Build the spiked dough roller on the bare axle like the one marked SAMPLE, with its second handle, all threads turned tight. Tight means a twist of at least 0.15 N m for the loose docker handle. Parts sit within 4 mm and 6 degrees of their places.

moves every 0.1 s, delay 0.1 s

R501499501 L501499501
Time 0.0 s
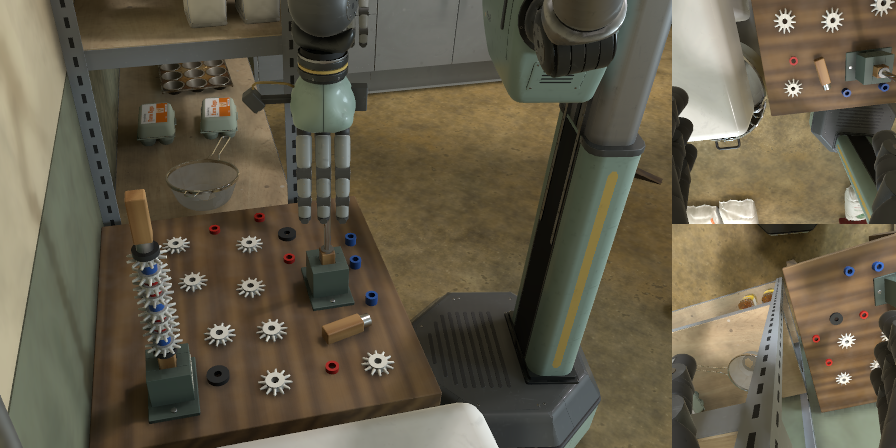C537 R512629578500600501501501400126t500425645i523574647m500574647r477574647e539545648 L499628443499600501499499600126t500576645i523426647m500426647r477426647e575542456

Ri500503499r500503499
Ri500511495r500511495
Ri500517491r500517491
Ri500519489r500519489
Ri500516489r500516489
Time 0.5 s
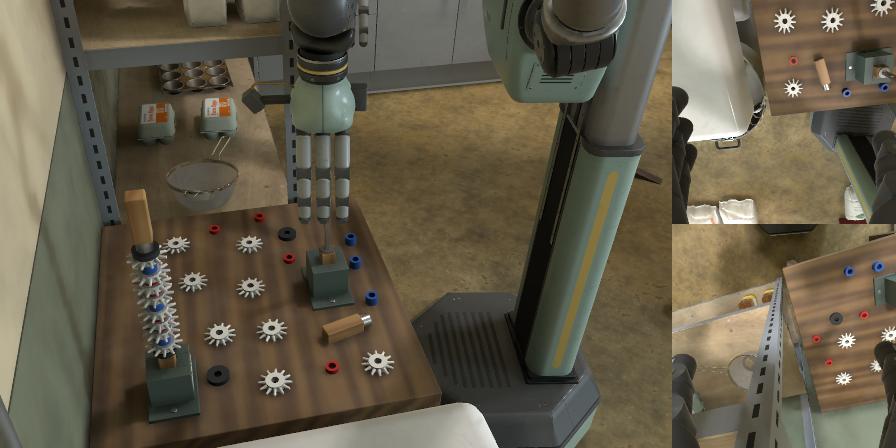C537 R511629578500600501501501400126t500425645i523586641m500574647r477586641e539545648 L499629443500600501499499600126t500576645i523426647m500426647r477426647e575542456

Ri500512491r500512491
Ri500508493r500508493
Ri500505496r500505496
hold
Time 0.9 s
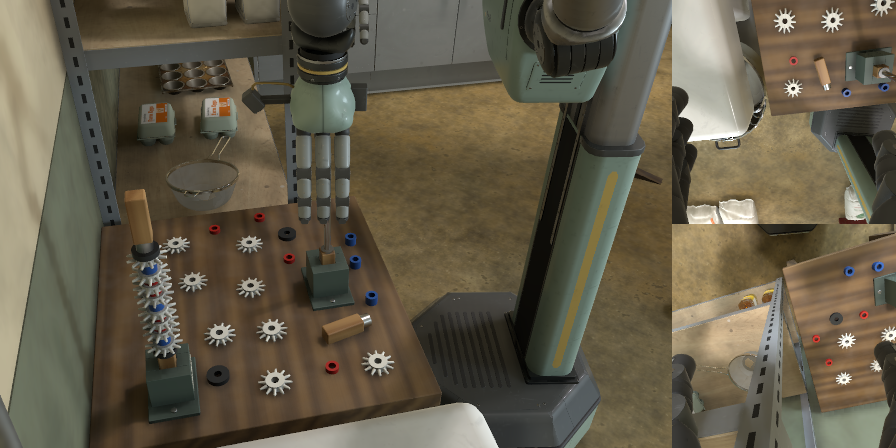C537 R511629578500600501501501400126t500424645i523601630m500574647r477601630e539545648 L499629443500600501499499600126t500576645i523426647m500426647r477426647e575542456

Li500498499r500498499
Li500490495r500490495
Li500486493r500486493
Li500480489r500480489
Li500485491r500485491
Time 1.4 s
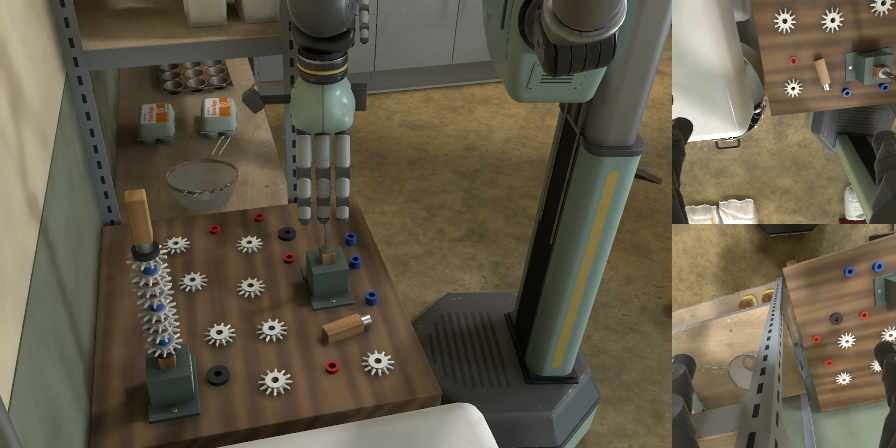C537 R511629578500600501501501400126t500424645i523603629m500574647r477603629e539545648 L499629443500600501499499600126t500576645i523415641m500426647r477415641e575542456

Li500487491r500487491
Li500492493r500492493
Li500494495r500494495
hold
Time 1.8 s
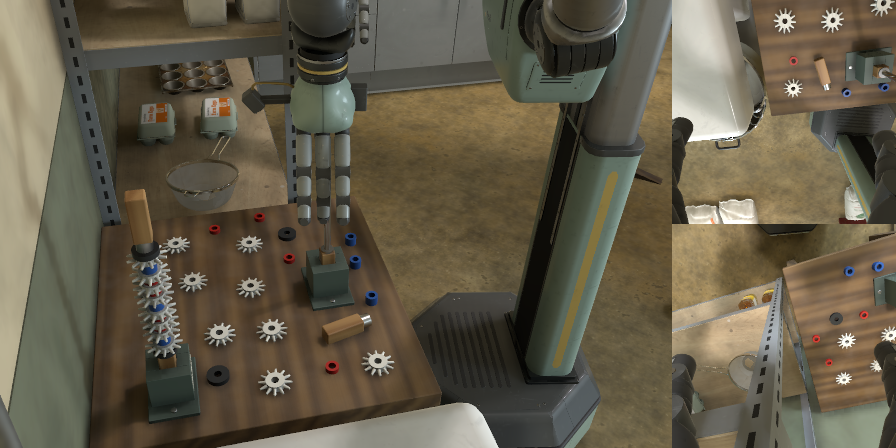C537 R511629578500600501501501400126t500424645i523603629m500574647r477603629e539545648 L499629443500600501499499600126t500576645i523400631m500426647r477400631e575542456

hold
L502498500500499501500
L503496498500497501500
L505495495501495502500
L505494493501494503500
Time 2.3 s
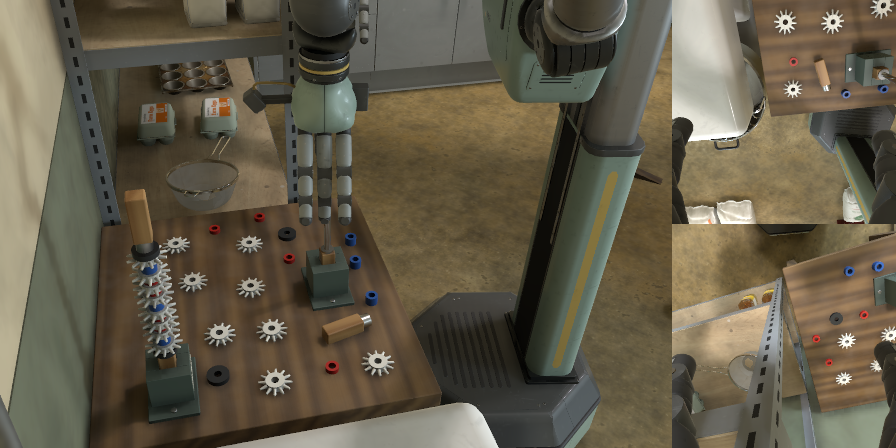C537 R511629578500600501501501400126t500424645i523603629m500574647r477603629e539545648 L499628442499600501497499600126t500576645i523397629m500426647r477397629e576542456

L506493491502492503500
L507492489503490503500e511501496
L509492488503489504500e514501495
L510492487503487505500e517503492
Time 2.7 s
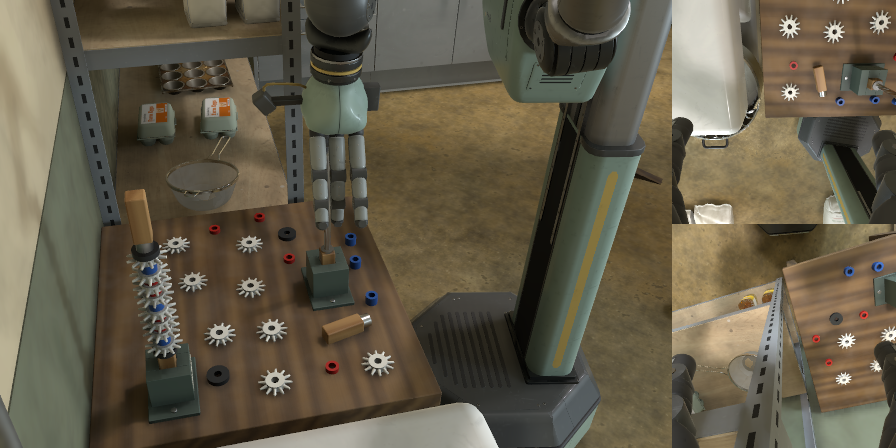C537 R511629578500600501501501400126t500424645i523603629m500574647r477603629e539545648 L501626438494600504485495599126t500576645i523397629m500426647r477397629e581543453

L511492486504486505500e519506489
L512492484506485505500e520508489
L513493483507483505500e521509488
L513495484507482506500e523511487
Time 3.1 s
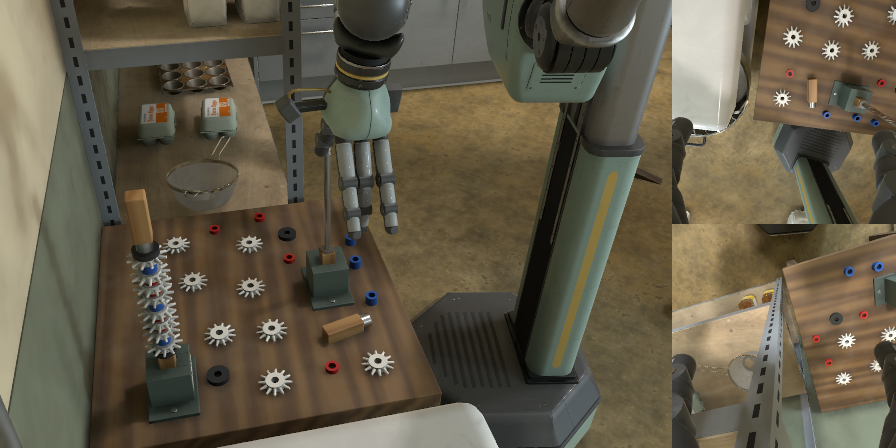C537 R512629578500600501501501400126t500424645i523603629m500574647r477603629e539545648 L505623432485599509465487593126t500576645i523397629m500426647r477397629e590546449

L513496485508482506500e524514487
L513498486510482505500e523517486
L512500486512481505500e522519486
L511503488513481505500e522521486
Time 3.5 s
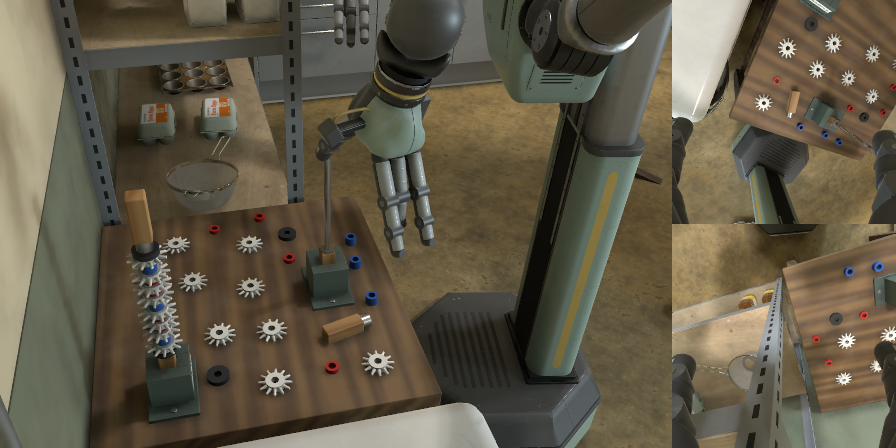C537 R512629578500600501501501400126t500424645i523603629m500574647r477603629e539545648 L510621424474595516444471577126t500576645i523397629m500426647r477397629e601552443

L510505490514481505500e521524485
L508506493515481504500e519526485
L505507496516481503500e516528486
L502509498517482503500
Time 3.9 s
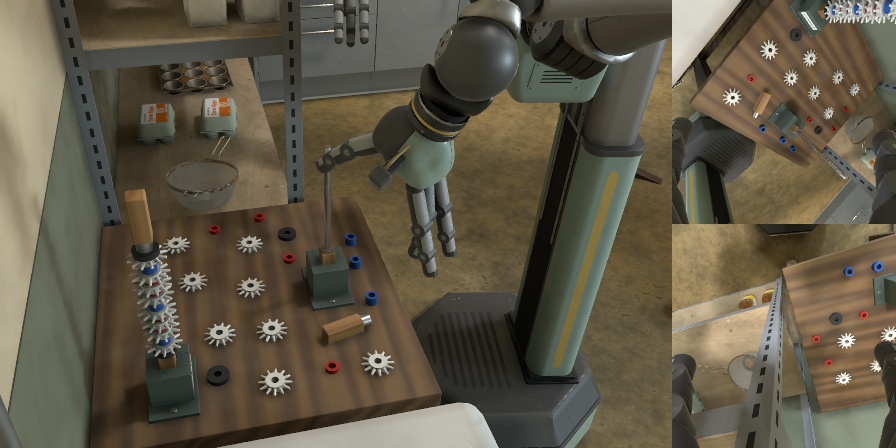C537 R512629578500600501501501400126t500424645i523603629m500574647r477603629e539545648 L514623420461588527428453551126t500576645i523397629m500426647r477397629e611562437

L499510501517484502500
L496510504518485502500
L492509507519486501500
L489508511519488500500
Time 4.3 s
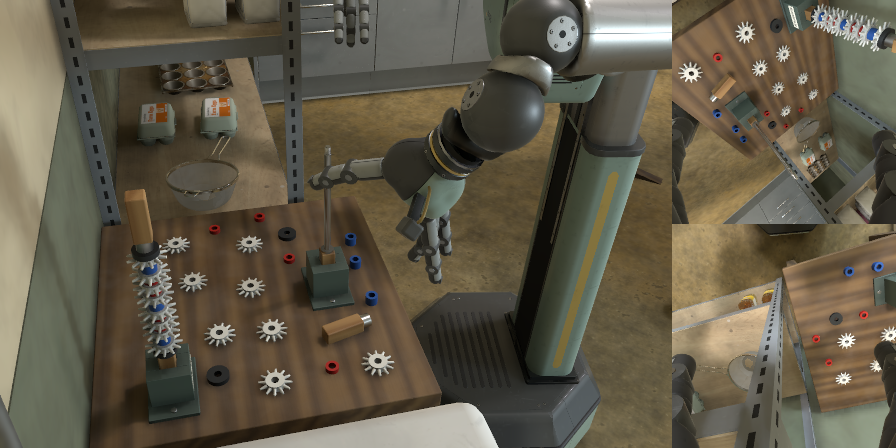C537 R512629578500600501501501400126t500424645i523603629m500574647r477603629e539545648 L513627420452580536421442521126t500576645i523397629m500426647r477397629e617576431

L486507514519489499500e495533489
L483505517519490499500e491533490
L480503519519492498500e488529491
L478501522519494497500e484525492
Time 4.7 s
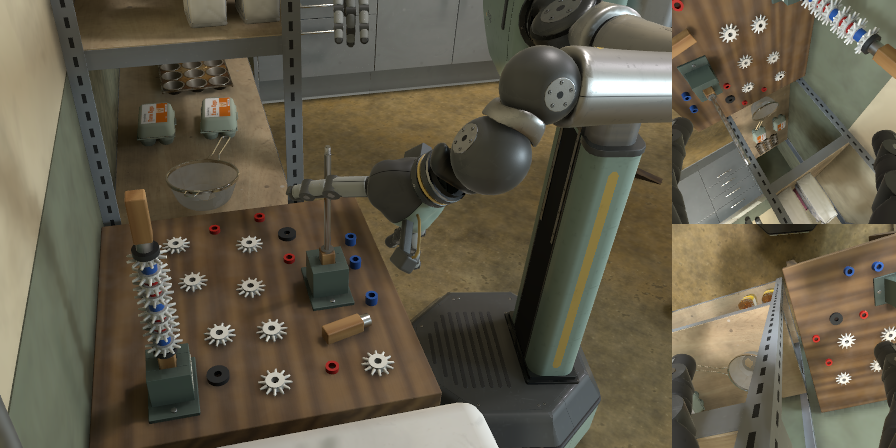C537 R511629578500600501501501400126t500424645i523603629m500574647r477603629e539545648 L506631425443566550420442486126t500576645i523397629m500426647r477397629e616590427

L477497524518495497500e481524494
L477494525516496496500e480521494
L477491527515496496500e480518497
L477488528514497495500e477515497
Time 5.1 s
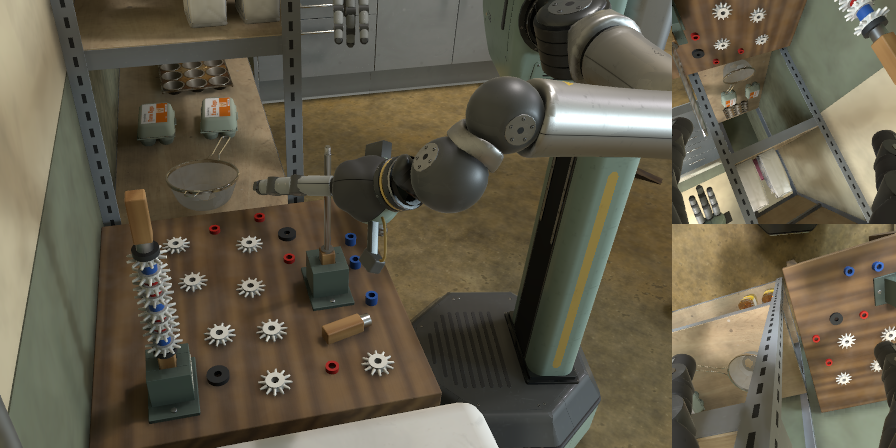C537 R511629578500600501501501400126t500424645i523603629m500574647r477603629e539545648 L496630435442553562419453465126t500576645i523397629m500426647r477397629e608600424

L478486528513499495500e475510498
L478484528512499495500e476506499
L480483528511499495500e477505500
L482480528509500495500
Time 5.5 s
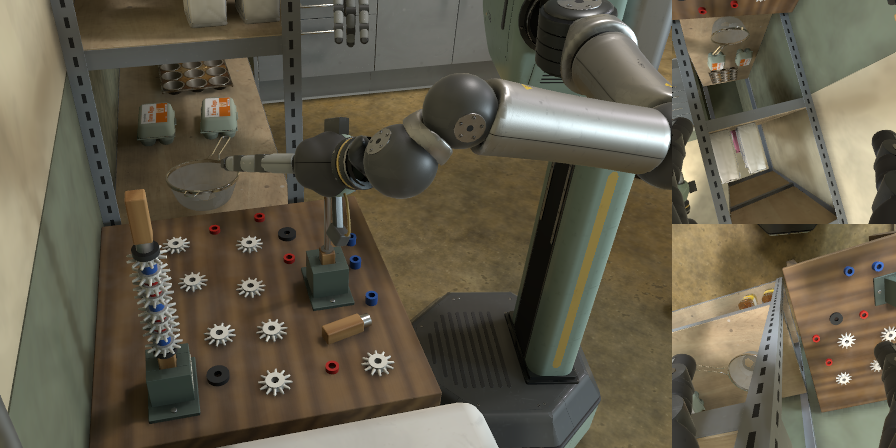C537 R511629578500600501501501400126t500424645i523603629m500574647r477603629e539545648 L485624447444545570417468455126t500576645i523397629m500426647r477397629e599605423

L484479526508500494500
L486479525507500494500
L487479524506500495500
L489479522505500495500e484493502
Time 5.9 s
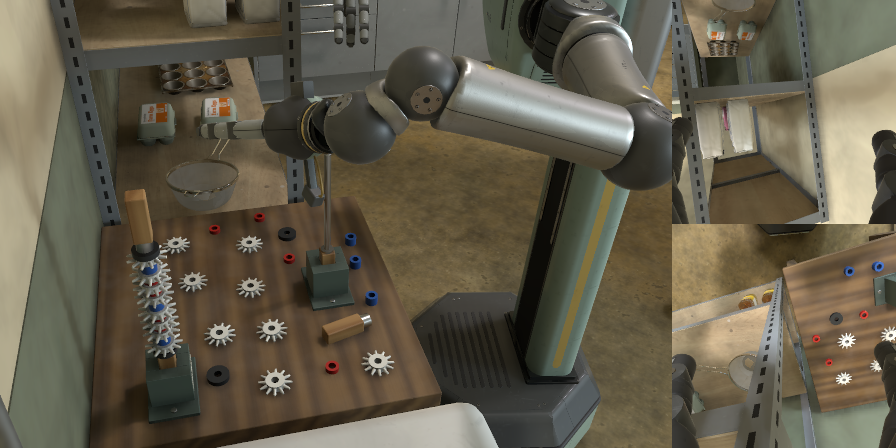C537 R511629578500600501501501400126t500424645i523603629m500574647r477603629e539545648 L478616458448541575415481451126t500576645i523397629m500426647r477397629e590605423

L491480520504500495500e485490503
L492478519503500496500e485490502
L494481518502500496500e486491503
L495483516502499496500e489491503
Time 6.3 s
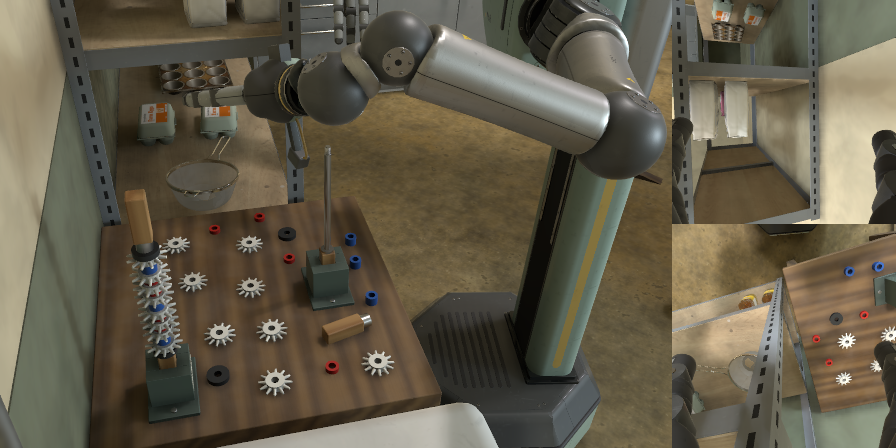C537 R511629578500600501501501400126t500424645i523603629m500574647r477603629e539545648 L473607467451540578414491450126t500576645i523397629m500426647r477397629e583601424

L496485513502499497500e491492503
L498487511502500497500e492491503
L499488510501500497500
L499489509
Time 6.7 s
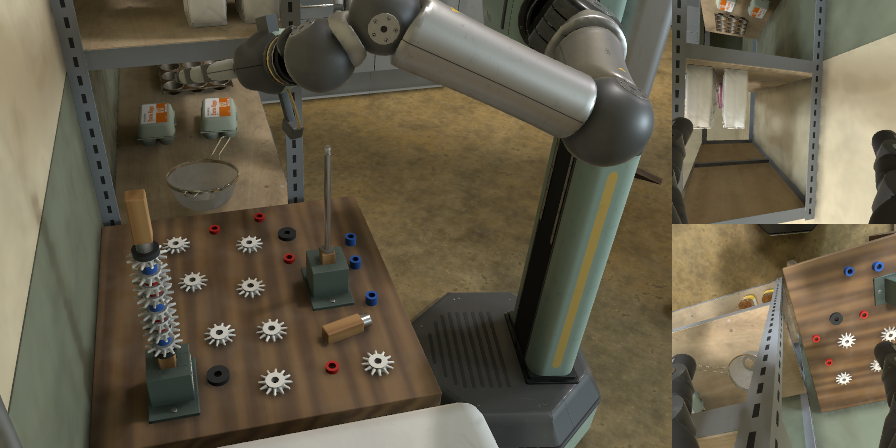C537 R511629578500600501501501400126t500424645i523603629m500574647r477603629e539544648 L471602472453540578414497450126t500576645i523397629m500426647r477397629e579597425

L499492507500499499500
L500494505501499499500
L501496503
hold
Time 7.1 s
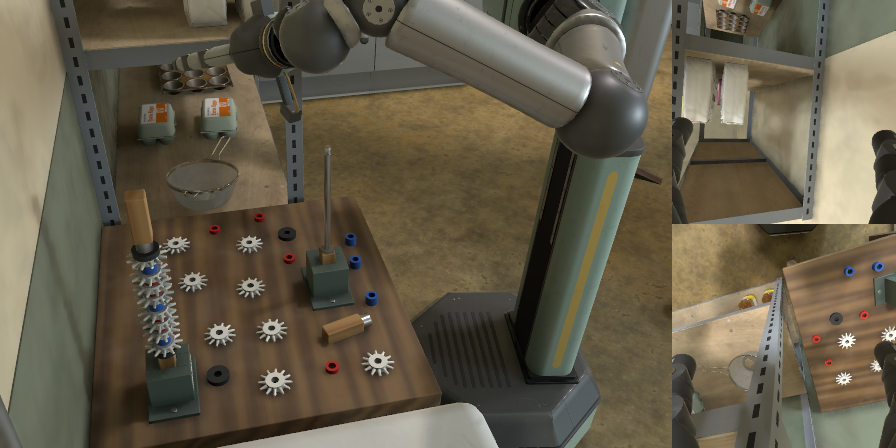C537 R511629578500600501501501400126t500424645i523603629m500574647r477603629e539545648 L470598475453541578414500449126t500576645i523397629m500426647r477397629e578596426

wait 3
L502498502
L502498503
L502498502
hold
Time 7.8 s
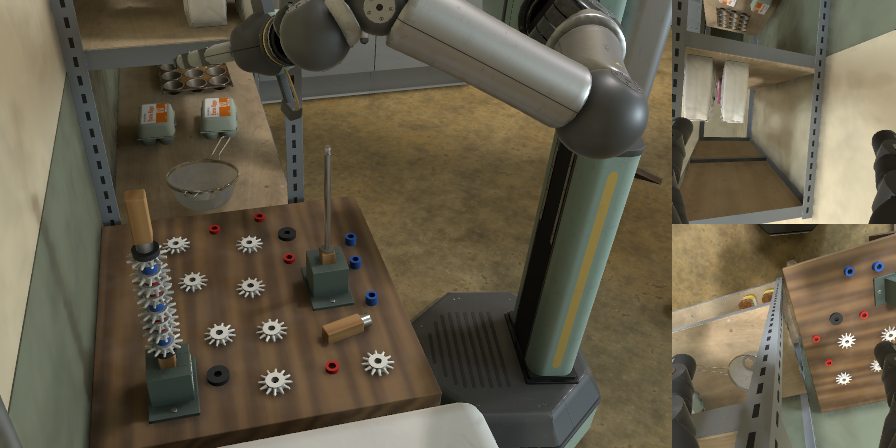C537 R511629578500600501501501400126t500424645i523603629m500574647r477603629e539545648 L470597475453540579414500449126t500576645i523397629m500426647r477397629e578596426

hold
R510492502t500501500
R520484502499500500500t500504500m500496500e515489504
R526479502t500507500m500493500e523483505 L502498502
R528478502t500509500m500490500e521486504
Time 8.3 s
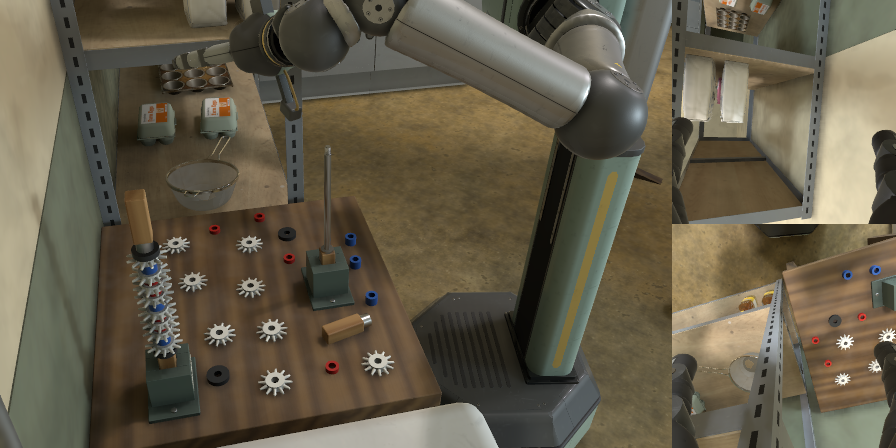C537 R515626578500600500501500400126t500426645i523603629m500573647r477603629e542542650 L470598475453540579414500449126t500576645i523397629m500426647r477397629e578596426

R526479501t500510500m500490500
R521483501t500509500m500490500
R512490501t500508499m500490499
Rt500506499m500489499
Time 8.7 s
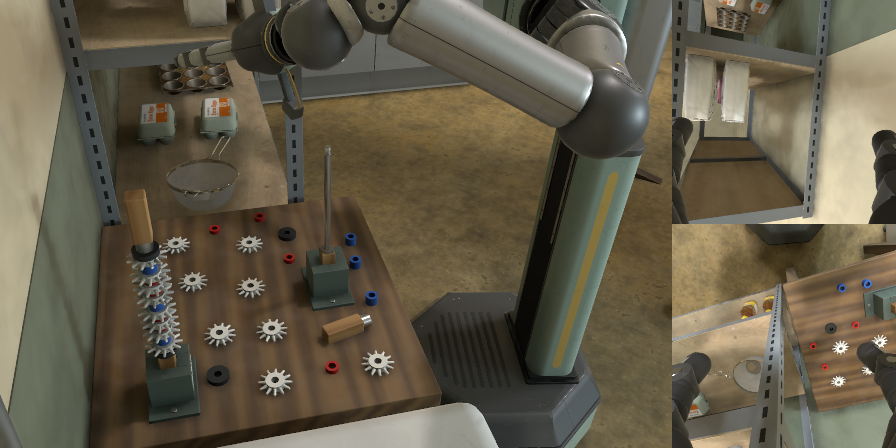C537 R526617578500600500501500400105t500437646i523603629m500560647r477603629e550538652 L470597475453540579414500449126t500576645i523397629m500426647r477397629e578596426

Rt500506500m500489500
Rt500507500m500489498
Rt500508500m500489493
Rt500509500m500495497
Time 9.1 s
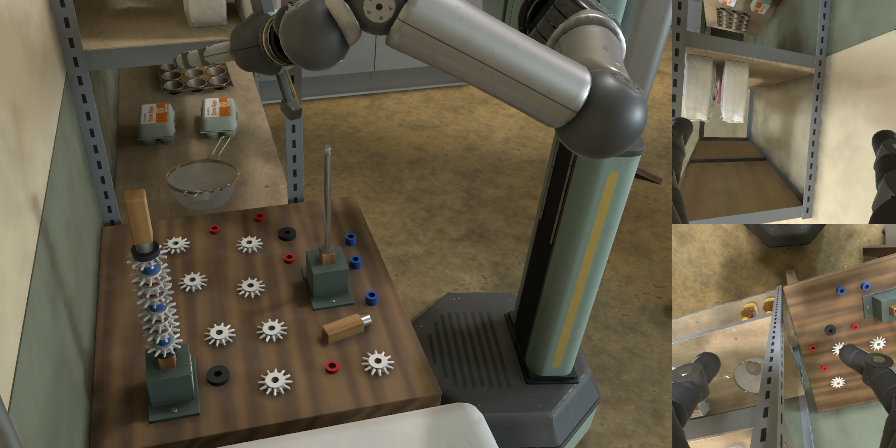C537 R526616578500600500501500400084t500444645i523603629m500546646r477603629e550537652 L470597475453540579414500449126t500576645i523397629m500426647r477397629e578596426

R502499502t500509499m500496495
Rt500509495
R502499502t500509492
Rt500506501i500498502m500490497r500498502
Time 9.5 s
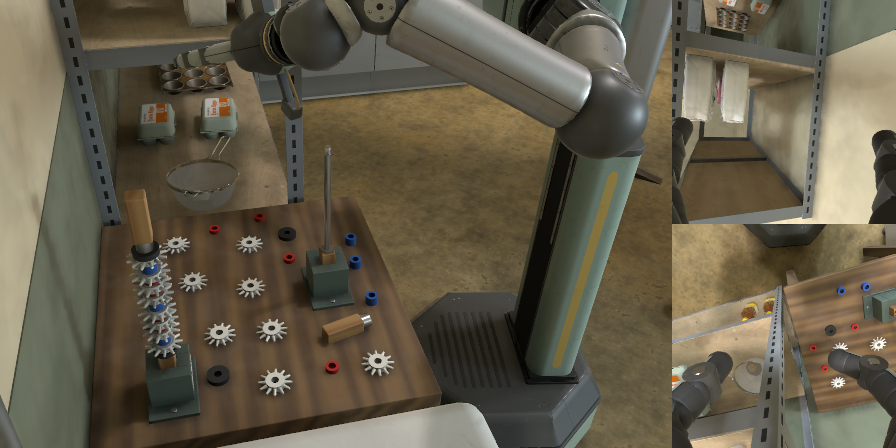C537 R527616579500600500501500400066t500454644i523603629m500538640r477603629e550537653 L470597475453540579414500449126t500576645i523397629m500426647r477397629e578596426

Rt500500499i500499500m500500499r500499500
Rt500503499m500498500
Rt500499497i500501499m500505501r500501499 B500502501
Rt500502498m500499500 B499510504
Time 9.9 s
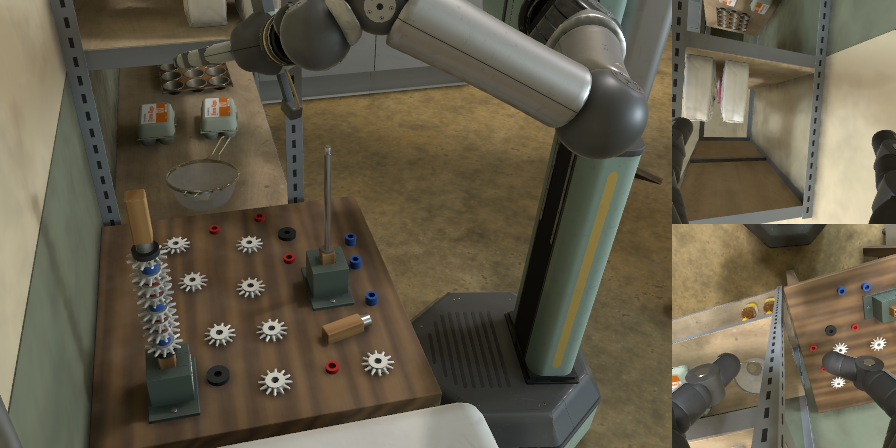C537 R527616579500600500501500400057t500459642i523601630m500534638r477601630e550537653 L470597475453540579414500449126t500576645i523397629m500426647r477397629e578596426

Rt500500497m500503500 B497520508
B496531512
B495540516
B494548519
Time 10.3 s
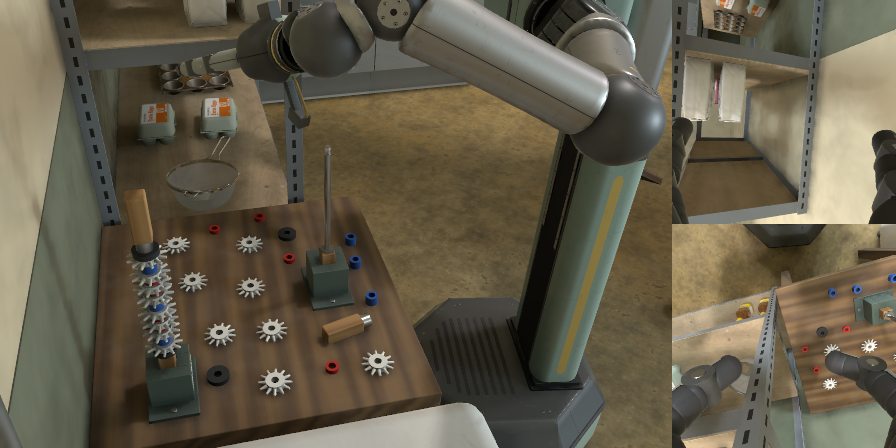C537 R528616570500600499503499400058t500461638i523603629m500537638r477603629e549537643 L473597466451541577415500447126t500576645i523397629m500426647r477397629e582596417

B493553521
B492557522
B492559523
B492559523
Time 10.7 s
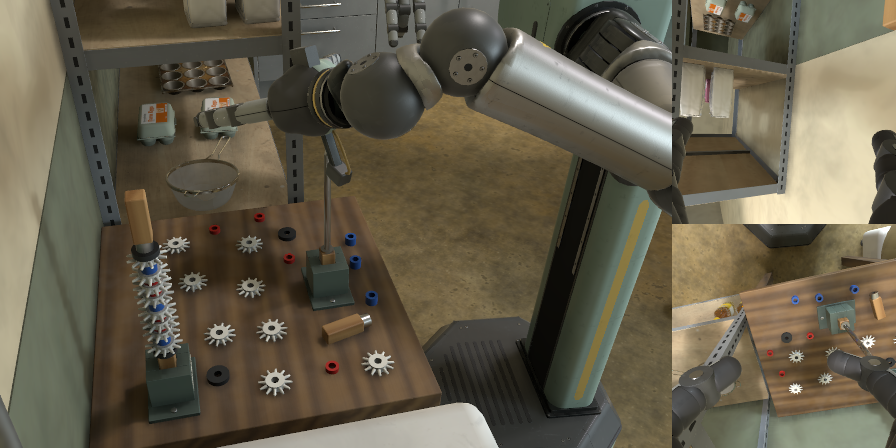C537 R531616541500600500509500400059t500461637i523603629m500538638r477603629e548537617 L484597433447540574419500442126t500576645i523397629m500426647r477397629e595596393

B492556522
B493552521
B494547519
B495539516
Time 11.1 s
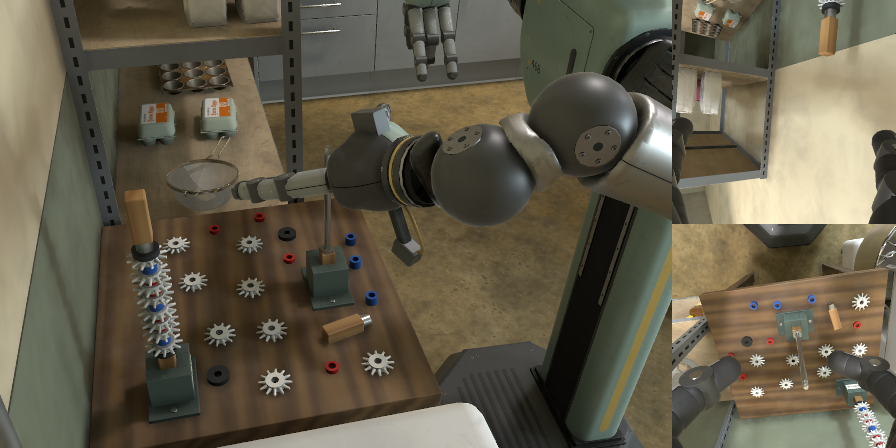C537 R538616511500600500516500401059t500461637i523603629m500538638r477603629e550537588 L497597400442540571423500436126t500576645i523397629m500426647r477397629e611596368

B496530512
B498520508
B499509503
hold
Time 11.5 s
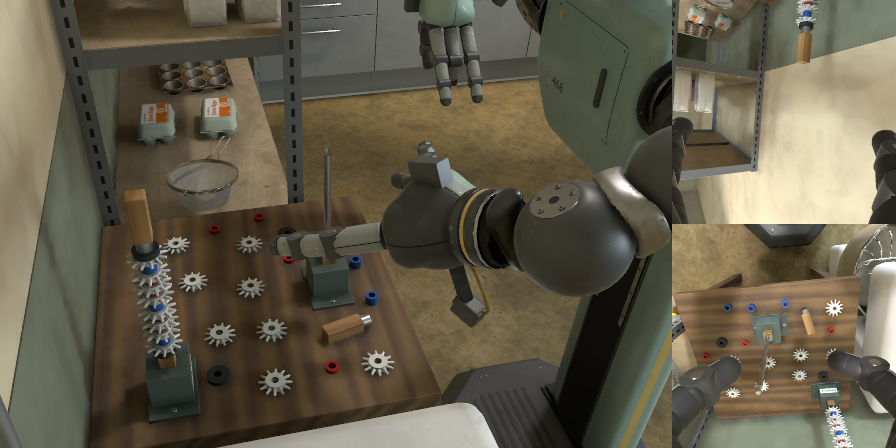C537 R542616494500600500520500402059t500461637i523603629m500538638r477603629e551538572 L506597382439540568425500434126t500576645i523397629m500426647r477397629e620596354

hold
hold
L503500498500500500500
hold
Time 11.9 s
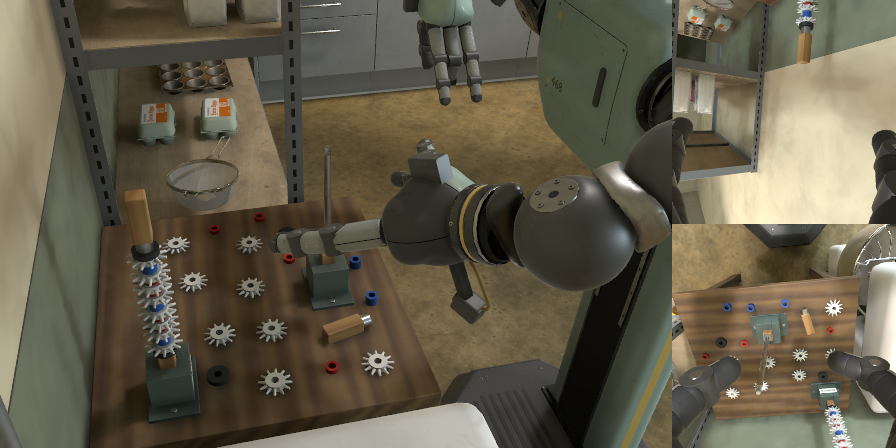C537 R542616495500600500520499402059t500461637i523603629m500538638r477603629e551538572 L505597383439541568425500434126t500576645i523397629m500426647r477397629e621596354

hold
hold
L500498504
hold
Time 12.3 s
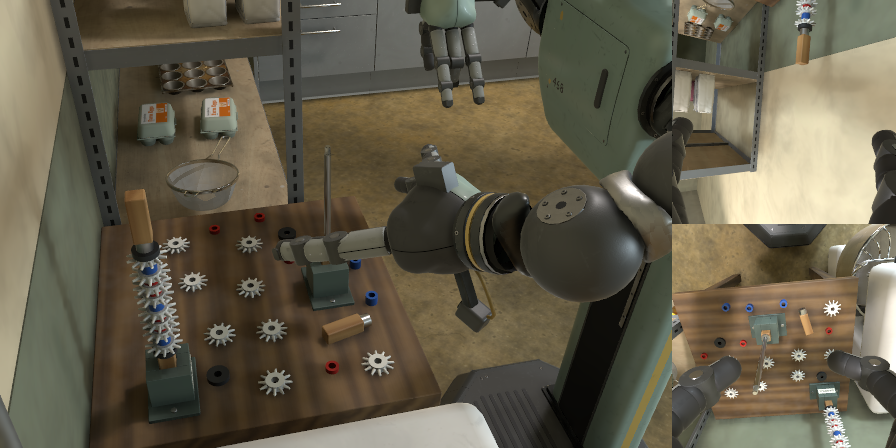C537 R542616494500600500520500402059t500461637i523603629m500538638r477603629e551537571 L506597381439540568425500434126t500576645i523397629m500426647r477397629e621596354

hold
R501503500e499504498 L502503500e499503500
R501510500e499511498 L502510500e499510500
R501518501e499518499 L501517501e499518500
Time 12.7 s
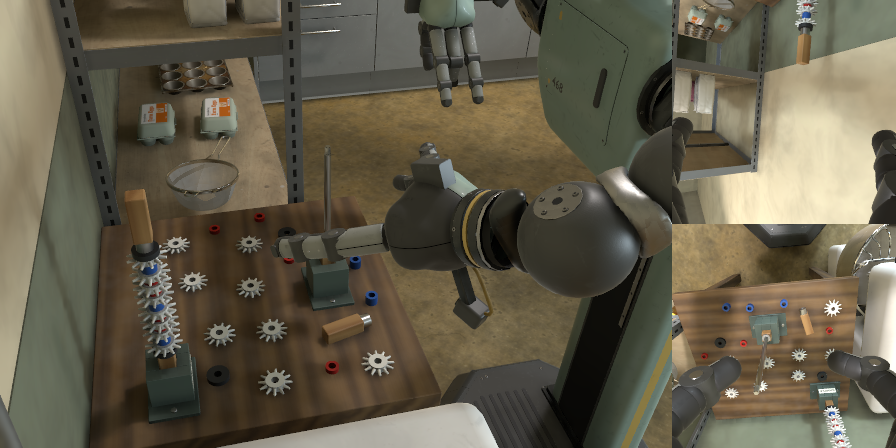C537 R542617494500600500520500402059t500461637i523603629m500538638r477603629e551538571 L506598382439541568425500434126t500576645i523397629m500426647r477397629e621596354

R501524502e498522499 L500523502e499522500
R501526502e497524499 L501525502e500523500
R501523502e498522499 L501522502e500522500
R501520501e499521499 L501520502e499521500
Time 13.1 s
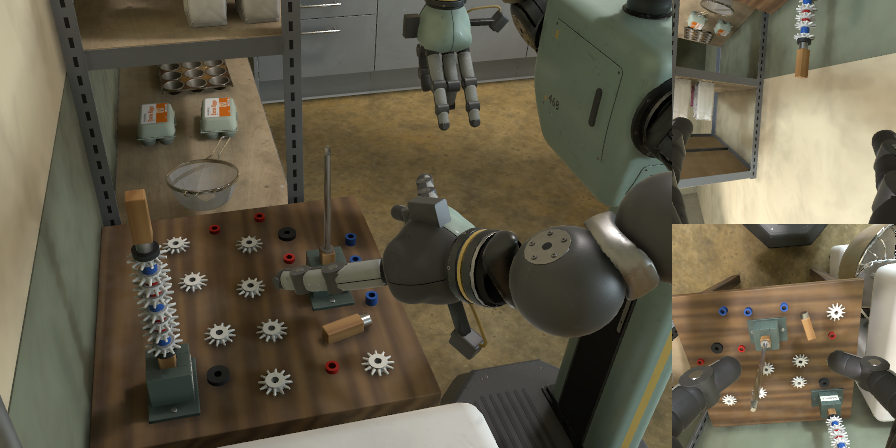C537 R542627494500600500520500402059t500461637i523603629m500538638r477603629e550547571 L506608382439541568425500434126t500576645i523397629m500426647r477397629e621605354

R501519501e500520498 L501519501e498520500
R501516501e501519498 L501515501e497519500
R501510501e503515499 L501509501e496514501
hold
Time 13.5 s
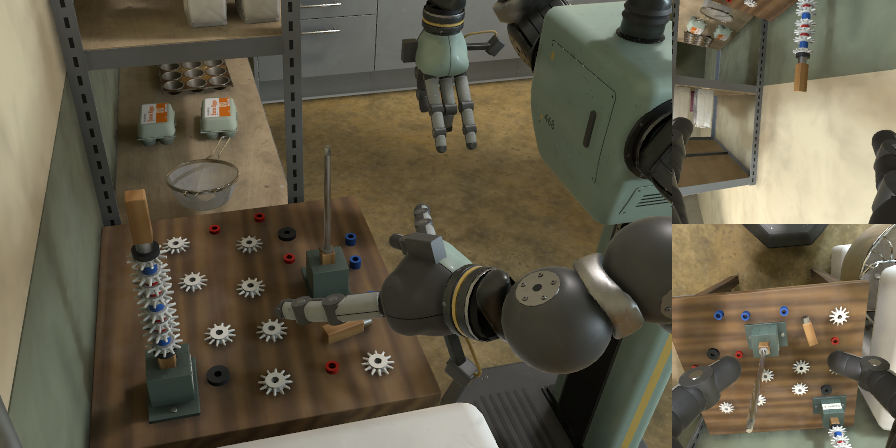C537 R542635494500600500520500402059t500461637i523603629m500538638r477603629e550556571 L506616382439540568425500434126t500576645i523397629m500426647r477397629e621614354

hold
R501499502
hold
hold
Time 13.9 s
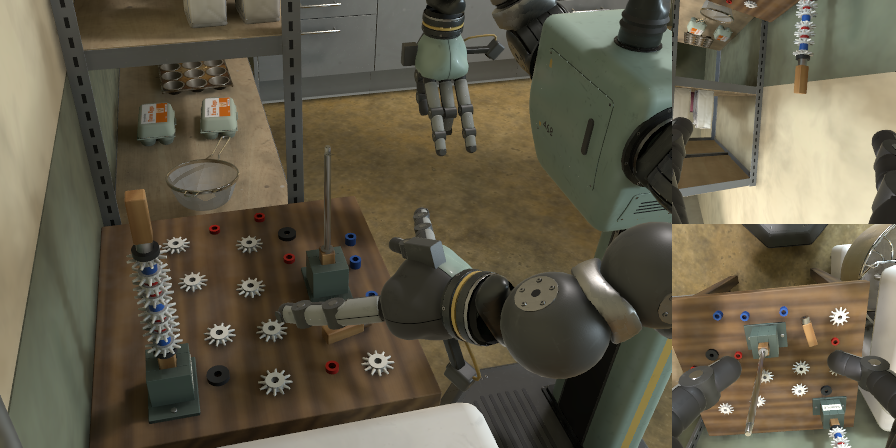C537 R542636494500600500520500402059t500461637i523603629m500538638r477603629e551557571 L506617382439541568425500434126t500576645i523397629m500426647r477397629e621616354

R490500512500498500500t500503495m500497495 L501505516t500497500m500504500
R479500524500496500500t500504493m500495493 L502511531t500493500m500507500
R470501534500495500500t500504494m500495493 L503515544t500490500m500509500
R464503539500494500500e503505521 L504517551t500489500m500510500
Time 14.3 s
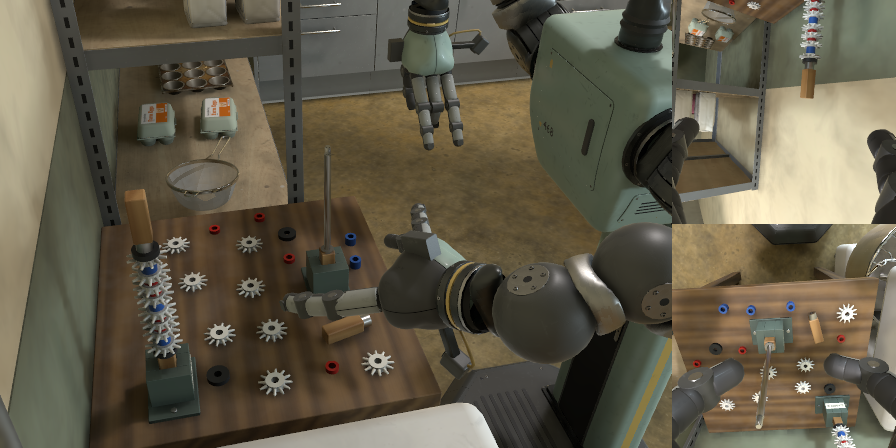C537 R536636500501600500524500403052t500464632i523603629m500534633r477603629e551558575 L506621390439541568425500433121t500571645i523397629m500432647r477397629e623618353

R461506541500493501500t500501498 L504520554t500491500m500510500
R460511541500491501500t500500503i500499501m500497499r500499501 L504522555t500492500m500511500
R459517540501490501500t500501503i500496504m500494498r500496504 L504522557t500494500m500511500
R461523539501490501500t500500499i500501500m500501500r500501500e493512514 L503522557t500494499m500511500
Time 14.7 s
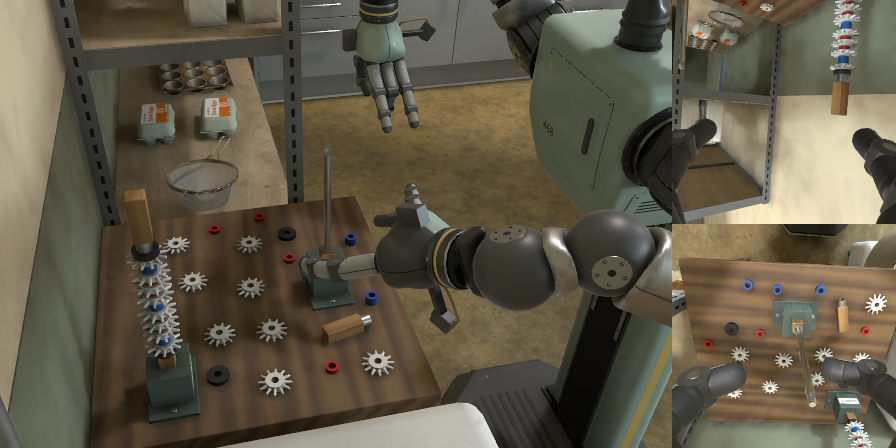C537 R519640518501600499535499406047t500466631i523602629m500531630r477602629e551562586 L508630413439541568425500433097t500560646i523397629m500445647r477397629e626621353

R463530536500490501500t500500499i500501499r500501499e491514513 L503522557t500494499m500511500
R465536532500489501500t500500498 L504522557t500493500m500511500
R468542528500489501500 L504521557t500492500m500511500e476494502
R472546523500490501500i500502498r500502498 L504521557t500491500m500512500e470493503
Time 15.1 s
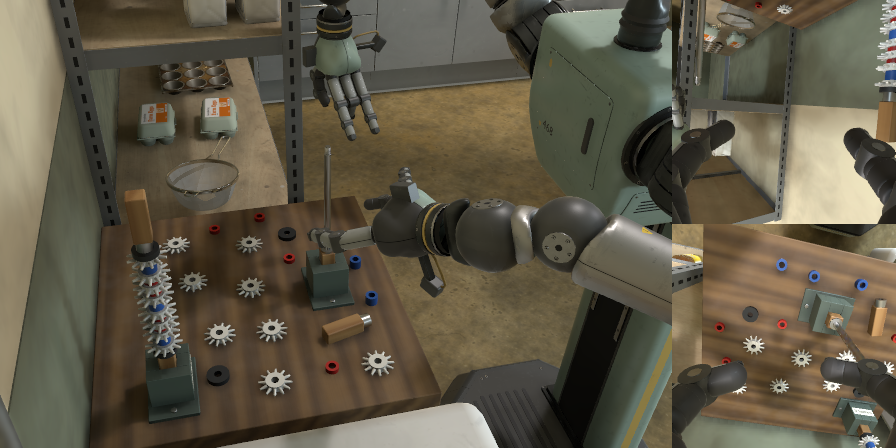C537 R504652531501600500547499412048t500466630i523601631m500532630r477601631e547568592 L508639435439541568425500433080t500554645i523397629m500456647r477397629e621622353

R475550519500491501500 L504521557t500491500m500512500
R477552515500491501500e476531503 L504522556t500491500m500511500
R479554511500492501500i500503497r500503497e474538503 L504522556t500491500m500505500
R481556509500492501500e474543503 L504522556t500491500m500504500
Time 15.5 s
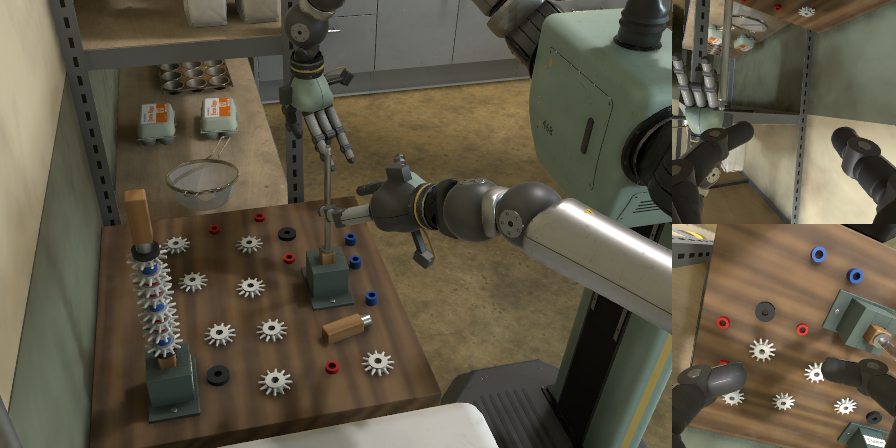C537 R491676540501600500561500421048t500466629i523601631m500532630r477601631e539579594 L510649462439541568425500433054t500543645i523397629m500471647r477397629e606619355

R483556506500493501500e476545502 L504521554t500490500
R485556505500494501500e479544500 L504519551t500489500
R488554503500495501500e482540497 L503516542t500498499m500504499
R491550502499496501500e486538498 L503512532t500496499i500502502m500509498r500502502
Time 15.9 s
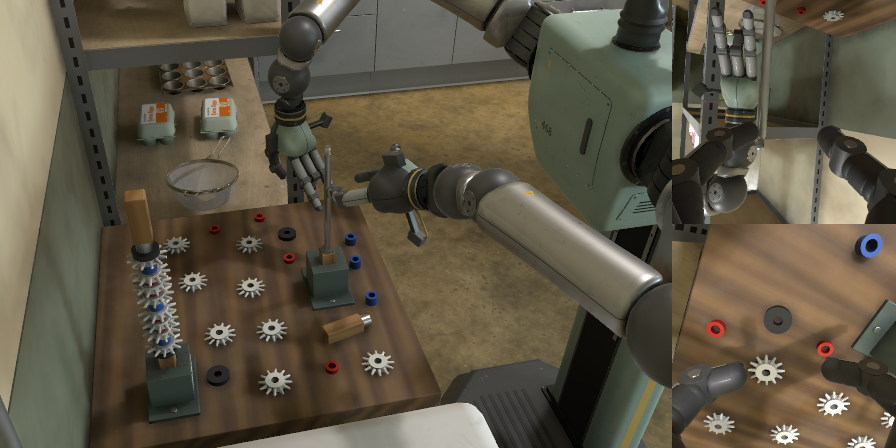C537 R483701543501600500569500428048t500466629i523601631m500532630r477601631e528598595 L511659485439541568425500434041t500533645i523397629m500474647r477397629e584620363

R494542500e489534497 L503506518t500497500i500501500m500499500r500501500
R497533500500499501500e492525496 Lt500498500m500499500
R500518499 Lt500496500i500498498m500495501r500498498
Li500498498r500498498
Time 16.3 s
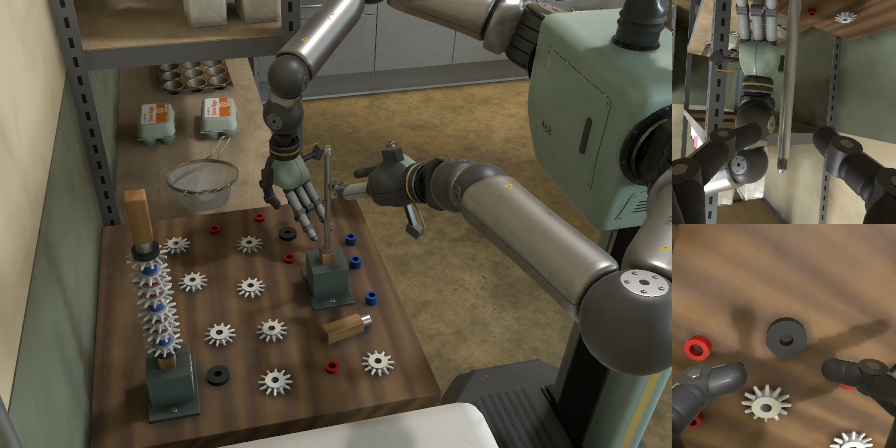C537 R481719543501600500571500430048t500466629i523601631m500532630r477601631e523612593 L511661492439541568425500434037t500530645i523401632m500476646r477401632e574621369

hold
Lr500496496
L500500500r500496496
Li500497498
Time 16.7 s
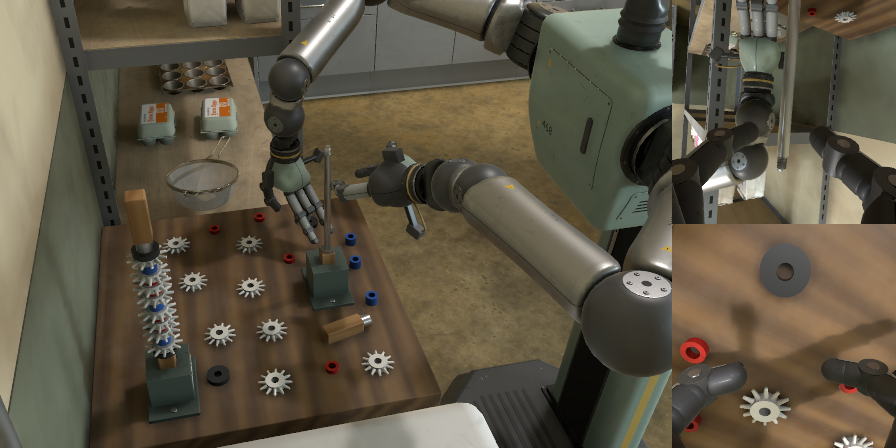C537 R481719543500600500571500430048t500466629i523601631m500532630r477601631e523613593 L511661492439541568425500434036t500528645i523402633m500474647r477401633e575621369

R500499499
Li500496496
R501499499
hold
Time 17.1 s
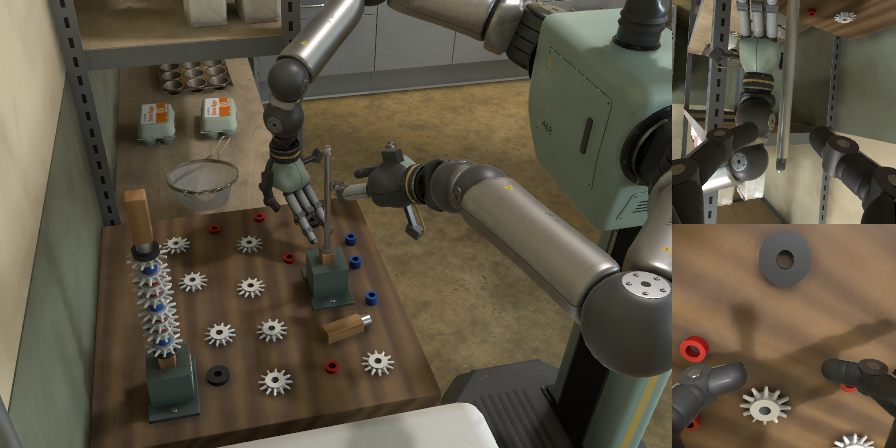C537 R481719543500600500571500430048t500466629i523601631m500532630r477601631e523613593 L511661492439541568425500434036t500528645i523399630m500474647r477401633e575621369

hold
hold
R501485499
R502471499
R501459499
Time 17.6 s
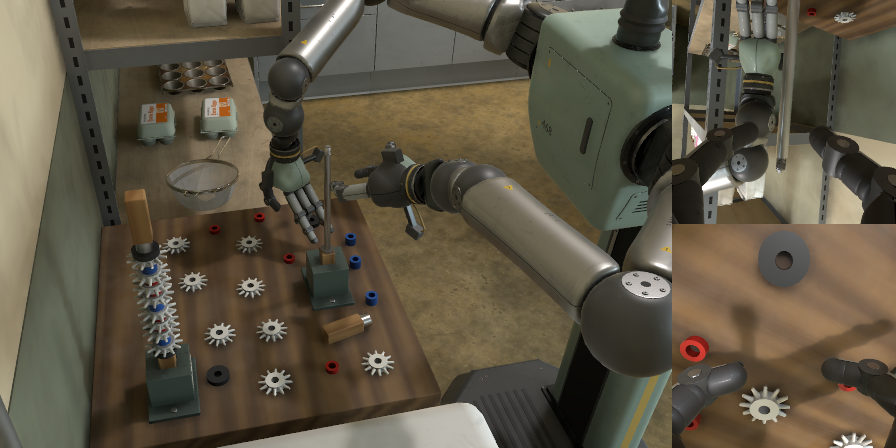C537 R481717542500600500571500430048t500466629i523601631m500532630r477601631e523612593 L511661492439541568425500434036t500528645i523398629m500474647r477401633e575621369

R501454500 L502499500
R500452500
R500454500e507477498
R500459501e507476496
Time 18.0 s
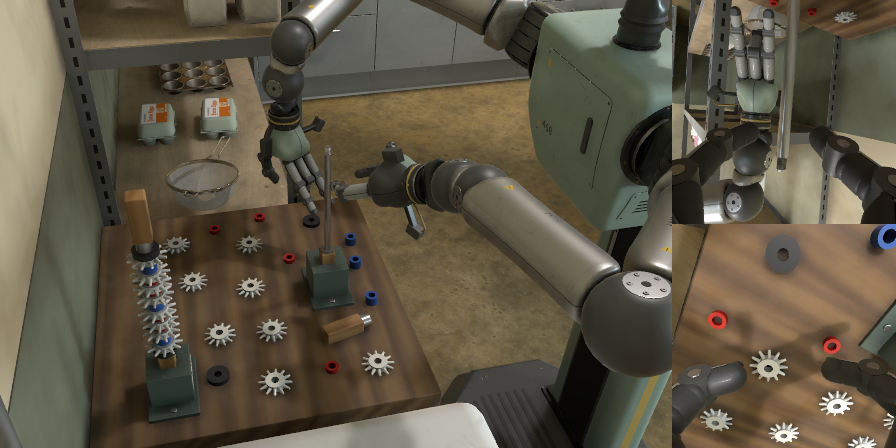C537 R481698542500600500571500430048t500466629i523601631m500532630r477601631e527603595 L511661492439541568425500434036t500528645i523398629m500474647r477401633e575621369

R501469501e506476493
R501482501e504483494
R501494500e500495496
hold
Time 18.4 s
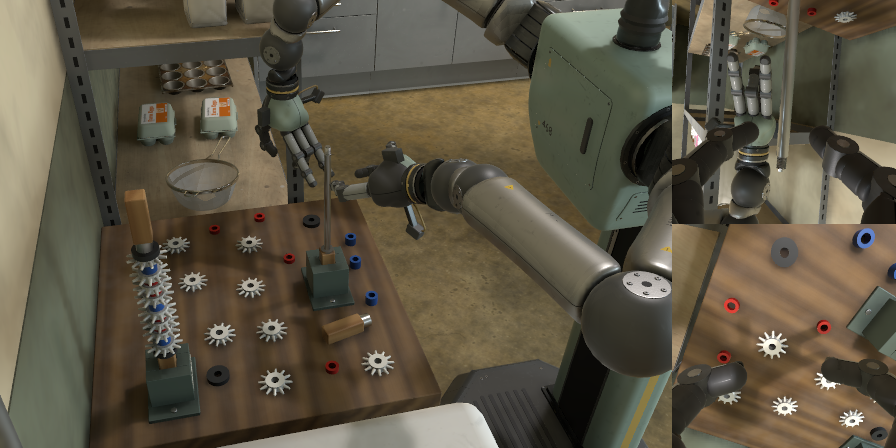C537 R481684543500600500571500430048t500466629i523601631m500532630r477601631e530594594 L511661491439541568425500434036t500528645i523398629m500474647r477401633e575621369

hold
hold
hold
R506512505500505500500
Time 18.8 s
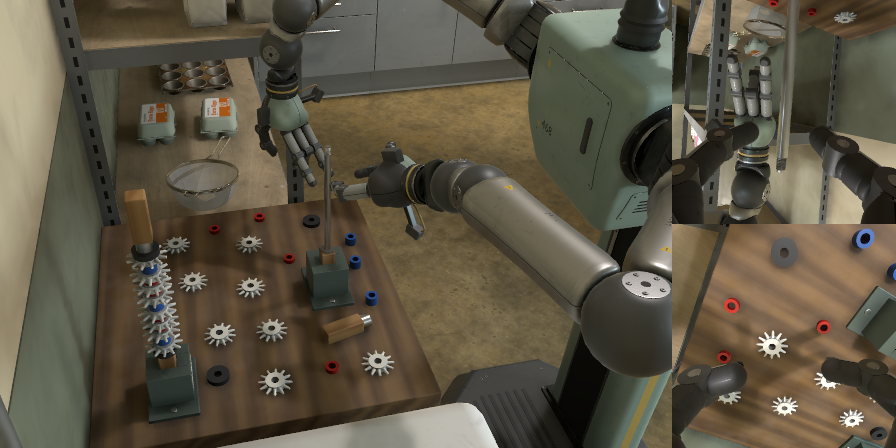C537 R481685542500600500571500430048t500466629i523601631m500532630r477601631e530594594 L511661492439541568425500434036t500528645i523398629m500474647r477401633e575621369

R511527509500512500500
R515539514500517500500
R517544516500520500500
R519547517499522500500e502525516 L501499500
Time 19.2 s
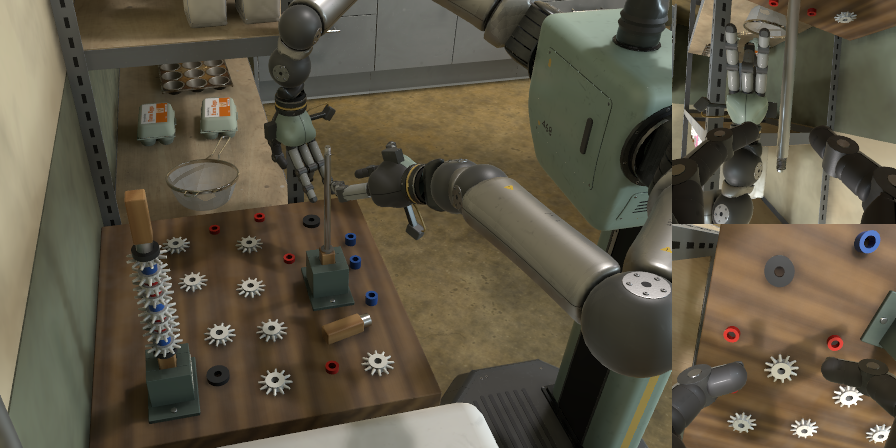C537 R485697547500600500556500417048t500466629i523601631m500532630r477601631e530600599 L511661492439541568425500434036t500528645i523398629m500474647r477401633e575621369

R518545515499521500500
R515538513500517500500
R512530510500513500500
R507516505500507501500 L501499499
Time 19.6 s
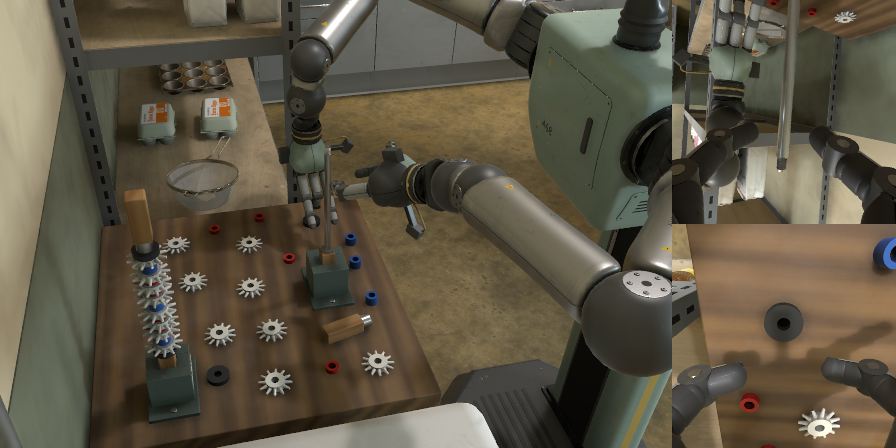C537 R492716553501600500531500405048t500466629i523601631m500532630r477601631e531610605 L511661492439541568425500434036t500528645i523398629m500474647r477401633e575621369

hold
R501499500500500500500
hold
hold
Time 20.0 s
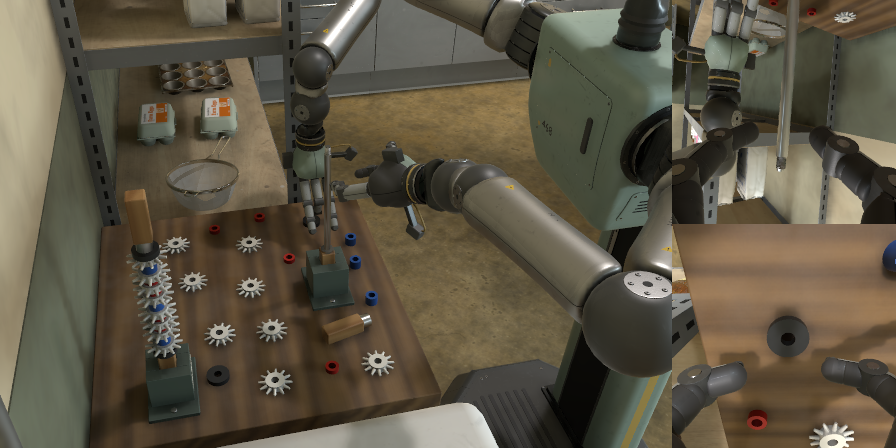C537 R493719554500600500527500404048t500466629i523601631m500532630r477601631e532613607 L511661491439541568425500434036t500528645i523398629m500474647r477401633e575621368

hold
L502499500
hold
hold
L501499499
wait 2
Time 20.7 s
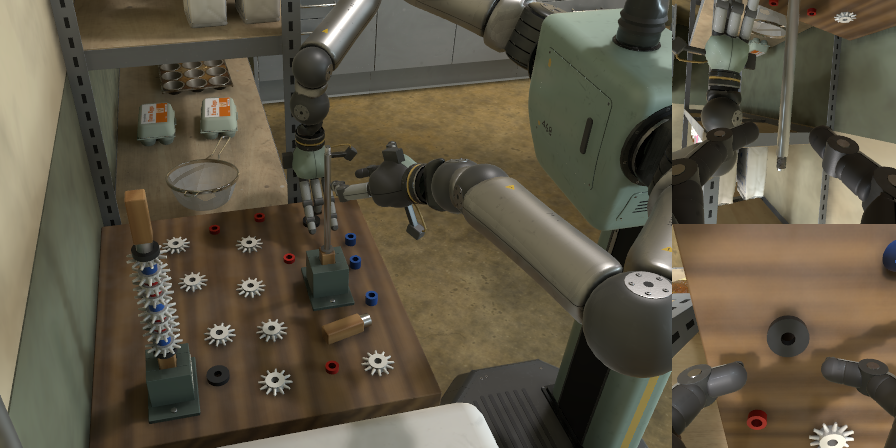C537 R493719554500600500527500404048t500466629i523601631m500532630r477601631e531613607 L511661491439541568425500434036t500528645i523398629m500474647r477401633e575621368

hold
hold
hold
L501499498
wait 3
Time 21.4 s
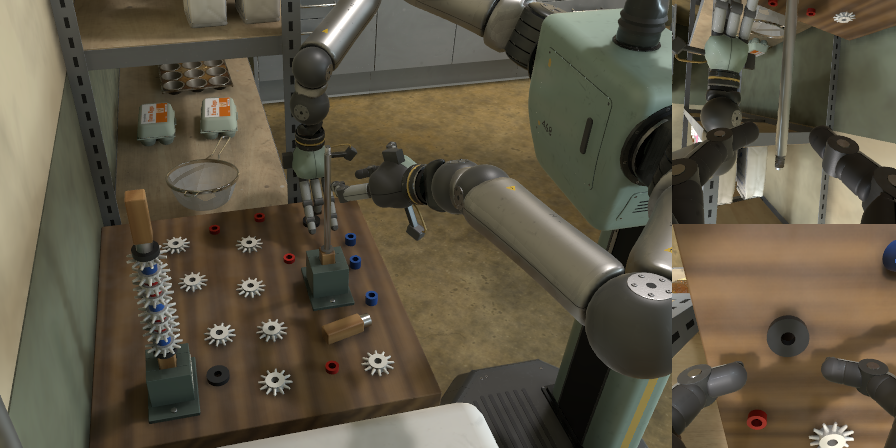C537 R493719554500600500527500404048t500466629i523601631m500532630r477601631e531613607 L511661491439541568425500434036t500528645i523398629m500474647r477401633e576621368

R501503499
R502507498
R503513497e496515498
R502518498
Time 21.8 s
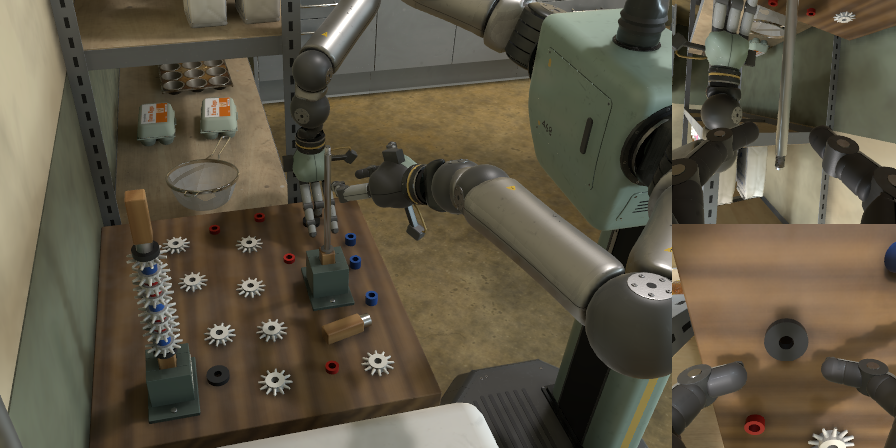C537 R493721553500600500527500404048t500466629i523601631m500532630r477601631e531613606 L511661491439541568425500434036t500528645i523398629m500474647r477401633e576621368

R502522499 L501500500
R501521499t500501500i500502498m500498501r500502498
R502515499t500505500m500495501
R501509500t500508500m500491500e499510500
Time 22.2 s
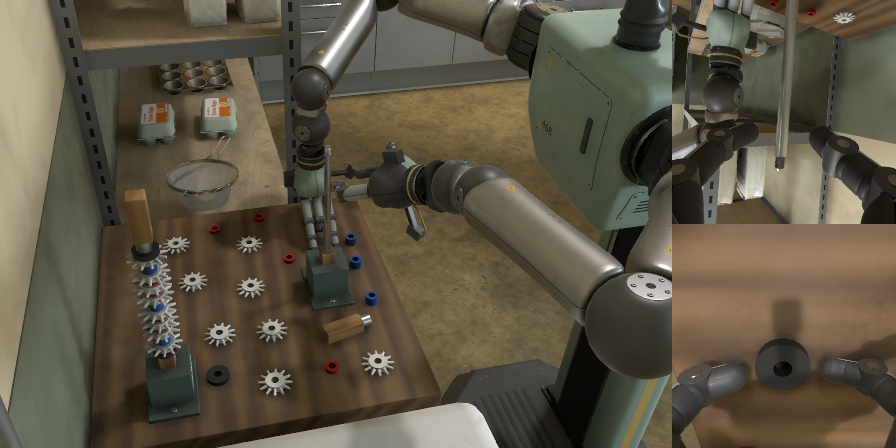C537 R493730553500600500527500404047t500467629i523600631m500531631r477600631e529620605 L511661491439541568425500434036t500528645i523398629m500474647r477401633e576621368

Rt500510500m500489500e500510501
Rt500511500m500488500
Rt500503499i500502498m500496498r500502498
Rt500508496i500499500m500486492r500499500
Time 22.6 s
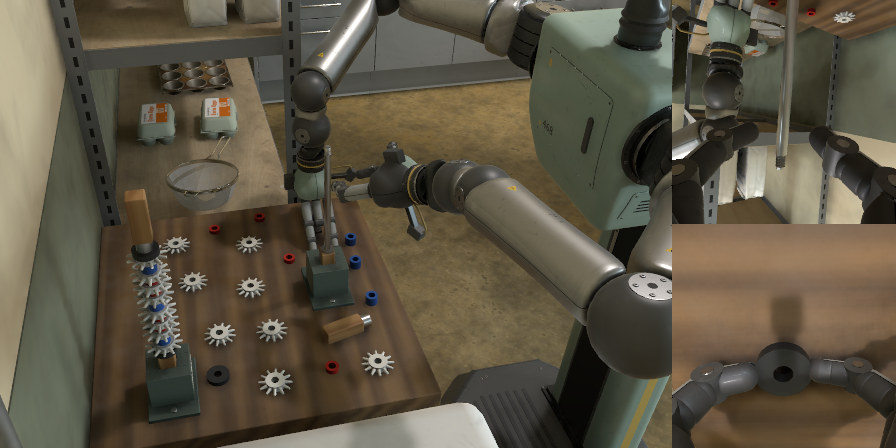C537 R493731553500600500527500404032t500474629i523600631m500523631r477600632e529623606 L511661491439541568425500434036t500528645i523398629m500474647r477401633e576621368

Rt500514492i500497503m500476485r500497503
Rt500516492i500494505m500474484r500494505
Rt500518492i500492506m500472484r500493506
Rr500492506
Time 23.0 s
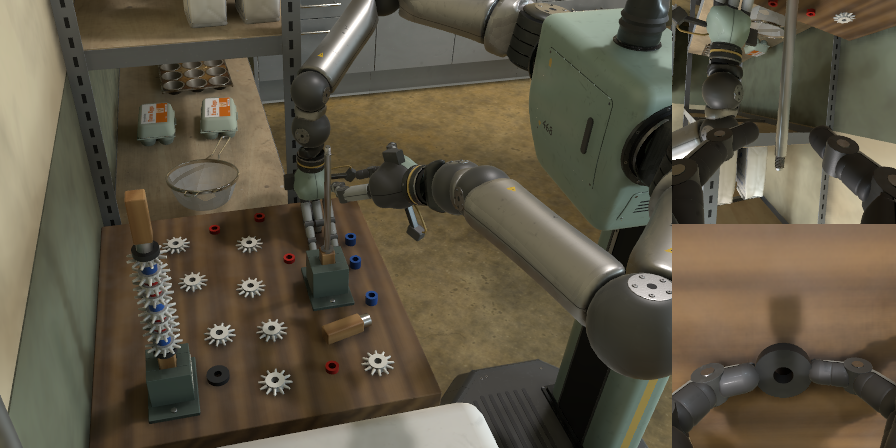C537 R493731553500600499527499404031t500475628i523599632m500523629r477599633e530623606 L511661491439541568425500434036t500528645i523398629m500474647r477401633e576621368

Rr500492506 L501499500
Rt500518491
hold
R501499502
R501494501502501500500
R502484497502504500500i500493505r500493505 L502501499
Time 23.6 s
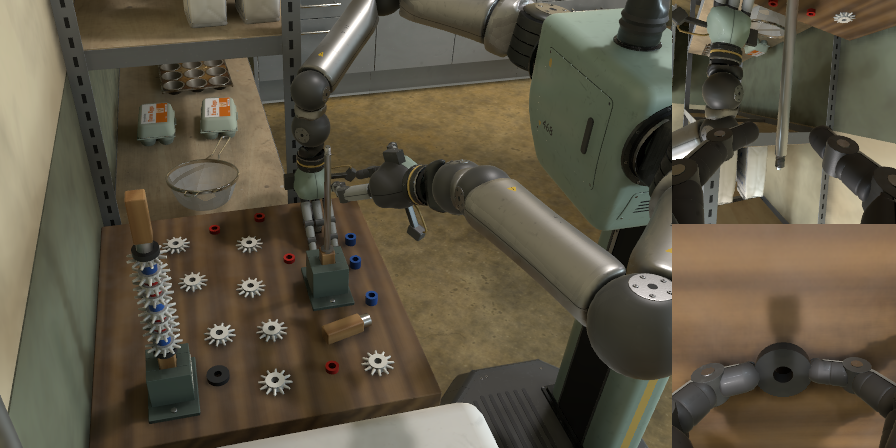C537 R493730553500600499527498404030t500475628i523596634m500523630r477596635e530623606 L511661491439541568425500434036t500528645i523398629m500474647r477401633e576621368

R502473491501508501500i500493504r500493504 L504502498
R503462483501514501500i500493504r500495503 L504501497
R503454476500520500500i500493504r500495503e495480489
R503448471500524499500i500493504r500494503e493468481
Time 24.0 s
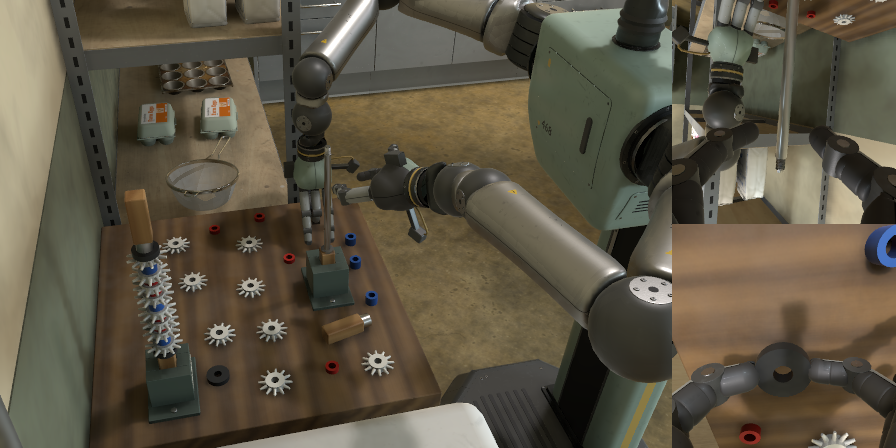C537 R493723550500600500519500402030t500475628i523588640m500523630r477588640e530619606 L512662490439541568425500434036t500528645i523398629m500474647r477401633e576622367

R504446470500525499500e494459476
R504445469500526499500i500495502e497457475 L501499500
R504445469500527499500r500496502e500457473
R504444469500527500500e503456471
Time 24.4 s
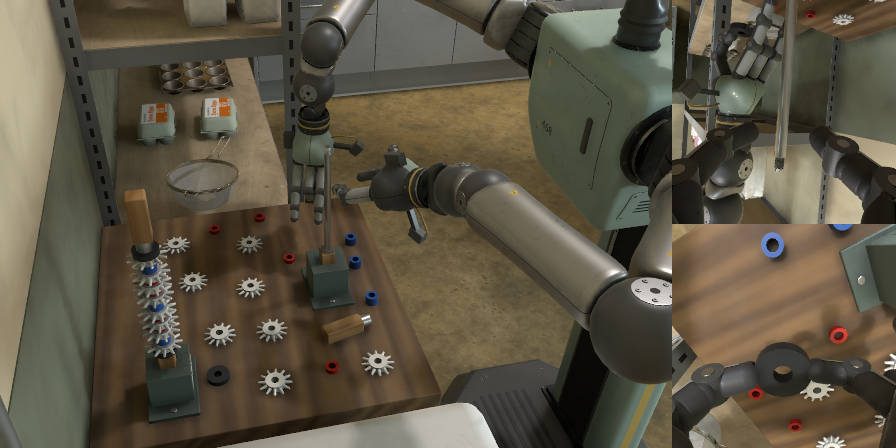C537 R495700538500600500483500401030t500475629i523581644m500523630r477582643e528603598 L512662490439541568425500434036t500528645i523398629m500474647r477401633e577622367

R504444470500526500500i500499501r500497501e507456472
R503444470500526499500e510456469
R503445471500525499500e512460468
R503447472500524499500e515463469
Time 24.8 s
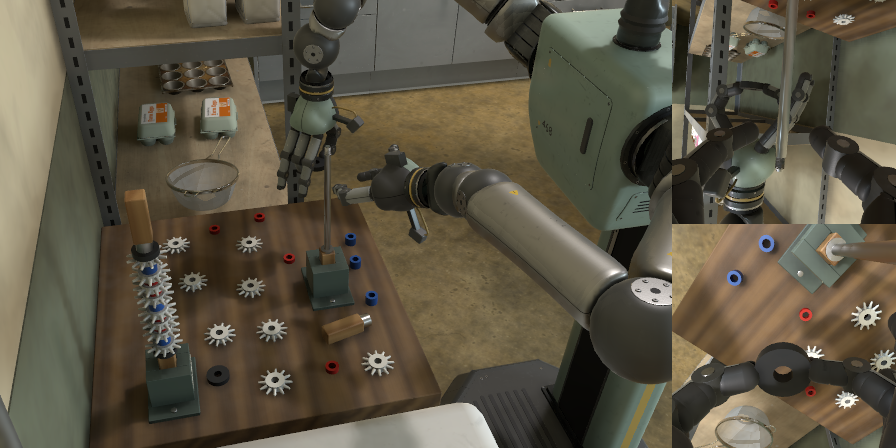C537 R496673523500600500442500419030t500475629i523579645m500523630r477578645e532583586 L512662490439541568425500434036t500528645i523398629m500474647r477401633e577622367

R503451474500523500500e515468470
R503457477500520500500e513475473
R503467483500515500500e513480478
R502482491500509500500e509487486
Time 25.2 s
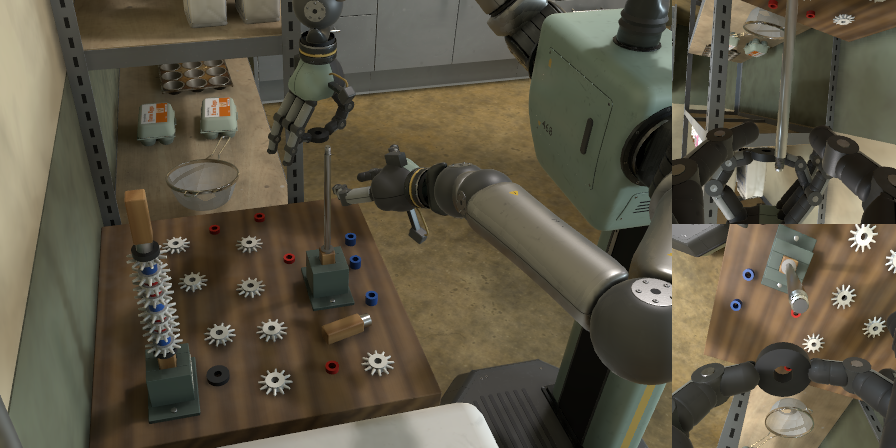C537 R497652511500600500418500443030t500475629i523578645m500523630r477578645e538569574 L512662490439540568425500434036t500528645i523398629m500474647r477401633e577622367

R501493498
hold
hold
hold
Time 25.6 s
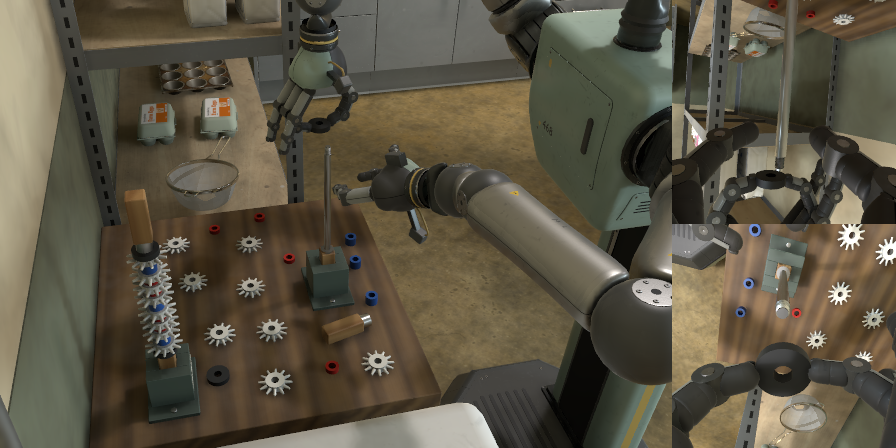C537 R497647509500600500414500450030t500475629i523578645m500523630r477578645e541565570 L512662490439541568425500434036t500528645i523398629m500474647r477401633e577622367

hold
R501500501
hold
R501500501
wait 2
R506501492 L497498505t500498500m500502500
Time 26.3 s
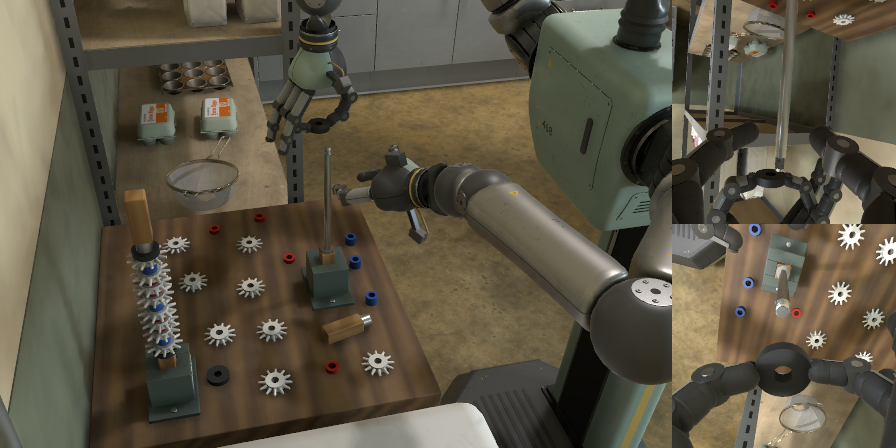C537 R497648509500600500414500449030t500475629i523578645m500523630r477578645e541565571 L512662490439541568425500434036t500528645i523398629m500474647r477401633e577622367

R510502484 L492498511t500495500m500505500
R510504483 L489498514t500495500m500505500
R508506487 L488499516t500495500m500505500
R505507492 L488499515t500499500
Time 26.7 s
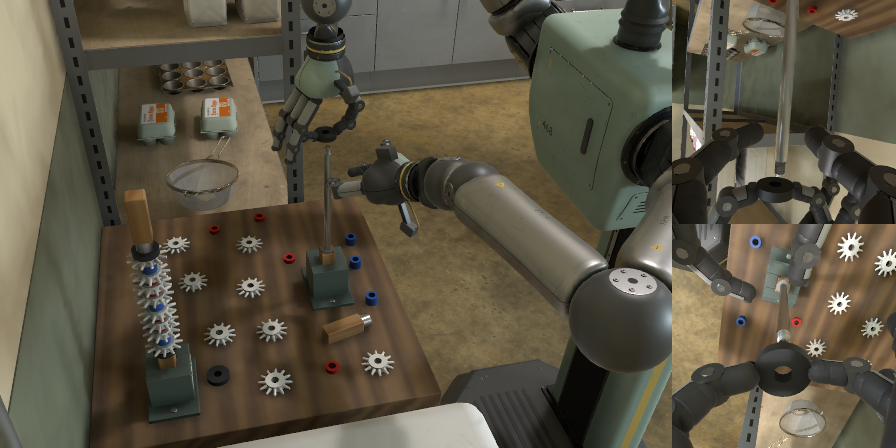C537 R500649503500600500414500449030t500475629i523578645m500523630r477578645e540566568 L508661494439540568425500434028t500524645i523397629m500478647r477401633e572621370

R503508497t500514493m500478488 L490499513t500495499i500502502m500507498r500497498
R502509500t500505498m500492497 L493499510t500498500i500500501m500502500r500496496
R502510501t500499500m500500501 L496499507t500497499i500501501m500505499r500497497
R501512500m500501500 Lt500500501i500500499m500498501r500498498
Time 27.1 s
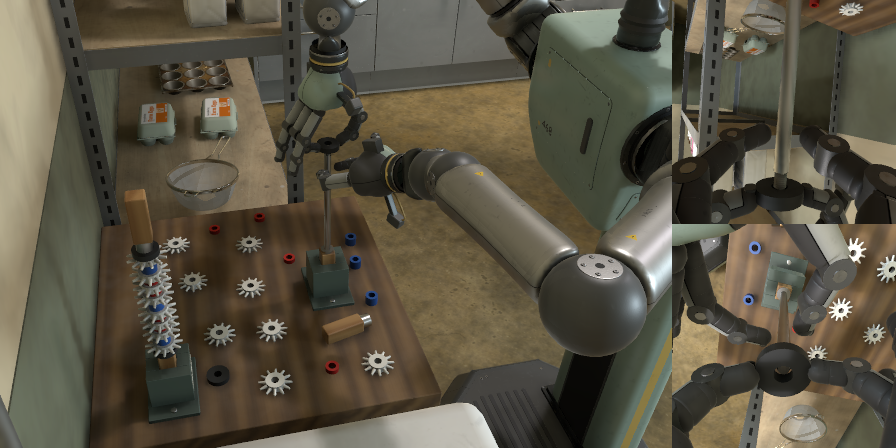C537 R501653501500600500414500449031t500474628i523578645m500523630r477578645e538568567 L504661499439541568425500434020t500521645i523397629m500483646r477399631e566621375

R501514500t500499500e495506500 Li500499499
R501513500t500499500m500500499e496505500 Li500497498r500499499
R502510501t500497500m500502500e496504500 Lm500499500
Rt500492501i500508496m500507499r500508496 Lt500499500
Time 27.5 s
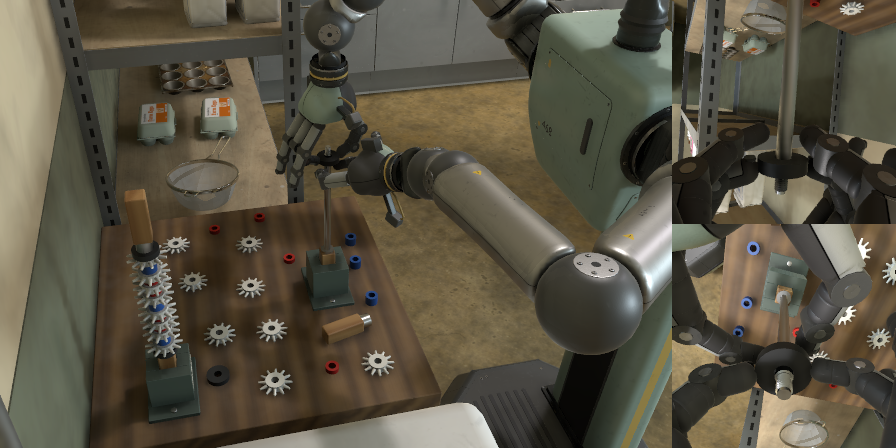C537 R501659501500600500414500449034t500473629i523578645m500525631r477578645e536570567 L503661499439541568425500434022t500521645i523399631m500482647r477398629e565621376

Rt500493500i500514492m500507500r500516491
Rt500496500i500517489m500504500r500516490
Ri500515489r500515490
R499500501i500511491
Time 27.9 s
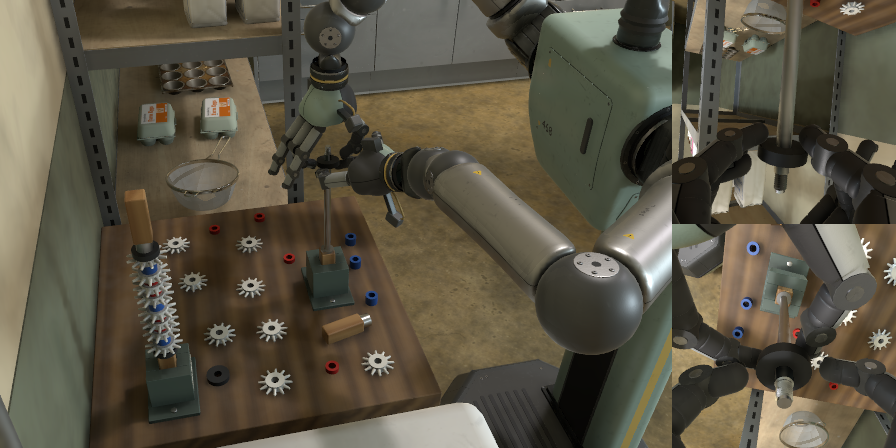C537 R501660501500600500414500449046t500467629i523590639m500531630r477591638e536570567 L504661500439541568425500434022t500520645i523398629m500481647r477398629e565621376

R488504506500498500500i500507494r500507495
R476509511501495500500i500504497 L501500501
R466518516501493501500t500501500r500502498 L501503501
R461526518502492502500 L500505500
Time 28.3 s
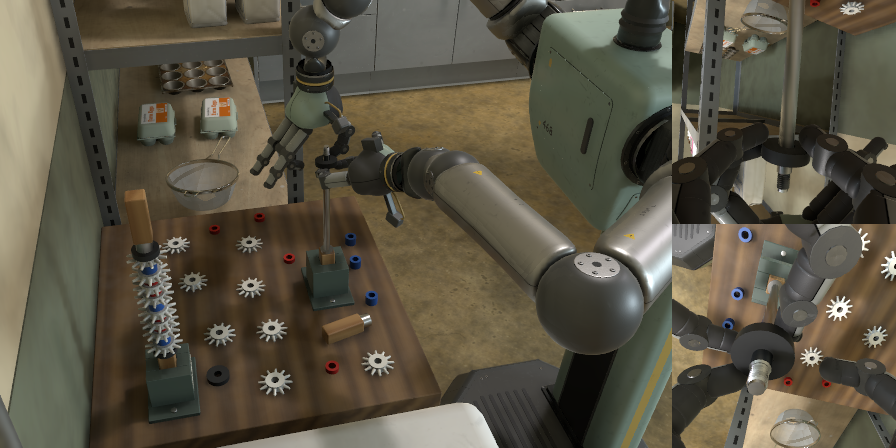C537 R496662504500600501416500446047t500466629i523602630m500531630r477602630e534572566 L504661499439540568425500434021t500520645i523398629m500481647r477397629e565621376

R457531519503491503500 L500503500
R455533519503490503500r500503497e481526489
R456534519503490504500e478533492
R456536519503490504500e479536491 L502499501
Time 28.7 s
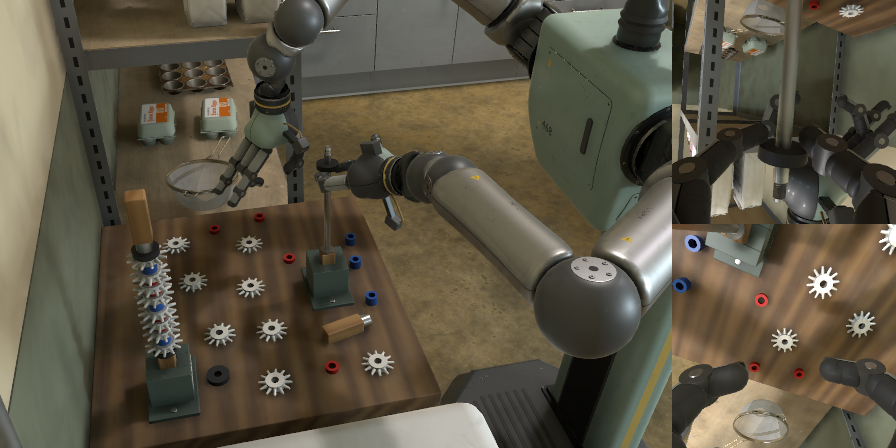C537 R477674511497600504424501435046t500467629i523602629m500531630r477600632e528580563 L503663499439541568425500434021t500520645i523398629m500481647r477397629e565623376

R456537518503490504500e481538490
R457537518503490505500e482540491
R457537518504490506500e484541489
R457537518504490506500e486543486
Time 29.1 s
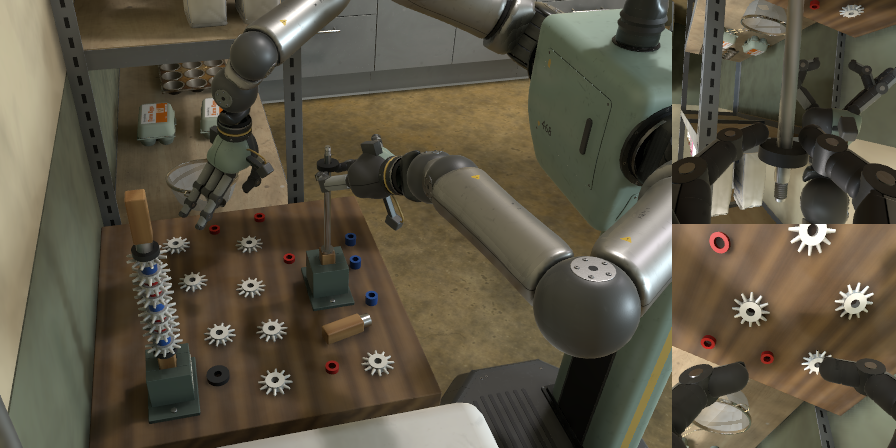C537 R455693520491599508436500424046t500467629i523602629m500531630r477600631e519596559 L503663500439541568425500434021t500520645i523398629m500481647r477397629e565623376

R458538517504490506500e488546483
R458538516504489506500e491548481
R460537515503490507500e494551479
R464535514503491507500e497552473 Le500497502
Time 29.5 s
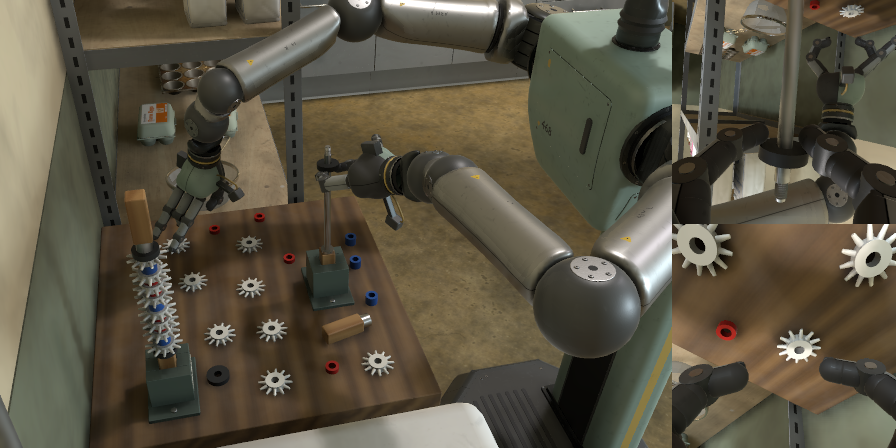C537 R437709528482598512448501414046t500467629i523602629m500531630r477600631e514614553 L503663500439541568425500434021t500520645i523398629m500481647r477397629e565623376

R471532513502493505500
R479526509502494504500
R490514503501496504500
R498503499
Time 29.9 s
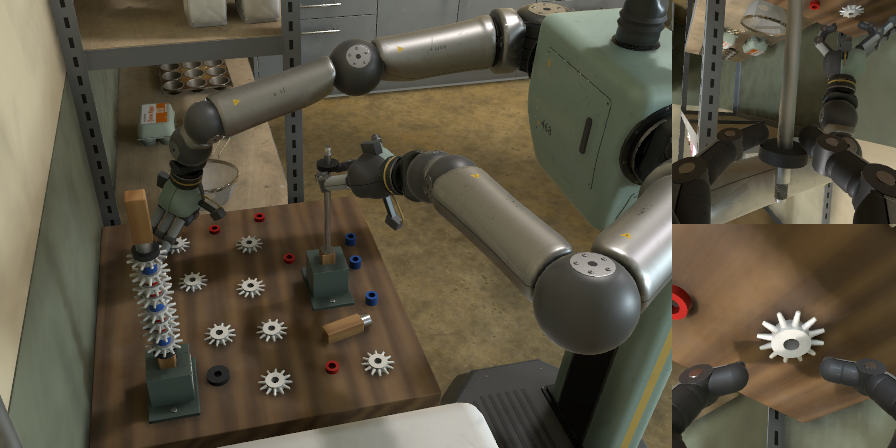C537 R425721533476596513456501410046t500467629i523602629m500531630r477600631e515634540 L503663500439541568425500434021t500520645i523398629m500481647r477397629e565621376

hold
hold
hold
hold
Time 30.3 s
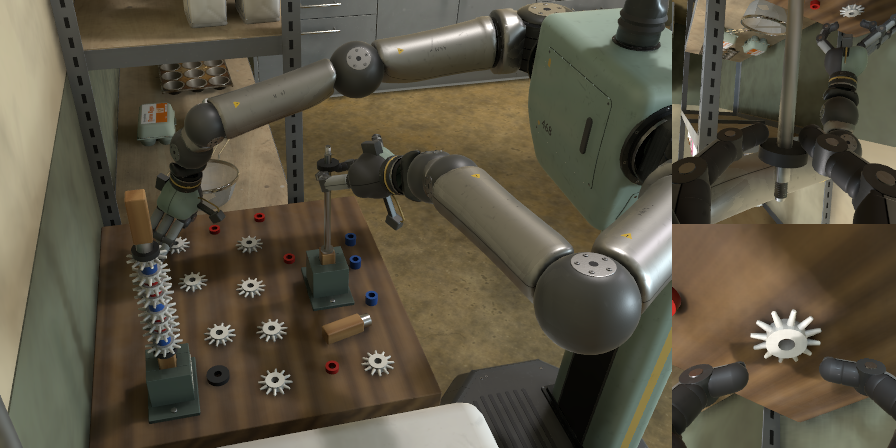C537 R424723532473596512458500409046t500467629i523602629m500531630r477600631e515636540 L504663500439541568425500434021t500520645i523398629m500481647r477397629e565622376

R504498500
R505498500
R505498501
hold
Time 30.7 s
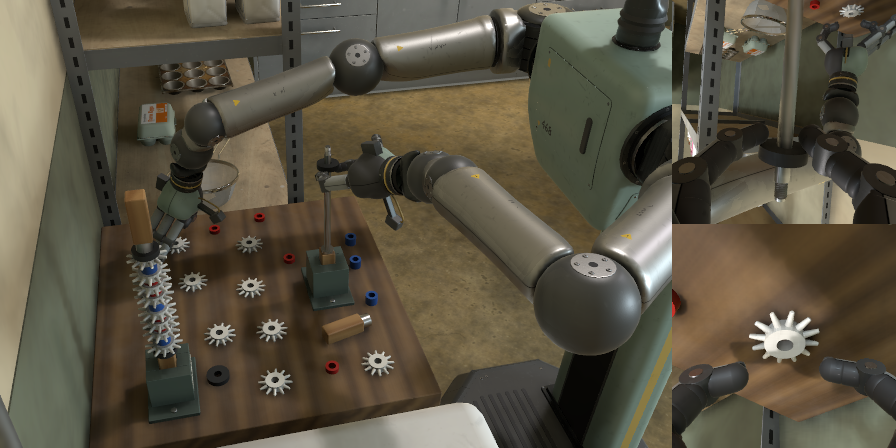C537 R424722532473596512458500409046t500467629i523602629m500531630r477600631e515635541 L503663500439541568425500434021t500520645i523398629m500481647r477397629e565622376

hold
hold
R502506501t500498502m500503502
R500511500t500494507m500506507
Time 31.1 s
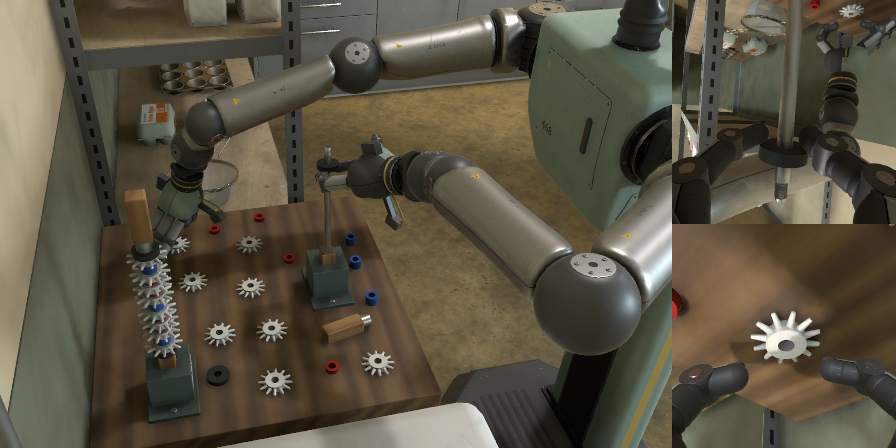C537 R424722532473596512457500409046t500467629i523602629m500531631r477600631e515634542 L503663500439541568425500434021t500520645i523398629m500481647r477397629e565622376

R500512499t500494507m500507508
R501509498500499500500
R502507501
R503505501t500502499m500497497r500502498e500504500
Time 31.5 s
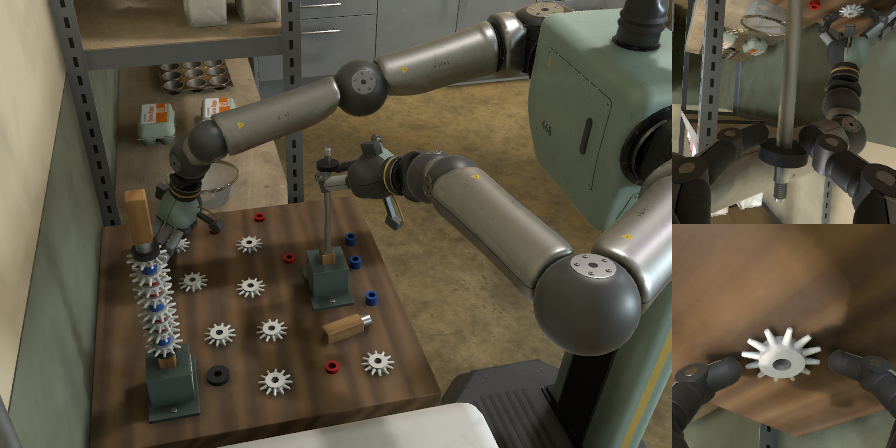C537 R423728531474596512458500409059t500461636i523602629m500538638r477600631e517642535 L503663499439541568425500434021t500520645i523398629m500481647r477397629e565622376

R503505502t500508493m500494492e500503502
R503506502t500506493m500491493
R503506500t500503495m500496496
R503504500m500496499
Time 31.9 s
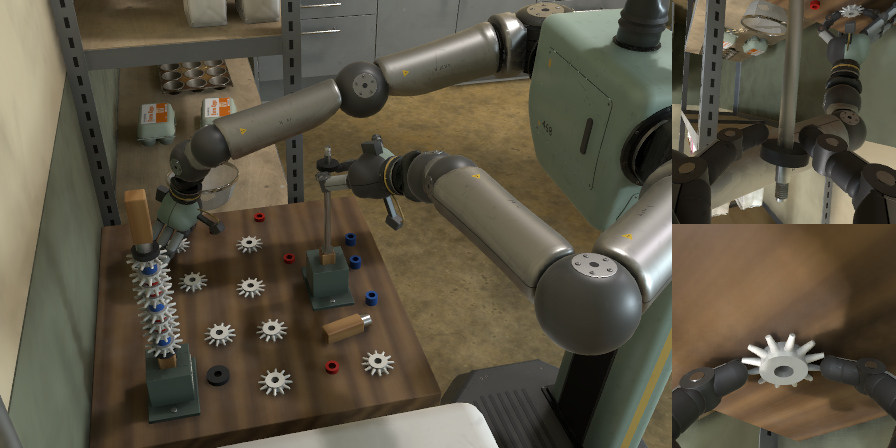C537 R423729532474596513458500409046t500467630i523603629m500531631r477600632e517643535 L504663500439541568425500434021t500520645i523398629m500481647r477397629e565622376

Rm500497499
R504502501t500498506m500496499r500502498
Rt500500506i500495504m500494498r500500499
Rt500500505i500494505r500498501
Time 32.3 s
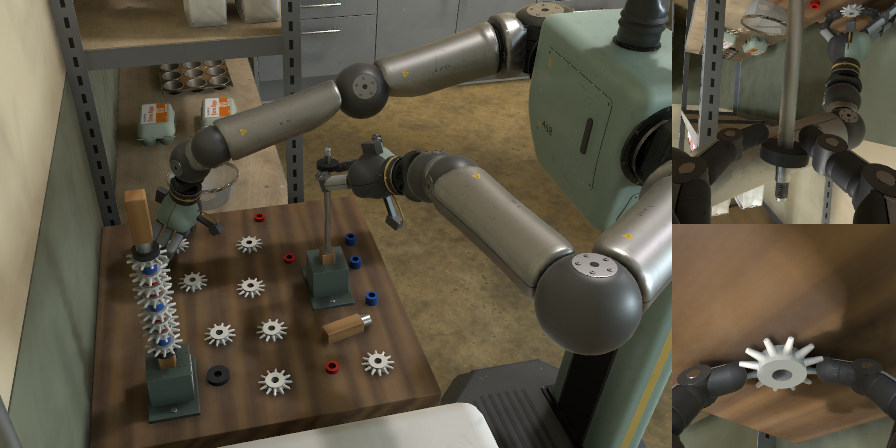C537 R423729532473596512458499409045t500466630i523603629m500528630r477599632e517644535 L504663500439540568425500434021t500520645i523398629m500481647r477397629e565622376

Rt500502499i500494505m500493498r500498502
Rt500503498i500494505r500499501
Rt500504497m500493498r500499501
Rt500505498m500493498r500498502
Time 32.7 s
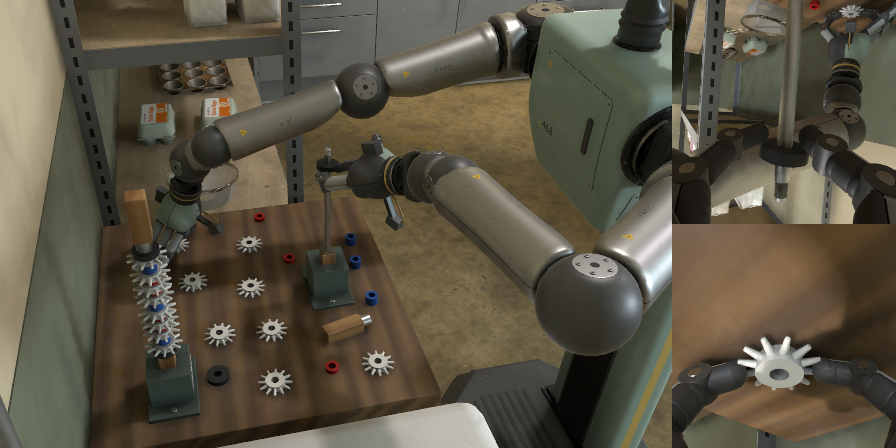C537 R423729531473596512458499409043t500466631i523601630m500526630r477595636e517643535 L504663499439541568425500434021t500520645i523398629m500481647r477397629e565622376

Rt500506498m500492497r500496503
R505502502
R505496502
R506490502501501499500i500494505r500498502
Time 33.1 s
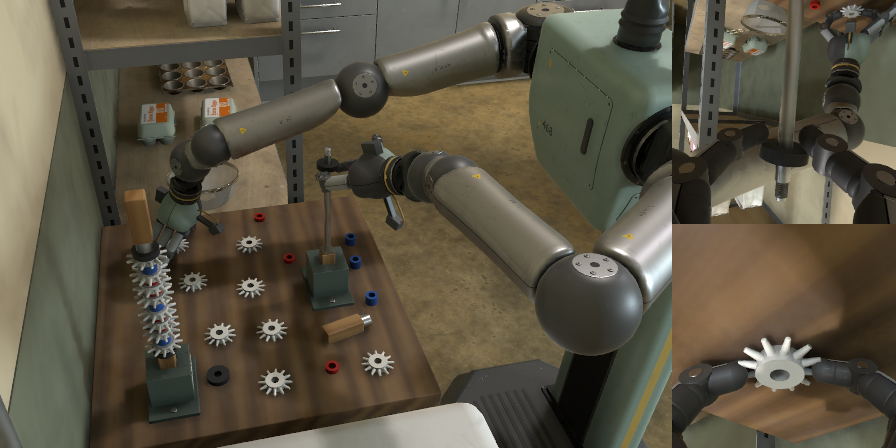C537 R423729531473596511458499409041t500467630i523601631m500526630r477591638e517643536 L504663499439541568425500434021t500520645i523398629m500481647r477397629e565622376

R511481501501502499500e493473515
R519472497500504499500i500494505m500494498e490462529
R529462493499506498500i500493505r500497501e492460537
R538459490498507496500
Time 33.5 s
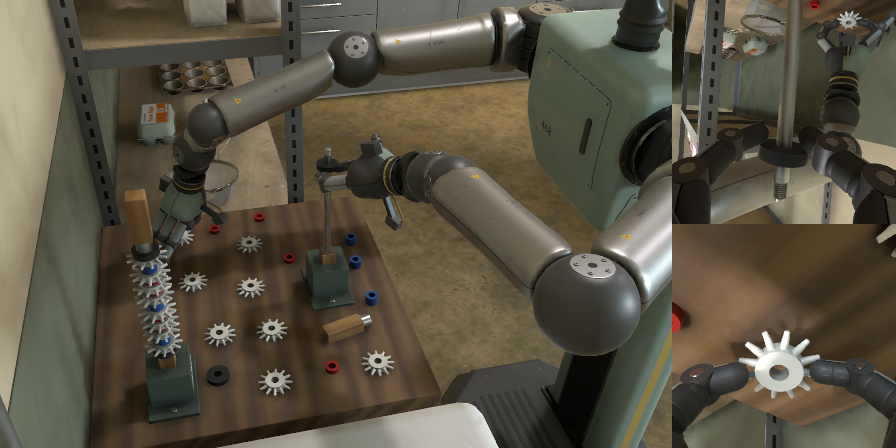C537 R428721530475596512454499411039t500467630i523594637m500524629r477589640e514632543 L503663500439541568425500434021t500520645i523398629m500481647r477397629e565622376

R543455488498509496500i500496503r500496502
R545454486498510495500i500496503r500494503e505463523
R545454486497510494500i500497502r500493503e507457511
R546454487497511494500i500500499e511452507
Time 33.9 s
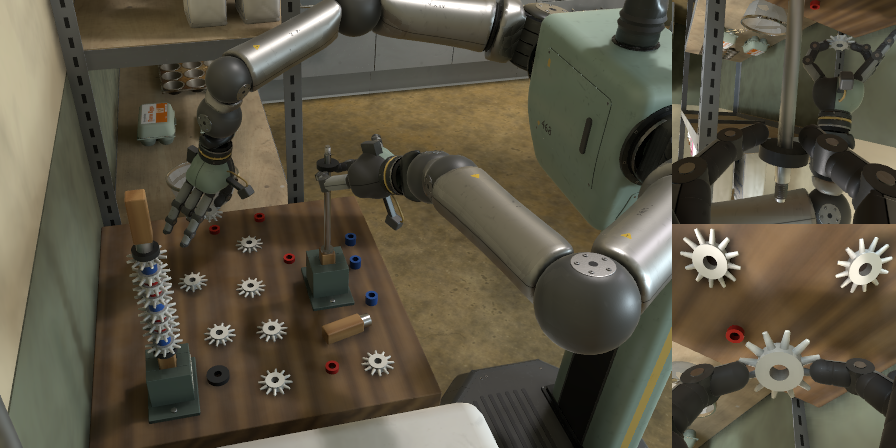C537 R446701525481598512443499418039t500468630i523588641m500524629r477583643e514615560 L503663500439541568425500434021t500520645i523398629m500481647r477397629e565622376

R547454487497511494500i500501499r500496502e514453505
R547454487496511494500i500499500e516456505
R545454487496511495500i500495503e518458504
R545453487496511495500e521458502
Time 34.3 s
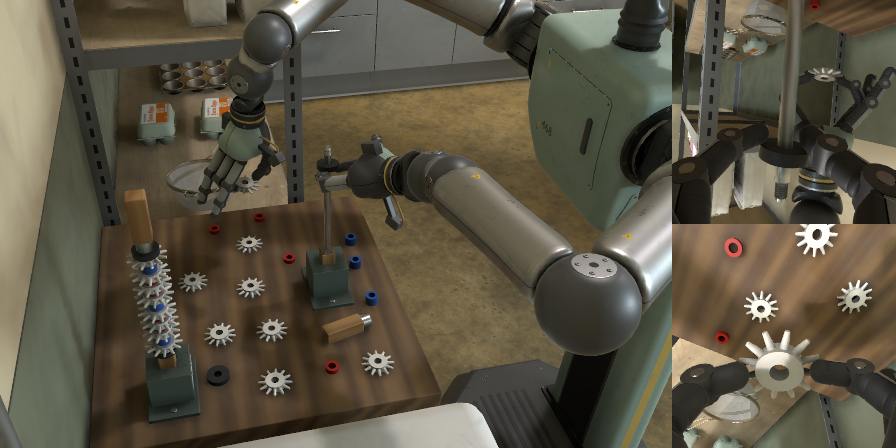C537 R465681519489599509431499427039t500468630i523586641m500524630r477578645e520594565 L504663500439541568425500434021t500520645i523398629m500481647r477397629e565622376

R545453487496512495500e524459501
R545453487496511495500e524464502
R544455488496511495500e525467502
R540458489496510495500e521474504
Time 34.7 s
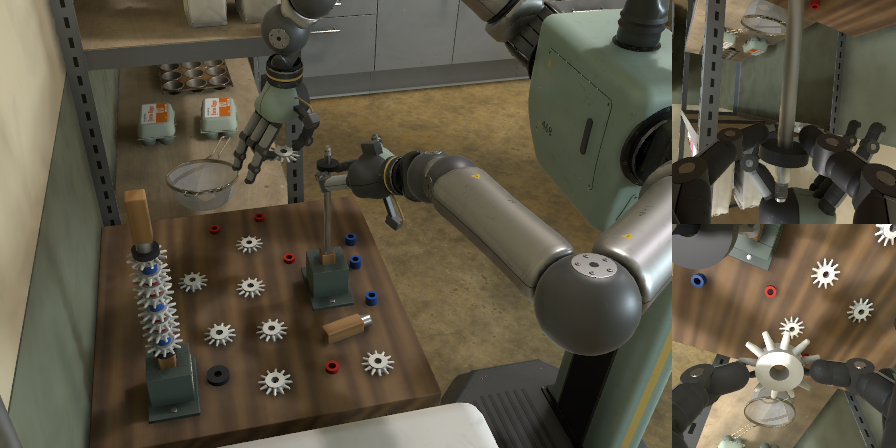C537 R484661513495600504420499439039t500468630i523582644m500524630r477577645e531576568 L504663500439541568425500434021t500520645i523398629m500481647r477397629e565622376

R534464490497509496500e518480503
R526473492498507497500e517483500
R514486496e510490498
R505495499e503497498
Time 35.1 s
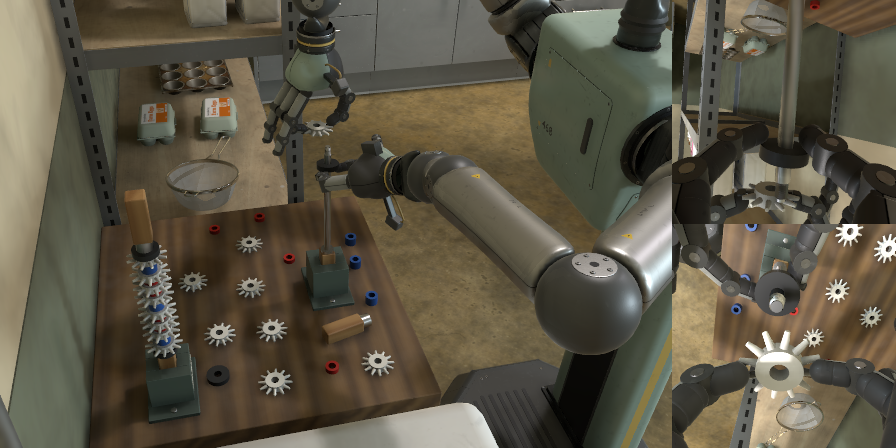C537 R496648509499600501414499449039t500468630i523582644m500524630r477577645e540566570 L504663500439541568425500434021t500520645i523398629m500481647r477397629e565622376

R501499500499500499500e499500498
hold
hold
hold
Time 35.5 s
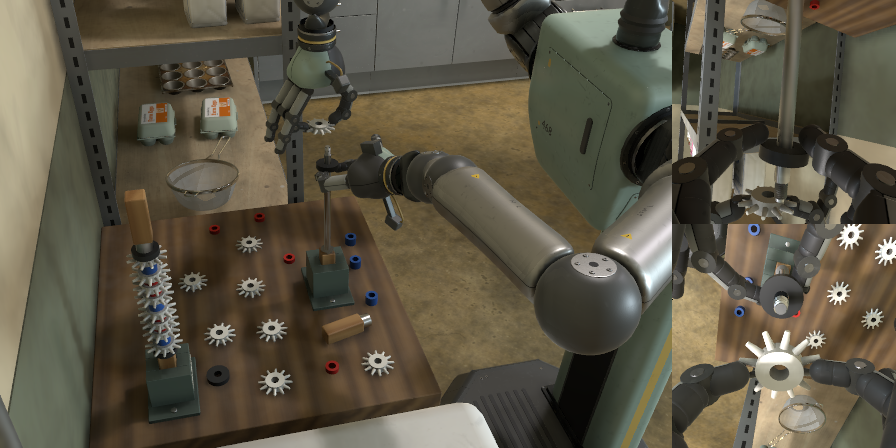C537 R497647509500600500414500449039t500468630i523582644m500524630r477577645e541565570 L503663500439541568425500434021t500520645i523398629m500481647r477397629e565622376

hold
R500500500
hold
R500500501
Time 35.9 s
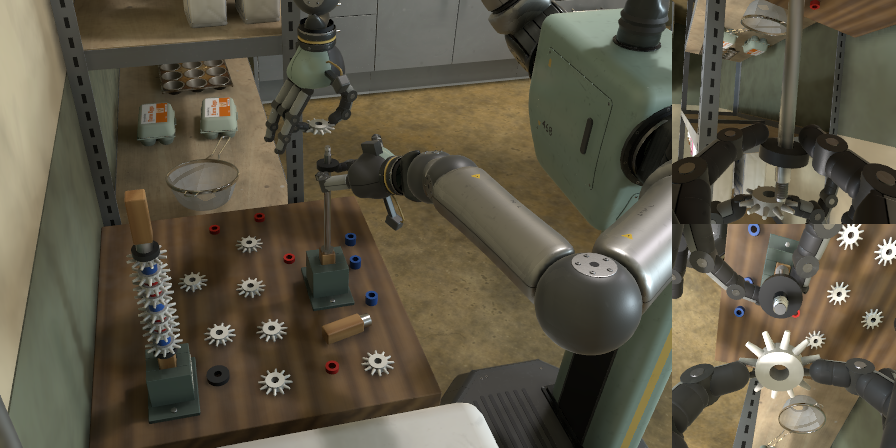C537 R497647509500600500414500449039t500468630i523582644m500524630r477577645e541565570 L504663500439541568425500434021t500520645i523398629m500481647r477397629e565622376

hold
hold
R502499499
R506500491
R510501484
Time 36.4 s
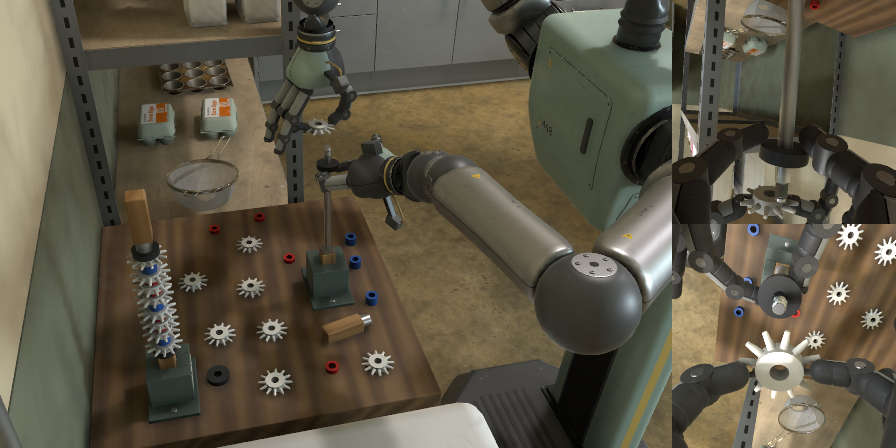C537 R496647509500600500414500449039t500468630i523582644m500524630r477577645e541565570 L503663500439541568425500434021t500520645i523398629m500481647r477397629e565622376

R511503483
R509505485
R506505492
R503505497
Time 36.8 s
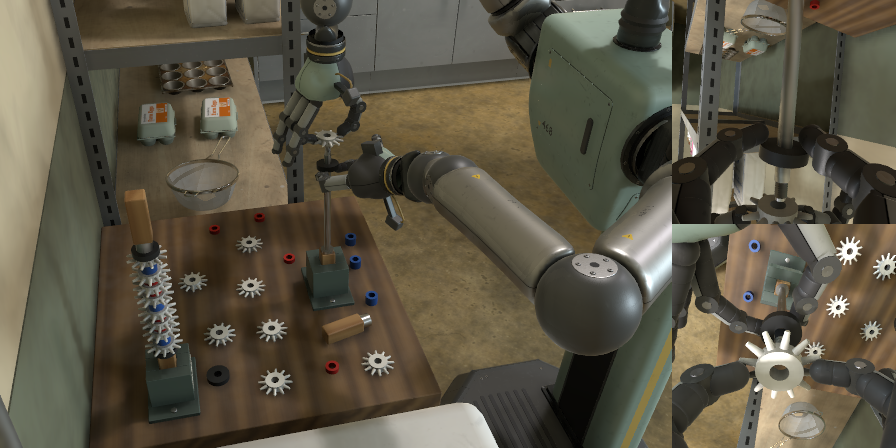C537 R500649502500600500414500449039t500468630i523582644m500524630r477577645e540566567 L504663499439541568425500434021t500520645i523398629m500481647r477397629e565622376

R502507500
R502510500m500494498
R501512500t500502500i500505497m500498501r500507497
R501512500t500498503i500511493m500506505r500516491
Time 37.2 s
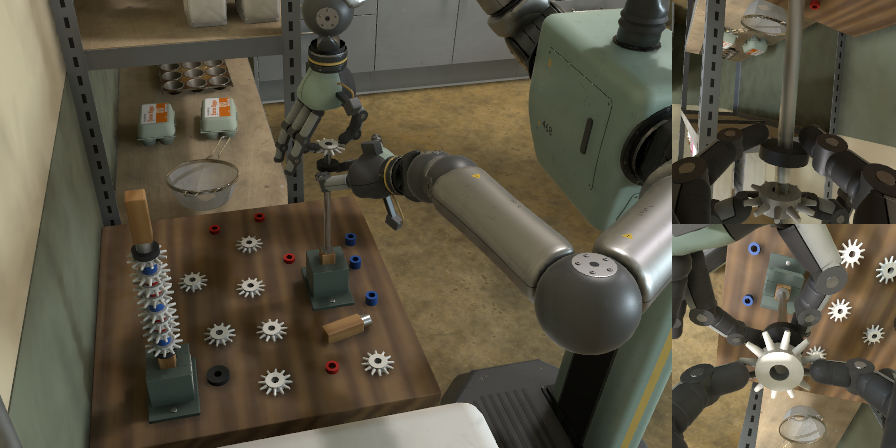C537 R501653501500600500414500449039t500468630i523582644m500524630r477578645e538567566 L504663500439541568425500434021t500520645i523398629m500481647r477397629e565622376

R501510501t500495505i500518487m500512507r500519489
R501509501t500494504i500515489m500512506e497503498
Ri500510492r500511491
Rt500497501i500505496r500507494
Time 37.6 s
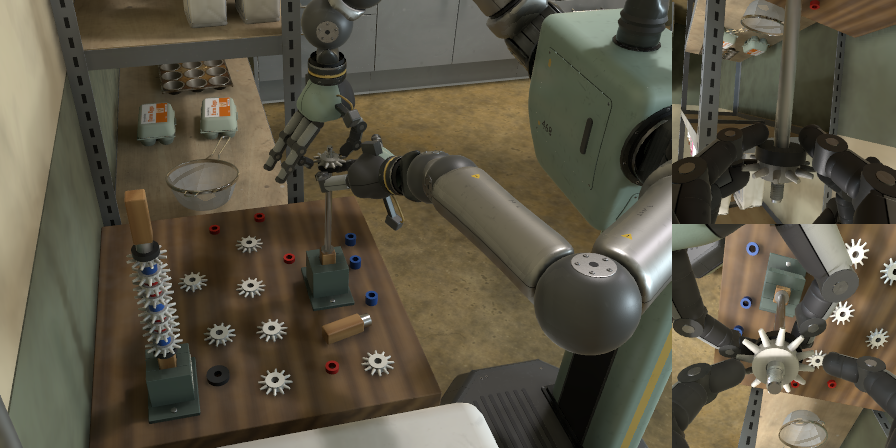C537 R501658501500600500414500449054t500463634i523600632m500535637r477597634e536569567 L503663500439541568425500434021t500520645i523398629m500481647r477397629e565622376

Rt500499500
hold
R501500501t500501500
R499499511500501500500t500500501
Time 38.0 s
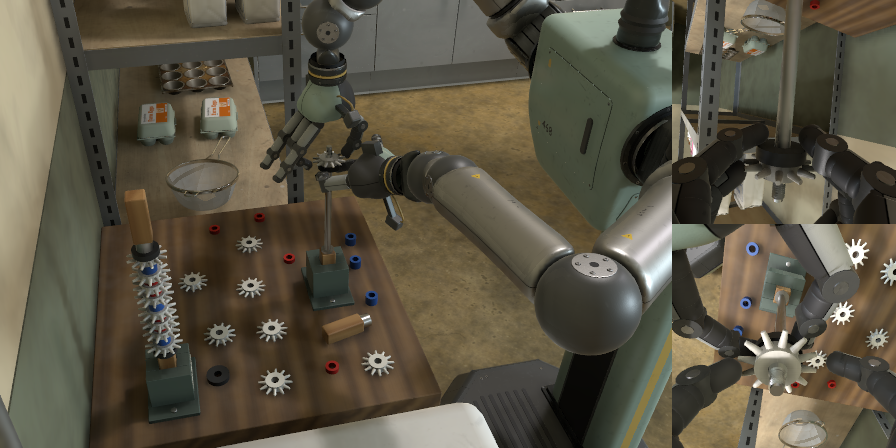C537 R501658501500600500414500449058t500462635i523603629m500537637r477602629e536569567 L504663499439541568425500434021t500520645i523398629m500481647r477397629e565622376

R497497524500502500500
R495502538500503500500 L501504501
R495511549500504500500e504508536 L501509501
R497522552500505500500e504513539 L501509501
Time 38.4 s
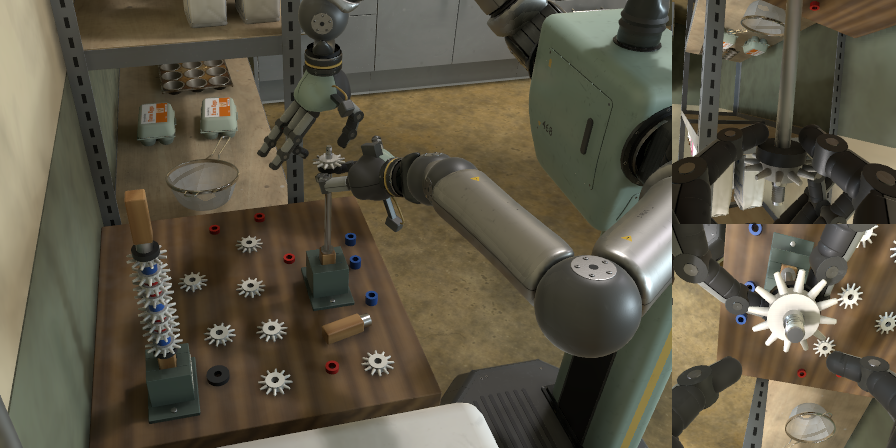C537 R499659513500600500412500452058t500461636i523603629m500537637r477602629e537570574 L504664499439541568425500434021t500520645i523398629m500481647r477397629e565622376

R500530549499505500500e502518539
R504538543500506500500t500500499e500522535 L501500500
R509545536500507500500e495532533
R514551526500507500500e491538528
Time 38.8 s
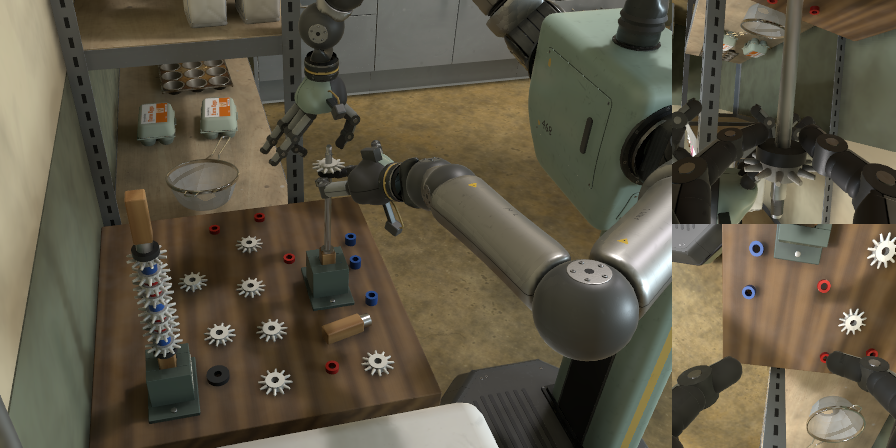C537 R499673533500600499409500460058t500462636i523603629m500537637r477602629e539577592 L503666500439541568425500434021t500520645i523398629m500481647r477397629e565624376

R517554517500506500500e488541522
R519554507500506500500e486539511
R521555500501506500500e483541505
R521552493501505501500e482539497
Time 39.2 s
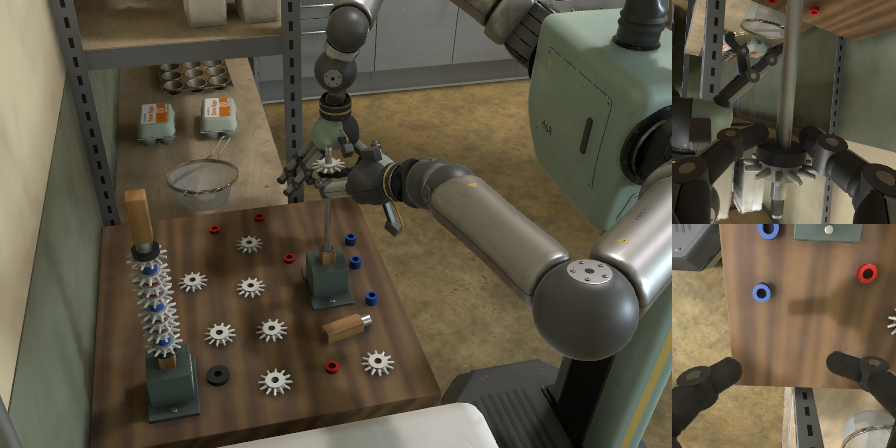C537 R506697540501600499405500469058t500462635i523603629m500537637r477602629e534594602 L503666500439541568425500434021t500520645i523398629m500481647r477397629e565624376

R520551490500504501500e483535493
R515544491500502500500e485534492
R510536493500501500500e488529492
R506523496
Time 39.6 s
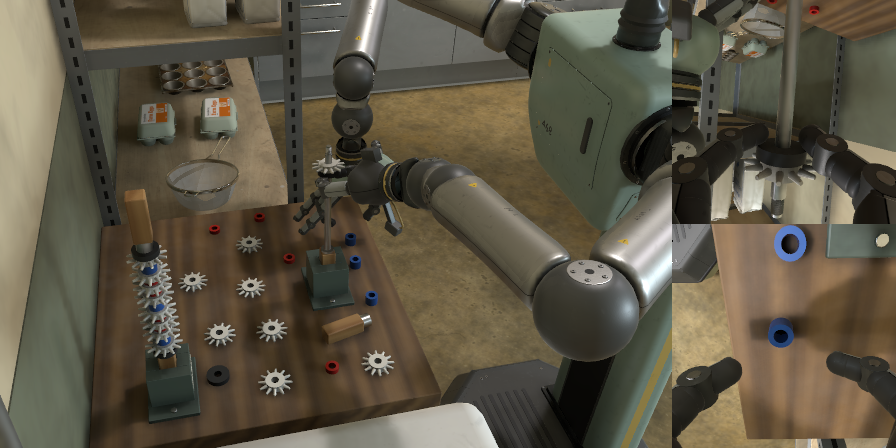C537 R512716536500600500404500473058t500462635i523603629m500537637r477602629e527610600 L503666500439541568425500434021t500520645i523398629m500481647r477397629e565624376

R503508499
hold
hold
hold
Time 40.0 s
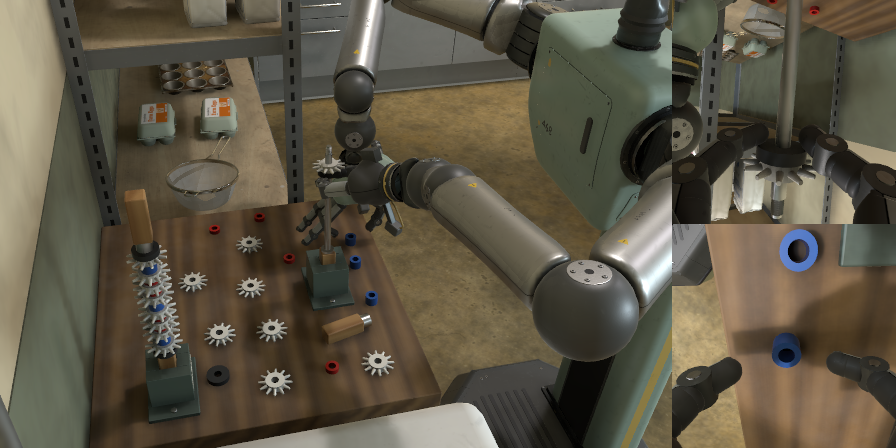C537 R514722536500600500404500473058t500462635i523603629m500537637r477602629e526615598 L504666500439541568425500434021t500520645i523398629m500481647r477397629e565624376

hold
hold
R500499499
hold
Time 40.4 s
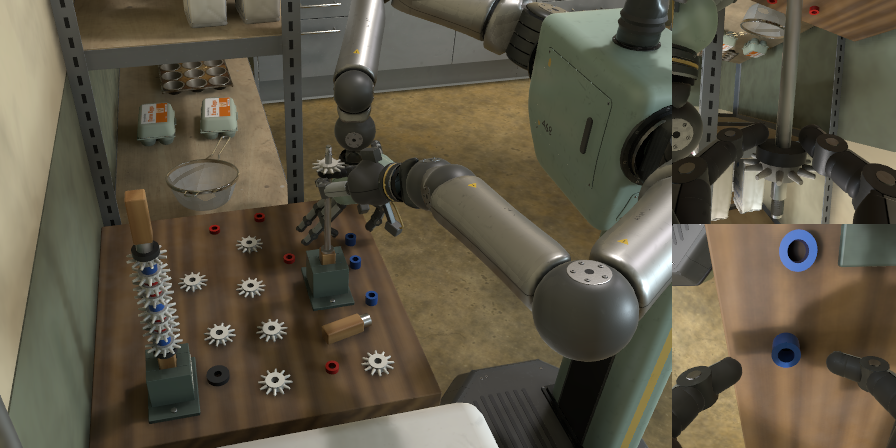C537 R514722535500600500404500473058t500462635i523603629m500537637r477602629e526615598 L503666500439541568425500434021t500520645i523398629m500481647r477397629e565624376

hold
R500506501m500499499e499510501
R499513501t500504495m500496495e499520503
R499516502t500507494m500493494
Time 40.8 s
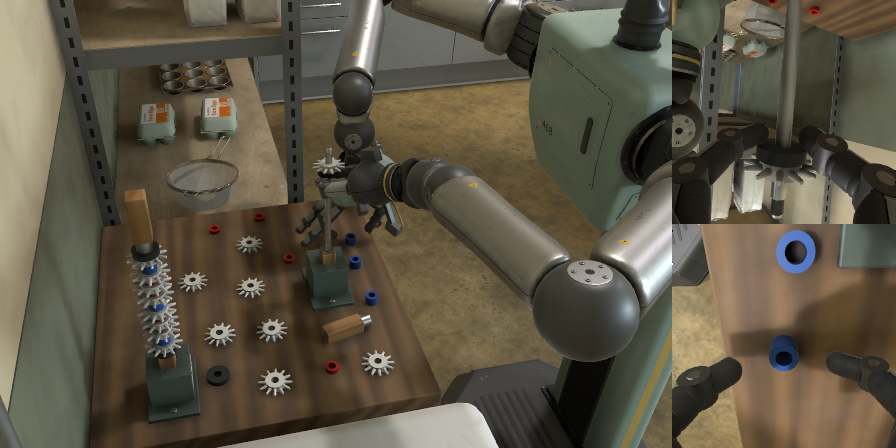C537 R513723535500600500404500473057t500462635i523603629m500537637r477602629e525616599 L503666499439541568425500434021t500520645i523398629m500481647r477397629e565624376

R499514502t500510495m500491495
R500509500t500509497m500490497
R501505500m500491499
R501502500t500504500m500490500
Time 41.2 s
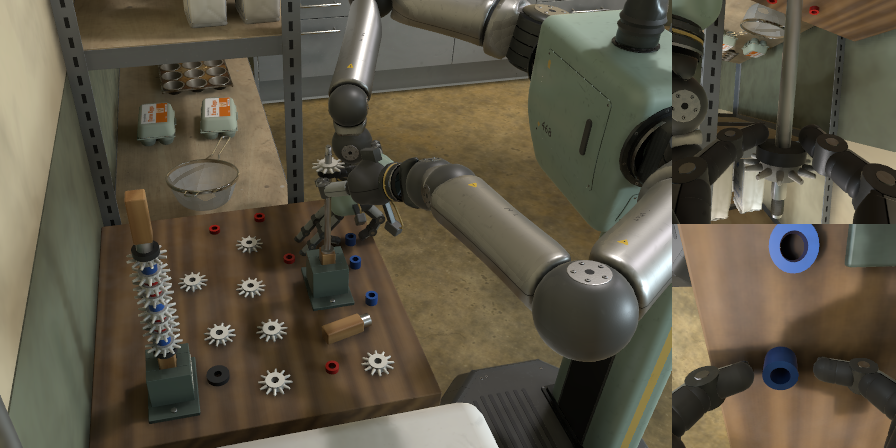C537 R513729536500600500404500473036t500472629i523603629m500525631r477602629e525622599 L503666500439541568425500434021t500520645i523398629m500481647r477397629e565624376

Rt500505501m500490500
Rt500507501m500495500
Rt500510500m500495500
Rt500499499m500498499
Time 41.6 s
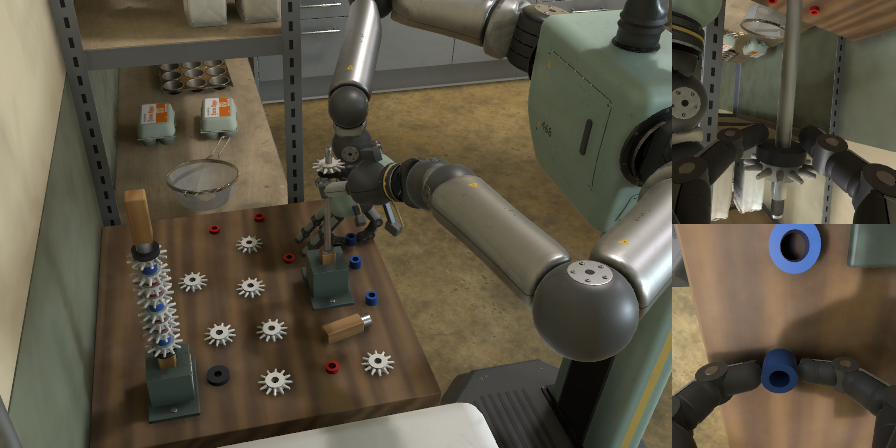C537 R513730536500600500404500473021t500478629i523603629m500516631r477602629e525622599 L503666500439541568425500434021t500520645i523398629m500481647r477397629e565624376

Rt500498498i500498501m500495497r500498502
Rt500500497i500495504m500491495r500494505
Rt500503498i500494505
Rt500505498i500494505m500493498r500494505
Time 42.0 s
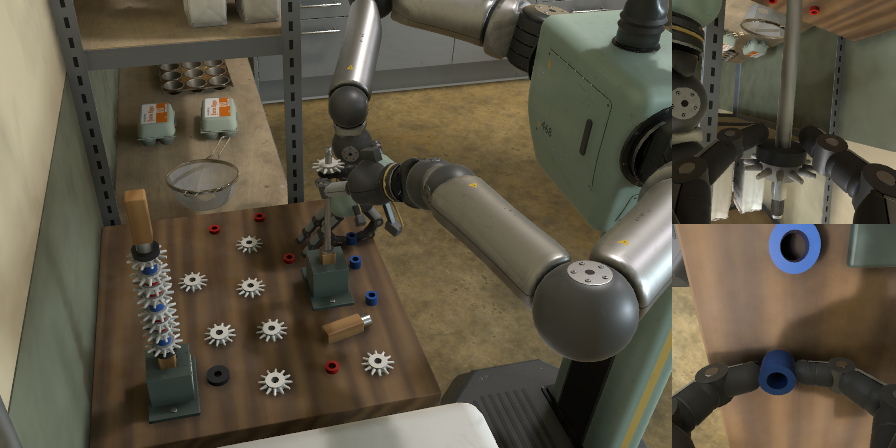C537 R513730536500600500404500473018t500477628i523599632m500513629r477599632e525622599 L503666500439541568425500434021t500520645i523398629m500481647r477397629e565624376

R501496500t500506498i500494505m500493498r500494505
R501490500i500493505r500494505
R500481501i500493505m500492497r500494505
R498471502i500493504
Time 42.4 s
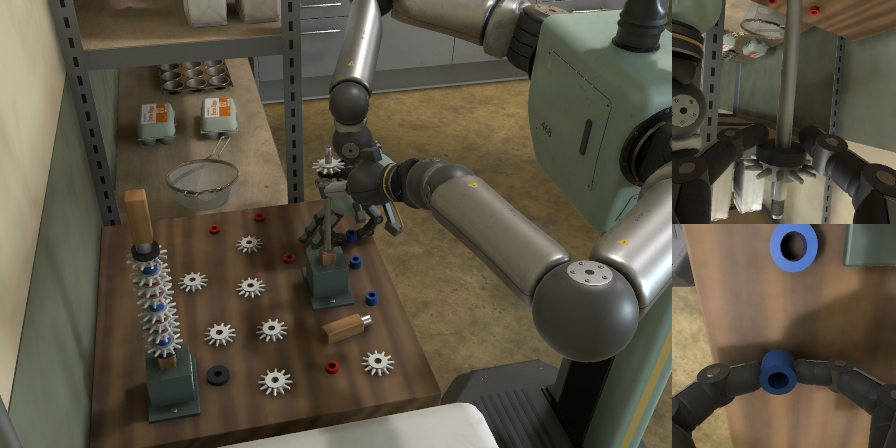C537 R513727536500600500404500473017t500478628i523592638m500513630r477592638e525621599 L503666500439541568425500434021t500520645i523398629m500481647r477397629e565624376

R492460504500498500500i500493504e507476507
R488452506500497500500
R484446506500495500500i500494503
R482441505500494500500e511464501
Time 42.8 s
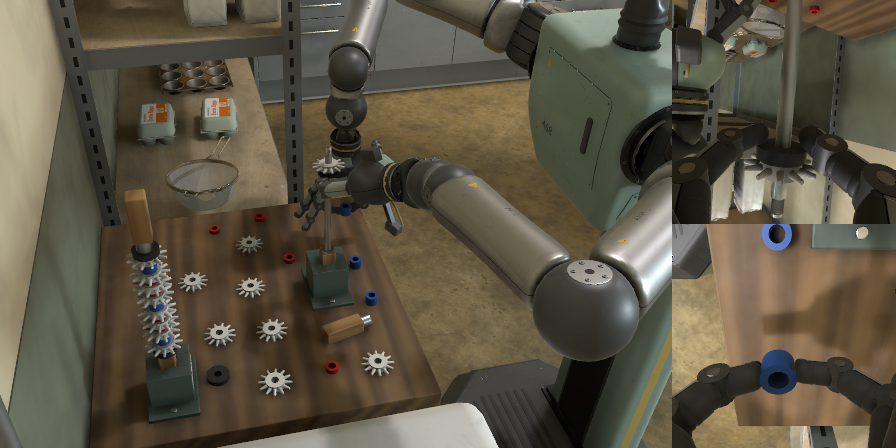C537 R509709538500600499405500470017t500478628i523585642m500513631r477588641e529612603 L503666500439541568425500434021t500520645i523398629m500481647r477397629e565624376

R481440500501494500500t500505499i500495502r500501499e509456492
R483440493501493500500e508454485
R486441485500492500500e508453477
R489443478500493500500e507457471
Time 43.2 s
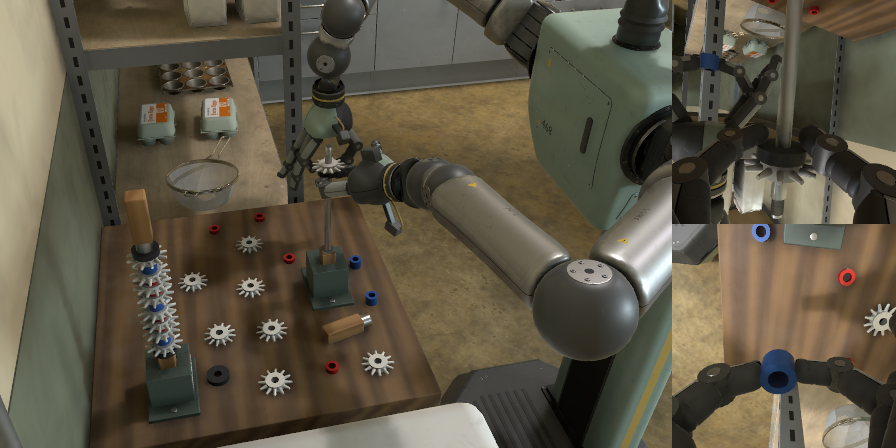C537 R501683537500600499408500461017t500478629i523579644m500513631r477585642e534595601 L503666500439541568425500434021t500520645i523398629m500481647r477397629e565624376

R492445470501493500500e507457463
R494448464501494500500e506461458
R496453461501496500500e504468457
R498460461500497500500e507471457
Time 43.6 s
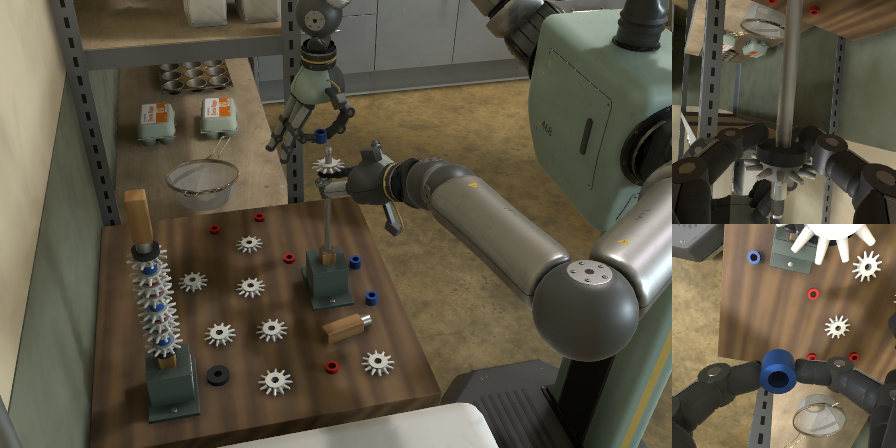C537 R497660523500600500412500452017t500478629i523579645m500513631r477584643e537576587 L503666500439541568425500434021t500520645i523398629m500481647r477397629e565624376

R499468465500497500500e507476461
R500475471e504485468
R500487484
R500496496
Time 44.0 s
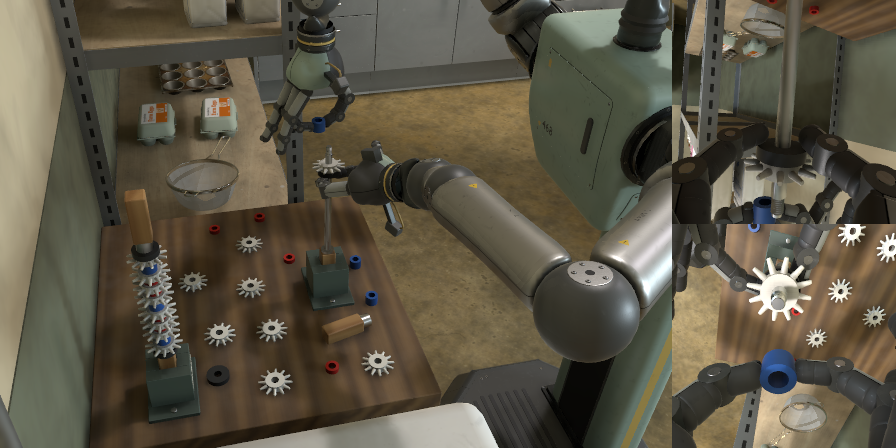C537 R496647509500600500414500449017t500478629i523579645m500513631r477584643e540566571 L504666499439540568425500434021t500520645i523398629m500481647r477397629e565624376

hold
hold
hold
hold
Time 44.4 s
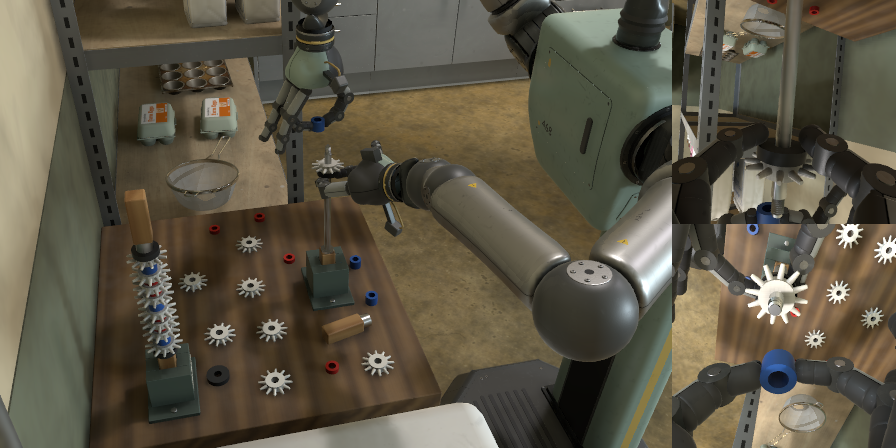C537 R496647509500600500414500450017t500478629i523579645m500513631r477584643e540566570 L503666500439541568425500434021t500520645i523398629m500481647r477397629e565624376

Ri500499501m500491495
R502500501
hold
hold
hold
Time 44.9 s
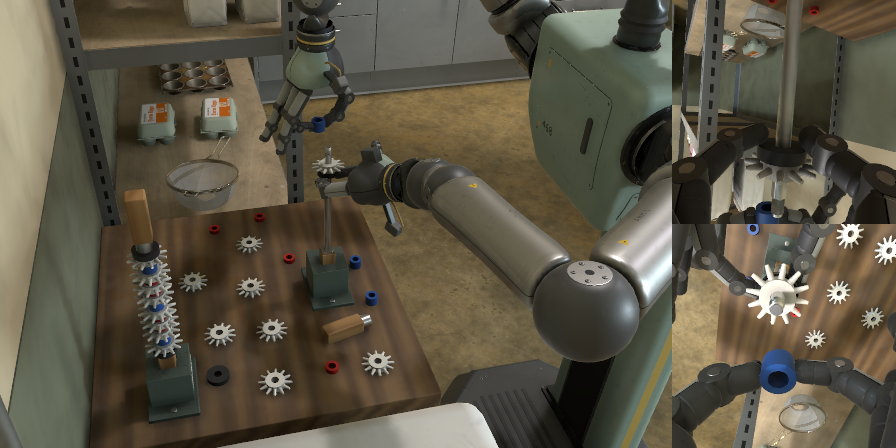C537 R496647509500600500414500450017t500478629i523578645m500513631r477584643e540566570 L503666499439541568425500434021t500520645i523398629m500481647r477397629e565624376

R506500492
R510502484
R511504483
R509505487
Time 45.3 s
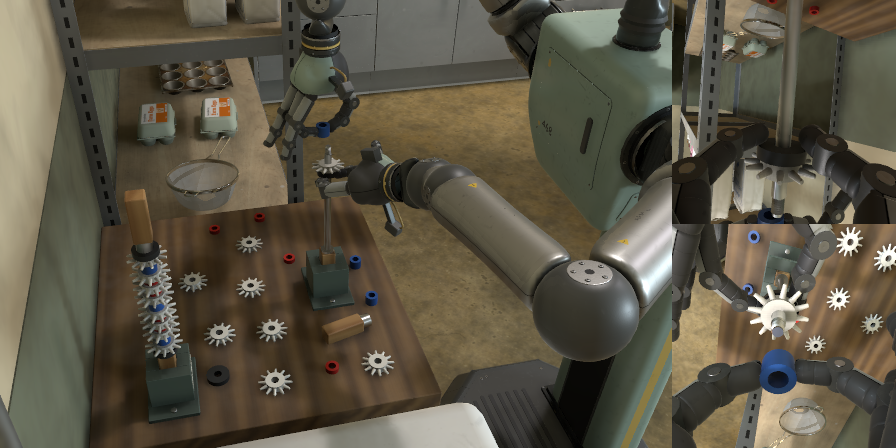C537 R499648505500600500414500450017t500478629i523578645m500513631r477584643e540566568 L503666499439541568425500434021t500520645i523398629m500481647r477397629e565624376

R505505492
R503506497t500504499m500493497r500504498
R502508500t500501500m500498499r500501499
R501510500t500499500m500501500r500499500
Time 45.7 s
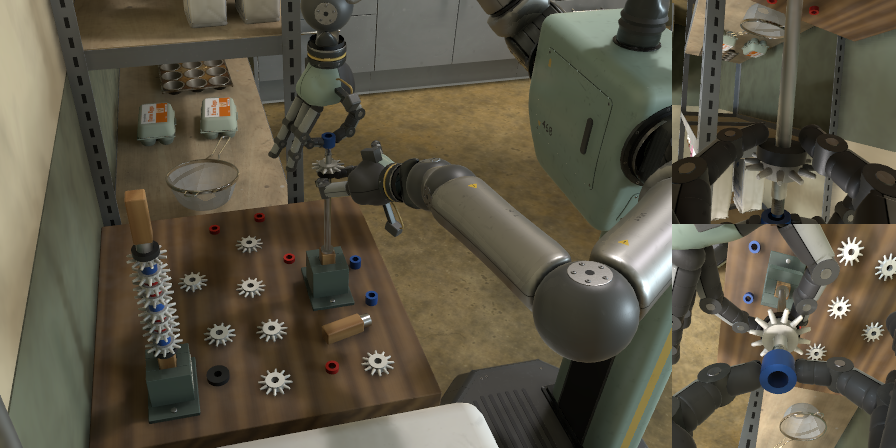C537 R500651502500600500414500450017t500478629i523578645m500513631r477586642e538567566 L503666499439541568425500434021t500520645i523398629m500481647r477397629e565624376

R501512500r500499501
R501513501
R501512501t500499499m500501499e496504500
R501509501t500497499i500505498m500504499r500503498
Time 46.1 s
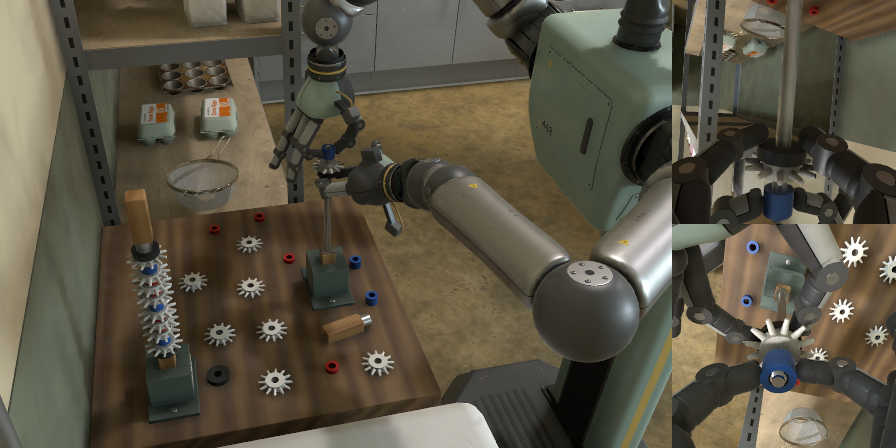C537 R500656501500600500414500450020t500477629i523578645m500515631r477585643e536570567 L503666499439541568425500434021t500520645i523398629m500481647r477397629e565624376

Rt500494500i500511494m500510500r500508495
Rt500496500i500516490m500508500r500510493
Rt500499500i500516489m500505500r500509493
Rt500501500i500513491m500501500r500508494
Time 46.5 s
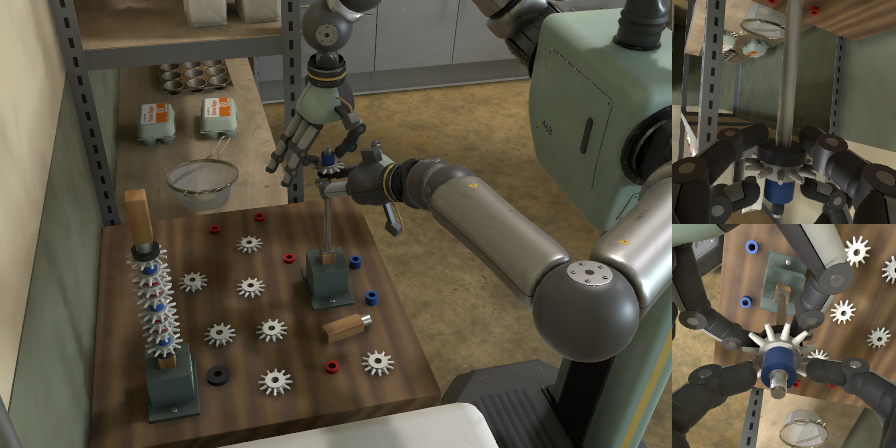C537 R500659502500600500414500450032t500473629i523590639m500523631r477593637e535570567 L503666499439541568425500434021t500520645i523398629m500481647r477397629e565624376

R500499502t500502500i500509493r500508493
R493499511500502500500i500505496r500506495
R484500521500504500500r500503497 L501500501
R475508530499505500500i500503497r500504496 L501503501
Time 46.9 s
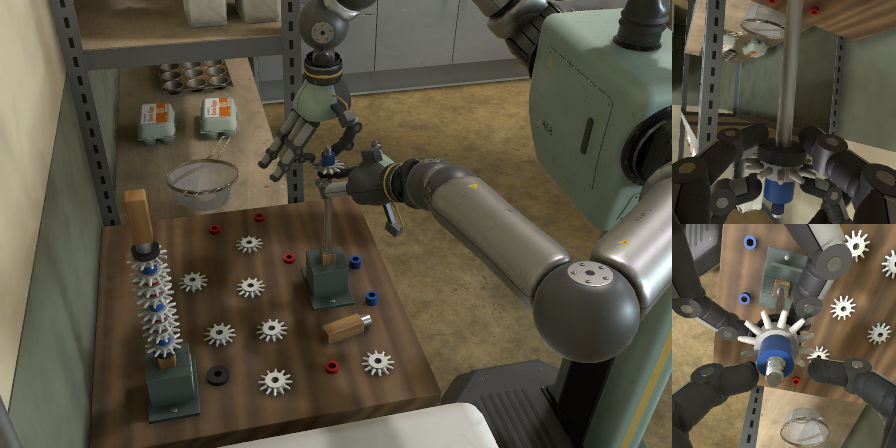C537 R499658503500600500413500450031t500474628i523600631m500523631r477599632e535570568 L504666499439540568425500434021t500520645i523398629m500481647r477397629e565624376

R469519534499505500500i500502498 L501507501
R467529534500505500500e489517509 L500510501
R466535530500505500500i500502498e487519504 L501510500
R468540526500504501500t500501500e482530505 L502506500
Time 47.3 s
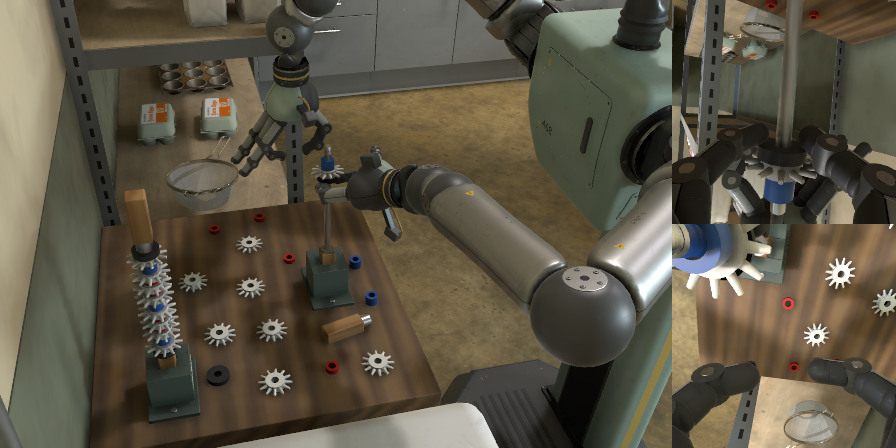C537 R484668518501600500409501458031t500475629i523601631m500523631r477599632e532576574 L503669500439541568425500434021t500520645i523398629m500481647r477397629e565626376

R471544523500504501500e480535505
R473547521e479540503
R475549518500502501500e480540500
R478552514e481544498 L501499500
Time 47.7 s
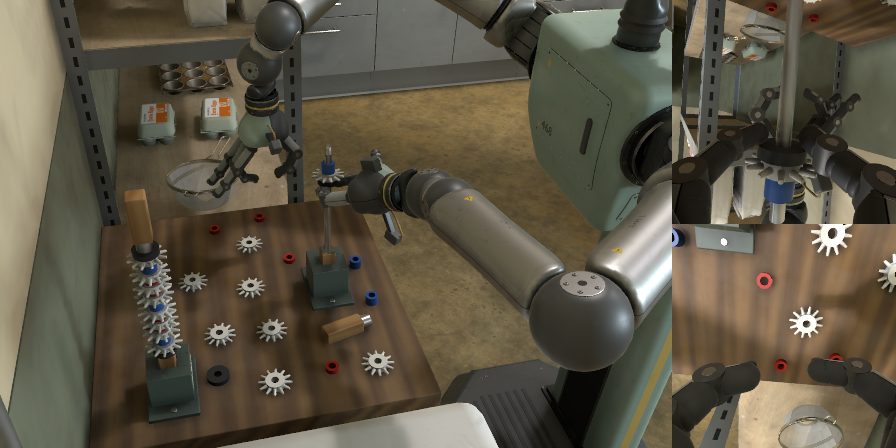C537 R471688528501600499407501462030t500475629i523601631m500523631r477599632e525590576 L504670500439541568425500434021t500520645i523398629m500481647r477397629e565628376

R480552510500501501500e483542493
R484551508e486542493
R488549506e489540493
R493543504
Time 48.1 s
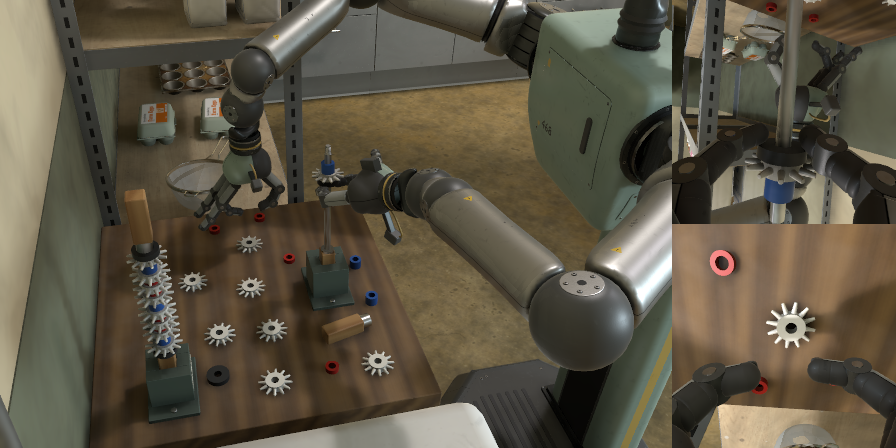C537 R464708532501600500407501463030t500475629i523601631m500523631r477599632e518608575 L503670500439541568425500434021t500520645i523398629m500481647r477397629e565627376

R497533501
R500517500
R501504500
hold
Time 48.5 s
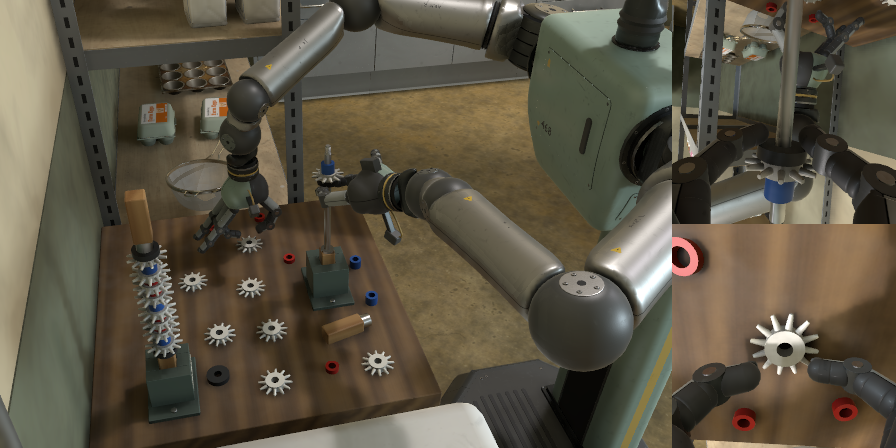C537 R461723533501600500407500463030t500475629i523601631m500523631r477599632e516618573 L503670500439541568425500434021t500520645i523398629m500481647r477397629e565627376

hold
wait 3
R501498500
hold
hold
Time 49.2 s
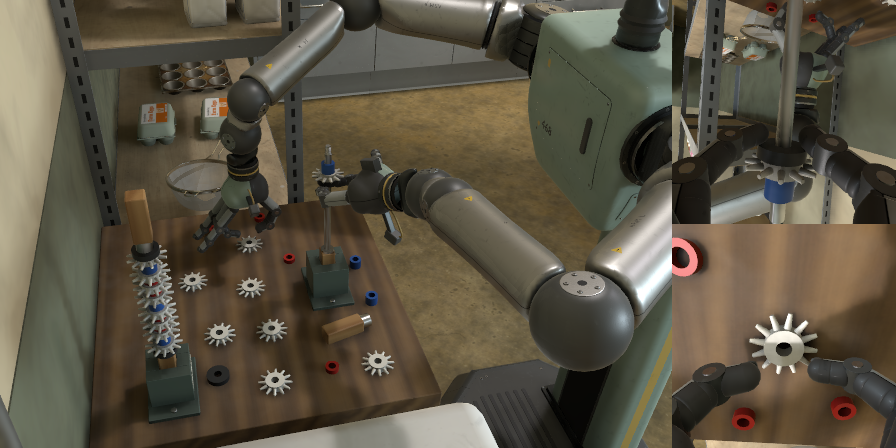C537 R461722533500600499407500463030t500475629i523601631m500523631r477599632e516618573 L503670500439541568425500434021t500520645i523398629m500481647r477397629e565627376

hold
R501505499t500496500m500504500
R501511499t500493500m500507500
R501513499501499500500t500490503m500510503
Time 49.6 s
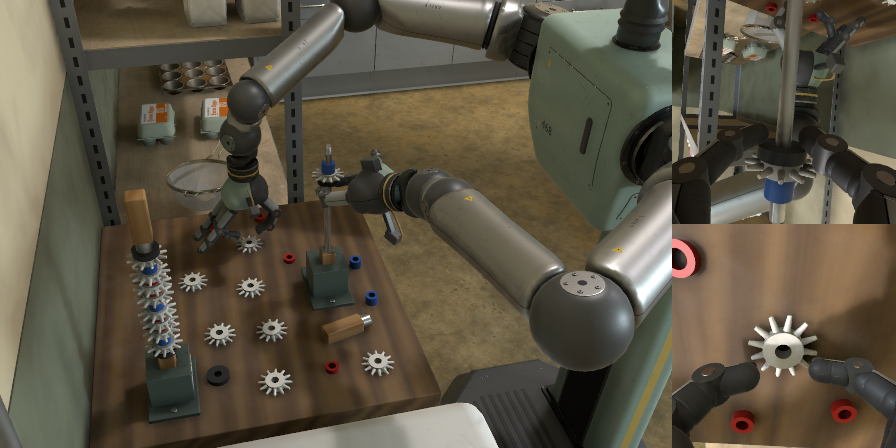C537 R461723533500600499407500463031t500475629i523601631m500524631r477599632e516618573 L504670500439541568425500434021t500520645i523398629m500481647r477397629e565627376

R501511499t500488507m500511507
R501508499t500490508m500509507
R501505500t500497503i500502498m500499497r500503497
R501503501t500507495m500495494
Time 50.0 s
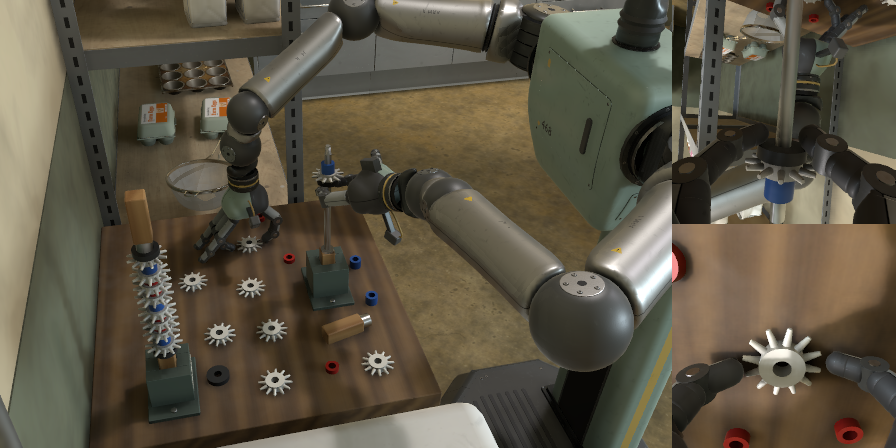C537 R461729532500600500407501463058t500462635i523601631m500537637r477599632e515621571 L503670500439541568425500434021t500520645i523398629m500481647r477397629e565627376

R501503501
R500504500t500506495m500496498
R501502500t500502497m500496499r500504496
R501501500t500495503m500499500
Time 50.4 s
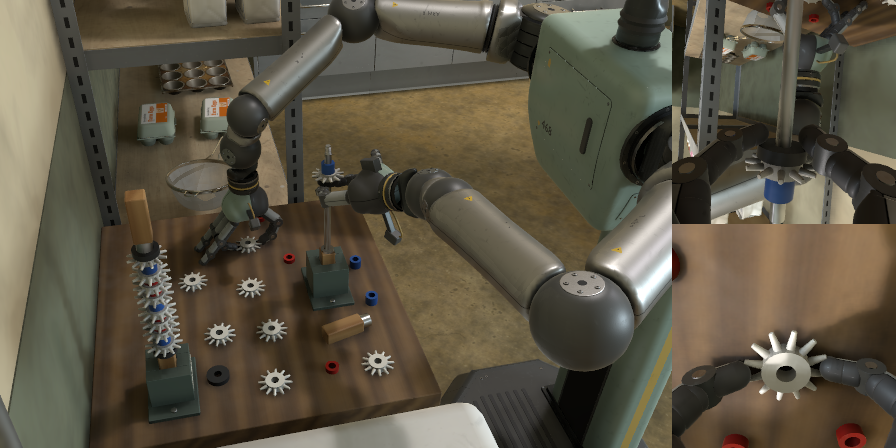C537 R461730532500600500407501463045t500469630i523600631m500531631r477598633e515623571 L503670500439541568425500434021t500520645i523398629m500481647r477397629e565627376

Rt500498503i500502498m500496499r500503497
Rt500500502i500499500m500494498r500501499
Ri500498502r500499500
Rt500503499i500498502m500494499r500499501
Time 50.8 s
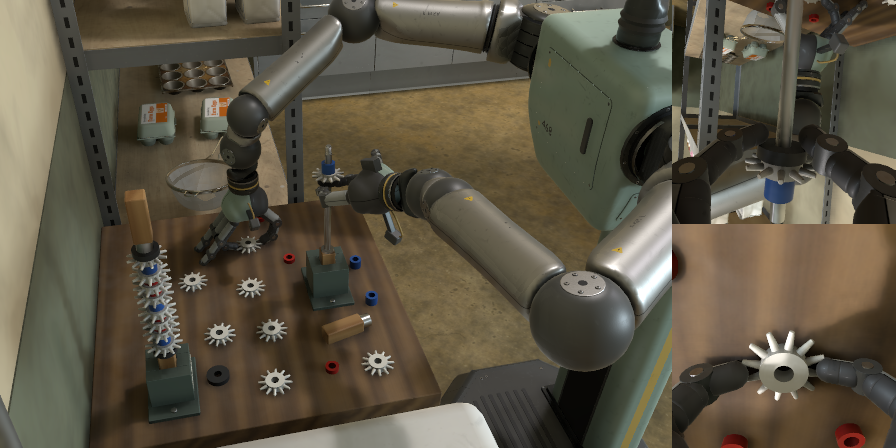C537 R461730532500600500407500463044t500467631i523598633m500528630r477597634e515623571 L504670500439541568425500434021t500520645i523398629m500481647r477397629e565627376

Rt500503498i500499501r500499501
R502500500i500498501
R502495500t500503498r500498501
R502489500t500503498i500498501
R503479500t500503498i500495503m500496499
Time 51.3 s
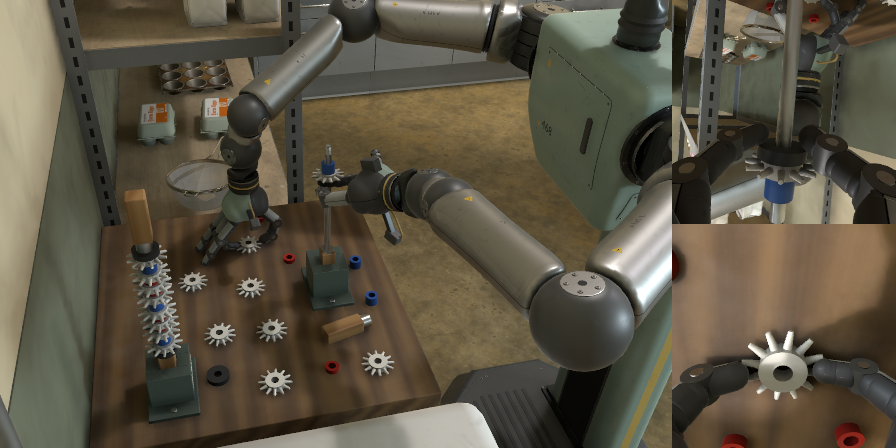C537 R461729532500600500407500463040t500468630i523595635m500526630r477596635e515622571 L503670500439541568425500434021t500520645i523398629m500481647r477397629e565628376

R505470498t500505498i500493504m500494498r500495503
R510460495i500493504r500493504e504476505
R515452493i500494504m500495499r500493504e506470506
R519446490500499500500t500504499i500496503m500496499r500493504e508468507
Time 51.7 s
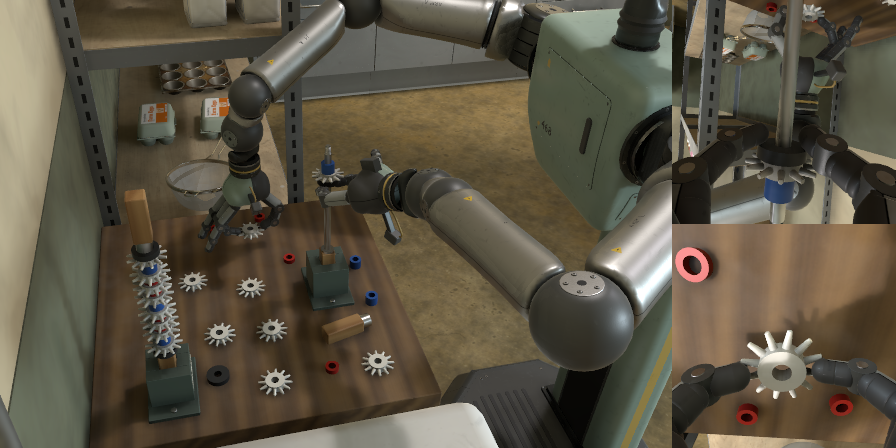C537 R463717531500600500407500463040t500468629i523589639m500526630r477590638e516615574 L503670500439541568425500434021t500520645i523398629m500481647r477397629e565627376

R522443488500498500500t500503499i500497502m500497499r500496503e509468505
R524443488500497499500i500501500r500500501e510469504
R524444488500497499500t500502499i500504498m500498499r500504498e513463499
R525444487500497499500i500506496m500499500r500506496e515461496
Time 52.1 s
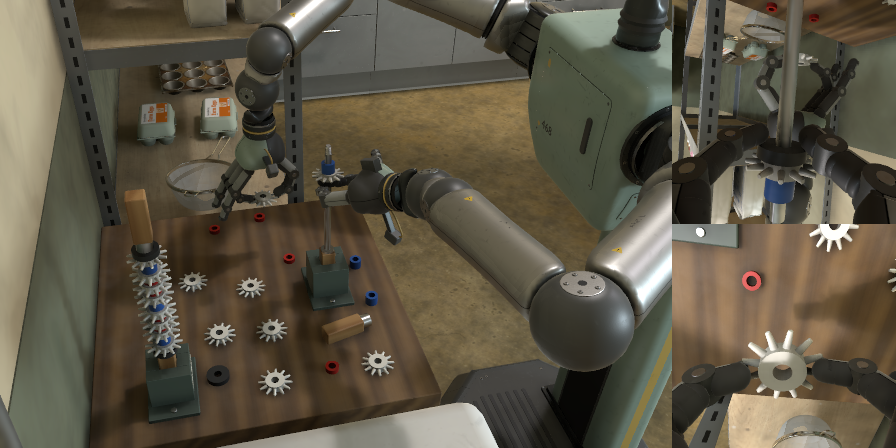C537 R472694527500600500408500460040t500469629i523586641m500526630r477586642e521600578 L504670500439540568425500434021t500520645i523398629m500481647r477397629e565627376

R526443486501497500500i500506496r500507495e518458493
R527444484500496500500i500506496r500506496e520458490
R527447484500496499500t500501500i500505496r500505496e522460488
R528450482500496499500i500504497r500504497e521465486
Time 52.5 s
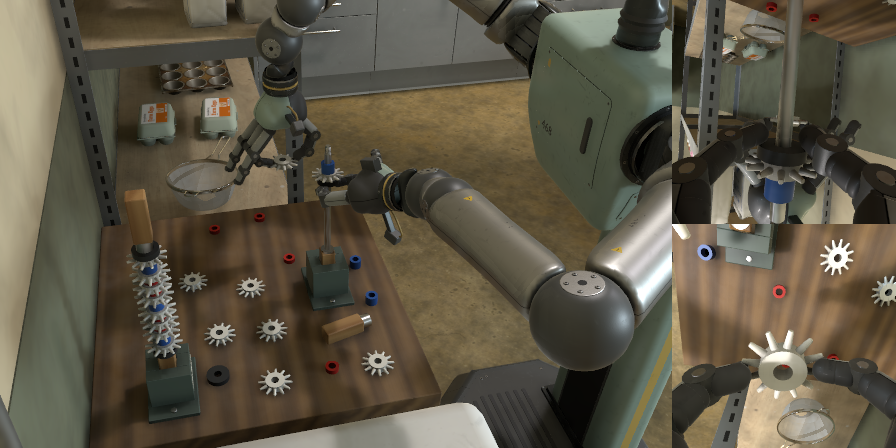C537 R482670521499600500410499456040t500469629i523593637m500526630r477593637e529582577 L503670500439540568425500434021t500520645i523398629m500481647r477397629e565627376

R527455480500496499500m500499500e522468484
R525464479500496499500i500503498r500503498e518475484
R521474482500497500500e511484487
R513487490i500502499r500502499
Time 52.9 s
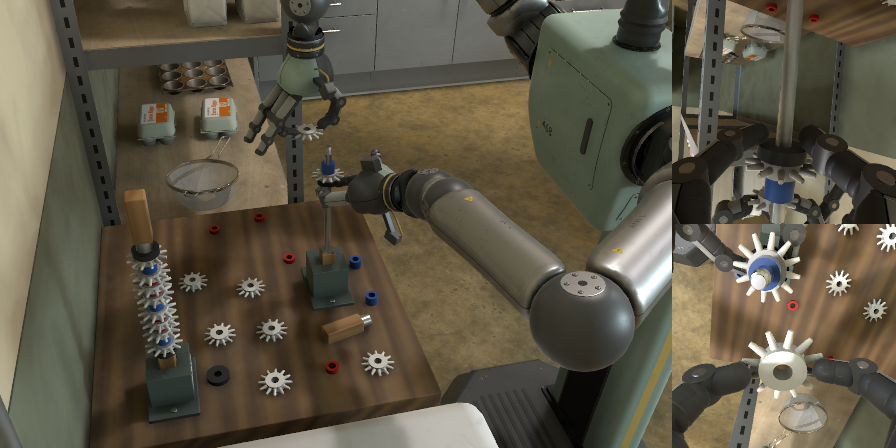C537 R493651512500600500413500450040t500469629i523597634m500526631r477597634e539568572 L504670500439540568425500434021t500520645i523398629m500481647r477397629e565628376

Rr500501499
R500500501500500499500i500501499r500501499
Ri500502498r500501499
hold
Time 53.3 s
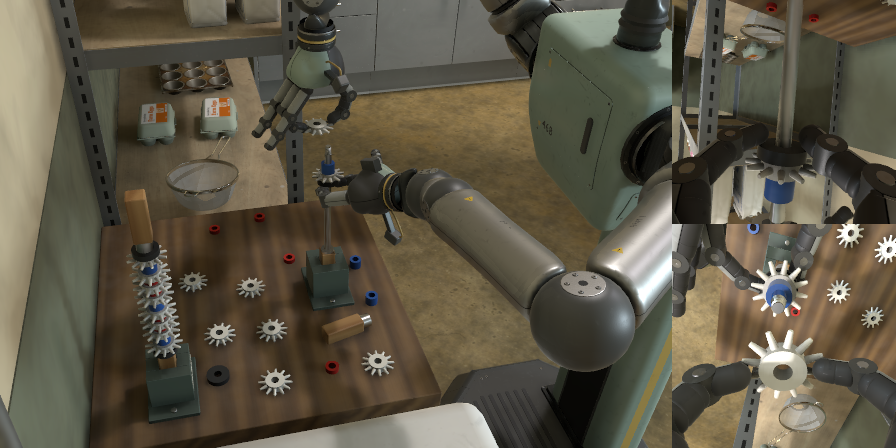C537 R496647509500600500414500449040t500469629i523599633m500526631r477598633e540566571 L503670499439540568425500434021t500520645i523398629m500481647r477397629e565627376

hold
R507500492r500504497
R512502484
R512503483
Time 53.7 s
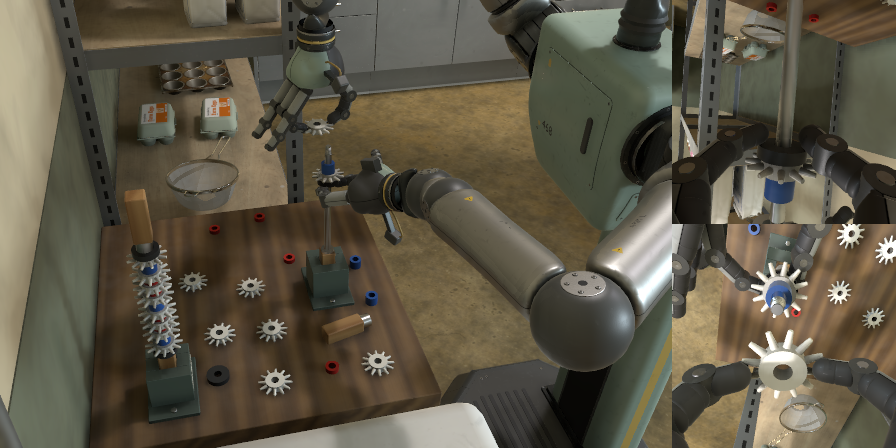C537 R497647508500600500414500449040t500469629i523598633m500526631r477599633e540566570 L504670500439541568425500434021t500520645i523398629m500481647r477397629e565627376

R510504486
R507505492m500500499
R504506497
R501507500
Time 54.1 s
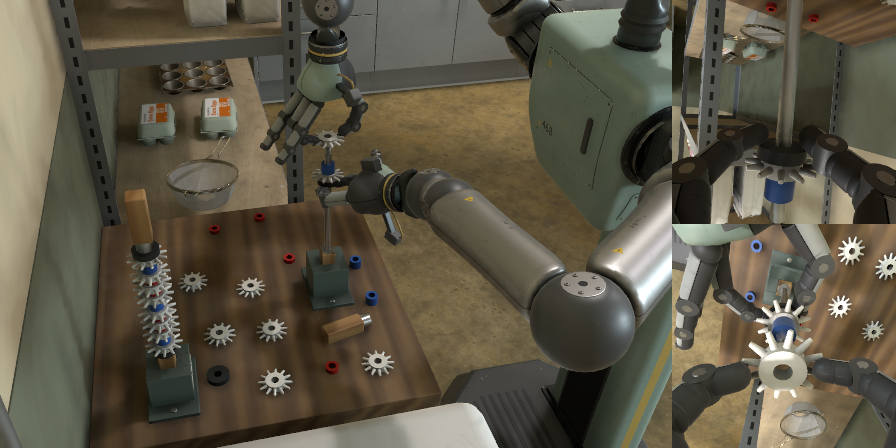C537 R501650502500600500414500449040t500469629i523598633m500526630r477601631e539567567 L504670499439540568425500434021t500520645i523398629m500481647r477397629e565627376

R501509501i500504496m500499500
R501512501t500499501m500502502
R501514500t500496504m500506505r500501499e496505500
R501512500t500493506m500510507
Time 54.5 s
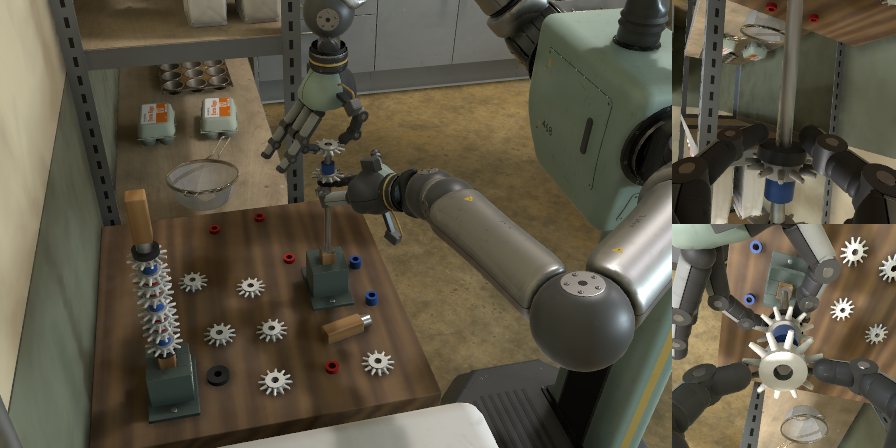C537 R501654502500600500414500449040t500469629i523598633m500527630r477601631e537569567 L503670500439541568425500434021t500520645i523398629m500481647r477397629e565627376

R502509500i500507494
Rr500501499
R501501501i500504496
Ri500501499 Lt500500499
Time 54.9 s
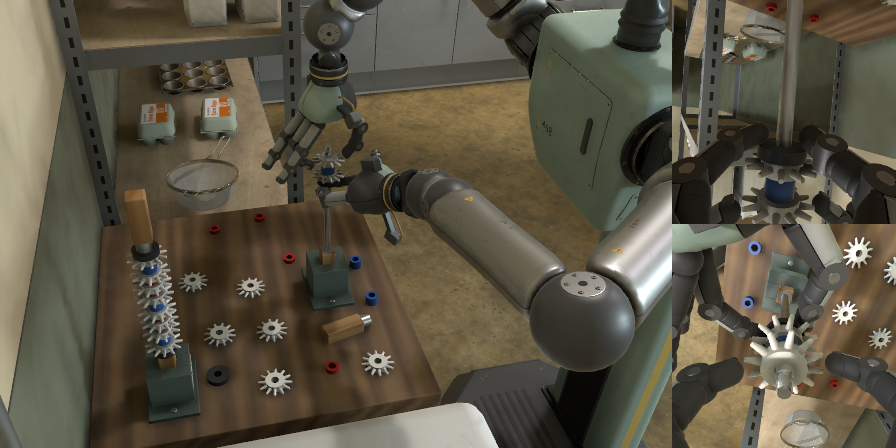C537 R501658502500600500414500449056t500463635i523602630m500536637r477602630e536570567 L503670499439541568425500434021t500520645i523398629m500481647r477397629e565628376

Rt500500499
Rt500500499i500503497
Ri500503498
R499500503499498500500
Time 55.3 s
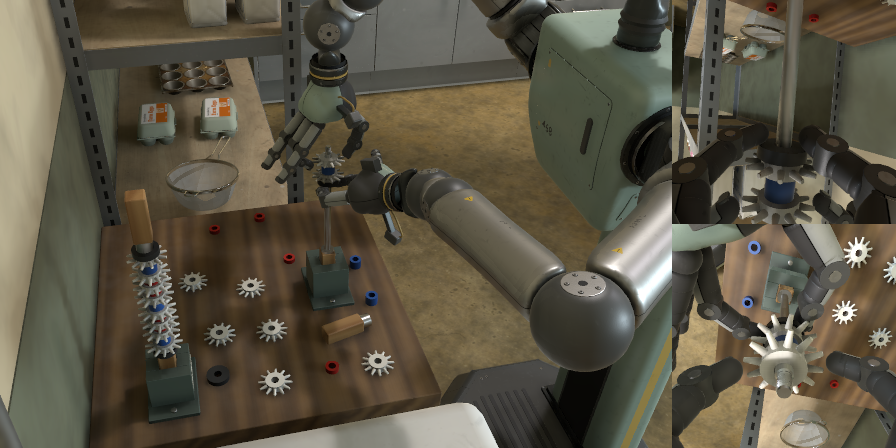C537 R501658502500600500414500449057t500462636i523601631m500537637r477602629e535570568 L503670500439540568425500434021t500520645i523398629m500481647r477397629e565628376

R492502513498491500500i500501499
R484506524498482499500 L501500501
R478515533497474498500 L501506501
R475526537497469497500 L501510501
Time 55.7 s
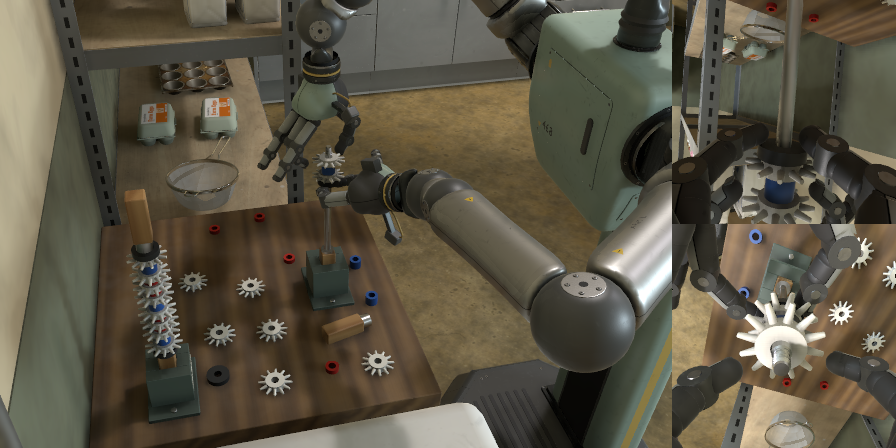C537 R499659505501600499419500441057t500462635i523603629m500537637r477602629e535572572 L504670499439540568425500434021t500520644i523398629m500481647r477397629e565628376

R474534539498467497500e487522514 L500507500
R474537539498465497500e483529512
R475540539499464497500e482532508
R477541537500465498500e483529501
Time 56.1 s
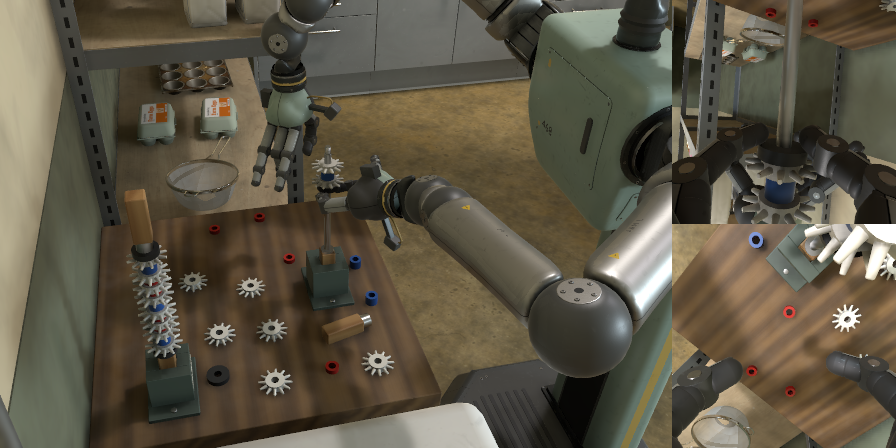C537 R486673523508600496460500408057t500462635i523603629m500537637r477602629e531581579 L503673499439540568425500434021t500520644i523398629m500481647r477397629e565630376

R478543535500465498500e483530498
R479544533500465499500e483533497 L502499500
R480547533501464499500e484534494 Lt500500501
R481548532501464499500e485535493
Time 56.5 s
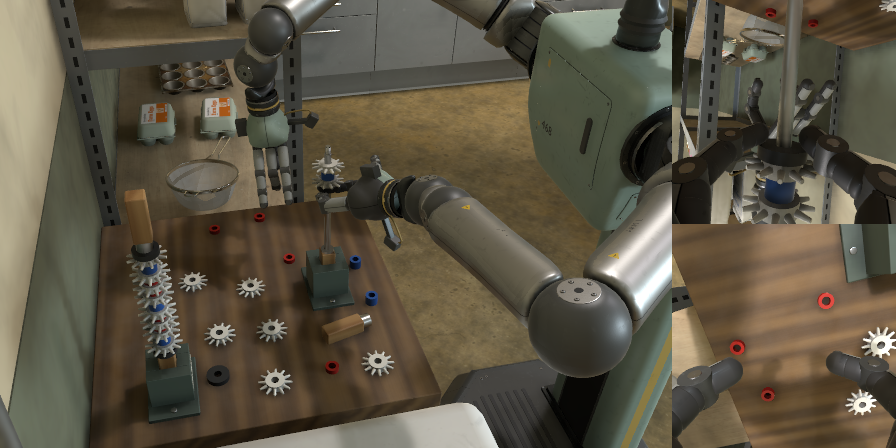C537 R476692539513599501511500401057t500462635i523603629m500537637r477602629e524594580 L503673500439541568425500434021t500520644i523398629m500481647r477397629e565630376

R482547529501466499500e486537493
R484545527501469500500e488538494
R488541522501474500500e491536495
R492532515500481501500e494530497 Lt500500499
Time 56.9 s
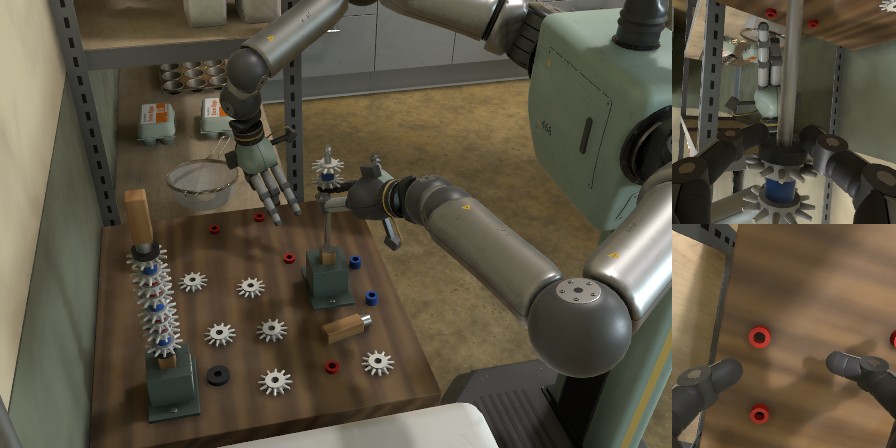C537 R468713552513599509558500418057t500462635i523603629m500537637r477602629e518609578 L503673500439541568425500434022t500521645i523398629m500481647r477397629e565630376

R497516507500490501500e497516498
R500504502e499506499
hold
hold
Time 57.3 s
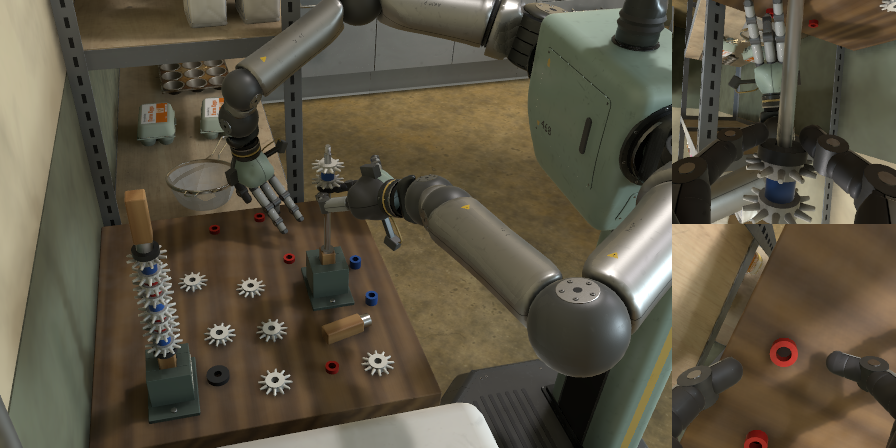C537 R465722556511599511571500430057t500462635i523603629m500537637r477602629e517617578 L503673500439541568425500434022t500520645i523398629m500481647r477397629e565630376

hold
R501501500
R502507500t500503495m500497495
R502514500t500507494m500493493 Lt500499501
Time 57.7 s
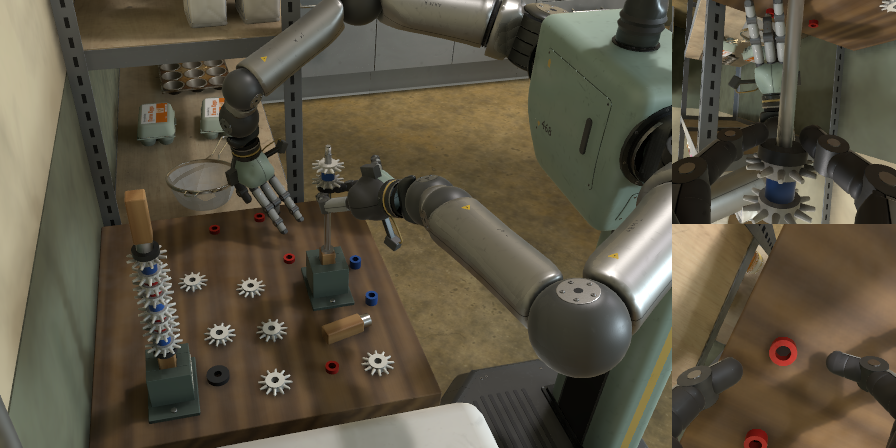C537 R465722556511599511571500430057t500462635i523603629m500537637r477602629e517617578 L504673500439541568425500434022t500521645i523398629m500481647r477397629e565630376

R502518500t500510495m500491495
R501517500t500500502m500499501e498520496
R501512500t500500501i500497502m500496498r500497503
R501507501t500496500i500499500m500496499r500501500
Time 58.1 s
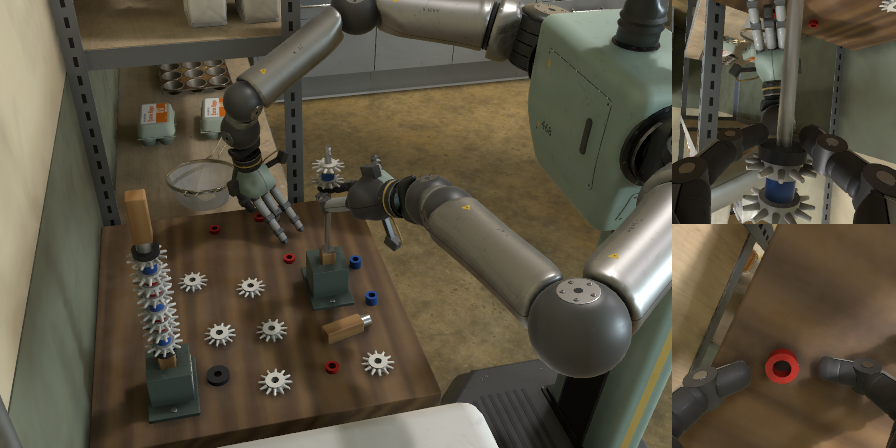C537 R465730556511599511571500430042t500469630i523603629m500529632r477602629e516622577 L504673500439541568425500434021t500520645i523398629m500481647r477397629e565630376

Rt500500499i500501499m500493499 Lt500500499
Rt500504500m500491500
Rt500508500m500489500
R502504500t500511501m500489501
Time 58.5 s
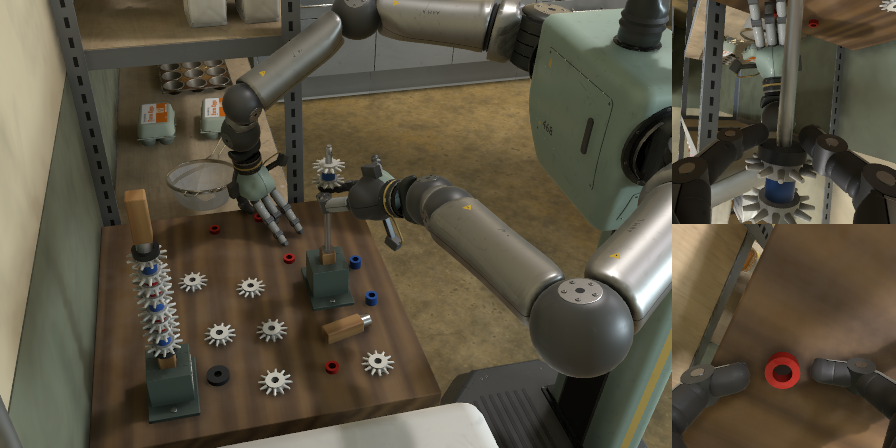C537 R465730556511599511571500430039t500468628i523602629m500525630r477603629e516624577 L504673500439540568425500434021t500520645i523398629m500481647r477397629e565630376

Rt500511501m500496501
Rt500509501m500496501
Rt500496500m500499500r500499501
Rt500496499i500498502m500495498r500498502
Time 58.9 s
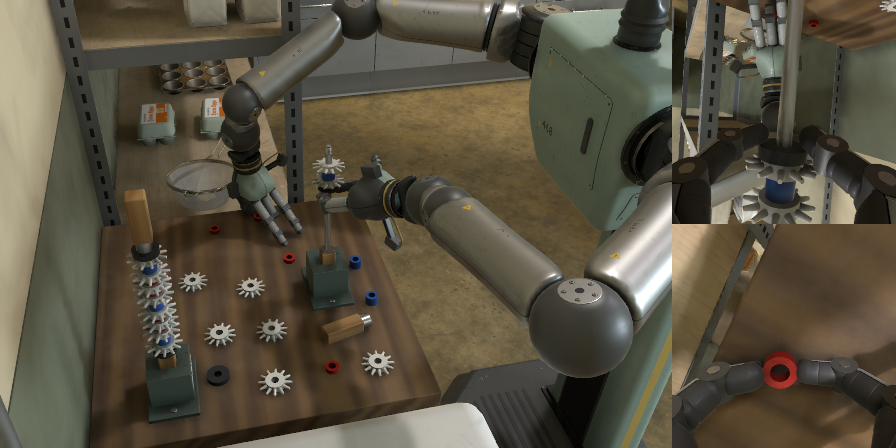C537 R465730556511599511571500430019t500479629i523603629m500516630r477604628e516624577 L504673500439540568425500434021t500520645i523398629m500481647r477397629e565630376

Rt500498499i500494505m500493497r500495505
Rt500501499i500494505m500493497r500492507
R501503499t500504500i500494505m500492498
R496502494t500505500i500494505m500492498 Lt500500501
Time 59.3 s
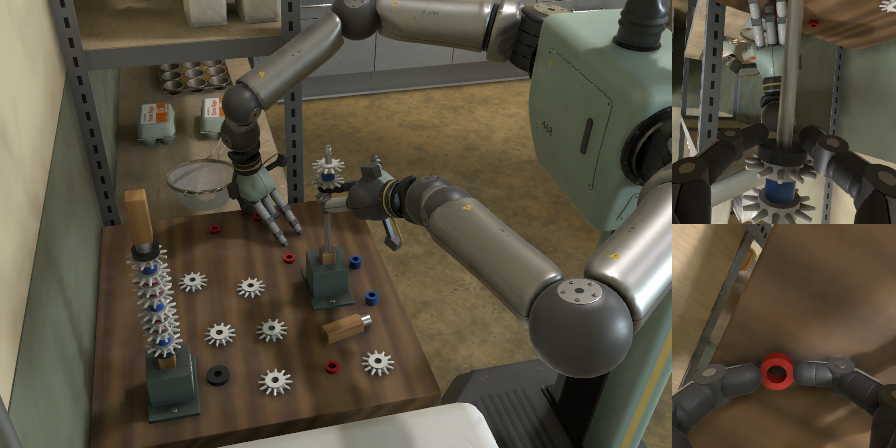C537 R465731556511599510571499430019t500476627i523598633m500513629r477603629e516624577 L504673500439540568425500434021t500520645i523398629m500481647r477397629e565630376

R489502488t500504500i500496503m500494498r500496504
R485502484t500501500i500501499m500498499r500499501
R485502484t500499499i500501499m500501499r500501499
R491502489i500502498 Lt500500499
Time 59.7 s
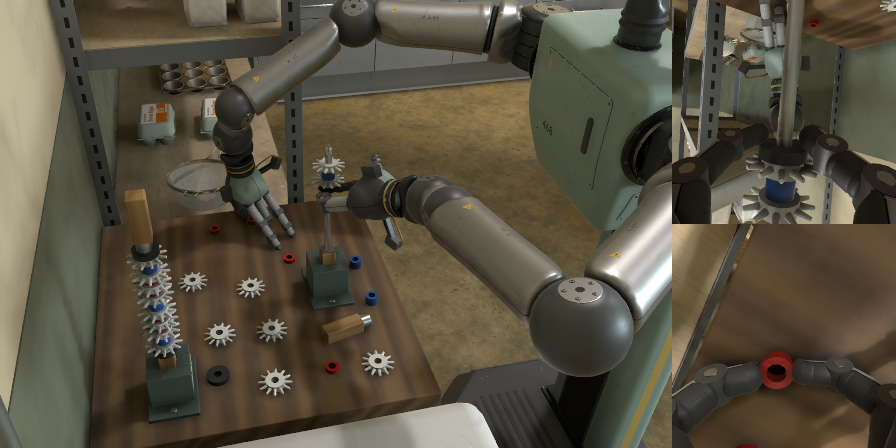C537 R461730552512599510571498430018t500477628i523595636m500513630r477602630e515626570 L504673500439540568425500434022t500521646i523398629m500481647r477397629e565630376

R497501496t500498499i500502498m500501499
R501497500499500503500t500498500m500501500
R501492500497500505500t500496501m500503500
R501486500496501506500t500494501i500502499m500509501r500501499
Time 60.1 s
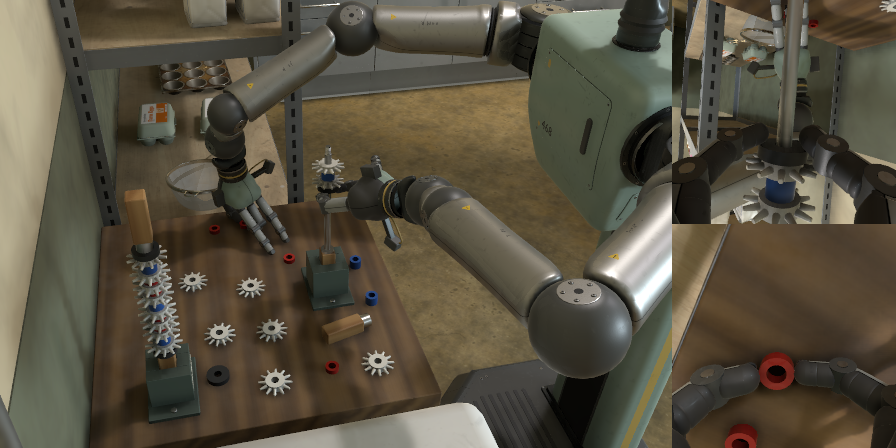C537 R459730549510599509572499430022t500475627i523597633m500514629r477603629e514626568 L503673499439541568425500434022t500520645i523398629m500481647r477397629e565630376

R501481500495501506500t500496501i500503498m500510501r500501499
R502482500495500506500t500499501i500503497 Lt500499500
R501485500496500505500t500501501i500503498
R501492500497500502500t500502501r500502498
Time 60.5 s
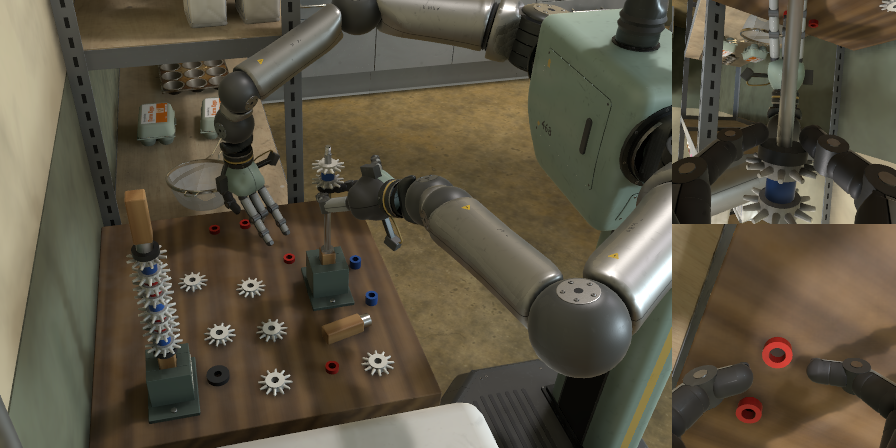C537 R458725549503600503571500430034t500471628i523600632m500522630r477601630e517621580 L504673500439540568425500434022t500521645i523398629m500481647r477397629e565630376

Rt500502501
R501499500500500500500t500502501
R501499500 Lt500500501
hold
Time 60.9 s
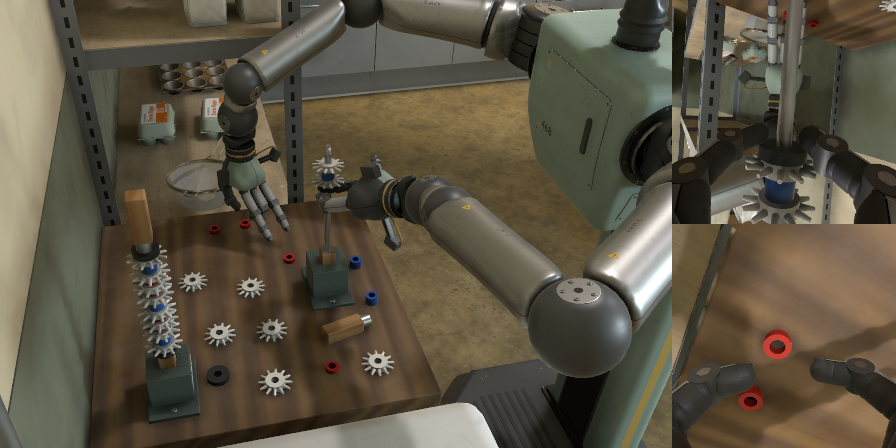C537 R458722549500600500571500430035t500472629i523602629m500525630r477601631e518620583 L503673500439541568425500434021t500520645i523398629m500481647r477397629e565630376

R501504501
R501511502
R500517502 Lt500500499
R500518501
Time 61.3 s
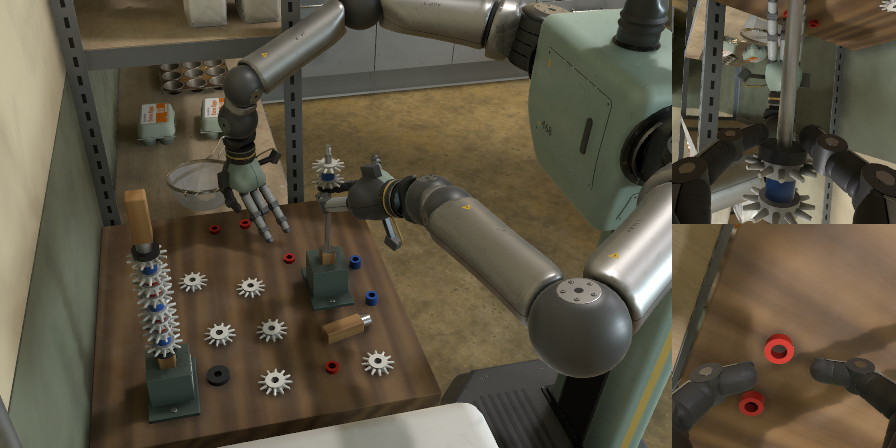C537 R458725550500600500571500430034t500473629i523602629m500525630r477601631e518621583 L504673500439541568425500434022t500520646i523398629m500481647r477397629e565630376

R501515501t500503500m500497500r500502498
R501509501t500506500m500493500
R501504500t500510500m500490501
Rt500510501m500490501
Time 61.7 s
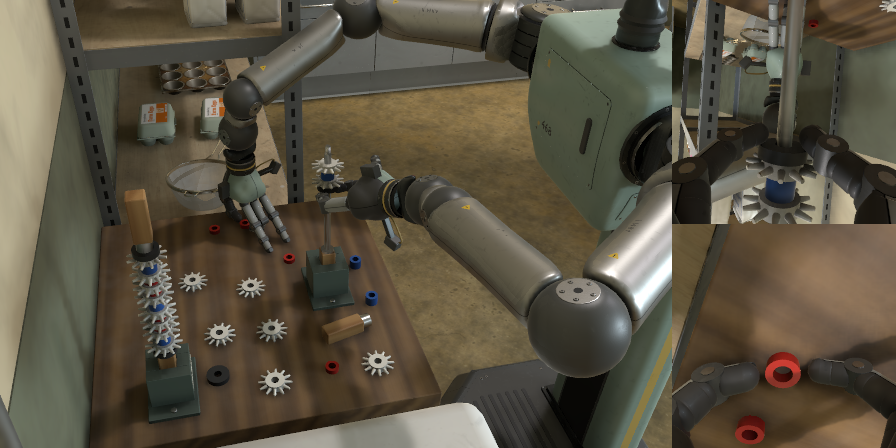C537 R458731550500600500571500430031t500474629i523602629m500523630r477601631e517625581 L503673500439541568425500434022t500520645i523398629m500481647r477397629e565630376

Rt500509500m500496500
Rt500498499m500496498
Rt500503496i500496504m500486492r500499501
Rt500508493i500494505m500478486r500496503
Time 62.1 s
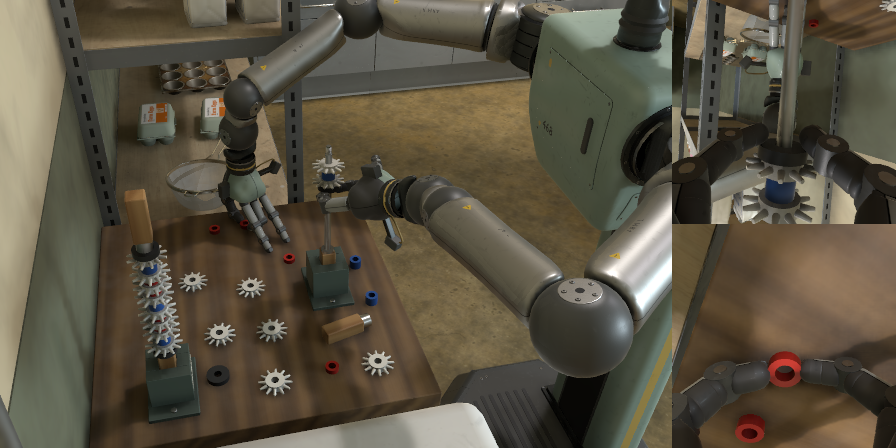C537 R458731550500600500571500430018t500482629i523602629m500518630r477601631e517625581 L504673500439540568425500434022t500520645i523398629m500481647r477397629e565630376

Rt500511493i500494505m500478486r500493506
Rt500514493i500494505m500477486
Ri500494505m500477486
Ri500494505r500492506
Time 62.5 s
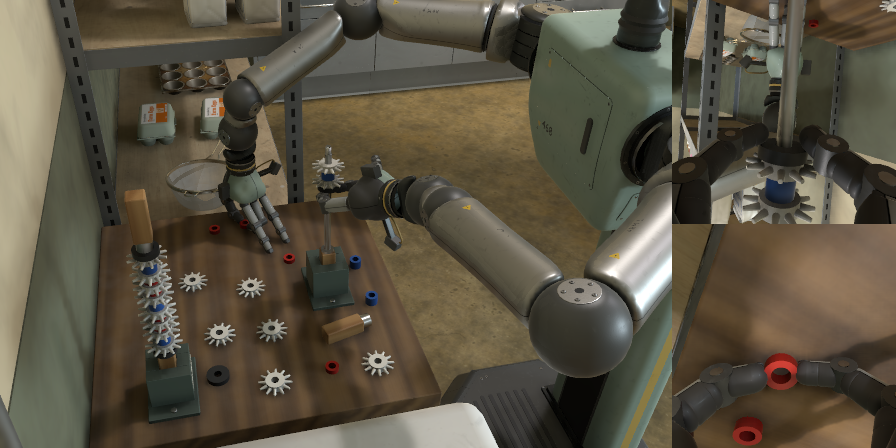C537 R458731550501600499571499430017t500480627i523600631m500515629r477599632e517625581 L504673500439540568425500434022t500520645i523398629m500481647r477397629e565630376

Rt500515493i500494505r500492506
R501501501
R501497502i500492506m500477485r500494505
R502488500502498501500i500491506m500476484r500494505 Lt500499501
R504477496502494501500i500492506r500494505
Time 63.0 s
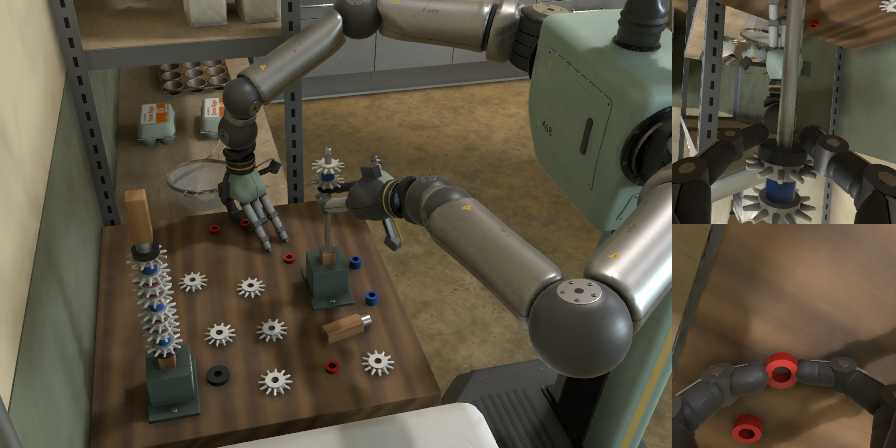C537 R458730550501600499571498430016t500481628i523597634m500515630r477597634e517625581 L504673499439540568425500434022t500520645i523398629m500481647r477397629e565630376

R509465490501489501500i500493504r500494504
R513454484501485500500i500493504e504469501
R517448480501481500500i500496502r500497502e505465499 Lt500500499
R519443478501479500500i500495503r500497502e506464497
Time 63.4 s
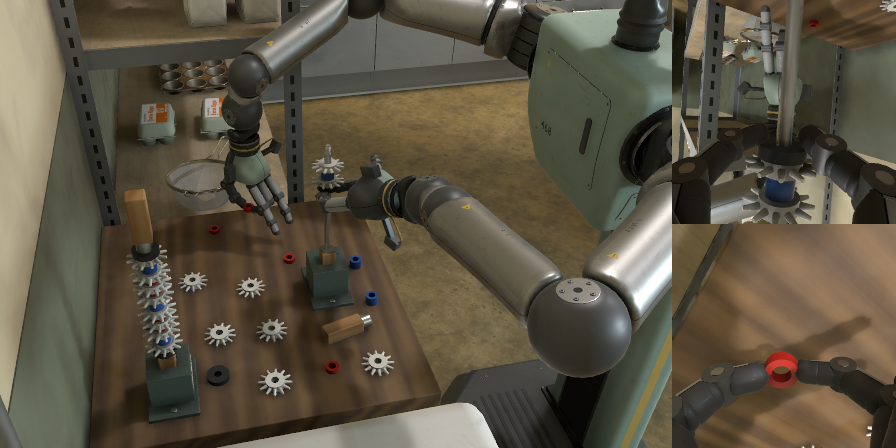C537 R462714545500600501583500444016t500481628i523585642m500515630r477589640e519616583 L504673500439541568425500434021t500520646i523398629m500481647r477397629e565630376

R520442477500479500500e507465496
R521442476500479499500
R522443475500480499500e510462489
R522444474500481499500e512461486
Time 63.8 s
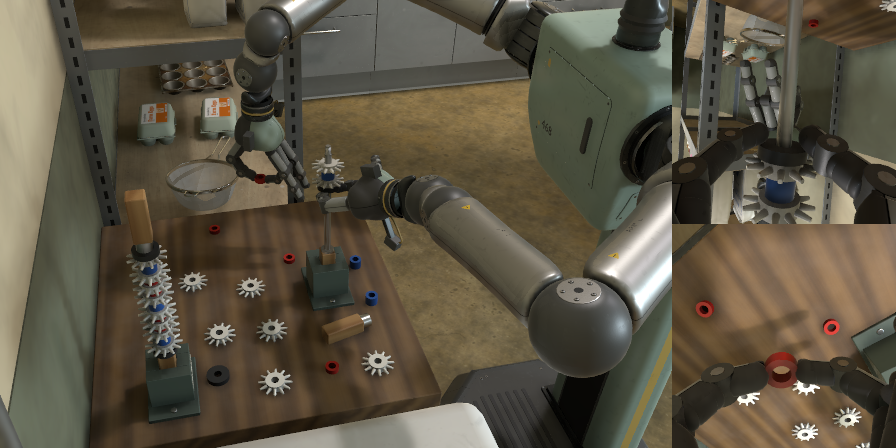C537 R470689535500600501596500473016t500481628i523582644m500515630r477586642e523600583 L504673500439541568425500434021t500520645i523398629m500481647r477397629e565630376

R523444474500482500500e516458483
R524445473500483500500e517459481
R525447471500484499500e518463479
R525449469500485499500e520463476
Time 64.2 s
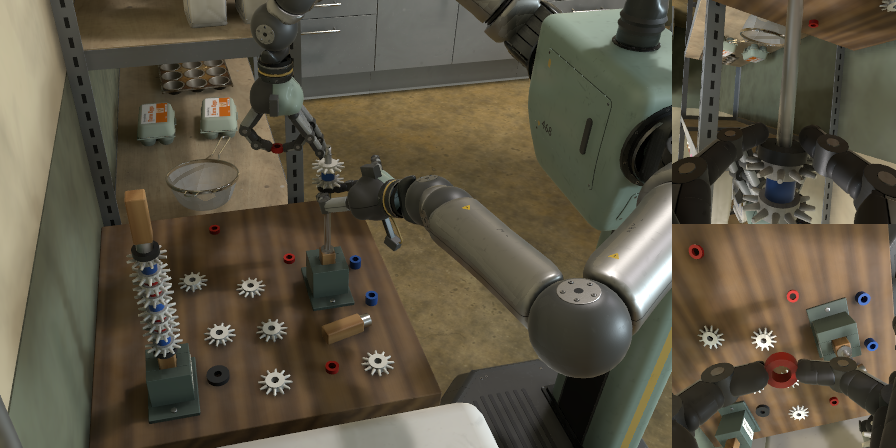C537 R480665523499600500600501500016t500481628i523581644m500515630r477586642e530581578 L504673500439540568425500434021t500520645i523398629m500481647r477397629e565630376

R526451467500486500500e520467475
R529453463499487500500e524467472
R532465461499489499500e521474471
R534479458500491499500
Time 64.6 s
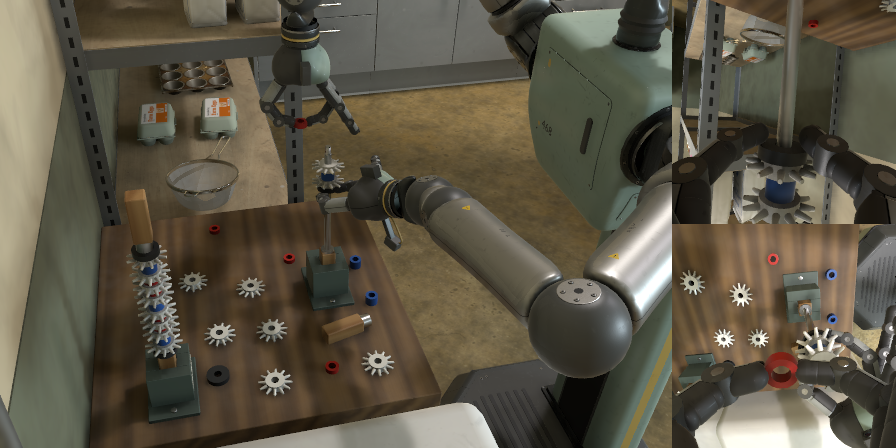C537 R492645508499600500598501520016t500481628i523581644m500515630r477586642e540566568 L504673499439541568425500434021t500520645i523398629m500481647r477397629e565630376

R530498462500494500500
R523515473500498500500
R514519486
R507511495
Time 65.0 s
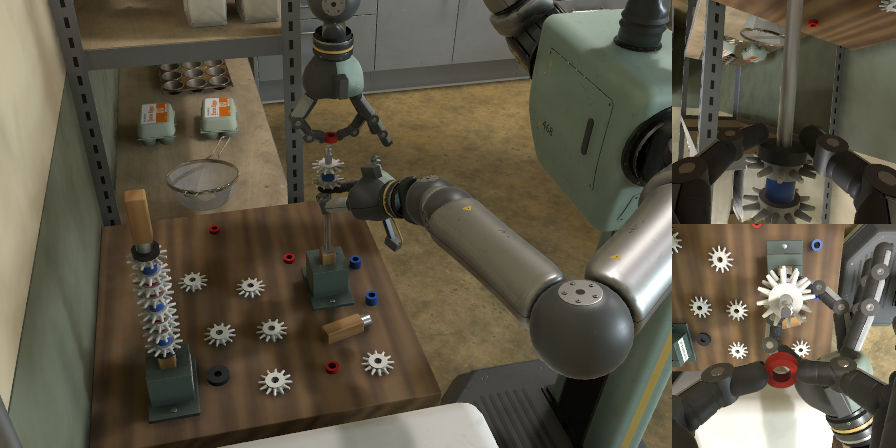C537 R503646494500600501596500527016t500481628i523581644m500515630r477586642e542563560 L504673499439540568425500434021t500520645i523398629m500481647r477397629e565630376

hold
hold
hold
hold
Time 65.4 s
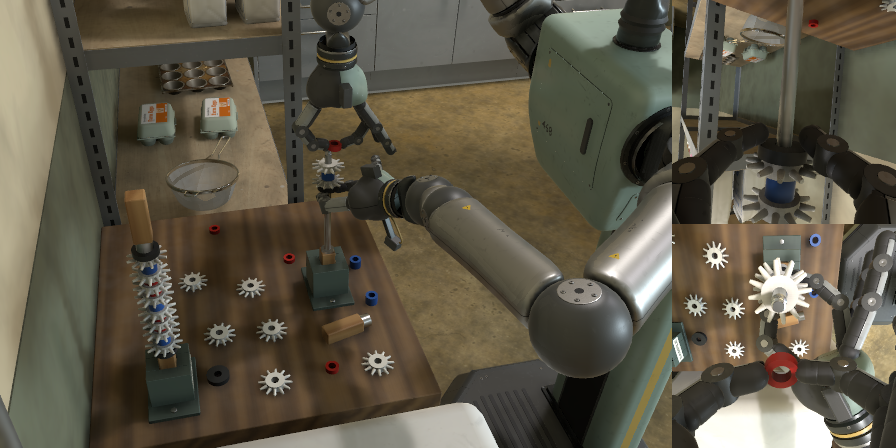C537 R504648493500600500596500527016t500481628i523581644m500515630r477586642e541564559 L504673499439540568425500434021t500520645i523398629m500481647r477397629e565630376

hold
R500500502
hold
hold
Lt500500501
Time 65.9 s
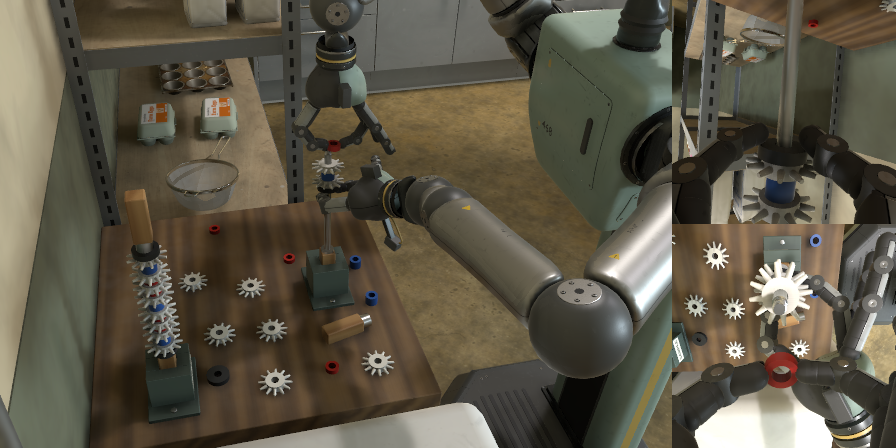C537 R504648493500600500596500527016t500481628i523581644m500515630r477586642e540564560 L504673499439540568425500434021t500520645i523398629m500481647r477397629e565630376

hold
R501499502
R499501511
R497502519 Lt500500499
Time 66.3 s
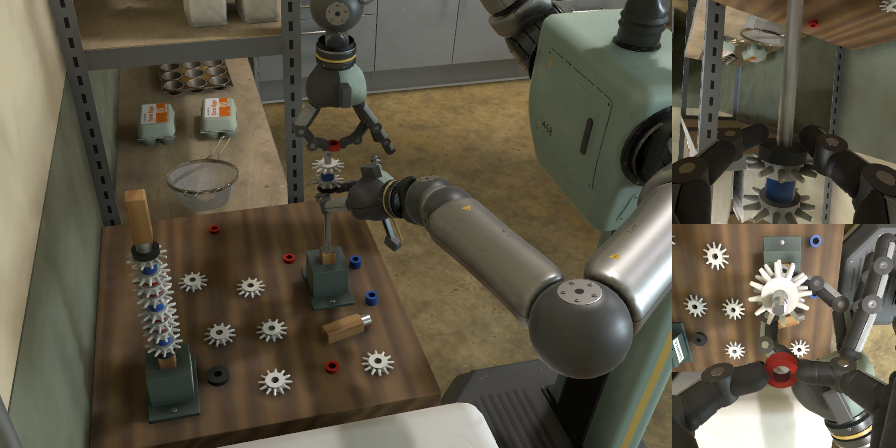C537 R504648494500600500596500527016t500481628i523581644m500515630r477586642e540564560 L504673499439540568425500434022t500520646i523398629m500481647r477397629e565630376

R496504520
R497506517
R499508510
R500508504t500511495m500481488
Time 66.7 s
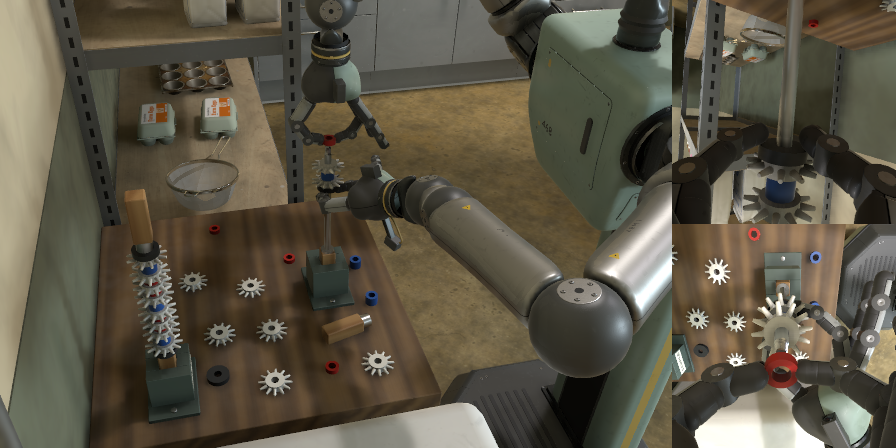C537 R502650502500600500596500527016t500481628i523581644m500515630r477586642e540565566 L504673500439541568425500434022t500520645i523398629m500481647r477397629e565630376

R501508501t500504499m500493497
R501510501t500499500m500500501
R501512501m500501500
R501514501t500499499
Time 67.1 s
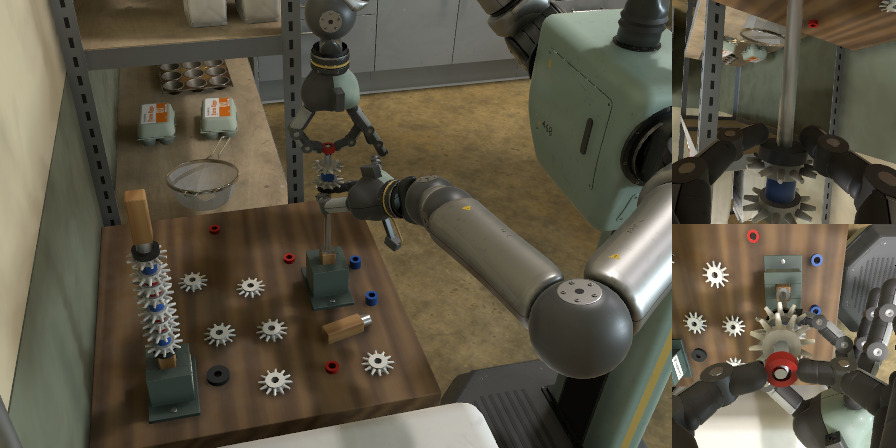C537 R502655502500600500596500527019t500480629i523581644m500516631r477586642e538567567 L504673499439540568425500434022t500520645i523398629m500481647r477397629e565630376

R501512500t500499500m500500499
R502509500t500497499m500502499
Rt500493500i500507496m500508499r500503498 Lr500500501
R501501501i500512493r500510493
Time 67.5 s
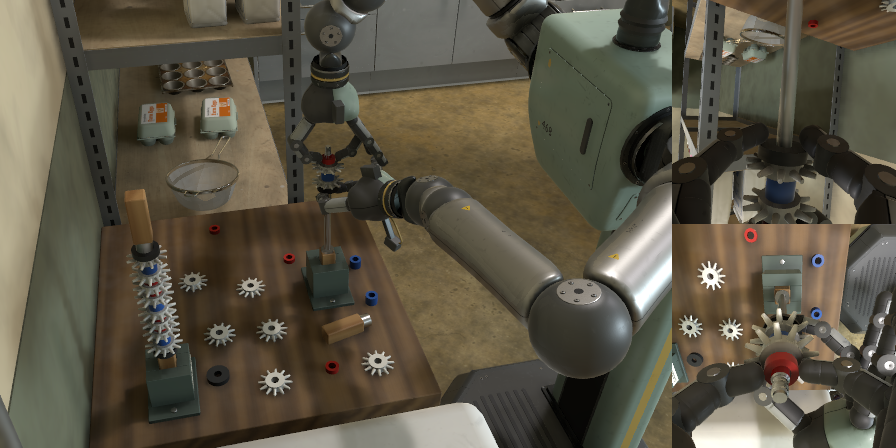C537 R502659502500600500596500527023t500477628i523582644m500518630r477588641e536570567 L504674499439540568425500434022t500520645i523398629m500481647r477398629e565630376

Rt500497501i500515490m500505500r500510493e501498498
Rt500501501i500513491r500508494
Ri500508493r500505496 Lr500498498
Ri500504496r500504496 Lr500498498
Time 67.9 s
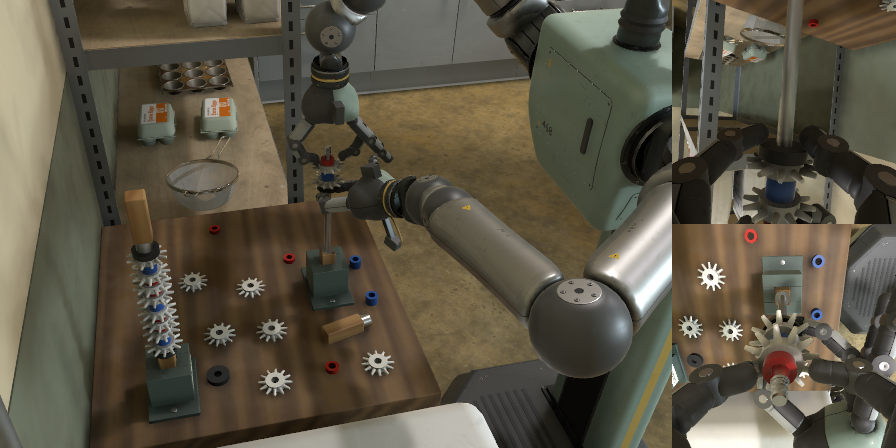C537 R502659502500600500596500527032t500474629i523597634m500524630r477597634e537569567 L504673499439540568425500434022t500520645i523398629m500481647r477399631e565630376

Ri500504496r500504496 Lt500499501
R498496505500497500500r500504496
R493489513500492500500i500503498r500502498 Lr500497497
R485493519500485500500r500505496 L501501501
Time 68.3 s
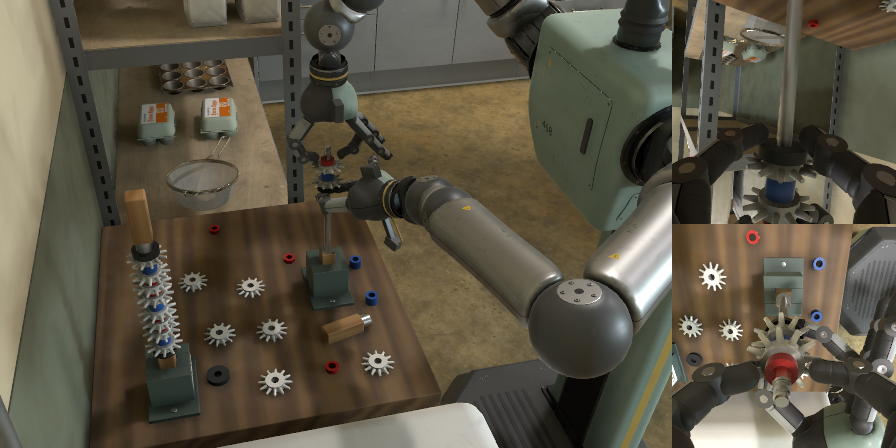C537 R501658503500600500595500530031t500475629i523601630m500524630r477598634e537569568 L504673499439540568425500434021t500520645i523398629m500481647r477399631e565630376

R477509521500478500500 L501506501t500500499
R470526517500473500500r500506494e486516500 L500507500
R466538511500470500500r500503497e476528496 L500504500
R467545504500470500500r500503497e472534491
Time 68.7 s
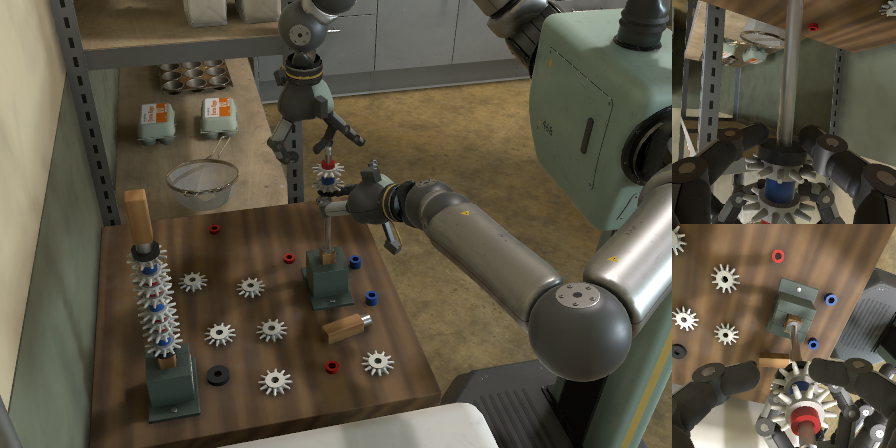C537 R490665511500600500579500561031t500475629i523603629m500524630r477601631e535571570 L503676499439540568425500434021t500520645i523398629m500481647r477399631e565631376

R470548498500471501500e472538487
R473550493500473501500e473542484
R475550489500474501500e476543480
R477551487499475501500e479543477
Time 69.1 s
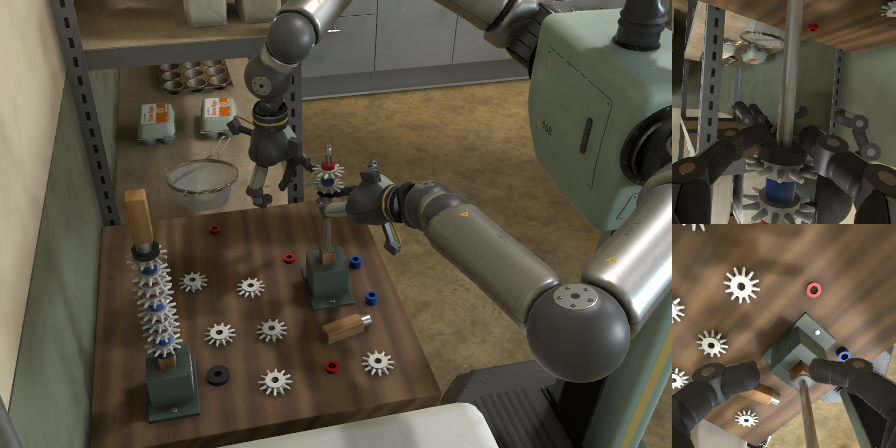C537 R476686510501600500547499588031t500475629i523603629m500524630r477600631e524587565 L504676500439541568425500434021t500520645i523398629m500481647r477399631e565632376

R479551485499477501500e484540474
R482551485500480502500e486542473
R486548485500483502500e490539474
R490543488499487501500e493536478
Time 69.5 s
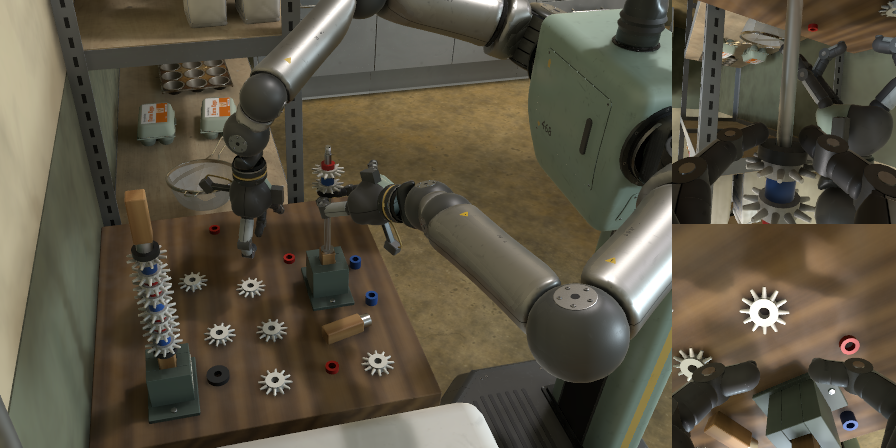C537 R467708504501600501517499599031t500475629i523603629m500524630r477601631e516604554 L503676499439540568425500434021t500520645i523398629m500481647r477399631e565632376

R494537492499491501500e495535484
R498525496500495501500e497525491
R500511499
hold
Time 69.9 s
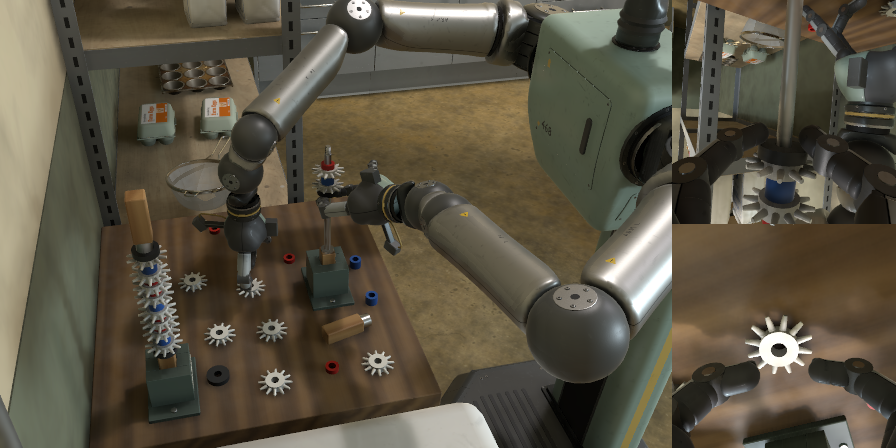C537 R464722501500600500505500600031t500475629i523603629m500524630r477601631e514618548 L503676499439540568425500434021t500520645i523398629m500481647r477399631e565632376

hold
hold
hold
Lt500500501
L500499501
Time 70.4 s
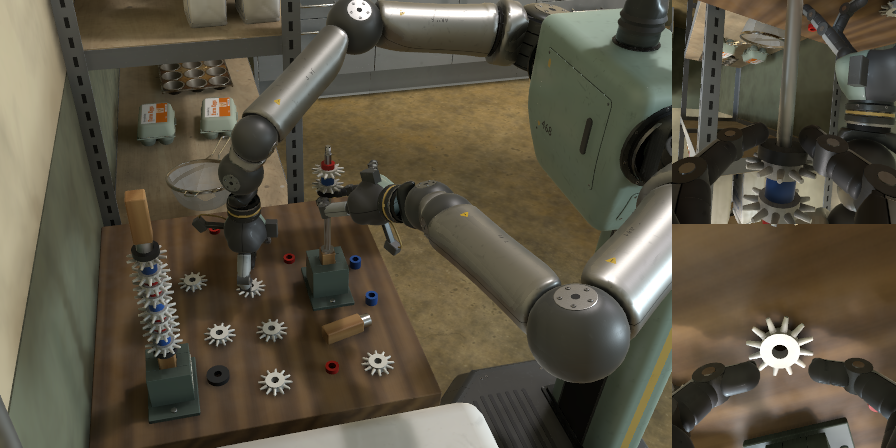C537 R464722501500600500505500600031t500475629i523603629m500524630r477601631e514618547 L503676499439540568425500434021t500520645i523398629m500481647r477399631e565632376

hold
hold
Lt500500499
hold
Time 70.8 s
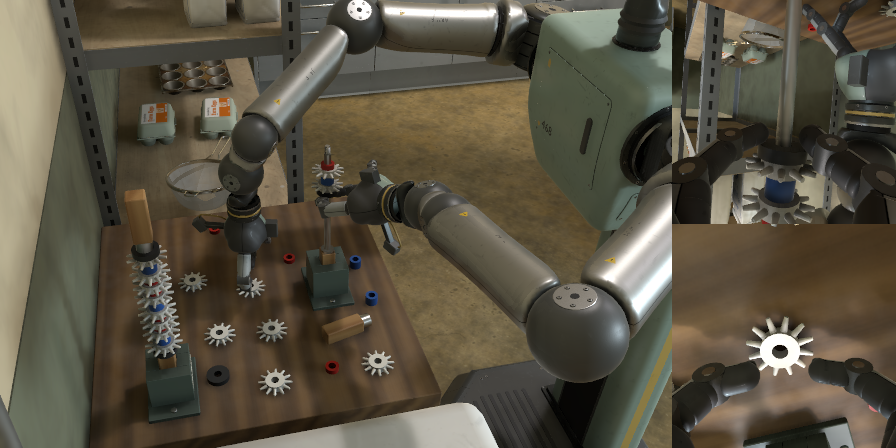C537 R464722501500600500505500600031t500475629i523603629m500524630r477601631e514618548 L503676500439540568425500434021t500520646i523398629m500481647r477399631e565632376

R502500500t500498500m500502501
R502505500t500494500m500506501
R501510499t500491501m500509501
R501512500t500489505m500511505
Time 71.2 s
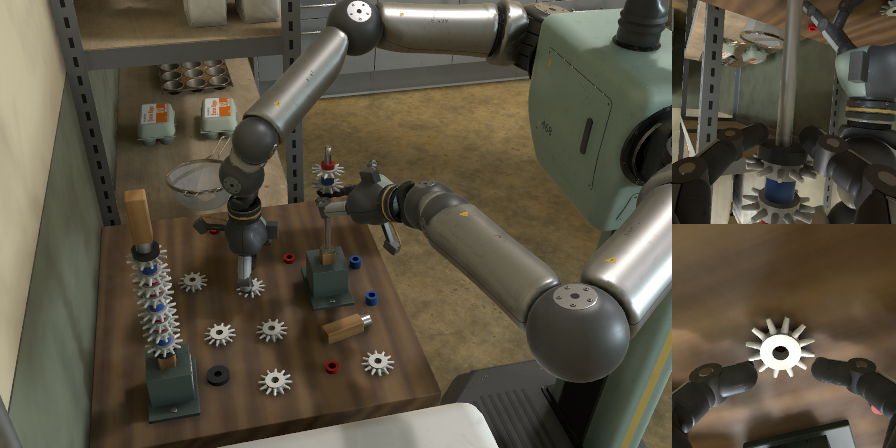C537 R465723500500600500505500600035t500473629i523603629m500526631r477601631e514619547 L503676500439540568425500434021t500520645i523398629m500481647r477399631e565632376

R501511500t500491507m500509508
R501509501m500506506
R501505500t500499502m500497497r500502498
R501503500t500507494m500493493
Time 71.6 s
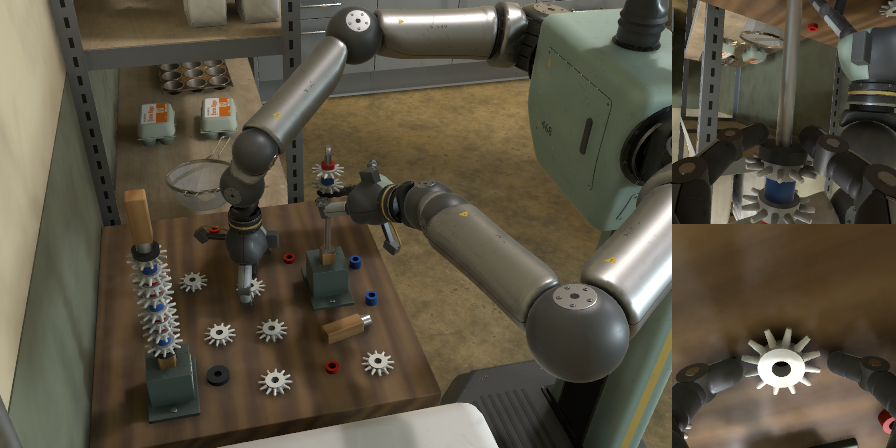C537 R464728500500600501505499600057t500462635i523603629m500537637r477601631e514622546 L503676500439540568425500434021t500520645i523398629m500481647r477399631e565632376

R501504501m500495494
R501504502t500505494m500496497
R501503501t500501497m500497499
Rt500496503
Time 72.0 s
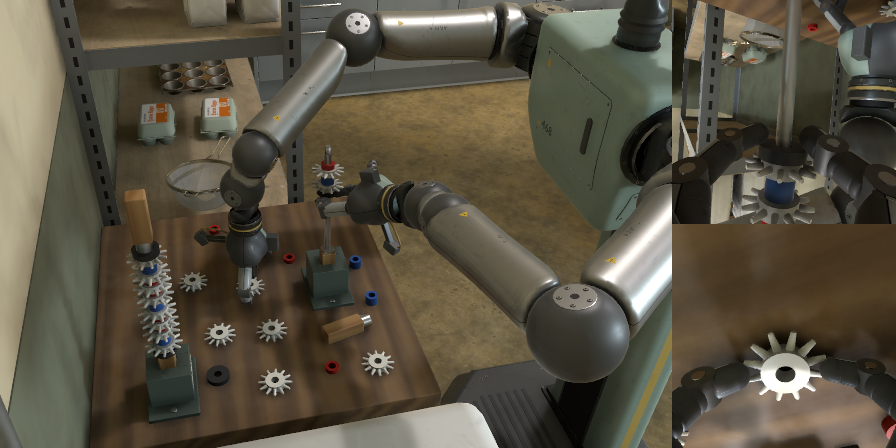C537 R464730500500600500505500600045t500468629i523603629m500531631r477600632e514623546 L503676500439540568425500434022t500520645i523398629m500481647r477399631e565632376

Rt500498505i500498502m500494499r500501499
Rt500500504i500496504r500499501
Rt500502500i500494505m500494498r500497502
Rt500503498i500495504m500494498r500497502 Lt500500501
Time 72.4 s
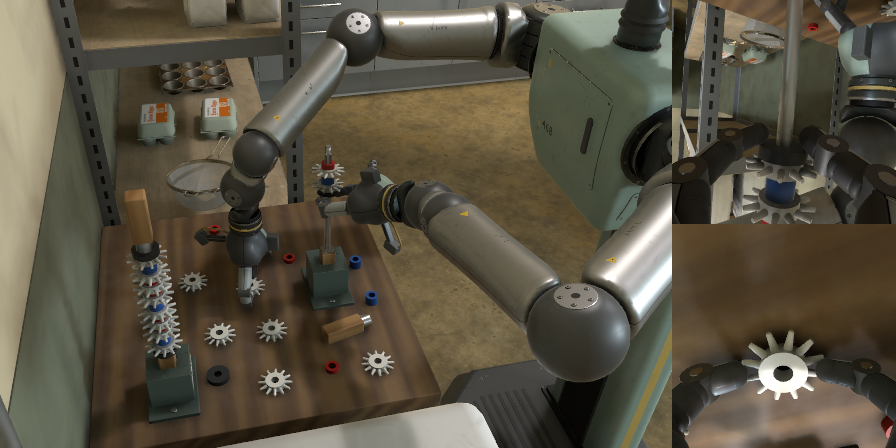C537 R464730500500600500505500600044t500467632i523600631m500528630r477598633e514623546 L503676500439540568425500434022t500520645i523398629m500481647r477399631e565632376

Ri500496503
Ri500495504r500494504
Ri500495504r500494505
R502500500499500500500
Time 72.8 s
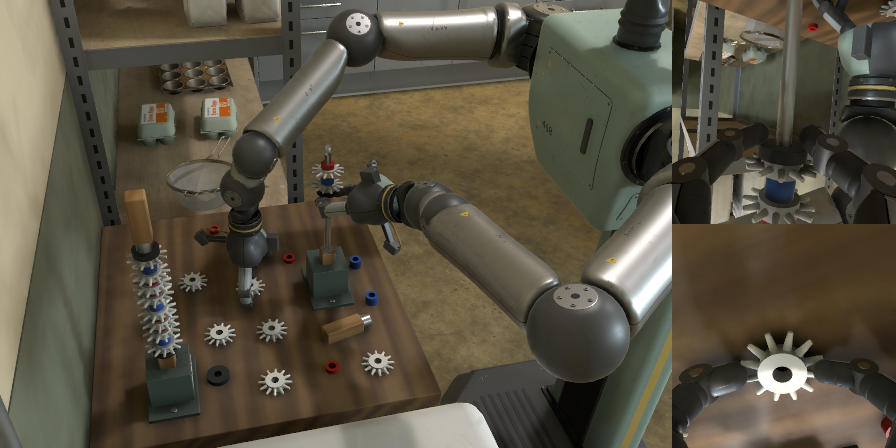C537 R464730500500600501505499600042t500467630i523597634m500526629r477597634e514623545 L503676500439540568425500434022t500521645i523398629m500481647r477399631e565632376

R502495499i500497502r500494504 Lt500500499
R502489499i500498501r500499501
R501479500t500503498i500498501m500496499
R501470501i500496503m500495499r500498501
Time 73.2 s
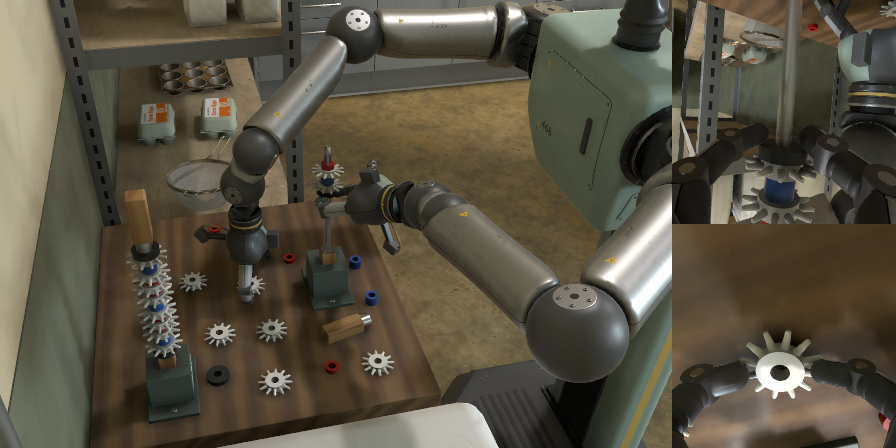C537 R465728500500600501505499600040t500467630i523594636m500525629r477593637e514622546 L503676500439540568425500434022t500520645i523398629m500481647r477399631e565632376

R503460501t500504498i500493504m500494499r500498502
R504451501i500493504m500493498r500497502
R506444502t500505498i500494504r500495503
R508440502i500493504
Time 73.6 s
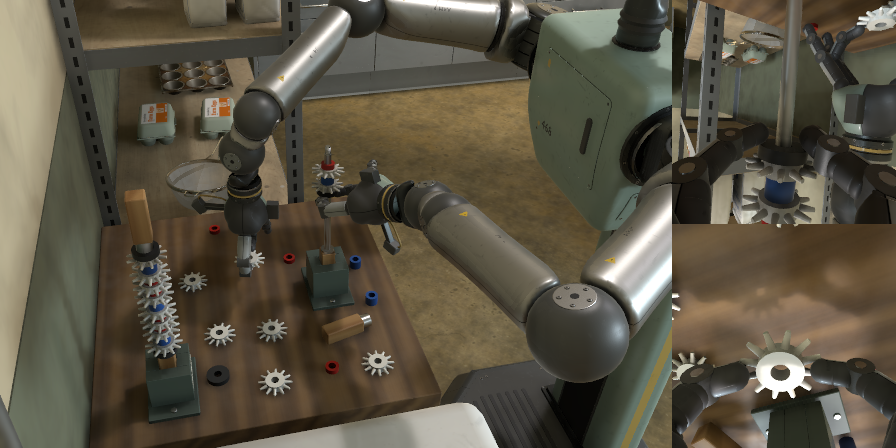C537 R465712500500600500505500600040t500468629i523587640m500525630r477592638e515611550 L503676500439540568425500434022t500520645i523398629m500481647r477399631e565632376

R510439502r500495503
R513440502500499499500i500497501r500494503
R515440502i500498501e515463502
R517441503i500497501r500495502e519459500
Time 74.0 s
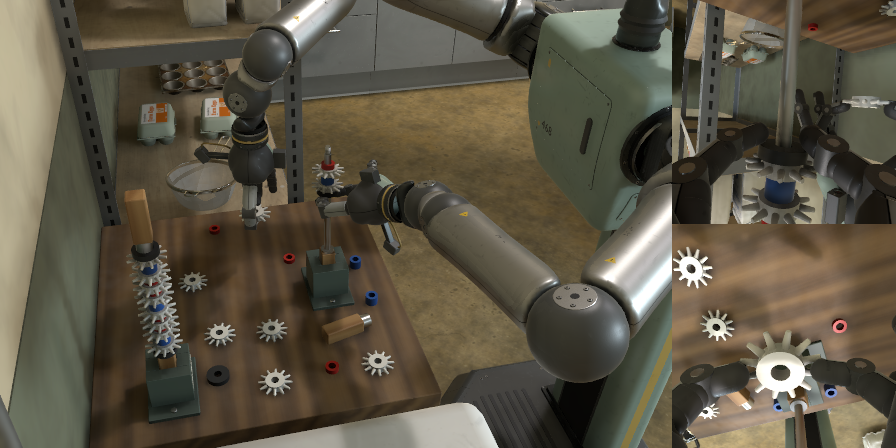C537 R470683501500600499504501600039t500468629i523581644m500525630r477584642e519596555 L503676500439540568425500434022t500520645i523398629m500481647r477399631e565632376

R520441503501499500500r500495502e523457499
R523443502e524460499
R527445502500499499500e527461500
R531448502500498499500e529464503
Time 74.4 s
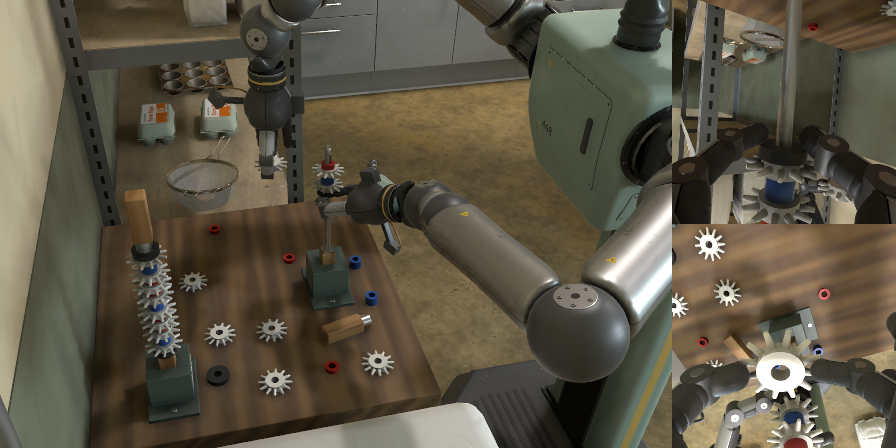C537 R479658502499600500503500600039t500468629i523578645m500525630r477579644e529577557 L503676500439540568425500434022t500520645i523398629m500481647r477399631e565632376

R538453502e532466506
R546463502500498500500e530472512
R550483501e519485519
R549503500500498499500e507497522 L501499501
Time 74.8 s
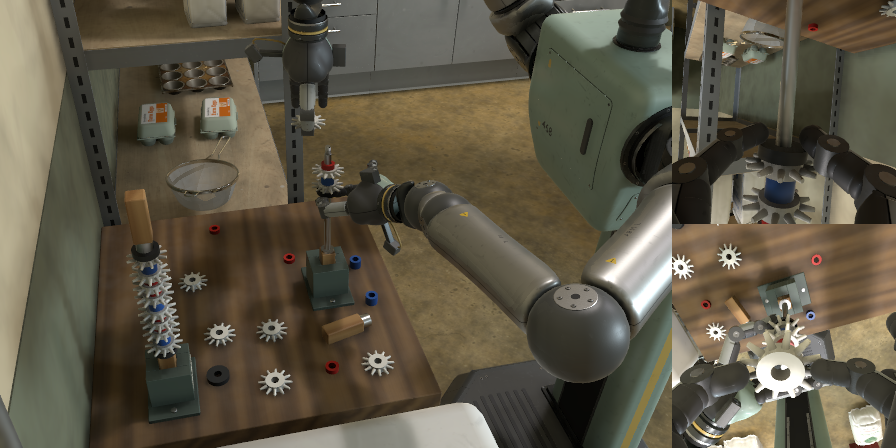C537 R496640502499600500501500600039t500468629i523578645m500525630r477579644e543562561 L503676499439540569425500434022t500520645i523398629m500481647r477399631e565632376

R538518500
R525523500
R512515500
R505505500
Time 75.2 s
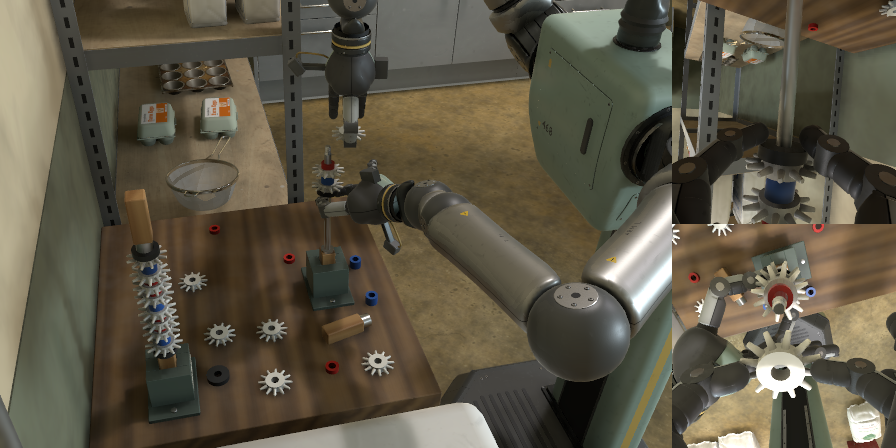C537 R510647502500600500499500600039t500468629i523578645m500525630r477579644e544563570 L503676500439540568425500434022t500521645i523398629m500481647r477399631e565632376

hold
hold
hold
R490500501
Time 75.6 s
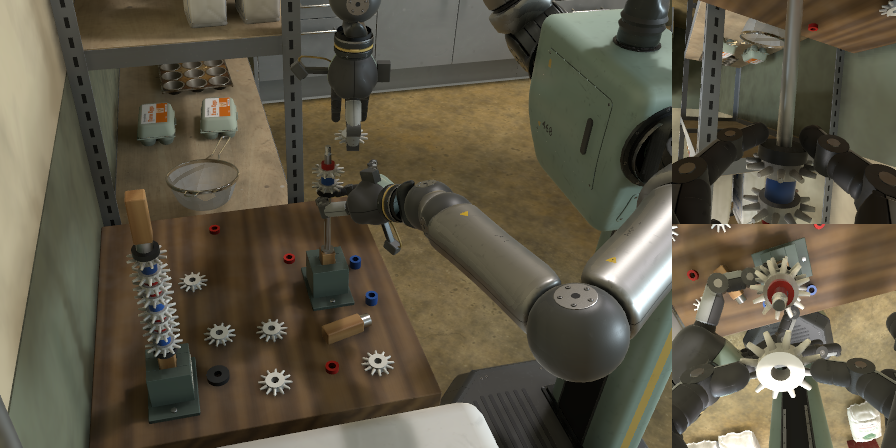C537 R511648502500600500499500600039t500468629i523578645m500525630r477579644e543563570 L503676500439540568425500434022t500521645i523398629m500481647r477399631e565632376

R480502502
R479503501
R483504501
R491504501
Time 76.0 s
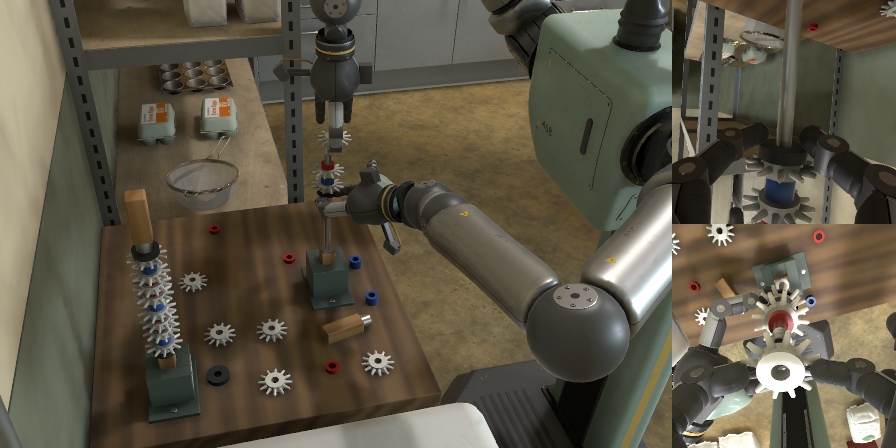C537 R503649502501600500499500600039t500468629i523578645m500525630r477579644e541565568 L503676500439541568425500434022t500521645i523398629m500481647r477399631e565632376

R497505501
R500507500
R501509500
R501512501t500503500i500506497m500497500r500505498
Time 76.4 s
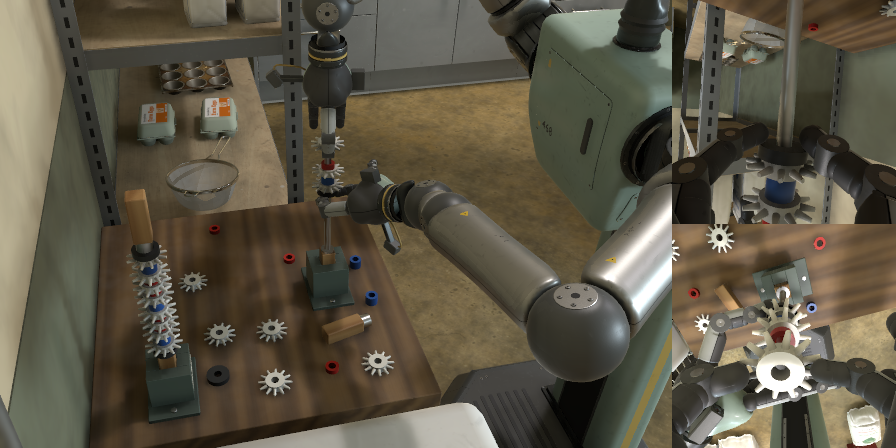C537 R501652502500600500499500600039t500468629i523578645m500525630r477579644e540566567 L503676500439540568425500434022t500521645i523398629m500481647r477399631e565632376

R501514501t500498504i500516491m500505505r500513493 Lt500499501
R502513500t500494506i500518489m500511507r500520488
R502509500t500493505i500517489m500512506r500516489
R501504500i500512491r500511491
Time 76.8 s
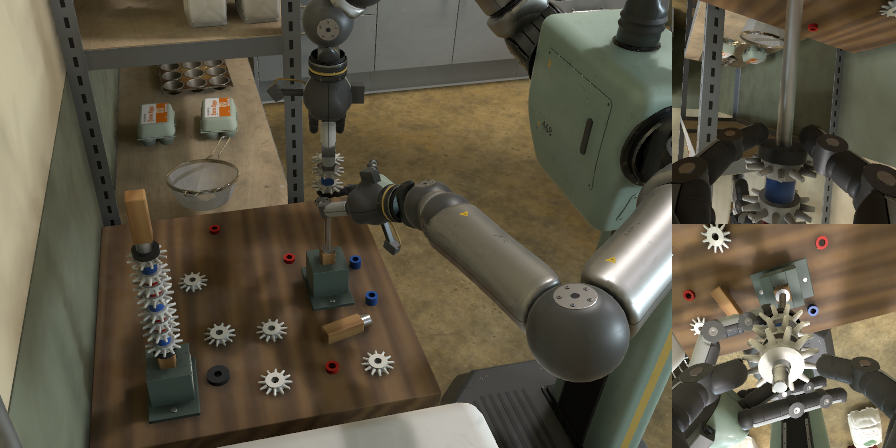C537 R501657502500600500499500600049t500465634i523593636m500532636r477595636e537569567 L503676500439540568425500434021t500520645i523398629m500481647r477399631e565632376

R501501501t500498501m500503501r500504496 Lt500500499
hold
Ri500502498
hold
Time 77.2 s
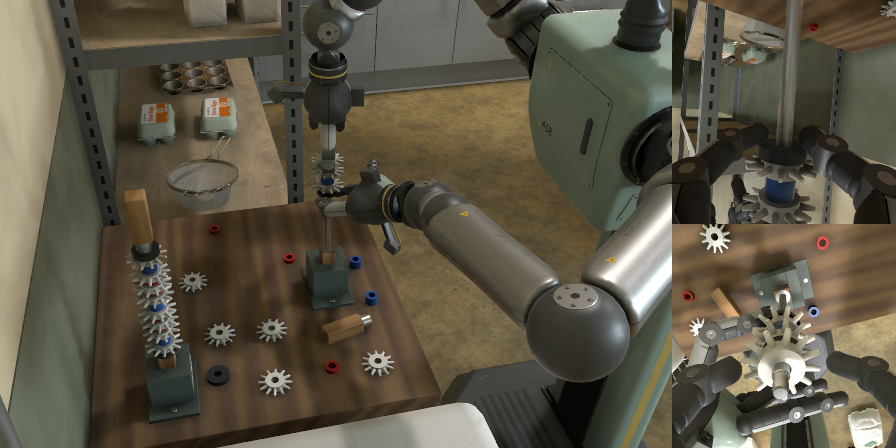C537 R501658502500600500499500600058t500461636i523601631m500537637r477598634e537569568 L503676500439540568425500434021t500520645i523398629m500481647r477399631e565632376

hold
R487498504500503500500
R473500508500505500500 L501500500
R466513513500507500500 L500505500
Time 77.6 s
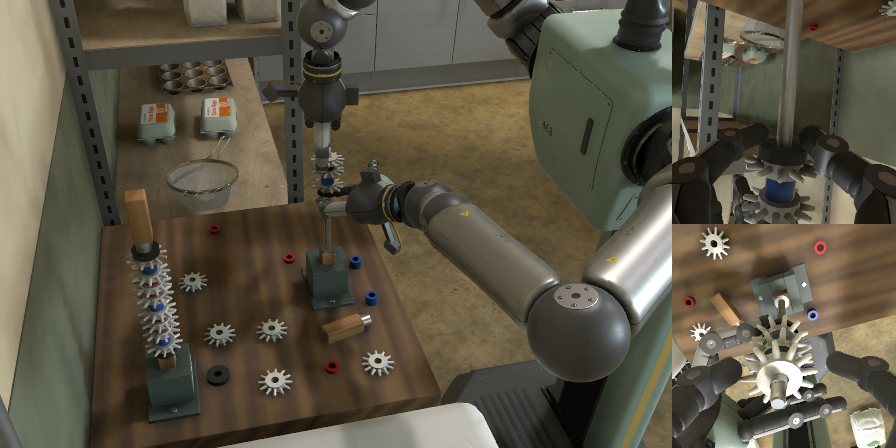C537 R497658504500600500502500600057t500462635i523601631m500537637r477597634e536569567 L503676500439540568425500434021t500520645i523398629m500481647r477399631e565632376

R464529517500508500500e485517496 L501510500
R469542520500508500500e481524502 L501508501
R477550521500508500500e477535510
R487555521500507501500e478539515
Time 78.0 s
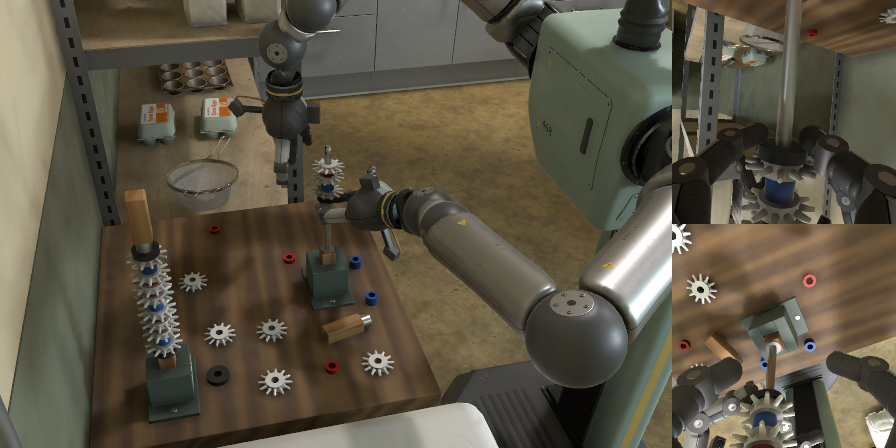C537 R483672511501600500513500599057t500462635i523601631m500537637r477597634e530576566 L503679499439540568425500434021t500520645i523398629m500481647r477399631e565634376

R493557520500506501500e480542516
R499557517499505501500e483542516
R503557514499504501500 Lt500500501
R506557512500504501500e488540509
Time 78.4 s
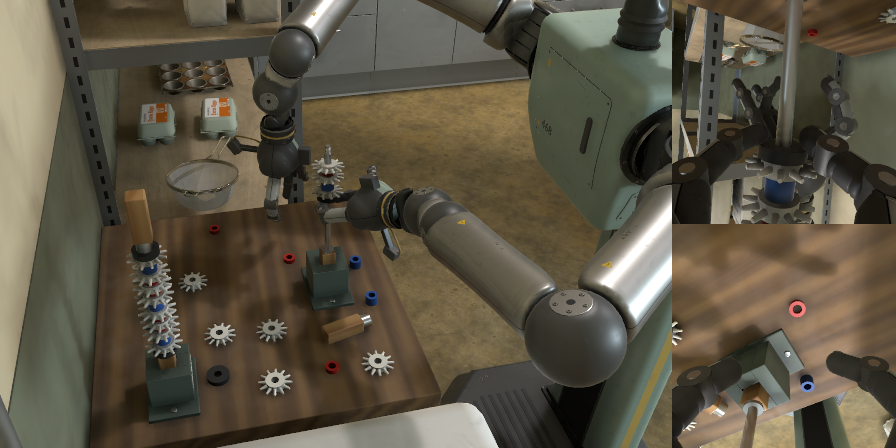C537 R480697519501600500522500598057t500462635i523601631m500537637r477597634e522594573 L503679500439541568425500434021t500520645i523398629m500481647r477399631e565634376

R506552509e490540507
R505545506500502501500
R504535503
R503518501 Lt500500499
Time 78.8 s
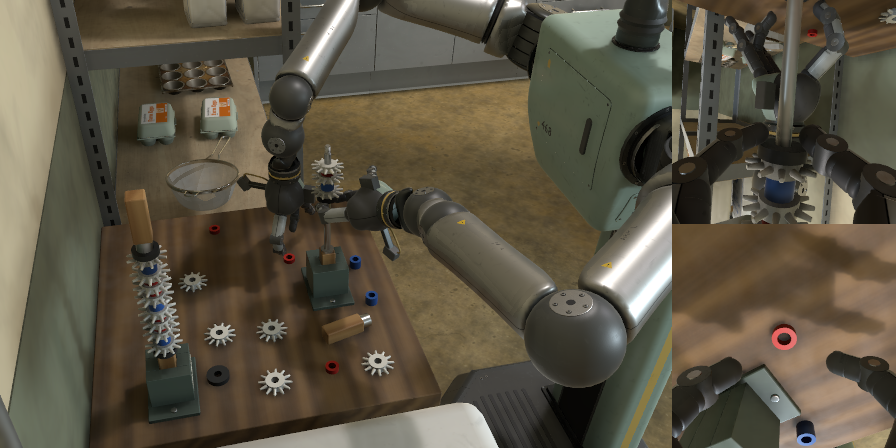C537 R482719522500600500525500597057t500462635i523601631m500537637r477597634e518609576 L503679500439541568425500434022t500520645i523398629m500481647r477399631e565634376

R502505500
hold
hold
hold
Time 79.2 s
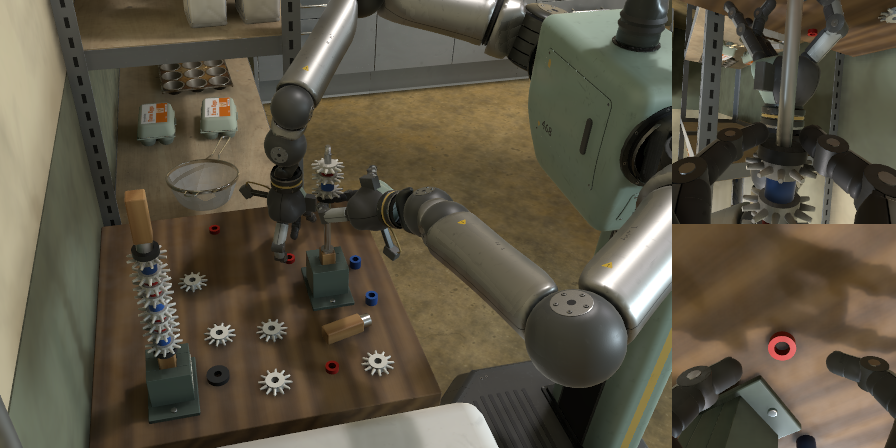C537 R482722522500600500525500597057t500462635i523601631m500537637r477597634e517612576 L503679500439540568425500434022t500520645i523398629m500481647r477399631e565634376

hold
Lt500499500
R501498499
hold
R501499500
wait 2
R501507500t500503495i500502498m500497495r500505495 Lt500500501
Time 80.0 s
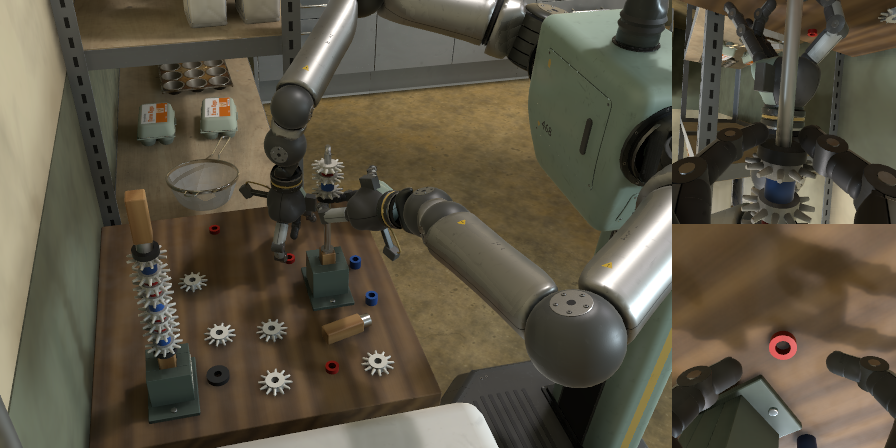C537 R482722522500600500525500597057t500462635i523601631m500537637r477597634e517612576 L503679500439540568425500434021t500520645i523398629m500481647r477399631e565634376

R501516500t500507493m500493493
R501520501t500509494m500491494
R501517500t500503501i500502498m500498500r500505496
R501512500t500504500i500499500m500490496r500503498 Lt500500499
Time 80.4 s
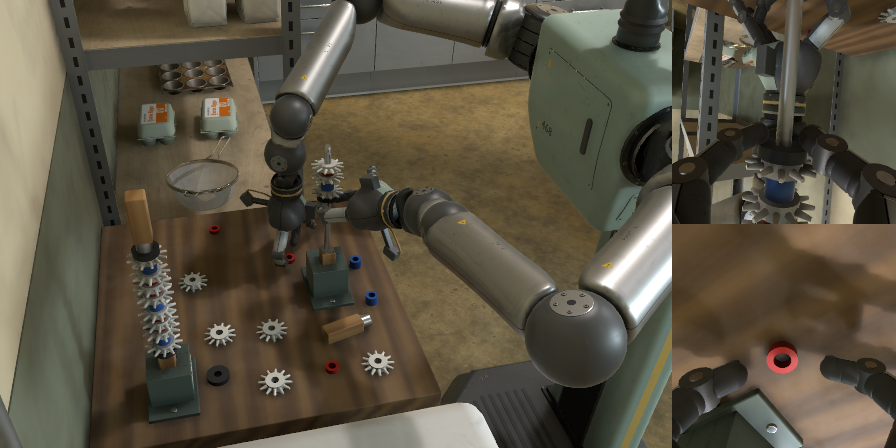C537 R482728522500600500525500597045t500468630i523601631m500530631r477598633e516616575 L503679500439540568425500434021t500520646i523398629m500481647r477399631e565634376

R501507500t500496500i500502498m500497499r500504496
Rt500500499m500495499
Rt500503500m500495501
Rt500507501m500491501
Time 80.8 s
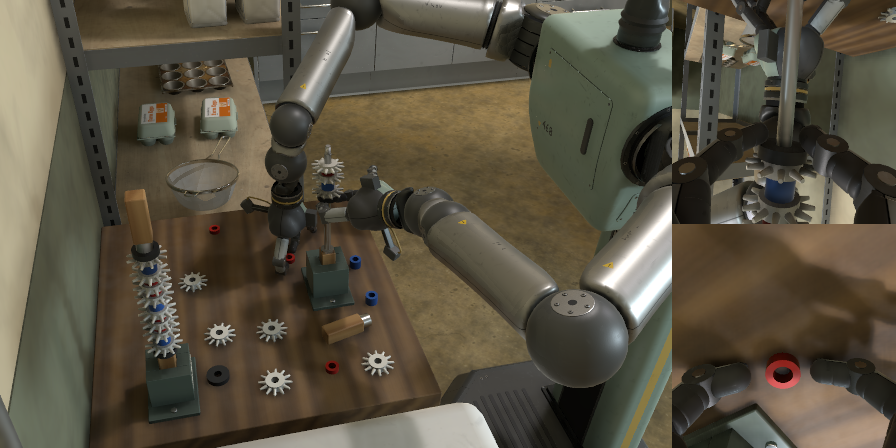C537 R482731522500600501525500597038t500469628i523600631m500525630r477602630e516618574 L503679500439540568425500434021t500520645i523398629m500481647r477399631e565634376

Rt500510501m500489501
Rt500512501m500496501
Rt500510500m500496500
Rt500499499m500497499
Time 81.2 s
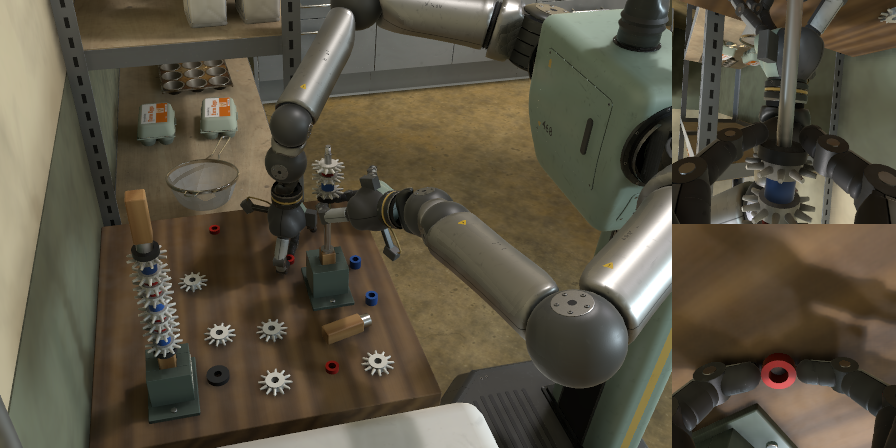C537 R482731522500600500525500597023t500475629i523601631m500516630r477602629e516618574 L503679500439540568425500434022t500520645i523398629m500481647r477399631e565634376

Rt500502497i500499500m500487493r500497503
R502503502t500508494i500496503m500479487r500495504
Rt500512493i500493505m500477485r500494505 Lt500500501
Ri500492506m500479486r500494505
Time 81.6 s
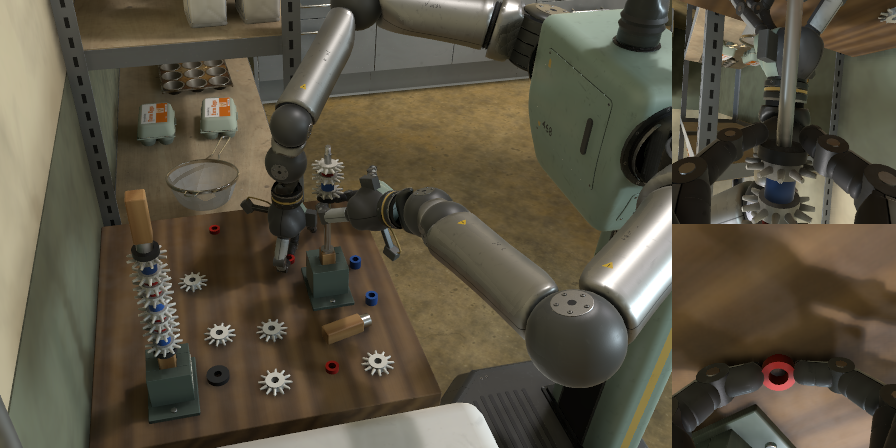C537 R482731522500600500525500597018t500478628i523600631m500513629r477602630e516618574 L503679500439540568425500434022t500520645i523398629m500481647r477399631e565634376

R501498500t500515494i500492507m500476485r500494505
R501493500i500492506r500494505
R502483500i500493505m500476484r500494505 Lt500500499
R504471502m500475482r500493505
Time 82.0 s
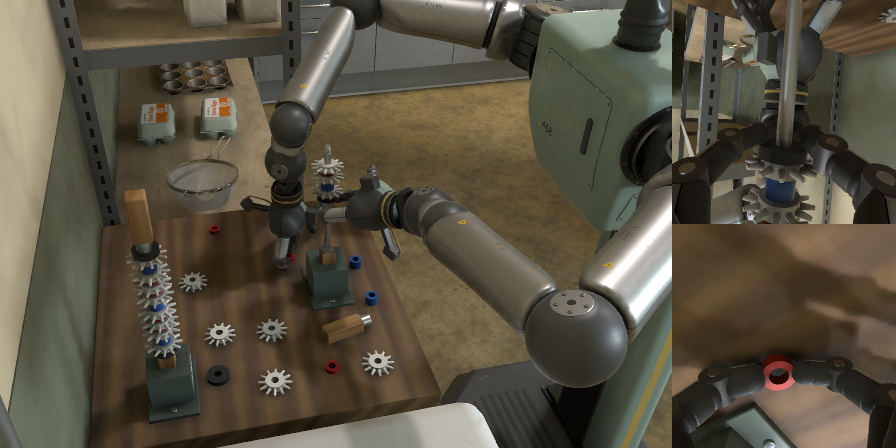C537 R482730522500600502525498597015t500480627i523594636m500512630r477596635e516617574 L503679500439540568425500434022t500521646i523398629m500481647r477399631e565634376

R507458506t500513494i500495503r500493504
R511450509i500495503m500476482r500494504
R516444512i500495503m500476483r500493504e515467520
R520442514t500512495i500496502r500493504
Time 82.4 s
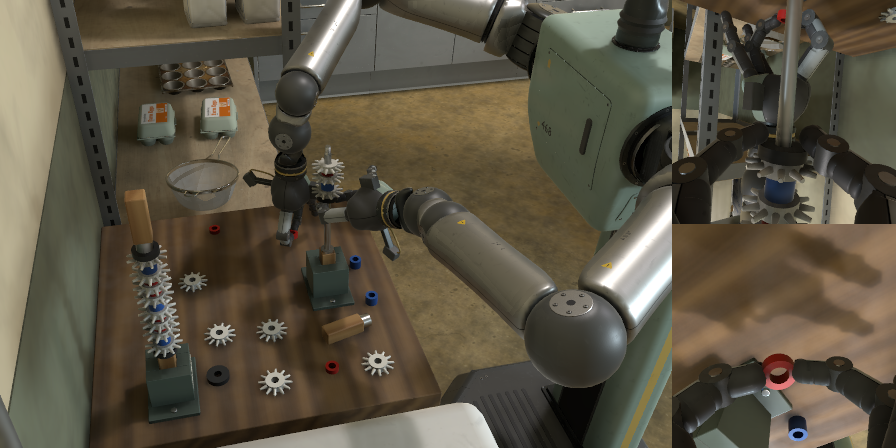C537 R485714525500600500525500597015t500480627i523587641m500512631r477588640e520608581 L503679500439540568425500434022t500521645i523398629m500481647r477399631e565634376

R523442514i500496502r500496502 Lt500499500
R525442512r500497501
R527442509i500497501r500497501e523468515 Lt500499501
R529442505e525462507
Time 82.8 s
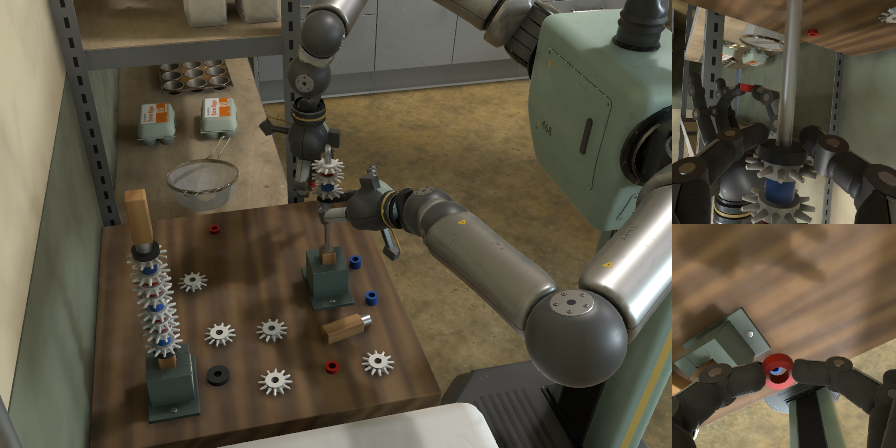C537 R494689530499600499525501597015t500479627i523583643m500512631r477582644e529594592 L503679500439540568425500434021t500520645i523398629m500481647r477399631e565634376

R530442496i500497501m500477483r500497501e527457498
R529444487i500497501e524459490
R524450473501499499500e519460477
R519456461e513464465
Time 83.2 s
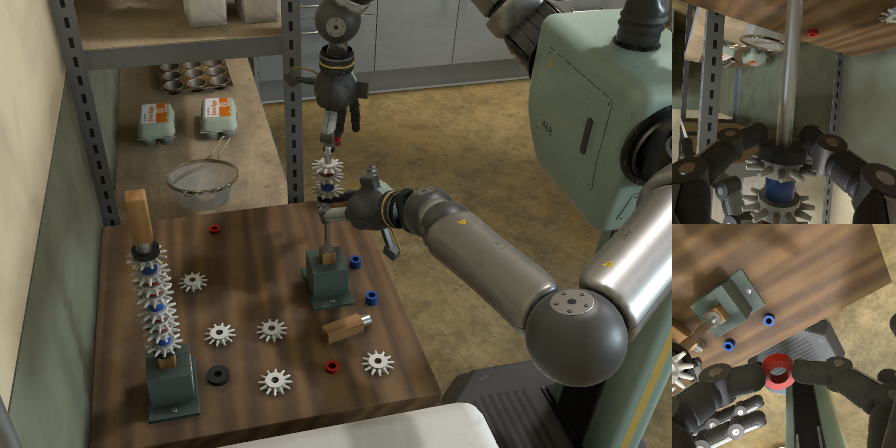C537 R506664529499600499525501597015t500479627i523579644m500512631r477578645e540577594 L503679500439540568425500434021t500520646i523398629m500481647r477399631e565634376

R511466452e503474457 Lt500500499
R504476449e496484454
R499486454e493491457 L501499500
R497492463
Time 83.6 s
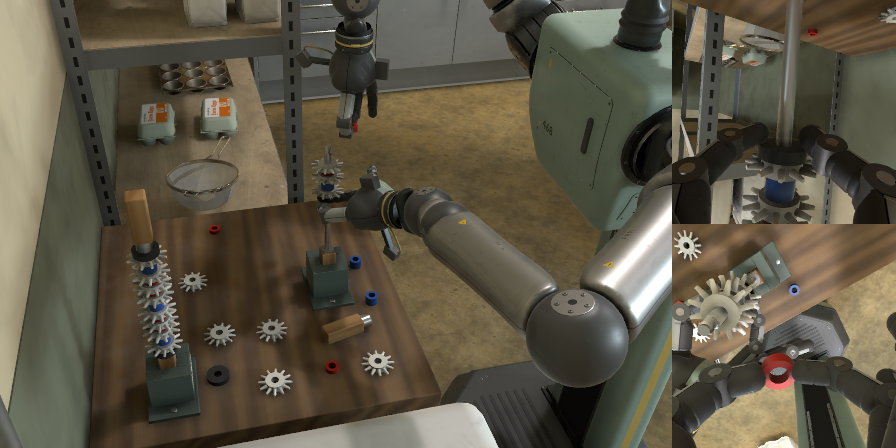C537 R511649510500600500525500597015t500479627i523578645m500512631r477578645e543565578 L503679500439540568425500434021t500520645i523398629m500481647r477399631e565634376

R498497480
hold
hold
hold
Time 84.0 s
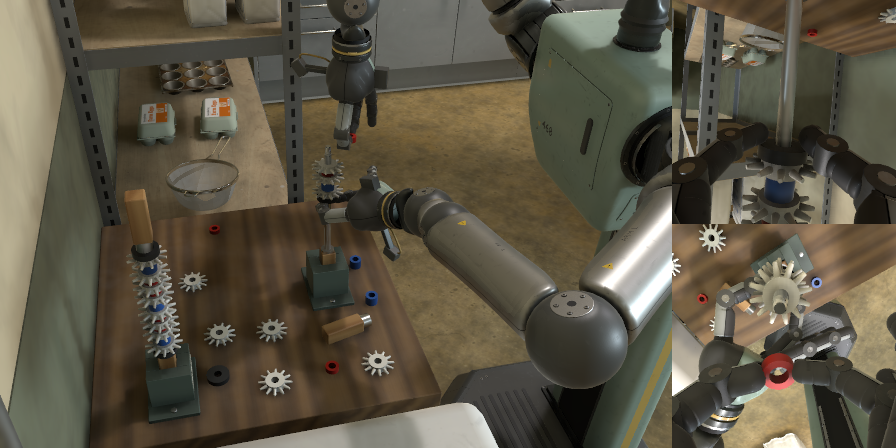C537 R510647500500600501525499597015t500479627i523578645m500512631r477578645e542564568 L503679499439540568425500434021t500520645i523398629m500481647r477399631e565634376

hold
hold
R491500504t500512496m500476482
R482502508
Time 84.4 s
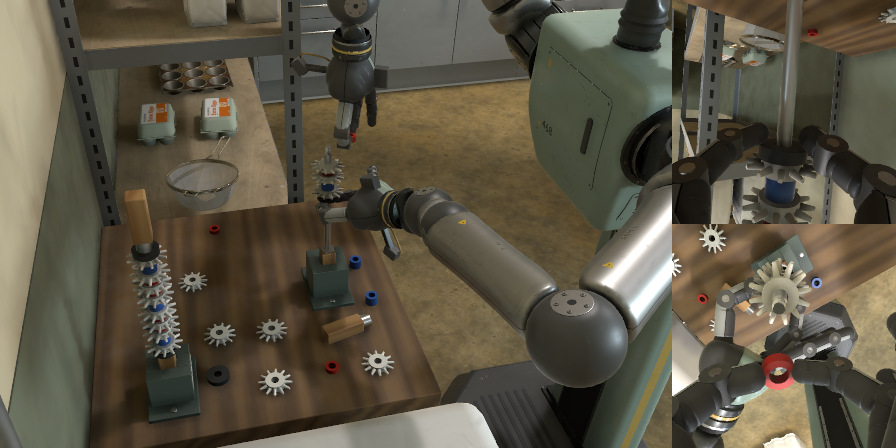C537 R510647500500600500525500597015t500479627i523578645m500512631r477578645e542564568 L503679500439540568425500434021t500520645i523398629m500481647r477399631e565634376

R481504508
R485506506t500512495m500477482
R491507504
R497507502t500509496m500482487
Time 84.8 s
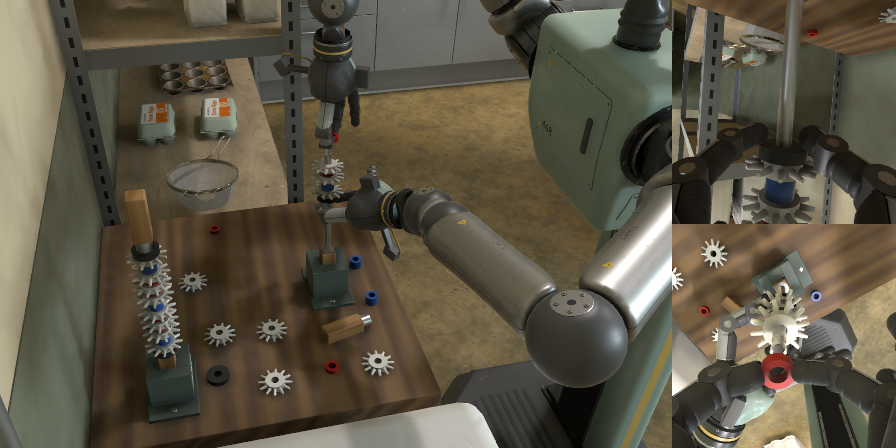C537 R503649502500600500525500597016t500479628i523578645m500512631r477578645e540566568 L503679500439540568425500434021t500520645i523398629m500481647r477399631e565634376

R500508501t500503499m500493497
R501510501t500499500m500499500
R502513500m500501500
R502515500
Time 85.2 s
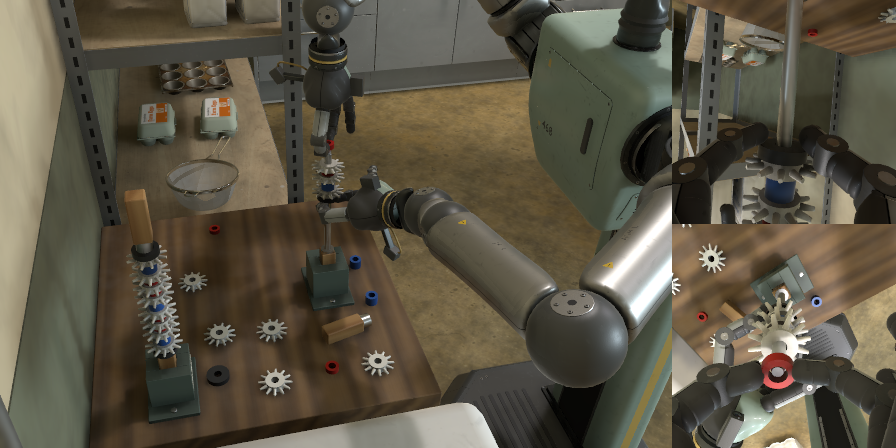C537 R501653503500600500525500597018t500477629i523578645m500513631r477578645e538567568 L503679500439540568425500434021t500520645i523398629m500481647r477399631e565634376

R501513501t500499499m500500499
R501510501t500497499m500502499
R501505500t500493500i500508496m500508499r500508496
Ri500514493m500511499r500514492
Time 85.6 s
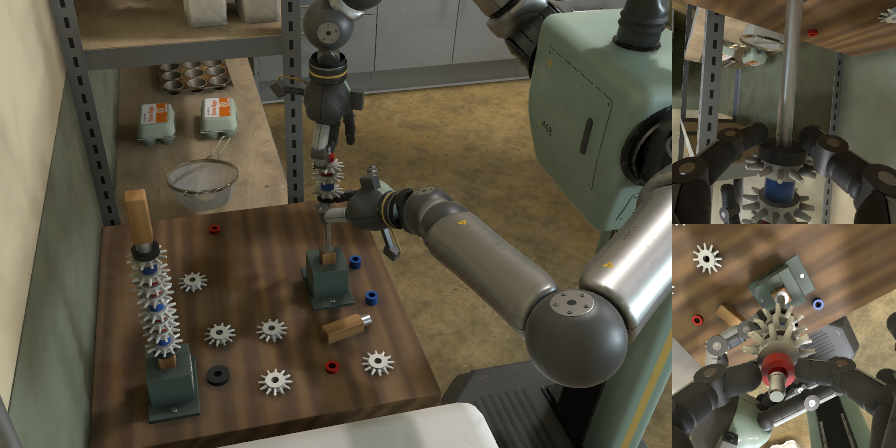C537 R501659503500600500525500597021t500476628i523578645m500515631r477578645e536570569 L503679500439540568425500434021t500520645i523398629m500481647r477399631e565634376

Rt500497501i500514492m500508500r500514492
Rt500501500i500513491m500503500r500513492
R499500501t500503500i500512491r500509494
R487501502500497500500t500503500r500508494
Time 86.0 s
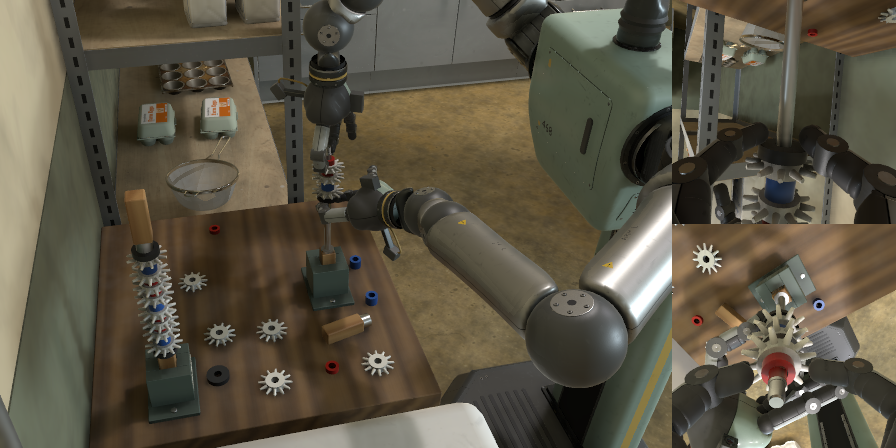C537 R501659503500600500525500597035t500471629i523593637m500524630r477593637e536570568 L503679500439540568425500434021t500520645i523398629m500481647r477399631e565634376

R472506502500494500500r500506495
R462519497500492499500i500502498r500505496e487512477 L500504500
R458532491500491500500e482519470 L500507500
R462542483500491501500i500501499 L501506500
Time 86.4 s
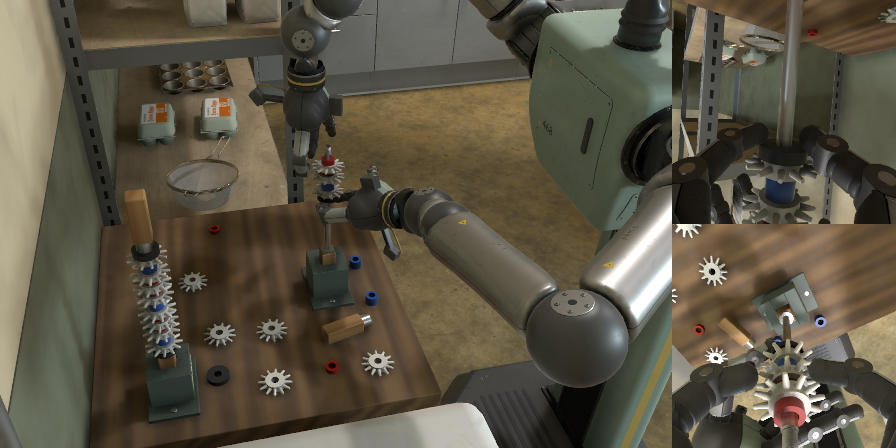C537 R493662503500600500519500598032t500474628i523601630m500524630r477600631e533573563 L503679500439540568425500434021t500520645i523398629m500481647r477399631e565634376

R470548477499493501500e475538466
R480551471499495501500t500501500e477543466
R487553468500496501500
R494554465
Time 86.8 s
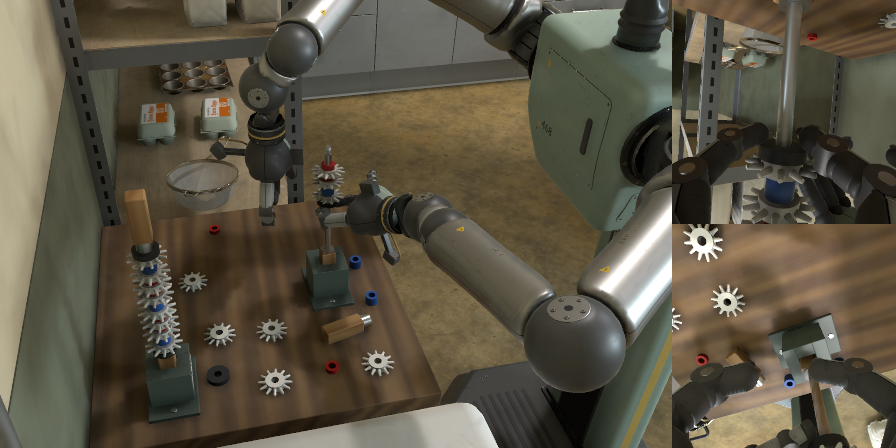C537 R476683493501600500506500600032t500474629i523602629m500524630r477603629e523587549 L503681500439540568425500434021t500520645i523398629m500481647r477399631e565636376

R499553465499499501500 Lt500500501
R503552467e492547469
R505550472e495547472
R506544480
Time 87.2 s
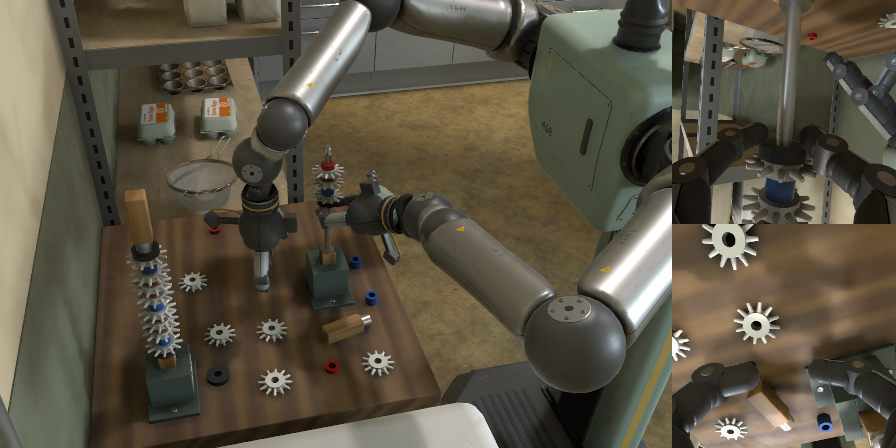C537 R475707478501600500504500600031t500475629i523603629m500524630r477603629e519605533 L503681499439540568425500434022t500520645i523398629m500481647r477399631e565636376

R505535488
R503519495 Lt500500499
hold
R500499501
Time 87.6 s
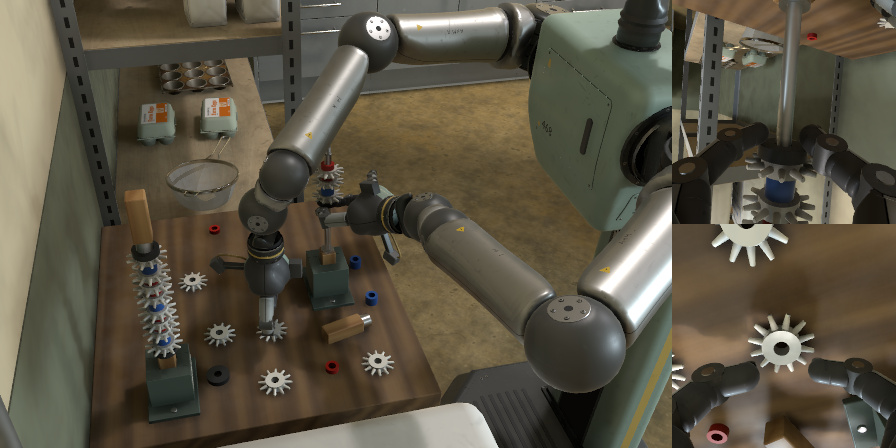C537 R476722472501600500504500600031t500475629i523602629m500524630r477603629e519617526 L503681499439540568425500434022t500520646i523398629m500481647r477399631e565636376

hold
R501500501t500498500m500502500
R501504501t500494500m500506500
R501510501t500491501m500509501
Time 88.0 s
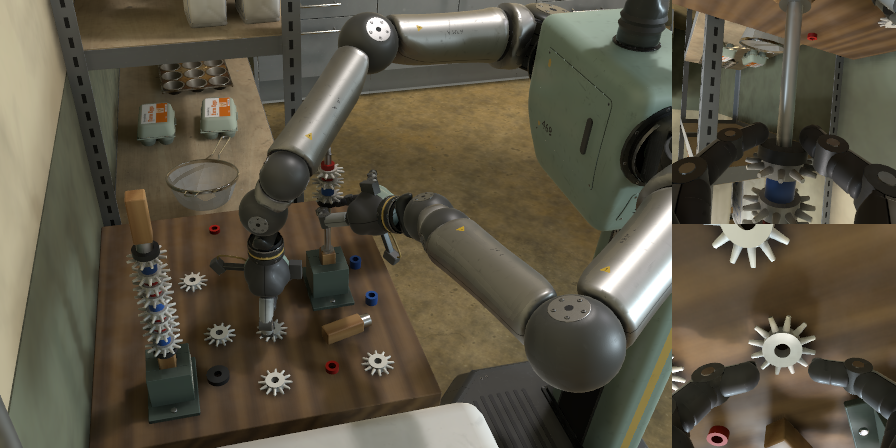C537 R476722472500600500504500600032t500474629i523602629m500524630r477603629e519617526 L503681499439540568425500434022t500520645i523398629m500481647r477399631e565636376

R501512500500500501500t500489506m500511506e500517497
R501512501t500491507m500510508
R501508502t500494506m500506506
R501504501t500499502m500497497
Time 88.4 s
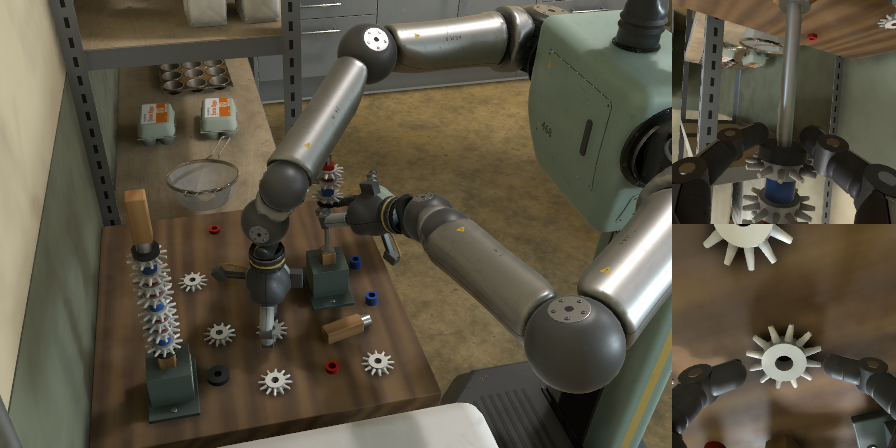C537 R476727472500600500504500600054t500464633i523602629m500536636r477603629e519622526 L503681499439540568425500434022t500520645i523398629m500481647r477399631e565636376

R501503501t500508494m500493493
R501503501t500508493m500495494
R501504501t500505494m500496497
R501502501t500500497m500496499
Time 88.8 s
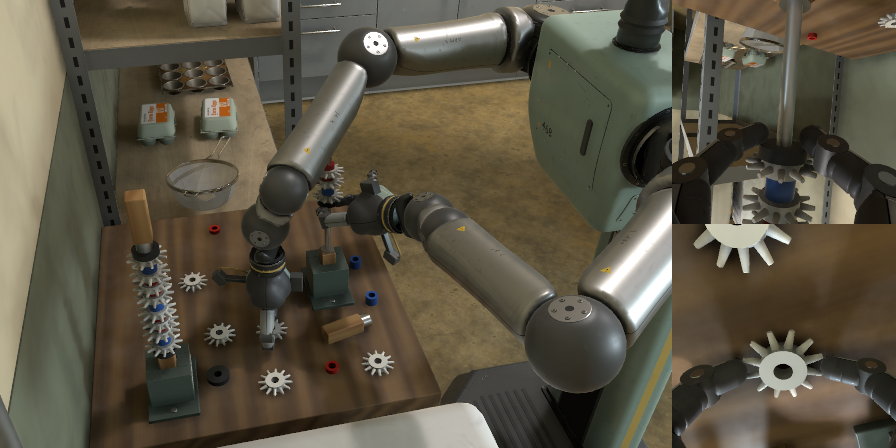C537 R476729472500600500504500600047t500467632i523602629m500532632r477603629e519624526 L503681499439540568425500434022t500520645i523398629m500481647r477399631e565636376

R501501501t500497501
Rt500497505i500499501m500496499r500499501
Rt500500504i500495504m500495498r500496503
Ri500494505r500495504
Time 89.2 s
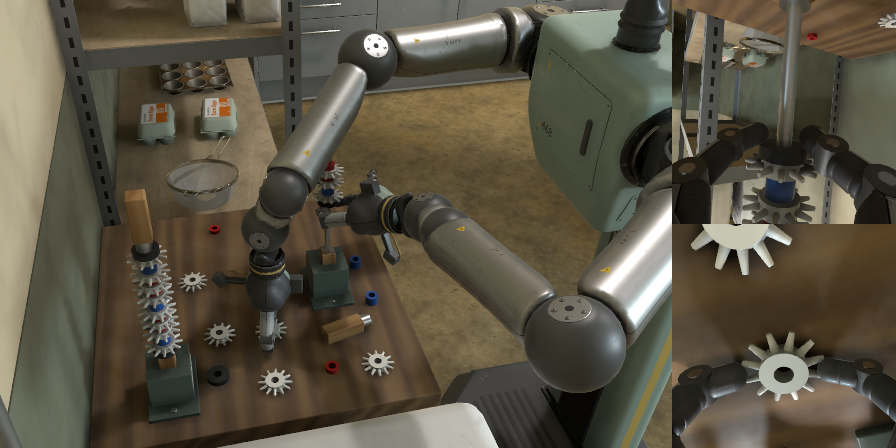C537 R476730472500600500504500600046t500466630i523602629m500529630r477603629e519624525 L503681499439540568425500434022t500520645i523398629m500481647r477399631e565636376

Rt500503499i500494505m500494499r500494505
Rt500503498i500494505r500494505
R501500502i500494505r500494505 Lt500499500
R501495501t500503497i500494504
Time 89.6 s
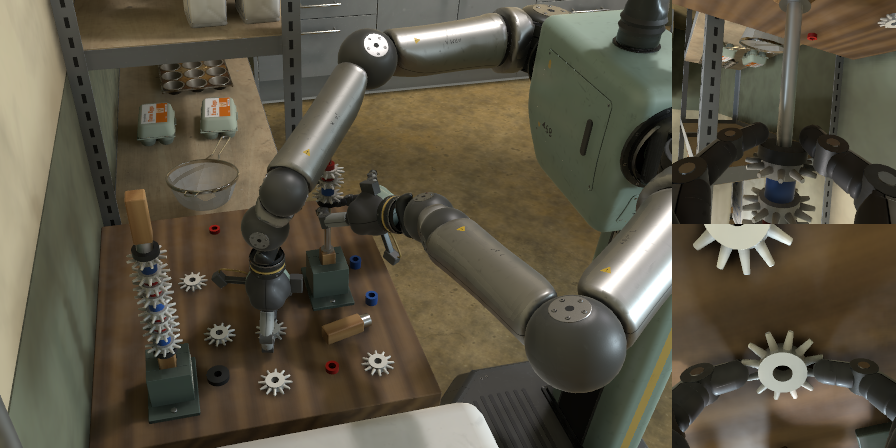C537 R476730472500600500504500600042t500467631i523597634m500526629r477597634e519624525 L503681499439540568425500434022t500520645i523398629m500481647r477399631e565636376

R501489501i500496502m500496499r500497502
R501479501t500503498i500498502m500495499r500499500
R501470502t500503498i500495503m500494498r500499501
R501460504t500506498i500493504r500495503
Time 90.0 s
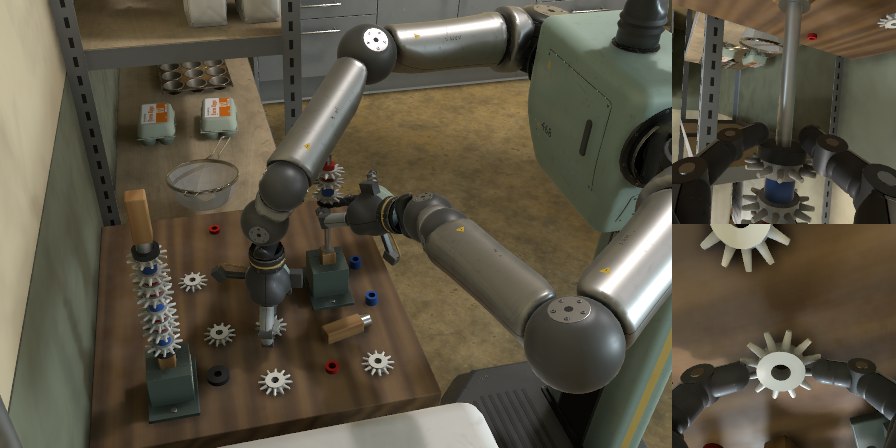C537 R476725472500600500504500600040t500468629i523592637m500525630r477593637e519621526 L503681499439540569425500434021t500520645i523398629m500481647r477399631e565636376

R501452506t500504499i500495503m500497499r500494504
R500445508500499499500i500496502m500498499r500497502 Lt500500501
R501441510500498499500t500503499i500499500r500499501
R502440513i500502499r500501499
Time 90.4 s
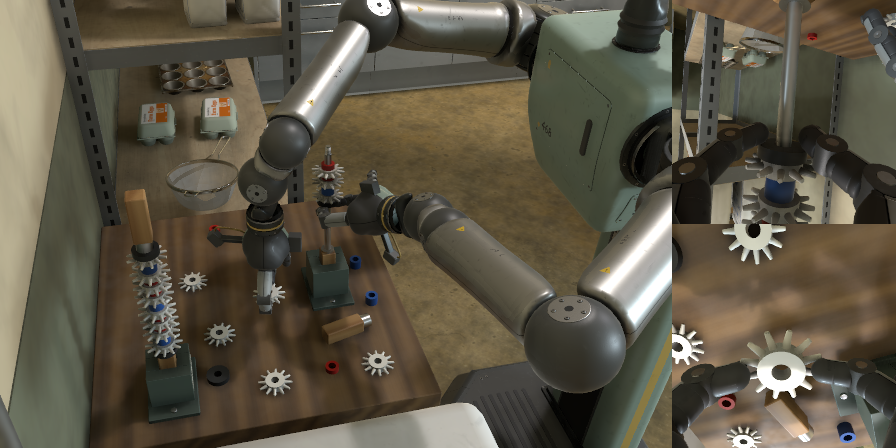C537 R476706474500600500503500600039t500468629i523586641m500526630r477588640e519608531 L503681499439540569425500434021t500520645i523398629m500481647r477399631e565636376

R504441514501499500500i500505497m500498500r500502498
R506440516501498500500t500502499i500506497m500499500r500504497
R510441516i500506496r500504497e514462512 Lt500500499
R513442517500499500500i500505496r500504497e518460513
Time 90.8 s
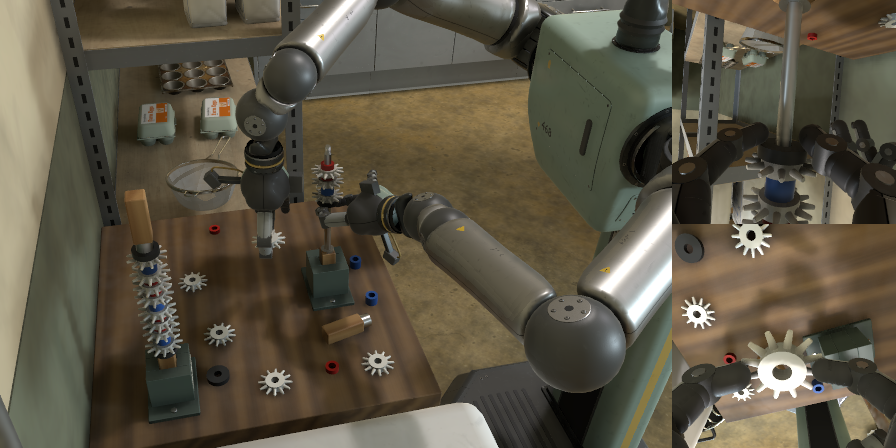C537 R477680479500600500501500600040t500469629i523589639m500526630r477590639e523592538 L503681499439540569425500434021t500520646i523398629m500481647r477399631e565636376

R516444518500499500500t500501500i500505496r500504497e522460513
R521446519500499499500i500505497m500499500r500505497e525462515
R527449520i500504497m500500499r500504497e526465517
R534455521i500502498m500501500r500503498e528466522
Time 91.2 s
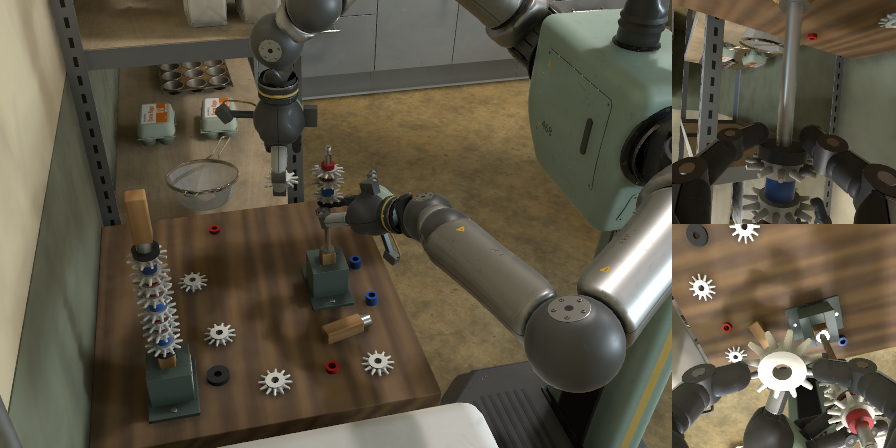C537 R484655487500600500499500600040t500469629i523596634m500526630r477596635e533573546 L503681500439540569425500434021t500520645i523398629m500481647r477399631e565636376

R541462522i500502498r500502498e527471529
R545480524t500501499m500499500
R543500524m500498500
R532515521t500501499i500503497r500502498
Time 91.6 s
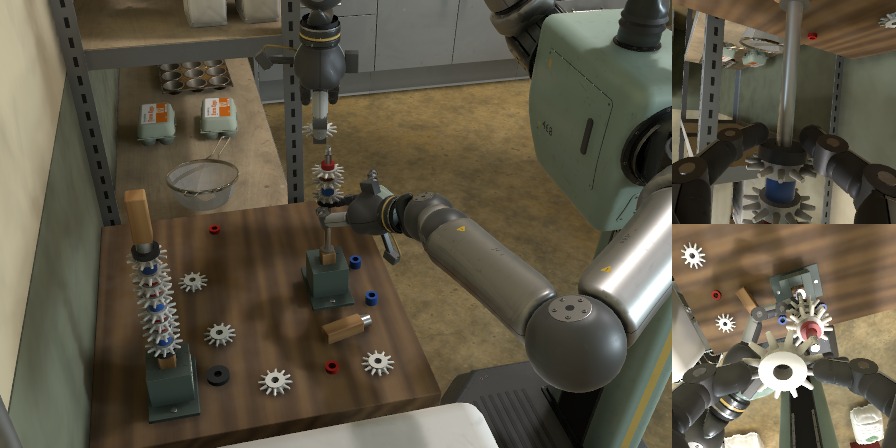C537 R500640496499600500499500600040t500469629i523596635m500527630r477597634e543561560 L504681499439540569425500434022t500520645i523398629m500481647r477399631e565636376

R521522515i500502498r500501499
R511516508
hold
Rm500499500r500504497
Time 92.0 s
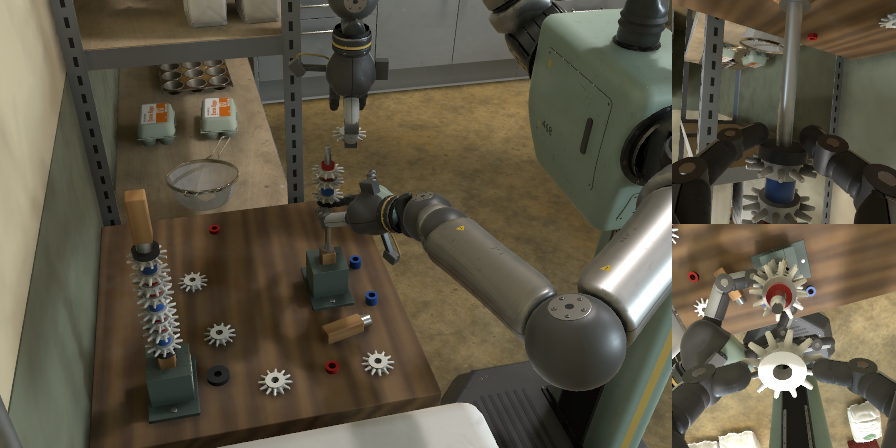C537 R510647503500600500499500600040t500469629i523595636m500526630r477595635e543564571 L503681500439541568425500434022t500520645i523398629m500481647r477399631e565636376

Ri500505496
Rr500504496
R497500500i500505496
R488501500i500504497m500500499r500502498 Lt500499500
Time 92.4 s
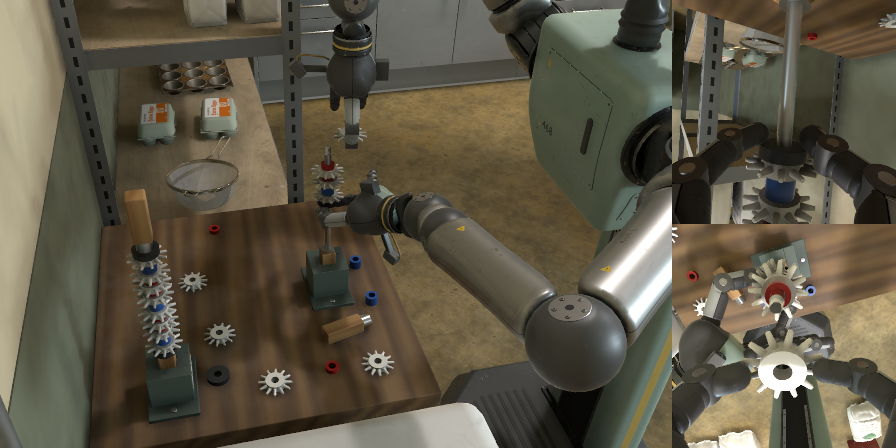C537 R510647503500600500499500600040t500469629i523597635m500526631r477598633e543564571 L503681500439540568425500434022t500520645i523398629m500481647r477399631e565636376

R482502499t500501500r500504497
R482504499i500502498
R486505499t500501499m500499500
R492505500t500502499i500500499m500497500r500501499
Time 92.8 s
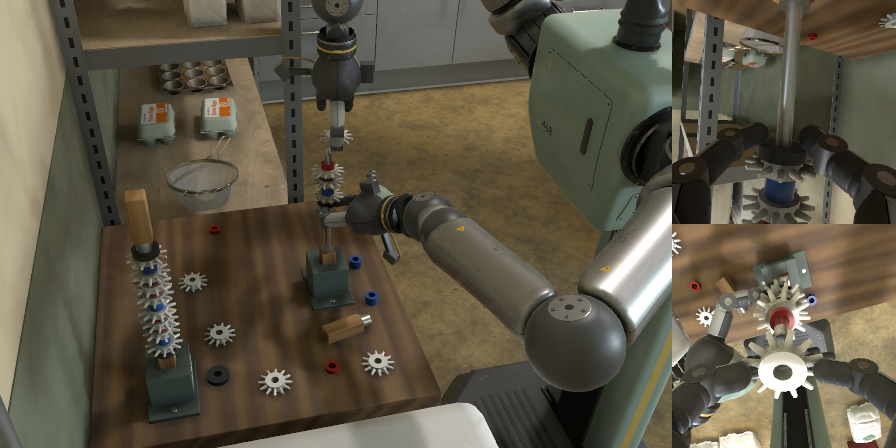C537 R503648502501600500499500600040t500469629i523599633m500527630r477598633e541565568 L503681500439540568425500434021t500520645i523398629m500481647r477399631e565636376

R498505501i500499500r500499501
R501507501r500498501
R501510500i500503497
R501514500t500499502i500504497m500501502r500502499
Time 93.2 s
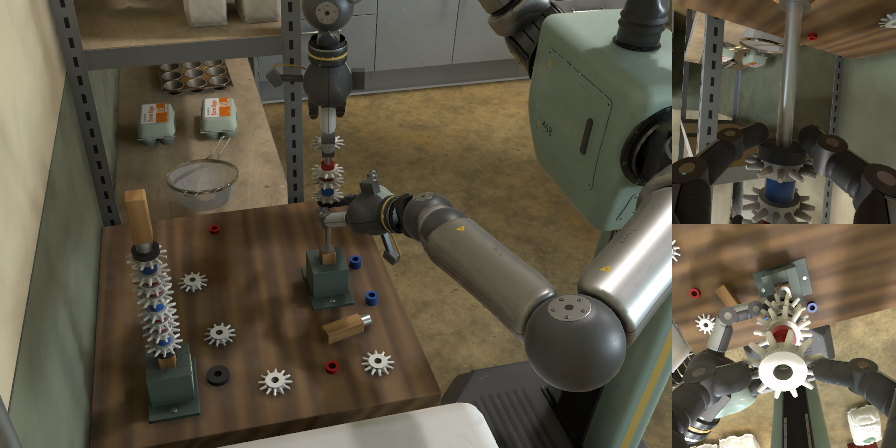C537 R501651502500600500499500600040t500469629i523594636m500526630r477597634e539567567 L503681500439540568425500434021t500520645i523398629m500481647r477399631e565636376

R501517500t500496504m500507505r500505496
R501514501t500493506i500509492m500510507r500506495
R501509501t500493505i500507494m500509505 Lt500501500
Ri500504496m500505502r500502498
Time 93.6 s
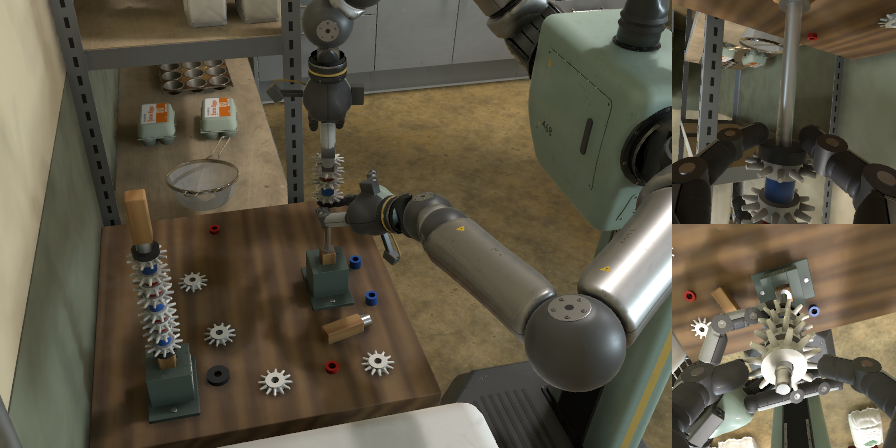C537 R501658502500600500499500600049t500466633i523598634m500532635r477601631e536570567 L503681500439540568425500434021t500520645i523398629m500481647r477399631e565636376

Rt500498501i500504496
Ri500502498
hold
R503499501 Lt500499500
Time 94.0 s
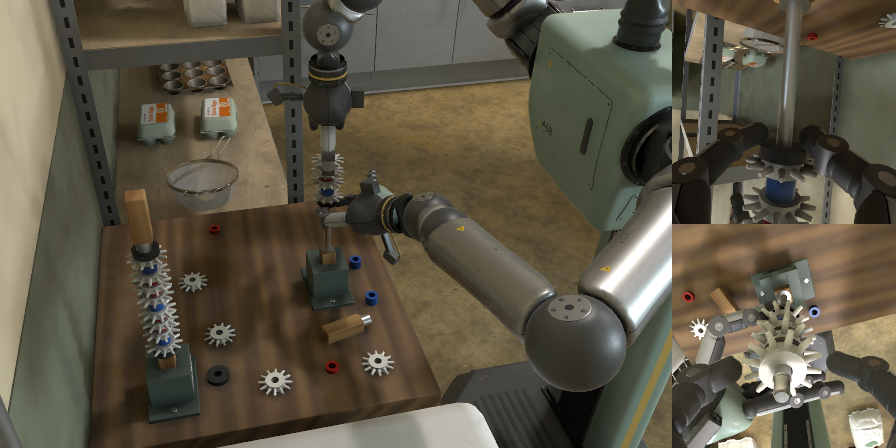C537 R501659502500600500499500600058t500461636i523602629m500537637r477602629e536570568 L503681500439540568425500434022t500521645i523398629m500481647r477399631e565636376

R507497503500499501500
R511495505500499502500e506494506
R513494506500499502500
R514496507500499502500 L501499501500501500500
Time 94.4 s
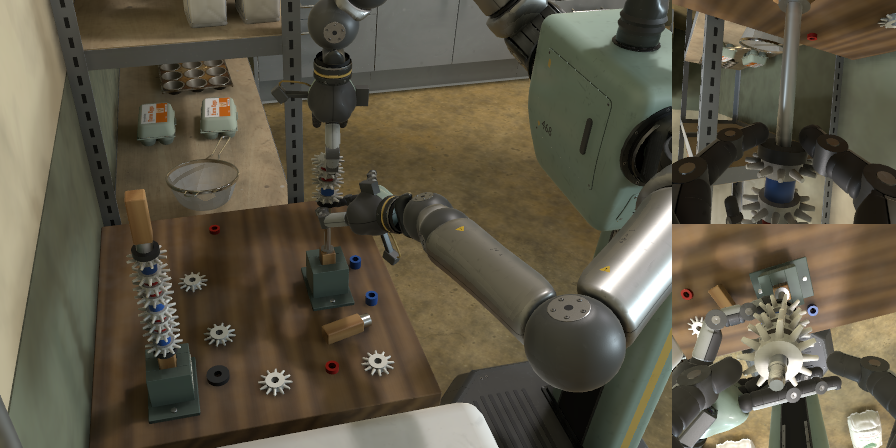C537 R502658503499600500499500600058t500462636i523603629m500537637r477602629e537569569 L503681500439540568425500434021t500520645i523398629m500481647r477399631e565636376

R515500508500499502500 L500500500500505500500
R516505509500499502500 L499500500500509500500
R517509511500499502500 L499501499500514500500
R518512512500499503500 L499501499500518500500
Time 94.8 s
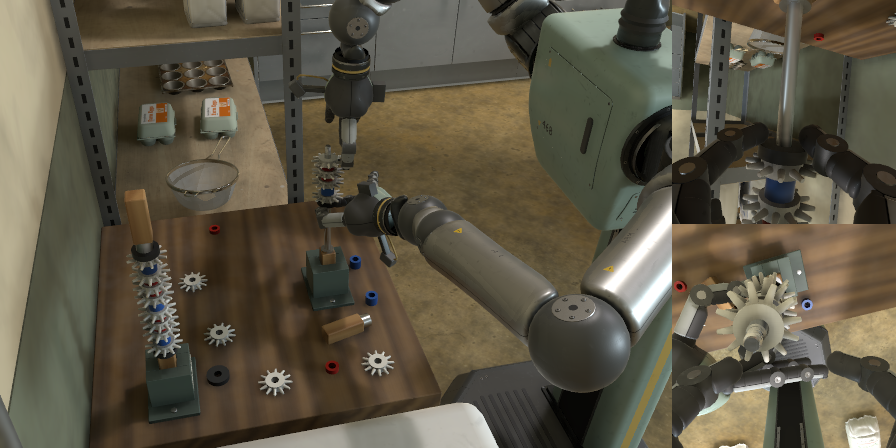C537 R509658506495600500497500600058t500462636i523603629m500537637r477602629e539568575 L503681500444541573421500439021t500520645i523398629m500481647r477399631e566635376

R518513512500498503500 L498501499500521500500e498491501
R517515512499498502500 L497501499500525500500
R515518511499498502500 L497502500500528500500
R513521512500498502500 L497502500500529500500
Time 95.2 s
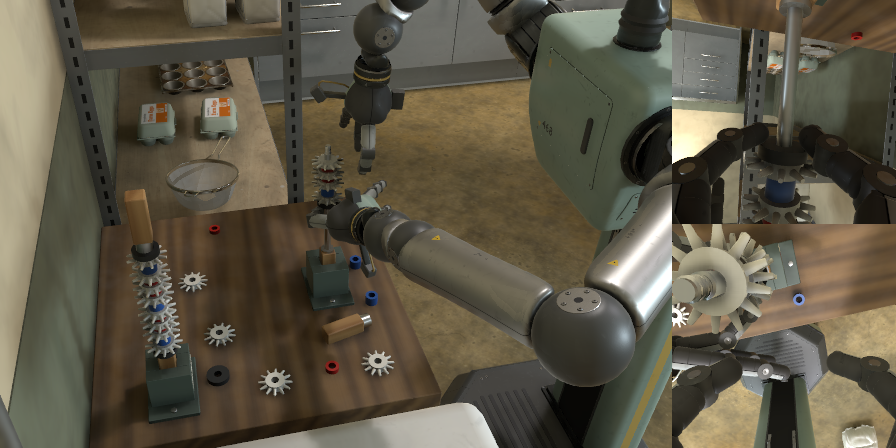C537 R516664511491600499494500600058t500462636i523603629m500537637r477602629e540570581 L503682499469541586406500466021t500520645i523398629m500481647r477399631e566632376

R512522512500498502500 L497502500500529500500
R511522511500499502500e496507506 L498501500500527500500
R509522510500498502500 L499500501500523500500
R508523509500498502500 L500500501500519500500
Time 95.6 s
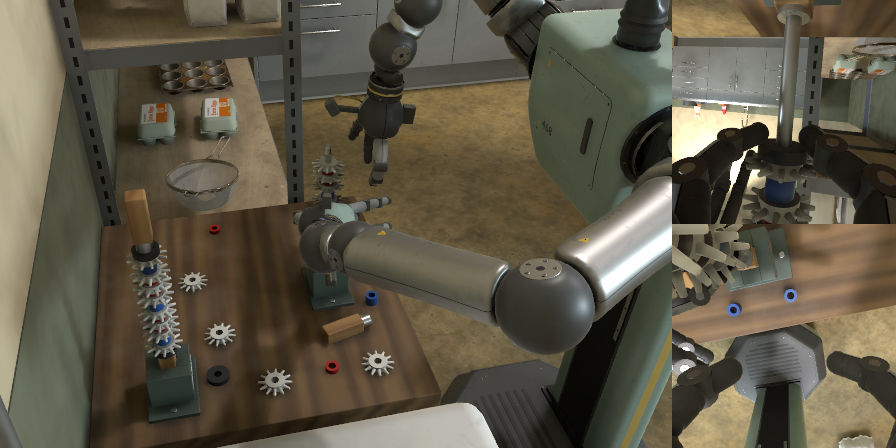C537 R521674516488599499492500600058t500462636i523603629m500537637r477602629e539574585 L501683499506541591400500507021t500520645i523398629m500481647r477399631e557629385

R506524508499498502500 L500500501500515500500t500500499
R504524507499498502500 L500500501500511500500
R504525507500498502500 L501500501500506500500
R503525505500498502500e490512496
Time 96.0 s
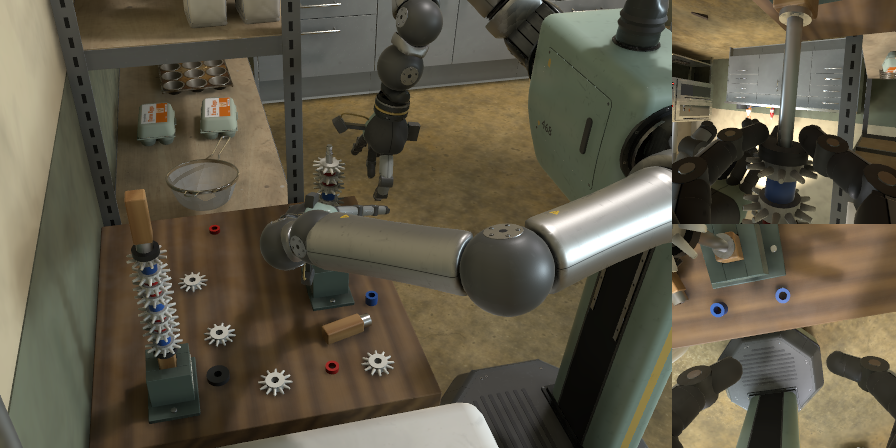C537 R523684520486599498488500599058t500462636i523603629m500537637r477602629e535579587 L501684499527541587405500530021t500520645i523398629m500481647r477399631e549626395

R501525504500497501500
R499525502500497501500 Lt500501500r500498498
R498526502500498501500e484525499 Lt500498500i500501501m500505499r500499499
R497526502500498501500e484530502 Lt500496499i500506505m500507498r500502502
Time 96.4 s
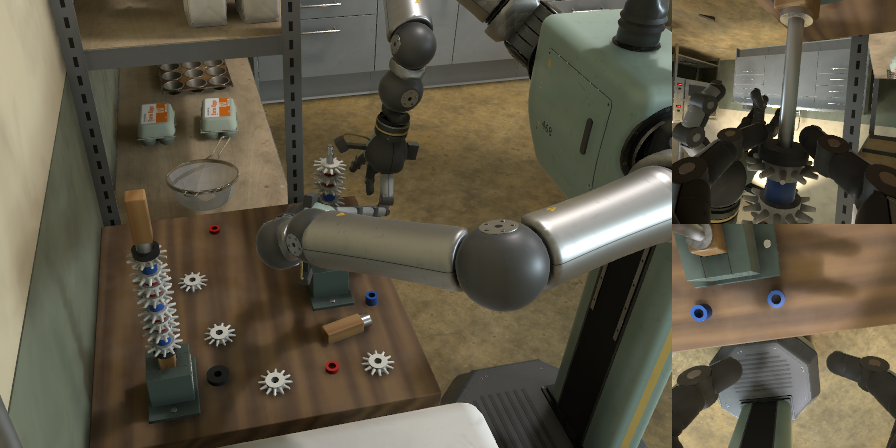C537 R523696521484599497485500599058t500462636i523603629m500537637r477602629e531585585 L501684499529541587405500532022t500521644i523398629m500481647r477399631e549626396

R496524501500497501500e487527501 Lt500497499r500504503
R495523498500497501500e487528500 Lt500498500i500506505m500502499r500504503
R494522496500497501500e488529500 Li500506505
R493522496500497501500 Lr500504503
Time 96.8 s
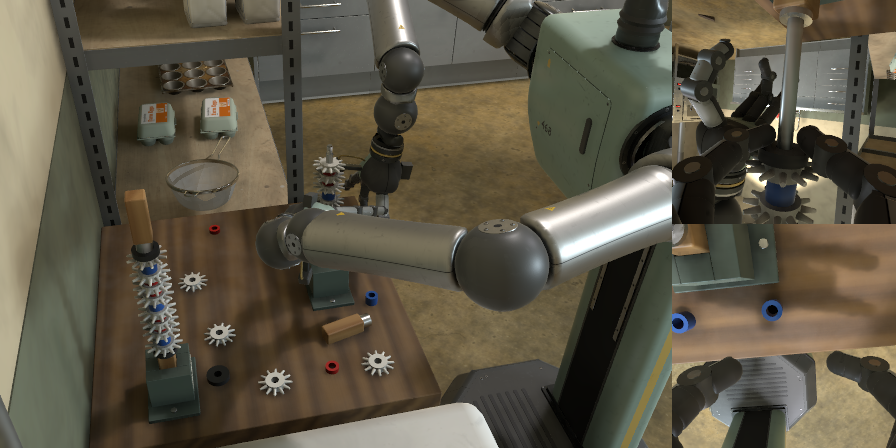C537 R520707522483599497480500598058t500462636i523603629m500537637r477602629e524597585 L501684499529541587405500531014t500518644i523403634m500487645r477403634e549626396

R493520496 Lt500499500i500502501r500504503
R494517496499498500500 Li500498498m500499500r500503502
R495515495499497500500 Li500497498m500499501r500501500
R495513495 Lt500501500i500499499m500498501r500499499
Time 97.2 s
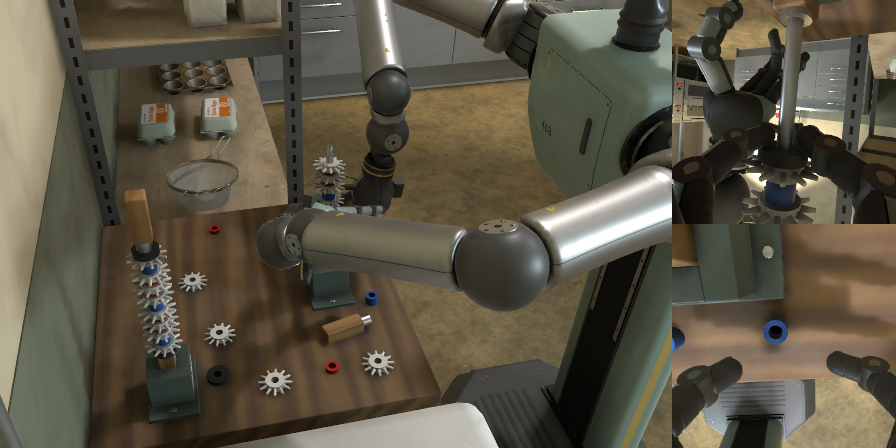C537 R517715520483598496477500597058t500462636i523603629m500537637r477602629e521605584 L501684499529541587405500531015t500518644i523407637m500486645r477407637e549626396

R495512495500498500500 Li500500499r500497498
R495510495500498500500 Li500498498r500496497
R498506497 Lm500499500r500496497
Li500497498
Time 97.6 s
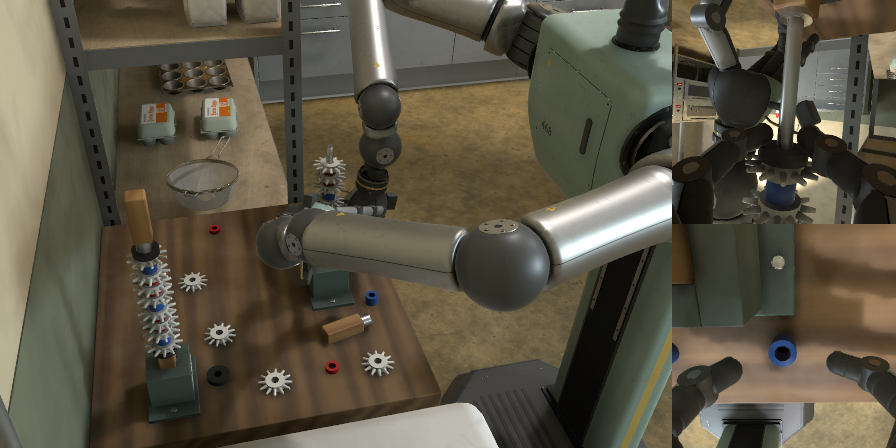C537 R515722518484599495473500596058t500462636i523603629m500537637r477602629e519609582 L501684499529541587405500531017t500519644i523405635m500484646r477405635e549626396

Li500498498m500499500r500497498
Li500498499
R501501500t500502496m500498497 Li500498499m500499500r500498499
R501507501t500506493m500494493 Li500499499
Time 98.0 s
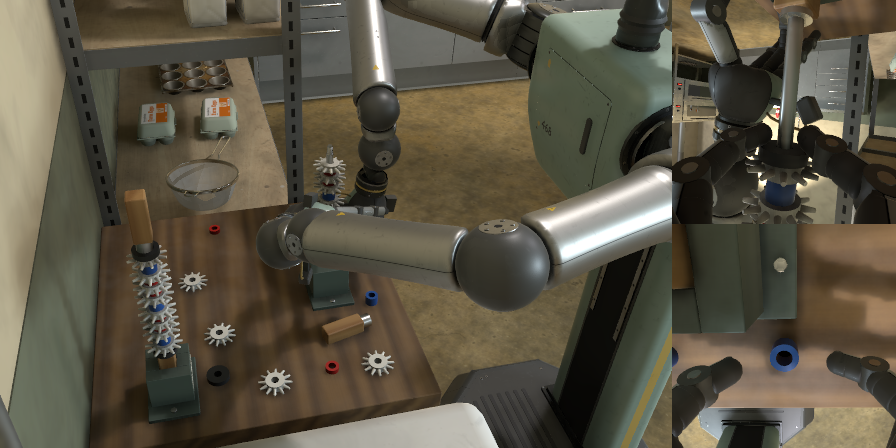C537 R514722518484599495473500596058t500462636i523603629m500537637r477602629e519610581 L501684499529541587405500531018t500519644i523401632m500484646r477401632e549626396

R500512501t500509494m500491494 Li500499499r500499499
R501514501t500507498m500500501e497517499 Lr500499499
R501513500t500499502i500498502m500498500r500498502e498519503 Lr500498498
R501509500t500495502i500500501m500497498r500501500e499515503
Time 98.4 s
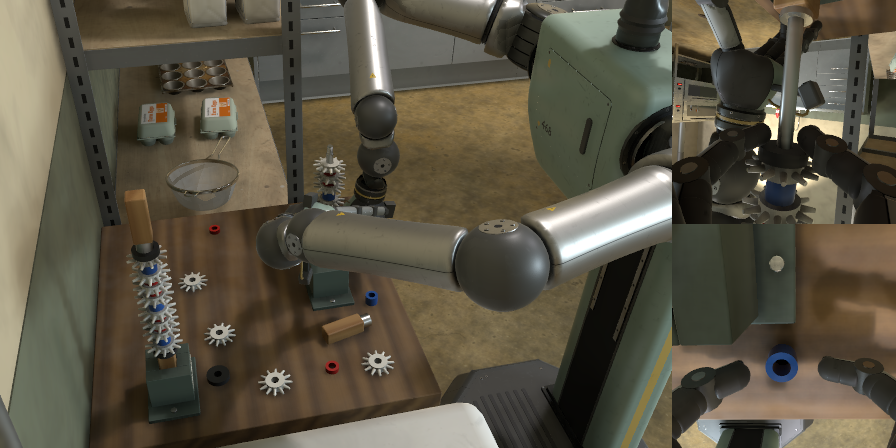C537 R514727518484599495473500596043t500469629i523603629m500530632r477602629e518614581 L501684499529541587405500531018t500519644i523402633m500483646r477401633e549626396

R501505500t500498499m500492497
Rt500504498m500491499
Rt500508499m500490500
Rt500510499i500501499m500489500
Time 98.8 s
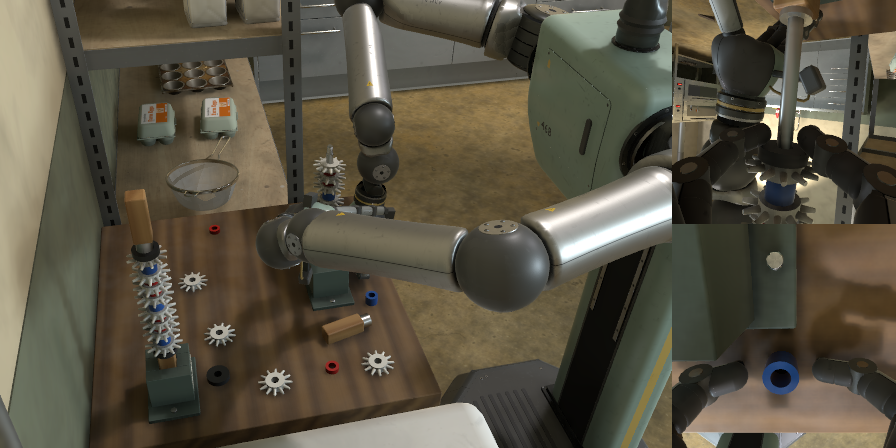C537 R514730518484599495473500596040t500468630i523602630m500525631r477602629e518618582 L501684499529541587405500531018t500519644i523402633m500483646r477402633e549626396

Rt500511500m500495500
Rt500510500m500495500
Rt500509500m500496500
Rt500496499m500497499 Li500498498
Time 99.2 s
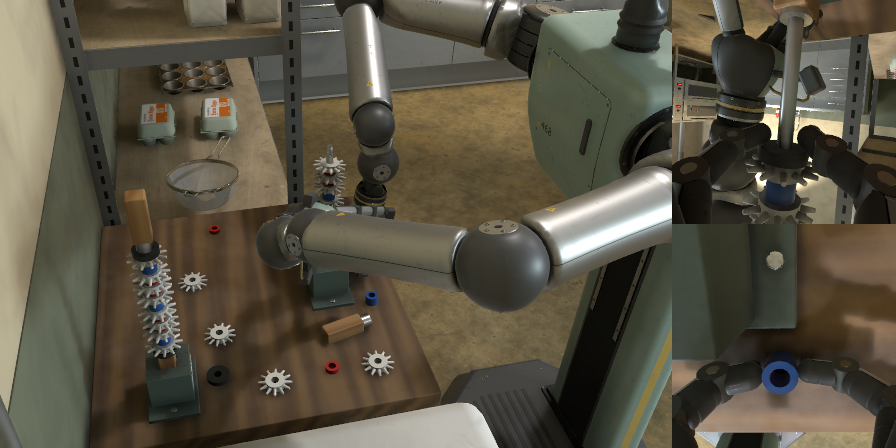C537 R514730518484599495473500596020t500478630i523601630m500516631r477602630e518618582 L501684499529541587405500531018t500519644i523402633m500483646r477402633e549626396

Rt500497498i500499500m500494496r500499501 Lr500498498
R501499500t500499497i500496503m500491494r500495504
R501495500t500503497i500493505m500493496r500492506
R501489501t500506498i500494504m500493498
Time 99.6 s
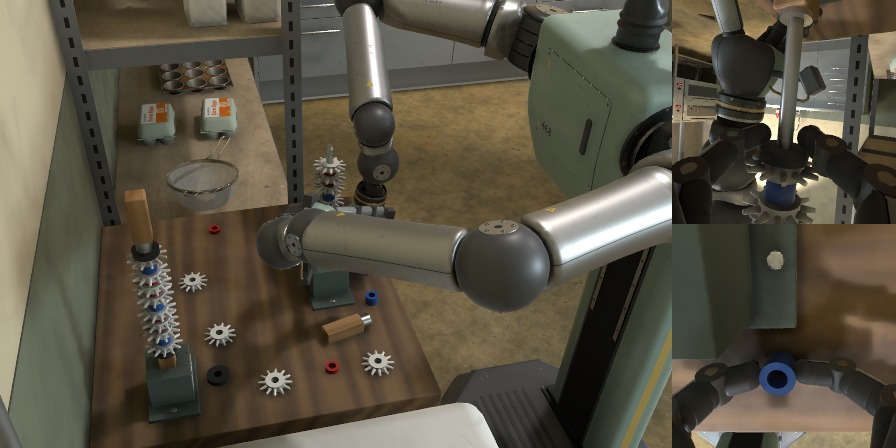C537 R514730518484599495473500596019t500476629i523597634m500513629r477601631e518618582 L501684499529541587405500531018t500519644i523403634m500483646r477403634e549626396

R501481505i500497502r500494505
R500472509i500499500m500493498r500493504
R501462513t500506498m500491497r500493504
R502453513r500493504
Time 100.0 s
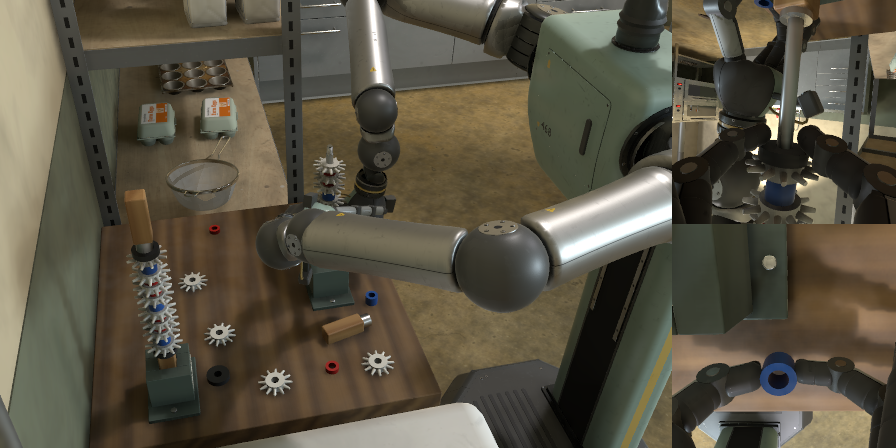C537 R514722520483598495473500596018t500478628i523587641m500513630r477592637e520613586 L501684499529541587405500531018t500519644i523403634m500483646r477404635e549626396

R503446510t500505498i500503498m500491496r500493504e517467517
R504443505r500493504e518464511
R504440499r500493504
R504440494501500500500
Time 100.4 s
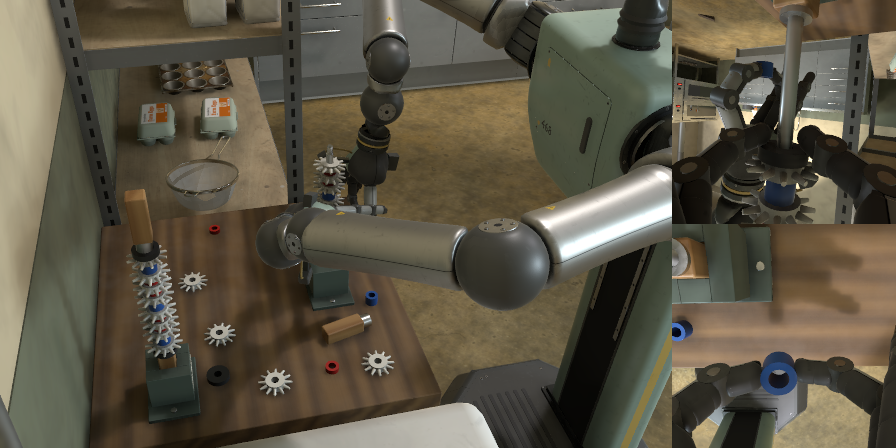C537 R515700524483598495474501596017t500478628i523585643m500513631r477583643e528599595 L501684499529541587405500531018t500519644i523403634m500483646r477404635e549626396

R503441488e515465494
R501442484e518458488
R499443480e518460484 L501499499m500501500
R497445477e519461479
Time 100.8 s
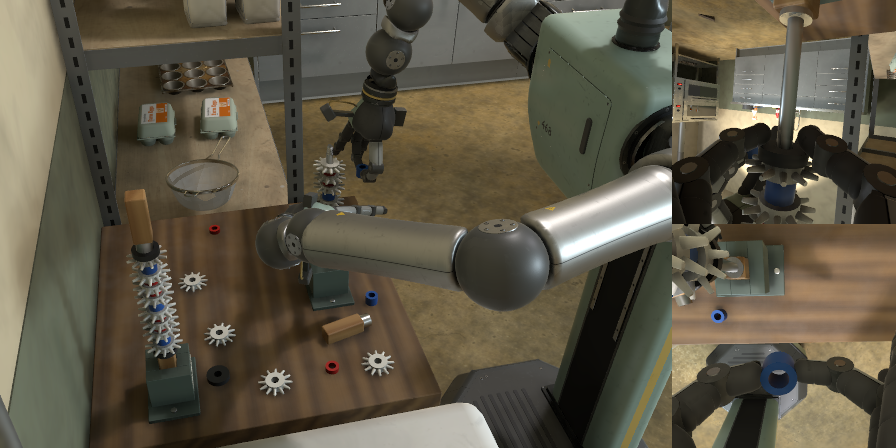C537 R516674520483598495474500597017t500478629i523585643m500513631r477579645e536583594 L501684499529541587405500532018t500519644i523403634m500483646r477404635e549626396

R493451475e516466475
R489457474500499500500e511474473
R486467476 Lm500499500
R486478481
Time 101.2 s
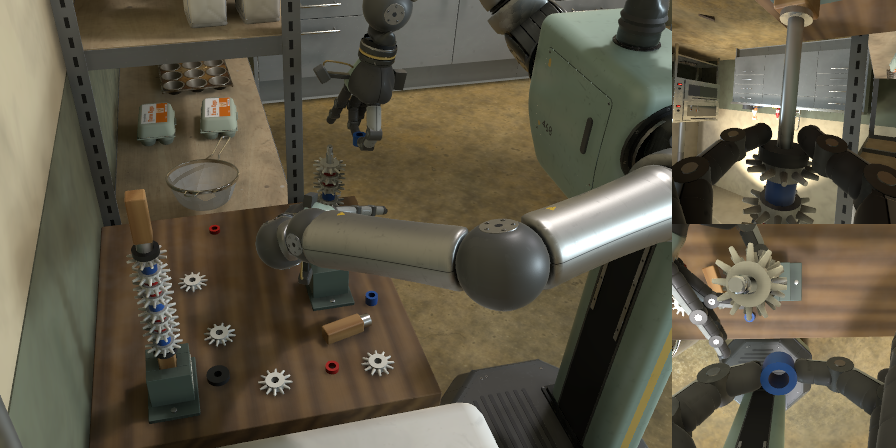C537 R514655511483598495474500597017t500478629i523585642m500513631r477579645e543568584 L501684499529541587405500532018t500519644i523403634m500484646r477404635e549626396

R492490490 Lr500496496
hold
Lm500501500
Lt500499500
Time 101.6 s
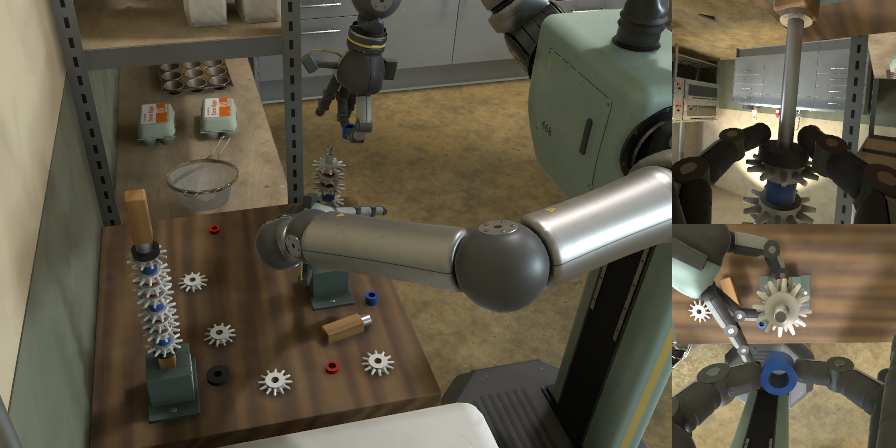C537 R509647504483599495473500596017t500478629i523585642m500513631r477579645e543566579 L501684499529541587405500531019t500519644i523403634m500483646r477404635e549626396

Li500497497r500496497
R501499500
R501500500
Rt500505499m500490495 Lt500501500
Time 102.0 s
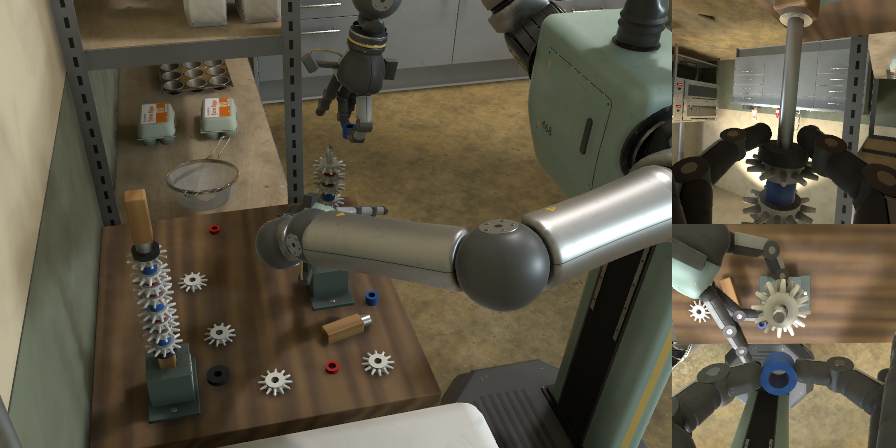C537 R509647504483598495473500596017t500478629i523585642m500513631r477579645e543566579 L501684499529541587405500531018t500519644i523404635m500483646r477402633e549626396

Lr500499499
Li500495496m500499500r500499499
hold
Li500495496
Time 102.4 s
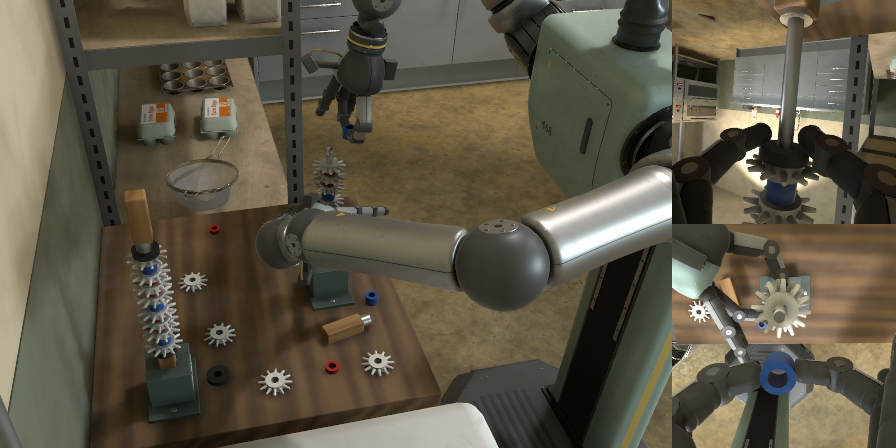C537 R509647504483598495473500596017t500478629i523585642m500513631r477579645e543566579 L501684499529541587405500531018t500520644i523404635m500483646r477401633e549626396

R495500499
R486501497 Lt500499500m500502500
R482503497 Lt500498500i500501500m500503499r500499499
R484504497 Li500502501
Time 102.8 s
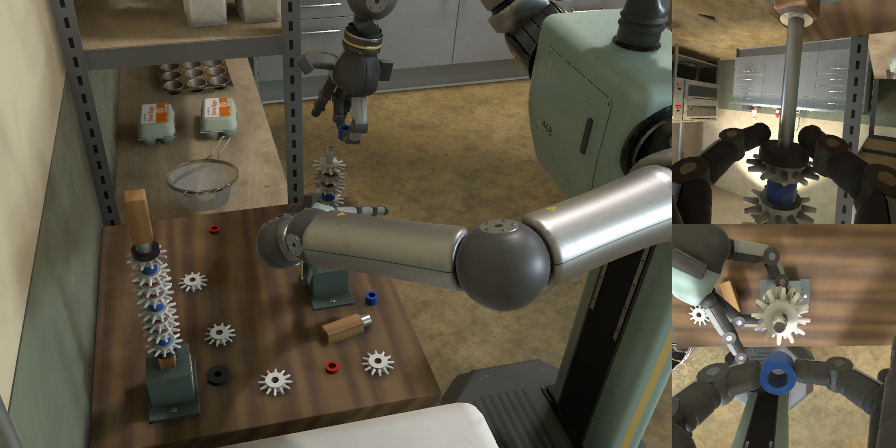C537 R506648504483598495473500596017t500478629i523585642m500513631r477579645e542566578 L501684499529541587405500531019t500520644i523400631m500483646r477402633e549626396

R490504498 Lt500499500i500502501m500501500
R496504499t500505498m500492495 Li500503502r500499499
R500506500t500502499i500501499m500496498 Li500502502m500499500r500498498
R501509500t500499500i500501500m500499500 Li500500501m500499500
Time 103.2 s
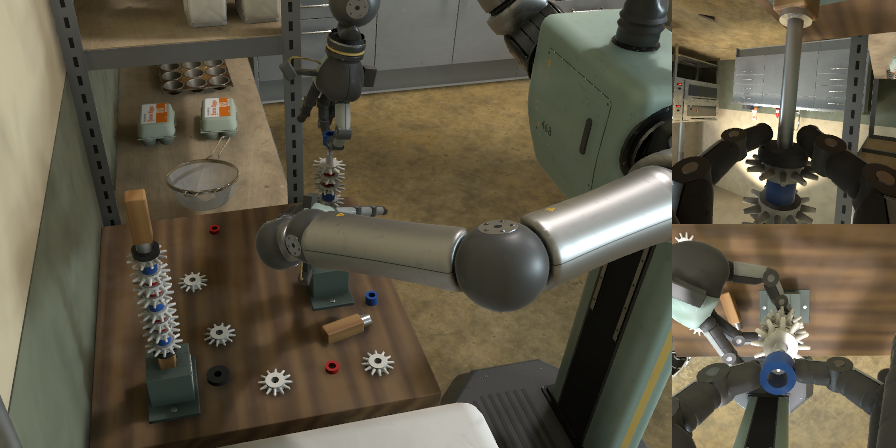C537 R501650503484599495473500596018t500478629i523585642m500513631r477579645e540568575 L501684499529541587405500531017t500519644i523402633m500484646r477403634e549626396

R501513500m500501500 Lt500501500i500499499r500496497
R501516500t500499500i500502499 Li500499499
R502515500t500499500m500501500 Lr500495496
R502511500t500498500i500502499m500502500r500503499 Li500498499
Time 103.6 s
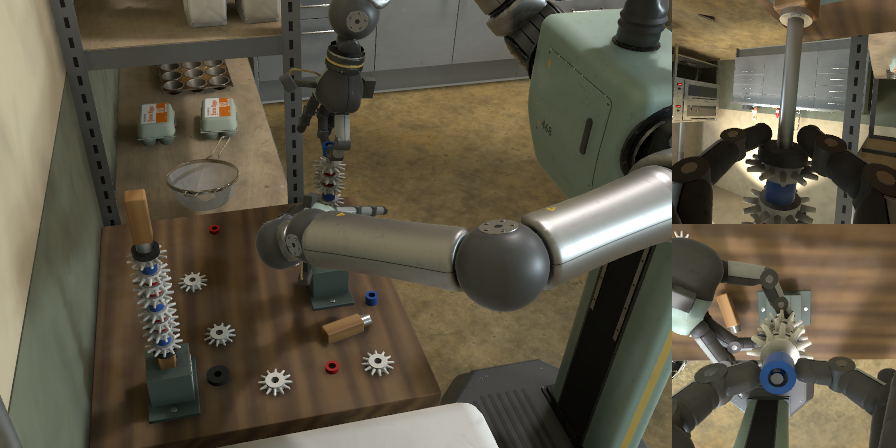C537 R501655503483598495473500596020t500476629i523585643m500514631r477579645e538570575 L501684499529541587405500531018t500519645i523403634m500484646r477403634e549626396

R502506500t500494500i500504497m500507499r500507496 Li500498499m500499500
Rt500495499i500510493m500509499r500513493
Rt500498500i500508494m500506500r500513492 Li500499499r500499499
Rt500501500i500513490m500503500r500511492
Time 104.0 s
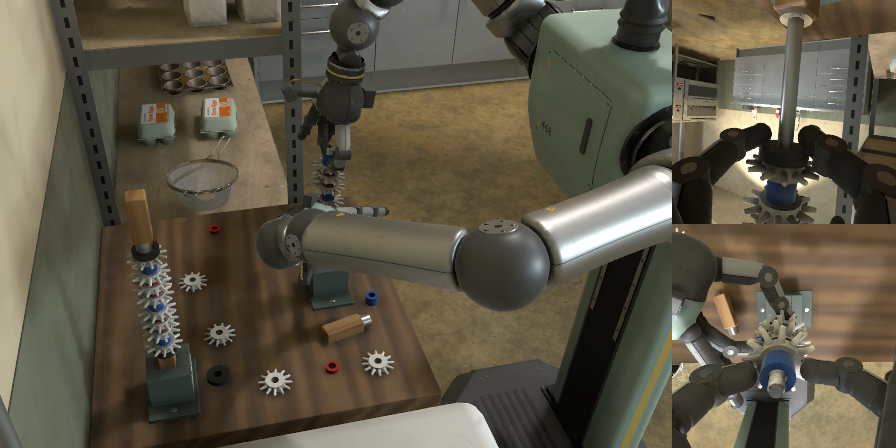C537 R501659503483598495473500596030t500472629i523588640m500520631r477586642e536572575 L501684499529541587405500531019t500519645i523400632m500483646r477400631e549626396

Rt500503500
Rt500503500i500507494r500506495 Lt500499500
R496499500500502499500r500505496 Lm500501500r500499499
R484499500501508497500r500505496
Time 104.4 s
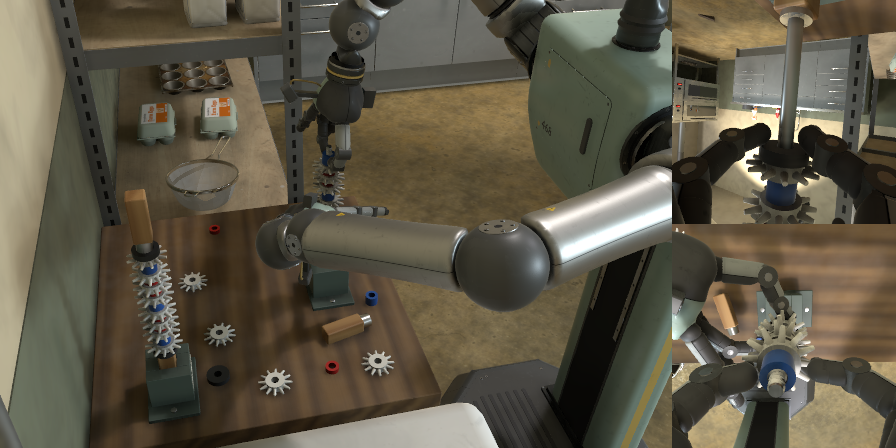C537 R501659503483598495473500596031t500474629i523601631m500523631r477593637e536572575 L501684499529541587405500531019t500520645i523401633m500483646r477401632e549626396

R470503499501514495500t500501500i500502498r500505496e490505476 L501500500r500499499
R458514496501521492500e482513466 L501504500
R452525494501527490500i500503497 L501508500m500499500
R452533493500530490500r500504497 L501510500
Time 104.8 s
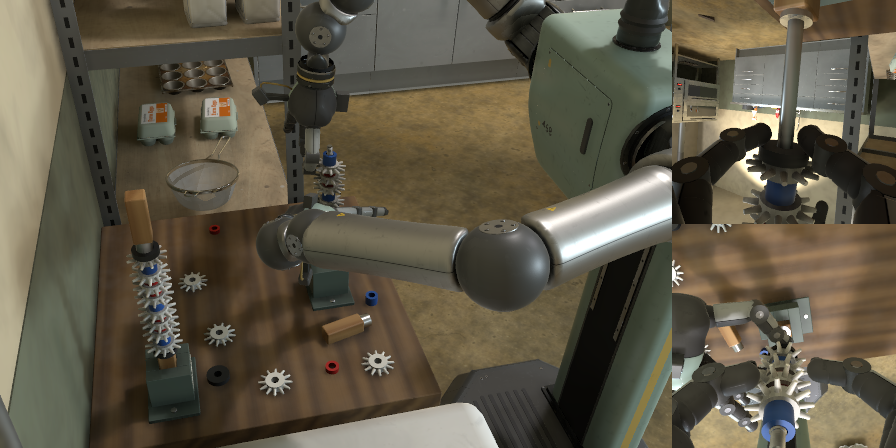C537 R492660503489599498488500599030t500475629i523600631m500523631r477596635e532574567 L501684499529541587405500531018t500519645i523401633m500483646r477402633e549627396

R454536492498532491500r500504497 L501510500
R458536491497532491500r500504496 Lr500497497
R463536489496533492500r500503497
R468535487495533493500r500504496 Lt500501500
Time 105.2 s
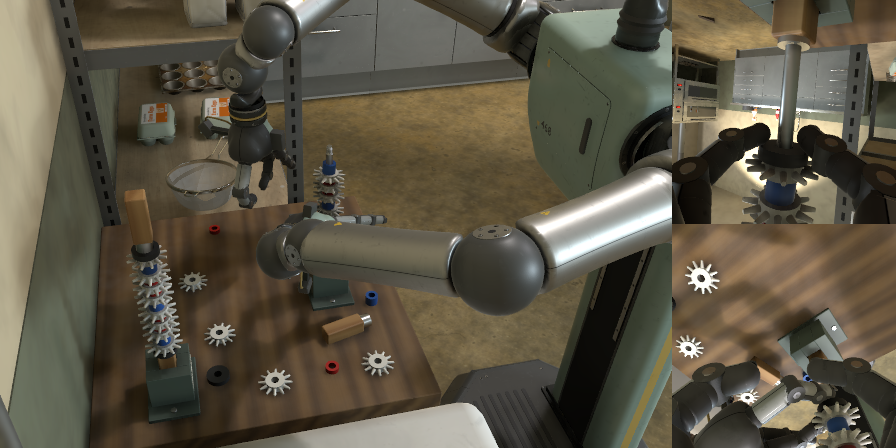C537 R471675499505600499533500594030t500475629i523600631m500523631r477600632e522591548 L501688499529541587405500531019t500519645i523401633m500482646r477402633e548628397

R472536486494533494500r500504496 L502499500
R476536484493533495500
R480535483493533496500 Lm500501500
R485533481492533497500 Lt500499500m500502500
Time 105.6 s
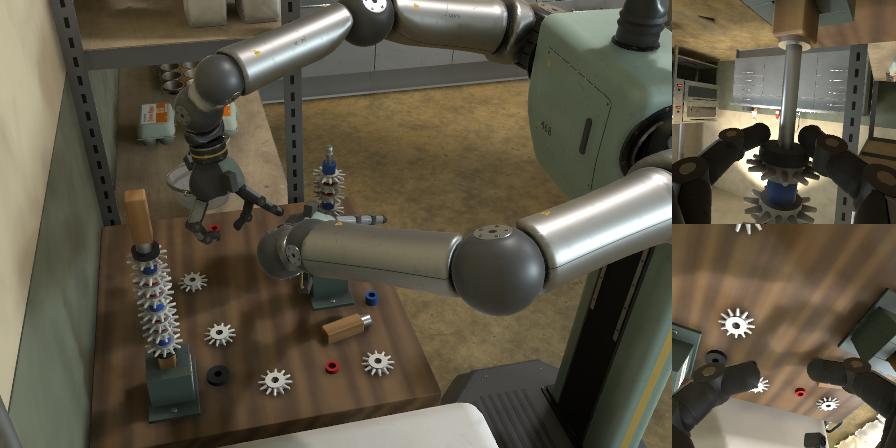C537 R457693491513598485578499562030t500475629i523600631m500523631r477599632e517611533 L501688499529541587405500531020t500520645i523401633m500482646r477403634e549628397

R490532480492532498500 Lt500498500i500499499r500497497
R494531480492531499500e496530513 Lr500498498
R498529479493530499500e493524526 Lt500499500
R501526478493530500500r500504496e494526535 Lm500499500r500496497
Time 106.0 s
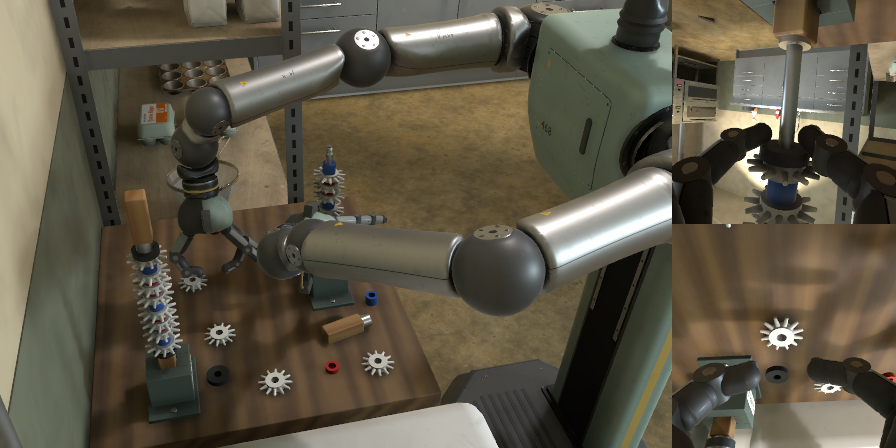C537 R451708482507595469598500519030t500475629i523600631m500523631r477599633e516627532 L501688499529541587405500531018t500519645i523402634m500484646r477404635e549628397

R505524476493530501500
R507521477494526502500 Li500497497r500495496
R509517481495521502500
R507510488497512501500r500504496
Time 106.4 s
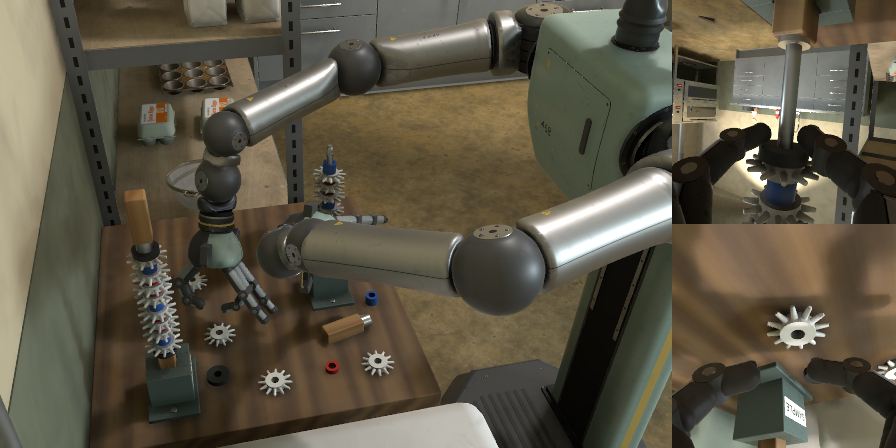C537 R451719472491592461597500477030t500475629i523600631m500523631r477598633e514638547 L501688499529541587405500531018t500519645i523403634m500483646r477401633e549628396

Li500496496r500499499
hold
R502499501500500500500
Rr500504496
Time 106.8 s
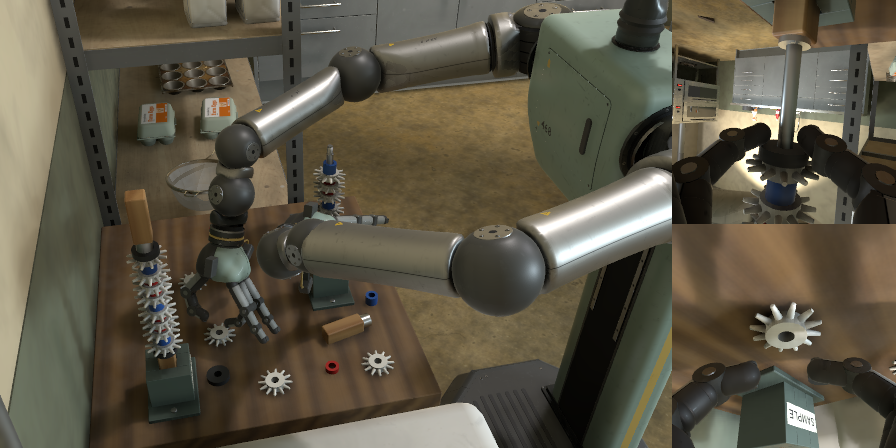C537 R453722469486591460594500467030t500475629i523600631m500523631r477598633e515642549 L501688499529541587405500531018t500519645i523404635m500483646r477401632e549628397

Lr500498498
Li500495495
R501499500
R501502500t500497500m500503500r500504496
R503508499500499500500t500494500m500507500
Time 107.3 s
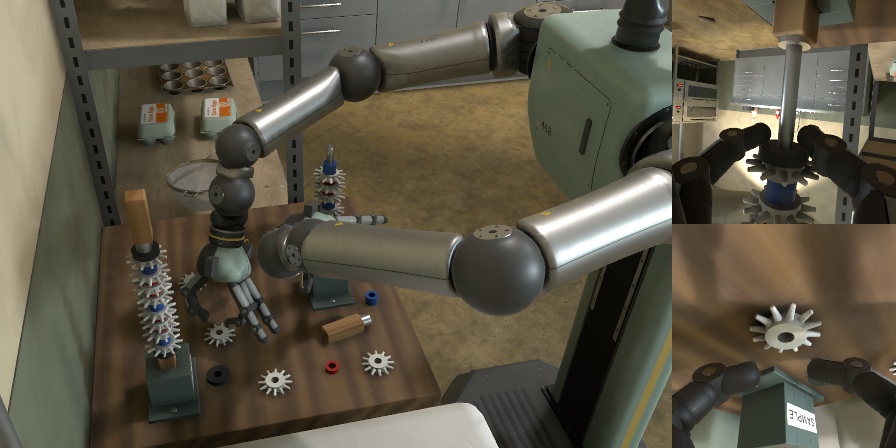C537 R453722469486591460594500467030t500475629i523600631m500523631r477598633e515642549 L501688499529541587405500531019t500519645i523404635m500483646r477402633e549628397

R504512498t500491501m500510501
R503513499500499501500t500489506m500511506
R502512500t500490508m500509508r500504496
R501507501
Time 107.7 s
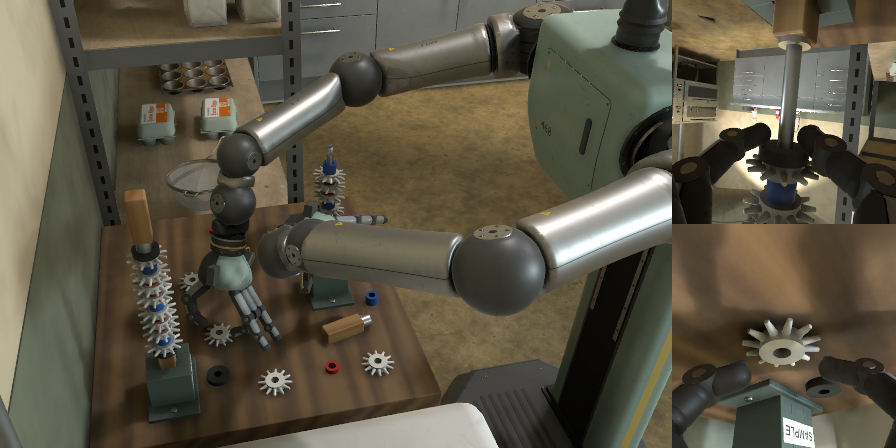C537 R453727468486591460595500468047t500467631i523600631m500532633r477598634e515644548 L501688499529541587405500531019t500519645i523404635m500483646r477402633e549628397

R501504500t500502498i500502498m500495494r500505495
R502505500500500500500t500508493m500493493
R502506501m500496494
R502506501t500504496m500497498
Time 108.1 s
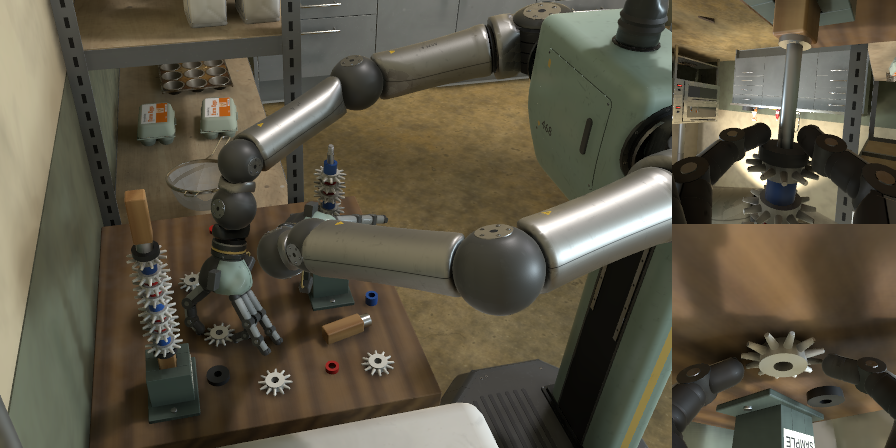C537 R453729468486591460595500468053t500463635i523602630m500533634r477597634e516646547 L501688499529541587405500531019t500519645i523404635m500483646r477402633e549628397

Rt500500498m500496500
Rt500498501m500498499
R503504500t500498504i500499501m500495498r500504497
Rt500502503i500496504m500493497r500501499
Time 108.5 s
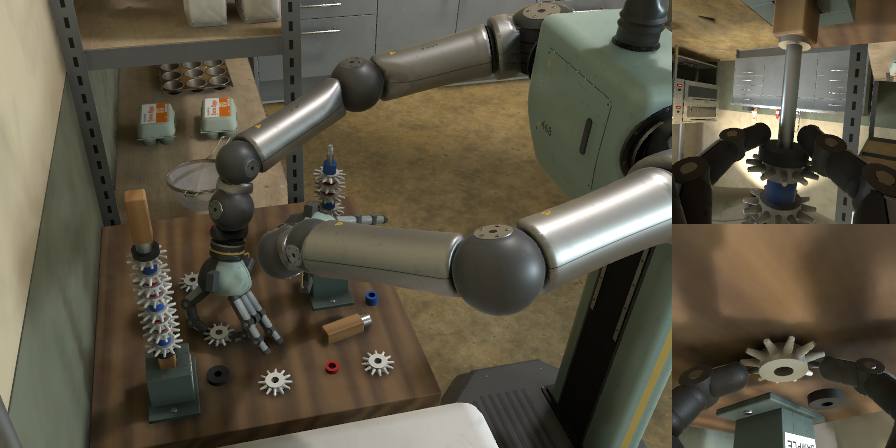C537 R453729468488591459595498468046t500467629i523603629m500531631r477598633e516646546 L501688499529541587405500531019t500519645i523404635m500483646r477402633e549629397

Rt500504501i500492507m500492497r500496503
Ri500492507m500493498r500494505
Rt500506497m500492498r500494505
R502503500i500491507r500493505
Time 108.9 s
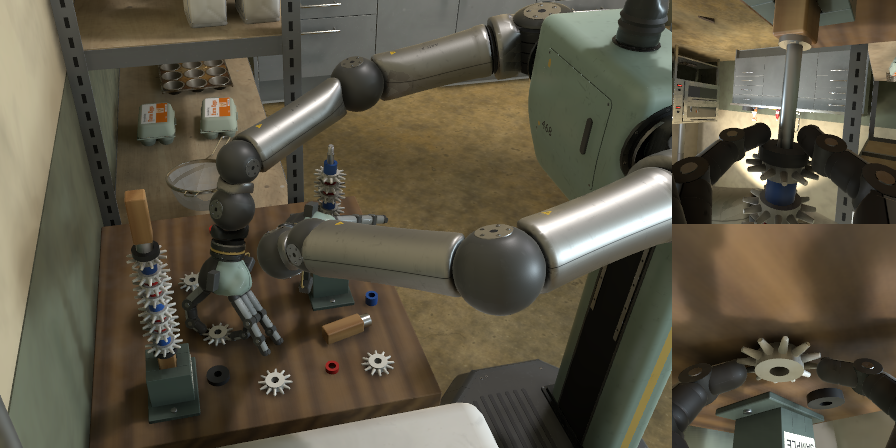C537 R453729468488591460595498468046t500465632i523602630m500529630r477596635e516646546 L501688499529541587405500531019t500519645i523404635m500483646r477402633e549629397

R502497501
R501488501
R499478502r500497502
R498467504501501501500i500493505r500496502
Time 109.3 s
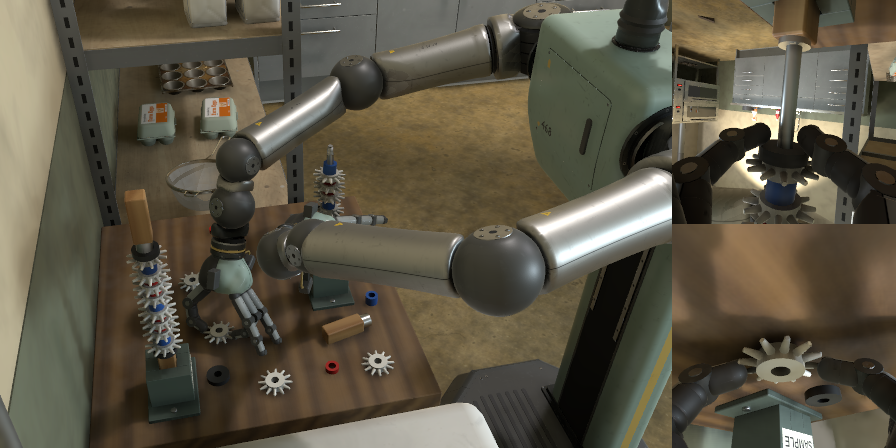C537 R454728468488591460595498468046t500466631i523598633m500530631r477589640e515645547 L501689499529541587405500531019t500519645i523404635m500483646r477402633e549629397

R496458510503502500500i500493504
R494452514504504500500i500493504
R492447519505506499500i500493504r500496502
R491446523506507497500i500493504r500496502
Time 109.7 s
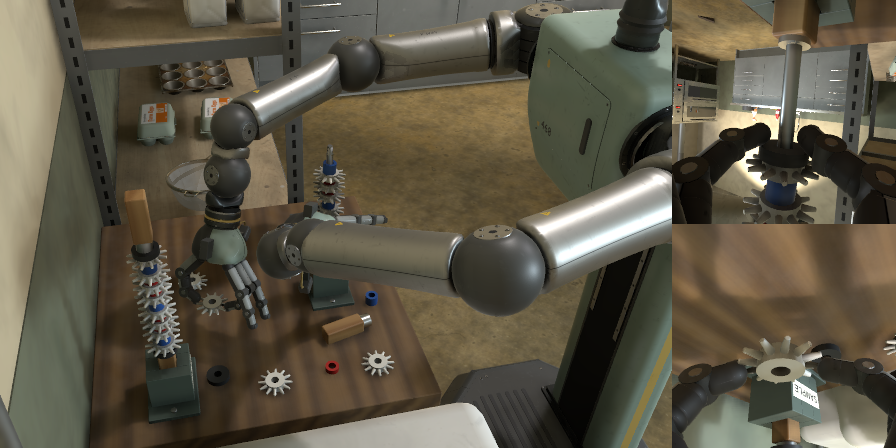C537 R451711472486592464594501465046t500466631i523588640m500530631r477585642e514636550 L501688499529541587405500531019t500519645i523404635m500483646r477402633e549628397

R492446525507507496500i500493504r500496502e502455484
R496446526508508496500e505446483
R501445527509510495500i500496502r500497501e509447481
R510446527510511495500e512449482
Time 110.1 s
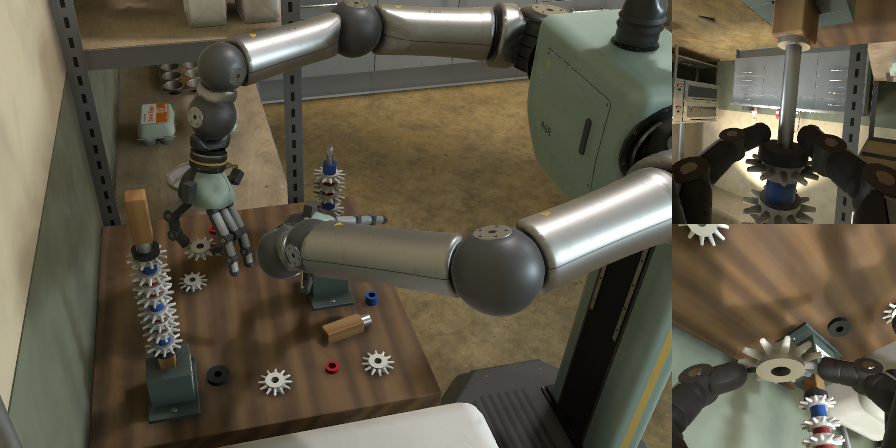C537 R448688482487596474589500455046t500466631i523580644m500530631r477581644e514616548 L501688499529541587405500531019t500519645i523404635m500483646r477402633e549629397

R521448523510511494500e515452487
R532454519509510494500e517454496
R542460513507509495500e518455505
R550467509506508495500e521456511
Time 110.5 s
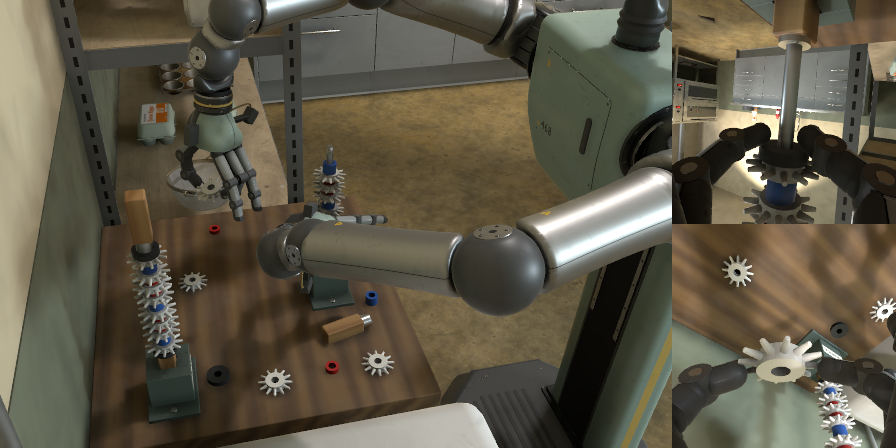C537 R455665492492599489580500441046t500466631i523578645m500530631r477579645e520594546 L501688499529541587405500531019t500519645i523404635m500483646r477402633e549628397

R555472506505506495500e524457512
R556476503504505496500e526460512
R555481501503504497500e524468512
R550485500502503497500e521475510
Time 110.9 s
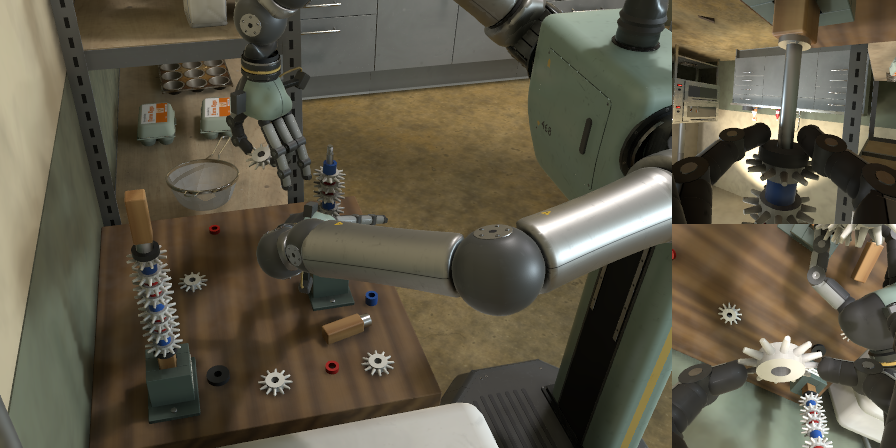C537 R477653496496600497574501432046t500466631i523578645m500530631r477579645e531575553 L501688499529541587405500532019t500519645i523404635m500483646r477402633e549628397

R542488500501502497500e516482507
R530491500
R515496499
hold
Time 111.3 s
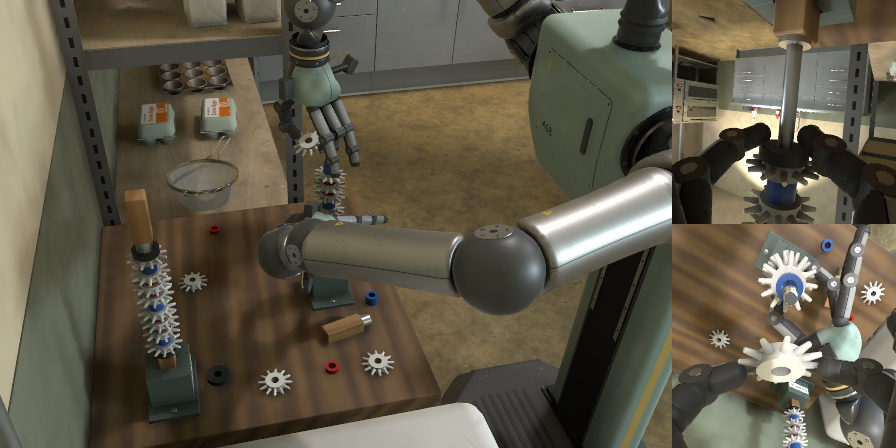C537 R495647496499600500571501430046t500466631i523578645m500530631r477579645e539566559 L501688499529541587405500531019t500519645i523404635m500483646r477402633e549629397

R500500500500500499500
hold
hold
R502499501496500505500
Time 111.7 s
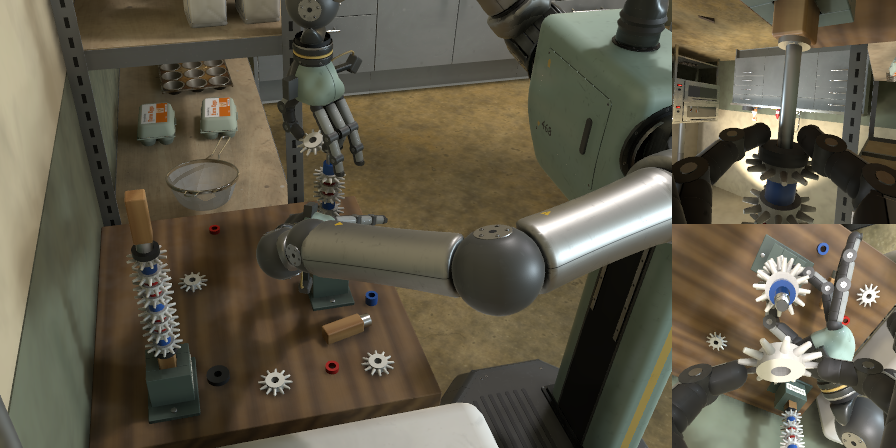C537 R495647496500600500571500430046t500466631i523578645m500530631r477579645e539566559 L501688499529541587405500531019t500519645i523404635m500483646r477402633e549629397

R502499501490500510500
R503499502485500514500
R503499502483500516500
R503499501485500515500
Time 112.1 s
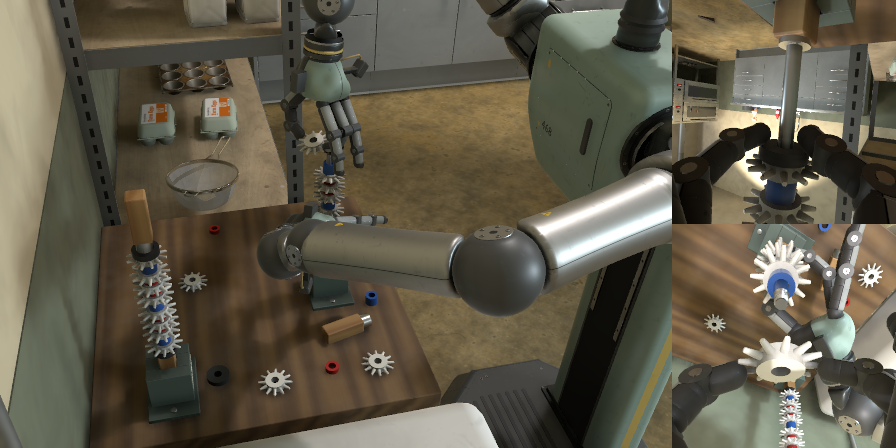C537 R495647496487598488571500430046t500466631i523578645m500530631r477579645e539568572 L501688499529541587405500531019t500519645i523404635m500483646r477402633e549629397

R502498500488500511500
R502499499493500506500
hold
hold
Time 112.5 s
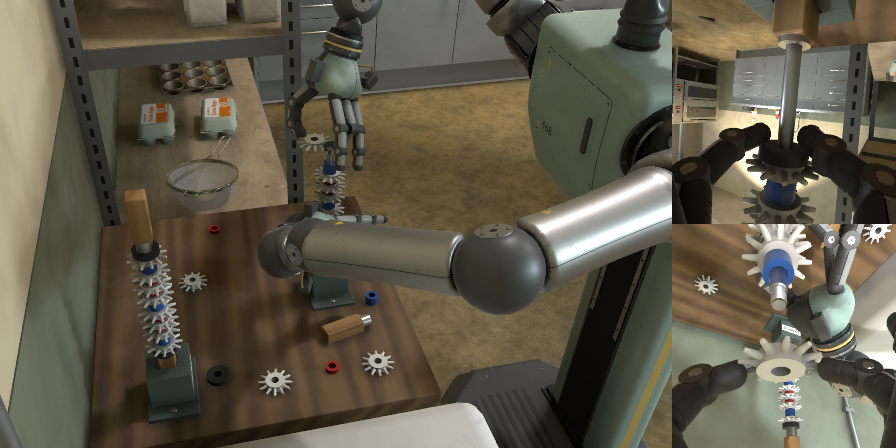C537 R495647496471591471571500430046t500466631i523578645m500530631r477579645e540573587 L501688499529541587405500531019t500519645i523404635m500483646r477402633e549629397

Rt500507497m500492499r500499500
R502499501
R508500507e505498507
R515501513
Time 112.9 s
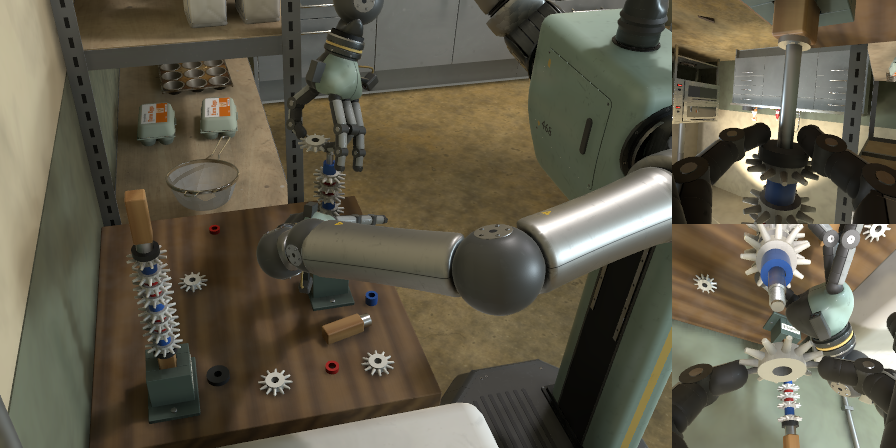C537 R495647495471591471571500430046t500467631i523578645m500530632r477578645e540573587 L501688499529541587405500531019t500519645i523404635m500483646r477402633e549629397

R517502514
R513503511t500505498m500490496
R508504506
R504505502500500500500
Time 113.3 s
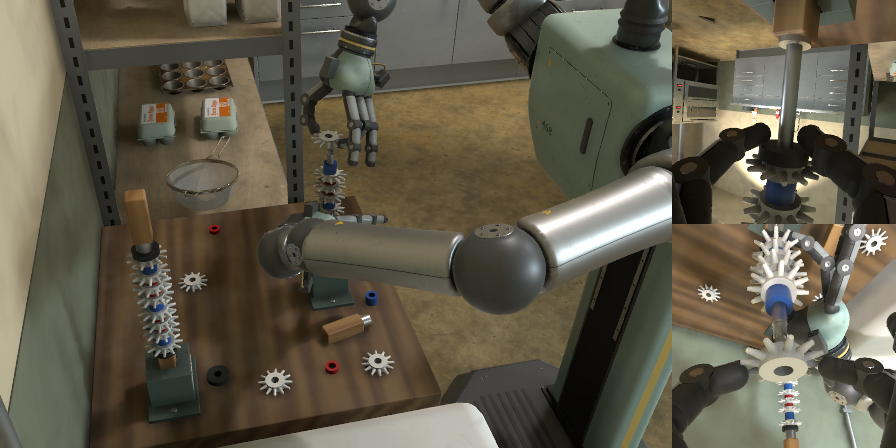C537 R501648501471591470571500430046t500467630i523578645m500530632r477577645e543573593 L501688499529541587405500531019t500519645i523404635m500483646r477402633e549629397

R502507500
R502510500t500504499m500493498
R502513500t500501500m500498500
R501515500t500500501m500500501
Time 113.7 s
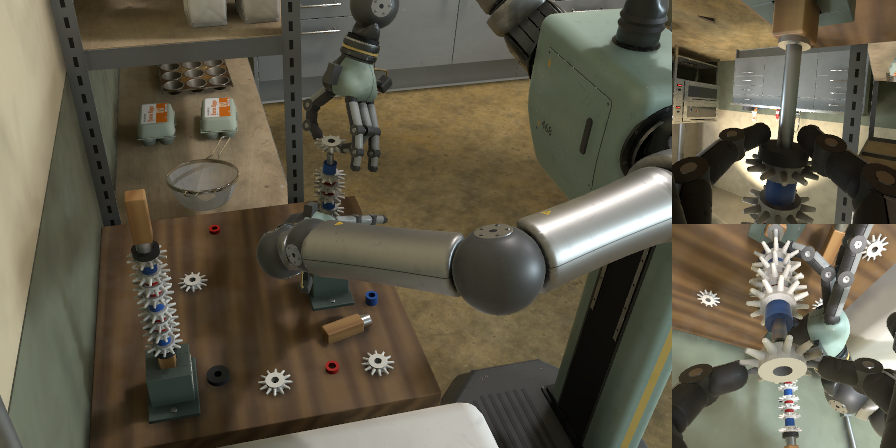C537 R502651501471591470571500430046t500467630i523578645m500530632r477577645e542575594 L501688499529541587405500531019t500519645i523404635m500483646r477402633e549629397

R501513500t500499501m500501501
R501509500m500502502
R502505500t500499502m500502503
Rt500497504i500502499m500503504r500502499
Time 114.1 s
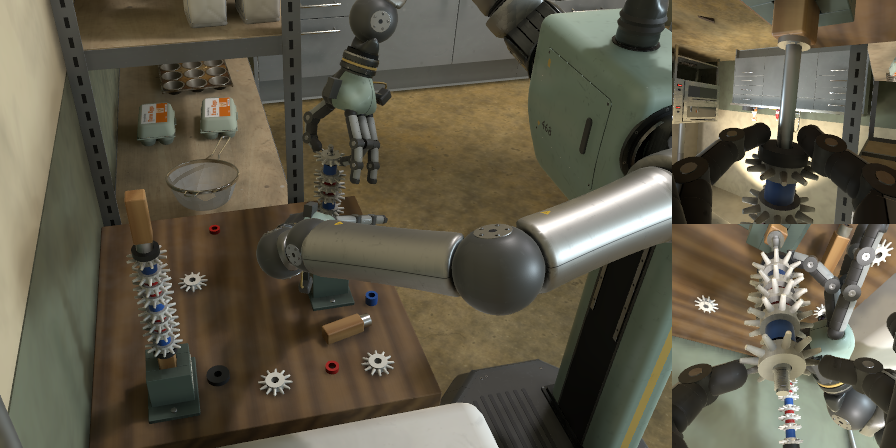C537 R502657501471591470571500430047t500466631i523578645m500531633r477577645e540577594 L501688499529541587405500531019t500519645i523404635m500483646r477402633e549629397

Rt500497504i500503499r500503499
Ri500513493m500503502r500512494
Rt500498501i500514492r500514492
Ri500513492m500502500r500514492
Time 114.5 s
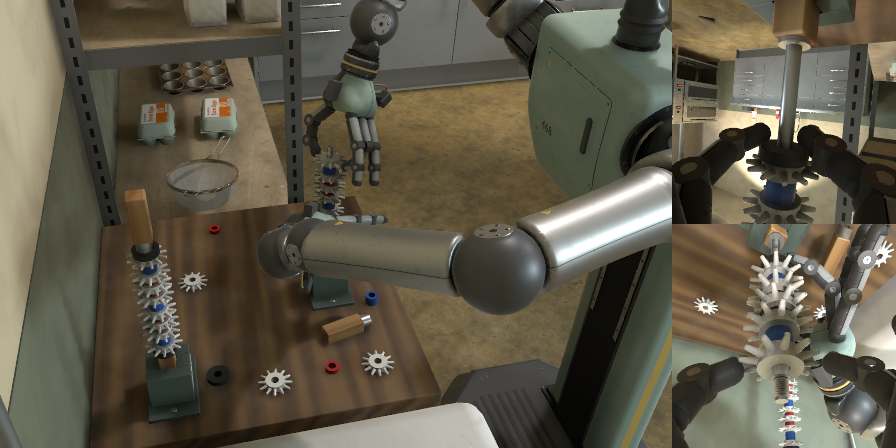C537 R502658501471591470571500430054t500463635i523583643m500534637r477582643e540578594 L501688499529541587405500531019t500519645i523404635m500483646r477402633e549629397

Ri500510493r500511492
R501498500i500507494m500501500r500510493
Ri500505495m500501500r500507494
Ri500504496
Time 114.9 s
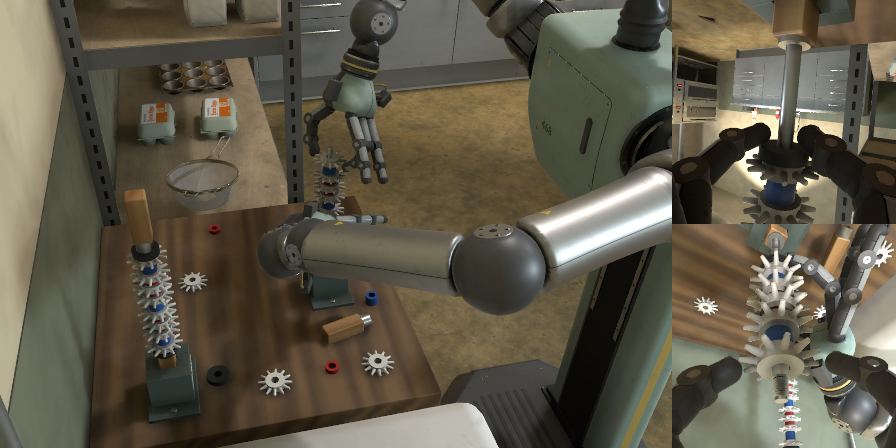C537 R502658501471591470571500430057t500462636i523597634m500536637r477598633e540577594 L501688499529541587405500531019t500519645i523404635m500483646r477402633e549629397

Ri500504497
hold
R500491500
R498476500500501500500i500504496e508490498
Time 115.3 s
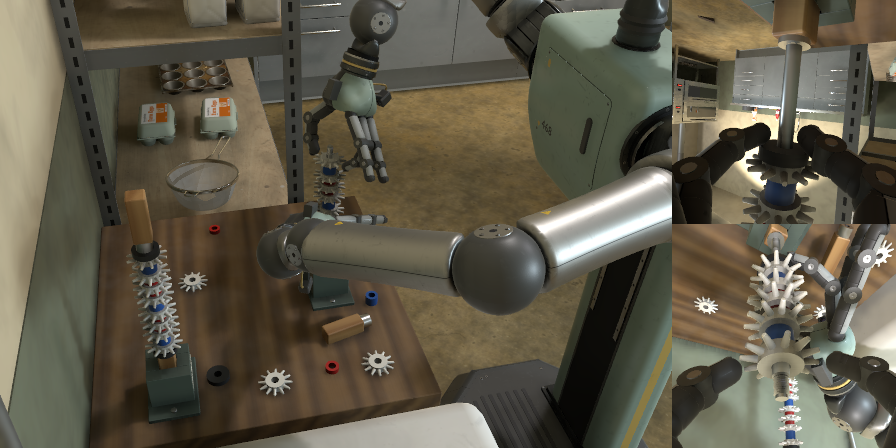C537 R502658501471591470571500430057t500462635i523598633m500537637r477602629e540577594 L501688499529541587405500531019t500519645i523404635m500483646r477402633e549629397

R487469503501506499500t500503495m500497495e508485491 L501502500
R470473507504513496500t500507493i500503497m500493493 L502507500
R456490511505518494500t500510494m500491494 L501509500
R451514514505521493500t500502501m500499500
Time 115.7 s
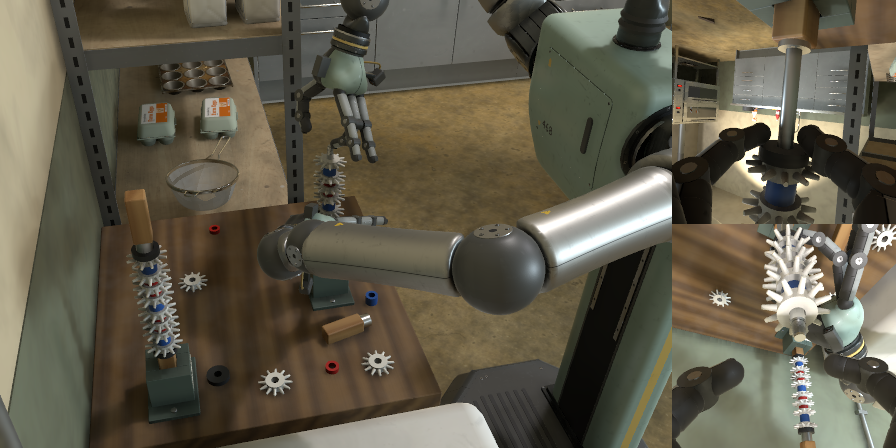C537 R495647503471592475564500423051t500465632i523599633m500533633r477602629e543572590 L501690499529541587405500532019t500519645i523404635m500483646r477402633e548629397

R452532519505521492500t500500501i500502498m500497498r500498502
R457539521504520493500t500496500i500504496m500497499r500501500e476517475 L501499500
R462543522503519494500t500500498i500504496m500495499e478520479
R466545523502518494500t500502499
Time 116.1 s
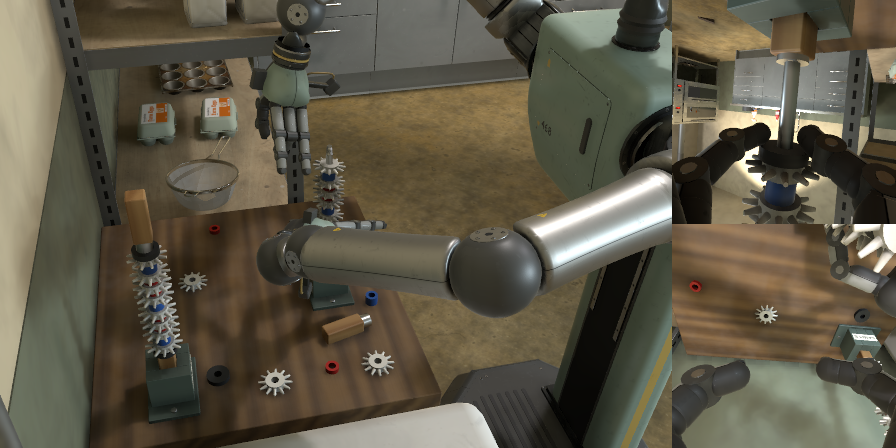C537 R475658511477597490538499408043t500468630i523598633m500528630r477602630e533577579 L501692499529541587405500531019t500519645i523404635m500483646r477402633e548630397

R467547524502517494500t500503500
R468548525502516495500t500504500 L501499500
R471549526501515495500m500498500r500501499e477541488
R474549527500515495500t500504499i500503497m500495498r500499500
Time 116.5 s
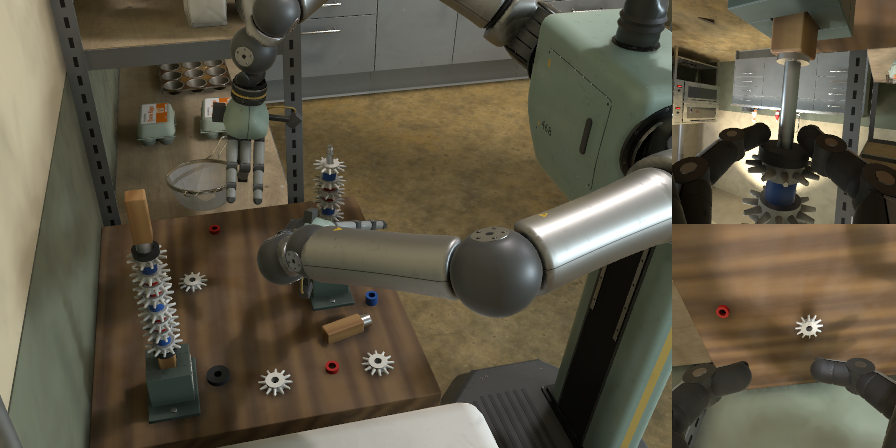C537 R460679521485599498513500401038t500470629i523598633m500525630r477601630e524589572 L501691499529541587405500531019t500519645i523404635m500483646r477402633e548630397

R476550528500514495500t500503500i500505496m500501500r500501498
R478549529500514495500t500502500i500504496r500503497e484546485
R481548529500513496500m500503501r500504496
R483548529500512496500i500504496
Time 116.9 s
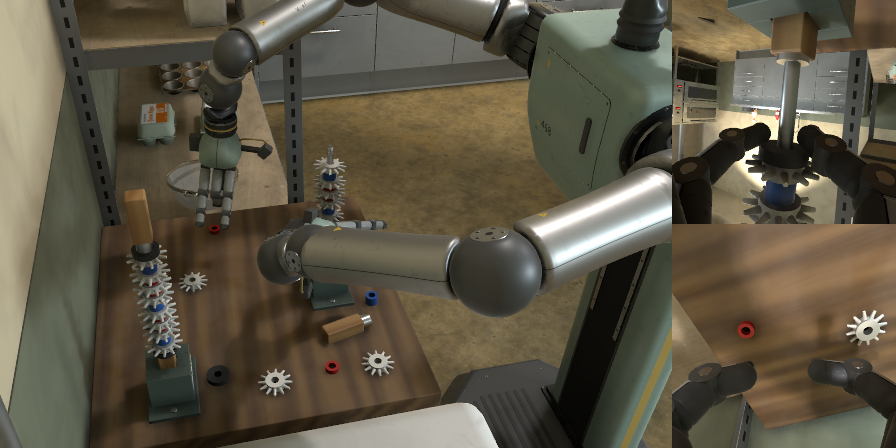C537 R450698531493600500494500400033t500473629i523599633m500523630r477598633e517607568 L501691499529541587405500531019t500519645i523404635m500483646r477402633e548630397

R487542525499509497500i500502498
R491535520499507498500e496541479
R496523514500504499500
R500510505500502500500i500505495r500504496
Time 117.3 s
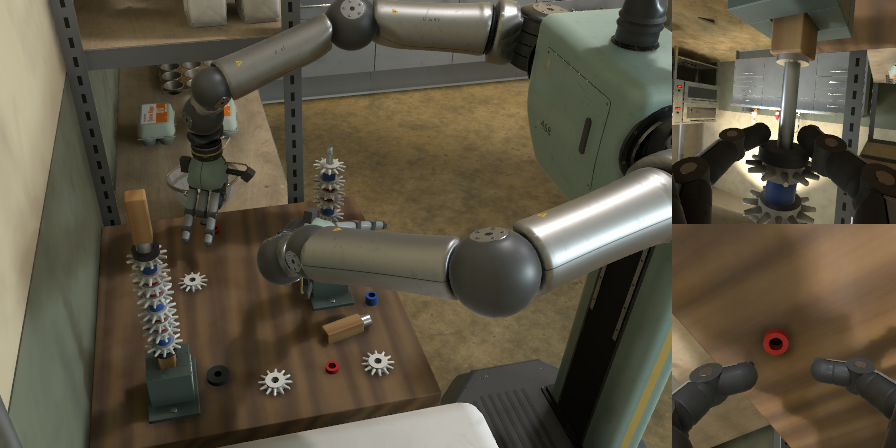C537 R442719544500600500477500403034t500473629i523598634m500525630r477598633e513624561 L501692499529541587405500531019t500519645i523404635m500483646r477402633e548630397

R501500501
hold
hold
Rr500504496
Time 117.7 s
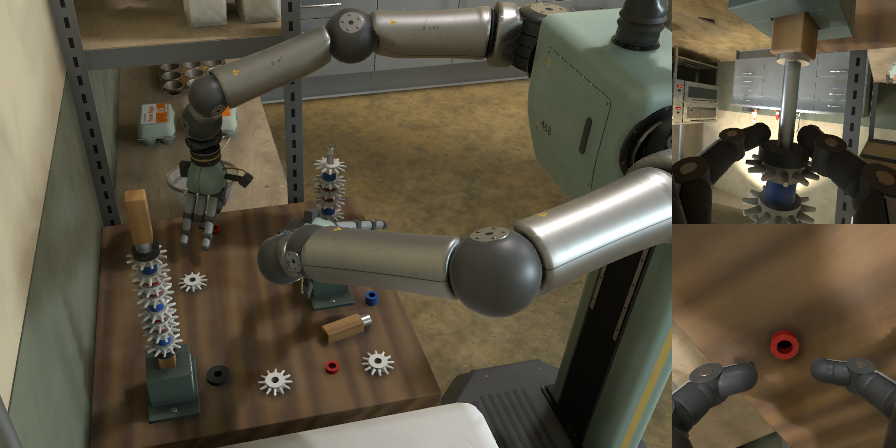C537 R442722546500600500475500403034t500473629i523598633m500525630r477598633e513627559 L501691499529541587405500531019t500519645i523404635m500483646r477402633e548630397

hold
R504499500
hold
Rr500504496
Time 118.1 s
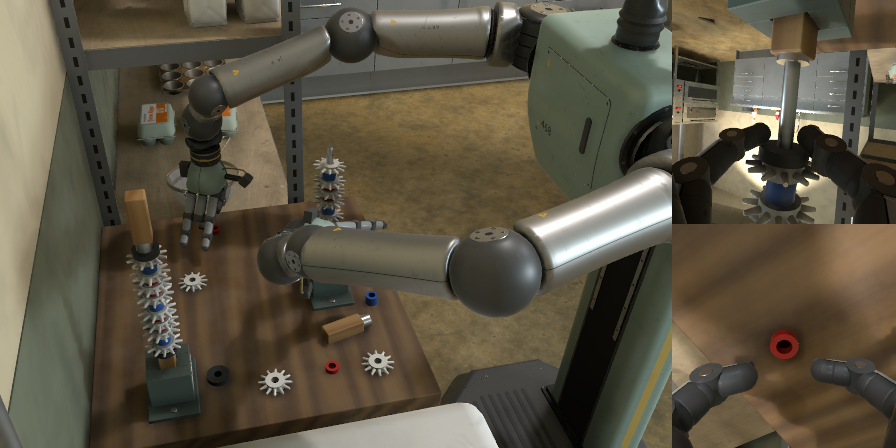C537 R442722545500600500475500403034t500473629i523598633m500525630r477598634e513627560 L501691499529541587405500531019t500519645i523404635m500483646r477402633e548630397

hold
hold
R503507500
R503514499
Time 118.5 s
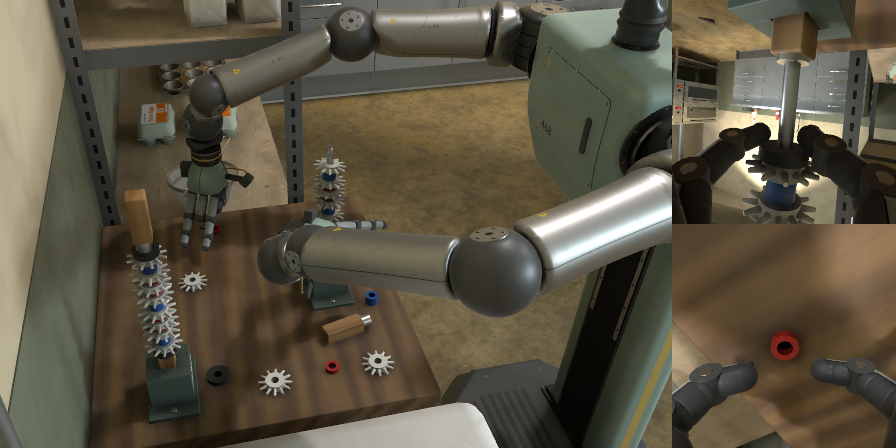C537 R442723546500600500475500403034t500473629i523598633m500525630r477597634e513627560 L501691499529541587405500531019t500519645i523404635m500483646r477402633e548630397

R503517499r500504497
R503516499t500502500m500498500r500505495
R502511499t500505500m500495500
R502506499t500508500m500492500
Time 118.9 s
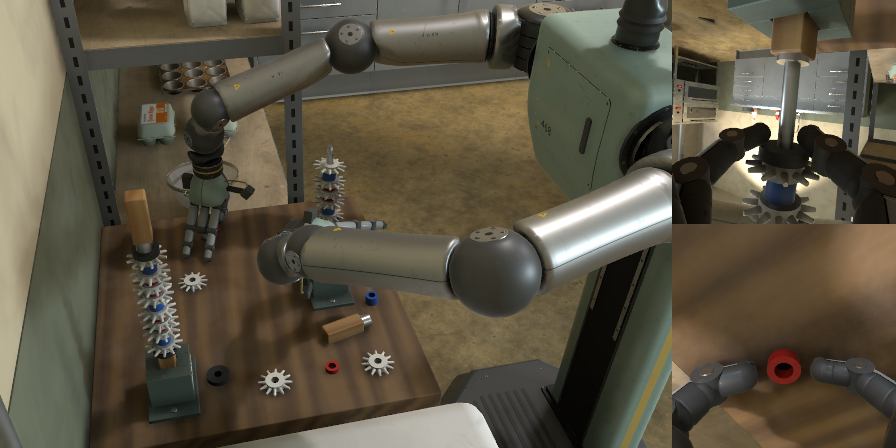C537 R442729545500600500475500403033t500474629i523598633m500525630r477598633e513632558 L501692499529541587405500531019t500519645i523404635m500483646r477402633e548630397

R503503500t500511500m500490500
Rm500495500
Rt500504500
Rt500500498i500502498m500491495r500502498
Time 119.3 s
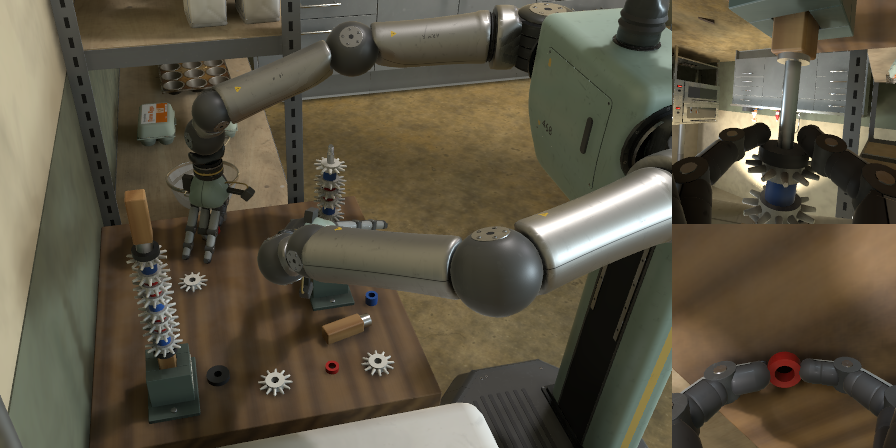C537 R442730545500600499475499403018t500482629i523599632m500517631r477599632e513633557 L501691499529541587405500531019t500519645i523404635m500483646r477402633e548630397

Rt500505495i500499501m500481489r500499500
Rt500510492i500496503m500476484r500496503
Ri500494505m500478486r500494505
Rt500515493i500493505m500477486r500494505
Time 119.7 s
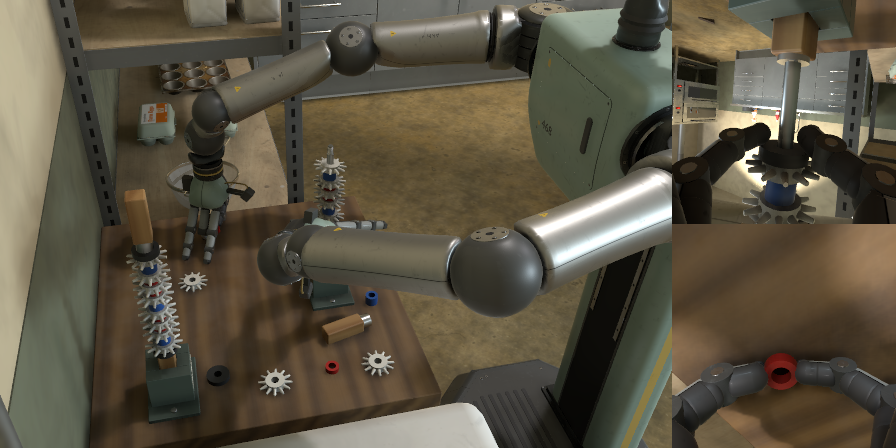C537 R442731545499600498475498403016t500480627i523597634m500514629r477597634e513633558 L501691499529541587405500531019t500519645i523404635m500483646r477402633e548630397

Ri500493505r500494505
Rt500515492
Rm500476484r500493505
R504502503
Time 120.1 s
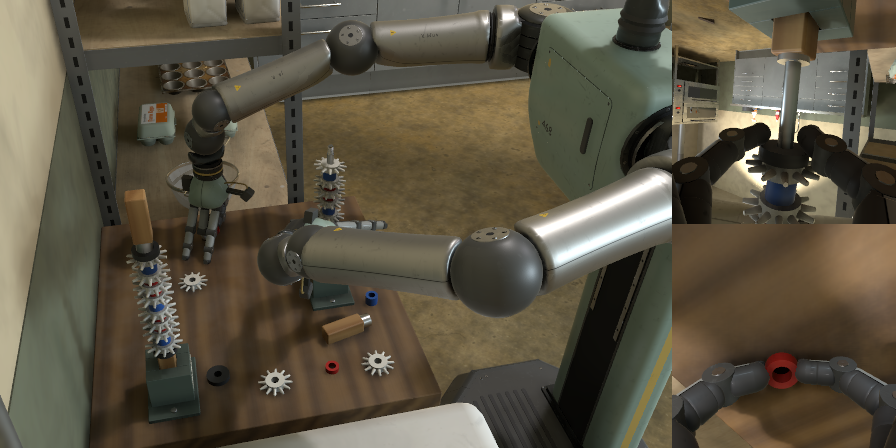C537 R442730544499600497476497403016t500481628i523596635m500515630r477595636e513633558 L501691499529541587405500531019t500519645i523404635m500483646r477402633e548630397

R504499503
R505494502
R507484500503501499500i500493504
R511474497i500493504
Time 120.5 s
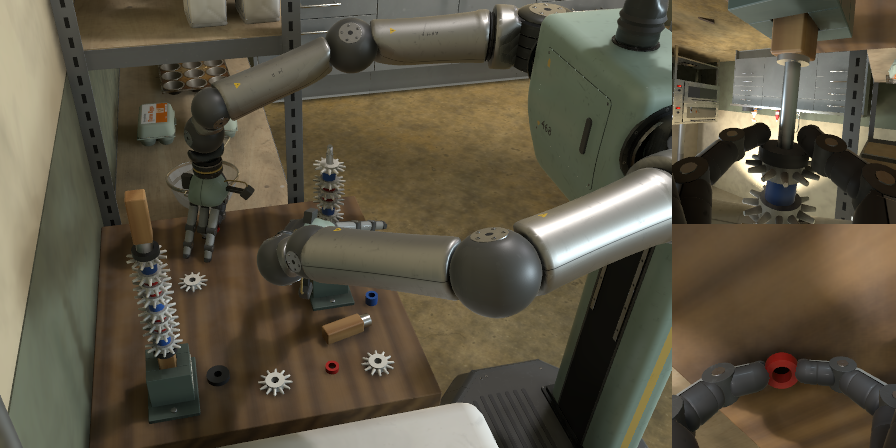C537 R442729545499600498475498403016t500481628i523591638m500515630r477590640e513632559 L501692499529541587405500531019t500519645i523404635m500483646r477402633e548630397

R517462491501502500500i500493504
R523456486501503500500i500493504
R528451481501504500500
R530450478500504500500e507464514
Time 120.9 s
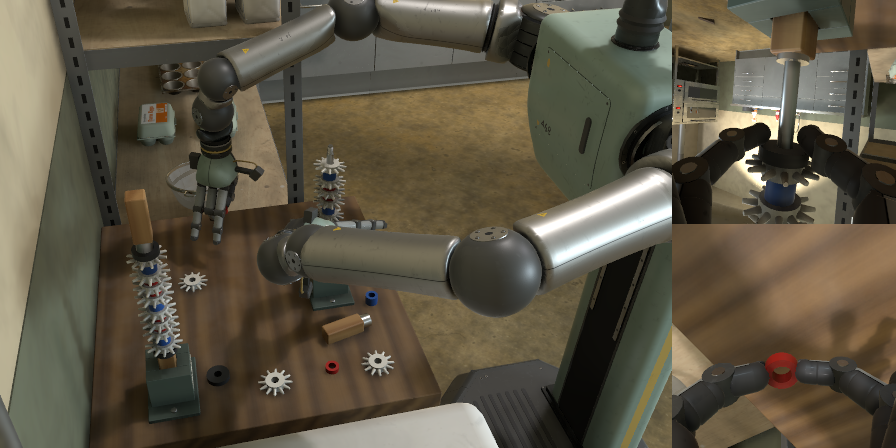C537 R449712540499600500472500404016t500481628i523583643m500515630r477587641e514620568 L501691499529541587405500532019t500519645i523404635m500483646r477402633e548630397

R532450477500505499500i500497501e509462509
R533450477500505499500e510460502
R533451476500505499500e512458497
R533451476499505499500i500498501e513460495
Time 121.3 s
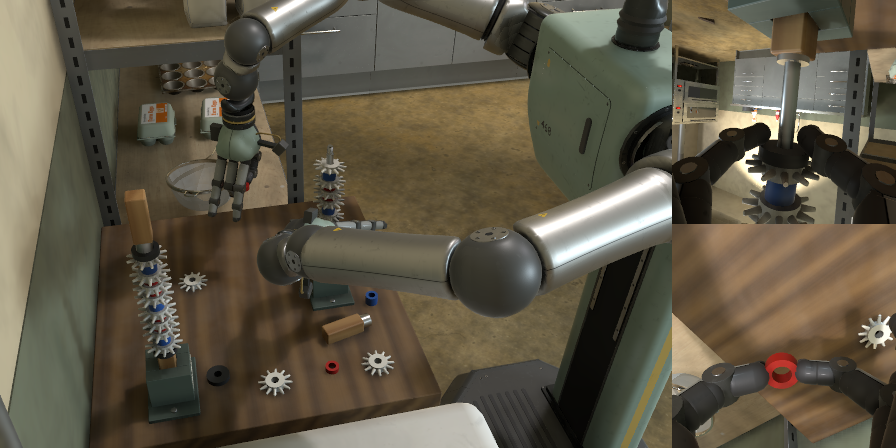C537 R463691530499600500465500406016t500481628i523579645m500514630r477587642e519604575 L501691499529541587405500532019t500519645i523404635m500483646r477402633e548630397

R533451476499504499500e515461493
R533451476500504498500e517460489
R534452476500505498500e519461487
R534453475500505499500e520464487
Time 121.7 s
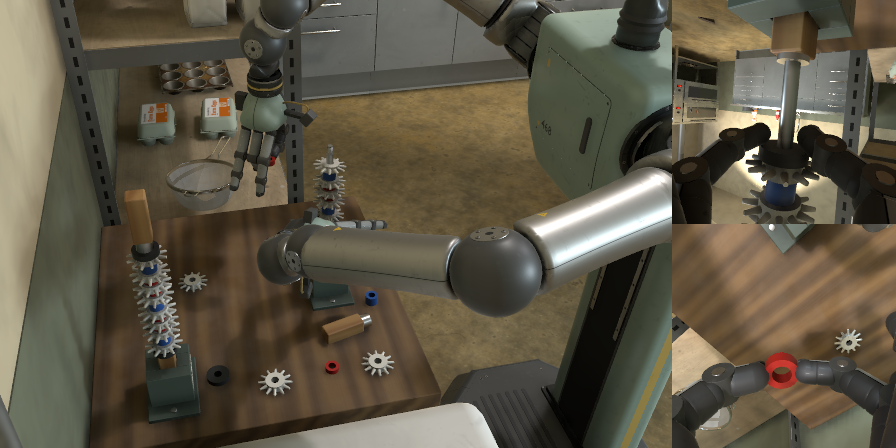C537 R475673521500600500460500408016t500481628i523578645m500514630r477587642e526585574 L501691499529541587405500532019t500519645i523404635m500483646r477402633e548630397

R534455476500505499500e519470488
R533459477500504499500e520471486
R528467480500503500500e518477488
R523474484500503500500e515482489
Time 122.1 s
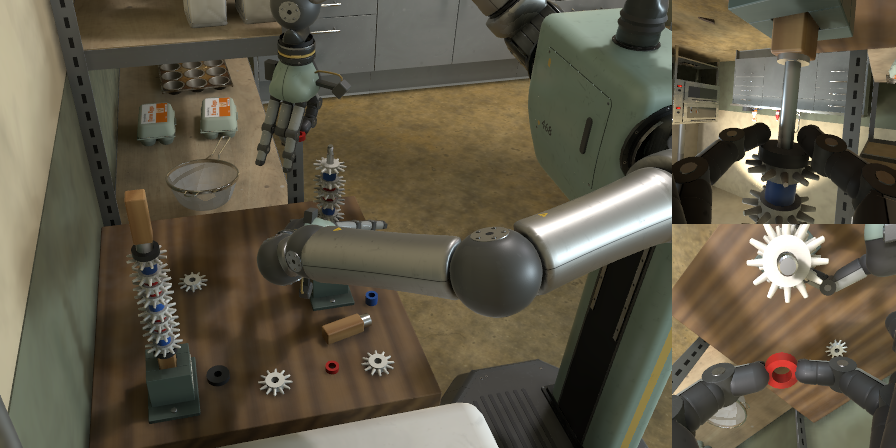C537 R490652510500600500453500412016t500481628i523577645m500514630r477587642e536571570 L501691499529541587405500532019t500519645i523404635m500483646r477402633e548630397

R514486492e508490492
hold
R501500500
hold
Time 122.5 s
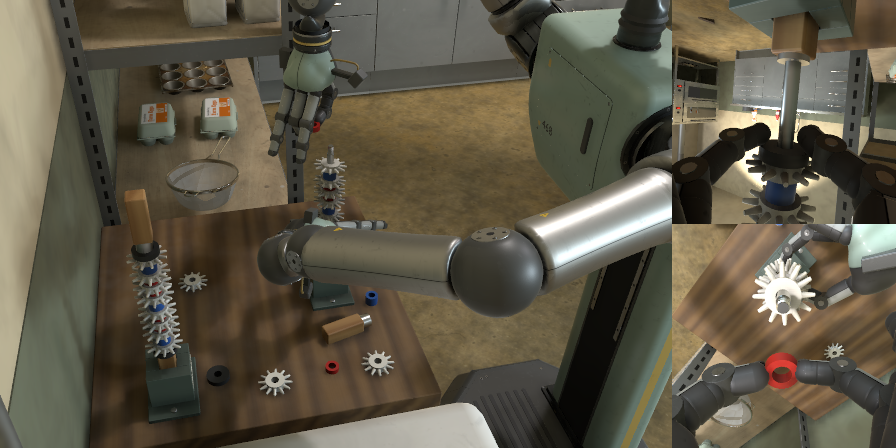C537 R495647507500600500451500413016t500481628i523577645m500514630r477587642e540565567 L501691499529541587405500531019t500519645i523404635m500483646r477402633e548630397

R501499500
hold
R506500497
R513502491
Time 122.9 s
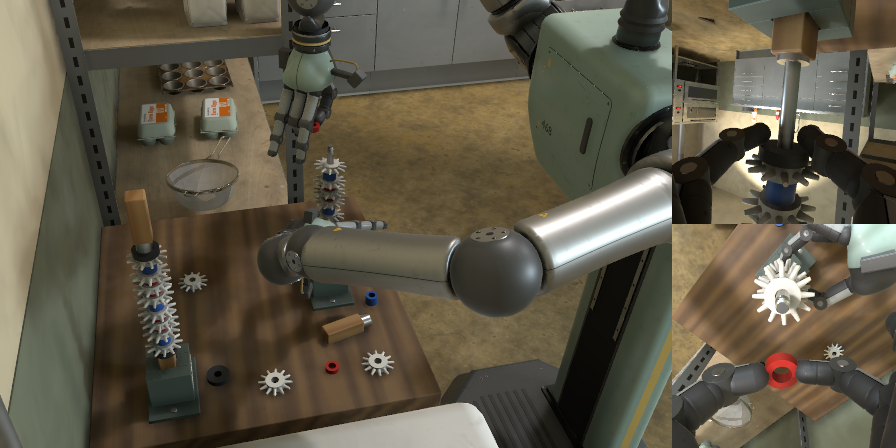C537 R495647507500600500451500413016t500481628i523577645m500514630r477587642e540565567 L501691499529541587405500531019t500519645i523404635m500483646r477402633e548630397

R517503489
R516505489
R512506492
R507507496
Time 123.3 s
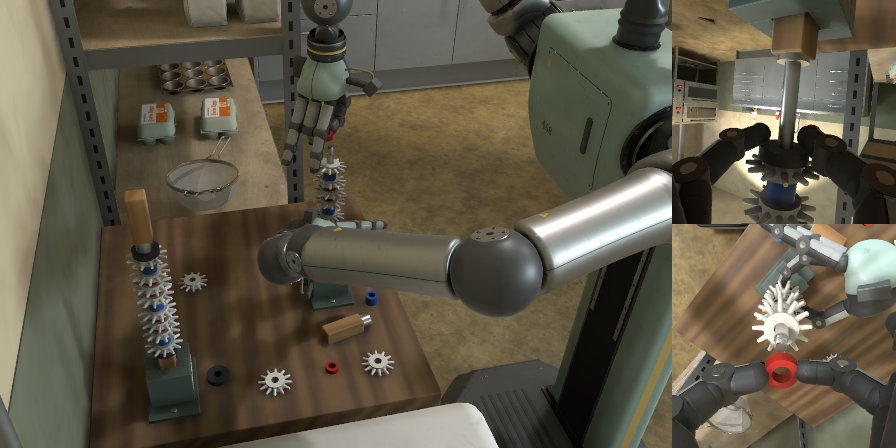C537 R501649502500600500451500413016t500481628i523577645m500514630r477587642e540566567 L501691499529541587405500531019t500519645i523404635m500483646r477402633e548630397

R503509499t500507497m500486493r500501499
R501510501t500499500m500499500r500501500
R501512501m500501500
R502515500r500501499
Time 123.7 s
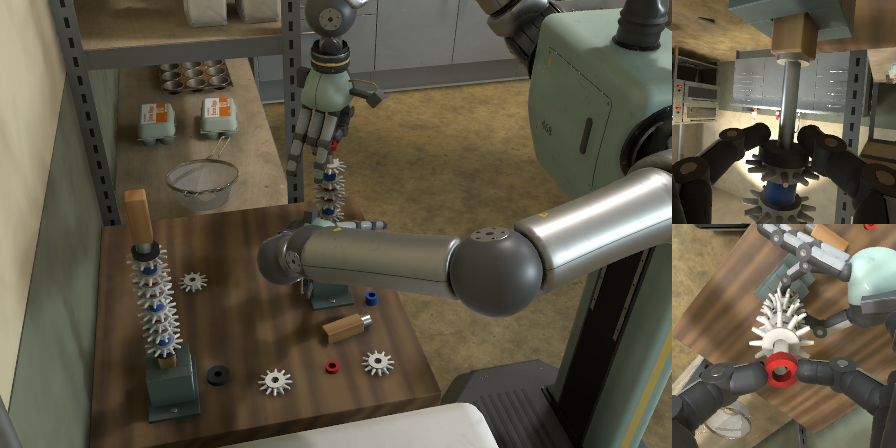C537 R502653501500600500451500413018t500480628i523577645m500515631r477586642e538568567 L501691499529541587405500531019t500519645i523404635m500483646r477402633e548630397

R502515500t500499499m500500499
R501512500t500499500i500502499m500501500r500502499
R501507500t500495500i500503499m500505499
Rt500493501i500513493m500509499r500508494
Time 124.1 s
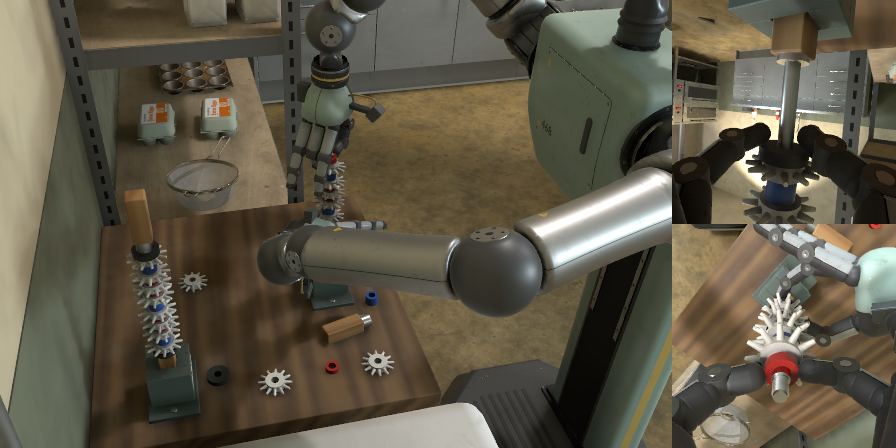C537 R502659501500600500451500413020t500479628i523578645m500517631r477587641e535571567 L501691499529541587405500531019t500519645i523404635m500483646r477402633e548630397

Rt500495501i500514492m500506500r500510492
Rt500498501i500514492
Rt500501500i500513491
R501500501t500501500i500510492r500505496
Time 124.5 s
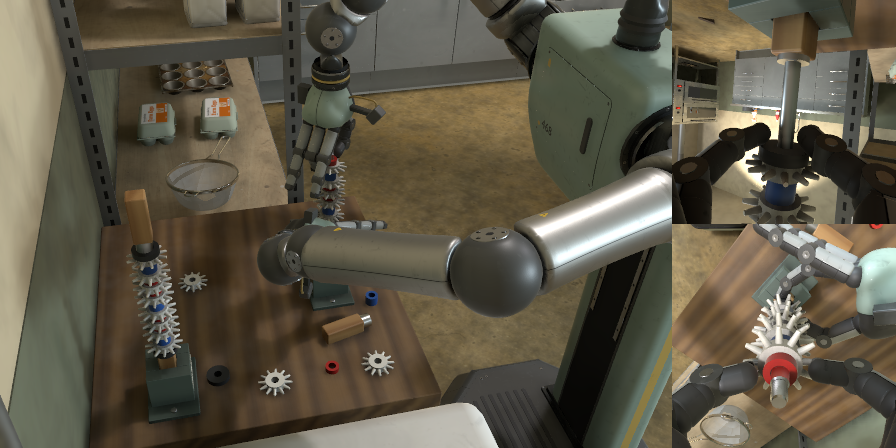C537 R502660501500600500451500413032t500474629i523594637m500524630r477593637e535571568 L501691499529541587405500531019t500519645i523404635m500483646r477402633e548630397

R503499500r500505496e502498497
R514496493500499500500i500503497r500505496
R526494485500497500500i500503498r500503497
R535503476500497500500r500504497 L502503500
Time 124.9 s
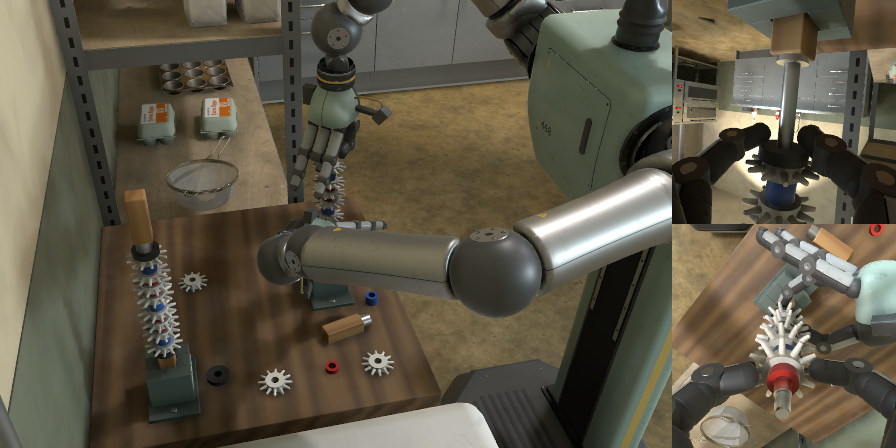C537 R506659499500600500452500412032t500475629i523599633m500524630r477595636e536570567 L501692499529541587405500531019t500519645i523404635m500483646r477402633e548630397

R539515468500497500500i500503497r500504496 L501507500
R537528463500499500500e489509468 L501506500
R530535462r500504497
R524542463499503500500 L501499500
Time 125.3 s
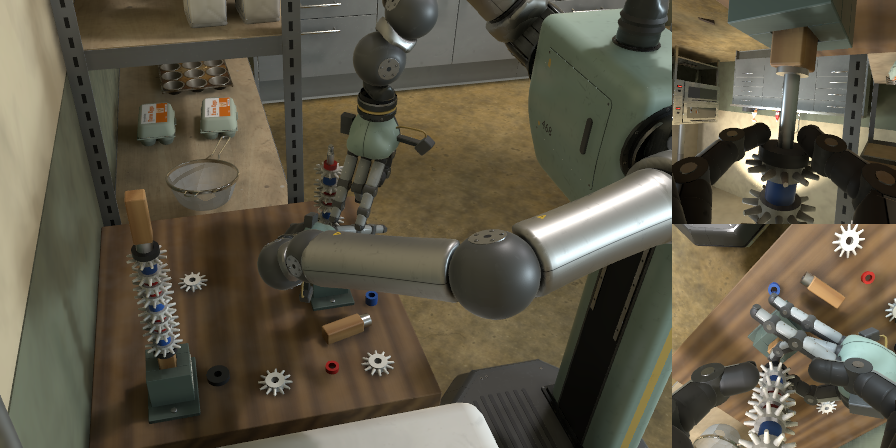C537 R521667485500600501454500411031t500475629i523602630m500524631r477595635e534571558 L501694499529541587405500531019t500519645i523404635m500483646r477402633e548631398

R517546464499505500500
R510549465499506500500r500504497e486531456
R505551466499506500500r500504496e490533456
R500551467499507500500e492536459
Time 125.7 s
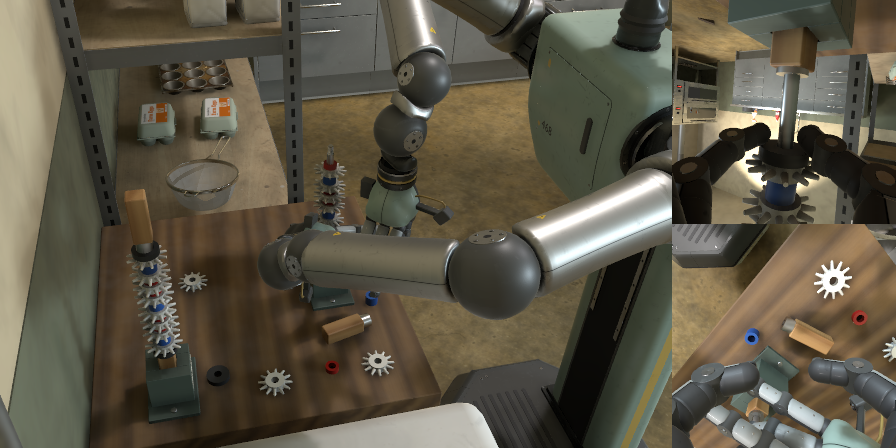C537 R526688469500600501448500415031t500475629i523602629m500524631r477599632e527582539 L501694499529541587405500531019t500519645i523404635m500483646r477402633e548631398

R496551469499508500500r500503497e493540462
R493551472499508500500e496540465
R491549476499507501500e496545471
R492541482499506501500e495545481
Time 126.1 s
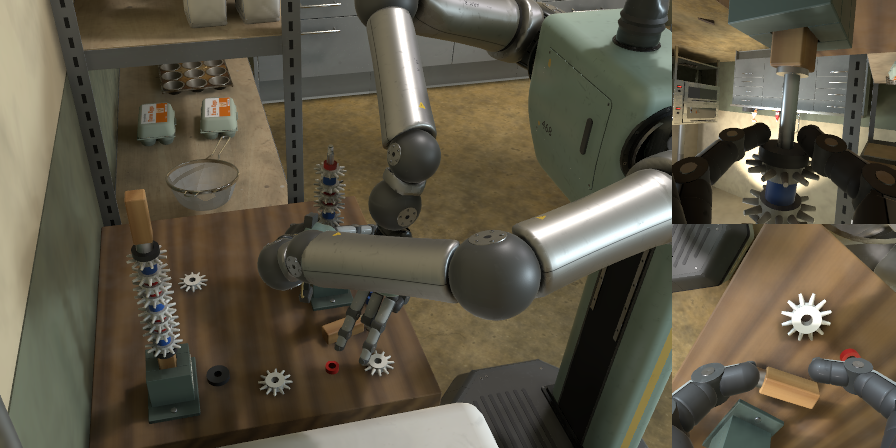C537 R525711456501600501439501421031t500475629i523602629m500524631r477602629e525598522 L501694499529541587405500531019t500519645i523404635m500483646r477402633e548631398

R494532489499505501500e496539488
R496518495e498523494
Re499508499
R500499501500500500500
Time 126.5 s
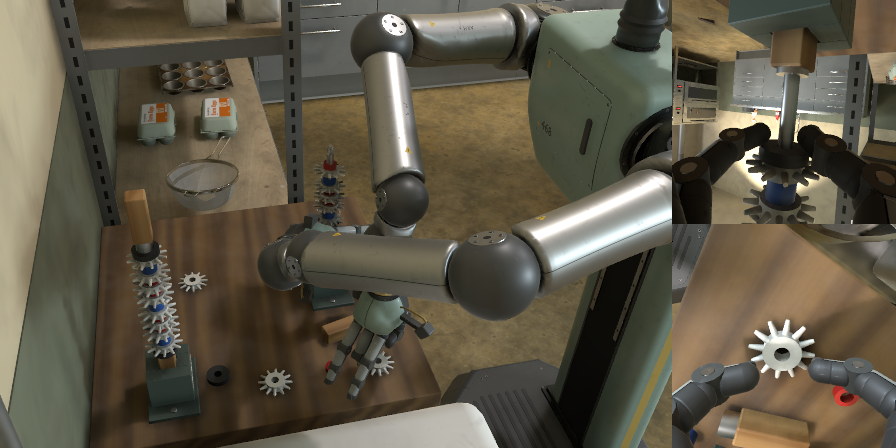C537 R522722451500600500434500424031t500475629i523602629m500524631r477602629e524613516 L501694499529541587405500531019t500519645i523404635m500483646r477402633e548631398

hold
hold
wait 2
R500499502
R499499502
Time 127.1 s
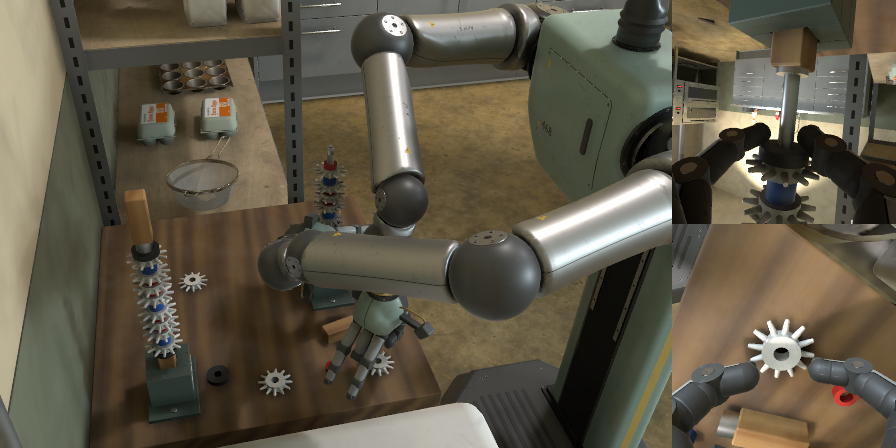C537 R522722451500600500434500424031t500475629i523602629m500524631r477602629e524614516 L501694499529541587405500531019t500519645i523404635m500483646r477402633e548631398

hold
hold
hold
R501504502500499500500t500496500m500504500
R501510503t500493500m500507500
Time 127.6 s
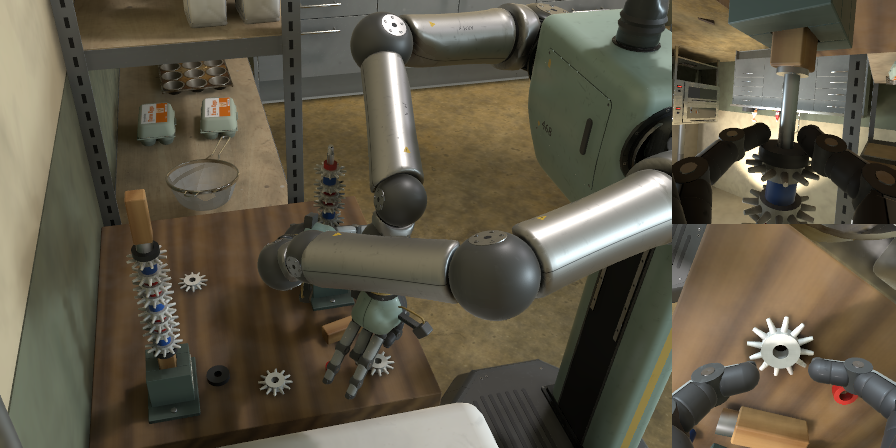C537 R522722452500600500434500424031t500475629i523602629m500524631r477602629e524614516 L501694499529541587405500531019t500519645i523404635m500483646r477402633e548631398

R501513503t500490503m500510503
R501512502t500489508m500511508e498515500
R501509501e497515502
R501505501t500498502m500498496e497512503
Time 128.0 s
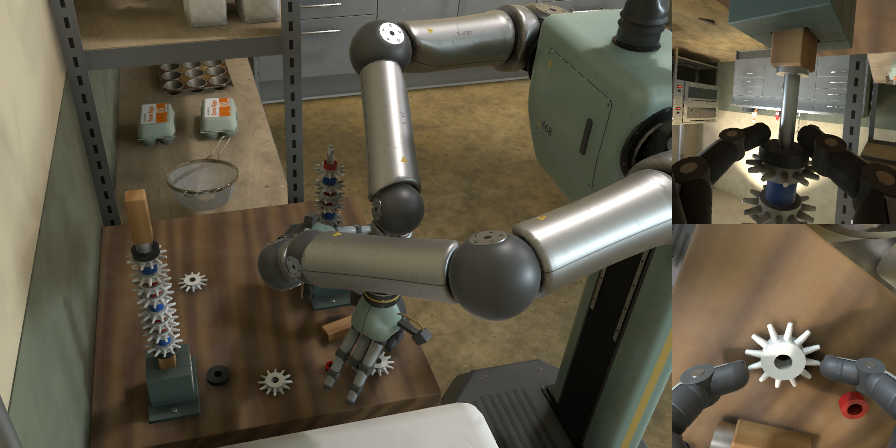C537 R522727452500600500435501424050t500466632i523602629m500534634r477603629e523618516 L501694499529541587405500531019t500519645i523404635m500483646r477402633e548631398

R501502500t500507494
R501503501
R500503501m500496498
R500502501t500501498m500495500
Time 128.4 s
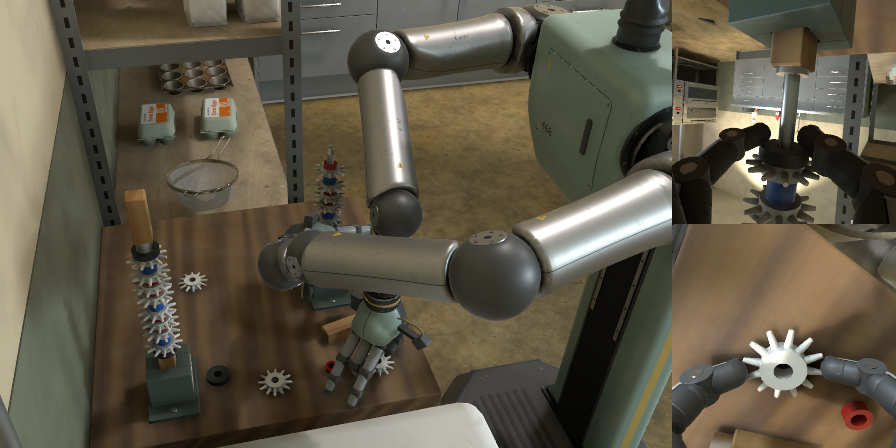C537 R522729452500600500435501424047t500467631i523602629m500532631r477603629e523621517 L501694499529541587405500531019t500519645i523404635m500483646r477402633e548631398

R501501501t500498500m500499500
Rt500497503i500499501m500497499r500499501
Rt500500503i500495504m500496498r500496504
Ri500494505m500496499r500494505
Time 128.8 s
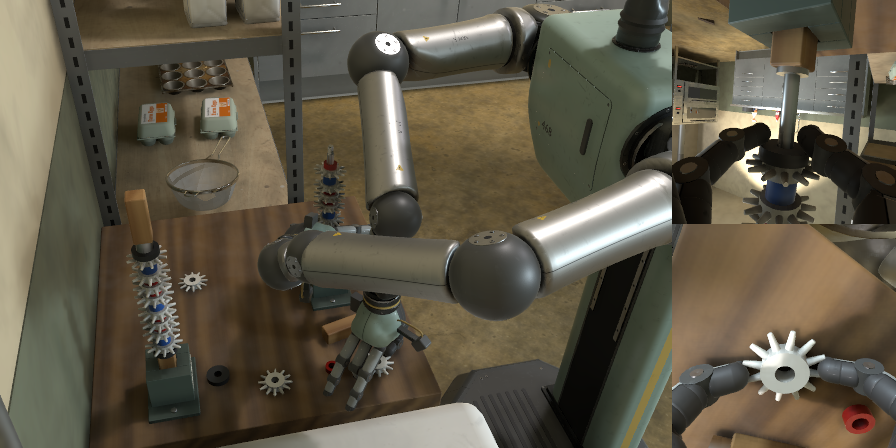C537 R522730452500600500435500424045t500467630i523602629m500529630r477602629e523621516 L501694499529541587405500531019t500519645i523404635m500483646r477402633e548631398

Rt500503499i500494505m500495499r500494505
Ri500494505r500495504
R501499501t500502498i500494505r500494504
R501494501t500502498m500496500
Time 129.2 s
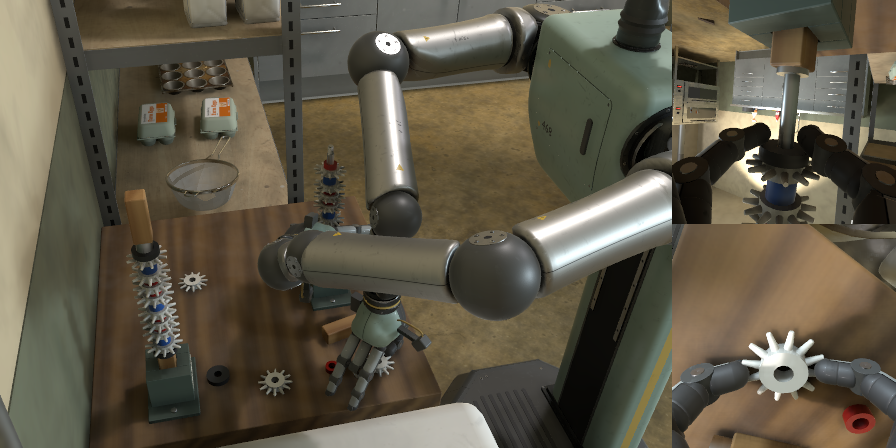C537 R522730452500600500435500424042t500467630i523597634m500527629r477597634e523621516 L501694499529541587405500531019t500519645i523404635m500483646r477402633e548631398

R501488502500499500500i500497502r500495504
R501478503t500505498i500500499m500495499r500495503
R503469505i500499500m500494498r500494504
R506458509t500506498i500494503
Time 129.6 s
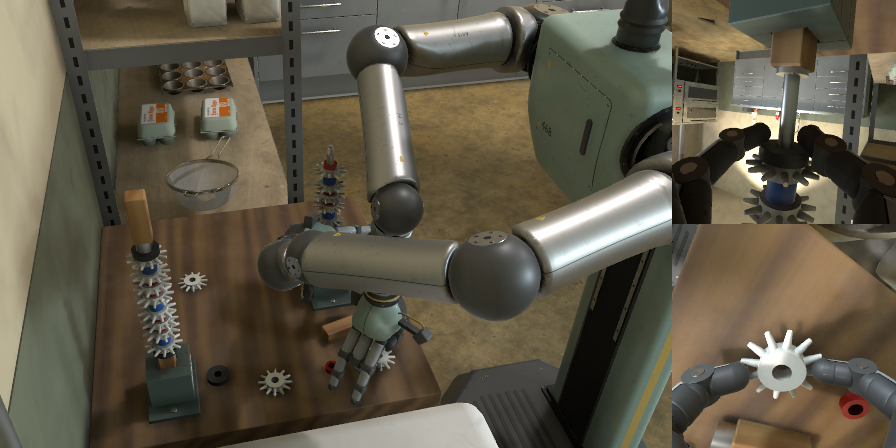C537 R522725453500600500436500423040t500468629i523592638m500526630r477591638e522618518 L501694499529541587405500531019t500519645i523404635m500483646r477402633e548631398

R507449515t500505499i500493504m500495499r500494503e498468519
R508443520t500504499i500493504m500496499r500496502e499462525
R508440524t500503499e501461529
R506441526i500501500m500497499r500502499e503464531
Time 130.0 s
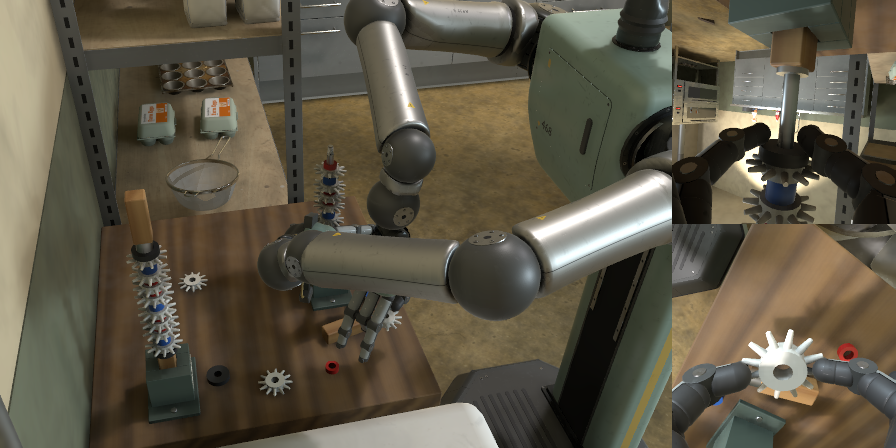C537 R524704458500600500436500423040t500469629i523586641m500526630r477584642e521605527 L501694499529541587405500531019t500519645i523404635m500483646r477402633e548631398

R503440528t500502499i500504498m500498499r500505497e511454532
R500440530i500507496r500507496e515454533
R497441531501499500500i500507496m500499499r500508495e519456534
R492443532i500507495m500499500r500507495e522459534
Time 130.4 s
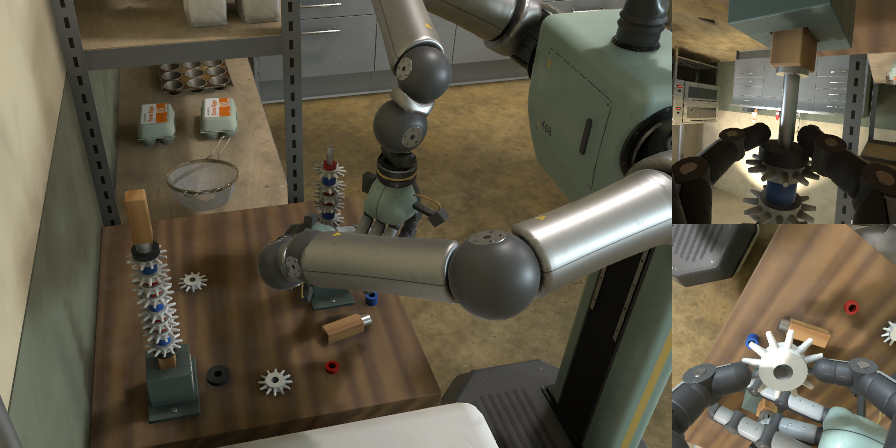C537 R526679470499600500436499423040t500469629i523588640m500527630r477588640e525586541 L501694499529541587405500531019t500519645i523404635m500483646r477402633e548631398

R488444532r500505496e526460533
R483447533500501499500m500497499r500503498e528464530
R477449535501502500500i500500501m500497499r500501500e531467526
R471455537501502500500r500499501e529473520
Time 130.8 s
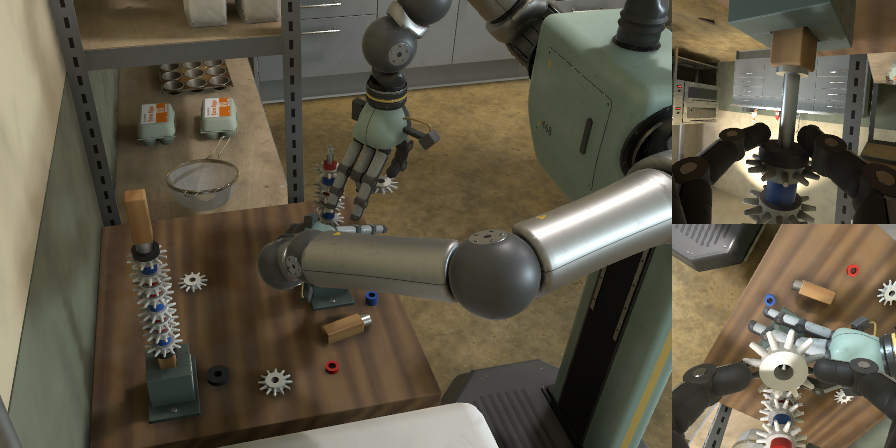C537 R521655484500600499436499423040t500469629i523595635m500527630r477595635e536568557 L501694499529541587405500531019t500519645i523404635m500483646r477402633e548631398

R465464537500502500500e521483515
R460481538500503500500i500499500e508494511
R459499536501504500500i500501499r500499500
R467515528501504500500
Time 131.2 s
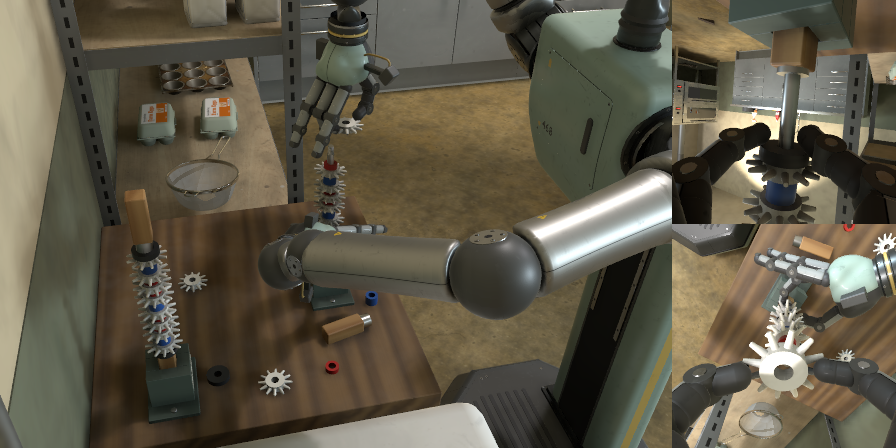C537 R506640499500600499433499426040t500469629i523594636m500527630r477594636e545561566 L501694499529541587405500531019t500519645i523404635m500483646r477402633e548631398

R479523519501503501500i500499500
R492516509
hold
R502499500
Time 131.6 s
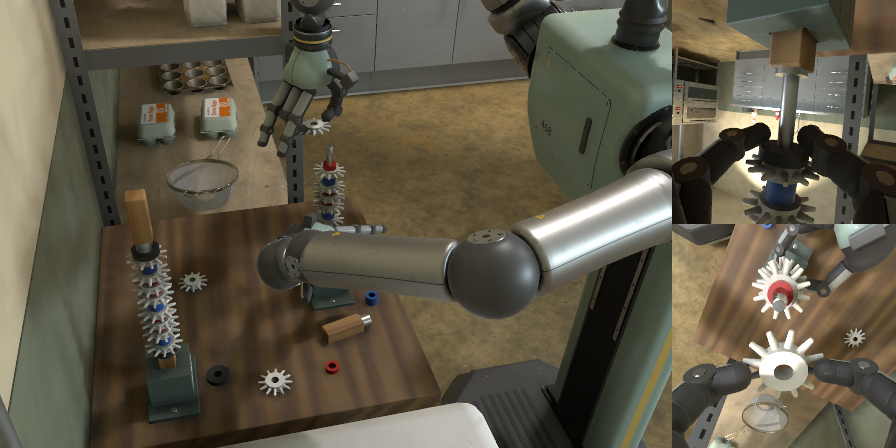C537 R495647508500600500430500428040t500469629i523593636m500527630r477593636e541565569 L501694499529541587405500531019t500519645i523404635m500483646r477402633e548631398

hold
hold
hold
R501500499
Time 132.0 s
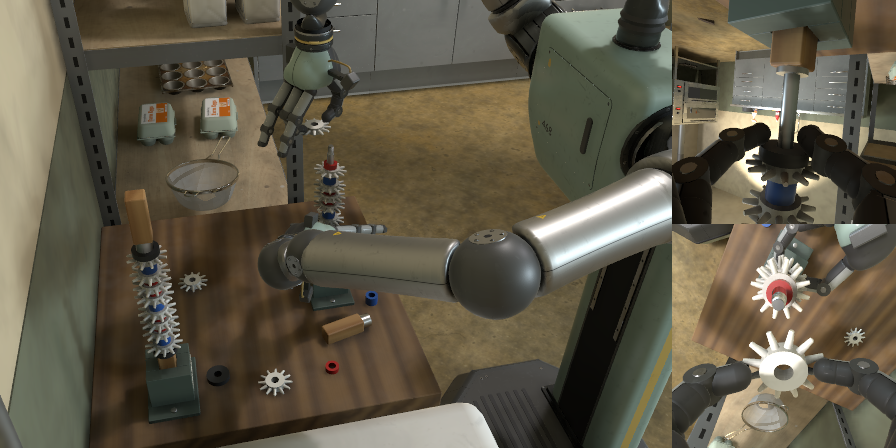C537 R495647508500600500430500428040t500469629i523593636m500527630r477593636e541565569 L501694499529541587405500531019t500519645i523404635m500483646r477402633e548631398

hold
R502499499
hold
hold
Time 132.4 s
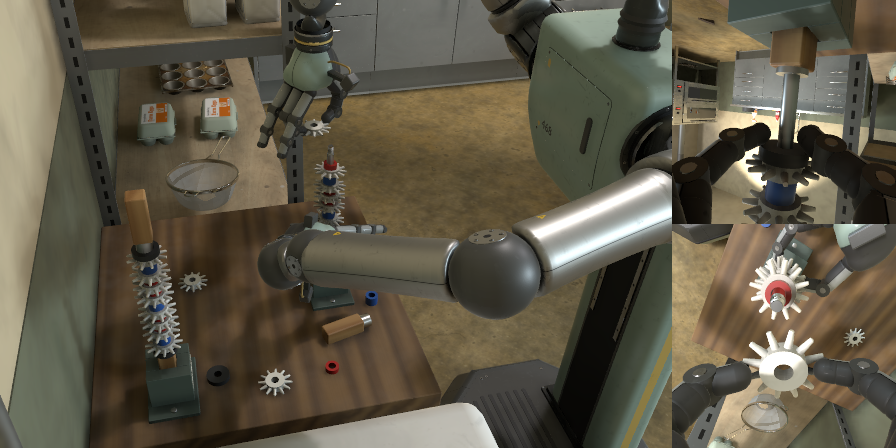C537 R495647508500600500430500428040t500469629i523593636m500527630r477593636e541565568 L501694499529541587405500531019t500519645i523404635m500483646r477402633e548631398

hold
R509500493
R516501487
R517503486
R514504489
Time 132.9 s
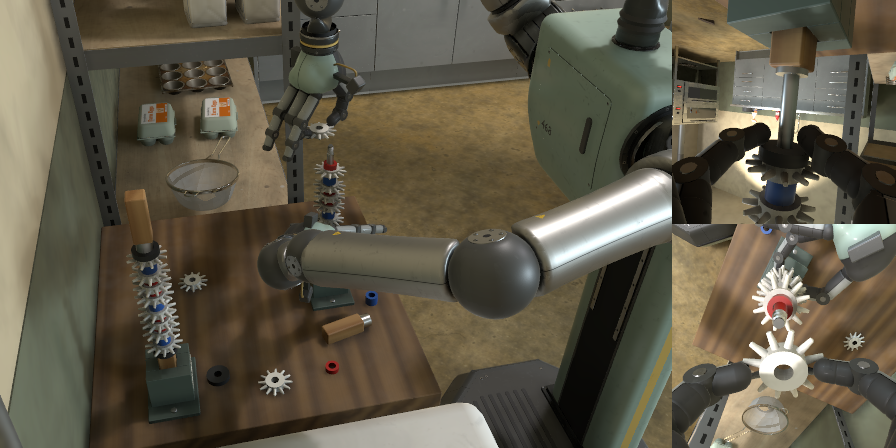C537 R498647506500600500430500428040t500469629i523593636m500527630r477593636e541565568 L501694499529541587405500531019t500519645i523404635m500483646r477402633e548631398

R509505493
R505506497499500499500
R503507499e497503499
R501509500i500501500m500498500r500501500
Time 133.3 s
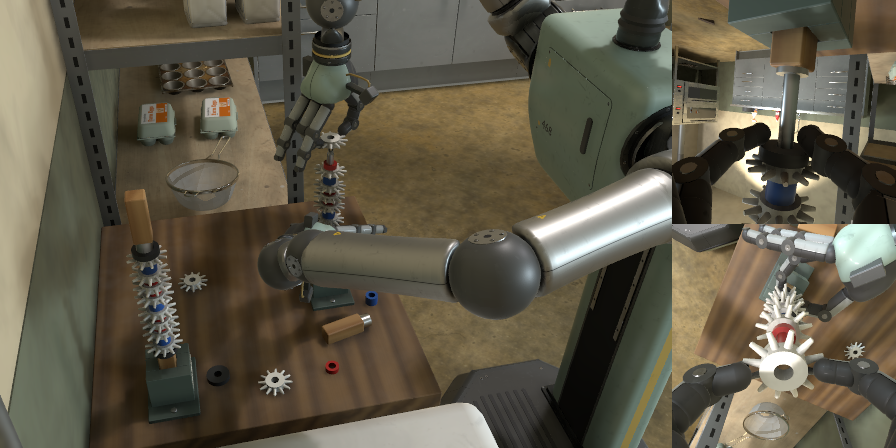C537 R502650502500600500430500429040t500469629i523593636m500527630r477593636e540566567 L501694499529541587405500531019t500519645i523404635m500483646r477402633e548631398

R501513501t500500501i500503498m500500501r500503498
R501517501t500497504i500506496m500506505r500506496
R501515500t500493505i500508494m500510506r500508494
R501510500m500509505
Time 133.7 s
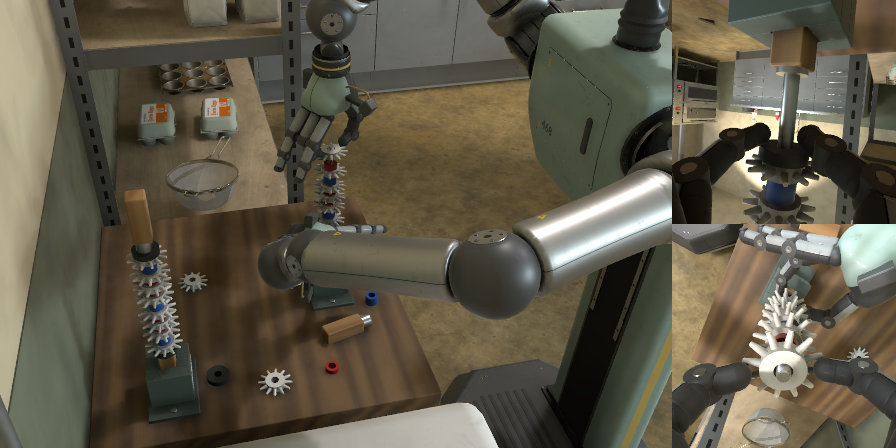C537 R502655502500600500430500428040t500469630i523595635m500527631r477595635e538568568 L501694499529541587405500531019t500519645i523404635m500483646r477402633e548631398

R502504500i500503497
hold
hold
hold
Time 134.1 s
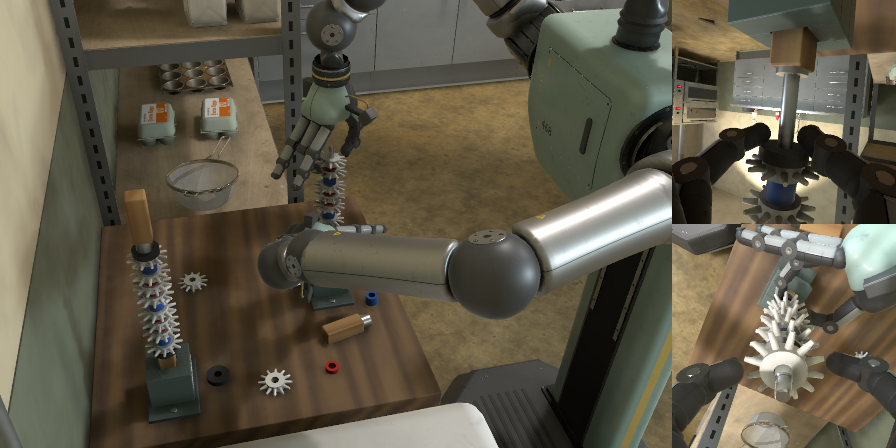C537 R502659502500600500430500428056t500463635i523602630m500537637r477602629e536569568 L501694499529541587405500531019t500519645i523404635m500483646r477402633e548631398

R501495494
R502491488t500499501
R503490484
R503492482
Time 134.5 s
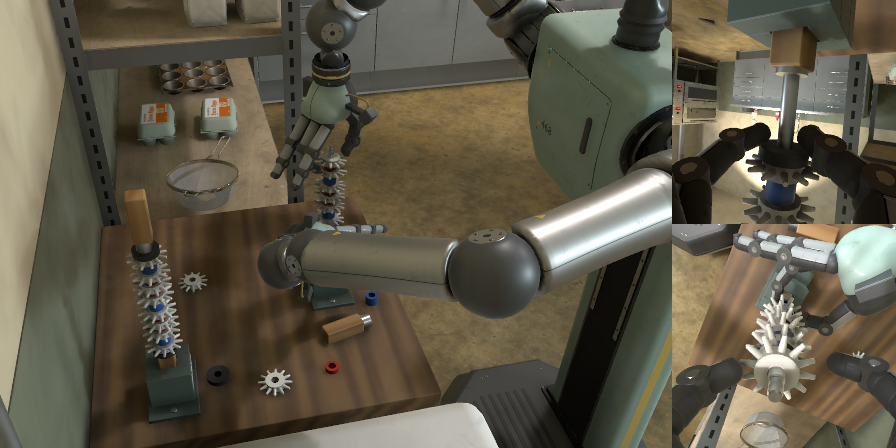C537 R502657499500600500430500428057t500462635i523602629m500537637r477602629e537569566 L501694499529541587405500531019t500519645i523404635m500483646r477402633e548631398

R502498477e499499476 L502500500500496500500
R501504472 L502502500500491500500
R501508470500499501500 L503504499500487500500
R501511470500498501500 L504505499500483500500e515508477
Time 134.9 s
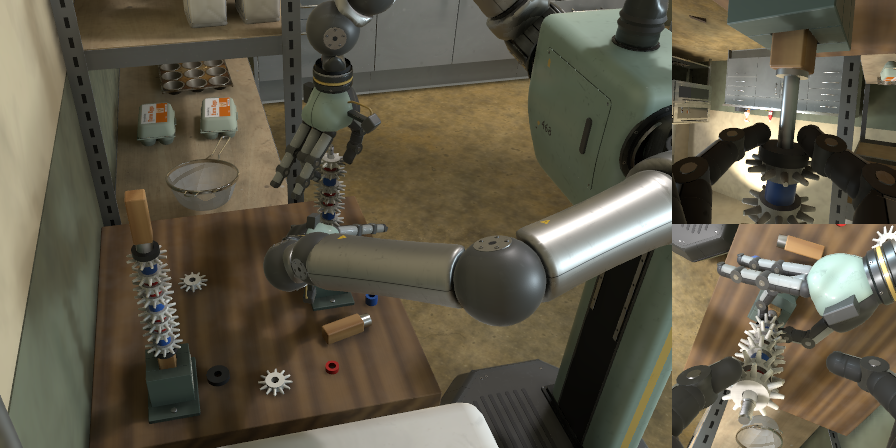C537 R503656490501600500430500429058t500462636i523602629m500537637r477602629e536568556 L501694499523541588403500525019t500519645i523404635m500483646r477402633e550632395

R500515472500498500500 L504506500500479500500
R499517474499498500500 L505507501500476500500
R499520475499497500500 L505509501500473500500
R499522476500497500500 L505510501500471501500
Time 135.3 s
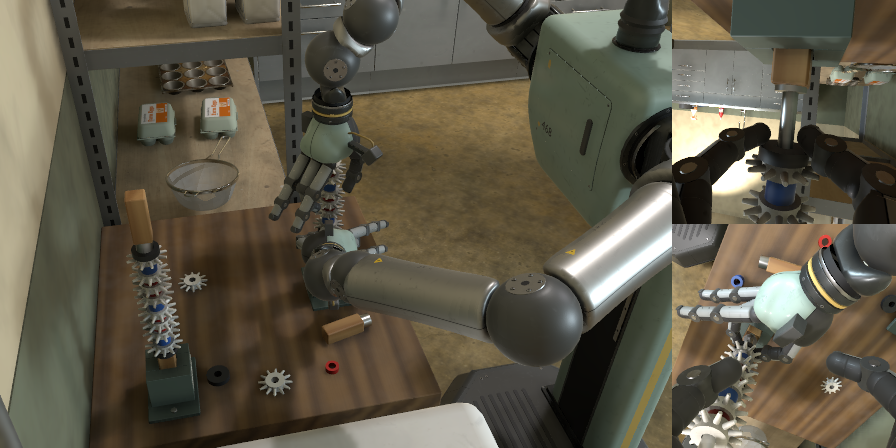C537 R502662477500600500432500427058t500462636i523602629m500537637r477602629e534572545 L502697499497541591400500496019t500519645i523404635m500483646r477402633e558637384

R499523477500497501500e495514473 L505509501500472501500
R499524479499497501500e495514476 L504508501499474500500
R499526482499497500500e494517478 L504507502499476500500
R498528483499496500500 L503507502500479500500t500501500i500496497r500496496
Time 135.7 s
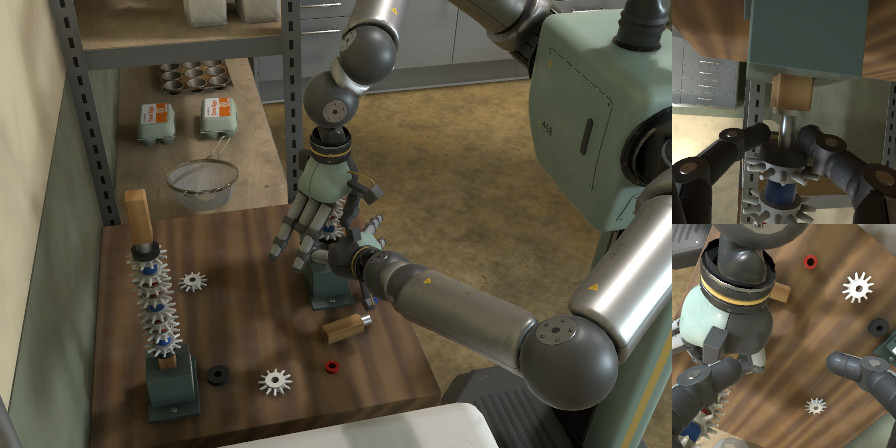C537 R502673466500600500436500423058t500462636i523602629m500537637r477602629e531578534 L503701499460541582410500457019t500519645i523404635m500483646r477402634e566645377

R499528484499496500500 L502506502500484500500m500499500
R500529486500496500500 L502504502499488500500t500503500i500496497m500497500
R501529487500496501500 L502505501499493500500t500504500i500496496m500496500
R501530488499497501500 L502507501i500497497
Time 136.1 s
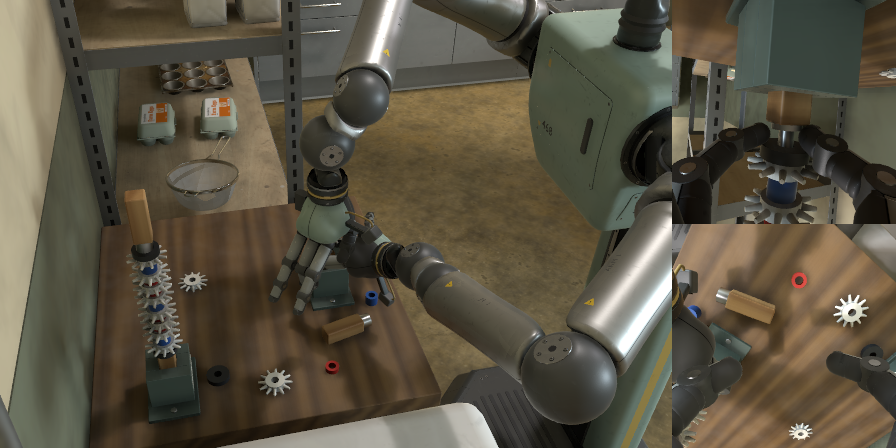C537 R501685459501600500440501420058t500462636i523602629m500537637r477602629e529587525 L503704500441541570424500435021t500520645i523401632m500482646r477403634e567652379

R501530490499497500500 L501509500t500504500
R501532491500496500500 L501510500t500504500m500498500r500496496
R501530492500496501500 L501510500t500508501m500495501
R502530493499496500500 Lt500513501m500492500
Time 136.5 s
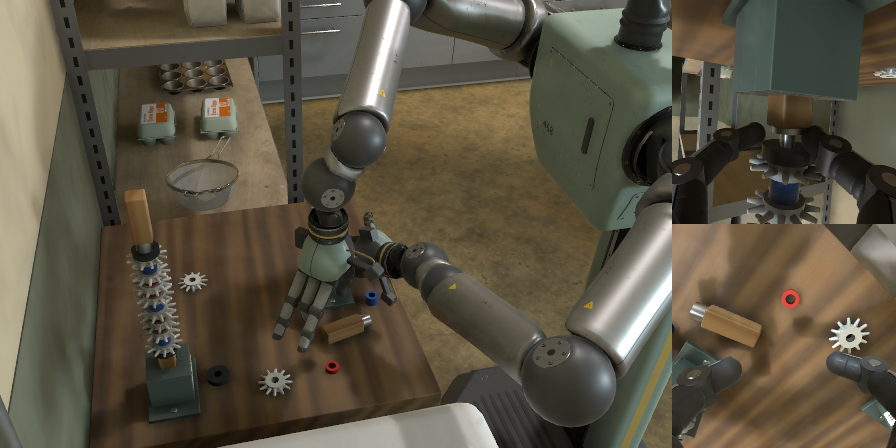C537 R501699454500600500445500417058t500462636i523602629m500537637r477602629e528596519 L503704500439540568426500433026t500522644i523398629m500478646r477403634e568654379

R502529495499497500500e495527492 L501510500t500518501m500490500
R502529496500498500500e494532494 Lt500519501r500496497
R502525497500498501500 Lt500510500
R503520498 Lt500500501
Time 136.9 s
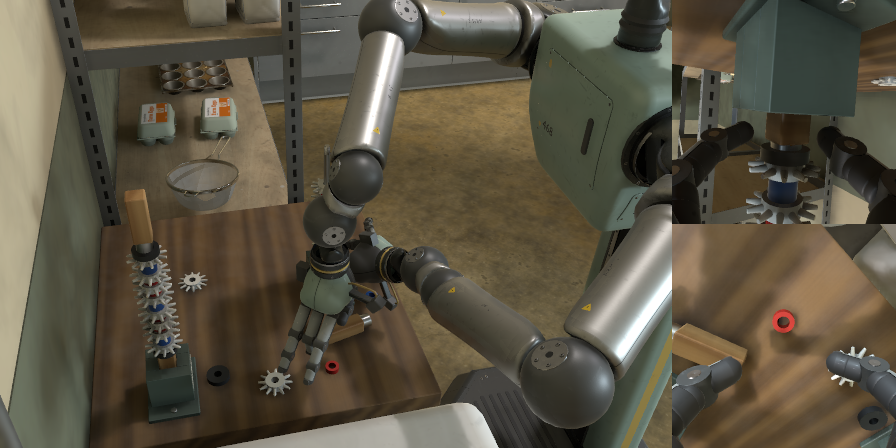C537 R501712451501600500449501414058t500462636i523602629m500537637r477602629e526608515 L503707499439541568426500433050t500536645i523398629m500469647r477403634e568655380

R503518500499499501500e497522497 Lt500496500r500496496
R503517500500499500500
R501511501 Lt500497500r500496497
Lr500498498
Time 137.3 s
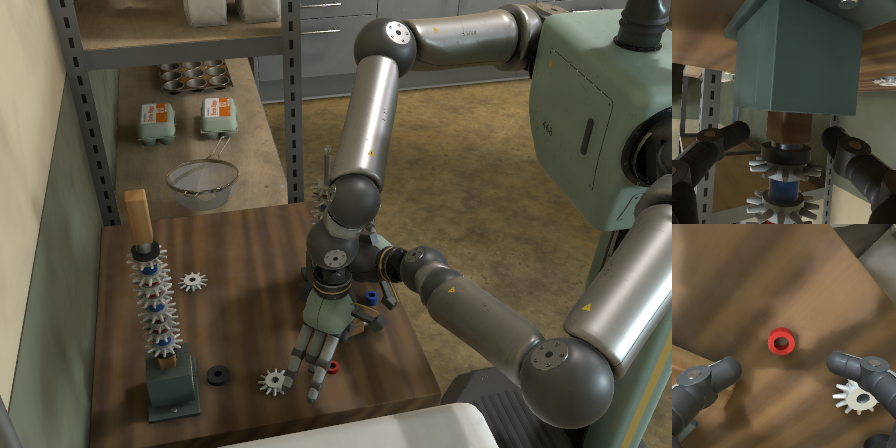C537 R502721450500600500450500413058t500462636i523602629m500537637r477602629e525616514 L504707500439541568425500433052t500537645i523398629m500467647r477401632e568655379

Lr500497497
hold
hold
hold
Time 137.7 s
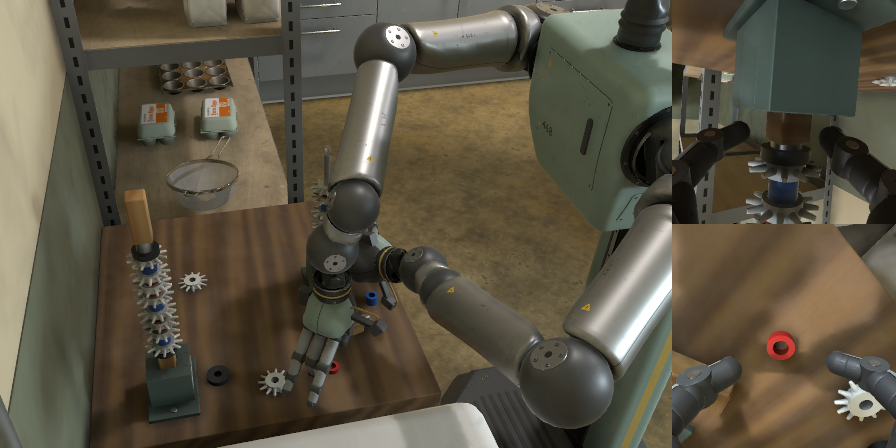C537 R502722450500600500450500413058t500462636i523602629m500537637r477602629e525616513 L503707500439541568425500434050t500535645i523398629m500467647r477398629e568655379

hold
R500498502
hold
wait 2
R503508501t500504494m500497495
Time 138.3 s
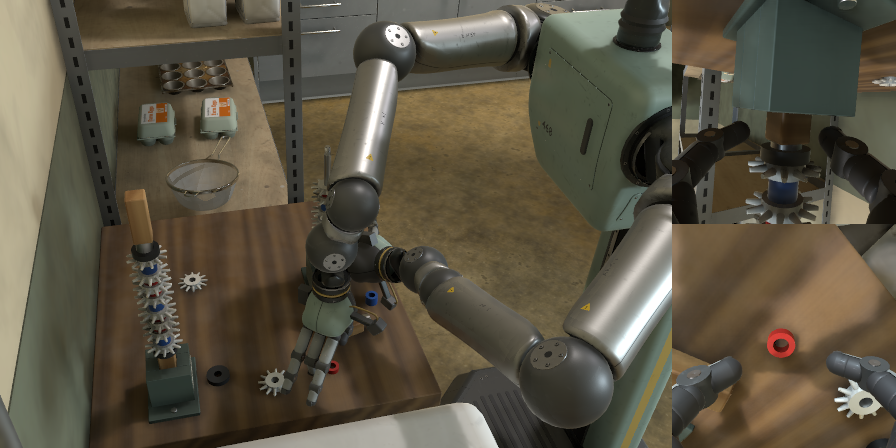C537 R502722450500600500450500413058t500462636i523602629m500537637r477602629e525616514 L503707500439541568425500434050t500535645i523398629m500467647r477397629e568655379

R503516501t500507493m500493493
R503519501t500510494m500491494
R501517501t500503501m500498500e498520499
R501512501t500504499i500497503m500490496r500498502e498518500
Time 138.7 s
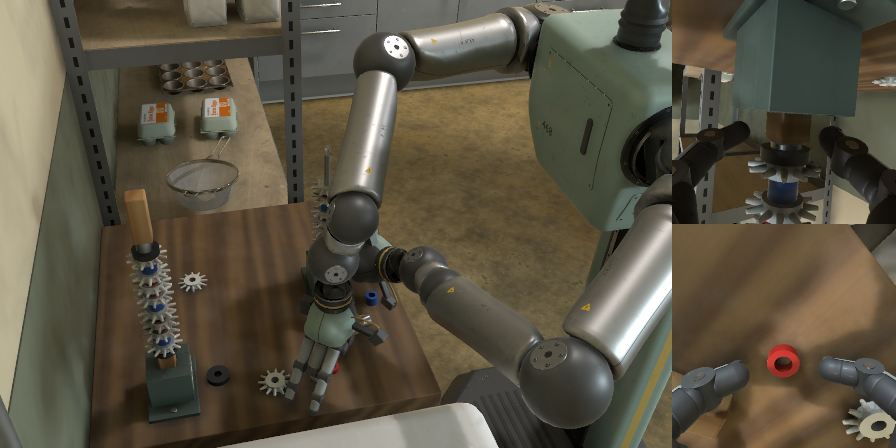C537 R503729450500600501450500413043t500469629i523602629m500529631r477602629e525620513 L503707500439541568425500434050t500535645i523398629m500467647r477397629e568655379

R501507501t500496501i500501500m500497500r500500499
R501504501t500499500m500495500
Rt500503501i500501499m500495501
Rt500507501m500492501r500502498
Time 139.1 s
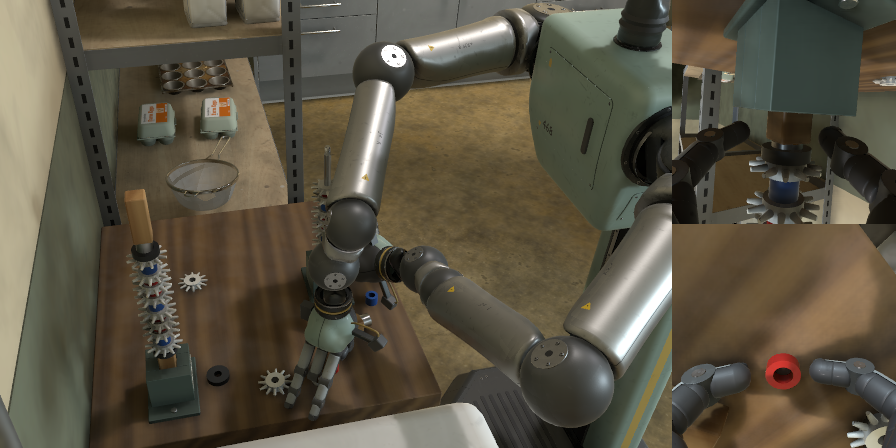C537 R503731450500600500450500413037t500469628i523602629m500524630r477600631e524625513 L504707500439541568425500434050t500535645i523398629m500467647r477397629e568654380

Rt500510501m500489501
Rt500512501m500496501
Rt500510500m500495500
Rt500509500
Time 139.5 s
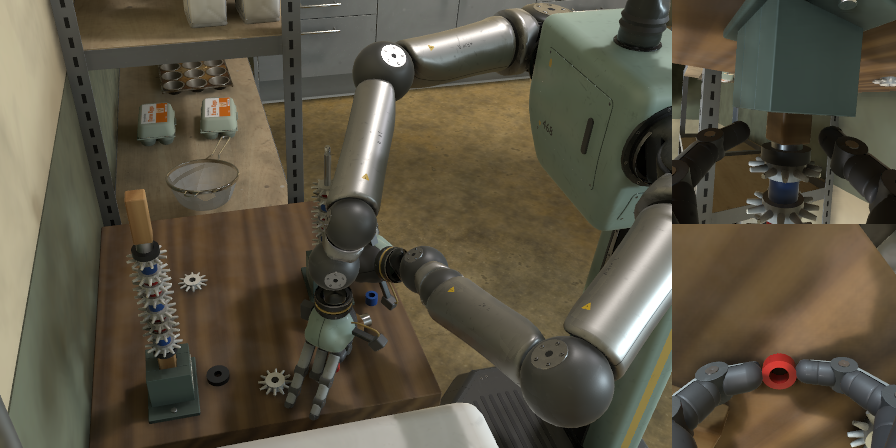C537 R503731450500600500450500413020t500478629i523600631m500515630r477600631e524624513 L503707500439541568425500434050t500535645i523398629m500467647r477397629e568655380

Rt500499498i500501499m500492496r500501499
Rt500504496i500498501m500483490r500499501
Rt500510493i500495504m500475483r500495504
Ri500493505m500478486r500493506
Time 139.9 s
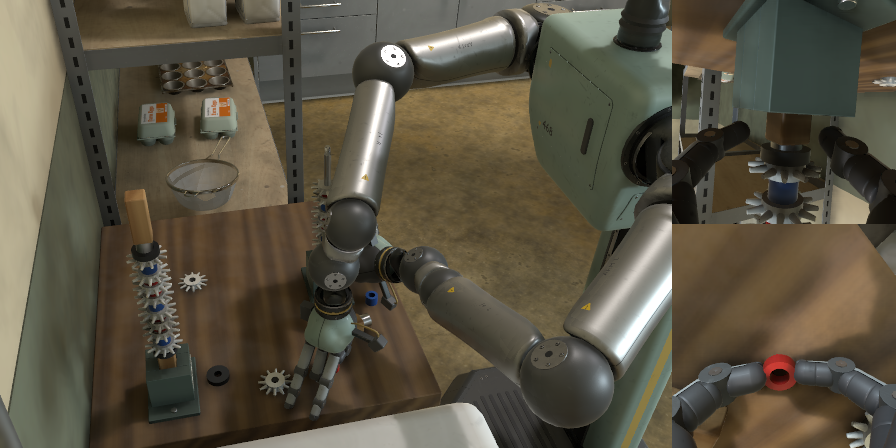C537 R503731450500600500450500413016t500479627i523599632m500513629r477600632e524625513 L503707500439541568425500434050t500535645i523398629m500467647r477397629e568655380

R502498502t500515493i500493506m500476485r500492506
R501493503i500493505r500492506 L502498499
R499483505i500494504m500476484r500493505 L512492492498500498500e503488493
R496473508r500493504 L522484485494499495500
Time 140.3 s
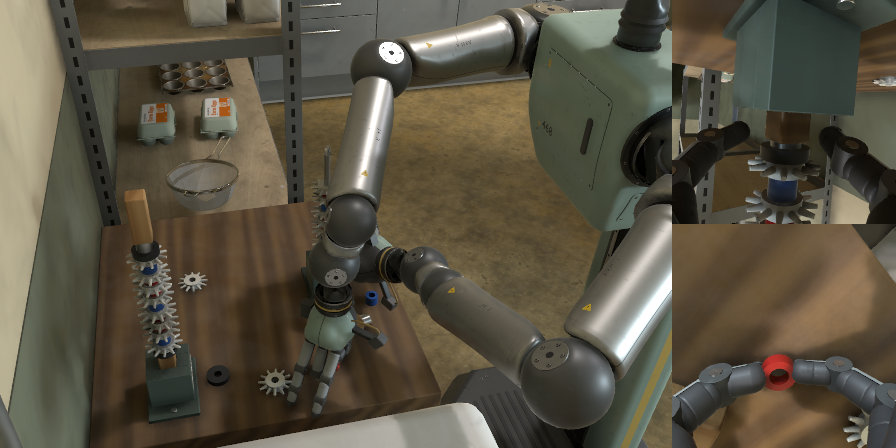C537 R503729450500600500450499413015t500480627i523592638m500512630r477593637e524624514 L504707499440542568425500434050t500535645i523398629m500467647r477397629e568654379

R491462513i500494504r500495503 L529474484491499492500
R487456519t500513494i500494504r500495503 L532465487489499489500
R482451525i500495503m500477484r500494503e496467523 L531460489487499488500e486435503
R480450529e498465525 L529459490486499488500
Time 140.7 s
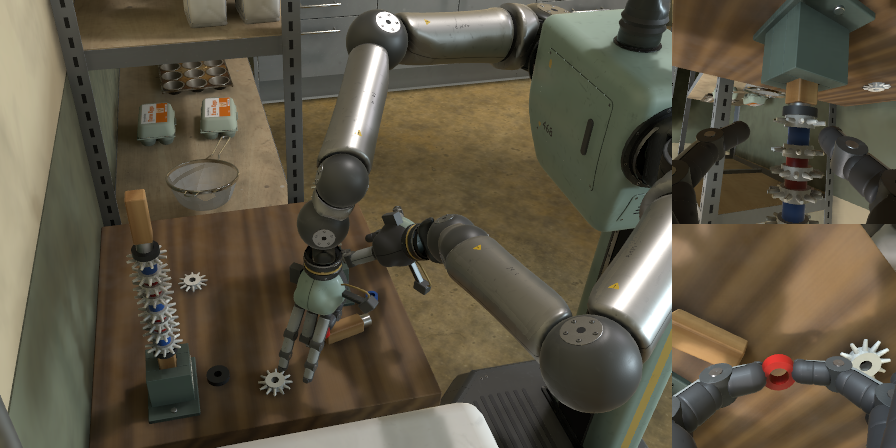C537 R498712456500600500450500413015t500480627i523586642m500512630r477586641e522614520 L517695492445558561426501432050t500535645i523398629m500467647r477397629e569640374

R480449532500499500500t500512494r500496502 L528458490485499487500
R481450533i500499500r500496502 L528457490485500486500
R483450534m500478485r500496502 L527457490485500486500
R486451535i500498501e507469525 L527457491485499487500e507437522
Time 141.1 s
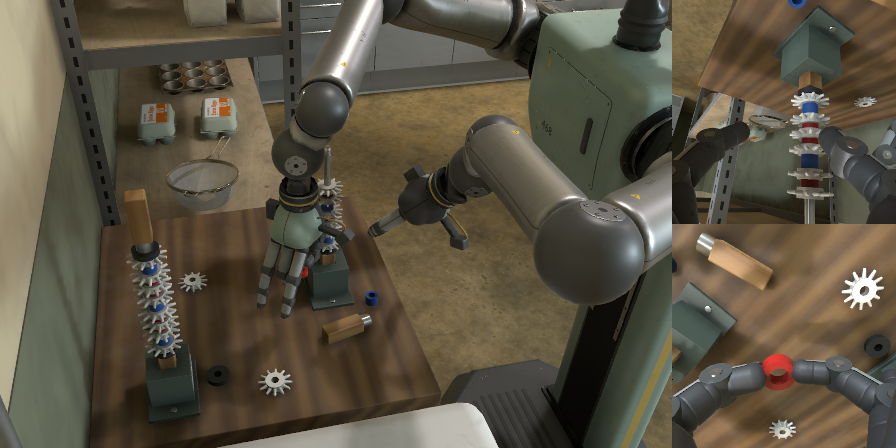C537 R489690470500600500451499413015t500480627i523583643m500512630r477580644e521599533 L529678487458578546427500432050t500535645i523398629m500467647r477397629e564609380

R489451537t500512495i500497501e512463525 L527456492485500487500e512443521
R493450540e514464527 L526454492485500486500
R500451540e516466529 L525454492485501486500
R505453541i500498501e520466529 L524455492485501486500
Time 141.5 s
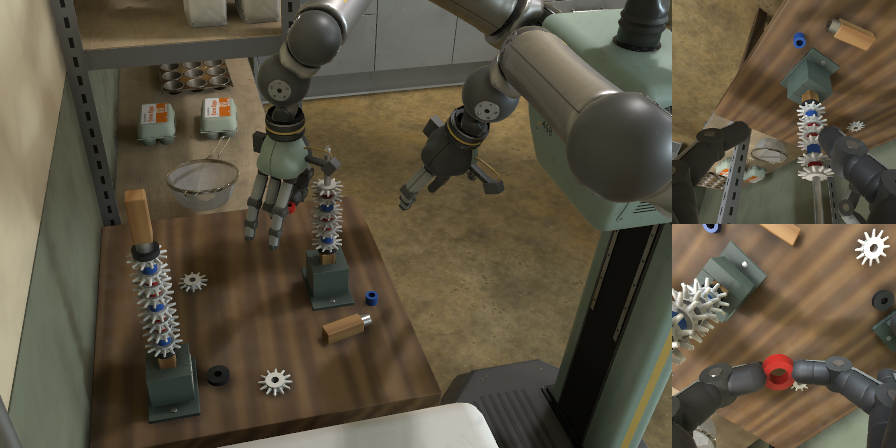C537 R485669486500600499451499413015t500480628i523580644m500512630r477578645e525584546 L540660482473592528427499432050t500535645i523398629m500467647r477397629e569584388

R513457540e521469531 L523455492485501486500
R519461537e521475532 L522455492486502486500e523458528
R521469530e522477525 L520459493487502487500e532456529
R520478522e520482518 L516466494489501490500e527464529
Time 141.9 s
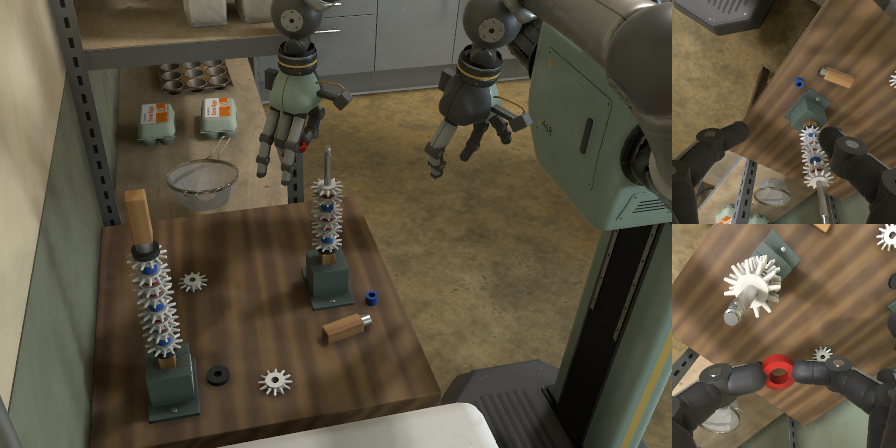C537 R490651502500600499451499413015t500480628i523578645m500512630r477578645e535570561 L550641477492599508426500433050t500535645i523398629m500467647r477397629e577567398

R513488512 L510480496493500494500e514481519
hold
L499500499500500499500
R500500498
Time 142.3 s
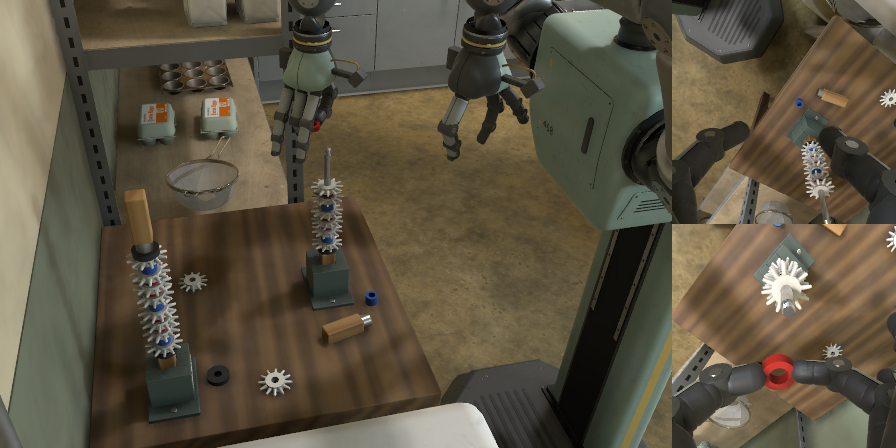C537 R495647507500600499451499413015t500480628i523578645m500512630r477578645e540565567 L553634476500600500425500433050t500535645i523398629m500467647r477397629e585558405

hold
hold
R503498501 L504499501
R503499500 L504499501
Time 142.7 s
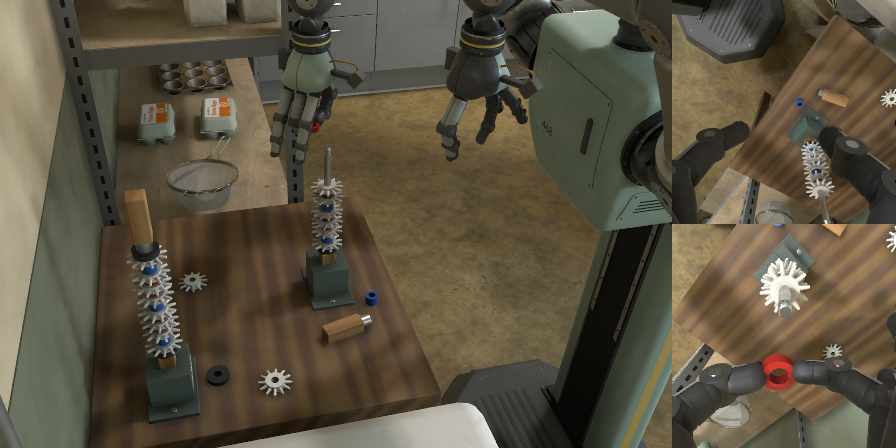C537 R495647506500600500451500413015t500480628i523578645m500512630r477578645e540565567 L553634476500600500425500434050t500535645i523398629m500467647r477397629e585558405

R502499499
hold
hold
R508501494
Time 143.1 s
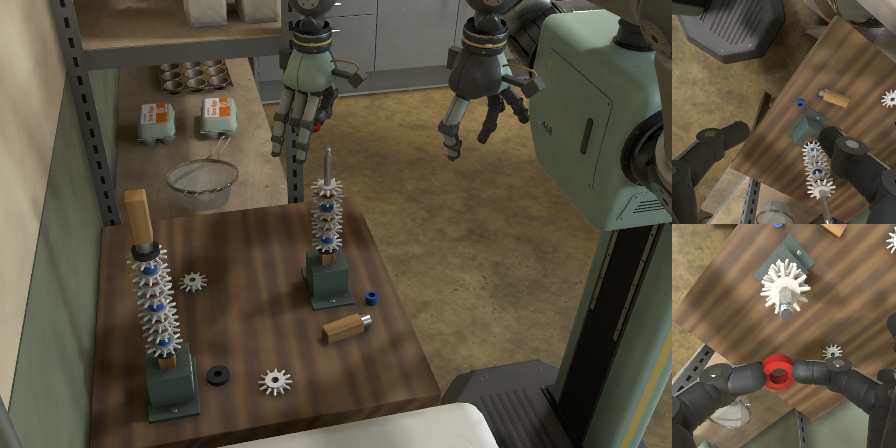C537 R495647506500600500451500413015t500480628i523578645m500512630r477578645e540565567 L554634476500600500425500434050t500535645i523398629m500467647r477397629e585558405

R514503488
R515505487
R512506489
R508508494
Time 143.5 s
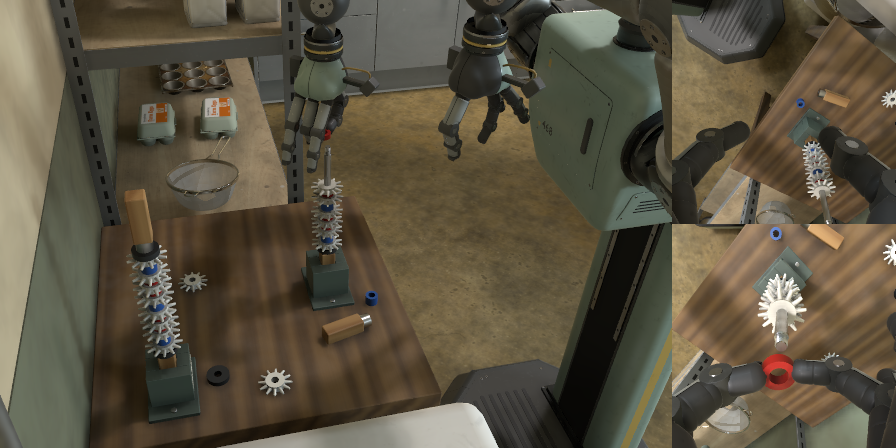C537 R500649502500600500451500413015t500480628i523578645m500512630r477578645e540566566 L554634476500600500425500434050t500535645i523398629m500467647r477397629e585558405

R504509498
R502510500
R502511500t500509497m500482489
R502514500t500503499m500493497
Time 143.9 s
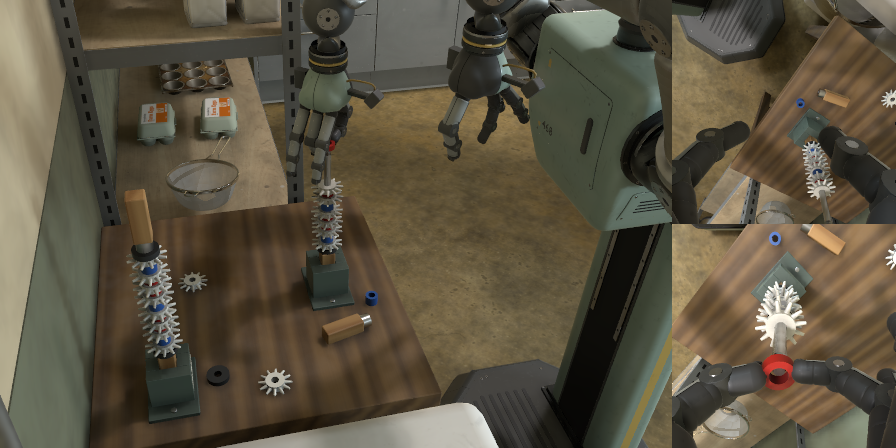C537 R501653501500600500451500413015t500480628i523578645m500512630r477578645e538568566 L554634476500600500425500434050t500535645i523398629m500467647r477397629e585558405

R501519500t500500499m500499500e493507499
R501530500t500500499m500501500e489512498
R501537500t500500499e485517498
R501529501t500499500m500500499
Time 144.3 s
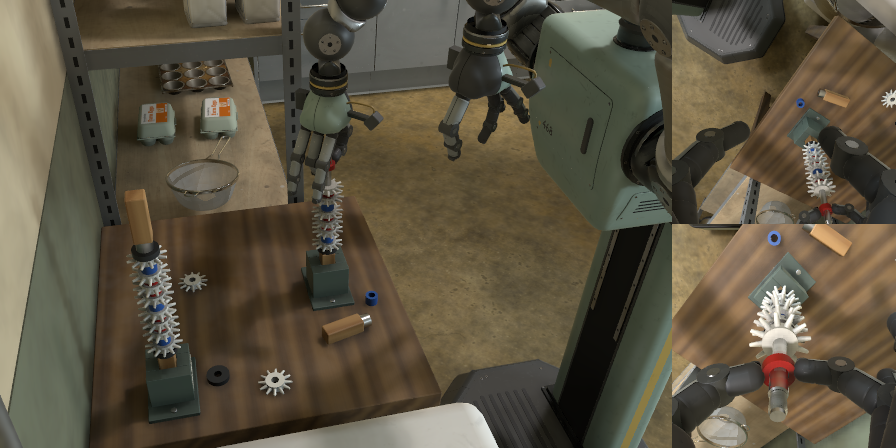C537 R501662500500600500451500413018t500478628i523578645m500514632r477578645e535571566 L554634476500600500425500434050t500535645i523398629m500467647r477397629e585558405

R501515501t500497500m500502499
R502504500t500493500i500508496m500508499r500508496
R502500500t500492501i500514492m500511499r500514492
R501499500t500496501i500516490m500507500r500518488
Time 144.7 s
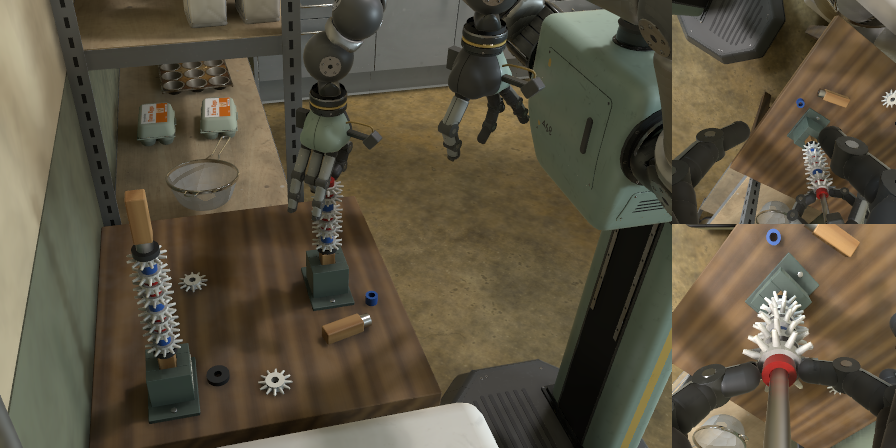C537 R501670501500600500451500413027t500474628i523582643m500519631r477582643e531575566 L554634476500600500425500434050t500535645i523398629m500467647r477397629e585558405

Rt500500501i500513491r500513491
Rt500503500i500511492r500511492
hold
R500500500i500505496r500504497
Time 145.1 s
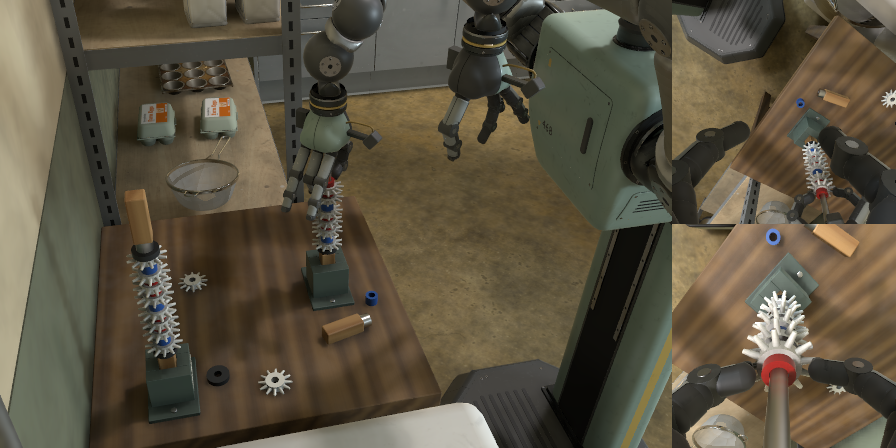C537 R501670501500600500451500413033t500473628i523599632m500524631r477600632e531575566 L554634476500600500425500434050t500535645i523398629m500467647r477397629e585558405

Rr500502498
hold
Ri500501499
Rr500503498
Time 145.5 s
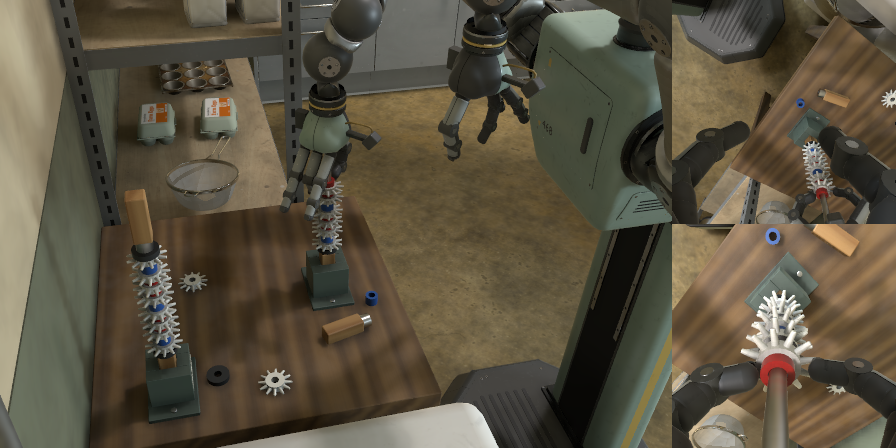C537 R501671500500600500451500413032t500474629i523602630m500524631r477601631e531575566 L554634476500600500425500434050t500535645i523398629m500467647r477397629e585558405

hold
R499497500r500502498
R493486500500499500500
R483477501500497499500t500498500m500502500
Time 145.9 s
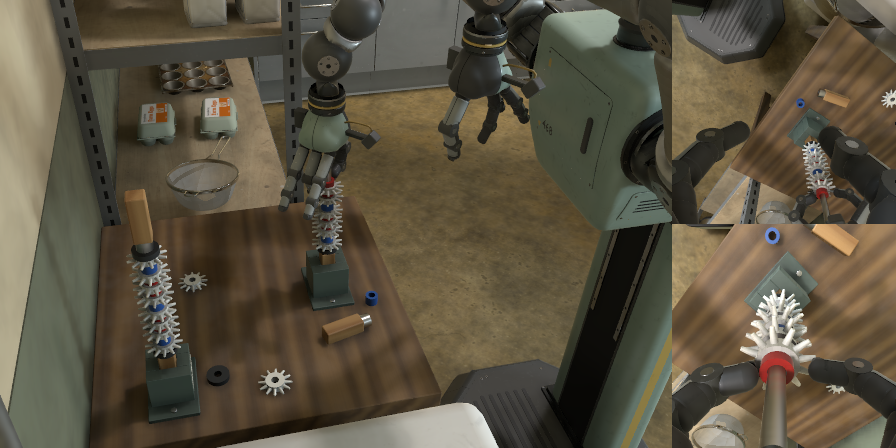C537 R500670500500600500451500413032t500474629i523602629m500524631r477603629e531575566 L554634476500600500425500434050t500535645i523398629m500467647r477397629e585558405

R467486501500492499500t500495500m500506500
R451502501500487500500t500492501m500509501e494505473
R444518501500484501500t500490506m500511506e485519470
R444528500501482503500t500491508m500509508e478533472
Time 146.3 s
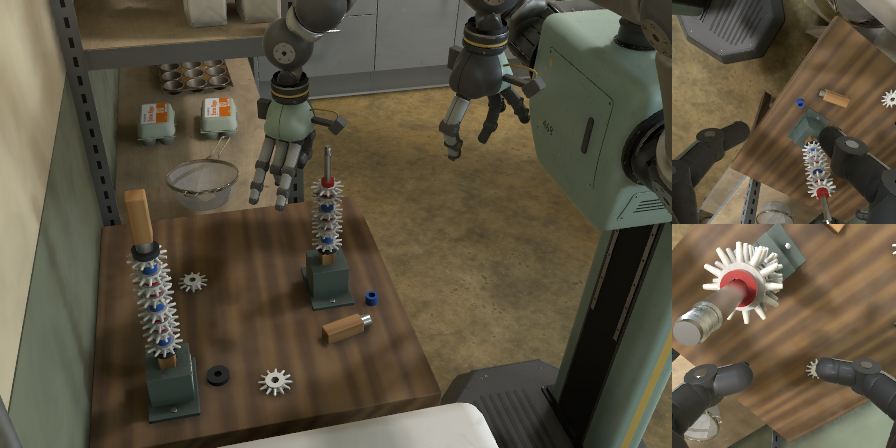C537 R487665501501600500461500408041t500470629i523602629m500529631r477603629e531574559 L554634476500600500425500434050t500535645i523398629m500467647r477397629e585558405

R448537501501480504500m500506506e475541475
R453540502500480504500t500497503e478543477
R455544502500479505500e481546480
R458547502500478506500e483550481
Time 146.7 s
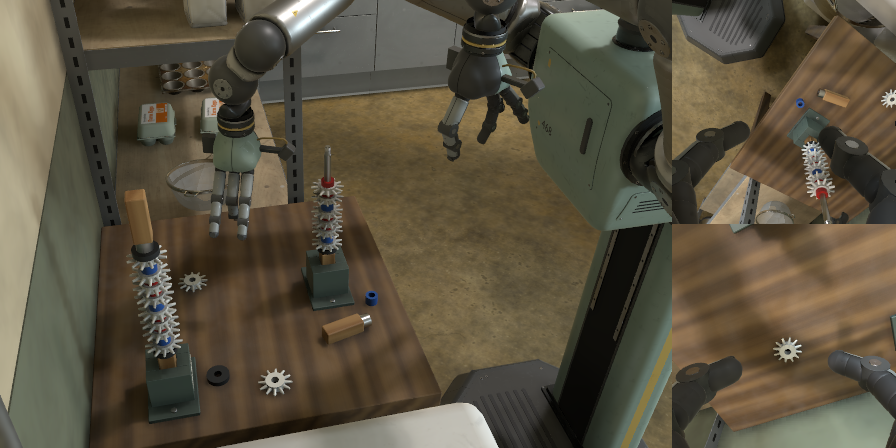C537 R461682501498600500492500400059t500461637i523602629m500538639r477603629e522590548 L554634476500600500425500434050t500535645i523398629m500467647r477397629e585558405

R460550503500477507500e485554485
R463552504499478507500t500499500e488556488
R469552505498479507500e493551490
R475552506498481506500
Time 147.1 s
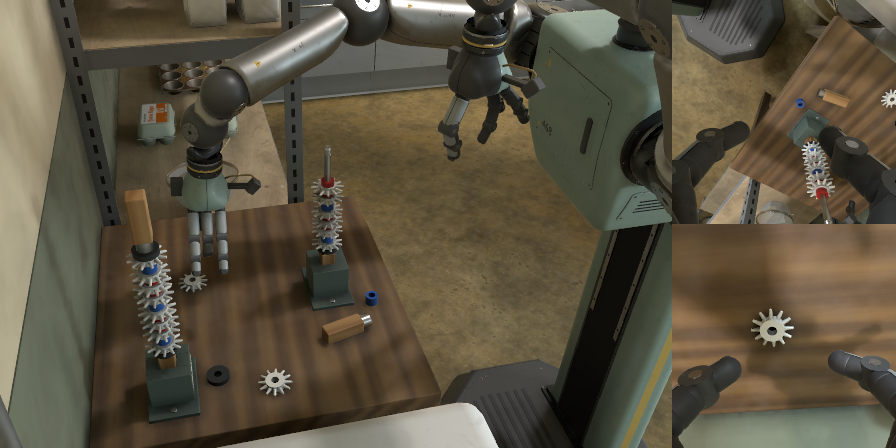C537 R444704502490599497525499403060t500461637i523602629m500538639r477603629e516612541 L554634476500600500425500433050t500535645i523398629m500467647r477397629e585558405

R483546505499486505500
R490536502499491504500
R496521501499495503500
hold
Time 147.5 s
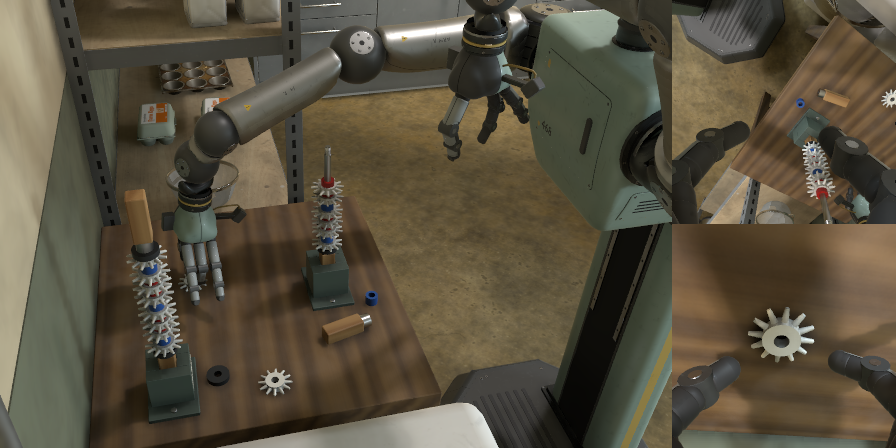C537 R436722504485599493543500410061t500460637i523602629m500538639r477603629e515628538 L554634476500600500425500434050t500535645i523398629m500467647r477397629e585558405

hold
hold
hold
R502505500
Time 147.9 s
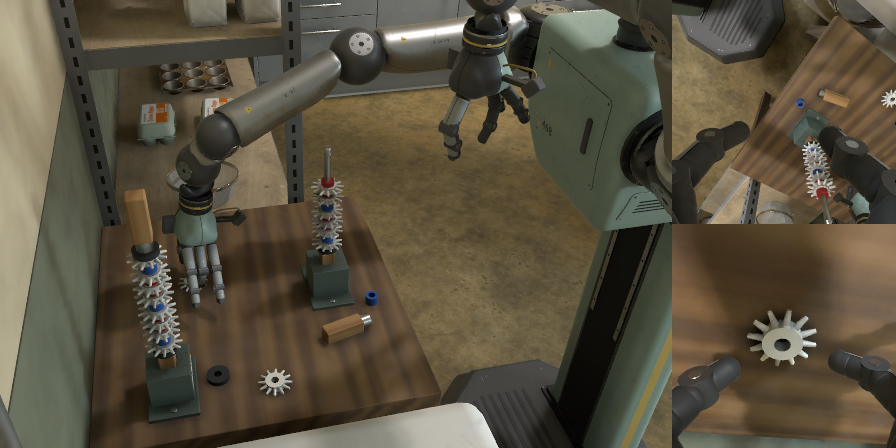C537 R436722504484598492544500410061t500460637i523602629m500538639r477603629e515628538 L554634476500600500425500434050t500535645i523398629m500467647r477397629e585558405

R502511501
R503513501
R502511501
R502508500
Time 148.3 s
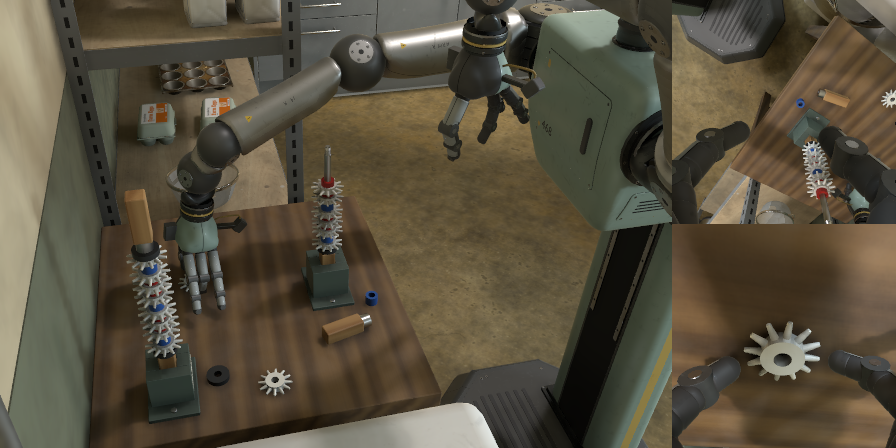C537 R436726504485598492544500410061t500460637i523602629m500538639r477603629e515631538 L554634476500600500425500434050t500535645i523398629m500467647r477397629e585558405

R502505500t500502497m500498497
R502506500t500506493m500495493
R503506500t500509493m500492493
R503506499t500510495m500495495 L500500500
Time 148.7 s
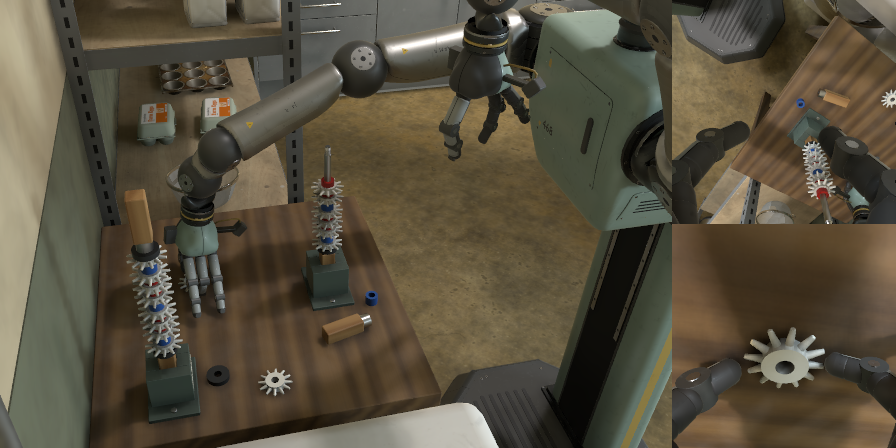C537 R436729504484598493544501410054t500463633i523602629m500534634r477603629e516634536 L554634476500600500425500434050t500535645i523398629m500467647r477397629e585558405

R502504500m500496498
R503502500t500501500m500497499
Rt500495506r500499501
Rt500497505i500496503m500494498r500496503
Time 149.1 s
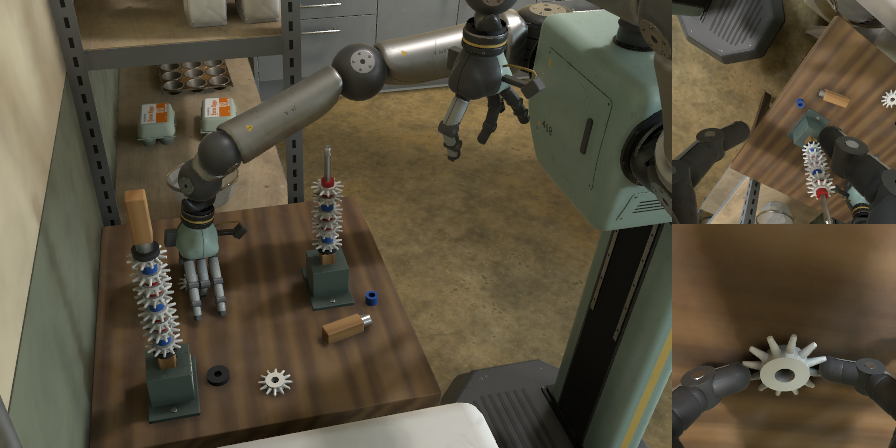C537 R436730503484598492544500410045t500468629i523603629m500531631r477603629e516635536 L554634476500600500425500434050t500535645i523398629m500467647r477397629e585558405

Ri500494505r500494505
R502503501t500501501i500494505m500493499r500494505
Rt500502499i500495504m500494499r500494505
R502503501i500494505r500494505
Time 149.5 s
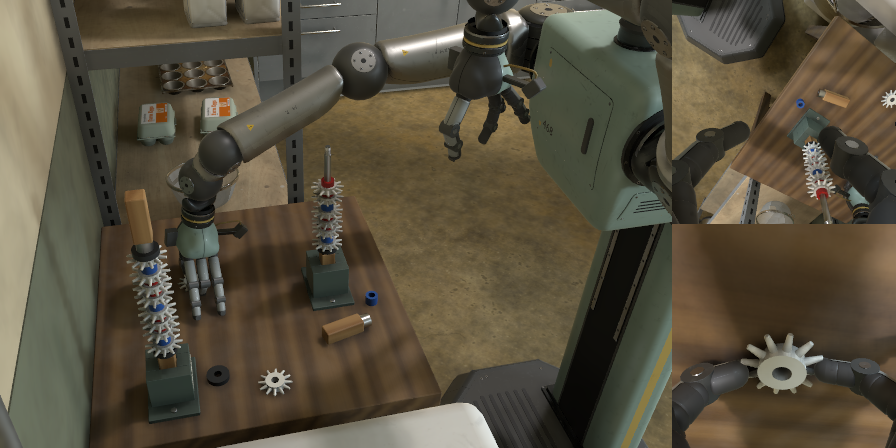C537 R436729503484598492544500410042t500467631i523599632m500527630r477597634e516634536 L554634476500600500425500434050t500535645i523398629m500467647r477397629e585558405

R502497501t500502498r500495504
R502490501m500494499r500497502
R505481501501500499500t500503498i500494505r500500499
R511473500501499499500t500503498i500494504m500495498r500499500
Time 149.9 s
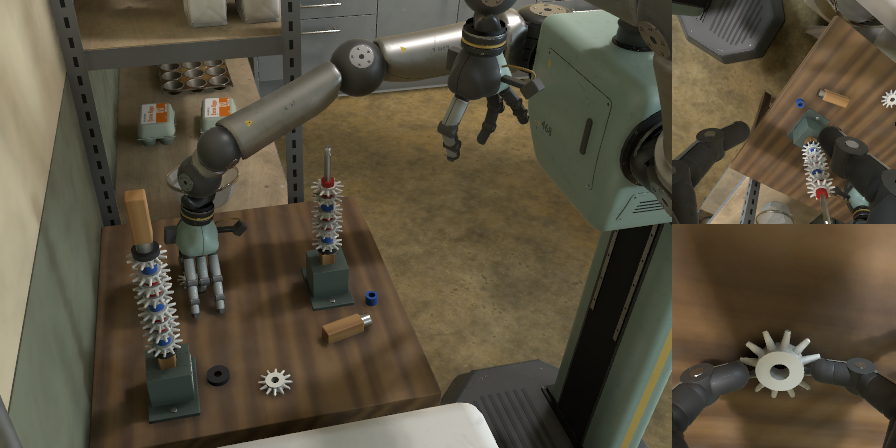C537 R436727503485599492544500410040t500467630i523595636m500525630r477591638e515633537 L554635476500600500425500433050t500535645i523398629m500467647r477397629e585558405

R519466499501498498500t500504498m500495498r500496502e496475518
R525460500502498496500t500505497i500497502m500494497r500493504
R531455498502498495500i500495503m500493497r500493504
R534453497502498495500i500494504r500493504
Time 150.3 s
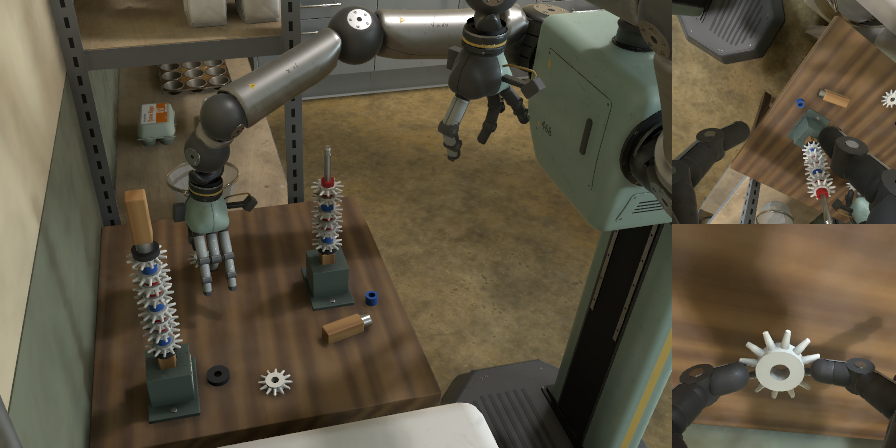C537 R445712503489599494546500411040t500468629i523590639m500525630r477587640e514621544 L554634476500600500425500434050t500535645i523398629m500467647r477397629e585558405

R536451498502498495500r500494503e505462514
R537450498503498496500i500496502r500494503e508461511
R536451497502498496500e510463508
R536452496502499496500e513462505
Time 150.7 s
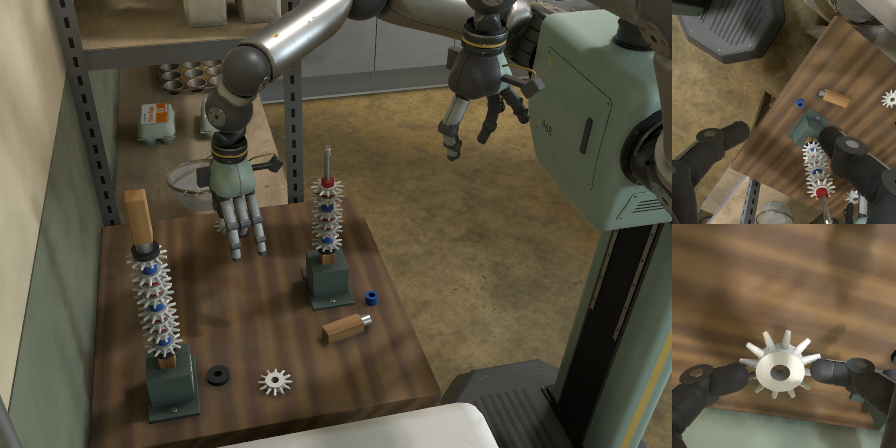C537 R460691502494600497549500413040t500468629i523583643m500525630r477580644e516605553 L554635476500600500425500434050t500535645i523398629m500467647r477397629e585558405

R536452496502499496500i500498501e515461502
R537451495e519458501
R537453495501500497500e521460501
R537453495e523462500
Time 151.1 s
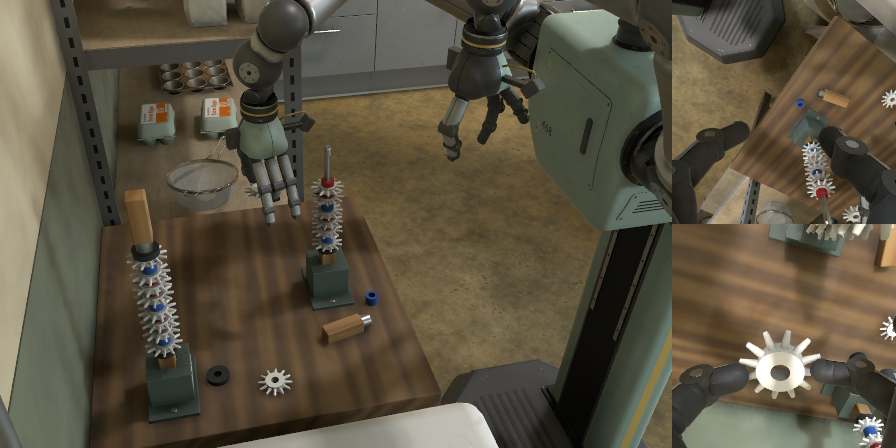C537 R475671500498600499550500414040t500468629i523581644m500525630r477578645e523587556 L554635476500600500425500434050t500535645i523398629m500467647r477397629e585558405

R535455494501499498500e522467500
R532460495e523469498
R528466495e521475498
R523473496e515484499
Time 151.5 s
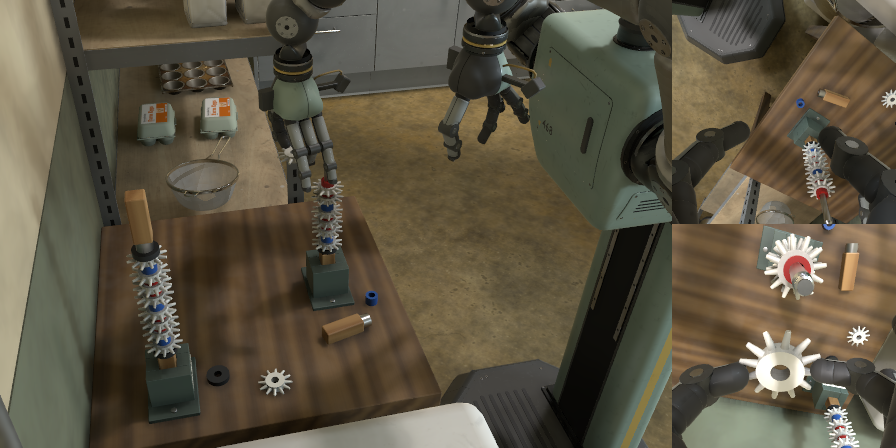C537 R489653497499600500551500414040t500468629i523581644m500525630r477578645e533571558 L554634476500600500425500434050t500535645i523398629m500467647r477397629e584558405

R513485498e507493498
hold
R501500500
hold
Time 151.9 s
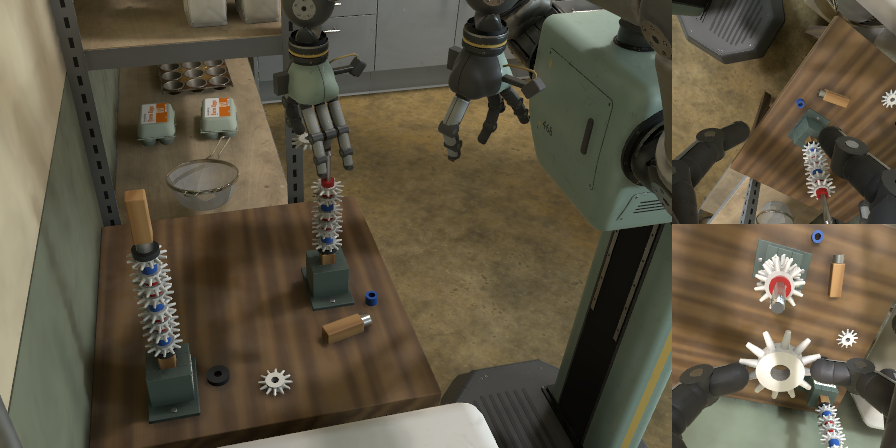C537 R494647497500600500551500414040t500468629i523581644m500525630r477578645e538567558 L554634476500600500425500434050t500535645i523398629m500467647r477397629e585558405

R503499501
R510500505
R517501510e504496514
R519502511e505496515
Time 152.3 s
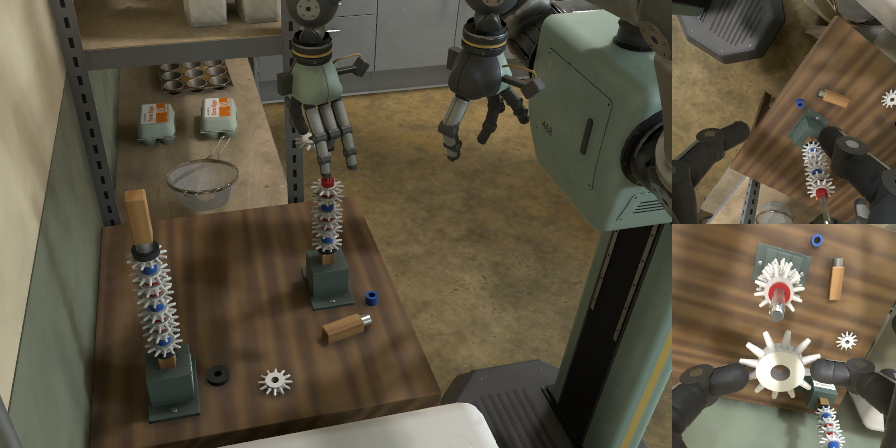C537 R496648498500600500551500414040t500468629i523581644m500525630r477578645e538567560 L554634476500600500425500434050t500535645i523398629m500467647r477397629e585558405

R516503509e502499512
R510505505
R505506502
R502508500500500499500
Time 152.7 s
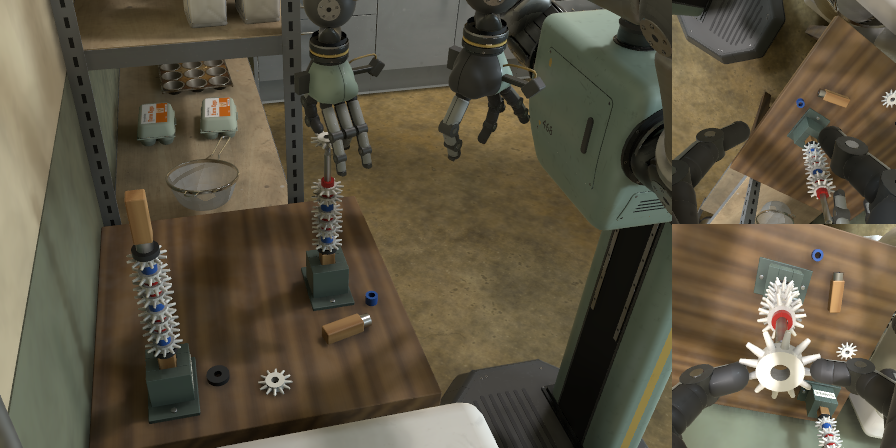C537 R501650501500600500551500414040t500468629i523581644m500525630r477578645e540566566 L554634476500600500425500434050t500535645i523398629m500467647r477397629e585558405

R502510500
R501514500
R501519500t500504499i500499500
R501526500t500503501i500505497m500497500r500506497
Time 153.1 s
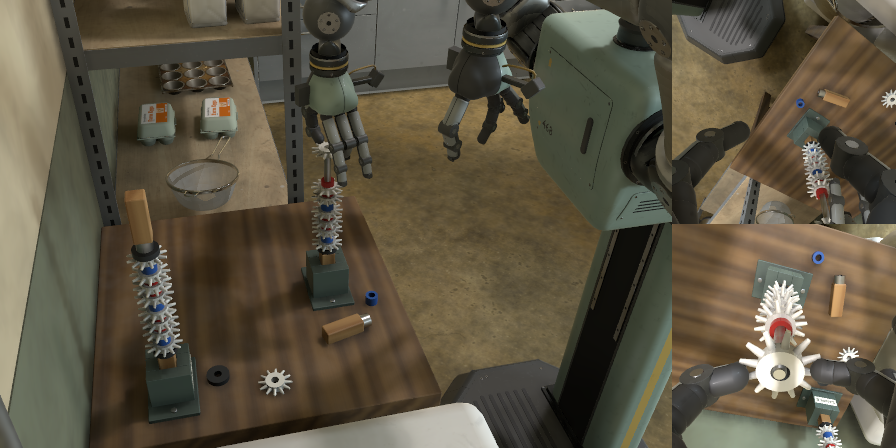C537 R501655501501600500551500414040t500468629i523581644m500525630r477578645e537568566 L554634476500600500425500433050t500535645i523398629m500467647r477397629e584558405

R502529501t500499504i500513492m500505505r500516491
R501522500t500495505i500518489m500512507r500518489
R501513500t500493505i500515489m500513506r500513491e496505499
Rt500494504i500511492m500508503r500511492
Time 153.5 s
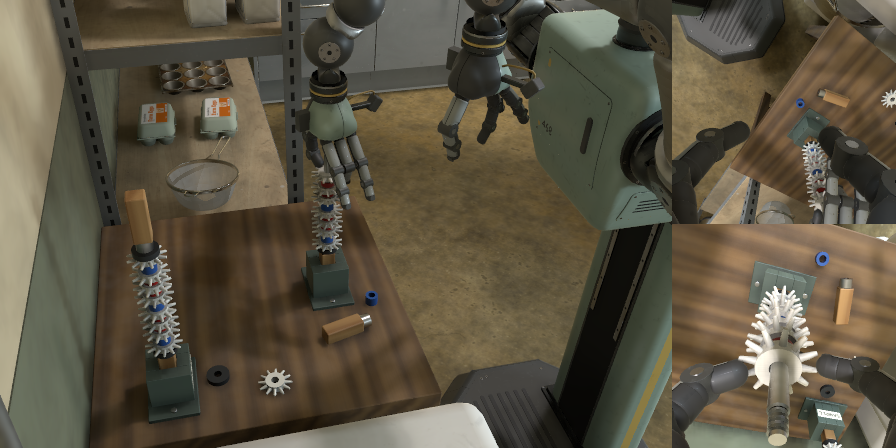C537 R501666501501600500551500414049t500465633i523595636m500532636r477594636e533573567 L554634476500600500425500434050t500535645i523398629m500467647r477397629e585558405

Rt500497502
R501499500
Rr500501499
hold
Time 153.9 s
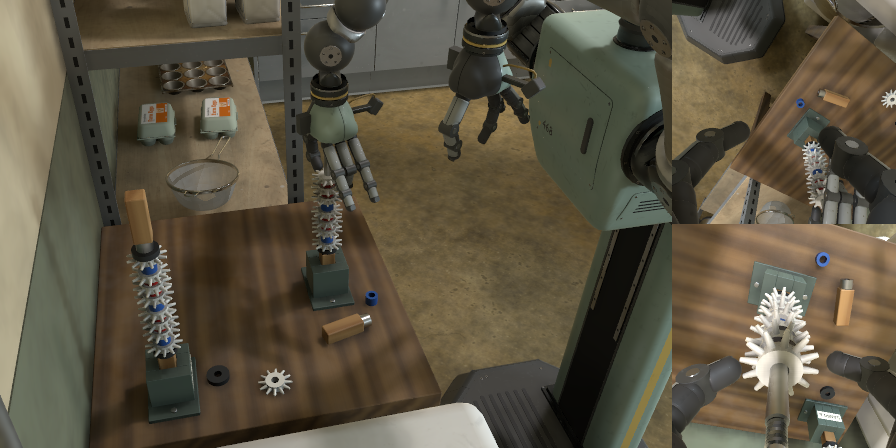C537 R502666501500600500551500414058t500461637i523602630m500537637r477602630e533573567 L554634476500600500425500434050t500535645i523398629m500467647r477397629e585558405

Rr500501499
R508498502
R520495506
R532500508500501501500
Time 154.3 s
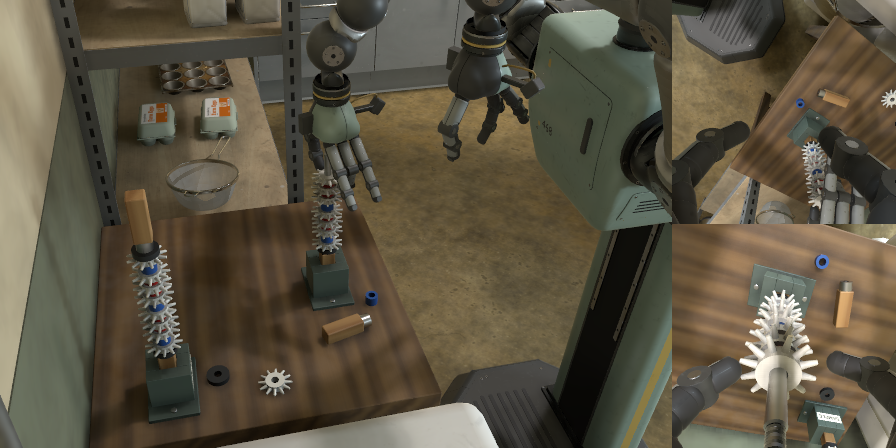C537 R504666502501600500551500414058t500461636i523602629m500537638r477601631e533573567 L554634476500600500425500434050t500535645i523398629m500467647r477397629e585558405

R542512507
R544527502e495509506
R538539496e488514495
R529547490500500499500e481520484
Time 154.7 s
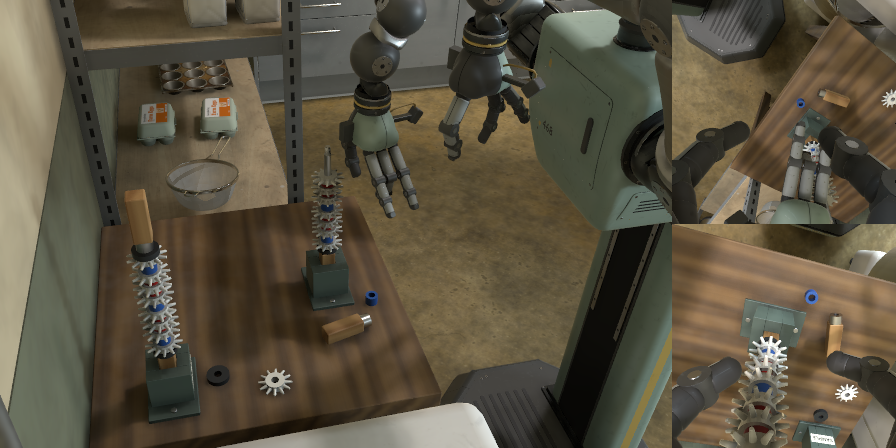C537 R520674504499600500550501414058t500461636i523602629m500537638r477601631e533575573 L554634476500600500425500434050t500535645i523398629m500467647r477397629e585558405

R520551486e478525476
R510553484e478529471
R502553483e479533470
R496552483499500500500e481535472
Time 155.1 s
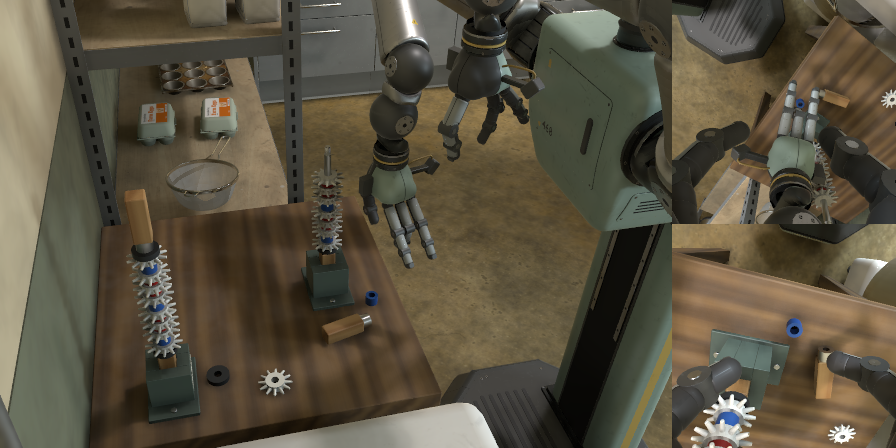C537 R527694498500600501550501414058t500461636i523602629m500537638r477601631e525585562 L554635476500600500425500433050t500535645i523398629m500467647r477397629e585558405

R492549485e485533474
R491543488
R492537492
R495524496
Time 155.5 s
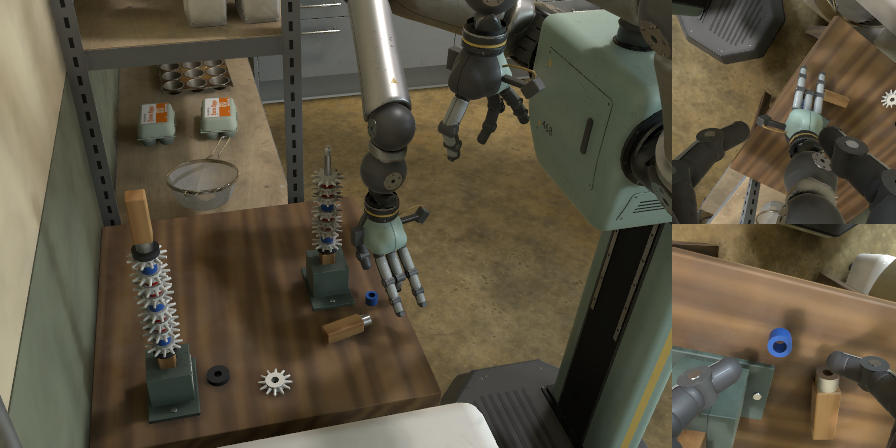C537 R524716492500600500550500414058t500461636i523602629m500537638r477601631e518599551 L554634476500600500425500434050t500535645i523398629m500467647r477397629e585558405

R498510499
hold
hold
hold
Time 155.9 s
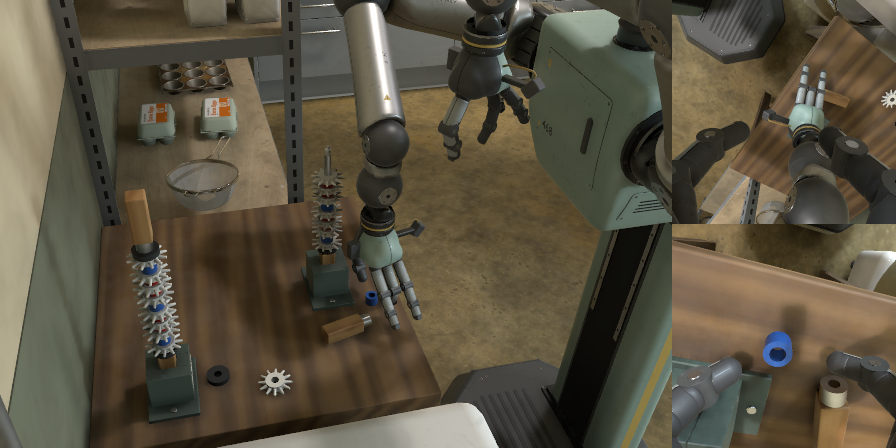C537 R522722490500600500551500414058t500461636i523602629m500537638r477601631e517604549 L554634476500600500425500434050t500535645i523398629m500467647r477397629e585558405

R500505502t500503495m500497495
R500512503t500507493m500493493
R500515503t500509494m500491494
R500513502t500509496m500490497
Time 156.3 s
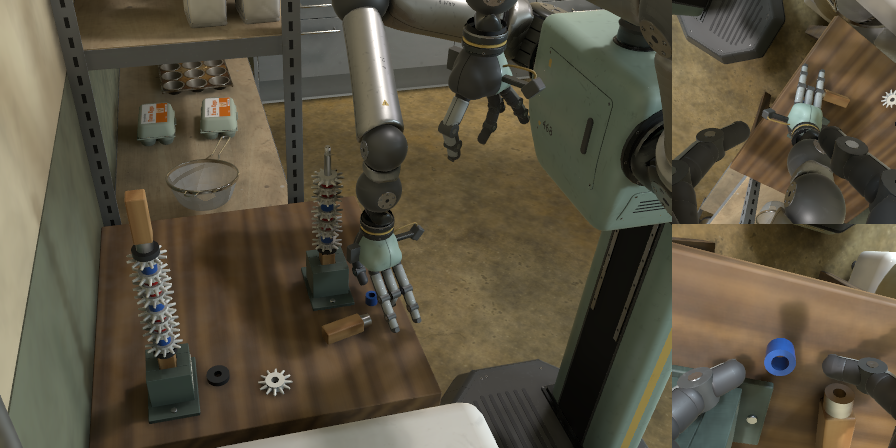C537 R522726491500600500551500414048t500466631i523602629m500532632r477601631e516606549 L554634476500600500425500434050t500535645i523398629m500467647r477397629e585558405

R501510501t500507499m500490499
R501506500m500489500
Rt500504501m500489500
Rt500506501m500495500
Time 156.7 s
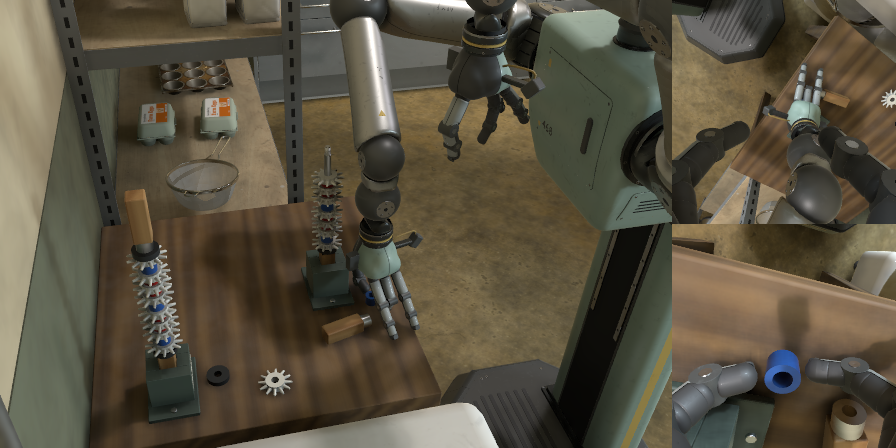C537 R522730491500600500551500414029t500473628i523602629m500520631r477601631e515610548 L554634476500600500425500433050t500535645i523398629m500467647r477397629e585558405

Rt500509500m500495500
Rt500508500m500499500
Rt500499499i500499501m500496499r500501499
Rt500499498i500495504m500492496r500498502
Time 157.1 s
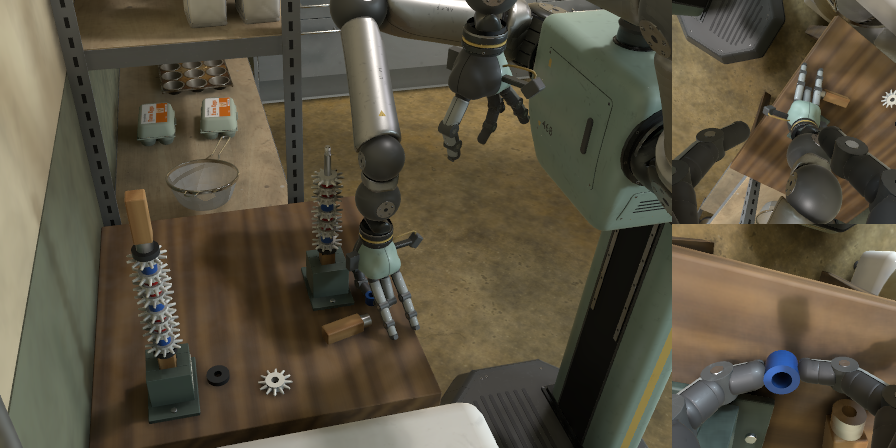C537 R522730491500600500551500414018t500480630i523602629m500516631r477601631e515610548 L554634476500600500425500434050t500535645i523398629m500467647r477397629e585558405

Rt500500497i500494505m500490495r500494505
Rt500502498i500494505m500493496r500492506
Rt500506498i500494505m500492497r500492506
R501495500i500494505r500493505
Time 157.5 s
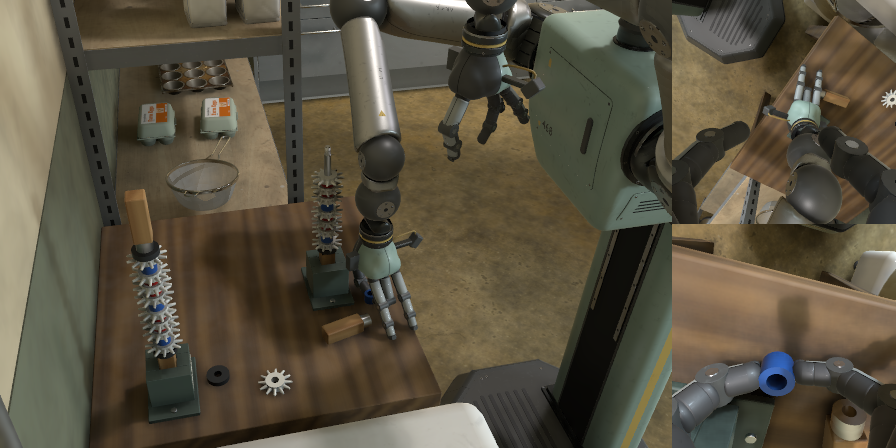C537 R522730491500600500551500414017t500477628i523596634m500512629r477594636e515610548 L554634476500600500425500434050t500535645i523398629m500467647r477397629e585558405

R501490500i500493505r500493504
R503483497r500494503e503487499
R505476492r500495503e505482495
R505467484i500497502r500494503
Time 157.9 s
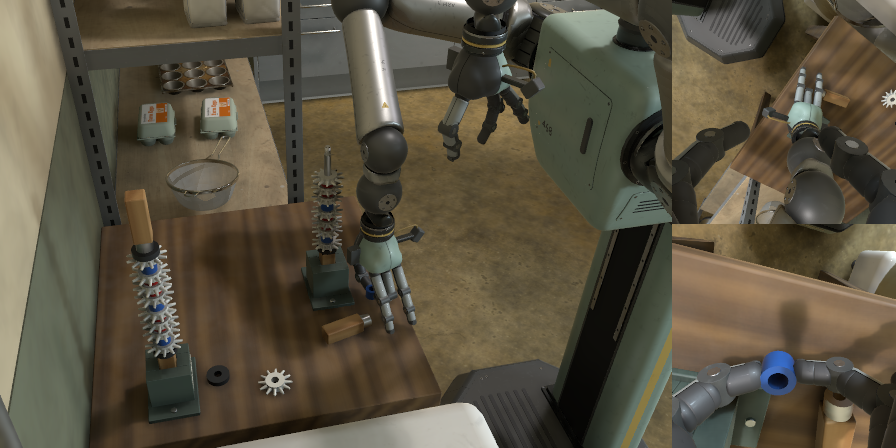C537 R522724490500600500551500414017t500478629i523589640m500513630r477586641e516607548 L554634476500600500425500434050t500535645i523398629m500467647r477397629e585558405

R501460477i500497502r500494503
R494455473
R486453473501499499500r500496502
R478451477e513473488
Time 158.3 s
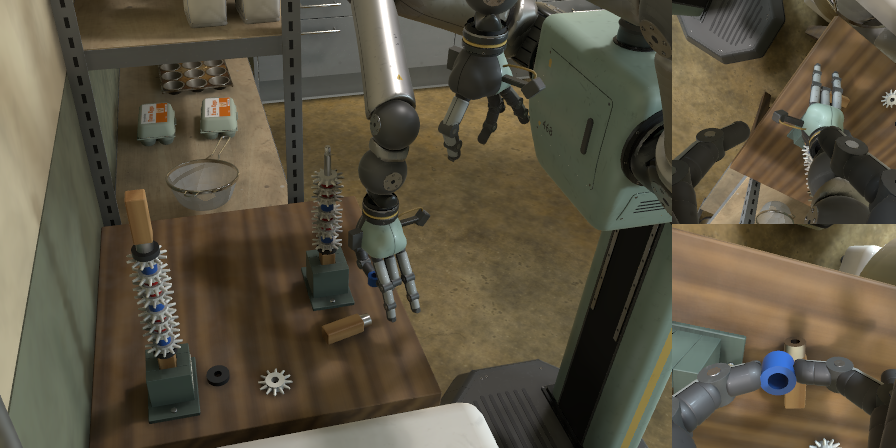C537 R521707480500600500551500414017t500478629i523586642m500513630r477580644e519597544 L554634476500600500425500434050t500535645i523398629m500467647r477397629e585558405

R474451482500499500500e514473491
R471450489
R470450497
R471450507
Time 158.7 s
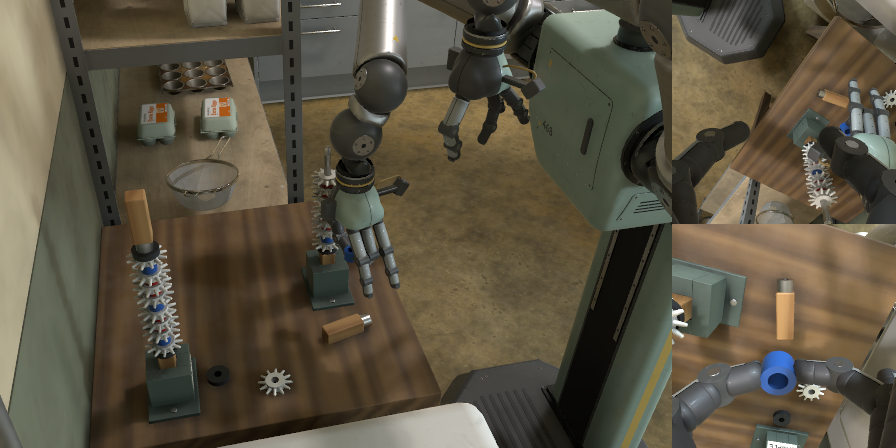C537 R509685473501600500552500414017t500478629i523586642m500513630r477578645e525586541 L554634476500600500425500434050t500535645i523398629m500467647r477397629e585558405

R473450515
R475450523e515475513
R480453529e516475516
R486457534
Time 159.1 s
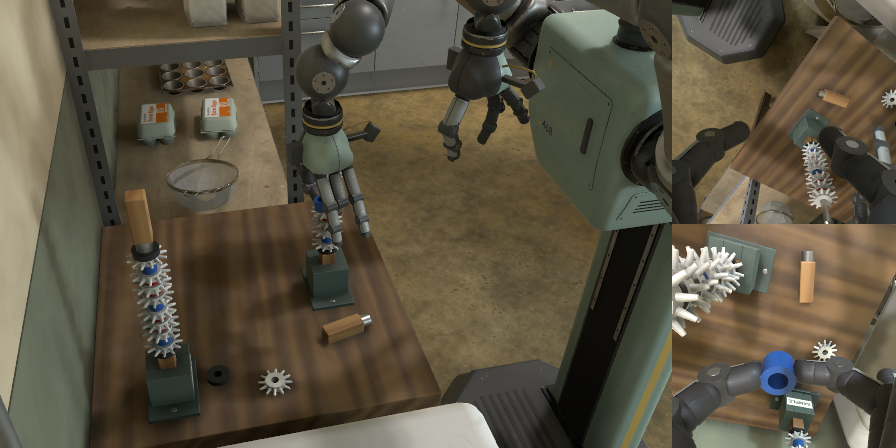C537 R498664480501600500552499414017t500478629i523586642m500513630r477578645e531576546 L554634476500600500425500434050t500535645i523398629m500467647r477397629e585558405

R489462535
R493469532501501501500
R497477527
R500488515
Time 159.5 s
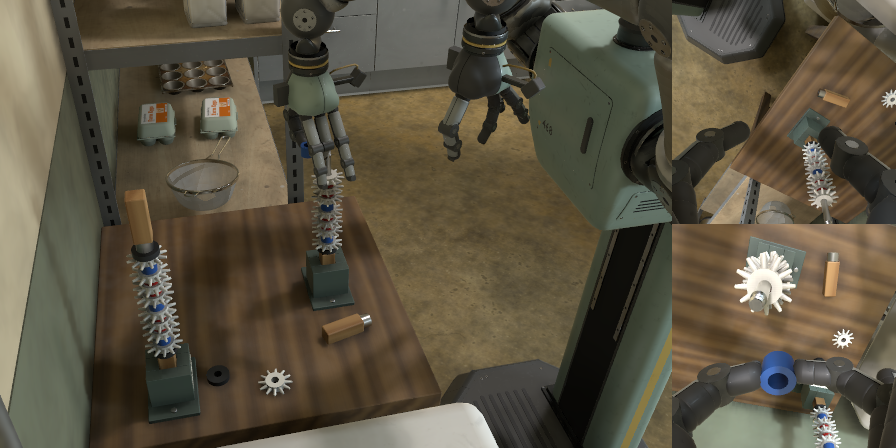C537 R494649494500600500551500414017t500478629i523586642m500513630r477578645e537567555 L554634476500600500425500434050t500535645i523398629m500467647r477397629e584558405

hold
hold
hold
hold
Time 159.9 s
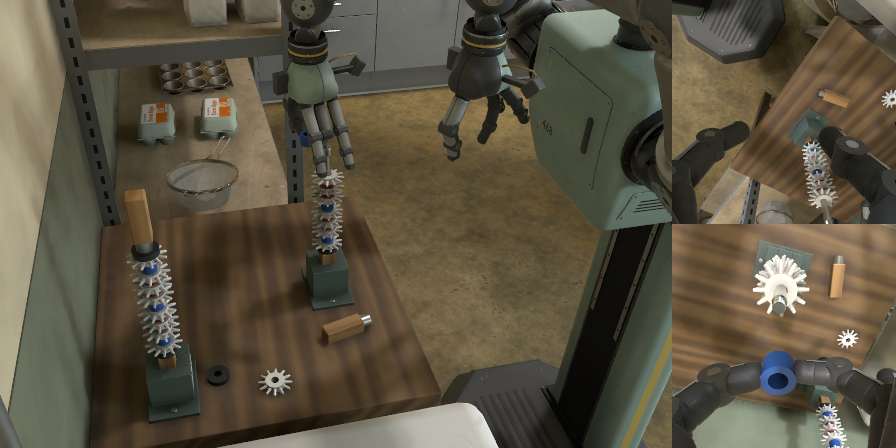C537 R494647497500600500551500414017t500478629i523586642m500513630r477578645e538566558 L554634476500600500425500434050t500535645i523398629m500467647r477397629e584558405

hold
R511500505
R520501510
R521502511
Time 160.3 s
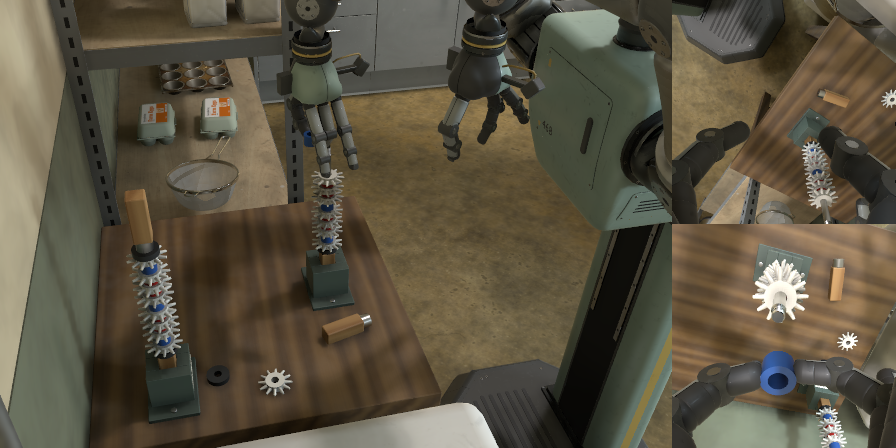C537 R496648498500600500551500414017t500478629i523586642m500513630r477578645e539566559 L554634476500600500425500434050t500535645i523398629m500467647r477397629e584558405

R517504508
R511505504
R505506502
R502507500e499502500
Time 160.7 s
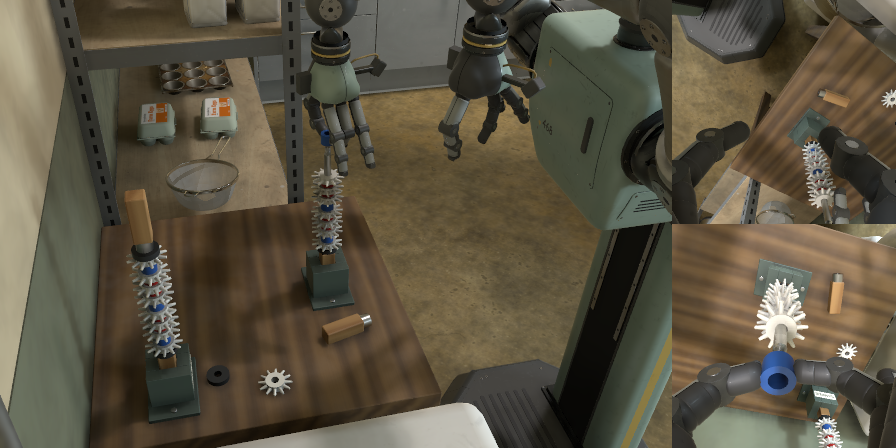C537 R502649501500600500551500414017t500478629i523586642m500513630r477578645e539566566 L554634476500600500425500434050t500535645i523398629m500467647r477397629e584558405

R502510500t500504499m500493497
R502514500t500501500m500498499
R501518500t500499500m500501500
R501520500
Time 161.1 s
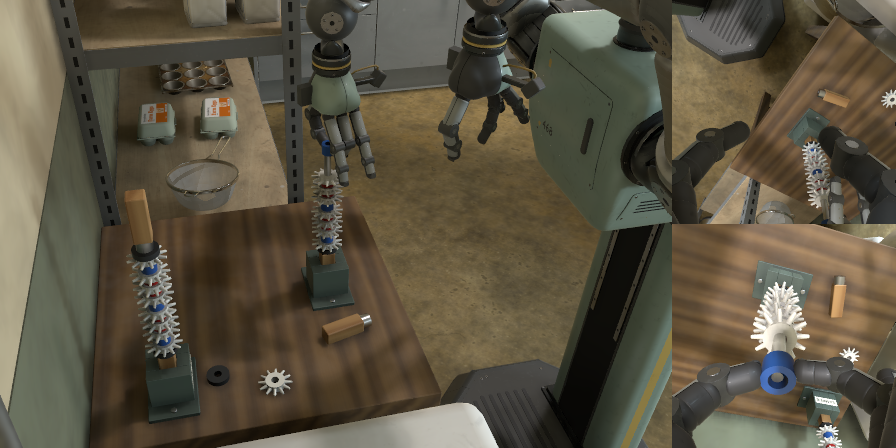C537 R502655501500600500551500414018t500478629i523586642m500513631r477578645e538568566 L554634476500600500425500434050t500535645i523398629m500467647r477397629e585558405

R501519501t500499500
R501514500499500500500t500499500m500501500
R502510500t500497499m500503499
Rt500494499i500505496m500509499r500508496
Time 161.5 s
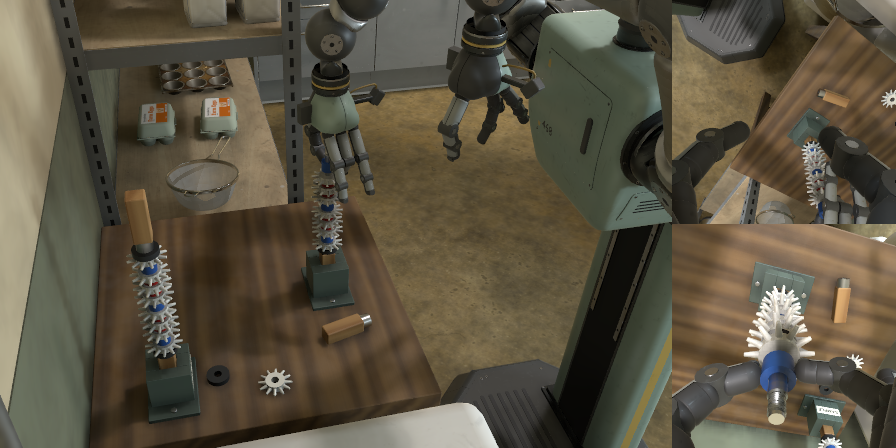C537 R502663501500600500551500414021t500476629i523586642m500515631r477578645e534572567 L554634476500600500425500434050t500535645i523398629m500467647r477397629e585558405

Rt500495500i500509494m500508500r500514492
R501499500t500499500i500513490r500514492
Rt500502500i500510492r500513491
R500498499i500504496r500512491
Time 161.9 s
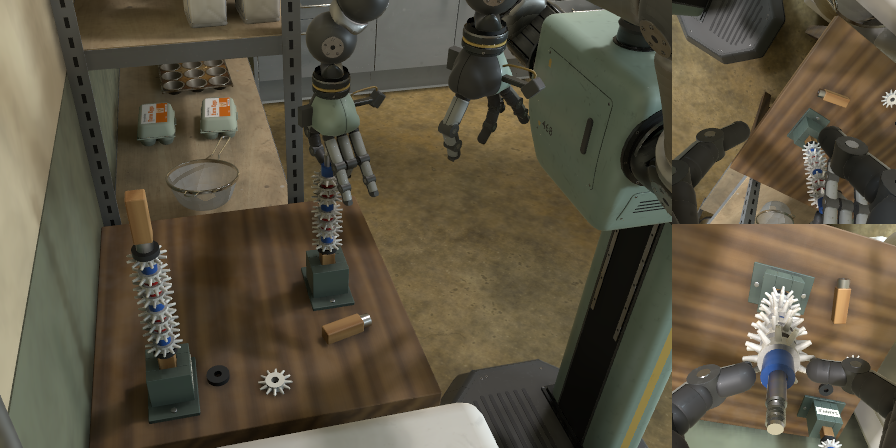C537 R502663501500600500551500414032t500472628i523595636m500522630r477590639e534572567 L554634476500600500425500434050t500535645i523398629m500467647r477397629e585558405

R495490493500498500500t500502501i500508493r500509493
R489483483500495500500t500500501m500502500
R483495469500490500500t500496500i500507494m500505500r500502498e498498461
R479515457500486501500t500492500m500509500e492508449
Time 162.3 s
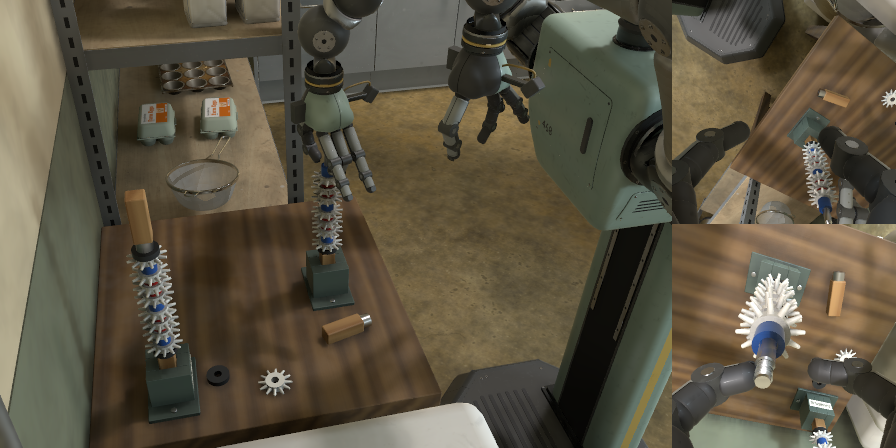C537 R499659496501600500555499417032t500474629i523600631m500524631r477602630e534571563 L554634476500600500425500434050t500535645i523398629m500467647r477397629e585558405

R478530452499484502500t500490505i500502498m500511505
R480537453498484502500t500489508m500511508r500501499
R483542456497483503500
R486544457497483503500
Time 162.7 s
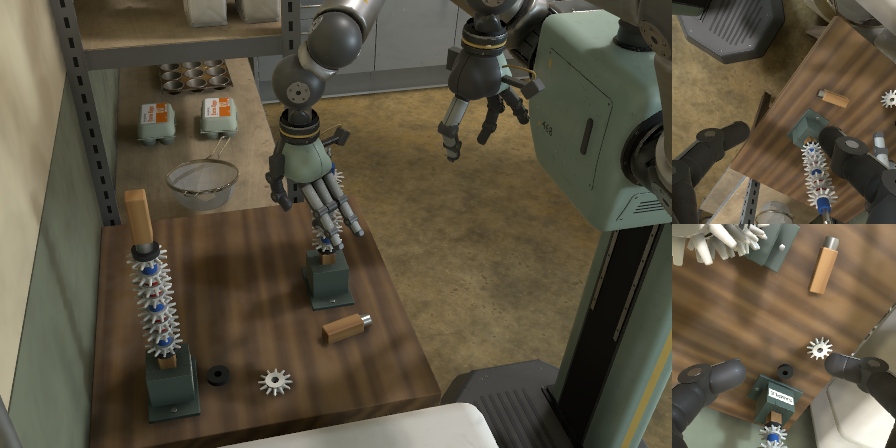C537 R490670478500600499571499430053t500465633i523602630m500535635r477602629e530577542 L554635476500600500425500433050t500535645i523398629m500467647r477397629e585558405

R488546459496483504500
R489547459495482504500
R489549462495483503500
R490551464494483503500e491552474
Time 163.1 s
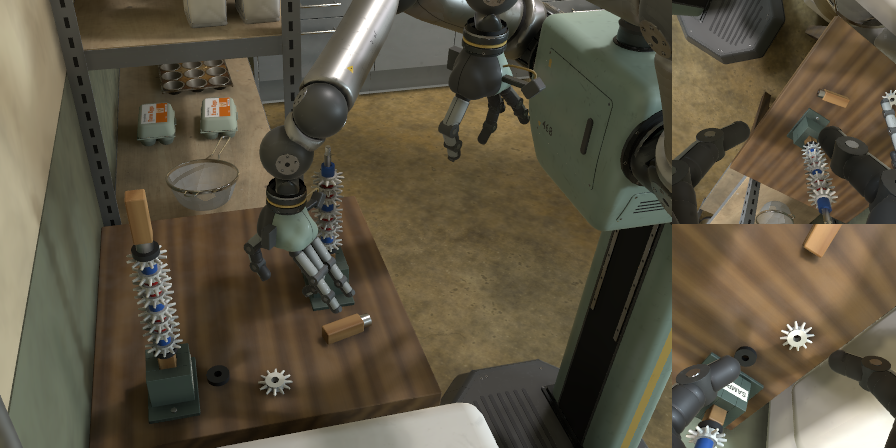C537 R484692457497600493588500453061t500460638i523601631m500539639r477602629e527592526 L554634476500600500425500434050t500535645i523398629m500467647r477397629e585558405

R492552468494484503500e491559480
R493551474494486502500e496558481
R495545482496491502500e501547483
R498535491497495502500e502534490
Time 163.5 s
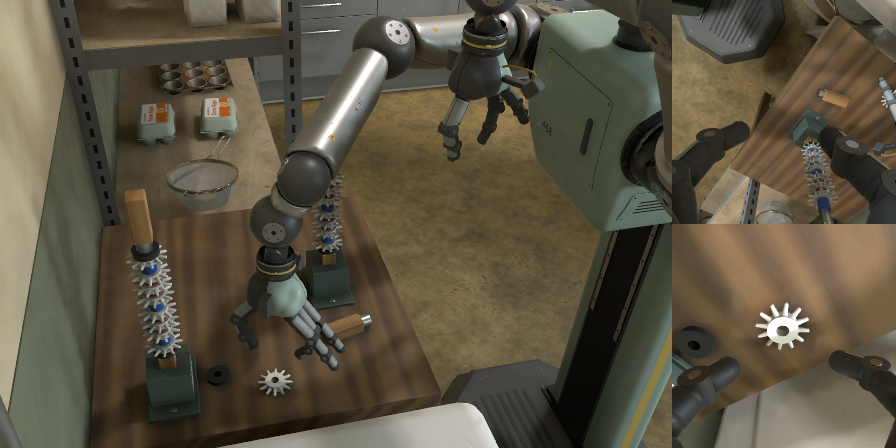C537 R480712445497599486596499472061t500460637i523601631m500539639r477602629e524614515 L554635476500600500425500434050t500535645i523398629m500467647r477397629e585558405

R500520496e501521495 Le499499501
R500506500499499501500
hold
hold
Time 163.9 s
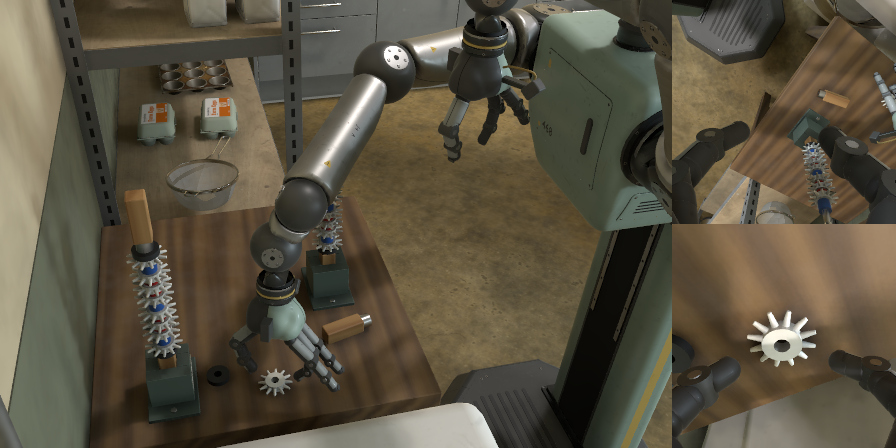C537 R479722442496598483597500478061t500460637i523601631m500539639r477602629e525624512 L554635476500600500425500434050t500535645i523398629m500467647r477397629e585558405

hold
R501500502
R501503502
R501508501
R501512500
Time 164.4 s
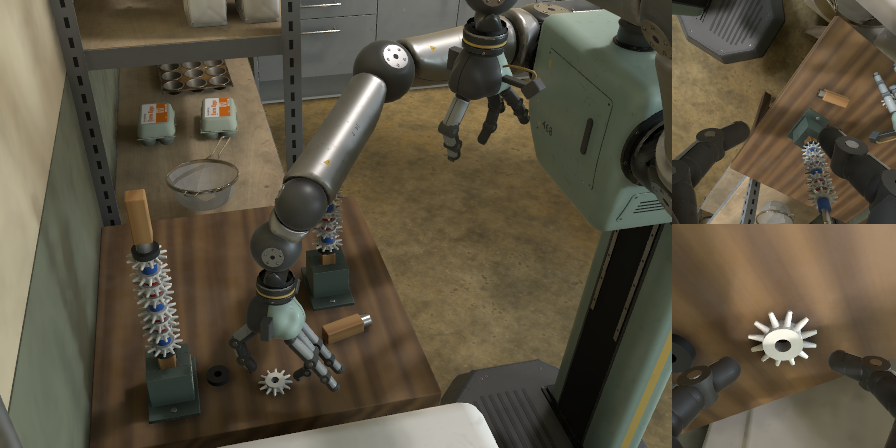C537 R479723442496598483597500477061t500460637i523601631m500539639r477602629e525624512 L554634476500600500425500434050t500535645i523398629m500467647r477397629e585558405

R502513500
R501511501
R501507501e502513497
R501504501t500503495i500502498m500496495
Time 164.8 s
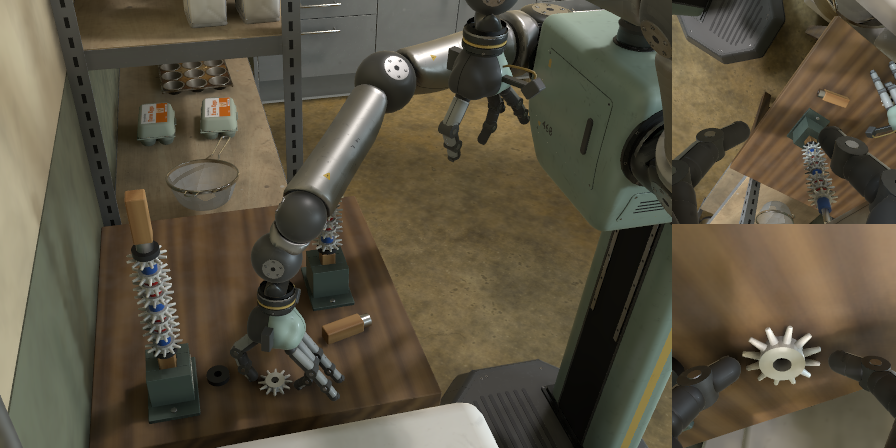C537 R479728442496598483597500477060t500461636i523601631m500539639r477602629e525628511 L554634476500600500425500434050t500535645i523398629m500467647r477397629e585558405

R501506501t500507493m500493492
R502506501t500510493m500490493
R503505501t500508496m500495496
Rt500503499m500496499
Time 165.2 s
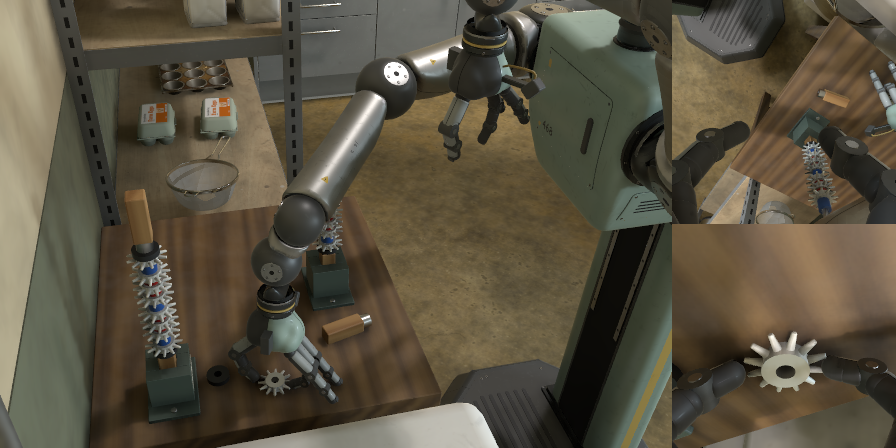C537 R479729442495598483597501477050t500465631i523600631m500533633r477602629e526630511 L554634476500600500425500434050t500535645i523398629m500467647r477397629e585558405

R502502501t500497504
Rt500497505i500499500m500494498r500497503
Ri500497503m500494498r500494505
Rt500499503i500496503m500493498
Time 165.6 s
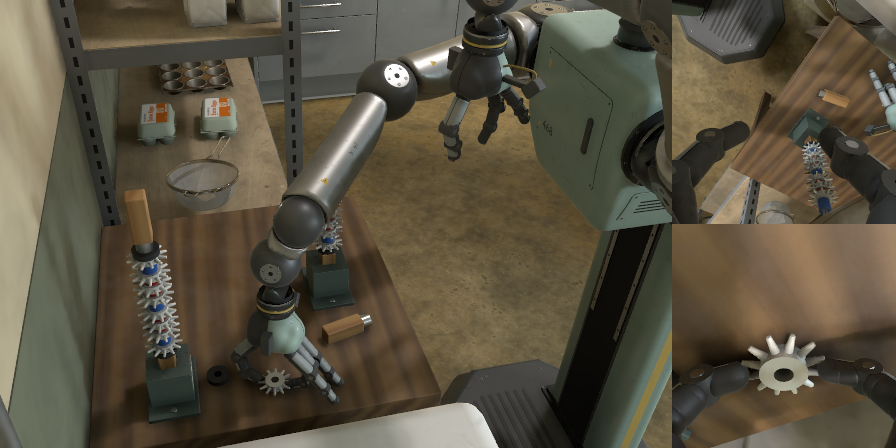C537 R479730442496598483597500477044t500467630i523601631m500529630r477602629e526631510 L554634476500600500425500434050t500535645i523398629m500467647r477397629e585558405

Rt500501500i500496503m500494499r500495504
R501503501500500500500m500494499r500494504
R501500501t500502499i500494505r500494504
R501494501r500495503
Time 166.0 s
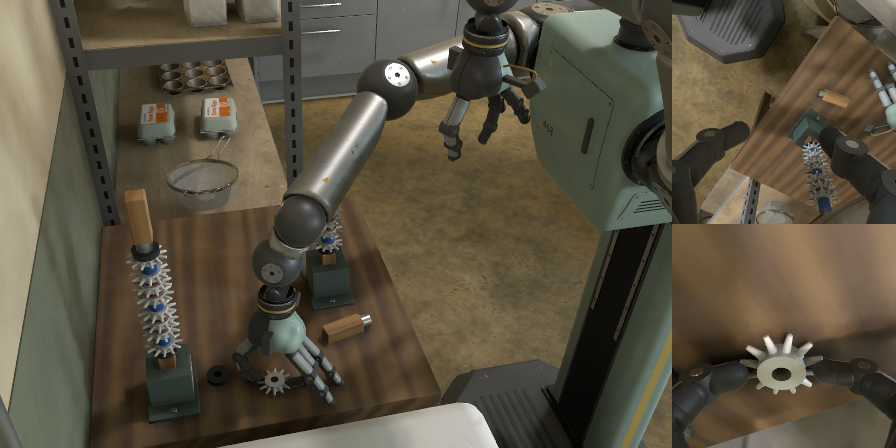C537 R479730442496598483597500477042t500467631i523600631m500526630r477595635e526631510 L554634476500600500425500434050t500535645i523398629m500467647r477397629e585558405

R501485502t500503499i500494505r500496502
R502476504501500500500
R504468509502500500500t500504497i500497502m500495498r500496503
R506461514503501500500
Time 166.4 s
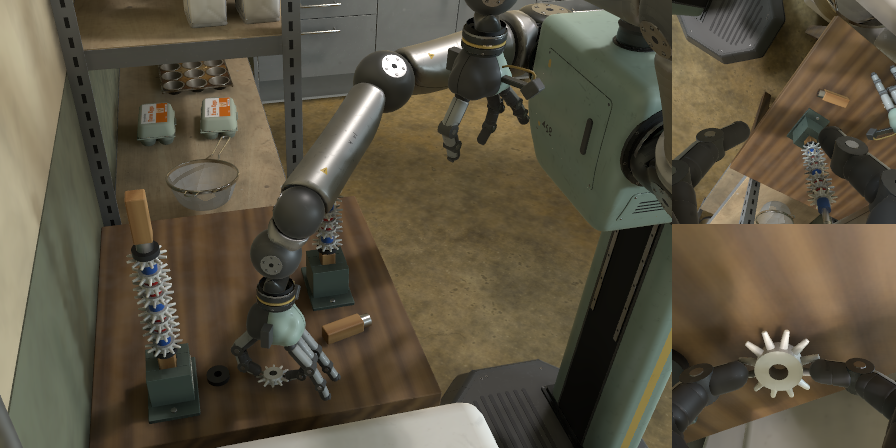C537 R479726442496599483597500477040t500467631i523595636m500524630r477589639e525627512 L554635476500600500425500433050t500535645i523398629m500467647r477397629e585558405

R508455520504501499500t500505498i500497502m500494498r500495503
R510451524505500498500t500505498i500494504r500494503
R511449527505500498500
R512449529505501498500i500495503r500495503
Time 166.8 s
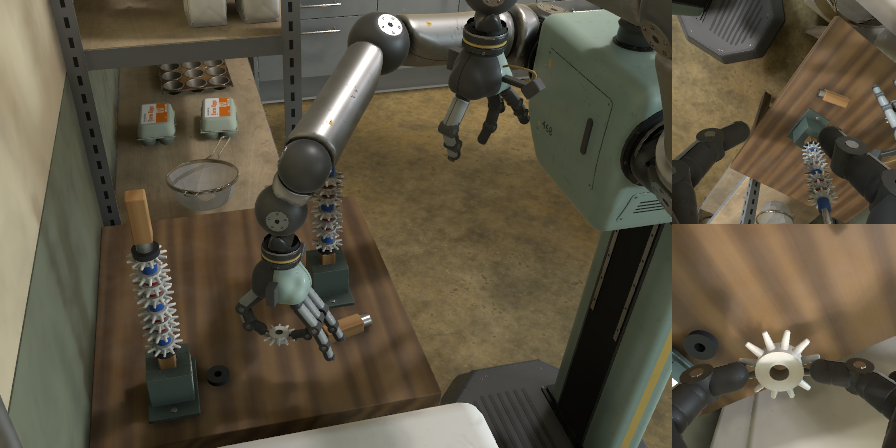C537 R482706450497599489597500476039t500467630i523590639m500524630r477584642e522612520 L554634476500600500425500434050t500535645i523398629m500467647r477397629e585558405

R513449531505501498500
R513451531505500499500e506463521
R513451532504500499500i500497501r500498501e511458521
R514452533503501498500e515456522
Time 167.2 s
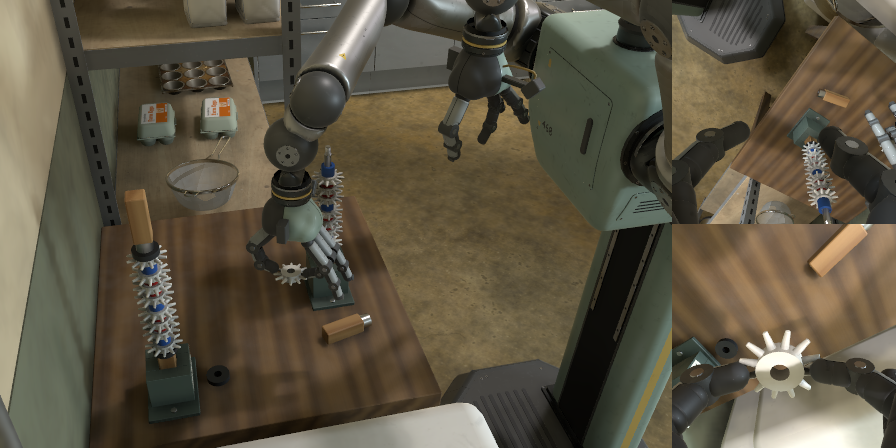C537 R487684463498600496597501476039t500468629i523585642m500524630r477580645e523596531 L554634476500600500425500434050t500535645i523398629m500467647r477397629e585558405

R514452534503501498500i500497502e517459525
R514453535i500495502e517464527
R514457535e520465528
R514460536i500498501r500499500e520469529
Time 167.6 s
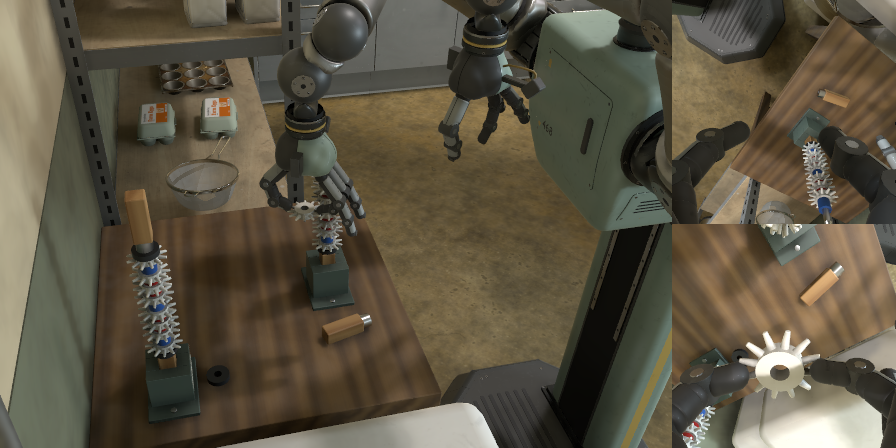C537 R492666475500600499597500475039t500468629i523583643m500524630r477579645e530578543 L554634476500600500425500434050t500535645i523398629m500467647r477397629e585558405

R514465532i500499500
R512473527
R508482518e513487512
R503492508501500500500e508492502
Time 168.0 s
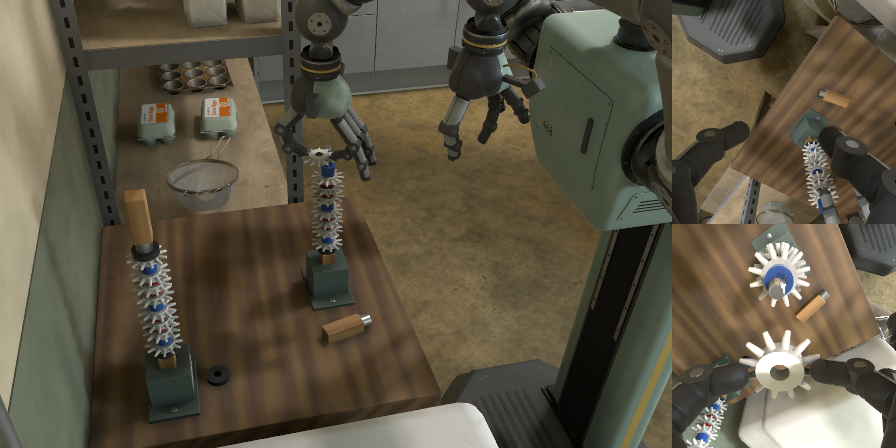C537 R499649491500600499597500475039t500468629i523578645m500524630r477577645e537567556 L554634476500600500425500434050t500535645i523398629m500467647r477397629e585558405

hold
hold
R501499500
R503499506
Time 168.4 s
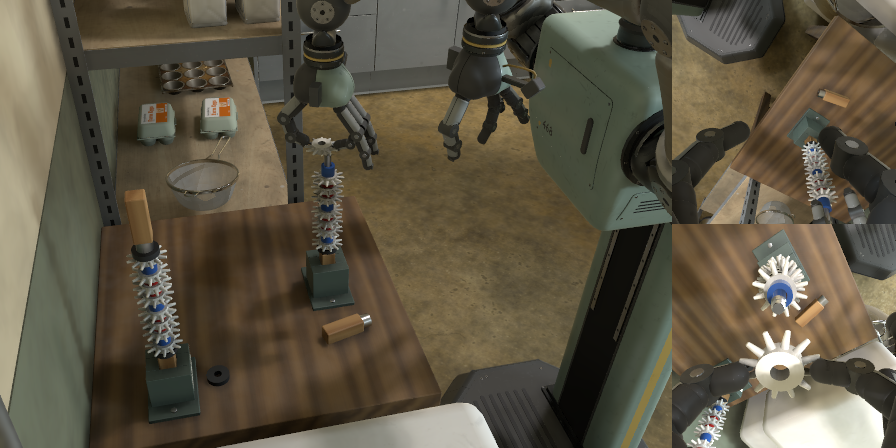C537 R499647493500600500597500475039t500468629i523578645m500524630r477577645e539565557 L554634476500600500425500433050t500535645i523398629m500467647r477397629e585558405

R506501515
R507502519
R506504518
R504505513
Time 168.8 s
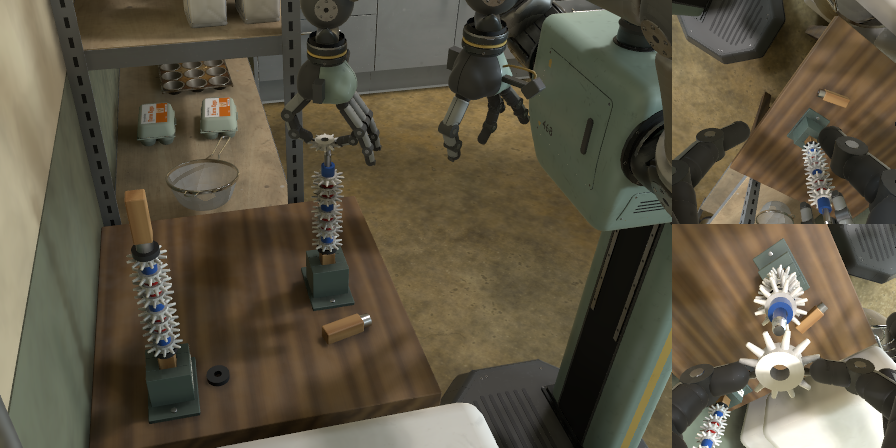C537 R500648497500600500597500475039t500468629i523578645m500524630r477577645e540565563 L554634476500600500425500434050t500535645i523398629m500467647r477397629e585558405

R503506507
R502507502
R502509500
R501512500t500504500i500502499m500495499r500503499
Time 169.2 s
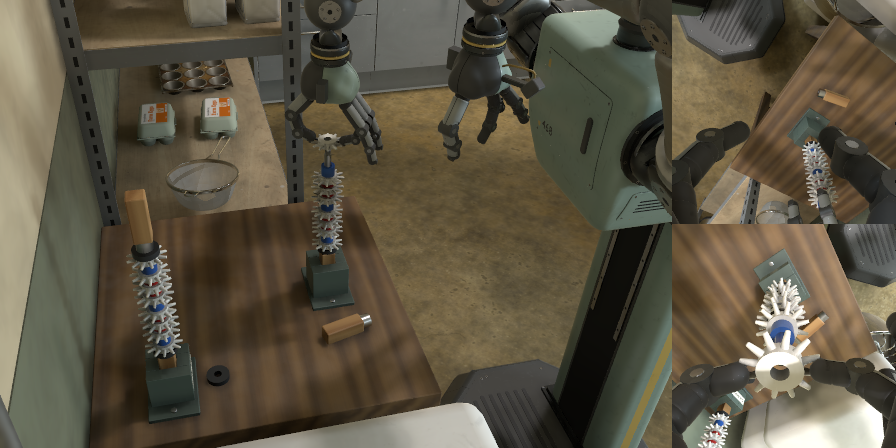C537 R502651501500600500597500475039t500468629i523578645m500524630r477577645e539566566 L554634476500600500425500434050t500535645i523398629m500467647r477397629e585558405

R501516500t500500503i500511495m500501503r500512494
R501516500t500497504i500519489m500509506r500518489
R501512500t500495504i500517489m500512506r500518488
R502507501t500494503i500513491m500511504r500513491
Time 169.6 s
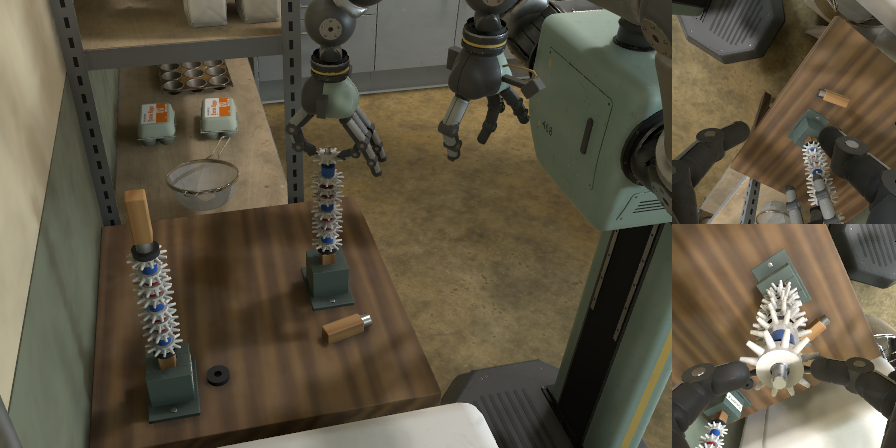C537 R502656501500600500597500475040t500468631i523584642m500525632r477585642e536569567 L554634476500600500425500434050t500535645i523398629m500467647r477397629e585558405

Ri500509493m500506502r500509493
R501500500t500498501
hold
Rr500502498
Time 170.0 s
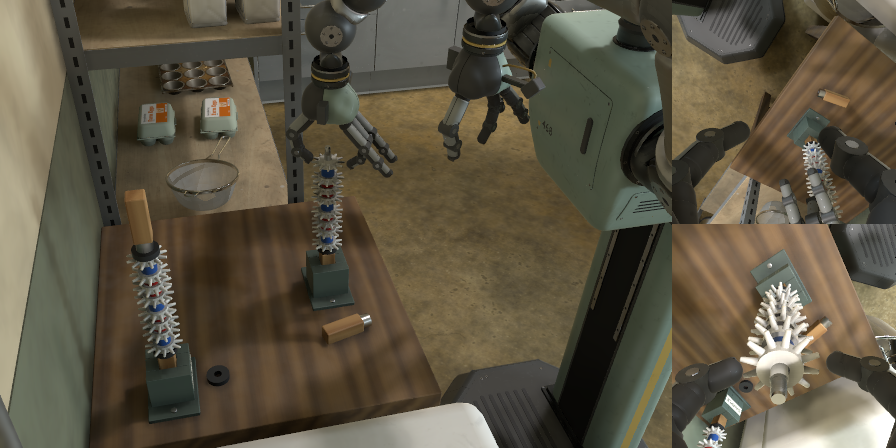C537 R502659501500600500597500475058t500462636i523602630m500537637r477601631e536570567 L554634476500600500425500434050t500535645i523398629m500467647r477397629e585558405

Lt500502501m500498501
Lt500512503m500488503
Lt500523504m500473503
Rt500499500 Lt500532501m500465500
Lt500529498m500471497
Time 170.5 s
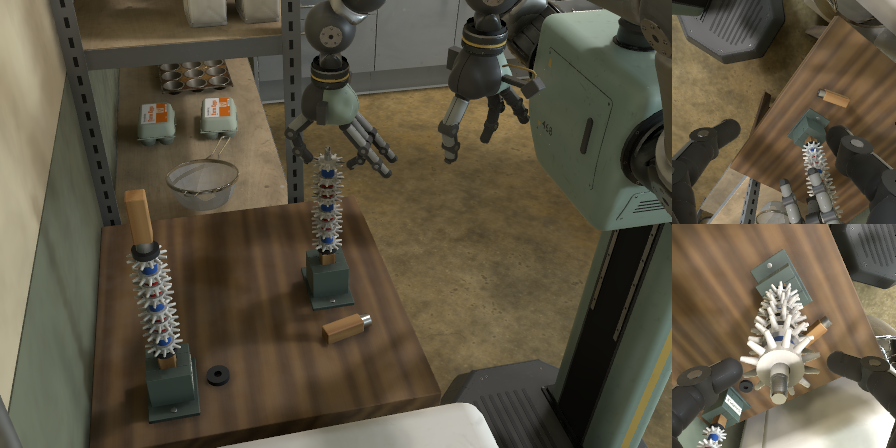C537 R502659501500600500597500475057t500462635i523602629m500537637r477601631e535570567 L554634476500600500425500434072t500545648i523398629m500455650r477397629e585558405

hold
Lt500511497
hold
Lt500504498
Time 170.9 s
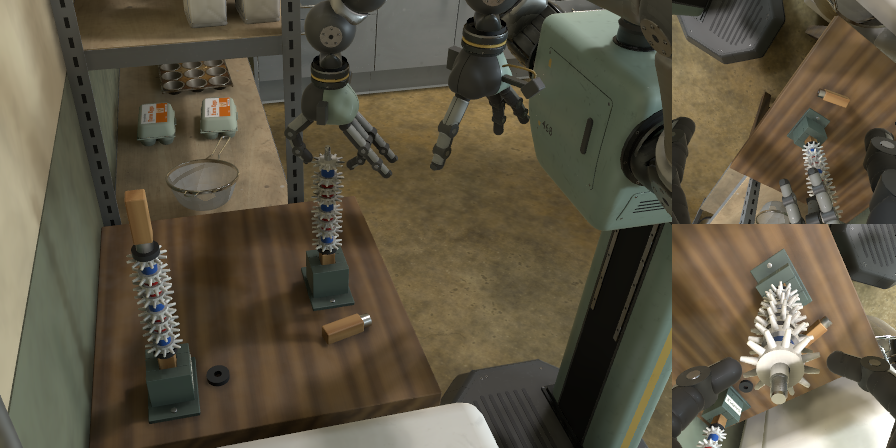C537 R502659501500600500597500475058t500461635i523602629m500537637r477601631e535570567 L554634476500600500425500434126t500572647i523398629m500427647r477397629e585558405

R502500507 L495505498500499500500t500499499m500503500
R504501519e504499516 L485514495500496500500t500495499m500507500
R505506530e505501526 L474524493501493501500t500491499m500510499
R505512537e504506532 L465531491501491502500t500490499m500510499
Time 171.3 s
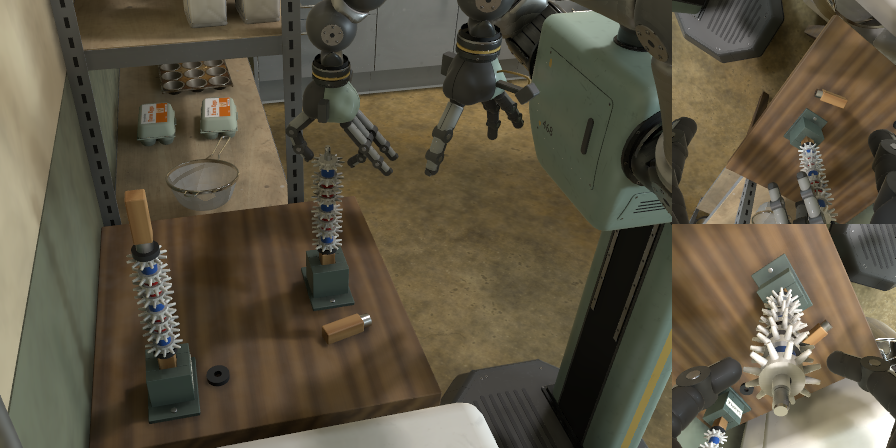C537 R502660505500600500597500475058t500461635i523602629m500537637r477601631e536570570 L551637475500600500427500432124t500572646i523398629m500430647r477397629e583559405

R504518542e504511535 L460536488501489502500t500491499m500510499
R503519542e505512534 L458538487501489502500t500492500m500510500
R503519542e505513533 L457539486501489502500t500493500m500510500
R502518541e506513532 L457539487501489503500t500494500m500511500
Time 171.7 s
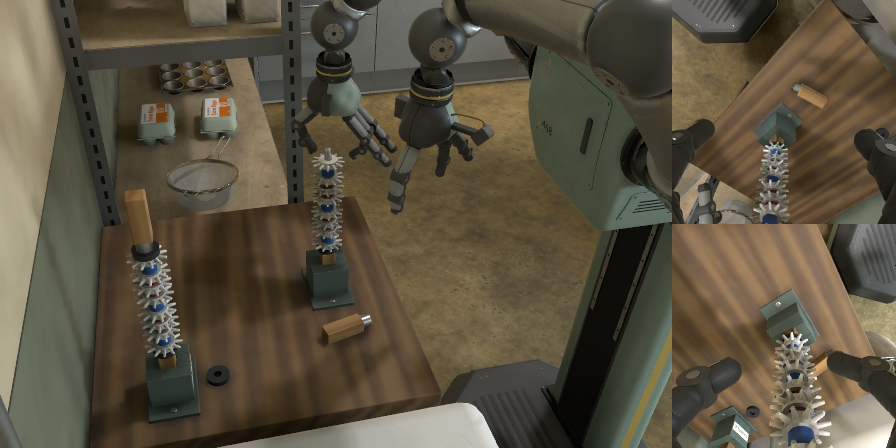C537 R504667522500600500597500475058t500461635i523602629m500537637r477601631e539574586 L534652470498600502438500421100t500561645i523398629m500443646r477397629e573567404

R501518541e507514530 L457539487501488503500t500493500m500511498
R500518542e508515529 L456539486501488503500t500493500m500511494
R499518541e509516528 L456538486501489503500t500492500m500511490
R499517540e509518527 L457538486501489503500t500491499m500511487
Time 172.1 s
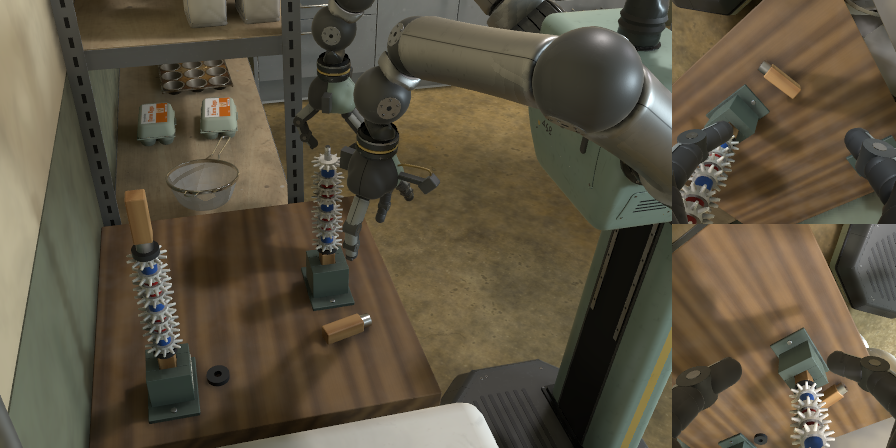C537 R504675540500600500597500475058t500461635i523602629m500537637r477601631e542580600 L514669464495600503453500412079t500554645i523398629m500457644r477397629e562577405

R499516538e508524528 L457538486501488503500t500491495m500504493
R500514533e507524525 L456538487501489503500t500491492m500503494
R501510523 L455539486500489503500t500491489
R501503510 L456538486500489503500t500495493m500501498
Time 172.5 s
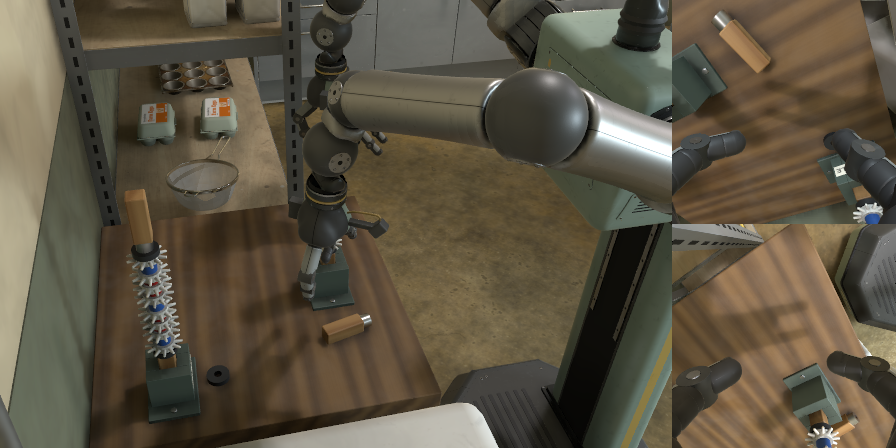C537 R503683557500600500597500475058t500461635i523602629m500537637r477601631e547590613 L495686458492600503468500405058t500543642i523398629m500467633r477397629e553589408

R501499501 L457537485501488503500t500497494
L456537485501488504500t500497496
L457536486500489504500t500497495
R501499499 L458535488500490503500t500499501m500503499r500501501
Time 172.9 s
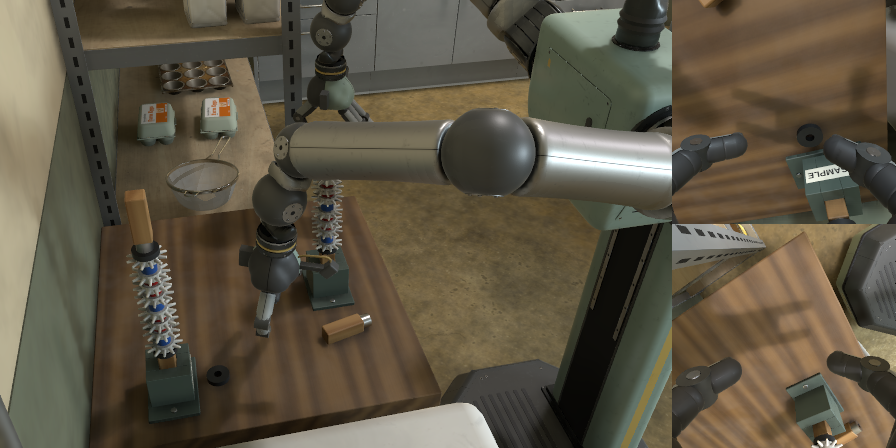C537 R503684559500600500597500475058t500461635i523602629m500537637r477601631e547591614 L475703452488599502485500401050t500536632i523398629m500468631r477397629e544604415

L463531490500491503500t500501502m500499500r500500501
L472526492500492503500t500500501m500501500
L482517495500495502500t500499498m500499500e494532523
L493507497m500499500
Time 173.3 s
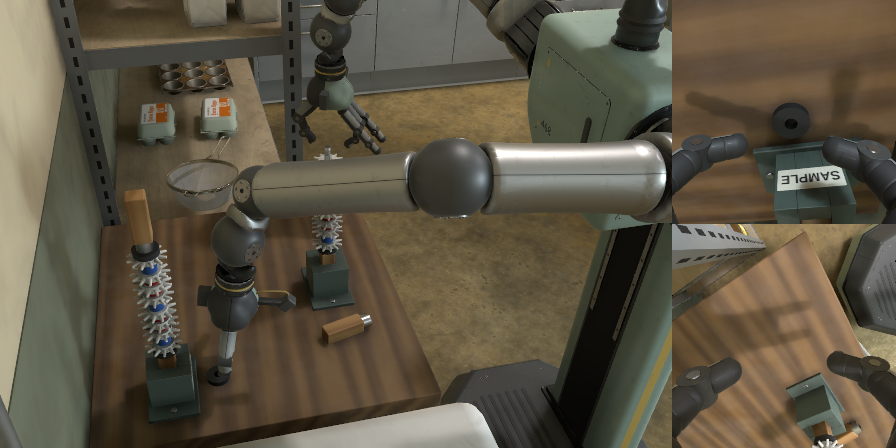C537 R503684560500600500597500475058t500461635i523602629m500537637r477601631e547591614 L459717448485599500499500400049t500535632i523398629m500469630r477397629e538620427

Lr500499499
Lt500500499
Lr500498498
hold
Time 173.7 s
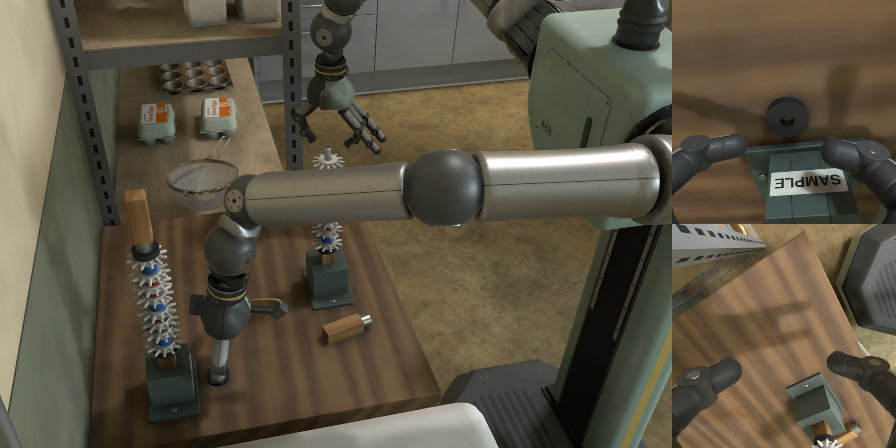C537 R503684559500600500597500475058t500461635i523602629m500537637r477601631e547591614 L457719447485599500501500400048t500534629i523398629m500468630r477399631e538624429

L501499500
L500499499
L501500498
hold
hold
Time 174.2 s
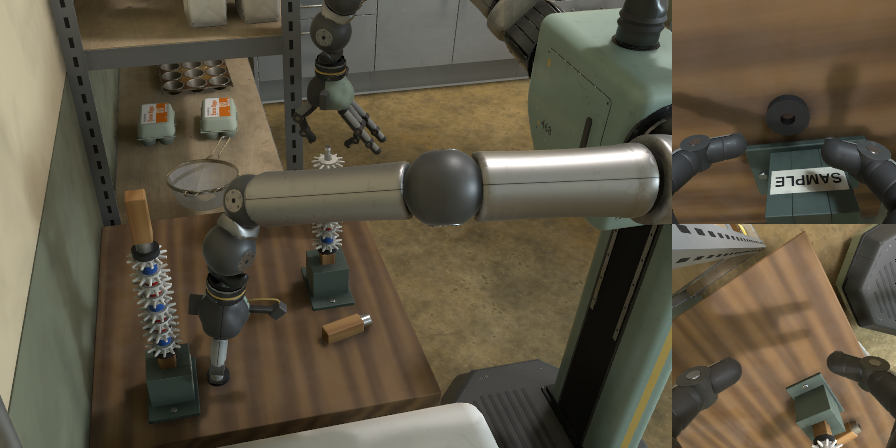C537 R503684559500600500597500475058t500461635i523602629m500537637r477601631e547591614 L456719447485599500500500400048t500534629i523398629m500468630r477399631e538624430

hold
L499502499
L497506499
L497512499
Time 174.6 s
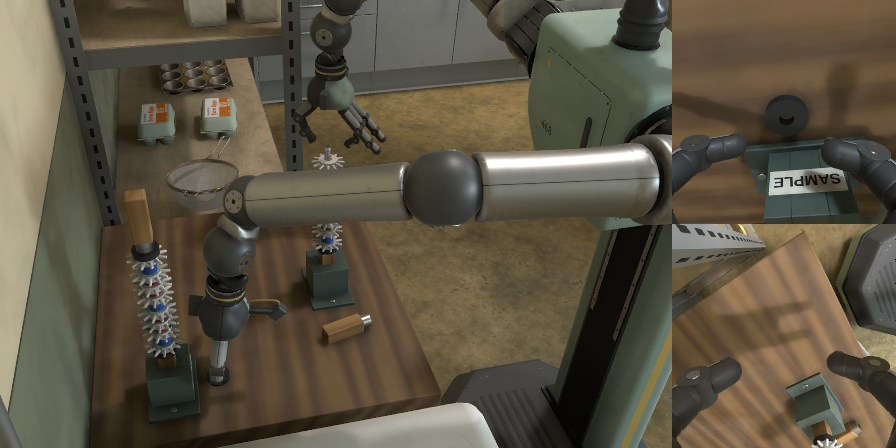C537 R503684559500600500597500475058t500461635i523602629m500537637r477601631e547591614 L456720447485599500501500400048t500534629i523398629m500468630r477399631e538625430

L498516499
L499518499
L500518499t500499500m500502500r500498498
L502514499t500495500m500505500
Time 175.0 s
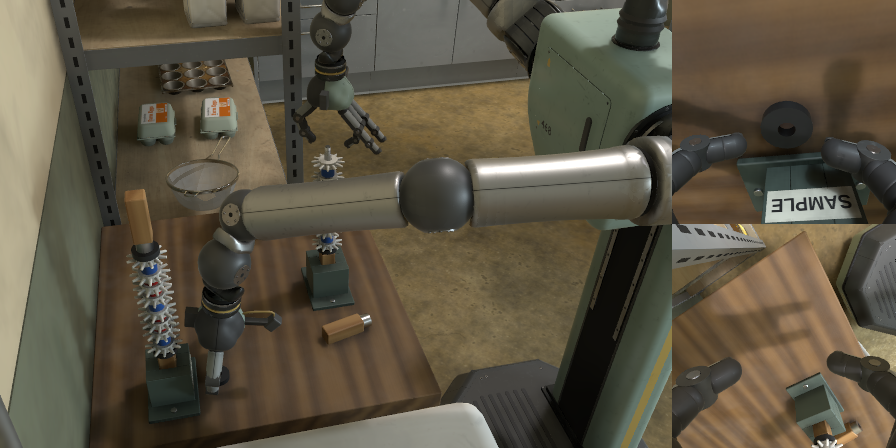C537 R503684559500600500597500475058t500461635i523602629m500537637r477601631e547591614 L454726447485599500500500400048t500534629i523398629m500468630r477399631e537631435

L502508499t500492500m500508500
Lt500490500m500511500
L503504500t500489500m500512501
Lt500499500m500501500
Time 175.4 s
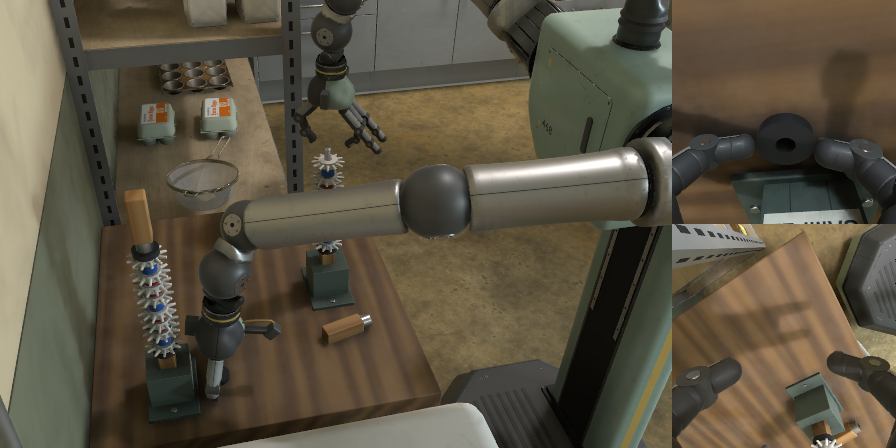C537 R503683559500600500597500475058t500461635i523602629m500537637r477601631e547591614 L454730446484599500500500400035t500528629i523397628m500475630r477400631e537635437

Lt500500499i500504504m500502499r500499499
Lt500498498i500506505m500505497r500503502
Lt500497499m500506498r500506505
Lt500495499i500506505m500507498r500507505
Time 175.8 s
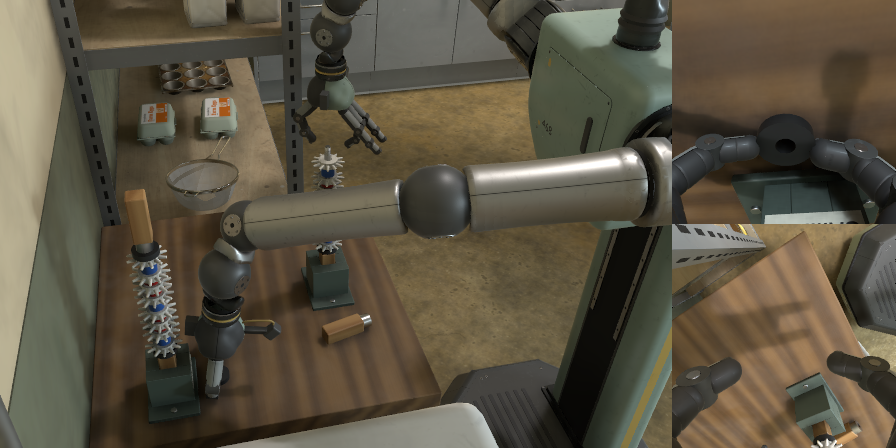C537 R503684559500600500597500475058t500461635i523602629m500537637r477601631e547591614 L454730447485599500500500400031t500526628i523397629m500477629r477402633e537635437

Li500506505r500505504
Li500506505m500507498r500506504
hold
L505503498
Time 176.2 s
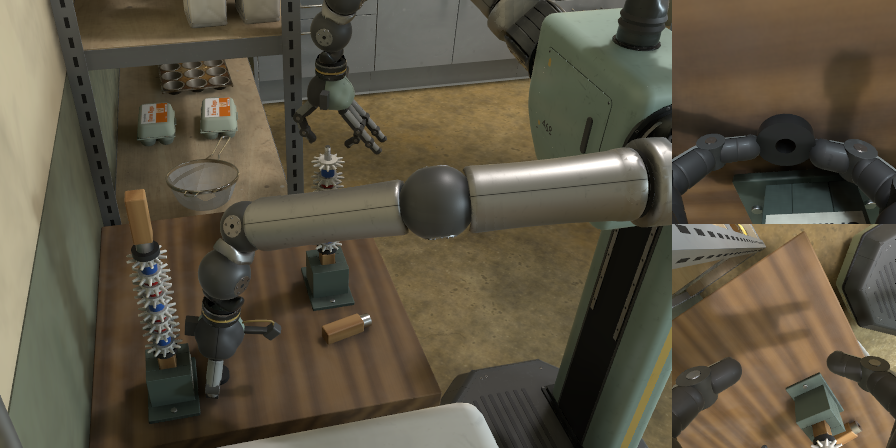C537 R503684559500600500597500475058t500461635i523602629m500537637r477601631e547591614 L454730447484599501500501400031t500526628i523398629m500477630r477405636e537635437

L513504498i500506505r500507504
L521503498t500496499i500504504m500506498r500504503
L527503498t500499500i500501501m500502500r500501501e505493467
L526502499t500501500i500500499m500500499r500499500
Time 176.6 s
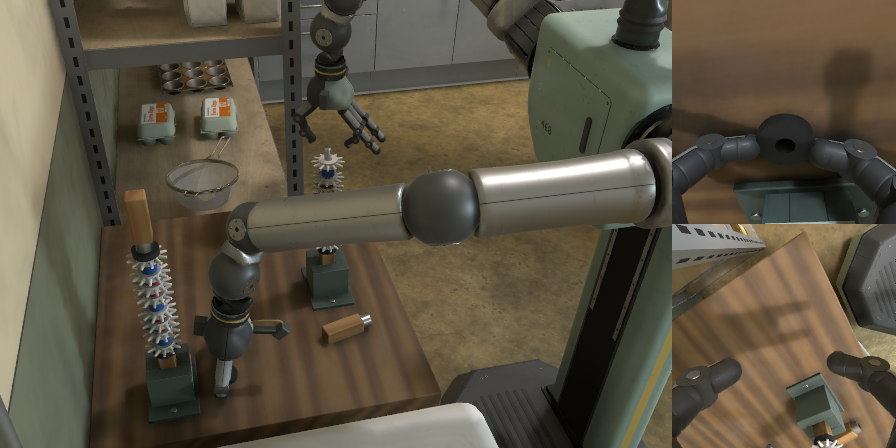C537 R503684559500600500597500475058t500461635i523602629m500537637r477601631e547591614 L458730447484599501501501400031t500525628i523398630m500477630r477407637e538631429

L518502500i500503502m500499500
L509501500t500501500i500504504r500499499
L504498499498501497500t500502500i500500499m500499500r500502501
L503493499498501494500t500504500i500499499m500497500r500500499
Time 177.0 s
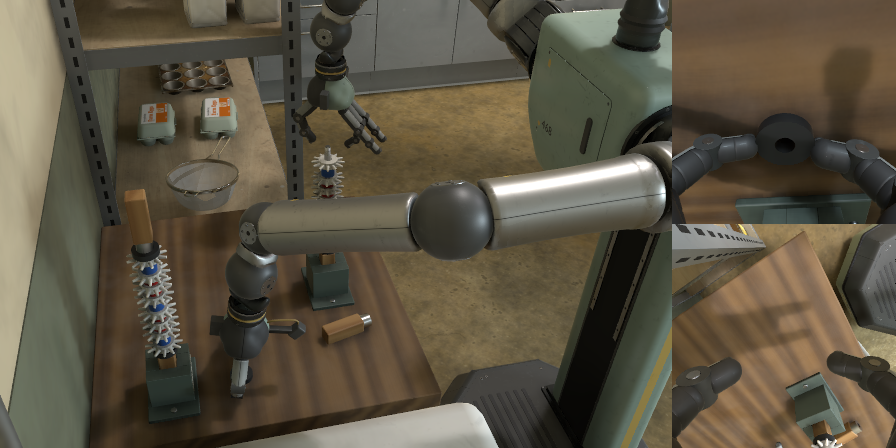C537 R503684559500600500597500475058t500461635i523602629m500537637r477601631e547591614 L464729447485599501501501400034t500527628i523399631m500475630r477406637e539630420

L502487499499501493500t500508501m500492500r500496497
L502483499499500492500t500506500i500498499m500493500r500492494
L502483499499500492500t500504500r500493495
L502485500500500494500t500501500r500496496
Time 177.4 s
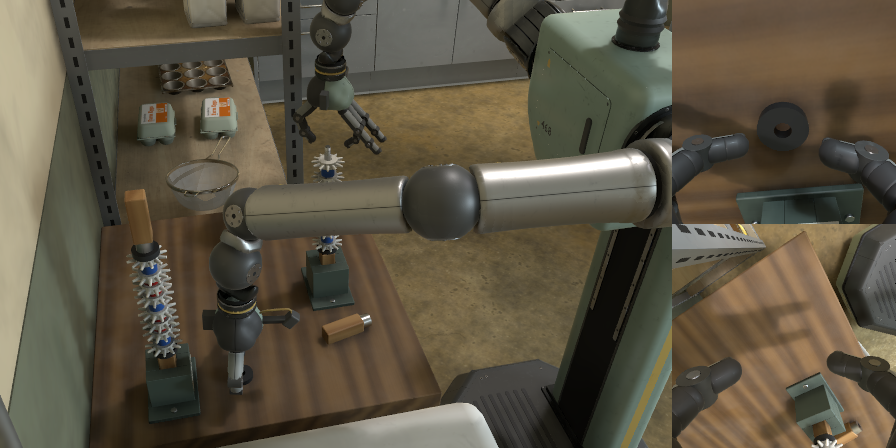C537 R503684559500600500597500475058t500461635i523602629m500537637r477601631e547591614 L464724446496600500501500400046t500533628i523397629m500469630r477404635e538629429

L502490500r500495496
Li500499499
Lt500500501r500496497
Lm500500501
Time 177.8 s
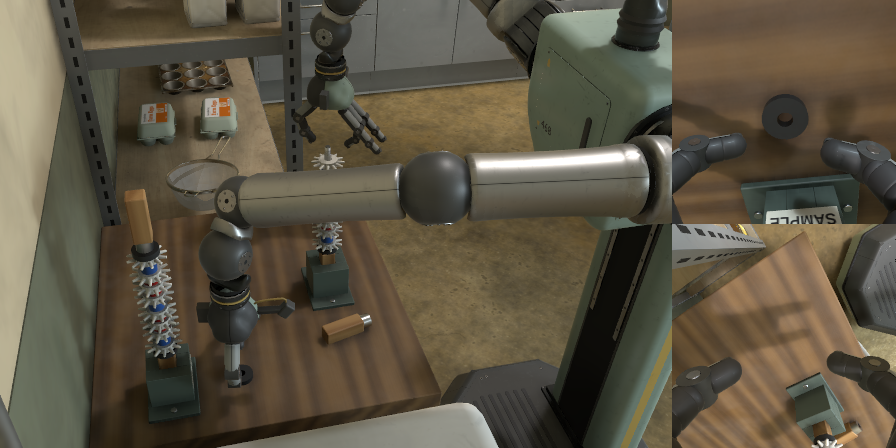C537 R503684559500600500597500475058t500461635i523602629m500537637r477601631e547591614 L464721447500600500501500400048t500533628i523399630m500468630r477399630e537630437

hold
hold
hold
L504499499
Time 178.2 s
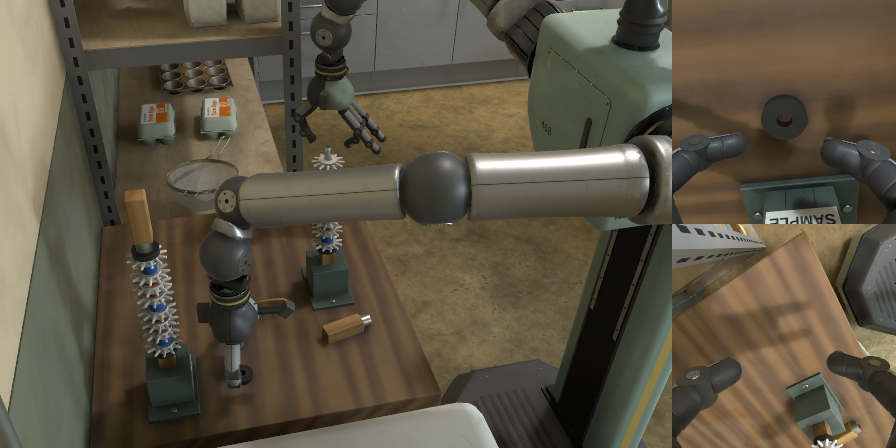C537 R503684559500600500597500475058t500461635i523602629m500537637r477601631e547591614 L464721447500600500501500400048t500534629i523399630m500468631r477398630e537630437

Lr500499499
L503499499
hold
hold
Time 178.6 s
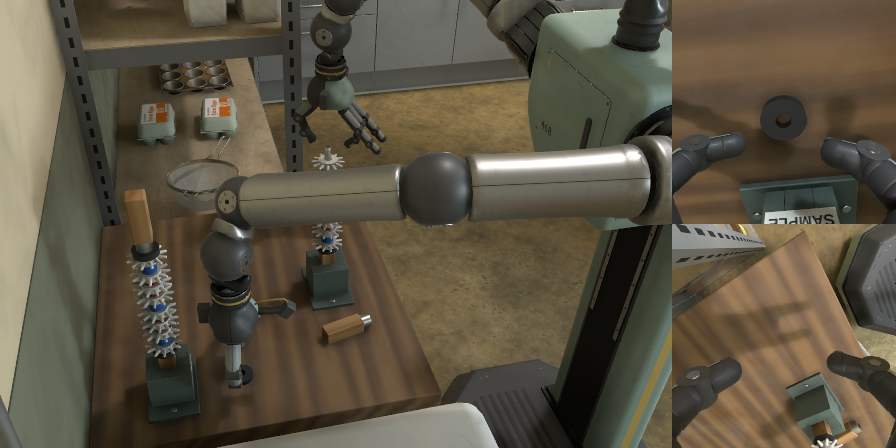C537 R503684559500600500597500475058t500461635i523602629m500537637r477601631e547591614 L464721446500600500501500400048t500534629i523399630m500468631r477399630e537629437

L503508500
L503516501
L503518501
L503517500t500499500m500502500
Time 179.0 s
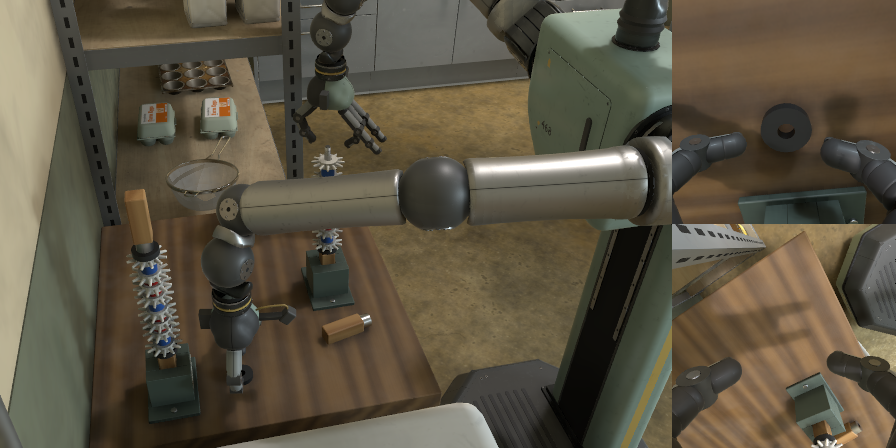C537 R503684559500600500597500475058t500461635i523602629m500537637r477601631e547591614 L464726447500600500501500400048t500534629i523399630m500468631r477399630e537632438

L503512499t500496500m500505500
L503507499t500492500m500508500
L503504498t500490500m500511500
Lt500489500m500512500
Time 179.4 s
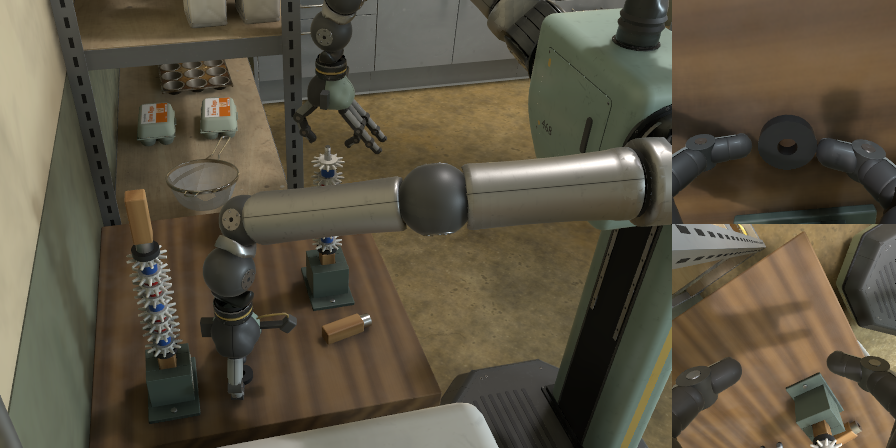C537 R503684559500600500597500475058t500461635i523602629m500537637r477601631e547591614 L464730447500600500501500400039t500529629i523399630m500473630r477399630e537636440

Lt500497499i500499499m500504499r500499499
Lt500492496i500502501m500514493r500502501
Lt500485492i500505504m500523486r500505504
Lt500483492i500507506m500525485r500507506
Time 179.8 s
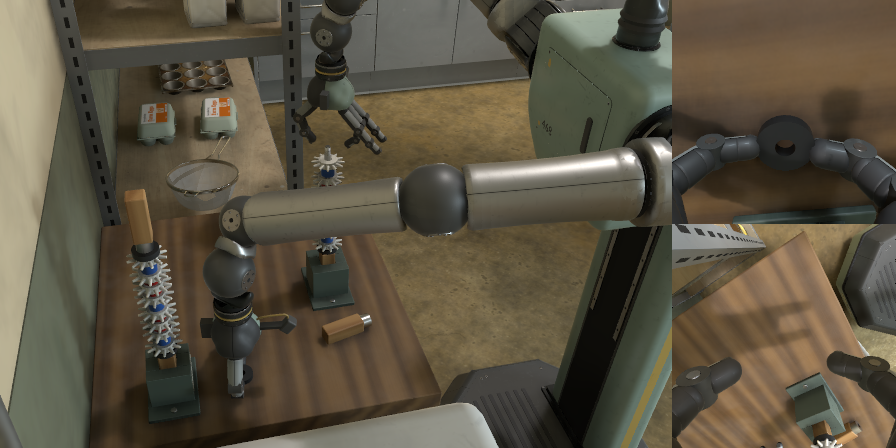C537 R503684559500600500597500475058t500461635i523602629m500537637r477601631e547591614 L464730447500600500501500400030t500525628i523400631m500478629r477400631e537636440

Lt500482492i500508506m500527485r500508506
Li500508506m500527484r500508506
hold
Lt500482491i500506505r500506505
hold
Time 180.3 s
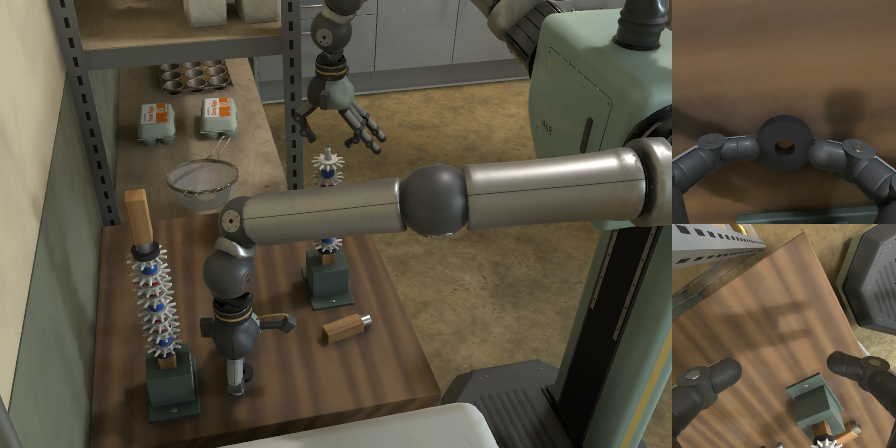C537 R503684559500600500597500475058t500461635i523602629m500537637r477601631e547591614 L464730447500600502501502400029t500524628i523402634m500478629r477402634e537636440

L504499498
L504494498i500507506r500508506
L505485501498498500500i500508506r500508506
L507475506498496500500
L511465513499494500500
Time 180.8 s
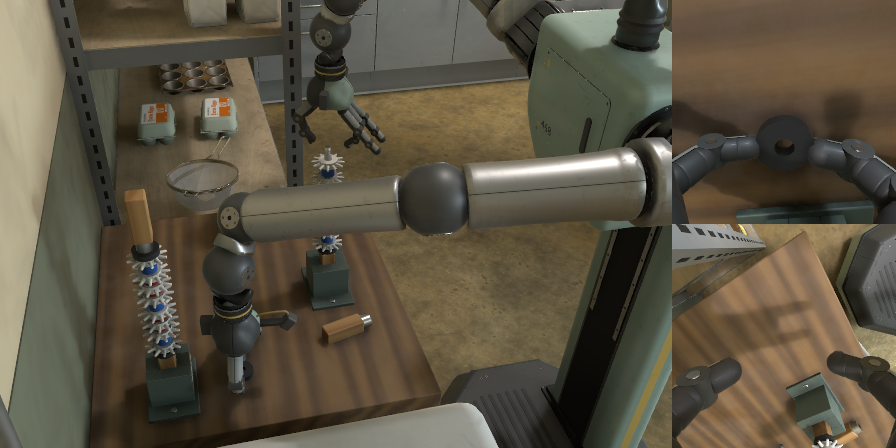C537 R503684559500600500597500475058t500461635i523602629m500537637r477601631e547591614 L465727447500600501502501400029t500524628i523408638m500478630r477408638e537634438

L514457518499492500500
L515452522500489500500e502466491
L516449526500488500500e504458499
L516448527500487499500e507456505
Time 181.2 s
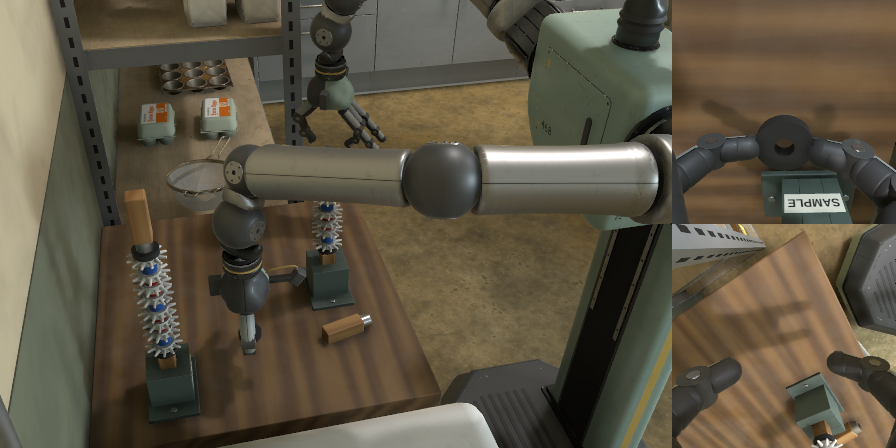C537 R503684559500600500597500475058t500461635i523602629m500537637r477601631e547591614 L469710455499600500514500401029t500524628i523411640m500478630r477411640e538620431

L516448526500486499500e509458510
L515448526501486500500e510458513
L516449526501487500500e511461517
L516449526500486499500e513466520
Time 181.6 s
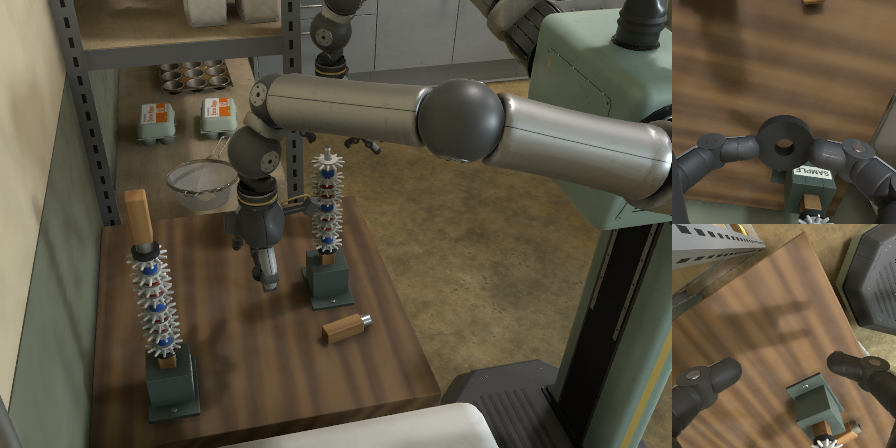C537 R503684559500600500597500475058t500461635i523602629m500537637r477601631e547591614 L475688467499600500533500406029t500524628i523411640m500478630r477411640e542600433

L516449527500486499500e515467523
L518450529501486499500e517467524
L519450529500486500500e518470525
L520455528500486500500e518475524
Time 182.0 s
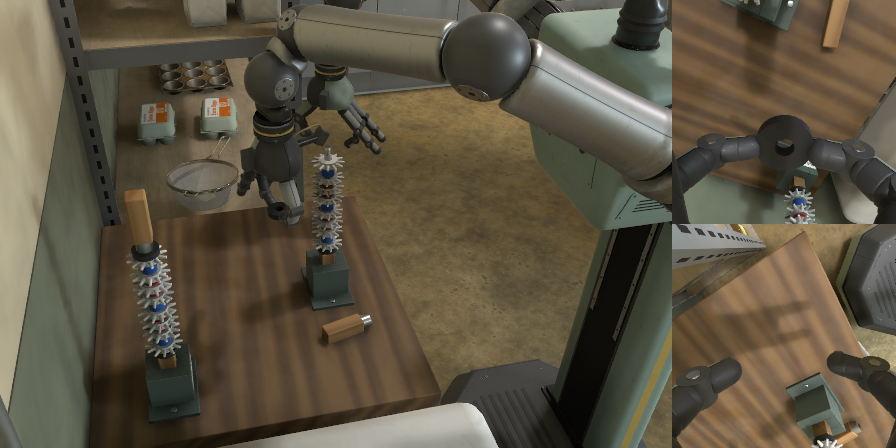C537 R503684559500600500597500475058t500461635i523602629m500537637r477601631e547591614 L482666479500600500553500415029t500524628i523411640m500478630r477411640e549584441

L521461528501487500500e518477523
L521471525500489499500e517482520
L519480521500491499500e512487516
L511490512500495500500e506495508
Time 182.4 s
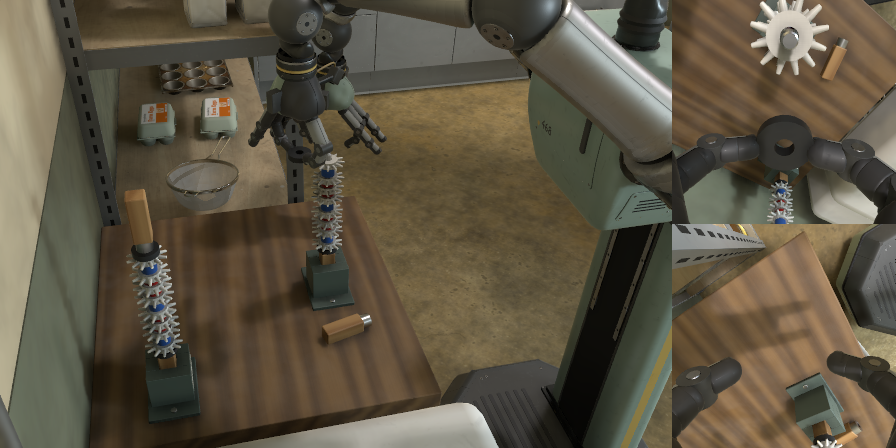C537 R503684559500600500597500475058t500461635i523602629m500537637r477601631e547591614 L490650490500600500567500425029t500524628i523411640m500478630r477411640e557573450

L504497503
hold
hold
L502499499501500500500
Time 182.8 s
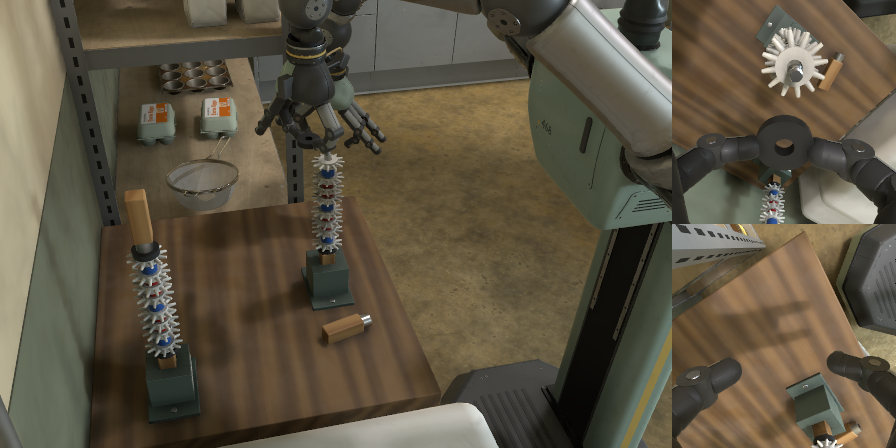C537 R503684559500600500597500475058t500461635i523602629m500537637r477601631e547591614 L493647495500600499571500430029t500524628i523411640m500478630r477411640e559571452

hold
L507500503
L515501509
L519503512
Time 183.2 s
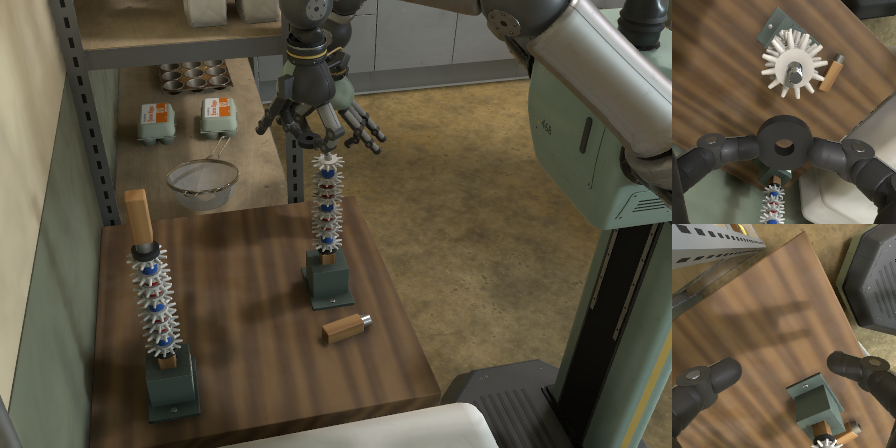C537 R503684559500600500597500475058t500461635i523602629m500537637r477601631e547591614 L494647496500600500571500430029t500524628i523411640m500478630r477411640e558571451

L518505511
L513508508t500491496m500516493
L507509504t500499500m500501500
L504509501t500501500m500500501
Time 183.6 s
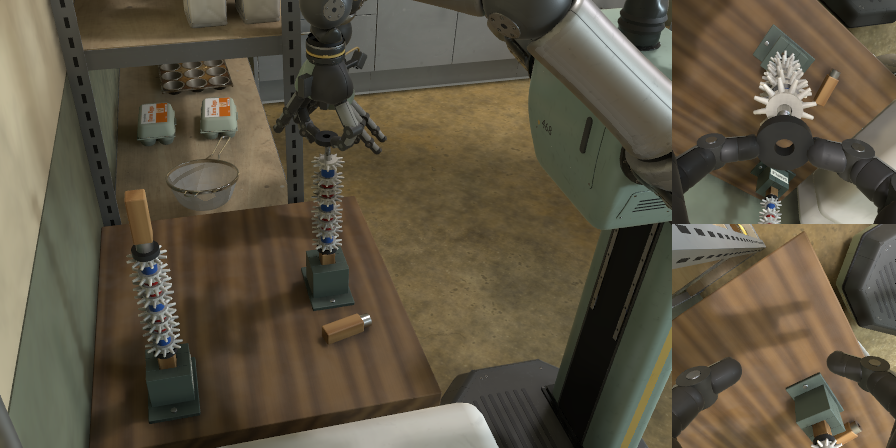C537 R503684559500600500597500475058t500461635i523602629m500537637r477601631e547591614 L501649500500600500571500430029t500524628i523411640m500478630r477411640e558571449

L502510500t500501500m500500499
L501511499t500501500m500500499
L502513499t500501500m500500499
L502511499t500505500i500499499m500496500r500499499
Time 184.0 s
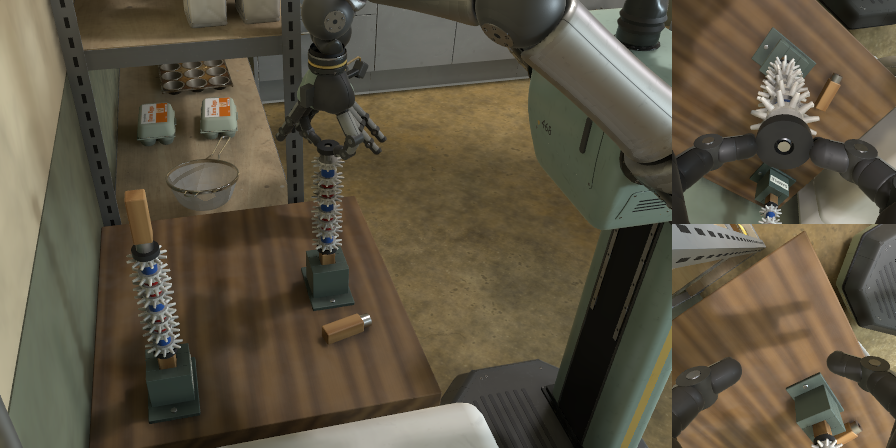C537 R503684559500600500597500475058t500461635i523602629m500537637r477601631e547591614 L501654501500600500571500430033t500526629i523411640m500475630r477411640e556573447

L502505499t500508500i500493495m500493500r500493495
Li500494496r500494496
Lt500503500i500489491m500497500r500489491
hold
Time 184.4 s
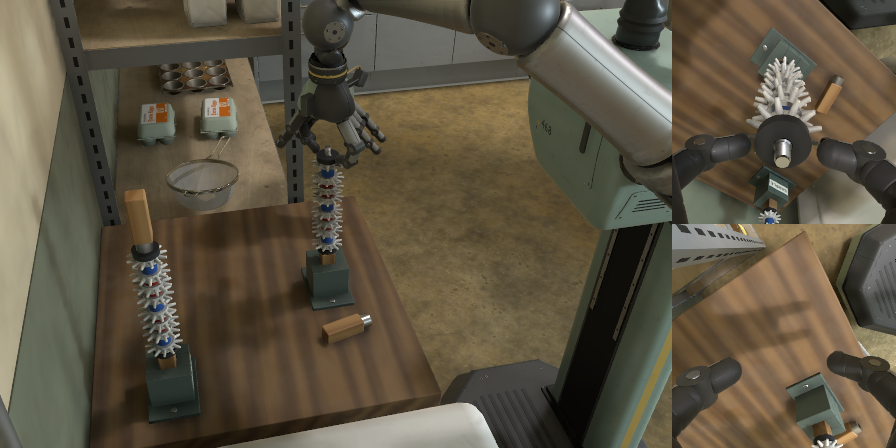C537 R503684559500600500597500475058t500461635i523602629m500537637r477601631e547591614 L501657501500600500571500430044t500532629i523407637m500470630r477407637e555574446

Li500493494r500493494
Li500495496r500495496
L500499499
hold
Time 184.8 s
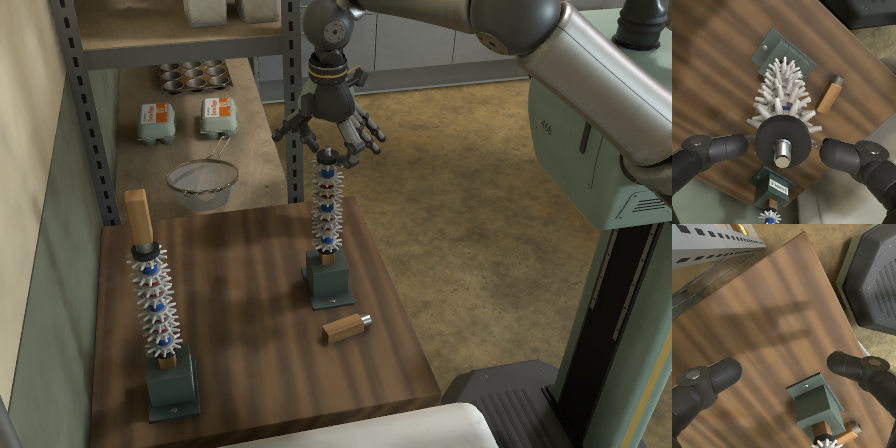C537 R503684559500600500597500475058t500461635i523602629m500537637r477601631e547591614 L501657501500600500571500430046t500533628i523398630m500469630r477398630e555574446

hold
L501500499
hold
L501499499t500500501m500500501
Lt500505506m500495506
Lt500518515m500482514
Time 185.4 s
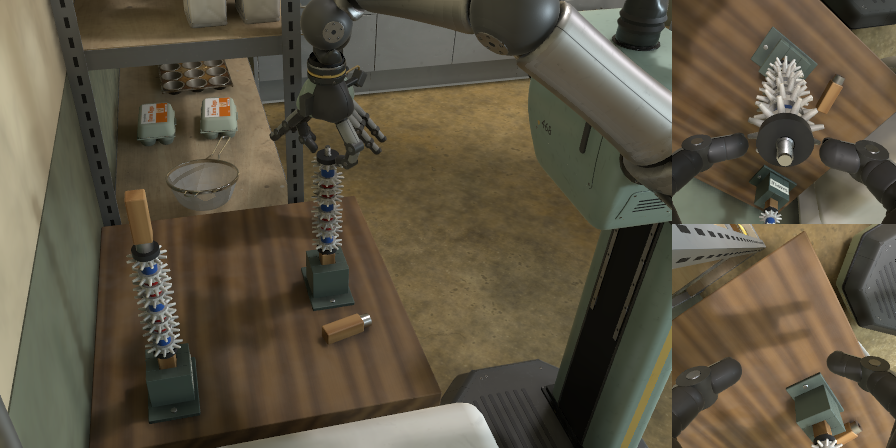C537 R503684559500600500597500475058t500461635i523602629m500537637r477601631e547591614 L501657501500600500571500430047t500533629i523397629m500469631r477397629e555575447

Lt500532516m500467515
Lt500536510m500465509
hold
Lt500514499m500490500
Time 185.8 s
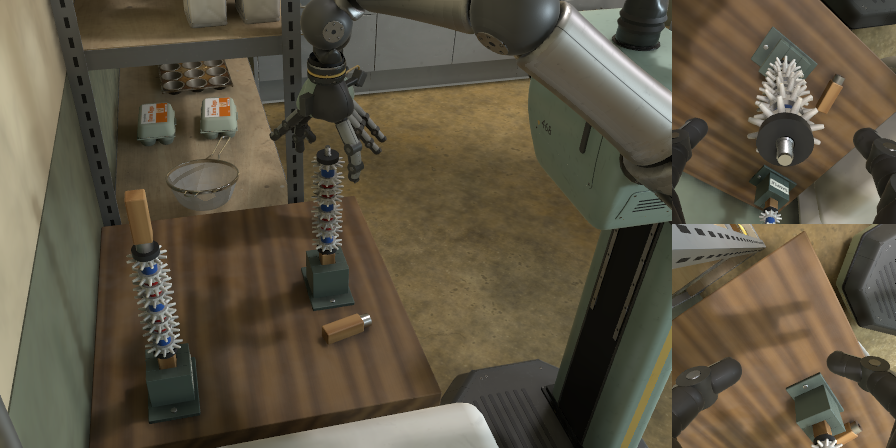C537 R503684559500600500597500475058t500461635i523602629m500537637r477601631e547591614 L501657501500600500571500430118t500567646i523397629m500432647r477397629e555575447

Lm500497500
hold
L502497499t500499500m500502500
L502483498500502500500t500495500m500505500
L504467497500506500500t500492500m500508500e515483509
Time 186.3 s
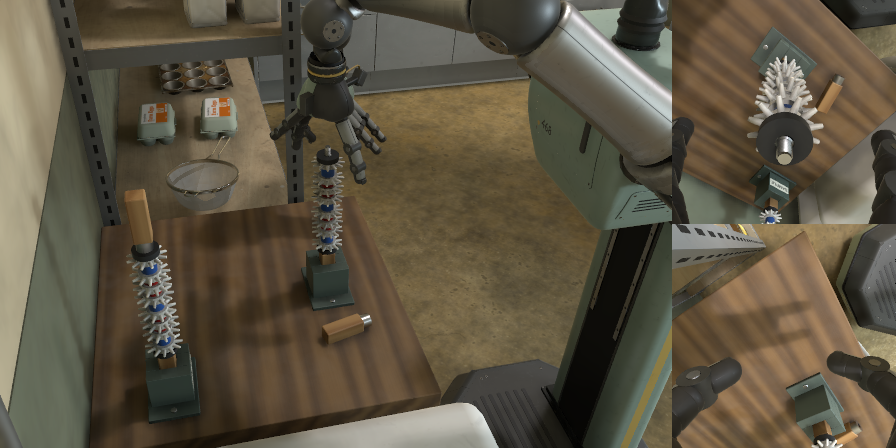C537 R503684559500600500597500475058t500461635i523602629m500537637r477601631e547591614 L501656501500600500571500430126t500574645i523397629m500428647r477397629e555574447

L508461493500516500500t500490499m500510499e521477507
L511465490500526500500t500490499m500510499e522477501
L512477487500532500500t500492500m500510500
L511491487500534500500t500493500m500510500
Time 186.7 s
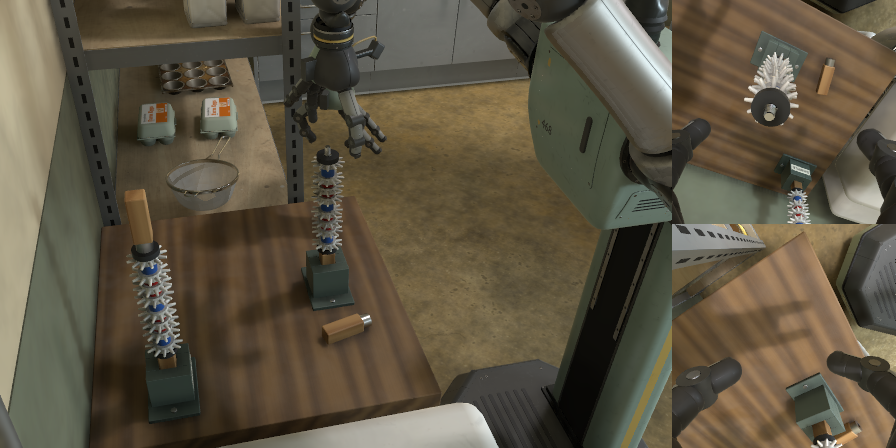C537 R503684559500600500597500475058t500461635i523602629m500537637r477601631e547591614 L504641498500600500548500412105t500563645i523397629m500440646r477397629e563565448

L510501487500534500500t500494500m500511500
L509507487500535500500t500494499m500511500
L509511487500535500500t500493499m500511500
L508514488501535500500t500492500m500512500
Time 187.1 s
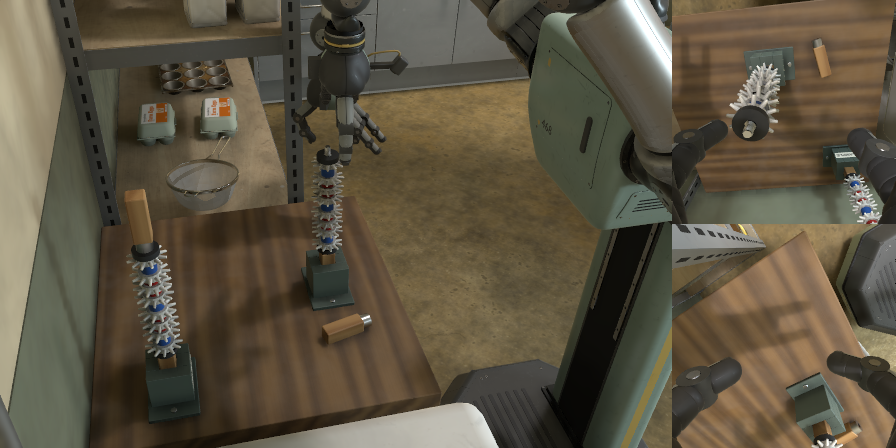C537 R503684559500600500597500475058t500461635i523602629m500537637r477601631e547591614 L507642493500600500504500400088t500557645i523397629m500451646r477397629e568560442

L507517488501534500500t500492500m500512500e504498491
L505520487500535500500t500491500m500512500
L505521488500535501500t500491500m500511500
L504523488500535501500t500491500m500505500
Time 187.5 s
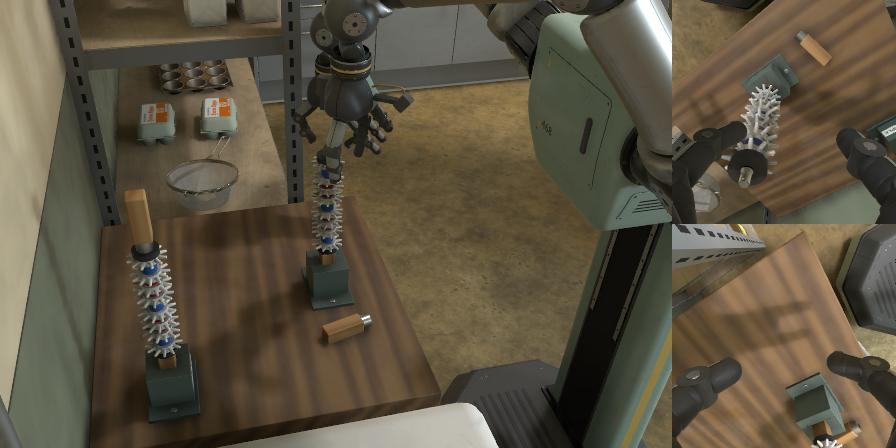C537 R503684559500600500597500475058t500461635i523602629m500537637r477601631e547591614 L510650487500600500448500415062t500547645i523397629m500467647r477397629e570559438

L503525488500535500500t500491500m500504500
L502526488501534500500t500490500
L502528488501534500500t500489500m500502500
L501529488500534500500t500499500m500503500e489509497
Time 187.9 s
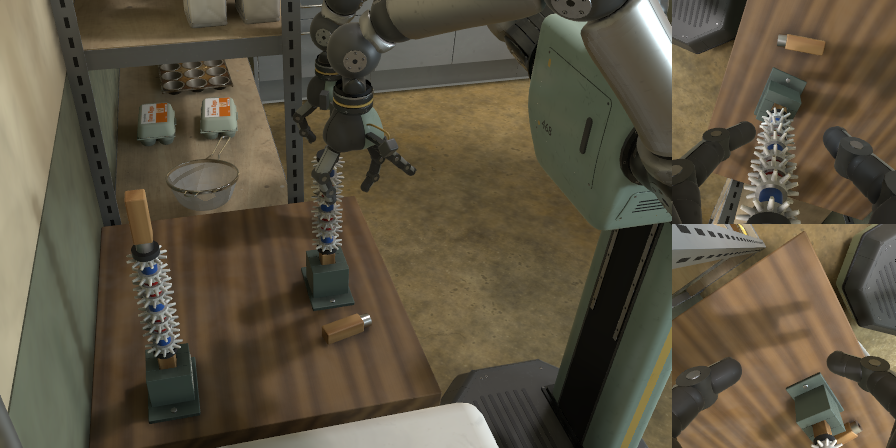C537 R503684559500600500597500475058t500461635i523602629m500537637r477601631e547591614 L511662483500600500412500452047t500537645i523397629m500472647r477397629e569560435

L500530489500535501500t500496499i500502501m500509498r500502501e485513495
L499532489500535501500t500497500i500500499m500501500r500500499e481518490
L498533488500535500500t500495500i500499499m500498500r500499499e478524487
L497534488500535500500t500498500m500499500e477528485
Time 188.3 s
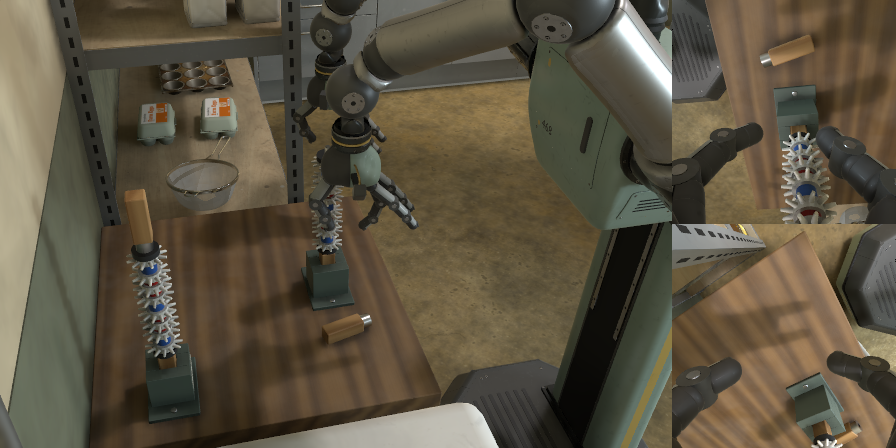C537 R503684559500600500597500475058t500461635i523602629m500537637r477601631e547591614 L510676478500600500400500503038t500532645i523399630m500476646r477399630e564565432

L496534489501535501500t500497500m500498500e479527489
L495536490500536501500e479528491
L494537490500535501500e479532490
L493538490500535500500e479537489
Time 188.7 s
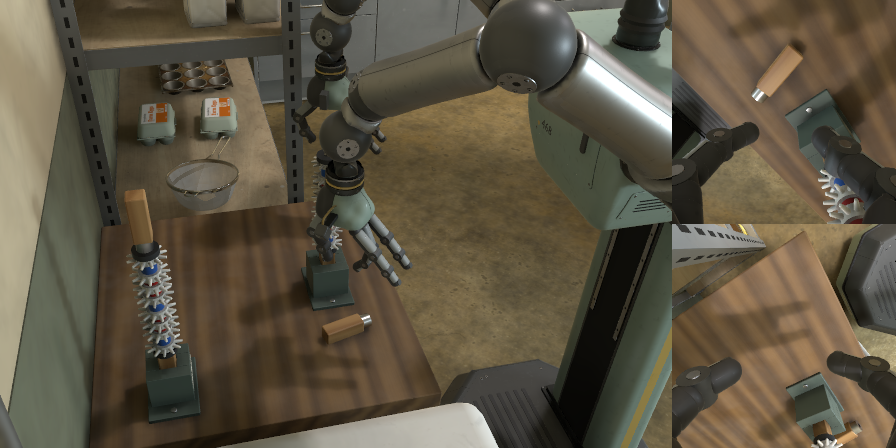C537 R503684559500600500597500475058t500461635i523602629m500537637r477601631e547591614 L507691474500600500415500553038t500529645i523397629m500474646r477397629e555577427

L493539489500534500500e480539489
L492538490500531501500e483538491
L493534492500526501500e487532495
L495529494500521501500e489529497
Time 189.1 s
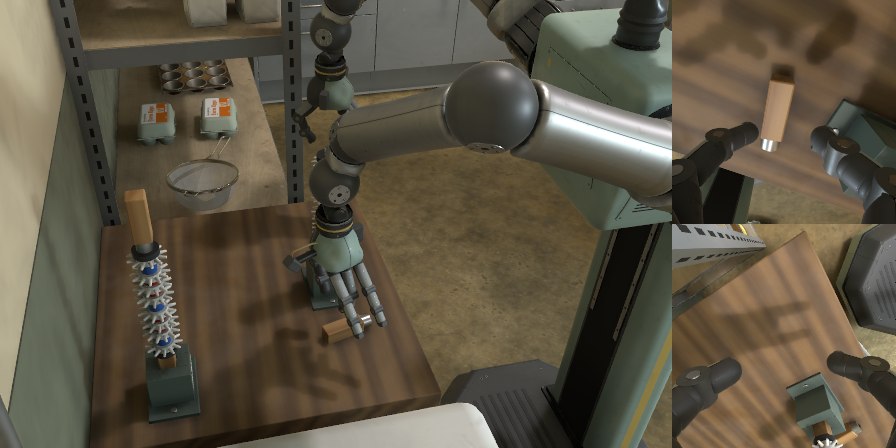C537 R503684559500600500597500475058t500461635i523602629m500537637r477601631e547591614 L503708469500600500450500587037t500529645i523397629m500474646r477397629e546592422

L497516497500512501500e494518498
hold
hold
L501498500500500500500
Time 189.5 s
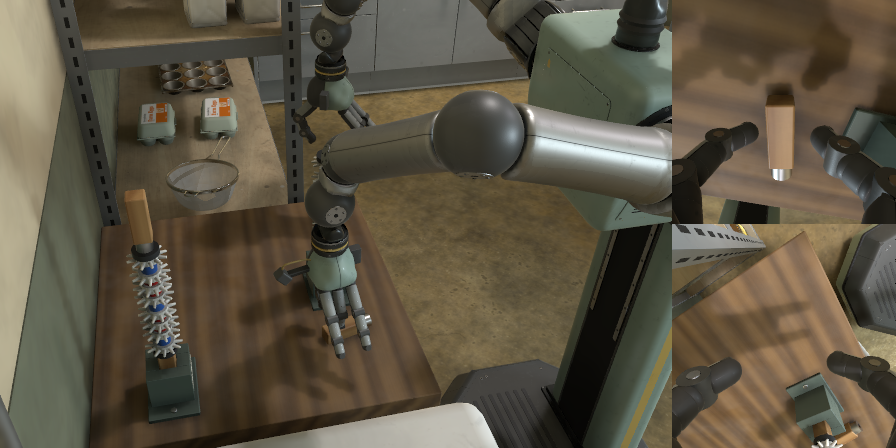C537 R503684559500600500597500475058t500461635i523602629m500537637r477601631e547591614 L502714468500600500463500593037t500529645i523397629m500474646r477397629e544600421

hold
hold
L503509498500496500500
L505518498500493500500
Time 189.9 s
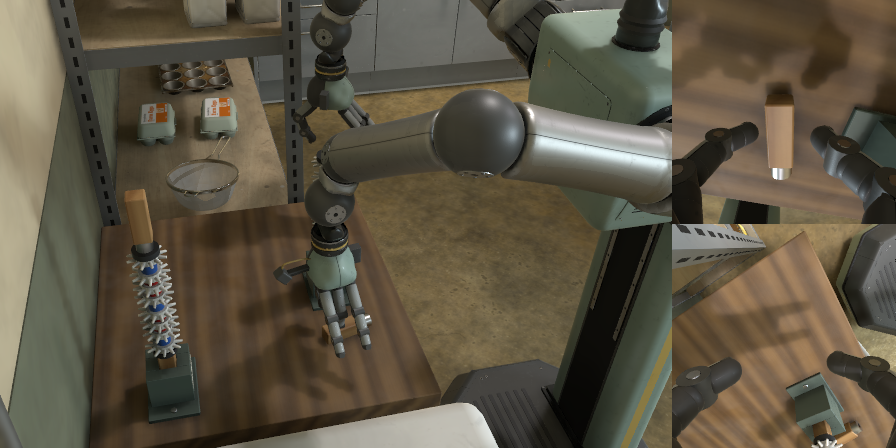C537 R503684559500600500597500475058t500461635i523602629m500537637r477601631e547591614 L502714469500600500463500593037t500529645i523397629m500474646r477397629e544600421

L505522498500494500500
L504520499500496500500t500498500m500501501e495520498
L502514499t500495500m500504501
L501508499t500492500m500508500
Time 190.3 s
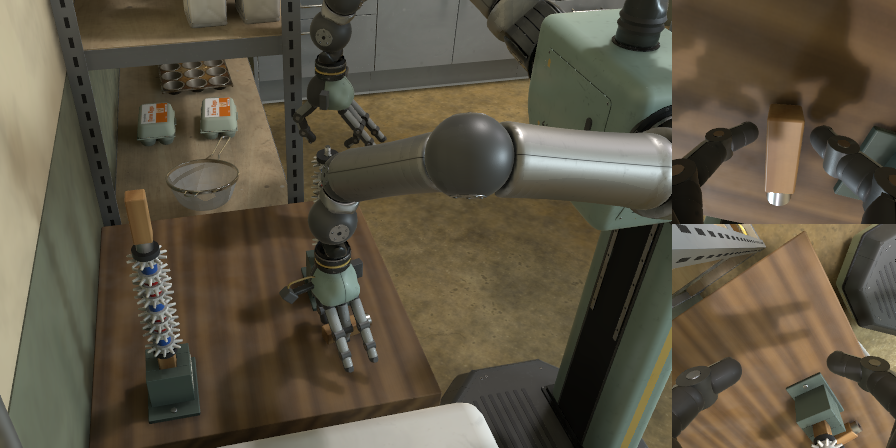C537 R503684559500600500597500475058t500461635i523602629m500537637r477601631e547591614 L503724468501600500456500590036t500528645i523397629m500474647r477397629e542607420

L501503499t500493500m500506500
Lm500506500
Lt500495500m500505500
Lt500499500i500502501m500503499r500502501
Lt500499499i500503503r500503503
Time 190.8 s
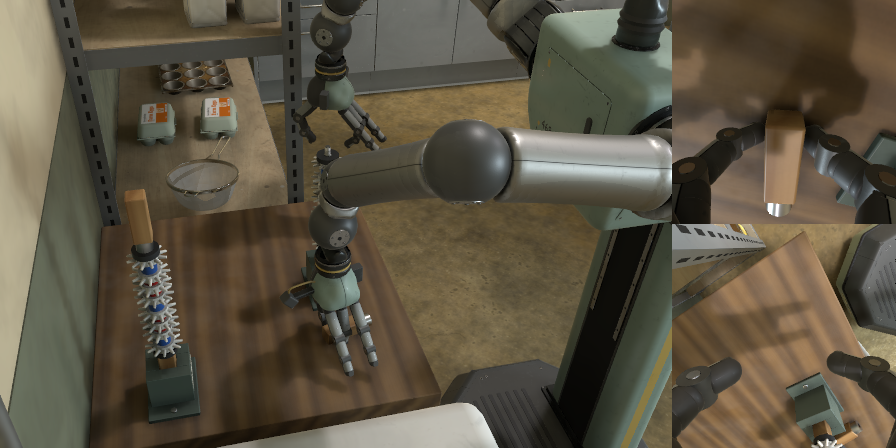C537 R503684559500600500597500475058t500461635i523602629m500537637r477601631e547591614 L503725468500600500456500590023t500521645i523398629m500481647r477398629e541609420

Li500504503r500504503
Li500503503r500503503
Li500503502m500502499r500503502
L501498500
L502493500
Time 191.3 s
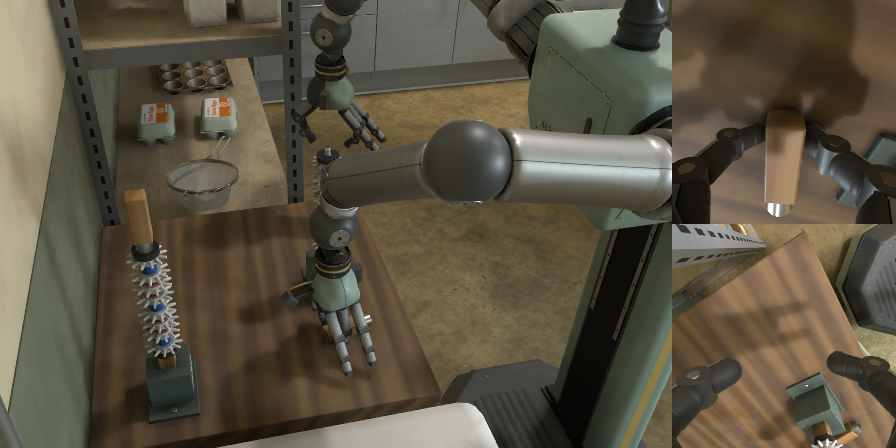C537 R503684559500600500597500475058t500461635i523602629m500537637r477601631e547591614 L503725468500600500456500590024t500522645i523402633m500481647r477402633e541609420

L504487501
L506483502
L508481503
L511480504
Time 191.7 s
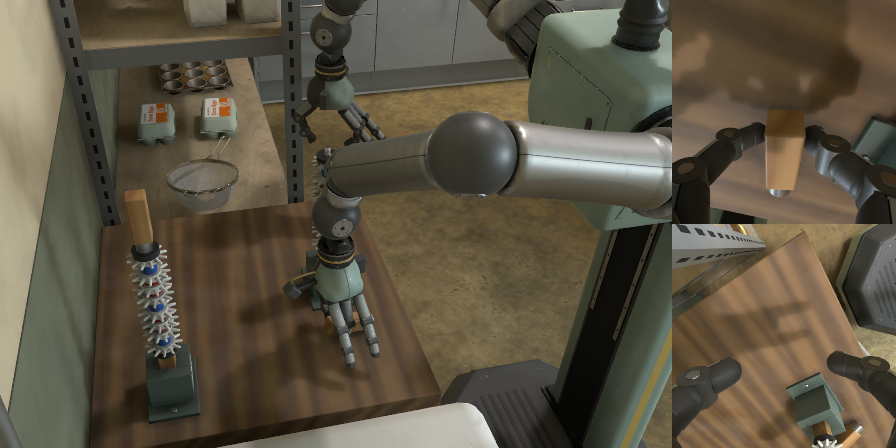C537 R503684559500600500597500475058t500461635i523602629m500537637r477601631e547591614 L505720469500600500456500590024t500522645i523403633m500480647r477403633e542606420

L514481505
L516483507
L517486508
L517489507
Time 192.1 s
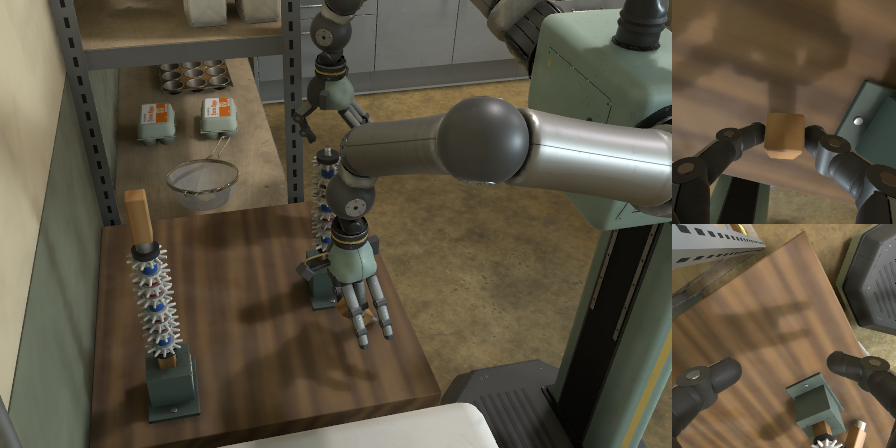C537 R503684559500600500597500475058t500461635i523602629m500537637r477601631e547591614 L511712472500600500456500590024t500522645i523403633m500480647r477403633e544601418

L516492507
L516495507
L515498507
L514500506
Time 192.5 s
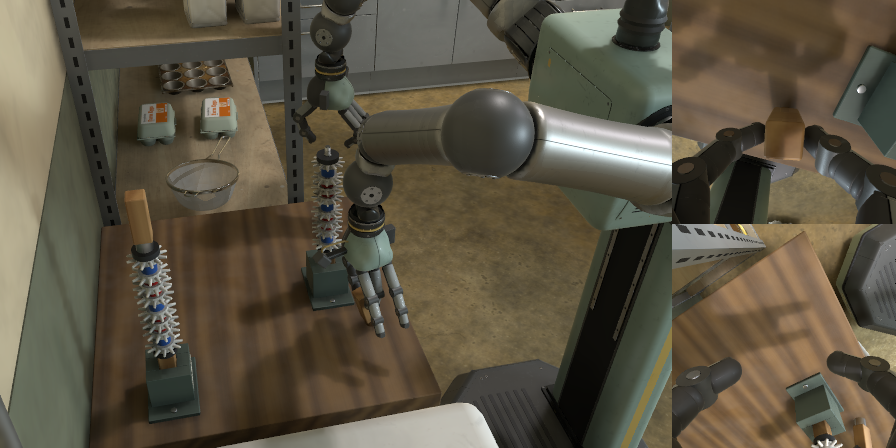C537 R503684559500600500597500475058t500461635i523602629m500537637r477601631e547591614 L517710475500600500456500590024t500522645i523403633m500481646r477403633e545598418

L514501505
L512502505
L510502504
hold
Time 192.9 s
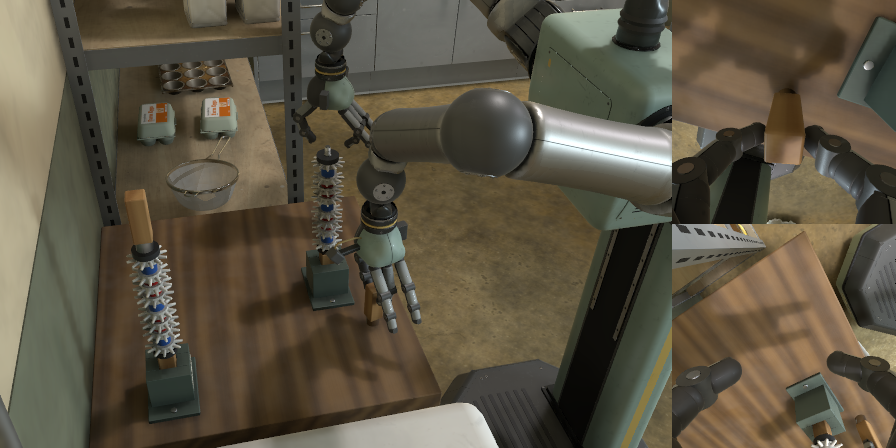C537 R503684559500600500597500475058t500461635i523602629m500537637r477601631e547591614 L522710478500600500456500590023t500522645i523403633m500481646r477403633e545598418

hold
hold
hold
L501497500
L500495500
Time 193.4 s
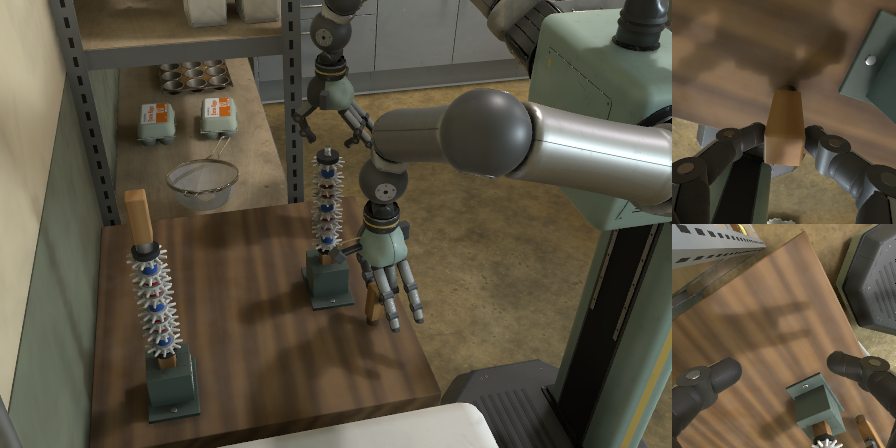C537 R503684559500600500597500475058t500461635i523602629m500537637r477601631e547591614 L523710478500600500456500590023t500522645i523403633m500481646r477403633e545599419

L498496499
L496499497
L495501496
L495501496
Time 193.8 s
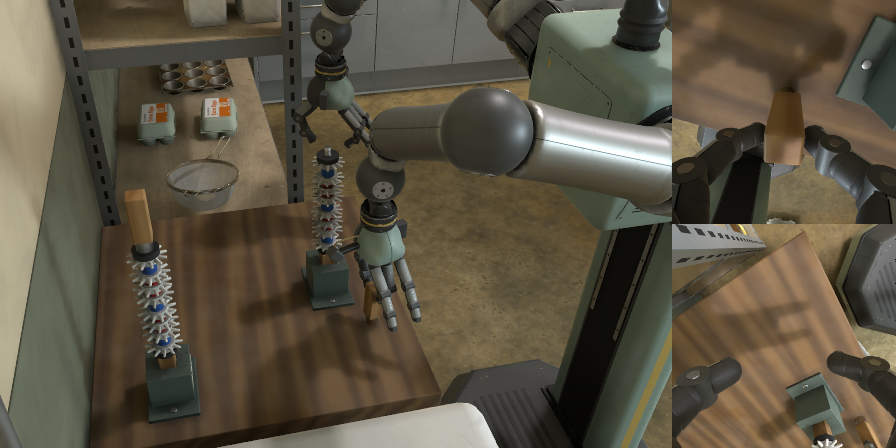C537 R503684559500600500597500475058t500461635i523602629m500537637r477601631e547591614 L521710477500600500456500590024t500522645i523403633m500481646r477403633e545598419

hold
hold
hold
Lt500494498i500501501m500509497r500501501
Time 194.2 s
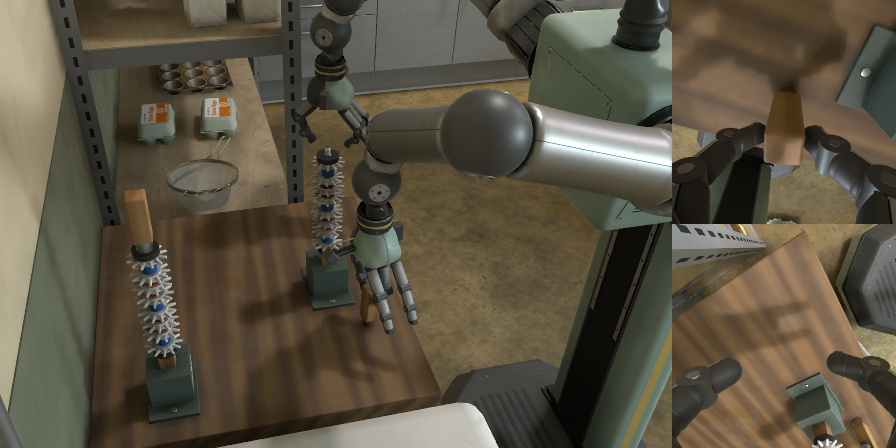C537 R503684559500600500597500475058t500461635i523602629m500537637r477601631e547591614 L520710477500600500456500590024t500522645i523403633m500481646r477403633e545599418

Lt500487496i500503503m500519493r500503503
L501495499t500480492i500506504m500529486r500506504
L501490500t500480492i500507505m500529486r500507505
L501481501t500479492i500507504m500529486r500507504
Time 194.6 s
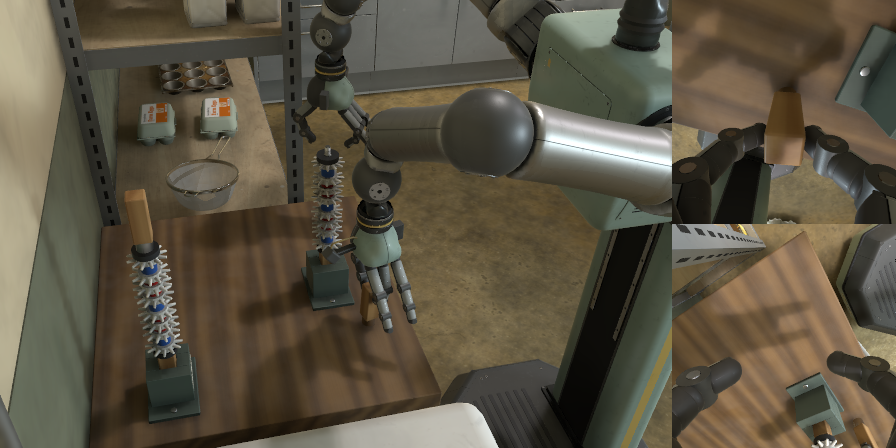C537 R503684559500600500597500475058t500461635i523602629m500537637r477601631e547591614 L520709477500600500456500590020t500520644i523405636m500482646r477405636e545598418

L501472502i500507504r500507504e508480499
L502461505501502500500t500480492i500507504r500507504
L503452508500503500500i500507504m500530485r500507504
L504444511500504500500i500506503r500506503
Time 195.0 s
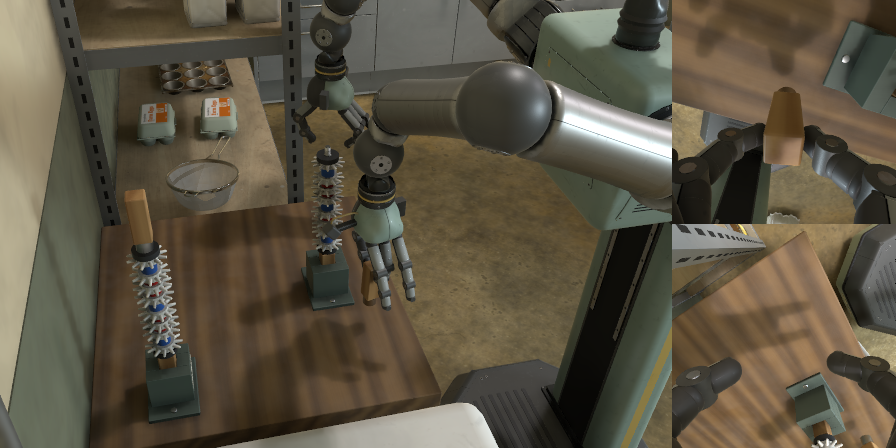C537 R503684559500600500597500475058t500461635i523602629m500537637r477601631e547591614 L520698478500600500457500590020t500519644i523414641m500482646r477414641e548591418

L504442513500505500500i500506503r500506503
L503439514500505500500
L502440515500505500500
L499440515500504500500e520470518
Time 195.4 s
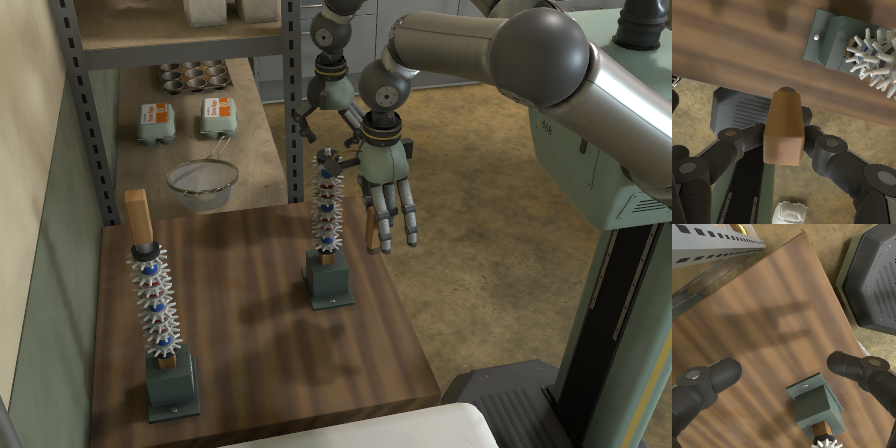C537 R503684559500600500597500475058t500461635i523602629m500537637r477601631e547591614 L522670484500600500463500593020t500519644i523421644m500482646r477421644e556577420

L497440516500504500500e521471522
L493442518500504500500e519474528
L489445519500504499500e523473538
L481451520500503500500e522478547
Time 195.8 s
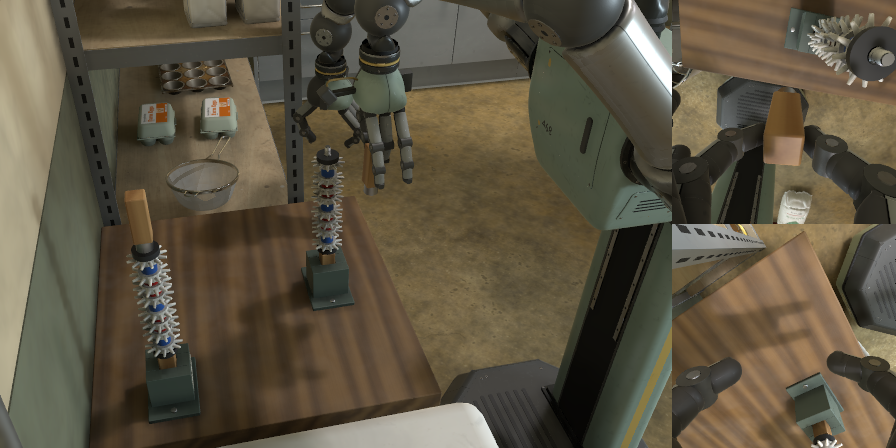C537 R503684559500600500597500475058t500461635i523602629m500537637r477601631e547591614 L520648491500600500469500595020t500519644i523422645m500482646r477422645e565565429

L475458521500503500500e515488553
L473470519500502500500e507499552
L475482515500502501500
L485492508
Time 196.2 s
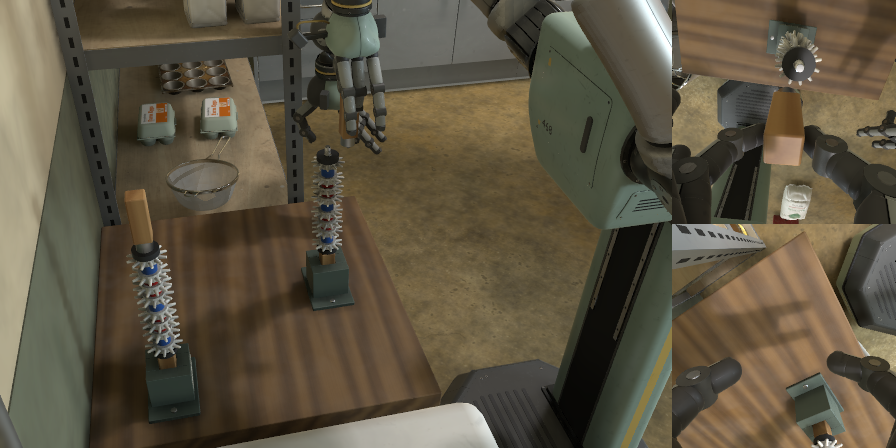C537 R503684560500600500597500475058t500461635i523602629m500537637r477601631e547591614 L509629501501600500473500596020t500519644i523422645m500482646r477422645e572558450

L495496502
hold
hold
hold
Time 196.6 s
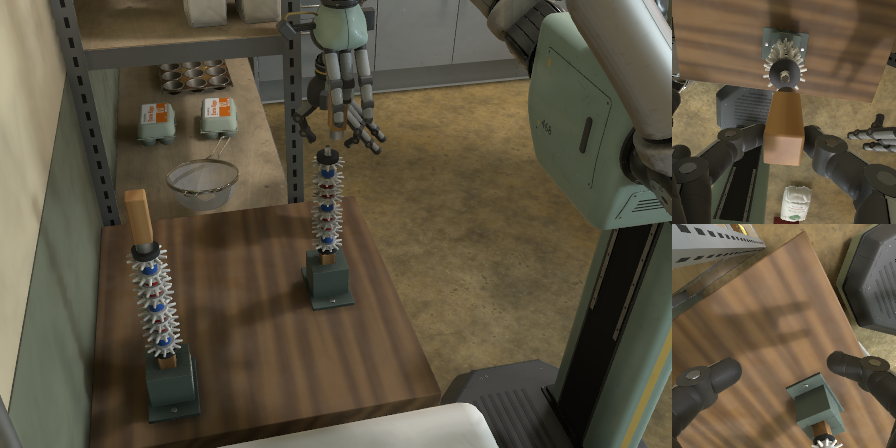C537 R503684559500600500597500475058t500461635i523602629m500537637r477601631e547591614 L506628502500600500474500596020t500519644i523422645m500482646r477422645e572560457

hold
L502501499
L502501499
hold
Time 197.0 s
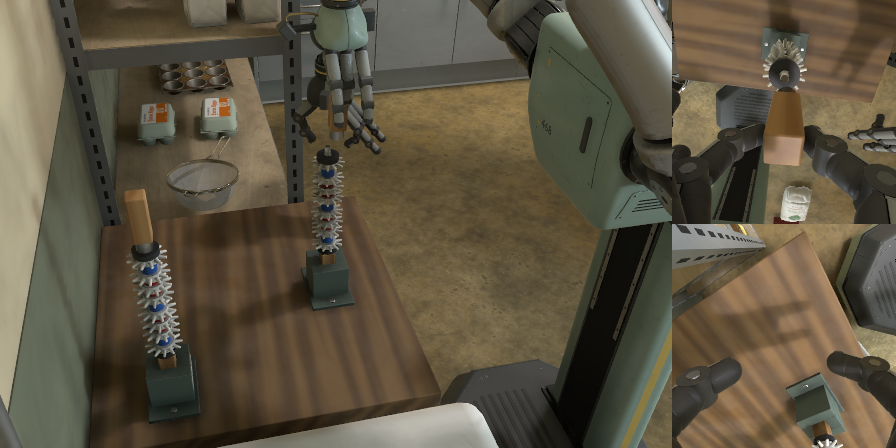C537 R503684559500600500597500475058t500461635i523602629m500537637r477601631e547591614 L506628503500600500474500596020t500519644i523422645m500482646r477422645e572560457

hold
L496501497
L492503494
L492504494
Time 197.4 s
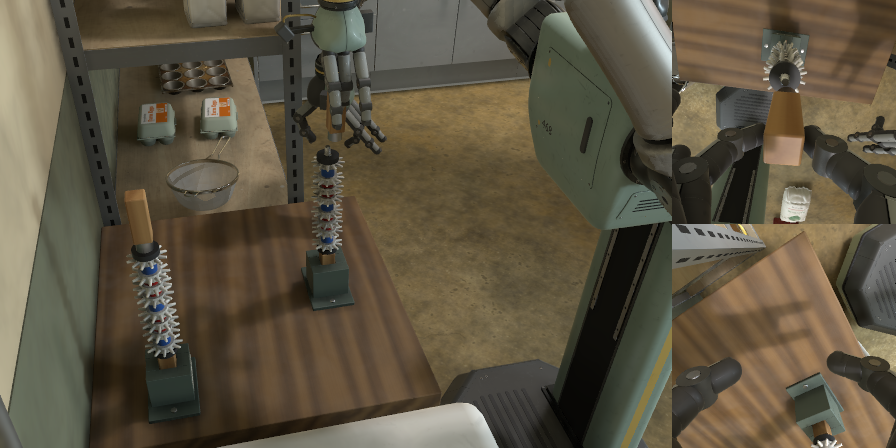C537 R503684559500600500597500475058t500461635i523602629m500537637r477601631e547591614 L505629502500600500474500596020t500519644i523422645m500482646r477422645e571560457

L495505496
L498505498
L501503499
L502503500
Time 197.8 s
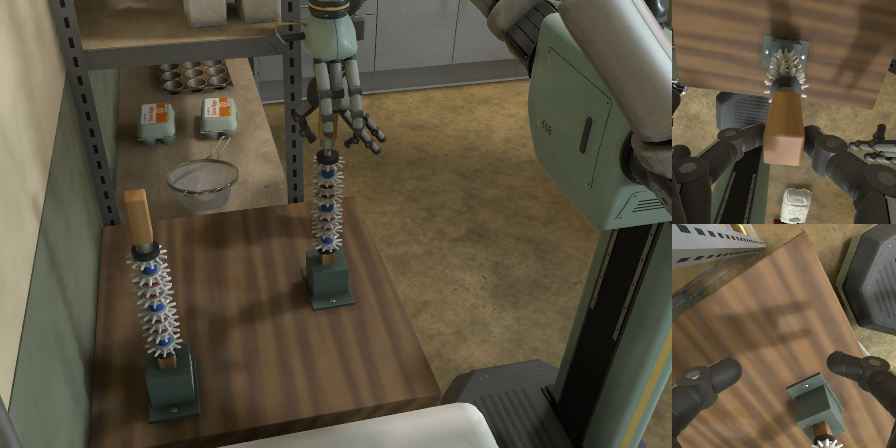C537 R503684559500600500597500475058t500461635i523602629m500537637r477601631e547591614 L502631501500600500474500596020t500519644i523422645m500482646r477422645e569562457

L502503500
L501504499
L500504499
L500503500
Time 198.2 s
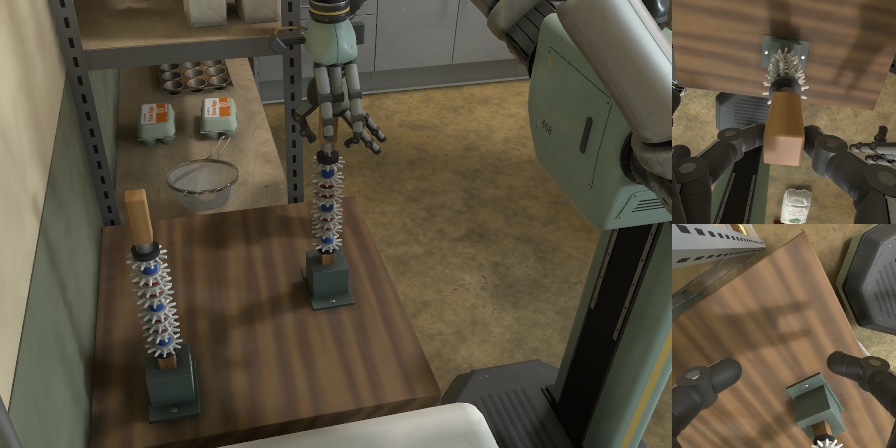C537 R503684559500600500597500475058t500461635i523602629m500537637r477601631e547591614 L502633501500600500474500596020t500519644i523422645m500482646r477422645e569562456

L501502501
L501501500
hold
hold
L502502499501509500500m500528487
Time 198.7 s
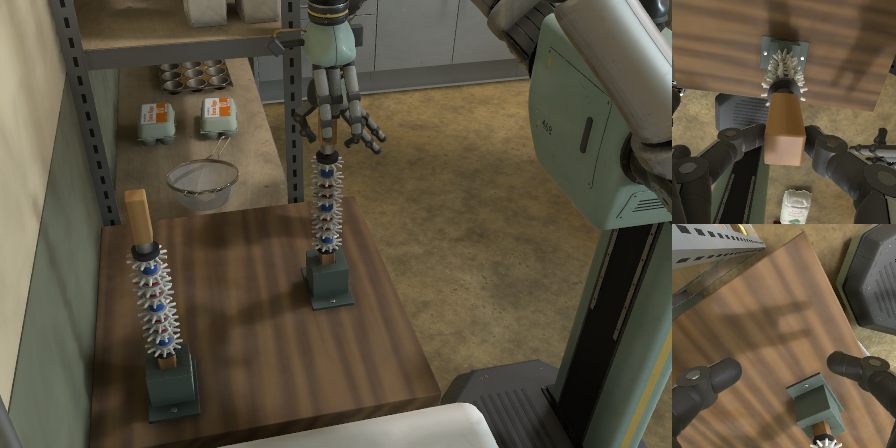C537 R503684559500600500597500475058t500461635i523602629m500537637r477601631e547591614 L501634501500600500474500596020t500520644i523422645m500482646r477422645e568563456

L502503499501521500500t500481492m500527488
L502503499500533500500
L501503500500542500500t500483493m500525489
L501503500500546500500
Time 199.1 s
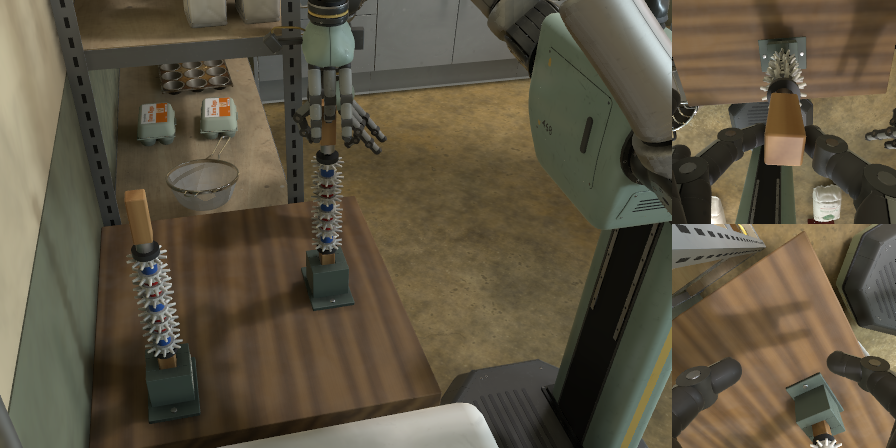C537 R503684559500600500597500475058t500461635i523602629m500537637r477601631e547591614 L502634501500600500501500600020t500520644i523422645m500482646r477422645e570561456

L502503499501547500500m500524490
L502503498501548500500
L502503498501548500500t500487495m500519493
L502503499500547500500t500496498m500507498
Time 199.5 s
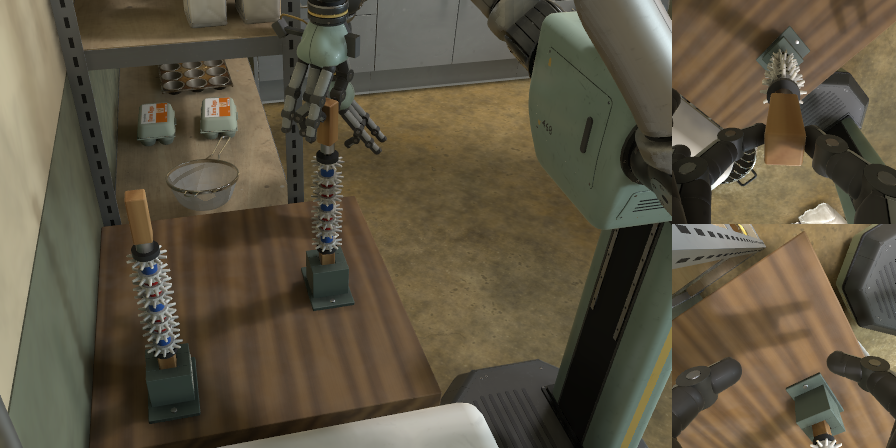C537 R503684559500600500597500475058t500461635i523602629m500537637r477601631e547591614 L501634501500600500564500576020t500520644i523422645m500482646r477422645e574558457

L502503499500544500500t500501500m500500501
L502503499501528500500m500499500
L502502499501508500500
L502500499500490500500t500501500m500500499
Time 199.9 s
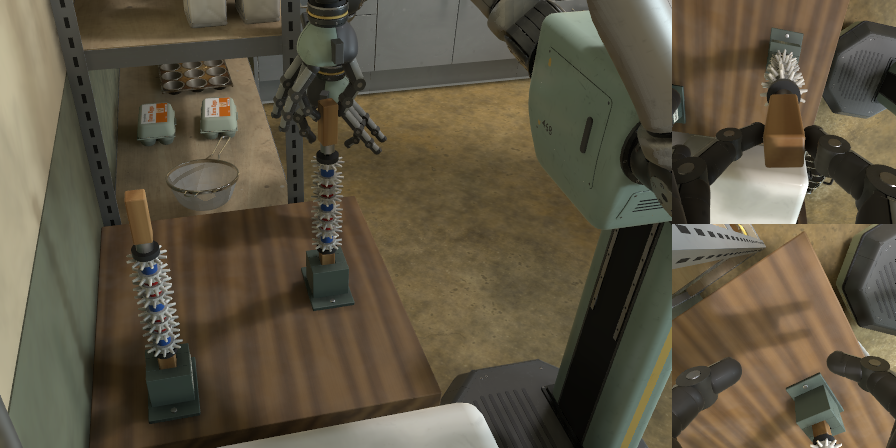C537 R503684559500600500597500475058t500461635i523602629m500537637r477601631e547591614 L501635501500600500596500528024t500521645i523422645m500480647r477422645e576557458

L502499499500476500500t500503500m500498500
L502499499500460500500t500508500i500492496m500493500r500492496
L501500499500448500500t500508500i500486492m500491500r500484491e486510498
L501500499500444500500i500486492m500494500r500484490
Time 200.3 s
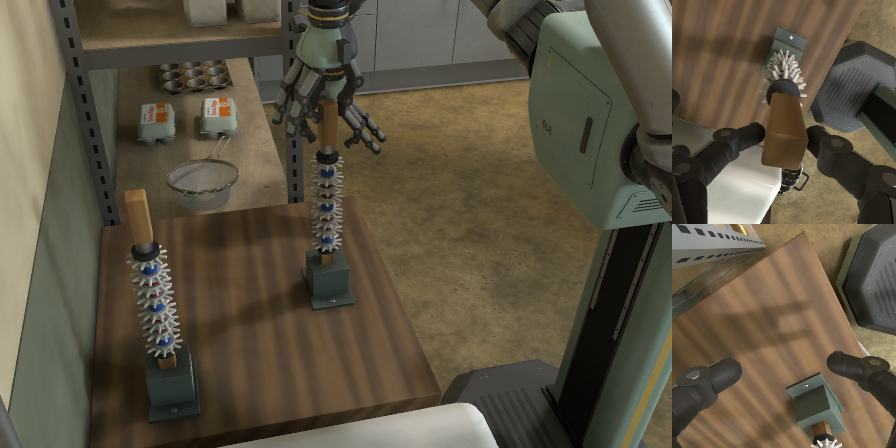C537 R503684559500600500597500475058t500461635i523602629m500537637r477601631e547591614 L502635501500600500581500559029t500524645i523420644m500478646r477420644e575557457

L501499499500442499500i500487491r500486490
L501499499500442500500i500490492r500490493
L502500500499442500500i500491493
L501499499499443499500i500495496r500496497
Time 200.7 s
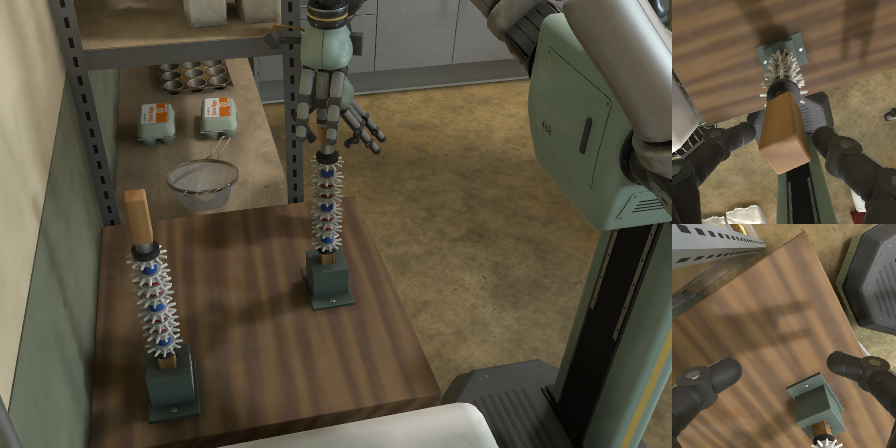C537 R503684559500600500597500475058t500461635i523602629m500537637r477601631e547591614 L501635501500600501508499600041t500530645i523404634m500472646r477401632e570561455

L501499500500443499500i500497498
L501500499500442500500e494505502
L502500498499442500500e500500502
L502499498499442500500e501500503
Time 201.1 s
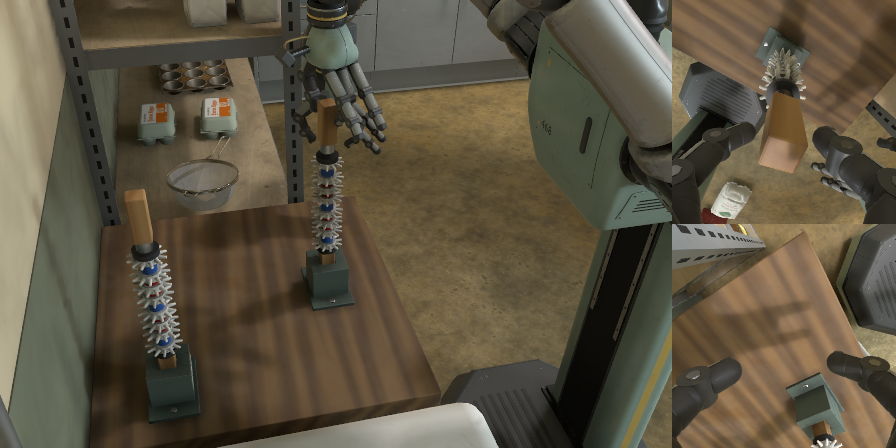C537 R503684559500600500597500475058t500461635i523602629m500537637r477601631e547591614 L501635502500600501430500571041t500530645i523398629m500472646r477397629e566565455

L502499499500442500500e499502503
L501500499500442500500e498503503
L501500499500442500500e499502502
L501499499500442500500e500501502
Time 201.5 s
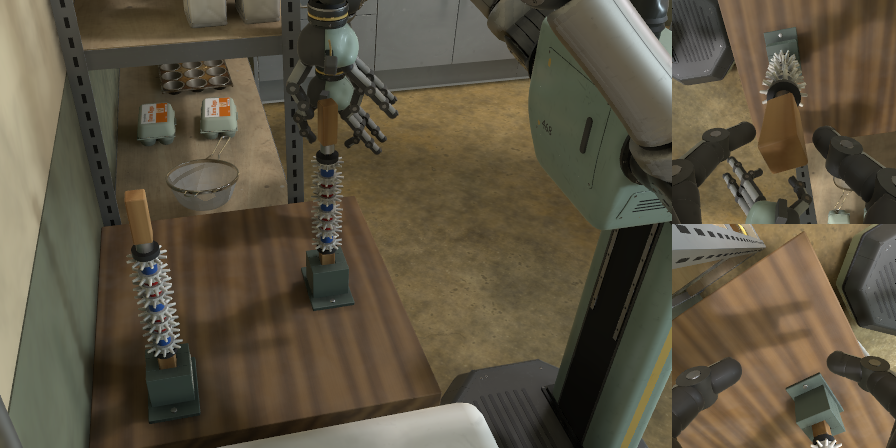C537 R503684559500600500597500475058t500461635i523602629m500537637r477601631e547591614 L501635501500600500400500493041t500530645i523398629m500472646r477397629e566564456

L502499498500442500500e499501502
L502499499500442499500e498503503
L502500499500442499500e498503503
L502500499500442500500e500501501
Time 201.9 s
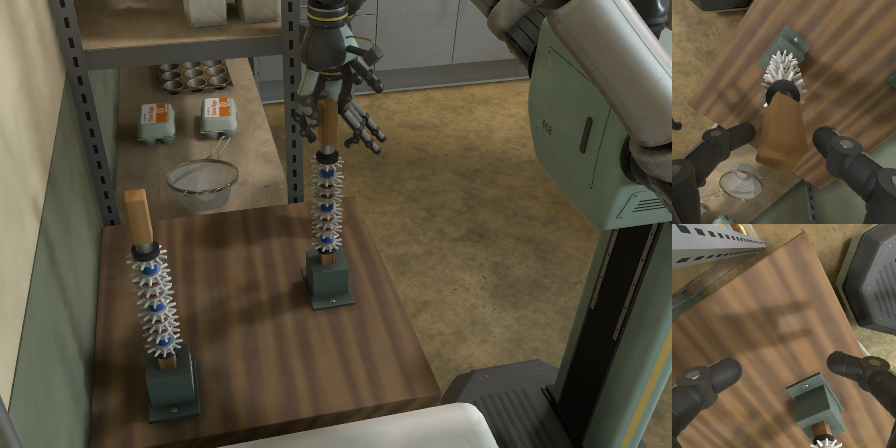C537 R503684559500600500597500475058t500461635i523602629m500537637r477601631e547591614 L501635501500600500441500419041t500530645i523398629m500472646r477397629e566564456

L502499499500442500500e500500500
L502498499500442500500e499501501
L502499499500442500500e498502501
L502500499500442500500e499502501
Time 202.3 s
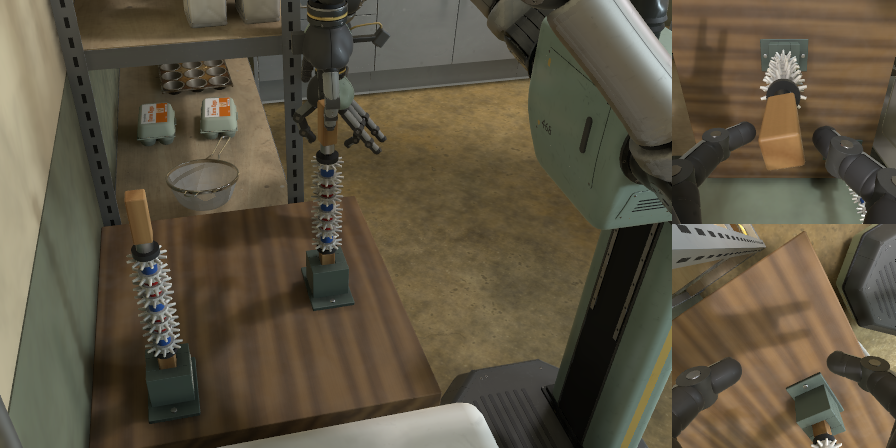C537 R503684559500600500597500475058t500461635i523602629m500537637r477601631e547591614 L501635501500600500524500403041t500530645i523398629m500472646r477397629e566564456

L502499499500441500500e500501502
L502499499500441500500e499501502
L502499499500442500500t500499500m500501500e496504502
L502500499500442500500t500495500m500504500e495505502
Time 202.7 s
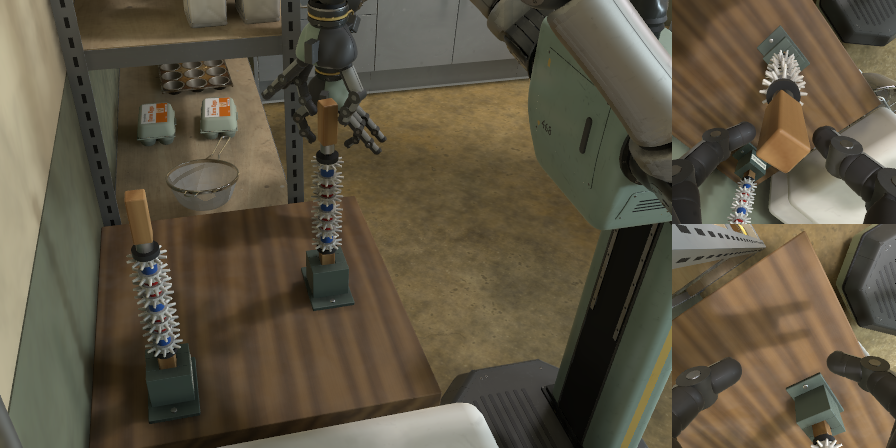C537 R503684559500600500597500475058t500461635i523602629m500537637r477601631e547591614 L501635501500600500589500455041t500530645i523398629m500472646r477397629e566564455

L501500499500447500500t500496499m500506499
L502500499500466500500t500499500m500500501
L502500499500487500500t500498500m500501500
Lt500494499i500502501m500508498r500501501
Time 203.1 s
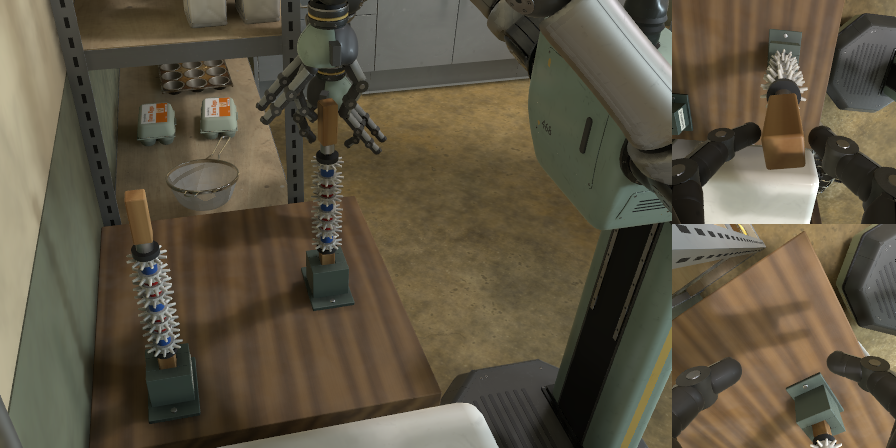C537 R503684559500600500597500475058t500461635i523602629m500537637r477601631e547591614 L501635501500600500597500525034t500527644i523398629m500475646r477397629e563567455

Lt500500501i500500499m500501500r500500499
Lt500498500i500499499m500503500r500501500
Lt500501500m500497501r500499499
L502499499
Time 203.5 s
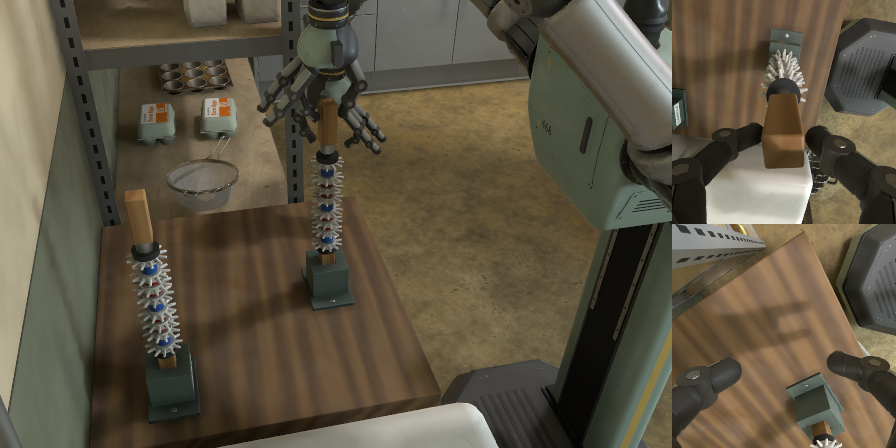C537 R503684559500600500597500475058t500461635i523602629m500537637r477601631e547591614 L502635501500600500596500527030t500525645i523398629m500478646r477400631e563567455

Lr500497498
Lt500501500r500496497
Lr500498498
hold
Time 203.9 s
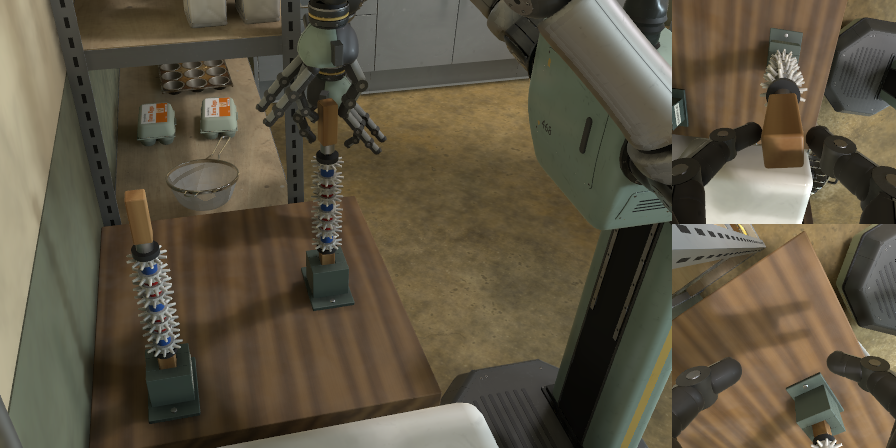C537 R503684559500600500597500475058t500461635i523602629m500537637r477601631e547591614 L502635501500600500596500527032t500526644i523397629m500476646r477398630e563567455

Lr500499499
L501499498500496500500t500498500m500503500e501499503
L500499498500489500500t500496500m500504500r500498498e498502503
L501499498500488500500m500504500
Lt500496500m500504500
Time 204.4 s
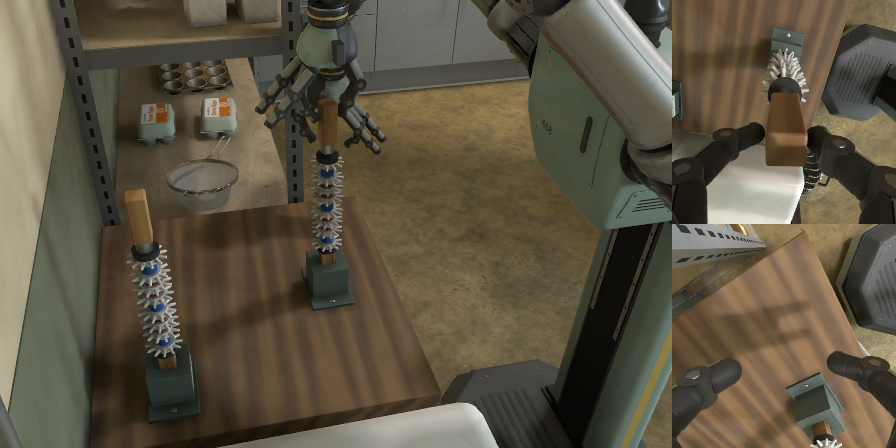C537 R503684559500600500597500475058t500461635i523602629m500537637r477601631e547591614 L501635501500600500593500537027t500524644i523397629m500479646r477399631e564566455

L501500499500504500500t500496500m500504500
L501499499500517500500t500498500m500504499r500498498
L502499499500532500500t500492497i500505504m500513495r500501500
L502500499501545501500t500486494i500506505m500522490r500504503
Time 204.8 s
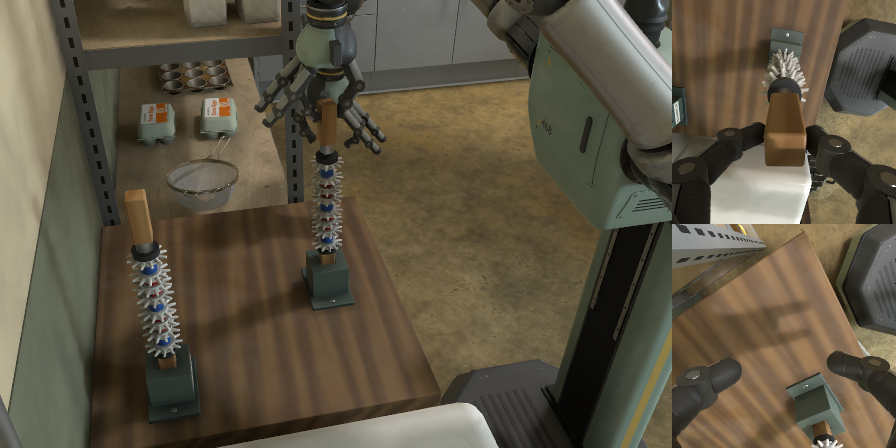C537 R503684559500600500597500475058t500461635i523602629m500537637r477601631e547591614 L501635501500600500597500522023t500522645i523398629m500481646r477400632e564566456

L502499499501553501500t500484494i500506505m500523490r500506504
L502499499500555500500t500484494i500506505m500524490r500505504
L502499500500555500500i500506505r500503502
L502499500501556501500i500507505
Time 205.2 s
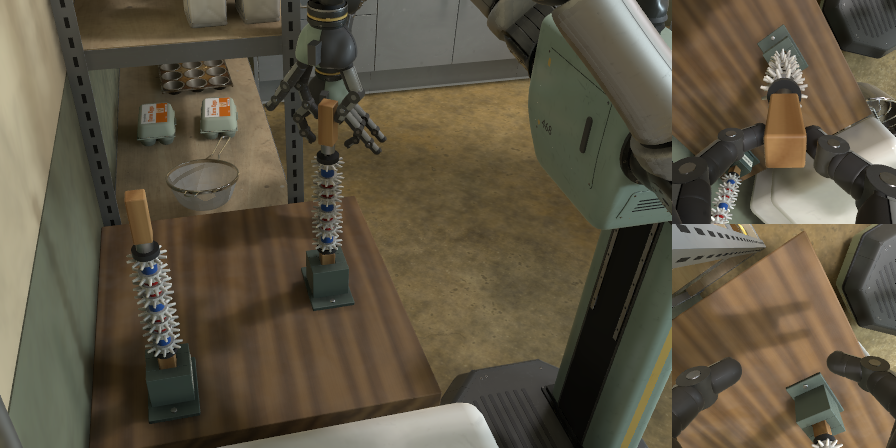C537 R503684559500600500597500475058t500461635i523602629m500537637r477601631e547591614 L501635501500600500585500447020t500521644i523405635m500483646r477410639e567563456

L502499499501556501500i500507504r500501500
L501499498500556500500i500507504r500503502
L501499499500555500500i500507504r500505503e512494506
L502499499501555501500i500507504r500505503
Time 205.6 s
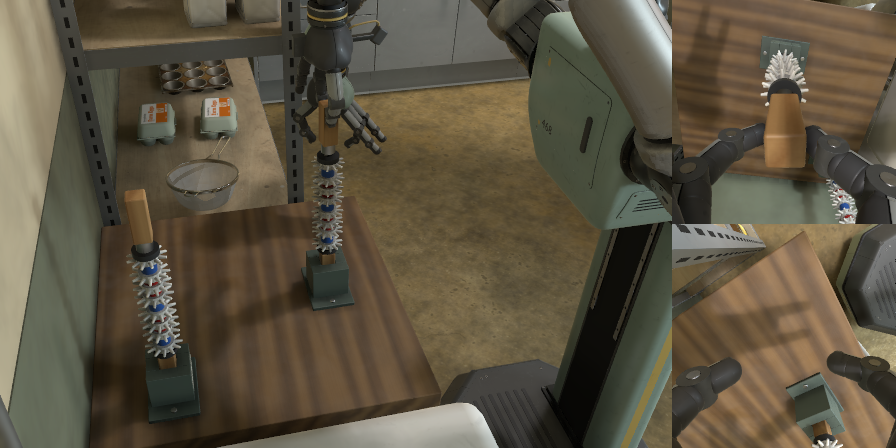C537 R503684559500600500597500475058t500461635i523602629m500537637r477601631e547591614 L501635501500600500517500402020t500521644i523413641m500483646r477412640e572559456

L502499499501556501500
L501499499500556501500e500500503
L501499499500556500500i500503501r500502501
L502499500500555500500e498502502
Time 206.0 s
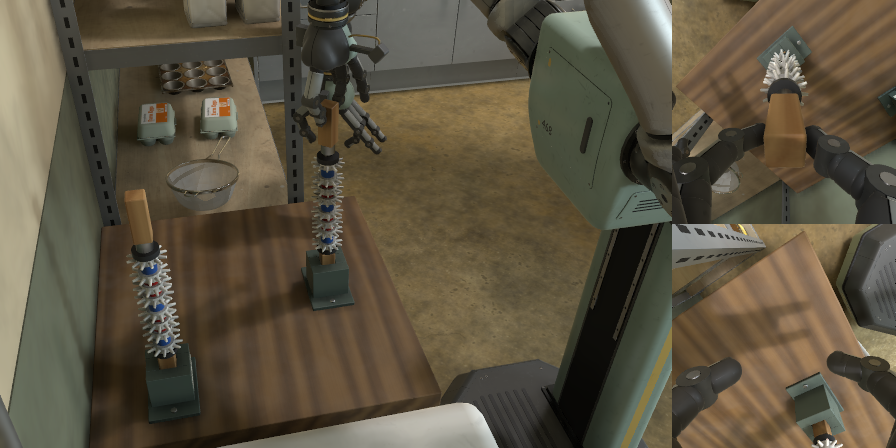C537 R503684559500600500597500475058t500461635i523602629m500537637r477601631e547591614 L501635501500600500439500421020t500521644i523419644m500483646r477416643e576557457

L502499499500556501500e497502501
L502499499500556501500i500501501r500502501e497502500
L501499498500556500500
L501499499500556500500e498502502
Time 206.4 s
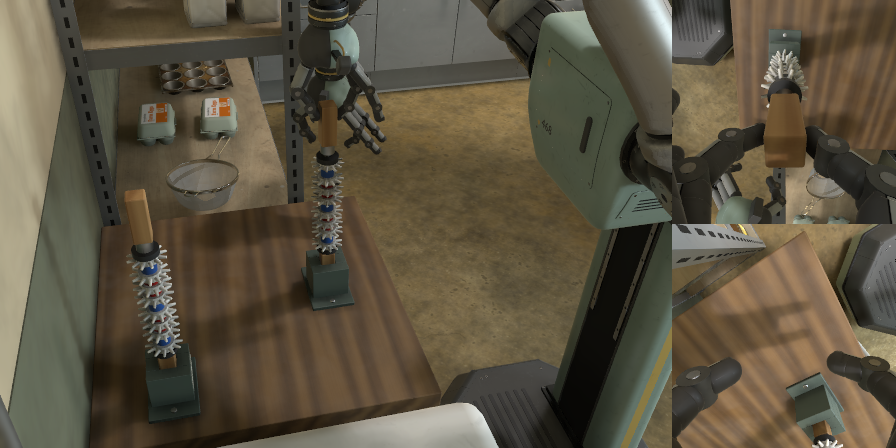C537 R503684559500600500597500475058t500461635i523602629m500537637r477601631e547591614 L502635501500600500400500492020t500521644i523421645m500483646r477418644e575557457

L502499499501557501500e497503500
L502499499501556501500e498502500
L501499499500556501500
L501499499500556501500e498501503
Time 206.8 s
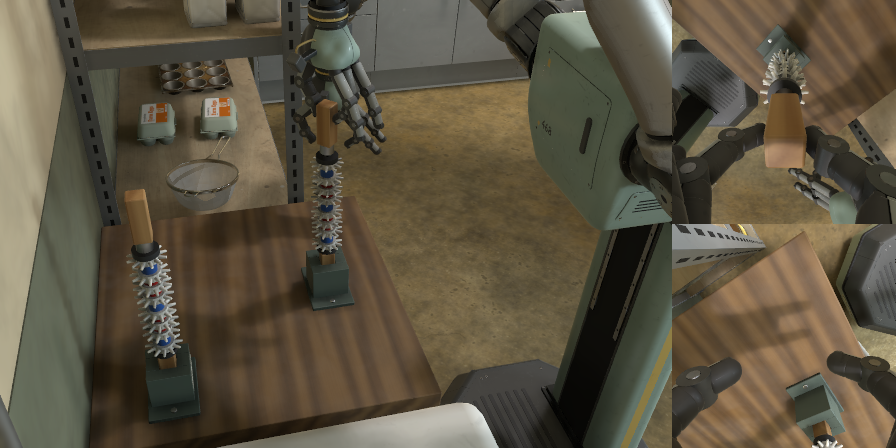C537 R503684559500600500597500475058t500461635i523602629m500537637r477601631e547591614 L501635501500600500427500569020t500521644i523422645m500483646r477418644e576557457

L502499499500557500500e496502501
L501499499500556500500e497502501
L501499499501556501500e499501501
L502499499501556501500e499502500
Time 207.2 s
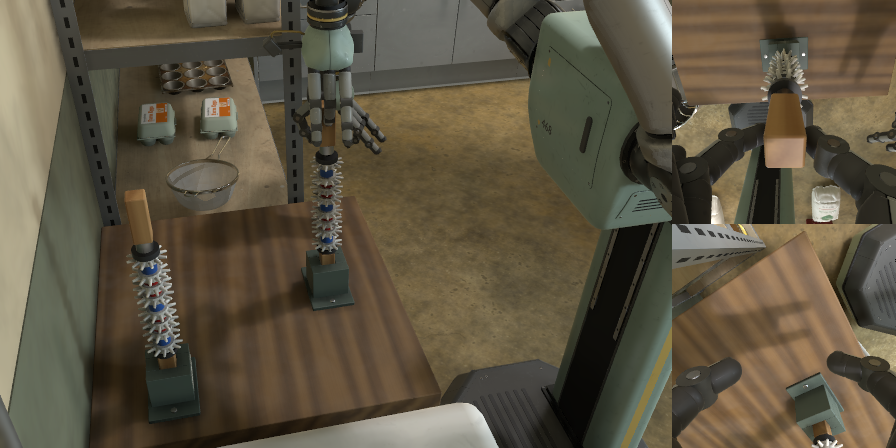C537 R503684559500600500597500475058t500461635i523602629m500537637r477601631e547591614 L501635501500600500502500600020t500521644i523422646m500483646r477418644e575557457

L502499499500556501500t500492498m500512496e497502501
L501499499500557500500t500499500m500501500
L501499500500544500500t500501500m500499500e499501502
L502499499500522500500
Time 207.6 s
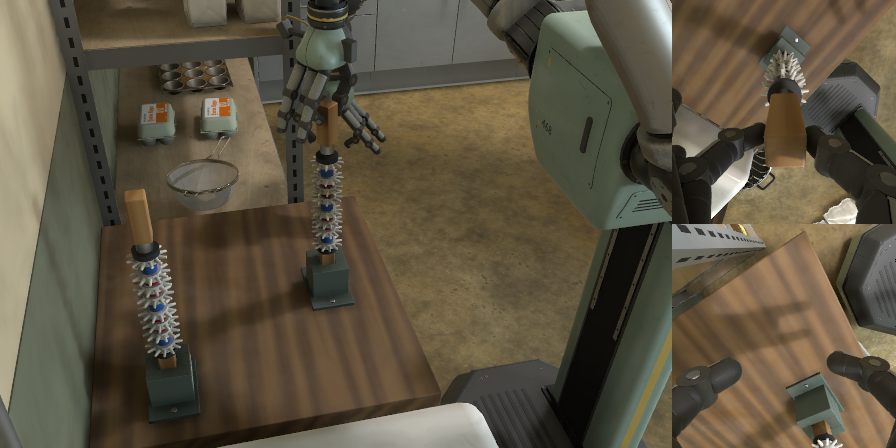C537 R503684559500600500597500475058t500461635i523602629m500537637r477601631e547591614 L501635501500600500575500566023t500522645i523422646m500481646r477418644e576557457

L501499499500499500500t500501499m500500499
L501499499500483500500m500500499
L502500499500469500500t500505500i500498499m500495500r500499499
L502499499500455500500t500509500i500487493m500490500r500489493
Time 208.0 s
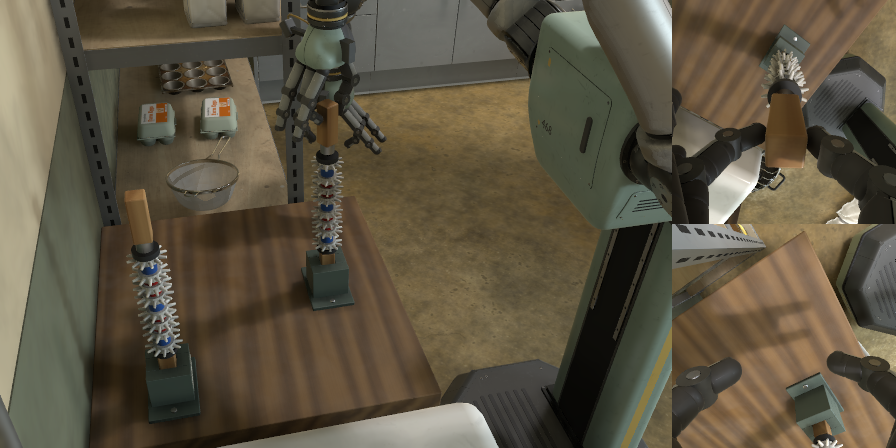C537 R503684559500600500597500475058t500461635i523602629m500537637r477601631e547591614 L501635501500600500570500571025t500523644i523422645m500480646r477419644e575557457

L501499499500448500500t500508501i500483489m500492501r500484490
L501499499500445500500t500504501i500484489
L502500499500446500500i500489492r500490492
L502499499500446500500i500491493m500499500r500494495
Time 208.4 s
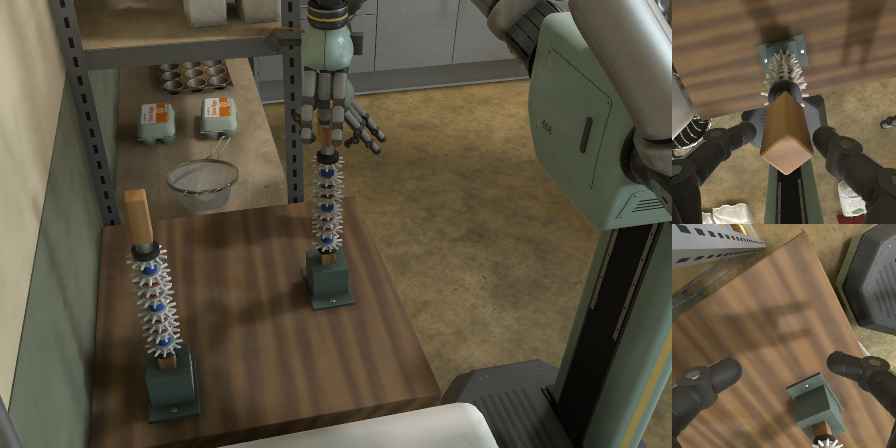C537 R503684559500600500597500475058t500461635i523602629m500537637r477601631e547591614 L501635501500600500500500600041t500531645i523405635m500472647r477403634e572559456

L502499499500446499500
L501500499500446499500
L501500499499446500500r500497497e491509504
L502499499499446500500i500499499e497504504
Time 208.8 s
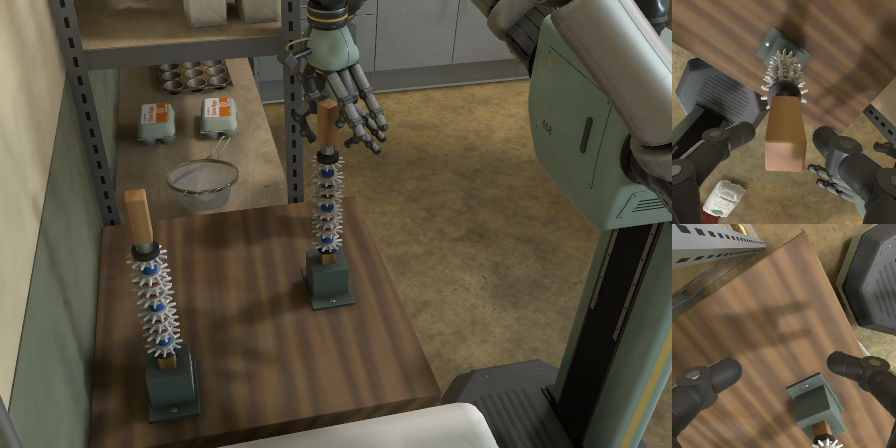C537 R503684559500600500597500475058t500461635i523602629m500537637r477601631e547591614 L501635501500600501427500568042t500530645i523398630m500471647r477399631e567563455

L503499499500446500500e500501504
L502499499500445500500r500497497e500501503
L501499499500445500500e499502504
L501500499500445499500e498502503
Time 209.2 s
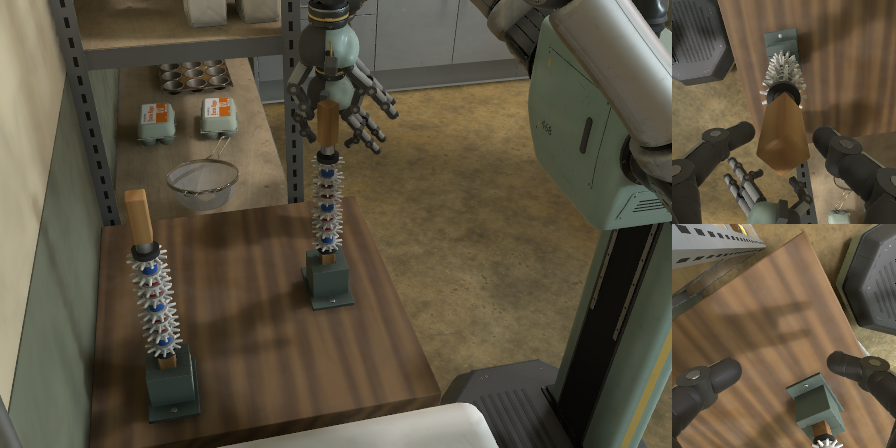C537 R503684559500600500597500475058t500461635i523602629m500537637r477601631e547591614 L501635501500600500400500504042t500530645i523398629m500471647r477400632e566564455

L502500499500445499500e498502503
L502500499500445500500e499501501
L502500499500445500500e499502502
L502499499500445500500e499502503
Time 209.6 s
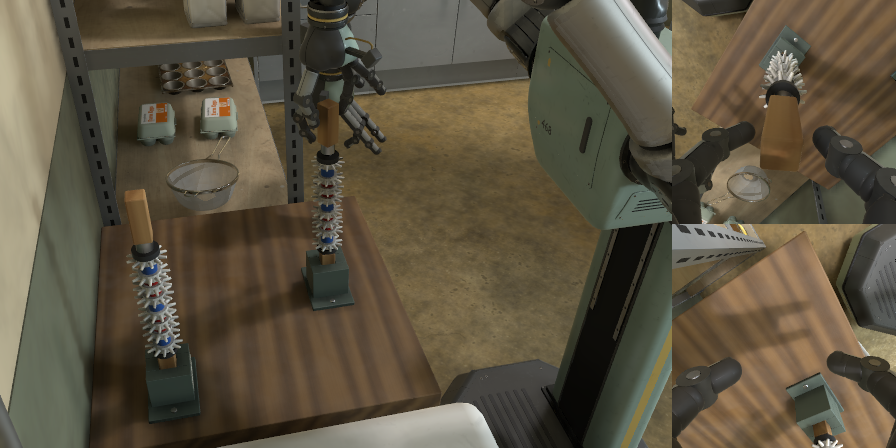C537 R503684559500600500597500475058t500461635i523602629m500537637r477601631e547591614 L501635501500600500436500423042t500530645i523398629m500471647r477400632e566564455

L501499499500445500500e498502503
L501499499500445500500e498502503
L501499499500445500500t500496500m500503500r500497497e498502503
L502499499500445500500t500498499e500501502
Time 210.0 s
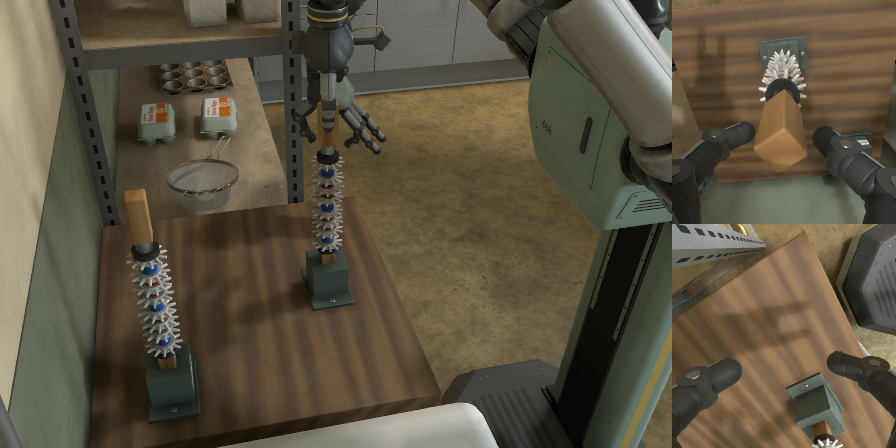C537 R503684559500600500597500475058t500461635i523602629m500537637r477601631e547591614 L501635501500600500513500401042t500530645i523398629m500471647r477400632e566564455

L502499499500457500500t500492498i500503503m500511497r500499499
L502499499500480500500t500497500i500499500m500502500r500497497e499501502
Lt500497499i500500501m500504499r500497497
Lt500492498i500502502m500512497r500499499
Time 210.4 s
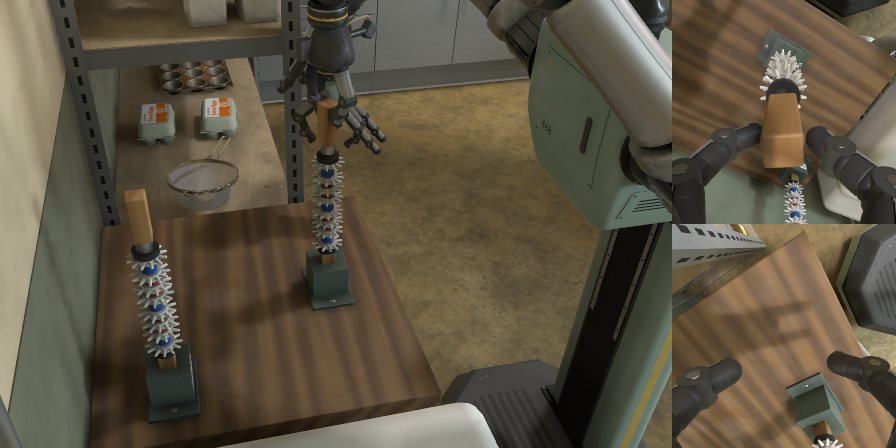C537 R503684559500600500597500475058t500461635i523602629m500537637r477601631e547591614 L501635501500600500558500419030t500525644i523398629m500478646r477401632e566564455

L502500499500500500500t500501501i500500499m500499501r500497498
Lt500502501m500495502
L501499499500497500500t500498500i500499499m500503500
L502499500500490500500t500490497i500501500m500516495r500501501
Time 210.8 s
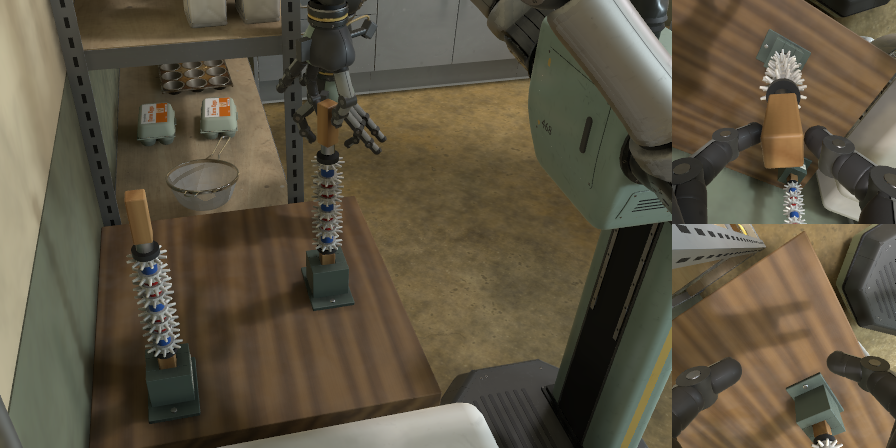C537 R503684559500600500597500475058t500461635i523602629m500537637r477601631e547591614 L501635501500600500559500419029t500524644i523401632m500478646r477399631e566564455

L502499500500487500500t500484495i500503502m500525490r500506505e501500502
L502499500501492500500t500485495i500506504m500522491
L502499499500502500500t500484495i500505503m500522491r500506505
L502499499500516500500i500502502r500506505
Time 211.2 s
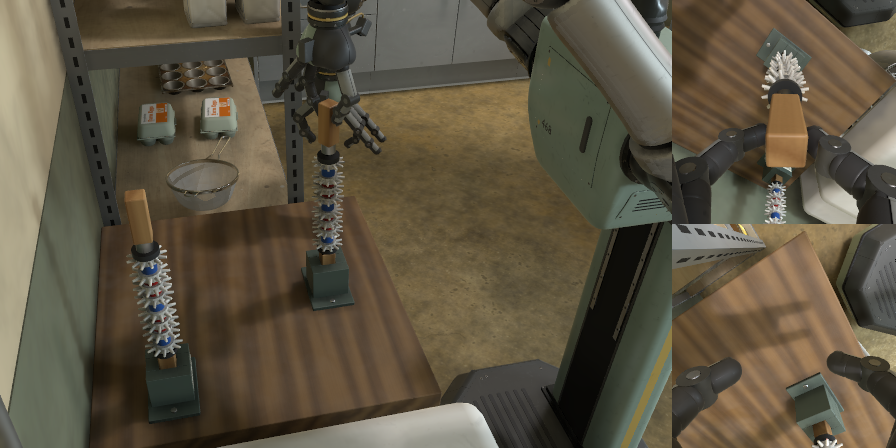C537 R503684559500600500597500475058t500461635i523602629m500537637r477601631e547591614 L501635501500600500568500427020t500521644i523409639m500483645r477404635e566564455

L502499499500530501500m500523490r500507505
L502499499501545501500i500499499r500505503
L502499499501555500500
L501499499500558500500i500502501r500503502
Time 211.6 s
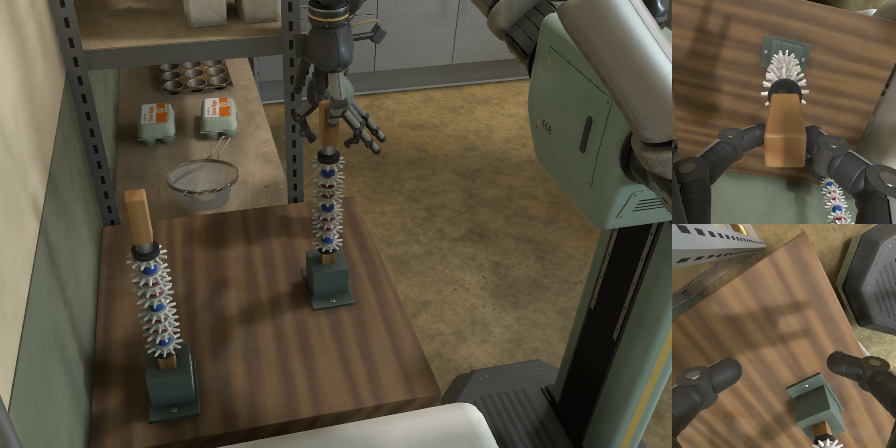C537 R503684559500600500597500475058t500461635i523602629m500537637r477601631e547591614 L502635501500600500532500405020t500521644i523411640m500483646r477411640e569562455

L501499499500559501500i500504502r500505503
L502499499501560501500
L502499499501559500500i500505502r500502501
L502499499500559500500i500505502r500502501
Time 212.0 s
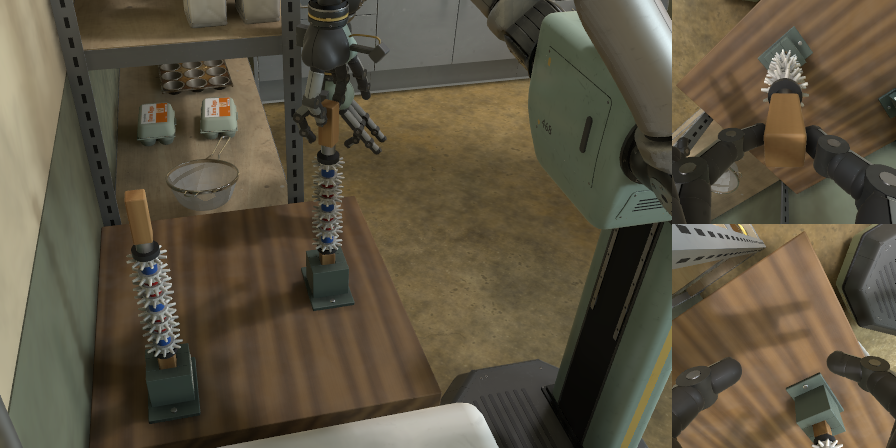C537 R503684559500600500597500475058t500461635i523602629m500537637r477601631e547591614 L502635501500600500439500421020t500520644i523415642m500483646r477416643e573558456

L501499499500559501500i500505502
L501499499501559501500i500505502r500502501
L502499499501559500500e502500502
L502499499501559500500e499502501
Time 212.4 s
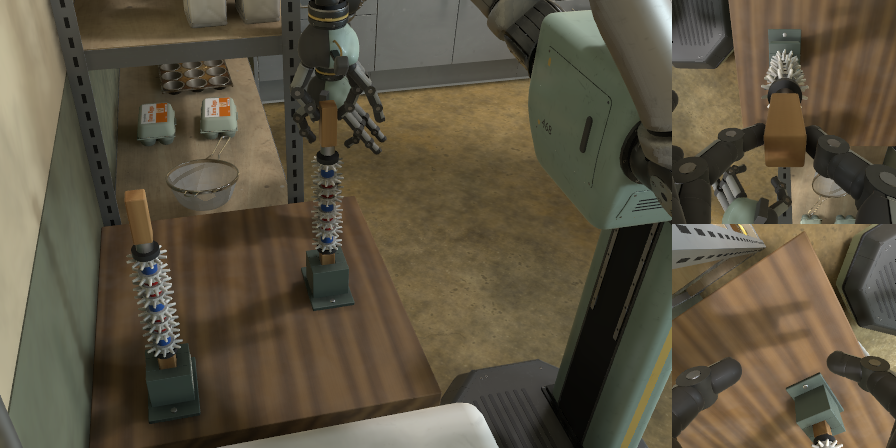C537 R503684559500600500597500475058t500461635i523602629m500537637r477601631e547591614 L502635501500600500400500498020t500521644i523421644m500483646r477417643e577556458

L501499499501559501500e498502501
L501499499500560501500e498501501
L502499499500559501500
L502499500500559500500e499501502
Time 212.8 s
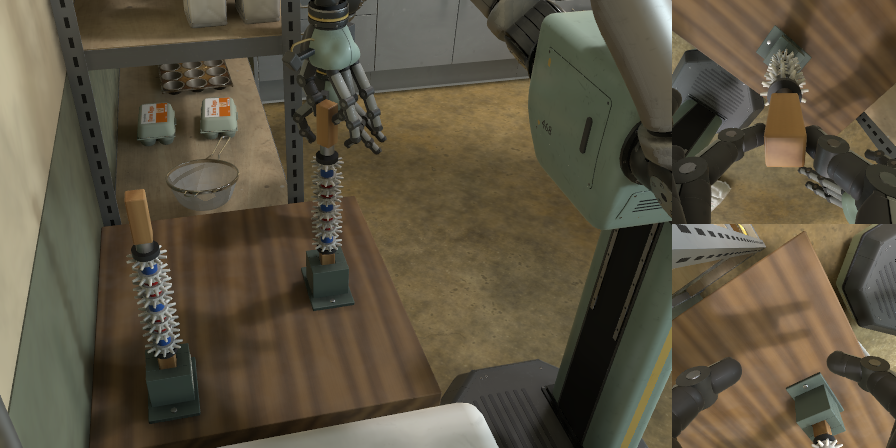C537 R503684559500600500597500475058t500461635i523602629m500537637r477601631e547591614 L502635501500600500435500576020t500521644i523422645m500483646r477418643e577556458

L501499499500560500500
L501499499501559501500e497503500
L501499499501560501500
L502499499500559500500e497502500
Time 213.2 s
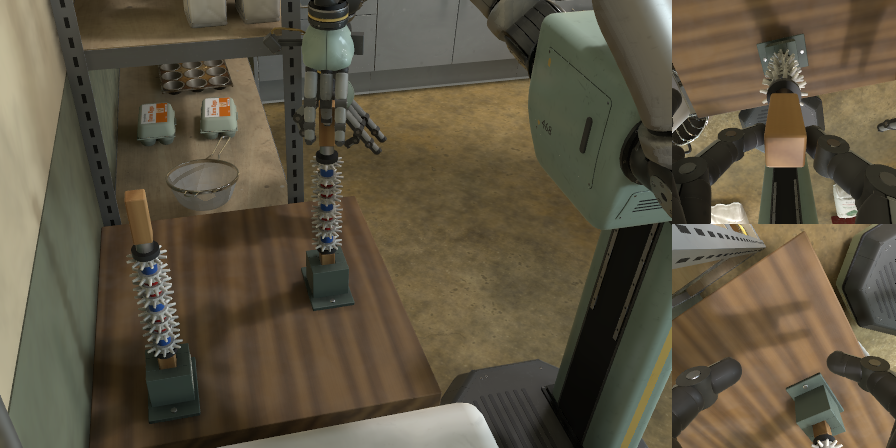C537 R503684559500600500597500475058t500461635i523602629m500537637r477601631e547591614 L501636501500600500507500600020t500521644i523422645m500483646r477418643e578556459

L502499499500559501500
L501499500501560501500e498501500
L501499499500560500500t500491497m500514495r500501500
L502499499500559500500t500498499m500503499r500501500
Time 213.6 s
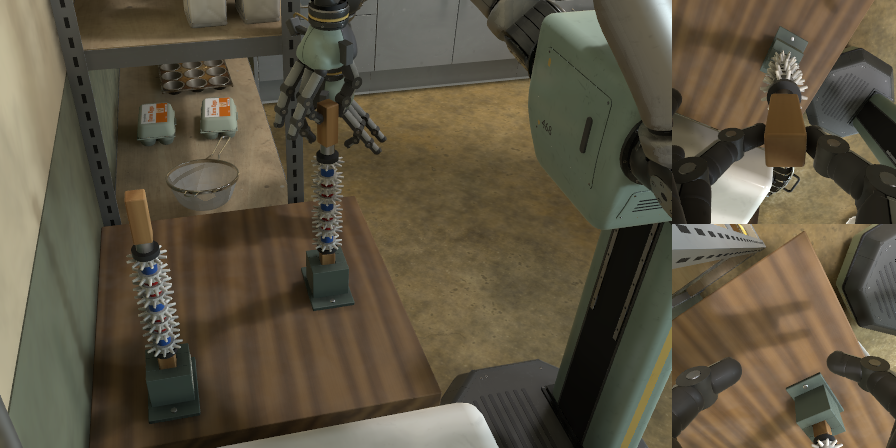C537 R503684559500600500597500475058t500461635i523602629m500537637r477601631e547591614 L501636501500600500588500548020t500521644i523422645m500483646r477418644e578556459

L502499499500551501500t500501500m500499500r500499500
L502499499501528500500r500499500e498502500
L501499499500503500500t500501500
L501500499500485500500t500501500m500500499
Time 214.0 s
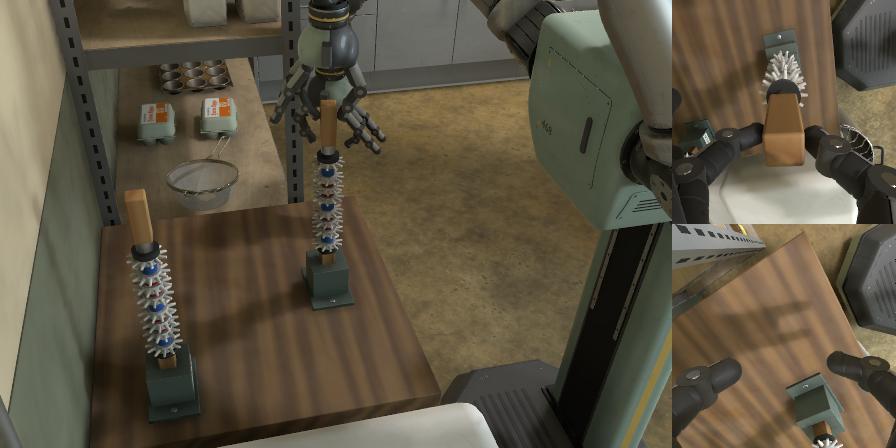C537 R503684559500600500597500475058t500461635i523602629m500537637r477601631e547591614 L502635501500600500600500493024t500522644i523422645m500480646r477417643e580555460

L501500499500470500500t500504500i500498499m500496500r500499499
L502499499500455500500t500509500i500489494m500491500r500490494
L502499499500446500500i500483491r500485490
L501499499500443500500t500505500i500486492r500486490
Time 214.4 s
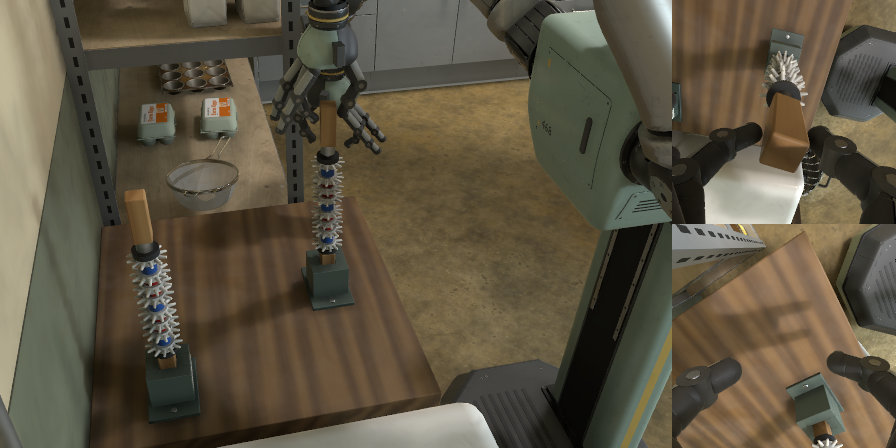C537 R503684559500600500597500475058t500461635i523602629m500537637r477601631e547591614 L502636501500600500590500544035t500527644i523416642m500475646r477412640e578556459

L501499499500443499500i500486491r500490492e486508495
L501500499500442499500i500491493m500499501r500493494
L502500499499442500500i500493494
L502499499499442500500
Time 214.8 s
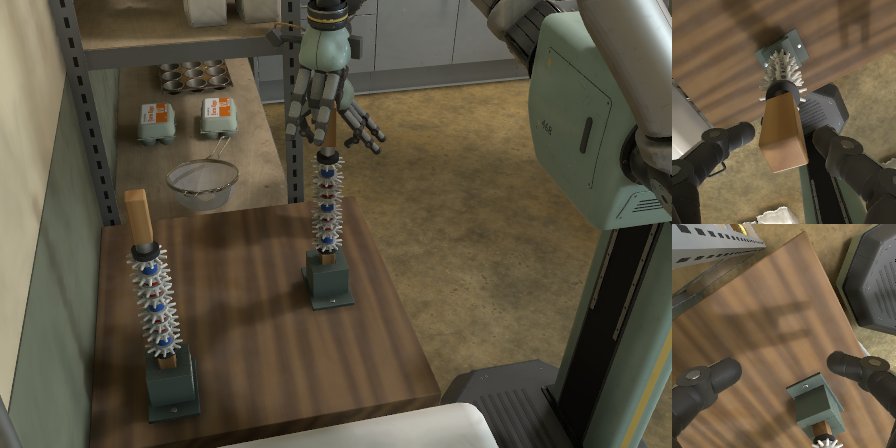C537 R503684559500600500597500475058t500461635i523602629m500537637r477601631e547591614 L501636501500600501536499593042t500530644i523401632m500471646r477400631e574558456

L502499499500442500500
L501499498500442500500
L501500498499443499500
L502500499499443499500i500499500
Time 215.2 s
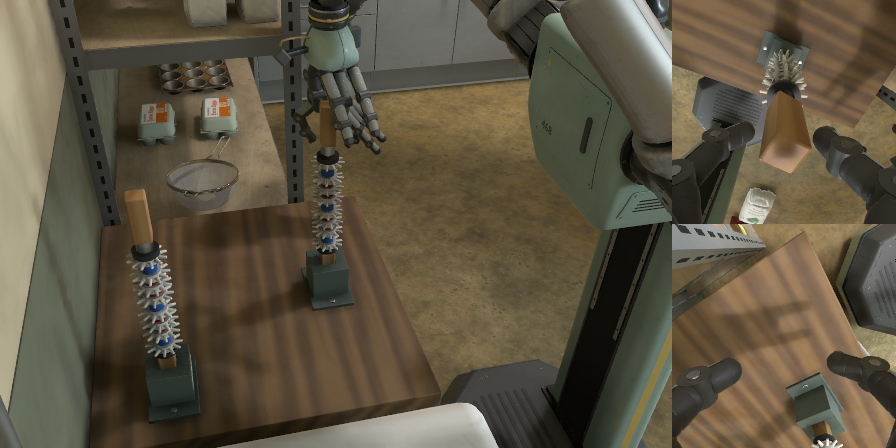C537 R503684559500600500597500475058t500461635i523602629m500537637r477601631e547591614 L501635501500600501442499582042t500530644i523398629m500471647r477398629e569561455

L502500500500442500500e491508501
L502499499500443500500e496504502
L502499499500442500500e499502504
L502499499500443500500e498501504
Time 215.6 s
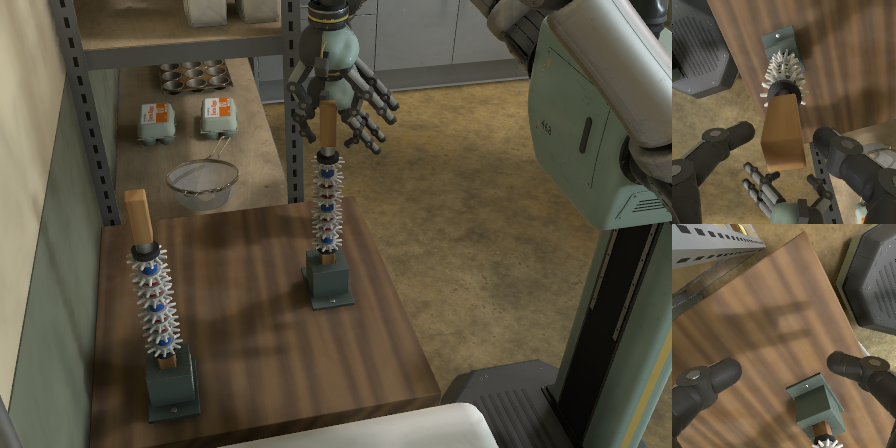C537 R503684559500600500597500475058t500461635i523602629m500537637r477601631e547591614 L502636501500600500402500520042t500530644i523397629m500471647r477398629e566564454

L502499499500442500500e497501504
L501500499500443499500e499502504
L501500499500442499500e500501504
L501499499500442500500e499502503
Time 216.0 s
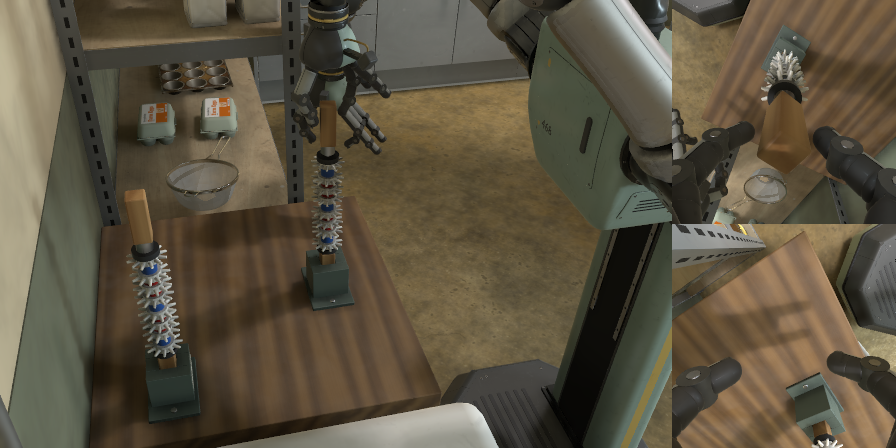C537 R503684559500600500597500475058t500461635i523602629m500537637r477601631e547591614 L502636501500600500428500431042t500530644i523397629m500471647r477398629e566564455

L502499499500442500500e498502502
L502499499500442500500e499501502
L502499499500442500500e499501503
L502500499500441500500e498502503
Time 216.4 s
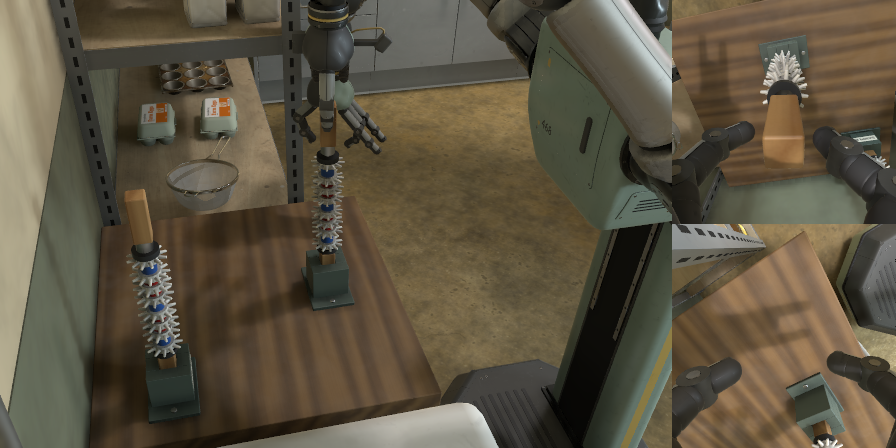C537 R503684559500600500597500475058t500461635i523602629m500537637r477601631e547591614 L502635501500600500506500400042t500530644i523397629m500471647r477398629e566564455

L501500499500442500500e499501502
L501499499500443500500e500500502
L502499499500443500500t500498501m500503500e499502502
L502499499500442500500t500496501m500505500e496504502
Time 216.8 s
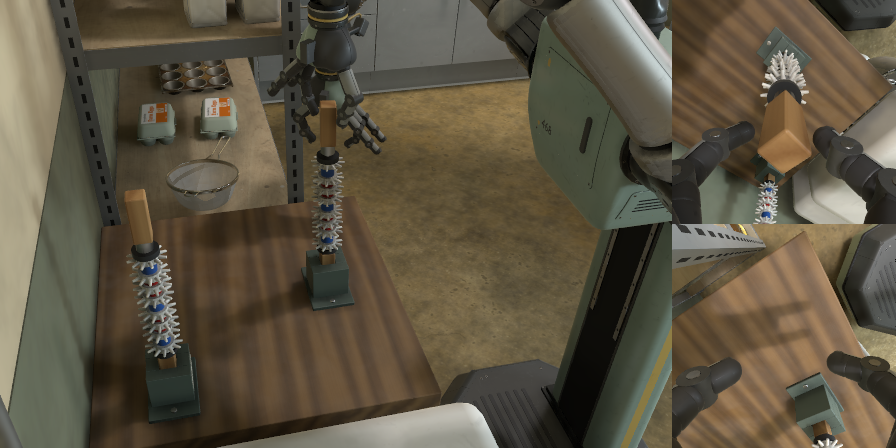C537 R503684559500600500597500475058t500461635i523602629m500537637r477601631e547591614 L501636501500600500580500440042t500530645i523397629m500471647r477398629e566564455

L501499499500450500500t500496500e495505502
L501499499500473500500t500496499i500501501m500506498
L502500499500492500500t500499500i500501500m500501500
Lt500499500i500500499
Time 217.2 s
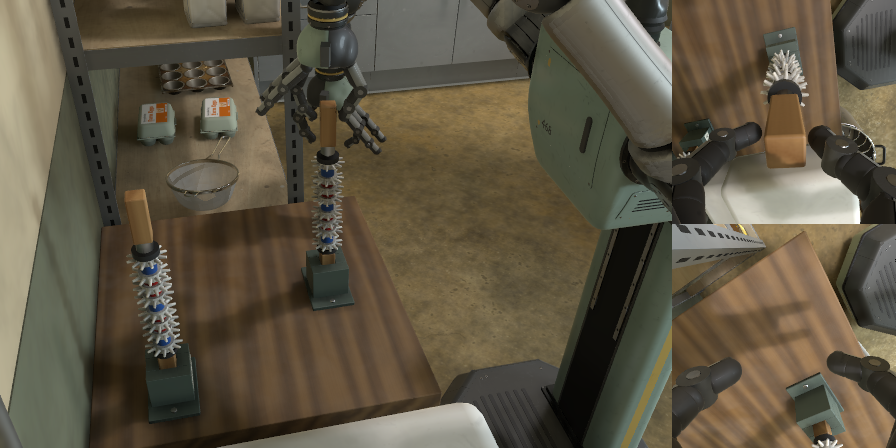C537 R503684559500600500597500475058t500461635i523602629m500537637r477601631e547591614 L501635501500600500600500493032t500527645i523398629m500477646r477398629e565565455

Li500499499
L502499499500498500500t500498500m500502500
L502499498500491500500t500495500m500505500
L501500499500488500500m500505500e500501501
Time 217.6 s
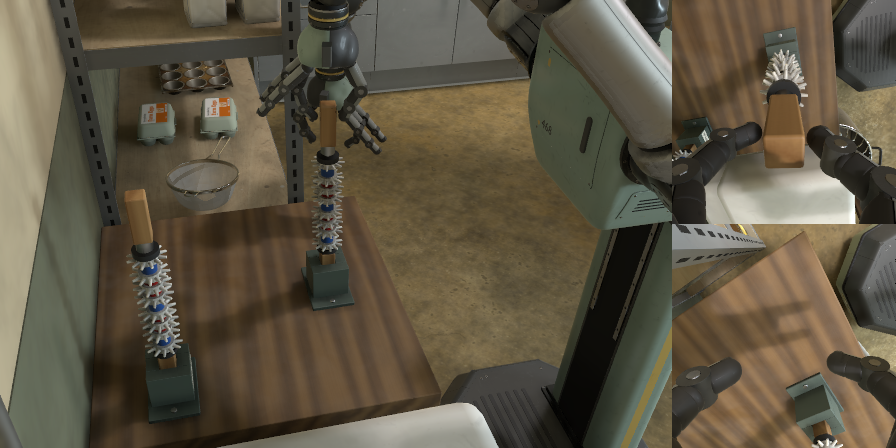C537 R503684559500600500597500475058t500461635i523602629m500537637r477601631e547591614 L502635501500600500600500496031t500525645i523397628m500477647r477398629e565565455

L501500499t500495500m500505500
L502499499500503500500t500495500m500504500
L502499499501515500500t500496498i500502502m500508497r500501501
L502499499501528500500t500490496i500506505m500518493r500506505
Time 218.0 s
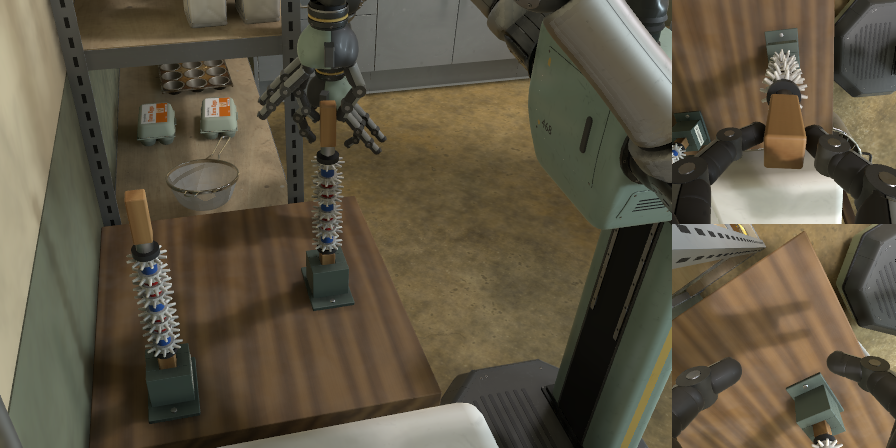C537 R503684559500600500597500475058t500461635i523602629m500537637r477601631e547591614 L502636501500600500600500500023t500521645i523397629m500480647r477398629e565565455

L501499499500542500500t500484494i500506505m500526488
L502499499500552501500i500506505r500506505
L502499499501555501500t500483494i500506505r500506505
L502498499501555500500i500506505r500507505e512491503
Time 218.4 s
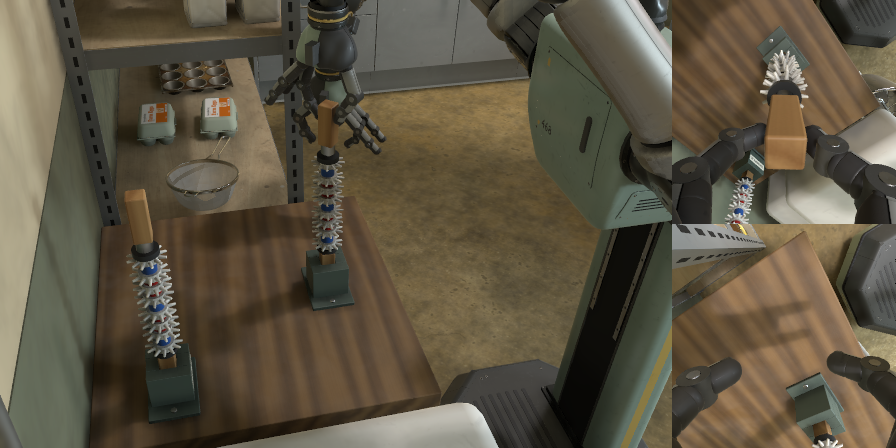C537 R503684559500600500597500475058t500461635i523602629m500537637r477601631e547591614 L502636501500600500579500439020t500520644i523404634m500483646r477404635e568562455

L502498499500556500500i500507505m500525489r500507505
L502499499500556501500
L501499500501555501500r500505503
L501498499501556500500i500503502
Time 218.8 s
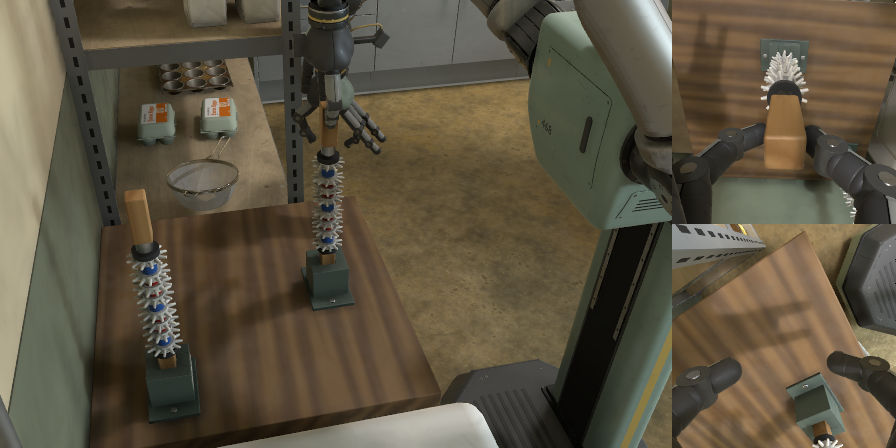C537 R503684559500600500597500475058t500461635i523602629m500537637r477601631e547591614 L502636501500600500508500400020t500520644i523411640m500482646r477411640e573558456

L502498499501556500500i500504502e502500503
L502499499500556501500i500503502r500503502e499501501
L502499499500556501500e498502501
L502499499500556501500i500502501
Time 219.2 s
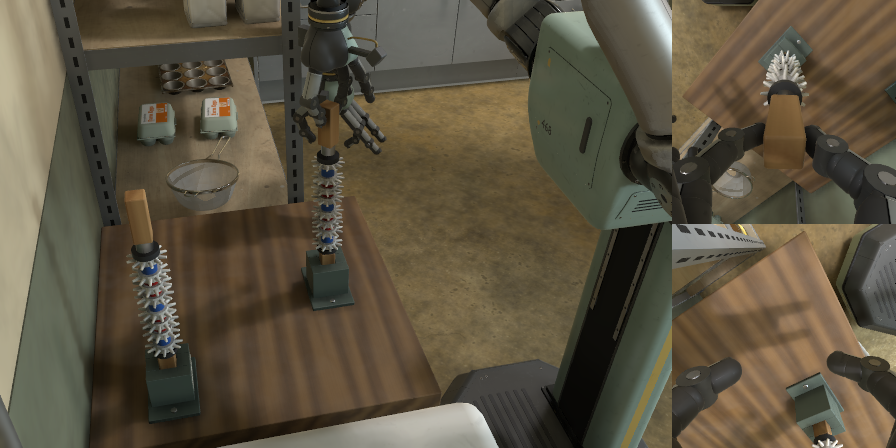C537 R503684559500600500597500475058t500461635i523602629m500537637r477601631e547591614 L502636501500600500431500427020t500520644i523414642m500482646r477415642e575557457

L501498499501556500500i500501500e499502501
L501498499500556500500r500499499e496503501
L501499499500556501500i500502501e497502501
L502499499500555501500i500504502r500500499
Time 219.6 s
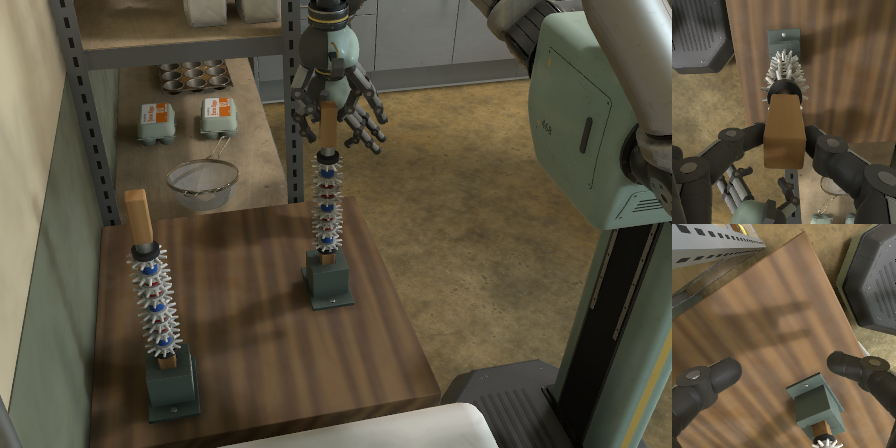C537 R503684559500600500597500475058t500461635i523602629m500537637r477601631e547591614 L502636501500600500400500502020t500520644i523416642m500482646r477416643e575557457

L502498499500556500500r500502501e499502501
L502498499500556500500r500504502e495504500
L501499499501557500500
L501499499501556501500i500502501r500503501e500501501
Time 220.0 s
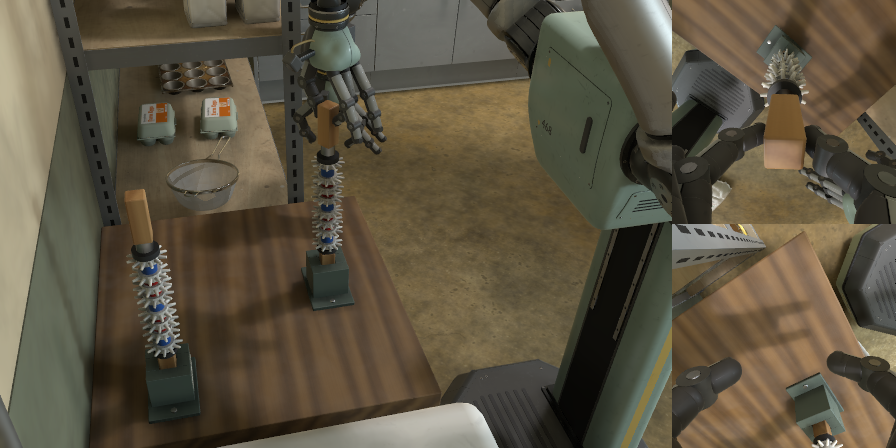C537 R503684559500600500597500475058t500461635i523602629m500537637r477601631e547591614 L502636501500600500435500576020t500520644i523419644m500482646r477418644e575557457

L502498499500556501500e498502501
L502498499500555501500r500502501e497502501
L501499499500556500500
L501499499500556500500e499501502
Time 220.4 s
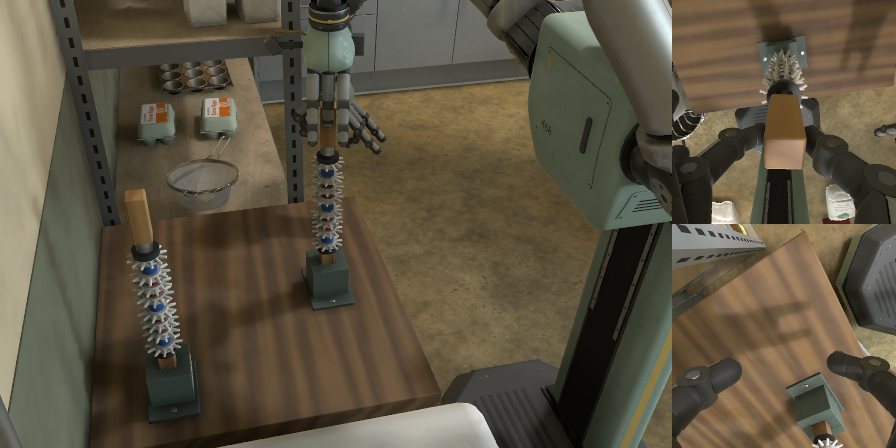C537 R503684559500600500597500475058t500461635i523602629m500537637r477601631e547591614 L502636501500600500513500599020t500520645i523421645m500482646r477421645e575557457

L502499499501555501500e497502500
L501499499501556500500t500490496m500516494
L501498499500557500500t500498499m500503499
L502498499500547501500t500501500m500499500
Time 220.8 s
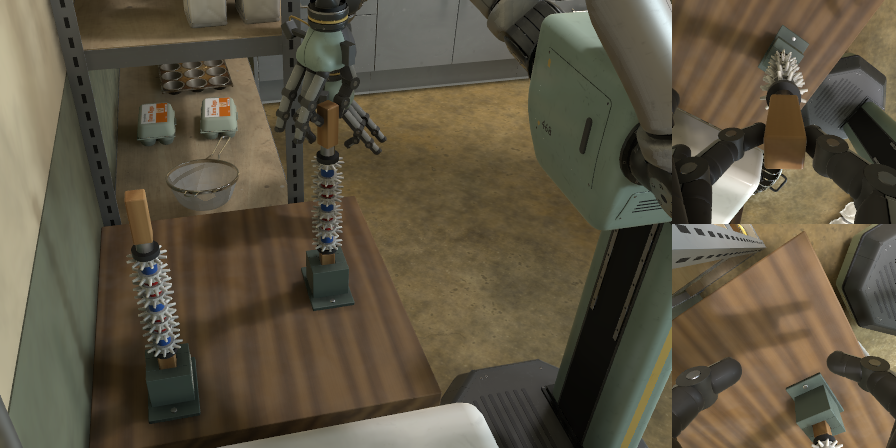C537 R503684559500600500597500475058t500461635i523602629m500537637r477601631e547591614 L501636501500600500582500557021t500520645i523421645m500482646r477422645e576557457

L502499499501526500500
L502499499501504500500t500501500
L501499499500486500500t500501500m500500499
L501499499500471500500t500504500m500497500
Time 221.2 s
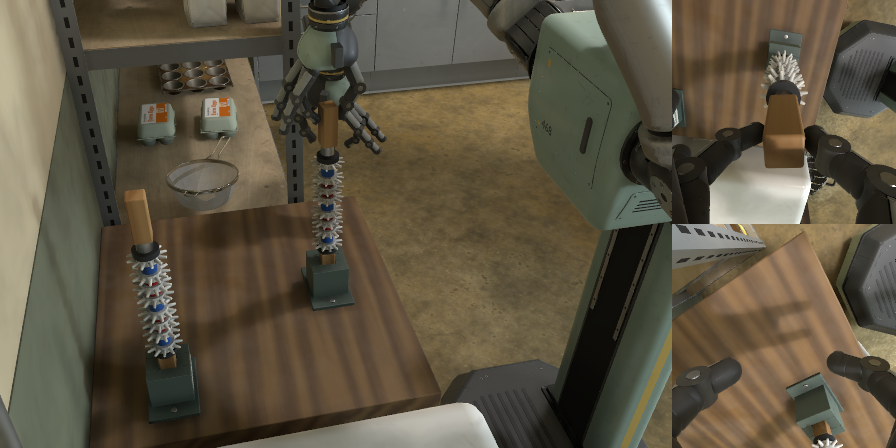C537 R503684559500600500597500475058t500461635i523602629m500537637r477601631e547591614 L502636501500600500595500531025t500522645i523421645m500480647r477422645e578556458

L502499499500457500500t500509500i500489494m500491500r500489494
L502500499500449500500t500509500i500484490m500491500r500484490
L501500499500446500500t500505500i500483489m500494500r500483489
L501499499500445499500i500488491r500487491
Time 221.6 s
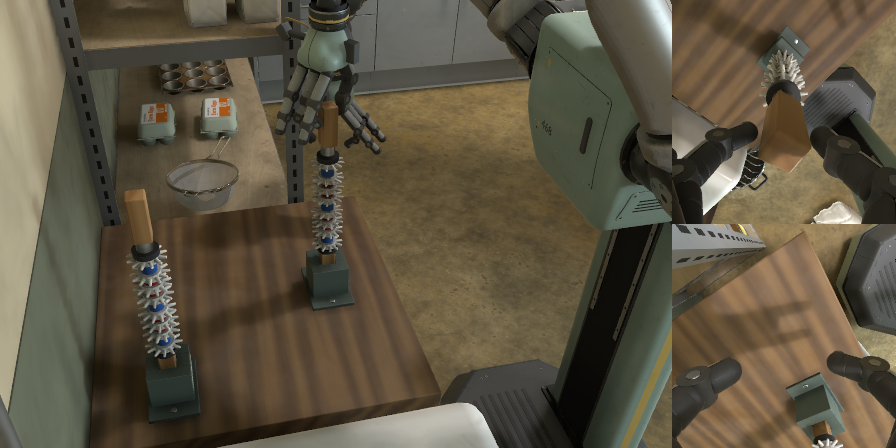C537 R503684559500600500597500475058t500461635i523602629m500537637r477601631e547591614 L502636501500600500556500583040t500530645i523410639m500472647r477410639e576557457

L502499499500446499500i500491493r500491494e485510499
L502499499499446500500r500494495
L501500499499445500500i500497497
L502500499500445500500i500499499r500498498
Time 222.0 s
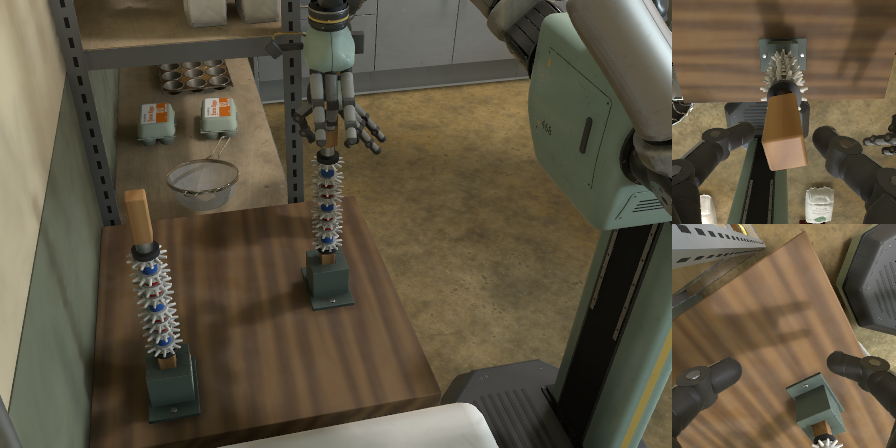C537 R503684559500600500597500475058t500461635i523602629m500537637r477601631e547591614 L502636501500600500478500598042t500530645i523398630m500471647r477400631e571560455

L502500499500445499500r500496496
L502499498500445499500r500496496
L502499499499446500500r500497497e494506505
L501499499499446500500e499502505
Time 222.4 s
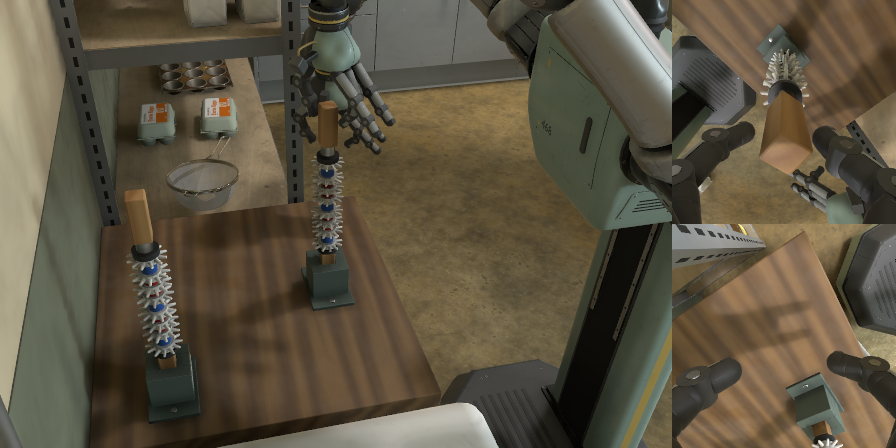C537 R503684559500600500597500475058t500461635i523602629m500537637r477601631e547591614 L502636501500600501419500559042t500530645i523397629m500471647r477400632e566564454

L502499500500446500500r500497498e500501505
L502500500500445500500e499502503
L501500499500445499500r500497497e499501503
L501499499500446499500e499501503
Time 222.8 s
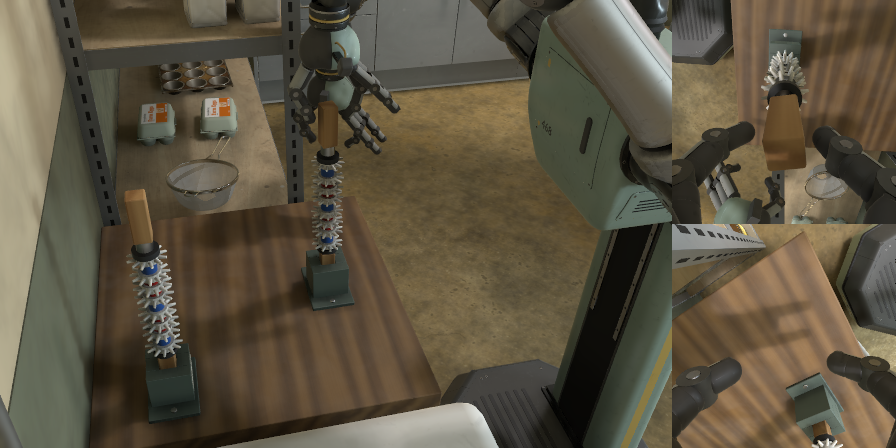C537 R503684559500600500597500475058t500461635i523602629m500537637r477601631e547591614 L502636501500600500404500471042t500530645i523397629m500471647r477399630e566564455

L501499499500445500500e499502502
L502499499500445500500e499502502
L502499499500446500500e499502502
L502499499500446500500t500497500m500503500e498502502
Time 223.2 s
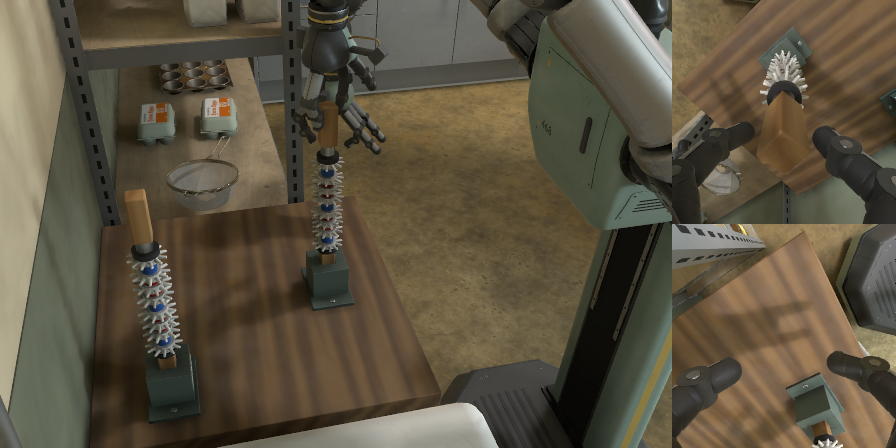C537 R503684559500600500597500475058t500461635i523602629m500537637r477601631e547591614 L502636501500600500455500411042t500530645i523397629m500471647r477397629e566564455

L502500499500445500500t500499500m500502500e498502502
L501500499500454500500t500494499i500502502m500509498r500502502e498502502
L501499499500474500500t500498500i500500499m500502500r500500501
L502499499t500497499i500501500m500504499
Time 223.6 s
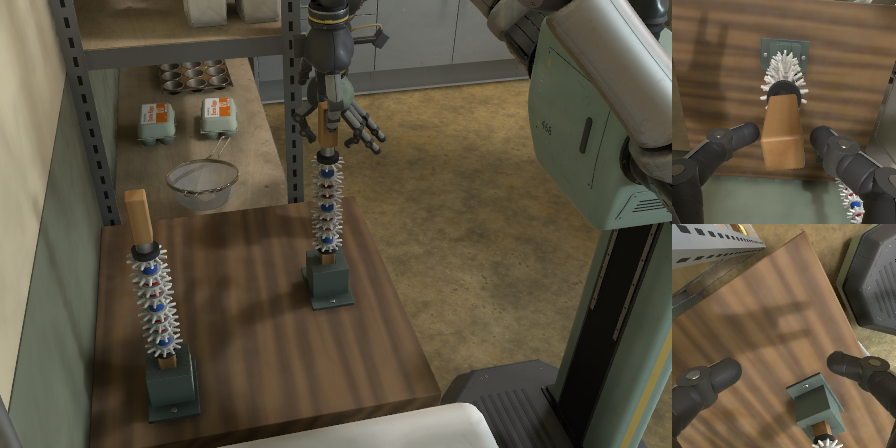C537 R503684559500600500597500475058t500461635i523602629m500537637r477601631e547591614 L501636501500600500525500403034t500527645i523398630m500476646r477398629e566565455

Lt500491498i500502502m500512497r500503502
Lt500501500i500497498m500499500r500500499
L501499499500498500500t500497499i500497497m500504499r500499499
L501499499500492500500t500492498i500501500m500511497r500499500e500500504
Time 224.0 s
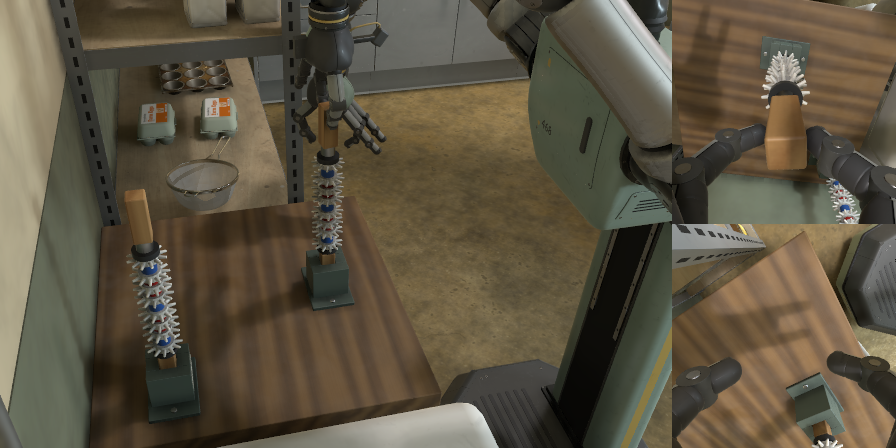C537 R503684559500600500597500475058t500461635i523602629m500537637r477601631e547591614 L502636501500600500527500404025t500523644i523401632m500481645r477402633e565565455

L501500499500489500500t500484495i500504504m500523491r500503502
L501499499500493500500i500505504m500520492r500506505
L501499499500502500500t500485495i500505504m500520492r500506505
L502499499500514500500i500505504r500507505
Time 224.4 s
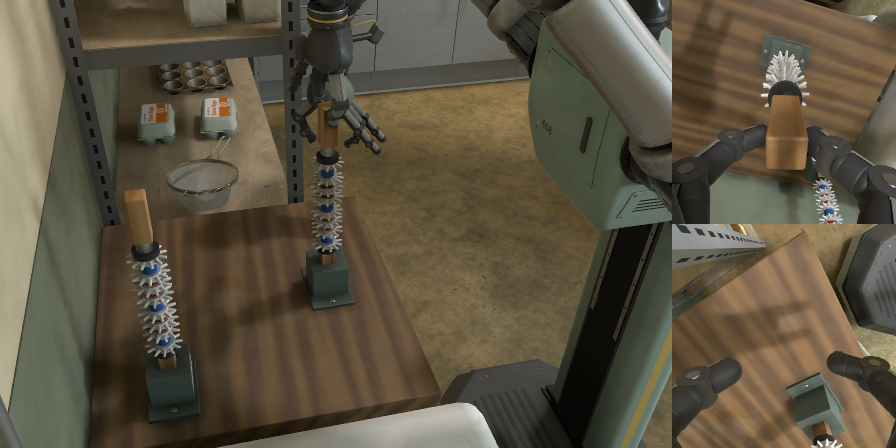C537 R503684559500600500597500475058t500461635i523602629m500537637r477601631e547591614 L501636501500600500537500407020t500521644i523406636m500483644r477405636e565565455

L502499499501528500500m500521492
L502499499501542501500i500503502r500503502
L502499499500551501500
L502499499500555501500
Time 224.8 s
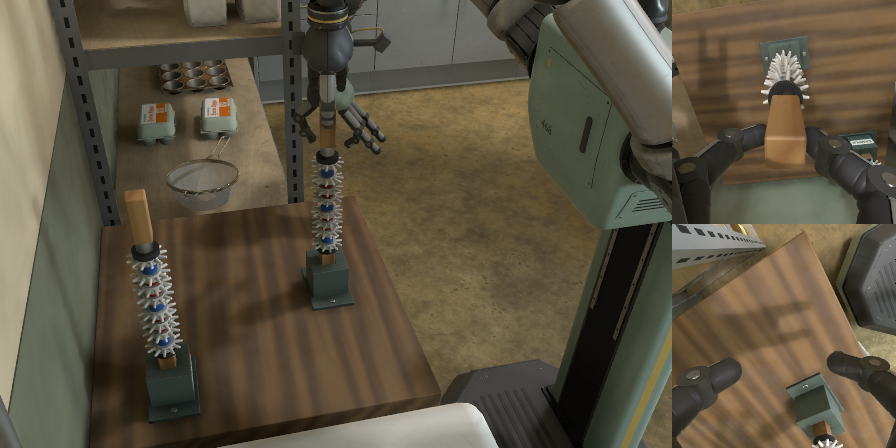C537 R503684559500600500597500475058t500461635i523602629m500537637r477601631e547591614 L501636501500600500490500401020t500521644i523410640m500483645r477414642e567563455

L502500499500555500500i500501501
L501499499500556500500
L501499499501555500500
L501499499501555501500
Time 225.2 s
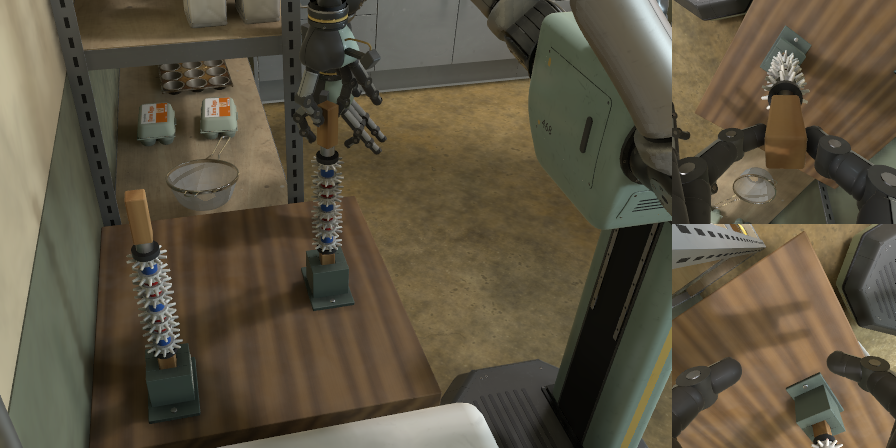C537 R503684559500600500597500475058t500461635i523602629m500537637r477601631e547591614 L502636501500600500426500433020t500521644i523411640m500483645r477413642e572559456

L502499499501555501500
L502499499500555501500e502500503
L501499499500555501500
L501500500500556501500e497502501
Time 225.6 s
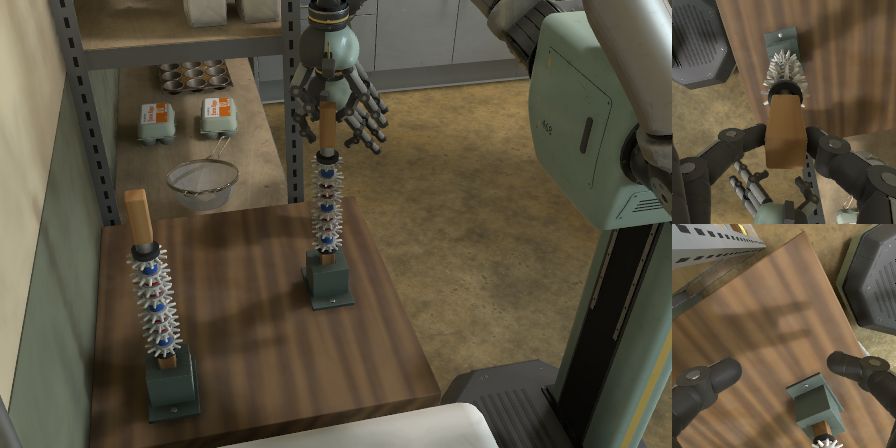C537 R503684559500600500597500475058t500461635i523602629m500537637r477601631e547591614 L502636501500600500402500519020t500521644i523413641m500483645r477413641e575557457

L502500499500556501500
L501499499501555500500e498502501
L501499499500555500500e497503501
L501499499501555501500e496503500
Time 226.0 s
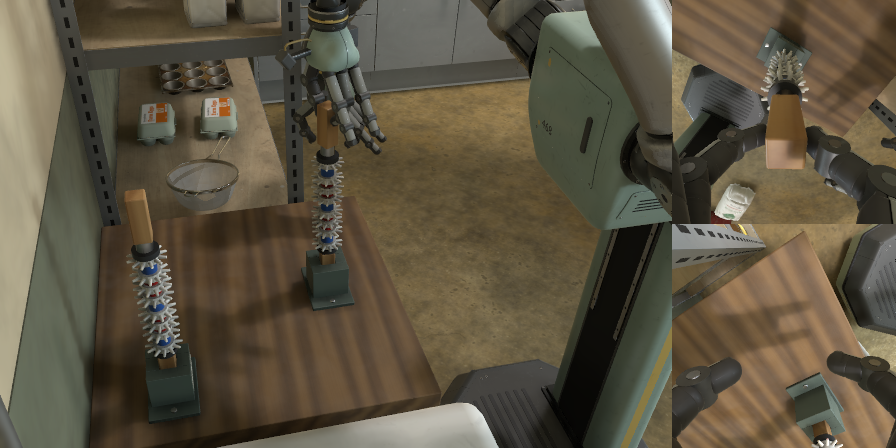C537 R503684559500600500597500475058t500461635i523602629m500537637r477601631e547591614 L502636501500600500448500585020t500521644i523413641m500483645r477413641e576557457

L502500499501555501500e498501500
L502499499500556500500e498502502
L502499499500556501500
L501500500501556501500e498502501
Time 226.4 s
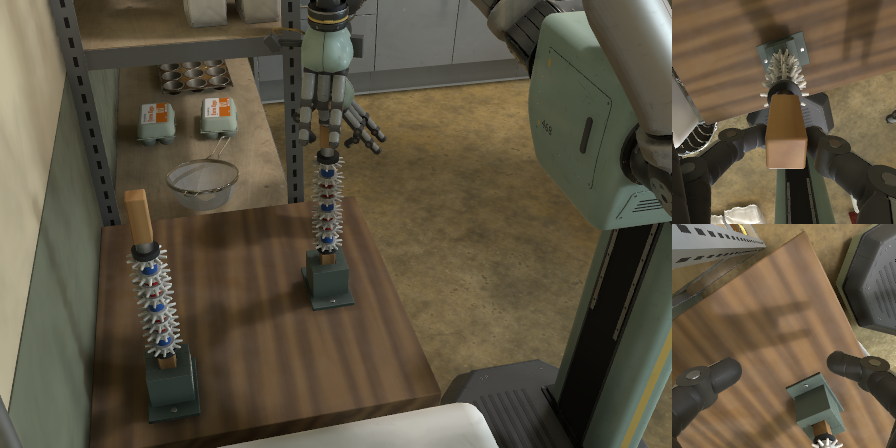C537 R503684559500600500597500475058t500461635i523602629m500537637r477601631e547591614 L502636501500600500527500596020t500521644i523413641m500483645r477413641e575557457

L501499499501556500500
L501499499500556500500
L502499499500556501500t500491497m500513495r500499499
L502499500501555501500t500498500m500502500r500499500
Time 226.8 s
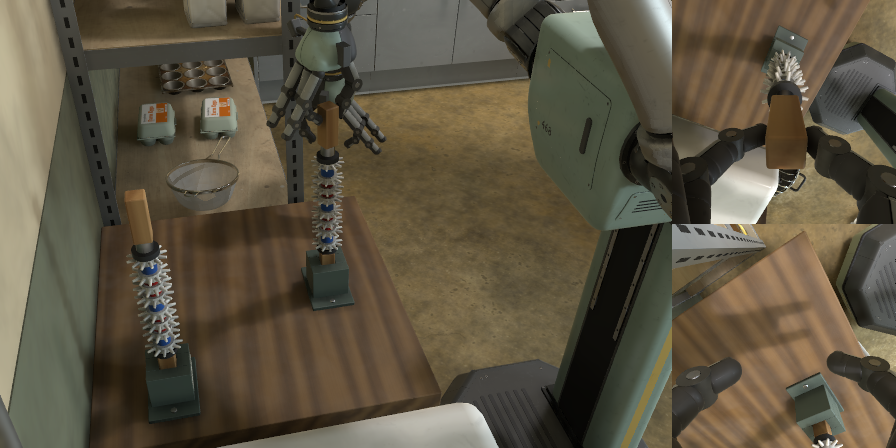C537 R503684559500600500597500475058t500461635i523602629m500537637r477601631e547591614 L501636501500600500590500545020t500521644i523413641m500483645r477413641e577557458

L502499499501547500500t500501500i500499500m500499500
L502499499500525500500r500499499
L501500499500503500500t500501500
L501500499500485500500t500501500m500500499
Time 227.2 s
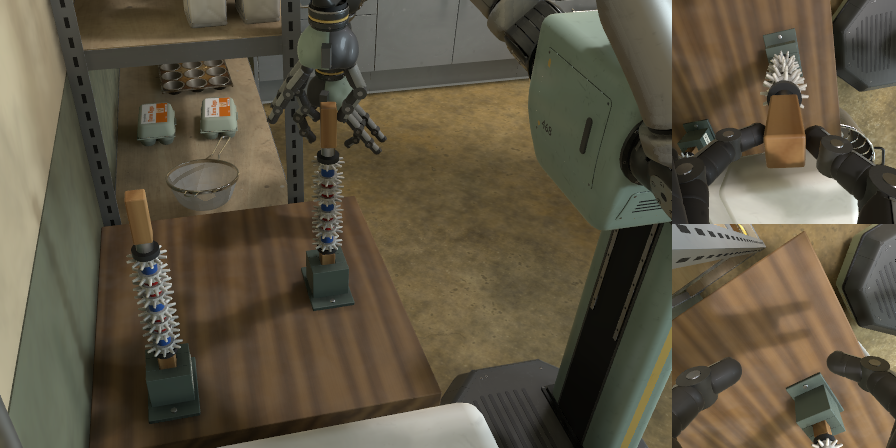C537 R503684559500600500597500475058t500461635i523602629m500537637r477601631e547591614 L501636501500600500600500493024t500523644i523413641m500481646r477413641e579555460

L501500499500471500500t500504500i500501501m500497500
L501499499500457500500t500509500i500493496m500491501r500493496
L502499499500448500500t500507500i500490493m500491501r500489492
L502499499500445500500i500490492r500489492e487506493
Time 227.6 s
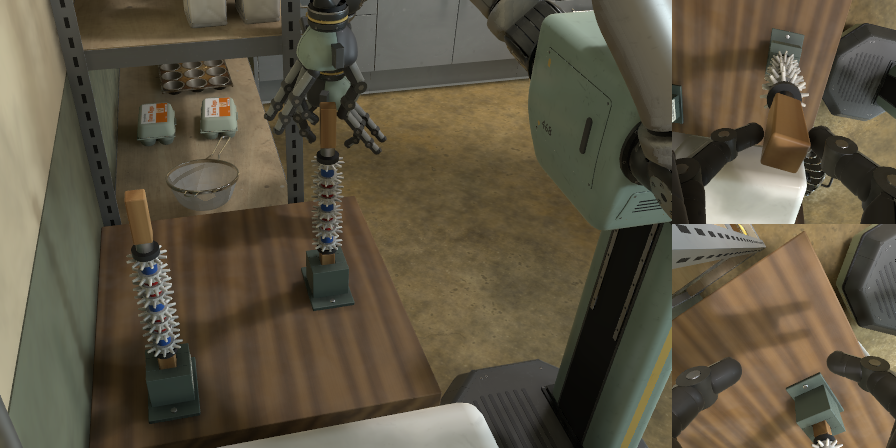C537 R503684559500600500597500475058t500461635i523602629m500537637r477601631e547591614 L501636501500600500591500542035t500528644i523409639m500476646r477410639e578556459

L501499499500444499500t500501501i500492494r500491492
L501499499500444499500i500493494r500494495
L502500498500444500500r500496496
L502499499499445500500
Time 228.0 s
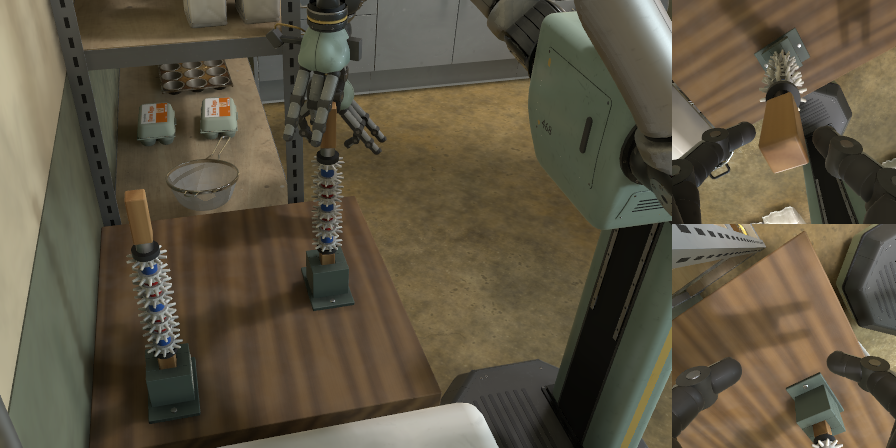C537 R503684559500600500597500475058t500461635i523602629m500537637r477601631e547591614 L501636501500600501530499595041t500530645i523400632m500471646r477399631e573558456

L502499499499444500500
L502500499499444500500i500499499r500499499
L501500499500444500500
L501499499500444499500
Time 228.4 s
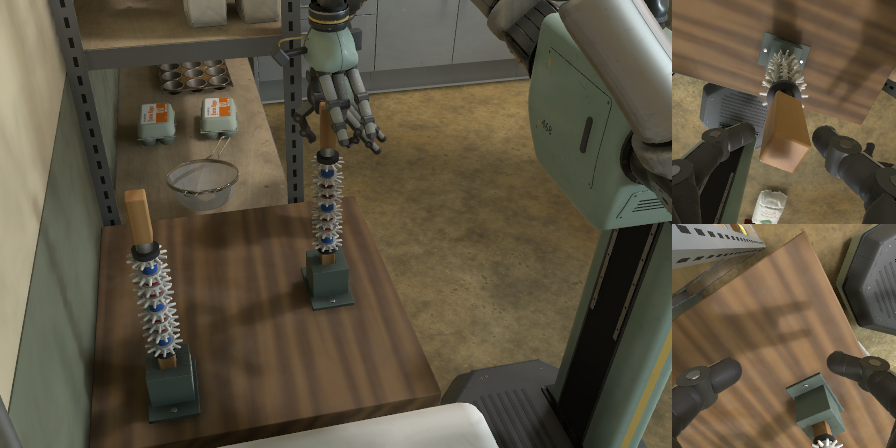C537 R503684559500600500597500475058t500461635i523602629m500537637r477601631e547591614 L502636501500600500449500586041t500530645i523398630m500471646r477398629e569562455

L501500498500444499500t500497500m500502501e492508503
L502500499499445500500t500495500m500504501e497504503
L502499499499453500500t500496500e500501503
L502499500500474500500t500495499i500501501m500506498r500501501
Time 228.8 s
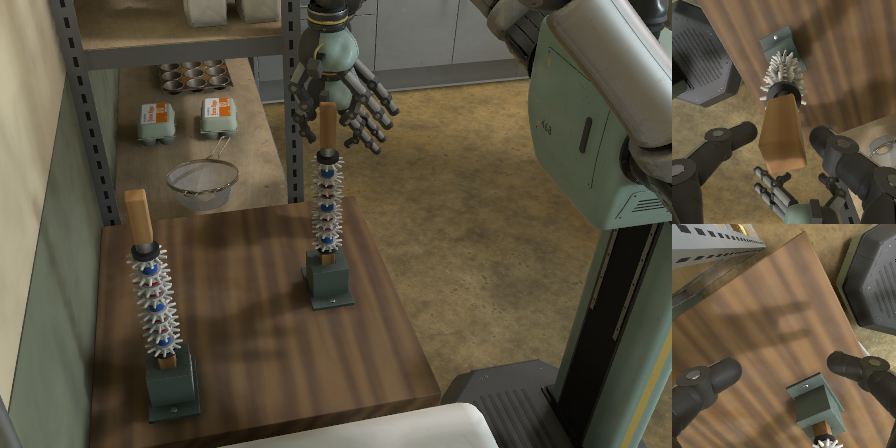C537 R503684559500600500597500475058t500461635i523602629m500537637r477601631e547591614 L501636501500600500405500530038t500528645i523397629m500473647r477398629e566564455

Lt500499500i500500499m500502500r500499500
Li500500499
Li500499499
L502499499500497500500t500497500m500502500
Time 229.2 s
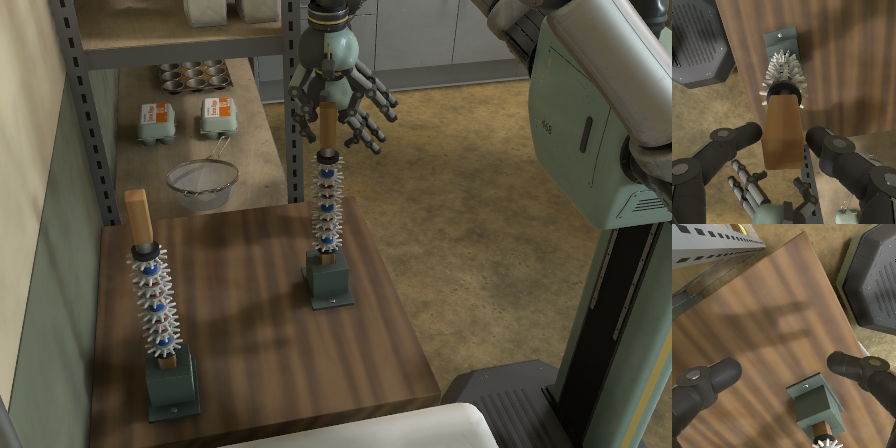C537 R503684559500600500597500475058t500461635i523602629m500537637r477601631e547591614 L501636501500600500400500507032t500525645i523398629m500476647r477397629e566564455

L502499499500491500500t500495500m500506500
L502499499500489500500t500495500
L502500499500493500500t500495500m500505500e501501502
L502500499500502500500t500493498i500502502m500511496r500501501
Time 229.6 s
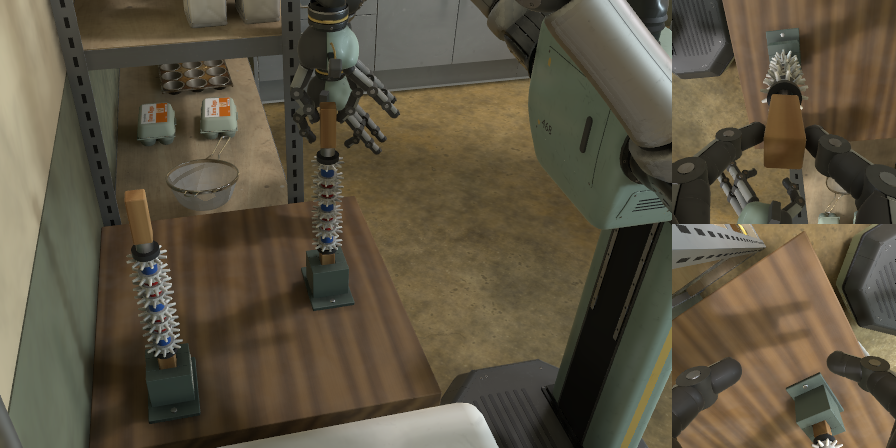C537 R503684559500600500597500475058t500461635i523602629m500537637r477601631e547591614 L502636501500600500400500497024t500522645i523397629m500480647r477397629e565565455

L502499499500514500500t500485494i500506505m500523490r500504504
L502499499500527501500t500480491i500506505m500530484r500507506
L501499499501540501500t500481492i500506505m500528486r500507506
L502498499501550500500t500480492i500506505m500529486r500506505
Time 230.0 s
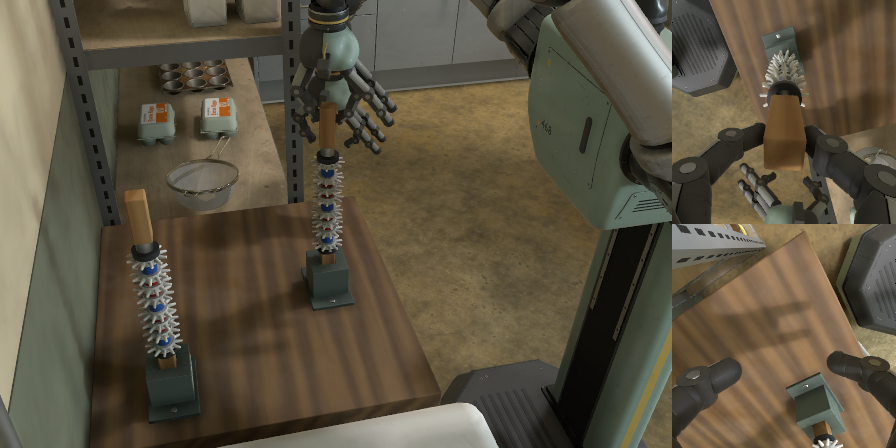C537 R503684559500600500597500475058t500461635i523602629m500537637r477601631e547591614 L502636501500600500403500524020t500520644i523402633m500482646r477402633e567563455

L502498499500552500500t500479491i500506505m500530485r500506505
L502498499500553501500i500507505r500506504
L501498499501553501500i500506504r500505503
L501498499501549500500t500480491r500504502
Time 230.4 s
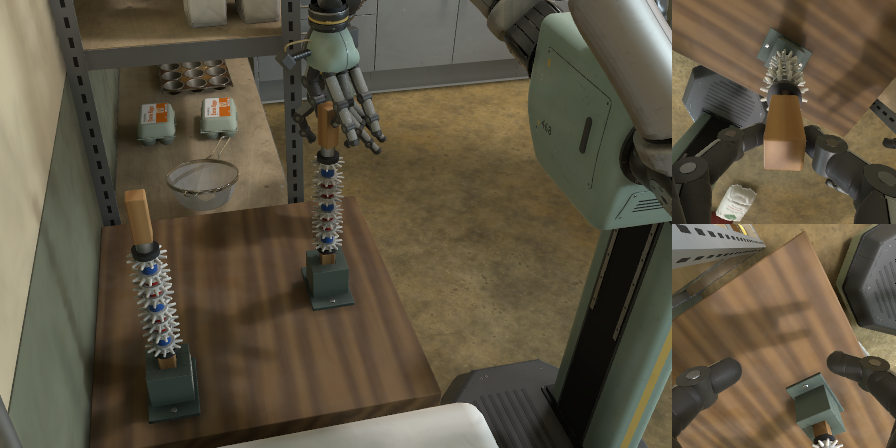C537 R503684559500600500597500475058t500461635i523602629m500537637r477601631e547591614 L502637501500600500449500586020t500520644i523409639m500482646r477410639e572560456

L502498499501538500500i500504502r500505503
L502498499500526501500i500504502r500506504
L502498499500513501500i500504502r500506503
Lt500479491i500505502r500503502
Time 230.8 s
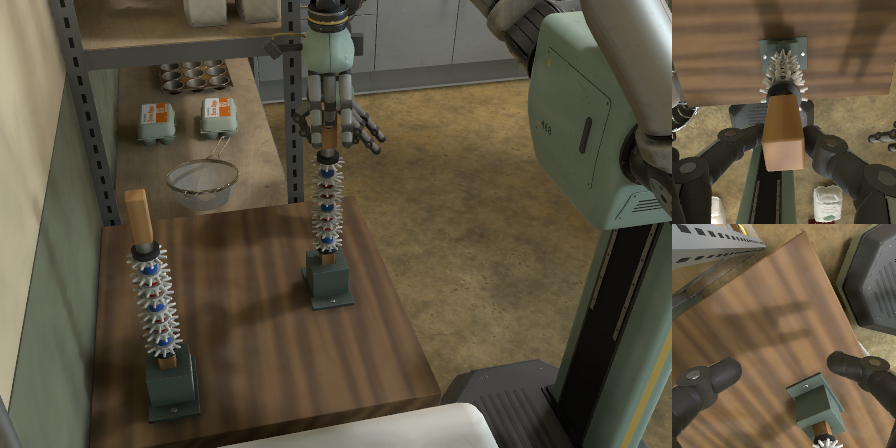C537 R503684559500600500597500475058t500461635i523602629m500537637r477601631e547591614 L502637501500600500496500600020t500520644i523415642m500482646r477415642e575557457

hold
Li500505502m500531485r500502501
Li500504502r500500499
hold
L502497499m500530485r500501500
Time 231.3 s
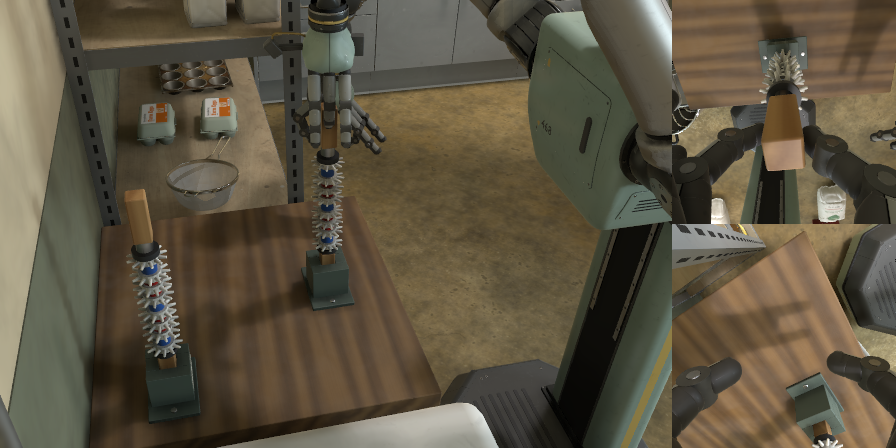C537 R503684559500600500597500475058t500461635i523602629m500537637r477601631e547591614 L502637501500600500496500600020t500520644i523421645m500482646r477419644e575557457

Lt500480491r500504502
hold
hold
Lt500487496m500519493r500501500
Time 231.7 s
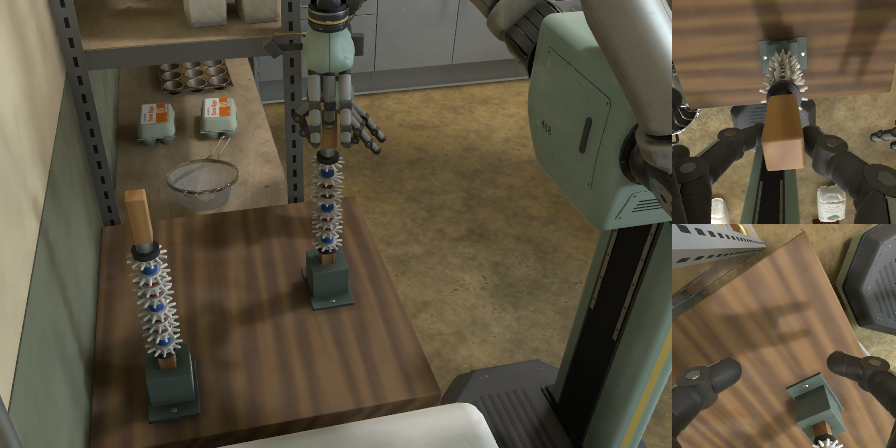C537 R503684559500600500597500475058t500461635i523602629m500537637r477601631e547591614 L502636501500600500496500600020t500520644i523423645m500482646r477422645e575557457

Lt500498499m500503499r500499499
Lt500501500m500499500r500498499
hold
Lt500500499
Lt500501499m500500499
Lt500504499m500497499
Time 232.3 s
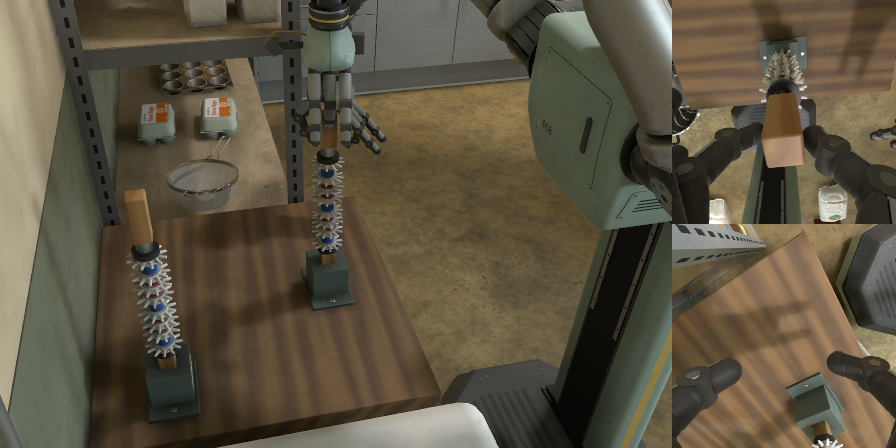C537 R503684559500600500597500475058t500461635i523602629m500537637r477601631e547591614 L502636501500600500497500600025t500522645i523423645m500480647r477420644e575557457

Lt500508500i500489494m500492500r500490494
Lt500511500i500486492m500489500r500484491
Lt500512500i500486492m500488500r500484490
Lt500511500i500487492m500489500r500488491
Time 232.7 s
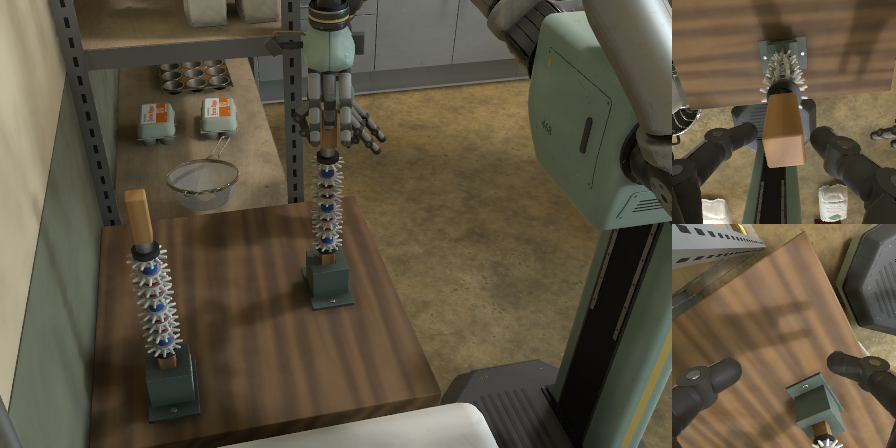C537 R503684559500600500597500475058t500461635i523602629m500537637r477601631e547591614 L502636501500600500497500600041t500530644i523412640m500471646r477408637e575557457

Li500490493
Li500492493r500497498
hold
L501499499500499500500r500496497
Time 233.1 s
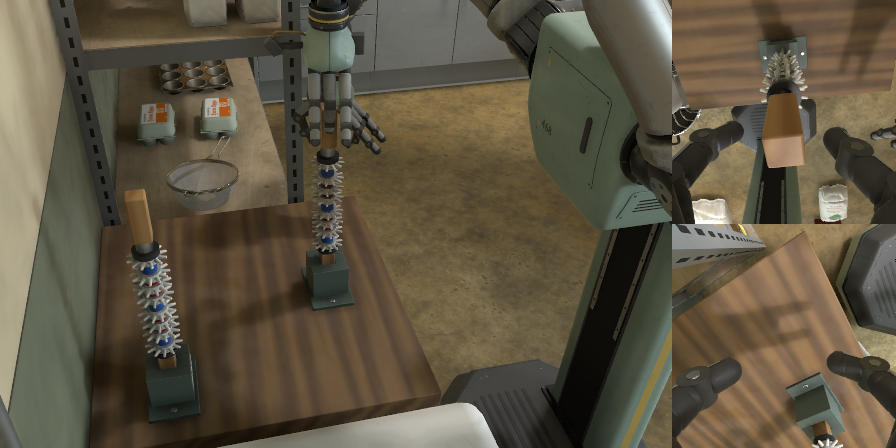C537 R503684559500600500597500475058t500461635i523602629m500537637r477601631e547591614 L502636501500600500497500600058t500539644i523402633m500463646r477403634e575557457

L501499499500495500500r500495496
L502497499500493500500
L502490499500493500500i500496496
L502482499500495500500
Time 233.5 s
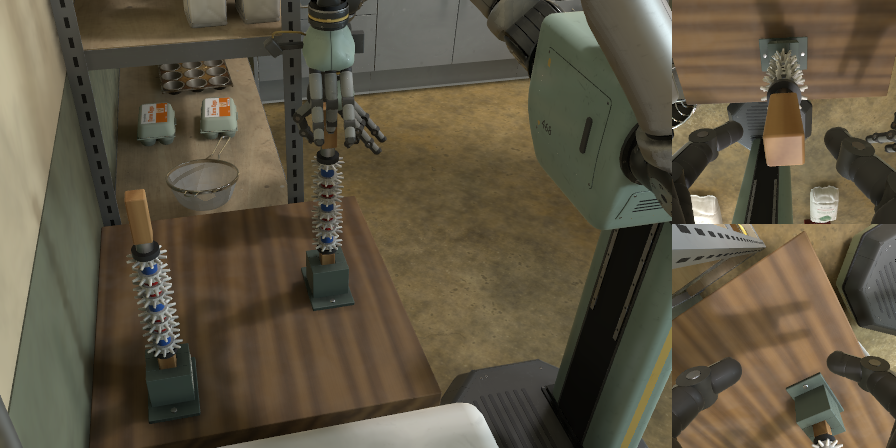C537 R503684559500600500597500475058t500461635i523602629m500537637r477601631e547591614 L502635501500600500490500599059t500539644i523402633m500462646r477398630e575557457

L504477498
L507475496
L513477493i500496496
L520481489
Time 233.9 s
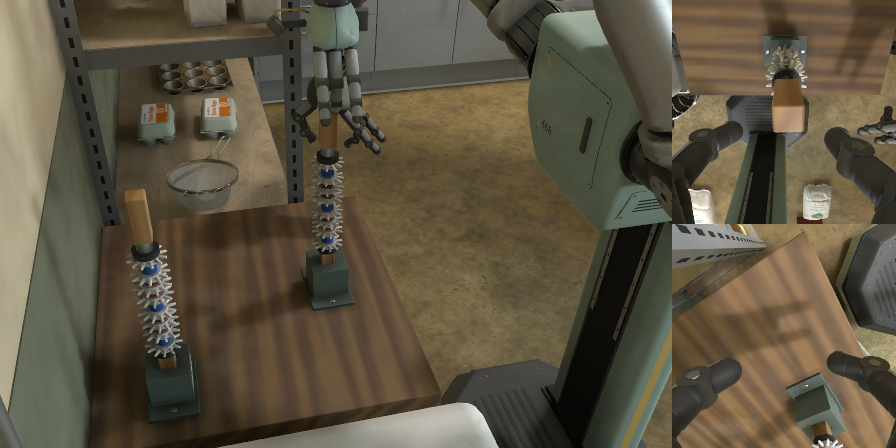C537 R503684559500600500597500475058t500461635i523602629m500537637r477601631e547591614 L503626500500600500487500599059t500539644i523403634m500462646r477398629e578555458

L528488486
L534494483
L536498482e515489470
L534500483i500496497e509494468
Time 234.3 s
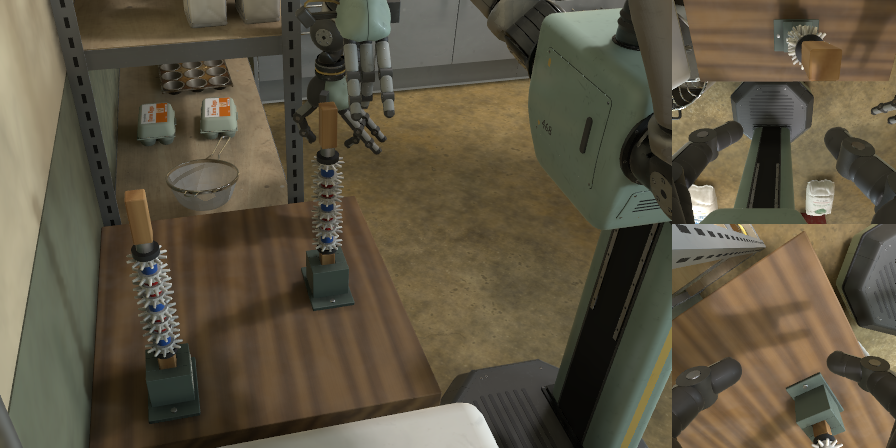C537 R503684559500600500597500475058t500461635i523602629m500537637r477601631e547591614 L516622494500600500487500599059t500539644i523403634m500462646r477397629e587549450

L529502486e505497472
L521502490e503499480
L511501495i500496496
L504500498
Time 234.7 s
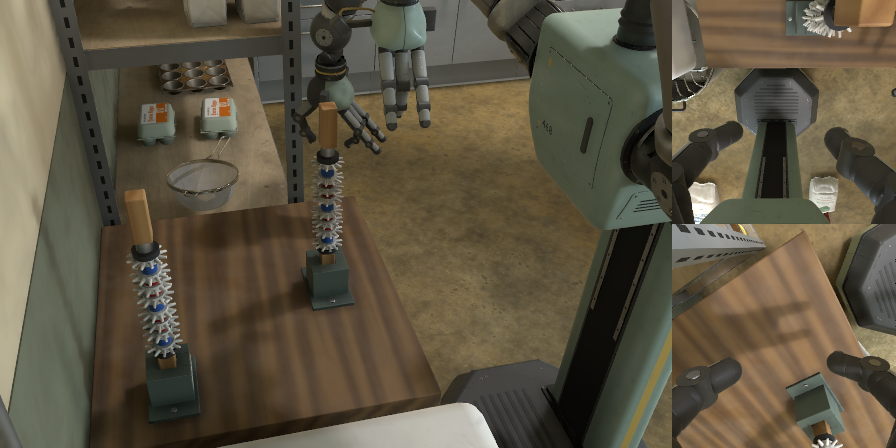C537 R503684559500600500597500475058t500461635i523602629m500537637r477601631e547591614 L526622489500600500487500599059t500539644i523400632m500462646r477397629e591547437

L502499499500500500500i500496497
L501499499i500497498
Li500497497
hold
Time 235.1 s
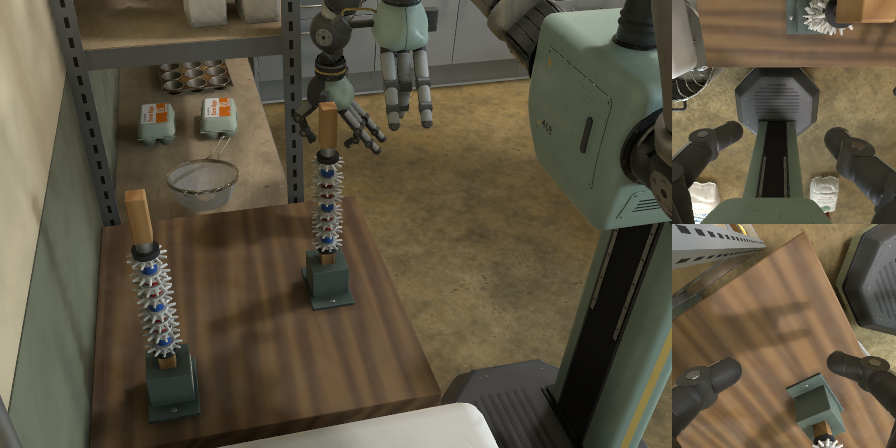C537 R503684559500600500597500475058t500461635i523602629m500537637r477601631e547591614 L526622489500600500487500599059t500539644i523398630m500462646r477397629e591547436

Li500498498
L501500500
hold
L501500499
hold
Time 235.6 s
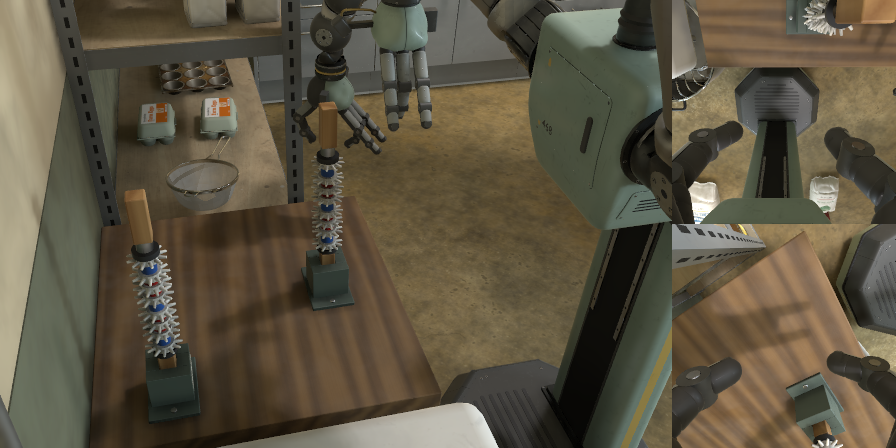C537 R503684559500600500597500475058t500461635i523602629m500537637r477601631e547591614 L526623489500600500487500599059t500539644i523399631m500462646r477397629e591547437

hold
hold
hold
hold
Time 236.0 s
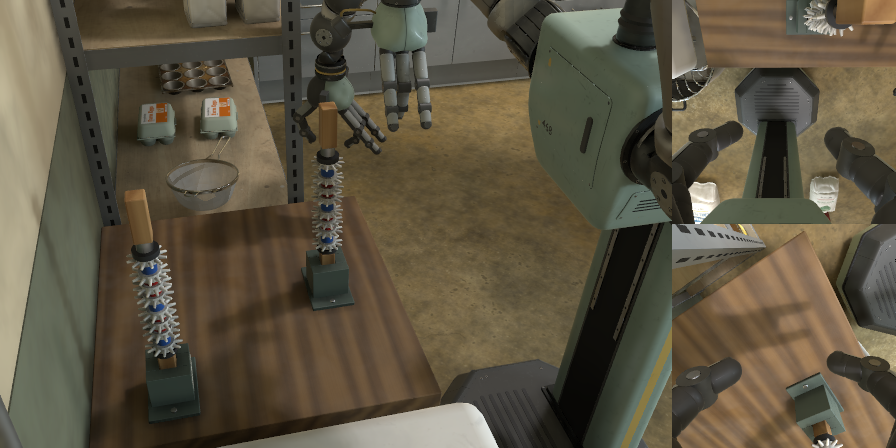C537 R503684559500600500597500475058t500461635i523602629m500537637r477601631e547591614 L526623489500600500487500599059t500539644i523399631m500462646r477397629e591547437

hold
hold
hold
hold
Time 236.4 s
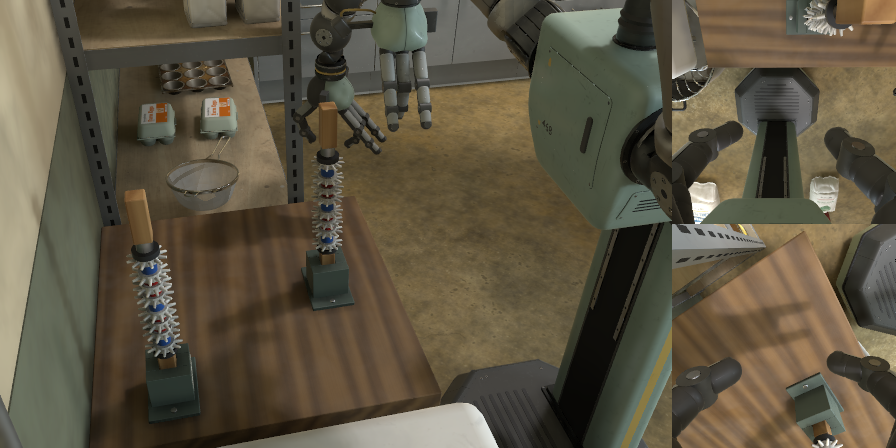C537 R503684559500600500597500475058t500461635i523602629m500537637r477601631e547591614 L526623489500600500487500599059t500539644i523399631m500462646r477397629e591547437

done
